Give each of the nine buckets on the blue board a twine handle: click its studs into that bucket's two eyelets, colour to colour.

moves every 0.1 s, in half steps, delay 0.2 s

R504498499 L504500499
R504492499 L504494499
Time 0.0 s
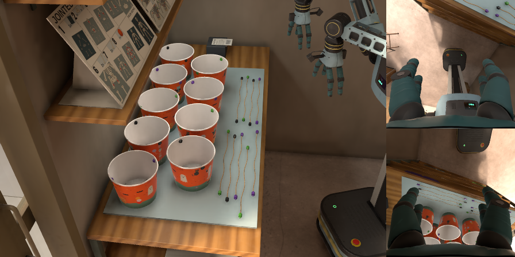C539 R599713659500600500518500402112t519434631i519566631m481566631r481434631e664669698 L605706562500600500482500598112t519566631i519434631m481434631r481566631e665666517

R504478499e497480499 L504478499e498482501
R502460499e497462499 L502460499e498464501
R502446499e497446499 L502446499e498448501
R504442499e497442499 L504442499e498444501
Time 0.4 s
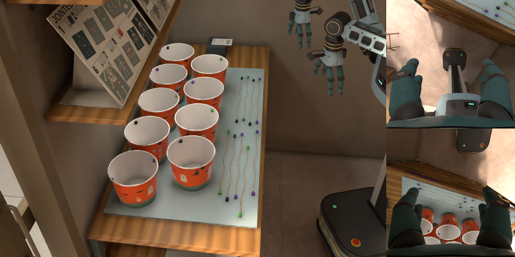C539 R599711659500600500518500402112t519434631i519566631m481566631r481434631e664668698 L605704562500600500482500598112t519566631i519434631m481434631r481566631e665666517

R504450499e497446499 L504450499e500448500
R504466499e497462499 L504466499e499464498
hold
hold
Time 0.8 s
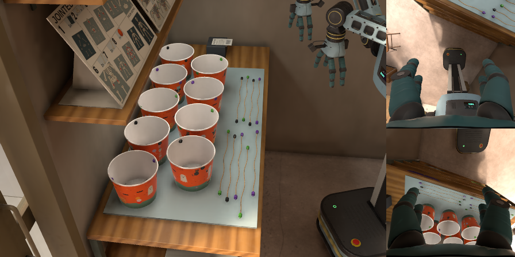C539 R599702659500600500518500402112t519434631i519566631m481566631r481434631e664660698 L605696563500600500482500598112t519566631i519434631m481434631r481566631e665657518

hold
hold
hold
hold
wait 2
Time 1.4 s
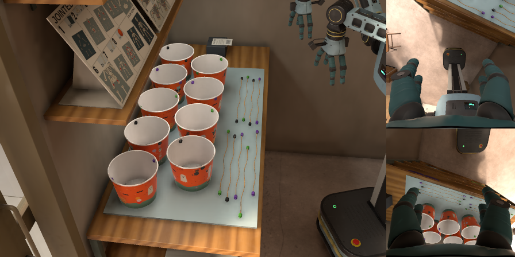C539 R599701659500600500518500402112t519434631i519566631m481566631r481434631e664657698 L605694563500600500482500598112t519566631i519434631m481434631r481566631e665655517

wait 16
L502504506504498500500
L499512520514496499500
L497520542527492498500
L495528564542486497500
L494532588557478493500e480528478
L494528610572468487500e478534470
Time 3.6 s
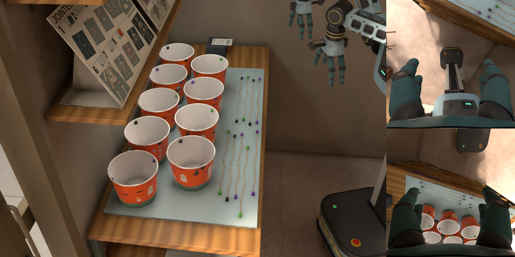C539 R599701659500600500518500402112t519434631i519566631m481566631r481434631e664657698 L604696566501600506480494598112t519566631i519434631m481434631r481566631e664656517

L494516627586458477500e473544465
L493498636598444466500e470554456
L486474634608432451500e469564450
L472452621616418435500e472572444
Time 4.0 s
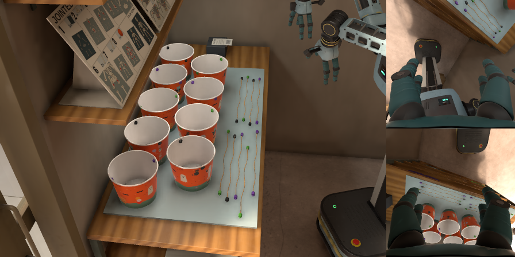C539 R599701659500600500518500402112t519434631i519566631m481566631r481434631e664657698 L603701583503592540465464586112t519566631i519434631m481434631r481566631e660661513

L450434593620408416500
L424430553622398396500
L399442510620392380500
L379472466616388369500
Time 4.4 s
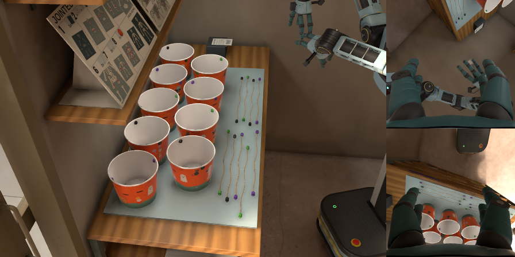C539 R599701659500600500518500402112t519434631i519566631m481566631r481434631e664657699 L599694605500552585423445533112t519566631i519434631m481434631r481566631e656670506

L376516431608390365500
L388566406594392368500
L415614394577394373500e501606459
L448652385559398376500e509598462
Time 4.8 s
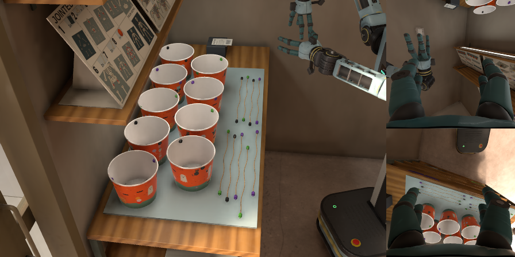C539 R599701659500600500518500402112t519434631i519566631m481566631r481434631e664657699 L581686605462505592408511462112t519566631i519434631m481434631r481566631e654684497

L487678378545402373500e515588466
L523688368539402369500e519576471
L560684363537402365500e523556476
L594668362535400364500e527540475
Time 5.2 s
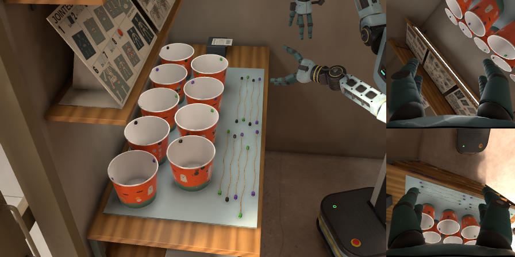C539 R599701659500600500518500402112t519434631i519566631m481566631r481434631e664657699 L568707587423517561471576442112t519566631i519434631m481434631r481566631e655700490

Re497498499 L626644371527402367500e527526476
L650616385519408374500e526518479
L663586400509418385500e523512482
L662560415499430399500e520510486
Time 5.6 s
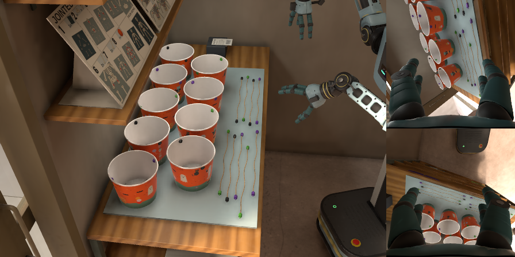C539 R599701659500600500518500402112t519434631i519566631m481566631r481434631e664657699 L579735564430566528558575467112t519566631i519434631m481434631r481566631e659708485

L652536427493444412500e517508489
L636520440490456425500e512506493
L612506452489466440500e510506494
L585500465489476455500
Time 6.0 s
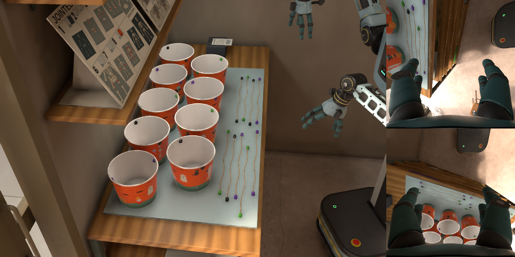C539 R599701659500600500518500402112t519434631i519566631m481566631r481434631e664658698 L605748549470595509595530502112t519566631i519434631m481434631r481566631e664710482

L556498478490486469500
L532498488493492483500
hold
hold
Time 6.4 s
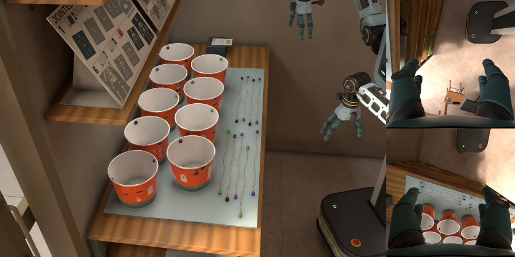C539 R599701659500600500518500402112t519434631i519566631m481566631r481434631e664657698 L620749542496600501599504517112t519566631i519434631m481434631r481566631e666711481

hold
hold
hold
hold
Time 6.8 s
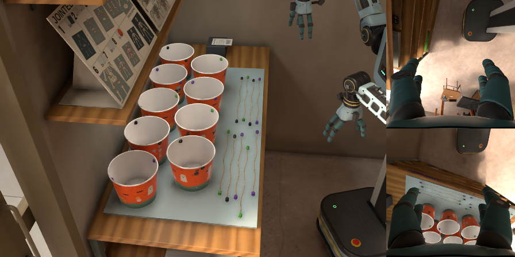C539 R599701659500600500518500402112t519434631i519566631m481566631r481434631e664657698 L622749542500600500598500518112t519566631i519434631m481434631r481566631e666711481

hold
L504498500
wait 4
R503502497498498501500
R503506490489492500500e500506506
R503510480475484501500e504512516
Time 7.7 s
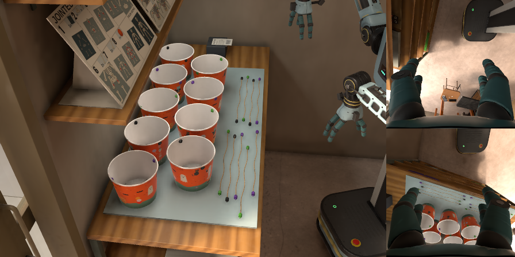C539 R599701659500600500518500402112t519434631i519566631m481566631r481434631e664657698 L622749542500600500598500518112t519566631i519434631m481434631r481566631e666710481

R501514465457474504500e508520525
R499516449439466509500e512532536
R497510432423460517500e514544546
R491498417408458528500e515556554
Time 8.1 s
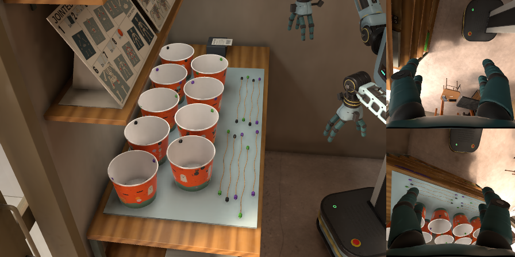C539 R599703655500599485528486405112t519434631i519566631m481566631r481434631e665659700 L622749541500600500598500518112t519566631i519434631m481434631r481566631e666710481

R485478407391458541500e515570561 L502498499
R476454406381466553500e512584564
R463430416372482563500e509600565
R446414433373504569500e503612561
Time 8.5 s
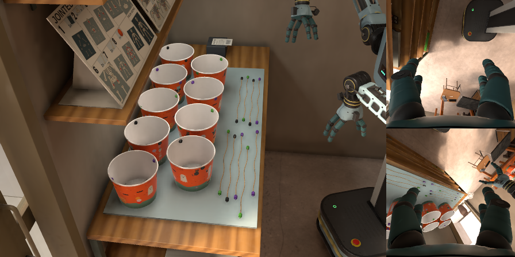C539 R597702640495578438553449432112t519434631i519566631m481566631r481434631e667667708 L622749542500600500598500518112t519566631i519434631m481434631r481566631e666711481

R427414458378528567500e493624554
R411436481393552555500e483634543
R403480493415568535500e472642533
R407542483446574510500e455644516
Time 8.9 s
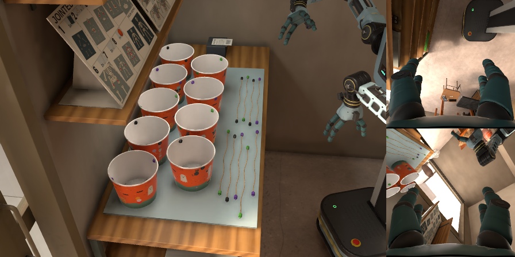C539 R588688629475516404575440471112t519434631i519566631m481566631r481434631e668682718 L622749542500600500598500518112t519566631i519434631m481434631r481566631e666711481

R427606456482566486500e442642499
R448652434523554472500e431622484
R470668430560540472500e426598469
R496674431593520474500
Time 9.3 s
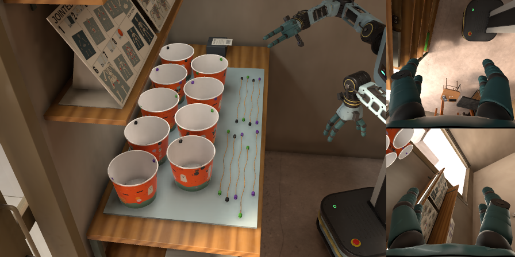C539 R572694627441487420567436461112t519434631i519566631m481566631r481434631e662704722 L622749542500600500598500518112t519566631i519434631m481434631r481566631e666711481

R530674434613494477500
R566664438625468479500e416530451
R596650449628446482500e417516447
R614630468630426486500e418502444
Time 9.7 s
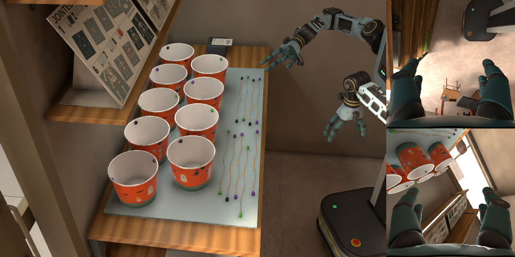C539 R570722617433530432553455428112t519434631i519566631m481566631r481434631e651718717 L622749541500600500598500518112t519566631i519434631m481434631r481566631e666710481

R616606493623414486500e422490443
R605578517614404485500e425482441
R593552534601402484500e436476446
R581530543588404483500
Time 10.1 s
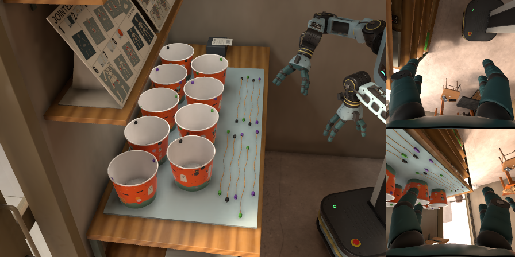C539 R587744612461578450578499438112t519434631i519566631m481566631r481434631e639719709 L622749541500600500598500518112t519566631i519434631m481434631r481566631e666710481

R570512548574412482500
R559500546561424480500
R546494540548438481500e470476467
R534492532536452484500
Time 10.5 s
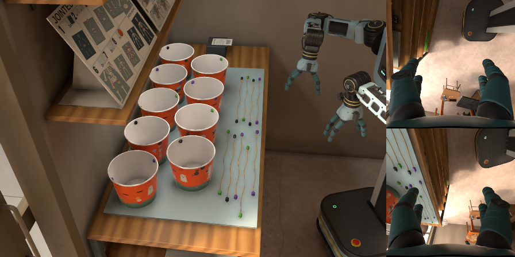C539 R601750619488597480599510489112t519434631i519566631m481566631r481434631e630716702 L622749541500600500598500518112t519566631i519434631m481434631r481566631e666711481

R521492522525468488500
R511494513515482494500
hold
hold
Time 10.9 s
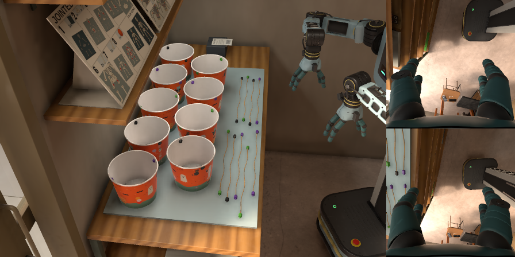C539 R606749625499600498599501516112t519434631i519566631m481566631r481434631e626713697 L622749541500600500598500518112t519566631i519434631m481434631r481566631e666710481

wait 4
R504498500
hold
hold
hold
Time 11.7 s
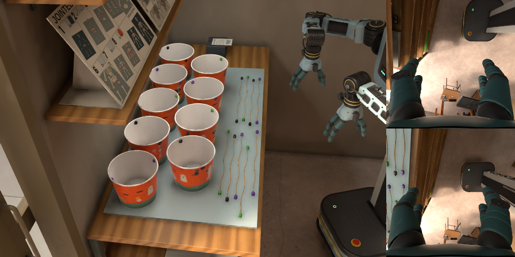C539 R606749625500600500598500518112t519434631i519566631m481566631r481434631e625712697 L622749541500600500598500518112t519566631i519434631m481434631r481566631e666710481

hold
B503500498
B510499494
B519498488
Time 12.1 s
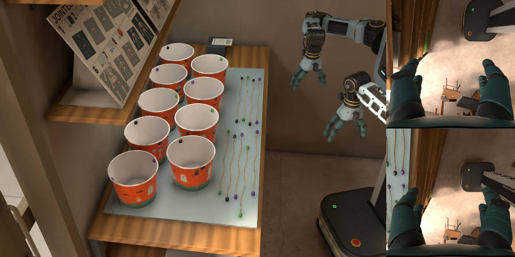C539 R607749625500600500598500518112t519434631i519566631m481566631r481434631e625712697 L622749541500600500598500518112t519566631i519434631m481434631r481566631e666710481

B527497483
B534495479
B541494475
B547494471
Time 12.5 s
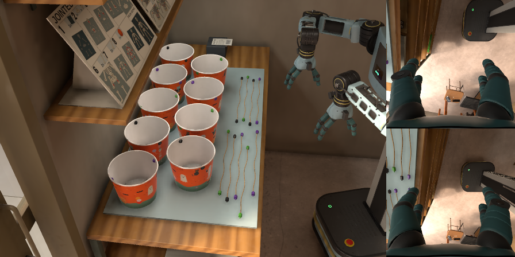C539 R599749628500600500599500514112t519434631i519566631m481566631r481434631e621712698 L611749544500600500599500514112t519566631i519434631m481434631r481566631e655711482

B551494468
B553493467
B555492466
B556492465
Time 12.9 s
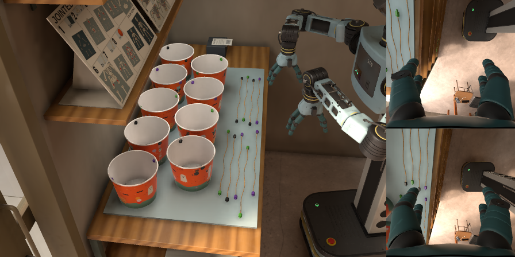C539 R581749637500600500600500506112t519434631i519566631m481566631r481434631e610712705 L586749552500600500600500506112t519566631i519434631m481434631r481566631e626711486

B556492466
B553493467
B549493469
L506498500500500500500 B544494472
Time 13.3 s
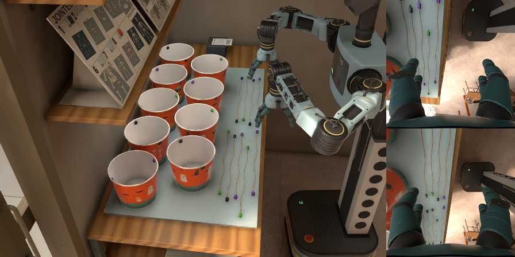C539 R561749649500600500600500495112t519434631i519566631m481566631r481434631e598712714 L557749564500600500600500495112t519566631i519434631m481434631r481566631e591710494

L506498500 B539495476
B532496480
B524497485
B516498491
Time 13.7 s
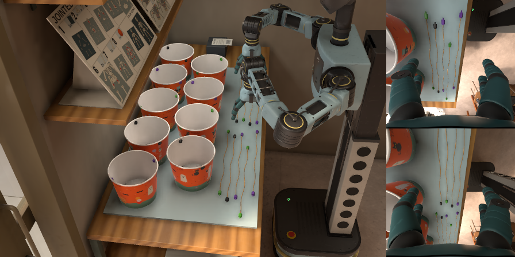C539 R547749660500600500599500487112t519434631i519566631m481566631r481434631e588712722 L537749576500600500599500487112t519566631i519434631m481434631r481566631e563710504

B508500496
hold
hold
hold
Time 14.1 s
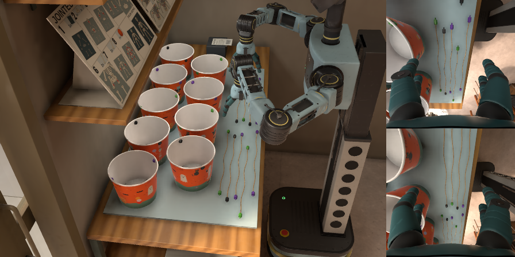C539 R543749664500600500599500485112t519434631i519566631m481566631r481434631e585712725 L530749580500600500599500485112t519566631i519434631m481434631r481566631e552710508

hold
hold
hold
hold
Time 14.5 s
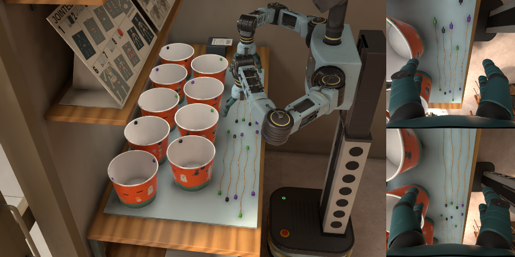C539 R543749663500600500599500485112t519434631i519566631m481566631r481434631e584712725 L531749579500600500599500485112t519566631i519434631m481434631r481566631e552711508

hold
R504500505t500509500i500491500m500491500r500509500 L500500500t500491500i500510500m500510500r500491500
R505500513t500512500i500488500m500488500r500512500 L496500501501500502500t500488500i500512500m500512500r500488500
R506500521t500511500i500489500m500489500r500511500 L493502503t500489500i500511500m500511500r500489500
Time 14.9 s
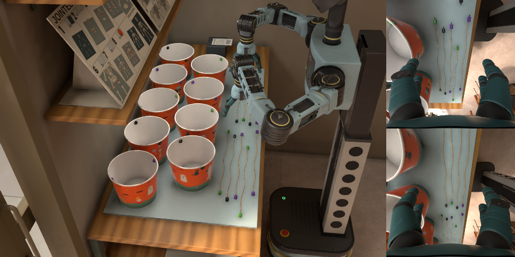C539 R543749663500600500599500485112t519434631i519566631m481566631r481434631e584712725 L531749579500600500599500485112t519566631i519434631m481434631r481566631e552711508

R508500527t500511500i500489500m500489500r500511500 L491502506t500489500i500511500m500511500r500489500
R508500531t500511500i500489500m500489500r500511500 L490502506500500504500t500489500i500511500m500511500r500489500
R509502535t500511495i500489497m500489497r500511497 L489502504t500489495i500511497m500511497r500489497
R509502539t500511488i500489491m500489491r500511491 L487502505500500506500t500489488i500511491m500511491r500489491
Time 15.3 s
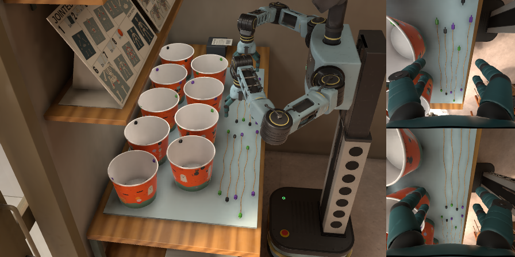C539 R544749667500600500599500485086t519449631i519552631m481552631r481448632e587712727 L529749580499600500599501485086t519551631i519448631m481448631r481552631e552711508

R511502543t500516482i500487485m500487485r500513485 L485502506t500484482i500514485m500514485r500487485
R513502549t500514485i500485483m500485483r500515483 L483502507502500506500t500486485i500515483m500515483r500485483
R514500552t500511489i500487486m500487486r500513486 L483504507t500489489i500512486m500512486r500487486
R514502557t500509494i500490490m500490490r500510490 L481504507500500506500t500491494i500509490m500509490r500490490
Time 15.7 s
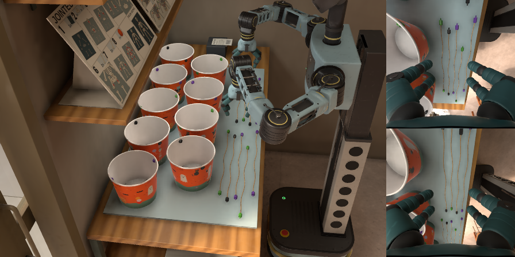C539 R545749673500600500599500485054t519467618i519537622m481537622r481463622e592712730 L527750581497600500599503485053t519533618i519464622m481464622r481537622e551711509

R515502561t500509496i500491494m500491494r500509494 L480504508500500506500t500491496i500508494m500508494r500491494
R514502563t500510499i500491497m500491497r500509497 L478504509501502508500t500497498i500508497m500508497r500492497
R515502565t500505500i500490499m500490499r500510499 L478504509t500497500i500503499m500503499r500497499
R515502565t500505500i500495500m500495500r500505500 L478504509501500508500t500499500i500501499m500501499r500499499
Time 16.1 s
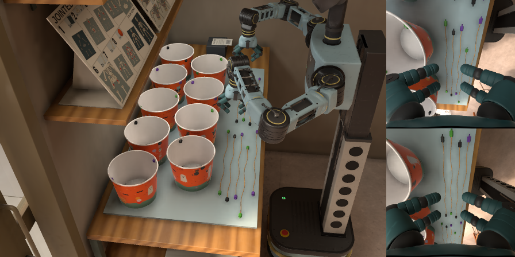C539 R547750682500600500599500485029t519479609i519524610m481524610r481476610e601712733 L523750582494600501599506485029t519521609i519476610m481476610r481524610e550711511

R517502564i500495500m500495500r500505500 L478504509501500508500t500495498i500505497m500505497r500495497
R516502562t500504498i500495497m500495497r500505497 L477504507t500499500i500503500m500503500r500498500
R514502559t500501500i500499500m500499500r500501500 L480504508502500506500t500497498i500506497m500506497r500494497
R513502555i500499500m500499500r500501500 L480504508502500506500t500501501i500500501m500500501r500500501
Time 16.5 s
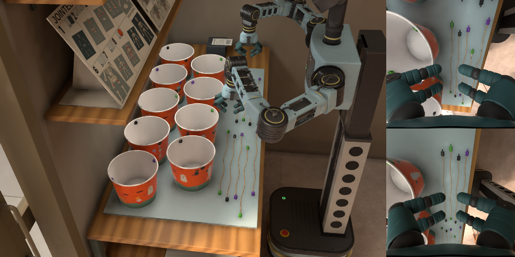C539 R550750693500600500599500485015t519485609i519516609m481516609r481484609e610710736 L519751584490599501598510485022t519518608i519480608m481480608r481520608e549712512

R513500551 L481504507500500506500
R512500547 L483504505500500506500
R511500543 L484502504500500506500i500499501m500499501
R510500537 L486502503
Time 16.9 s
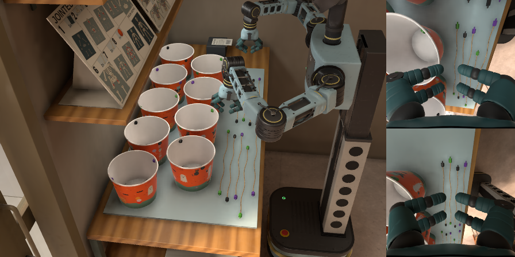C539 R551751702500600500599500485013t519486609i519515609m481515609r481485609e618709737 L515752586487599502598513485021t519518609i519482608m481482608r481518608e548712514

R509500533 L487502505501500504500
R508500527 L489502504501500504500
R507500523 L491502504
R507500519 L492502501501502504500
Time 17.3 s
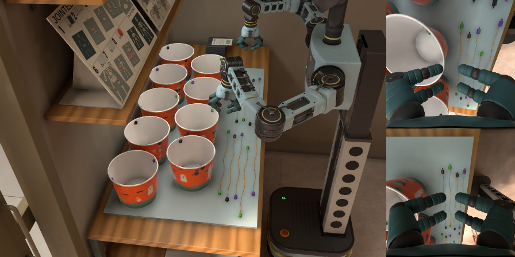C539 R553751708500600500599500485013t519486609i519515609m481515609r481485609e623708737 L513753587485599502598515485021t519519609i519481609m481481609r481519609e548712515

R506500515 L494500500
L496500500
L497500499501500502500
hold
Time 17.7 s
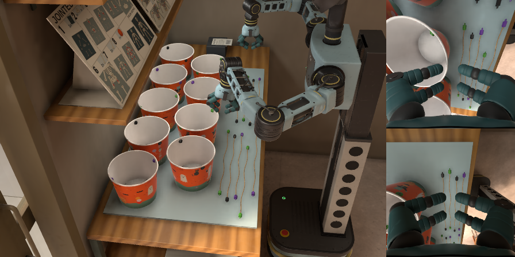C539 R553751712500600500599500485013t519486609i519515609m481515609r481485609e625707737 L511753587484599503597517484021t519519609i519481609m481481609r481519609e547713515

R502498499
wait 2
L497512499
L492526501
L486538503
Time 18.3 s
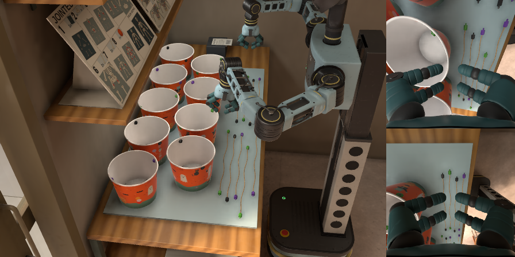C539 R554751712500600500599500485013t519486609i519515609m481515609r481485609e625707737 L511753587483598503597517484021t519519609i519481609m481481609r481519609e547713515

L484544504
L486542503
L490538502
L494536500
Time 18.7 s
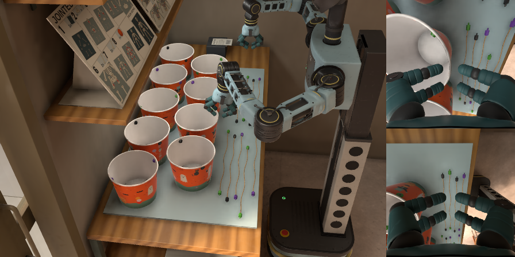C539 R553751712500600500599500485013t519486609i519515609m481515609r481485609e625707737 L508759588483599503597517484022t519519609i519481609m481481609r481519609e547715516

L496534500
L497534499e499504503
L497530499e499502503
L497520497e499500503
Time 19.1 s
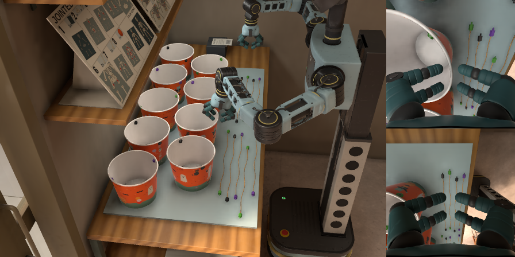C539 R554751712500600500599500485013t519486609i519515609m481515609r481485609e625707737 L507765588483599503597517484022t519519609i519481609m481481609r481519609e547717517

L499510498e499502503
Le499502503
Lt500495500i500505500m500505500r500495500
hold
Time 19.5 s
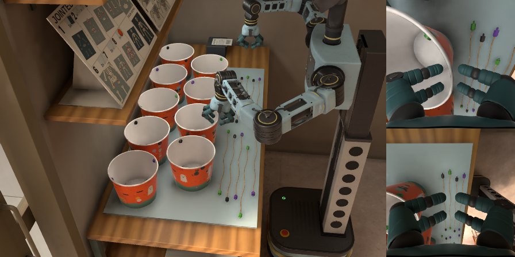C539 R554751712500600500599500485013t519486609i519515609m481515609r481485609e625707737 L506769588483599503597517484022t519519609i519481609m481481609r481519609e547717517

Lt500495500
Lt500495500i500505500m500505500r500495500
Lt500495500i500505500m500505500r500495500
Lt500495500i500505500m500505500
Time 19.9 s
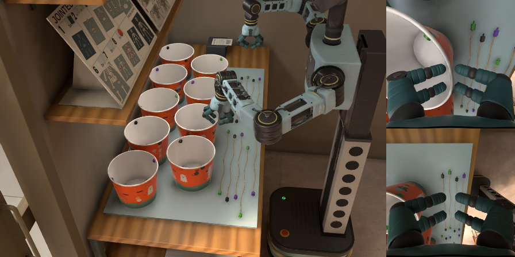C539 R554751712500600500599500485013t519486609i519515609m481515609r481485609e625708737 L506769588483598503597517484012t519514609i519485609m481485609r481514609e547718517

Lt500495500i500505500m500505500r500495500
Lt500495500i500505500m500505500r500495500
Lt500496500i500505500m500505500
Lt500500499i500501500m500501500r500501500
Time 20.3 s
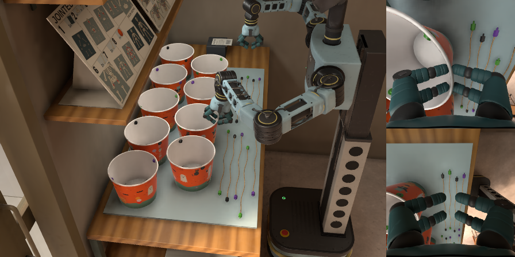C539 R554751712500600500599500485013t519486609i519515609m481515609r481485609e625708737 L506769588483598503597517484000t519507609i519491609m481491609r481509609e547718517

Lt500498498i500503497m500503498r500498498
Lt500496496i500507494m500506495r500494495
Lt500494495i500509492m500508493r500491493
Lt500495496i500508494m500507494r500493495
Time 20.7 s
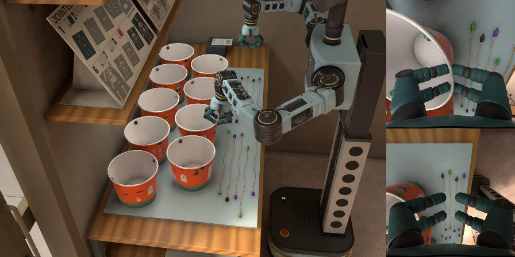C539 R554751712500600500599500485013t519486609i519515609m481515609r481485609e625708737 L506769588483598503597517484000t519506609i519493609m481493609r481507608e547718517

Lm500506495
L509500501500502500500i500507495
L523500504500504500500
L535500508500506500500
L544500508500508500500
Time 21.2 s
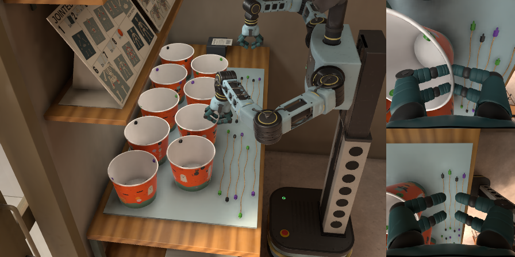C539 R554751712500600500599500485013t519486609i519515609m481515609r481485609e625708737 L506769589483599503597517484000t519505608i519494608m481494608r481506607e547718517

L547498510500508500500
L545498510500508500500
L536498510
L524500506
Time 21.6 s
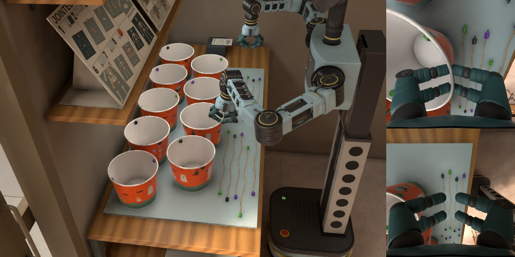C539 R554751712500600500599500485013t519486609i519515609m481515609r481485609e625708737 L512769590483598503596517480000t519505608i519494608m481494608r481506607e547718516

hold
hold
hold
hold
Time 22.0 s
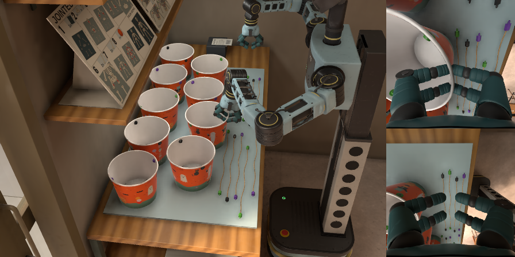C539 R554751712500600500599500485013t519486609i519515609m481515609r481485609e625708737 L517769591483598504596517478000t519505608i519494608m481494608r481506607e548718516

Lt500498498i500504497m500503497r500497498
Lt500499500i500499500m500501500r500501500
Lt500502500i500498500m500498500r500502500
Lt500504500i500496500m500496500r500504500
Lt500508500i500493500m500493500r500507500
Lt500508500i500493500m500493500r500508500
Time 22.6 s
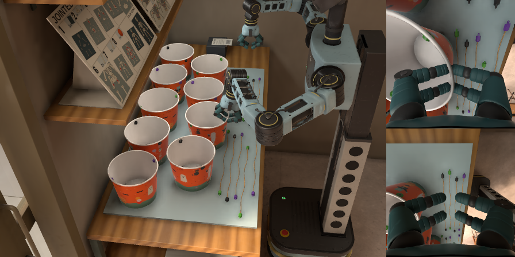C539 R554751712500600500599500485013t519486609i519515609m481515609r481485609e625708737 L517769591483599504596517478000t519507608i519492608m481493608r481508608e548718516

Lt500505501i500496501m500495501r500505501
Lr500502501
L501498497t500505501i500495501m500495501r500505501
L503494497
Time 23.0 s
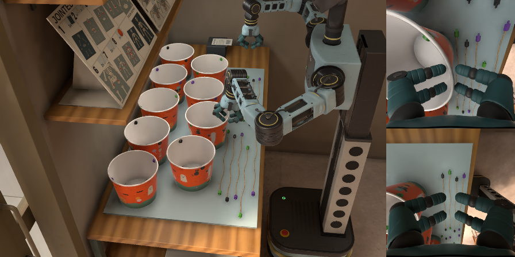C539 R554751712500600500599500485013t519486609i519515609m481515609r481485609e625708737 L517769591483598504596517478013t519515608i519485609m481486609r481515608e548718516

L503486497i500496500m500496500
L506476498t500501500
L507462497
L511450496
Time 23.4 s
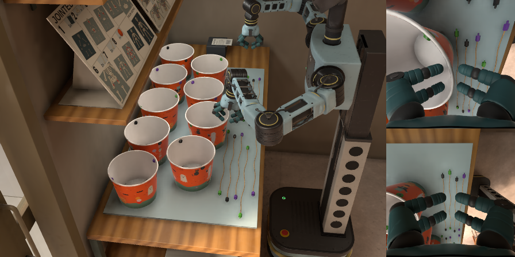C539 R554751712500600500599500485013t519486609i519515609m481515609r481485609e625708737 L517768591483598504596517478022t519519609i519481609m481482609r481519609e548718516

L511446496
L511452496
L507462497
hold
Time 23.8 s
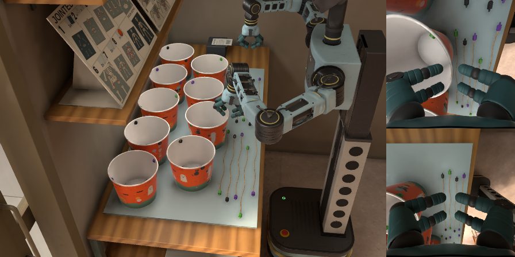C539 R554751712500600500599500485013t519486609i519515609m481515609r481485609e625708737 L518760591483598504596518478022t519519609i519481609m481481609r481519609e547716515

L504490499
hold
hold
R501506497 L511506511496522500500t500495500i500505500m500504500r500495500
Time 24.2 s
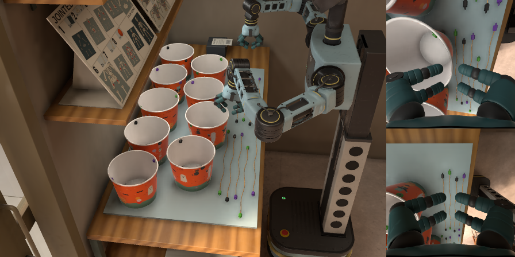C539 R554751712500600500599500485013t519486609i519515609m481515609r481485609e625708737 L519757591483598504596517478022t519519609i519481609m481481609r481519609e547714515

R502514499 L520512522491546499500t500496498i500506497m500506497r500494497
R502522499 L531520540487572499500t500496500i500504500m500504500r500496500
R502528499 L537526550484590498500t500495497i500507496m500507496r500493496e477502541
R502532499 L542530557484602498500t500500501i500499501m500499501r500501501e476500548
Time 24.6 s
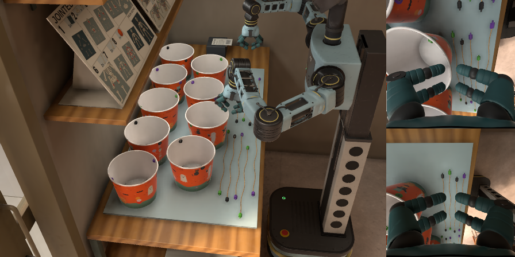C539 R553753712500600500599500485013t519486609i519515609m481515609r481485609e625708737 L520758593484599503592516464014t519515608i519485608m481485608r481515608e546714517

R502536499 L543530560484608498500t500501501i500499501m500499501r500501501
R501542497 L545530560486612497500r500502502
R501548497500502500500 L545532560485612495500
R501552497 L545532560487612494500
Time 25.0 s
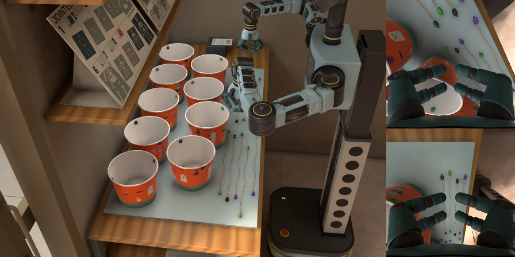C539 R553758712500600500599500485013t519486609i519515609m481515609r481485609e626708737 L527763602486599502559510420012t519514609i519486608m481486608r481514608e543715524

R500556500 L545532560488612496500
R500560500 L546530562490612495500
R500564500 L545532560490612495500e487506565
R502564499 L542532557491612495500e489502560
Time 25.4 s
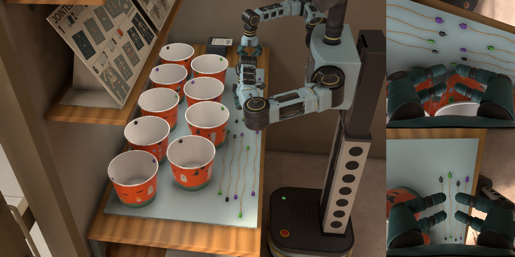C539 R553767712501600500599499484013t519486609i519515609m481515609r481485609e626709737 L534768612490600502501502400013t519515609i519486609m481486609r481515609e540716534

R502562499 L536534554491612495500
R502556499 L531538550494614496500
R499552498 L523542549494614496500
R499546498 L513552544496612495500
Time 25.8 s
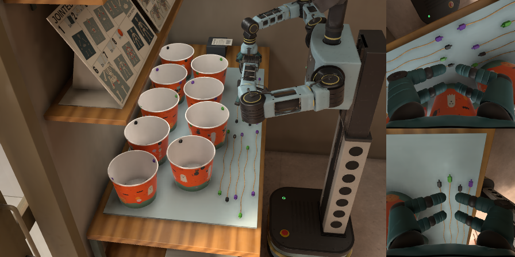C539 R553777713501600500599499484013t519486609i519515609m481515609r481485609e625710737 L540773622494600501442497419013t519515609i519486609m481486609r481515609e538717544

R501542497 L501558540496612495500
R502536499 L492562535498606494500
R502532499 L488558529498598494500
R501528497 L487548520499580496500
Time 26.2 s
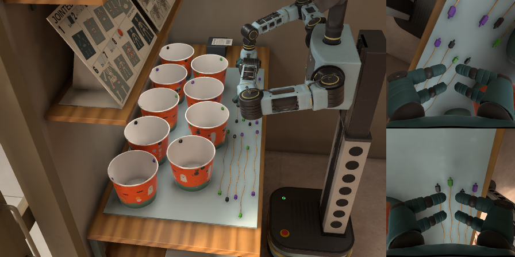C539 R553785713501600500599499484013t519486609i519515609m481515609r481485609e623712737 L542782629498600500405498469013t519515609i519485609m481486609r481515609e538720552

R501522497 L490536513499560498500
R501514497 L494522507502536499500
hold
hold
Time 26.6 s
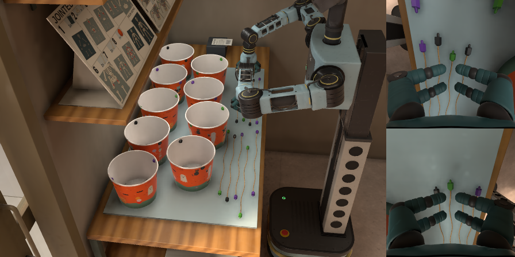C539 R553790713500600500599500484013t519486609i519515609m481515609r481485609e622713737 L540790633500600499401500512013t519515609i519485609m481486609r481515609e538723557

L501500497
hold
hold
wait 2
R501496497
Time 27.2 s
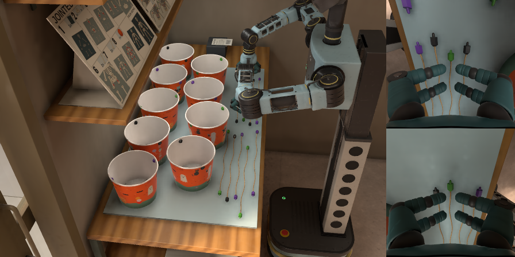C539 R553791713500600500599500484013t519486609i519515609m481515609r481485609e622713737 L540791633500600500401500516013t519515609i519485609m481486609r481515609e539723558

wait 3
R500512496503504501500 L500512496e500498500
R500524496503508501500 L502524493
R500534496 L502532493
R503534497 L500532496
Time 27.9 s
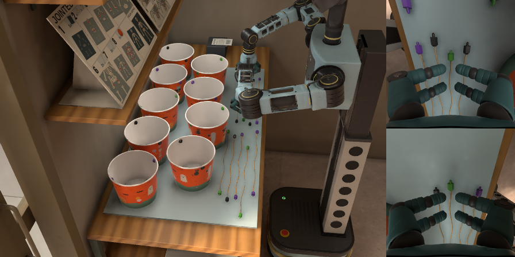C539 R553791713500600500599500484013t519486609i519515609m481515609r481485609e622713737 L540791633500600500401500516013t519515609i519485609m481486609r481515609e539723558

R503528497 L501528497
R501522497 L501524497
R501518497 L502520499
R501516497 L501516497
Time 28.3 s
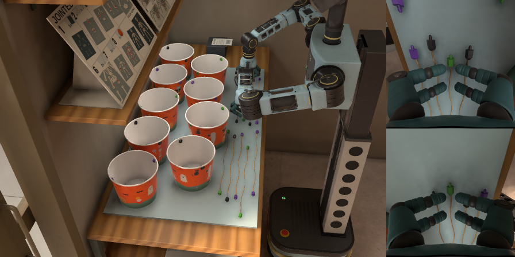C539 R552796713500600501598500481013t519486609i519515609m481515609r481485609e620715737 L540796633500600500401500516013t519515609i519485609m481486609r481515609e539725558

R501514497 L501516497
R501514497 L501514497
L503512497
hold
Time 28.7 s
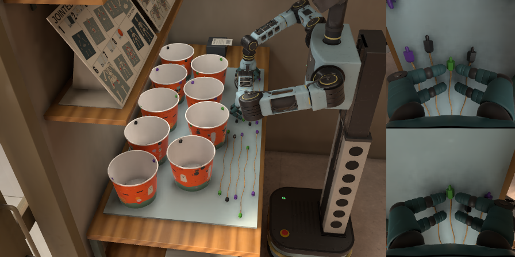C539 R552799712500600501598500481013t519486609i519515609m481515609r481485609e620716736 L540799633500600500401500516013t519515609i519485609m481486609r481515609e539726558

R504502499
hold
Li500500501m500500501r500500501
Rm500500501 Lt500500501
R502498499r500500501 L501500497
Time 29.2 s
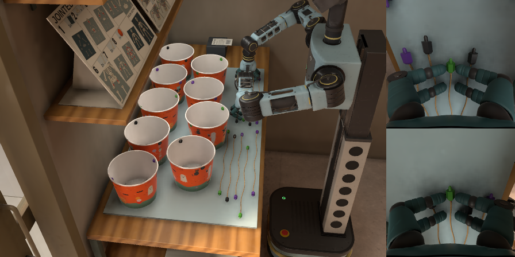C539 R552800712500600501598501481012t519486609i519514609m481514608r481485609e619716736 L540800633500600500401500516013t519515609i519486609m481486609r481514609e540727558

R502494499t500499500 L501494497m500499501
R502490499t500505500i500495500m500496500r500505500 L501492497t500495500i500505500m500505500r500495500
Rt500505500m500495500r500505500
Rt500505500m500495500r500505500 Lt500495500i500505500m500505500r500495500
Rt500499500i500500501m500495500r500505500 Lt500501500i500499500m500505500r500495500
R501498497t500499500i500501500m500495500r500505500 Lt500501500i500499500m500505500r500495500
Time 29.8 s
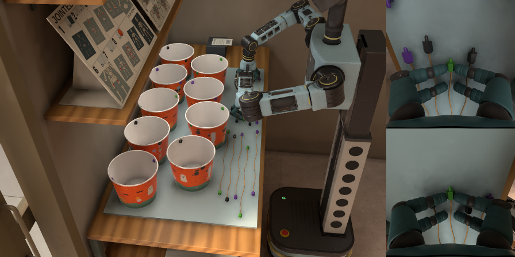C539 R552799713500600501598500481007t519489609i519512609m481512609r481488609e620716736 L540800633500600500401500516007t519511609i519488609m481489609r481511609e539727558

Rm500495500r500505500 Lm500505500r500495500
Rt500504498i500495497m500497497r500503497 Lt500496498i500506497m500503497r500497497
Ri500494497m500497497r500503497
Rt500504498 Lt500496498
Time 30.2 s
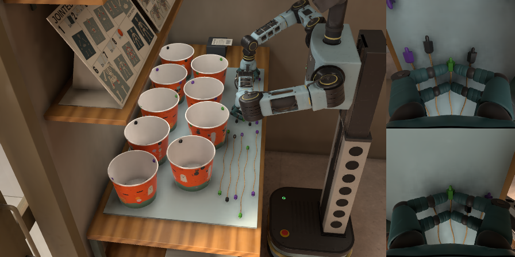C539 R553799713500600501598500481007t519489609i519512609m481507609r481493609e620716736 L540799633500600500401500516007t519512609i519488609m481493609r481507609e539726558

hold
Ri500495497r500503497 Li500504498m500503498r500497498
Rt500504498m500496497r500504497 Lt500497498i500505497
Ri500494497 Lt500496498m500504498r500496498
Ri500493496m500495496r500505496
Rt500505497i500492495 L502496499i500507496m500505497r500495497
R501490497m500494496r500506496 L502490499t500495497i500508495m500506496r500494496
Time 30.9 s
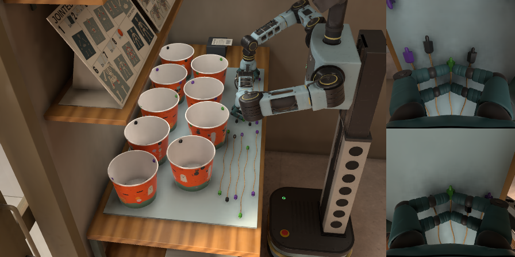C539 R552799713500600501598500481002t519491609i519510609m481506608r481494608e620716736 L540799633500600500401500516002t519509609i519491609m481494608r481506608e539726558

R502482499498500501500 L502480499
R502470499t500506496i500491493m500493495r500507495 L502470499t500494496i500509494m500507495r500493495
R502464499 L504464499
R501460497t500507495i500489492m500492494r500508494 L504460499t500493495i500510493m500508494r500492494
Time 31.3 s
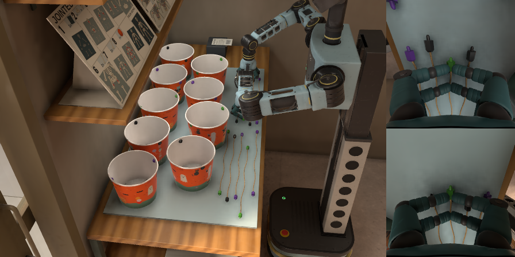C539 R552798713500600500598500481002t519491609i519510609m481506608r481494608e620716737 L540798633500600500401500516002t519509609i519491609m481494608r481506608e539726558

R501460497499498498500 L504460499
R501470497t500508494i500488491m500491493r500509493 L501472497t500492495i500511492m500509493r500491493
hold
Ri500487490m500490492r500510492 Lt500492494i500512490m500510492r500490492
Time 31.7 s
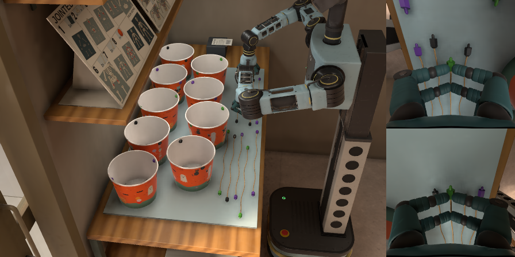C539 R552792713500600500598500481002t519491609i519509609m481505607r481495608e622714737 L540791633500600500401500516002t519509609i519491609m481495608r481505608e539723557

hold
Rt500509493i500486489m500489491r500511491 Lt500491493i500514489m500510491r500489491
hold
R503496492500508500500t500510492i500485488m500488490r500512490 L503496492501494502500t500490492i500515488m500511490r500489490
R507490480500520500500 L508490482501482502500
R512480459500538500500i500484487m500488489r500513489 L512480465500462500500i500516487m500512489r500488489
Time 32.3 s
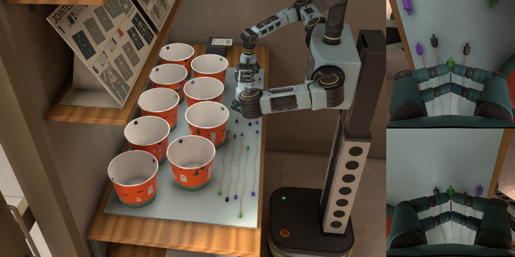C539 R552790713500600500598500481002t519491609i519509609m481505607r481495607e622714737 L540790633500600500401500516002t519509609i519491609m481495607r481505607e538723557

R518470437500558500500 L519470445500442500500
R525460417500576500500t500511491i500484486m500487488r500514488 L525462428500422500500t500489491i500516486m500513489r500487489e499484436
R530454400500594500500i500483484m500486487r500514487 L530454413500406500500t500489490i500517485m500514488r500487488
R530450390500606500500 L531450404500394500500
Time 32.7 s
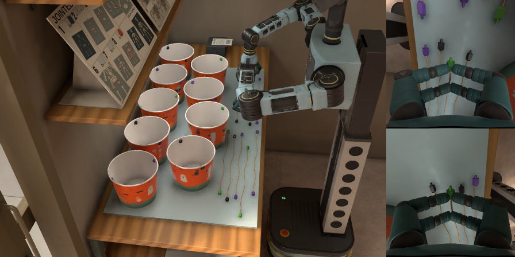C539 R554788708500600499594500465002t519491609i519509609m481505607r481495607e622713737 L541788629500600500400500500002t519509609i519491609m481495607r481505607e538722553

R527448384500612500500t500512490i500482484m500485486r500515486e454508497 L527448399499386498500t500488490i500518484m500514487r500486487
R516448382499614498500 L516450399499384498500
R499452382499614498500t500513489i500482482m500485485r500515485 L499452399499382498500t500488489i500518482m500515485r500485485
R480456383499616498500 L483456401499384498500
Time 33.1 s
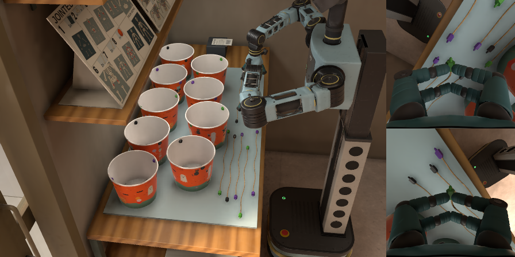C539 R558781691499600500561501421001t519491609i519509609m481505607r481495607e619714737 L546780615499600501415499447001t519509609i519491609m481495607r481505607e539719538

R461458384498616501500i500481481m500484484r500516484 L466460402499384498500
R448460385498616501500 L451462403499384498500e543478412
R442462385498616501500 L442462402499382498500e546476420
R438462385498616501500 L439462404500382500500e548476425
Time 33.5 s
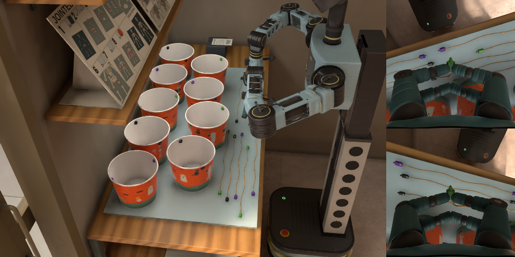C539 R555773673500600501502501400001t519491609i519509609m481505607r481495607e602718733 L544773599499600501464500407001t519509609i519491609m481495607r481505607e544717522

R436462386498616501500 L439462404500384500500e549480433
R436464386498616501500 L437462405500384500500e548478441
R436464387499616503500e402494399 L437462405500384500500
R436464387499616503500e410472396 L437464406500384500500
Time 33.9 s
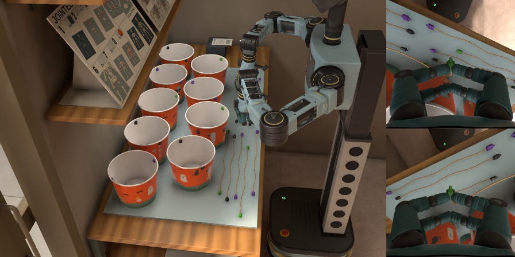C539 R545767655501600501442501419001t519491609i519509609m481505607r481495607e581722721 L534767584500600501528501404001t519509609i519491609m481495607r481505607e552714509

R436462387499616503500e423466397 L437462406498384501500
R441466394499612503500e436472396 L436466413498396501500
R449470404499604503500e449476404 L430468426498416501500
R465478421499592503500e464486420 L423478451500452500500
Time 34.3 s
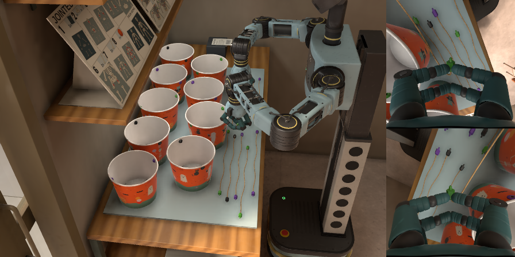C539 R534761637501600501405501470001t519491609i519509609m481505607r481495607e566720705 L523761569500600501581501441001t519509609i519491609m481495607r481505607e559710501

R480488439499576503500 L411486477498494501500
R493494455499564503500 L402492498498526501500
R501500463499558503500 L397496510499546503500
R502500467499554503500e492486473 L395498518499552503500
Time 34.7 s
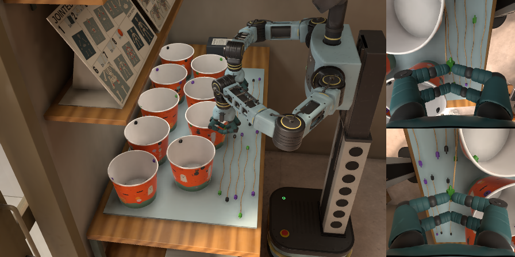C539 R527757622501600501403501523001t519491609i519509609m481505607r481495607e558717690 L510757559500600501596500472001t519509609i519491609m481495607r481505607e559709500

R502502471499554503500e491476478 L399500522499556503500
R499502477499550503500 L408502528499552503500
R498504484499542503500 L418504532500544504500
R494506491498532501500 L431506538500536504500
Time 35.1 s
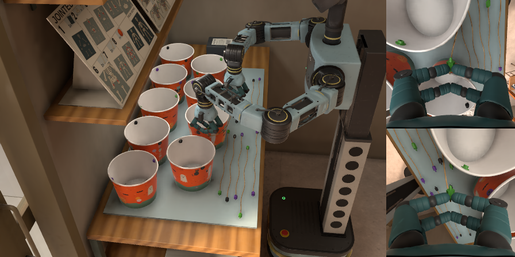C539 R527758616500600501415500552001t519491609i519509609m481505607r481495607e557715685 L493757560501600500586499449001t519509609i519491609m481495607r481505607e551709510

R492508497498526501500 L440508543500530504500t500487489i500519482m500516485r500484485
R490510502498524501500 L445510547499528503500
R487512505500524500500 L447512551499526503500
R486512508500522500500 L453512551499524503500
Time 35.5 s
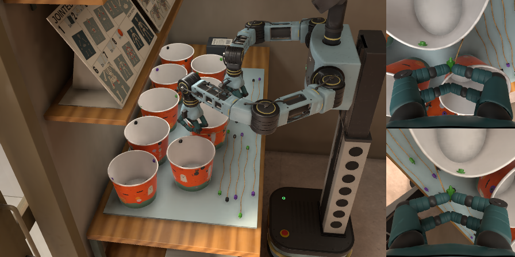C539 R526759614500600501427500569001t519491609i519509609m481505607r481495607e556715683 L481758565501600501573500432001t519509609i519491609m481495607r481505607e544709522

R488510509500518500500 L460510546499522503500
R494506507501514502500 L473508534499518503500
hold
hold
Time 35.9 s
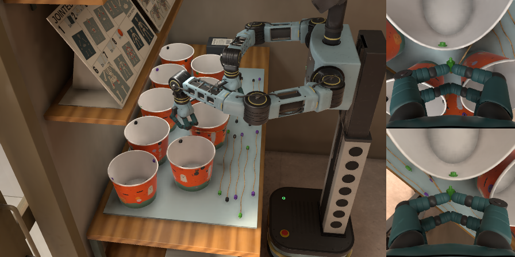C539 R523761615500600500437500577001t519491609i519509609m481505607r481495607e556716683 L472760573501600500564500424001t519509609i519491609m481495607r481505607e539709534

hold
hold
hold
hold
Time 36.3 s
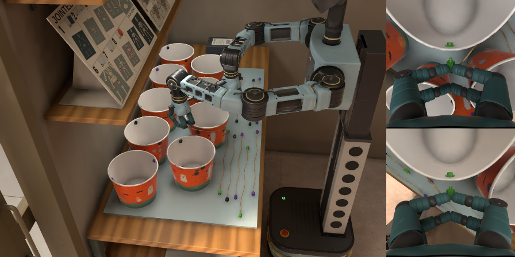C539 R523761615500600501439499580001t519491609i519509609m481505607r481495607e556716683 L470761575500600500561500420001t519509609i519491609m481495607r481505607e538709538

L503498503
R501500504
R502500506
hold
L503498501
hold
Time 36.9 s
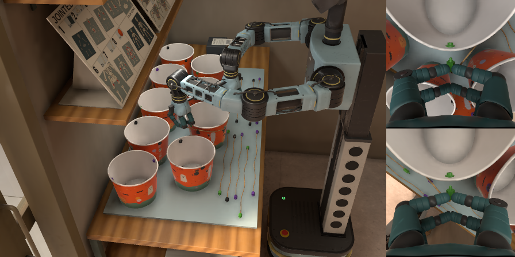C539 R522761615500600501439499580001t519491609i519509609m481505607r481495607e556716683 L470761575500600500560500420001t519509609i519491609m481495607r481505607e538709538

hold
hold
R506506498497500499500 L506508504
R507514497 L507518506
R506524498497502499500 L507526506
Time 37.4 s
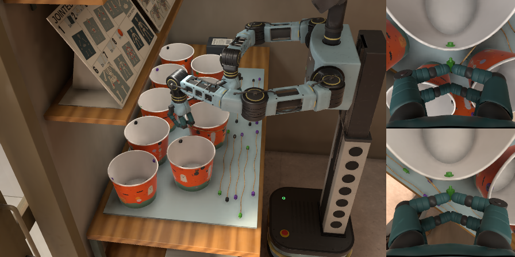C539 R522761616500600501439499580001t519491609i519509609m481505607r481495607e556716683 L470761575500600500560500420001t519509609i519491609m481495607r481505607e538709538

R504528499 L506528504
R501528497 L506528504
R499526496 L508526503
R499518496 L508518503
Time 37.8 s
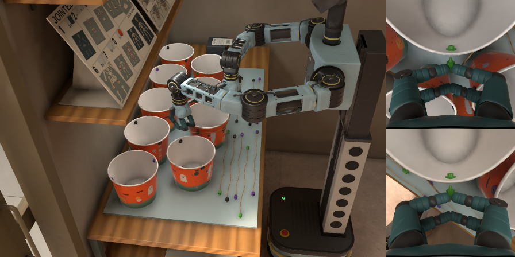C539 R523765615500600500440500580001t519491609i519509609m481505607r481495607e556718684 L470765576500600500560500420001t519509609i519491609m481495607r481505607e538711538

hold
hold
hold
hold
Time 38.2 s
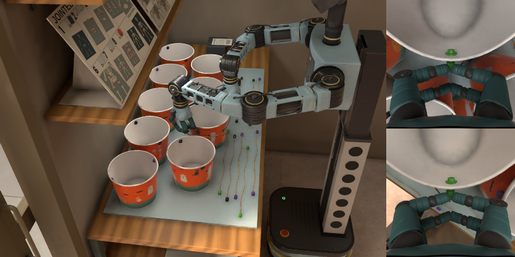C539 R522768614501600500440501580001t519491609i519509609m481505607r481495607e557719683 L471768576500600500560500420001t519509609i519491609m481495607r481505607e538713538

hold
hold
L505498502
L506498504
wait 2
L503498501
hold
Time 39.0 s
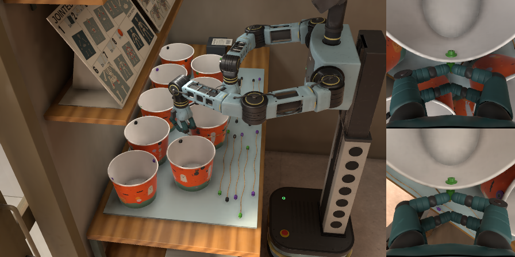C539 R522768614500600500440501580001t519491609i519509609m481505607r481495607e557719683 L471768577500600500560500420001t519509609i519491609m481495607r481505607e538713538

hold
R501500504 L502498499
L502496499500502500500
hold
R501498502
R497498497 L510498505
R491498493 L516498509
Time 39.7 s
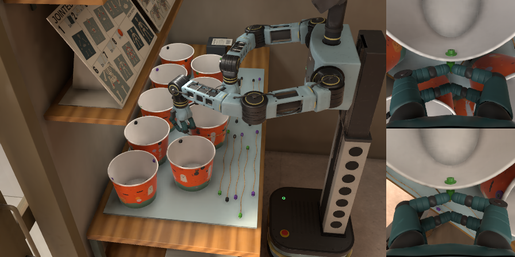C539 R522768615500600500440501580001t519491609i519509609m481505607r481495607e557719683 L471768576500600500560500420001t519509609i519491609m481495607r481505607e538713538

R493498492
R496500495501500502500 L511500506
R497500497 L509500507
hold
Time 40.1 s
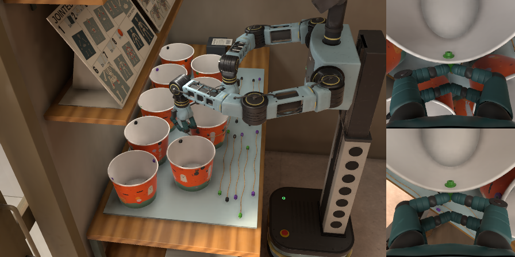C539 R521768614501600500440501580001t519491609i519509609m481505607r481495607e556719682 L472767577500600500560500420001t519509609i519491609m481495607r481505607e538713537

hold
hold
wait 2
L507500506500500500500
L506500504
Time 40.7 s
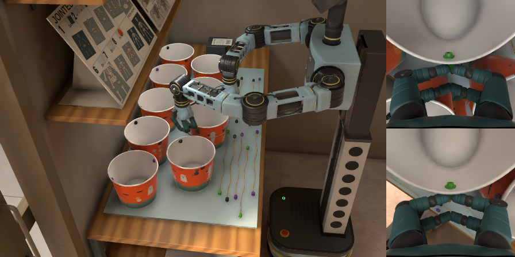C539 R521768614500600500440500580001t519491609i519509609m481505607r481495607e556719682 L472767577500600500560500420001t519509609i519492609m481495607r481505607e538713537

L503500501
R502498499 L499498498
R503500501 L497498497
L496496495
R503500503
hold
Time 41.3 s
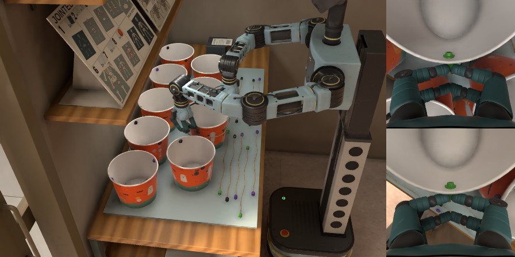C539 R521768614500600500440500580001t519491609i519509609m481505607r481495607e556719682 L472767577500600500560500420001t519509609i519492609m481495607r481505607e538713537

hold
hold
hold
hold
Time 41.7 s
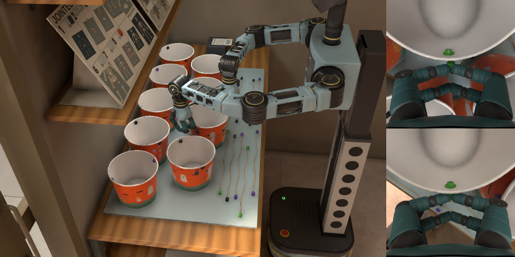C539 R521768614500600500440500580001t519491609i519509609m481505607r481495607e556719682 L471767576500600500560500420001t519509609i519492609m481495607r481505607e538713538

hold
L501500504
L500502504
L498502507
L502502506
L510500509
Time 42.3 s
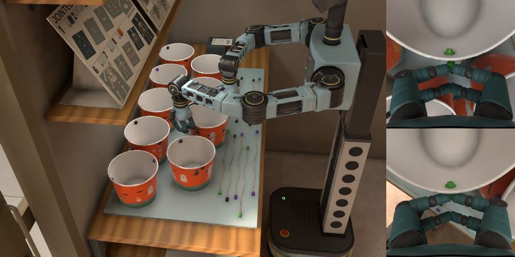C539 R521768614500600500440500580001t519491609i519509609m481505607r481495607e556719682 L471767576500600500560500420001t519509609i519492609m481495607r481505607e538713538

L518500512
L518498512
hold
hold
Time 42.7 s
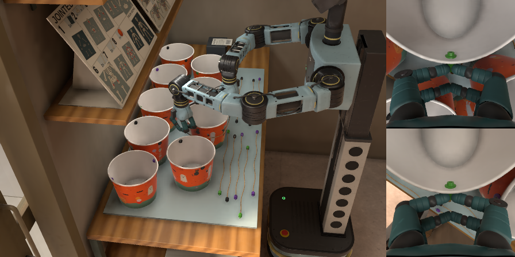C539 R521768614500600500440500580001t519491609i519509609m481505607r481495607e556719682 L472768577500600500560500420001t519509609i519492609m481495607r481505607e538713538

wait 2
R499500498 L509500505
R496500495 L509500507
R493500494
R493500492 L512500508
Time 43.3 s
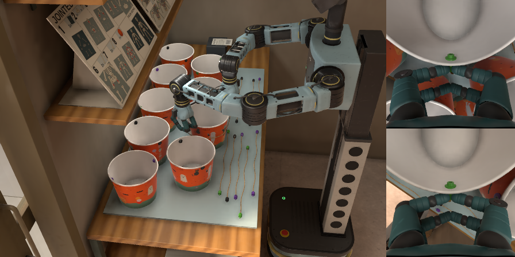C539 R521768614500600500440500580001t519491609i519509609m481505607r481495607e556719682 L473768578500600500560500420001t519509609i519491609m481495607r481505607e538713538

R492500490
R493500492 L509500507
R493500494
R497500497
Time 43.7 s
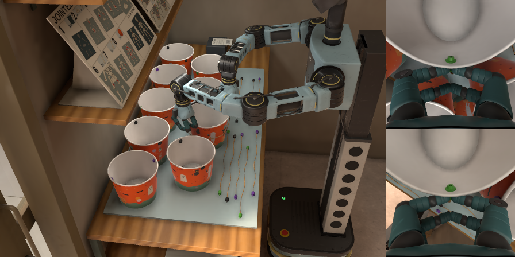C539 R520768613500600500440500580001t519491609i519509609m481505607r481495607e556719681 L473768578500600500560500420001t519509609i519491609m481495607r481505607e538713537

R500500500 L504500505
R505500502 L501498502
hold
hold
L502498499
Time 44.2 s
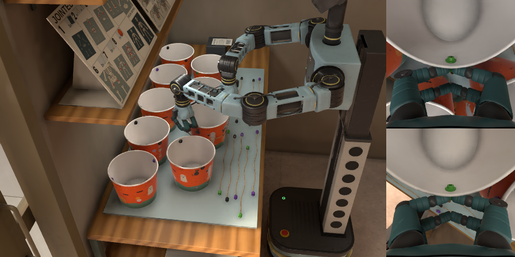C539 R520768613499600500440500580001t519491609i519509609m481505607r481495607e556719681 L473768578500600500560500420001t519509609i519491609m481495607r481505607e538713537

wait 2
R503500501
R500500500t500510492i500485486m500488489r500513489 L504500500t500490492i500515487m500512489r500488489
Rt500504498i500494496m500495497r500505497 Lt500496498i500506496m500505497r500495497
Rt500499500i500501500m500501500r500499500 Lt500501500i500499500m500499500r500501500
Rt500497500i500503500m500503500r500497500 Lt500503500i500497500m500497500r500503500
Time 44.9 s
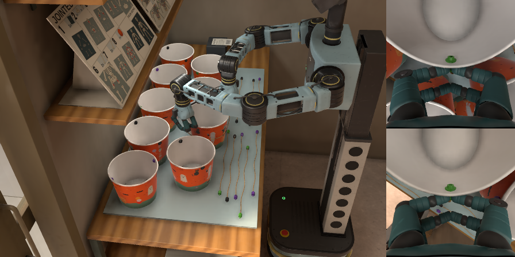C539 R520768613500600500440500580001t519491609i519509609m481505607r481495607e556719680 L473768578500600500560500420001t519509609i519491609m481495607r481505607e538713537

Rt500494500i500505500m500505499r500495499 Lt500506500i500495500m500495499r500505499
Rt500494500i500506500m500507500r500493500 Lt500506500i500494500m500493500r500506500
Rt500494500i500506500m500506501 Lt500506500i500494500m500494501r500506501
Rt500498500i500503500r500496501 Lt500502500i500497500
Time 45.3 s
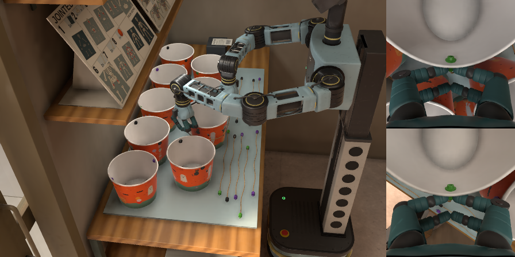C539 R520768613500600500440500580007t519488609i519511609m481508608r481492608e556719680 L473768578500600500560500420007t519512609i519489609m481492608r481508608e538713537

Ri500501500r500498501 L503496501i500500499
L497496497t500498500i500501500m500498501
Rt500502499i500496498m500497499r500503499 L493492494t500499499i500502499m500501500r500499500
Rt500500501i500500501m500501500r500499500 L493480494t500497498i500505497m500504498r500496498e496482512
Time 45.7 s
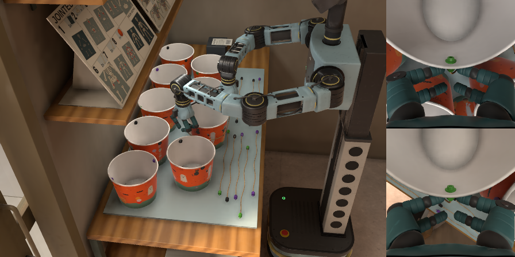C539 R520768613500600500440500580016t519484609i519516609m481513608r481486608e556719680 L473768578500600500560500420016t519516609i519484609m481487608r481513608e538713537

Rt500501499i500498499m500498499r500502499 L497462497t500499500i500501500m500499500r500501500e497474510
R500500500t500502499i500497499r500502499 L501450497m500498501r500502501e500474504
R495500498t500502499i500498499r500502499 L507446495
R482500492 L512454487
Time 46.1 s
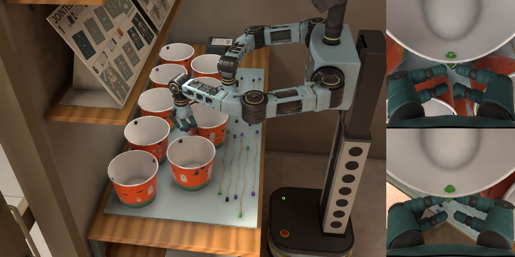C539 R520768613500600500440500580014t519485609i519515609m481513608r481487608e556719680 L472765577500600500560500420011t519514608i519487608m481488608r481512608e538711538

R469498486 L518466480
R461498483500500500500i500499500r500499500 L522474474
R459498482 L524478473
R461498483t500499501i500502501m500503501r500497501 L524480473
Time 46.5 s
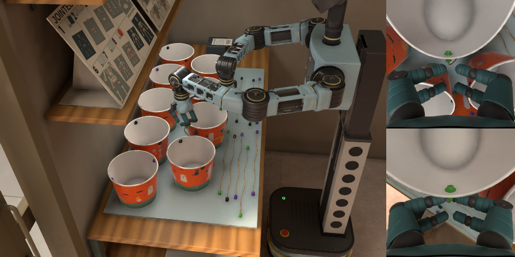C539 R517768612500600500440500580010t519486608i519513608m481512608r481489608e556719678 L473758576500600500560500420012t519514609i519486609m481485609r481514609e539708536

R467498487 L523482476
R483496496i500502501r500498501 L519486482
R498488505 L515492488
R506470509m500501501e498484507 L512496491
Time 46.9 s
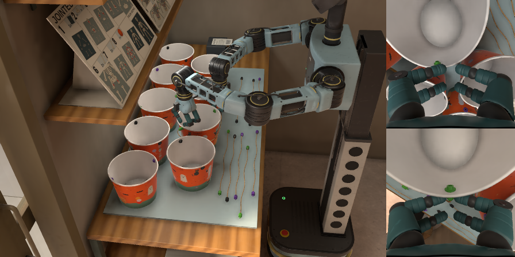C539 R510768609501600500440500580012t519486609i519514608m481513608r481487608e555718671 L476755571500600500560501420012t519514609i519486609m481485609r481514609e540707529

R507452508e498476507 L510498494
R506444504e499472503 L510498494
R505448502e496472495 L509498494
R504464500 L507498495
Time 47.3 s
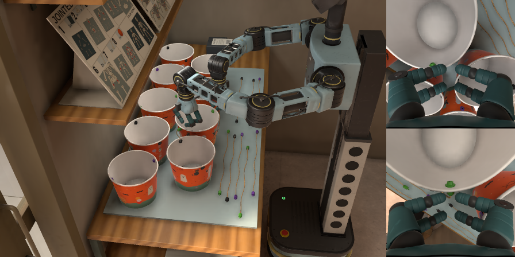C539 R510765609500600500440500580012t519486609i519514609m481514609r481486609e555716672 L477754569500600500560500420012t519514609i519486609m481485609r481514609e541707527

R503480501
hold
R503496503
hold
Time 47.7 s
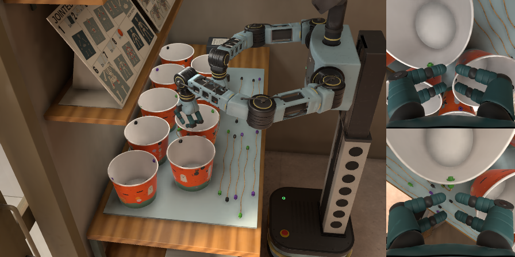C539 R510758609500600500440500580013t519486609i519514609m481515609r481486609e554712672 L478754568500600500560500420012t519514609i519486609m481485609r481514609e542708525

hold
R513498523500474500500 L507500497498498501500t500505500i500495500m500495500r500505500
R524496544500448500500 L512500491499494503500
R536494570500422500500 L516500487499490503500t500504500m500496500r500504500
R544494586500404500500 L519500484501486504500
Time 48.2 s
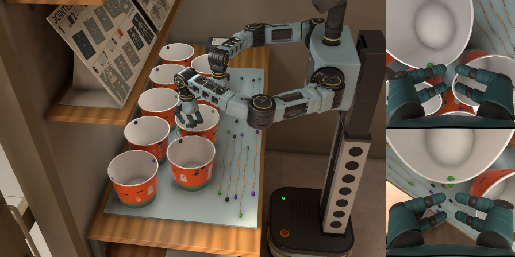C539 R510758610500600500438500578013t519486609i519514609m481515609r481486609e554712672 L478754568500600500560500420014t519515609i519485609m481485609r481515609e542708525

R550492594500394500500 L522500479501484504500
R551492598501388497500e531502600 L522500474501482504500
R551492598501386497500e535498596 L525500471501480504500
R551492598501386497500e540496592 L526500468501478504500
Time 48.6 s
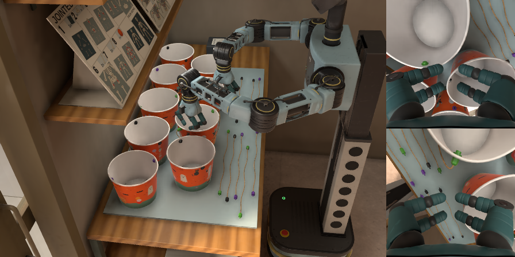C539 R516757622499600500409499541013t519486609i519514609m481515609r481486609e557713686 L480754565498600500565501424022t519519609i519481609m481481609r481519609e544708521

R551494598502386499500e546496589 L531500464501476504500
R551492598502386499500 L532500462502474506500
R552492600502386499500 L535502458502472506500
R551492598501386497500 L538502455502470506500
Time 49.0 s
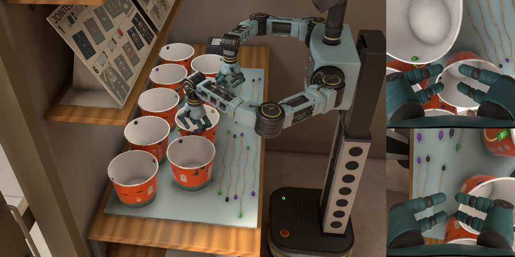C539 R524756637499600499402499479013t519486609i519514609m481515609r481486609e563713702 L484755560495600501574504432022t519519609i519481609m481481609r481519609e548708514

R551494598501386497500 L539504450504468505500
R551492598501386497500 L540502450505466507500
R551492598502386499500 L539502450505466507500
R551492598502386499500 L537502453505466507500
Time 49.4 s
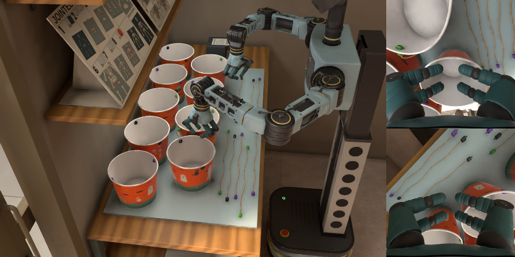C539 R532755652499600499433499425013t519486609i519514609m481515609r481486609e574713716 L489755553492600501583508445022t519519609i519481609m481481609r481519609e554709505

R551494598502386499500e590490559 L535502458505468507500
R550492601502386499500e594486553 L532502462504468505500
R551492598504386499500e596482548 L531502464504472505500
R551494598502386499500 L527502466503478503500
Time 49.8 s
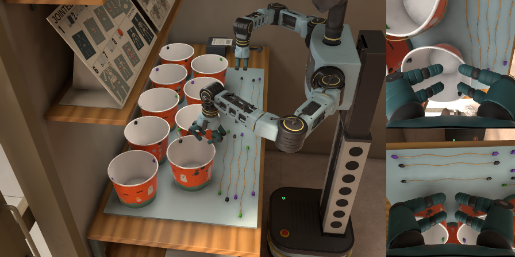C539 R540753668500600499490499400013t519486609i519514609m481515609r481486609e588713727 L495756545487599502592513462022t519519609i519481609m481481609r481519609e563710498

R551494598502386499500 L524500469503484503500
R551492598502386499500 L521500472503488501500
R551492598502386499500 L519500477503490501500
R550492594502388499500 L516500481503490501500
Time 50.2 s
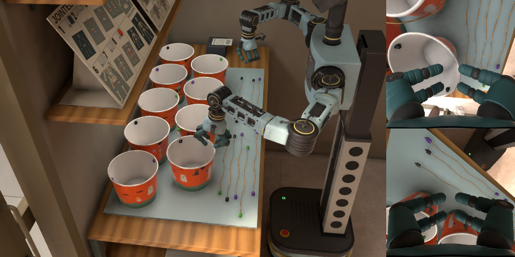C539 R548752683500600499551499414013t519486609i519514609m481515609r481486609e604710734 L499756539484599502596516475022t519519609i519481609m481481609r481519609e569710493

R546492585502398499500 L513500484501490502500
R539494573503414501500 L510500487501492502500
R528496549503442501500 L507500491
R515498526502468499500
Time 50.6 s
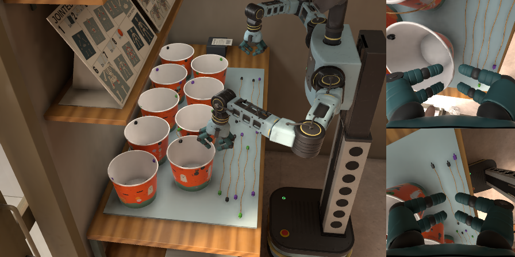C539 R556751698500600499592499460013t519486609i519514609m481515609r481486609e621708737 L502756536483599503597517481022t519519609i519481609m481481609r481519609e573710491

hold
hold
hold
hold
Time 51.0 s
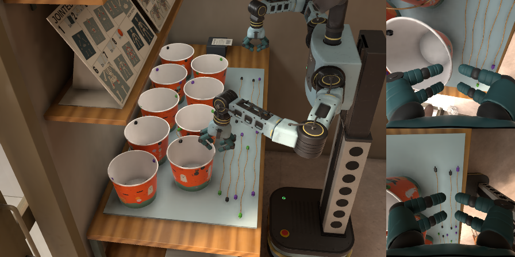C539 R559751705500600500599500484013t519486609i519514609m481515609r481486609e628707737 L502756535483598502597517483022t519519609i519481609m481481609r481519609e575709490

L501512502
L498526501
L496538501502500499500
L494540502
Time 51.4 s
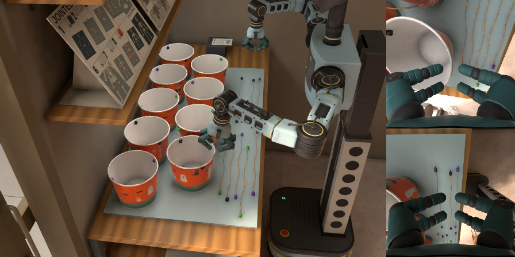C539 R559751705500600500599500485013t519486609i519514609m481515609r481486609e628707737 L502757535483598502597517483022t519519609i519481609m481481609r481519609e574710490

L496538500
L496534500
L497534499
L496530501
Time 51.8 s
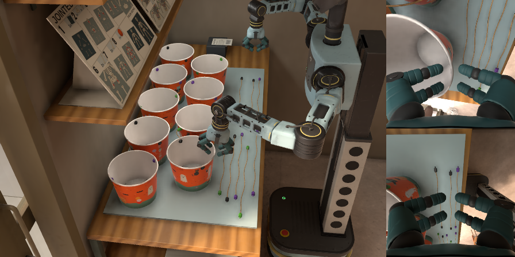C539 R559751705501600500599500485013t519486609i519514609m481515609r481486609e627707737 L501763535483599503597517483022t519519609i519481609m481481609r481519609e574711491

L498522501
hold
hold
Lt500495500i500505500m500505500r500495500
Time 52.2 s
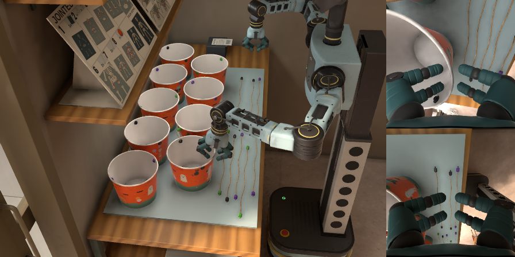C539 R559751705500600500599500485013t519486609i519514609m481515609r481486609e628707737 L500768535483599503597517483022t519519609i519481609m481481609r481519609e573712491

hold
Lt500495500m500505500r500495500
Lt500495500i500505500m500505500r500495500
Lt500495500i500505500m500505500r500495500
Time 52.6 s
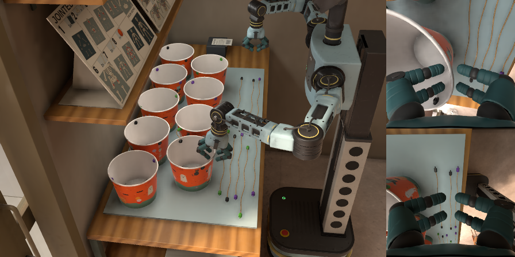C539 R559751705500600500599500485013t519486609i519514609m481515609r481486609e628707737 L500769535483599503597517483016t519516609i519484609m481484609r481516609e573712491

Lt500495500i500505500m500505500r500495500
Lt500495500i500505500m500505500r500495500
Lt500495500i500505500m500505500r500495500
Lt500495500i500505500m500505500r500495500
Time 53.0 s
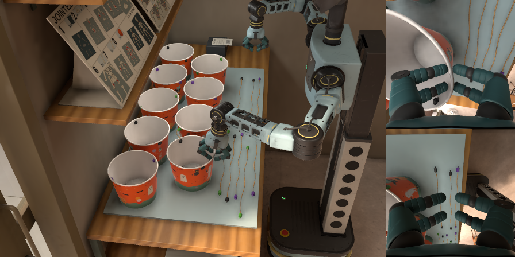C539 R559751705500600500599500485013t519486609i519514609m481515609r481486609e628707737 L500769535483599503597517483005t519510609i519489609m481489609r481511609e573712491

Lt500499499i500501499m500501499r500499499
Lt500498497i500504496m500504496r500496496
Lt500496495i500508493m500507493r500493493
Li500508493m500508493r500492493
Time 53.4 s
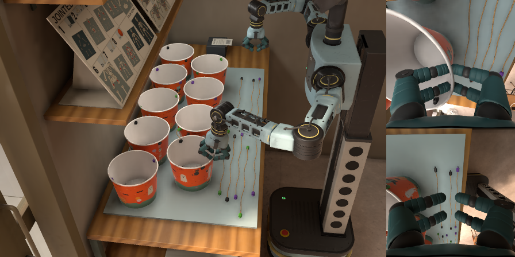C539 R559751705500600500599500485013t519486609i519514609m481515609r481486609e628707737 L500768535483599503597517483000t519506609i519492609m481493610r481507609e573712491

Lm500507495r500493495
Li500507495r500494496
L508498493500498500500
L516500481500496500500
L524500469500492500500
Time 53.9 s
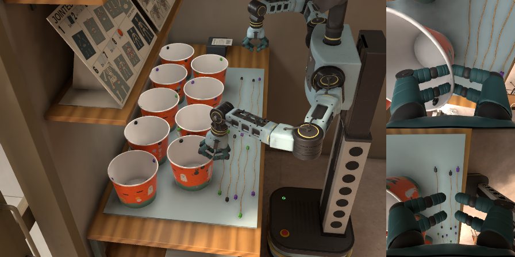C539 R559751705500600500599500485013t519486609i519514609m481515609r481486609e628707737 L500769535483599503597517483000t519506607i519494607m481494608r481506607e573712491

L530500460500492500500
L531498460500492500500
L531498460500492500500
L524498469
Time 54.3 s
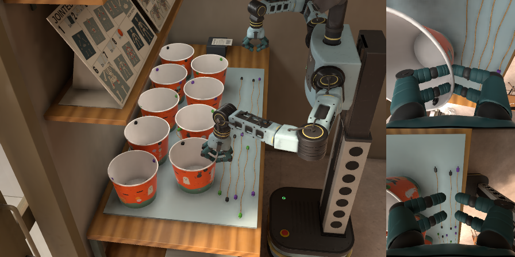C539 R559751705501600500599499485013t519486609i519514609m481515609r481486609e628707737 L503769531483599503598517487000t519506607i519494607m481494608r481506607e577711489

L516498481500496500500
hold
hold
hold
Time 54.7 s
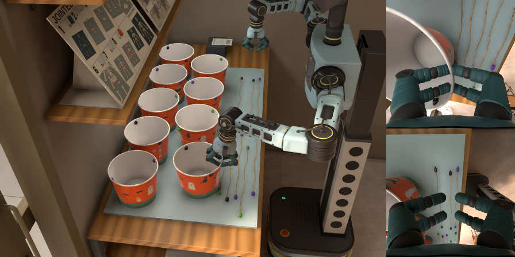C539 R559751705500600500599500484013t519486609i519514609m481515609r481486609e627707737 L507769526483598502598517490000t519506607i519494607m481494608r481506607e583710487

Lt500497498i500505497m500505497r500495497
Lt500499499i500502499m500502499r500498499
Lt500501500i500499500m500499500r500501500
L502500499t500503500i500497500m500497500r500503500
Lt500505500i500495500m500495500r500505500
Lt500507500i500493500m500493500r500507500
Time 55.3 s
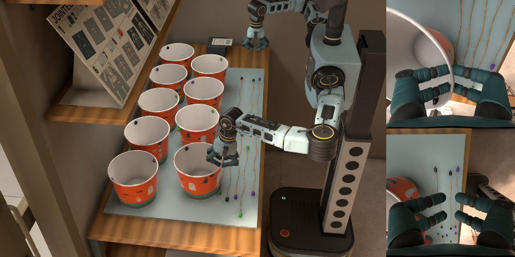C539 R559751705500600500599500485013t519486609i519514609m481515609r481486609e627707737 L507768526483599502598517490000t519507608i519493608m481493608r481507608e583710487

Lt500506501
Li500497501r500504501
Lt500506501i500494501m500494501r500506501
L503496501
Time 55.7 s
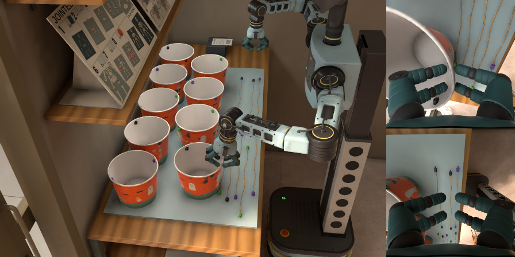C539 R559751705500600500599500485013t519486609i519514609m481515609r481486609e627707737 L507769526483599502598517490011t519514608i519486608m481487608r481513608e583710487

L504492500
L506480500
L508470499m500499500
L510454498
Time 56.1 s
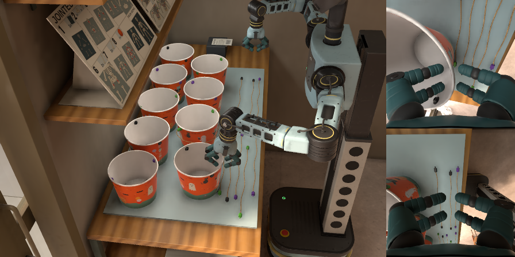C539 R559751705501600500599500485013t519486609i519514609m481515609r481486609e627707737 L507768526483599502598517490021t519519609i519481609m481482609r481518609e583710486

L512446497
L510446498
L509456501
L506472500
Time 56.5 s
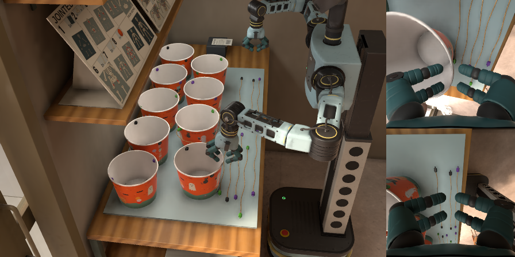C539 R559751705501600500599499485013t519486609i519514609m481515609r481486609e627707737 L508761525483598502598518490022t519519609i519481609m481481609r481519609e584709486

hold
hold
hold
hold
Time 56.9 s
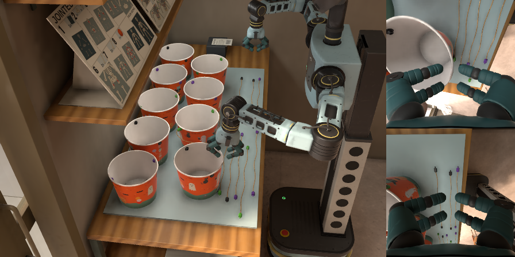C539 R559751705501600500599499485013t519486609i519514609m481515609r481486609e627707737 L509757525483598502598517490022t519519609i519481609m481481609r481519609e585709486

hold
hold
hold
L500500500
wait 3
R502504499 L508504514497512499500t500495500i500504500m500504500r500496500
R502510499 L515510533496528500500t500496498i500506497m500506497r500494497
R502516499 L523518558491548499500t500496500i500504500m500504500r500496500
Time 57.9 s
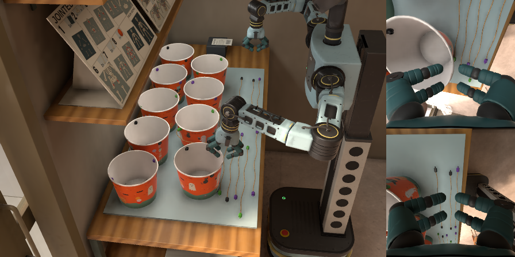C539 R559751705500600500599500484013t519486609i519514609m481515609r481486609e627707737 L509757525483599502598517490022t519519609i519481609m481481609r481519609e584709486

R503522501 L530524576488564498500t500495498i500508496m500508496r500492496
R503526501 L536530591486582497500t500501501i500500501m500500501r500500501e462506513
R503530501 L538534601485594495500t500500501e451504517
R502534499 L541536611485604495500
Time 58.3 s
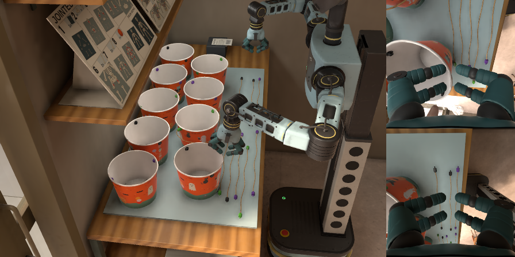C539 R559753704501600500599499484013t519486609i519514609m481515609r481486609e628707737 L511759533484599501594516469012t519514608i519486608m481487608r481513608e582709487

R502540499 L543538616485610495500
R502544499 L548540621487614494500
R504550499 L546540624487614494500
R504554499 L547540625489614494500
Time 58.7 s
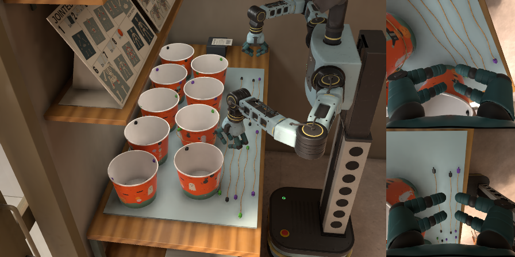C539 R559759705501600500599499485013t519486609i519514609m481515609r481486609e628707737 L518765550487599501564509423012t519514609i519486609m481486609r481514609e574711490

R504558499 L547542625489616494500
R502560499 L549542625491616495500e417522580
R502562499 L548542623491616495500e420520587
R502560499 L548542623491616495500e424522596
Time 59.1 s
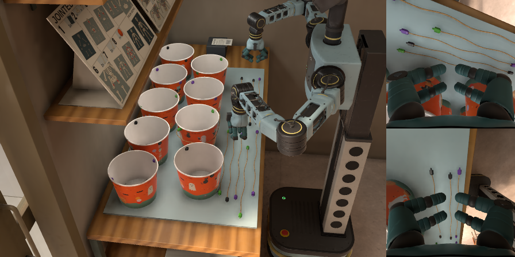C539 R559767704501600500599499484013t519486609i519514609m481515609r481486609e628708737 L525772570491600500505501400013t519514609i519486609m481486609r481514609e561714500

R502558499 L546540624493616494500e430522605
R504554499 L547540625495614493500e436520611
R502548499 L547540625495614493500
R504544499501500502500 L548542623498614494500
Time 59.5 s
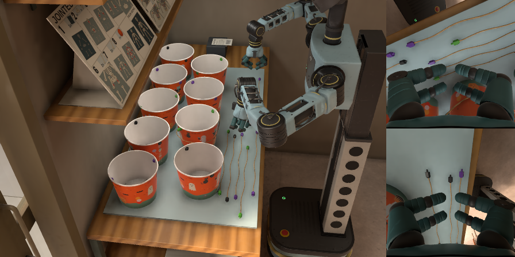C539 R559777705501600500599499484013t519486609i519514609m481515609r481486609e627709737 L533779590494600500443496418013t519514609i519485609m481486609r481514609e548718515

R501538497 L547540619498612494500
R503534497 L542536606500600496500
R503528497 L536530591500586496500
R501524497 L527522569501566497500
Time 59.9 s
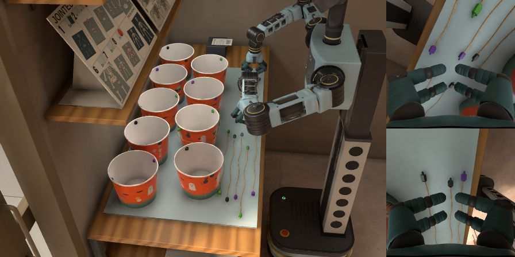C539 R559785705500600500599500484013t519486609i519514609m481515609r481486609e626711737 L540786610498600499405498468013t519514609i519485609m481486609r481514609e540721534

R501518497 L519516548501548497500
R501512497 L511508528502528499500
hold
L503500503
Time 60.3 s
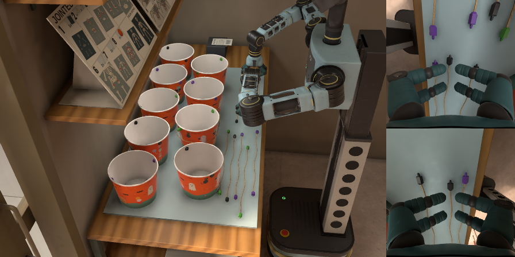C539 R559790705500600500599500484013t519486609i519514609m481515609r481486609e625712737 L545790623500600499400500510013t519514609i519485609m481486609r481514609e539724548

hold
hold
hold
hold
R500498496 L500500496
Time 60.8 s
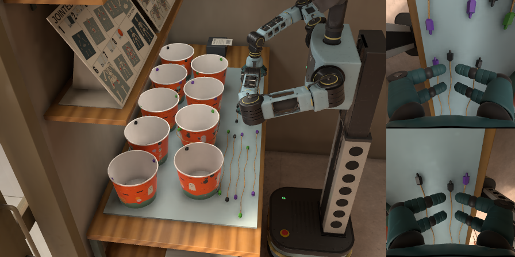C539 R559791705500600500599500484013t519486609i519514609m481515609r481486609e624712737 L546791625500600500401500515013t519514609i519485609m481486609r481514609e539724550

hold
hold
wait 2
R503514497 L504512499500502500500
R502528495501502502500 L506524498502504499500
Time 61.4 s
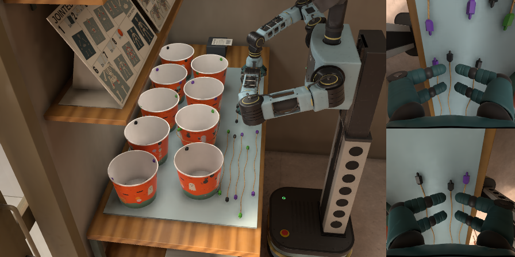C539 R559790704500600500599500484013t519486609i519514609m481515609r481486609e624712737 L546791625500600500401500515013t519514609i519485609m481486609r481514609e539724549

R502536495 L505534496
R503536497 L503534497
R501530497 L503532497
R502526499500500500500 L503528497
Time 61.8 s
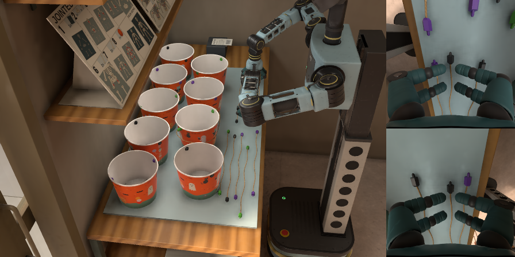C539 R559795704500600500599500484013t519486609i519514609m481515609r481486609e623713737 L546794625500600500401500517013t519514609i519485609m481486609r481514609e539726549

R502518499 L501518497
L501510497
hold
hold
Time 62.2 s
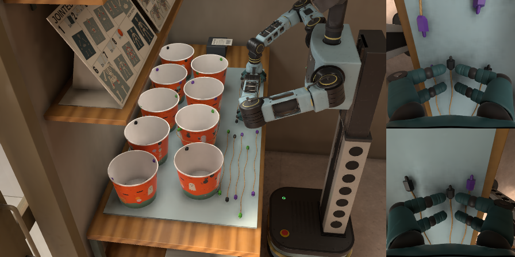C539 R559799704500600500599500484013t519486609i519514609m481515609r481486609e622714737 L546799625500600500401500517013t519514609i519485609m481486609r481514609e540728550

hold
R501498497
Rt500505500i500495500m500495500r500505500 Lt500495500i500505500m500505500r500495500
hold
Rt500505500m500495500 Lt500495500i500505500m500505500
Rt500505500i500495500m500495500r500505500 Lt500495500i500505500m500505500r500495500
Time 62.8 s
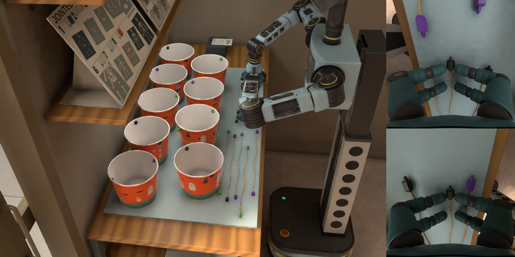C539 R559799704500600500599500484009t519488609i519513609m481513609r481488609e622715737 L546799625500600500401500517009t519512609i519487609m481487609r481512609e540728550

Rt500499500i500501500m500495500r500505500 Lt500500499i500499500m500505500r500495500
Ri500501500m500495500 Lt500501499m500505500r500495500
Rt500503498i500495497m500497498r500503498 Lt500496497i500505496m500503497r500497497
Rm500497497 Li500506497r500498497
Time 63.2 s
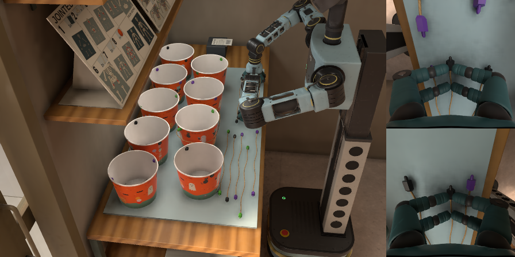C539 R559799704500600500599500484004t519490609i519511610m481507609r481493609e622715737 L546799624500600500401500517004t519509610i519489610m481493609r481507609e540728550

Lt500496499m500502497
Lr500498498
Rt500504498i500495497m500497497r500503498 Lt500496498i500506497m500503498r500497498
Rt500504497i500494496r500503497 Lt500496497i500507495
Rt500505497i500493496m500496497r500504497 Lm500504497r500496497
hold
Ri500492495m500495496r500505497 Lt500495496i500509494m500505496r500495496
Rt500506496i500491494m500494495r500506496
R501494497 L502496499t500494496i500510493m500506496r500494496
R502486499500498500500 L502488499
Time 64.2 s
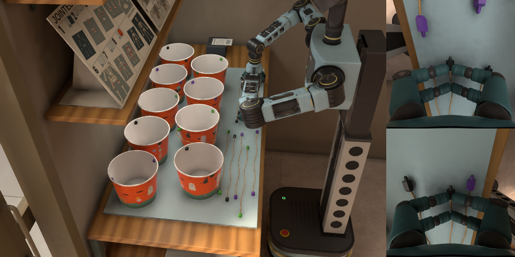C539 R559799704500600500599500484002t519491609i519510609m481506608r481494607e622715737 L546799624500600500401500517002t519508609i519490609m481494607r481506607e540728550

R502476499t500507495i500490493m500493495r500507495 L501476497499500503500t500493495i500511492m500507495r500493495
R502466499i500489492m500492494r500507494 L503466497
R503462497 L503462497i500512491m500508494r500492494
R501460497t500508494i500488491m500491493r500508494 L502460499
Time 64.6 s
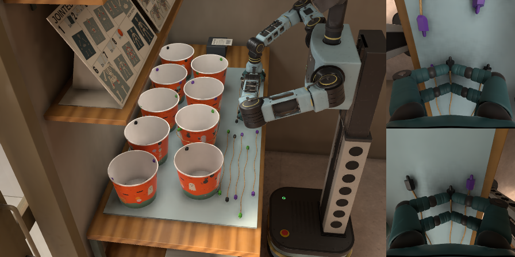C539 R559798704500600500599500484002t519491609i519510609m481506608r481495607e622714737 L546798625500600500401500517002t519508609i519490609m481494607r481506607e539727550

R501466497 L501466497t500492494i500513490m500509493r500491493
R501478497t500509493i500487490m500490492r500509493
Lt500491493i500514489m500510492r500490492
Ri500486489m500490491r500510492
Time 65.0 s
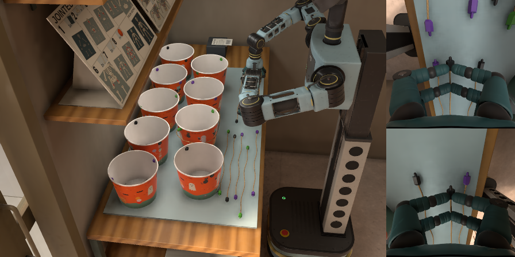C539 R559792704500600500599500484002t519491609i519510609m481505607r481495607e624712737 L546792624499600500401499517002t519508609i519490609m481495607r481505607e539725549

Lt500490492i500515487m500511491r500490491
Rt500510492i500485488m500489490r500511491
R500496496500504500500 L501498497500496500500i500516486m500511490r500489490
R497490486500522500500t500511491i500484486m500488489r500512489 L498490490502476499500e499492492
R490482476500546500500 L493482483502454499500t500489491i500517485m500512489r500488489
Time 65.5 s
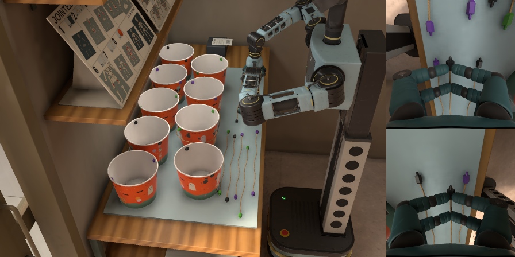C539 R559790704500600500599500485002t519491609i519510609m481505607r481495607e624712737 L546790624499600500401499517002t519508609i519490609m481495607r481505607e539724549

R484472464500572500500t500511490i500483485m500487488 L487472473502428499500
R480466454500590500500t500512490r500513489 L482468466500408500500t500488490i500518484m500513488r500487488
R478460449500602500500i500482484m500486487r500513488 L481462462500396500500
R477460447500606500500e454508497 L481462462500392500500i500518483m500514487r500486487
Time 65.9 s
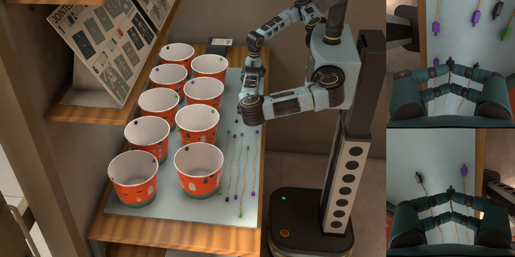C539 R558788701500600500594500465001t519492609i519509609m481505607r481495607e622713737 L545788623500600500400500497002t519508609i519490609m481495607r481505607e538723547

R476458445500608500500t500513489i500482483m500485486r500514487 L480460461500390500500
R476458445500610500500 L480460461500390500500t500487489i500519482m500515486r500485486
R476458445500610500500t500513488i500481482m500485485r500515486 L478460461500390500500e505488464
R476460445498610501500 L478460461499390498500e506486465
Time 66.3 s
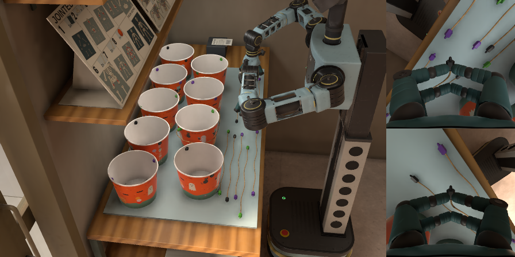C539 R554782693500600500560500420001t519492609i519509609m481505607r481495607e616714736 L542782617500600500419500442002t519508609i519490609m481495607r481505607e539723540

R476458445498610501500 L478460461499390498500e506484465
R476460445498610501500 L478458461500390500500
R476460445500610500500 L480458461500388500500
R474458444500610500500 L480458461500388500500
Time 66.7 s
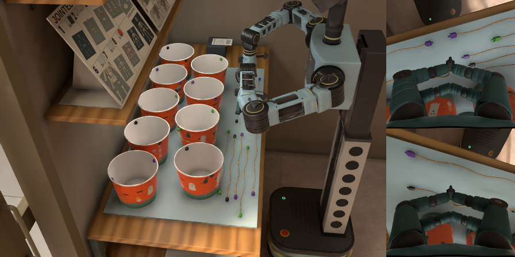C539 R549776685500600500503500400001t519492609i519509609m481505607r481495607e607716735 L538776611500600500467500406002t519508609i519490609m481495607r481505606e540721534

R474458444500610500500 L480460461500388500500
R476458445498610501500 L480460461500390500500
R476458445498610501500e441496471 L478460461500390500500i500520481
R477458447500610500500e441490470 L480460461499390498500
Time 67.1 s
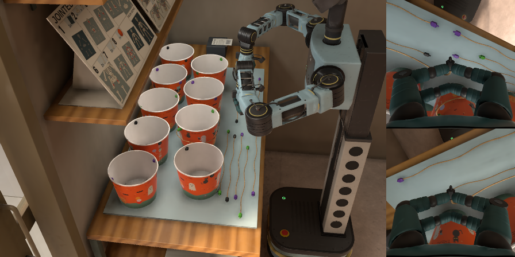C539 R545769676500600501445501417001t519492609i519509609m481505607r481495607e597717731 L534769605500600500528500404002t519508609i519490609m481495607r481505606e541719529

R477460447500610500500e442492467 L480460461499390498500
R478460449501606502500 L481462462500394500500
R479464452501596502500 L483464468500404500500
R484470459501580502500 L487470473500420500500
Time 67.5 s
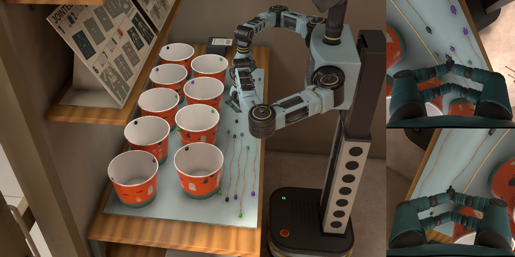C539 R541763668501600500407501464001t519492609i519509609m481505607r481495607e588717727 L531763599500600500579500438001t519508609i519490609m481495607r481505606e543717524

R492480473498554501500 L491480482500446500500
hold
hold
L502498499
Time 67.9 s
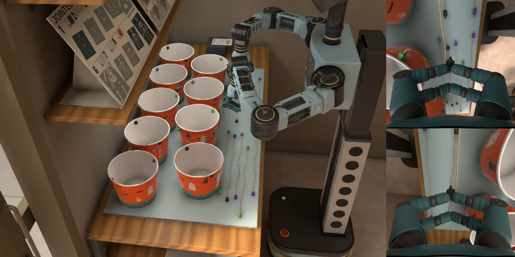C539 R537758661501600501400501510001t519492609i519509609m481505607r481495607e581716722 L528758594500600501598500481001t519508609i519490609m481495607r481505606e545716520

hold
hold
hold
hold
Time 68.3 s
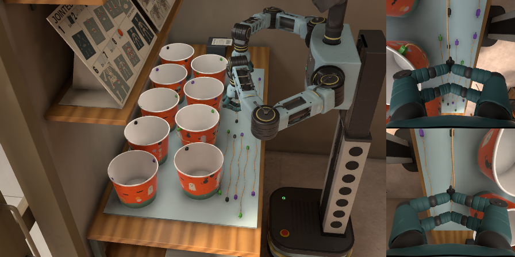C539 R537757661500600500401500515001t519492609i519509609m481505607r481495607e581716722 L527757594500600501599500486001t519508609i519490609m481495607r481505606e545715520

L504500500
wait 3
L502498499
B500505501
B500514504
B500525506
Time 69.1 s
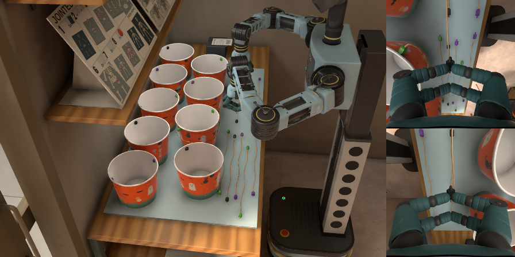C539 R537757661500600500401500515001t519492609i519509609m481505607r481495607e581716722 L528758594500600501599500485001t519508609i519490609m481495607r481505606e545716520

R499498487 B500535509
B500544511
B500551513
B500557514
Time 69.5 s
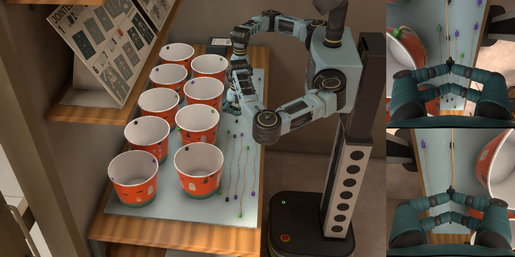C539 R535757650500600499401500513001t519492609i519509609m481505607r481495607e577716711 L527757583500600500599500487001t519508609i519490609m481495607r481505606e545715509

B500562515
B500565516
R503498497 B500566517
B500566517
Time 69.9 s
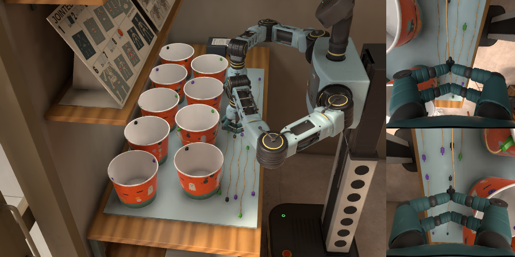C539 R530757622500600500400500509001t519492609i519509609m481505607r481495607e570716686 L524757555500600500600500491001t519508609i519490609m481495607r481505606e546715482

B500564516
B500560515
B500555514
B500549512
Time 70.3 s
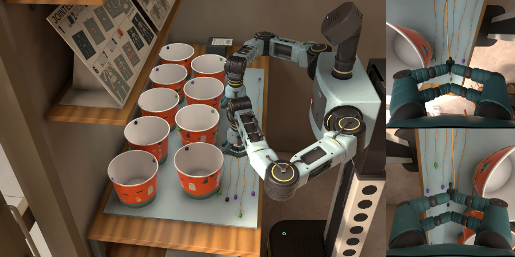C539 R525757589500600500400500504001t519492609i519509609m481505607r481495607e562716655 L523757522500600501600500496001t519508609i519490609m481495607r481505606e548715450

B500540510
B500531508
B501521505
B501511502
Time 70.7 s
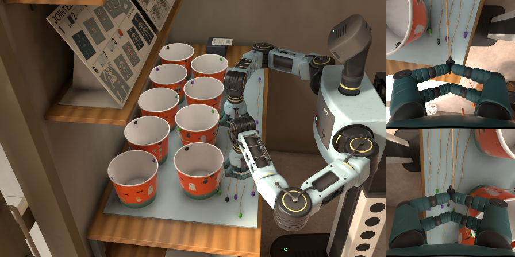C539 R523757563500600500400500500001t519492609i519509609m481505607r481495607e557716631 L523757496500600501600500500001t519508609i519490609m481495607r481505606e551715427

hold
hold
hold
hold
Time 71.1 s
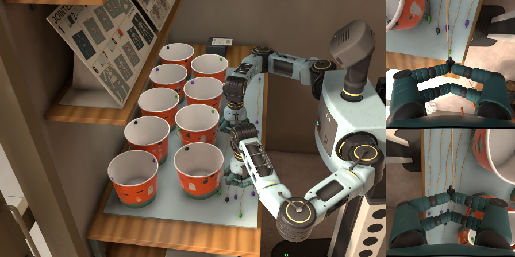C539 R523757557500600500400500499001t519492609i519509609m481505607r481495607e556716625 L523757490500600501600500501001t519508609i519490609m481495607r481505606e551715420

hold
hold
hold
hold
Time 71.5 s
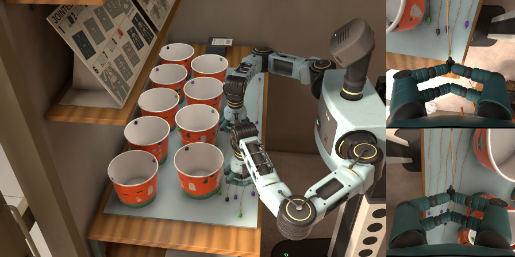C539 R523757558500600500400500499001t519492609i519509609m481505607r481495607e556716625 L523757490500600501600500501001t519508609i519490609m481495607r481505606e551715420

R487498501500496500500 L496498501500496500500
R470498499500492500500 L487498501500492500500
R446498500500488500500 L473498502500488500500
R425500501501484502500 L463498504498484501500
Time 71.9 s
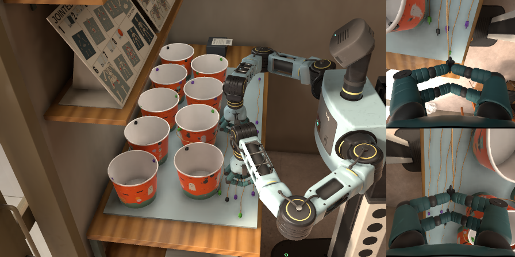C539 R522757558500600500400500499001t519492609i519509609m481505607r481495607e556716625 L523757491500600501600500501001t519508609i519490609m481495607r481505606e551715420

R410500507501478502500 L459498512498478501500
R402500513501474502500 L461498522499474503500
R400498520499470503500 L465500531501472502500
R402498524499470503500 L470500538501470502500
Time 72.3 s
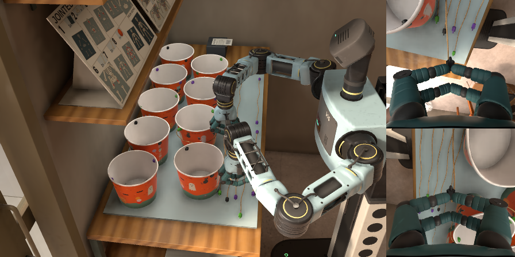C539 R511757558501600500400501491001t519492609i519509609m481505607r481495607e552716621 L518757491500600500600500509001t519508609i519490609m481495607r481505606e549715423

R406500522499470503500 L472500539501470502500
R410502516501470502500 L475502535501470502500
R419504506501472504500 L477504528501472502500
R428506496501474504500 L479506519501474502500
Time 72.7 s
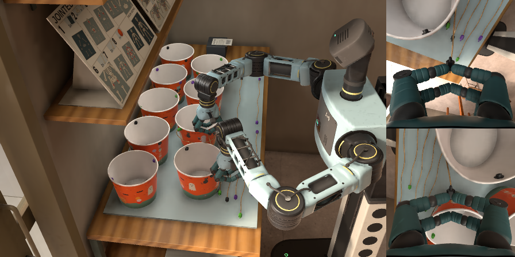C539 R495757561501600499403501475001t519492609i519509609m481505607r481495607e548715615 L512757497500600500597500525001t519508609i519490609m481495607r481505606e546715429

R433508488501476504500 L482508509500476500500
R437510482501476502500 L484510504500478500500
R439510477501478502500 L485510500500478500500
R442510473501478502500 L487510499501480502500
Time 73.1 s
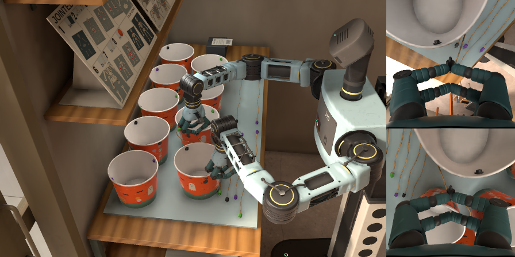C539 R482758562501600500408501461001t519492609i519509609m481505607r481495607e544714606 L508758501500600500592500540001t519508609i519490609m481495607r481505606e544716434

R450508477501482504500 L488510498501482502500
R460508479500484504500 L490508497501484502500
R476504488
R489502494
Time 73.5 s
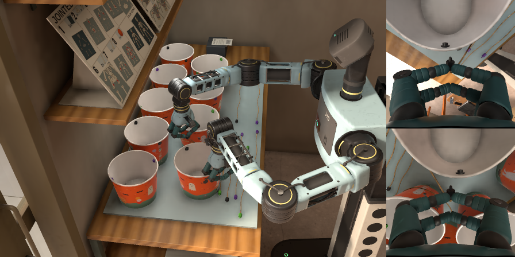C539 R472760558501600500413501450001t519492609i519509609m481505607r481495607e539713594 L506760501500600500587500550001t519508609i519490609m481495607r481505606e543716435

R499500498501498502500
hold
hold
hold
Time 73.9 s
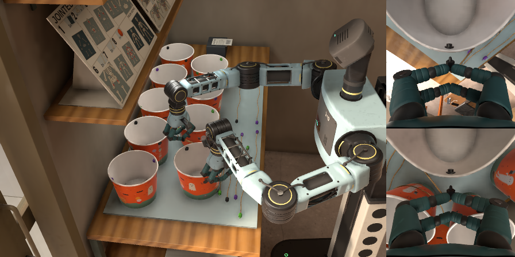C539 R469761557500600500416500446001t519492609i519509609m481505607r481495607e538712590 L505761500500600500584500554001t519508609i519490609m481495607r481505606e543717435

R505506496 L501506497500502500500
R508516493500502500500 L499516496
R508524493 L499524496499502498500
R507528495 L499528498
R507528495 L501528502
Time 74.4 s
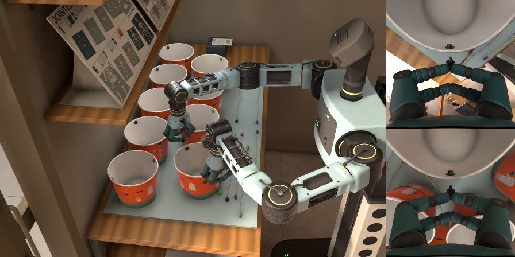C539 R469762556500600500416500446001t519492609i519509609m481505607r481495607e538712589 L504762500500600500585500553001t519508609i519490609m481495607r481505606e543717435

R509526494 L500526504
R507518495 L500518504
R506510498 L501510502501500502500
Re498494494
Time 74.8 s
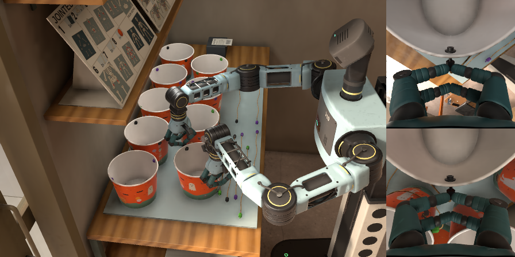C539 R470767555500600500415500447001t519492609i519509609m481505607r481495607e539715589 L504767500501600500585499553001t519508609i519490609m481495607r481505606e544719435

hold
hold
hold
L503498501
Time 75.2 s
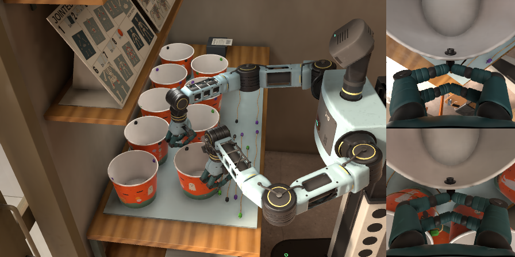C539 R470768555500600500415500447001t519492609i519509609m481505607r481495607e539715590 L504768500500600500585500553001t519508609i519490609m481495607r481505606e544720435

hold
R504498500
L503498501
R505498502 Le497492503
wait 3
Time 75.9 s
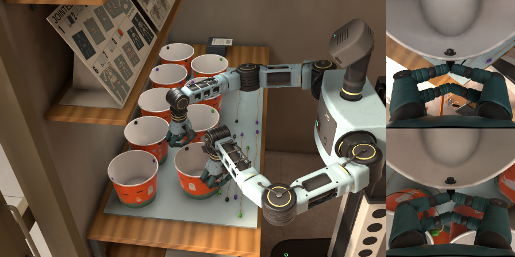C539 R470768555500600500415500447001t519492609i519509609m481505607r481495607e539715590 L504768501500600500585500553001t519508609i519490609m481495607r481505606e544720436

hold
R509498490 L498498505
R513498484500502500500 L494498511
L495498510500502500500
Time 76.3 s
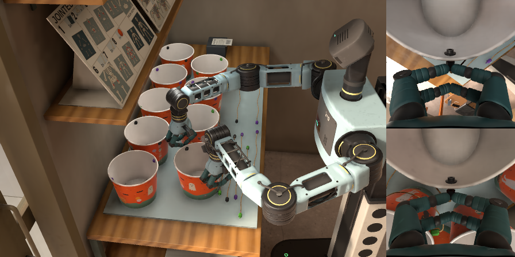C539 R470768555500600500415500447001t519492609i519509609m481505607r481495607e539715590 L504768501500600500585500553001t519508609i519490609m481495607r481505606e544719435

R509498490
L500498506
hold
hold
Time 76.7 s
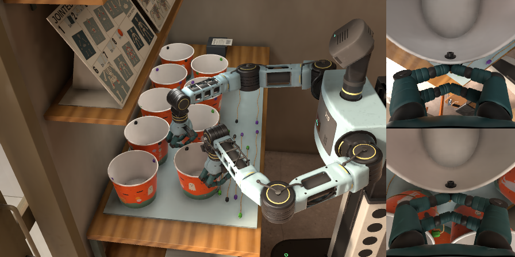C539 R471768554500600500415500448001t519492609i519509609m481505607r481495607e539715590 L503768502500600500585500553001t519508609i519490609m481495607r481505606e543719437

hold
R508500493 L498498507
R511500489 L497498510
R512500487 L496498512
R511498485 L494498513
R510498487 L495498510500500500500
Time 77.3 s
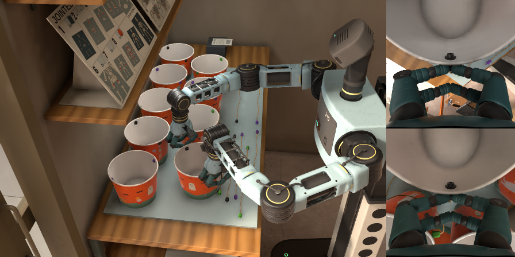C539 R471768553500600500415500448001t519492609i519509609m481505607r481495607e539715591 L503768502500600500585500553001t519508609i519491609m481495607r481505606e543719437

R507498491
R504498494 L501498502
R503498497 L504498499
R502498499 L506498498
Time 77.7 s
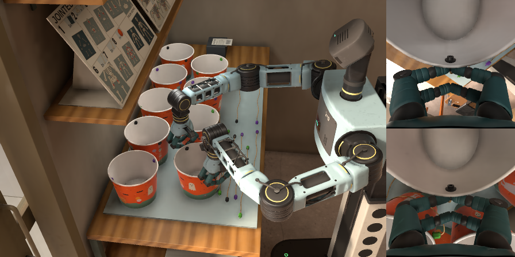C539 R472768553500600500415500448001t519492609i519509609m481505607r481495607e539715591 L502768503501600500585500553001t519508609i519491609m481495607r481505606e542719438

hold
hold
hold
hold
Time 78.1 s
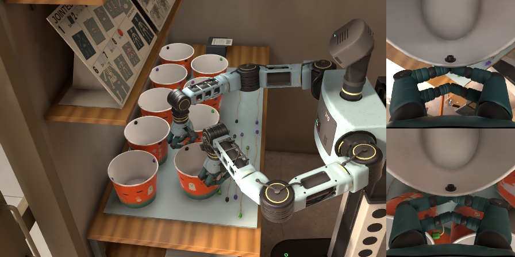C539 R472768552500600500415500448001t519492609i519509609m481505607r481495607e539715590 L502768503500600500585500553001t519508609i519491609m481495607r481505606e543719438

hold
hold
Li500520480
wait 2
R504500499 L503498501
R506500498t500511491i500484486m500487488r500513489 L501498502t500489492i500517484m500512489r500488489
Rt500504497i500493495m500495496r500505496 Lt500496497i500507495m500505496r500495496
Rt500499500i500501500m500501500r500499500 Lt500501500i500499500m500499500r500501500
Rt500497500i500503500m500503500r500497500 Lt500503500i500497500m500497500r500503500
Rt500495500i500505500m500505500r500495500 Lt500505500i500495500m500495500r500505500
Rt500494500i500506500m500506500r500494500 L501500502t500506500i500494500m500494501r500506501
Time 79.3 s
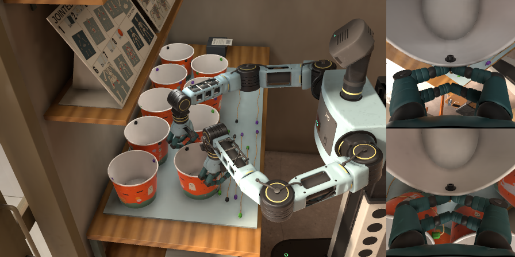C539 R472768552500600500415500448002t519491609i519509609m481506607r481494607e539715590 L502767503501600500585500553002t519509609i519490609m481494607r481506607e543719438

Rt500494500i500506500m500506501r500494501 Lt500506500i500494500m500494501r500506501
R504498499i500503500 Lt500503500i500495500r500504502
Rt500497500i500501500r500497501 Lt500500499m500497501r500503501
R500496504t500500501i500498500r500498501 Lt500499500
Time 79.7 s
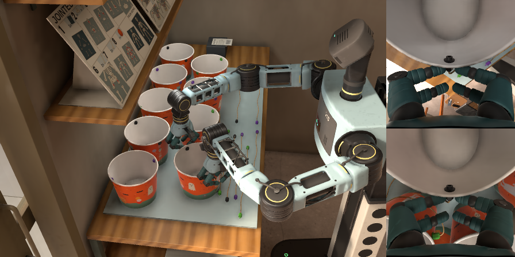C539 R472768552500600500415500448014t519485609i519515609m481512608r481489607e539715590 L502768503500600500585500553014t519515609i519484609m481489608r481512608e542719438

R497494510t500502499i500497498m500498499r500502499 Li500502500
R496482512t500504498i500495497m500495498r500505498 Lt500499499i500503498m500502499r500498499
R499468509t500504497i500495496m500495497r500506497 Lt500498498i500505497m500504498r500496498
R502454506t500501501i500501501m500502501r500498501 L501498502i500504498
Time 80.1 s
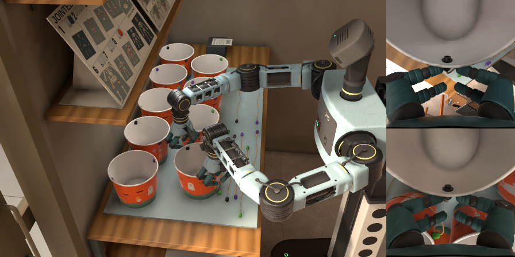C539 R471768553500600500415500447015t519483609i519515609m481514608r481486608e539715590 L502768503500600500585500553017t519515609i519482609m481486609r481514609e542719438

R505446502r500496502 L500498504i500502499m500502499r500498499
R511452506i500503503 L494498513t500499500m500499500
R519464510 L486500525t500500501i500500501r500501501
R523476515 L481500533
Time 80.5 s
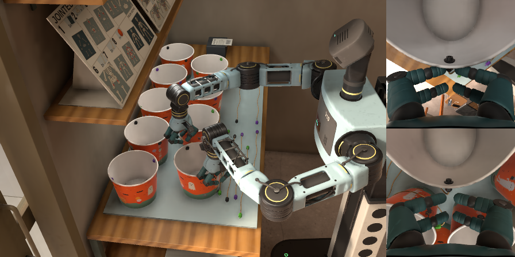C539 R471762554500600500415500448011t519486608i519513608m481512608r481488607e539712591 L502767503500600500585500553011t519513607i519486607m481489607r481511607e542719439

R526482516 L477500539
R526484516 L477498541
R527484515 L477498539i500499500m500499501r500501500
R527484515 L481498533
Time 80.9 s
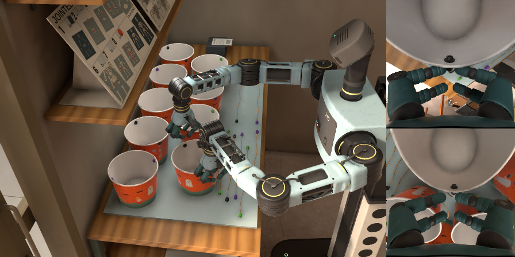C539 R474757555500600500415500448013t519486609i519515609m481514609r481486609e539711595 L499768508501600500585499553011t519513608i519486608m481488607r481512608e541719444

R524486512 L485498527r500502500
R521490509 L492494514r500501501
R516494507 L501486502i500499501r500501501
R513496506 L504470494m500499501
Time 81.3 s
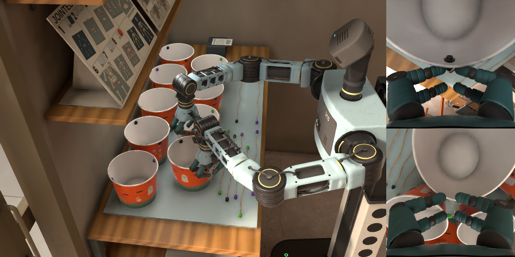C539 R477755558500600500415500448013t519486609i519515609m481514609r481486609e541711600 L495768514501600500585499553012t519514608i519485608m481487608r481513608e539718451

R512498504 L506452493t500501501
R510498505 L504446494
R510500505 L503448497i500501500m500499500r500501500
L504464499m500499500
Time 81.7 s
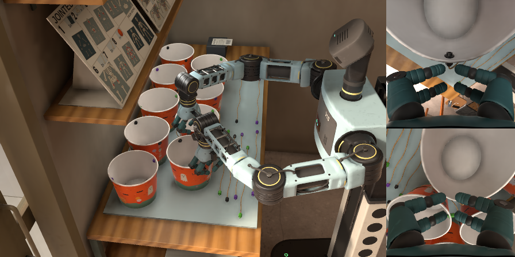C539 R479754559500600500415500448013t519486609i519515609m481514609r481486609e542711602 L495764514500600500585500553013t519514608i519484609m481487609r481513609e539716451

hold
hold
hold
hold
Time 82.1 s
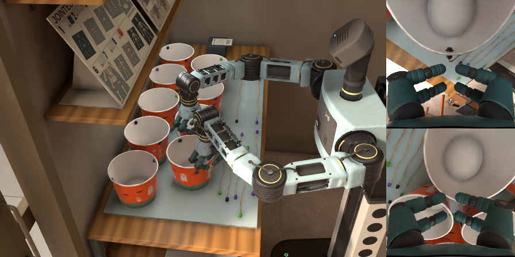C539 R480754560500600500415500448013t519486609i519515609m481514609r481486609e542712604 L495757514500600500585500553013t519514609i519485609m481486609r481514609e539714451

hold
hold
L503498497
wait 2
R504498499
hold
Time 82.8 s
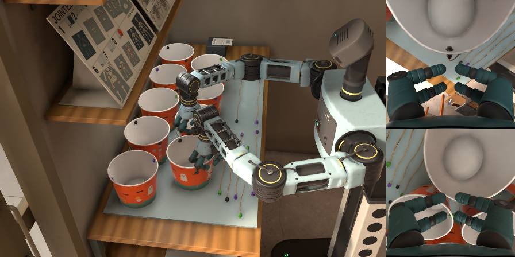C539 R480754560500600500415500448013t519486609i519515609m481514609r481486609e542712604 L495757513500600500585500553013t519514609i519485609m481486609r481514609e539714451

hold
R511498523500504500500t500495500i500504500m500505501r500495501 L507498502500516500500
R519498548501508502500e519500542 L512496504500536500500e500494500
R529500579501512502500i500504500e533498569 L523492508500564500500e499488498
R535500600501514504500m500502500r500498500 L529490512500584500500
R540500619500518504500 L530490512500602500500
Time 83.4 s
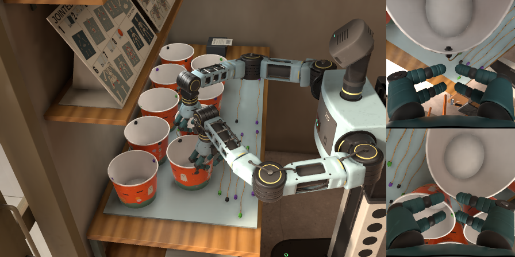C539 R481754562500600500414500449018t519482609i519517609m481517609r481483609e543712606 L496757514501600500589500546013t519514609i519485609m481486609r481514609e539713451

R546500633500520504500 L526490511502612499500
R549502640500522504500 L520490507502616499500
R549502642501522504500 L515492505500618500500
R550500644501522504500 L514494503500618500500
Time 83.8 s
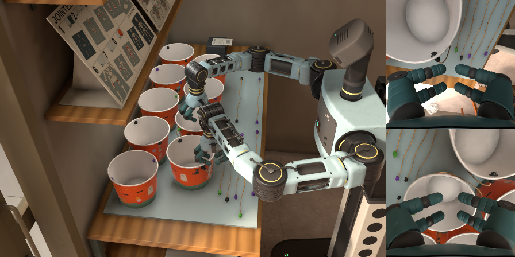C539 R487754580497600500410497457022t519481609i519519609m481519609r481481609e552712621 L500756516500600500600500496013t519514609i519485609m481486609r481514609e539712450

R550500644501522504500 L512496502500618500500e499490503
R550500644500522504500 L512496502500618500500
R550500644500522504500 L512496502500620500500
R550500644500522504500 L512496502500620500500
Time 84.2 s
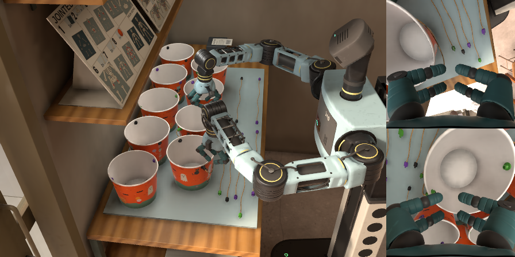C539 R495755603494600501405495468022t519481609i519519609m481519609r481481609e567713635 L502755517500600500577500436013t519514609i519485609m481486609r481514609e539712450

R550500644501522504500 L512496502500620500500
R551500641501522504500 L512496502500618500500
R551500641500522506500 L512496502500618500500
R550500644500522506500 L510496503500618500500e499490503
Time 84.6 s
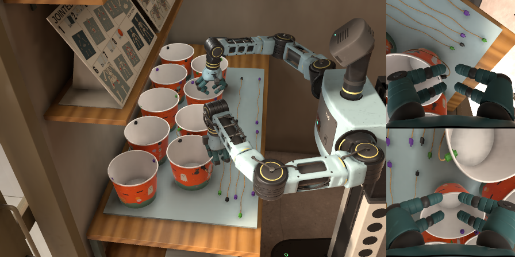C539 R502755627492600501402492480022t519481609i519519609m481519609r481481609e581711643 L503754517500600500521500402013t519514609i519485609m481486609r481514609e539711450

R550500644500522506500 L510496503500620500500
R550500644500522504500 L509496501500620500500
R549500642500522504500 L512496502500620500500
R551500641500522504500 L517494504500618500500
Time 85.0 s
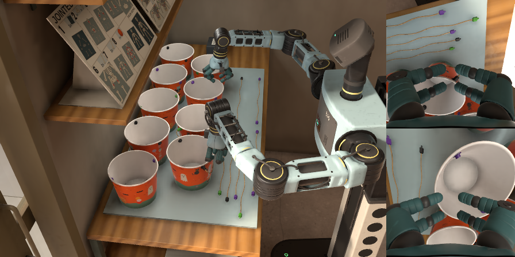C539 R510756650489599501401489492022t519481609i519519609m481519609r481481609e593709646 L505754518500600500456500410013t519514609i519485609m481486609r481514609e539710450

R550500639500522506500 L522492506500618500500
R547498632500520506500 L528490511500614500500e499490503
R543500621500520506500 L528490511500606500500
R536500602500516504500 L525490509500586500500
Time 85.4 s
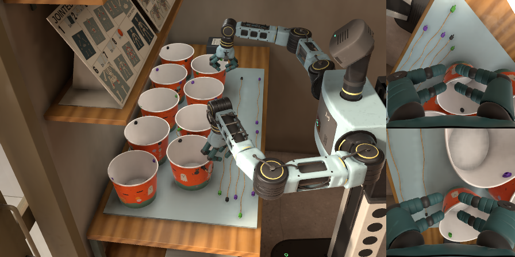C539 R518756673486599501401486504022t519481609i519519609m481519609r481481609e598708647 L507753519500600500410500456013t519514609i519485609m481486609r481514609e539710450

R530500583501514504500 L522492506500566500500
R520500552 L514494503500540500500
hold
R505498507
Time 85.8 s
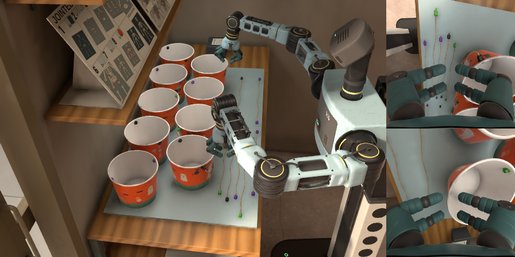C539 R524756691483599502402483514022t519481609i519519609m481519609r481481609e596708646 L511751521500600500400500506013t519514609i519485609m481486609r481514609e539708450

L503498497500502500500
hold
hold
hold
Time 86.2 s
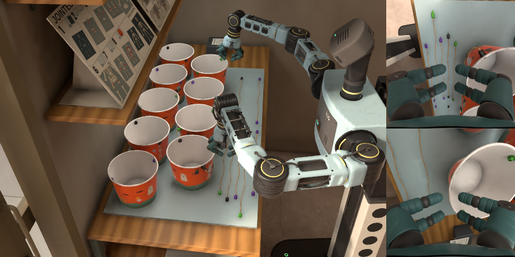C539 R525756695483598503403483516022t519481609i519519609m481519609r481481609e596708646 L511751521500600500401500516013t519514609i519485609m481486609r481514609e539708450

hold
R500498496
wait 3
R502512495
R500526494498500501500
R500536494
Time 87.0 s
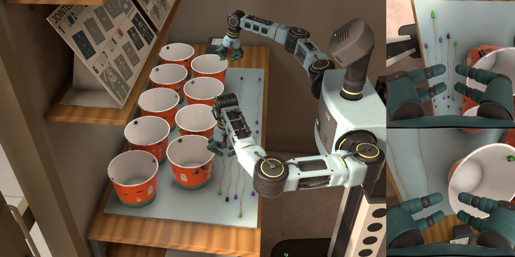C539 R525756695483598503403483516022t519481609i519519609m481519609r481481609e595708646 L511751521500600500401500516013t519514609i519485609m481486609r481514609e539708450

R498538494
R496536495
R497534497
R497532497
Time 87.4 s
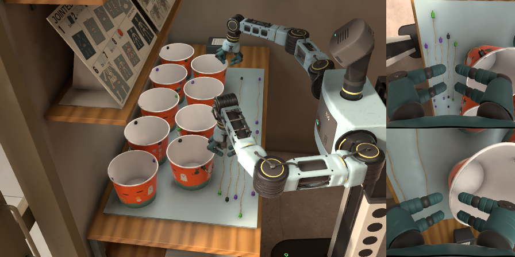C539 R524762694483599502403483516022t519481609i519519609m481519609r481481609e595709646 L511751521500600500401500515013t519514609i519485609m481486609r481514609e539708450

R497530497
R499520498
hold
hold
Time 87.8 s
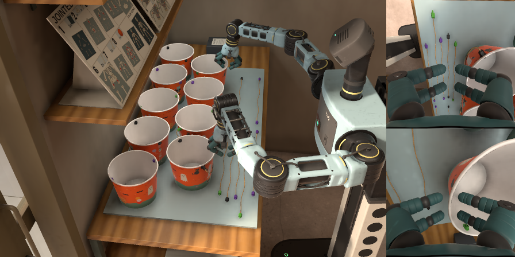C539 R523767694483599502403483516022t519481609i519519609m481519609r481481609e594710646 L511751521500600500401500515013t519514609i519485609m481486609r481514609e539708450

R503500497t500505500i500495500m500495500r500505500
R503498497
Rt500505500i500495500m500495500r500505500
Rt500505500i500495500m500495500r500505500
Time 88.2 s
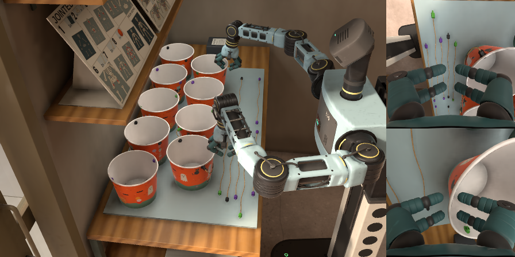C539 R523769694483598502403483516018t519483609i519517609m481517609r481483609e594711646 L511751521500600500401500515013t519514609i519485609m481486609r481514609e539708450

Rt500505500i500495500m500495500r500505500
Rt500505500i500495500m500495500r500505500
Rt500505500i500495500m500495500r500505500
Rt500505500i500495500m500495500r500505500
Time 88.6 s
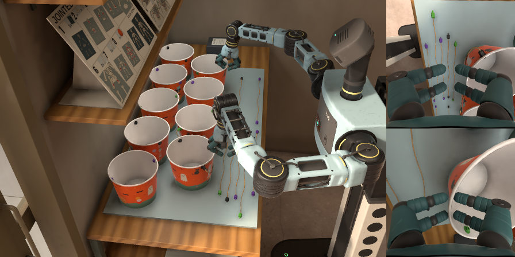C539 R523769694483598502403483516006t519489609i519511609m481511609r481489609e594711646 L511751521500600500401500515013t519514609i519485609m481486609r481514609e539708450

Rt500505500i500495500m500495500r500505500
Rt500501499i500498498m500498498r500502498
Rt500502496i500495495m500495495r500505495
Rt500504495i500492492m500492492r500508493
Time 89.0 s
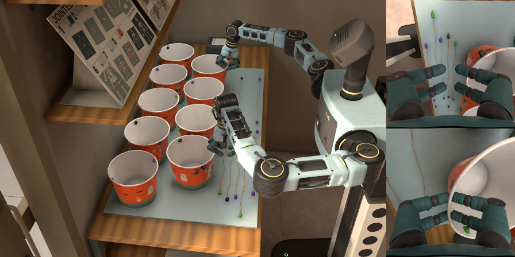C539 R523768694483598502403483516000t519494610i519507610m481507610r481493610e594711646 L511751521500600500401500516013t519514609i519485609m481486609r481514609e539708450

hold
Ri500493495m500493495r500507495
hold
R509498501
R519498510500504500500
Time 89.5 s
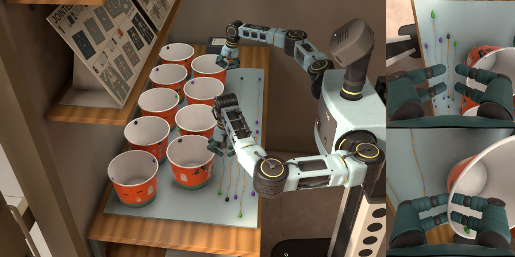C539 R523769694483598502403483516000t519494607i519506607m481506608r481494608e594711646 L511751521500600500401500516013t519514609i519485609m481486609r481514609e539708450

R529498519500506500500
R537498524500508500500
R540498525500508500500
R540496525500508500500
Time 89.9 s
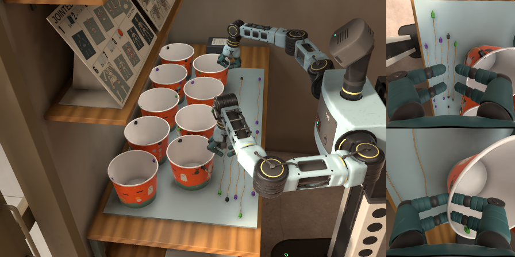C539 R526769696483599502403483518000t519494607i519506608m481506608r481494608e595710646 L511751521500600500401500515013t519514609i519485609m481486609r481514609e539708450

R531496518500506500500
R519496510
hold
hold
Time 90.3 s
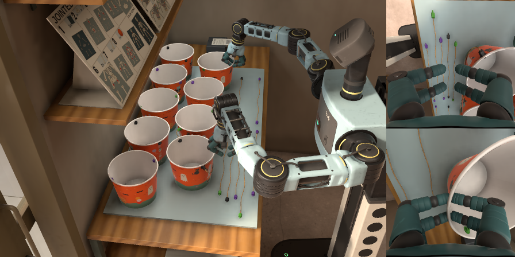C539 R531768700483599503404483522000t519494607i519506608m481506608r481494608e597709647 L511751521500600500401500516013t519514609i519485609m481486609r481514609e539708450

R504498499
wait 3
Rt500502499i500497498m500496498r500503498
Rt500501500i500501500m500499500r500500499
Rt500498500i500502500m500502500r500498500
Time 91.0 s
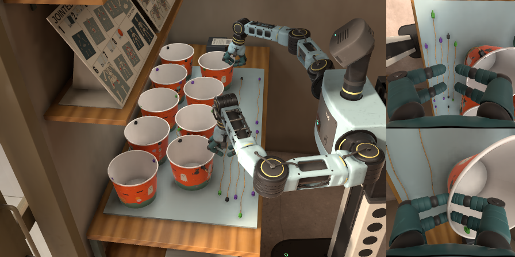C539 R532769701483599503404483522000t519494607i519506608m481506608r481494608e598709647 L511751521500600500401500515013t519514609i519485609m481486609r481514609e539708450

Rt500496500i500504500m500504500r500496500
Rt500492500i500506500m500507500r500493500
Rt500493500i500507500m500507500r500493500
Rt500495501i500504501r500495501
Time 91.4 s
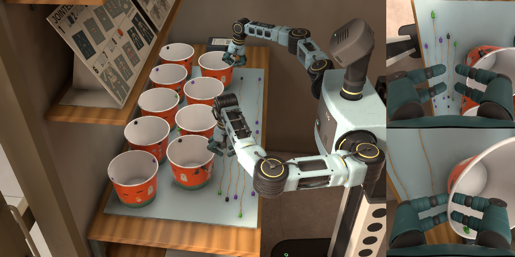C539 R532769701483599503404483522000t519492608i519509608m481508608r481492608e598709647 L511751521500600500401500515013t519514609i519485609m481486609r481514609e539708450

hold
R503496497t500495501i500505501m500505501r500495501
R503494497
R505486496m500504500
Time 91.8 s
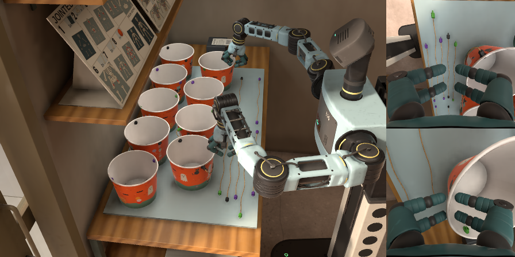C539 R532768701483599503404483522012t519485609i519514609m481514609r481486609e598709647 L511751521500600500401500515013t519514609i519485609m481486609r481514609e539708450

R507474497m500502500
R509460496
R511448496
R511444496
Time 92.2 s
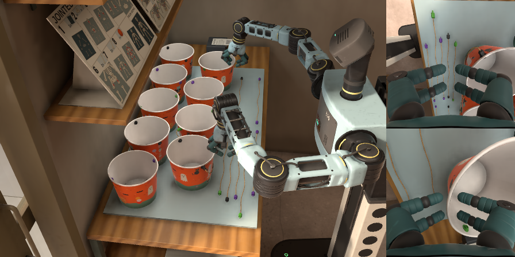C539 R532767701483599503404483522021t519481609i519519609m481519609r481481609e598709647 L511751521500600500401500515013t519514609i519485609m481486609r481514609e539708450

R511450496
R509462496
hold
hold
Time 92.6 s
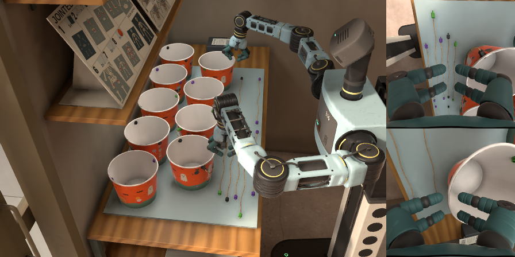C539 R533759700483599503404483522022t519481609i519519610m481519609r481481609e600707647 L511751521500600500401500515013t519514609i519485609m481486609r481514609e539708450

hold
hold
R503504475504482499500t500505500i500496500m500496500r500504500 L507506497
R503512454507462497500t500504498i500494497m500494497r500506497 L512512497
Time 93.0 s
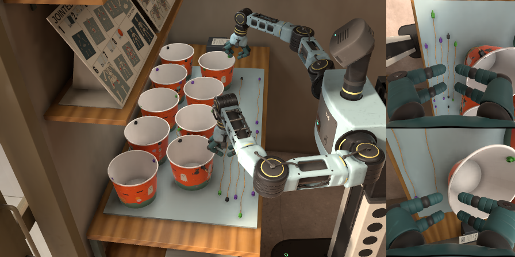C539 R534756700483599503404483522022t519481609i519519610m481519609r481481609e600707647 L511751521500600500401500515013t519514609i519485609m481486609r481514609e539708450

R505522425511436496500t500504500i500496500m500496500r500504500 L517520495
R506528405512418493500t500505497i500492495m500493496r500508495 L524524495
R506534388512404493500t500500501i500500501m500501501r500500501 L528530493
R504538380512396491500t500500501m500501501 L529536493
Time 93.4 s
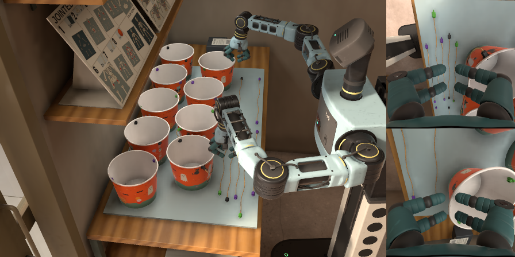C539 R534759693484599504401484499013t519485608i519514608m481514608r481486608e605706647 L513753521500600500401500515013t519514609i519485609m481486609r481514609e539709450

R506540377512392491500 L531542492
R507540375511388489500 L536546492
R507540375511388489500e514500499 L542550492
R506540373509388490500 L544556491
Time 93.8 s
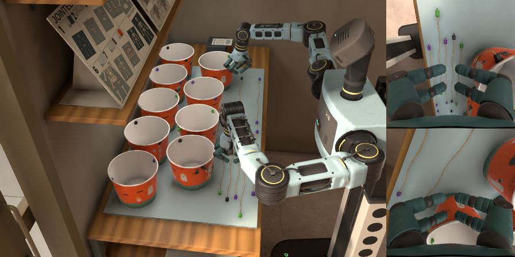C539 R534765675487599504417491446012t519486609i519514609m481514608r481486609e613702647 L517759520500600500401500516013t519514609i519485609m481486609r481514609e539712447

R504540374510388492500 L541564490
R505540376508388493500 L534568493
R503540376507388491500 L517572495
R500540375505388491500 L501572497
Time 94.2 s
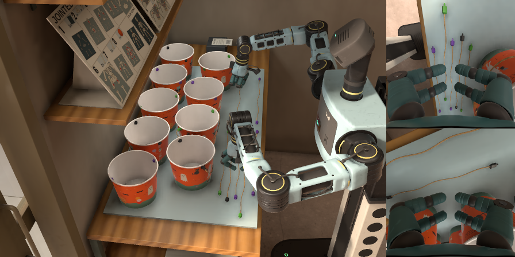C539 R535772655490599503464499407012t519486609i519514609m481514609r481486609e615702646 L524769519500600500401500515013t519514609i519485609m481486609r481514609e540717445

R495540377505388491500 L483564500
R490540377505388491500 L471556503
R482538378503390492500 L465546503
R477538380503390492500 L465540503
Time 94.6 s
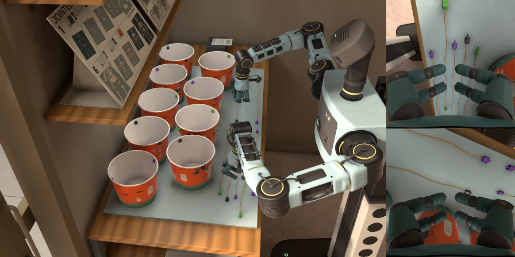C539 R534778635494600502525503403012t519486609i519514609m481514609r481486609e611703647 L523780519500600500401500516013t519514609i519485609m481486609r481514609e541722444

R471538382502390495500 L465532503501498502500
R468538386502394495500 L469528504
R470534396500404496500 L475524501
R473528410500416496500e425542480 L479520502e498500512
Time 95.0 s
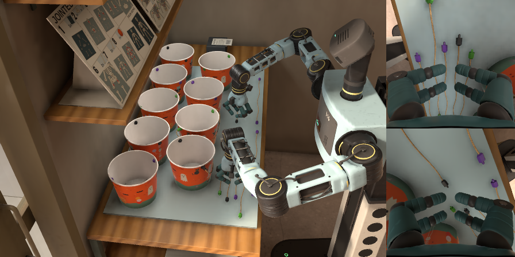C539 R530785617497600501577503436012t519486609i519514609m481514609r481486609e600709647 L517786520500600500401500515013t519514609i519485609m481486609r481514609e541725447

R481522430499436496500 L483514500
R487514449499454498500 L487510501
R493508471500472500500
hold
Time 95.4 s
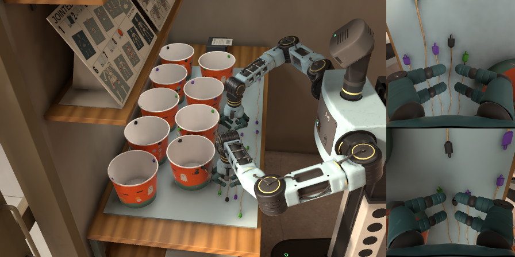C539 R525790603500600501597500476012t519486609i519514609m481514609r481486609e588717644 L513790520500600500401500515013t519514609i519485609m481486609r481514609e541726449

hold
hold
hold
R496508500500504500500 L491508499502504499500
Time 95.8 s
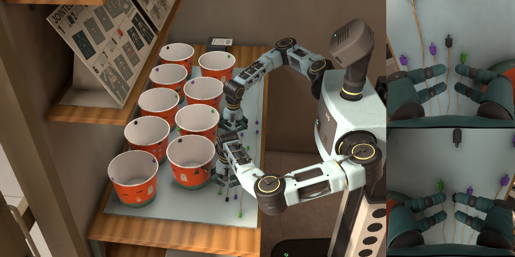C539 R524791600500600501599500485012t519486609i519514609m481514609r481486609e586718643 L513790521500600500401500515013t519514609i519485609m481486609r481514609e541726450

R487516501500506500500 L481518501502506499500
R482524503500508500500 L475526503502508499500
R479526502 L475528503
R481526501 L477526502
R484524502 L483524500
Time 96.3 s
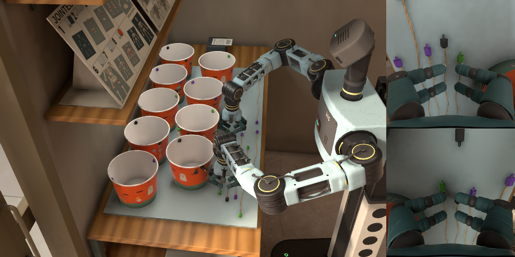C539 R523793601500600500598500483012t519486609i519514609m481514609r481486609e584719643 L510793521501600500401500517013t519514609i519485609m481486609r481514609e541727451

R489522500 L489524500
R494520500 L496522500
R499514498 L497514499
hold
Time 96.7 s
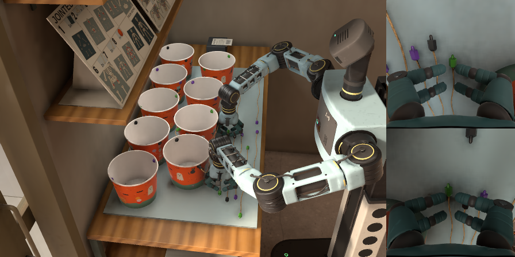C539 R520797601500600500598500481012t519486609i519514609m481514609r481486609e582722641 L507797522501600501402501519013t519514609i519485609m481486609r481514609e541728454

L501502497
hold
hold
hold
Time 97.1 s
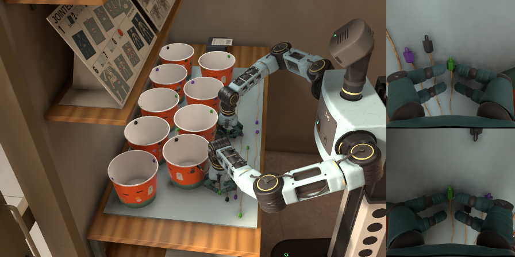C539 R519799601500600500598500481012t519486609i519514609m481514609r481486609e581722641 L506799522500600501402500519013t519514609i519485609m481486609r481514609e541729455

Rt500505500i500495500m500495500r500505500 Lt500495500i500505500m500505500r500495500
hold
Rt500505500i500495500r500505500 Lt500495500m500505500
Rt500503500i500495500m500495500r500505500 Lt500495500i500505500m500505500r500495500
Rt500500499i500500499m500495500r500505500 Lt500500499i500499500m500505500r500495500
Rt500499499i500501499r500505500 Lt500501499i500499500m500505500r500495500
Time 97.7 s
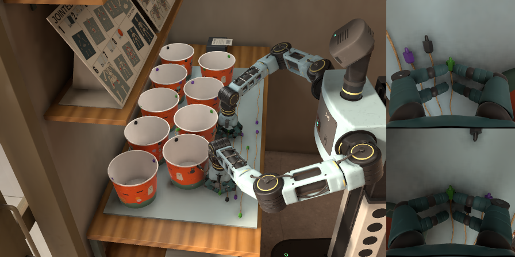C539 R519799601500600500598500481004t519490609i519511609m481510609r481490609e581722641 L507799522500600501402500519005t519510609i519489609m481490609r481510609e541729455

Rt500503498i500495497m500497498r500503498 Lt500497498i500505497m500503498r500497498
Rt500504498i500494497r500503497 Lm500502497r500498497
Lm500502497
hold
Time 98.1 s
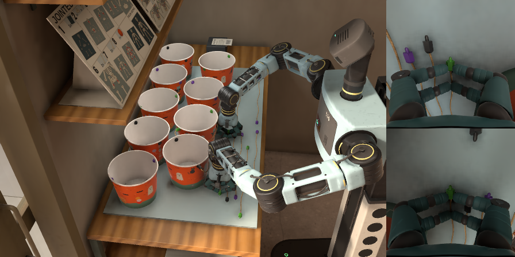C539 R519799601500600500598500481004t519490609i519511609m481507609r481494610e581722641 L506799522500600501402500519005t519510609i519489609m481494610r481507609e541729455

Rt500504498i500495497m500497497r500503497 Lt500496498i500505497m500503498r500497498
Ri500494497m500496497 Li500506496
Ri500493496r500504497 Lt500495497m500504497r500496497
Rt500505497i500492495m500495497r500505496 Li500507495
R502498499 L502498499i500508494m500505496r500495496
R502490499497500499500t500506496i500492494m500494496r500506496 L504490499
R504480499 L506480498498500501500t500494496i500509494m500506496r500494496
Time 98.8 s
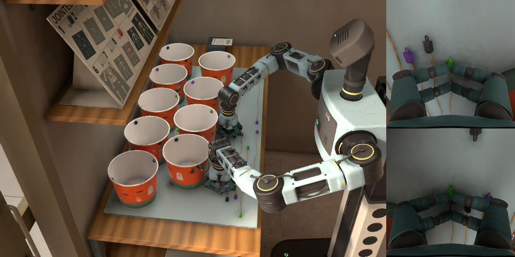C539 R519799601500600500598500481002t519491609i519509609m481506608r481494608e581722641 L507799522500600501402500519002t519508609i519490609m481494608r481506607e541729455

R508468499t500506495i500490493m500494495r500507495 L514468497
R516462496 L522462496t500493495i500510492m500507495r500493495
R520460496t500507495i500489492m500493494r500508494 L528460493
R520462496 L529464493i500511491m500508494r500492494
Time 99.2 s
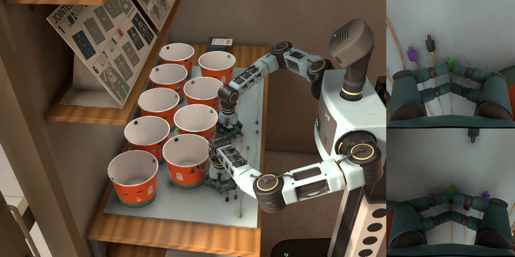C539 R520797602500600499598500481002t519491609i519509609m481506607r481495608e582721641 L507797522500600500402500518002t519508609i519490609m481494607r481506607e541728454

R516472496t500508494i500488491m500492493r500509493 L521474494
Lt500492494i500513490m500509493r500491493
Ri500487490m500491493r500509492
Rt500509493i500486489m500490492r500510491
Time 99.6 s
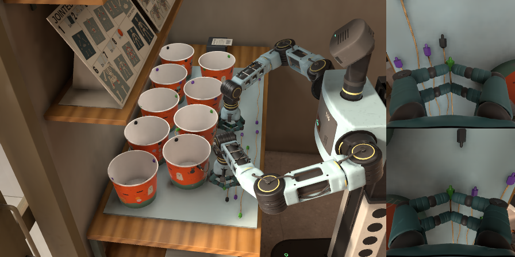C539 R522791601500600499598500481002t519491609i519509609m481506607r481495608e585719643 L511791521500600500402500519002t519508609i519490609m481495607r481506607e541726451

Lt500491493i500514489m500510492r500490492
hold
Rt500510492i500485488m500489491r500511491 Lt500490492i500515487m500511490r500489490
Ri500485487m500488490r500512490
R503498497500502500500 L503498497500496500500
R505494490500512500500t500511491i500484486m500488489r500512489 L507494491500486500500t500489491i500516485m500512489r500488489
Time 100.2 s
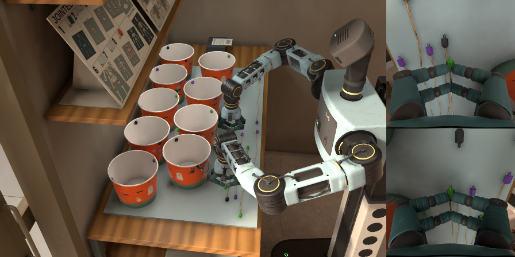C539 R523790601500600499598500481002t519491609i519509609m481505607r481495607e585719643 L511790521500600500402500519002t519508609i519490609m481495607r481505607e541726451

R509488479500526500500i500483485m500487488r500513488 L513490484500468500500
R514482464502546499500 L521482472501446502500i500517484m500513488r500487488
R520476451502562499500t500512490i500482484m500486488r500514487 L528476461500426500500e508494456
R522472442500576500500 L532472451500410500500t500488490i500518483m500514487r500486488
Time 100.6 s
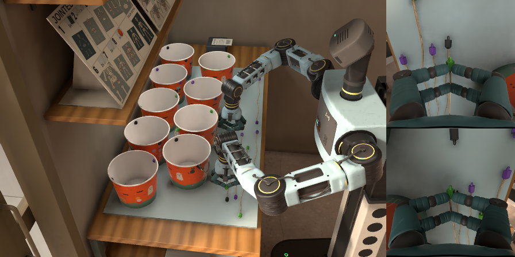C539 R523790599500600499596499473002t519491609i519509609m481505607r481495607e585719643 L512789520500600500400500508002t519508609i519490609m481495607r481505606e541726449

R524468435500584500500t500513489i500482483m500486487r500515486 L533468448500398500500
R523466433500588500500 L535466446500392500500t500487489i500519482m500515486r500486487
R522466431500592500500t500513488i500481482m500485486r500515485 L534466444500390500500
R518464431500592500500 L531464443501388497500i500520481r500485486
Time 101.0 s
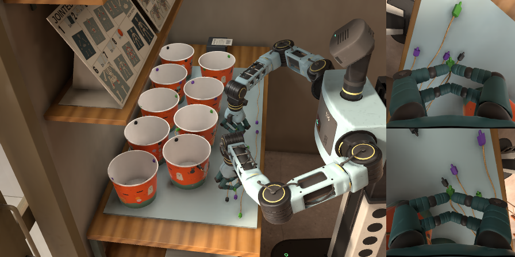C539 R526785590500600500577500437001t519491609i519509609m481505607r481495607e583720642 L517785513499600500408499460002t519508609i519490609m481495607r481505606e543725441

R515464430500594500500e457508478 L528464440501388497500
R510462427500596500500 L523462439499388498500
R507460424500600500500 L519462439499388498500e525488449
R502460424500602500500 L515462440499390498500e526486451
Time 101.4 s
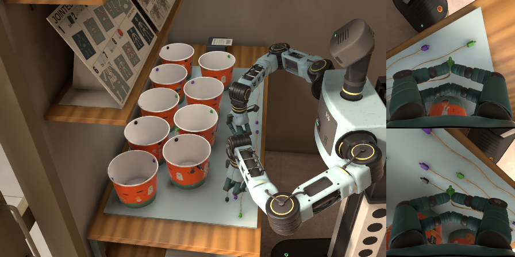C539 R529780580500600500536500407001t519491609i519509609m481505607r481495607e577722640 L522779503499600501449500414001t519508609i519490609m481495607r481505606e547726432

R498460423500602500500 L511460440499390498500e527486453
R493458423498602501500 L508460439499390498500e527486455
R493458421498602501500 L506458440500388500500
R493458421498602501500 L506458440500388500500
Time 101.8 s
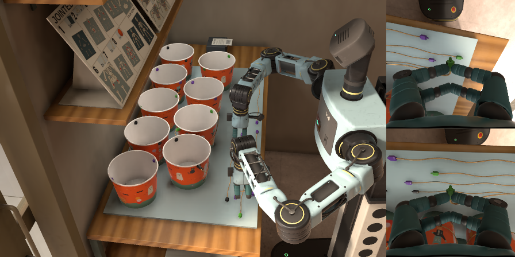C539 R529773567500600501481501402001t519491609i519509609m481505607r481495607e568723634 L524773494500600500508500400001t519508609i519490609m481495607r481505606e551724423

R491458422500604500500 L506458440500388500500
R493458421500604500500e441494437 L504460438499390498500
R492458424498602501500e444476438 L504460440499390498500
R492458426498600501500e447458441 L504460440499392498500
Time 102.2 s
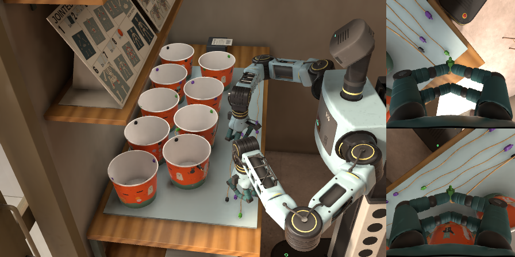C539 R527767555500600501431501428001t519491609i519509609m481505607r481495607e558725625 L524766484499600501565501424001t519508609i519490609m481495607r481505606e556722416

R493460428499596503500e453456445 L506460444500396500500
R495464438501584502500 L506464450500408500500
R495472450501568502500e471470458 L506472461500426500500
R498482468498544501500 L503482475500452500500
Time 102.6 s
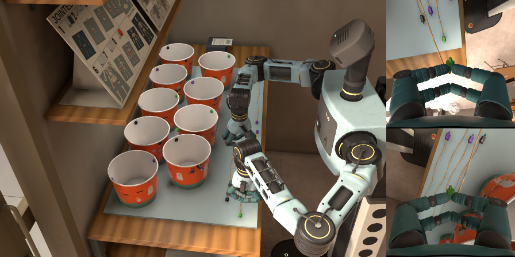C539 R525760543500600501403500475001t519491609i519509609m481505607r481495607e549720615 L524760475500600501596500473001t519508609i519490609m481495607r481505606e561719410

hold
hold
L503498501
hold
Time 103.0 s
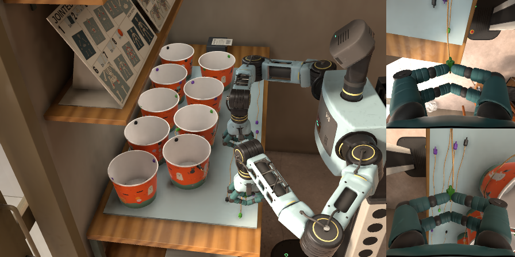C539 R524757537500600501400500499001t519491609i519509609m481505607r481495607e545717609 L525757470500600501600500500001t519508609i519490609m481495607r481505606e565718407

R503500501500500500500
hold
hold
R502500506 L501500504
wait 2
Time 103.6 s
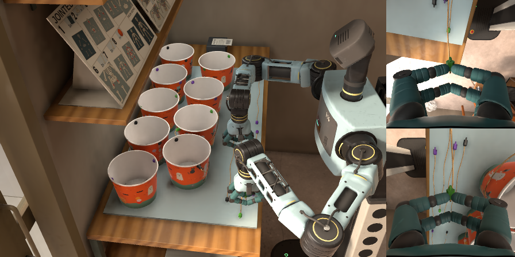C539 R524757537500600500400500500001t519491609i519509609m481505607r481495607e545717609 L525757470500600500600500500001t519508609i519490609m481495607r481505606e565718407

hold
R503500501
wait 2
B500497499
B499489494
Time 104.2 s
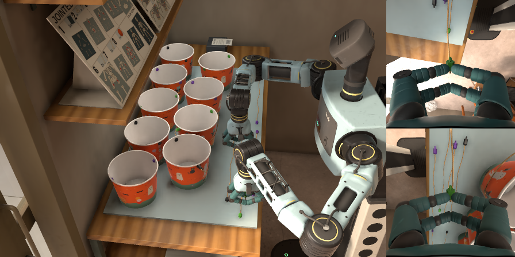C539 R524758538500600500400500500001t519491609i519509609m481505607r481495607e545717610 L525758471500600500600500500001t519508609i519490609m481495607r481505606e565718407

B499478488
B498466482
L503496512 B497455477
B496446472
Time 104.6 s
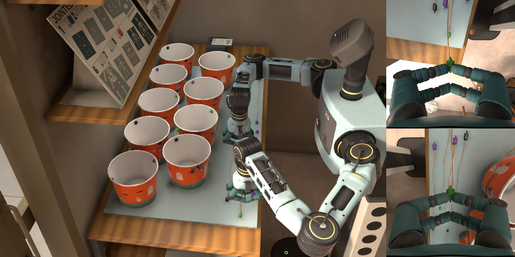C539 R525758543500600501400500501001t519491609i519509609m481505607r481495607e547717616 L524758475500600501600500498001t519508609i519490609m481495607r481505606e563718413

B496440468
B495437466
B495436466
B495437467
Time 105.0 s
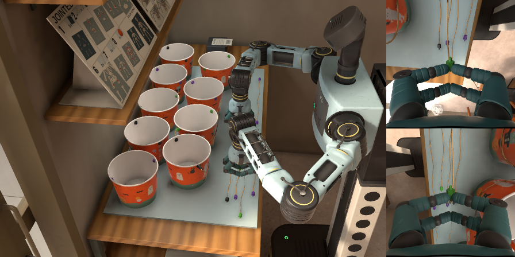C539 R529758574500600500400500509001t519491609i519509609m481505607r481495607e557717644 L523757507500600501600500490001t519508609i519490609m481495607r481505606e556718440

B495440468
B496446471
B497454476
B498464481
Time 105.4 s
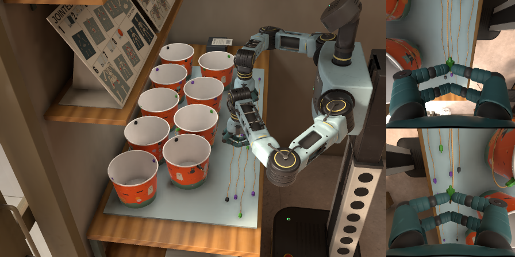C539 R537758610500600500402500519001t519491609i519509609m481505607r481495607e572717676 L524757544500600500598500481001t519508609i519490609m481495607r481505606e551718473

B498475486
B499487493
B500493496
B503488493
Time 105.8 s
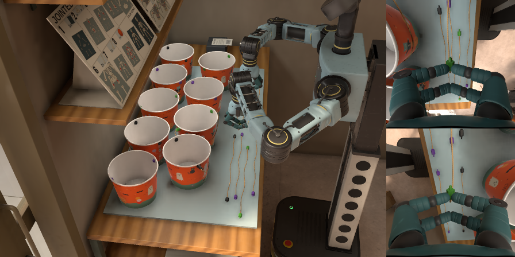C539 R544758632500600500403500525001t519491609i519509609m481505607r481495607e582717695 L527757567500600500597500475001t519508609i519490609m481495607r481505606e550718494

B505476487
B507464481
B509453474
B511445469
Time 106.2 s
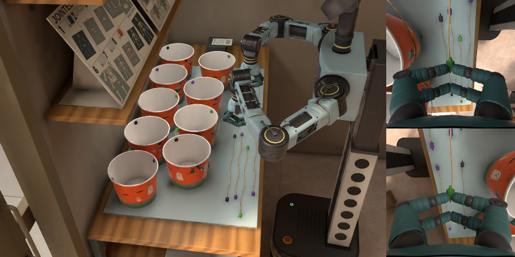C539 R545757637500600501404500527001t519491609i519509609m481505607r481495607e586717702 L527758572500600502596500473001t519508609i519490609m481495607r481505606e548718502

B511439467
B512437466
B512437465
B511439466
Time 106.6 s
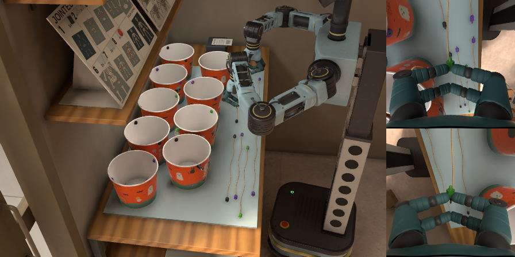C539 R552758670500600500406500535001t519491609i519509609m481505607r481495607e598717729 L528757607500600500593500464001t519508609i519490609m481495607r481505606e543718533

B510443468
B509451472
B507461478
B505472485
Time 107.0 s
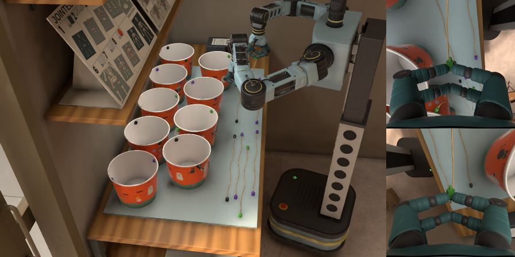C539 R563758704500600500410500545001t519491609i519509609m481505607r481495607e614717758 L533757644500600500589500455001t519508609i519490609m481495607r481505606e540718568

B503484491
hold
hold
hold
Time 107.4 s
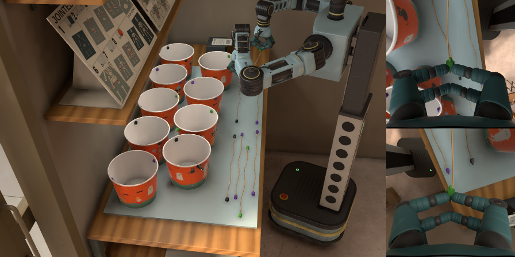C539 R570758721500600500413500549001t519491609i519509609m481505607r481495607e623717772 L537757662500600500587500451001t519508609i519490609m481495607r481505606e540718586

hold
hold
R488500509500498500500 L492498507500498500500
R471498514500496500500 L480498508500496500500
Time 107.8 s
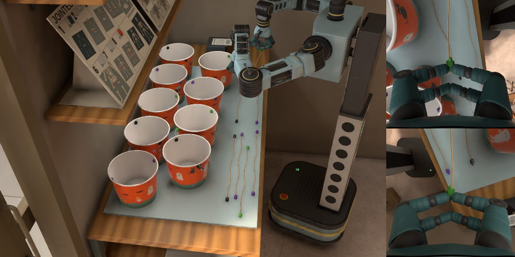C539 R570758720500600501413500549001t519491609i519509609m481505607r481495607e624717772 L537758661500600501587500451001t519508609i519490609m481495607r481505606e540718586

R446498521500494500500 L460498513500494500500
R425498527500490500500 L443498520500490500500
R405498533499488503500 L422498526498486501500
R393498534499488503500 L406498528498486501500
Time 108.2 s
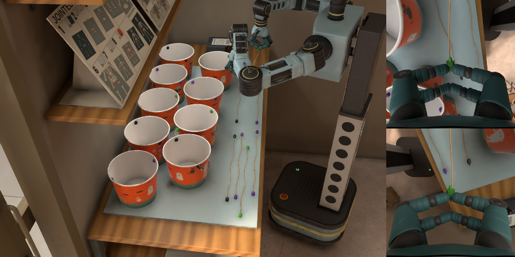C539 R566757722501600500412500548001t519491609i519509609m481505607r481495607e622716771 L534757663500600500588500452001t519508609i519490609m481495607r481505606e540718588

R398496521499498503500 L397498523499498503500
R413496504501512502500 L394498516501512502500
R433498488501524504500 L394498509501524502500
R448500477501528504500 L397498506501530504500
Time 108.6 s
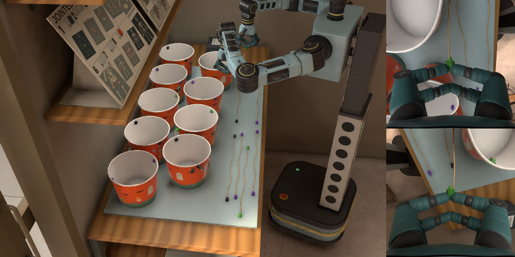C539 R550757727501600499410502543001t519491609i519509609m481505607r481495607e615715765 L520757667501600499591499458001t519508609i519490609m481495607r481505606e537718594

R459502477501528504500 L407502511501530504500
R468504485501528502500 L419504517501528504500
R474508493501526502500 L429506528501526504500
R478510500501524502500 L436508534501524504500
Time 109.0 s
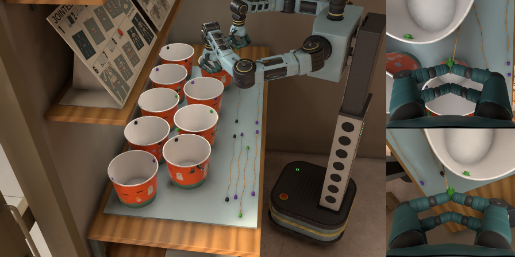C539 R540757725501600499416501554001t519491609i519509609m481505607r481495607e608714758 L503757669501600500584499445001t519508609i519490609m481495607r481505606e536717601

R481512505501522502500 L441510540499522503500i500520480
R483510507501522502500 L445510541499522503500
R486510508501520502500 L453510538499520503500
R490508506501516502500 L463508532501518504500
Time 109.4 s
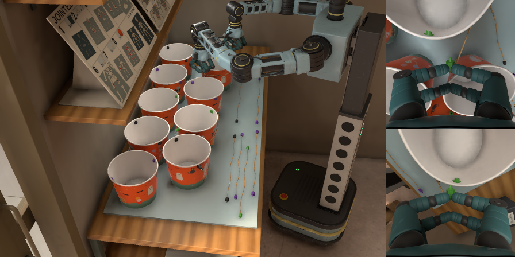C539 R535759724501600500425501566001t519491609i519509609m481505607r481495607e605715754 L492759673501600500576499435001t519508609i519490609m481495607r481505606e535716611

L476504520
R498502501
hold
hold
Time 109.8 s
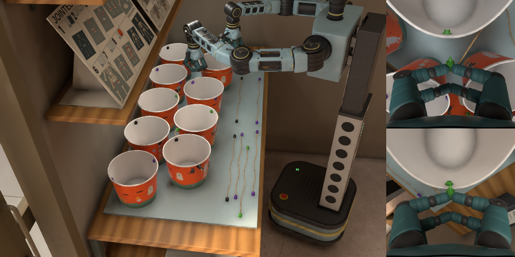C539 R533761725500600500431500573001t519491609i519509609m481505607r481495607e604715753 L484761679501600500569499428001t519508609i519490609m481495607r481505606e535714622

hold
R513500506498504501500 L508498510500502500500
R521500509498506501500e512496519 L514498520500506500500
R527500513498508501500e516500524 L517496528500508500500
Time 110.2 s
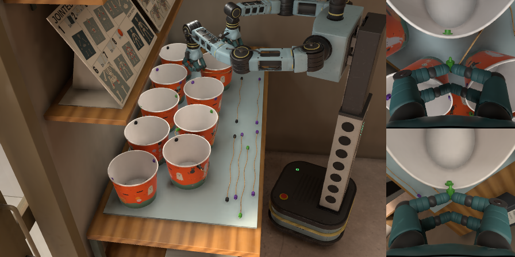C539 R532761725500600500432500573001t519491609i519509609m481505607r481495607e604715753 L484761679500600500568500427001t519508609i519490609m481495607r481505606e536714623

R527500513500508500500 L519496527
R520500512 L514496518500504500500
L510498509
L505498502500502500500
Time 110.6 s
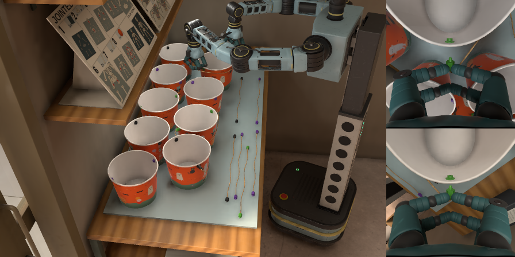C539 R535761727499600500434500575001t519491609i519509609m481505607r481495607e606715756 L485760683500600500566500425001t519508609i519490609m481495607r481505606e536714625

R504500499 L504500500
hold
hold
hold
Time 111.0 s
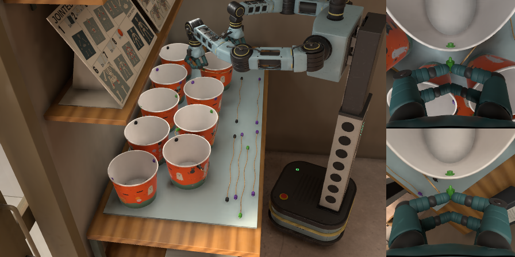C539 R536761727500600500435500576001t519491609i519509609m481505607r481495607e607715757 L486760684500600500565500424001t519508609i519490609m481495607r481505606e536714626

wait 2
R501508497 L504508499
R501516497 L504516499
R501524497 L504526499
R499528498 L504528499e501508504
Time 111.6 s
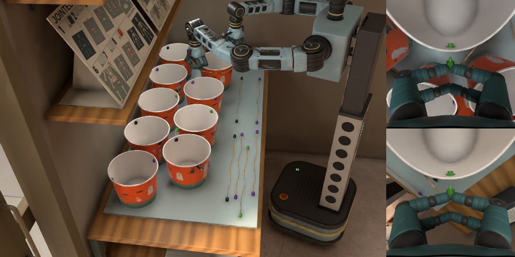C539 R537762727500600500435500576001t519491609i519509609m481505607r481495607e607715757 L486761684500600500565500424001t519508609i519490609m481495607r481505606e536714626

R499528496500500500500 L507528502e501508504
R499526496 L508524503e501502504
R499518496 L508516503e501506508
Le501502508
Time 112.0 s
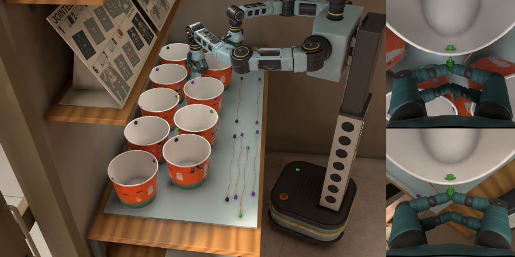C539 R536766727500600500435500576001t519491609i519509609m481505607r481495607e607717756 L487766684500600500565500424001t519508609i519491609m481495607r481505606e536716626

R502502499 L504502500
hold
hold
hold
R498498494 L510498505
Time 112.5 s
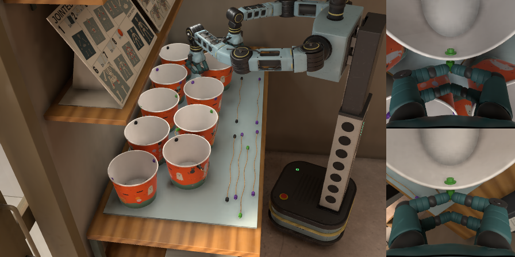C539 R536768727500600500435500576001t519491609i519509609m481505607r481495607e606718756 L487768685500600500565500424001t519508609i519490609m481495607r481505606e536716625

R492496490 L516498509
R492496490 L516498509
hold
L508498503500500500500
L508498503
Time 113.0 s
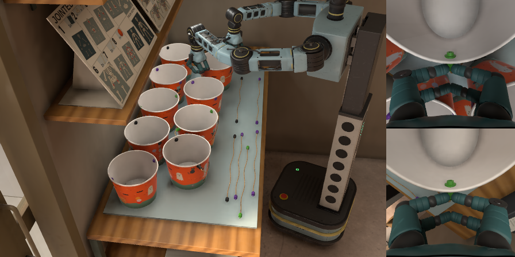C539 R535768726500600500435500576001t519491609i519509609m481505607r481495607e606718755 L488768685500600500565500424001t519508609i519491609m481495607r481505606e536716625

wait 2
R498498494 L510498505
R494500491 L512498508
R494500490 L514498509
R493500488 L515498511
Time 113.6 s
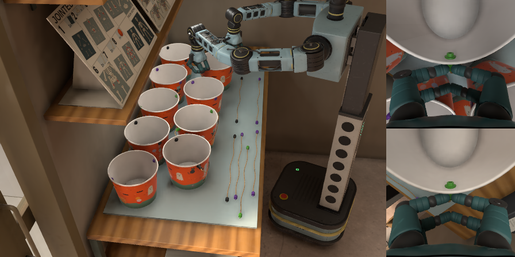C539 R534768726500600500435500576001t519491609i519509609m481505607r481495607e605718754 L488768686500600500565500424001t519508609i519491609m481495607r481505606e536716625

R494500490
R497500493
R501498497 L506498504
R506500500 L503498501
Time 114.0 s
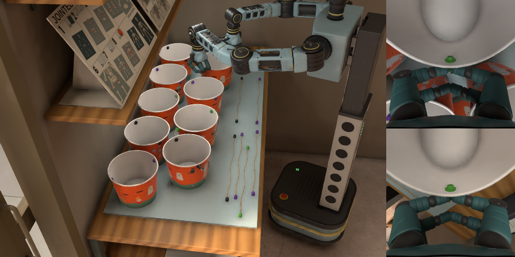C539 R533768725500600500435500576001t519491609i519509609m481505607r481495607e605718753 L489767686500600500565500424001t519508609i519491609m481495607r481505606e536717625

L502498499
hold
hold
hold
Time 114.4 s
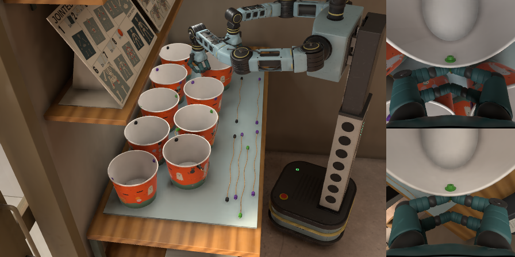C539 R533768725500600499435500576001t519491609i519509609m481505607r481495607e605718754 L489767686500600500565500424001t519508609i519491609m481495607r481505606e536717626

L504500500
R502500499t500510492i500485487m500488490r500512489 Lt500490493i500516485m500512490r500488490
Rt500504498i500494496m500496497r500504497 Lt500497498i500506496m500504497r500496497
Rt500499500i500501500m500501500r500499500 Lt500501500i500499500m500499500r500501500
Rt500497500i500503500m500503500r500497500 Lt500503500i500497500m500497500r500503500
R502500499t500494500i500505500m500505500r500495500 Lt500505500i500495500m500495500r500505500
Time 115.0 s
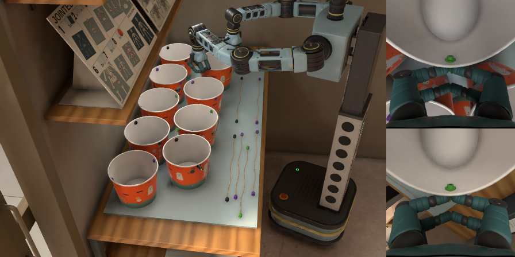C539 R534768725500600500435500576002t519491609i519509609m481506607r481495607e605718754 L489767686500600500565500424002t519508609i519490609m481495607r481506607e536717625

Rt500494500i500506500m500506500r500493500 Lt500506500i500494500m500494501r500506501
Rt500494500i500505500m500506501r500494501 Lt500506500i500494500m500494501r500506501
Rt500497500i500502500 Lt500502500i500495500r500504501
Rt500500501 Li500498500m500497501r500503501
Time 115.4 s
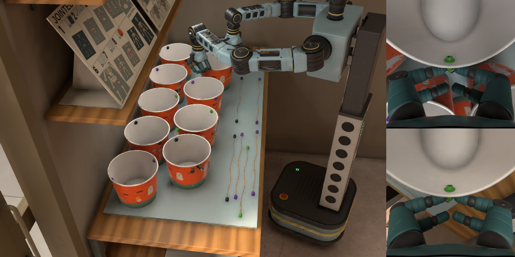C539 R533768725500600500435500576013t519485609i519514609m481511607r481489608e605718753 L489768687500600500565500424013t519514609i519485609m481489608r481511608e536717626

Rt500501500i500499500m500501501r500498501 L498496494i500501500
Rt500501499i500498499m500499500r500501499 L494494491
Rt500503498i500495497m500496498r500504498 L494482491
Ri500496498m500497498r500503498 L497468493i500503500
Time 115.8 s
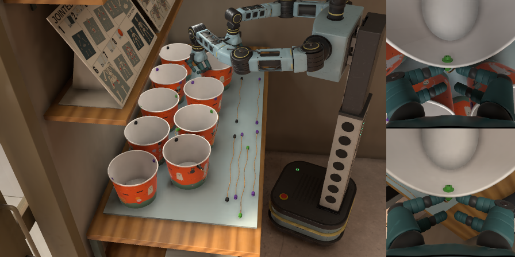C539 R533768725500600500435500576015t519484609i519515609m481514608r481486609e605718753 L489767686500600500565500424016t519515609i519483609m481486609r481514609e536717625

R501500497t500501499m500498499 L500452496i500502500
R499498496 L503446497
R491498488t500500501i500500501m500501501r500499501 L508454493
R481498479 L513468489
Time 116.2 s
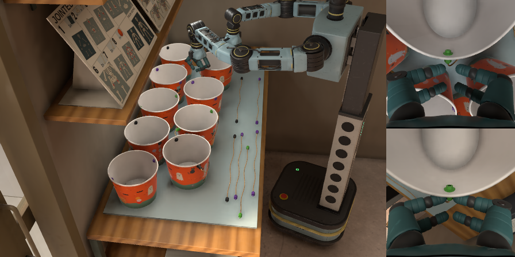C539 R533768725500600500435500576009t519486607i519511607m481511607r481489607e605718753 L488762685500600500565500424014t519515609i519485609m481486609r481514609e536715625

R472500472t500500501i500503502m500503502r500496502 L517478483
R469500469r500497502 L517484483
R468498467t500499501 L519486482
R470498469 L519486482
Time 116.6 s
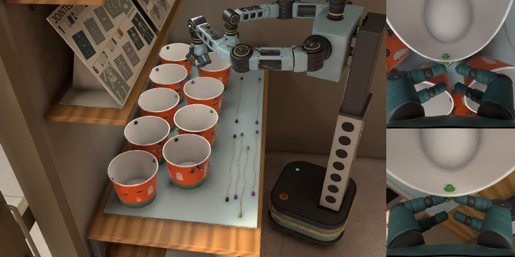C539 R530768722500600500435501576010t519486608i519512608m481513608r481487608e602718749 L490757684500600500565500424013t519515609i519485609m481486609r481514609e536713623

R470498469 L519486484
R471498470m500501500 L519486482
R475498473 L518488485
R481498479 L517490483
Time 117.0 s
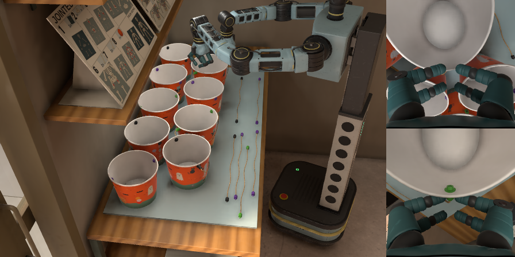C539 R524768717501600500435501576012t519485609i519514609m481514609r481486609e598716741 L492755681500600500565500424013t519515609i519485609m481486609r481514609e535713619

R494494490 L515492488
R502484499 L513496490
R508466503 L512498493
R509452505 L510498494
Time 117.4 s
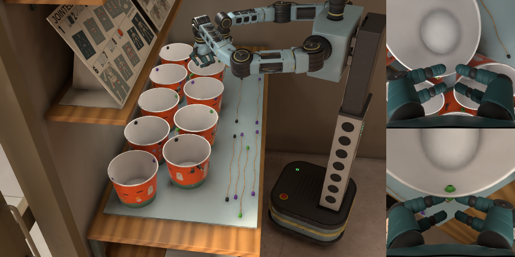C539 R521768713500600500435500576012t519485609i519514609m481515609r481486609e595715734 L494754678500600500565500424013t519515609i519485609m481486609r481514609e535713615

R508446503 L510498492
R507450502
R505466502 L507498495
hold
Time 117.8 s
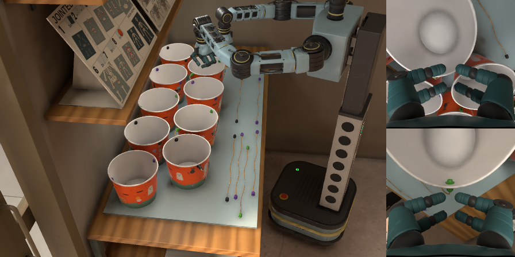C539 R521761714500600500435500576012t519485609i519514609m481515609r481486609e595713735 L495754677500600500565500424013t519515609i519485609m481486609r481514609e535714613

hold
hold
R504498500
hold
hold
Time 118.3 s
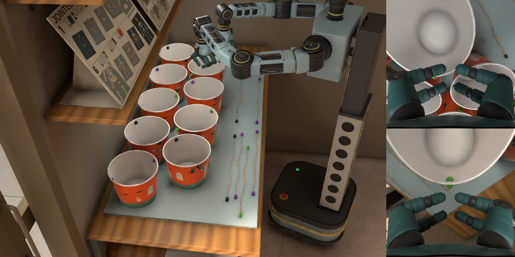C539 R521758714500600500435500576012t519485609i519514609m481515609r481486609e595711735 L495754677500600500565500424013t519515609i519485609m481486609r481514609e535714612

hold
R507498502 L505498502
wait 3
R504498500
hold
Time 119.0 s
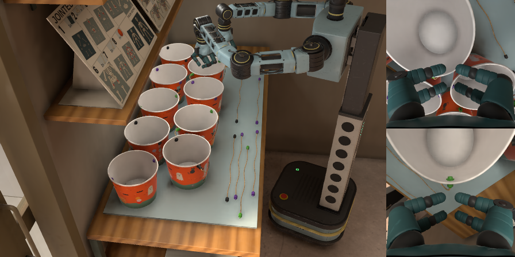C539 R522757714500600500435500576012t519485609i519514609m481515609r481486609e595711735 L496754677500600500565500424013t519515609i519485609m481486609r481514609e535714612

hold
B500503503
B500511512
B499522525
B498533538
B497543549
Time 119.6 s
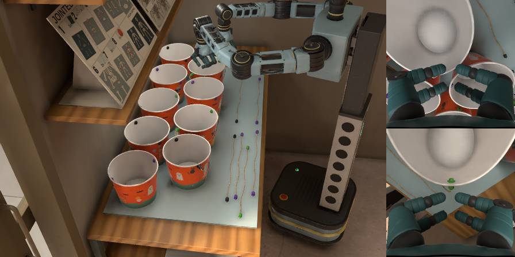C539 R520757712500600499434500575012t519485609i519514609m481515609r481486609e593711733 L495753674500600499566500425013t519515609i519485609m481486609r481514609e534714609

B496551557
B496555562
B496557565
B495557565
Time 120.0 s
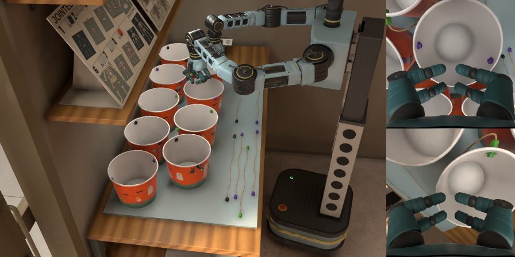C539 R506757677500600500425500566012t519485609i519514609m481515609r481486609e576711709 L486754637500600500576500435013t519515609i519485609m481486609r481514609e535714578

B495554561
B496548554
B498540546
B498530535
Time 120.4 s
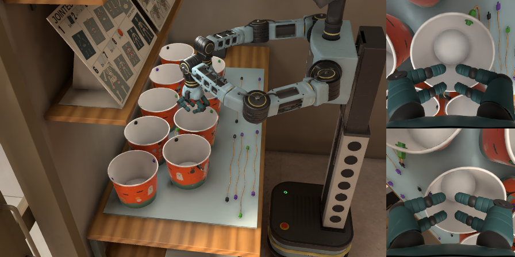C539 R495757628500600500414500550012t519485609i519514609m481515609r481486609e558711673 L483754584500600500587500450013t519515609i519485609m481486609r481514609e542714536

B499518521
B500507508
hold
hold
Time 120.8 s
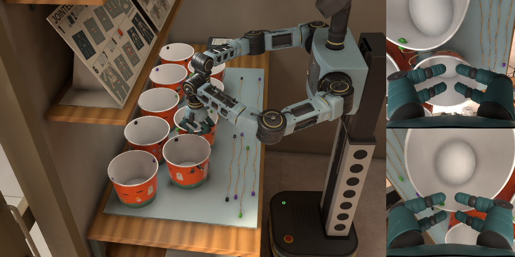C539 R494757599500600500409500541012t519485609i519514609m481515609r481486609e551711652 L486754554500600500591500460013t519515609i519485609m481486609r481514609e549714514

hold
hold
hold
hold
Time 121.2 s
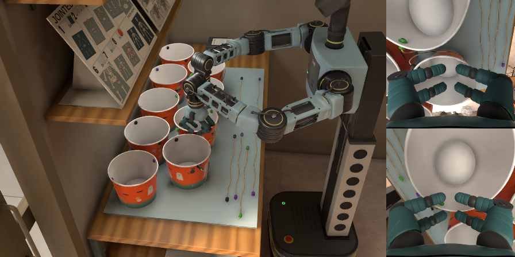C539 R494757600500600499409500541012t519485609i519514609m481515609r481486609e551711651 L486754555500600499592500460013t519515609i519485609m481486609r481514609e549714514

hold
hold
hold
hold
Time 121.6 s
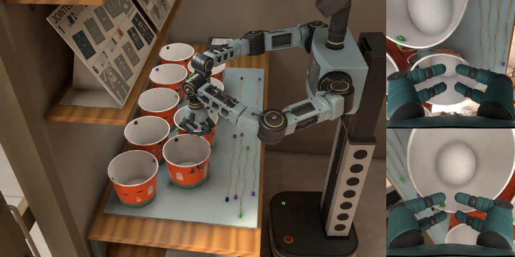C539 R494757599500600500409500541012t519485609i519514609m481515609r481486609e551711651 L486754554500600500592500460013t519515609i519485609m481486609r481514609e549714513

R505498502t500499500i500502500m500501500r500499500 L504498499500504500500
R508498510501498502500t500496500i500505500m500504500r500495500 L513498490500524500500
R512498521 L522496480500550500500
R519498531500494504500 L534496467500578500500
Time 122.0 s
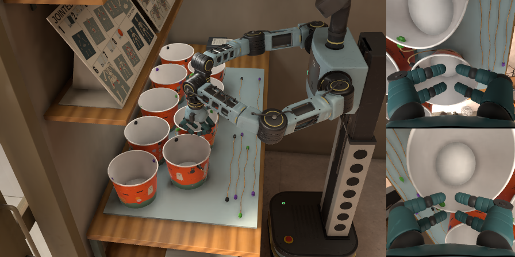C539 R494757599500600500409500541013t519485609i519514609m481515609r481486609e551711651 L486754554500600500591500459013t519515609i519485609m481486609r481514609e549714513

R524498538500494504500m500502500 L543494455500600500500
R526498545500492504500 L549494449500612500500
R529498551502490506500 L550496448499618498500
R532498559502488506500 L550496448499620498500e540496448
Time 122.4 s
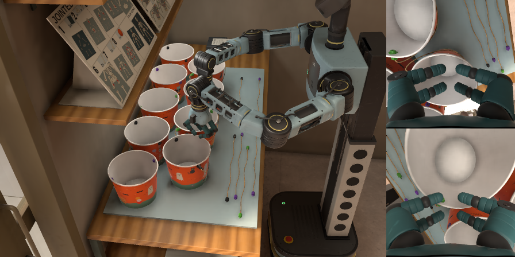C539 R496757603498600500408498538021t519481609i519519609m481518609r481481609e550712658 L490753550500600500571500430013t519515609i519485609m481486609r481514609e553714507

R536498565502488506500 L550496448499620498500e542492449
R539496573503488507500 L550494446499620498500
R543496576503486507500 L552494447499620498500
R543496578503486507500 L552494445499620498500
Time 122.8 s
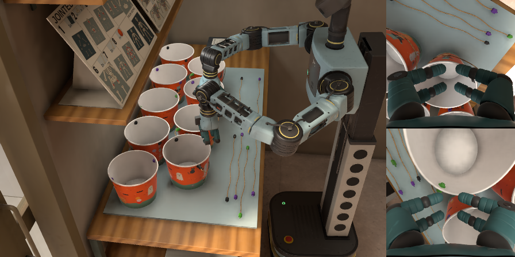C539 R500757611494600501406494533021t519481609i519519609m481519609r481481609e551714670 L498753541499600500513500401013t519515609i519485609m481486609r481514609e560714498

R543496578503486507500 L550496448499620498500
R539498573503486507500 L550496446499620498500
R537498567503486507500 L549496449500620500500
R532498560502488506500e530496561 L546494452500620500500
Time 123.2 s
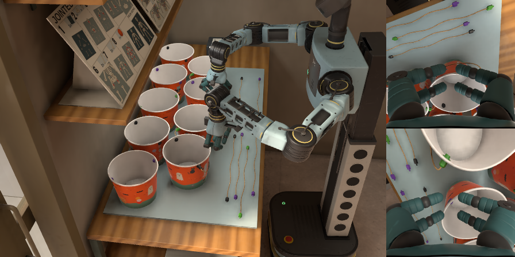C539 R507757623489599501404489526021t519481609i519519609m481519609r481481609e555716685 L506752532500600500449500414013t519515609i519485609m481486609r481514609e568713490

R530498555504490505500 L544496455500618500500
R525498546503492503500 L546496452497606499500
R522498539503494501500 L547496449497590499500
R517498532501496502500 L546494452499570498500
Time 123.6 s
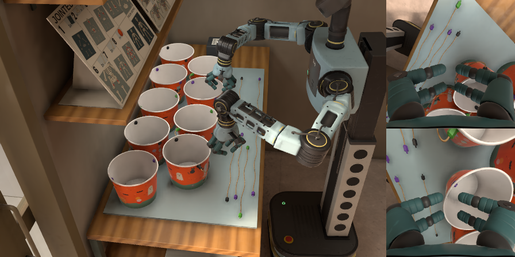C539 R512756633484599502403484518021t519481609i519519609m481519609r481481609e560716696 L513752524499600500407500464013t519515609i519485609m481486609r481514609e577713484

R514498525501496502500 L540496459500554500500
L528496472500534500500
R506500509
L507498495
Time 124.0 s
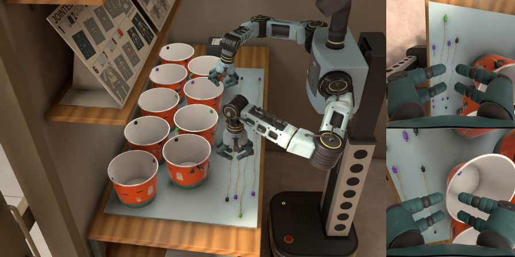C539 R515756639483598502403483515021t519481609i519519609m481519609r481481609e564716701 L519751516500600500400500508013t519515609i519485609m481486609r481514609e586711479

hold
hold
hold
R507512506
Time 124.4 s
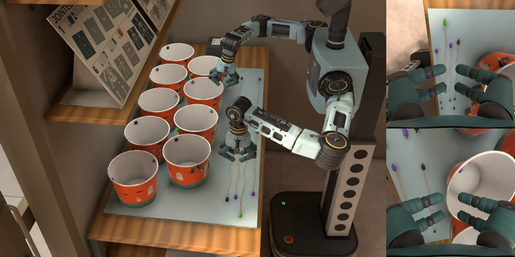C539 R515756640483598502403483515021t519481609i519519609m481519609r481481609e565716702 L521751514500600500401500515013t519515609i519485609m481486609r481514609e588711478

R509526512500502500500
R507536512
R504538511
R501536508
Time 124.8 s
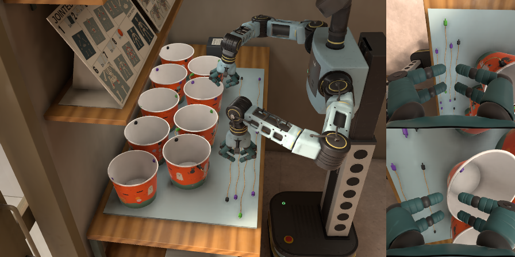C539 R516758640483598503403483515021t519481609i519519609m481519609r481481609e565717703 L521751514500600500401500515013t519515609i519485609m481486609r481514609e588711478

R500536504
R497534503
R497532503
R499522503
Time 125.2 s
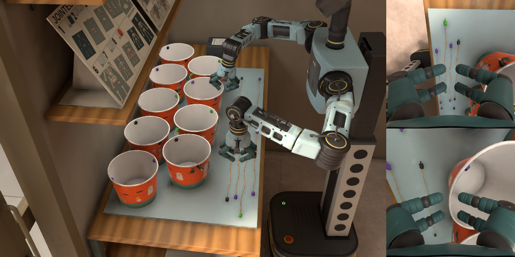C539 R516764641483599503403483516021t519481609i519519609m481519609r481481609e566720704 L521751514500600500401500515013t519515609i519485609m481486609r481514609e588711478

hold
hold
Rt500505500i500495500m500495500r500505500
R503500501
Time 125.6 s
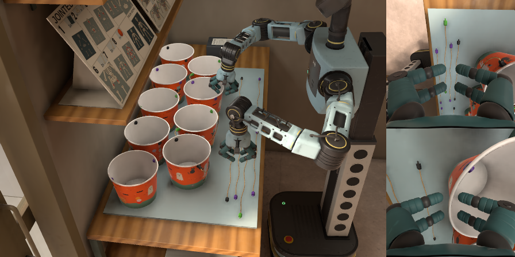C539 R515768641483599503403483516021t519481609i519519609m481519609r481481609e567721704 L521751514500600500401500515013t519515609i519485609m481486609r481514609e588711478

Rt500505500i500495500m500495500r500505500
Rt500505500i500495500m500495500r500505500
Rt500505500i500495500m500495500r500505500
Rt500505500i500495500m500495500r500505500
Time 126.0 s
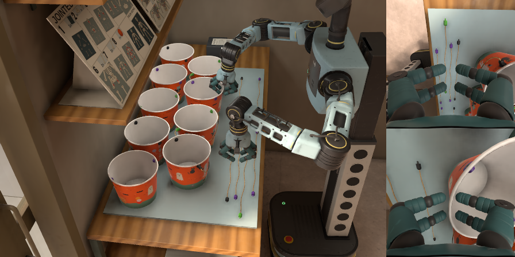C539 R515768641483599503403483516012t519486609i519515609m481515609r481485609e567721704 L521751514500600500401500515013t519515609i519485609m481486609r481514609e588711478

Rt500505500i500495500m500495500r500505500
Rt500505500i500495500m500495500r500505500
Rt500504500i500495500m500495500r500505500
Rt500501499i500499499m500499499r500501499
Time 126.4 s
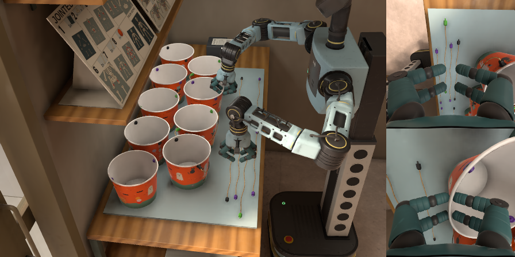C539 R515769641483599503403483516001t519492609i519509609m481510609r481491609e567721704 L521751514500600500401500515013t519515609i519485609m481486609r481514609e588711478

Rt500503497i500495496m500496496r500504496
Rt500505495i500492493m500493493r500507493
Rt500505495i500491493m500492493r500508493
Ri500492494m500493495r500507495
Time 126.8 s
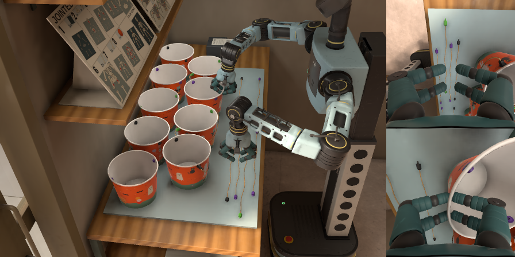C539 R515768641483599503403483516000t519494609i519507609m481507609r481493609e567721704 L521751514500600500401500515013t519515609i519485609m481486609r481514609e588711478

Ri500493494
Rt500504497r500506496
hold
R500498500
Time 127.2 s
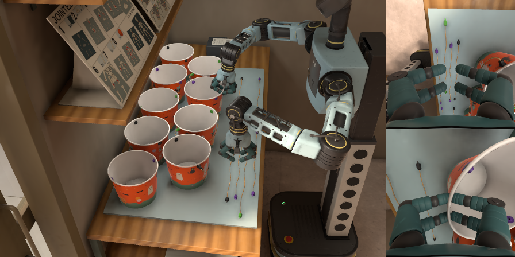C539 R515769641483599503403483516000t519495608i519506608m481506607r481494608e567721704 L521751514500600500401500515013t519515609i519485609m481486609r481514609e588711478

hold
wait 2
R512500491500502500500
R522500480
R533500470
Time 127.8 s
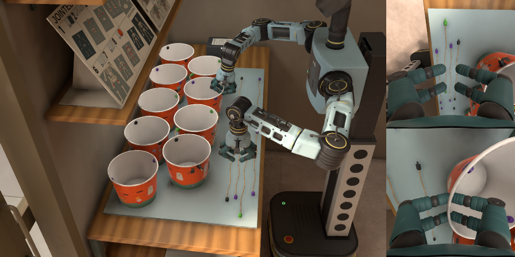C539 R515768641483599503403483516000t519495608i519506608m481506608r481494608e566721703 L521751514500600500401500515013t519515609i519485609m481486609r481514609e588711478

R536498465
R537498464500502500500
R533498468
R524500480
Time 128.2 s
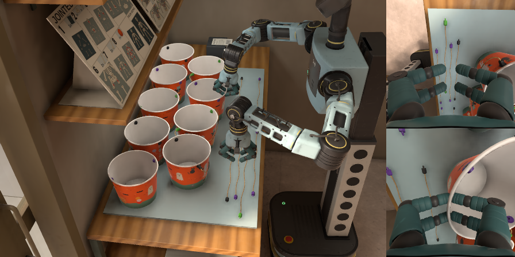C539 R519768637483598503403483516000t519495608i519506608m481506608r481494608e566722702 L521751514500600500401500515013t519515609i519485609m481486609r481514609e588711478

hold
R507500497
hold
hold
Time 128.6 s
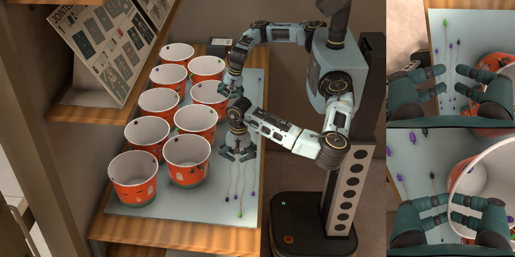C539 R523768633483599503403483517000t519495608i519506608m481506608r481494608e564723700 L521751514500600500401500515013t519515609i519485609m481486609r481514609e588711478

hold
Rt500502499i500496497m500497498r500503498
Rt500499500i500499500m500501500r500501500
Rt500498500i500502500m500502500r500498500
Rt500496500i500504500m500504500r500496500
Rt500493500i500508500m500507500r500492500
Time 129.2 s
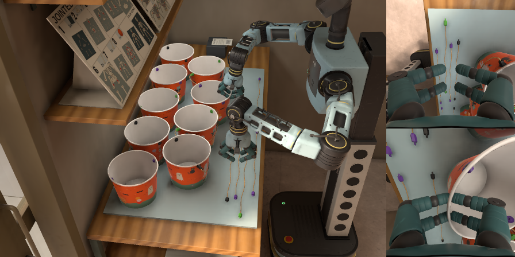C539 R523768633483599503403483517000t519494608i519507608m481507608r481494608e564723700 L521751514500600500401500515013t519515609i519485609m481486609r481514609e588711478

Rt500493500i500508500m500507500r500492500
Ri500504501m500504501r500495501
Rt500498501
R503498501t500495501i500504501m500505501r500495501
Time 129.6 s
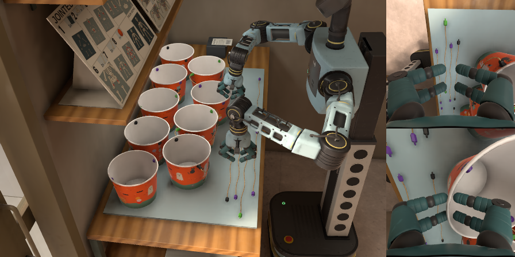C539 R523768633483599503403483517009t519487608i519513608m481513608r481487608e564723700 L521751514500600500401500515013t519515609i519485609m481486609r481514609e588711478

R503494501
R504486500i500504500r500496500
R506476500
R509462501e496482501
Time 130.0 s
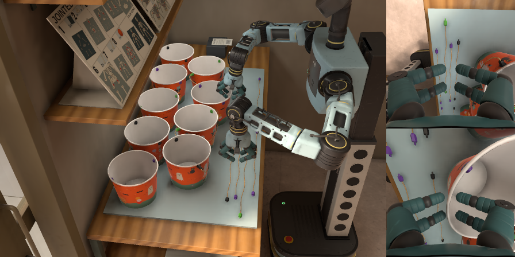C539 R523768633483599503403483517018t519482609i519517610m481517609r481483609e564723700 L521751514500600500401500515013t519515609i519485609m481486609r481514609e588711478

R511450500e493472498
R511446500
R511450500
R509464501
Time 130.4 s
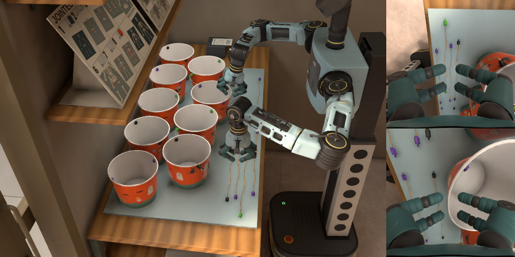C539 R524763632483598503403483517021t519481609i519519609m481519609r481481609e564720700 L521751514500600500401500515013t519515609i519485609m481486609r481514609e588711478

hold
hold
R503496503
hold
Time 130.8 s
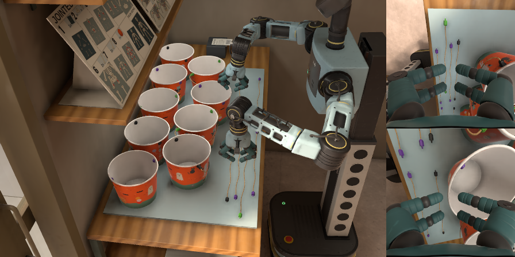C539 R525757632483599503403483517022t519481609i519519609m481519609r481481609e563717700 L521751514500600500401500515013t519515609i519485609m481486609r481514609e588711478

hold
R507506491504478499500t500505500i500496500m500496500r500505500 L503506501
R513512478507454497500t500504498i500494497m500494497r500506497 L503514503
R521522462510426494500t500504500i500496500m500496500r500504500 L503522503
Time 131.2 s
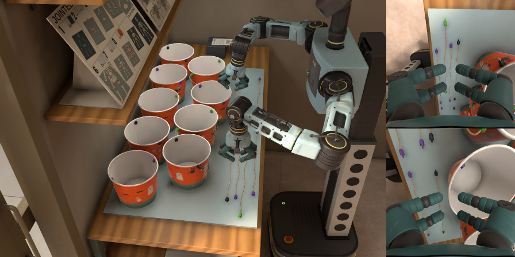C539 R525756632483599503403483517021t519481609i519519609m481519609r481481609e563717700 L521751514500600500401500515013t519515609i519485609m481486609r481514609e588711478

R526526451514408492500t500505497i500492496m500492496r500507496 L503528503
R529530443514396492500t500500501i500500501m500500501r500499501 L503534503
R530532441514390492500t500499501r500499501 L503540503
R530532441513386490500 L503544503
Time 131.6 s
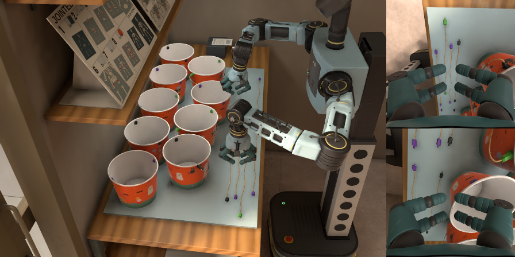C539 R528760626485599503404486476009t519487608i519512607m481512607r481487607e561718697 L521755514500600500401500515013t519515609i519485609m481486609r481514609e588711478

R531532443512386491500e479498459 L503550503
R531532443512386491500e481500456 L501556504e500504500
R531532443510386492500e482500453 L501562504
R529532443510384492500 L501564504500500500500
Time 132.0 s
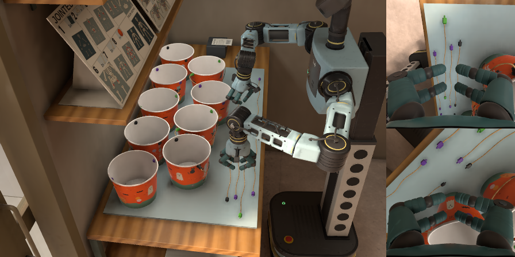C539 R532765616489599502436495423013t519485609i519514609m481514609r481486609e557719690 L521762514500600500401500515013t519515609i519485609m481486609r481514609e589712478

R530532445508384493500 L504566505
R526532447508384493500 L504564505500502500500
R522534453506386493500 L504560505
R517540455506386493500 L504556505
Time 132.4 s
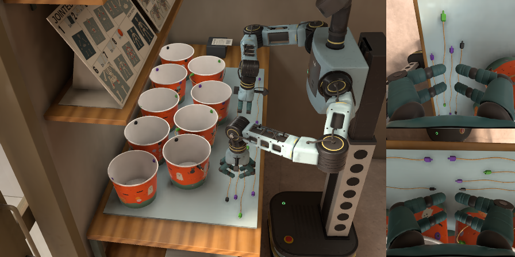C539 R537771607492600502495501400013t519485609i519514609m481515609r481485609e554719682 L521773514500600500401500515013t519515609i519485609m481486609r481514609e589713478

R510546460504384494500 L503552503
R501552465504384494500 L503546503
R491558471502386493500 L503540503
R486558480502392493500e498510473 L503534503
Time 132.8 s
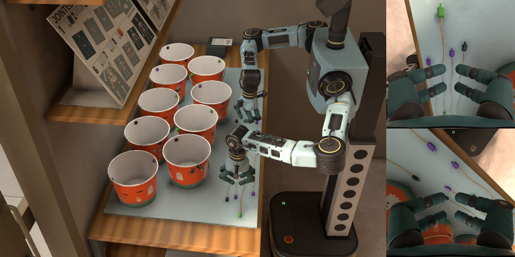C539 R539777599496600501556504417013t519485609i519514609m481515609r481485609e553721675 L521782515501600500401501516013t519515609i519485609m481486609r481514609e588715479

R482556486500400496500 L501528504
R484546491499418498500 L503522503
R487534494499438498500 L501518502
R492520497497464499500
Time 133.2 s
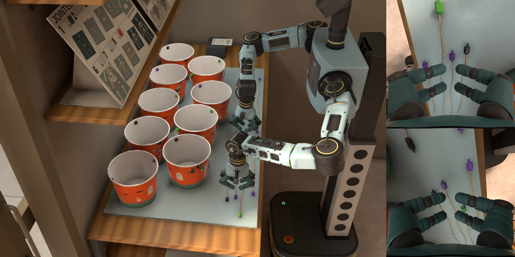C539 R536787595499600501593501462013t519485609i519514609m481515609r481485609e552723670 L522788515501600500401501516013t519515609i519485609m481486609r481514609e587717479

R498508501498482501500
R501502502
hold
R503500501500500500500
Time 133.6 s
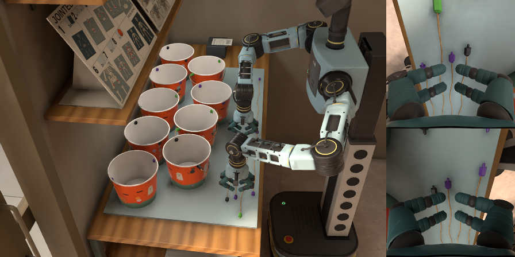C539 R535790595500600500599500483013t519485609i519514609m481515609r481485609e552724669 L521790515500600500401500516013t519515609i519485609m481486609r481514609e587718479

hold
hold
hold
R500512506500496500500 L501512504
R499526509500494500500 L500526506500498500500
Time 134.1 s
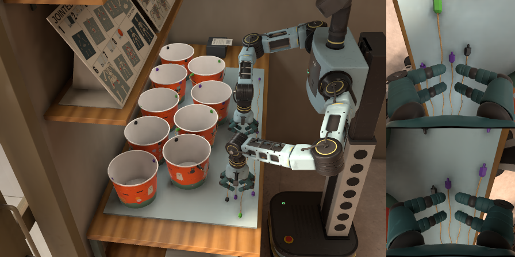C539 R535790595500600500599500483013t519485609i519514609m481515609r481485609e552724669 L521790515500600500401500516013t519515609i519485609m481486609r481514609e587718479

R499536509 L500536506
R500536506 L500536504
R501532504 L501532504
R503528501 L501528502
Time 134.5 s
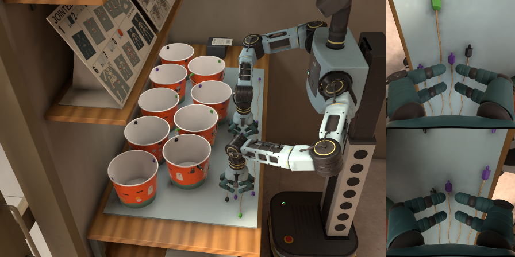C539 R535794595500600500599500485013t519485609i519514609m481515609r481485609e553725669 L521794515501600500401500515013t519515609i519485609m481486609r481514609e586719480

R503518501
hold
hold
hold
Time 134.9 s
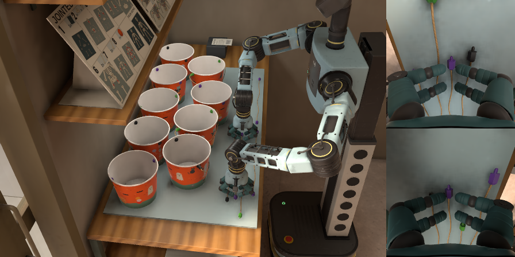C539 R535799596500600500599500486013t519485609i519514609m481515609r481485609e553728668 L521799516501600500401501515013t519515609i519485609m481486609r481514609e585720480

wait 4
L501498502
hold
hold
R501500502
Rt500505500i500495500m500495500r500505500 L501500502t500495500i500505500m500505500r500495500
hold
Rt500505499i500495500m500495500 Lt500495500i500505500m500505500
Rt500505499i500495500m500495500r500505500 Lt500495500i500505500m500505500r500495500
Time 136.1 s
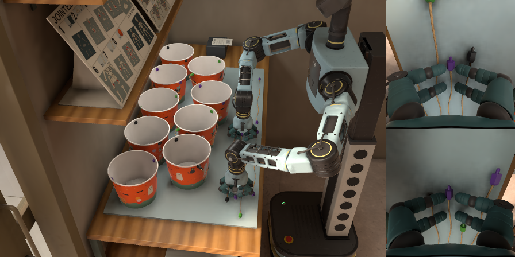C539 R534799596500600500599500486011t519486609i519514609m481514609r481486609e553728668 L521799516500600500401500515012t519514609i519486609m481486609r481514609e585721481

Rt500500499i500501500m500495500r500505501 Lt500500499i500500499m500505500r500495500
Rt500499500i500501500m500495500 Lt500501499i500499499m500505500
Rt500503498i500496497m500497498r500502498 Lt500497498i500505497m500503498r500497498
Ri500494497m500497497r500502497 Lm500503497
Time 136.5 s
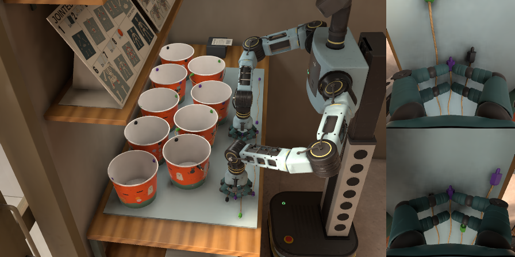C539 R535799596500600500599500486003t519490609i519510610m481508609r481492609e553728668 L521799516500600500401500515004t519510610i519490610m481492609r481508609e585721481

hold
Rr500503497
Rt500504498i500494497m500497498 Lt500497498m500502498
Ri500494496m500497497r500504497
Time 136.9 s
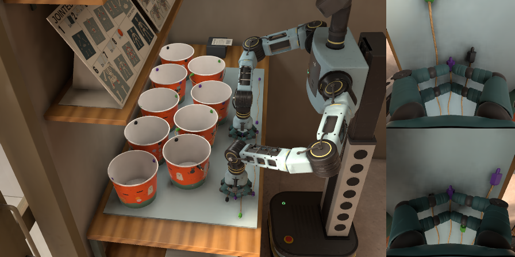C539 R535799596500600500599500486002t519491609i519509609m481506608r481493608e553728668 L521799516500600500401500515002t519509609i519490609m481494608r481507608e585721481

Rt500505497i500493496m500496497
hold
Rt500505496i500492494m500495496r500505496 Lt500496498i500505497m500503498r500497498
R503496501 L503494501i500506496m500504497r500496497
R503488503t500506496i500491494m500494496r500506496 L503486501501498502500
R503476503t500506495i500490493m500494495r500507495 L503476501t500495496i500508495m500505496r500495496
R503466503 L503466503
R503462501t500507495i500489492m500493495r500508495 L503460503t500494496i500509494m500506496r500494496
R503460501500498500500m500492494r500508494 L504458500
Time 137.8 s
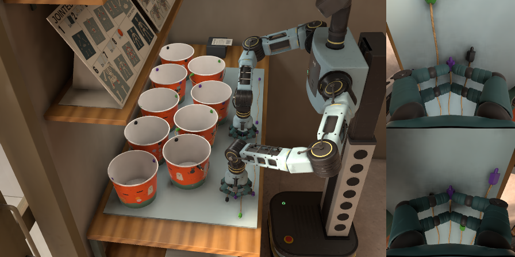C539 R535798596500600500599500486002t519491609i519509609m481505607r481494607e553727668 L521798516500600500401500515002t519509609i519490609m481494608r481506608e585720480

R501466502t500508494i500488491 L503466501t500493495i500510493m500507495r500493495
Ri500487490m500491493r500509493 L503478501
Li500511492m500508494r500492494
Rt500509493i500486489m500490492r500510492 Lt500492494i500512491m500508493
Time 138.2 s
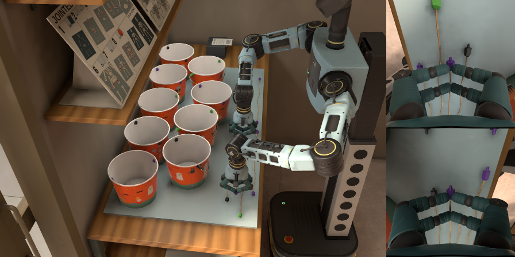C539 R535792595500600500599500486002t519491609i519509609m481505607r481494607e553725669 L521792516499600500401499514002t519509609i519490609m481495608r481506607e587718479

R503498501
Rt500510492i500485488m500489491r500511491 Li500513490m500509492r500491493
hold
R503498503500502500500i500485487m500488490r500512490 L503496503500498500500t500491493i500514489m500510492r500490492
R509492512500514500500 L510490513500486500500
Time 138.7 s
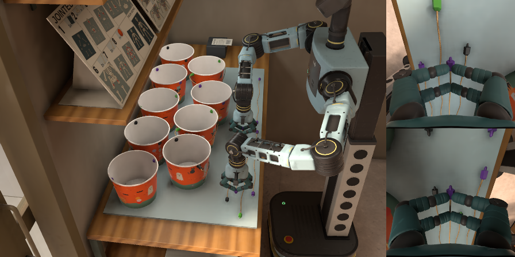C539 R535790596500600500599500487002t519491609i519509609m481505607r481495607e552724669 L521790516500600500401500514002t519509609i519491609m481495607r481506607e587718479

R517484521500532500500t500511491i500484486m500488489r500513489e501490523 L518482525500470500500t500490492i500515488m500511491r500489491
R530474538500556500500 L533472545500448500500
R543464550500576500500t500512490i500483485m500487488r500513488 L543464560499428498500i500516487m500512490r500488490
R553454563500594500500 L553454576499410498500t500489491i500516486m500512489r500488489
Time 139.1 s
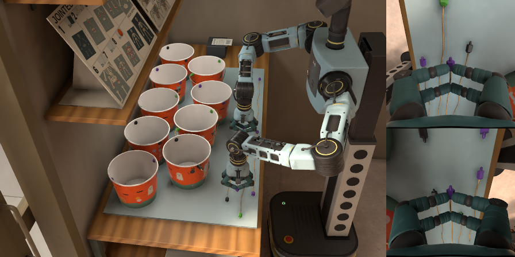C539 R536789597500600500597500477002t519491609i519509609m481505607r481495607e553724671 L522789518499600501400499505002t519509609i519491609m481495607r481505607e587718479

R556448571500606500500i500482484m500486487r500514487 L559450584499396498500e494490500
R552448576499612498500 L557448591500390500500t500488490i500517485m500513488r500487488
R544448579499616498500t500513489i500481483m500485486r500515486 L551448596500386500500
R530452583501618497500t500513488i500481482m500485485r500515485 L535450600502386499500i500518484m500514487r500486488
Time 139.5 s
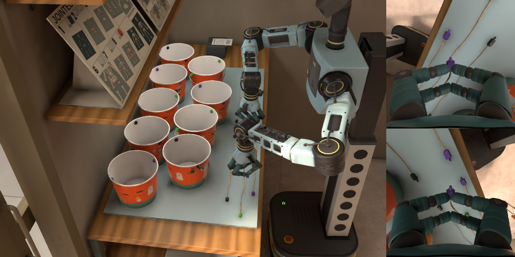C539 R544782607499600500573500432001t519491609i519509609m481505607r481495607e555722681 L531782529499600500410499457001t519509609i519491609m481495607r481505607e588717479

R515454587501618497500 L518454605501386497500
R497458591501618497500e541478578 L500458610501384497500t500487489i500519482m500515486r500485486
R484460596501618497500e546480574 L484460614501384497500
R474462598502618499500e551480575 L476462615500384500500t500487488i500519481m500516484r500485485
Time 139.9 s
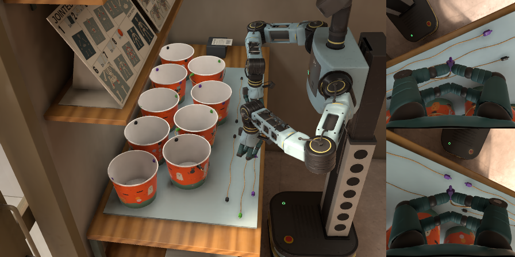C539 R548774620499600500517500402001t519491609i519509609m481505607r481495607e560721694 L536774545499600500453500412001t519509609i519491609m481495607r481505607e582718482

R470462600502618499500e553480569 L471462617500384500500
R468462599500616500500 L471464617501384502500
R468462599500616500500 L469462618501384502500e416508598
R465462597500616500500 L470462615501384502500e424502603
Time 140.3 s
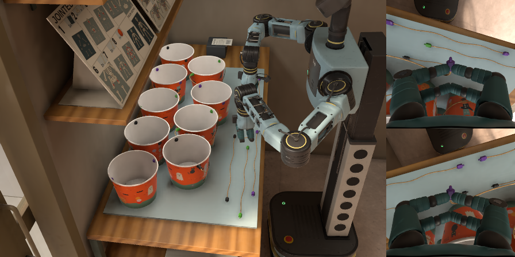C539 R544768635500600500453500412001t519491609i519509609m481505607r481495607e568718706 L532768563500600499516499401001t519509609i519491609m481495607r481505607e566722493

R465464597500618500500 L470462615501384502500e431488604
R465464597500618500500 L470464615501384502500e438474606
R464464596502612499500 L469466613501386502500e448466602
R456468586502590499500 L476468602501394502500
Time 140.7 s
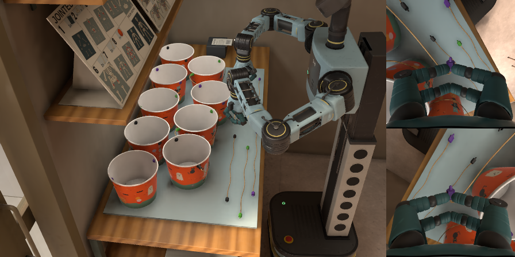C539 R538762651500600499409500458001t519491609i519509609m481505607r481495607e577714715 L526762582501600499572499430001t519509609i519491609m481495607r481505607e553722510

R444474571503560501500 L486476589501404504500e471470580
R426482553503518501500 L497484568501418504500e481472561
R411490535501482502500 L507492551501430504500e489478539
R400496524501458502500 L513498538503440501500e493488531
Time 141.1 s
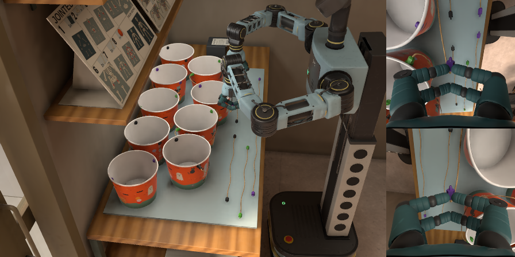C539 R531758665500600500400500504001t519491609i519509609m481505607r481495607e583712719 L523758599501600499598499481001t519509609i519491609m481495607r481505607e545717526

R396500519501448502500 L515500533503444501500
R396500515501444502500 L514500529503444501500
R400502507501444502500 L510502526501446502500
R409504499501452504500 L508504520501454502500
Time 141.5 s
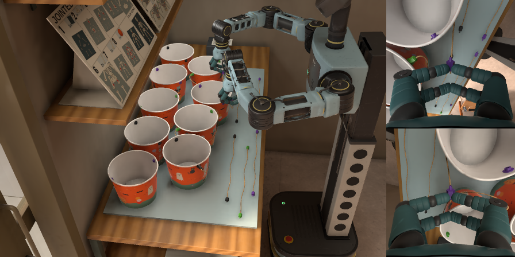C539 R515757670501600499401501485001t519491609i519509609m481505607r481495607e577712715 L524757606500600499599500516001t519509609i519491609m481495607r481505607e544715532

R418506489503460503500 L504506516500464500500
R428508481503468503500 L497508510502470499500
R432510475501470504500 L493508505502474499500
R434510470501472504500 L489510500501476502500
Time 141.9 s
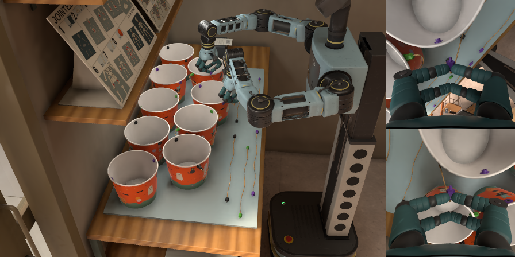C539 R500758671501600499408501461001t519491609i519509609m481505607r481495607e568712707 L525758609500600499592500540001t519509609i519491609m481495607r481505607e543715536

R437512467501474502500 L488510498501476502500
R444510468501476502500 L488510496501480502500
R455508473501480502500 L490508497500482500500
R472504479501486504500
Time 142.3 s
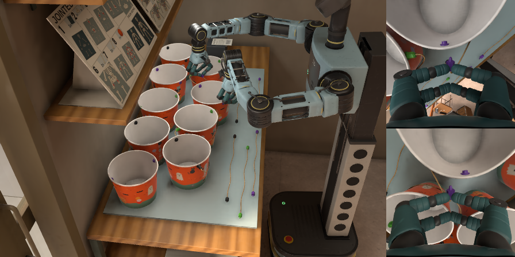C539 R489760667501600500414501449001t519491609i519509609m481505607r481495607e560712697 L523760610500600500585500553001t519509609i519491609m481495607r481505607e543716537

R487502488 L499502498
hold
hold
hold
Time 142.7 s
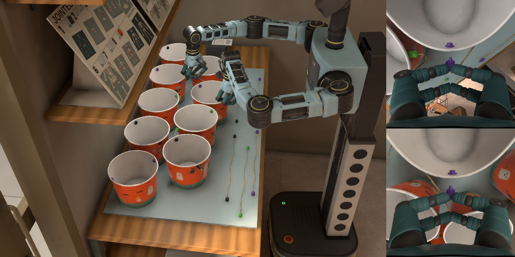C539 R484761664500600500418500443001t519491609i519509609m481505607r481495607e556711689 L522761610500600500582500558001t519509609i519491609m481495607r481505607e543717537

hold
hold
R502498495 L503500497
R504498494 L502500495
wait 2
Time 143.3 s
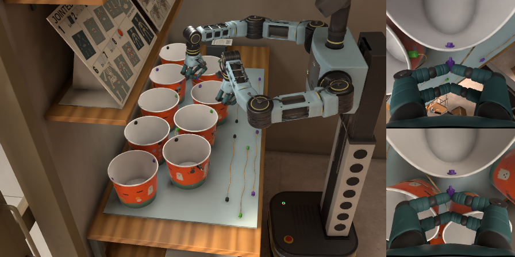C539 R484761664500600500418500442001t519491609i519509609m481505607r481495607e556711689 L522761610500600500582500558001t519509609i519491609m481495607r481505607e543717537

hold
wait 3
R503508497 L501506502500498500500
R502518495499498498500 L501514502
R502526495 L501524502
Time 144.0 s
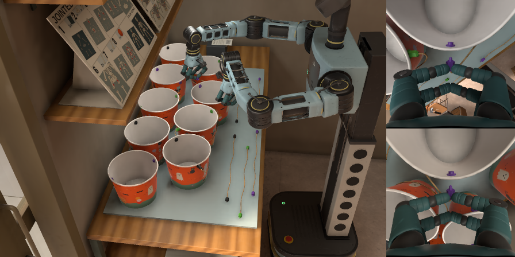C539 R484761663500600500418500442001t519491609i519509609m481505607r481495607e556711689 L522761609500600500582500558001t519509609i519491609m481495607r481505607e543717537

R502528495 L501528502
R504528494 L499528503
R506526493 L500526504
R507518495 L499518503
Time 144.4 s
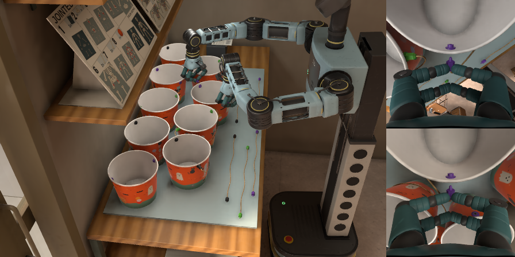C539 R484764663501600500419500442001t519491609i519509609m481505607r481495607e556713688 L522764610500600500581500558001t519509609i519491609m481495607r481505607e544718537

Re499498498
hold
hold
hold
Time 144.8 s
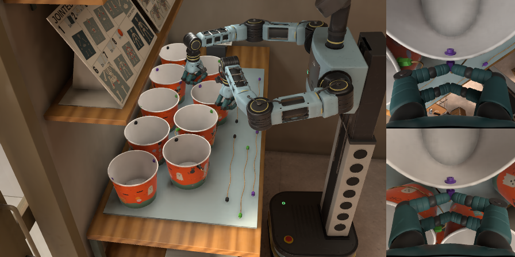C539 R484768662501600500419500442001t519491609i519509609m481505607r481495607e556715688 L521768610500600500581500558001t519509609i519491609m481495607r481505607e544720538

hold
R507498491 L498498505
R511498485501500502500 L494498511503500501500
R511498485 L494498511
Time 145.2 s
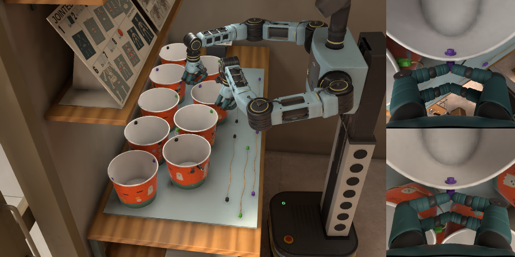C539 R484768662501600500419500442001t519491609i519509609m481505607r481495607e556714689 L521768610500600500581500558001t519509609i519491609m481495607r481505607e544720538

R509498490
hold
hold
R506498493
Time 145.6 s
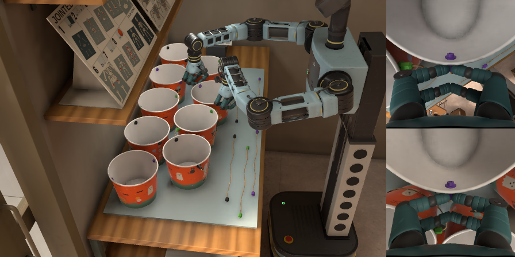C539 R485768661500600500419500442001t519491609i519509609m481505607r481495607e557714689 L520768612500600501581500559001t519508609i519491609m481495607r481505607e544720539

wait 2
R507498491 L500498504
R508498488 L497498508
R511498485 L495498510
R511500485 L494498511
R510500487
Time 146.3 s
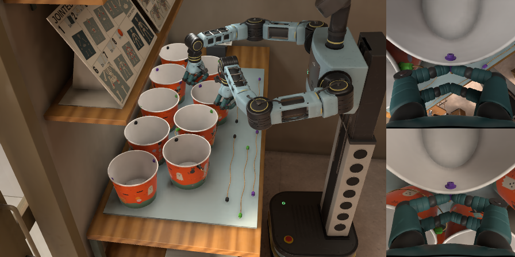C539 R485768661500600500419500442001t519491609i519509609m481505607r481495607e557714690 L520768612500600501581500559001t519508609i519491609m481495607r481505607e544720539

hold
R503498492 L500498500
R500498496 L503498497
R501498497 L505498496
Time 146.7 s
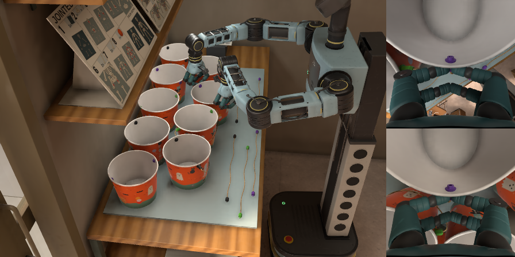C539 R486768660500600500419500442001t519491609i519509609m481505607r481495607e557714690 L519768613500600501581500558001t519508609i519491609m481495607r481505607e544720540

hold
hold
hold
hold
R504498499 L502498499
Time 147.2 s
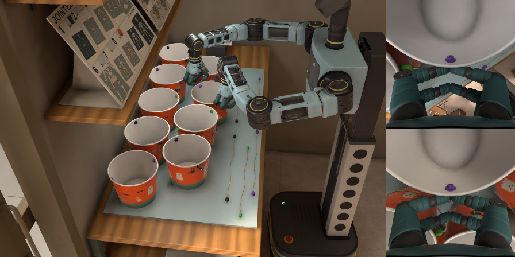C539 R486768660500600500419500442001t519491609i519509609m481505607r481495607e557714690 L520768613500600501581500558001t519508609i519491609m481495607r481505607e544720540

R503498497t500510491i500485487m500488489r500512489 L500498500t500490492i500516486m500512489r500488489
Rt500504497i500494496m500496497r500504497 Lt500496498i500506496m500505497r500496497
Rt500499500i500501500m500501500r500499500 Lt500501500i500499500m500499500r500501500
R505498496t500497500i500503500m500503500r500497500 Lt500503500i500497500m500497500r500503500
Rt500495500i500506500m500505500r500495500 Lt500506500i500495500m500495500r500505500
Rt500494500i500506500m500507501r500494501 Lt500506500i500494500m500493500r500506500
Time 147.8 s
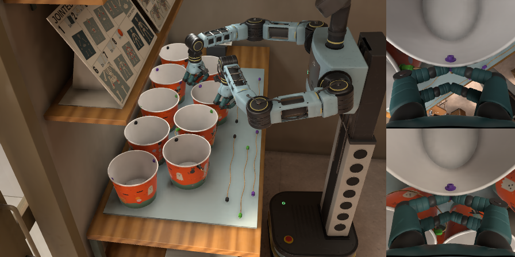C539 R486768660500600500419500442003t519490609i519510609m481506608r481493607e557714690 L519767613500600501581500558003t519509609i519490609m481494608r481507608e544720540

Rt500494500i500505500r500494501 Lt500505500i500494500m500494501r500506501
Rr500496501 Lt500504500i500498500
R502498499i500499500m500503501 Li500501500
R500498504i500499500 Lm500498501r500501501
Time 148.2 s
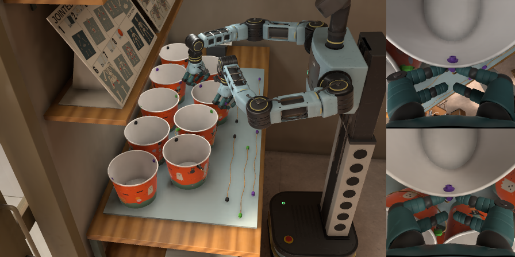C539 R486768660500600500419500442016t519484609i519516609m481512608r481487608e557714690 L519768613500600501581500558016t519516609i519484609m481488608r481513608e544720540

R495494509 Lr500501501
R495480509t500501500 Lt500498500
R498462505t500503500r500499501
R503450503 L500500500t500498500
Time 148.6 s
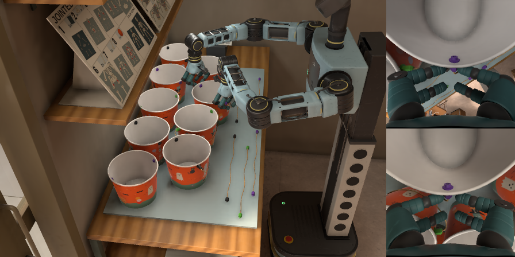C539 R485767661500600500419500442016t519483609i519515609m481514609r481486608e557714690 L519768613500600501581500558016t519518609i519485609m481486609r481514609e544720540

R508446503 L495500504
R516452507 L485498512
R522464513 L476498520
R529474519 L470498527
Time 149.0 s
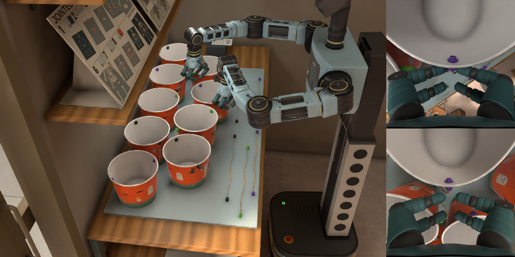C539 R485760661500600500419500442013t519485609i519515609m481515609r481486609e557711690 L519768613500600501581500558014t519516609i519486609m481485609r481514609e544720540

R530478521 L466498528
R531480520 L470498527
R528482517 L474498521
R524486512 L487494510
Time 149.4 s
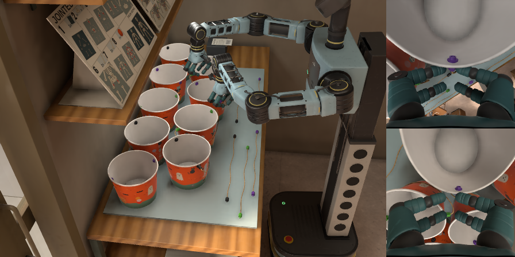C539 R489756664500600500419500441013t519485609i519515609m481515609r481485609e559710694 L514768618501600500581499558014t519516609i519486609m481485609r481514609e544719546

R518492508 L497488497e498488505
R513496506 L503470492e497482497
R512498504 L505452491e497476497
R510498505 L504444494500500500500t500499500e497474503
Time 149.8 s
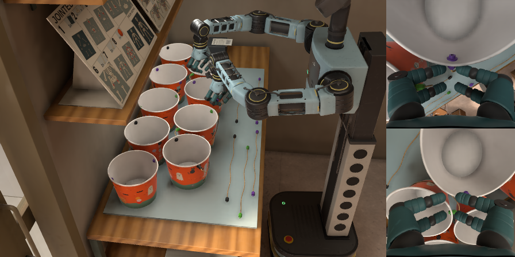C539 R492754667500600500419500442013t519485609i519515609m481515609r481485609e561710699 L511767620500600500581500558014t519516609i519486609m481485609r481514609e544718550

R510498505 L505448496e498476505
L503464497e500484504
Le500492504
hold
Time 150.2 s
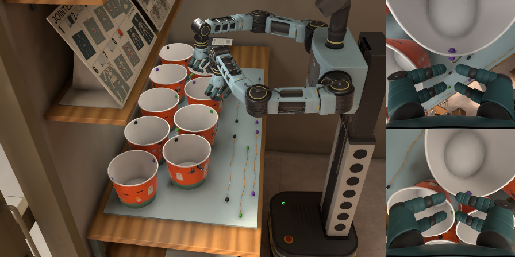C539 R494754668500600500419500442013t519485609i519515609m481515609r481485609e562710700 L511759619500600501581500558013t519515609i519486609m481485609r481514609e543714549

hold
hold
hold
Lt500502503i500498503m500498503r500502503
Lt500512513i500488513m500488513r500512513
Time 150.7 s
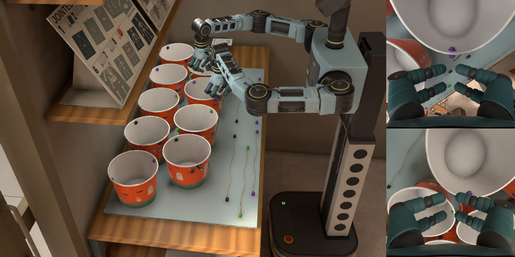C539 R494754668500600500419500442013t519485609i519515609m481515609r481485609e563710700 L511757619500600500581500559013t519515609i519486609m481485609r481514609e543713549

Lt500529521i500469522m500469522r500531522
Lt500541519i500456519m500456519r500544519
Lt500539509i500460510m500461510r500540510
Li500476502m500477502r500524502
Li500487499m500487499r500513499
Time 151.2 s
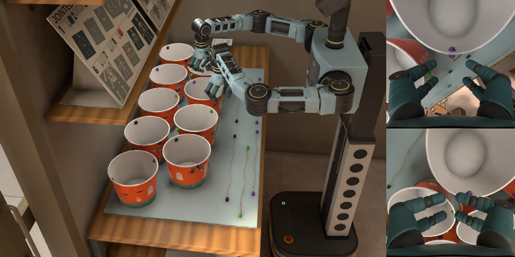C539 R494754668500600500419500442013t519485609i519515609m481515609r481485609e563710700 L511757619500600500581500558065t519541630i519461629m481460629r481539629e543713549

hold
hold
R513498506500488500500 L497498493501502502500t500488500i500512500m500512500r500488500
R522498513500474500500 L493496488501506502500i500512500m500512500
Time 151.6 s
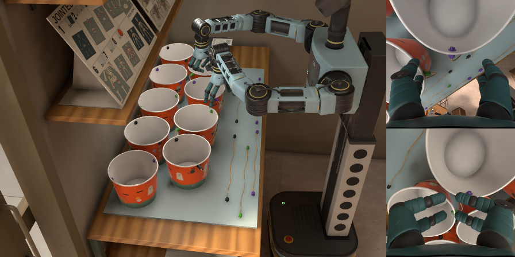C539 R494754668500600500419500442013t519485609i519515609m481515609r481485609e563710700 L511757619500600500581500558112t519566631i519435631m481435631r481565631e543713549

R533496524500460500500e523494532 L486492480500508504500t500489500i500511500m500511500
R540496531500450500500 L479488474500512506500t500490499i500510499m500510499r500490499
R547496537500440500500 L472486466500514506500t500489500i500511500m500511500r500489500
R552494540502434499500 L464484458501518508500t500489500i500511500m500511500r500488500
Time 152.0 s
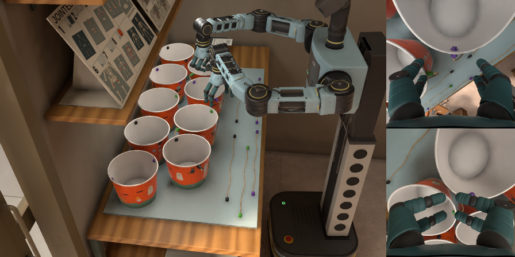C539 R496754670500600500426500433013t519485609i519515609m481515609r481485609e565710703 L510757618499600501582500557093t519554631i519445632m481445632r481555631e543713548

R555496541501430497500 L457482450501520508500t500488500i500511500m500511500r500488500
R555494543501428497500 L450482444500524511500t500489500i500511500m500511500r500488500
R555496543499428498500 L445482438499526513500t500488500i500511500m500511500r500488500
R555496543500428500500 L440484435499528513500t500488500i500511500m500511500r500488500
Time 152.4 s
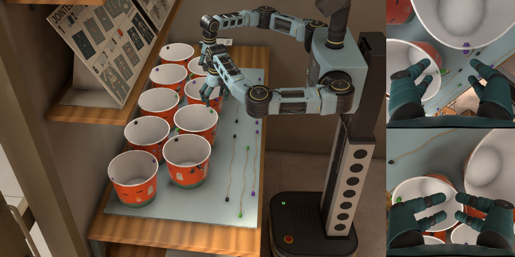C539 R504753676499600500453500412013t519485609i519515609m481515609r481485609e572710711 L504755612495600501587503549068t519541631i519457631m481457631r481542631e543712544

R558496544502428499500 L436486431499530513500t500488500i500512500m500512500r500488500e504488460
R557494542502428499500 L435488429497530514500t500487500i500512500m500512500r500488500e502486463
R555494543501428497500 L435492427498530516500t500492500i500513500m500513500r500488500
R555494543501428497500 L435494427498530516500t500494500i500511500m500511500r500494500
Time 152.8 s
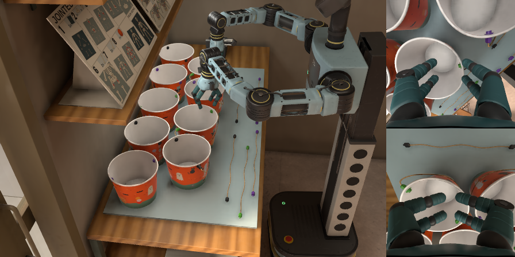C539 R513753683499600500492500400013t519485609i519515609m481515609r481485609e581710718 L494752602489599502593510535041t519526631i519469632m481469632r481529631e543710538

R556496545501428497500 L433498428496530517500t500497500i500506500m500506500r500494500
R556496545499426498500 L433500428495530515500t500496498i500505498m500505498r500495498
R557496542499426498500 L434502429495530515500t500489496i500514494m500514494r500484494
R557496542500428500500 L435502429495530515500t500499500i500502500m500502500r500499500
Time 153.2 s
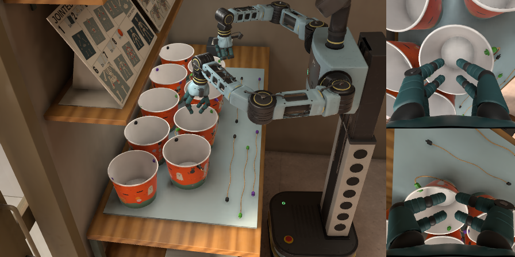C539 R521752690500600500532500405013t519485609i519515609m481515609r481485609e590710723 L483751591481598503597518519019t519517631i519482632m481482632r481519631e544709532

R555494543502428499500 L440504434495528515500t500502501
R555494543502428499500 L445504438495524515500r500506503
R555494543502428499500 L452504444494522513500i500497501m500497501
R555496543500428500500 L458502452494518513500
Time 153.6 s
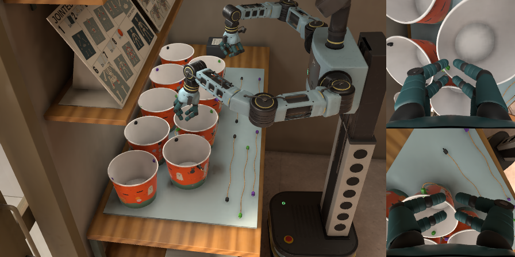C539 R530752698499600500567500426013t519485609i519515609m481515609r481485609e600709727 L472752580475597505597525502010t519513630i519487630m481487630r481513630e544709529

R553496542499432498500 L464502458495516510500
R549496537501438497500 L472502466497514508500
R542496531501446497500 L478502472498510507500
R535496525502456499500 L483502479498508505500
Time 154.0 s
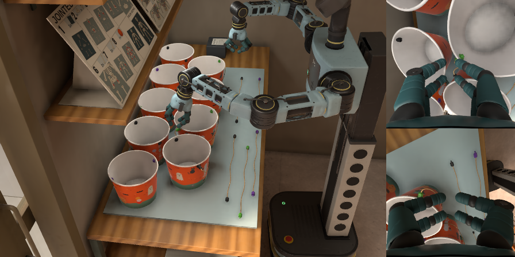C539 R539751705499600500591501457013t519485609i519515609m481515609r481485609e611708729 L464752573469595505594531490015t519515631i519484631m481484631r481516631e545710527

R524498516500472500500
R514498508 L497498493
hold
hold
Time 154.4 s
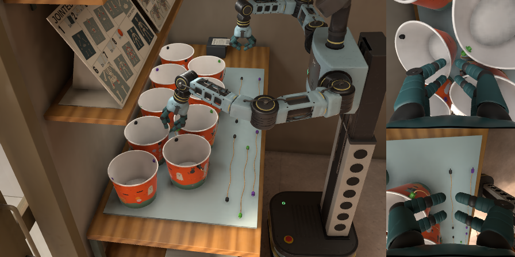C539 R544751709500600500598500483013t519485609i519515609m481515609r481485609e618707729 L460753569467594506593534485015t519515631i519484631m481484631r481516631e545710527

hold
L497514497
L492526497
L490536497
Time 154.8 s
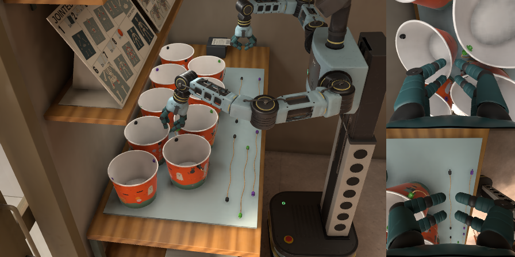C539 R545751710500600500599500485013t519485609i519515609m481515609r481485609e618707729 L460753569466594505593534484015t519515631i519484631m481484631r481516631e545710527

L491538499
L492536501
L494534500e496506517
L493532498
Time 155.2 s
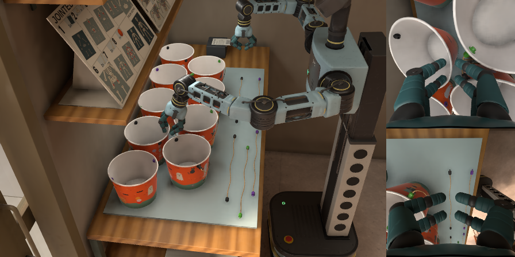C539 R545751710500600500599500485013t519485609i519515609m481515609r481485609e618707729 L458758569467594505593534484015t519515631i519484631m481484631r481516631e544712529

L495530498
L497522497
hold
L501510497t500501501
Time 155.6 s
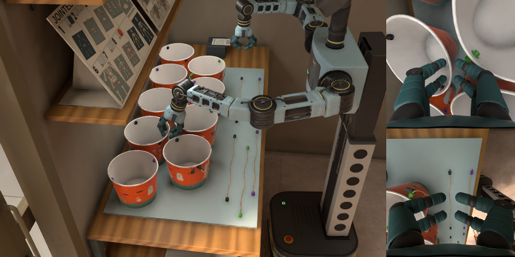C539 R545751710500600500599500485013t519485609i519515609m481515609r481485609e618707729 L457763569466594505593534484014t519515631i519484631m481484631r481515631e544713531

Lt500497501i500505500m500505500r500496501
hold
Lt500495500i500505500m500505500r500495500
Lt500495500i500505500m500505500r500494500
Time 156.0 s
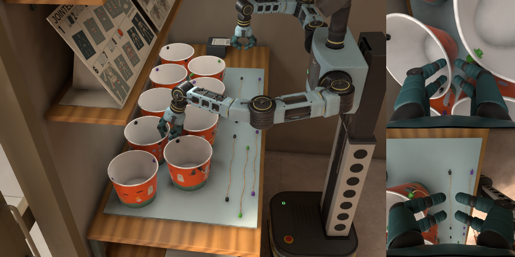C539 R545751710500600500599500485013t519485609i519515609m481515609r481485609e618707729 L456765569467594505593534484011t519513631i519486631m481486631r481513631e544714532

Lt500495500i500505500m500505500r500494500
Lt500495500i500505500m500505500r500494500
Lt500495500i500505500m500505500r500494500
Lt500495498i500507497m500507497r500492496
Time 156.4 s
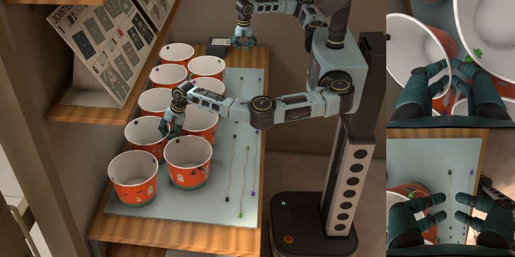C539 R545751710500600500599500485013t519485609i519515609m481515609r481485609e618707729 L457765569466594505593534484000t519508631i519491631m481492631r481507632e544714531

Lt500485491i500523486m500523486r500476485
Lt500477484i500536473m500535473r500465472
Lt500475482i500538469m500538469r500462468
hold
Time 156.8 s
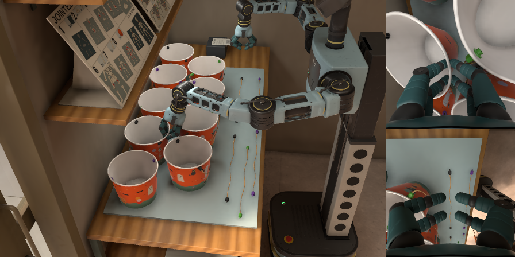C539 R545751710500600500599500485013t519485609i519515609m481515609r481485609e618707729 L457765569466594505593534484000t519505630i519493631m481493631r481504631e544714531

Lt500477484r500464469
hold
L503496497
L503484497
L506468498
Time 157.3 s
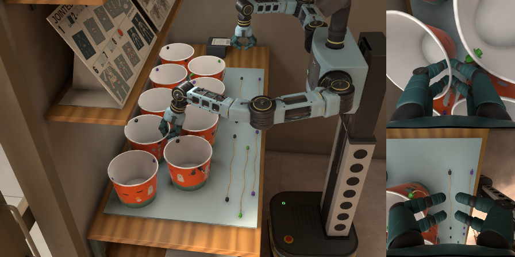C539 R545751710500600500599500485013t519485609i519515609m481515609r481485609e618707729 L457765569466594505593534484000t519504629i519494631m481494631r481503630e544714531

L507452497
L511442496
L514436497
L516430496
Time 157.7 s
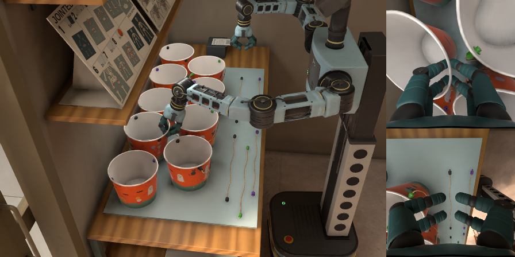C539 R545751710500600500599500485013t519485609i519515609m481515609r481485609e618707729 L457760569466594505593534484000t519504629i519494631m481494631r481503630e544712531

L520416496
L523402493
L528390493
L531384492
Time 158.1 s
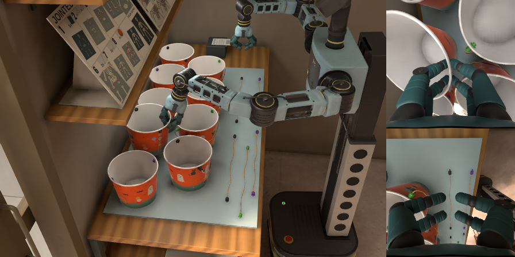C539 R545751710500600500599500485013t519485609i519515609m481515609r481485609e618707729 L459748569466594505593534484000t519504629i519494631m481494631r481503630e544708529

L533382491e509444494
L541386488
L564406481499508498500t499477485m500538468r500464470
L588430472499518498500
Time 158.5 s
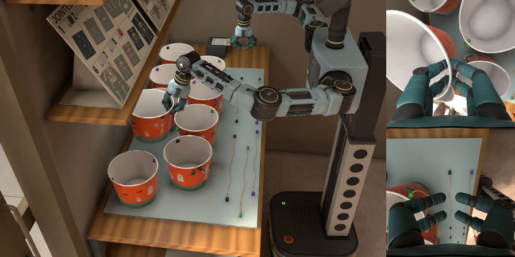C539 R545751710500600500599500485013t519485609i519515609m481515609r481485609e618707729 L463730568466594506593535484000t519504629i519494631m481493631r481503630e545701526

L611460461499526498500
L624482454500532496500
L629494451500534496500e559516393
L632500453500534496500
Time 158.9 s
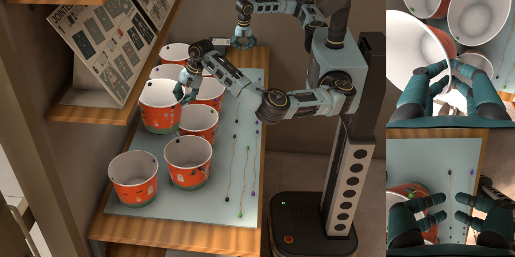C539 R545751710500600500599500485013t519485609i519515609m481515609r481485609e618707729 L477719564466594508591535476000t519504629i519494631m481494631r481503630e549697516

L633500454499534496500
L633502454499534496500
L633502454499536496500
L633502454500536496500
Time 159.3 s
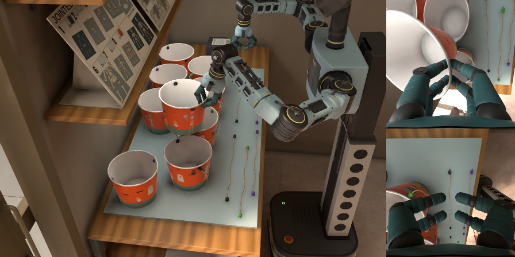C539 R545751710500600500599500485013t519485609i519515609m481515609r481485609e618707729 L497718557469594514585534459000t519504629i519494631m481494631r481503630e559699499

L633502454501536497500
L633502454501534497500
L633506454501536497500
L624514455502536499500
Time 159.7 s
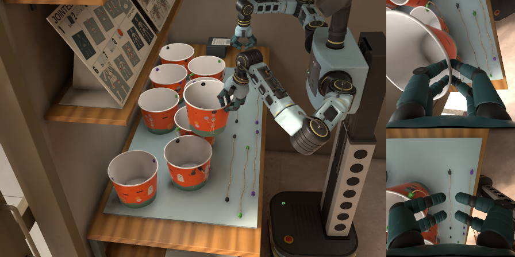C539 R545751710500600500599500485013t519485609i519515609m481515609r481485609e618707729 L518719549472594520575534444000t519504629i519494631m481493631r481503630e573702486

L596540465502532499500
L563568473501528497500
L528592483499522498500
L504602488499520498500
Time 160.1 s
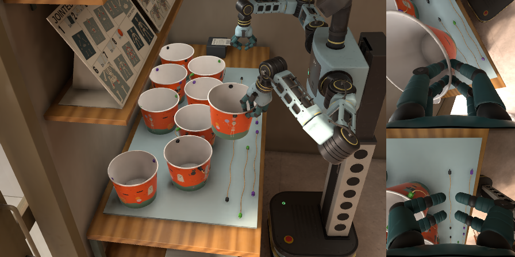C539 R545751710500600500599500485013t519485609i519515609m481515609r481485609e618707729 L536722543475594525563535431000t519504629i519494631m481493631r481503630e592704477

L493606492499516498500
L491604493500516500500
L491598493500514500500
L493586494500512500500
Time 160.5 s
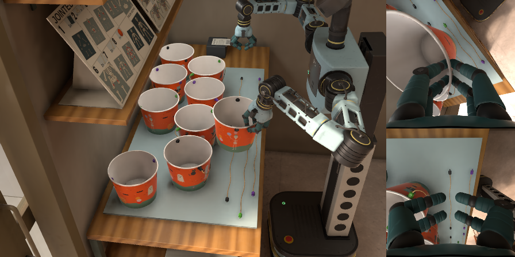C539 R545751710500600500599500485013t519485609i519515609m481515609r481485609e618707729 L537739541479594527556534424000t519504629i519494631m481493631r481503630e602706475

L494568496500508500500t500478486i500537469m500538467r500465471
L496550495500506500500
L499530496
L501514497
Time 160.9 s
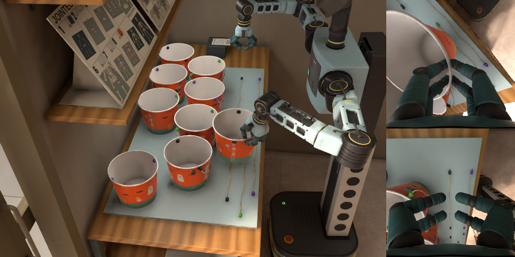C539 R545751710500600500599500485013t519485609i519515609m481515609r481485609e618707729 L535752540482594529551534421000t519504629i519494631m481494631r481503630e603707475

hold
L502500499501500502500
hold
hold
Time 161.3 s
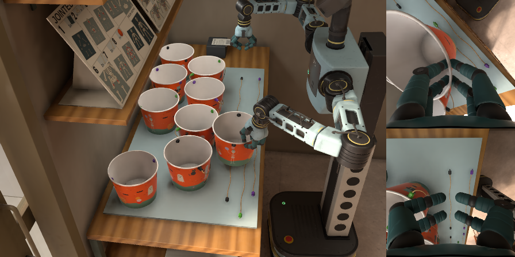C539 R545751710500600500599500485013t519485609i519515609m481515609r481485609e618707729 L535755540482594529550534420000t519504629i519494631m481494631r481503630e604707475

hold
L499504503493498494500
L497510503487496490500
L495518504489496489500
L497526503
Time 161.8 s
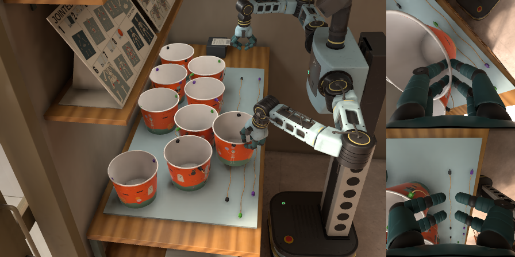C539 R545751710500600500599500485013t519485609i519515609m481515609r481485609e618707729 L535755540482594528550534420000t519504629i519494631m481494631r481503630e603707475

L498530501
L500532500
L500532500
L500530500
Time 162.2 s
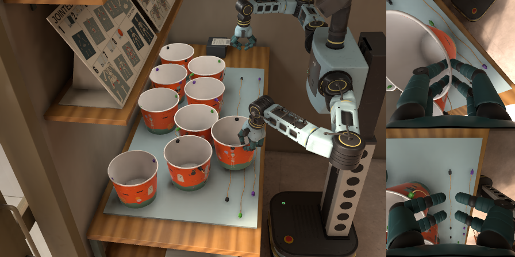C539 R545751710500600500599500485013t519485609i519515609m481515609r481485609e618707729 L534759541486596524553527420000t519504630i519494630m481494631r481503630e598709475

L498522501
Lt499478486m501539466
L502504499
hold
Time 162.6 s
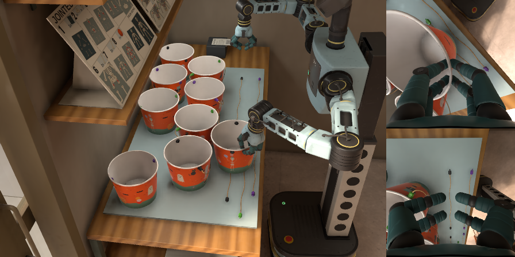C539 R545751710500600500599500485013t519485609i519515609m481515609r481485609e618707729 L534764541486596524553527420000t519504630i519494630m481494631r481503630e598710476

hold
hold
Lt499480488i501535473m501536470r501468475
Lt500491495i500518490m500519489r500484491
Lt500501500i500499500m500499500r500501500
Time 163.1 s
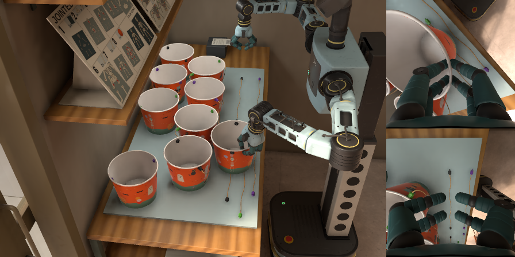C539 R545751710500600500599500485013t519485609i519515609m481515609r481485609e618707729 L534764541486596524553527420000t518504630i519494631m481494631r481503630e598710476

Lt500502500i500497500m500497500r500502500
Lt500504500i500495500m500496500r500504500
Lt500508501i500493500m500494500r500509500
Lt500509501m500494500r500510500
Lt500505501i500496500m500496500r500507500
Lt500503500i500498500m500498500
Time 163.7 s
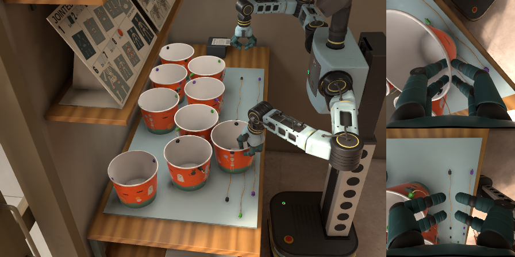C539 R545751710500600500599500485013t519485609i519515609m481515609r481485609e618707729 L534765541486596524553527420004t519509630i519489631m481489631r481508631e598710476

L502496499m500499500r500502500
L501494497t500501500i500499500
L503484497
L506474493
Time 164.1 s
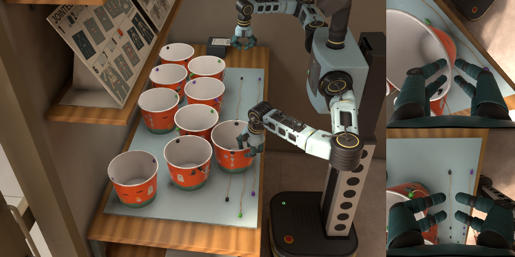C539 R545751710500600500599500485013t519485609i519515609m481515609r481485609e618707729 L534764541486596524553527420014t519515631i519485631m481485631r481515631e598710476

L509456490
L512444487
L511442485
L510448487
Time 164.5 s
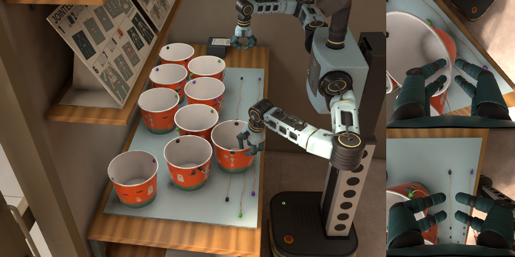C539 R545751710500600500599500485013t519485609i519515609m481515609r481485609e618707729 L534761540486596524553528420015t519516631i519484631m481485631r481516631e599709475

L507464491
hold
hold
hold
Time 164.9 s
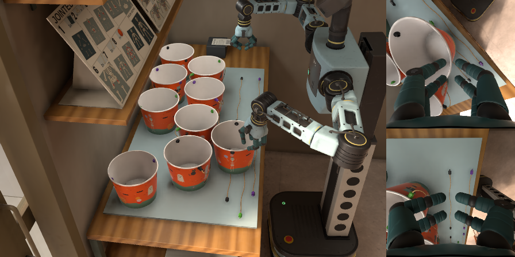C539 R545751710500600500599500485013t519485609i519515609m481515609r481485609e618707729 L535752538486596524553528420015t519516631i519484631m481485631r481516631e601707475

hold
Lt500501500i500499500m500499500
Lt500510503i500490503m500490503r500510503
Lt500527504i500473504m500473504r500527504
Lt500537502i500458502m500458501r500542502
Lt500537498i500458498m500458497r500541498
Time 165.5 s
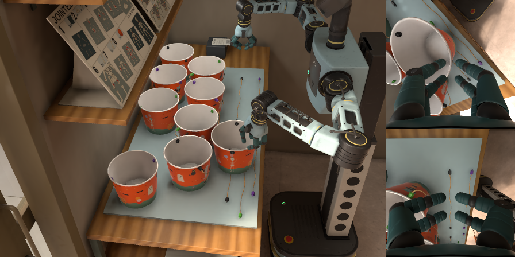C539 R545751710500600500599500485013t519485609i519515609m481515609r481485609e618707729 L535751537486596524553527420019t519518632i519483632m481483632r481517631e601707475

Lt500527496i500471496r500529496
hold
hold
hold
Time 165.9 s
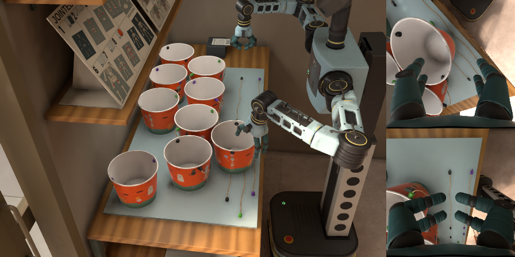C539 R545751710500600500599500485013t519485609i519515609m481515609r481485609e618707729 L535751537486596524553527420104t519560633i519440633m481440633r481560633e601707475

R502504499 L500498511498508501500t500492500i500507500m500508500r500493500
R502510499 L501498523494514502500t500488500i500511500m500512500r500488500
R502516499 L500498543493524505500t500489500m500512500
R500520500e500502500 L499498558491532506500t500490499i500509499m500511499r500490499e440508513
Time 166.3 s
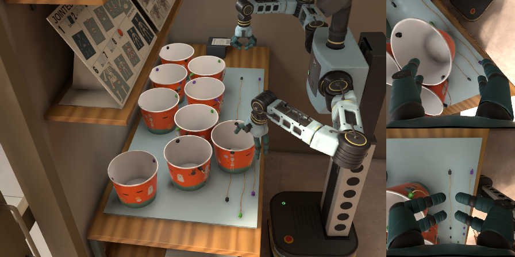C539 R545751710500600500599500485013t519485609i519515609m481515609r481485609e618707729 L535751538486596523551527419108t519562632i519438632m481438632r481562632e601707475

R501522502 L502498577490542506500t500489499i500509499m500511499r500490499
R503526501 L504496591488550509500t500489495i500510499m500511495r500490498
R503530501500498500500 L509498606487560510500t500487488i500511494m500513488r500489492
R502532499 L511498616487568510500t500483483i500512488m500517483r500486486
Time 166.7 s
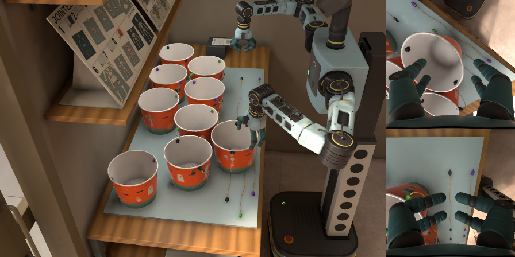C539 R545755710500600500599500485013t519485609i519515609m481515609r481485609e618707729 L535751548488597521535524409081t519547631i519450631m481452631r481549631e592709477

R502536499 L514500623484572508500t500486485i500517482m500515484r500484483
R500538500 L513500626486574508500t500490489i500514485m500511488r500487486e378502589
R501542502 L514500628486574508500t500492494i500511489m500508493r500491490
R503544501 L514500628488576507500t500491497i500509493m500508496r500492494
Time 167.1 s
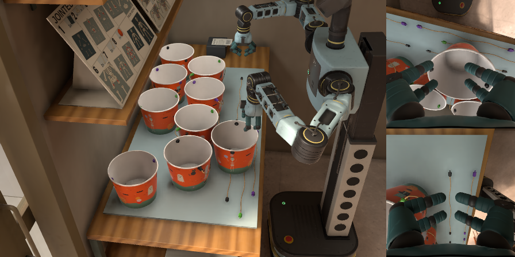C539 R545760710500600500599500486013t519485609i519515609m481515609r481485609e619708729 L537751566490598517498517401046t519528613i519466619m481470615r481532617e573711486

R503546501 L513504626488576507500t500490499i500508496m500509498r500492497
R502548499 L510512625488578507500t500494500i500509498m500509499r500491498
R502550499 L506530618487580505500t500495500i500506499m500506500r500494499
R501552497 L499548612489580504500i500506499m500504500r500494499
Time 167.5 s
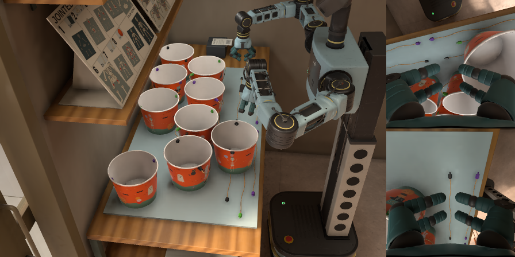C539 R545768710500600500599500486013t519485609i519515609m481515609r481485609e619708729 L539752587493599512457508410024t519518609i519477610m481480610r481522610e555711503

R501550497 L492568600491580504500t500498499i500503499m500502499r500497499
R501546497 L486582589491578504500t500495496i500508495m500507495r500492495
R501542497 L481592583492576501500t500500499i500502500m500501500r500498500
R502540499 L479596579492574501500t500501501
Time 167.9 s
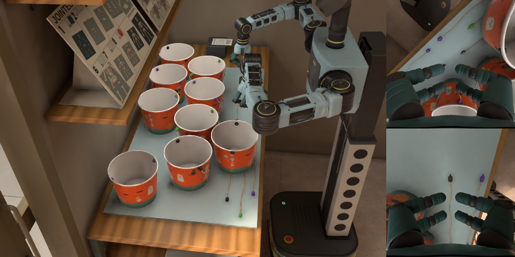C539 R544776710500600500599500485013t519485609i519515609m481515609r481485609e618709729 L538760605496600507422501437015t519514609i519484609m481485609r481516609e546713523

R502538499 L480596575492572501500
R502536499 L480592570494570500500e499528586
R501532497 L482582563496564500500e504524580
R501528497 L483572556496556500500
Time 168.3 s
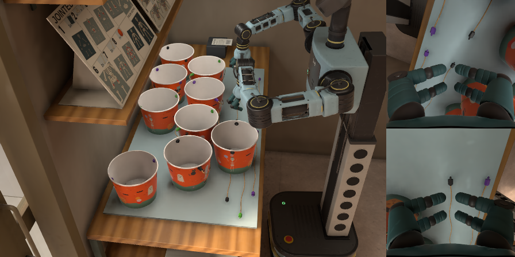C539 R544783711500600500599500485013t519485609i519515609m481515609r481485609e617710729 L535775618498600503403499474012t519514609i519486609m481486609r481514609e544718538

R501524497 L485560544498546501500
R502520499 L490548534498538501500
R502518499 L492536524500528500500
R502514499 L494526517500518500500
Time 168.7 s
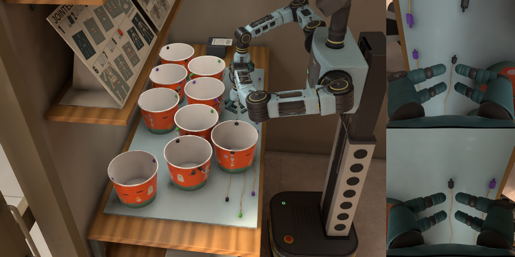C539 R544788710500600500599500486013t519485609i519515609m481515609r481485609e615711729 L533786628500600500400500505013t519514609i519485609m481486609r481514609e544722551

L497516510500510500500
R503504497
hold
hold
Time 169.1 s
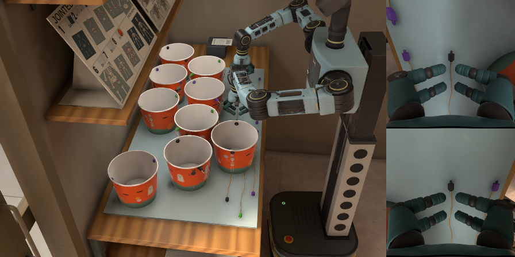C539 R544790711500600500599500485013t519485609i519515609m481515609r481485609e615711729 L532791631500600499401500515013t519514609i519485609m481486609r481514609e546724556

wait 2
R501512497503498501500 L500510496503502501500
R500526496 L500524496
R502536495 L502534495
R502536495 L502534495
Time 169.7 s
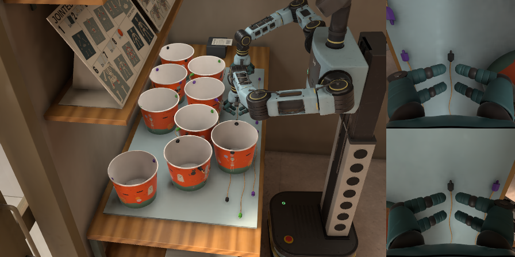C539 R544791711500600500599500486013t519485609i519515609m481515609r481485609e615712729 L531791631500600499401500516013t519514609i519485609m481486609r481514609e546724556

R504532499 L503532497
R502526499 L502526499
R502518499 L502518499
R501508497
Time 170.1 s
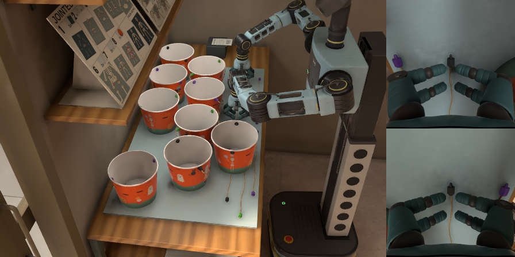C539 R544797710500600501599500486013t519485609i519515609m481515609r481485609e613713729 L531797630500600500401500517013t519514609i519485609m481486609r481514609e547727556

hold
hold
hold
hold
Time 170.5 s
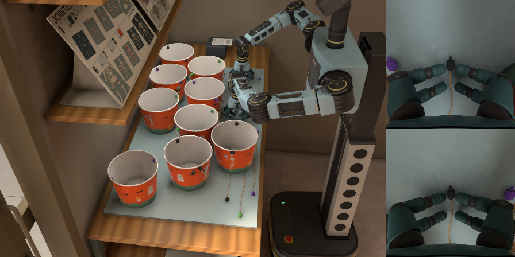C539 R544799710500600501599500486013t519485609i519515609m481515609r481485609e612714729 L531799631500600500401500517013t519514609i519485609m481486609r481514609e547728557

Rt500505500i500495500m500495500r500505500 L501500497t500495500i500505500m500505500r500495500
hold
Rt500505500i500495500m500495500r500505500 Lt500495500i500505500m500505500r500495500
Rt500505500i500495500m500495500r500505500 Lt500495500i500505500m500505500r500495500
Rt500500501i500499500m500495500r500505500 Lt500501500i500499500m500505500r500495500
Rt500499500m500495500r500505500 Lt500501500i500499500m500505500r500495500
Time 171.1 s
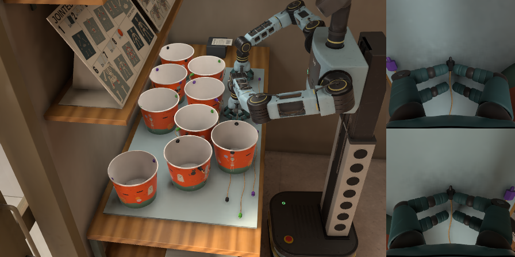C539 R544799710500600501599500486005t519490609i519511609m481510609r481490609e612714729 L531799631500600500401500517005t519510609i519489609m481490609r481510609e547728557

Rt500503497i500495496m500497497r500503497 Lt500497497i500505496m500503497r500497497
hold
Rt500504498i500495497m500498497r500503497 Lt500496498
Rt500504498i500495497m500497498r500503497
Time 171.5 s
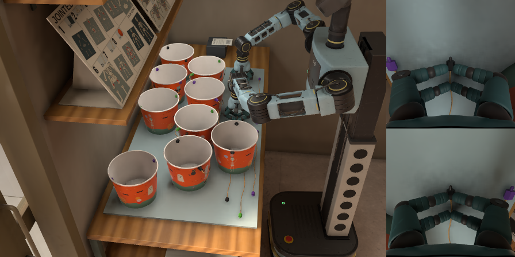C539 R544799710500600501599500486003t519490609i519510609m481507609r481493610e612714729 L531799630500600500401500517005t519510609i519489609m481494610r481507609e547728557

Ri500494497m500497498 Lt500496498i500505497m500503498r500497498
Rt500505497i500493496m500496497r500504497 Li500506497m500504498
Li500507496m500504497r500496497
Ri500492494m500495496r500505496
Lt500495497i500508495m500505496r500495497
R501494497t500506496i500491494m500494496r500506496 L503494497
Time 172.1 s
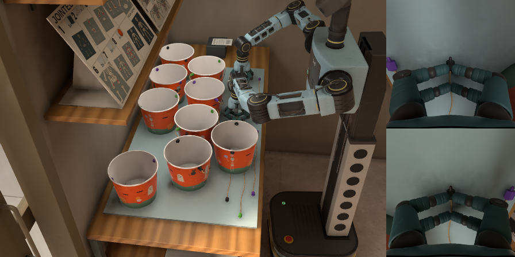C539 R544799710500600501599500486002t519491609i519510609m481506607r481494608e612714729 L531799631500600500401500517002t519509609i519490609m481494608r481506607e547728557

R501486497497500499500 L503486497t500494496i500509494m500506496r500494496
R503476497t500507495i500490493m500493495r500507495 L503476497
R503466497 L504468499t500493495i500510493m500507495r500493495
R501462497t500508494i500488491m500492494r500508493 L502462499
R502460499 L502460499i500511492m500508494r500492494
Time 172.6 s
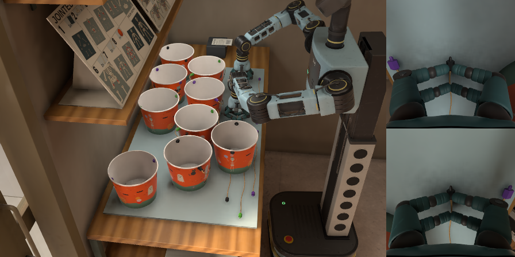C539 R544798710500600500599500486002t519491609i519510609m481506607r481494607e613713729 L531798630500600500401500517002t519509609i519490609m481494607r481506607e547727556

R502466499 L501466497t500492494i500512491m500508493
Rt500509493i500487490m500491493r500509493 L501478497m500509493r500491493
R501488497 Li500513490m500509492
Ri500486489m500490492r500510492 Lt500491493i500514489m500510492r500490492
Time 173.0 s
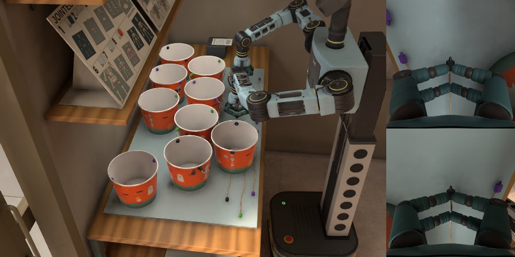C539 R544792710500600500599500486002t519491609i519510609m481505607r481495607e614712729 L532792631500600500401499517002t519509609i519490609m481495607r481505607e546725556

hold
Rt500510492i500485488m500489491r500511491 Lt500490492i500514488m500511491r500490491
R503498497500502500500 L503498497500498500500
R506490489500508500500t500511491i500484487m500488490r500512490 L507490491500492500500i500515487m500512490r500489490
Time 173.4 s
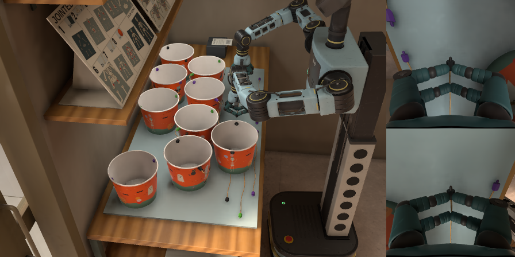C539 R544790710500600500599500486002t519491609i519510609m481505607r481495607e615712729 L531790630500600500401500517002t519509609i519490609m481495607r481505607e546725555

R512482480500516500500 L512482480500482500500
R518468465500530500500t500511490i500483485m500488489r500513488 L519468467500468500500t500489491i500516486m500512489r500488489e492484462
R527454449500544500500 L527454453500454500500e489478451
R535438430500560500500t500512489i500482484m500487488r500514487 L535438437499438498500t500488490i500517485m500513488r500487488e490474435
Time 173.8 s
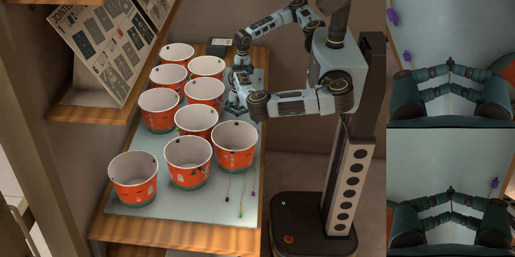C539 R545789709500600499599500483002t519492609i519509609m481505607r481495607e615711729 L532789630500600500401500513002t519509609i519491609m481495607r481505607e545724554

R542426417500574500500 L542426426499424498500e493472421
R547416406500586500500t500513489i500482483m500486487r500515486 L548416415499414498500i500518484m500514487
R550410399499592498500 L552410409499406498500t500488489i500519483m500514486r500486487
R553406395498594490500t500513488i500481482m500485486r500515485 L553408406499402498500
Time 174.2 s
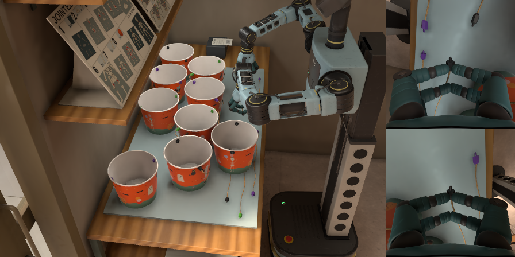C539 R549781700500600500589500455001t519492609i519509609m481505607r481495607e618709729 L537781621500600501402500482002t519508609i519491609m481495607r481505607e544720544

R553406395499596481500 L554408403499400498500t500487489i500519482m500515486r500485486
R550408392501596474500 L552408402499400496500
R544412388505598470500 L548412397499400496500
R534426379511598474500e370498476 L536426389497398497500e533466403
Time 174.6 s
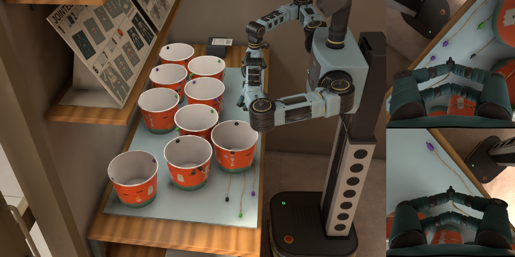C539 R557766683502600499555498417001t519492609i519509609m481505607r481495607e617708729 L545766607499600502424500435001t519508609i519491609m481495607r481505607e544716529

R523440368517600483500e351490460 L526442380497398497500
R509460359521600498500e347486440 L510462373497400497500
R498478353520598512500e346486425 L498478370499402496500
R490490349511598522500e361486415 L491492368499406496500
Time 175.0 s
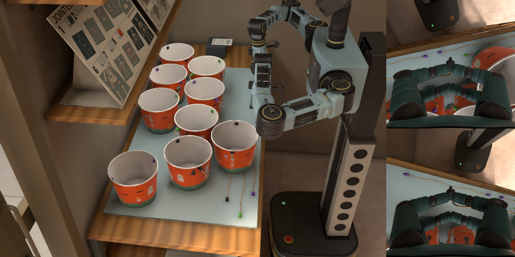C539 R563754665515599499504499400001t519492609i519509609m481505607r481495607e599709726 L551754590499600501470501405001t519508609i519491609m481495607r481505607e549711514

R486496349501596530500e376480403 L487498368499406498500
R486502349497596525500e385482388 L484504367497408499500
R484506349498596516500e392482377 L483506369497408499500
R482512350496596506500 L483512369497408499500
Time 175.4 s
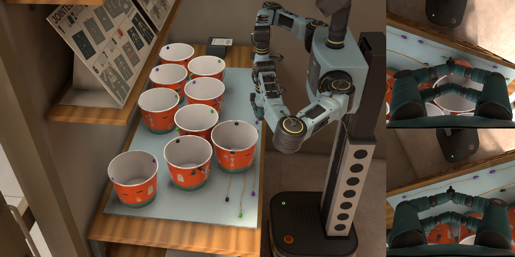C539 R561751642506600503451505413001t519492609i519509609m481505607r481495607e575707714 L549751569500600501522501403001t519508609i519491609m481495607r481505607e563709495

R479516349497596503500 L483516369497406499500
R479520349496596501500 L483520369497408499500
R479522354496596501500 L482520372497408499500
R474522364497596503500 L477518380498408501500
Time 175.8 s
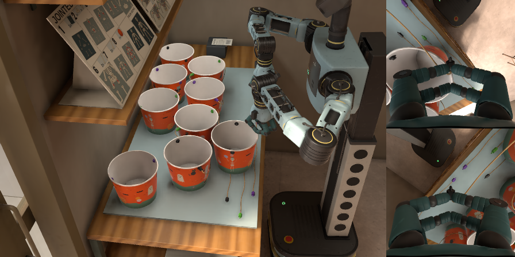C539 R557753618501600502414501450001t519492609i519509609m481505607r481495607e558704693 L546753548500600501567500426001t519508609i519491609m481495607r481505607e581709481

R465520378497590503500 L470518396498412501500
R446516412497566503500e489496416 L447514426498436501500
R426512449 L427510458
R417510481 L419508486
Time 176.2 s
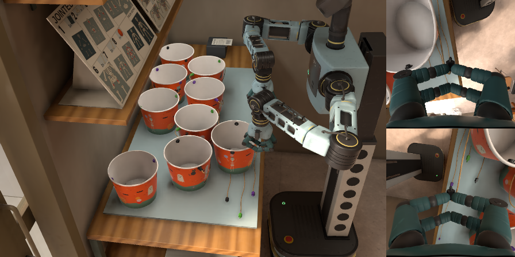C539 R552756596501600502400501500001t519492609i519509609m481505607r481495607e551704671 L541756528501600501595500469001t519508609i519491609m481495607r481505607e597708476

R418510500 L420508505
R424512508 L426512514
R431514510 L433514516e438504522
R441514508 L441514514e445504524
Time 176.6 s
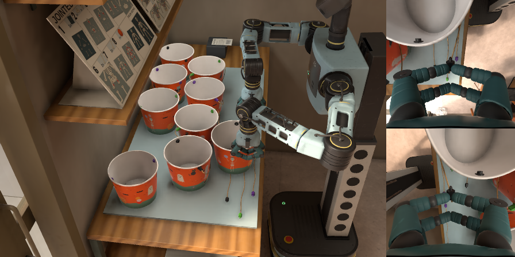C539 R540758589501600501401500516001t519492609i519509609m481505607r481495607e550704665 L529758523501600501599499484001t519508609i519491609m481495607r481505607e590710477

R451514506 L451512513
R470510505 L468508511
R484504504
hold
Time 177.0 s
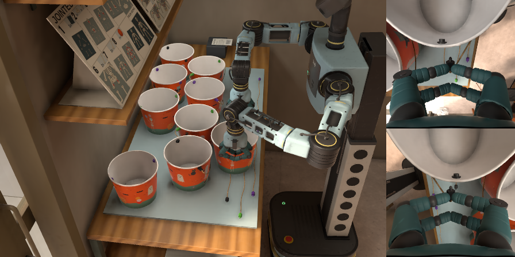C539 R530760590500600501401500516001t519492609i519509609m481505607r481495607e550706664 L519761525501600501599499484001t519508609i519491609m481495607r481505607e582711481

hold
hold
hold
hold
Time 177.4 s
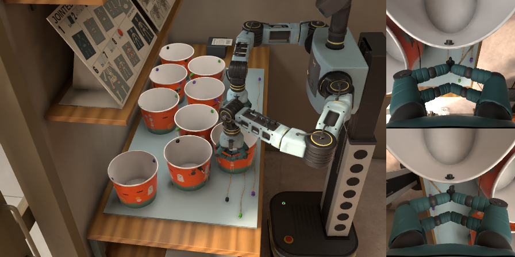C539 R527761591500600501401500516001t519492609i519509609m481505607r481495607e550706664 L517761525501600500599499484001t519508609i519491609m481495607r481505607e580711482

R503500503500502500500 L501498504
R502500506 L502498506
L503498507
hold
hold
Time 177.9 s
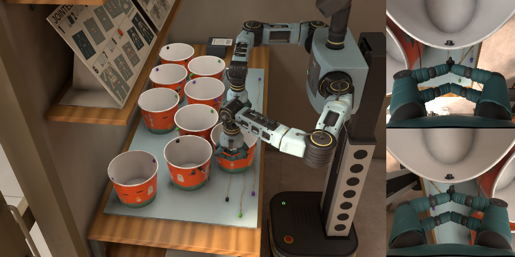C539 R527761591500600501401500517001t519492609i519509609m481505607r481495607e550706664 L517761526500600500599500484001t519508609i519491609m481495607r481505607e580711482

hold
hold
R506510504 L501510504
R510522505498502501500 L501520508498502501500
R509534501 L500530511
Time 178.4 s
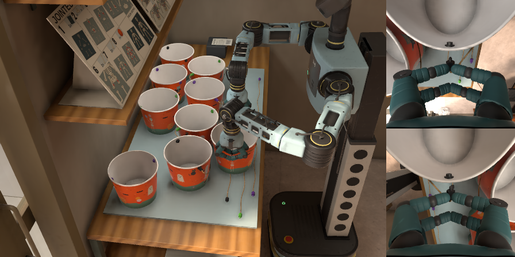C539 R527761591500600501401500517001t519492609i519509609m481505607r481495607e550706664 L517761526500600500599500484001t519508609i519491609m481495607r481505607e580711482

R506534498 L501532513
R503526497 L502524510
hold
hold
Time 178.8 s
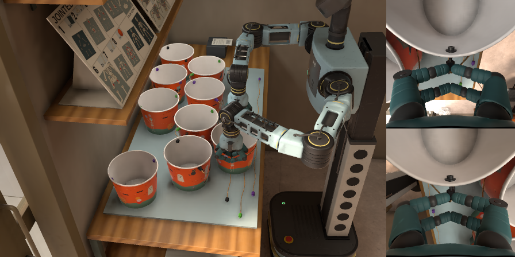C539 R528766591500600500402500518001t519492609i519509609m481505607r481495607e550708665 L517766527500600500599500483001t519508609i519491609m481495607r481505607e579712482

L503500503
hold
hold
R501496502499500498500 L503498501501502502500
L504498500
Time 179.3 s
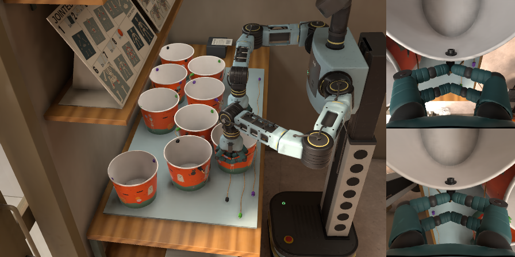C539 R528767591500600500402500518001t519492609i519509609m481505607r481495607e550709664 L517767528500600500599500483001t519508609i519491609m481495607r481505607e579713483

hold
L503498503
R502498493 L504498511
R499498487 L505498517
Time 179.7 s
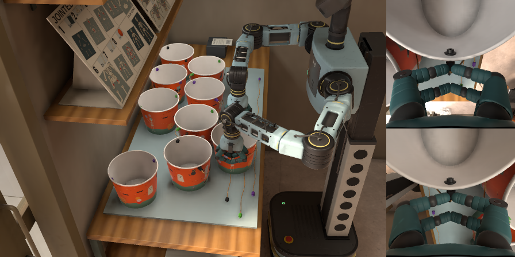C539 R528767591501600500402501518001t519492609i519509609m481505607r481495607e550709664 L517767528499600500598501482001t519508609i519491609m481495607r481505607e579713482

R499498487
L504498511
R502498495
hold
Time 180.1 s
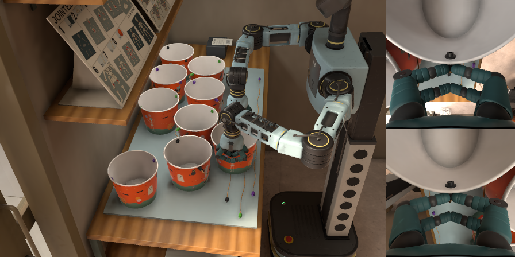C539 R528767589501600500402501518001t519492609i519509609m481505607r481495607e550710663 L517767529499600500598500482001t519508609i519491609m481495607r481505607e579713483

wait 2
R502498495 L504500509
R501498491 L505500513
R502498488 L505500517
R501498487 L505498517
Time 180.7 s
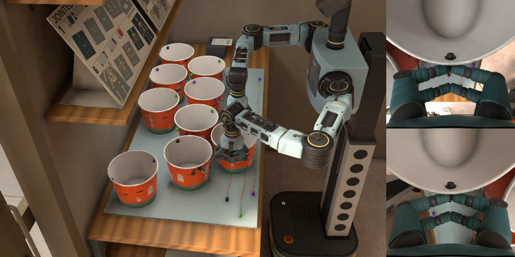C539 R528767589501600500402501518001t519492609i519509609m481505607r481495607e550710662 L517767529500600500598500482001t519508609i519491609m481495607r481505607e579713483

L504498516
hold
R502498499 L502500506
R503498503 L503500501
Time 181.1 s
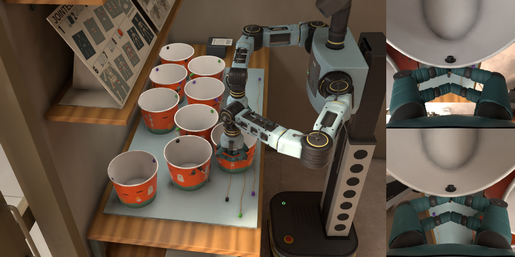C539 R528767588501600500402501518001t519492609i519509609m481505607r481495607e550710661 L518767530500600500598500482001t519508609i519491609m481495607r481505607e578713483

hold
L502498499
hold
L502498499500500500500
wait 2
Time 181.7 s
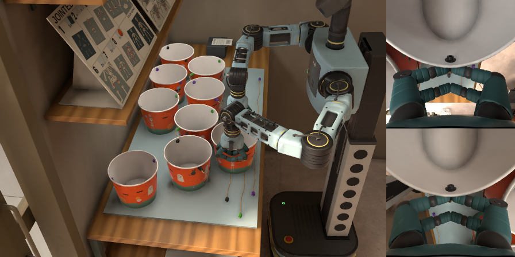C539 R528767588501600499402501518001t519492609i519509609m481505607r481495607e550710661 L518767530500600500598500482001t519508609i519491609m481495607r481505607e578713483

L501500504
R503500501t500511491i500485487m500488489r500512489 Lt500490492i500516487m500512490r500488490
Rt500504497i500494496m500496497r500505497 L502500506t500496497i500506496m500504497r500496497
Rt500499500i500501500m500501500r500499500 Lt500501500i500499500m500499500r500501500
R502498499t500497500i500503500m500503500r500497500 Lt500503500i500497500m500497500r500503500
Rt500495500i500505500m500505500r500495500 Lt500505500i500495500m500495500r500505500
Rt500494500i500506500m500506500r500494500 Lt500506500i500494500m500494500r500506500
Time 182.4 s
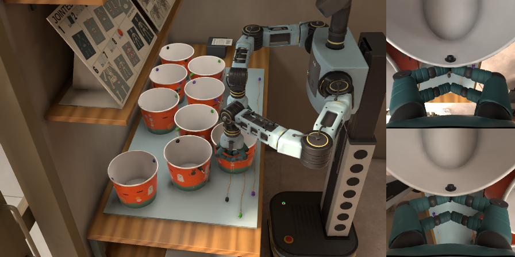C539 R528767588501600500402501518003t519491609i519510609m481506607r481494608e550710661 L517767530500600501598500482003t519509609i519490609m481494608r481506607e578713483

Rt500494500i500506500m500506501r500494501 Lt500506500i500494500m500494501r500506501
Ri500503500 L503498501t500503500i500495500
Ri500501500m500503501 Lt500499500m500497501r500503501
R504498509i500498500 L502496495t500498500
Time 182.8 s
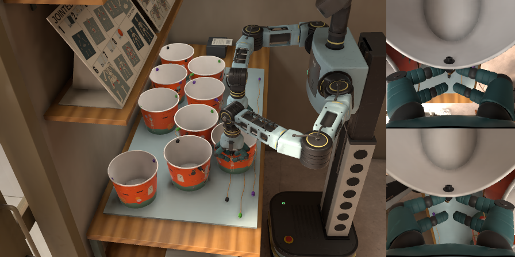C539 R528767587501600500402501518016t519484609i519516609m481512608r481488608e550710661 L517767531500600501598500482016t519516609i519484609m481488608r481512608e578713483

R503498514t500501499i500498499m500499500r500501500 L500496489i500501500r500501501
R504490516t500503498i500495497m500496498r500504498 L500488489i500502500
R505478513t500505497i500494495m500493496r500506496 L502476493i500504500
R504462509t500500501i500500501m500501501r500498501 L501460497
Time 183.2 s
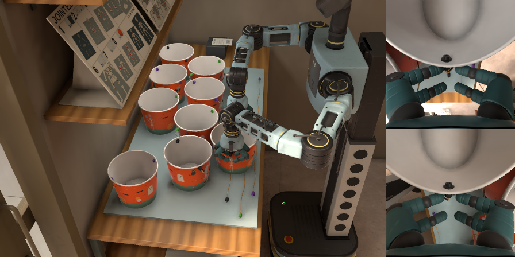C539 R528767589501600500402501518015t519483609i519515609m481514608r481487608e550710662 L517767529500600501598500482016t519514609i519482609m481486609r481514609e578713483

R502450506t500500502i500502502m500504502e501474502 L501450497
R502450506m500505503e500470496 L502450499
R503456503 L502458499e494488502
R503472503 L503472501
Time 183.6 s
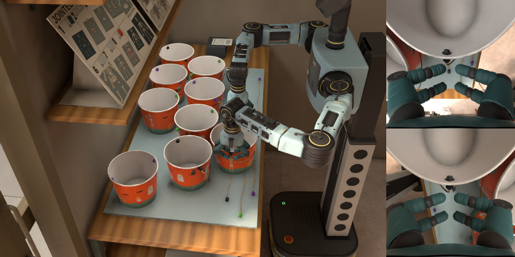C539 R528761590500600499402501518012t519485609i519513608m481513608r481487608e550708663 L517761528500600501598501482013t519514609i519485609m481486609r481515609e579712482

hold
hold
hold
hold
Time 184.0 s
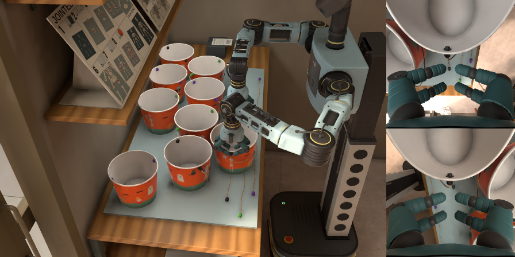C539 R528757590501600500402501518012t519485609i519514609m481514609r481486609e550704663 L517757528500600501598501482013t519514609i519486609m481486609r481515609e579710482

Lt500502503i500498503m500498503r500502503
Lt500512514i500488514m500488514r500512514
Lt500529521i500469522m500469522r500531522
Lt500541519i500456519m500456520r500544519
Lt500539509i500460510m500460510r500539510
Li500476502m500476502r500523502
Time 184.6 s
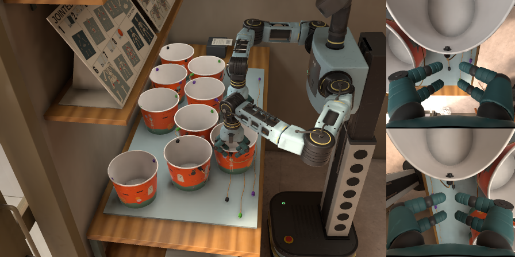C539 R528757590501600500402501518012t519485609i519514609m481514609r481486609e550703663 L517757528500600500598500482035t519526623i519475622m481475621r481525621e578710483

Lt500511499i500488499m500487499r500513499
Li500495499r500506499
hold
R503498503 L503498503500502500500t500488500i500511500m500511500r500488500
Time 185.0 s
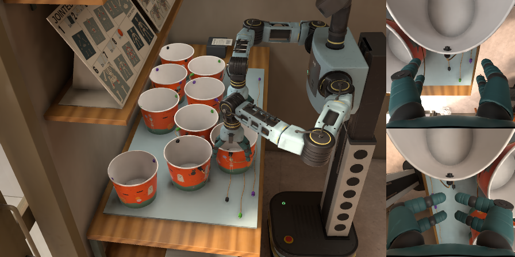C539 R528757590501600500402501518012t519485609i519514609m481514609r481486609e550703663 L517757528500600500598500482112t519565632i519437632m481437632r481563632e578710483

R502496506 L506496504r500488500
R502496510 L511496506501506502500t500490499i500511499r500489499
R503496512 L514496508503508503500t500491499i500510499m500509499r500490499
R503496514 L516496509504510505500t500490499i500510499m500510499r500489499
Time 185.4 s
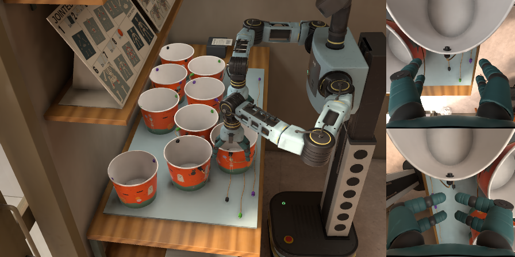C539 R528756590501600500402501518012t519485609i519514609m481514609r481486609e550703664 L517757528500600501598500481098t519557632i519442632m481442632r481558632e578710483

R503494514 L516496509504510505500t500489500i500512500m500510499r500488500
R501494514 L517496511504512505500t500488500i500512500m500511500r500487500
R502494516 L519496510505512507500t500488500i500513500m500512500r500487500
R501494519 L521494511505514507500t500488500i500512500m500512500r500488500
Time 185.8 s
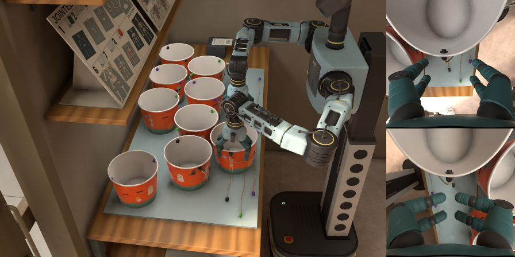C539 R528756592501600500402501518012t519485609i519514609m481514609r481486609e550703665 L519756529498600502597503477075t519545631i519454631m481453631r481546631e581710481

R502494521 L524494512505514507500t500488500i500512500m500512500r500488500
R502494521 L527494513505514507500t500488500i500512500m500512500r500488500
R502492523 L528494517505516507500t500488500i500512500m500512500r500488500
R502492523 L530494516506518509500t500489500i500512500m500512500r500488500
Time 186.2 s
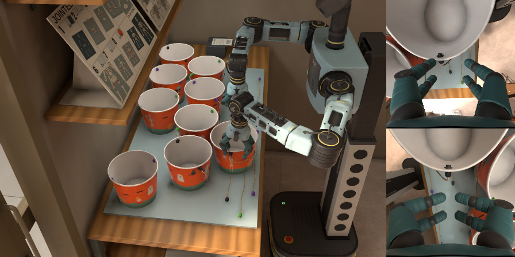C539 R528755594501600500402501518012t519485609i519514609m481514609r481486609e551703668 L522756531494600505595507470047t519531631i519468631m481466631r481532631e584710480

R501492523 L531494518508522510500t500495500i500505500m500512500r500495500
R501492525 L533494517509524512500t500496500i500505500m500506500r500495500
R503492525 L533492517508526514500i500504500m500505500r500497500
R503490525 L533492517508524514500t500493498i500510497m500508497r500490497
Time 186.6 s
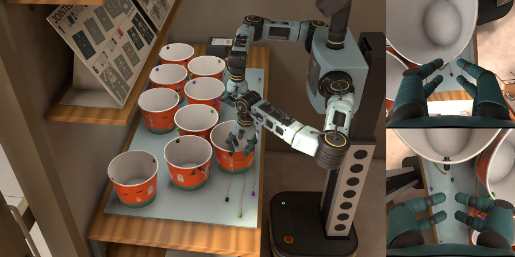C539 R528754598501600500402501518012t519485609i519514609m481514609r481486609e551703671 L526755533490599509591512461021t519518631i519480631m481479631r481519631e589709478

R503492525 L533494517505524513500t500499500i500502500m500502500r500498500
R502492523 L533494517504522511500
R500494522 L530494516504520511500
R502494521 L527494515506518509500
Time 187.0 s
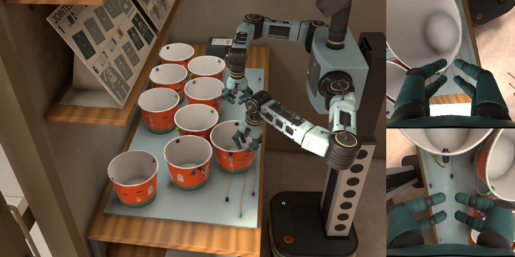C539 R528753601500600499402501518012t519485609i519514609m481514609r481486609e552702674 L531754536484598515584521449011t519513630i519486630m481486630r481513630e596708476

R501494519 L525496514506516509500
R503494518 L522496513506514504500
R502494516 L520496512504512500500
R501494514 L517494511506512498500
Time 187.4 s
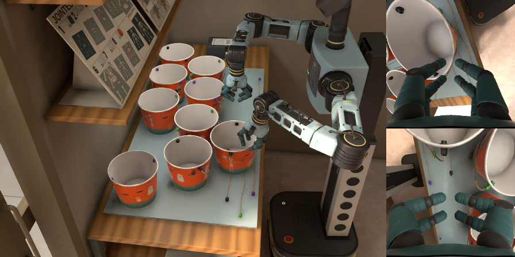C539 R528752604501600500402501518012t519485609i519514609m481514609r481486609e552702677 L535753538481596519576527442015t519515631i519484631m481484631r481515631e601707475

R501496514 L516496509505512496500
R503496512 L514496508505510496500
R503496512 L513496506505508496500
L511496506
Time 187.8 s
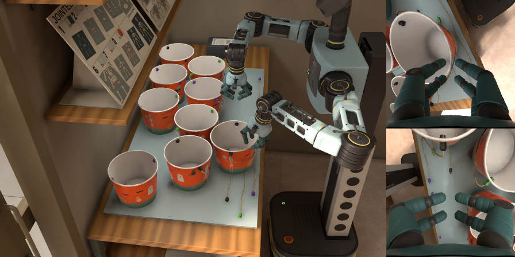C539 R528751606501600500402501518012t519485609i519514609m481514609r481486609e553702679 L538753540482596523572529437015t519515631i519484631m481484631r481515631e603707475

hold
hold
hold
L503500501500502500500
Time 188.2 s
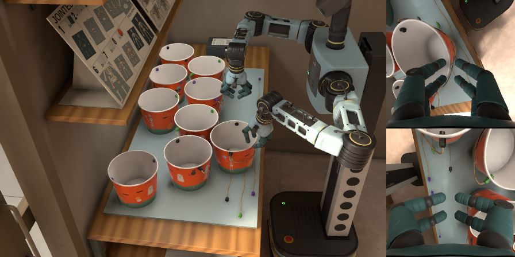C539 R528751608501600500402501518012t519485609i519514609m481514609r481486609e553702680 L540753540485595526571529435015t519515631i519484631m481484631r481515631e604707474

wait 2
L501498502500500500500
hold
L501500504
L499512509497498510500
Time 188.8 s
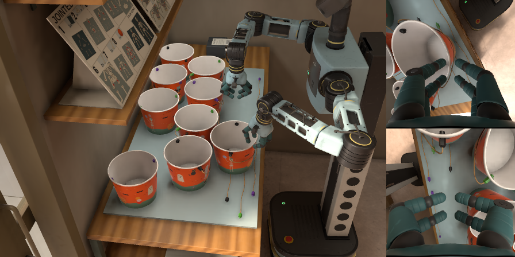C539 R528751608501600500402501518012t519485609i519514609m481514609r481486609e553702680 L540753540485595526570529435015t519515631i519484631m481484631r481515631e604707474

L498526512496498517500
L497534514495498519500
L497536514497498514500
L496534512
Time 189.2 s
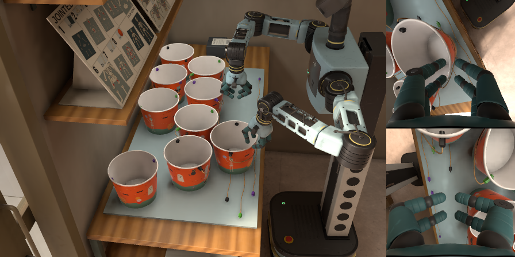C539 R528751608501600500402501518012t519485609i519514609m481514609r481486609e553702680 L539754541482595525570531435015t519515631i519484631m481484631r481515631e605707474

L495532510
L495532509
L497530508
L498522507
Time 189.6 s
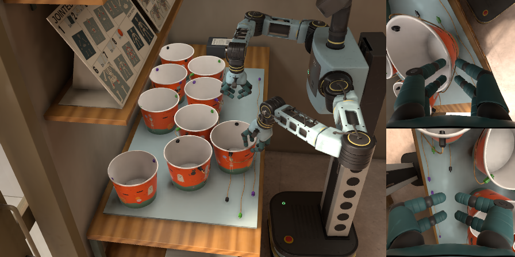C539 R528751608501600500402501518012t519485609i519514609m481514609r481486609e553702680 L538760543476594524568534435015t519515631i519484631m481484631r481515631e604707474

hold
hold
Lt500495500i500505500m500505500r500495500
hold
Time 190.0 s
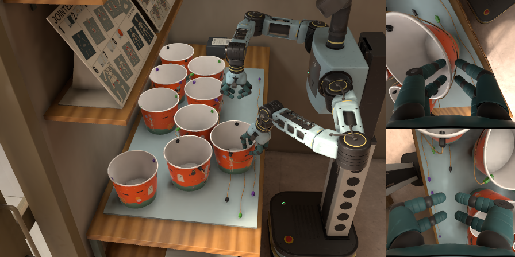C539 R528751608501600500402501518012t519485609i519514609m481514609r481486609e553702680 L537764544476594524568534435015t519515631i519484631m481484631r481515631e603708475

Lt500495500i500505500m500505500
Lt500495500i500505500m500505500r500495500
Lt500495500i500505500m500505500r500495500
Lt500495500i500505500m500505500
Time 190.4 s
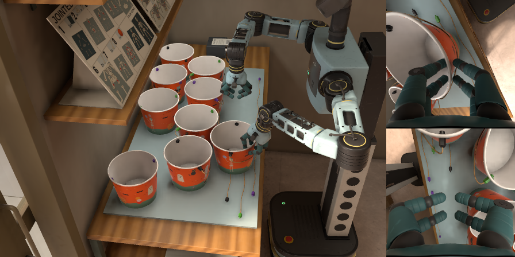C539 R528751608501600500402501518012t519485609i519514609m481514609r481486609e553702680 L537765544476594524568534435006t519511631i519488631m481488631r481511631e603708475

Lt500496500i500505500m500505500r500495500
Lt500490495i500515492m500515492r500486493
Lt500481487i500529480m500529480r500472481
Lt500474481i500538468m500538468r500463469
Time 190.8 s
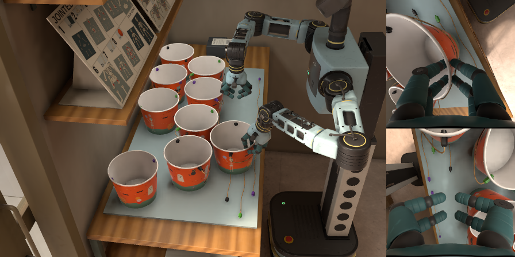C539 R528751608501600500402501518012t519485609i519514609m481514609r481486609e553702680 L537764544476594524568534435000t519507632i519492632m481492632r481507631e603708475

Li500537470m500536470r500465471
Lt500476484
hold
L503498501
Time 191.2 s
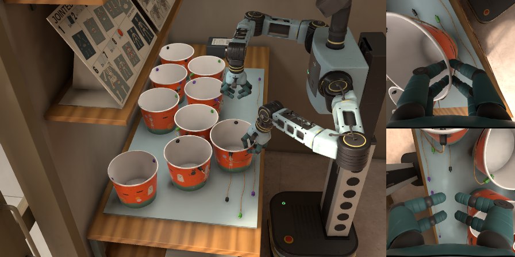C539 R528751608501600500402501518012t519485609i519514609m481514609r481486609e553702680 L537765544476594524568534435000t519504629i519494630m481495631r481505630e603708475

L503490501500500496500
L503476501501500487500
L504460500502500484500
L505448502
L507440502502500493500
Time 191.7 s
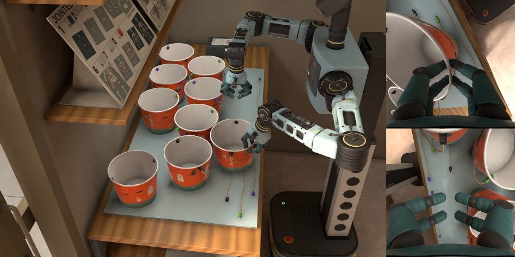C539 R528751608501600500402501518012t519485609i519514609m481514609r481486609e553702680 L537763544478595524569532436000t519504629i519494630m481495631r481505630e602708475

L510436503501498497500
L512426504499496498500
L513414506500492500500
L514402509499490503500t499477485i500536470m500536470
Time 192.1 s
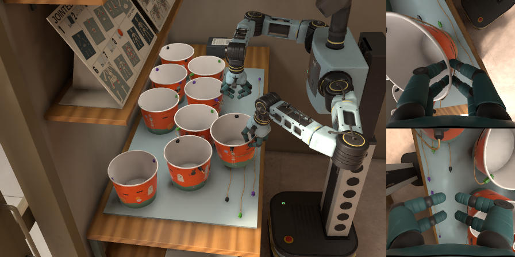C539 R528751608501600500402501518012t519485609i519514609m481514609r481486609e553702680 L538755544483595525571529436000t519504629i519494630m481495630r481505630e600708475

L514392509498488507500
L514386509498488512500
L514384509497488514500
L493394505496482512500
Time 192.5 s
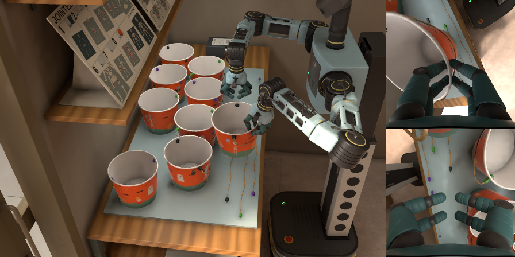C539 R528751608501600500402501518012t519485609i519514609m481514609r481486609e553702680 L540740544481595523574530440000t519504629i519494630m481495630r481505630e599706475

L461410498498476505500e433482520
L424438491498468501500e422480526
L395464485499466498500e421488529
L383484481498464501500e426492531
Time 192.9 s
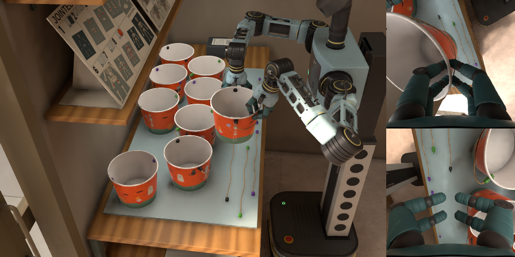C539 R528751608501600500402501518012t519485609i519514609m481514609r481486609e553702680 L539723545473594520577534446000t519504629i519494630m481495630r481505630e592704477

L378494479498464501500e428496535
L375498478499462503500e431494538
L375500476499462503500
L373500477497462503500
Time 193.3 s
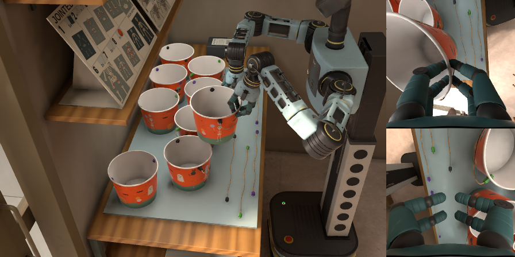C539 R528751608501600500402501518012t519485609i519514609m481514609r481486609e553702680 L521718542471595514586532461000t519504629i519494630m481495630r481505630e580702482

L373500477498462505500
L380500478498464505500
L389500479498466507500
L403500482498470507500
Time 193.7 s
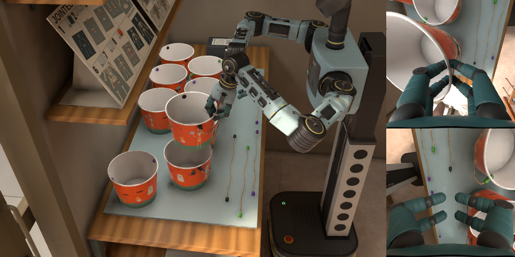C539 R528751608501600500402501518012t519485609i519514609m481514609r481486609e553702680 L501718538470595508593531480000t519504629i519494630m481495630r481505630e569701489

L419498486498476507500t500478486i500536469m500536469
L438498490500482504500
L456498492500486504500
L472500494
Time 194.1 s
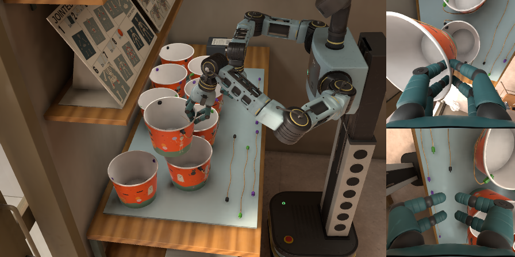C539 R528751608501600500402501518012t519485609i519514609m481514609r481486609e553702680 L484718535467594502594533495000t519504629i519494630m481495630r481505630e561700497

L486500497
L496500500499498503500
hold
hold
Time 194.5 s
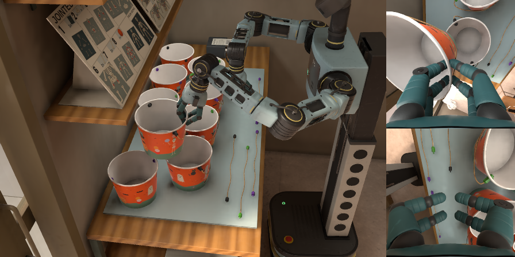C539 R528751608501600500402501518012t519485609i519514609m481514609r481486609e553702680 L477718533466594501594534501000t519504629i519495630m481495630r481505630e558699501

hold
B500495497
B500482489
B501467481
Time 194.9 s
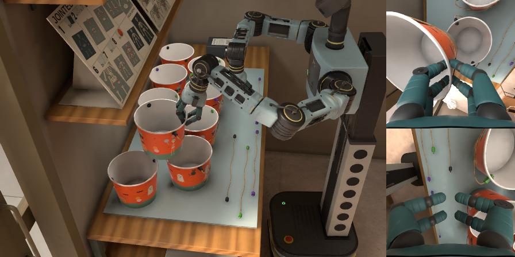C539 R528751608501600500402501518012t519485609i519514609m481514609r481486609e553702680 L477718533466594500594534501000t519504629i519495630m481495630r481505630e558699501

B501457475
B500456474
B500464479
B501481489
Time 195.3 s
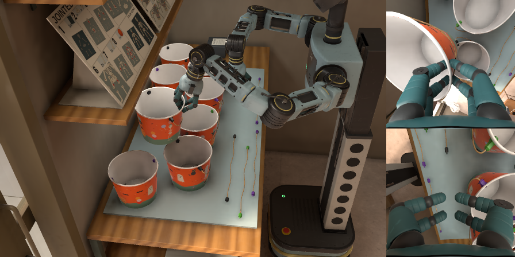C539 R529751629501600500403501524012t519485609i519514609m481514609r481486609e558702697 L474718558466594502594534496000t519504629i519495630m481495630r481505630e553699517

hold
hold
hold
L503496512
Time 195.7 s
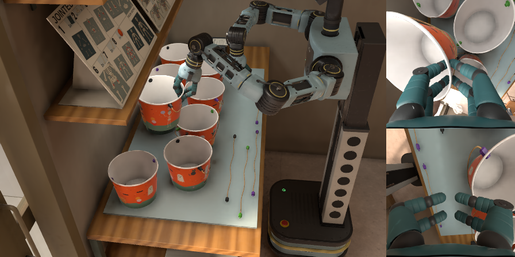C539 R531751639501600499404501526012t519485609i519514609m481514609r481486609e562702708 L474718569466594503594534493000t519504629i519495630m481495630r481505630e551699529

hold
hold
hold
hold
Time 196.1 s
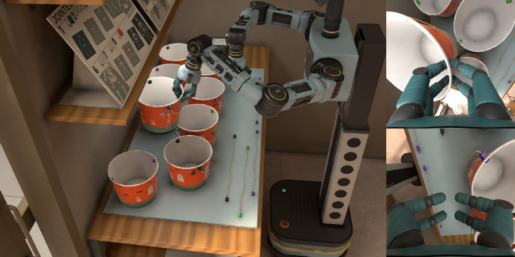C539 R530751639501600499404501526012t519485609i519514609m481514609r481486609e562702708 L473718569466594503594534493000t519504629i519495630m481495630r481505630e551699529

hold
hold
hold
L488500507499500496500t499479487
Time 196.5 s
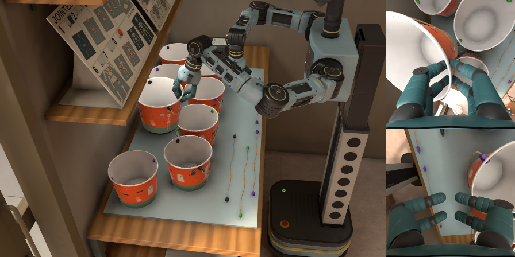C539 R530751638501600500404501526012t519485609i519514609m481514609r481486609e562702708 L473718568466594503594534493000t519504629i519495630m481495630r481505630e551699529

L472506507497502493500
L460522507496502491500
L456540509495502493500
L462562508
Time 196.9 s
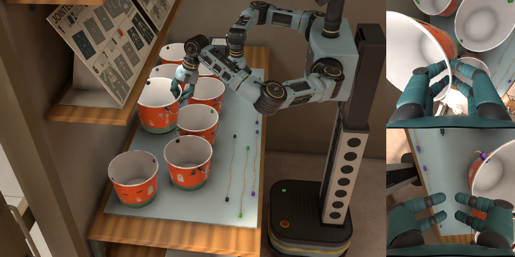C539 R530751638501600500404501526012t519485609i519514609m481514609r481486609e562702708 L471719569469595503595532492000t518504629i519495630m481495630r481505630e549698532

L471578507
L478588504
L482592503500500500500
L482594503
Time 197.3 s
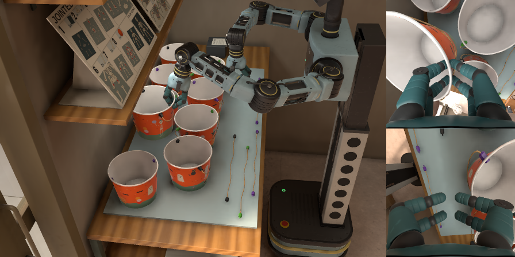C539 R530751638501600500404501526012t519485609i519514609m481514609r481486609e562702708 L464729570471596501595529491000t518505629i519495630m481495630r481505630e546700538

L481594505
L483588505
L485580506e492526514
L489566504
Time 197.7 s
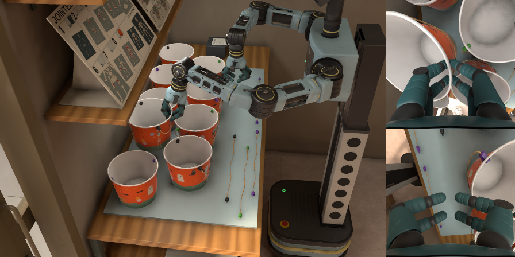C539 R530751638501600500404501526012t519485609i519514609m481514609r481486609e562702708 L460745570472596501596528491000t518505630i519495630m481495630r481505630e545707539

L493552503
L496542501
L499538503
L499536503
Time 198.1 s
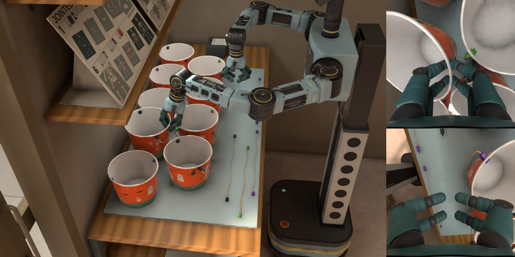C539 R530751638501600500404501526012t519485609i519514609m481514609r481486609e562702708 L458755571472596501596528491000t518505630i519495630m481495630r481505630e544711540

L501536502
L499532503
L501530502m500537468
L501522502
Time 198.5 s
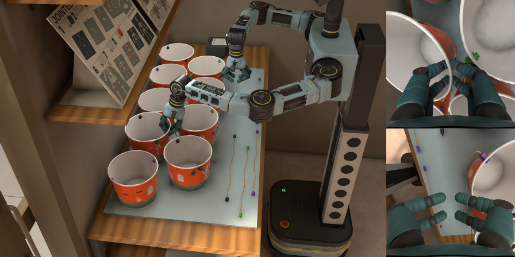C539 R530751638501600500404501526012t519485609i519514609m481514609r481486609e562702708 L457762571472596501595528491000t518505630i519495630m481495630r481505630e544713541

hold
hold
hold
Lt500484491i500529478m500530478r500472480
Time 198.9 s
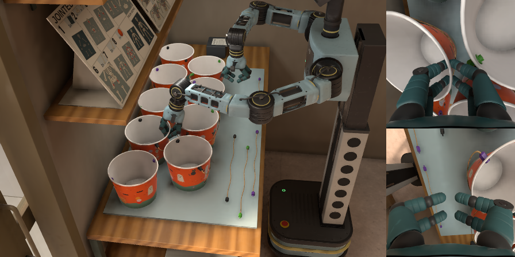C539 R530751638501600500404501526012t519485609i519514609m481514609r481486609e562702708 L457765571472596501595528491000t518505630i519495630m481495630r481505630e544715541

Lt500494497i500511494m500511494r500490494
Lt500501500i500499500m500499500r500501500
Lt500503500i500497500m500497500r500503500
Lt500505500i500496500m500495500r500504500
Lt500508501i500494500m500493500r500507501
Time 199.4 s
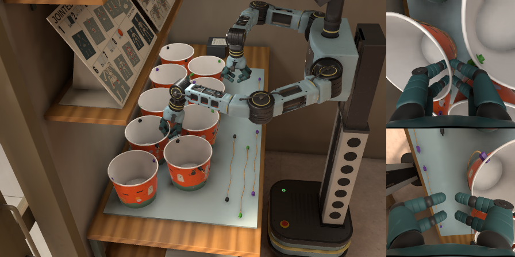C539 R530751638501600500404501526012t519485609i519514609m481514609r481486609e562702708 L457765571472596501596528491000t519506630i519493631m481493631r481507630e544715542

Lt500509501i500494500m500493500r500507500
Lt500508501m500496500r500505500
Lt500507500i500497500m500497500r500504500
L504496500t500505500
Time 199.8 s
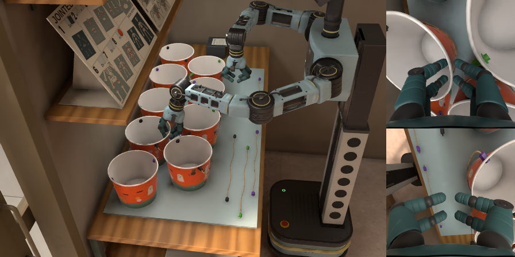C539 R530751638501600500404501526012t519485609i519514609m481514609r481486609e562702708 L457765571471596501595529491011t519514631i519487631m481486631r481513631e544715541

L505490502t500504501
L509480501t500502501
L513466501t500498500
L518450502t500496500
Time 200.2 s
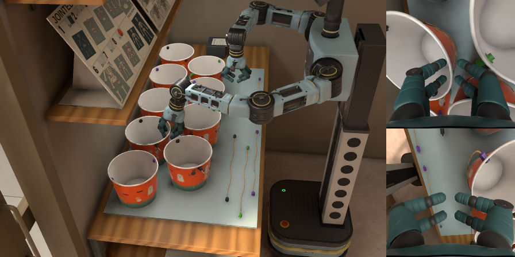C539 R530751638501600500404501526012t519485609i519514609m481514609r481486609e562702708 L457765571471596501595529491019t519520631i519485631m481484631r481516631e544715541

L522440500
L520442501t500497500
L518452502
L512468502
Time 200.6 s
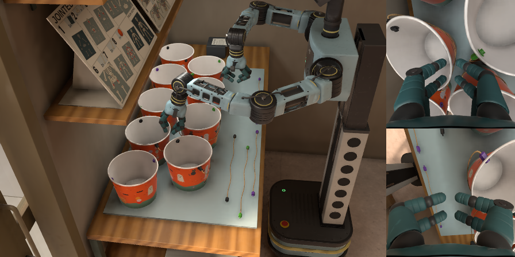C539 R530751638501600500404501526012t519485609i519514609m481514609r481486609e562702708 L459757571471596501595529491016t519517631i519485631m481484631r481516631e545713539

hold
hold
hold
hold
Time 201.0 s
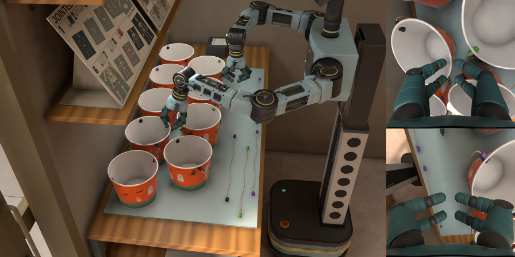C539 R530751638501600500404501526012t519485609i519514609m481514609r481486609e562702708 L461753571471596501595529491015t519516631i519485631m481484631r481516631e546711537

hold
hold
L504498500
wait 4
Rt500494508i500506508m500506508r500494508
Rt500480518i500521519m500521519r500479519
Rt500462521i500540522m500540522r500460522
Rt500457514i500542516m500541516r500459516
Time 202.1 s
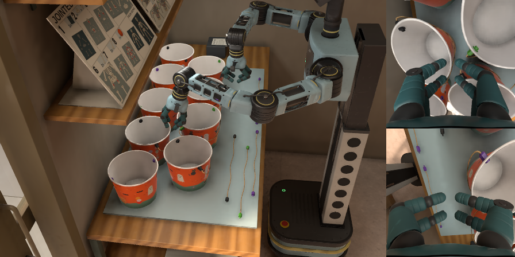C539 R530751638501600500404501526014t519484611i519515610m481515610r481485610e562702708 L461752571471596501595529491015t519516631i519485631m481484631r481516631e546711537

Rt500470505i500535505m500534505r500466505
Rt500485500
Rt500494499
hold
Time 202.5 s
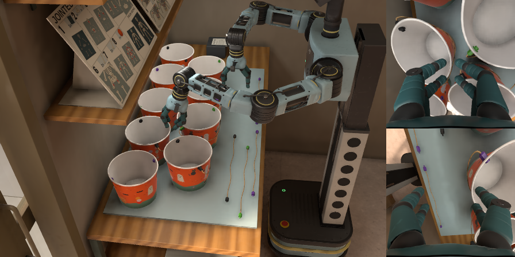C539 R530751638501600500404501526101t519440632i519557632m481557633r481443633e562702708 L461752571471596501595529491015t519516631i519485631m481484631r481516631e546711537

R501500504t500505500i500494500m500494500r500506500 L504498500498502501500
R495500515501500502500t500512500i500487500m500488500r500512500 L513498490496512500500
R488500530500498504500m500488500r500512500 L522496480492524497500
R480500549500498506500t500510500i500489500m500489500r500511500 L534496467490540495500
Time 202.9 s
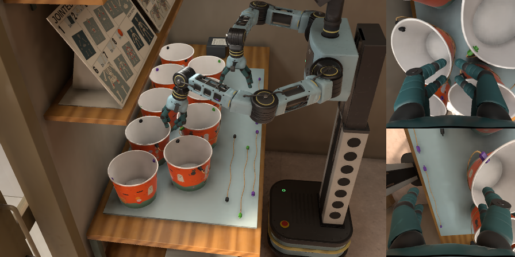C539 R530751638501600500404501526112t519435631i519565631m481564631r481436631e562702708 L461752571471596501595529491015t519516631i519485631m481484631r481516631e546711537

R477500561500496506500t500510500i500489500m500489500r500511500 L543496457487552494500e524494456
R468500573501496508500t500511500i500488500m500489500r500511500 L552498447484562493500
R462500584502494510500t500510500i500488500m500489500r500511500 L557498443481570490500
R457500594502494510500t500510500i500489500m500489500r500511500 L561496437481574490500
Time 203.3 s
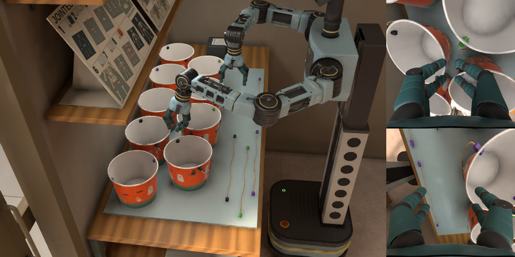C539 R527751644498600500403498525085t519450632i519551631m481550631r481450632e564702712 L465752566473596501592526472015t519516631i519485631m481484631r481516631e548711532

R453500600503494512500t500511500i500488500m500489500r500511500 L563496437481576490500
R453502604503494512500t500511500i500488500m500489500r500511500 L562496435483578489500
R453502604503494512500t500512500i500488500m500488500r500512500 L562496435483578489500
R453502604503494512500t500513500i500488500m500488500r500512500e535502544 L562496435485580489500
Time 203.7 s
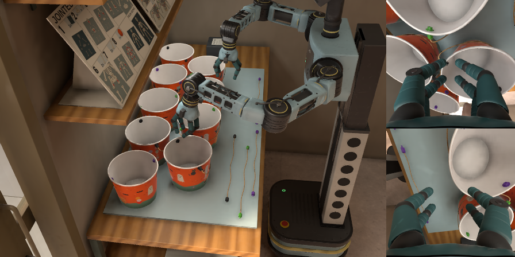C539 R520751658493600500403493522058t519463632i519537631m481537632r481463632e568703721 L474752556477597501575518436015t519516631i519485631m481484631r481516631e555710522

R453500604503494512500t500513499i500487499m500487499r500513499e532500539 L562498435485580489500
R454500606503494512500t500504499i500497499m500496499r500504499e531500535 L564498434487580488500
R454502606503494512500t500509497i500486496m500486496r500514496e530502531 L564498434487580490500
R452502607503494514500t500504500i500496500m500495500r500505500 L562496435489580489500
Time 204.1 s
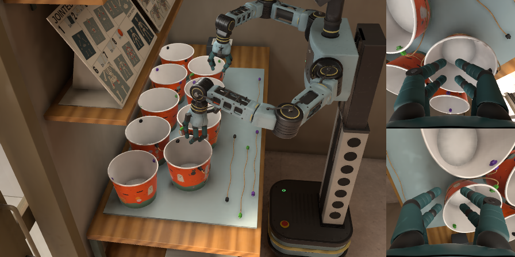C539 R512752675487599500403487519029t519478632i519523631m481524632r481476632e574704728 L484752546483598501541508409015t519516631i519485631m481484631r481516631e563710514

R451500605503494514500 L562496435489580489500
R453500604503494514500t500503499i500496499m500495499r500505499 L563496437491580488500
R453500604503494512500t500515494i500478490m500478490r500522490 L561496437492580490500
R453502604503494512500t500505499i500493498m500493498r500507498 L558496441494580490500
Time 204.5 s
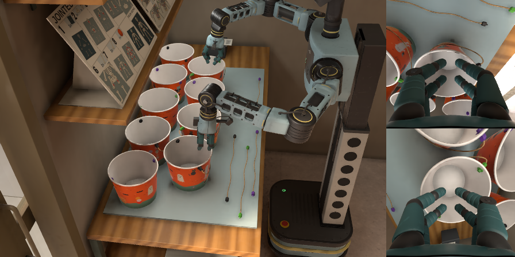C539 R504752692480598501403480515016t519484631i519516630m481516630r481484630e579705733 L494752535488599501498500400015t519516631i519485631m481484631r481516631e571710508

R452502603503494512500t500509497i500487495m500486494r500514494 L555496442494578490500
R453502600505496513500t500492503i500511505m500510504r500490504 L553498445494570491500
R457502594504496511500 L552498447496562491500
R463502586504496511500i500510504 L547498451497554493500
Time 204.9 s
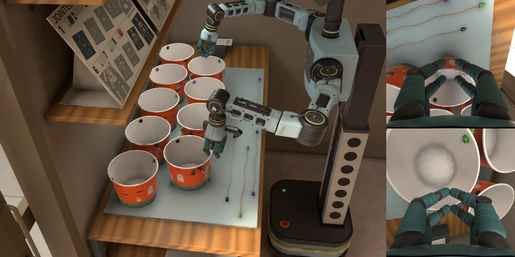C539 R496752708474597501404474511000t519492628i519506627m481507627r481493627e582706736 L503751525494600501455498411015t519516631i519485631m481484631r481516631e579709504

R467500575504496509500 L541496458498548494500
R471500563502496510500e496498495 L534498465498540494500
R477500550 L527498475499532496500
R485500534 L518498485
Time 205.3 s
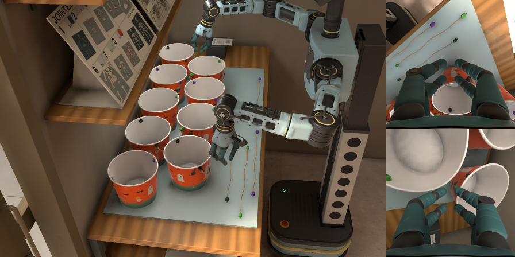C539 R489753723469595502405469508014t519485631i519515631m481515631r481485631e582707736 L510751516498600500429498430015t519516631i519485631m481484631r481516631e586708501

R494500517501500504500 L510498492499510498500
L506498498
hold
hold
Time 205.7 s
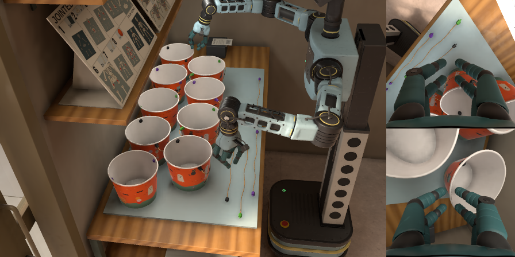C539 R486753729466594502406466507014t519485631i519515631m481516631r481484631e581707735 L513751513499600500420499440015t519516631i519485631m481484631r481516631e589708500

hold
hold
hold
R504498499
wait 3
R499512503
R493526505
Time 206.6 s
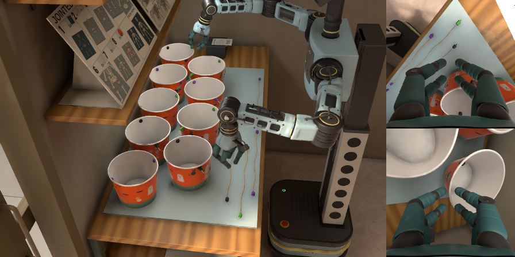C539 R486753729466594502406466507015t519485631i519515631m481516631r481484631e581707735 L513751513500600500419500441015t519516631i519485631m481484631r481516631e588708500

R491536504
R491536504
R493534503500500500500
R494534502
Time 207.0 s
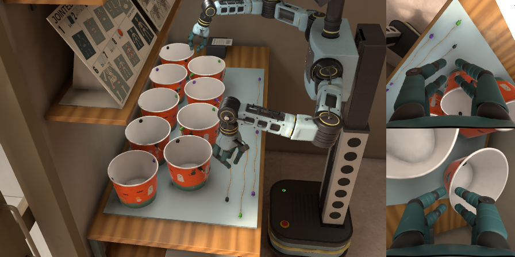C539 R485756730466594502406466507015t519485631i519515631m481516631r481484631e580708735 L513751513500600500419500441015t519516631i519485631m481484631r481516631e588708500

R494532502
R494530500
R498522501
hold
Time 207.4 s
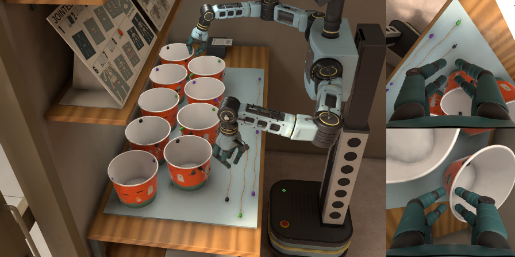C539 R483762730466594502406466507015t519485631i519515631m481516631r481484631e579710733 L513751513500600500419500441015t519516631i519485631m481484631r481516631e588708500

hold
R503500501t500504500i500495500m500496500r500504500
hold
Ri500495500m500496500r500504500
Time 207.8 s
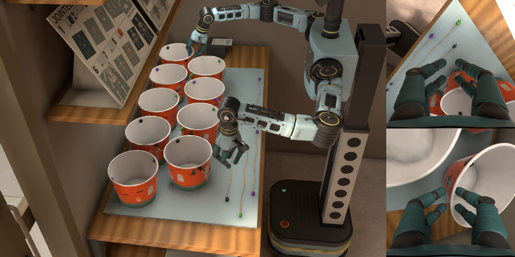C539 R483764730466594502406466507015t519485631i519515631m481516631r481484631e578711733 L513751513500600500419500441015t519516631i519485631m481484631r481516631e588708500

Rt500504500i500495500m500495500r500505500
Rt500504500i500495500
Rt500504500i500495500m500496500r500504500
Rt500504500i500495500m500495500r500505500
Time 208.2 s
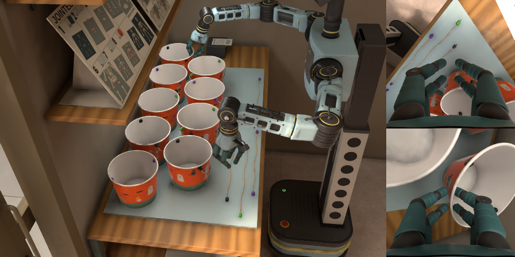C539 R482764730466594502406466507005t519489631i519510631m481512631r481488631e578711733 L513751513500600500419500441015t519516631i519485631m481484631r481516631e588708500

Rt500504500i500499500
Rt500504498i500492496m500493497r500507497
Rt500514492i500476485m500478487r500521487
Rt500522485i500463472m500466474r500534474
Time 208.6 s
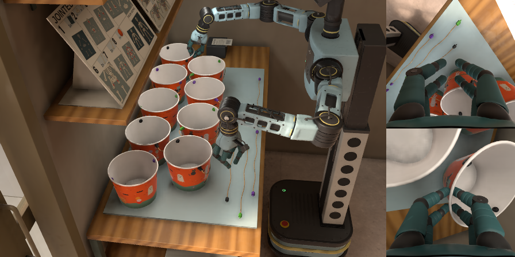C539 R482764730466594502406466507000t519493631i519507632m481508631r481493631e578711733 L513751513500600500419500441015t519516631i519485631m481484631r481516631e588708500

Rt500524483i500462468m500464470r500536471
Rt500523484i500462469r500534472
Rt500522485r500534473
hold
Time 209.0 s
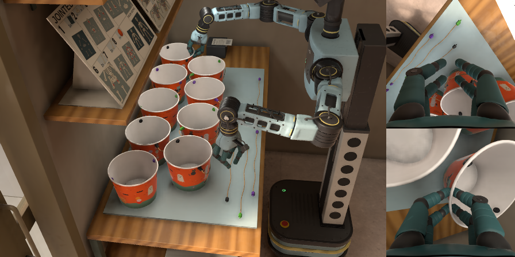C539 R482765730466594502406466507000t519495629i519505630m481506630r481495630e578711733 L513751513500600500419500441015t519516631i519485631m481484631r481516631e588708500

Ri500463469
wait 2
R504484500
R506468500
R509450501
R511442500
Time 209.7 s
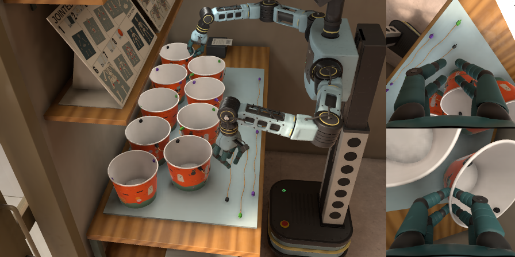C539 R483764730466594502406466507000t519495629i519505630m481506630r481495629e578711733 L513751513500600500419500441015t519516631i519485631m481484631r481516631e589708500

R513436499
R514428499
R518416497e506464504
R523402498e510458505
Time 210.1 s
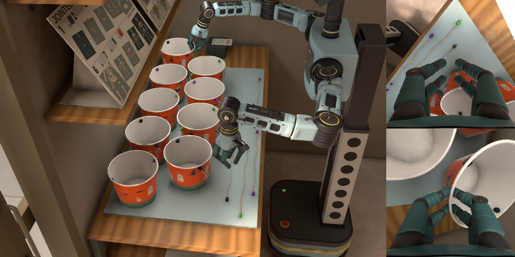C539 R484756730466594502406466507000t519495629i519505630m481506630r481495629e579708734 L513751513500600500419500441015t519516631i519485631m481484631r481516631e589708500

R527392498
R531384496
R534382493
R538386487
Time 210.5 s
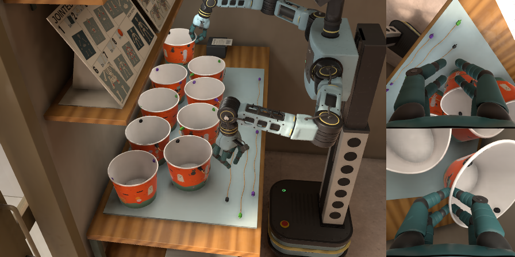C539 R486741729466594502406465507000t519495629i519505630m481506630r481495629e581702735 L513751513500600500419500441015t519516631i519485631m481484631r481516631e589708500

R553406466499506498500
R570432442499514498500
R585460421500520496500e534482521
R593480410499524496500t499522486m500464470
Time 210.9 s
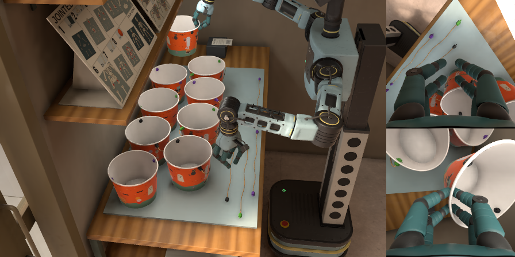C539 R492723727466594502406466508000t519495629i519505630m481506630r481495629e583696736 L513751513500600500419500441015t519516631i519485631m481484631r481516631e589708500

R598494404499524496500
R597498402499526496500
R597500402499526498500
R597500402499526498500
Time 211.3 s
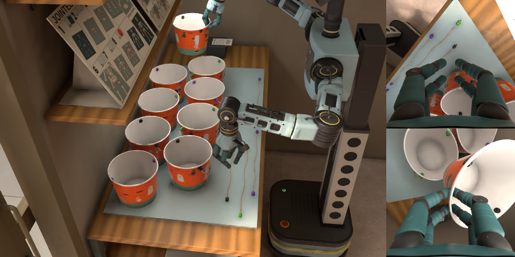C539 R506718714467594507408466519000t519495629i519505630m481505630r481495629e589694739 L514751513500600500419500441015t519516631i519485631m481484631r481516631e588708500

R599502401499524498500
R599500401497524497500e491480488
R599500401497524497500e487474484
R598502399499526498500e477468475
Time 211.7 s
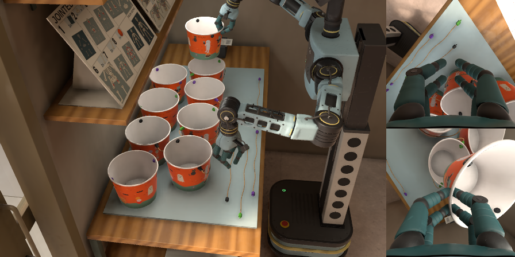C539 R521718698468594512411466531000t519495629i519505630m481505630r481495629e591693740 L513751513500600500419500441015t519516631i519485631m481484631r481516631e588708500

R598502399499526498500e475454465
R598500399499526498500e479438459
R599500401499524498500e483428451
R599502403500524500500e477430440
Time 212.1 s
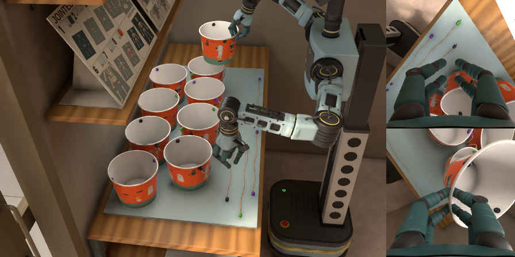C539 R536718682470594516416466544000t519495629i519505630m481505630r481495629e588688737 L513751513500600500419500441015t519516631i519485631m481484631r481516631e588708500

R598506404500526500500e469436433
R593514408500526500500
R571540423497524499500
R546568443497522499500
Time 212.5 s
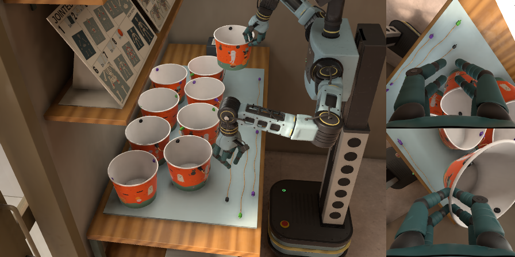C539 R551718666472594520423466554000t519495629i519505630m481505630r481495629e584677728 L513751513500600500419500441015t519516631i519485631m481484631r481516631e588708500

R521592466497520499500
R503604481497518499500
R494608491497514499500
R491606495498514501500
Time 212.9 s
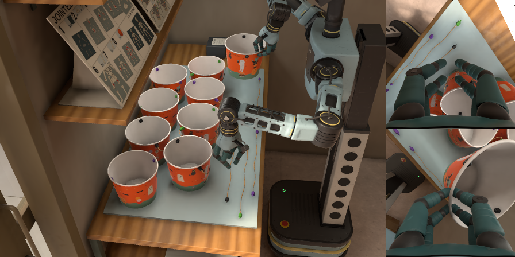C539 R559727655475594524431465564000t519495629i519505630m481505630r481495629e578674718 L513751513500600500419500441015t519516631i519485631m481484631r481516631e588708500

R493598494498512501500t500521487i500462468e470532478
R493588494500510500500
R496570495500508500500
R497552499
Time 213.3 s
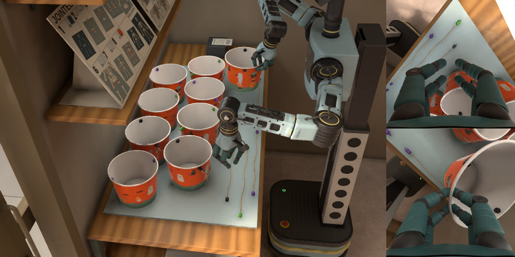C539 R558744654477594526437466570000t519495629i519505630m481505630r481495629e572679715 L513751513500600500419500441015t519516631i519485631m481484631r481516631e588708500

R500530500498504501500
hold
hold
hold
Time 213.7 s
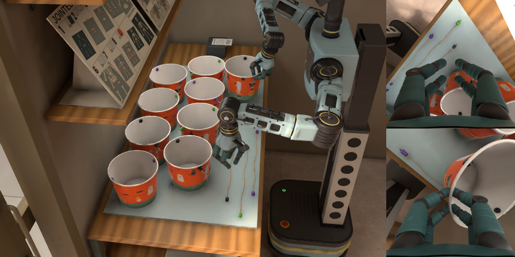C539 R557754653479594527439466572000t519495629i519505630m481505630r481495629e569683712 L513751513500600500419500441015t519516631i519485631m481484631r481516631e588708500

hold
R497506503496502500500
R494514507490506497500
R494522507
R496528506
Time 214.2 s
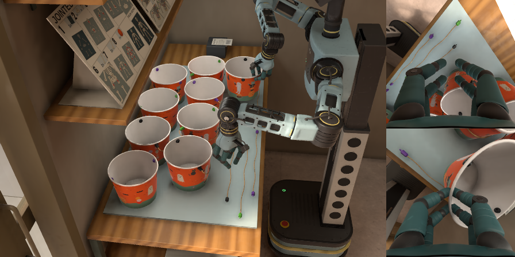C539 R557755653479594526440466573000t519495629i519505630m481505630r481495629e569683713 L513751513500600500419500441015t519516631i519485631m481484631r481516631e588708500

R499530503
R498532501
R501532502
R499530503m500464469r501533474
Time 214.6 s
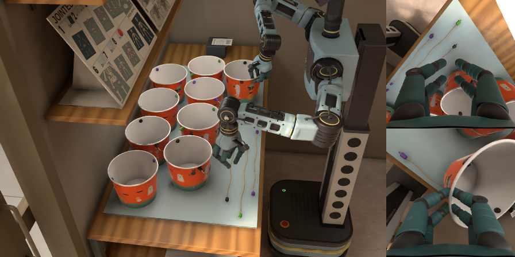C539 R555759653481595523441470575000t519495629i519505630m481505630r481495629e569686714 L513751513500600500419500441015t519516631i519485631m481484631r481516631e588708500

R501520502
hold
hold
hold
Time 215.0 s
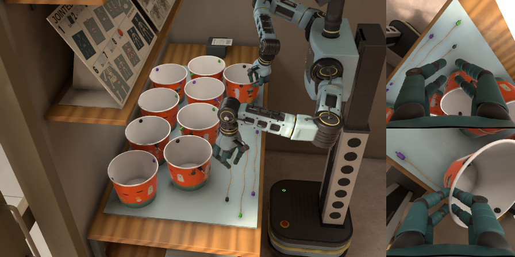C539 R555764653481595523441470575000t519495629i519505630m481505630r481495629e568688714 L513751513500600500419500441015t519516631i519485631m481484631r481516631e588708500

hold
Rt500511495i500478487m500479487r500519489
Rt500501500i500501500m500501500r500499500
Rt500498500i500502500m500502500r500498500
Rt500496500i500504500m500504500r500496500
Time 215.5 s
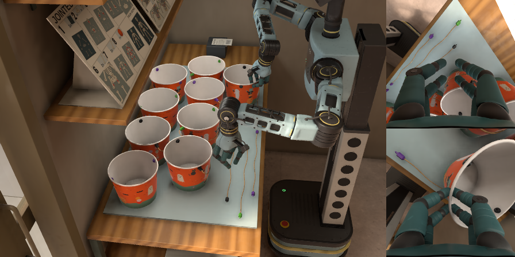C539 R555764653481595523441470575000t519494629i519505630m481506630r481495630e567689714 L513751513500600500419500441015t519516631i519485631m481484631r481516631e588708500

Rt500496499i500503499m500504499r500496499
Rr500497500
Rt500499500m500502500
Rt500499501i500504501m500502501r500498501
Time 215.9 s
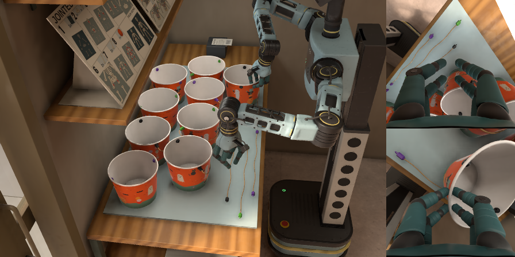C539 R555764653480595523441470575003t519490629i519509631m481510630r481491630e567689714 L513751513500600500419500441015t519516631i519485631m481484631r481516631e588708500

Rt500496502i500505501m500504501r500496501
R503496501t500496501r500495501
R504488500t500496501i500503500
R507476497i500502500
R510460494m500501500
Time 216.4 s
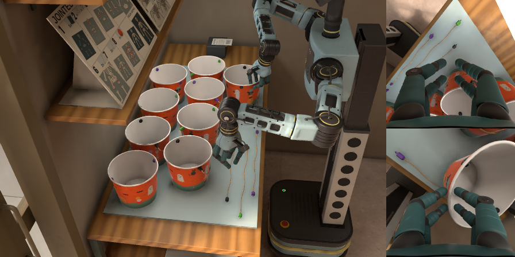C539 R555764653480595523441470575012t519486631i519514631m481514631r481486631e567689714 L513751513500600500419500441015t519516631i519485631m481484631r481516631e588708500

R515446488e508470493
R515440488
R515446488
R510462494499500498500
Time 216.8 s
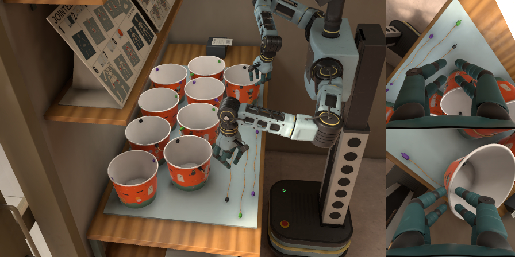C539 R556757652480595523441470575014t519485631i519516631m481515631r481485631e568686713 L513751513500600500419500441015t519516631i519485631m481484631r481516631e588708500

R507478497
hold
hold
hold
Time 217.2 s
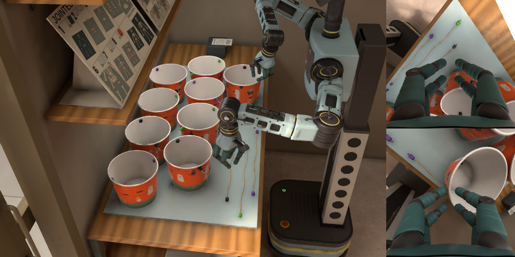C539 R558751650481596522441470575014t519485631i519516631m481516631r481485631e569683713 L513751513500600500419500441015t519516631i519485631m481484631r481516631e588708500

hold
B500503500
B499513500
B498526499
B498538498
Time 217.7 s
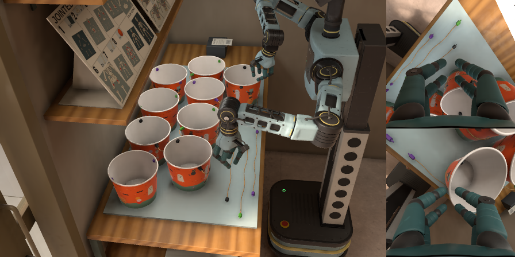C539 R558751650481596522441471575014t519485631i519516631m481516631r481485631e569682712 L513751513500600500419500441015t519516631i519485631m481484631r481516631e588708500

B497546498
B497549498
B497547498
B497539499
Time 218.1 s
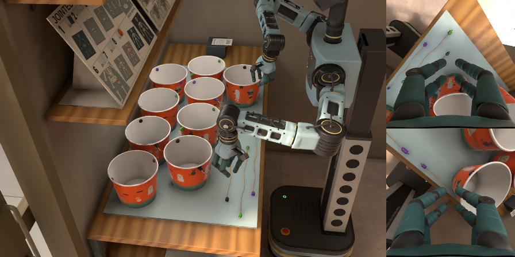C539 R556751636481596522441471576014t519485631i519516631m481516631r481485631e568682698 L512751499500600499419499441015t519516631i519485631m481484631r481516631e587708486

B498528499
L504494511 B499514499
hold
hold
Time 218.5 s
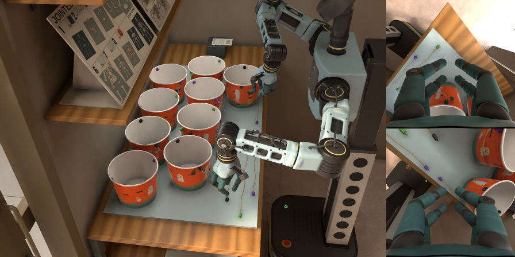C539 R555751618481595523442470576014t519485631i519516631m481516631r481485631e568682682 L510751481500600500419500441015t519516631i519485631m481484631r481516631e585708469

hold
hold
hold
hold
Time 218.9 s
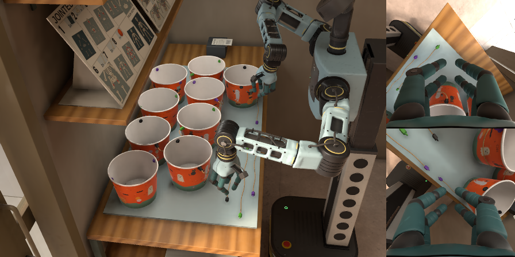C539 R555751619481596522442471576014t519485631i519516631m481516631r481485631e568682681 L510750482500600499419499442015t519516631i519485631m481484631r481516631e584708468

hold
hold
Lt500501501i500499501m500499501r500501501
Lt500510503i500490503m500490503r500510503
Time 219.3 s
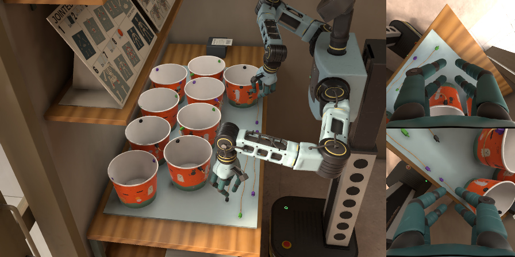C539 R555751618481596523442470576014t519485631i519516631m481516631r481485631e568682681 L510751481500600500419500441015t519516631i519485631m481484631r481516631e584708468

Lt500527505i500472505m500473505r500527505
Lt500541501i500458502m500459502r500541502
Lt500540497i500458498m500459498r500541498
Lt500526495i500471495m500471495r500529495
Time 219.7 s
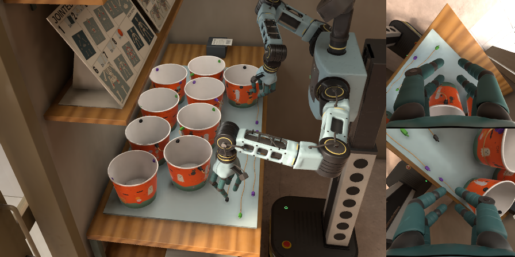C539 R555751618481596523442471576014t519485631i519516631m481516631r481485631e568682681 L510751481500600500419500442034t519526634i519476634m481475634r481525634e584708468

Li500485496r500515496
L503498501
hold
Rt500498501i500501501m500501501r500498501
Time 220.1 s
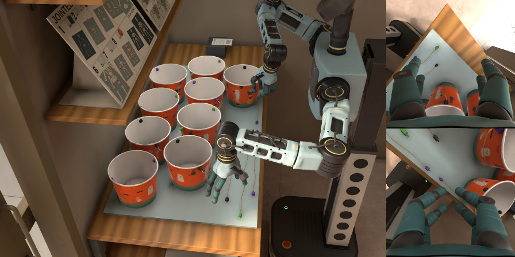C539 R555751618481596523442471576014t519485631i519516631m481516631r481485631e568682681 L510751481500600500419500442112t519565632i519436632m481436632r481564632e584708468

Rt500489503i500510503m500510503r500489503
Rt500473504i500527504m500527504r500472504
Rt500459501i500542501m500542501r500458501
Rt500461497i500542497m500542497r500459497
Rt500474496m500529496
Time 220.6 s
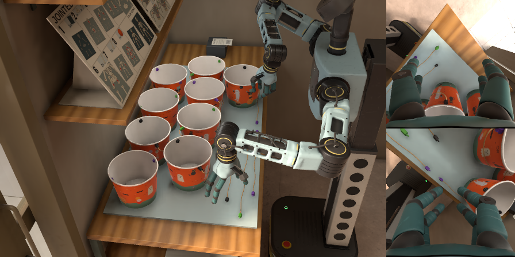C539 R555751618481596523442471576034t519474634i519524634m481524634r481475634e568682681 L510751481500600500419500442112t519566631i519434631m481434631r481566631e584708468

hold
hold
hold
R497506497502480495500t500508500i500492500m500492500r500509500 L504502505500502500500t500492500i500508500m500508500r500492500
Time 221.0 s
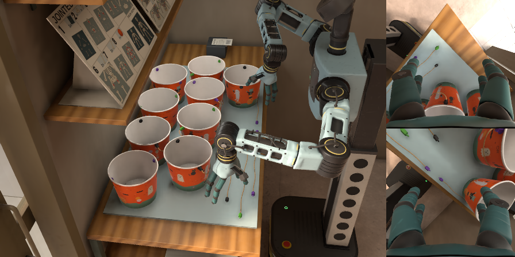C539 R555751618481596523442471576112t519435632i519564632m481564632r481437631e568682681 L510751481500600500419500442112t519566631i519434631m481434631r481566631e584708468

R492516490506456489500t500512500i500488500m500489500r500513500 L504506509500504500500t500488500i500512500m500512500r500488500
R485524484510432481500i500488500m500489500r500512500 L505512513500508500500t500489500m500512500
R480530482510416477500t500510499i500489499m500490499r500511499 L504516516500510500500t500489499i500510499m500511499r500490499
R477534479510406477500t500510499i500489499m500490499r500512497 L505520519500512500500t500489500i500510500m500511500r500490500
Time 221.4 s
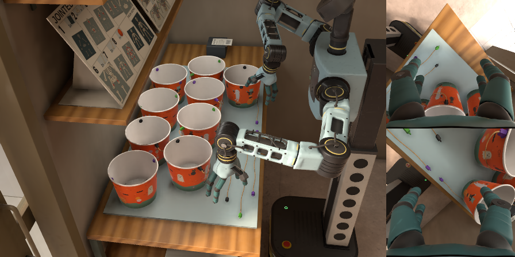C539 R554752618481596522435471570102t519441632i519560632m481560632r481442631e567683680 L510751482500600500418500442103t519559632i519440632m481440632r481560632e585708468

R477536479510400477500t500511497i500489496m500490498r500512492e484528487 L504522522500514500500t500489495i500511498m500511496r500489498
R477536479510398477500t500512489i500488489m500489491r500516486e485524484 L506526526500516500500t500487487i500511491m500512489r500489491
R477534479510398477500t500517482i500482482m500486485r500516483 L505530528500518500500t500484482i500512486m500515484r500487486
R477534479508398477500t500514484i500485484m500484483r500513486 L506536532500520500500t500486485i500516483m500515484r500484483
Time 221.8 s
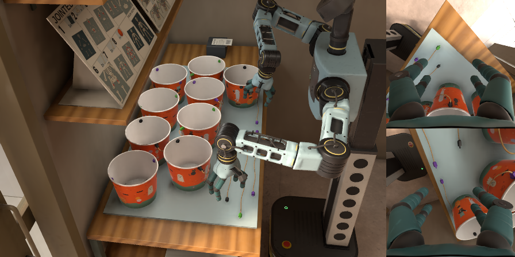C539 R551757614484597520407479529076t519454630i519546630m481547631r481456629e564688678 L510755484500600499415500447077t519545630i519452631m481453631r481548631e585708468

R476534477506396478500t500511489i500489488m500487486r500509490 L505540535500522500500t500490489i500513486m500512487r500487486
R476536477505396481500t500509494i500492492m500490490r500508494 L506544538500524500500t500491495i500511490m500509492r500490490
R477536479505396481500t500509496i500492495m500491494r500509497e488526485 L508546542501526502500t500491497i500509494m500509495r500492494
R477536479506396483500t500509498i500491498m500491497r500510499e488522481 L509548544501530502500t500490499i500509497m500509498r500492497
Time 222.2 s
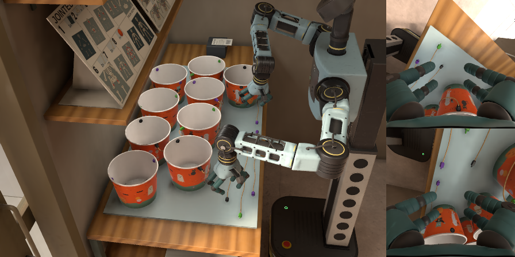C539 R546763610487598516404492472040t519472612i519528613m481530615r481473612e562692676 L511760489500600499410500457042t519527612i519469615m481471614r481530615e584709468

R477536479506396483500i500490499m500490498r500505499e488522481 L509550546502532499500t500494499i500509498m500510498r500491498
R476536477504396483500t500505500i500495500m500495500r500505500e489526483 L509552546502532499500t500495500i500506499m500506499r500494499
R476534477502396484500i500496500m500495500r500503500e490524480 L508552546502532499500i500506499m500505499r500494499
R477536479502396484500t500503498i500495497m500495497r500506497 L508552546500532500500t500498499i500503498r500497498
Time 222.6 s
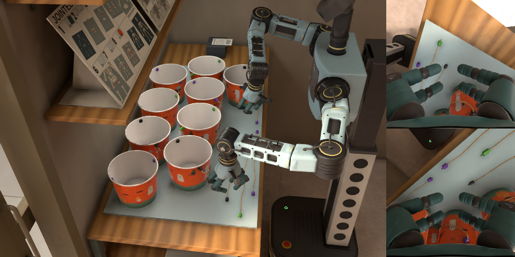C539 R542769607490599513435503424020t519482609i519519609m481520609r481482609e560696673 L511768495500600499404500472021t519517609i519480610m481480610r481521610e583710469

R477534479501396487500t500501500i500498500m500497500r500502500 L509550544501530502500t500495496i500508495m500508495r500492495
R477536479501394487500t500504498i500494497m500495497r500506497 L508546542501530502500t500501500i500501500m500501500r500498500
R476534477500394489500t500500501i500501501m500500501r500499501 L508544538500530500500t500501501
R476536477498394490500e492526480 L507538534500526500500
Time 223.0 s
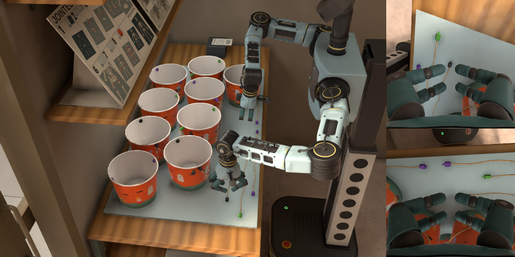C539 R538775603493599509488509401012t519486608i519514608m481514608r481487608e558701670 L512777502500600500401500489012t519513608i519485608m481486608r481515608e581712469

R476534477498396490500e492524475 L506536532500522500500
R476536477498396490500e494526479 L505532530501516502500i500500501
R479536478497394493500e494526474 L507530528500514500500
R477536479495394493500 L505522524500512500500
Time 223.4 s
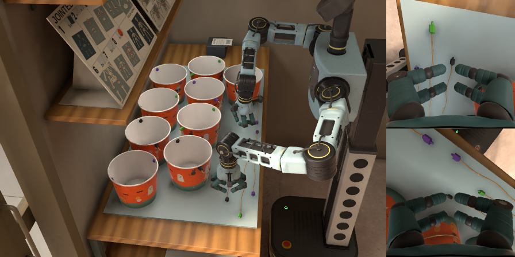C539 R534781599496600506545507411012t519486609i519514608m481514608r481486608e557705667 L513784508500600500400500504013t519514609i519485609m481486608r481514608e578713471

R477534479496398495500 L504520520500510500500
R480530482496408495500 L504514516501508502500
R483524483497422497500 L503512512501508502500
R490516491497448499500 L504508509
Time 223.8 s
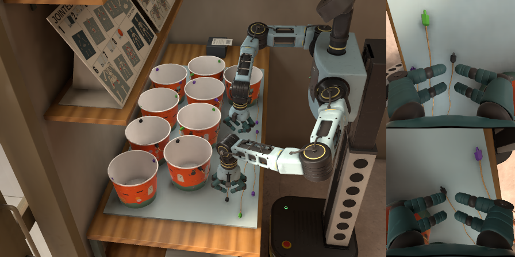C539 R530787595499600502587502450012t519486609i519514609m481514609r481486609e556710663 L514789512500600500401500511013t519514609i519486609m481486609r481514609e576715472

R496508495
R500502500498490501500 L503500503
hold
hold
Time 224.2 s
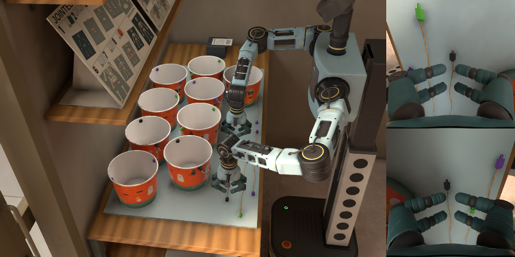C539 R527790593500600501599500483012t519486609i519514609m481514609r481486609e555713660 L514790513500600500401500515013t519514609i519486609m481486609r481514609e576716472

hold
R501510502 L498510501
R500522504500498500500 L496520500499502498500
R497530503 L496528500
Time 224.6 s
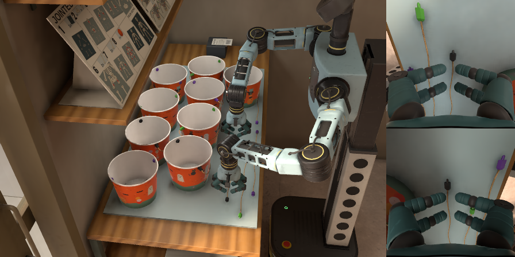C539 R527790593500600500599500484012t519486609i519514609m481514609r481486609e555713661 L514790513500600500401500515013t519514609i519486609m481486609r481514609e576716472

R495530504 L497528499
R497526503 L500526500
R499524503 L503522501
R499520503e499506492 L503520501
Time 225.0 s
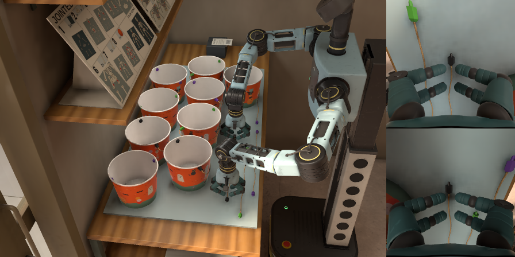C539 R526795593500600500599500485012t519486609i519514609m481514609r481486609e556715660 L513795513501600500401501516013t519514609i519486609m481486609r481514609e574717473

R501518502 L501518502501500502500e491504506
R501512502 L501512502
hold
hold
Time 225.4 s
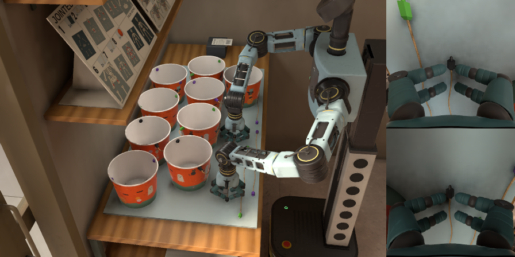C539 R526798593500600500599500485012t519486609i519514609m481514609r481486609e555717659 L513798513501600500401501516013t519514609i519486609m481486609r481514609e573719473

hold
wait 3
Rt500505500i500495500m500495500r500505500 Lt500495500i500505500m500505500r500495500
hold
Rt500505500 Lt500495500i500505500
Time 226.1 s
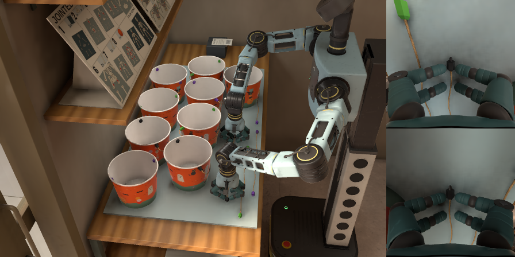C539 R526799593500600500599500485012t519486609i519514609m481514609r481486609e555716658 L513799513500600500401500516012t519514609i519486609m481486609r481514609e573718473

Rt500505500i500495500m500495500r500505500 Lt500495500i500505500m500505500r500495500
Rt500499500i500501500m500495500r500505500 Lt500501500i500500499m500505500r500495500
R503500501t500499500i500501500 Lt500501500
Rt500503498i500496497m500497498r500503498 Lt500497498i500505497m500503498r500497498
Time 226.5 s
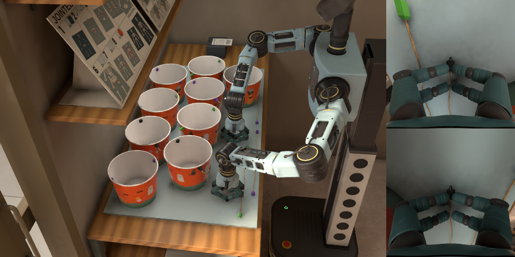C539 R526799593500600500599500485003t519491610i519510609m481508609r481492609e555716658 L513799513500600500401500516003t519509610i519490610m481492609r481508609e573718473

Ri500495497 Li500506497
Rt500504498 Lt500496498i500505498
Ri500495497m500498497 Lt500496498i500505497
Rt500504498i500494497m500497497r500503497 Lt500496497i500506496m500503497r500497497
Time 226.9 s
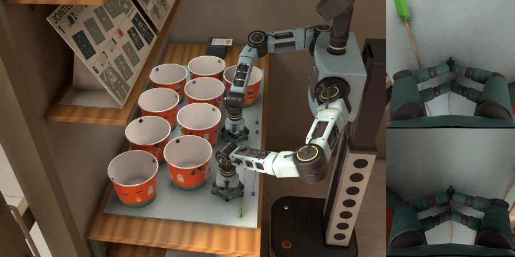C539 R526799593500600500599500485002t519491609i519510609m481506608r481494608e556716658 L513799513500600500401500516003t519509609i519490609m481494608r481506608e573718473

Rt500504497i500493496m500496497r500504497 Lt500495497i500507496
Rr500504497 Lm500504497r500496497
Lt500495496i500508495m500504497r500496497
Rt500505496i500492494m500495496r500505496
Lt500494496i500509494m500505496r500495496
R501494502t500506496i500490494m500494496r500506496 L503494501
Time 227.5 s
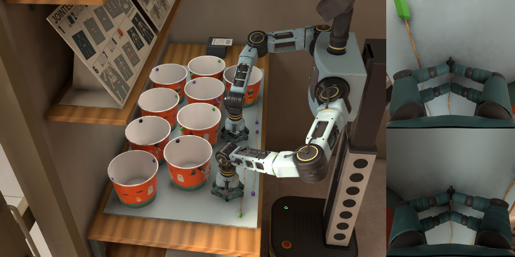C539 R526799593500600500599500485002t519492609i519510609m481506607r481494608e556716658 L513799513500600500401500516002t519509609i519490609m481494607r481506607e573718473

R501486502 L503486501t500493495i500510493m500507495r500493495
R503476501i500489493m500493495r500507495 L503476503
R507466502t500507494i500489491r500507494 L503468503t500492494i500511491m500507494r500493494
R509462501t500508494i500488491m500492494r500508494 L503462501
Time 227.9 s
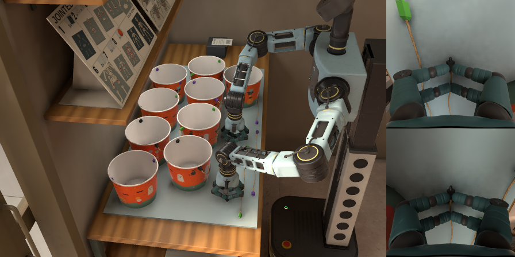C539 R526798593500600500599500485002t519491609i519510609m481506607r481494607e555716658 L513798513500600500401500516002t519509609i519490609m481494607r481506607e573718473

R511460500 L503460501i500513491m500508494r500492494
R509466501i500487490m500491493r500509493 L503466501
R507478502 Lt500491493i500514490m500509493r500491493
Rt500509493i500486489m500490492r500510492 L501488502
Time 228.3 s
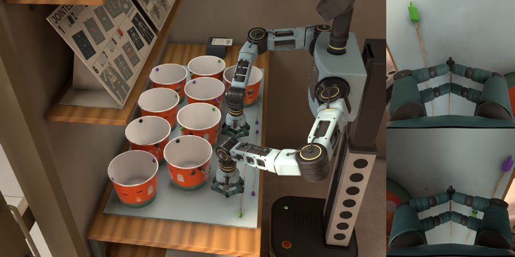C539 R527792593500600500599500485002t519491609i519510609m481505607r481495607e555713660 L513792513500600500401500516002t519509609i519491609m481495607r481505607e575717473

Lt500490492i500515488m500510492r500490492
Rt500510492i500485487m500489491r500511491
Lt500489491i500516487m500511491r500489491
hold
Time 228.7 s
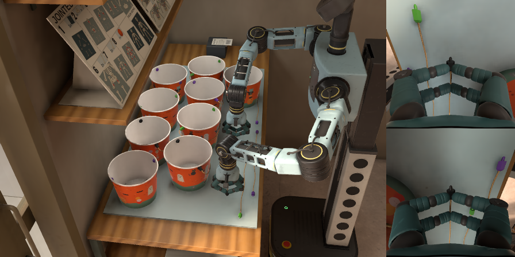C539 R527790593500600500599500485002t519491609i519510609m481505607r481495607e555712661 L513790513500600500401500516002t519509609i519491610m481495607r481505607e575716472

R503496503500502500500t500511491i500484485m500488489r500512489 L505498502i500517486m500512490r500488490
R509490507500510500500 L511490506500490500500
R518478512500524500500t500512490i500483484m500487488r500513488 L518478514500478500500t500488490i500517485m500513489r500487489
R530462521498542501500 L531460524500460500500t500488489i500517484m500513488r500487488
R542446531500562500500i500482484r500514488 L544444536500442500500
R555428541500582500500t500512489i500482483m500486487r500514487 L559426548500422500500t500487489i500518483
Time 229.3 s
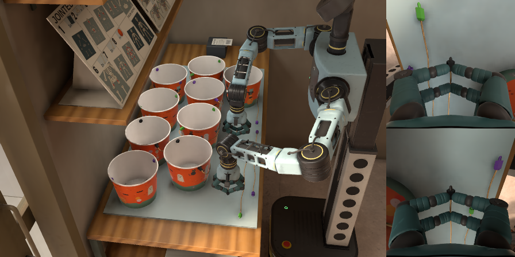C539 R528789594500600500598500480001t519492609i519510609m481505607r481495607e556711662 L514789514500600500401500511002t519509609i519491610m481495607r481505607e575716472

R566414547500598500500e519444559 L571414556499406498500t500487488i500519482m500514487r500486487
R574406551500610500500t500513489i500481482m500485486r500515486 L578404562499396498500
R577402554499616498500 L583402564501392497500t500486488m500515486r500485486
R578400555499618498500 L583398564501390497500
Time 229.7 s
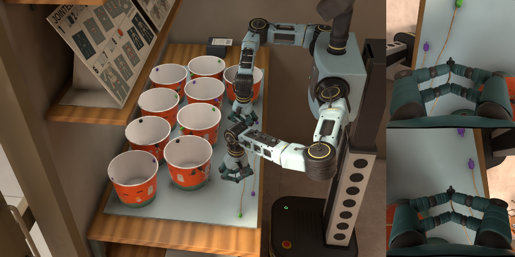C539 R535779599499600500582501443001t519492609i519509609m481505607r481495607e558705670 L522779520499600500404499473001t519509609i519491609m481495606r481505606e579713470

R577400558499618496500e543442565 L584400566501388497500
R572408564500620496500e549446569 L578408573496388491500
R565420573500618496500e558450570 L569420583494388485500
R554442588500618496500 L558440600494386485500e402500547
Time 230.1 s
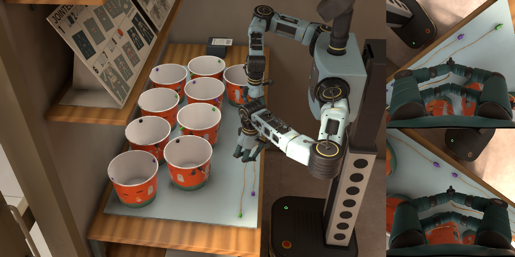C539 R547763607498600499532500405001t519492609i519509609m481505607r481495607e563696682 L535763530499600500436500423001t519509609i519491609m481495606r481505606e581710469

R544460601501616497500 L546458617492384490500e382496566
R536478613499614498500 L540476635494382500500e375496588
R530492621501614497500 L535490645497382508500
R526502627502614493500 L531500651500382511500
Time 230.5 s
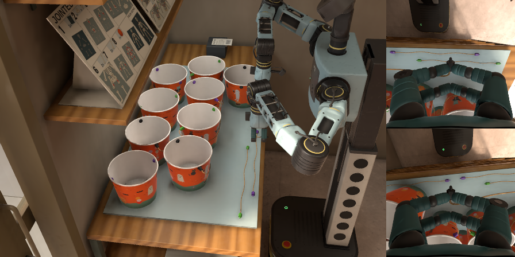C539 R556752620499600500468499405001t519492609i519509609m481505607r481495607e574689694 L544752545505600499494499400001t519509609i519491609m481495606r481505606e569710475

R522510627503612486500 L530510652502382510500
R521518625504612483500i500481481 L529516650502382506500
R520522621504608483500 L527522644503386503500
R519524609506598487500 L525522630503398503500
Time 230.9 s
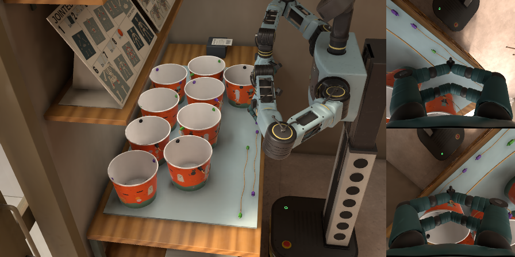C539 R561752639501600500418501442001t519492609i519509609m481505607r481495607e591692709 L549752568501600499556498417001t519509609i519491609m481495606r481505606e549710493

R518522594505584491500 L522522612503412501500e461498614
R515518571504564494500 L518516585503432501500
R512512551504548499500 L513512560503450501500
R507506529504528499500 L507506534503470501500
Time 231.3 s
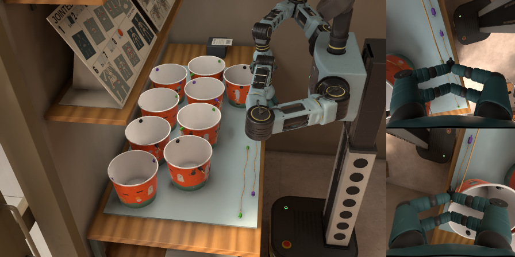C539 R564755657509600498401508494001t519492609i519509609m481505607r481495607e608700717 L553755589501600499592499462001t519509609i519491609m481495606r481505606e538710515

R504502511 L504504516
hold
hold
hold
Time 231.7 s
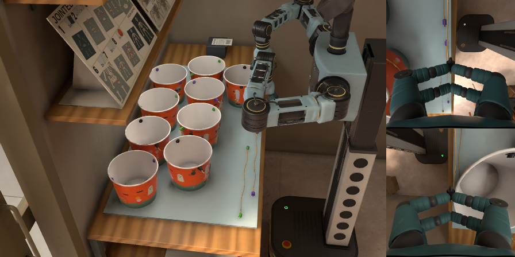C539 R565757664509600497402510515001t519492609i519509609m481505607r481495607e615703718 L554757597500600499599500483001t519509609i519491609m481495606r481505606e537710523

hold
hold
L500500496
R500498496
hold
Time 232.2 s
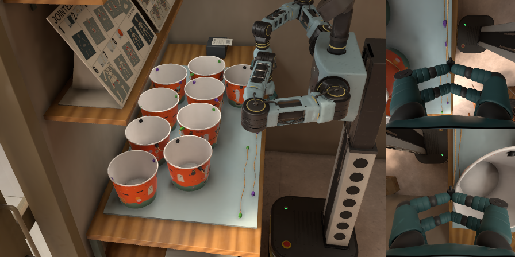C539 R565757664509600498402510515001t519492609i519509609m481505607r481495607e615703718 L555757598500600500599500484001t519509609i519491609m481495606r481505606e537710524

hold
hold
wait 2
B500496500
B500485500
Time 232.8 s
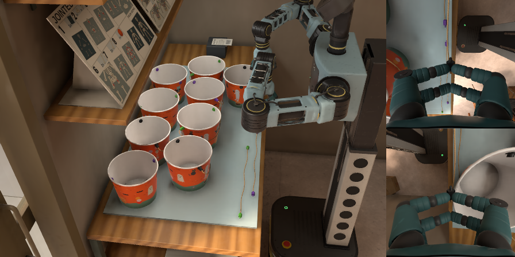C539 R565757664509600498402510515001t519492609i519509609m481505607r481495607e614703718 L554757597500600500599500484001t519509609i519491609m481495606r481505606e537710523

B501470500
B501458500
B501452500
B501451499
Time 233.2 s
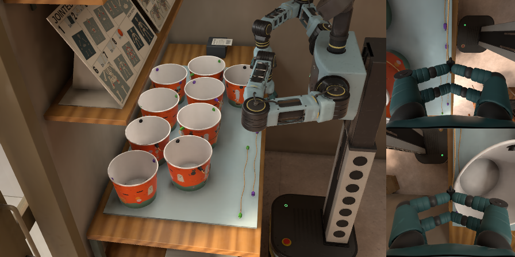C539 R565757668509600499402510515001t519492609i519509609m481505607r481495607e615703724 L555757601500600501599500484001t519509609i519491609m481495606r481505606e537710529

B501456499
B500466500
B500480500
hold
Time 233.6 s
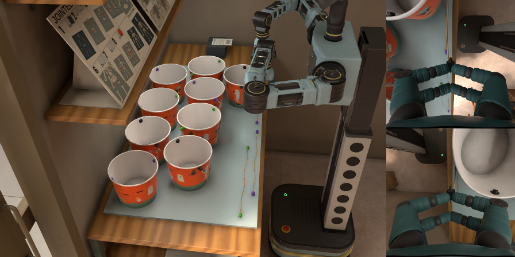C539 R569757691509600497402510516001t519492609i519509609m481505607r481495607e618703744 L558757625500600499599500484001t519509609i519491609m481495606r481505606e540710549

hold
hold
hold
hold
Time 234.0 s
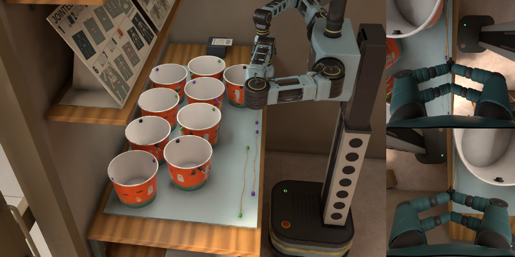C539 R569757695509600498402510516001t519492609i519509609m481505607r481495607e618702749 L559757628500600500599500484001t519509609i519491609m481495606r481505606e541710554

hold
hold
hold
hold
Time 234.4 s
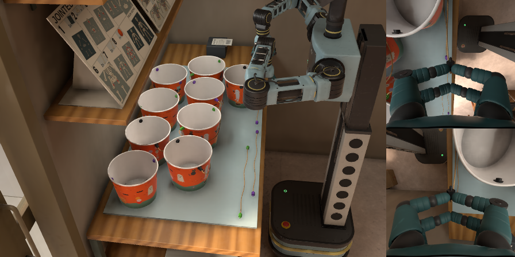C539 R569757695509600498402510516001t519492609i519509609m481505607r481495607e619703749 L559757629500600500599500484001t519509609i519491609m481495606r481505606e541710554

hold
hold
R491498506501500504500 L490500506
R478498511503502507500 L473500513
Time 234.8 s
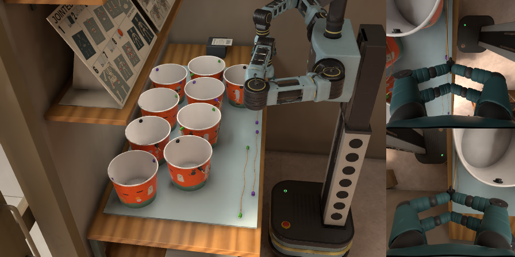C539 R569757695509600498402510516001t519492609i519509609m481505607r481495607e619703749 L559757628500600500599500484001t519509609i519491609m481495606r481505606e541710554

R461500520503504512500 L450502522500502500500
R447502525503504514500 L436502527501504502500
R441504525503504514500 L432506529
R440508522 L432508524
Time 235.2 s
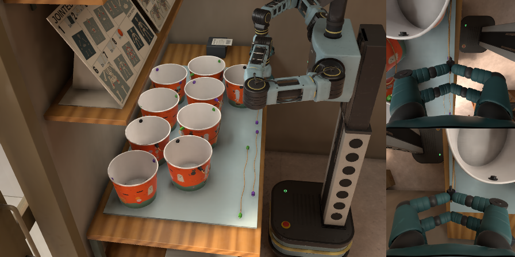C539 R566757697506600499402507517001t519492609i519509609m481505607r481495607e619703749 L555757630501600500599499483001t519509609i519491609m481495606r481505606e541710556

R439512515 L435512519501502502500
R442514510501502504500 L437514514
R449514507 L444514511
R457512504 L454512509503502501500
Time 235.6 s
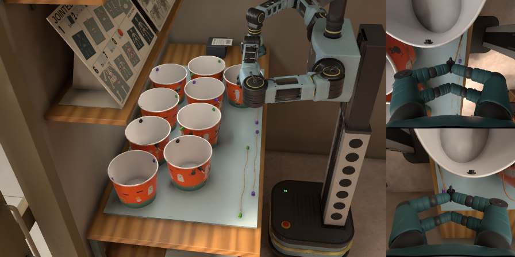C539 R556758701501600500402501518001t519492609i519509609m481505607r481495607e615702749 L544758635500600499598500482001t519509609i519491609m481495606r481505606e540711559

R473506502 L470508505
hold
hold
hold
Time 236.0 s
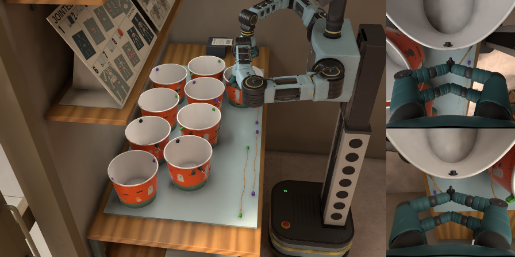C539 R548761702501600500402501519001t519492609i519509609m481505607r481495607e610702747 L536761637501600500598499481001t519509609i519491609m481495606r481505606e540712561

hold
R500508496 L500508500
R498518494 L501516502498500501500
R498526494 L501524502
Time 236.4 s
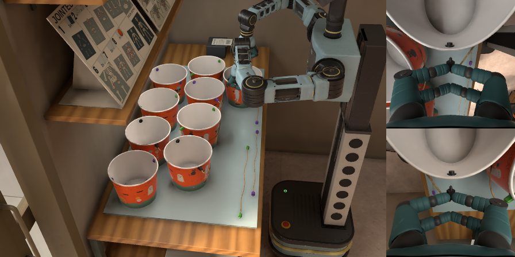C539 R548761702500600500402500519001t519492609i519509609m481505607r481495607e610702747 L535761637500600500598500481001t519509609i519491609m481495606r481505606e540712561

R500530494 L501526502
R502530493e493500498 L501526504
R501526491 L503524503
R501516491 L503518503
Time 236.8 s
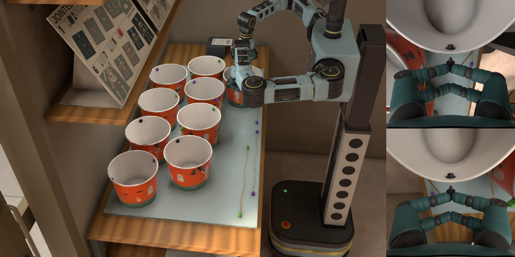C539 R547764702500600500402500519001t519492609i519509609m481505607r481495607e608703747 L535764638500600499598500481001t519509609i519491609m481495606r481505606e540713562

R502508493
hold
hold
hold
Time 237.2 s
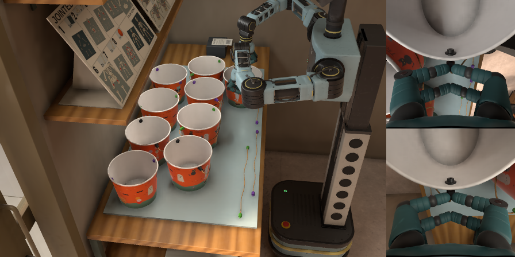C539 R547768701500600500402500519001t519492609i519509609m481505607r481495607e607702747 L535767639500600499598500481001t519509609i519491609m481495606r481505606e540715562

R501498491 L504498505
R499498486 L505498513502500499500
R499498486 L505498513
R500498489
R501498491498502501500
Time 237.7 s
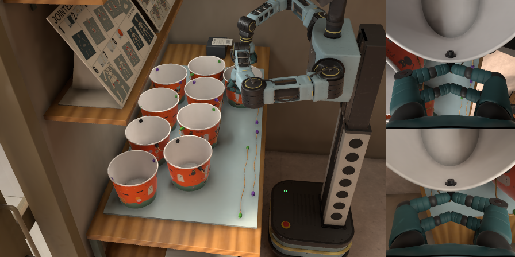C539 R547768700500600500402500519001t519492609i519509609m481505607r481495607e607702746 L535768639500600499598500481001t519509609i519491609m481495606r481505606e540715563

hold
hold
hold
hold
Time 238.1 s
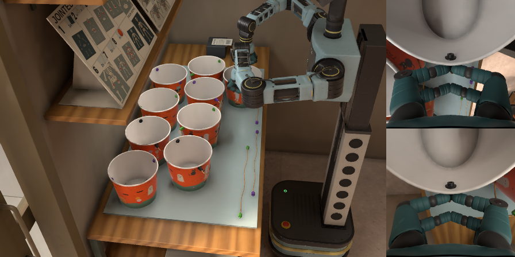C539 R547768699500600499402500520001t519492609i519509609m481505607r481495607e607702746 L535768640500600500598500481001t519509609i519491609m481495606r481505606e540715564

hold
R501498491 L504500505
R499498487 L504500509
R500498483 L505500513
R500498483 L505498513
R499498486
R500498489
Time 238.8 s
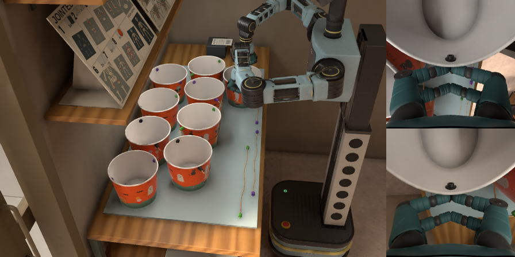C539 R547768699500600499402500520001t519492609i519509609m481505607r481495607e606702746 L535768641500600500598500481001t519509609i519491609m481495606r481505606e540715564

R502498495 L504498500
R502498499 L503498497
Ri500480480m500485485
R502498499
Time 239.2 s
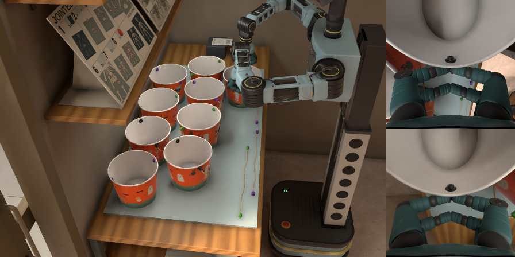C539 R547768698500600499402500520001t519492609i519509609m481505607r481495607e606702746 L535768641500600500598500481001t519509609i519491609m481495606r481505606e540715565

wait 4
L500500496
hold
hold
R501498497 L503498497
R500498496t500510492i500484485m500488489r500512489 L502498499t500489491i500515488m500512490r500488490
Rt500504498i500494496m500496497r500504497 Lt500496497i500506496m500504497r500496497
Rt500499500i500501500m500501500r500499500 Lt500501500i500499500m500499500r500501500
Rt500497500i500503500m500503500r500497500 Lt500503500i500496500m500497500r500503500
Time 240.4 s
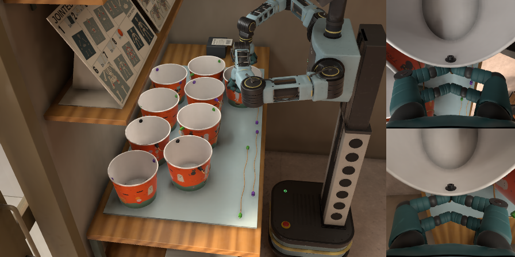C539 R547768698500600499402500520001t519492609i519509609m481505607r481495607e606702746 L535768641500600500598500481001t519509609i519491609m481495607r481505607e540715565

Rt500494500i500505500m500505500r500495500 Lt500505500i500495500m500495500r500505500
Rt500494500i500506500m500506501r500494501 Lt500506500i500494500m500494501r500506501
R503500497t500494500i500506500m500506501r500494501 Lt500506500i500495500m500494501r500506501
Ri500503500 Lt500502499m500496501
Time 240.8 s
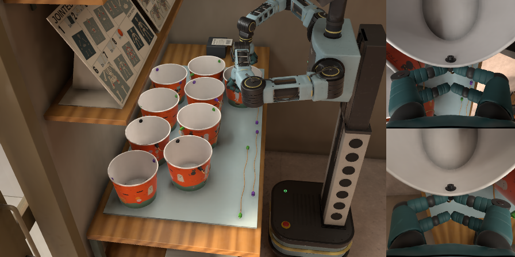C539 R547768698500600499402500520009t519488609i519513609m481509607r481491607e606702746 L535768641500600500598500481009t519512609i519487609m481491607r481509607e540715565

R504498499i500499500m500503501r500497501 L503498497t500500499i500500499m500497501r500503501
R503498503 L503498490t500499500i500501500
R504496509t500501499i500498499m500499500r500501500 L501498487t500500501e499490487
R504488511t500504498i500496497m500496498r500504498 L500490485t500499499i500503498m500502499r500498499e499488487
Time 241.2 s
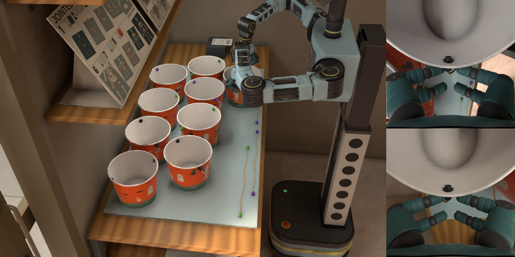C539 R547768698500600499402500520017t519483609i519516609m481514608r481486608e606702746 L535768641500600500598500481016t519516608i519484609m481486608r481514608e540715565

R504476509t500506497i500494496m500493496r500507496 L499478487t500499500i500501500m500500501r500500501
R503462503t500500501i500500501m500501501r500499501 L501462491
R503450501t500499502m500504502 L500450494m500499501r500501501
R502450499 L500450496
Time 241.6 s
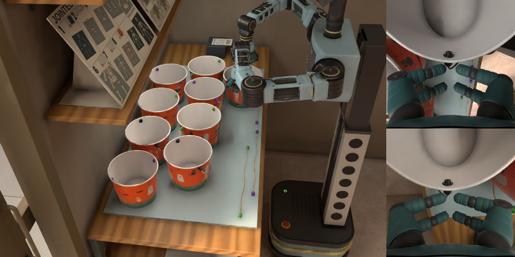C539 R547766700500600499402500520008t519487607i519511606m481510606r481490607e607702747 L535766640500600500598500481013t519515608i519486609m481486609r481514609e540713563

R502456499r500497501 L501456497
R502472499 L503472497
L503484497
hold
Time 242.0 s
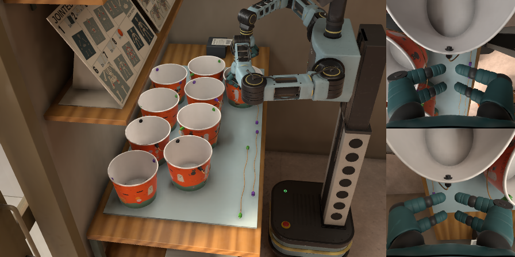C539 R547758700500600499402500520012t519485609i519514609m481514609r481486609e608701747 L535758639500600500598500481013t519515609i519485609m481486609r481514609e540710563

R503496497
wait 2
Rt500499503i500502503m500502503r500498503
Rt500488513i500513513m500512513r500488513
Rt500471521i500532522m500531522r500469522
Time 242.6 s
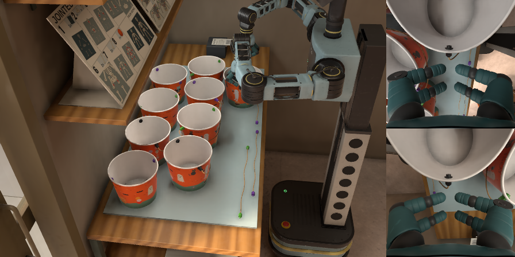C539 R547757700500600499402500520013t519485609i519514609m481515609r481485609e608700747 L535757639500600500598500481013t519515609i519485609m481486609r481514609e540710563

Rt500459518i500544519m500544519r500456519
Rt500461509i500540511m500539511r500461511
Ri500523502m500523502r500477502
Rt500489499i500513499m500513499r500488499
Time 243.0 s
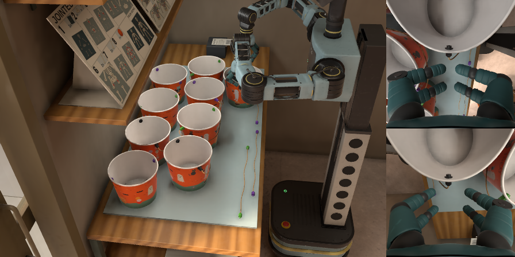C539 R547757700500600499402500520065t519459630i519540629m481540629r481460629e608700747 L535757639500600500598500481013t519515609i519485609m481486609r481514609e540710563

Ri500505499m500506499
hold
R502498495t500512500i500489500m500488500r500512500 L501498497
R503496490503502501500m500488500r500512500 L498498494
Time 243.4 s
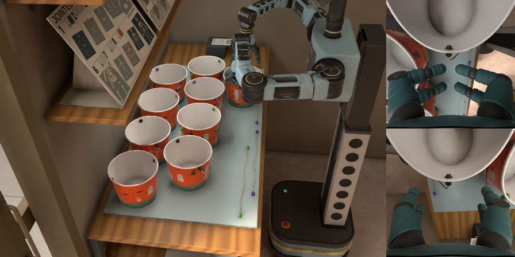C539 R547757700500600499402500520112t519434631i519565632m481565631r481436631e608700747 L535757639500600500598500481013t519515609i519485609m481486609r481514609e540710563

R505494485503504503500t500511500i500489500m500489500r500511500 L494496491
R508490477504506505500t500510499i500491499m500490499r500510499 L493496488
R511488472504508505500t500511499i500490499m500489499r500511499 L493496488
R513486467504508505500t500511500i500490500m500489500r500511500 L490494487
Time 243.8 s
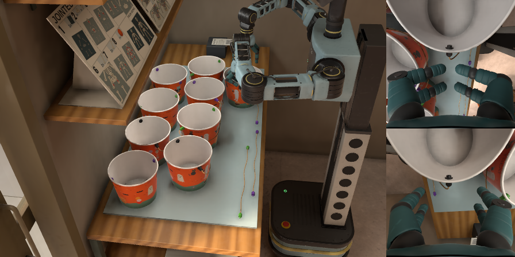C539 R547757699499600500402499521093t519446632i519555632m481555632r481446632e608700747 L535757639500600500598500481013t519515609i519485609m481486609r481514609e540709563

R513484463505510507500t500512500i500489500m500488500r500512500 L490494485
R515484457505512507500t500512500i500488500m500488500r500512500e480478488 L487494484
R517482450506514509500t500512500i500489500m500488500r500512500e478474487 L487494484
R519482443506516510500t500512500i500489500m500488500r500512500e470476484 L486492482
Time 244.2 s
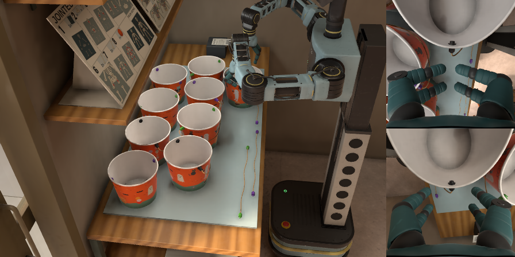C539 R549755695496600503403496525069t519459631i519544631m481543631r481458631e606699746 L533756637500600500598500481013t519515609i519485609m481486609r481514609e540709561

R521482438506518510500t500512500i500488500m500488500r500512500e465478482 L486492480
R523486433507520512500t500512500i500488500m500488500r500512500e459474477 L485492478
R523490428505520513500t500508500i500487500m500488500r500512500 L483492479
R525494426506520515500t500505500i500488500m500494500r500505500 L480490478
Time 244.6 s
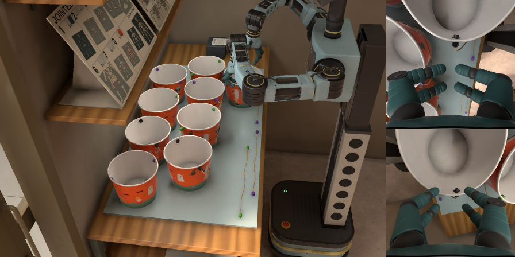C539 R551752687491599507406490533041t519474631i519531632m481529631r481471631e602695744 L530755635500600500598500481013t519515609i519485609m481486609r481514609e540709559

R525496426505520513500t500504500i500494500m500494500r500506500 L480490478
R525500426505520513500t500503499i500495499m500495499r500505499 L482490477
R523502428505520513500t500511496i500485494m500483494r500517494 L483490479
R523504433505518513500t500504499i500493498m500494498r500506498 L484492481
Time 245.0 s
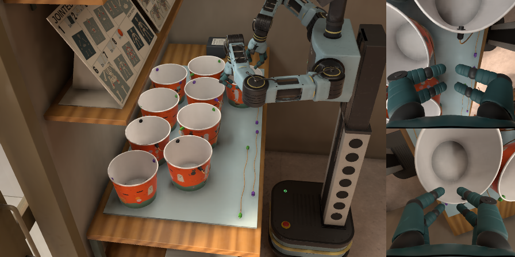C539 R554751676485598512412481543019t519482631i519518632m481519631r481481631e594690738 L527754631500600500598500481013t519515609i519485609m481486609r481514609e541709556

R523504437504516511500t500498501i500501501m500501501r500498501 L485492482
R521504444503514512500m500507503 L487492484
R519504450502512510500 L488492485
R517504457500512511500e468482450 L490494485
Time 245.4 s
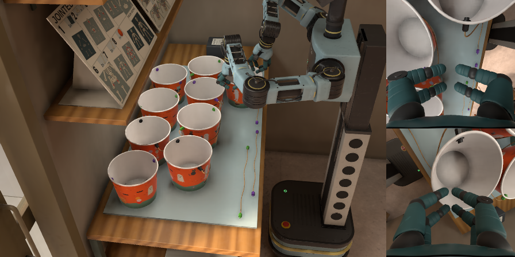C539 R557752665480596518418473551006t519488630i519510629m481510629r481490629e584686729 L524753628500600500598500481013t519515609i519485609m481486609r481514609e541708554

R515504462501510508500 L490494487
R511504468500508506500 L491494488
R509502473500506506500 L494496490
R506502478500506504500 L494496491
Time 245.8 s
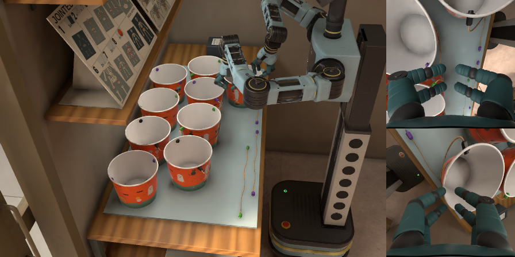C539 R560752658475595520424468556015t519484631i519515631m481516631r481485631e577683720 L522752626500600500598500481013t519515609i519485609m481486609r481514609e541708553

R507500484
R505500491501502502500 L499498496
hold
hold
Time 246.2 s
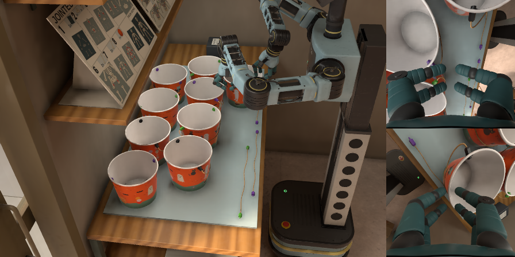C539 R561753654474594522427466559015t519484631i519515631m481516631r481484631e574682715 L521751625500600500598500481013t519515609i519485609m481486609r481514609e541708552

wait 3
L503498501
R503500501 L503498503
hold
hold
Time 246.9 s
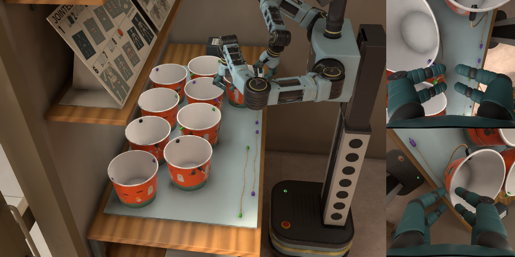C539 R561753653473594522427465559015t519484631i519515631m481516631r481484631e574682715 L520751625500600500598500481013t519515609i519485609m481486609r481514609e541708552

hold
hold
R500512504
R495524509498500501500
R493534509
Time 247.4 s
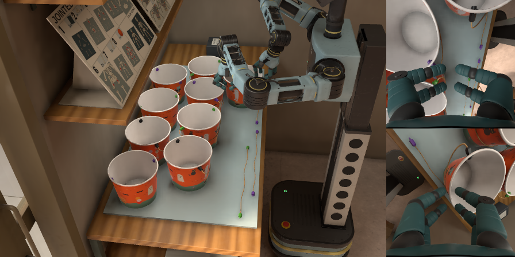C539 R561753653473594522427465559015t519484631i519515631m481516631r481484631e574682715 L520751625500600500598500481013t519515609i519485609m481486609r481514609e541708552

R493536509
R494534507
R496532506
R495532504
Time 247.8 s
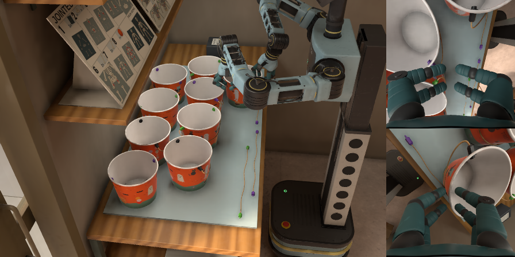C539 R560758655473594521427466559015t519484631i519515631m481516631r481484631e574684716 L520751625500600500598500481013t519515609i519485609m481486609r481514609e541708552

R497530503
R499522503
hold
hold
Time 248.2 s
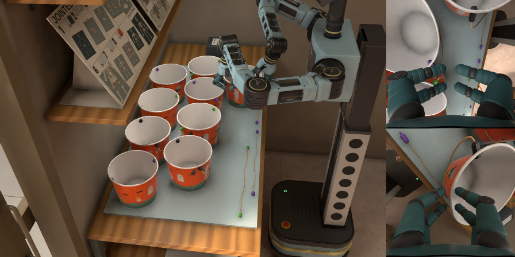C539 R559763656473594521427466559015t519484631i519515631m481516631r481484631e573687716 L520751625500600500598500481013t519515609i519485609m481486609r481514609e541708552

Rt500505500i500494500m500495500r500505500
hold
Rt500505500m500495500r500505500
Rt500505500i500494500m500495500r500505500
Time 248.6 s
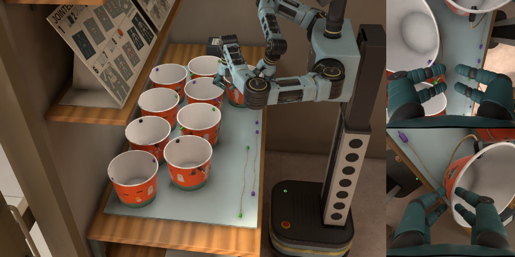C539 R558764656473594521427466559011t519486631i519513631m481514631r481486631e572688716 L520751625500600500598500481013t519515609i519485609m481486609r481514609e541708552

Rt500505500i500494500m500495500r500505500
Rt500505500m500495500r500505500
Rt500501500i500498499m500499500r500501500
Rt500510495i500483491m500484492r500515492
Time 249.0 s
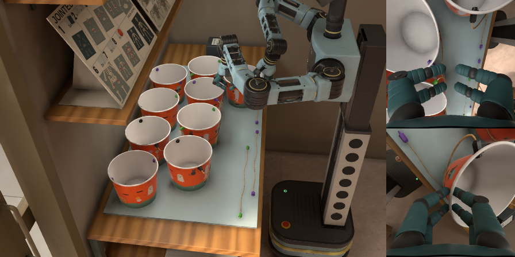C539 R558764656473594521427466559000t519492631i519507632m481508631r481492631e572688716 L520751625500600500598500481013t519515609i519485609m481486609r481514609e541708552

Rt500520487i500469478m500470479r500529480
Rt500526482i500462468m500463469r500537470
Rt500524483m500464471
Rt500523484r500535472
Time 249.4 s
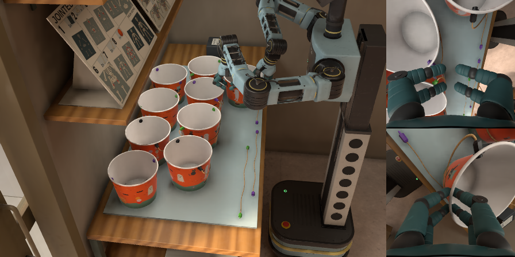C539 R558764656473594521427466559000t519495630i519505631m481506630r481495630e572688716 L520751625500600500598500481013t519515609i519485609m481486609r481514609e541708552

Rt500523485
hold
R502490499
R502476499
R504460500e513478506
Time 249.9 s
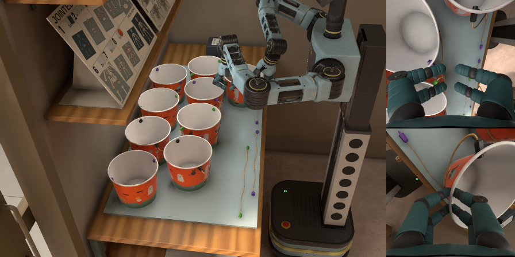C539 R558764656473594521427466559000t519495629i519505631m481505630r481495630e572688716 L520751625500600500598500481013t519515609i519485609m481486609r481514609e541708552

R506448500e516472509
R509440501e520472512
R511434500500498500500e521472511
R512424502500496500500e527470513
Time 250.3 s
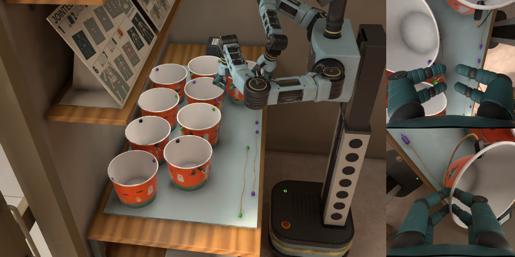C539 R559758656473594521427466559000t519495629i519505630m481505630r481495630e574685717 L520751625500600500598500481013t519515609i519485609m481486609r481514609e541708552

R510412505502494499500e531466518
R510398505500490500500e538464520
R513388506502490499500
R513382506500488500500
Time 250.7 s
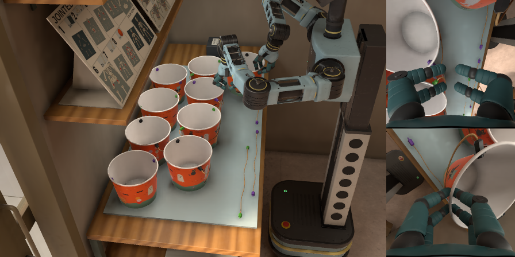C539 R560746656473594520425466557000t519495629i519505630m481505630r481495630e578680719 L520751625500600500598500481013t519515609i519485609m481486609r481514609e541708552

R510380509502488499500
R492392524502486499500
R465418548502484499500
R439446569499482498500
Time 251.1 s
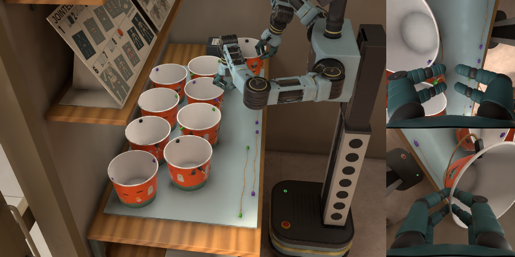C539 R562727658471594518422466552000t519495629i519505630m481505630r481495630e585675723 L520751625500600500598500481013t519515609i519485609m481486609r481514609e541708552

R420472585500482500500
R410488593500482500500
R407498597503482501500t499522486e531544546
R407500597503482501500e527538537
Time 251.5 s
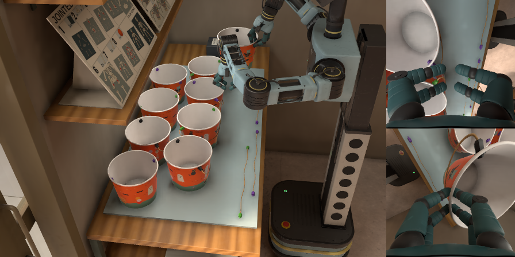C539 R552718668471595514417467544000t519495629i519505630m481505630r481495630e591678730 L520751625500600500598500481013t519515609i519485609m481486609r481514609e541708552

R406500595503482501500e522532528
R406500595503482501500e515530522
R404500596503482501500e508526514
R404500596501482504500e502524510
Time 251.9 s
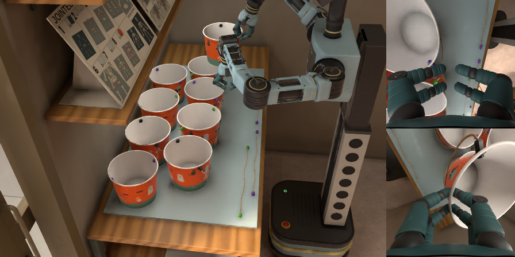C539 R537718683470595511412468536000t518495629i519505630m481505630r481495630e596684737 L521751625500600500598500481013t519515609i519485609m481486609r481514609e541707552

R404500596501482504500e495518504
R404500596501482504500
R404502596503482503500
R404500596503482503500
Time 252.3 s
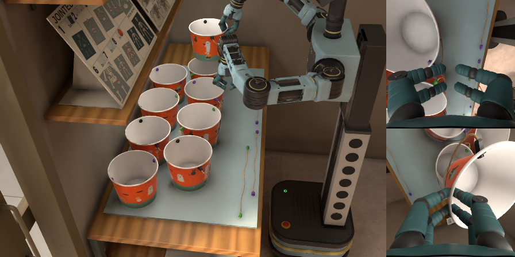C539 R521718699469595508409468526000t518495629i519505630m481505630r481495630e596688739 L520751625500600500598500481013t519515609i519485609m481486609r481514609e541708552

R405502593503482503500
R412500588501484504500
R420500581501484504500
R432500568502488506500
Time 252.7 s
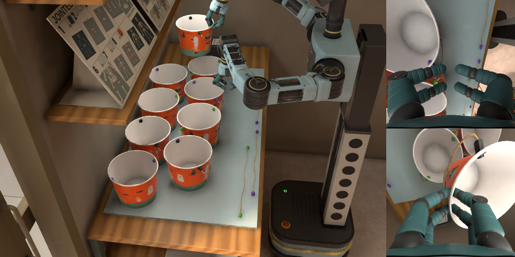C539 R506718714469595505407468517000t518495629i519505630m481505630r481495630e592690737 L520751625500600500598500481013t519515609i519485609m481486609r481514609e541707552

R446500554504490505500
R460500539503492503500
R472500528
R481500518i500463468m500465471r500534473
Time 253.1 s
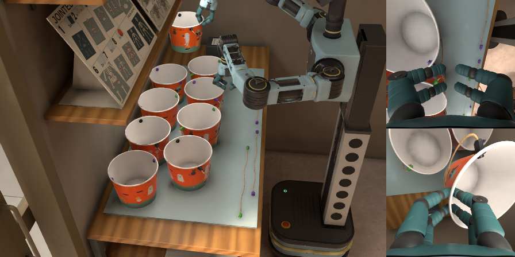C539 R495718725467594502406467510000t518495629i519505630m481505630r481495630e586691733 L520751625500600500598500481013t519515609i519485609m481486609r481514609e541707552

hold
hold
hold
R503498497501500502500
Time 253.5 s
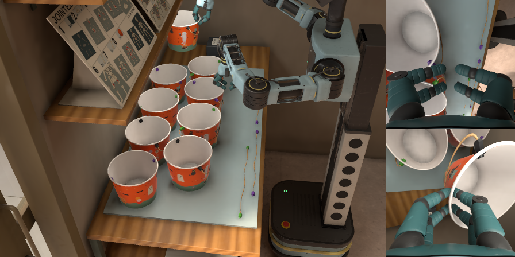C539 R492719728467594502406467508000t518495629i519505630m481505630r481495630e583691730 L520751625500600500598500481013t519515609i519485609m481486609r481514609e541707552

hold
hold
R498512494501498497500
R493528494502498493500e480502482
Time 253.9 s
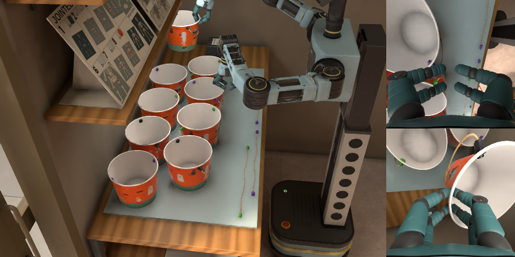C539 R491719728466594502406466508000t518495629i519505630m481505630r481495630e583691730 L520751625500600500598500481013t519515609i519485609m481486609r481514609e541707552

R487552494e476512484
R481570497e480522488
R480584499e485532495
R481592501e488536498
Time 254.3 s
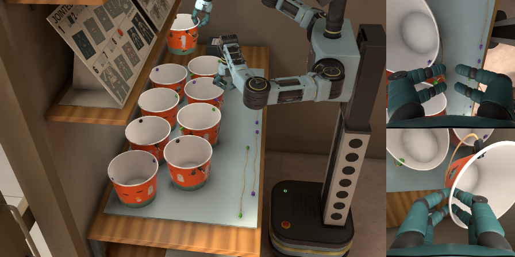C539 R490724728469595502405469507000t518495629i519505630m481505630r481495630e581691729 L520751625500600500598500481013t519515609i519485609m481486609r481514609e541708552

R482596503
R481594501
R481590501t500521487
R483584500
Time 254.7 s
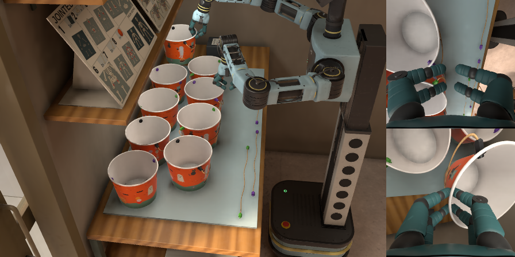C539 R486739728470595503405470507000t518495629i519505630m481505630r481495630e579696729 L520751625500600500598500481013t519515609i519485609m481486609r481514609e541708552

R487570501
R493556498
R496544500
R497538499
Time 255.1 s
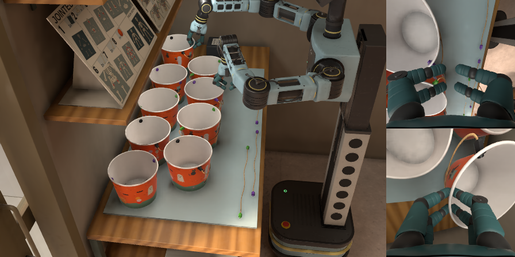C539 R483752729470595502405470507000t519495629i519505630m481505630r481495630e577703727 L520751625500600500598500481013t519515609i519485609m481486609r481514609e541708552

R497536499
R499536498
R499536498
R499532498
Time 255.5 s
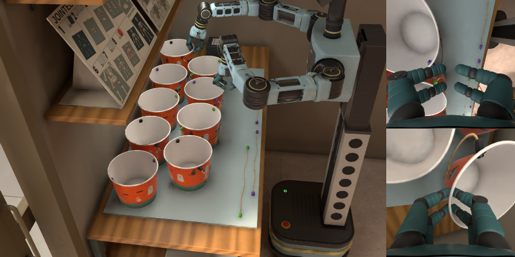C539 R482759729470595503405470507000t519495629i519505630m481505630r481495630e576706727 L520751625500600500598500481013t519515609i519485609m481486609r481514609e541708552

R501522497
hold
hold
hold
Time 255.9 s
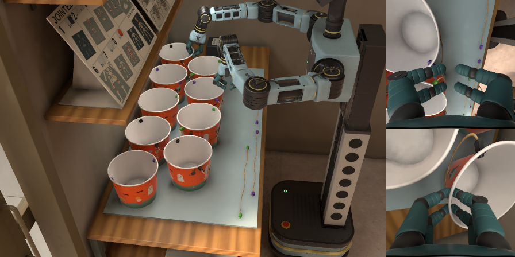C539 R482764729470595503405469507000t519495629i519505630m481505630r481495630e576708726 L520751625500600500598500481013t519515609i519485609m481486609r481514609e541708552

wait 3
R503496497i500462467m500464470
hold
hold
Rt500511495i500478487m500480488r500519489
R503498497t500501500i500501500m500501500r500501500
Rt500498500i500502500m500502500r500498500
Rt500496500i500504500m500504500r500496500
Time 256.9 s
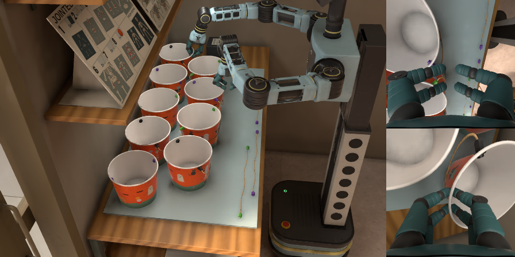C539 R482764729469595503405469507000t519495629i519505630m481505630r481495630e576709726 L520751625500600500598500481013t519515609i519485609m481486609r481514609e541708552

Rt500493500i500506500m500505500r500494500
Rt500492501i500507500m500507500r500493501
Rt500495501i500505500m500505501
hold
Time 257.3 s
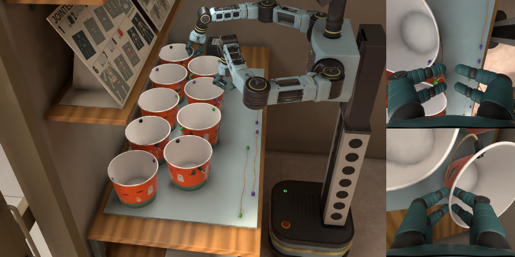C539 R481764729469595503405469507002t519491630i519509631m481510630r481491630e576709726 L520751625500600500598500481013t519515609i519485609m481486609r481514609e541708552

R504496499t500498500i500502500m500502500r500497500
R506494498t500499500r500498500
R507486497
R512474497
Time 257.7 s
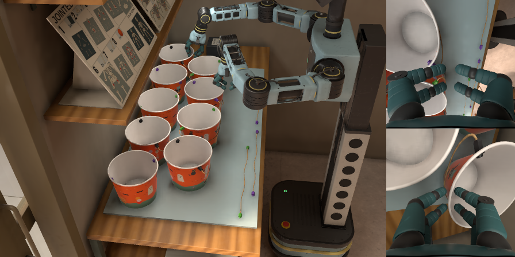C539 R482764729469595503405469507013t519485631i519515631m481515631r481485631e576709726 L520751625500600500598500481013t519515609i519485609m481486609r481514609e541708552

R516458496e507478508
R520444496e511468511
R523440498e513470512
R520446496
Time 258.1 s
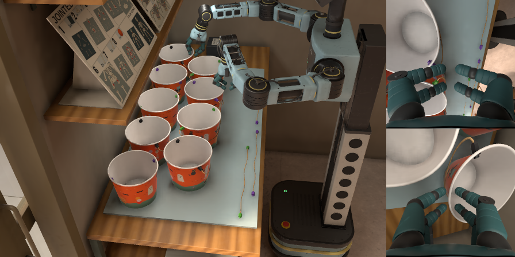C539 R483760729469595503405469507015t519485631i519515631m481515631r481484631e577707727 L520751625500600500598500481013t519515609i519485609m481486609r481514609e541708552

R516460498
R509476496
hold
hold
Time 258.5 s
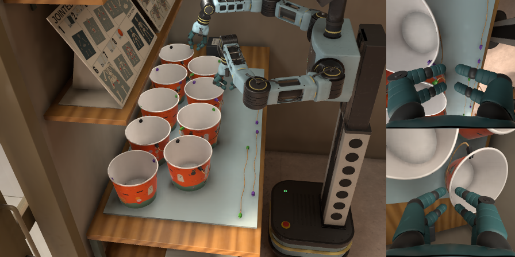C539 R486752729469595503405469507015t519485631i519515631m481515631r481484631e580703730 L521751625500600500598500481013t519515609i519485609m481486609r481514609e541707552

hold
R502498488 L506500493501520502500
R502498478500502500500 L511500489501544502500
R499500464 L517500483500572500500
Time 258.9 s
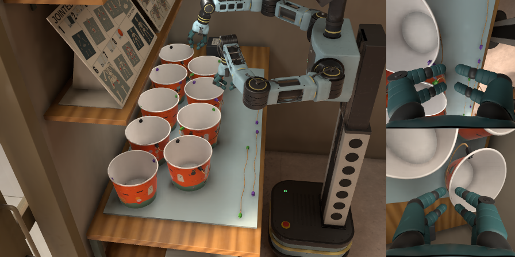C539 R486751728469595503405469507015t519485631i519515631m481515631r481484631e580702730 L520751625500600500598500480013t519515609i519485609m481486609r481514609e541707552

R496500452500504500500 L521498477500592500500e506498476
R494500442500504500500 L523498476500604500500e507496474
R494500436500506500500 L522498474500610500500
R494500425501506502500 L525500475500612500500
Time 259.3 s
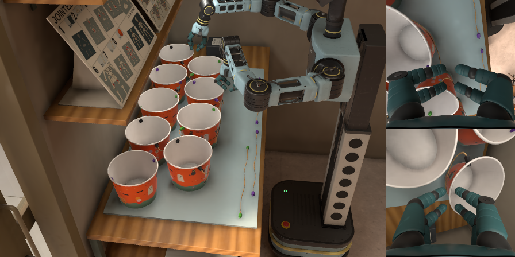C539 R485752723469595503405469509015t519485631i519515631m481515631r481484631e579702729 L523751623500600500583500444013t519515609i519485609m481486609r481514609e542708550

R491498417501506502500 L525500475497612499500
R491498411499506503500e474490467 L525500475498612501500
R491500407499506503500 L525498475498612501500
R491500405499508503500 L523498476500612500500
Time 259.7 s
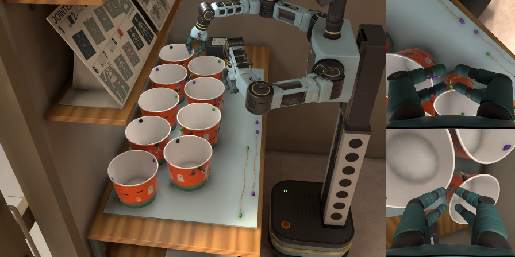C539 R483752711469595504406469512015t519485631i519515631m481515631r481484631e576702726 L526751619500600500535501406013t519515609i519485609m481486609r481514609e543708545

R492500402501508502500 L523498476499612498500
R491500405501508502500 L522500479499612498500e505502481
R491500407501508502500 L522500479498612501500e506498483
R492500413499506503500 L521500481498612501500
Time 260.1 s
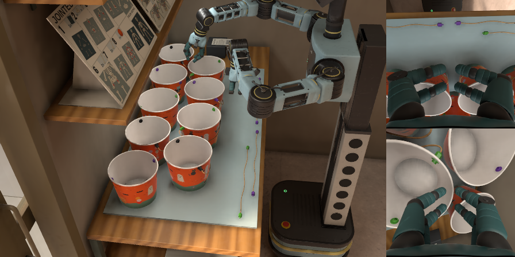C539 R481752696468595506407468516015t519485631i519515631m481515631r481484631e572701720 L530751615500600501473500404013t519515609i519485609m481486609r481514609e544709541

R494500419499506503500 L519500482498612501500
R493500428 L518500485500614500500
R495500438499504503500 L518500485500612500500
R496500446501504502500 L524498478500608500500
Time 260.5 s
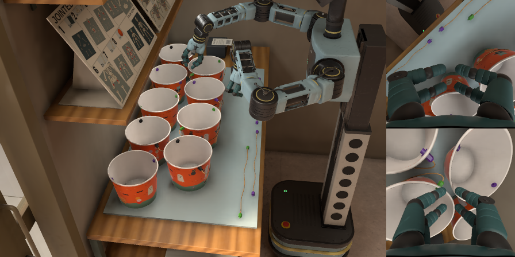C539 R479752683468594507408467519015t519485631i519515631m481515631r481484631e567700712 L532751612499600500422500438013t519515609i519485609m481486609r481514609e546709538

R498500456 L530498471498598501500
R499500464500504500500 L530498473498582501500e513498473
R501500474 L522500479498562501500
R500498485 L513500489500538500500
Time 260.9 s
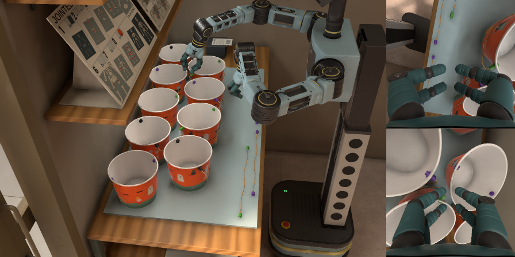C539 R478752674467594508408467521015t519485631i519515631m481515631r481484631e564700706 L536751608499600501400499491013t519515609i519485609m481486609r481514609e547710534

L507500495499520498500
hold
L503498501
hold
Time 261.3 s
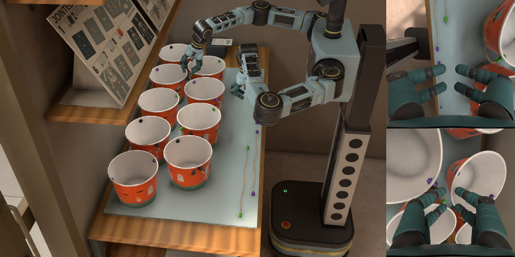C539 R478752671468594508408467522015t519485631i519515631m481515631r481484631e563701703 L538751606500600501401499514013t519515609i519485609m481486609r481514609e549710532

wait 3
R503500503
hold
R503500503
hold
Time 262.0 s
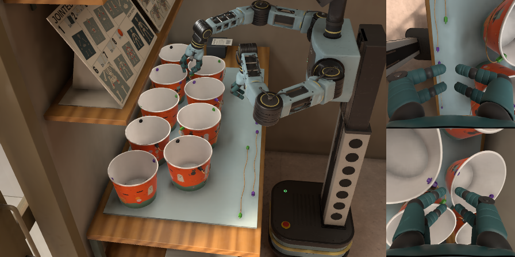C539 R478752671468594508408467522015t519485631i519515631m481515631r481484631e563701703 L538751606500600500401500514013t519515609i519485609m481486609r481514609e549710532

hold
R496512506501500502500
R490524508
R487534510499502503500
R488536507
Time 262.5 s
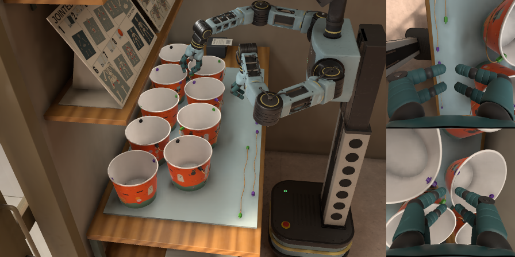C539 R477753672467594508409466522015t519485631i519515631m481515631r481484631e563701703 L538751606500600500401500514013t519515609i519485609m481486609r481514609e549710532

R491536506
R493534503
R494532502
R494532502
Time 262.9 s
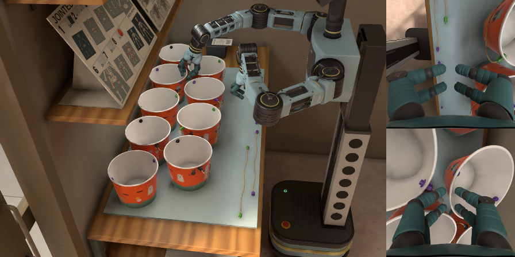C539 R475759673467594508409466523015t519485631i519515631m481515631r481484631e562704702 L538751606500600500401500514013t519515609i519485609m481486609r481514609e549710532

R497522503
R499512503
Rr500498501
Rt500504501i500495500m500496501r500503501
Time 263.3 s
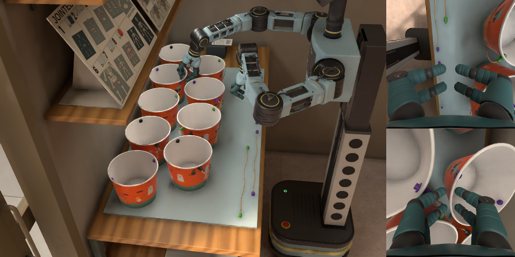C539 R473763673467594508409466524014t519485631i519515631m481515631r481486630e562707700 L538751606500600500401500514013t519515609i519485609m481486609r481514609e549710532

hold
Rt500504500i500495500m500495500r500504500
Rt500506500i500495500m500494500r500504501
Rt500506500i500495500m500494500r500504501
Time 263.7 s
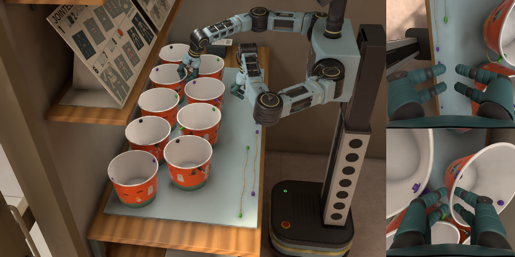C539 R473764673467594508409466523007t519488631i519512631m481513632r481488631e562707700 L538751606500600500401500514013t519515609i519485609m481486609r481514609e549710532

Rt500505500i500495500m500494500r500504500
Rt500506500i500495500m500494500r500506500
Rt500500499i500499499m500499499r500504499
Rt500512494i500482491m500482491r500517491
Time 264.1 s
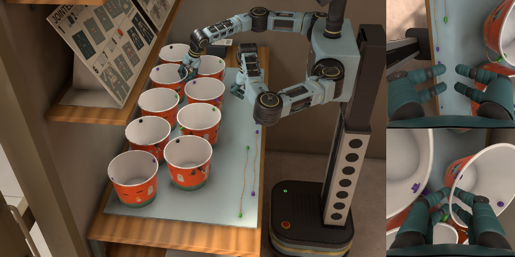C539 R473764673467594508409466523000t519493632i519508632m481507632r481492632e562707700 L538751606500600500401500514013t519515609i519485609m481486609r481514609e549710532

Rt500522487i500467479m500467478r500532479
Rt500529480i500459467m500459466r500540467
Rt500528481m500460467
Rr500538468
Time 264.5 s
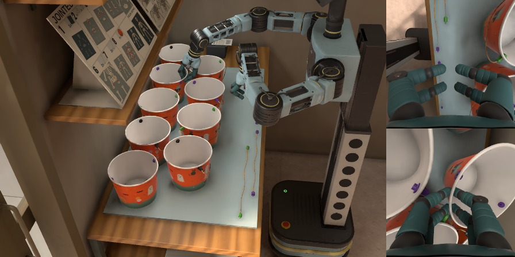C539 R473764673467594508409466523000t519496631i519506631m481505631r481495631e562707700 L538751606500600500401500514013t519515609i519485609m481486609r481514609e549710532

R504490500
R506476500e499482496
R508460499e503476501
R509446501
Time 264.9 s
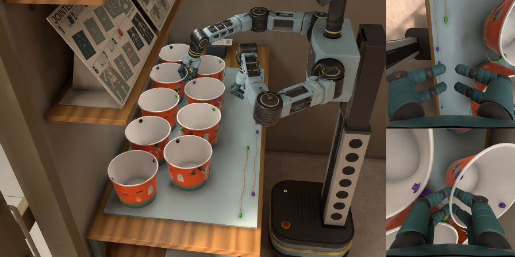C539 R473764673467594508409466523000t519497630i519506631m481505631r481495631e562707700 L538751606500600500401500514013t519515609i519485609m481486609r481514609e549710532

R511438500
R513432499
R518422497
R523408498
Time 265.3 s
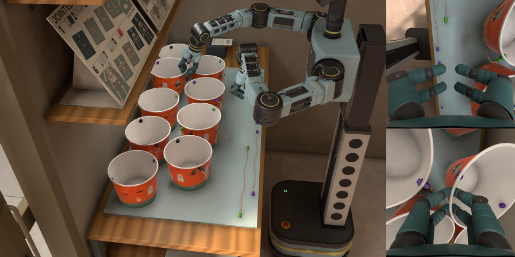C539 R474756673467594508409466523000t519497630i519506631m481505631r481495631e562703701 L538751606500600500401500514013t519515609i519485609m481486609r481514609e549710532

R526396496
R531386496e512448502
R533382496e512444497
R536380494e516444498
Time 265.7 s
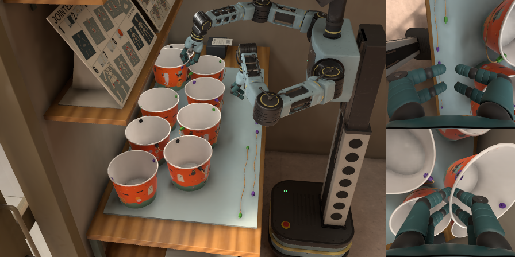C539 R477741673466594508409465523000t519497630i519506631m481505631r481495631e564697703 L538751606500600500401500514013t519515609i519485609m481486609r481514609e549710532

R554394490500504500500
R580418484500510500500
R606448480501518497500
R623472475499522498500
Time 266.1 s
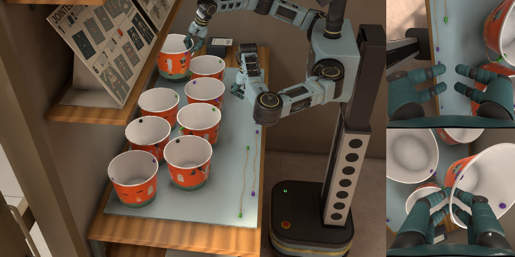C539 R484723671466594508409465524000t519497630i519506631m481505631r481495631e567688705 L538751606500600500401500514013t519515609i519485609m481486609r481514609e549710532

R633488473499524498500e534478549
R635498473499526496500e536476544
R637500472499526496500e533478534
R637502472500526496500
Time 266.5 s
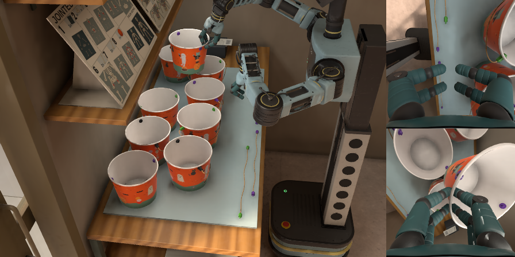C539 R502718667467594512413465534000t519497630i519506631m481505631r481495631e572683713 L538751606500600500401500514013t519515609i519485609m481486609r481514609e549710532

R637502472500528496500
R637500472501528497500
R637500472499526498500
R637500472499526498500e518474502
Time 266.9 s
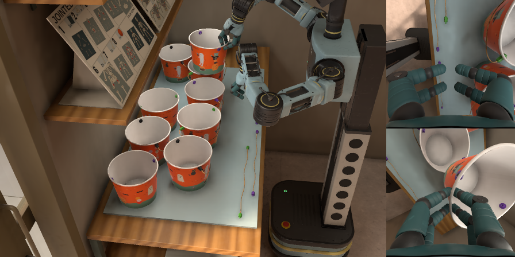C539 R524718662470594516419466547000t519497630i519506631m481505631r481495631e578680718 L538751606500600500401500514013t519515609i519485609m481486609r481514609e549710532

R637504472499526498500e517468495
R636506470501528497500e525450486
R618524473501526497500e519456482
R586552479501524497500e505474479
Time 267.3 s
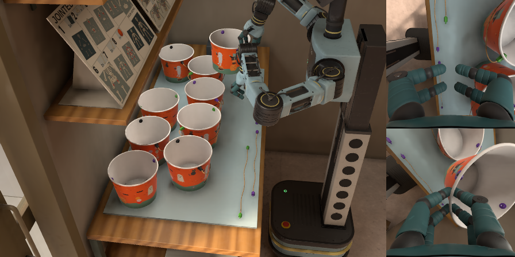C539 R545719658472594520426465558000t519497630i519506631m481505631r481495631e581676720 L538751606500600500401500514013t519515609i519485609m481486609r481514609e548710532

R550580485499520498500
R520598490499516498500
R502606493499514498500
R496610495499512498500
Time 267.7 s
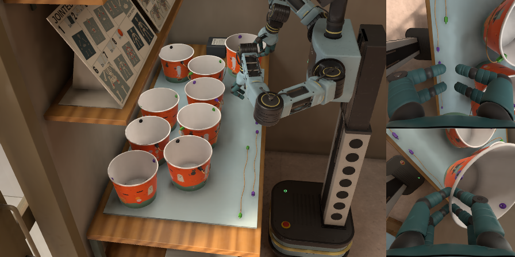C539 R558727654475594525434465566000t519497630i519506631m481505631r481495631e583671717 L538751606500600500401500514013t519515609i519485609m481486609r481514609e548710532

R494604496498512501500
R494594496498510501500
R494578496498508501500
R497560497e481520484
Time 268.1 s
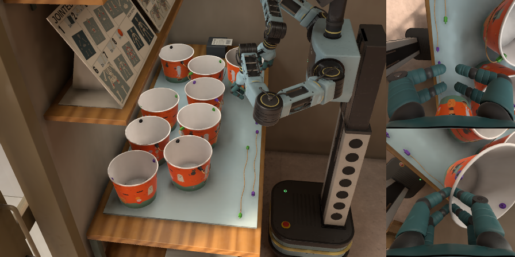C539 R557744653477594526439465571000t519497630i519506631m481505631r481495631e577676714 L538751606500600500401500514013t519515609i519485609m481486609r481514609e548710532

R497540499500504500500
R500520500
R502508499
hold
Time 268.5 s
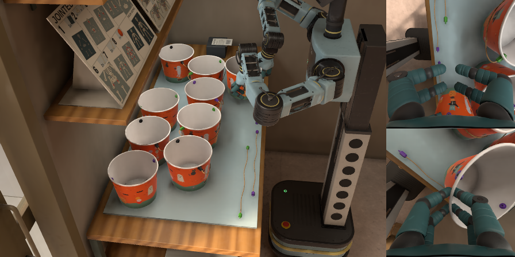C539 R556754653478594527441465573000t519497630i519506631m481505631r481495631e573680711 L538751606500600500401500514013t519515609i519485609m481486609r481514609e548710532

hold
hold
R498504501495496498500
R496510501489494494500
R496518501
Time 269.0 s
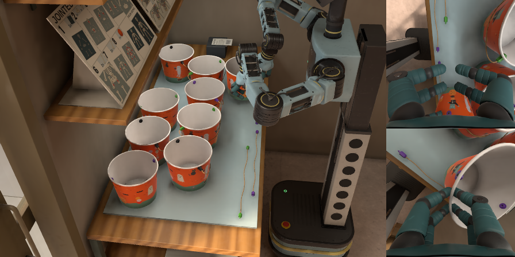C539 R556755653479594527441466573000t519497630i519506631m481505631r481495631e573680711 L538751606500600500401500514013t519515609i519485609m481486609r481514609e549710532

R496524501
R498530501
R500532500
R500532500500500500500
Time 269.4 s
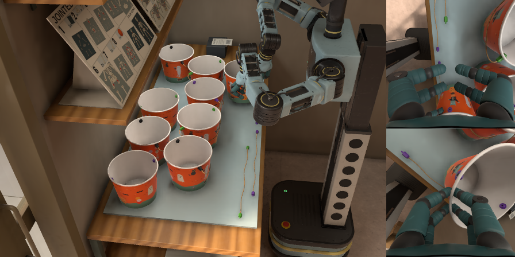C539 R555758653481596522439471573000t519497630i519506631m481505631r481495631e573683714 L538751606500600500401500514013t519515609i519485609m481486609r481514609e549710532

R500530500
hold
R501510502
hold
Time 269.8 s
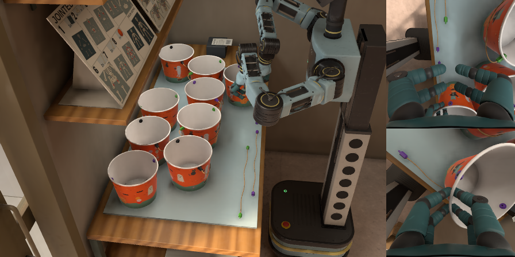C539 R555763653481596522439471573000t519497630i519506631m481505631r481495631e571685713 L538751606500600500401500514013t519515609i519485609m481486609r481514609e549710532

hold
hold
Rt500514492i500477487m500477487r500522487
Rt499500500i500499500m500501500r500501500
Rt500498500i500502500m500502500r500498500
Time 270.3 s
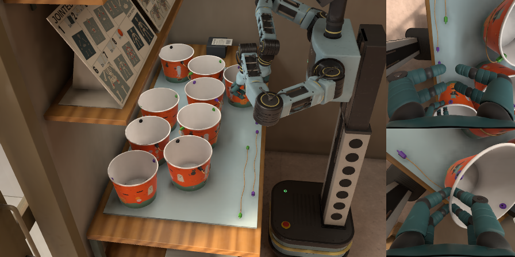C539 R555764653481596522439471573000t519497630i519506631m481505631r481495631e571686713 L538751606500600500401500514013t519515609i519485609m481486609r481514609e549710532

Rt500496500i500504500m500504500r500496500
Rt500492500i500508499m500508499r500492499
Rt500490500i500508499m500508499r500491499
Rt500494500i500504499m500505499r500494500
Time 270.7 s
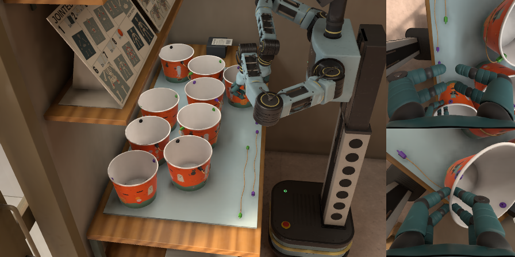C539 R555764653481596522439471573001t519493631i519510632m481509632r481492631e571686713 L538751606500600500401500514013t519515609i519485609m481486609r481514609e549710532

Ri500501500
Rt500499500i500501500m500501500r500498500
R504496499r500499500
R505488496
R507476495
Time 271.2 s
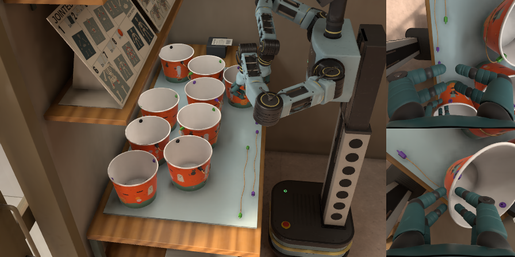C539 R555764653481596522439471573014t519485631i519516631m481515631r481485631e571686713 L538751606500600500401500514013t519515609i519485609m481486609r481514609e549710532

R510460492
R513446489
R515440488
R513446489
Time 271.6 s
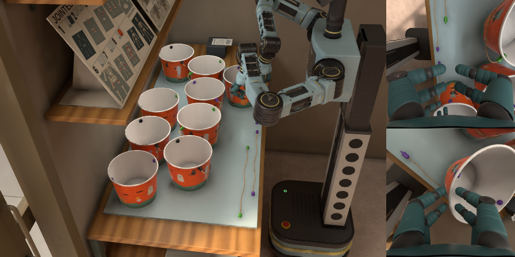C539 R556760652481596522439471573015t519485631i519516631m481516631r481485631e572685713 L538751606500600500401500514013t519515609i519485609m481486609r481514609e549710532

R510460492
R507478495
Re503490497
hold
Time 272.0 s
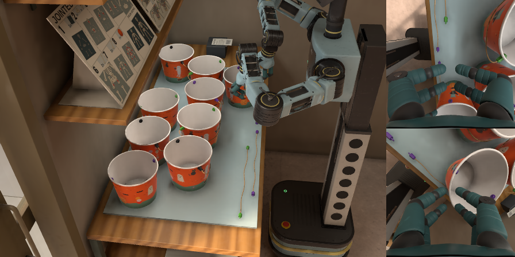C539 R557752650481596522439471573015t519485631i519516631m481516631r481485631e573681712 L538751606500600500401500514013t519515609i519485609m481486609r481514609e549710532

hold
Ri500499500
Rt500499500i500499500r500499500
Rt500492502i500507502m500507502r500492502
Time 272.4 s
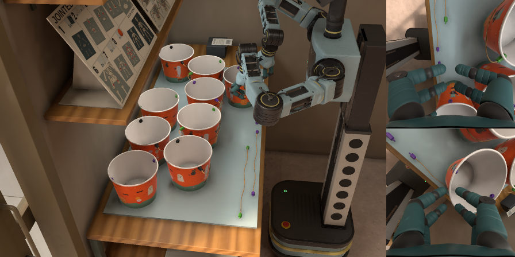C539 R557751650481596522439471573015t519485631i519516631m481516631r481485631e573680712 L538751606500600500401500514013t519515609i519485609m481486609r481514609e548710532

Rt500476505i500523505m500524505r500476505
Rt500462503i500540503m500540503r500460503
Rt500460498i500543498m500543498r500457498
Rt499471495i500532495m500532495
hold
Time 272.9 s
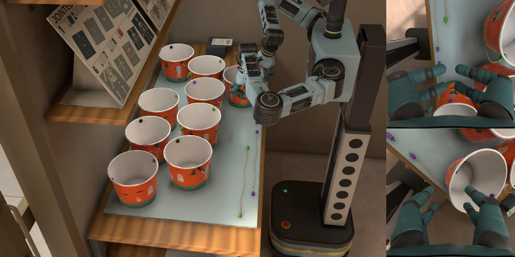C539 R557751650481596522439471573070t519456635i519542636m481542636r481458636e573680712 L538751606500600500401500514013t519515609i519485609m481486609r481514609e549710532

Rt500494499r500493498
Rt500498500i500503499
R503500503500498500500t500506501i500494500m500494500r500505500 L503500501
R510498513501494497500t500512500i500488500m500488500r500512500 L505504502
R518498525502484495500t500511500i500488500m500488500 L507508506
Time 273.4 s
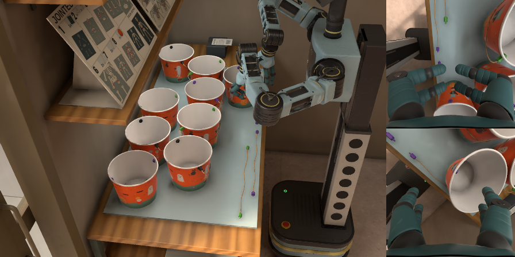C539 R557751650481596522439471573112t519434631i519566631m481566631r481435631e573680712 L538751606500600500401500514013t519515609i519485609m481486609r481514609e549710532

R525498537506458489500t500510499i500489499m500489499r500510499 L509514507
R534498547509428479500t500510500i500489500m500489500r500510500 L511518511
R538500558515406466500t500511497i500489495m500488495r500511497 L511522513
R543500565517396455500t500511490i500488489m500488489r500512491 L513524516
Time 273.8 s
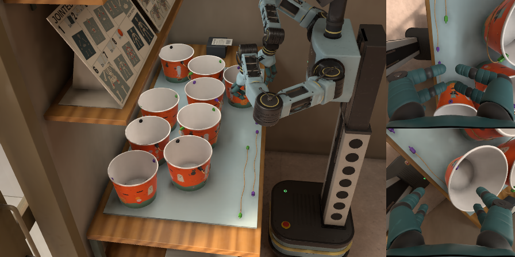C539 R559751653481596521432472567090t519446631i519553631m481553631r481446631e575680715 L538752607500600500401500514013t519515609i519485609m481486609r481514609e548710532

R545500570517392444500t500514485i500484484m500484484r500513486 L515528518
R548498573514390437500t500515484i500485484m500485484r500516483e538530554 L516532519
R549500575506390433500t500512488i500488488m500488488r500513487 L518538519
R549500575497390432500t500509492i500491492m500491492r500510490 L520540522
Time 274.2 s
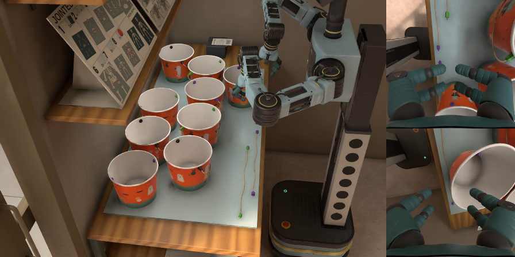C539 R566751663491597521403487519060t519462623i519538623m481538623r481460625e581685726 L540756609500600500401500514013t519515609i519485609m481486609r481514609e548712534

R546504574486390437500t500508495i500492495m500492495r500509494 L520544524
R542508574475392443500t500509497i500491497m500491497r500508496 L523548525
R534518570465394456500t500510499i500491499m500491499r500509498 L524552527
R524528568460394464500t500505500i500495499m500495499r500506499 L526554528
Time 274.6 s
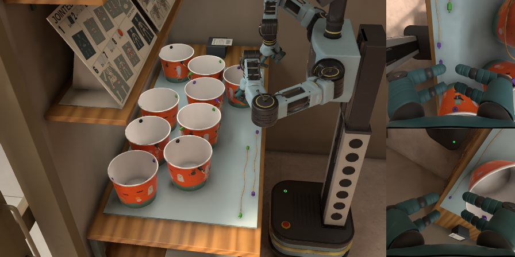C539 R574751675513597522411521459033t519476610i519525610m481525610r481474611e589691735 L543763613500600500401500514013t519515609i519485609m481486609r481514609e546715537

R513540561456394474500t500504500i500495500m500495500r500505500 L526554528
R500550556455394479500t500501499i500497499m500497499r500502499e577540537 L526554528501502502500
R490560551456394487500t500505497i500491495m500491495r500508495 L524552527
R482568546457392495500t500502499i500497498m500497498r500503498 L523550525
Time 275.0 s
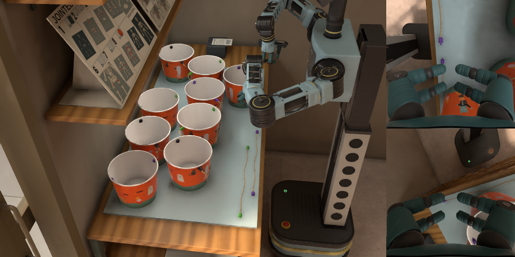C539 R578755685524596512456522413017t519484609i519517609m481517609r481483609e603701745 L546771617500600500401500514013t519515609i519485609m481486609r481514609e545720541

R478572543462392506500t500505498i500493496m500493496r500508496 L521546522e496518523
R478574543467390515500t500498502i500503503m500503503r500498503 L521542522
R478576543473388524500 L518538519
R477576541479388528500 L517534517
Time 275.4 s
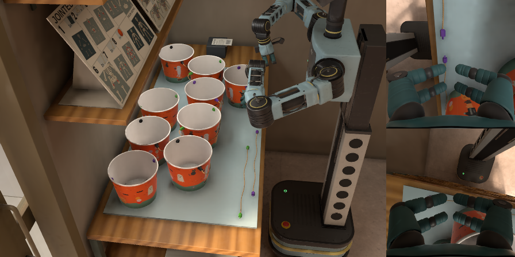C539 R576765693525597502514499401007t519488607i519511606m481511606r481488606e613706748 L550780622499600500401499515013t519515609i519485609m481486609r481514609e545724546

R477576541486386531500 L515530516
R477574539493388531500 L513526512
R478568537497396525500 L511524511
R480558531498410518500 L510520509
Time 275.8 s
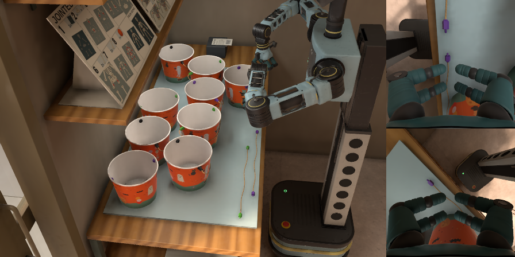C539 R572778700512599499569491428012t519485609i519514609m481514609r481486609e622710750 L552786625499600500401499515013t519515609i519485609m481486609r481514609e544726549

R484544524499430509500 L509516507
R488532518500450504500 L508512503
hold
R499508503
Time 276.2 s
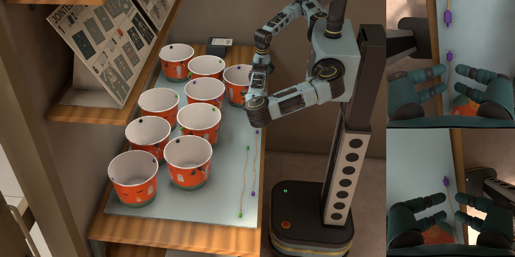C539 R568788706501600500596499473013t519485609i519514609m481514609r481485609e626712750 L554789627499600500401499515013t519515609i519485609m481486609r481514609e544728551

L502500499
R501500497500498500500
hold
hold
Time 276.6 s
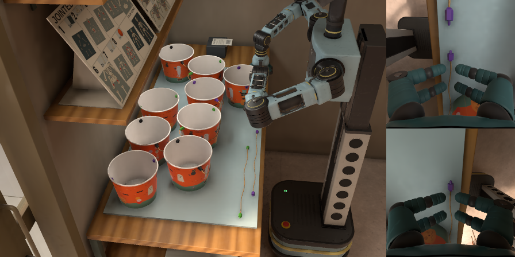C539 R567790707500600500599500485013t519485609i519514609m481514609r481485609e626712750 L554790627499600500401499515013t519515609i519485609m481486609r481514609e544729552

hold
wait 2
R500498496
L502500495
hold
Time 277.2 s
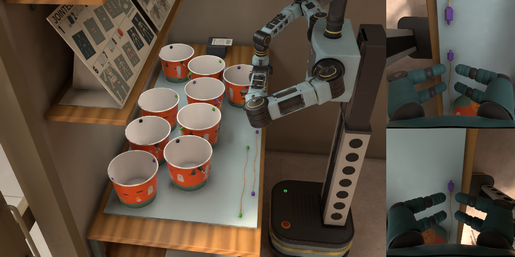C539 R567790707501600500599499486013t519485609i519514609m481514609r481485609e626712750 L554790627499600500401499515013t519515609i519485609m481486609r481514609e544729552

hold
hold
hold
R503514497501502502500 L502512499
R503528497503504501500 L501526497499502498500
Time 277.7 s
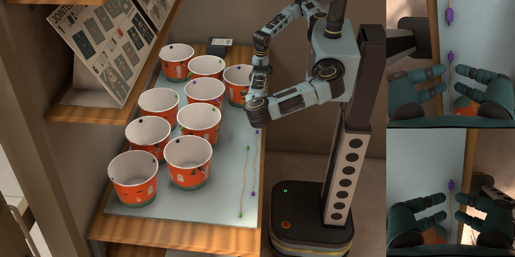C539 R567790707501600500599499486013t519485609i519514609m481514609r481485609e626712750 L554790627499600500401499515013t519515609i519485609m481486609r481514609e544729551

R503536497 L501536497
R503536497 L501536497
R503532497 L503532497
R503528497 L503528497
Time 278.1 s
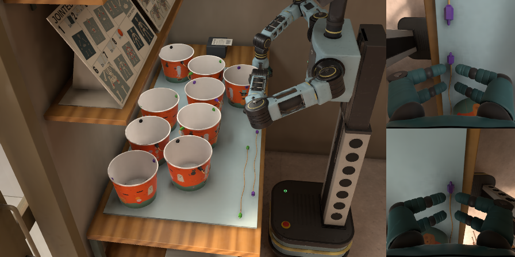C539 R567795706500600500599500484013t519485609i519514609m481514609r481485609e624713750 L554794627500600500401500516013t519515609i519485609m481486609r481514609e545730552

Re489500500
R502508499 L502510499
R502502499
hold
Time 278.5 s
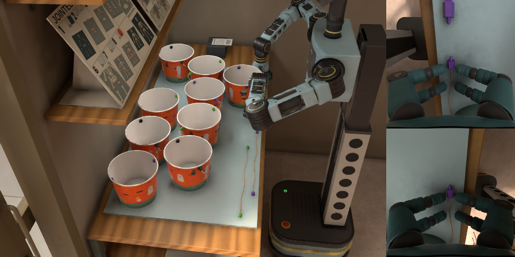C539 R567799706500600501599500484013t519485609i519514609m481514609r481485609e622714750 L554799627500600500401500516013t519515609i519485609m481486609r481514609e546732552

hold
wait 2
Rt500505500i500495500m500495500r500505500 Lt500495500i500505500m500505500r500495500
hold
Rt500505500i500495500m500495500r500505500 Lt500495500i500505500m500505500r500495500
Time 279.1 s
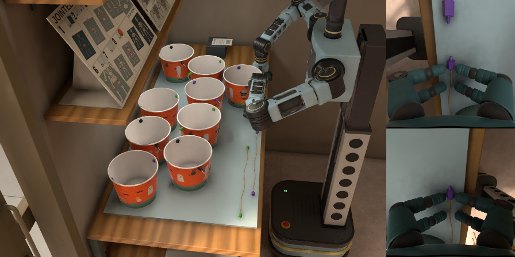C539 R567799706500600501599500484013t519485609i519514609m481514609r481485609e622714750 L554799627500600500401500516013t519514609i519485609m481486609r481514609e546733552

Rt500505500i500495500m500495500r500505500 Lt500495500i500505500m500505500r500495500
Rt500499500i500500499m500495500r500505500 Lt500501500i500500499m500505500r500495500
Rt500499500m500495500r500505500 Lt500500499i500501499m500501499r500499499
Rt500503497i500495496m500497497r500503497 Lt500497497i500505496m500503497r500497497
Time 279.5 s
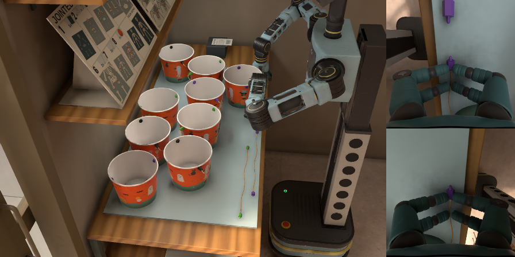C539 R567799706500600501599500484003t519491610i519510610m481508609r481491609e622714750 L554799627500600500401500516003t519509610i519490610m481492609r481508609e546733552

Li500505497
Rt500504498i500495498 Lt500497499
Rm500498498r500502498 Li500505497m500503498r500497498
Rt500504498i500495497m500497498r500503498 Lt500496498i500506497
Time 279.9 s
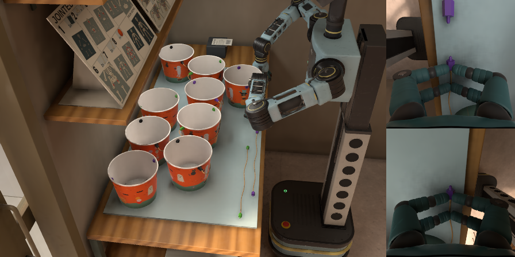C539 R567799706500600501599500484003t519491609i519510609m481506608r481493608e622714750 L554799627500600500401500516003t519509609i519490609m481493608r481507608e546733552

Ri500494497 Li500507496m500504497r500496497
Ri500493496m500496497r500504497 Lt500495497
Li500508495m500505497r500495497
Rt500505496i500492495m500495496r500505496
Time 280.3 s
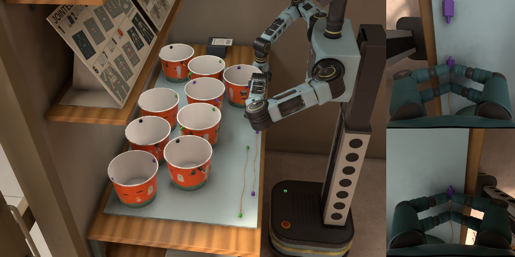C539 R567799706500600501599500484002t519491609i519510609m481506608r481494608e622714750 L554799627500600500401500516003t519509609i519490609m481494608r481506608e546732552

R501494497 L501496497t500494496i500509494m500506496r500494496
R501486497498500501500t500506496i500491494m500494496r500506496 L501488497
R501476497 L500478496i500510493m500507495r500493495
R502466499t500507495i500490493m500493495r500507495 L502468495t500494496i500512491m500508494r500492494
R502462499 L503462497502500499500
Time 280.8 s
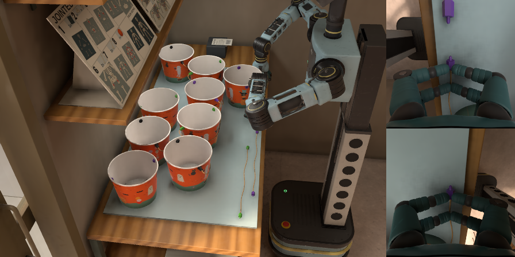C539 R567799706500600500599500484002t519491609i519509609m481506607r481494607e623713750 L554798627500600500401500516002t519508608i519490610m481494608r481506608e545732552

R501460497t500508494i500489492m500492494r500508494 L501460497t500493495i500513489m500509493r500491493
R501466497 L501468497
Ri500488491m500491493r500509493 L501480497i500514488m500510492r500490492
hold
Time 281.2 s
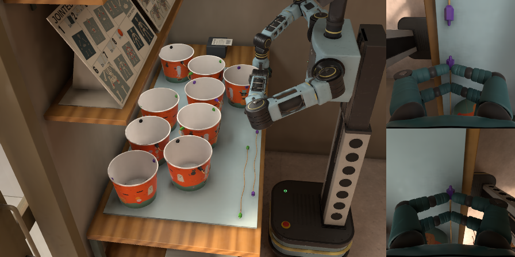C539 R567793706500600500599500484002t519491609i519509609m481505607r481494607e625712750 L555793627500600500401500516001t519508608i519490610m481495607r481505607e545730551

R502496499t500509493i500487490m500490492r500509492 Lt500492494i500515486m500511491r500489491
hold
Rt500510492i500486488m500490491r500510491 Lt500491494i500516485m500511490r500489490
hold
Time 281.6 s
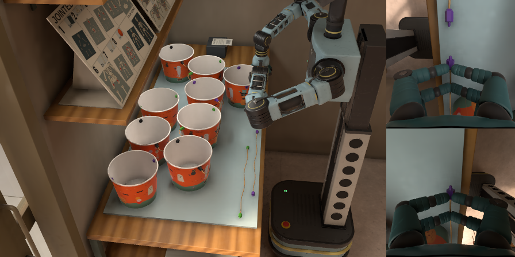C539 R567791706500600500599500484002t519491609i519509609m481505607r481495607e626712750 L554791627500600500401500516001t519508608i519490610m481495607r481505607e545729551

Ri500485487m500489490r500511490 Li500517483m500512489r500488489
L501502497
Rt500511491i500484487m500488490r500512490 L501510497t500490493i500518482m500513488r500487488
Ri500483486m500487489r500512489 L502520499501500502500
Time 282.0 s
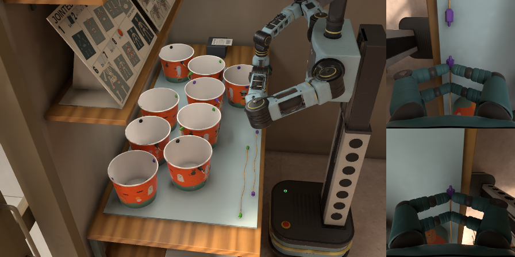C539 R567790706500600500599500484002t519491609i519509609m481505607r481495607e626712750 L554791627501600500401500516001t519508608i519490610m481495607r481505607e545729551

L502528499t500490492i500519481m500514487r500486487
Rt500512490i500482485m500487488r500513488 L502532499
L501534497t500489491i500520479m500515486r500485486
Rt500513489i500482483m500486487r500514487 L501532497t500492494i500515486m500511491r500489491
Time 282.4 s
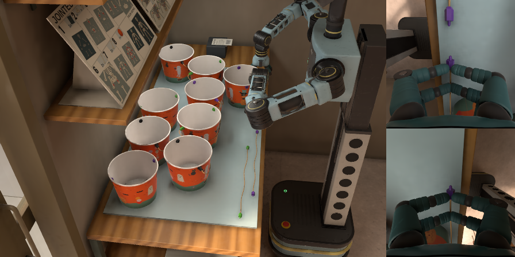C539 R567790706500600500599500484002t519491609i519509609m481505607r481495606e626712750 L554793627500600500401500516001t519508608i519490610m481495607r481505607e545730551

R501498497 L501522497t500498499i500505497m500503498r500497498
Rt500513488i500481482m500485486r500515486 Lt500501500i500499500m500499500r500501500
Lt500504500i500496500m500497500r500503500
Lt500506501i500494500m500494500r500506500
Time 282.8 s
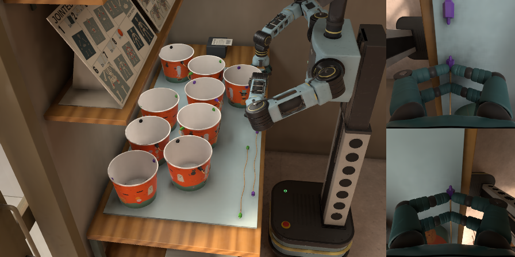C539 R567790706500600500599500484001t519491609i519509609m481505607r481495606e626712750 L554798627500600500401500516001t519508608i519490610m481495607r481505607e546732551

Lt500507501i500494499m500493500r500507500
Lt500503501i500497499m500494501r500506501
Li500500499
hold
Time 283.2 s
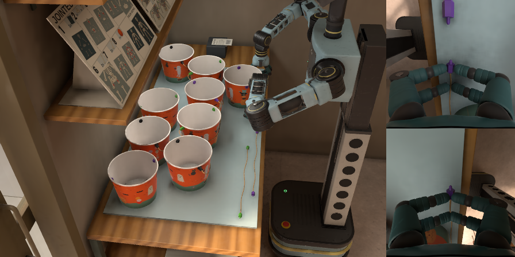C539 R567790706500600500599500484001t519491609i519509609m481505607r481495606e626712750 L554799627500600501401500516012t519513609i519486610m481490608r481510608e546733551

hold
L502482499498500501500
L502466499
L502452499
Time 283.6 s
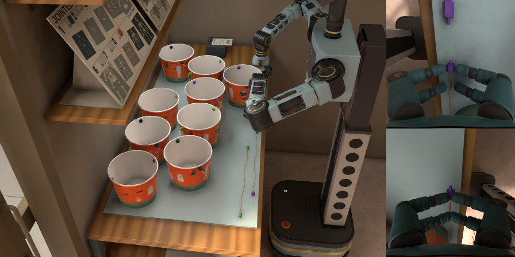C539 R567790706500600500599500484001t519491609i519509609m481505607r481495606e626712750 L554799627500600501401500516013t519514609i519485609m481486609r481514609e546733551

L502452499
L501466497
L501480497
hold
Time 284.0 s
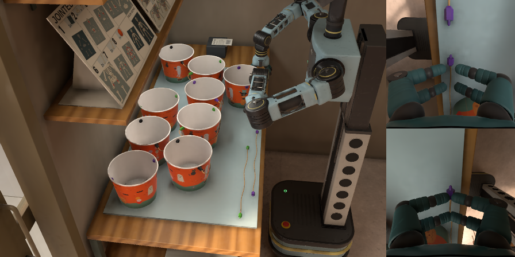C539 R567790706500600500599500484001t519491609i519509609m481505607r481495606e626712750 L554792627499600500401499516013t519514609i519485609m481486609r481514609e545730551

hold
hold
hold
L505512502500504500500
L507522506501508497500
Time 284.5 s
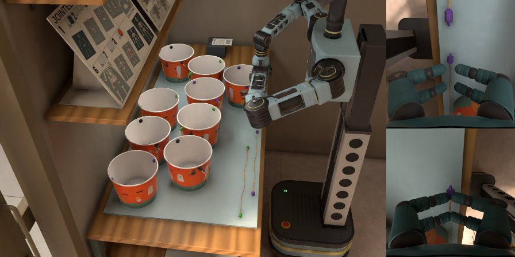C539 R567790706500600500599500484001t519491609i519509609m481505607r481495606e626712750 L554790627500600500401500516013t519514609i519485609m481486609r481514609e545729551

L507530506
L504530505502506499500
L503528501
L502526499
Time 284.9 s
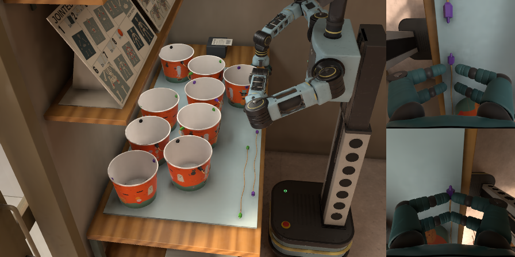C539 R567790706500600500599500484001t519491609i519509609m481505607r481495606e626712750 L555794628501600500402501519013t519514609i519485609m481486609r481514609e545731552

L501522497
L502518499e500500504
L502512499
hold
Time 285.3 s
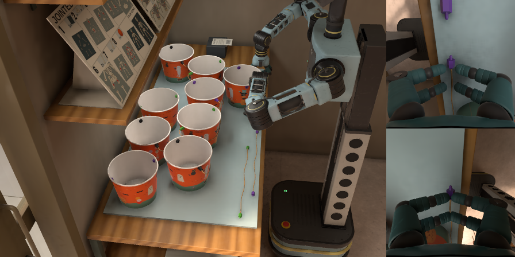C539 R567790706500600500599500484001t519491609i519509609m481505607r481495606e626712750 L555798628500600500402500520013t519514609i519485609m481486609r481514609e545732553

L501502497
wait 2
Lt500495500i500505500m500504501r500496501
hold
Lt500495500i500505500m500505500r500495500
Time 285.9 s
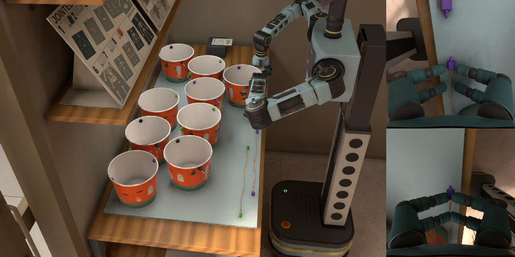C539 R567790706500600500599500484001t519491609i519509609m481505607r481495606e626712750 L555799628500600500402500520013t519514609i519485609m481486609r481514609e545732553

Lt500497500m500505500r500495500
Lt500500499i500499500m500505500r500495500
Lt500501499m500505500r500495500
Lt500496497i500505496m500503497r500497497
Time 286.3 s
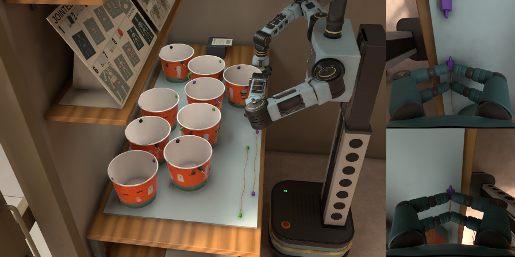C539 R567790706500600500599500484001t519491609i519509609m481505607r481495606e626712750 L555799628500600500402500520004t519510610i519489610m481491609r481509609e545732553

hold
Lt500496499
Li500505498m500502498r500498498
Lm500503498r500497498
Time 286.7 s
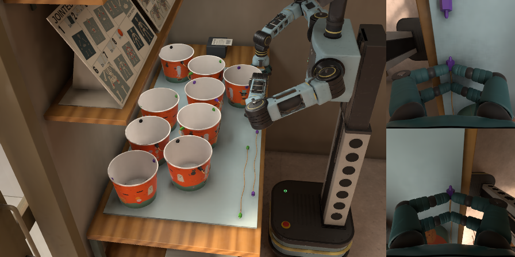C539 R567790706500600500599500484001t519491609i519509609m481505607r481495606e626712750 L555799628500600500402500520003t519509608i519490608m481494609r481506609e545732553

Lt500497498i500506497
Lt500496497i500507496m500504497r500496497
hold
Lt500495497i500508495m500505496r500495496
L501492497
L501482497498500501500t500494496i500509494m500506496r500494496
L501472497
L501464497i500510493m500507495r500493495
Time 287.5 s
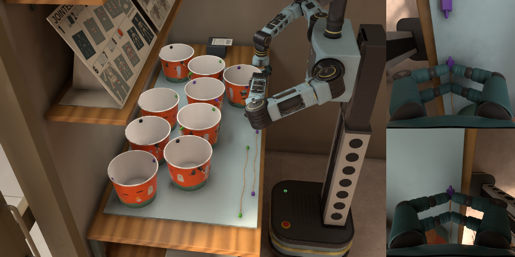C539 R567790706500600500599500484001t519491609i519509609m481505607r481495606e626712750 L555799628500600500402500520002t519508609i519490609m481494607r481506607e545732553

L501462497t500493495i500511492r500492494
L501462497m500508494
L501472497t500492494i500512491
Lm500509493r500491493
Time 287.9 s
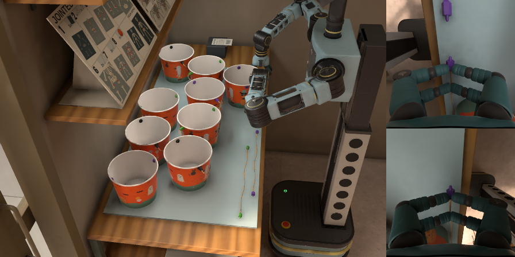C539 R567790706500600500599500484001t519491609i519509609m481505607r481495606e626712750 L555793628500600500402500520002t519508609i519490609m481494607r481505607e544730553

Li500513490
Lt500491493i500514489m500510492r500490492
hold
Li500515488m500511491r500489491
R503496497500508500500 L504496499500492500500
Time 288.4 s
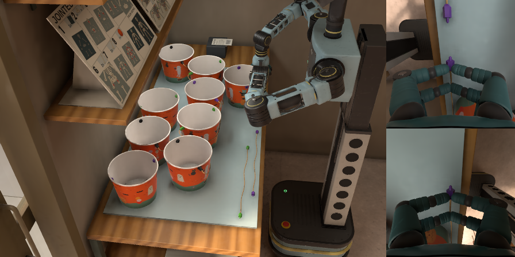C539 R567790706500600500599500484001t519491609i519509609m481505607r481495606e626712750 L555791628500600499402500520002t519508609i519490609m481495607r481505607e544729553

R503492497500522500500 L504492499500478500500t500490492i500515487m500512490r500488490
R507484495500542500500 L506484500501458502500
R509476494500564500500 L508476499501436502500t500489491i500516486m500513489r500488489
R510468492500584500500 L511468500501414502500
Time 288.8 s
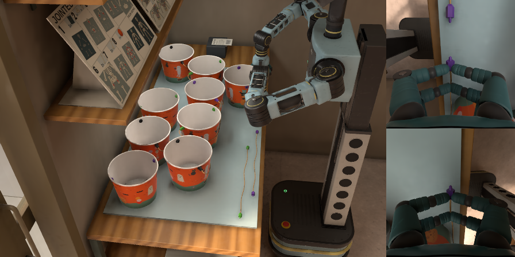C539 R567790706500600500597500478001t519491609i519509609m481505607r481495606e626712750 L555790628500600499401500514002t519508609i519490609m481495607r481505607e544729553

R512462491500598500500 L513464499502400499500t500489490i500517485m500513488r500487488
R513460489499606498500 L515460500502390499500
R513458489500610494500 L513458499500386500500t500488490i500518484m500514487r500486487
R511458489498612490500 L513458501500384500500
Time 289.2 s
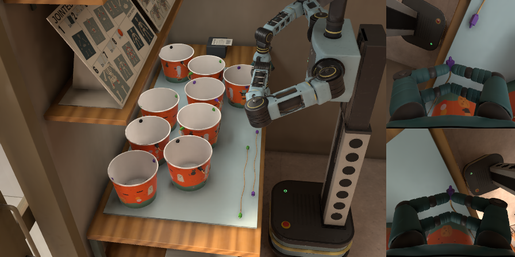C539 R569785705500600500577500437001t519491609i519509609m481505607r481495606e628711750 L557785628500600500405500468002t519508609i519490609m481495607r481505607e544730553

R509456490499614487500 L512458502500384500500t500487489i500519483m500515486r500485486
R508456488502614488500 L510458503500384500500
R506456489504614488500 L510456503500386500500i500519481m500515485r500485485e493486509
R506458487505614490500 L508458503500386500500e489472511
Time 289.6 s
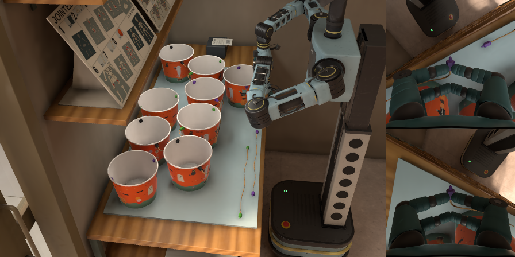C539 R570778704504600498526497403001t519491609i519509609m481505607r481495606e629711750 L558778629500600500444500417001t519508609i519490609m481495607r481505607e545731554

R504460488505614491500 L507458502500384500500e488468509
R504458488508614493500 L505458502502384499500e488458509
R504458488508614493500 L505458502502384499500e490464508
R501458487510614492500 L504458505502384499500e489454511
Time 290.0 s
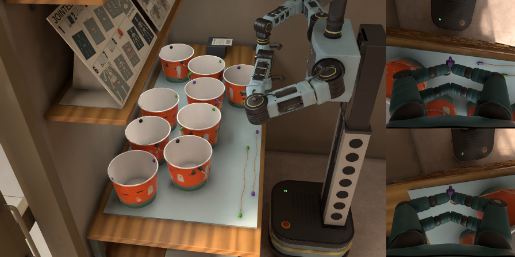C539 R571771702508600497463500407001t519491609i519509609m481505607r481495606e627710750 L559771630500600500504500400001t519508609i519491609m481495607r481505607e544728556

R501458487510614494500e485486500 L504458505500384500500e489456511
R499458487510614494500 L502458506500384500500e492462514
R501456487511614496500 L502456506500384500500e494472513
R496458489511606500500 L502458506502390499500e495460509
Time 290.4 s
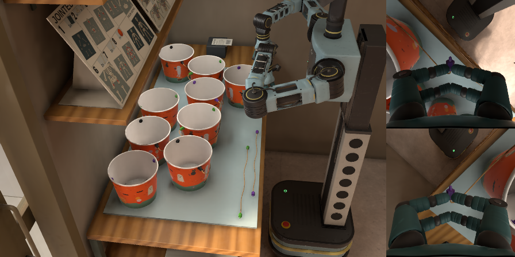C539 R571765701510599497415507447001t519491609i519509609m481505607r481495606e625709750 L560765631500600500564500423001t519508609i519491609m481495607r481505607e542721557

R484464493510590509500 L498464507502398499500e495460504
R461472500508560514500 L491474510502416499500
R435484509507524517500 L482484514500436500500
R418494515504494516500 L474494515500454500500
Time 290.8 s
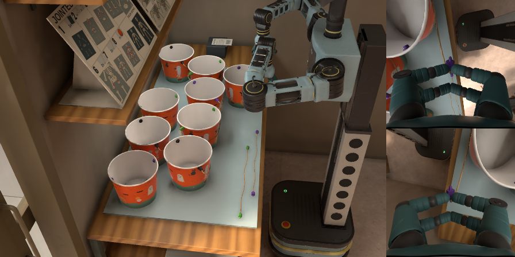C539 R570758699507600498400507501001t519491609i519509609m481505607r481495606e624706750 L560758632500600500596500473001t519508609i519491609m481495607r481505607e541715559

R410500516502478510500 L467500515500466500500
R411504514502476506500 L466504511501474502500
R419506506501480504500 L466508507501480502500
R425508501501484502500 L465510503501486502500
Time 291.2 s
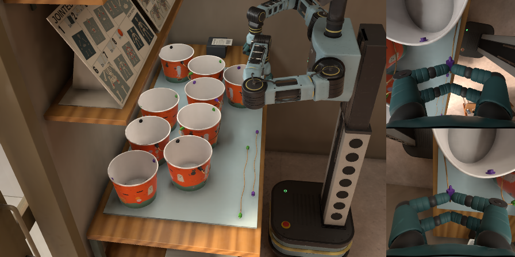C539 R556757702501600500400501502001t519491609i519509609m481505607r481495606e618705749 L555757635500600500600500499001t519508609i519491609m481495607r481505607e540713560

R430512497501486502500 L464512501500488500500
R434512496501488502500 L463512499500490500500
R442512495501488502500 L467512498500490500500
R457508495 L475510497
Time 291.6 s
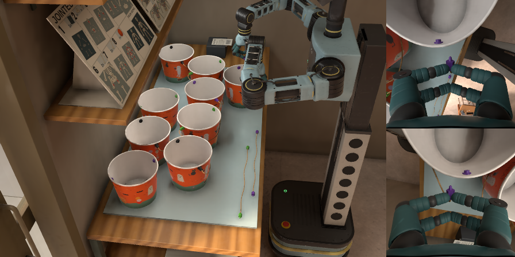C539 R544759703501600500400501493001t519491609i519509609m481505607r481495606e608704747 L549759636500600500600500508001t519508609i519491609m481495607r481505607e540714561

L486506497503496501500
R492502497
hold
hold
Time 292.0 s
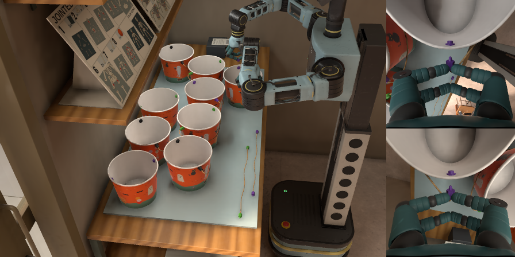C539 R537761703500600500401500489001t519491609i519509609m481505607r481495606e601704745 L545761636500600500599500512001t519508609i519491609m481495607r481505607e541715560

R500508496501498502500 L501506502498500501500
R498518494501496502500 L500514506498498501500
R498526494 L502522506
R500530494 L501528504
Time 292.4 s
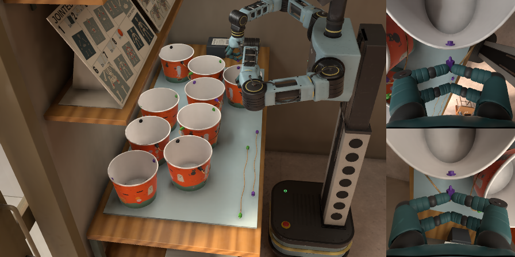C539 R537761702500600500401500488001t519491609i519509609m481505607r481495606e601704745 L545761636500600500599500512001t519508609i519491609m481495607r481505607e541715560

R502528493 L501528504
R503526490 L501526504
R503518490 L501518502
hold
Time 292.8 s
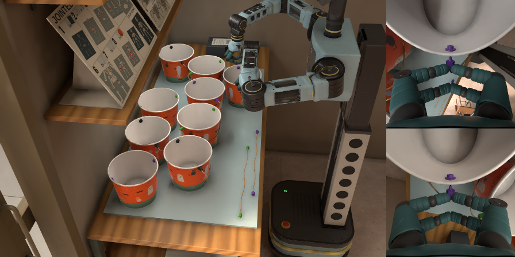C539 R537766702499600500401499487001t519491609i519509609m481505607r481495606e600706744 L545766638500600500599500513001t519508609i519491609m481495607r481505607e541717561

L502504499
hold
hold
hold
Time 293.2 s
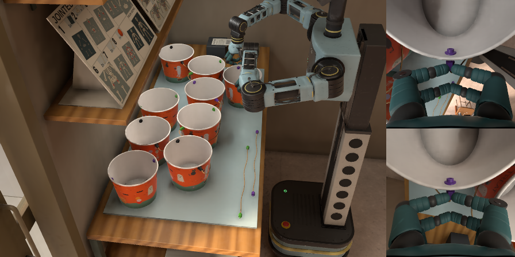C539 R537768701499600500401499487001t519491609i519509609m481505607r481495606e600706744 L545768638500600500599500513001t519508609i519491609m481495607r481505607e541718562

Re497492497
R503498492499500498500 L500498504e498498507
R505496485499502498500 L500498511e498496512
R505496485 L500498511e498490512
R504498488 L501500508e499496509
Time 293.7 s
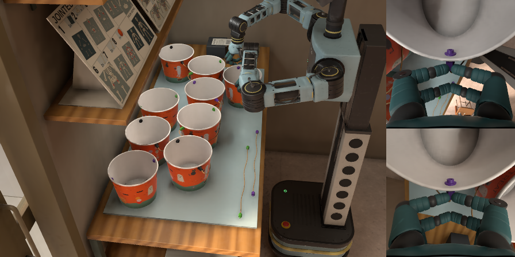C539 R537768701500600500401500487001t519491609i519509609m481505607r481495606e600706744 L545768639500600500599500513001t519508609i519491609m481495607r481505607e541718562

hold
hold
hold
hold
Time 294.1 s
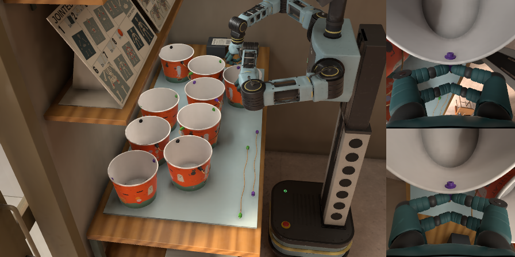C539 R537768700500600500401500488001t519491609i519509609m481505607r481495606e599705744 L544768640500600500599500513001t519508609i519491609m481495607r481505607e541717563

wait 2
R505498490 L501498504
R504498488 L501498508
R504498483 L500498511
R503498481 L501498513
L500498511
hold
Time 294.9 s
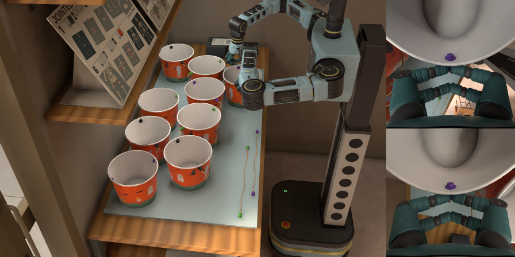C539 R537768699500600500401500488001t519491609i519509609m481505607r481495606e599705744 L544768640500600500599500513001t519508609i519491609m481495607r481505607e541717564

R504498494 L503498501
R504500499 L502498495
hold
R502498499 L502498495
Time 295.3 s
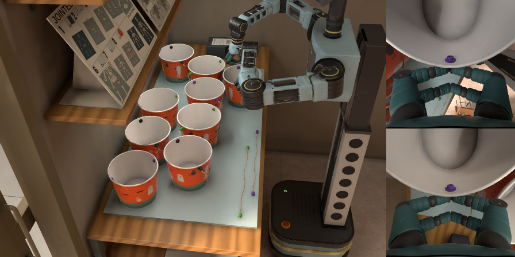C539 R537768699500600500401500488001t519491609i519509609m481505607r481495606e599705743 L544768641500600500599500513001t519508609i519491609m481495607r481505607e541717565

R502498499
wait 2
R501498497 L501498497
R502498495t500510491i500485488m500488490r500512490 L502498499t500490492i500516487m500512490r500488490
Rt500504497i500495496m500496497r500504497 Lt500496498i500506496m500504497r500496497
Rt500499500i500501500m500501500r500499500 Lt500501500i500499500m500499500r500501500
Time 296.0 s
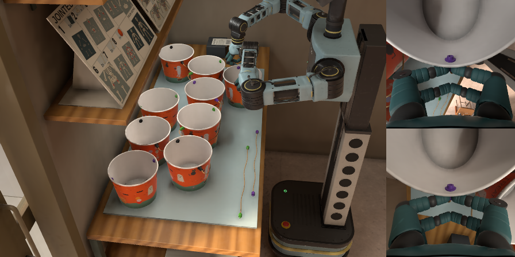C539 R537768699500600500401500488001t519491609i519509609m481505607r481495606e599705743 L544768641500600500599500513001t519508609i519491609m481495607r481505607e541717564

Rt500497500i500503500m500503500r500497500 Lt500503500i500497500m500497500r500503500
Rt500495500i500505500m500505500r500495500 Lt500505500i500495500m500495500r500505500
Rt500494500i500506500m500507501r500494501 Lt500506500i500494500m500494501r500506501
Rt500495500i500505500r500494501 Lt500506500i500494500m500494501r500506501
Rt500496500i500502500r500496501 Lt500503500i500495500
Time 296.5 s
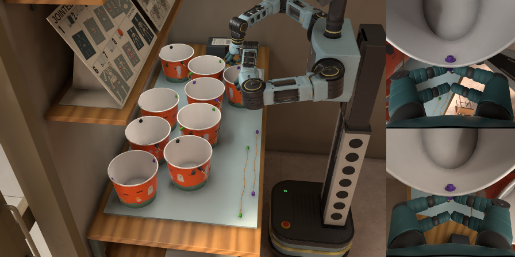C539 R537768698500600500401500488009t519487609i519512609m481509607r481491607e599705743 L544767641500600500599500513009t519512609i519487609m481491607r481509607e541717564

R502498499m500502501 Lt500501500m500497501r500503501
R501498504t500499500i500499500m500502501r500499501 L502500493t500499500i500499500
R500498511t500501500i500498499m500499500r500501500 L503498486i500503500
R500488511t500503498i500495497m500496497r500504498 L502488484t500498499i500504498m500502499r500497499
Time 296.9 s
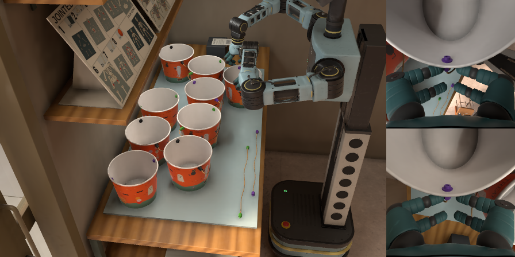C539 R537768698500600500401500488017t519483609i519516609m481513609r481486608e598705743 L544768641500600500599500513018t519516609i519482609m481486609r481514609e541717565

R501478508t500506497i500493495m500493495r500507496 L503476486t500499500i500503500m500499500r500501500
R501462504t500502501i500501501m500502501r500498501 L503462492i500502500r500501500
R501450502 L502452495m500499501
R500448500m500505503 L503450497
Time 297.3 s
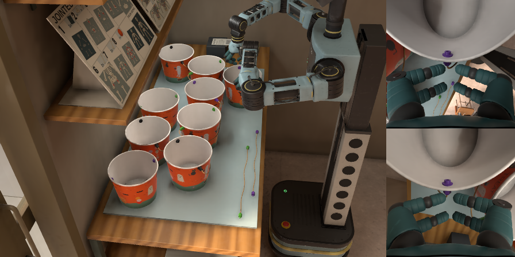C539 R537766700500600500401500488008t519487607i519511606m481510606r481490606e599705744 L545765639500600500599500513013t519514609i519485609m481486609r481514609e541717563

R502456499t500499500 L503456497
R501470497
L501486497
L501494497
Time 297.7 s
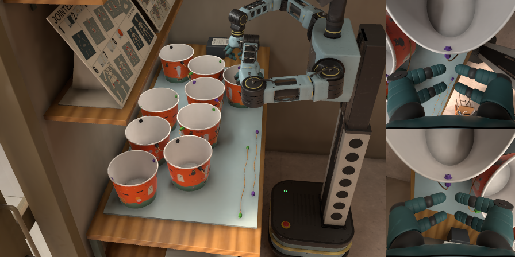C539 R537758701500600500401500488013t519486609i519514609m481514609r481486609e600703744 L545758639500600500599500513013t519514609i519485609m481485609r481515609e540714563

hold
hold
hold
Rt500498503i500502503m500502503r500498503
Rt500488514i500512514m500512514r500488514
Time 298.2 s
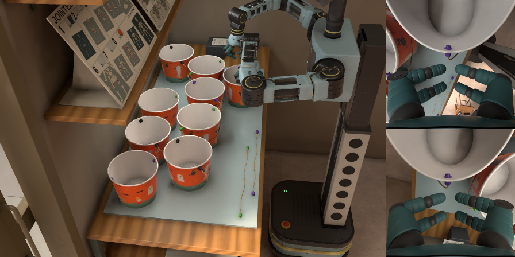C539 R537757701500600500401500488013t519485609i519515609m481514609r481485609e600702744 L545757639500600500599500513013t519514609i519485609m481485609r481515609e540713563

Rt500471522i500531522m500531522r500469522
Rt500459519i500544519m500544519r500456519
Rt500461509i500539510m500540510r500461510
Rt500476501i500523502m500524502r500477502
Ri500513499m500513499r500487499
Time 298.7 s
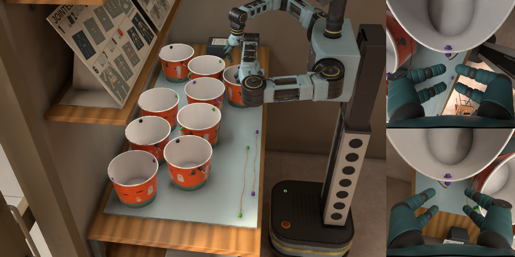C539 R537757701500600500401500488065t519458630i519540630m481539629r481460630e600702744 L545757639500600500599500513013t519514609i519485609m481485609r481515609e540713563

Rt500497499i500506499r500494499
hold
R505498496t500511500i500489500m500488500r500511500 L502500495
R507496491501504502500t500512500m500488500 L500498489
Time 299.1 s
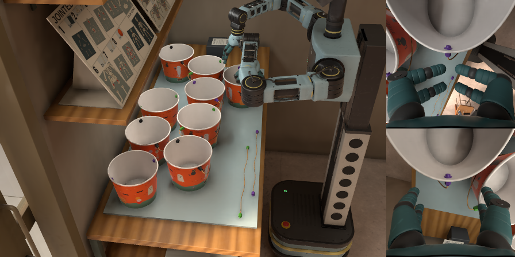C539 R537757701500600500401500488112t519435631i519565631m481565631r481435631e600702744 L545757639500600500599500513013t519514609i519485609m481485609r481515609e540713563

R509494484501506502500t500511500i500489500m500489500r500511500 L498498484
R513490478503510503500t500510499i500490499m500490499r500510499 L498496479
R515488473504512505500t500511499i500490499m500489499r500510499 L497496475
R517486467504516505500t500511500i500490500m500489500r500511500 L498494473
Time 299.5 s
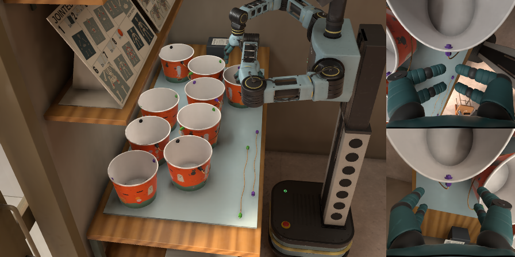C539 R537757700500600500401500489093t519446632i519555632m481555632r481445632e600702744 L544757638500600500599500513013t519514609i519485609m481485609r481515609e540713562

R521484462505520507500t500512500i500489500m500488500r500512500 L497494471
R524482456505522507500t500512500i500488500m500488500r500512500 L496492467
R527480449506524509500t500512500i500489500m500488500r500512500 L494492464
R529480443504526511500t500512500i500489500m500488500r500512500 L493492460
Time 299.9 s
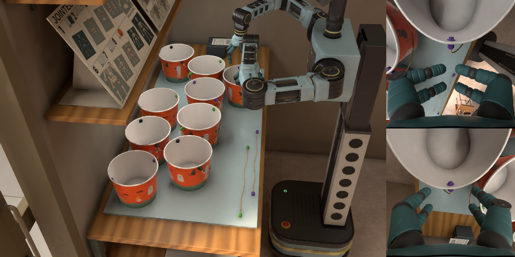C539 R540755695497600503400497498069t519459631i519544631m481543631r481457631e599702743 L544756634500600500599500513013t519514609i519485609m481485609r481515609e541713558

R533482437505528513500t500512500i500488500m500488500r500512500 L494492457
R536486432505532513500t500512500i500488500m500488500r500512500e471478481 L492492454
R539490429505532513500t500511500i500487500m500488500r500512500 L492492452
R538494427503534514500t500505500i500488500m500493500r500508500 L491492450
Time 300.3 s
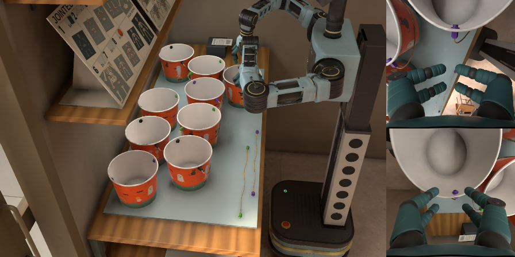C539 R544752687492599507401491512041t519474631i519531631m481529631r481470631e597700742 L542755628500600500599500513013t519514609i519485609m481485609r481515609e541713553

R540498426504534516500t500503500i500494500m500495500r500506500 L491490450
R540498426504534516500t500503499i500496499m500496499r500504499 L494490453499500498500
R539500429502532516500t500510497i500487495m500486495r500514495 L493492455e514492458
R536502434501530514500t500503499i500494498m500495498r500505498 L495492459
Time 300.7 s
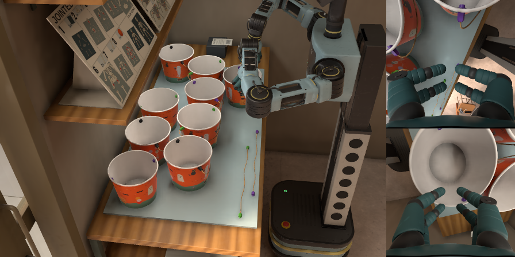C539 R549751676486598512406483529019t519483631i519518632m481519631r481481631e591696738 L541754621500600500599500513013t519514609i519485609m481485609r481515609e543713545

R534504439501528513500t500498501i500501501m500500501r500499501 L494492462
R532504444501526513500i500505502 L495492465
R528504450500522511500m500504502r500496502e461480449 L496494469
R526504456500520511500 L496494474
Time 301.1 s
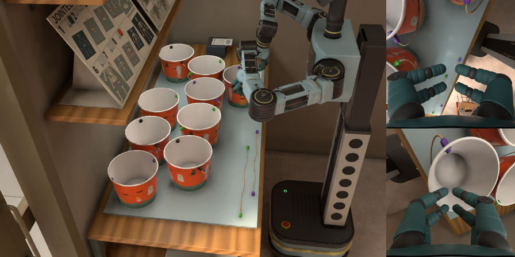C539 R555751665480596517414474544007t519488630i519511629m481512629r481488629e582693730 L539753614500600500599500513013t519514609i519485609m481485609r481515609e545712539

R523504461499516509500 L497494475
R519504467499514509500 L498494479
R516502474498512507500 L499496481
R513502480500510504500 L499498486
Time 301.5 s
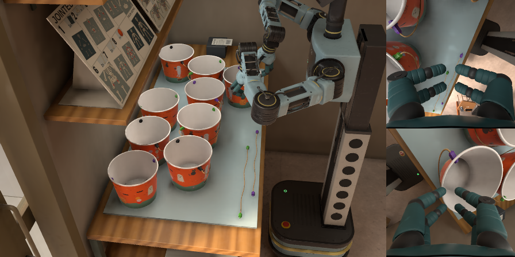C539 R558752657476595520422469554014t519485631i519515631m481515631r481485631e576690722 L538752609500600500599500513013t519514609i519485609m481485609r481515609e547711535

R510500487500506504500 L500498489
R508500493
hold
hold
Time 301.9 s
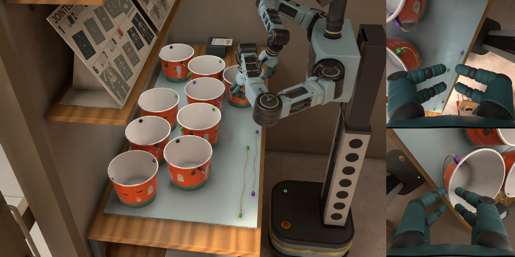C539 R560752654474594521426466559014t519485631i519515631m481516631r481485631e573689717 L538751607500600500599500513013t519514609i519485609m481485609r481515609e548711532

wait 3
R501500502
L503500503
hold
R503500501
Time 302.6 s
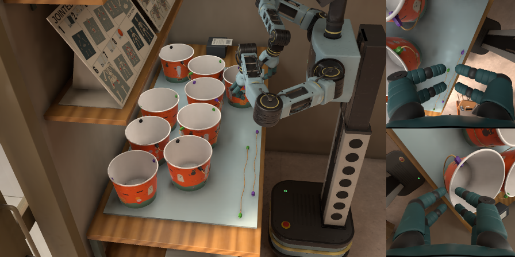C539 R560752653473594521427466559014t519485631i519515631m481516631r481485631e572689717 L538751606500600500599500513013t519514609i519485609m481485609r481515609e548711532

hold
hold
R500514504
R497526508
R493536509
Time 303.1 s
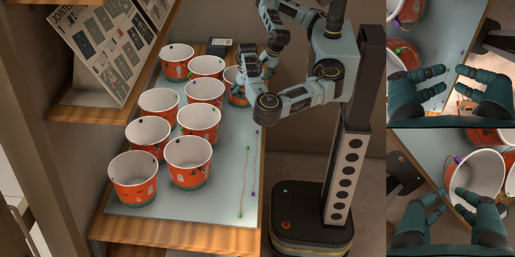C539 R560753653473594521427466559014t519485631i519515631m481516631r481485631e572689717 L538751607500600500599500513013t519514609i519485609m481485609r481515609e548711533

R495536509
R494536507500500500500
R496534506
R496532506 L502498499
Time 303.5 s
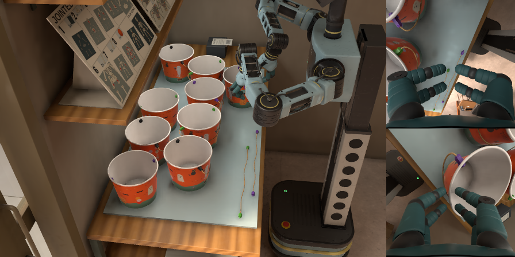C539 R559758655473594521427466559014t519485631i519515631m481516631r481485631e572692718 L538751607500600500599500513013t519514609i519485609m481485609r481515609e548711533

R496530506
hold
R501512502
hold
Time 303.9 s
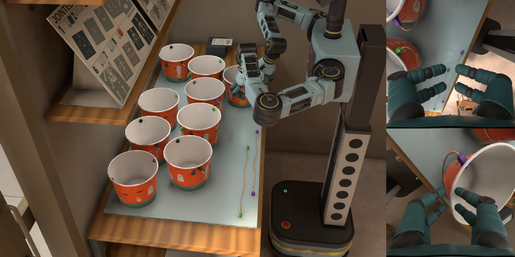C539 R558763656474594522427466559014t519484631i519515631m481516631r481485631e571695718 L538751607500600500599500513013t519514609i519485609m481485609r481515609e548711532

Rt500505500i500496500m500495500r500505500
hold
Rt500505500i500496500m500495500r500505500
Rt500505500i500496500m500495500r500505500
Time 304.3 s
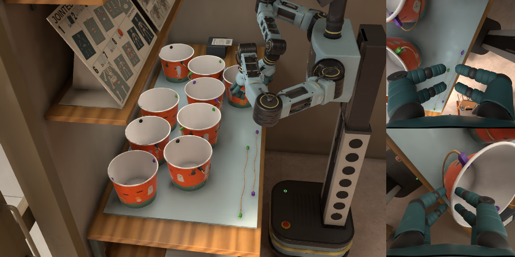C539 R558765656474594521427466559011t519487631i519514631m481514631r481486631e571696718 L538751606500600500599500513013t519514609i519485609m481485609r481515609e548711532

Rt500505500i500496500m500495500r500505500
Rt500505500i500496500m500495500r500505500
Rt500504500i500496500m500495500r500505500
Rt500501500i500499500m500499500r500501500
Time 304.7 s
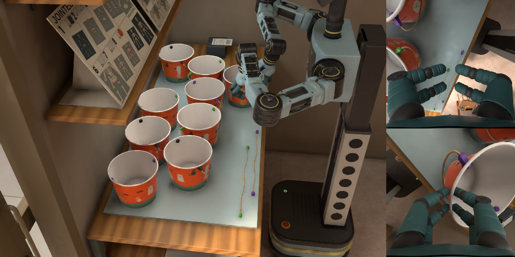C539 R558765656474594521427466559001t519493631i519509631m481508631r481492631e571696718 L538751607500600500599500513013t519514609i519485609m481485609r481515609e548711532

Rt500511494i500484492m500483491r500516491
Rt500520487i500470480m500469479r500530479
Rt500526481i500462470m500461468r500538469
Rt500525483r500536471
Rt500523484
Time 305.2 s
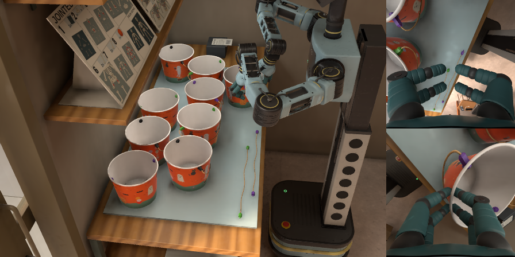C539 R558765656474594521427466559000t519496630i519507631m481506631r481495630e571696718 L538751607500600500599500513013t519514609i519485609m481485609r481515609e548711532

hold
R503490501
R504476500
R506460500
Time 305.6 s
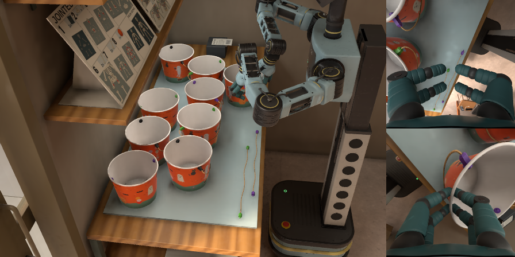C539 R558765656474594521427466559000t519497629i519507630m481506631r481496630e571696718 L538751607500600500599500513013t519514609i519485609m481485609r481515609e548711532

R506448500
R508440499
R509434501500498500500e516466507
R510424503500496500500
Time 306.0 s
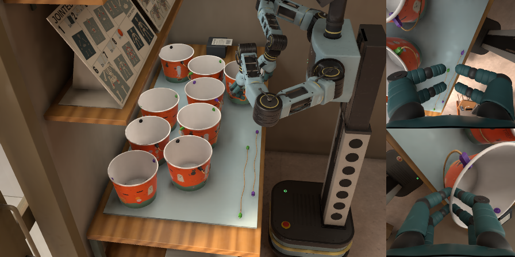C539 R559758656474594521427466559000t519497629i519507630m481506631r481496630e572694719 L538751607500600500599500513013t519514609i519485609m481485609r481515609e548711532

R510408505502494499500
R512396504502492499500
R513386506502490499500
R511380506500490500500e534452510
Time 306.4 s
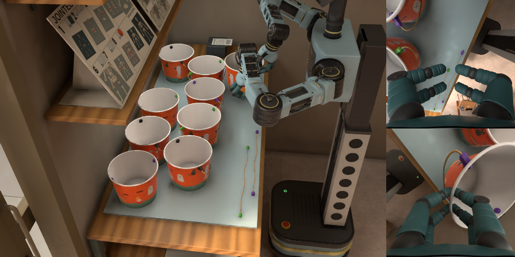C539 R560746656473594521425466557000t519497629i519507630m481506631r481496630e575688720 L538751607501600500599499513013t519514609i519485609m481485609r481515609e548711532

R506378509500490500500e545438510
R482392509500488500500t499522485i500463470m500462468e540450510
R446420515500484500500e524476508
R409450519502480499500e505504507
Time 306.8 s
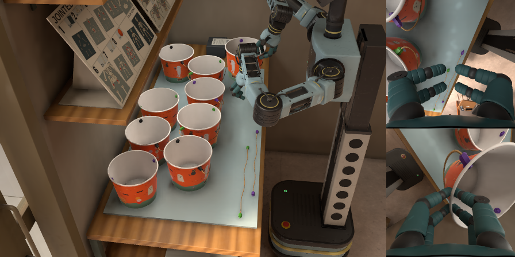C539 R561727657472594519422466553000t519497629i519507630m481506631r481496630e581680722 L538751607501600500599499513013t519514609i519485609m481485609r481515609e548711532

R382476523502480499500e491518504
R372490524500480500500
R368498526501480502500
R368500526501480504500
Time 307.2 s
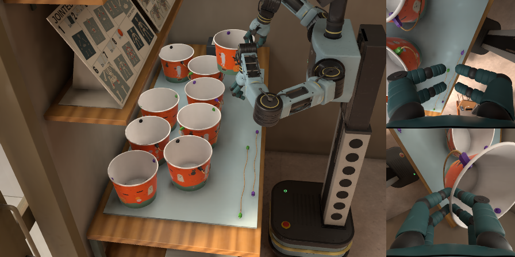C539 R546718660472595516417468545000t519497629i519507630m481506631r481496630e583678724 L538751607500600500599500513013t519514609i519485609m481485609r481515609e548711533

R370500525501480504500
R368500526501480504500e472516477
R368500524501480504500e469514469
R368502524501480504500e465512460
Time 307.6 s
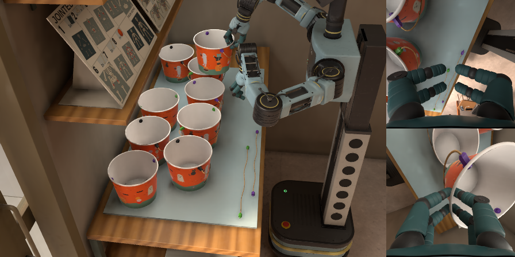C539 R525718664471595512412468535000t519497629i519507630m481506631r481496630e580682722 L538751607500600500599500513013t519514609i519485609m481485609r481515609e548711532

R368502524500480504500e463514454
R374502524500480504500
R382500523500482506500
R398500519502484506500
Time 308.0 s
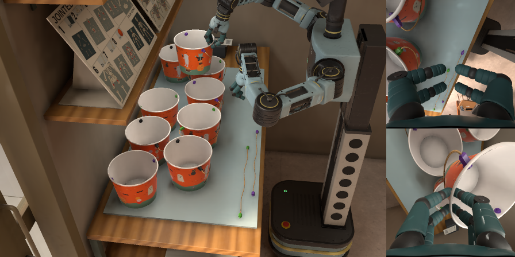C539 R504718668470595509409469526000t519497629i519507630m481506631r481496630e574684716 L538751607500600500599500513013t519514609i519485609m481485609r481515609e548711532

R416500516502486506500
R436500512t499522486m500462467
R456502509501492504500
R472502505
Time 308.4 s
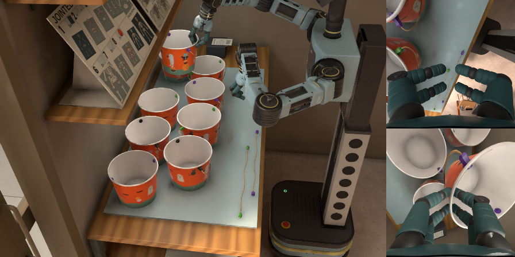C539 R487718671468595506407468517000t519497629i519507630m481506631r481496630e568686707 L537751607500600500599500513013t519514609i519485609m481485609r481515609e548711532

R486500503
hold
hold
hold
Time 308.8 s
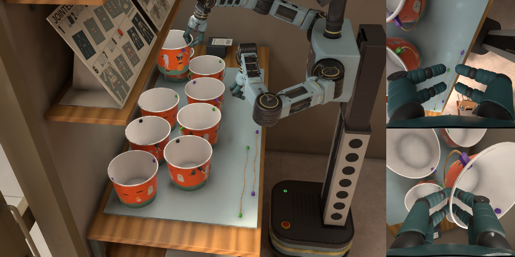C539 R482718672467594506407467515000t519497629i519507630m481506631r481496630e566687703 L538751606500600500599500513013t519514609i519485609m481485609r481515609e548711532

R499512498499498498500
R495530498497496493500
R489554500
R486574501
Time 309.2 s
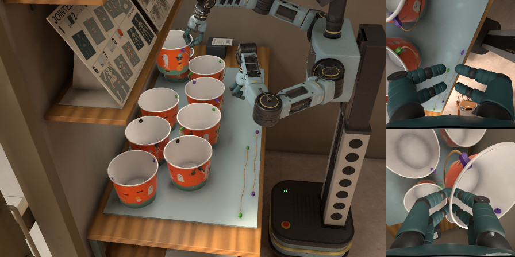C539 R482719672468594505407467514000t519497629i519507630m481506631r481496630e566687702 L538751607500600500599500513013t519514609i519485609m481485609r481515609e548711532

R482586503
R482592503
R482594503
R482594503
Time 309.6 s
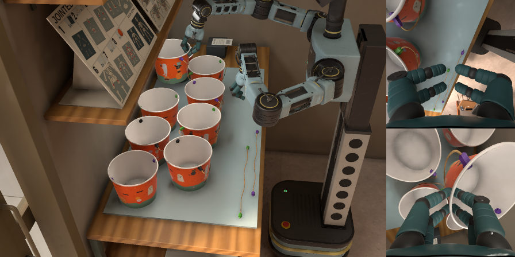C539 R479731672471595504405470513000t519497629i519507630m481506631r481496630e564692701 L537751606500600500599500513013t519514609i519485609m481485609r481515609e548711532

R482592503t500521487i500463469r500535472
R483586505
R488572503
R493556503
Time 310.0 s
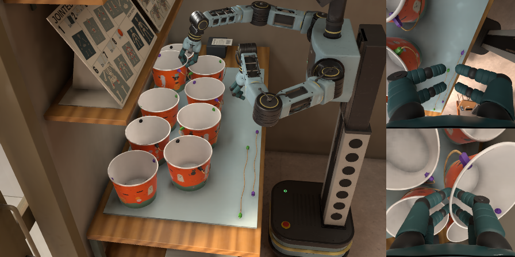C539 R475746672471595504405470513000t519497630i519507630m481506631r481496630e562700700 L538751606500600500599500513013t519514609i519485609m481485609r481515609e548711532

R496546501
R498540501
R498536501
R498536501e497512486
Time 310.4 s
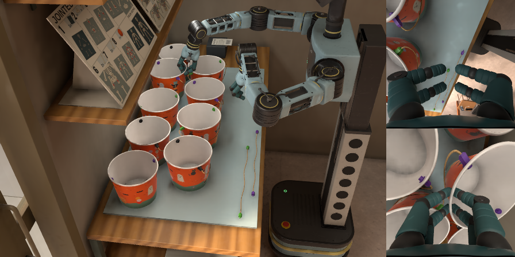C539 R473756673470595504405470513000t519497630i519507630m481506631r481496630e561705699 L538751606500600500599500513013t519514609i519485609m481485609r481515609e548711532

R498536501
R501532502
R503522501 L503498501
hold
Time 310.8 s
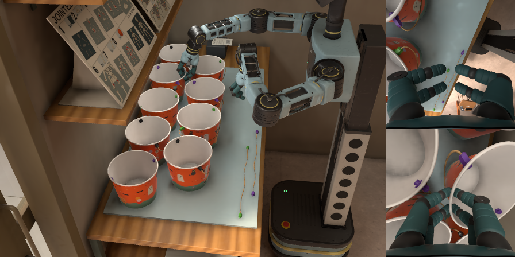C539 R472762673470595504406470513000t519497630i519507630m481506631r481496630e561707697 L538751606500600500599500513013t519514609i519485609m481485609r481515609e548711532

R503502501
hold
hold
Rt499521487m500462466
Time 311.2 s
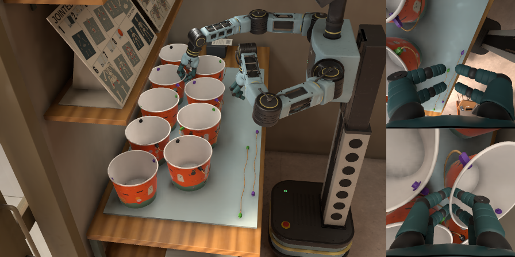C539 R472765673470595504406470513000t519497630i519507630m481506631r481496630e561708697 L538751607500600500599500513013t519514609i519485609m481485609r481515609e548711533

R504498500500498500500t500511494i500479487m500477486r500520488
Rt501500500i500501500m500500501r500501500
Rt500498500i500502500m500502500r500498500
Rt500496500i500504500m500504500r500496500
Rt499492500i500506500m500506499r500493500
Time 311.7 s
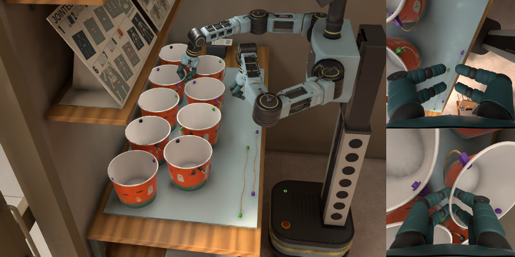C539 R472764673470595504405470513000t519496630i519507630m481506631r481495630e561708697 L538751607500600500599500513013t519514609i519485609m481485609r481515609e548711533

Rt499491500i500507500m500507499r500492500
Rt500494501i500503501m500505500
hold
Rt500498500i500501500m500502500r500497500
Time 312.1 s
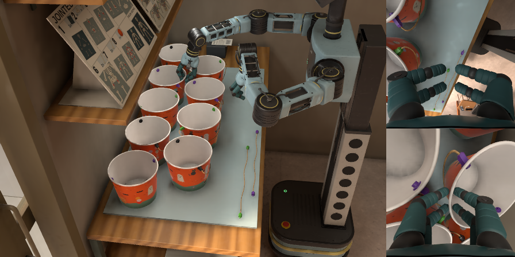C539 R472764673470595504405470513009t519488630i519513630m481512631r481489631e561708697 L538751607500600500599500513013t519514609i519485609m481485609r481515609e548711533

R504494500t500499500i500501500
R506486500m500501500
R511474500
R517460500
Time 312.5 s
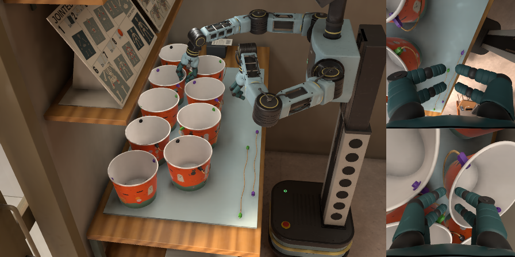C539 R472764673470595504405470513014t519485631i519515631m481516631r481484631e561708697 L538751607500600500599500513013t519514609i519485609m481485609r481515609e548711533

R521446498
R521440498
R519444499
R517460500
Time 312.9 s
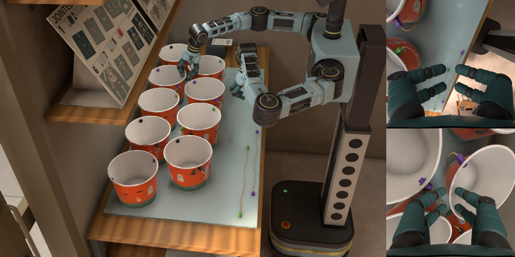C539 R474758672470595504406470513014t519484631i519515631m481516631r481484631e562706700 L538751607501600500599499513013t519514609i519485609m481485609r481515609e548711533

hold
R506490500
hold
hold
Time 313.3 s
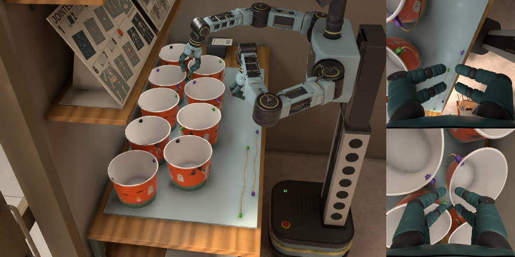C539 R476752672470595504406470513014t519484631i519515631m481516631r481484631e563703702 L538751607500600500599500513013t519514609i519485609m481485609r481515609e548711533

hold
B500503500
B500512500
B500525501
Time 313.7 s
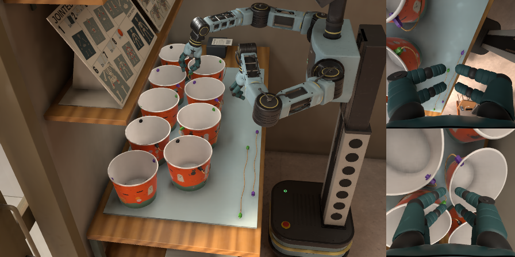C539 R476752672470595504405470513014t519484631i519515631m481516631r481484631e563703702 L538751607500600500599500513013t519514609i519485609m481485609r481515609e548711533

B500538501
B499548501
B499555501
B500558502
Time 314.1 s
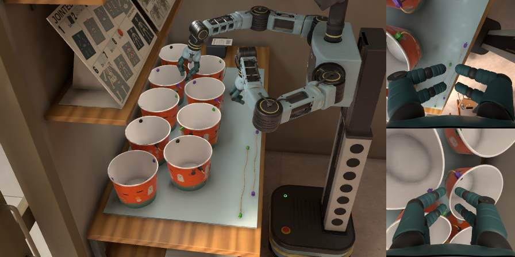C539 R474752661470595503405470512014t519484631i519515631m481516631r481484631e561703692 L536751595500600500599500513013t519514609i519485609m481485609r481515609e547711523

B500557502
B500553501
B500546501
B500537501
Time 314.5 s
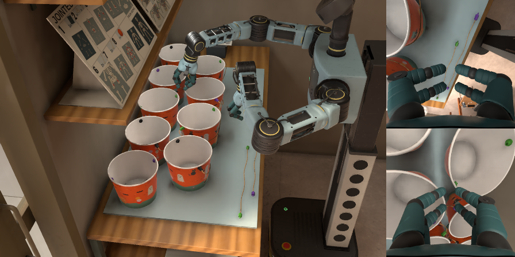C539 R470752635470595504405470512014t519484631i519515631m481516631r481484631e557703669 L532751570501600500599499513013t519514609i519485609m481485609r481515609e544711499

B499524501
B499511500
hold
hold
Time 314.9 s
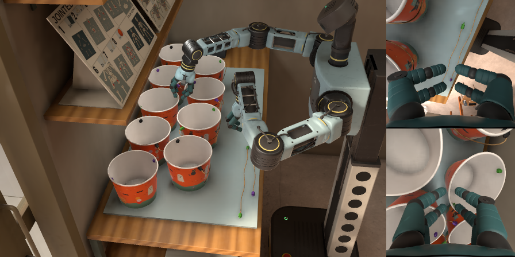C539 R468751620470595504405470512014t519484631i519515631m481516631r481484631e555703653 L530751555501600501599499514013t519514609i519485609m481485609r481515609e541711483

hold
hold
hold
hold
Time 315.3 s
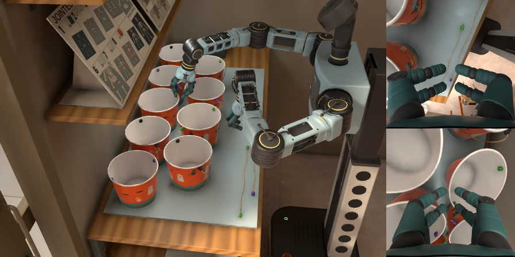C539 R468752622470595503405470512014t519484631i519515631m481516631r481484631e555703652 L530751557500600500599500513013t519514609i519485609m481485609r481515609e541711482

hold
hold
R501514504500504504500
R499528503500506506500
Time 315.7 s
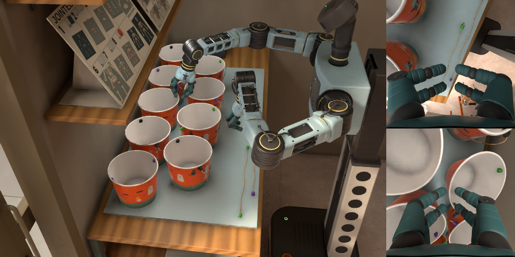C539 R468752621470595503405470512014t519484631i519515631m481516631r481484631e555703652 L530751556500600500599500513013t519514609i519485609m481485609r481515609e542711482

R495540504501506508500
R493540505500506506500
R493538505
R495536504501502502500
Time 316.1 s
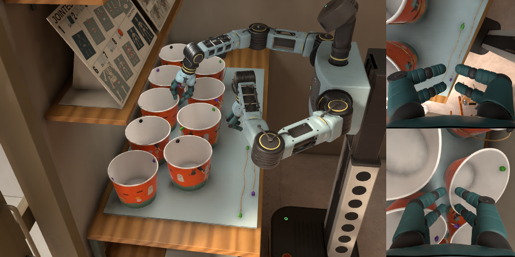C539 R468756622468594505407467514014t519484631i519515631m481516631r481484631e555704653 L530751556500600500599500513013t519514609i519485609m481485609r481515609e542711482

R494534502
R494532502
R498524501
hold
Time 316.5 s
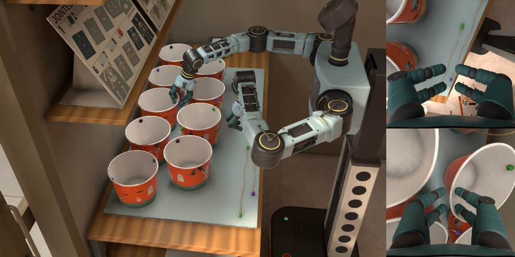C539 R466762622467594505407466515014t519484631i519515631m481516631r481484631e554707652 L530751556500600500599500513013t519514609i519485609m481485609r481515609e542711482

hold
Rt500504500i500495500m500496500r500504500
hold
Rt500504500m500496500
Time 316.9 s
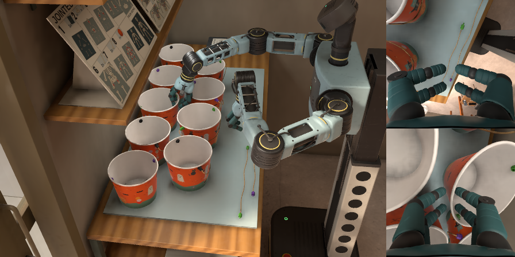C539 R466764622467594506407466515014t519485631i519515631m481516631r481484631e554709651 L530751556500600500599500513013t519514609i519485609m481485609r481515609e542711482

Rt500504500i500495500m500495500r500504500
Rt500504500i500495500r500504500
Rt500504500i500495500m500495500
Rt500504500i500495500m500495500r500504500
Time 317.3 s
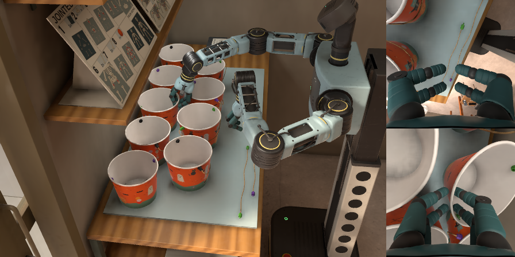C539 R466764622467594505407466515004t519490631i519510631m481511631r481489631e554709651 L530751556500600500599500513013t519514609i519485609m481485609r481515609e542711482

Rt500504500m500495500r500504500
Rt500499500i500500499r500504500
Rt500505498i500491496m500493497r500506498
Rt500515492i500475486m500478487r500521488
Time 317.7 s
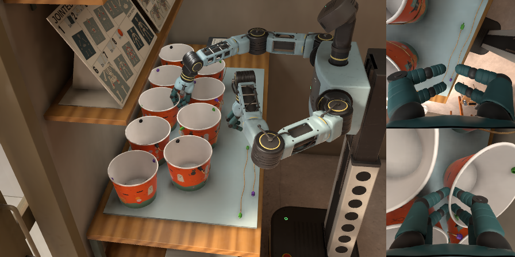C539 R466764622467594505407466515000t519493631i519507632m481507632r481492631e554709651 L530751556500600500599500513013t519514609i519485609m481485609r481515609e542711482

Rt500525484i500464473m500465473r500533475
Rt500527482i500462469m500463469r500536471
hold
Rt500525484
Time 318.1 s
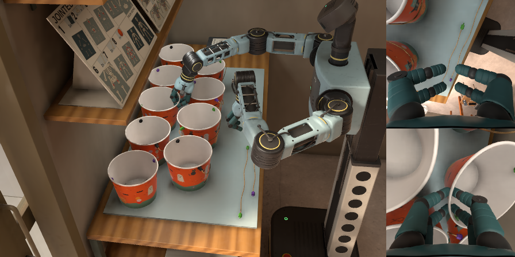C539 R465765622467594505407466515000t519495630i519505631m481505630r481494630e554709651 L530751556501600500599500513013t519514609i519485609m481485609r481515609e542711482

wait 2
R504484500
R506468500
R508452499
R511444500
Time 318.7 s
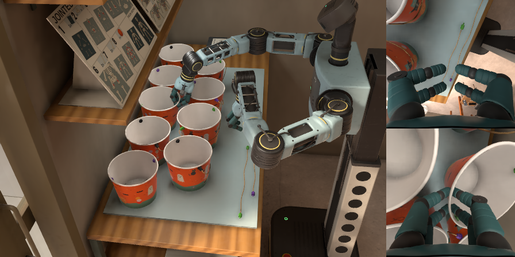C539 R466764622467594505407466515000t519495630i519505631m481505630r481495630e554709651 L530751556500600500599500513013t519514609i519485609m481485609r481515609e542711482

R513438499
R514434499e503468503
R516422498e505460502
R523410498
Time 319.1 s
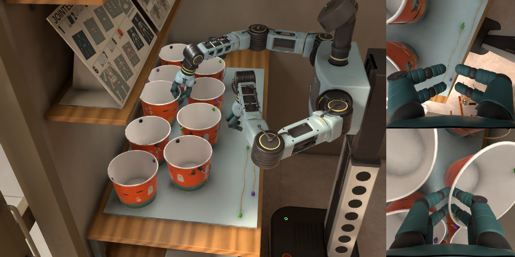C539 R467755622466594505407466515000t519495630i519505631m481505630r481495630e555705653 L530751556500600500599500513013t519514609i519485609m481485609r481515609e541711482

R527398498
R531390496
R531386496
R534386499500498500500
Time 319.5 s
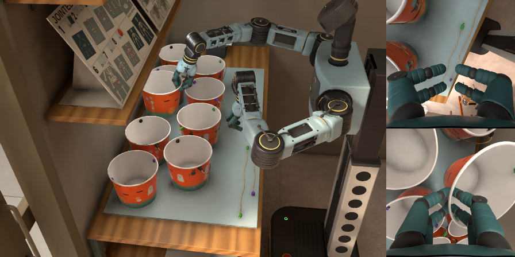C539 R470741622466594505407466515000t519495630i519505631m481505630r481495630e556699654 L530751556501600500599499513013t519514609i519485609m481485609r481515609e541711482

R548400507499492498500
R564418516501482497500e530464544
R585448531500468496500e543478576
R601472544502458493500
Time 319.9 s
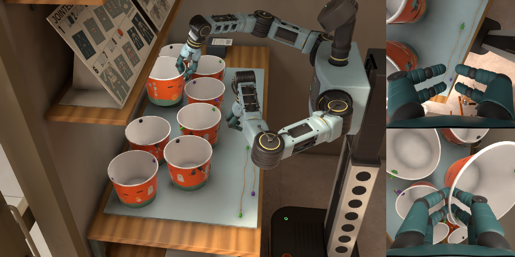C539 R476723622466594504407466513000t519495630i519505631m481505630r481495630e558691656 L530751556501600500599499513013t519514609i519485609m481485609r481515609e542711482

R613490552502450493500
R619498556502448493500
R621500556500446494500
R621500556500446494500
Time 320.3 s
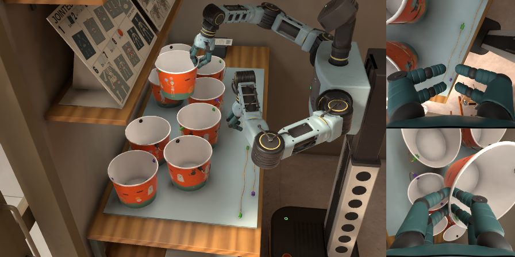C539 R491718628468595498406468492000t519495630i519505631m481505630r481495630e566689670 L530751556501600500599499513013t519514609i519485609m481485609r481515609e542711482

R621500556499446496500
R621500556499446498500
R621502556499446498500t499524484i500462468e602528567
R618502555497446499500e604522556
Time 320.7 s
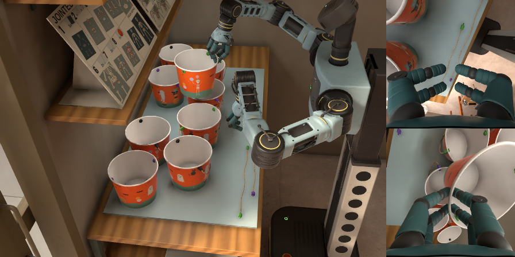C539 R510718637471595489412469464000t519495630i519505631m481505630r481495630e580694685 L530751556501600500599499513013t519514609i519485609m481485609r481515609e542711482

R612502550498448501500e602522546
R601500544498452501500
R587500537498460501500
R572500530498468501500
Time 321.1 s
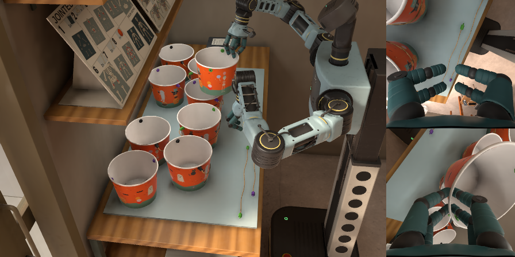C539 R528719645474595480426468441000t519495630i519505631m481505630r481495630e597698696 L530751557501600500599499513013t519514609i519485609m481485609r481515609e542711482

R554500522498476501500
R538500515498482501500
R523500508
hold
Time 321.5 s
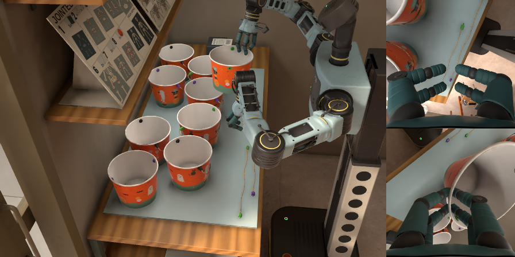C539 R540719650477594475438466429000t519495630i519505631m481505630r481495630e609701699 L530751557501600500599500513013t519514609i519485609m481485609r481515609e541711482

hold
hold
hold
hold
hold
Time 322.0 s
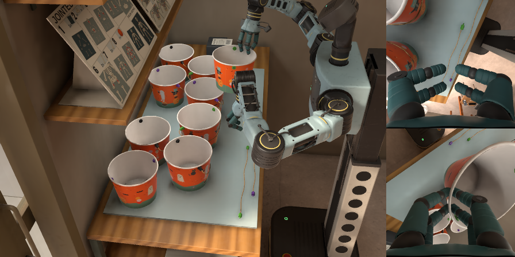C539 R541719651478594474440466427000t519495630i519505631m481505630r481495630e612702700 L530751557500600500599500513013t519514609i519485609m481485609r481515609e541711482

R503498497
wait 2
R501498497 B497503497
B487511489
B476521479
B469527473
B469526474
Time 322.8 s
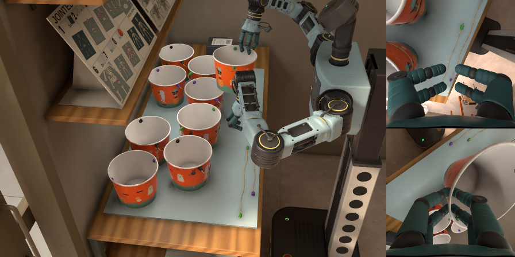C539 R543720651478594474439466428000t519495630i519505631m481505630r481495630e615702698 L531752557501600499599499512013t519514609i519485609m481485609r481515609e542711481

B477519481
B490509491
hold
Rt499523485m500463469
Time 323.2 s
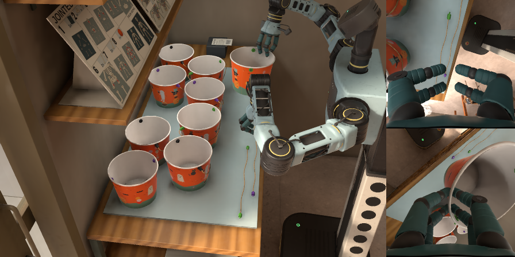C539 R562718641475594476435466432000t519495630i519505631m481505630r481495630e635702686 L543750549500600501600500505013t519514609i519485609m481485609r481515609e546711476

hold
hold
hold
hold
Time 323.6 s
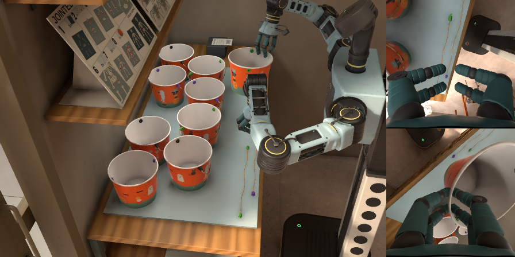C539 R559720644476594475434466433000t519495630i519505631m481504630r481495630e635702686 L540752551501600499600499505013t519514609i519485609m481485609r481515609e546712476

hold
hold
hold
hold
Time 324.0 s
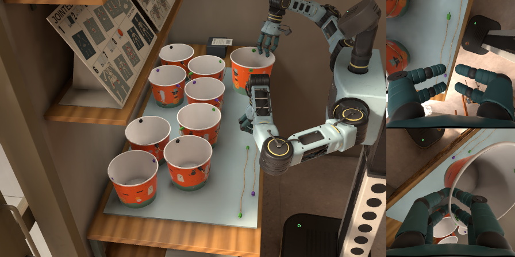C539 R561719643476594476434466433000t518495630i519505631m481504630r481495630e635702686 L542751550500600500600500505013t519514609i519485609m481485609r481515609e546711475

hold
hold
R501500497500502500500
R502502493503514497500
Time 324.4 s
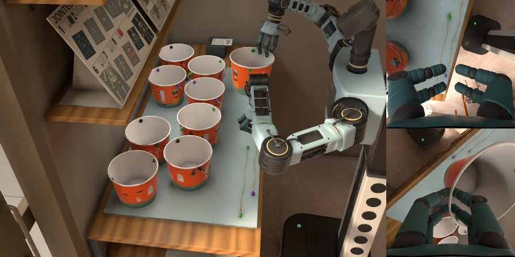C539 R561719643476594476434466433000t518495630i519505631m481504630r481495630e635702686 L541751550500600500600500505013t519514609i519485609m481485609r481515609e546711475

R502506488506524493500
R500524489505522491500
R498546494504512494500
R494568500503500497500
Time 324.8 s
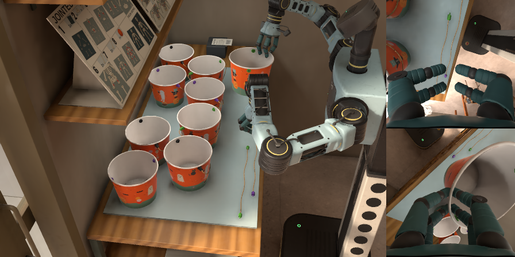C539 R560719642476595478430468436000t518495630i519505631m481504630r481495630e634702686 L541751550500600500600500505013t519514609i519485609m481485609r481515609e546711476

R493582505502492499500
R492588507500488500500
R490590508500486500500
R490590508500486500500
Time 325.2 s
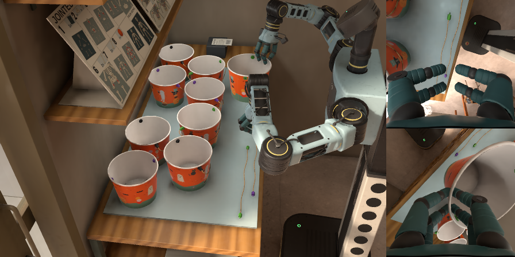C539 R559729642478596481427471438000t518495630i519505631m481504630r481495630e635703686 L541751550500600500600500505013t519514609i519485609m481485609r481515609e546711475

R491590506500486500500
R491582506501486502500
R493574505501488502500
R495558504501492502500
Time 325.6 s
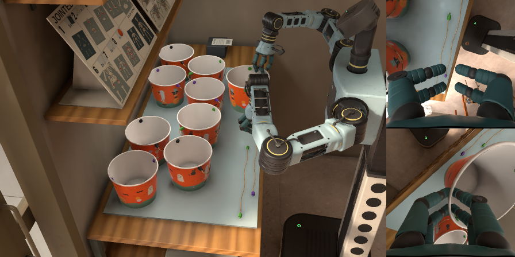C539 R557743644480596479432471433000t518495630i519505631m481504630r481495630e637707686 L541751550500600500600500505013t519514609i519485609m481485609r481515609e546711475

R496548501
R498538501
R497534499500498500500
R500534500
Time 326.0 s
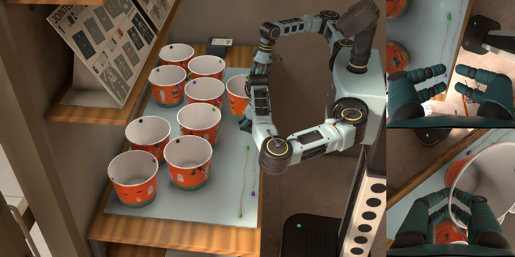C539 R556754645481596478435471429000t518495630i519505631m481504630r481495630e637709686 L541751550500600500600500505013t519514609i519485609m481485609r481515609e546711475

R499534498
R499534498
R497530499
R500520500
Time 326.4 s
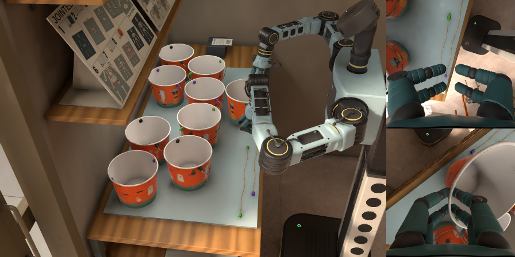C539 R556760645481596478436471429000t518495630i519505631m481504630r481495630e637710686 L541751550500600500600500505013t519514609i519485609m481485609r481515609e546711475

hold
hold
hold
Rt500523486m500463468
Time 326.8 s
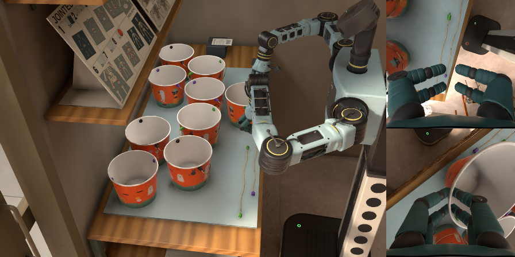C539 R555764645481596478436471429000t518495630i519505631m481504630r481495630e636710686 L541751550500600500600500505013t519514609i519485609m481485609r481515609e546711475

hold
Rt500512494i500478487m500478487r500520488
Rt499500500i500501500m500500501r500501500
Rt500498500i500502500m500502500r500498500
Rt500496500i500504500m500504500r500496500
R501500497t500493500i500508499m500507499r500493500
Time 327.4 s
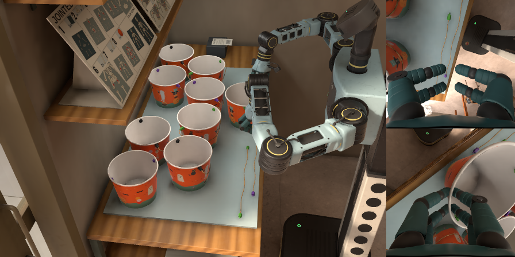C539 R555764645481596478436471429000t519494630i519505631m481505631r481494630e637710686 L541751550500600500600500505013t519514609i519485609m481485609r481515609e546711475

Rt500492500i500508499m500508499r500492500
Rt500495501i500506500m500506500r500495501
Ri500502500
R502496499t500499501i500502501m500502501r500499501
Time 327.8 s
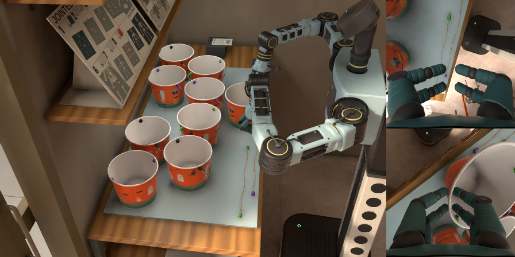C539 R555765645481596478436471429009t519487630i519512631m481512631r481488630e637710686 L541751550500600500600500505013t519514609i519485609m481485609r481515609e546711475

R502494499r500499500
R504486500i500501500m500501500
R506476504
R509460507
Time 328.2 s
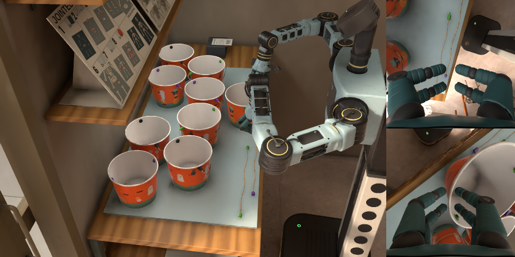C539 R555764645481596478436471429015t519485631i519516631m481515631r481485631e637710686 L541751550500600500600500505013t519514609i519485609m481485609r481515609e546711475

R513444510
R515440511
R513446510
R509460507
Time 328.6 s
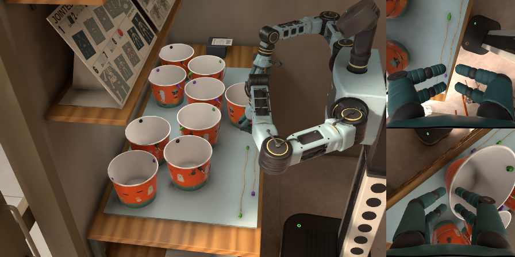C539 R557758647481596478436471429015t519484631i519516631m481516631r481484631e638709686 L541751550500600500600500505013t519514609i519485609m481485609r481515609e546711475

hold
hold
hold
hold
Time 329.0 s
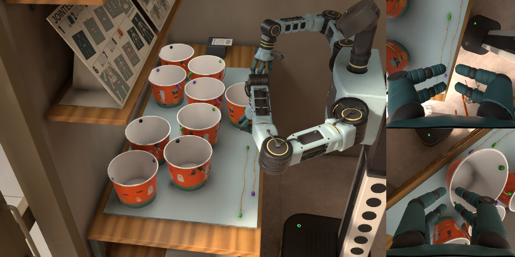C539 R558752648481596478436471429015t519484631i519516631m481516631r481484631e640708686 L541751550500600500600500505013t519514609i519485609m481485609r481515609e546711475

Rm500501500
Rt500492502i500507503m500508503r500493503
Rt500476504i500524505m500524505r500476505
Rt500463502i500540502m500540502r500460502
Rt500459498i500543498m500542498r500457498
Rt500471496i500532496m500531496r500468496
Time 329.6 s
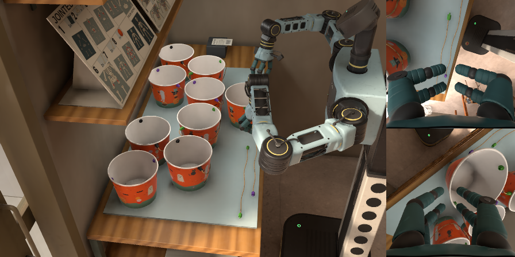C539 R558752648481596478436471429030t519476634i519522633m481523634r481478634e640708686 L541751550500600500600500505013t519514609i519485609m481485609r481515609e546711475

Rm500517496
hold
hold
R499498487503494501500t500505499i500495499m500496499r500505499 L501504491500512500500
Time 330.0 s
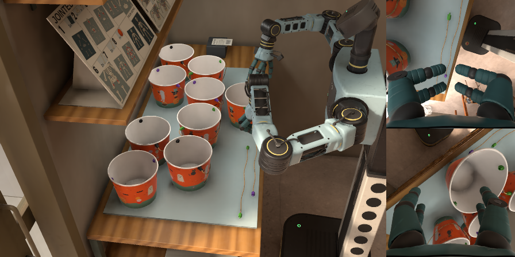C539 R558752648481596478436471429112t519436632i519564632m481563632r481436632e640708686 L541751550500600500600500505013t519514609i519485609m481485609r481515609e546711475

R497496475505488502500t500511499i500488499m500489499r500512499 L497510482500526500500
R493496460508480503500t500511499m500489499 L492520469500546500500
R491494445508474503500t500512500i500490499m500489500r500510499e460492496 L489528457500562500500
R494496431510464505500t500513499i500489500m500488500r500511500e448490494 L487534449500574500500
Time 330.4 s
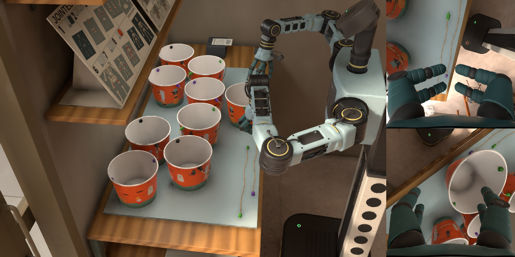C539 R558752647481596478438471427105t519440631i519561632m481561631r481439632e638708686 L541752550500600500600500500013t519514609i519485609m481485609r481515609e546712475

R499496416513454506500t500513493i500488497m500487495r500512497 L485534446500582500500
R507498403516444507500t500513487i500488492m500488491r500512492 L486534448500586500500
R511498392517436506500t500516483i500486486m500483484r500514486 L487532449500590500500
R516498386517432506500t500513486i500485483m500485484r500515483 L488534449500594500500
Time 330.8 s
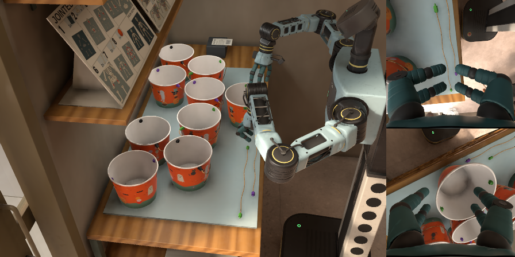C539 R556751637483597480453475416075t519456629i519548631m481547630r481452631e631707686 L539757543500600500593500463013t519514609i519485609m481485609r481515609e550714468

R516498382517432506500t500510490i500487486m500488487r500513486 L486536448500594500500
R518500381515432505500t500509495i500490490m500492491r500510490e397486461 L485536446500596500500
R515502380515430505500t500510498i500491494m500492495r500509494e394484454 L484536444500594500500
R510514384514426503500t500510499i500491497m500491498r500509497 L486536443500596500500
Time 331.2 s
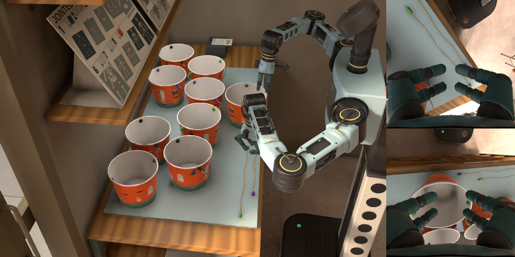C539 R558751620486598485487483402041t519473611i519530615m481529614r481470615e617706683 L536762534500600500563500422013t519514609i519485609m481485609r481515609e555716461

R501526388516424502500t500505499i500490498m500490499r500509498 L486538443500594500500
R485546401515422500500t500504500i500494500m500495500 L484538444500596500500
R470562413513422501500i500495500m500495500r500505500 L485538446500596500500e534494467
R459578428512424502500t500504498i500496497m500495497r500505497 L485536446501596502500
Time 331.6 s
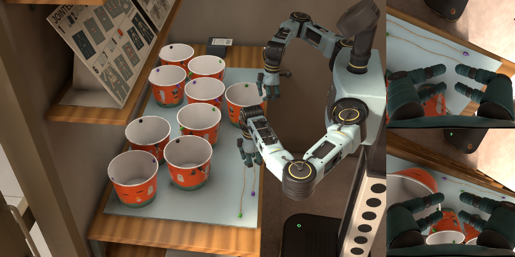C539 R559753601490599489527492404020t519484609i519520609m481519609r481480609e600704675 L533768526501600500515500401013t519514609i519485609m481485609r481515609e561717454

R452586439511428500500t500501500i500498500m500498500r500502500 L485536446501594502500
R447590448511430500500 L485536446501594502500
R446590450511430500500t500499501 L487536445498594501500
R448588454509434501500 L487536445498596501500
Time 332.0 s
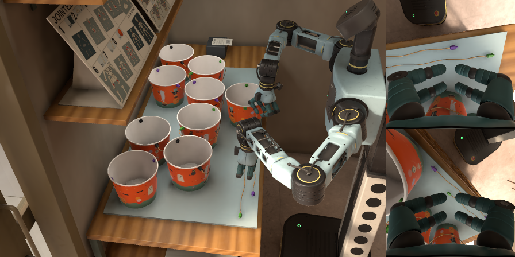C539 R553764588494600493564498423012t519487608i519515608m481514608r481485608e585708663 L530775517500600501463501407013t519514609i519485609m481485609r481515609e567716449

R451582457506438500500e462530431 L485536446498596501500
R458572463506444500500 L486536448501596502500
R462564470506452500500 L486536448501594502500
R469552476504460500500 L486536448501592502500
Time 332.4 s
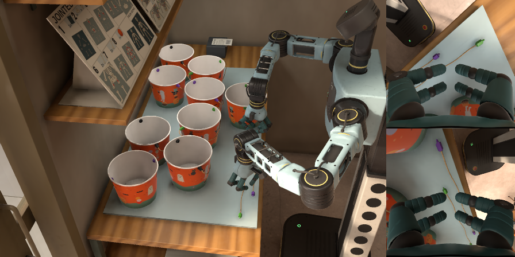C539 R544778580498600497588500453013t519486609i519515609m481515609r481485609e577714651 L528781508501600500421501439013t519514609i519485609m481485609r481515609e571716446

R475542480502468499500 L487534449498590501500
R482532486502476499500 L489530455498580501500
R486522492500484500500 L492524462498566501500
R492514497501490502500 L495514476501544502500
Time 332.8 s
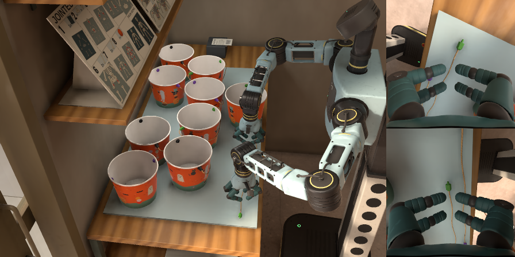C539 R539787575500600500597500476013t519486609i519515609m481515609r481485609e574718642 L525787499500600500401501486013t519514609i519485609m481485609r481515609e575716443

hold
hold
R503498501 L503500501
hold
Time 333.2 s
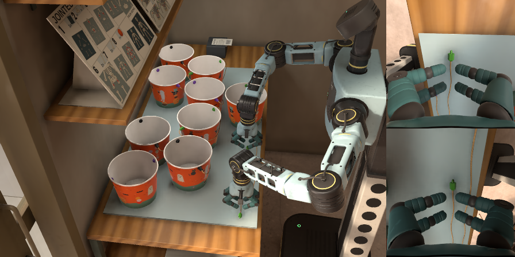C539 R537790574500600501599500483013t519486609i519515609m481515609r481485609e573719639 L523790494500600500401500516013t519514609i519485609m481485609r481515609e577716442

hold
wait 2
R502500506
L503498503
hold
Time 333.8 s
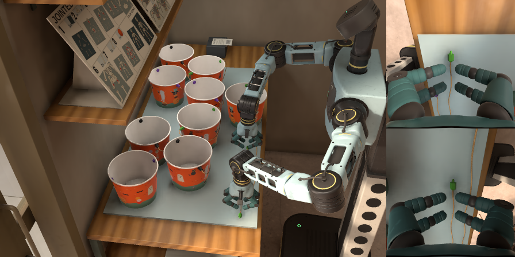C539 R537790574499600501599501484013t519486609i519515609m481515609r481485609e573719639 L523791494500600500401500517013t519514609i519485609m481485609r481515609e577716442

hold
hold
R506508500 L503508501500502500500
R510520498499500498500 L502518499
R512528497 L502526499
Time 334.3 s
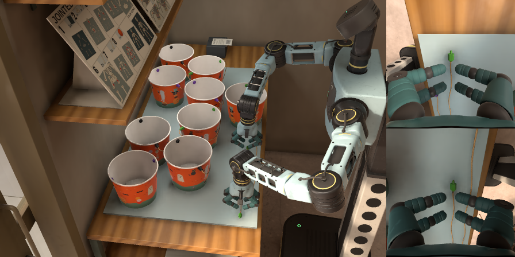C539 R537791574499600501599501484013t519486609i519515609m481515609r481485609e573719640 L523791494500600500401500517013t519514609i519485609m481485609r481515609e577716442

R510528498 L502528499498502501500
R506526500 L503528501
R504524500 L503524501
R503522501 L503522501
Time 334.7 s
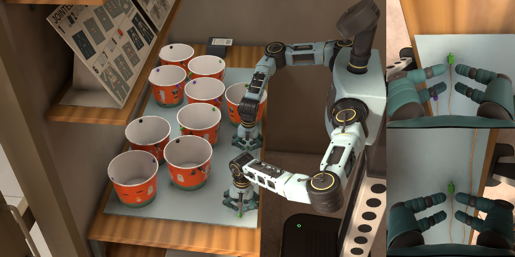C539 R538794574500600500599500484013t519486609i519515609m481515609r481485609e573721639 L523794494500600500402500518013t519514609i519485609m481485609r481515609e576717443

R503520501 L503518501
L503512501
hold
hold
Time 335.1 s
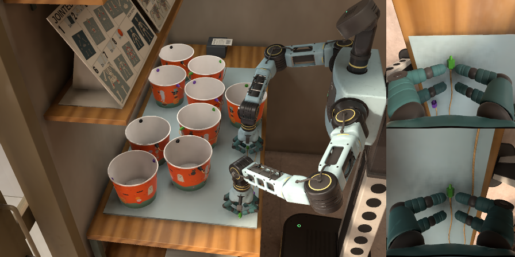C539 R538798574501600500599500484013t519486609i519515609m481515609r481485609e573723639 L523798494500600500402500518013t519514609i519485609m481485609r481515609e575718443

hold
R503500503
Rt500505500i500495500m500495500r500505500 L503500501t500495500i500505500m500505500r500495500
hold
R503500501t500505500i500495500m500495500r500505500 Lt500495500i500505500m500505500r500495500
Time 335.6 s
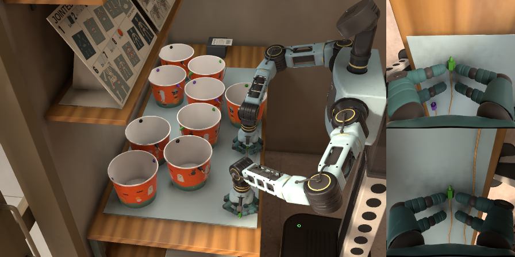C539 R538799574500600500599500484012t519486609i519515609m481515609r481485609e573724638 L523799494500600500402500518013t519514609i519485609m481485609r481515609e575718444

Rt500505500i500495500m500495500r500505500 Lt500495500i500505500m500505500r500495500
Rt500499500i500500499m500495500r500505500 Lt500501500i500499500m500505500r500495500
Rt500499500m500495500 Li500499500m500505500
Rt500503498i500495497m500497498r500503498 Lt500497498i500505497m500503497r500497498
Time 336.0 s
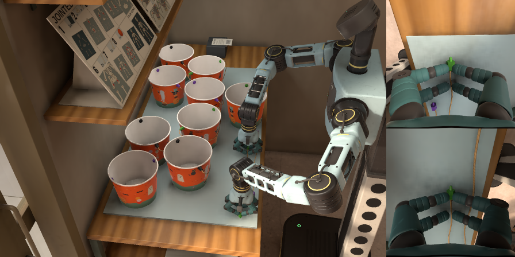C539 R538799574500600500599500484003t519491610i519510610m481509609r481491609e573724639 L523799494500600500402500518003t519509610i519490610m481492609r481509609e575718444

Rt500505497m500497496 Lt500495498i500506497m500503497
Rm500498497
Rr500502498 Lr500498498
Ri500494497m500497498r500503498
Rt500504497i500494496m500496497r500503497
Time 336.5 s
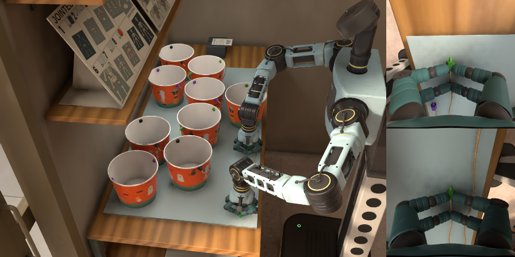C539 R538799574500600500599500484002t519491609i519510609m481506608r481494607e573724638 L523799494500600500402500518002t519509609i519490609m481494608r481507608e575718444

Rt500505497i500493496r500504497
hold
Rt500506496i500492495m500495496r500505497
Lt500498499i500502499m500501499r500499499
Ri500491494m500494496r500506496 Lt500501500i500500501m500500501r500500501
Rt500507495i500490493m500493495r500506495 Lt500502500i500498500m500498500r500502500
Lt500504500i500496500m500496500r500504500
Ri500489492m500493494r500507494 Lt500505500i500494500m500493500r500506500
Lt500505500i500494500r500506500
Rt500508494i500488491m500492493r500508494 Lt500502500i500498500m500495500
Li500501500
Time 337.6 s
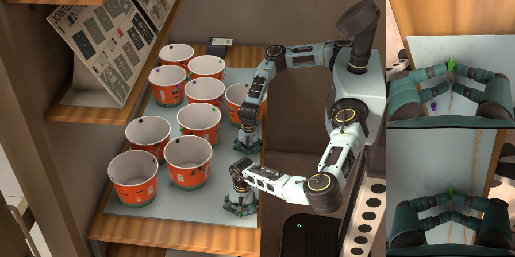C539 R538799574500600500599500484002t519492609i519510609m481505607r481494607e573724638 L523799494500600500402500518012t519513609i519486610m481489609r481511609e575718444

Rt500509493i500487490m500491492r500509493
L503496501
Ri500486489m500490492r500510492
hold
Rt500510492i500485488m500489491r500511491
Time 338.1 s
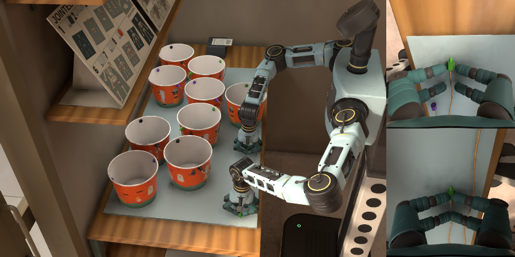C539 R538799574500600500599500484002t519492609i519510609m481505607r481495607e573724639 L524799494500600500402500518013t519515609i519485610m481486609r481514609e575718444

hold
Rt500511491i500484487m500488490r500512490
hold
Rt500512490i500483485m500487488r500512489
hold
Ri500482484m500486487r500513488 Lt500495500i500505500m500505500r500496501
hold
Rt500513489i500481483r500514487 Lt500495499i500505499m500505500r500495500
Rm500485486 Lt500495500i500506500m500505500r500495500
Lt500500499i500500499m500505500r500495500
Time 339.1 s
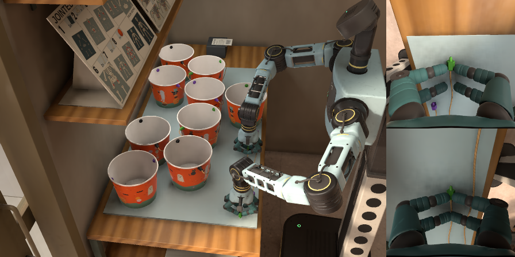C539 R538799574500600500599500484001t519492609i519510609m481505607r481495607e573724639 L524799494500600500402500518006t519511609i519489610m481488609r481512609e575718444

Rt500513488i500480482m500485485r500515486 Lt500501500m500505500r500495500
L503500501t500497497i500505496m500503497r500497497
hold
Lr500498497
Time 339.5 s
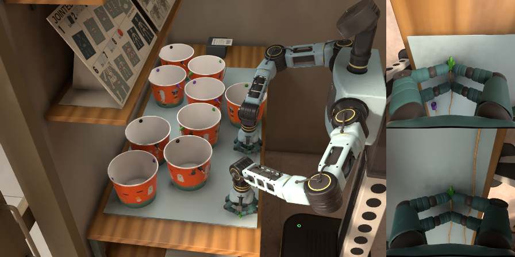C539 R538799574500600500599500484001t519492609i519510609m481505607r481495606e573724639 L524799494500600500402500518004t519510609i519489610m481493609r481507609e575718444

Lt500496498i500506497m500502498r500497498
Lm500503498r500497498
Lt500495497i500507496r500496497
Lm500504497
hold
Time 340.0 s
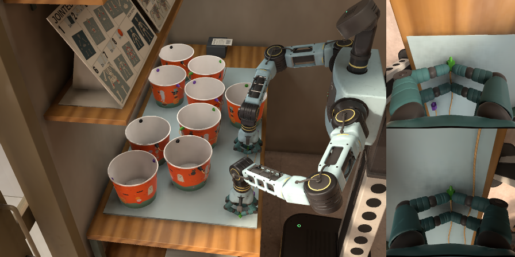C539 R538799574500600500599500484001t519492609i519509609m481505607r481495606e573724639 L524799494500600500402500518002t519509609i519491609m481494607r481506608e575718444

Lt500494496i500509494m500505496r500495496
hold
R501494502 L503494501m500506496r500494496
R501486502498498501500 L501486502502500499500t500493496i500510493
R501476502 L501476502t500493495i500511492m500507495r500493495
R503468501 L501466502
R503462501 L503462501t500492494i500512491m500508494r500492494
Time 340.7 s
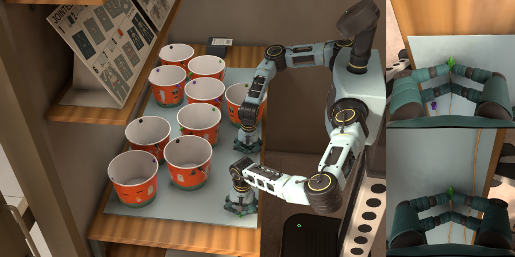C539 R538799574500600500599500484001t519492609i519509609m481505607r481495606e573723639 L524798494500600500402500518002t519509609i519491609m481494607r481506607e575718443

R503460501 L503458501
R503466501 L503466501t500491493i500513490m500509493r500491493
R503478501
L503488501i500514489m500510492r500490492
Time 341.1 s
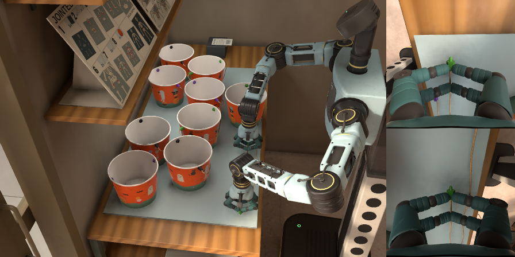C539 R538793574500600500599500484001t519492609i519509609m481505607r481495606e573721640 L523793494500600501402500518002t519509609i519491609m481495607r481506607e577716443

hold
Lt500490492i500515488m500510491r500489491
R501498502
R503496503500502500500e497490497 L503498503500498500500t500489491i500516486m500511490r500489490
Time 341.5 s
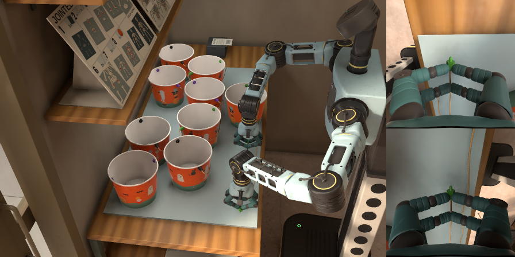C539 R538791574500600500599500484001t519492609i519509609m481505607r481495606e573720640 L523790494500600501402500518002t519509609i519491609m481495607r481505607e577716442

R507490508501510502500e500488506 L507490508500492500500
R512480515501520502500 L513480516500480500500t500489490i500517485m500512489r500488489
R521464526500536500500 L524464529498466501500
R529448536500552500500 L533450541498450501500t500488489i500518484m500513488r500487488
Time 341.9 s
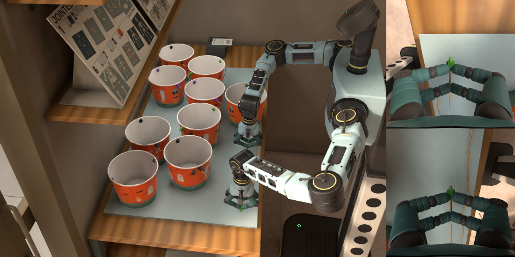C539 R538790574500600500598500482001t519492609i519509609m481505607r481495606e573719641 L524790494500600501401500516002t519509609i519491609m481495606r481505607e577716442

R540432547500572500500 L543432556500432500500
R548418556499588498500 L552418566500416500500
R555406564499600498500e537456572 L559406574499404498500t500487489i500519483m500514487r500486487e480488508
R558398570499606498500 L566400580499398498500e469484514
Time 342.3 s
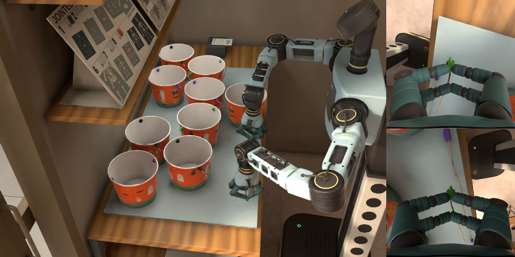C539 R543781580499600500588501453001t519492609i519509609m481505607r481495606e575716647 L529781501500600500401500487001t519509609i519491609m481495606r481505607e577715442

R560396571499610498500 L566396581499394498500t500487488i500520482m500515486r500485486
R559398574499612498500 L567398583499392498500
R557406579501612497500 L563406589499392498500
R551418587501612497500 L558418598501392497500
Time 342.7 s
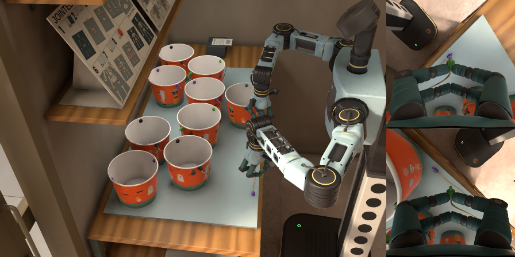C539 R552765590499600499548500412001t519492609i519509609m481505607r481495606e582709659 L539765513499600500423500436001t519509609i519491609m481495606r481505607e574712444

R543438599500610496500e584472572 L548438612501390497500
R537458610499608498500 L542458628502390499500e397488609
R532476619499606498500 L535478639500390500500e397488626
R527488623499606498500 L529490645500390500500e409488639
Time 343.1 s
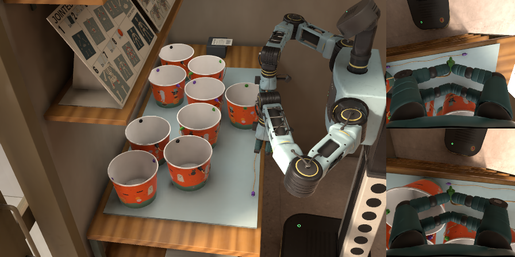C539 R559753604499600500488500401001t519492609i519509609m481505607r481495606e594703670 L547753529500600500474500403001t519509609i519491609m481495606r481505607e562711453

R524498626501604497500 L527498646502392499500e424490646
R522504627501604497500 L525504647502392499500e439490646
R524512626501604497500 L525512645503392501500
R523516624500604500500 L525518645503392501500
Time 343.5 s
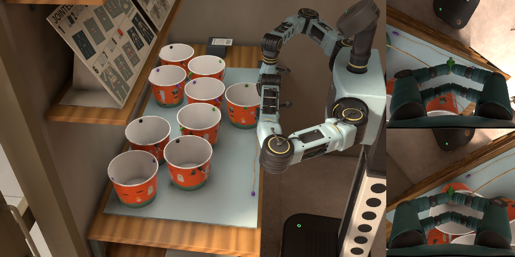C539 R563751624499600500435499424001t519492609i519509609m481505607r481495606e611702681 L552751552500600499534499406001t519509609i519491609m481495606r481505607e546709474

R520520623500602500500 L525522645503392501500
R516520618502600499500 L521524642503394501500
R506520609502592499500 L510522629503400501500
R490518594502580499500 L494520612503412503500
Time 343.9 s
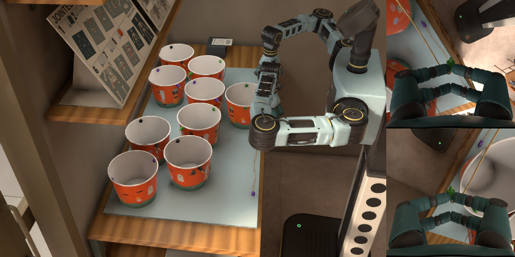C539 R567754644499600499404499471001t519492609i519509609m481505607r481495606e629706686 L556754575500600498581499441001t519509609i519491609m481495606r481505607e540708498

R461512571503554501500 L468514582503438503500
R435508549503526501500 L446510554503464503500
R423506528 L433510531
R420508514 L429512517503494501500
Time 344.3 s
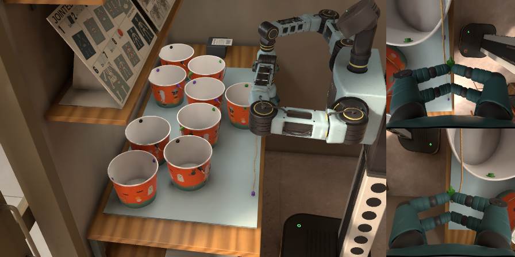C539 R564757659500600500401500512001t519492609i519509609m481505607r481495606e636707686 L554757593500600498598499483001t519509609i519491609m481495606r481505607e542709517

R425510506e435492489 L432514512
R431514504501496502500 L437514510503498501500e501500508
R441512502 L445514507
R451512500 L455512505
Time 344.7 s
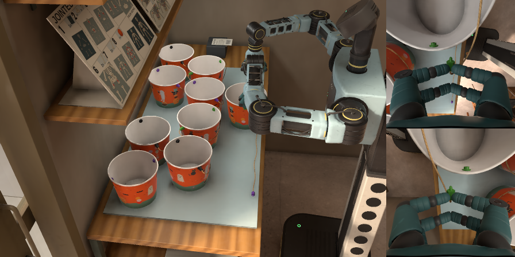C539 R552759663500600500401500514001t519492609i519509609m481505607r481495606e626707685 L543759596501600499599499487001t519509609i519491609m481495606r481505607e542709520

R467506498 L470508501
L485504500
hold
hold
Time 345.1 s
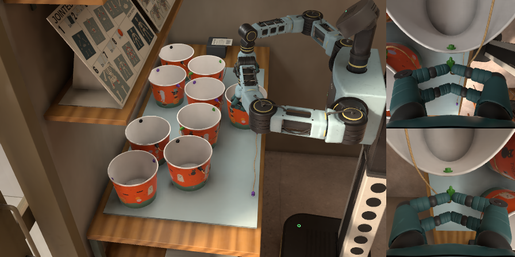C539 R544760663500600500401500513001t519492609i519509609m481505607r481495606e618706684 L536761597500600500599500488001t519509609i519491609m481495606r481505607e543710521

hold
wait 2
R500500496 L500500496
R500500494 L502500493
R502498493
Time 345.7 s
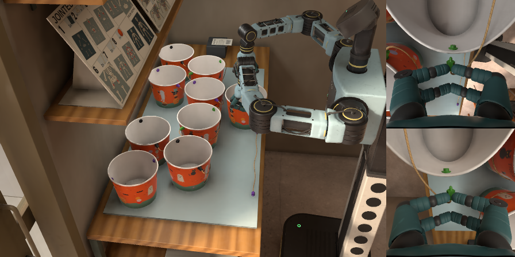C539 R544760663500600500401500512001t519492609i519509609m481505607r481495606e618706683 L535761598500600500599500488001t519509609i519491609m481495606r481505607e543710521

hold
hold
R501498497
hold
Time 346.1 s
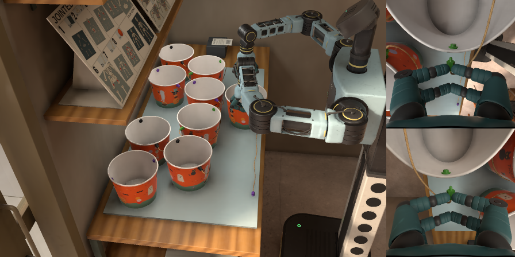C539 R543761663500600500401500512001t519492609i519509609m481505607r481495606e618706683 L535761597500600500599500488001t519509609i519491609m481495606r481505607e543710521

hold
R506504493 L503502497
R513512490500502500500 L507506495500502500500
R515522490 L507516497
R513528490 L507524497
R507532491 L504530500500502500500
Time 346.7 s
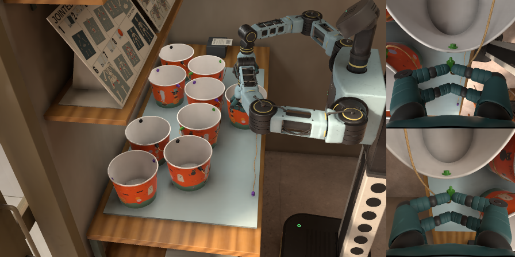C539 R544761662500600500401500513001t519492609i519509609m481505607r481495606e618707683 L536762597500600500599500488001t519509609i519491609m481495606r481505607e543710521

R505532490 L503530503
R501524491 L501522504
R502512493 L503512501
hold
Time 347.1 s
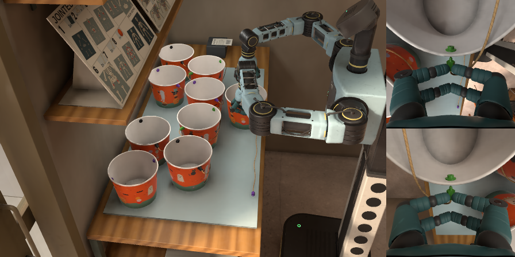C539 R545766661500600500401500513001t519492609i519509609m481505607r481495606e619708684 L536766597500600499599500486001t519509609i519491609m481495606r481505607e543712521

hold
hold
hold
R500498489500502500500 L502500506
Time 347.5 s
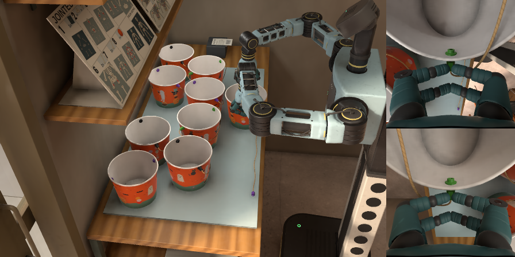C539 R545768661500600500401500513001t519492609i519509609m481505607r481495606e618709684 L536768598500600500599500486001t519509609i519491609m481495606r481505607e543713521

R500496483 L504500511502500499500
R500496483 L504498511
L503498507
hold
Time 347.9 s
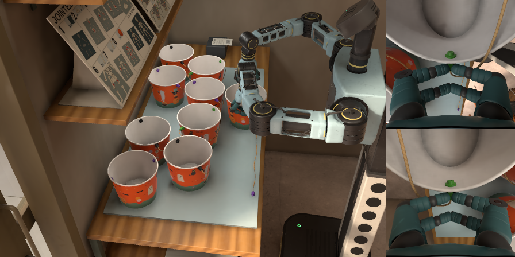C539 R545768659500600500401500514001t519492609i519509609m481505607r481495606e618708683 L536768599500600500599500486001t519509609i519491609m481495606r481505607e543713522

R501498491 L503498503
hold
hold
R500498489 L504498505
R501498487 L504498509
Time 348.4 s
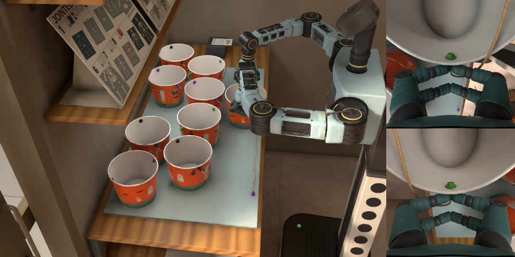C539 R545768659500600500401500514001t519492609i519509609m481505607r481495606e618709683 L537768599500600500599500486001t519509609i519491609m481495606r481505607e543713523

R500498483 L504498511
R501498480 L505498513
R500498485502500499500 L504498509
hold
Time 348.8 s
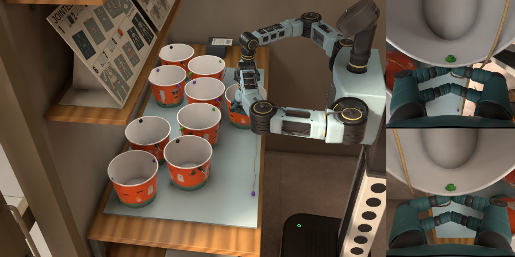C539 R545768658500600500401500514001t519492609i519509609m481505607r481495606e617709683 L537768600501600500599500486001t519509609i519491609m481495606r481505607e544713523

R502498493 L503498501
R501498497 L503498497
R502500499
L502498495
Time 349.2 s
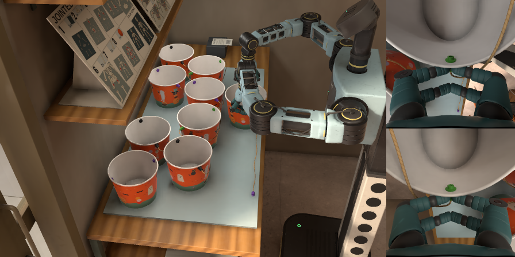C539 R545768658500600500401500515001t519492609i519509609m481505607r481495606e617709683 L537768601501600501599500486001t519509609i519491609m481495606r481505607e544713524

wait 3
R501498497 L502498499
R502498495t500511491i500485487m500488489r500512490 Lt500489491i500515488m500512490r500488490
Rt500504497i500494496m500496497r500504497 Lt500496497i500506496m500504497r500496497
Rt500499500i500501500m500501500r500499500 Lt500501500i500499500m500499500r500501500
Rt500496500i500503500m500503500r500497500 Lt500503500i500497500m500497500r500503500
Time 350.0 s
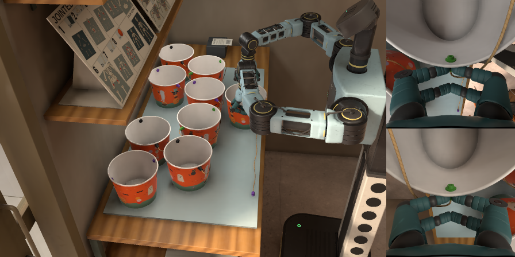C539 R545768658500600500401500514001t519492609i519509609m481505607r481495607e617709683 L537768600500600500599500486001t519509609i519491609m481495606r481505607e544713524

Rt500494500i500505500m500505500r500495500 Lt500505500i500495500m500495500r500505500
Rt500494500i500506500m500506501r500494501 L502500499t500506500i500494500m500494501r500506501
Rt500495500i500506500m500506501r500494501 L502500499t500506500i500495500m500494501r500506501
Ri500502500r500496501 Li500498500
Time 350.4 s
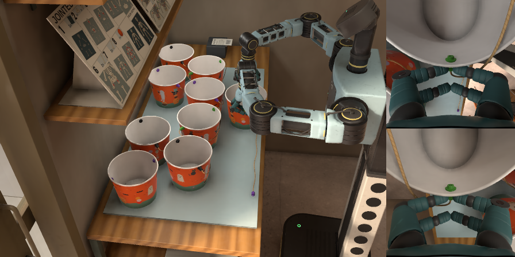C539 R545768658500600500401500514007t519488609i519512609m481508607r481492607e617709683 L537768601500600500599500486007t519512609i519489609m481492607r481508607e544713524

R501498497t500498500i500499500m500503501r500497501 Lm500497501
R501498504 L501498491i500501500r500501501
R504496509 L500496485
R504488509t500501500 L500488483t500499500
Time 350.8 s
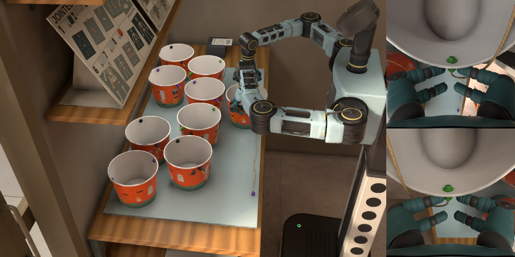C539 R545768658500600500401500514016t519483609i519516609m481514608r481487608e617709683 L537768601500600500599500486017t519517609i519485609m481487608r481514608e544713524

R503476507t500502500 L501478487t500497500
R501462504 L501462491
R503450501t500502500 L502450495
R502450499 L500450496e499472503
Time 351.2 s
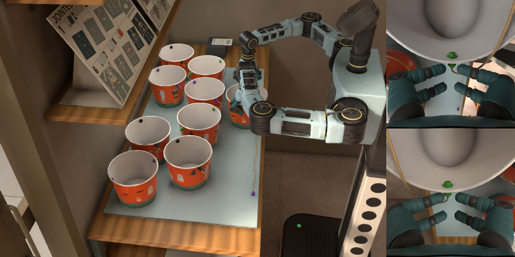C539 R545767659500600500401500514015t519484609i519515609m481514609r481486609e618708683 L537766599500600500599500486015t519516609i519485609m481486609r481514609e543713522

R502456499 L500456496
R502472499 L501472497
R501484497 L501484497
R501492497
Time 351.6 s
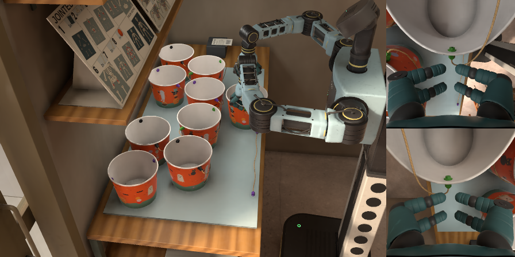C539 R545759660500600500401500514013t519486609i519515609m481514609r481486609e618706683 L536759599500600500599500486013t519515609i519485609m481486609r481514609e543709522

hold
hold
hold
Rt500498503i500502503m500502503r500498503 L503500497
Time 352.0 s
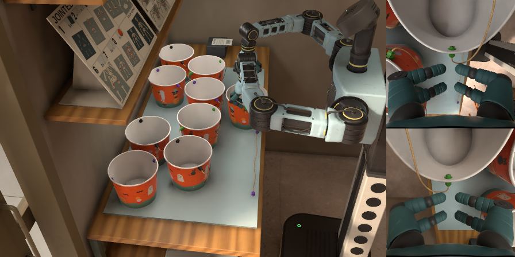C539 R545757660500600500401500514013t519486609i519515609m481514609r481486609e618706683 L536757599500600500599500486013t519515609i519485609m481486609r481514609e543708522

Rt500488514i500512514m500512514r500488514
Rt500471521i500531522m500531522r500469522
Rt500459518i500544519m500544519r500456519
Rt500461508i500539510m500540510r500460510
Rt500476501i500523502m500524502r500476503
Rt500489499i500513499m500513499r500487499
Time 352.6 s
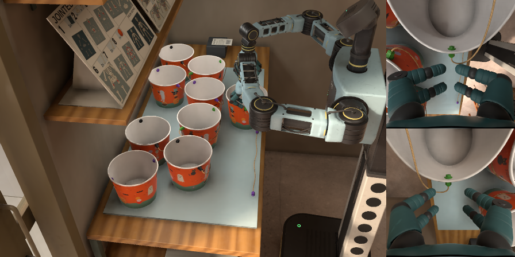C539 R545757660500600500401500514064t519459630i519540630m481539629r481461629e618706683 L536757599500600500599500486013t519515609i519485609m481486609r481514609e543708522

Ri500506499
hold
R503498497500498500500t500513500i500489500m500488500r500512500 L500498496
R505496496498496501500t500513500m500488500r500512500 L500496494
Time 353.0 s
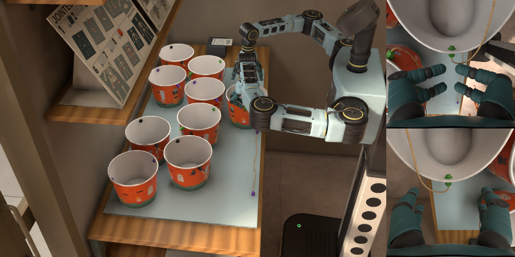C539 R545757660500600500401500514112t519434631i519565631m481565631r481435631e618706683 L536757599500600500599500486013t519515609i519485609m481486609r481514609e543708522

R506492493497492503500t500512500i500489500m500489500r500511500 L498496490
R510490492497488503500t500511499i500490499m500490499r500510499 L497494488
R511488489498486505500t500512500i500490499m500490499r500511499 L497494486
R513486489496484506500t500512500i500490500m500489500r500511500 L497494486
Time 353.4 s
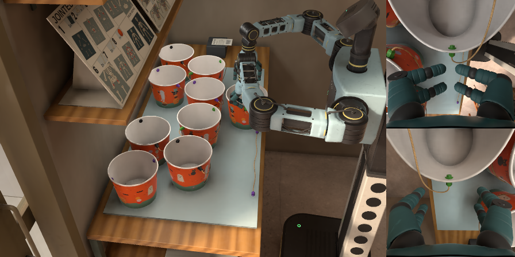C539 R545757659500600500401500512092t519447631i519555632m481555632r481445631e618706683 L536757598500600500599500486013t519515609i519485609m481486609r481514609e543708521

R512484487495482509500t500513500i500489500m500488500r500512500 L494494485
R514484486495480509500t500512500i500488500m500488500r500513500 L493494483
R516482485495476509500t500512500i500489500m500488500r500512500 L493492481
R518482485495474510500t500512500i500489500m500488500r500512500 L493492481
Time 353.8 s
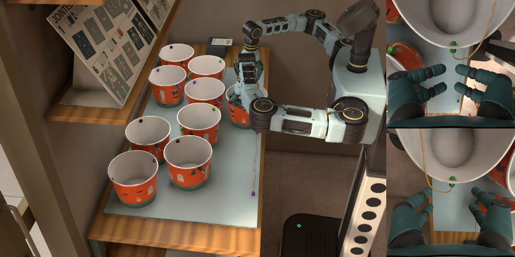C539 R547755658496600497400497504067t519461631i519544631m481543631r481457631e621706684 L535756596500600500599500486013t519515609i519485609m481486609r481514609e542708520

R519484484495472510500t500512500i500488500m500488500r500512500 L492492480
R522486480494472513500t500512500i500488500m500488500r500512500 L494492479
R524488478494470513500t500505500i500487500m500487500r500512500 L493490477
R525490477494468513500t500505500i500488500m500492500r500505500 L490490476
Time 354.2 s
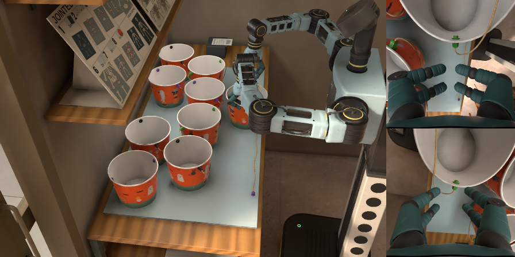C539 R549753656491599494401491490039t519476631i519531631m481530631r481471631e626706685 L534755594500600500599500486013t519515609i519485609m481486609r481514609e542707517

R527494476495468515500i500494500m500494500r500505500 L490490476
R527496476497470514500t500503500i500496499m500496499r500504499 L490492476
R527498476497470514500t500510496i500486494m500484494r500517494 L491492478
R525500477497472514500t500499500i500498500m500498500r500502500 L492492480
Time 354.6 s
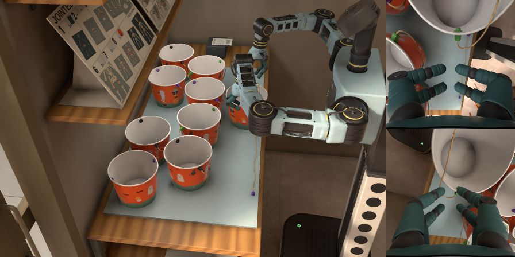C539 R553751653485598489405483474018t519484631i519518632m481519631r481481631e632706686 L532754590500600501599500486013t519515609i519485609m481486609r481514609e541707514

R524502478497474514500t500498501 L492492480
R522504479498476512500t500495502 L493492481
R521504481498478512500i500503501 L493492483
R518504485500480511500 L493494483
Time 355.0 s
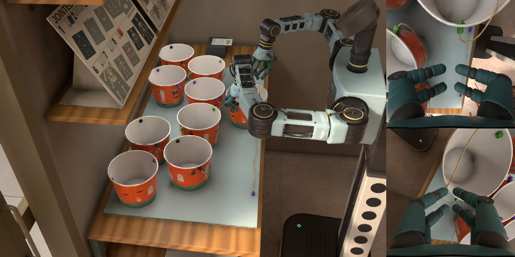C539 R556751649479597485412475460010t519486630i519513630m481512630r481487630e638707686 L530753587500600500599500486013t519515609i519485609m481486609r481514609e541707512

R516504485499484509500m500501500 L494494485
R514502486499486509500 L497494486
R513502489500488506500 L497494488
R511502489500490506500 L497496488
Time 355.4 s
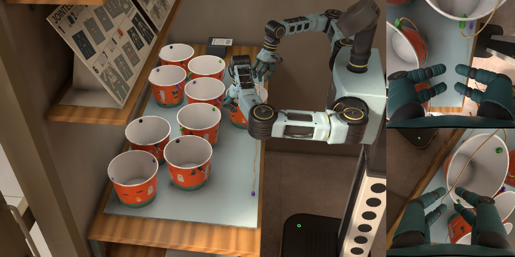C539 R559752647475595482419469450015t519484631i519516631m481515631r481484631e643708686 L529752585500600500599500486013t519515609i519485609m481486609r481514609e541707510

R508502493500492504500 L498496490
hold
hold
hold
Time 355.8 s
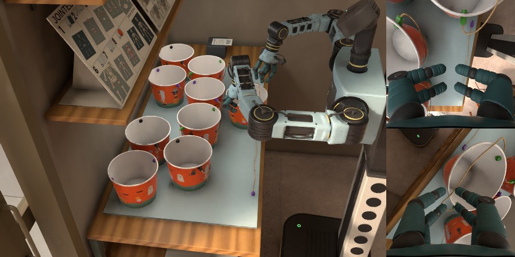C539 R560753645473594480423466445015t519484631i519516631m481516631r481484631e646708686 L528751584500600500599500486013t519515609i519485609m481486609r481514609e541706508

hold
R503510490
R503524486
R502534482502500499500
R500536485
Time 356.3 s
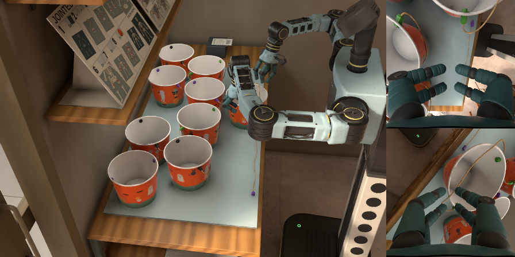C539 R561753645472594479424466445015t519484631i519516631m481516631r481484631e646708686 L528751583500600500599500486013t519515609i519485609m481486609r481514609e541706508

R499534487
R496532491
R494532491
R494530491
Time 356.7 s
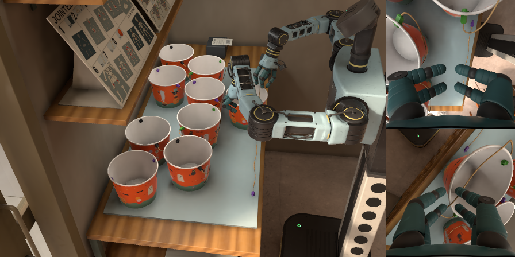C539 R560759643473594480424466445015t519484631i519516631m481516631r481484631e645708686 L528751583500600500599500486013t519515609i519485609m481486609r481514609e541706508

R497520493
R500512496
hold
Rt500505500i500495500m500495500r500505500
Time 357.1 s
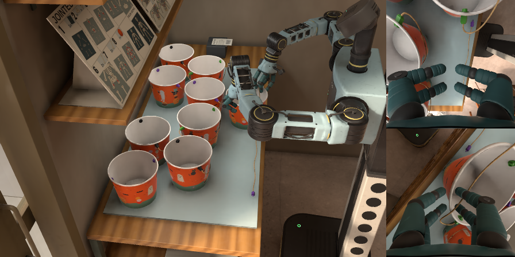C539 R559764642473594480424466445015t519484631i519516631m481516631r481484631e643709686 L528751583500600500599500486013t519515609i519485609m481486609r481514609e541706508

hold
Rt500505500i500495500m500495500r500505500
Rt500505500i500495500m500495500r500505500
Rt500505500i500495500m500495500r500505500
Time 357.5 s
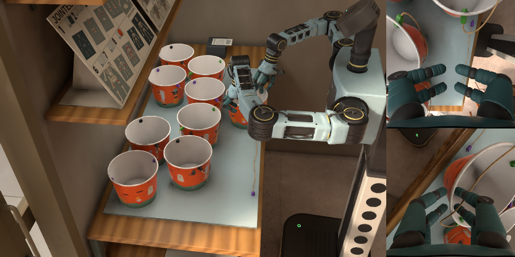C539 R560764642473594480424466445009t519488631i519513631m481513631r481487631e643709686 L528751583500600500599500486013t519515609i519485609m481486609r481514609e541706508

Rt500505500i500495500m500495500r500505500
Rt500503500i500497500m500497500r500503500
Rt500510495i500484492m500485492r500515492
Rt500520488i500470480m500471480r500529481
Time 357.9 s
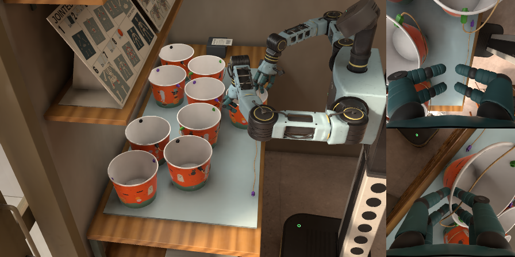C539 R559764642473594480424466445000t519493631i519508631m481508631r481492631e643709686 L528751583500600500599500486013t519515609i519485609m481486609r481514609e541706508

Rt500526481i500462468m500463469r500537469
Ri500463469m500464470r500535471
Rt500523484m500464471
Rr500534473
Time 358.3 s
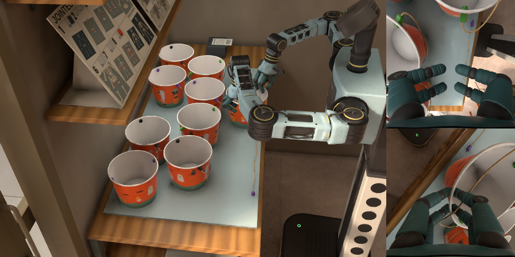C539 R559765642473594480424466445000t519496630i519506631m481505630r481495630e643709686 L528751583500600500599500486013t519515609i519485609m481486609r481514609e541706508

hold
R501488497
R504474499
R506458498
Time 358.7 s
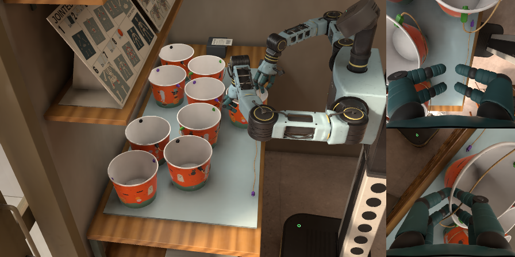C539 R559764642473594480424466445000t519496629i519506630m481505630r481495630e643709686 L528751583500600500599500486013t519515609i519485609m481486609r481514609e541706508

R507446497
R509438494
R508432493500502500500
R510422492500506500500
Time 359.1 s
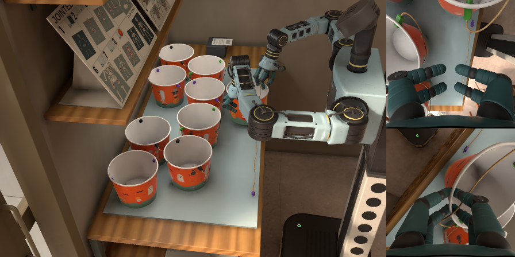C539 R560758642473594480424466445000t519496629i519506630m481505630r481495630e644709686 L528751583500600500599500486013t519515609i519485609m481486609r481514609e541706508

R511408489500510500500
R513394489500512500500
R515386488500514500500
R512380487500514500500
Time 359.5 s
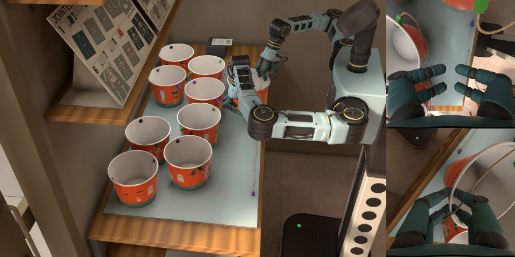C539 R561745641472594481422466447000t519496629i519506630m481505630r481495630e644707686 L528751583500600500599500486013t519515609i519485609m481486609r481514609e541706508

R507380484500514500500
R481394484499520498500i500464470r500535472e438462496
R444420483499530498500e412456489
R407450483499538498500
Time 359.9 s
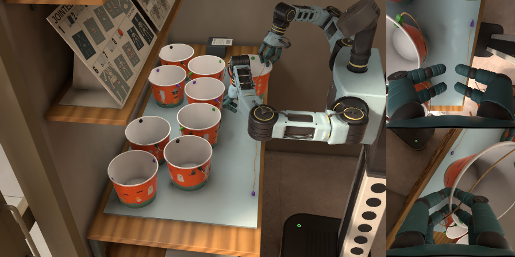C539 R563726639470594484418466454000t519496629i519506630m481505630r481495630e640704686 L528751583500600500599500486013t519515609i519485609m481486609r481514609e541706508

R384474483501542497500
R373490483502544499500
R369496483500544500500
R367498484501544502500
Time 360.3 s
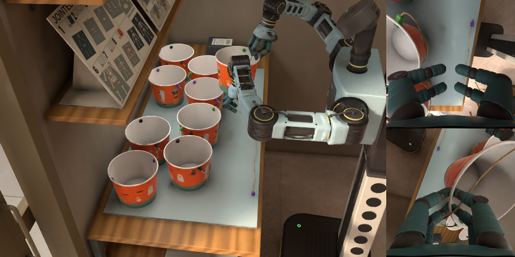C539 R548718638470595489410468471000t519496629i519506630m481505630r481495630e624698684 L528751583500600500599500486013t519515609i519485609m481486609r481514609e541707508

R367500484501544504500e396474442
R371502484502542506500e404474437
R378500484502540506500 Le501492502
R393500486502536506500
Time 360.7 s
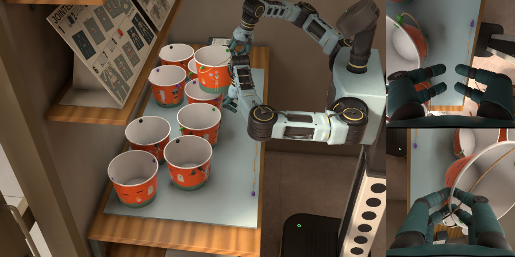C539 R527718636470595497405470493000t519496629i519506630m481505630r481495630e606693677 L528751583500600500599500486013t519515609i519485609m481486609r481514609e541707508

R409498488500530506500
R430498491500524506500
R450500494500518506500
R469500497
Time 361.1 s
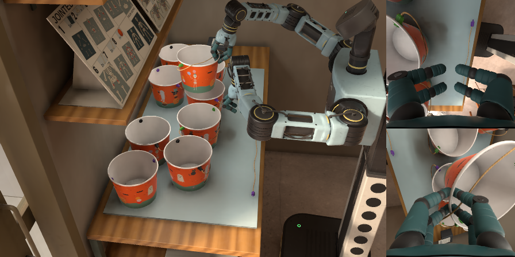C539 R509718634469595503406469511000t519496629i519506630m481505630r481495630e593690666 L528751583500600500599500486013t519515609i519485609m481486609r481514609e541706508

R484500498
hold
hold
hold
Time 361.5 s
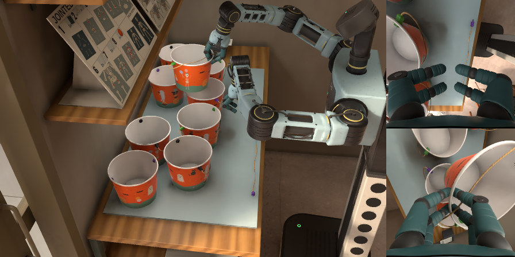C539 R504718634467594505407467517000t519496629i519506630m481505630r481495630e588690661 L528751583500600500599500486013t519515609i519485609m481486609r481514609e541705508

hold
B504502503
B514507512
B525512521
B531515526
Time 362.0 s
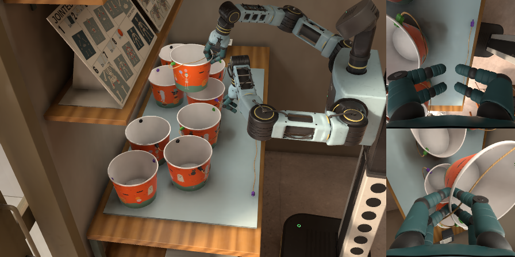C539 R503718634467594505407466517000t519496629i519506630m481505630r481495630e587690661 L528751583500600500599500487013t519515609i519485609m481486609r481514609e540705508

R490504491502500499500 B529515524
B520510517
hold
hold
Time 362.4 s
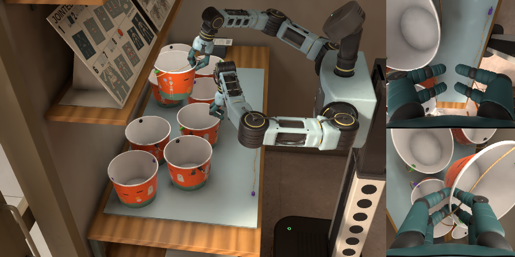C539 R484719621467594503406467511000t519496629i519506630m481505630r481495630e568690654 L512752572501600500600499493013t519515609i519485609m481486609r481514609e531706498

hold
hold
hold
hold
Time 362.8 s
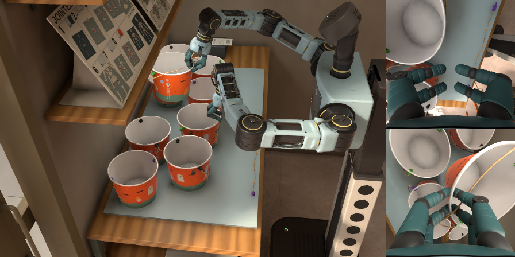C539 R485717619466594503407466509000t519496629i519506630m481505630r481495630e565690654 L513750571500600500600500494013t519514609i519485609m481486609r481514609e530705496

hold
hold
hold
hold
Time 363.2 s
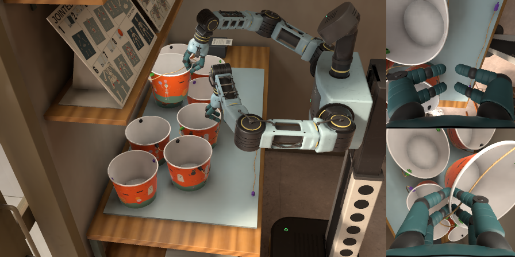C539 R482719618467594503406467509000t519496629i519506630m481505630r481495630e565690653 L511751570501600500600499494013t519514609i519485609m481486609r481514609e530705496

hold
R499500498
hold
hold
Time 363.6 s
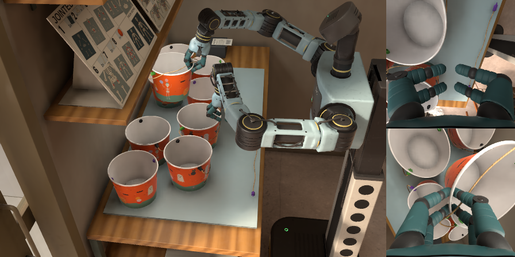C539 R483718619466594503406466509000t519496629i519506630m481505630r481495630e565690653 L512751571500600500600500494013t519514609i519485609m481486609r481514609e530705496

R492498501499500498500e489494489
R474500504500502496500e478490470
R457506506501502491500
R450518509501504491500
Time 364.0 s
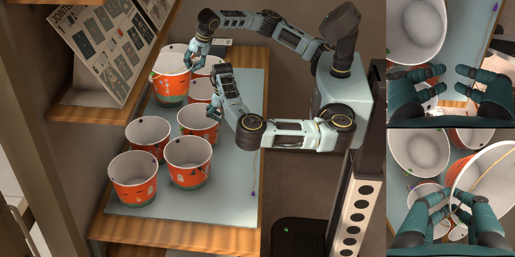C539 R483718619467594503406467509000t519496629i519506630m481505630r481495630e565690653 L512751570500600500600500494013t519514609i519485609m481486609r481514609e530705496

R454538508502502493500
R464558506
R474574504
R479582506
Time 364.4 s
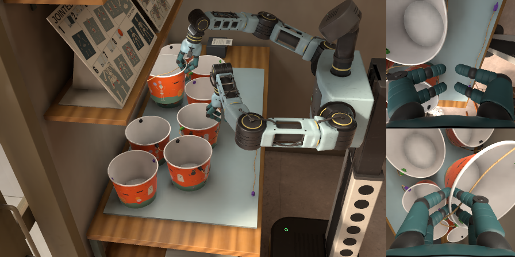C539 R475721620472596503405472511000t519496629i519506630m481505630r481495630e560689646 L511751570500600500600500494013t519514609i519485609m481486609r481514609e530705496

R482586503
R482588503
R483588500
R484586502
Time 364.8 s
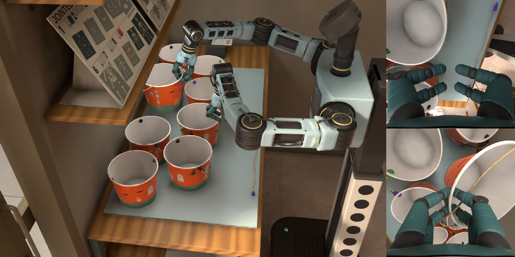C539 R471733622472596504405472511000t519496629i519506630m481505630r481495630e557695644 L511751570500600500600500494013t519514609i519485609m481486609r481514609e530704496

R486578501e491532488
R489568500e488526485
R492554501
R496544500
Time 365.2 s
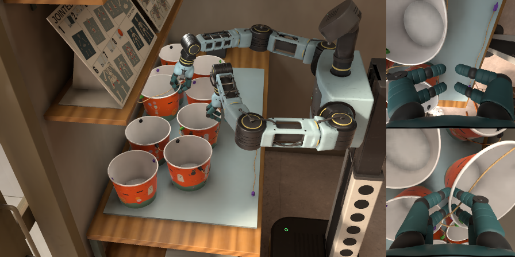C539 R467748622473596504405472511000t519496629i519506630m481505630r481495630e556702643 L511751570500600500600500494013t519514609i519485609m481486609r481514609e530705496

R497534499
R497532499
R498532501
R500532500
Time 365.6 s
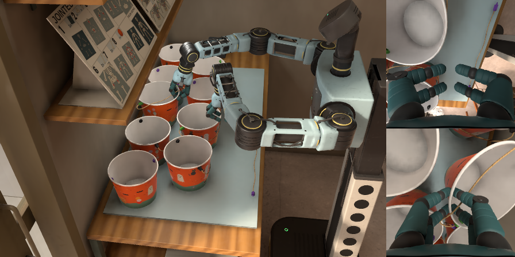C539 R466756622472596504405472511000t519496629i519506630m481505630r481495630e555705642 L511751570500600500600500494013t519514609i519485609m481486609r481514609e530705496

R500532500
R500530500
R502520499
hold
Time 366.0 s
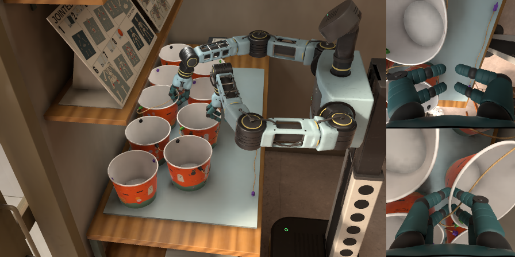C539 R465761622472596504405472511000t519496629i519506630m481505630r481495630e555707642 L511751570500600500600500494013t519514609i519485609m481486609r481514609e530705496

hold
hold
hold
hold
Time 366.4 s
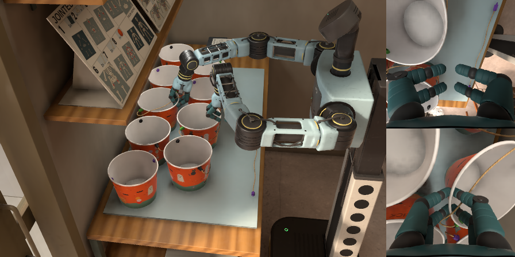C539 R465764622472596504405472511000t519496629i519505630m481505630r481495630e554709641 L511751570500600500600500494013t519514609i519485609m481486609r481514609e530705496

hold
hold
R504498500
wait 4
Rt500513493i500479488m500480488r500520488
Rt500499500i500500501m500501500r500501500
Rt500498500i500502500m500502500r500498500
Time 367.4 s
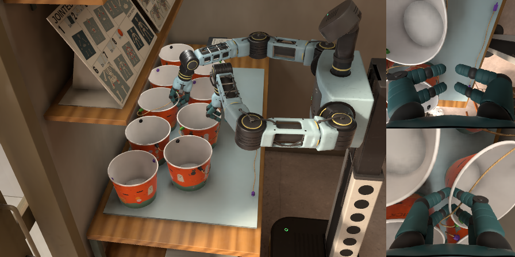C539 R465764623472596504405472511000t519496629i519505630m481505630r481495630e555709642 L511751570500600500600500494013t519514609i519485609m481486609r481514609e530705496

Rt500496500i500504500m500504500r500496500
Rt500494500i500506499m500505500r500493500
Rt500492501i500507499m500506500r500492500
Rt500495501i500505500r500495501
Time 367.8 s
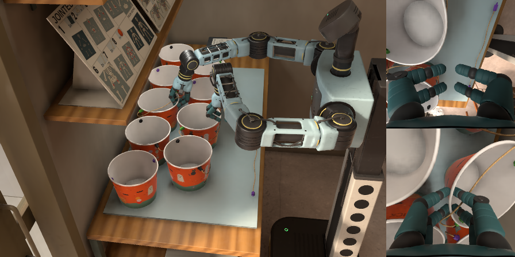C539 R465764623472596504405472511000t519493630i519508631m481509631r481493630e555709642 L511751570500600500600500494013t519514609i519485609m481486609r481514609e530705496

hold
R504496499t500498501i500502501m500502501r500498501
R506494498m500502500
R507486497
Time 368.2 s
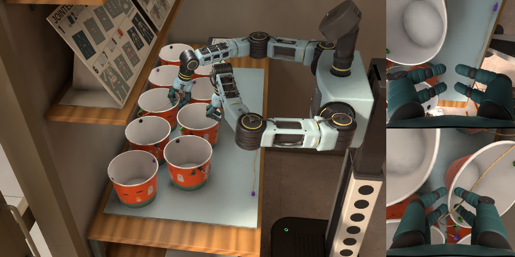C539 R465764623472596504405472511012t519486631i519514631m481514631r481486631e555709642 L511751570500600500600500494013t519514609i519485609m481486609r481514609e530705496

R510474498m500501500r500499500
R514460497
R518444497
R520440496
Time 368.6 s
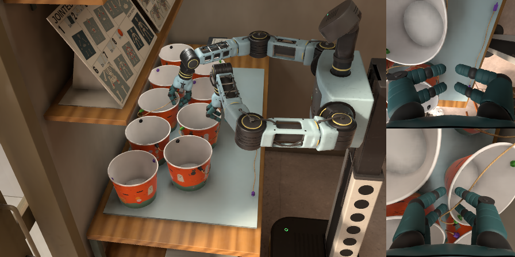C539 R466762622472596504405472511014t519485631i519515631m481516631r481485631e555708642 L511751570500600500600500494013t519514609i519485609m481486609r481514609e530705496

R520444496
R514460499
R510476498
hold
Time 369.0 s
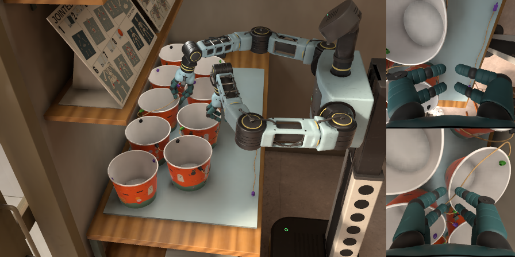C539 R468753622472596504405471511015t519485631i519515631m481516631r481485631e556704645 L511751570500600500600500494013t519514609i519485609m481486609r481514609e530705496

hold
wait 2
Lt500502503i500498503m500498504r500502503
Lt500512513i500488513m500487514r500512513
Lt500529521i500469521m500469522r500531521
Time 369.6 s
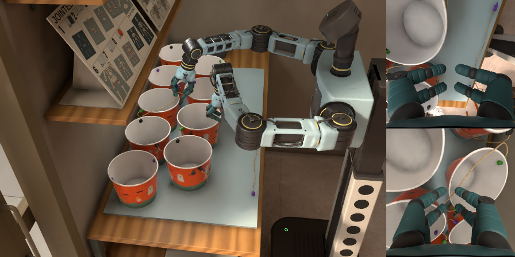C539 R469751622472596504405472511015t519485631i519515631m481516631r481485631e557703646 L511751570500600500600500494013t519515609i519485609m481486609r481514609e530705496

Lt500541519i500456519m500456519r500544519
Lt500539509i500461510m500461510r500540510
Li500477503m500476503r500524503
Li500487499m500487499r500513499
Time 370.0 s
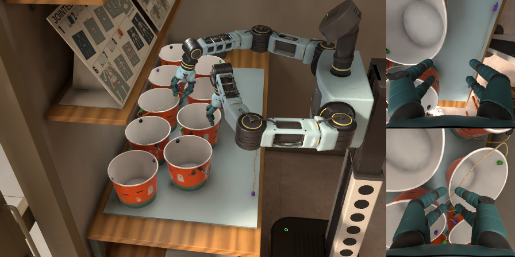C539 R469751622472596504405472511015t519485631i519515631m481516631r481485631e557703646 L511751570500600500600500494080t519549632i519453631m481453631r481547631e530705496

hold
Lt500501500
R508498499502494499500e499492498 L498500494t500488500i500512500m500511500r500488500
R519498499506482498500 L490500485501502502500i500512500r500488500
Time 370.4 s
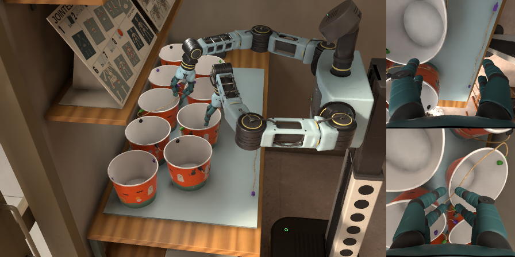C539 R469751622472596504405472511015t519485631i519515631m481516631r481485631e557703646 L511751570500600500600500494112t519566631i519434631m481435631r481566631e530705496

R536498499509464496500 L480500476501502504500t500489500i500511500m500511500r500489500
R554498496512448493500 L470498467502504506500t500490499i500510499m500509499r500490499
R566498498518432491500 L463500461501504508500t500489500i500511500m500510500r500489500
R570498498519422488500 L456500453501504508500t500489500i500511500m500510500r500489500
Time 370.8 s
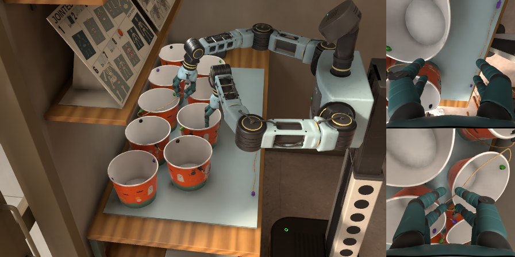C539 R472751622473596504404473499015t519485631i519515631m481516631r481485631e558702648 L509751568499600501600501494091t519553631i519446631m481446632r481554631e530705495

R570498498521414488500 L449502447502504510500t500488500i500511500m500511500r500488500
R570498498521408488500e527496535 L444500440502506510500t500488500i500511500m500510500r500489500
R572498497521404488500e528494534 L438500434503506512500t500488500i500511500m500511500r500489500
R577498498519402488500e531492535 L434500431501506513500t500488500i500512500m500511500r500488500
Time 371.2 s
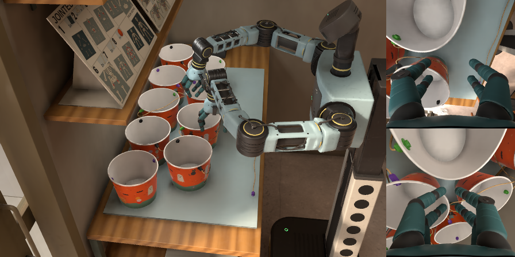C539 R483751622476597503412480456015t519485631i519516631m481516631r481485631e563702655 L501751561495600502599505491065t519539631i519458631m481457632r481541631e530705489

R580500496518402486500 L434502429501506513500t500488500i500512500m500511500r500488500
R581500498518402486500 L434502429501506513500t500487500i500512500m500512500r500488500
R581498498516402487500 L434502429501506513500t500494500i500513500m500513500r500487500
R581498498515402488500 L432502430501506513500t500494500i500511500m500513500r500492500
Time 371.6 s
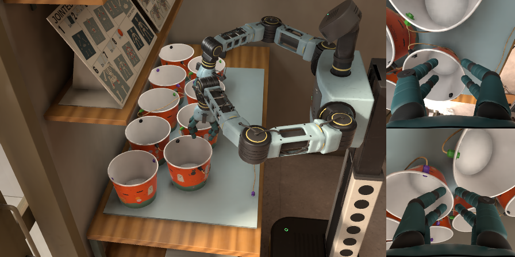C539 R495751621481598502447492416015t519485631i519516631m481516631r481485631e569701661 L490752551489599503599512488037t519524631i519471632m481469632r481528631e532705482

R581498498514402486500 L432500430503506514500i500506500m500507500r500494500
R581498498512400487500 L432500430501506514500t500498499i500502499m500503499r500497499e509498473
R581498498512400487500 L434500429501506514500t500493498i500510497m500510497r500489497
R580498496510400487500e533498524 L434500429501506513500t500499500i500502500m500502500r500498500
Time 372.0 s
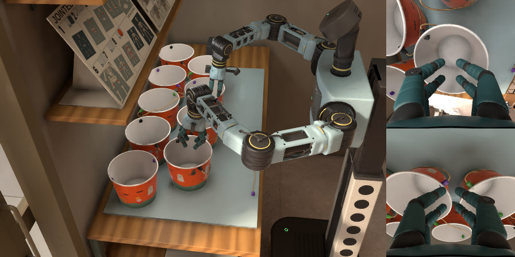C539 R507751621486599502498501400015t519485631i519515631m481516631r481485631e574701667 L479752540482598505597518485018t519517631i519482632m481482632r481518631e533706476

R578500497508400488500e532498522 L434502431501506513500m500501500
R575500499506400489500e531498520 L435502433501506513500i500497501
R572500497506402489500 L438502434501506513500
R573498499505404490500 L442500439501506513500
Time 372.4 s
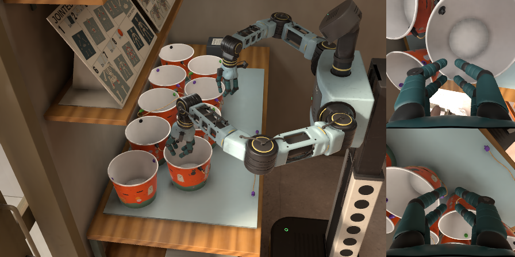C539 R520751620492600501551505414015t519485631i519516631m481516631r481484631e580701671 L467752529476597506595525481013t519515631i519486631m481485631r481515631e535706471

R572498497505410490500 L448500445500504511500
R572498497503416490500 L456500453500504511500
R566500498501428491500 L462500459
R553500498500442494500 L467500466501502508500
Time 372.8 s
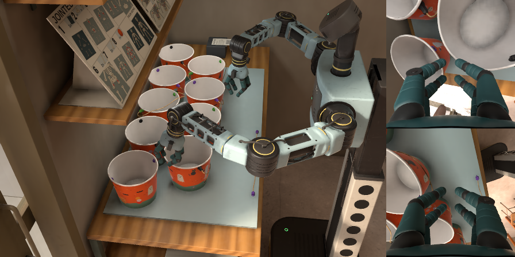C539 R531751620496600500588503452015t519485631i519516631m481516631r481484631e586702674 L457753519471595508593530479015t519515631i519484631m481484631r481516631e535707470

R536500499500460496500 L477500475500502506500
R522498500 L487500484
R511498500499490498500
hold
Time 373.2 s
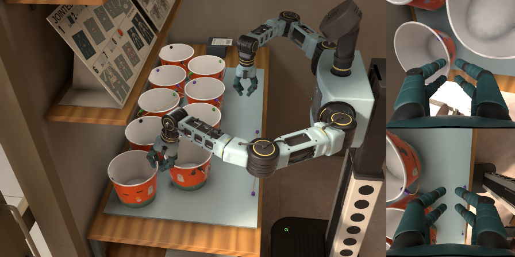C539 R539751620499600500598501481015t519485631i519515631m481516631r481484631e590703676 L452753514468594508591533477015t519515631i519484631m481484631r481516631e535708469

L502498499
hold
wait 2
L503498501
L503498503
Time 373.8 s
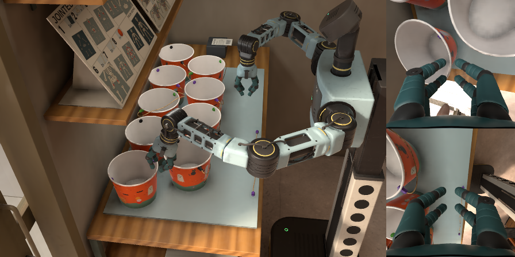C539 R540751620500600499599500484015t519485631i519515631m481516631r481484631e591703677 L451753514467594508591534477015t519515631i519484631m481484631r481516631e536708469

hold
hold
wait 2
L497512499
L491524499
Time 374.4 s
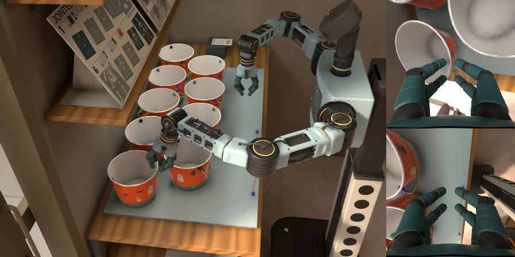C539 R540751620500600499599500484015t519485631i519515631m481516631r481484631e591703677 L452753514467594508591534477015t519515631i519484631m481484631r481516631e535708470

L487534501
L488536503
L490536502
L494534500
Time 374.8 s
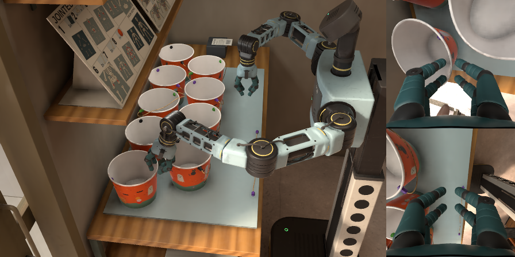C539 R540751620500600499599500484015t519485631i519516631m481516631r481484631e591703677 L450757514467594508591534477015t519515631i519484631m481484631r481516631e535709471

L494532500
L496530501
L498520501
L500510500
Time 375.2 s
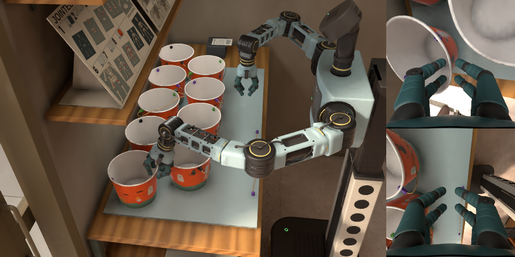C539 R540751620500600499599500484015t519485631i519515631m481516631r481484631e591703677 L448762514467594508591534477015t519515631i519484631m481484631r481516631e534711473

hold
Lt500495500i500505500m500505500r500495500
hold
Lt500495500i500505500m500505500r500494500
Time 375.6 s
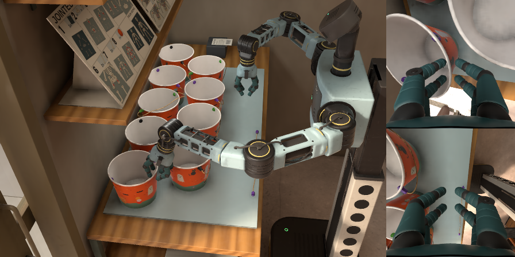C539 R540751620500600499599500484015t519485631i519515631m481516631r481484631e591703677 L448764515467594508591534477015t519515631i519484631m481484631r481516631e534713474

Lt500495500i500505500m500505500r500494500
Lt500495500i500505500m500505500r500495500
Lt500495500i500505500m500505500r500494500
Lt500498500m500503500r500498500
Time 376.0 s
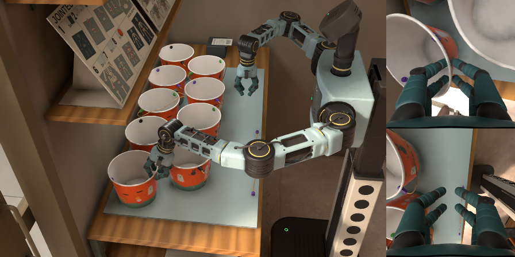C539 R540751620500600499599500484015t519485631i519515631m481516631r481484631e591703677 L448764515467594508591534477003t519509631i519490631m481490631r481509631e534713474

Lt500490495i500516492m500515492r500484492
Lt500481488i500530480m500530480r500471480
Lt500474481i500538469m500537469r500462468
Lt500476483i500536470m500536470r500464470
Li500536470
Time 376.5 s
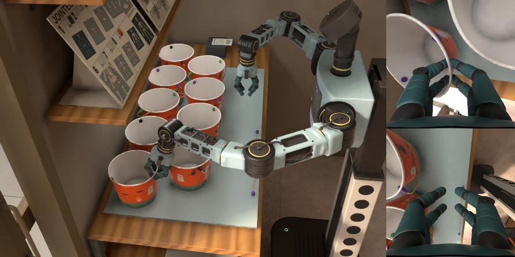C539 R540751620500600499599500484015t519485631i519516631m481516631r481484631e591703677 L448764515467594508591534477000t519505630i519494631m481494631r481505631e534713474

Lt500477485
L504490499
L504476499
L506460500
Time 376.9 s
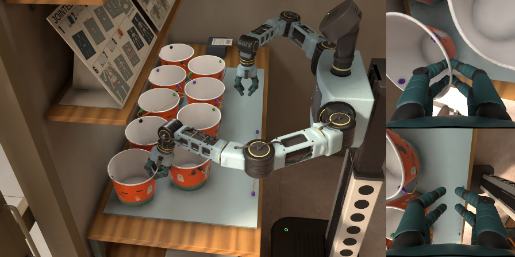C539 R540751620500600499599500484015t519485631i519515631m481516631r481484631e591703677 L448764515467594508591534477000t519504629i519494630m481494630r481504630e534713474

L508450499e499474498
L510440498
L514436497
L516426498
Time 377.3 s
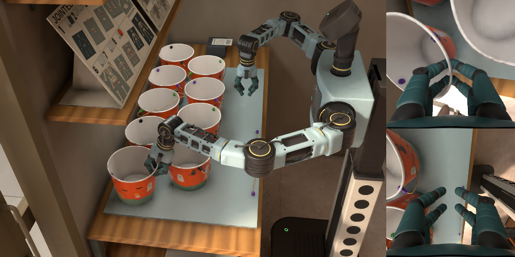C539 R540751620500600499599500484015t519485631i519515631m481516631r481484631e591703677 L448760515467594508591534477000t519504629i519494630m481494630r481504630e534711473

L520414496
L524402495
L528390495
L530386495
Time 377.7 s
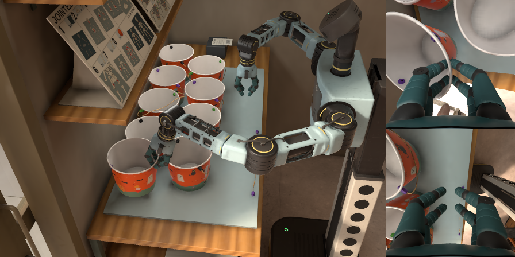C539 R540751620500600499599500484015t519485631i519516631m481516631r481484631e591703677 L450749514467594508591534477000t519504629i519494630m481494630r481504630e535706471

L533384496e505450502
L543394507500498500500e508452499
L563410523499492498500
L584436540499486498500
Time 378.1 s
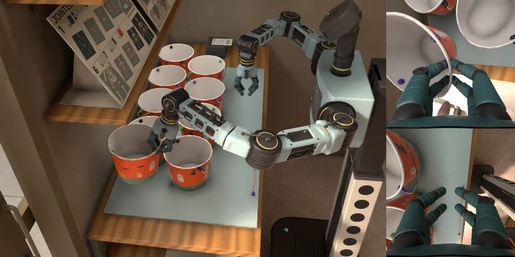C539 R540751620500600499599500484015t519485631i519515631m481516631r481484631e591703677 L454731513467594508591534477000t519504629i519494630m481494630r481504630e536699470

L600462553501480497500
L608484563501476497500
L613494569500476496500
L616498571500474496500t499478486
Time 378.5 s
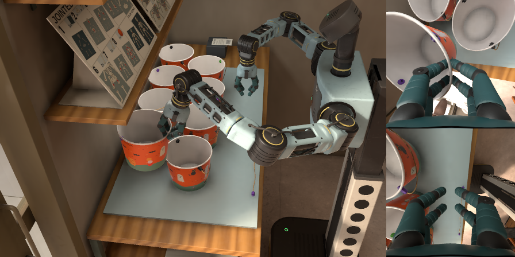C539 R540751620500600499599500484015t519485631i519515631m481516631r481484631e591703677 L465719518466594506592534483000t519504629i519494630m481494630r481504630e538694467

R502500499 L616500571500474496500e498484512
L616502571499474498500
L616502571499474498500
L616500571499476498500e492470535
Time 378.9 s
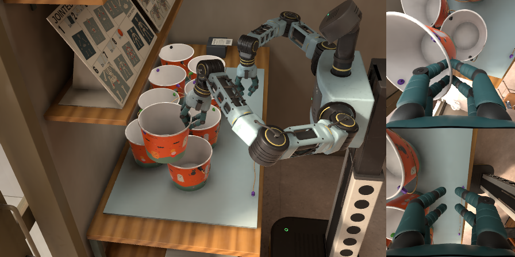C539 R540751620500600499599500484015t519485631i519516631m481516631r481484631e591703677 L483718529467594502594533496000t519504629i519494630m481494630r481504630e539693467

L616500571501476497500e495460541
L617500572501474497500e499446548
L618502570501474497500e502442555
L618502570499474498500e508434564
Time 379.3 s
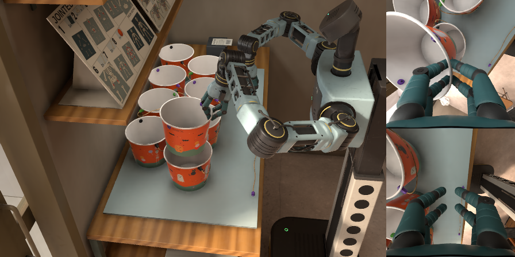C539 R540751620500600499599500484015t519485631i519515631m481516631r481484631e591703677 L501718540467594497594533509000t519504629i519494630m481494630r481504630e538688471

L616502571500474500500e513434570
L616502571500474500500e512440579
L616502571500474500500
L613504569500474500500
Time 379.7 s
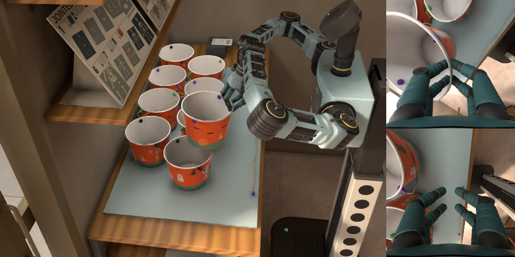C539 R540751620500600499599500484015t519485631i519515631m481516631r481484631e591703677 L520718552468594492592533522000t519504629i519494630m481494630r481504630e539678480

L611512568500474500500
L592532560500474500500
L563560546502476499500
L531584531502480499500
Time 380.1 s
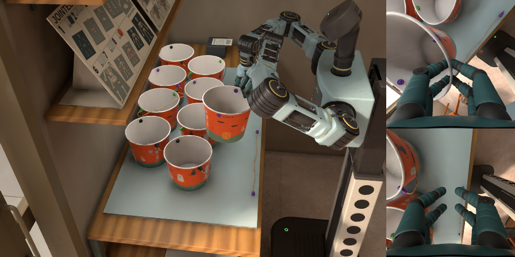C539 R540751620500600499599500484015t519485631i519515631m481516631r481484631e591703677 L538719563468594487587534535000t519504629i519494630m481494630r481504630e541671495

L509598518502482499500
L495604510502484499500e486532529
L493604509502486499500
L492598507502488499500
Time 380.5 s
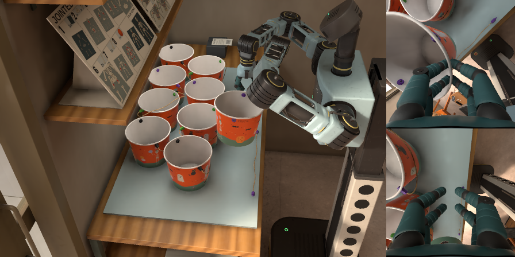C539 R540751620500600499599500484015t519485631i519515631m481516631r481484631e591703677 L545730569470594483582534545000t519504629i519494630m481494630r481504630e541672505

L494588507501488502500i500536469m500536470
L495572504501490502500
L497556503501492502500
L498538501
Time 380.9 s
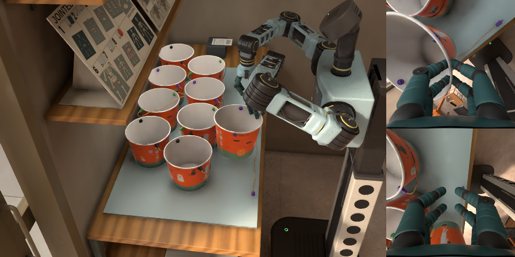C539 R540751620500600499599500484015t519485631i519515631m481516631r481484631e591703677 L543746571472594481579534552000t519504629i519494630m481494630r481504630e538678510

hold
hold
hold
hold
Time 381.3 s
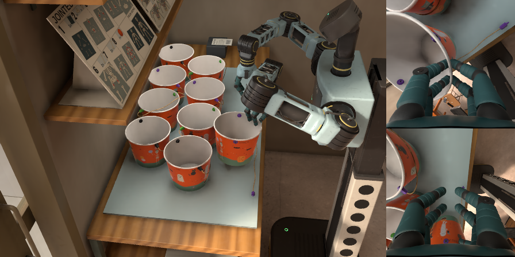C539 R540751620500600499599500484015t519485631i519515631m481516631r481484631e591703677 L543754572472594480576534554000t519504629i519494630m481494630r481504630e537681512

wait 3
L500500496
hold
hold
Lt500479487m500536469
hold
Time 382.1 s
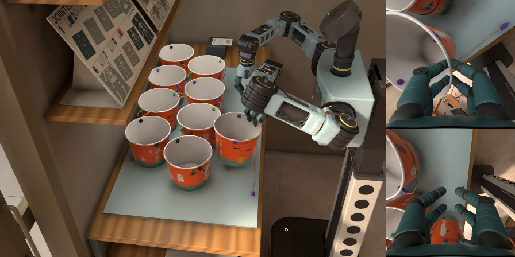C539 R540751620500600499599500484015t519485631i519516631m481516631r481484631e591703677 L542755572472594480576534554000t519504629i519494630m481494630r481504630e537681512

hold
L499504498505498491500
L497512499509498486500
L497522499509498486500
L497528499
L497532499
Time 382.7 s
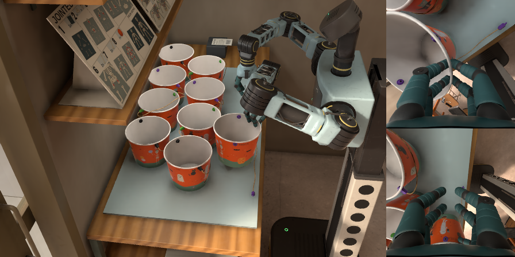C539 R540751620500600499599500484015t519485631i519515631m481516631r481484631e591703677 L542756572477596482578529556000t519504629i519495630m481494630r481504630e536682511

L500534500
L499534498
L499530498
L499522498
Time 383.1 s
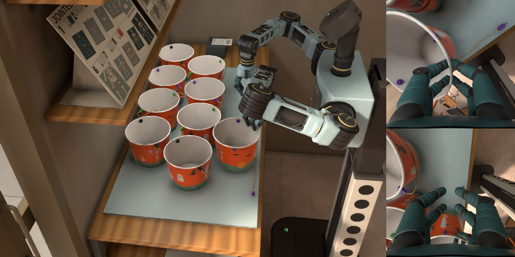C539 R540751620500600499599500484015t519485631i519515631m481516631r481484631e591703677 L542761572479596484578526557000t519504629i519495630m481494630r481504630e535686510

hold
hold
hold
L503498497
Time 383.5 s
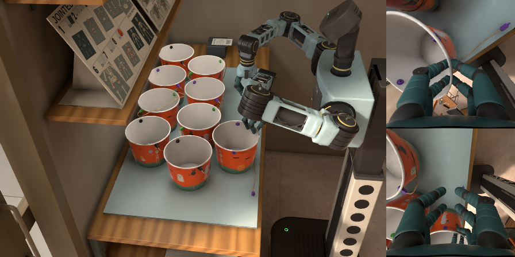C539 R540751620500600499599500484015t519485631i519515631m481516631r481484631e591703677 L541765572479596484578526557000t519504629i519495630m481494630r481504630e534688510

hold
Lt500489494i500521487m500521487r500480488
Lt500499500i500499500m500501500r500499500
Lt500502500i500498500m500498500r500502500
Lt500504500i500496500m500496500r500504500
Lt500507500i500495500m500494500r500507500
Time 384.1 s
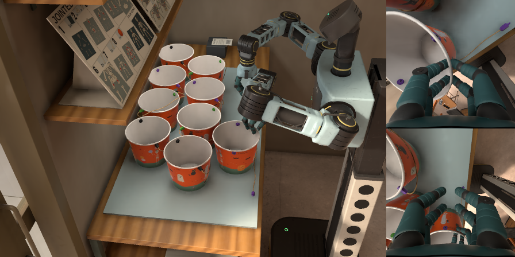C539 R540751620500600499599500484015t519485631i519515631m481516631r481484631e591703677 L541765572479596484578526557000t519506630i519493631m481493631r481506631e534688510

Lt500508501i500494500m500493500r500509500
Lt500505501m500495500r500506500
Lm500498500
Lt500502500i500498500m500498500r500502500
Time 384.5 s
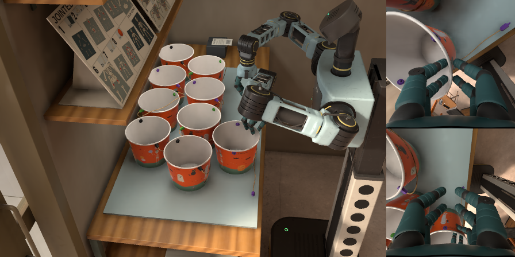C539 R540751620500600499599500484015t519485631i519516631m481516631r481484631e591703677 L541765572479596484578526557009t519513630i519487631m481487631r481513631e534688510

L502496499
L504486500
L507474502e505484502
L510460505
L513446506
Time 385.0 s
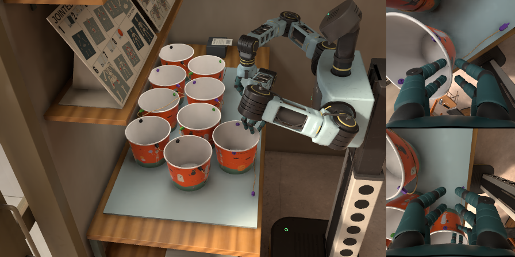C539 R540751620500600499599500484015t519485631i519515631m481516631r481484631e591703677 L542764572479596484578526557014t519516631i519485631m481484631r481516631e534688510

L516442507
L513446506
L510460505
hold
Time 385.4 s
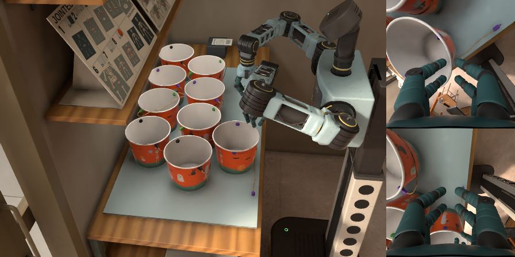C539 R540751620500600499599500484015t519485631i519516631m481516631r481484631e591703677 L543755574479596484578526557015t519516631i519485631m481484631r481516631e536684511

hold
hold
hold
Li500499500
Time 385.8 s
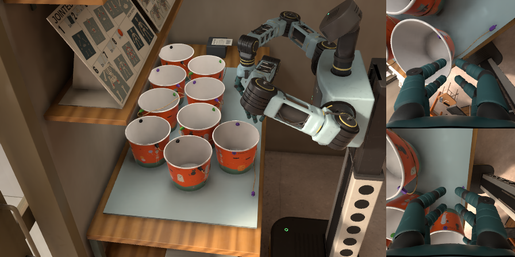C539 R540751620500600499599500484015t519485631i519515631m481516631r481484631e591703677 L544752574479596484578526557015t519516631i519485631m481484631r481516631e537682511

Lt500507503i500492503m500493503r500507503
Lt500524505i500476505m500477505r500524505
Lt500539503i500460503m500460503r500540503
Lt500540498i500457498m500457498r500543498
Lt500529495m500468495r500532495
hold
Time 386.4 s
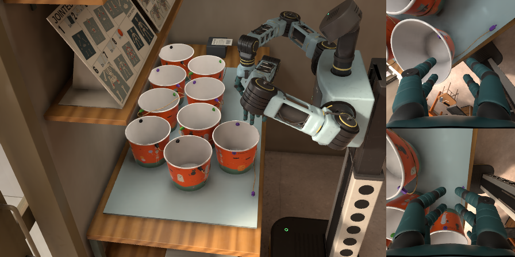C539 R540751620500600499599500484015t519485631i519515631m481516631r481484631e591703677 L544752574479596484578526557070t519545636i519458636m481458636r481542636e537682511

hold
Li500497499m500497499
Rr500499500 Lr500501500
Rt500492502i500508502m500507502r500492502
Rt500476504i500524504m500523504r500476504
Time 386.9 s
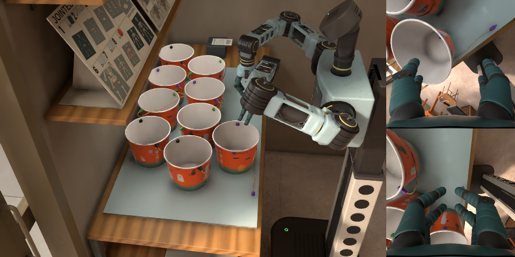C539 R540751620500600499599500484015t519485631i519515631m481516631r481484631e591703677 L544752574479596484578526557112t519566631i519435632m481434631r481566631e537682511

Rt500463502i500540502m500540502r500460502
Rt500459497i500543498m500543498r500457498
Rt499471496m500532496
Rr500483496
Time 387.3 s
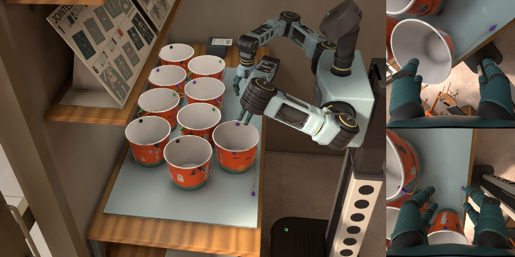C539 R540751620500600499599500484069t519456635i519542635m481542635r481458635e591703677 L544752574479596484578526557112t519566631i519434631m481434631r481566631e537682511

Ri500507498
Ri500503499
Rt500505500i500495500m500495500r500505500 L502498495500502500500t500494500i500505499m500506500r500494500
R502504495t500512500i500489500m500488500r500512500 L501498487497516497500t500487500i500511500m500513500r500488500
R505510491 L500498472495532493500t500488500i500511500
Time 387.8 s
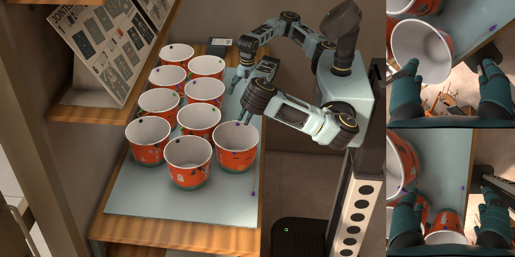C539 R540751620500600499599500484112t518434631i519565632m481566631r481435631e591703677 L544752574479596484578526557112t519566631i519434631m481434631r481566631e537682511

R506516489t500510499i500490499m500490499r500510499 L496496452491556488500t500488500i500511500m500511500r500489500
R508520486t500510499i500490499m500490499r500510499 L493496434487576484500t500488498i500511500m500511500r500489500
R509524484t500511497i500490499m500489498r500511497 L492496419486592480500t500488493i500510499m500512496r500489499e491510411
R510526481t500512489i500489492m500488491r500512490 L493496410485602478500t500486487i500511494m500512492r500489494e495512401
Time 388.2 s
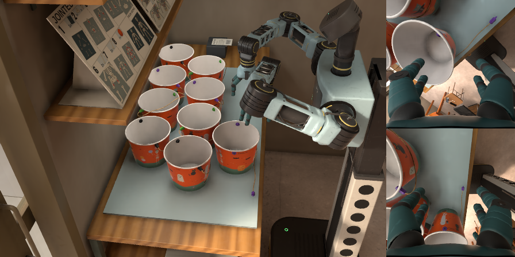C539 R540752619500600499599500484091t518447631i519554632m481554631r481446631e590704677 L544752571480597485586525544090t519552631i519446632m481446631r481554631e536682507

R512530480t500517483i500487487m500486486r500515485 L494498408485608478500t500484484i500511488m500515485r500489488
R513534480t500515484i500483483m500484483r500516484 L494498408484610481500t500487486i500516482m500515483r500484482
R513538478t499511488i500486485m500487486r500513487e489504494 L493498410484612481500t500491490i500514484m500512486r500486484
R515542477502500499500t499509493i500490489m500490490r500509490 L493498410486612482500t500492494i500511488m500509490r500489488
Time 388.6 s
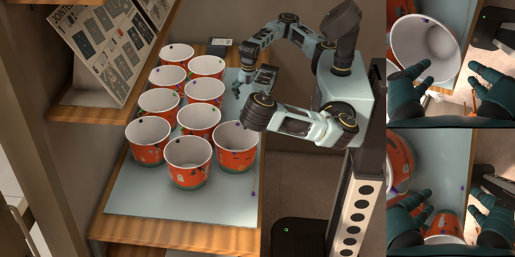C539 R541757617500600499599500484061t519463622i519541626m481540625r481461624e590705676 L542751558483598488598516491059t518534619i519459627m481461625r481541627e534684491

R516546474t500509496i500492493m500491494r500508494 L493500410486612482500t500491498i500509493m500509495r500491493e527526395
R515548473t500510499i500492497m500491497r500509497 L493502410488612481500t500490499i500508496m500509497r500492496e534526396
R516552470t500505500i500490499m500490499r500510499 L492506415489612483500t500495500i500510498m500510499r500490498e539526403
R517554472t500505500i500494499m500494499r500505499 L495514420489614483500t500496500i500506499m500506499r500494499
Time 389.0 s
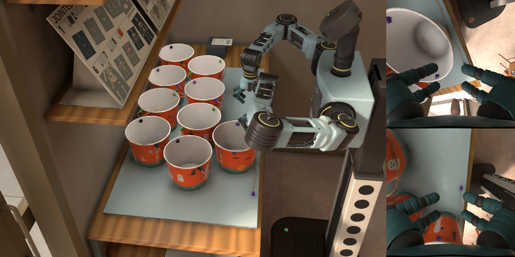C539 R543763614500600500599500484032t518477609i519526611m481525611r481475610e588706675 L541751544486598490575505434032t519522609i519474611m481475610r481526611e537689474

R519554471i500494500m500495500r500505500 L494524429489614483500i500505500m500505500r500495500
R519552471t500502499i500497498m500497498r500503499 L496534439490614480500t500498499i500502499m500502499r500498499
R517550472t500506497i500491495m500491495r500509495 L495548450490612480500t500495496i500508495m500508495r500492495
R516548474t500502499i500497498m500497498r500502498 L497560460492612480500t500498499i500503499m500503499r500497499e520536469
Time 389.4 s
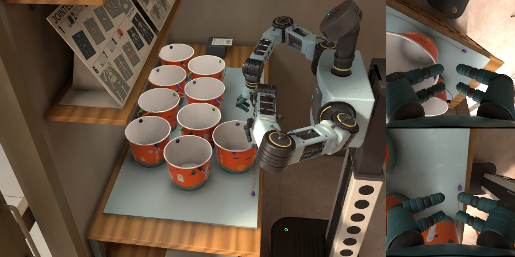C539 R546772609501600500599499483017t518484609i519518609m481517609r481483609e584708674 L539753531490599493521495402017t519515609i519482609m481483609r481518609e543694459

R515544477t500504497i500493496m500493496r500506496 L499572470495614483500t500496498i500507496m500507496r500493496e516534474
R513540480t500497502i500502503m500503503r500497503 L500578478499614486500t500502503i500499503m500497503r500501503
R512536480i500503503 L500582483503614490500t500502502
R512534482 L500584483504614494500t500503502i500497503m500496503r500503503
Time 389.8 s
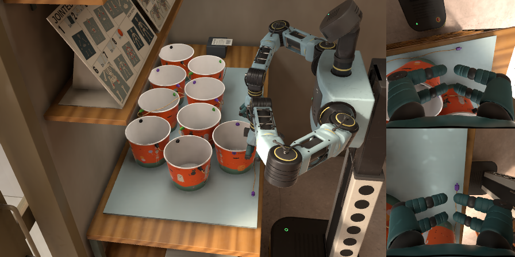C539 R548780605501600500599499484007t518488607i519512606m481511606r481488606e581712672 L538762524496600493459492409009t519512607i519487607m481489607r481513607e547700452

R511530483 L502586482505614496500
R509526486 L502586484506612498500e514528486
R510522487 L503578486505604496500
R509518490 L502568488505592496500
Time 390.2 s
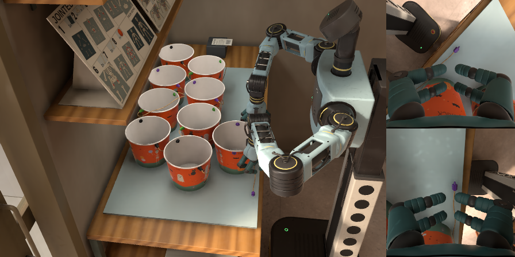C539 R549786602500600500599500484013t518485609i519514609m481514609r481486609e579715670 L538775521498600496413497451012t519514609i519486609m481486609r481514609e549706449

R508516493 L501552491503572497500
R506512493 L501538491502552499500
R503508497 L502522495502532499500
hold
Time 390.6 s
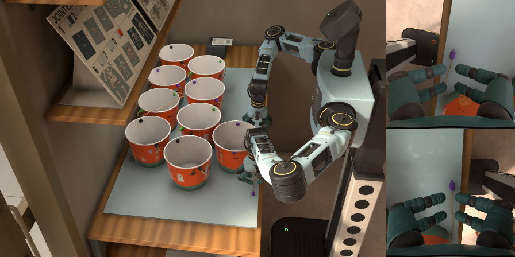C539 R550789600500600500599500484013t518485609i519515609m481514609r481485609e577717669 L538787519500600499400500502013t519514609i519486609m481486609r481514609e551710448

hold
hold
hold
hold
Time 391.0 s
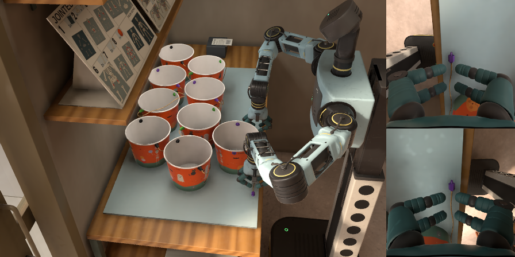C539 R551790599500600500599500484013t518485609i519515609m481514609r481485609e577717669 L538790519501600500401501516013t519514609i519486609m481486609r481514609e551711447

hold
L501500502
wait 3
R504514499501498502500 L503512503499502503500
R506528498501496502500 L503526503
R506538498 L503536503
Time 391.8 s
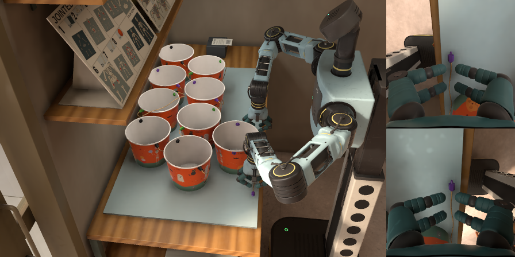C539 R551790599500600500599500484013t518485609i519515609m481514609r481485609e577717669 L538790519500600500401500516013t519514609i519486609m481486609r481514609e551711447

R504538499 L503538503500502500500
R503532501 L503534501
R504528500 L502528499
L502518499
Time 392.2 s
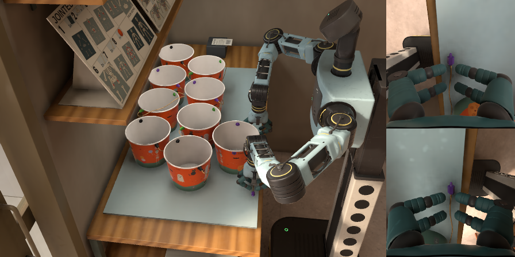C539 R551795599500600501599500485013t518485609i519515609m481514609r481485609e577719668 L538795519500600500401500517013t519514609i519486609m481486609r481514609e549713449

R502510499
L503502501
hold
hold
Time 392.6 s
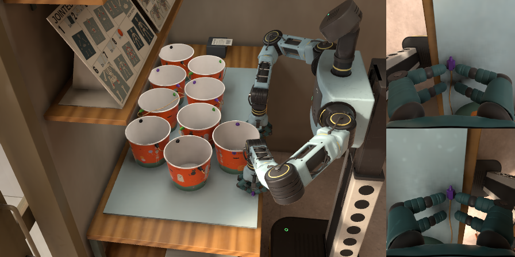C539 R551799599500600501599500485013t518485609i519515609m481514609r481485609e576721667 L538799519500600500402500518013t519514609i519486609m481486609r481514609e549714450

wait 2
R502498499t500505500i500495500m500495500r500505500 Lt500495500i500505500m500505500r500495500
hold
Rt500505500i500495500m500495500r500505500 Lt500495500i500505500m500505500r500495500
R503498501t500505500i500495500m500495500r500505500 Lt500495500i500505500m500505500r500495500
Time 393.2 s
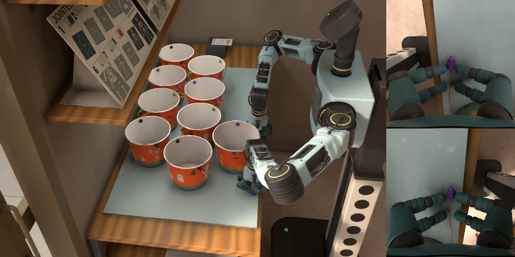C539 R551799599500600500599500485009t518487609i519513609m481512609r481487609e576721667 L538799519500600500402500518009t519512609i519487609m481488609r481512609e549714450

Rt501500500i500500499m500495500r500505500 Lt499500500i500500499m500505500r500495500
Ri500501499m500495500r500505500 Lt500501500m500505500r500495500
Rt500503497i500495496m500497497r500503497 Lt500495496i500508494m500506495r500494495
Lt500496498i500506497m500502497r500498497
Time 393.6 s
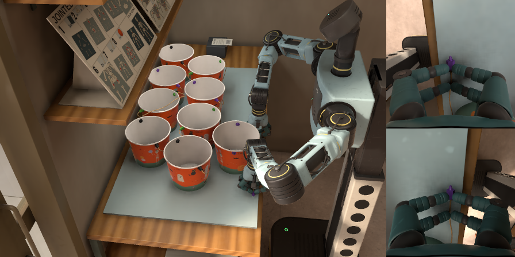C539 R551799599500600501599500485004t519490610i519511610m481507609r481493609e576721667 L538799519500600500402500518004t518509610i519490610m481493609r481507609e549714450

Lt500496498m500502497r500498497
Ri500495498m500497498r500503498 Lm500503498r500497498
Rt500504498i500494497m500497498r500503498 Lt500495497i500506497m500504497r500496497
hold
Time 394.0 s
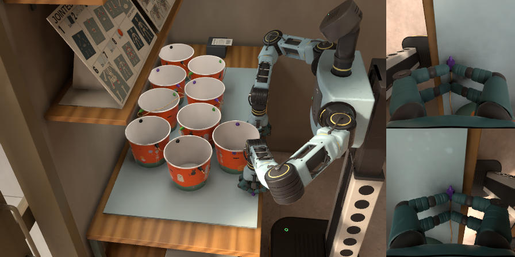C539 R551799599500600500599500485003t518491609i519510609m481506608r481493608e577721667 L538799519500600500402500518003t518509609i519490609m481494608r481506608e549714450

Rt500505497i500493496m500496497r500504497 Lt500495496i500507496m500505496r500495496
Lt500494496i500508495
Ri500492495m500495496r500505496
Lt500497498i500505497m500503498r500497498
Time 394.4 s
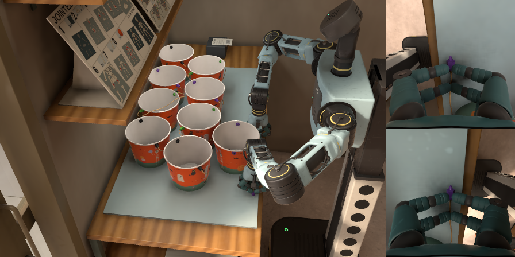C539 R551799599500600501599500485002t518491609i519509609m481506608r481494608e577721667 L538799519500600500402500518002t519509609i519490609m481494608r481506608e549714450

Rt500506495i500491493m500494495r500506495 Lt500501500i500500501m500500501r500500501
Lt500502500i500498500m500498500r500502500
Rt500507495i500490493m500493495r500507495 Lt500505500i500495500m500496500r500504500
Ri500489492m500492495 Lt500506500i500493500m500493500r500507500
Rt500508495m500492494r500508494 L502500499t500504500i500495500
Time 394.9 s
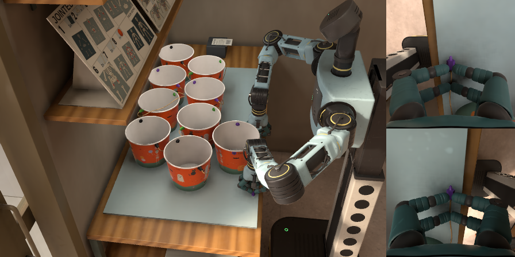C539 R551799599500600500599500485002t519491609i519509609m481505607r481494607e577721667 L538799519500600500402500518005t519510609i519490609m481493608r481507608e549714450

Rt500508494i500488491 Li500499500
Ri500487490m500491493r500509493
hold
Rt500509493i500486489m500490492r500510492 L500502500m500499500r500501500
hold
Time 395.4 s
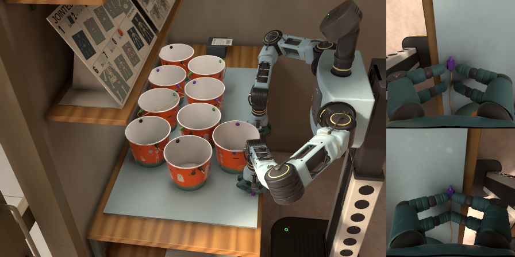C539 R551799599500600500599500485002t519491609i519509609m481505607r481494607e577721667 L538799519500600500402500518014t519515609i519485609m481486609r481514609e549714450

Rt500510492i500485488m500489491r500511491
L502500499
Ri500484487m500488490r500512490
hold
Rt500511491i500484486m500488489r500513489
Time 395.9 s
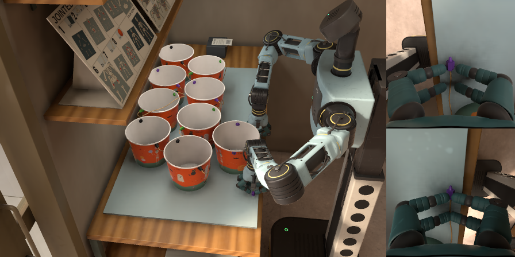C539 R551799599500600500599500485002t519491609i519509609m481505607r481495607e577721667 L538799519500600500402500518013t519515609i519486609m481486609r481514609e549715450

hold
Rt500512490i500483485m500487488r500513488
Lt500495499i500505500m500505500r500495500
Rt500512489i500482483m500486486r500514487
Lt500495500i500505500
Rt500513489i500481482m500485486r500515486 Lt500495500i500505500m500505500r500495500
Lt500501500i500499500m500505500r500495500
hold
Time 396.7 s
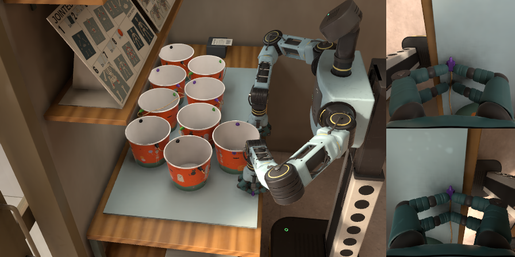C539 R551799599500600500599500485002t519491609i519509609m481505607r481495607e577721667 L538799519500600500402500518005t519511609i519489609m481490609r481510609e549715450

Lt500497498i500505497m500503498r500497498
Lt500495498i500506497
hold
hold
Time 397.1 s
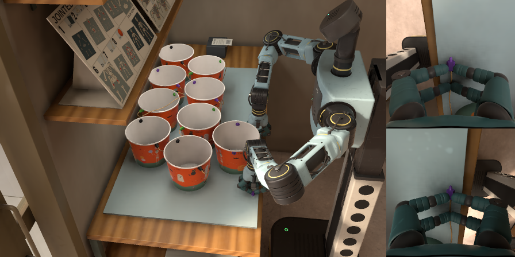C539 R551799599500600500599500485002t519491609i519509609m481505607r481495607e577721667 L538799519500600500402500518004t519510609i519490609m481493609r481507609e549715450

Lt500498499i500503498
Lt500499500i500501500m500501500r500499500
Lt500501500i500499500m500499500r500501500
Lt500504500i500497500m500496500r500504500
Lt500505500i500495500m500495500r500505500
Lt500504500
Lt500502500i500498500m500495500r500505500
hold
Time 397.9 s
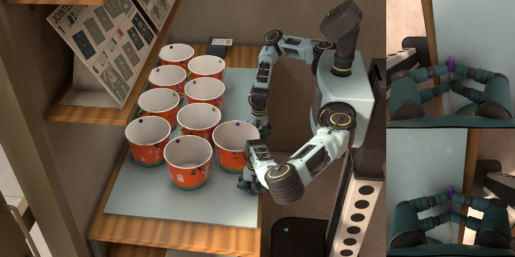C539 R551799599500600500599500485002t519491609i519509609m481505607r481495607e577721667 L538799519500600500402500518009t519513609i519488609m481491608r481509608e549715450

hold
L502498499m500499501r500501501
hold
hold
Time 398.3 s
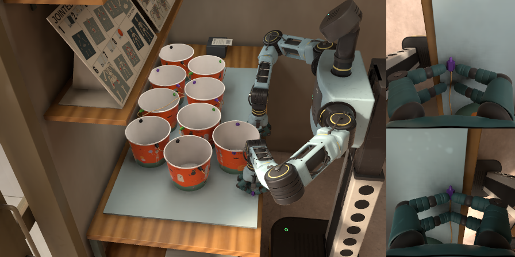C539 R551799599500600500599500485002t519491609i519509609m481505607r481495607e577721667 L538799519500600500402500518013t519515609i519485610m481486609r481514609e549715450

L502496499
Lt500495500i500505500m500505500r500495500
hold
Lt500495500i500505500m500505500r500495500
Lt500495500i500505500m500505500r500495500
Lt500500499i500501500m500505500r500495500
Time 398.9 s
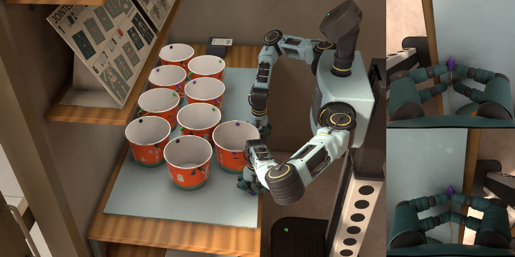C539 R551799599500600500599500485002t519491609i519509609m481505607r481495607e577721667 L538799519500600500402500518007t519511609i519488610m481489609r481511609e549714449

Lt500499499i500502498m500501499r500499499
Lt500497497i500505496m500503497r500497497
hold
Li500505497
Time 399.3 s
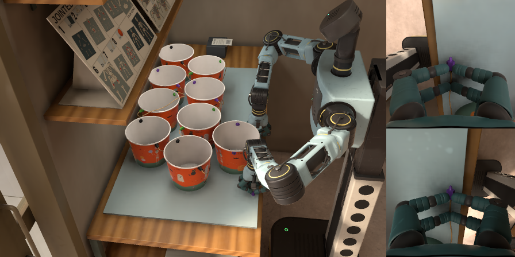C539 R551799599500600500599500485002t519491609i519509609m481505607r481495607e577721667 L538799519500600500402500518004t519510609i519490610m481493610r481507610e549714449

Lt500496498i500506496m500503498r500497498
Lm500504498r500496498
Li500507495m500504497r500496497
Lt500495497i500508495m500505497r500495497
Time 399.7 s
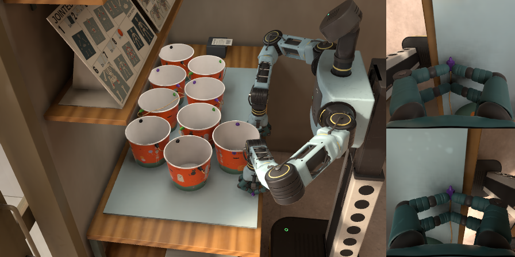C539 R551799599500600500599500485002t519491609i519509609m481505607r481495607e577721667 L538799519500600500402500518003t519509609i519490609m481494608r481506608e549714449

R502494499 L503496501
R502486499 L503488501502500499500i500509494m500506496r500494496
R502476499 L503478501
R504468499 L503468501t500494496i500511492m500507495r500493495
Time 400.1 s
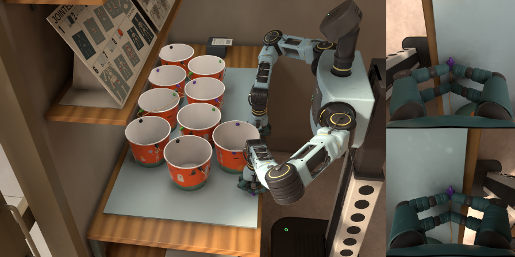C539 R551799599500600500599500485002t519491609i519509609m481505607r481495607e577721667 L538799519500600500402500518002t519509609i519490610m481494608r481506608e549714449

R504462499499500498500 L504464500
R502460499 L502462499t500493496i500512491m500508494r500492494
R502466499 L502468499i500513490
L502478499t500493495i500513489m500509493r500491493
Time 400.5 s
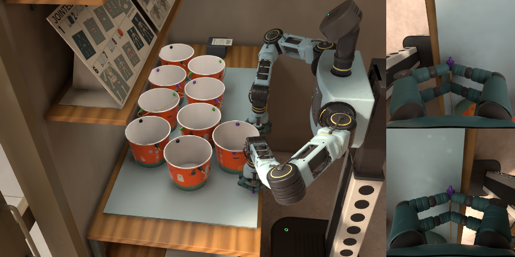C539 R551795599500600500599500485001t519491609i519509609m481505607r481495607e577719668 L538795519500600501402500518002t519508608i519490610m481494608r481505608e550713448

R502490499500500500500 Li500514488
L502496499t500493495i500515487m500510492r500490492
hold
Lt500492494i500516486m500511491r500489491
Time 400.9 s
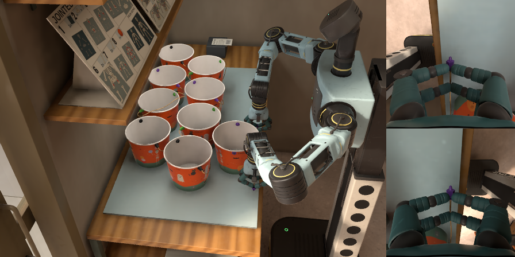C539 R551790599500600500599500485001t519491609i519509609m481505607r481495607e577718668 L538791519500600501402500518001t519508608i519490610m481495608r481505608e551712447

hold
Lt500491494i500517484m500512490r500489490
hold
Lt500491493i500518483m500512489r500488489
L502508499
L503518501t500490492i500519481m500513488r500487488e492500507
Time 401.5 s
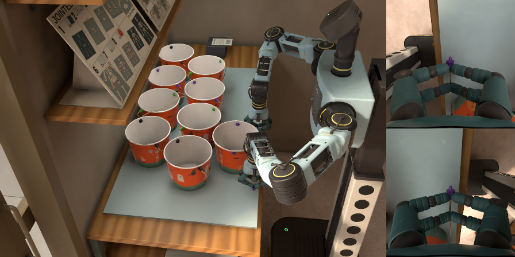C539 R551790599500600500599500485001t519491609i519509609m481505607r481495607e577718668 L538790519500600501402500518001t519508609i519490610m481495607r481505607e551711447

L503528501
L501532502i500519480m500514487r500486487
L501534502i500520479m500514486
L502532499t500490493i500518482m500513488r500487488
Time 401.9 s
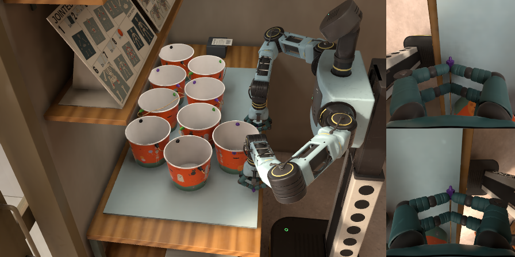C539 R551790599500600500599500485001t519491609i519509609m481505607r481495607e577718668 L538794519500600500402500517001t519508608i519490610m481495607r481505607e550712448

L502524499t500496498i500509494m500506496r500494496
Rt500513488i501481481m500485485 L502514499t500501500i500499500m500499500r500501500
Ri501481481 Lt500503500i500497500m500497500r500503500
Ri501481481 Lt500505501i500495500m500495500r500505500
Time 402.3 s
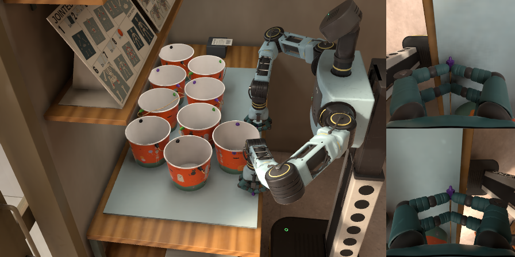C539 R551790599500600500599500485001t519491609i519509609m481505607r481495607e577718668 L538798519500600500402500518001t519508608i519490610m481495608r481505608e549714449

Ri501481481 Lt500507501i500493500m500493500r500507500
Ri501481481 Li500495499m500494501r500506501
Ri501481481 Lt500502500i500499499
Ri501481481
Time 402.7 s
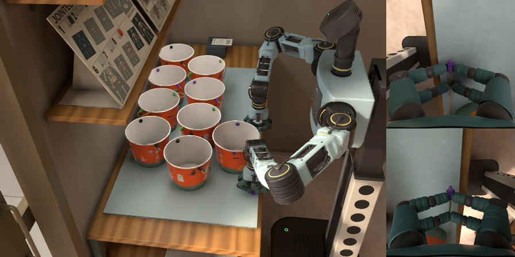C539 R551790599500600500599500485001t519491609i519509609m481505607r481495607e577718668 L538799519500600500402500518012t519513609i519485610m481489608r481511608e549714450

Ri501481481
Ri501481481
Ri501481481
Ri501481481 Lr500501500
Ri501481481
Ri501481481
Ri501481481 L502492499
Ri501481481 L502478499498500501500
Ri501481481 L502462499
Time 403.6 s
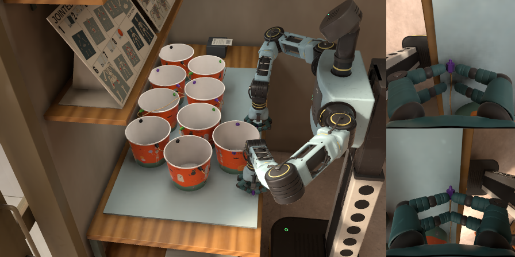C539 R551790599500600500599500485001t519491609i519509609m481505607r481495607e577718668 L538799519500600501402500518013t519514609i519485610m481486609r481514609e549714449

Ri501481481 L504452500
Ri501481481 L503454501
Ri501481481
Ri502481481
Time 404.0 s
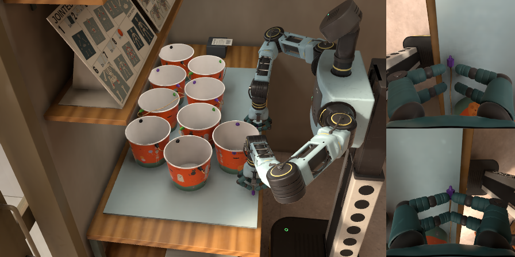C539 R551790599500600500599500485001t519491609i519509609m481505607r481495607e577718668 L538793519500600500402500517013t519514609i519485610m481486609r481515609e550712449

Ri502481481 L502494499
Ri502481481 L502498499
Ri502481481
Ri502481481
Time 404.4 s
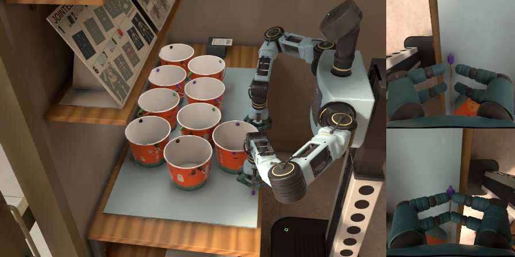C539 R551790599500600500599500485001t519491609i519509609m481505607r481495607e577718668 L538791519500600500402500518013t519514609i519485610m481486609r481515609e550711448

Ri502481481 L503508503501498502500
Ri502481481 L503518507501496502500
Ri502481481 L503526507
Ri502481481 L502530506
Ri502481481 L501528504
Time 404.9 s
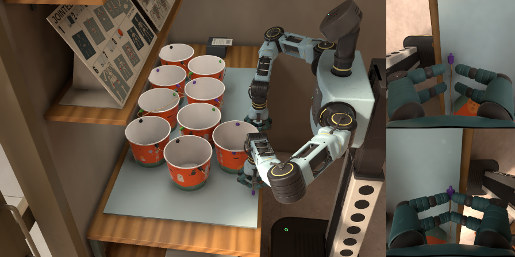C539 R551790599500600500599500485001t519491609i519509609m481505607r481495607e577718668 L538792520500600500401500516013t519514609i519485610m481486609r481515609e550712448

Ri502481481 L503526501
Ri502481481 L502522499
Ri502481481 L502520499
Ri502481481 L503514501
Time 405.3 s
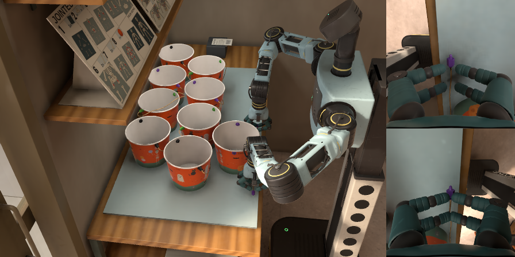C539 R551790599500600500599500485001t519491609i519509609m481505607r481495607e577718668 L538797520499600500401499516013t519514609i519485610m481486609r481515609e549714450

Ri502481481
Ri502481481
Ri502481481 L502500499
Ri502481481
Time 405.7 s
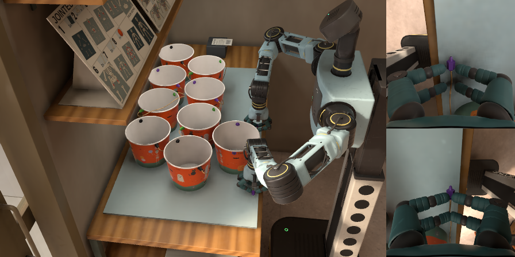C539 R551790599500600500599500485001t519491609i519509609m481505607r481495607e577718668 L538799520499600500401499516013t519514609i519485610m481486609r481515609e548715450

Ri502481481
Ri502481481 Lt500495500i500505499m500505500r500495500
Ri502481481
Ri502481481 Lt500495500i500505499
Ri502481481 Lt500495500i500505500m500505500r500495500
Ri502481481 Lt500501500i500499500m500505500r500495500
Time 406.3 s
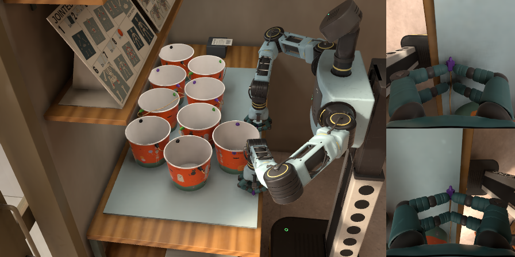C539 R551790599500600500599500485001t519491609i519509609m481505607r481495607e577718668 L538799520499600500401499516006t519510609i519488609m481490609r481511609e548715450

Ri502481481 Lt500501500i500499500
Ri502481481 Lt500497498i500503498m500501499r500499499
Ri502481481 Li500506497m500502497r500498497
Ri502481481 Lt500496498
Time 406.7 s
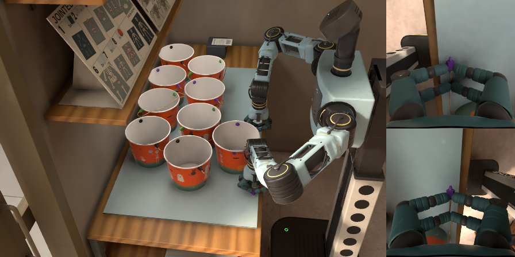C539 R551790599500600500599500485001t519491609i519509609m481505607r481495607e577718668 L538799520499600500401499516006t519510609i519488609m481494609r481507609e548715450

Ri502481481
Ri502481481
Ri502481481
Ri502481481
Ri502481481
Ri502481481 Li500503498m500502499r500498499
Ri502481481 Lt500499499i500501499m500501499r500499499
Ri502481481 Lt500501500i500499500m500499500r500501500
Ri502481481 Lt500503500i500497500m500497500r500503500
Ri502481481 Lt500505500i500495500m500495500r500505500
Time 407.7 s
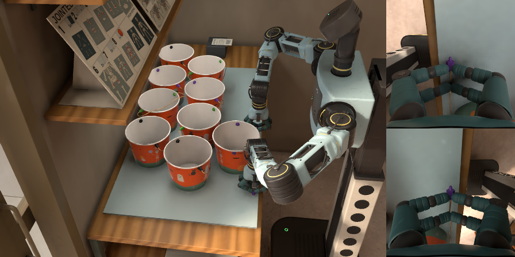C539 R551790599500600500599500485001t519491609i519509609m481505607r481495607e577718668 L538799520499600500401499516004t519509609i519489609m481494608r481507608e548715450

Ri502481481
Ri502481481 Lt500503500i500498500m500495500r500504500
Ri502481481 Lm500496501r500503501
Ri502481481
Ri502481481 L502498499500498500500m500498501r500502501
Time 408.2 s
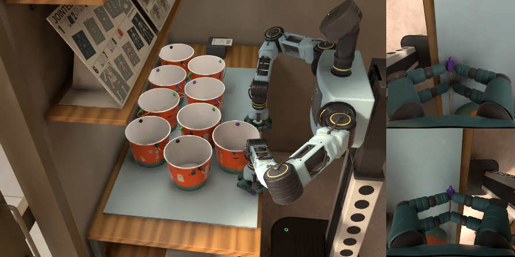C539 R551790599500600500599500485001t519491609i519509609m481505607r481495607e577718668 L538799520499600500401499516013t519514609i519485609m481489608r481512608e548715450

Ri502481481 L502498499499498498500
Ri502481481
Ri502481481
Ri502481481
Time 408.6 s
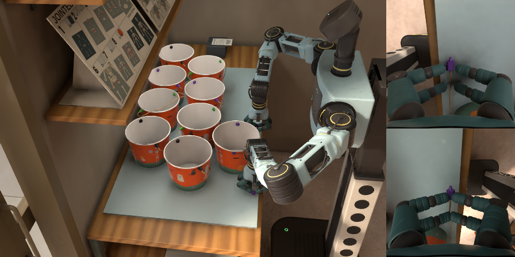C539 R551790599500600500599500485001t519491609i519509609m481505607r481495607e577718668 L538799520500600500401500515013t519514609i519485609m481486609r481514609e548715450

Ri502481481
Ri502481481
Ri502481481
Ri502481481
Ri502481481
Ri502481481 Lt500495500i500505500m500505500r500495500
Ri502481481
Ri502481481 Lt500495500i500505500
Ri502481481 Lt500495500i500505500m500505500r500495500
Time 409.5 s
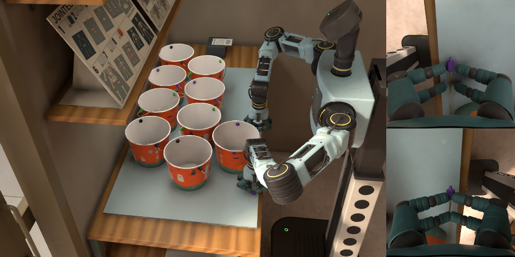C539 R551790599500600500599500485001t519491609i519509609m481505607r481495607e577718668 L538799520500600500401500515012t519514609i519486609m481486609r481514609e548715450

Ri502481481 Lt500500499i500500499m500505501r500495501
Ri502481481 Lt500501500i500499500
Ri502481481 Lt500498499i500503498m500501499r500499499
Ri502481481 Lt500496498i500506497m500502497r500498497
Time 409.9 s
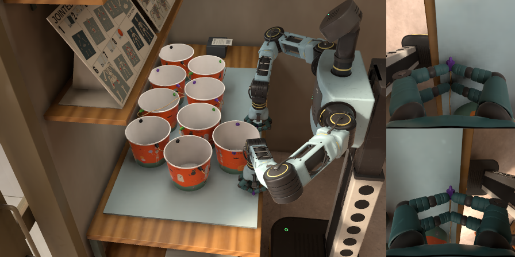C539 R551790599500600500599500485001t519491609i519509609m481505607r481495607e577718668 L538799520500600500401500515003t519509610i519489610m481492609r481508609e548715451

Ri502481481
Ri502481481
Ri502481481 Lt500496498i500505497m500503498r500497498
Ri502481481 Li500506497m500503498r500497498
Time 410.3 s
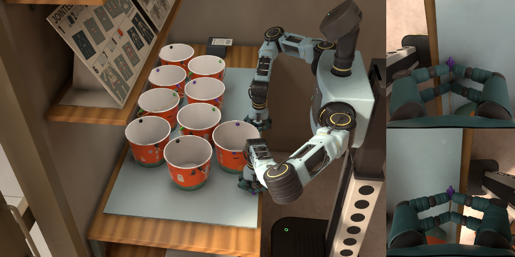C539 R551790599500600500599500485001t519491609i519509609m481505607r481495607e577718668 L538799520500600500401500515002t519509609i519490609m481494608r481506608e548715451

Ri502481481 Lt500495497i500506496m500504497r500496497
Ri502481481
Ri502481481 L502498499i500508495m500505497r500495497
Ri502481481 L502492499
Ri502481481 L500482500t500494496i500509494m500506496r500494496
Ri502481481 L501472502
Ri503481481 L503466501t500493495i500510493m500507495r500493495
Ri503481481 L503462501
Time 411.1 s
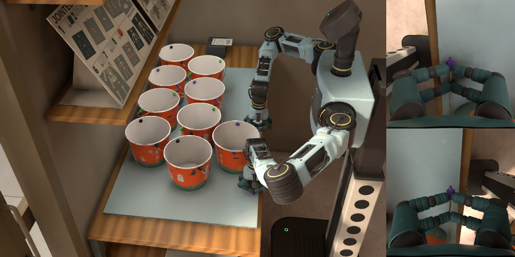C539 R551790599500600500599500485001t519491609i519509609m481505607r481495607e577718668 L538798520500600500401500515002t519508609i519490609m481494608r481506608e548714450

Ri503481481 L502462499i500511492m500508494r500492494e504482494
Ri503481481 L502470499t500492494i500512491m500508493r500492493e503482492
Ri503481481 L502482499
Ri503481481 L502492499500500500500t500492493i500513490m500509492r500491492
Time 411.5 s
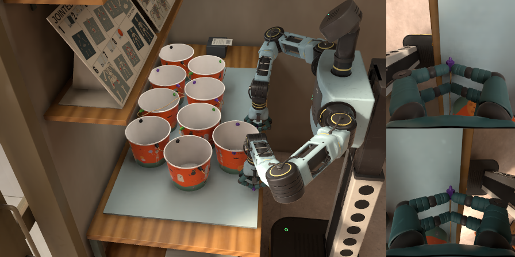C539 R551790599500600500599500485001t519491609i519509609m481505607r481495607e577718668 L538792520500600500401500515002t519508609i519490609m481495608r481506608e549712449

Ri503481481
Ri503481481 Lt500491493i500514489m500510492r500490492
Ri503481481
R503498501500506500500i503481481 L503498501500494500500t500490492i500515488m500511491r500489491
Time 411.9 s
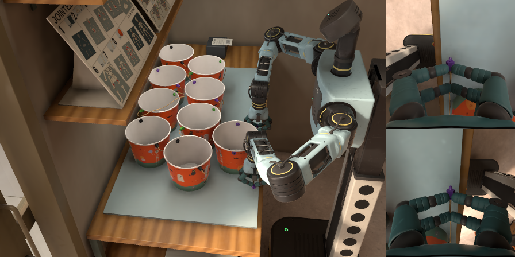C539 R551790599500600500599500485001t519491609i519509609m481505607r481495607e577718668 L538790520500600500401500515002t519508609i519490609m481495607r481505607e549711449

R504494499500518500500i503481481 L504492500500482500500
R506486498500536500500i503481481 L506486500500464500500i500516487m500512490r500488490
R509478494500558500500i503481481 L509478501500442500500
R510470492500578500500i503481481 L511472500500422500500t500489491i500517486m500512489r500488489
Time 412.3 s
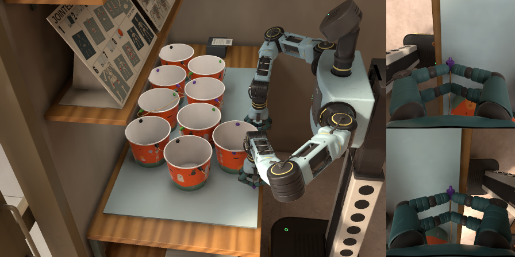C539 R551790599500600500598500482001t519491609i519509609m481505607r481495607e577718669 L538790520500600500401500512002t519508609i519490609m481495607r481505607e549711449

R511466489500594500500i503481481e496490500 L513466501500404500500
R511462489500604500500i503481482 L513462501500394500500t500488490i500518484m500513488r500487488e506490493
R511460489500610500500i503481482 L513460501499390496500e503488497
R509458490500612500500i503481482 L513458501495388493500t500488489i500518483m500514487r500486487e497486499
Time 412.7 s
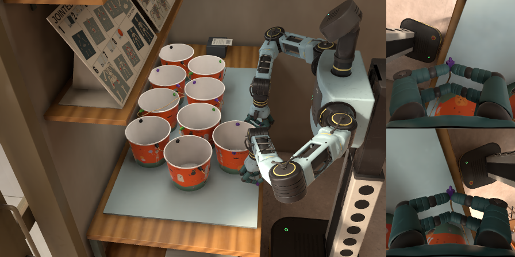C539 R552786598500600500585500447001t519491609i519509609m481505607r481495607e577717669 L539786520500600500403500474002t519508609i519490609m481495607r481505607e551711447

R508456488500612500500i503481482 L512458502493388492500e494488502
R508456488500612500500i503481482e492494497 L510456503493388492500t500487489i500519482m500515486r500485486e495488504
R506458487498612501500i503481482e493496494 L509458501491388495500e499484503
R506460487498612501500i503481482 L507458502492388497500
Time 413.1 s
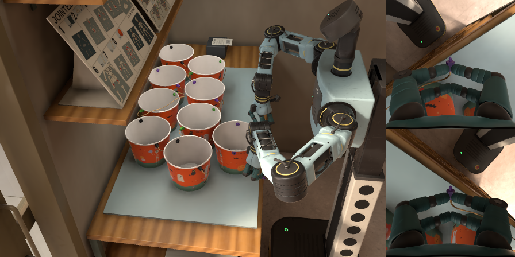C539 R554779596500600500539500408001t519491609i519509609m481505607r481495607e576715668 L541779520503600499437501423001t519508609i519491609m481495607r481505607e551709447

R504458488498614501500i503481482 L507460502490388497500
R504460488500614500500i503481482 L506460504491388499500
R503460486500614500500i503481482 L506460504491390499500
R501460487500612500500i503481482 L503460503492390501500
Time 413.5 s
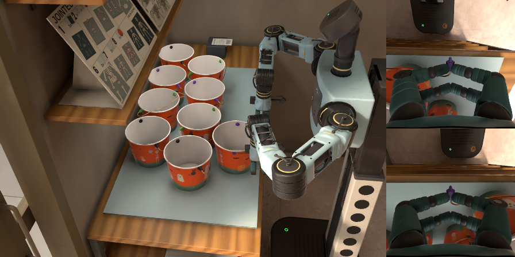C539 R554773594500600500477500403001t519491609i519509609m481505607r481495607e575715667 L542773521506600497494498400001t519508609i519491609m481495607r481505607e551706447

R501460487498612501500i503481482e486484491 L503460503493390503500e499482503
R501458487498614501500i503481482e486480491 L503460503493390503500e500478504
R500458485498614501500i503481482 L503458503493390503500
R497460486497612499500i503481482 L501458504493392505500
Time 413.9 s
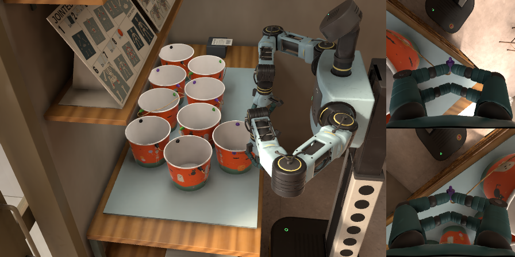C539 R554766592500600500424500435001t519491609i519509609m481505607r481495607e573713666 L543766521507600497553493415001t519508609i519491609m481495607r481505607e551704448

R491462488497604499500i503481482 L493460505495398509500
R477468492499588498500i503481482 L479468506500414511500
R449480501500558500500i503481482 L452480510503444512500
R428492509i503481482 L430492513504470511500
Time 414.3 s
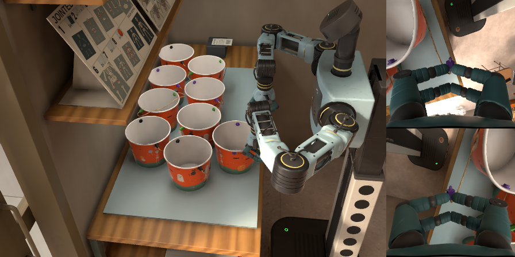C539 R553760590500600500400500491001t519491609i519509609m481505607r481495607e571711664 L542760522506600497591493460001t519508609i519491609m481495607r481505607e551701448

R419502512i503481482 L422502514504490509500
R421508512i503481482 L424508515e480494521
R429512511i503481482 L430512514e477500524
R436514508i503481482 L436514512e478498526
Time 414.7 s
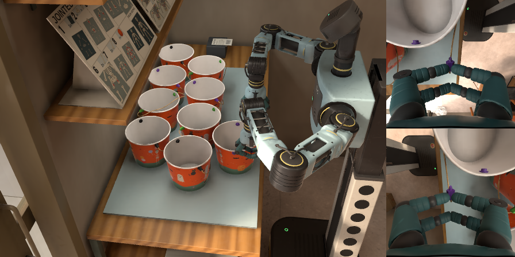C539 R544757590500600500401500516001t519491609i519509609m481505607r481495607e569710662 L533757524501600500599499484001t519508609i519491609m481495607r481505607e549701449

R445516509i503481482e488502485 L446514510
R457514506i503481482e493502492 L458512508
Ri503481482e496500495 L474508506
R490504502i503481482 Le494506507
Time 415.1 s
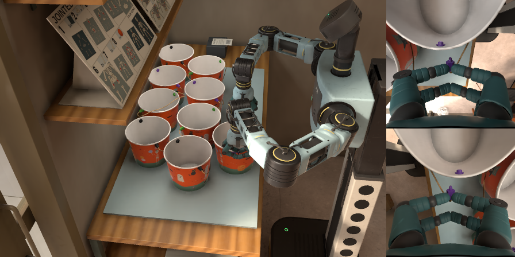C539 R533760592501600500401501517001t519491609i519509609m481505607r481495607e567711660 L522760526500600500599500484001t519508609i519491609m481495607r481505607e546700453

Ri503481482
Ri503481482
Ri503481482 L502498499
Ri503481482
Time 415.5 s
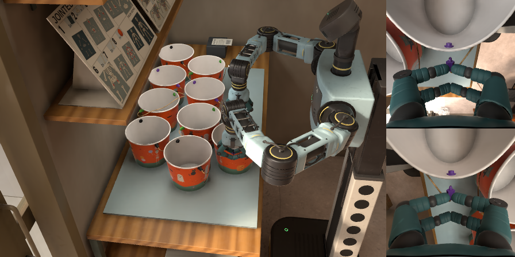C539 R529761592500600500401500516001t519491609i519509609m481505607r481495607e566711659 L519761527500600500599500484001t519508609i519491609m481495607r481505607e545700455

Ri503481482
R501506497i503481482 L501506502
R499514496i503481482e496500495 L499514503499500498500
R499524496i503481482 L499524503
R499528498i503481482 L499528503
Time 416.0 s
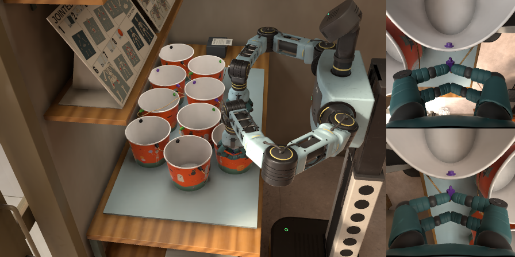C539 R529761592500600500401500516001t519491609i519509609m481505607r481495607e566711659 L518761527500600501599500484001t519508609i519491609m481495607r481505607e545701454

R501528497i503481482 L502528506
R502526493i503481482 L503526507
R502518493i503481482 L505518507
R502512495i503481482
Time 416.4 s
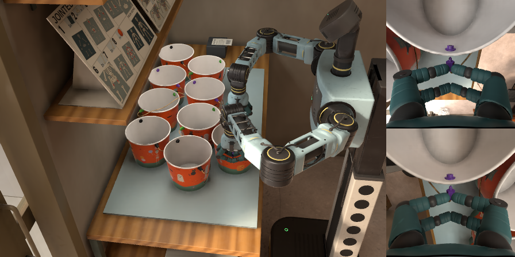C539 R528766592500600500401500516001t519491609i519509609m481505607r481495607e566712659 L518766527501600500599499484001t519508609i519491609m481495607r481505607e544702455

Ri503481482 L503504501
Ri503481482
Ri503481482
Ri503481482
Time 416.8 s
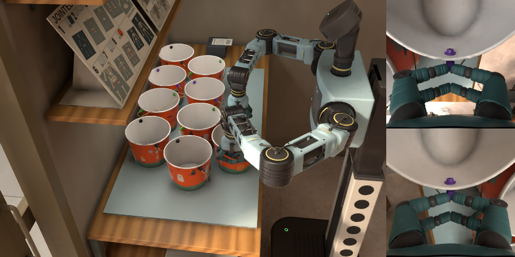C539 R528768591500600500401500516001t519491609i519509609m481505607r481495607e565714658 L518768528500600500599500484001t519508609i519491609m481495607r481505607e543703456

R504498499i503481482 L503500503
R503498490i503481482 L504500511
R501498487500502500500i503481482 L505500517498500501500
Ri503481482
Ri503481482 L504500509
R502498493i503481482
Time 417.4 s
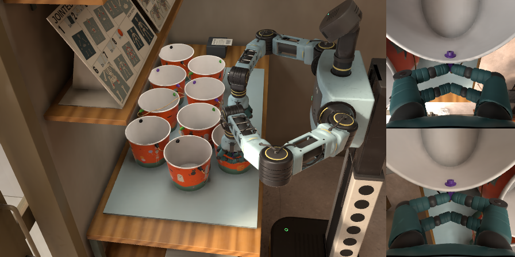C539 R528768590500600500401500517001t519491609i519509609m481505607r481495607e565714657 L518768529500600500599500484001t519508609i519491609m481495607r481505607e543703457

Ri503481482
Ri503481482
Ri503481482
Ri503481482
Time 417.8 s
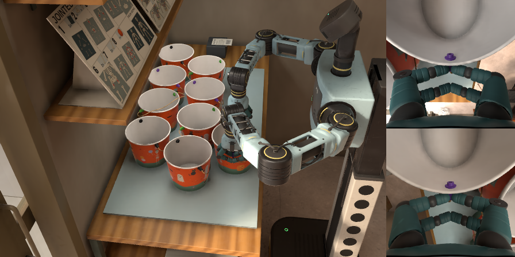C539 R528768589500600500402500517001t519491609i519509609m481505607r481495607e564714657 L518768530500600500599500484001t519508609i519491609m481495607r481505607e542703458

R502500493i504481482 L503500507
R501500491i504481482 L504500509
R501498487i504481482 L505500513
R500498485i504481482 L504500516
Ri504481482
Ri504481482
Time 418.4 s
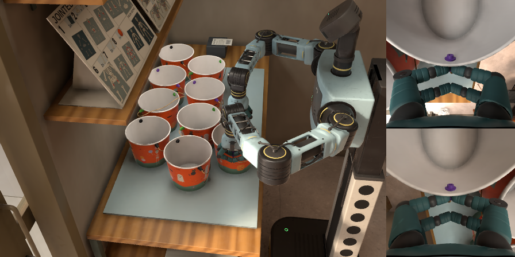C539 R528768588500600500402500517001t519491609i519509609m481505607r481495607e564714656 L519768530500600500599500484001t519508609i519491609m481495607r481505607e542703458

R500500496i504481482 L503500503
R502500499i504481482 L502500499
R503500501i504481482 L501500497
Ri504481482
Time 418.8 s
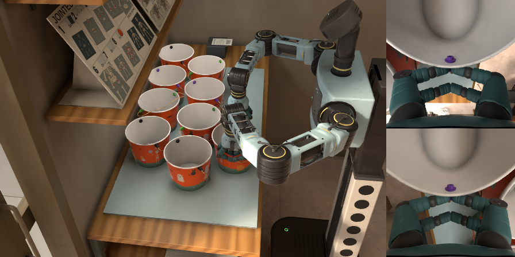C539 R528768588500600500402500517001t519491609i519509609m481505607r481495607e564714656 L519768531500600500599500484001t519508609i519491609m481495607r481505607e542703458

Ri504481482
Ri504481482
Ri504481482
Ri504481482
Ri504481482 L502500499
R502498499i504481482 L503500501
R501498497t500508494i502487490m500490492r500510492 Lt500492494i500513490m500510492r500490492
Rt500502499i501498499m500498499r500502499 Lt500498499i500502499m500502499r500498499
Rt500498500i500502500m500502500r500498500 Lt500502500i500498500m500498500r500502500
R501500497t500496500i500504500m500504500r500496500 Lt500504500i500496500m500496500r500504500
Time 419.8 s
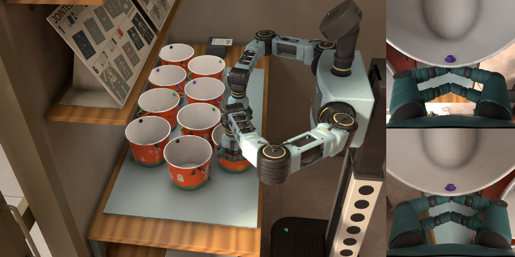C539 R528768588500600500401500517001t519491609i519509609m481505607r481495607e564714656 L519768531500600500599500484001t519508609i519491609m481495607r481505607e542703459

Rt500494500i500506500m500507500r500494500 Lt500506500i500494500m500493500r500506500
Rt500494500i500506500r500494501 Lt500506500i500494500r500506501
Rt500495500i500504500m500505501r500495501 L503500501m500495501r500505501
Ri500501500m500503501 Lt500501500i500498500m500497501
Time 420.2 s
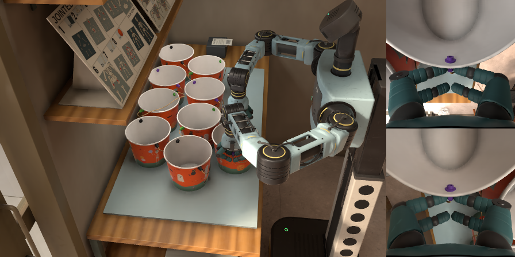C539 R528768588500600500401500517010t519486609i519513609m481510608r481490607e563714656 L519768531500600500599500484011t519513609i519486609m481490608r481510608e542703459

R503498503i500499500m500502501r500498501 L502498499i500502500m500498501r500502501
R504498509 L502498493i500502500
R504494511 L499494487
R504486511t500502500 L499486487
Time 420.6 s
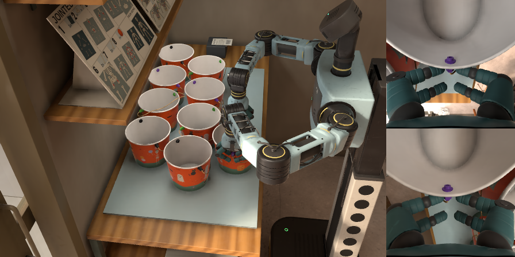C539 R528768588500600500401500517016t519483609i519515609m481514609r481486609e563714656 L519768531500600499599500484015t519515609i519484609m481486609r481514609e542703459

R504474509t500503500 L501474491
R502458506 L502458495
R503450503 L504450499
R503450501 L502450499
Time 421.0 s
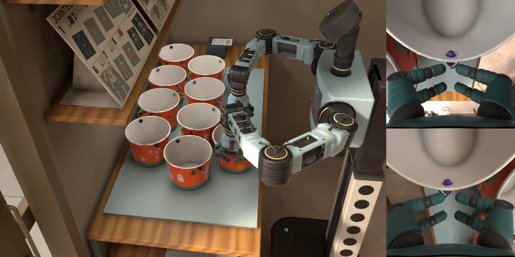C539 R528765590500600500401500517014t519485609i519515609m481514609r481486609e564713657 L518766529500600500599500484014t519515609i519485609m481486609r481514609e543703457

R503460501 L502460499e503478501
Re497484497 L502476499e501486502
hold
hold
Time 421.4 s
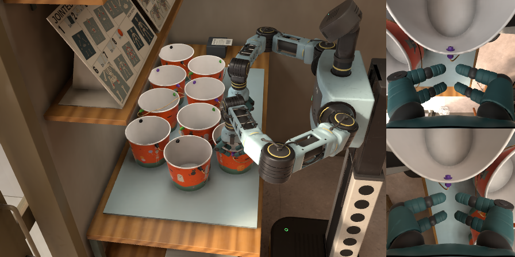C539 R529758590500600500401500517013t519486609i519515609m481514609r481486609e564710657 L518758529500600500599500484014t519515609i519485609m481486609r481514609e543700457

hold
hold
Lt500501502i500499502m500499502r500501502
Lt500509511i500491511m500490511r500510511
Lt500525520i500473521m500472521r500528521
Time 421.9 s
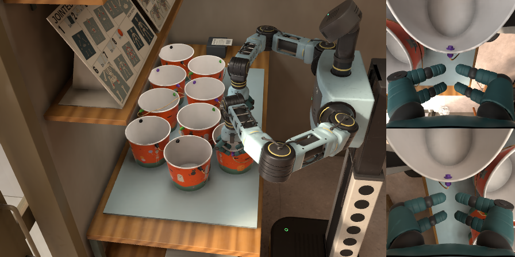C539 R528757590500600500401500517013t519486609i519515609m481514609r481486609e564709657 L518757529500600499599500484014t519515609i519485609m481486609r481514609e543699457

Lt500542520i500462521m500461521r500539521
Lt500541511i500459512m500458512r500542512
Li500473504m500473504r500527504
Lt500512499i500483499m500483499r500517499
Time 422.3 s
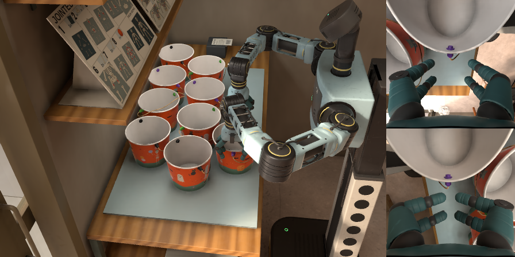C539 R528757590500600500401500517013t519486609i519515609m481514609r481486609e564709657 L518758529500600499599500484074t519547632i519457631m481457631r481543631e543699457

hold
hold
R501498504 L506496504501500502500t500490500i500510500m500510500r500491500
R500496506 L507494508499498503500t500488500i500512500m500512500r500488500
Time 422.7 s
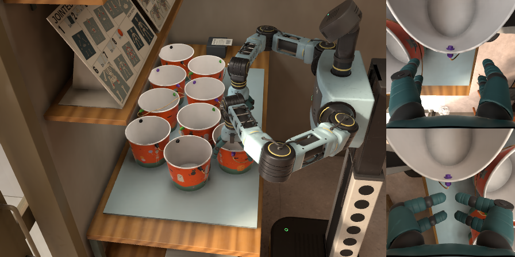C539 R528757590500600500401500517013t519486609i519515609m481514609r481486609e564709657 L518757529500600499599500484112t519566631i519435631m481435631r481566631e543699457

R497496510 L512492515500496504500i500511500m500512500
R495496510 L515492518498494505500t500490499i500510499m500511499r500490499
R494494513 L517490521498492505500t500490500i500511500m500511500r500490500
R494494513 L520488524498490507500t500489500i500511500m500511500r500489500
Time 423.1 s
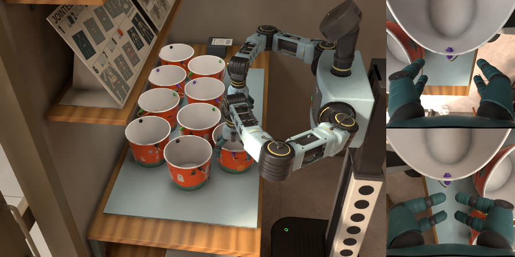C539 R528757591500600500401500517013t519486609i519515609m481514609r481486609e565709658 L519757530499600499599501485092t519555632i519446632m481446631r481555632e543699457

R493494516 L524484529498488507500t500489500i500511500m500512500r500489500
R493494516 L528484532499486509500t500489500i500511500m500512500r500489500
R491494516 L530482538497486510500t500489500i500511500m500512500r500489500
R492492518 L531482541497484510500t500488500i500511500m500512500r500489500
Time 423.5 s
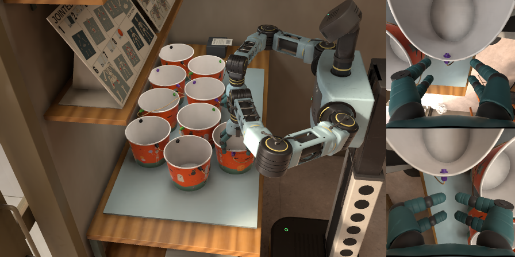C539 R527756593500600500401500517013t519486609i519515609m481514609r481486609e565709659 L522755534495600498599505491067t519541631i519458631m481459631r481543631e542697460

R490492519 L535484546498482512500t500488500i500512500m500512500r500488500
R489492521 L539486549498480512500t500488500i500512500m500512500r500488500
R487492522 L543490554499480513500t500487500i500513500m500513500r500487500e478474560
R488490524 L543492556499480513500t500494500i500511500m500506500r500487500
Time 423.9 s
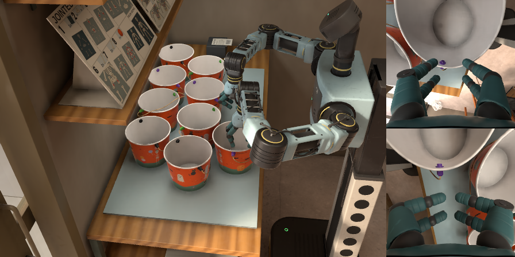C539 R525755596500600500401500517013t519486609i519515609m481514609r481486609e566708660 L527752541489599496599511500040t519527632i519471632m481472631r481530632e539695466

R488490524 L546496557500480515500t500495500i500506500m500506500r500494500
R488490524 L546498557500480515500t500498499i500502499m500502499r500498499
R487490522 L543500556500480515500t500493498i500508497m500510497r500492497
R489490521 L540502553501480514500t500499500i500502500m500502500r500497500
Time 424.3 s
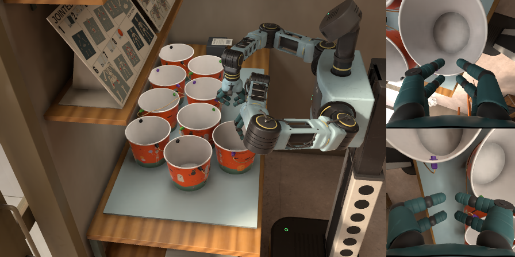C539 R523754600500600500401500517013t519486609i519515609m481514609r481486609e568708661 L534751550482598493598518511019t519518632i519482632m481482631r481518632e535691476

R490492519 L539504549501482513500
R492492518 L536504544503484512500
R491492516 L535504540502486510500r500501500
R491492514 L532504537502488510500
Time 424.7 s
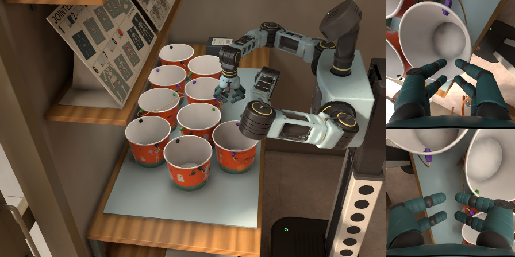C539 R521753603500600500401500517013t519486609i519515609m481514609r481486609e569707662 L540752558475596490594526521015t519515631i519485631m481485631r481515631e533688489

R492494514 L526504533501488508500e506486554
R494494511 L524504529501490508500e506488547
R495496510 L520502524501490508500
R495494509 L519500521
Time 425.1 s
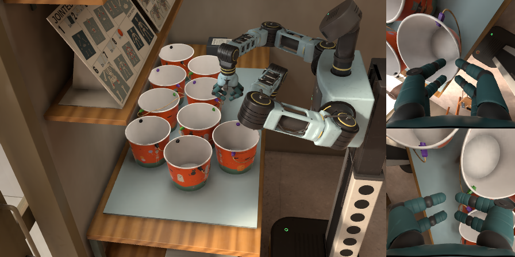C539 R519752606500600500401500517013t519486609i519515609m481514609r481486609e569707663 L544752564471595489591531528016t519516631i519484631m481484631r481516631e533686499

R497496508 L515500516502494506500
R496496506 L511500511
L509500505
L505500502
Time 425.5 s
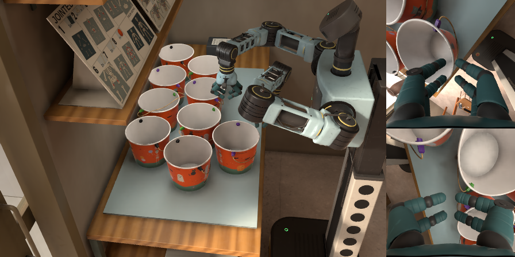C539 R518751608500600500401500517013t519486609i519515609m481514609r481486609e570707663 L547753568468594488588534532016t519516631i519484631m481484631r481516631e534685506

R502498499
hold
hold
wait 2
R503498497 L502500495
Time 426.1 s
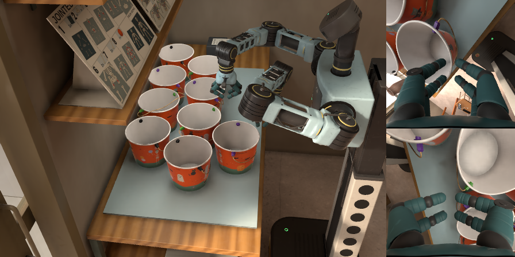C539 R517751609500600500401500517013t519486609i519515609m481514609r481486609e570707663 L548753569468594488588534533016t519516631i519484631m481484631r481516631e535685507

hold
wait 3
L496512495
L493526494500498500500
L491536493
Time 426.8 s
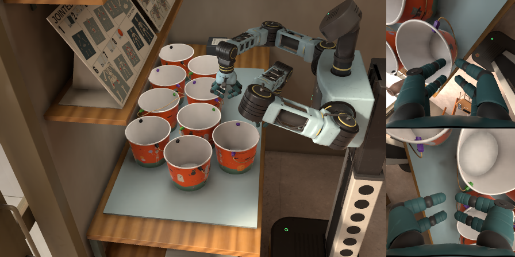C539 R518751608500600500401500517013t519486609i519515609m481514609r481486609e570707663 L548753568468594488588534533016t519516631i519484631m481484631r481516631e535685507

L493536492
L493534492500500500500
L493534492
L493532494
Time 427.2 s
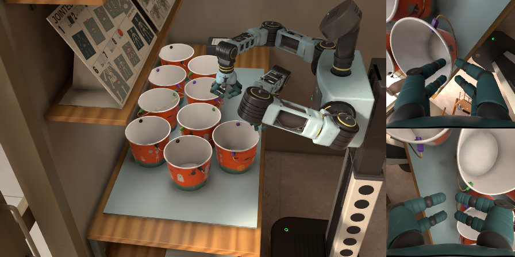C539 R518751608500600500401500517013t519486609i519515609m481514609r481486609e570707663 L546758568468594488588534533016t519516631i519484631m481484631r481516631e534687507

L494530496
L497522497
hold
L501504497
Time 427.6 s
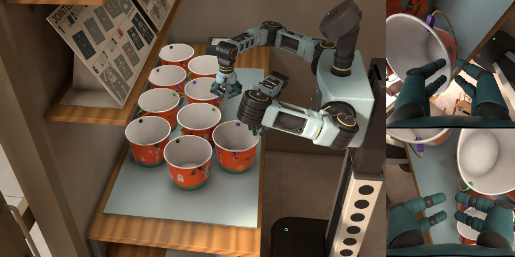C539 R518751608500600500401500517013t519486609i519515609m481514609r481486609e570707663 L545763567468594488588534533016t519516631i519484631m481484631r481516631e533690506

Lt500494500i500506500m500505500r500496500
hold
Lt500494500i500506500m500505500r500496500
Lt500494500i500506500m500505500r500496500
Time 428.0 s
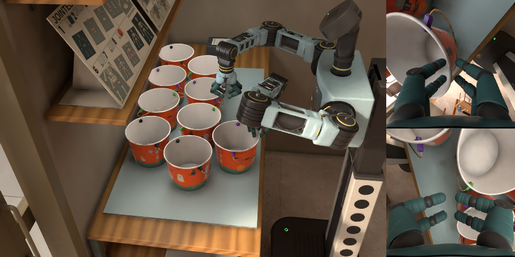C539 R518751608500600500401500517013t519486609i519515609m481514609r481486609e570707663 L544765567468594488588534533014t519515631i519485631m481485631r481515631e533691507

Lt500494500i500506500m500505500r500496500
Li500505500m500505500r500496500
Lt500499499i500501499m500505499r500496500
Lm500501499r500496500
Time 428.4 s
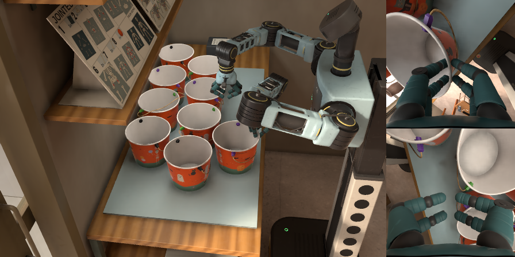C539 R518751608500600500401500517013t519486609i519515609m481514609r481486609e570707663 L544765567468594488588534533000t519507632i519492632m481491631r481510631e533691507

Lt500493497i500510496m500507497r500494497
Lt500483491i500526486m500523487r500479488
Lt500474484i500538473m500535474r500467476
Lt500472481i500540467m500538469r500464471
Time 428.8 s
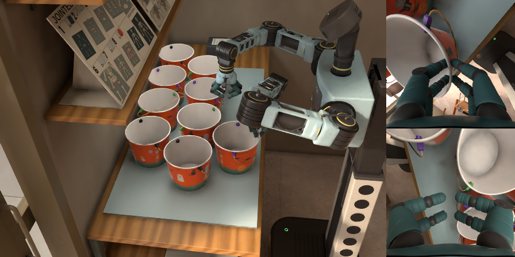C539 R518751608500600500401500517013t519486609i519515609m481514609r481486609e570707663 L544765567468594488588534533000t519506631i519492631m481493631r481507631e533691507

Lt500473482r500465472
hold
L503490497
L504476499
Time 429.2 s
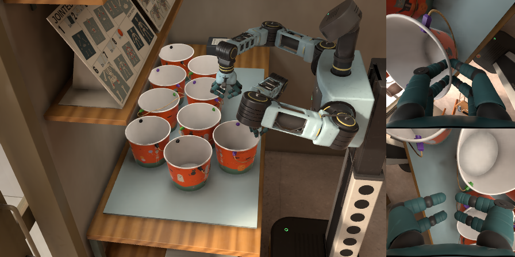C539 R518751608500600500401500517013t519486609i519515609m481514609r481486609e570707663 L544765567468594488588534533000t519504630i519494631m481495630r481505630e533691507

L506460498
L507448497
L509440494
L509432494500502500500
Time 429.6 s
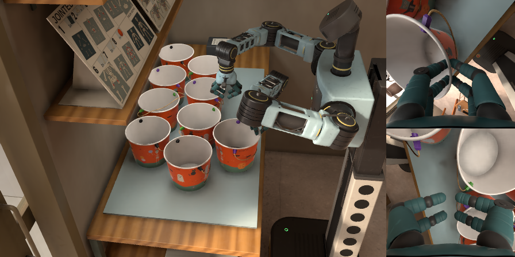C539 R518751608500600500401500517013t519486609i519515609m481514609r481486609e570707663 L545761567468594488588534533000t519504630i519494631m481495630r481505630e533690506

L508422493500506500500e512462482
L510408492500508500500
L511394489498510501500
L511384489498510501500
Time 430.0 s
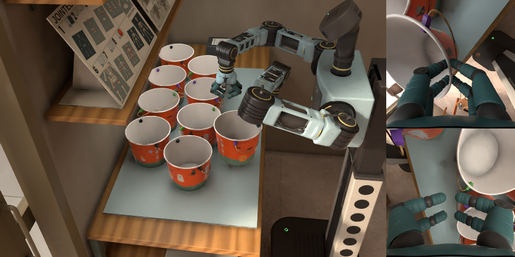C539 R518751608500600500401500517013t519486609i519515609m481514609r481486609e570707663 L546749566468594489589534532000t519504630i519494631m481495630r481505630e534685503

L508380486498510501500
L502378484498512501500t499474483e534438465
L481394473500514500500e532448449
L449422458500516500500
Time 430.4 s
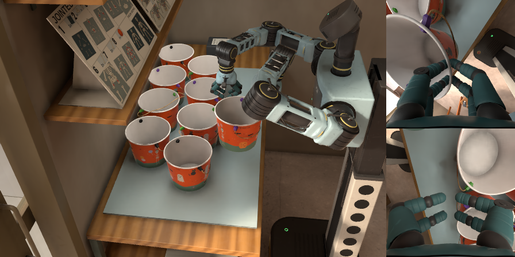C539 R518751608500600500401500517013t519486609i519515609m481514609r481486609e570707663 L547731565467594490590534527000t519504630i519494631m481495630r481505630e537678499

L417452442500518500500
R500500496 L395478434500518500500
L384492429500518500500
L384498429498516501500
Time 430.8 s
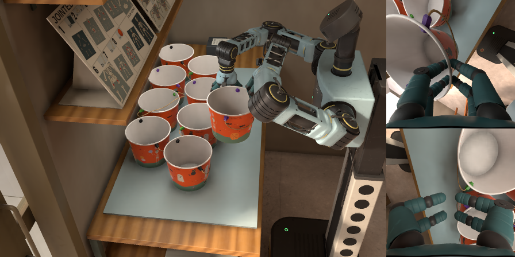C539 R518751609500600500401500517013t519486609i519515609m481514609r481486609e570707663 L538719559467594494592534518000t519504630i519494631m481495630r481505630e540672489

L384498429498516501500
L384500429498516501500e509534434
L382500430499518503500
L382500428499518503500
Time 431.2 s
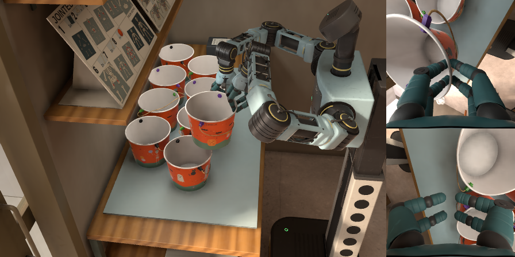C539 R517751608500600500401500517013t519486609i519515609m481514609r481486609e570707663 L519718548468595497594533509000t519504630i519494631m481495630r481505630e540679476

R502498499 L382500428499518503500
L382500428499516503500
L382500430499516503500
L382500430499518503500
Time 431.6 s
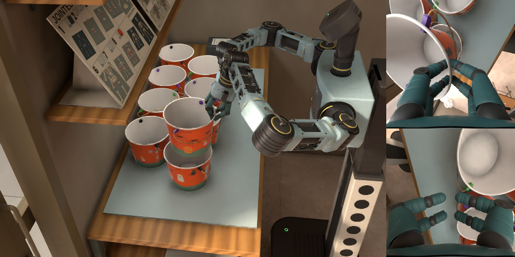C539 R517751608500600500401500517013t519486609i519515609m481514609r481486609e570707663 L500718537468595500595532500000t519504630i519494631m481495630r481505630e541684467

L383500432500518504500e497514497
L383500432500518504500e491516506
L388500434500516504500
L397500441500514504500
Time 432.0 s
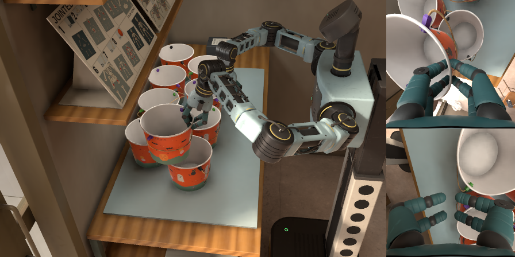C539 R517751608500600500401500517013t519486609i519515609m481514609r481486609e570707663 L480718526468595503594532490000t519504630i519494631m481495630r481505630e541688465

L414500450500512504500t499475484m500537469
L433500460500510504500
L450498470
L466500479499504503500
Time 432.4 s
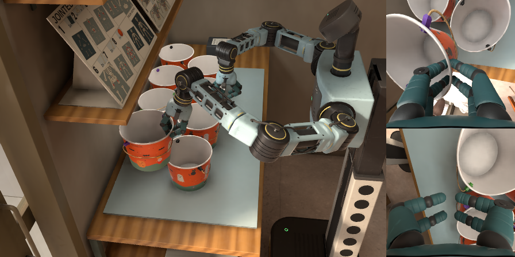C539 R517751608500600500401500517013t519486609i519515609m481514609r481486609e570707663 L464718517467594506593533483000t519504630i519494631m481495630r481505630e539690467

L478498487
L489498494499502503500
hold
hold
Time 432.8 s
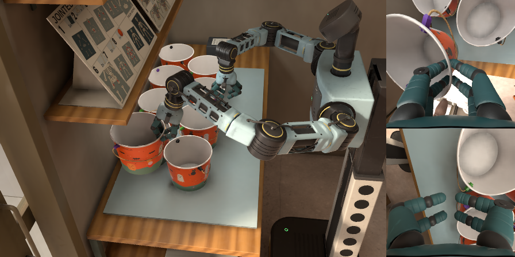C539 R517751608500600500401500517013t519486609i519515609m481514609r481486609e570707663 L458718514467594507592534480000t519504630i519494631m481495630r481505630e538690470

hold
hold
hold
L503498503
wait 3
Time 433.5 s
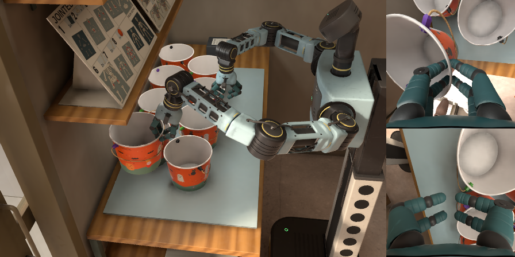C539 R517751608500600500401500517013t519486609i519515609m481514609r481486609e570707663 L457718514466594507592534480000t519504630i519494631m481495630r481505630e538690470

hold
L499510503501502497500
L494526502502506493500i500540466m500537468
L489546504
L486564503502504495500
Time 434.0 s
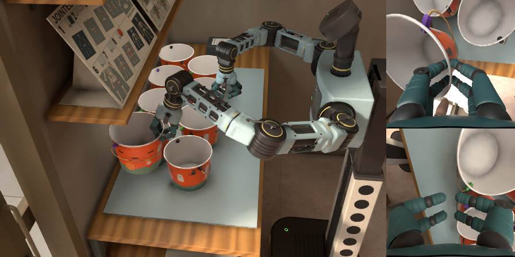C539 R518751608500600500401500517013t519486609i519515609m481514609r481486609e570707663 L457719514467594507592534480000t519504630i519494631m481495630r481505630e538690471

L484576504
L484582502
L484584502
L484586502e492532507
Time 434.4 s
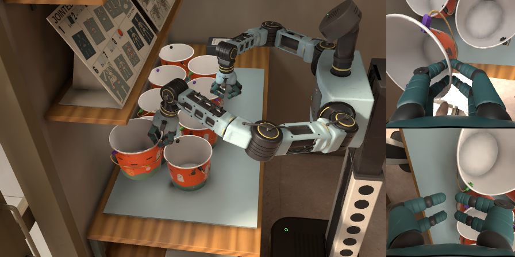C539 R517751608500600500401500517013t519486609i519515609m481514609r481486609e570707663 L455728515470595509592531478000t519504630i519494631m481495630r481505630e536694472

L484586502
L484584504
L486574503
L488566503
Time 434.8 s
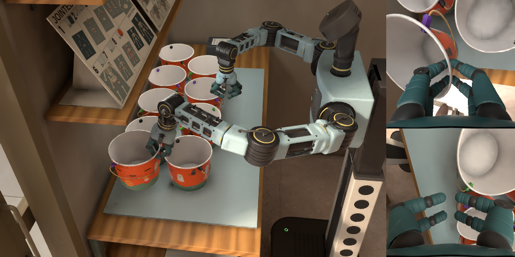C539 R517751608500600500401500517013t519486609i519515609m481514609r481486609e570707663 L452742515471595509593531478000t519504630i519494631m481495630r481505630e535700473

L492552501
L496542501
L498536501
L498532501
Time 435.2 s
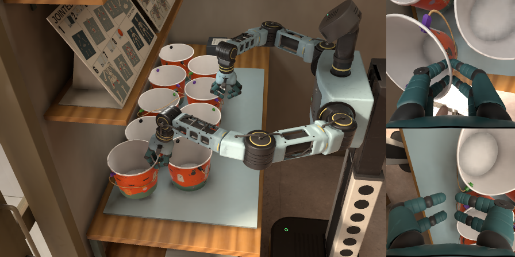C539 R517751608500600500401500517013t519486609i519515609m481514609r481486609e570707663 L449753516471595509593531478000t519504630i519494631m481495630r481505630e534705475

L500532500
L500532500t499476485
L500532500
L500530500
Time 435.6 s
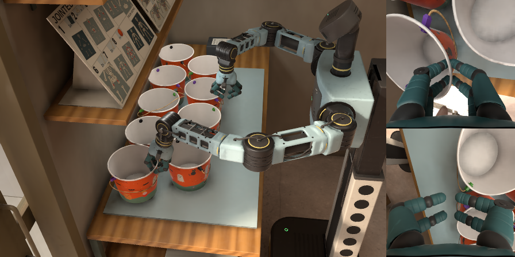C539 R517751608500600500401500517013t519486609i519515609m481514609r481486609e570707663 L448759516470595509593531478000t519504630i519494631m481495630r481505630e533707475

hold
L503508501
hold
L504500500
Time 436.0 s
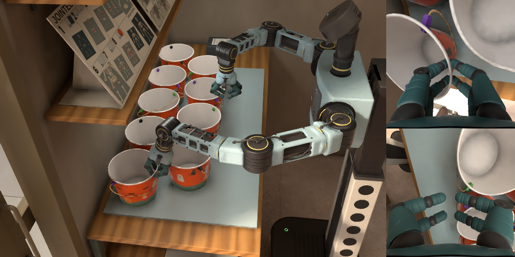C539 R517751608500600500401500517013t519486609i519515609m481514609r481486609e570707663 L448764516470595509592531478000t519504630i519494631m481495630r481505630e533710476

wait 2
Lt500487494i500523486m500522487r500480489
Lt500499500i500499500m500501500r500501500
Lt500502500i500498500m500498500r500502500
Lt500504500i500496500m500496500r500504500
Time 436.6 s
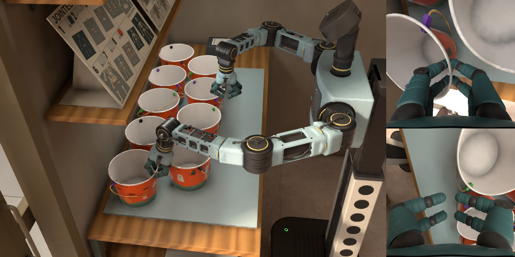C539 R517751608500600500401500517013t519486609i519515609m481514609r481486609e570707663 L448765516470595509592531478000t519505631i519494631m481495631r481505630e533710476

Lt500508499i500493499m500493499r500507500
Lt500509500i500493499m500492499r500509500
Lt500506500i500495500m500494500r500505501
Lt500502501i500498500m500497501
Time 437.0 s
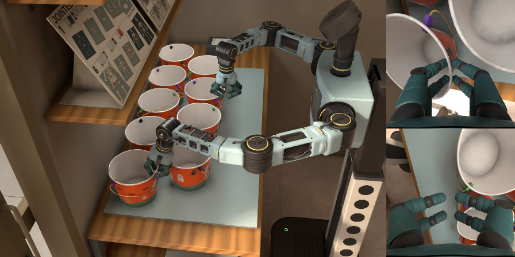C539 R517751608500600500401500517013t519486609i519515609m481514609r481486609e570707663 L448765516470595509592531478006t519511630i519488631m481490631r481511630e533710476

Lt500501500i500499500m500498500r500501500
L504494500t500501500i500499500m500499500r500501500
L506486500m500499500
L510474498
L516460496e505476491
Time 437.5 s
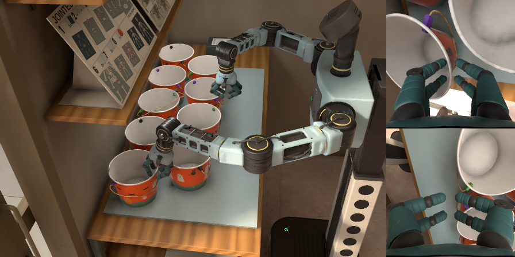C539 R517751608500600500401500517013t519486609i519515609m481514609r481486609e570707663 L448764516470595509592531478015t519516631i519485631m481485631r481515631e533710476

L519444495
L521440494
L519446495
L516460496
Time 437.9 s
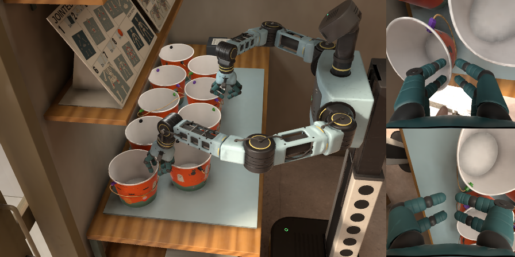C539 R517751608500600500401500517013t519486609i519515609m481514609r481486609e570707663 L450758515470595509592531478015t519516631i519484631m481484631r481516631e534707474

hold
hold
hold
hold
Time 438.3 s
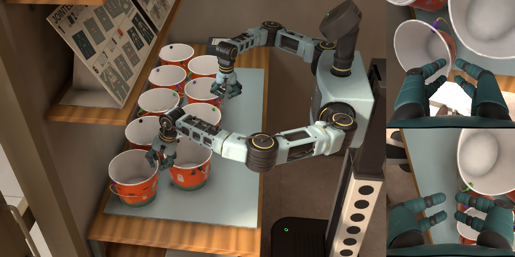C539 R518751608500600500401500517013t519486609i519515609m481514609r481486609e570707663 L452752515470595509592531478015t519516631i519484631m481484631r481516631e535704471

R512496497t500494500i500506500m500506500r500494500 L526494496499500498500t500506500i500493500m500493500r500507500
R521492498t500485505i500515505m500515505r500485505 L551490493498500494500t500518500i500481500m500482500r500519500
R533488496t500475516i500527519m500528519r500472519 L581484488497500493500t500526500i500474500m500474500r500527500
R541484495t500479519i500521519m500521519r500479519 L606480484496500489500
R549480494i500513513r500486513 L628478480496500484500r500513500
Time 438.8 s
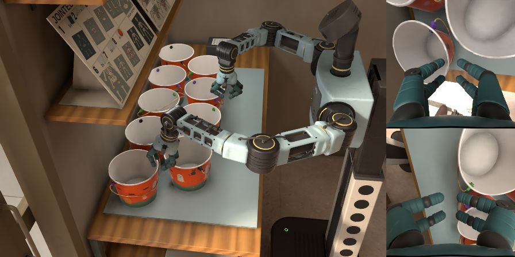C539 R518750608500600500401500517023t519480610i519519610m481519610r481481610e570707664 L454751514471595509593530478028t519522631i519478631m481478631r481521631e536703469

R555478491t500494506i500507506m500507506r500493506 L644476478495500483500e549488429
R563476490i500504502r500496502 L654474476495500481500e558484428
R569474490m500503501 L658474476495500481500
R574472490 L660474476495500481500i500499500
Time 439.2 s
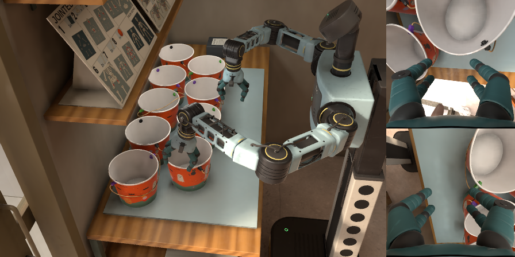C539 R525748607499600500401499517065t519459629i519540628m481540628r481460628e573706666 L473748511476597507594524477068t519542631i519458631m481458631r481542631e543702457

R574472490e521484515 L660474476494500479500
R569474490 L658474476496500478500
R563476490 L657474477496500478500
R555478491 L646476479495500481500
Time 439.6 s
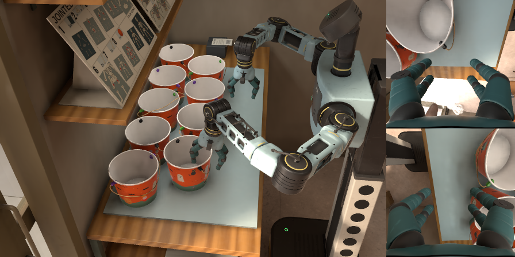C539 R536743605499600500401499517069t519457629i519543629m481543629r481457629e576705669 L498744507485599504596516477069t519543631i519457631m481458631r481543631e553701446

R549482494 L634478480495500481500
R541486495 L612482484496500484500
R533488496501500497500 L589486486497500486500
R521492498 L557490493
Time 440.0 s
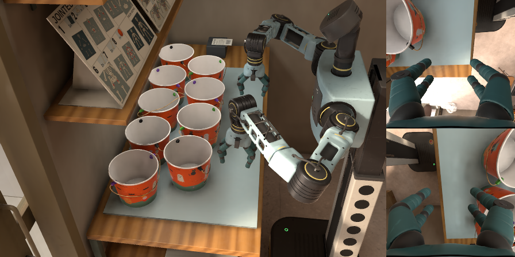C539 R546740603499600500401499517070t519457629i519543629m481543629r481457629e579702670 L521740504494600502597506477069t519543631i519457631m481457631r481543631e563701438

L531494496
hold
hold
hold
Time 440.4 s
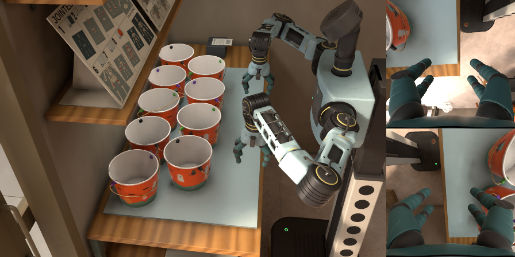C539 R549738603500600500401500517070t519457629i519543629m481543629r481457629e579702670 L533738502499600500597501476069t519543631i519457631m481457631r481543631e567702436

hold
hold
hold
R503500501
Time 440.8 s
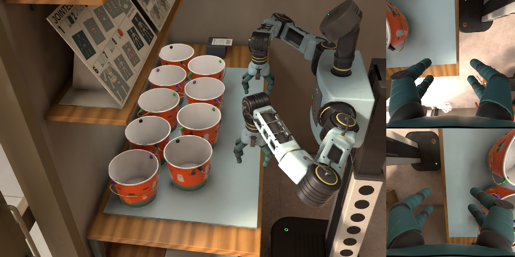C539 R549738603500600500401500517070t519457629i519543629m481543629r481457629e579702670 L533738502500600500597500476069t519543631i519457631m481457631r481543631e567702436

hold
hold
hold
hold
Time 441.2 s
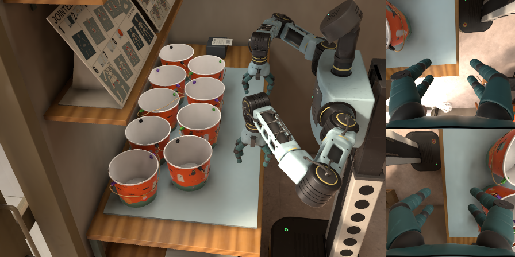C539 R549739603500600500401500517070t519457629i519543629m481543629r481457629e579702670 L533738502500600500597500476069t519543631i519457631m481457631r481543631e567702436

R503498501
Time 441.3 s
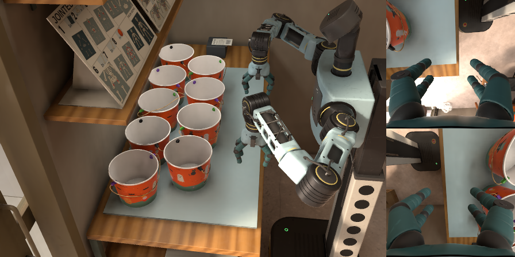C539 R549739603500600500401500517070t519457629i519543629m481543629r481457629e579702670 L533738502500600500597500476069t519543631i519457631m481457631r481543631e567702436

done
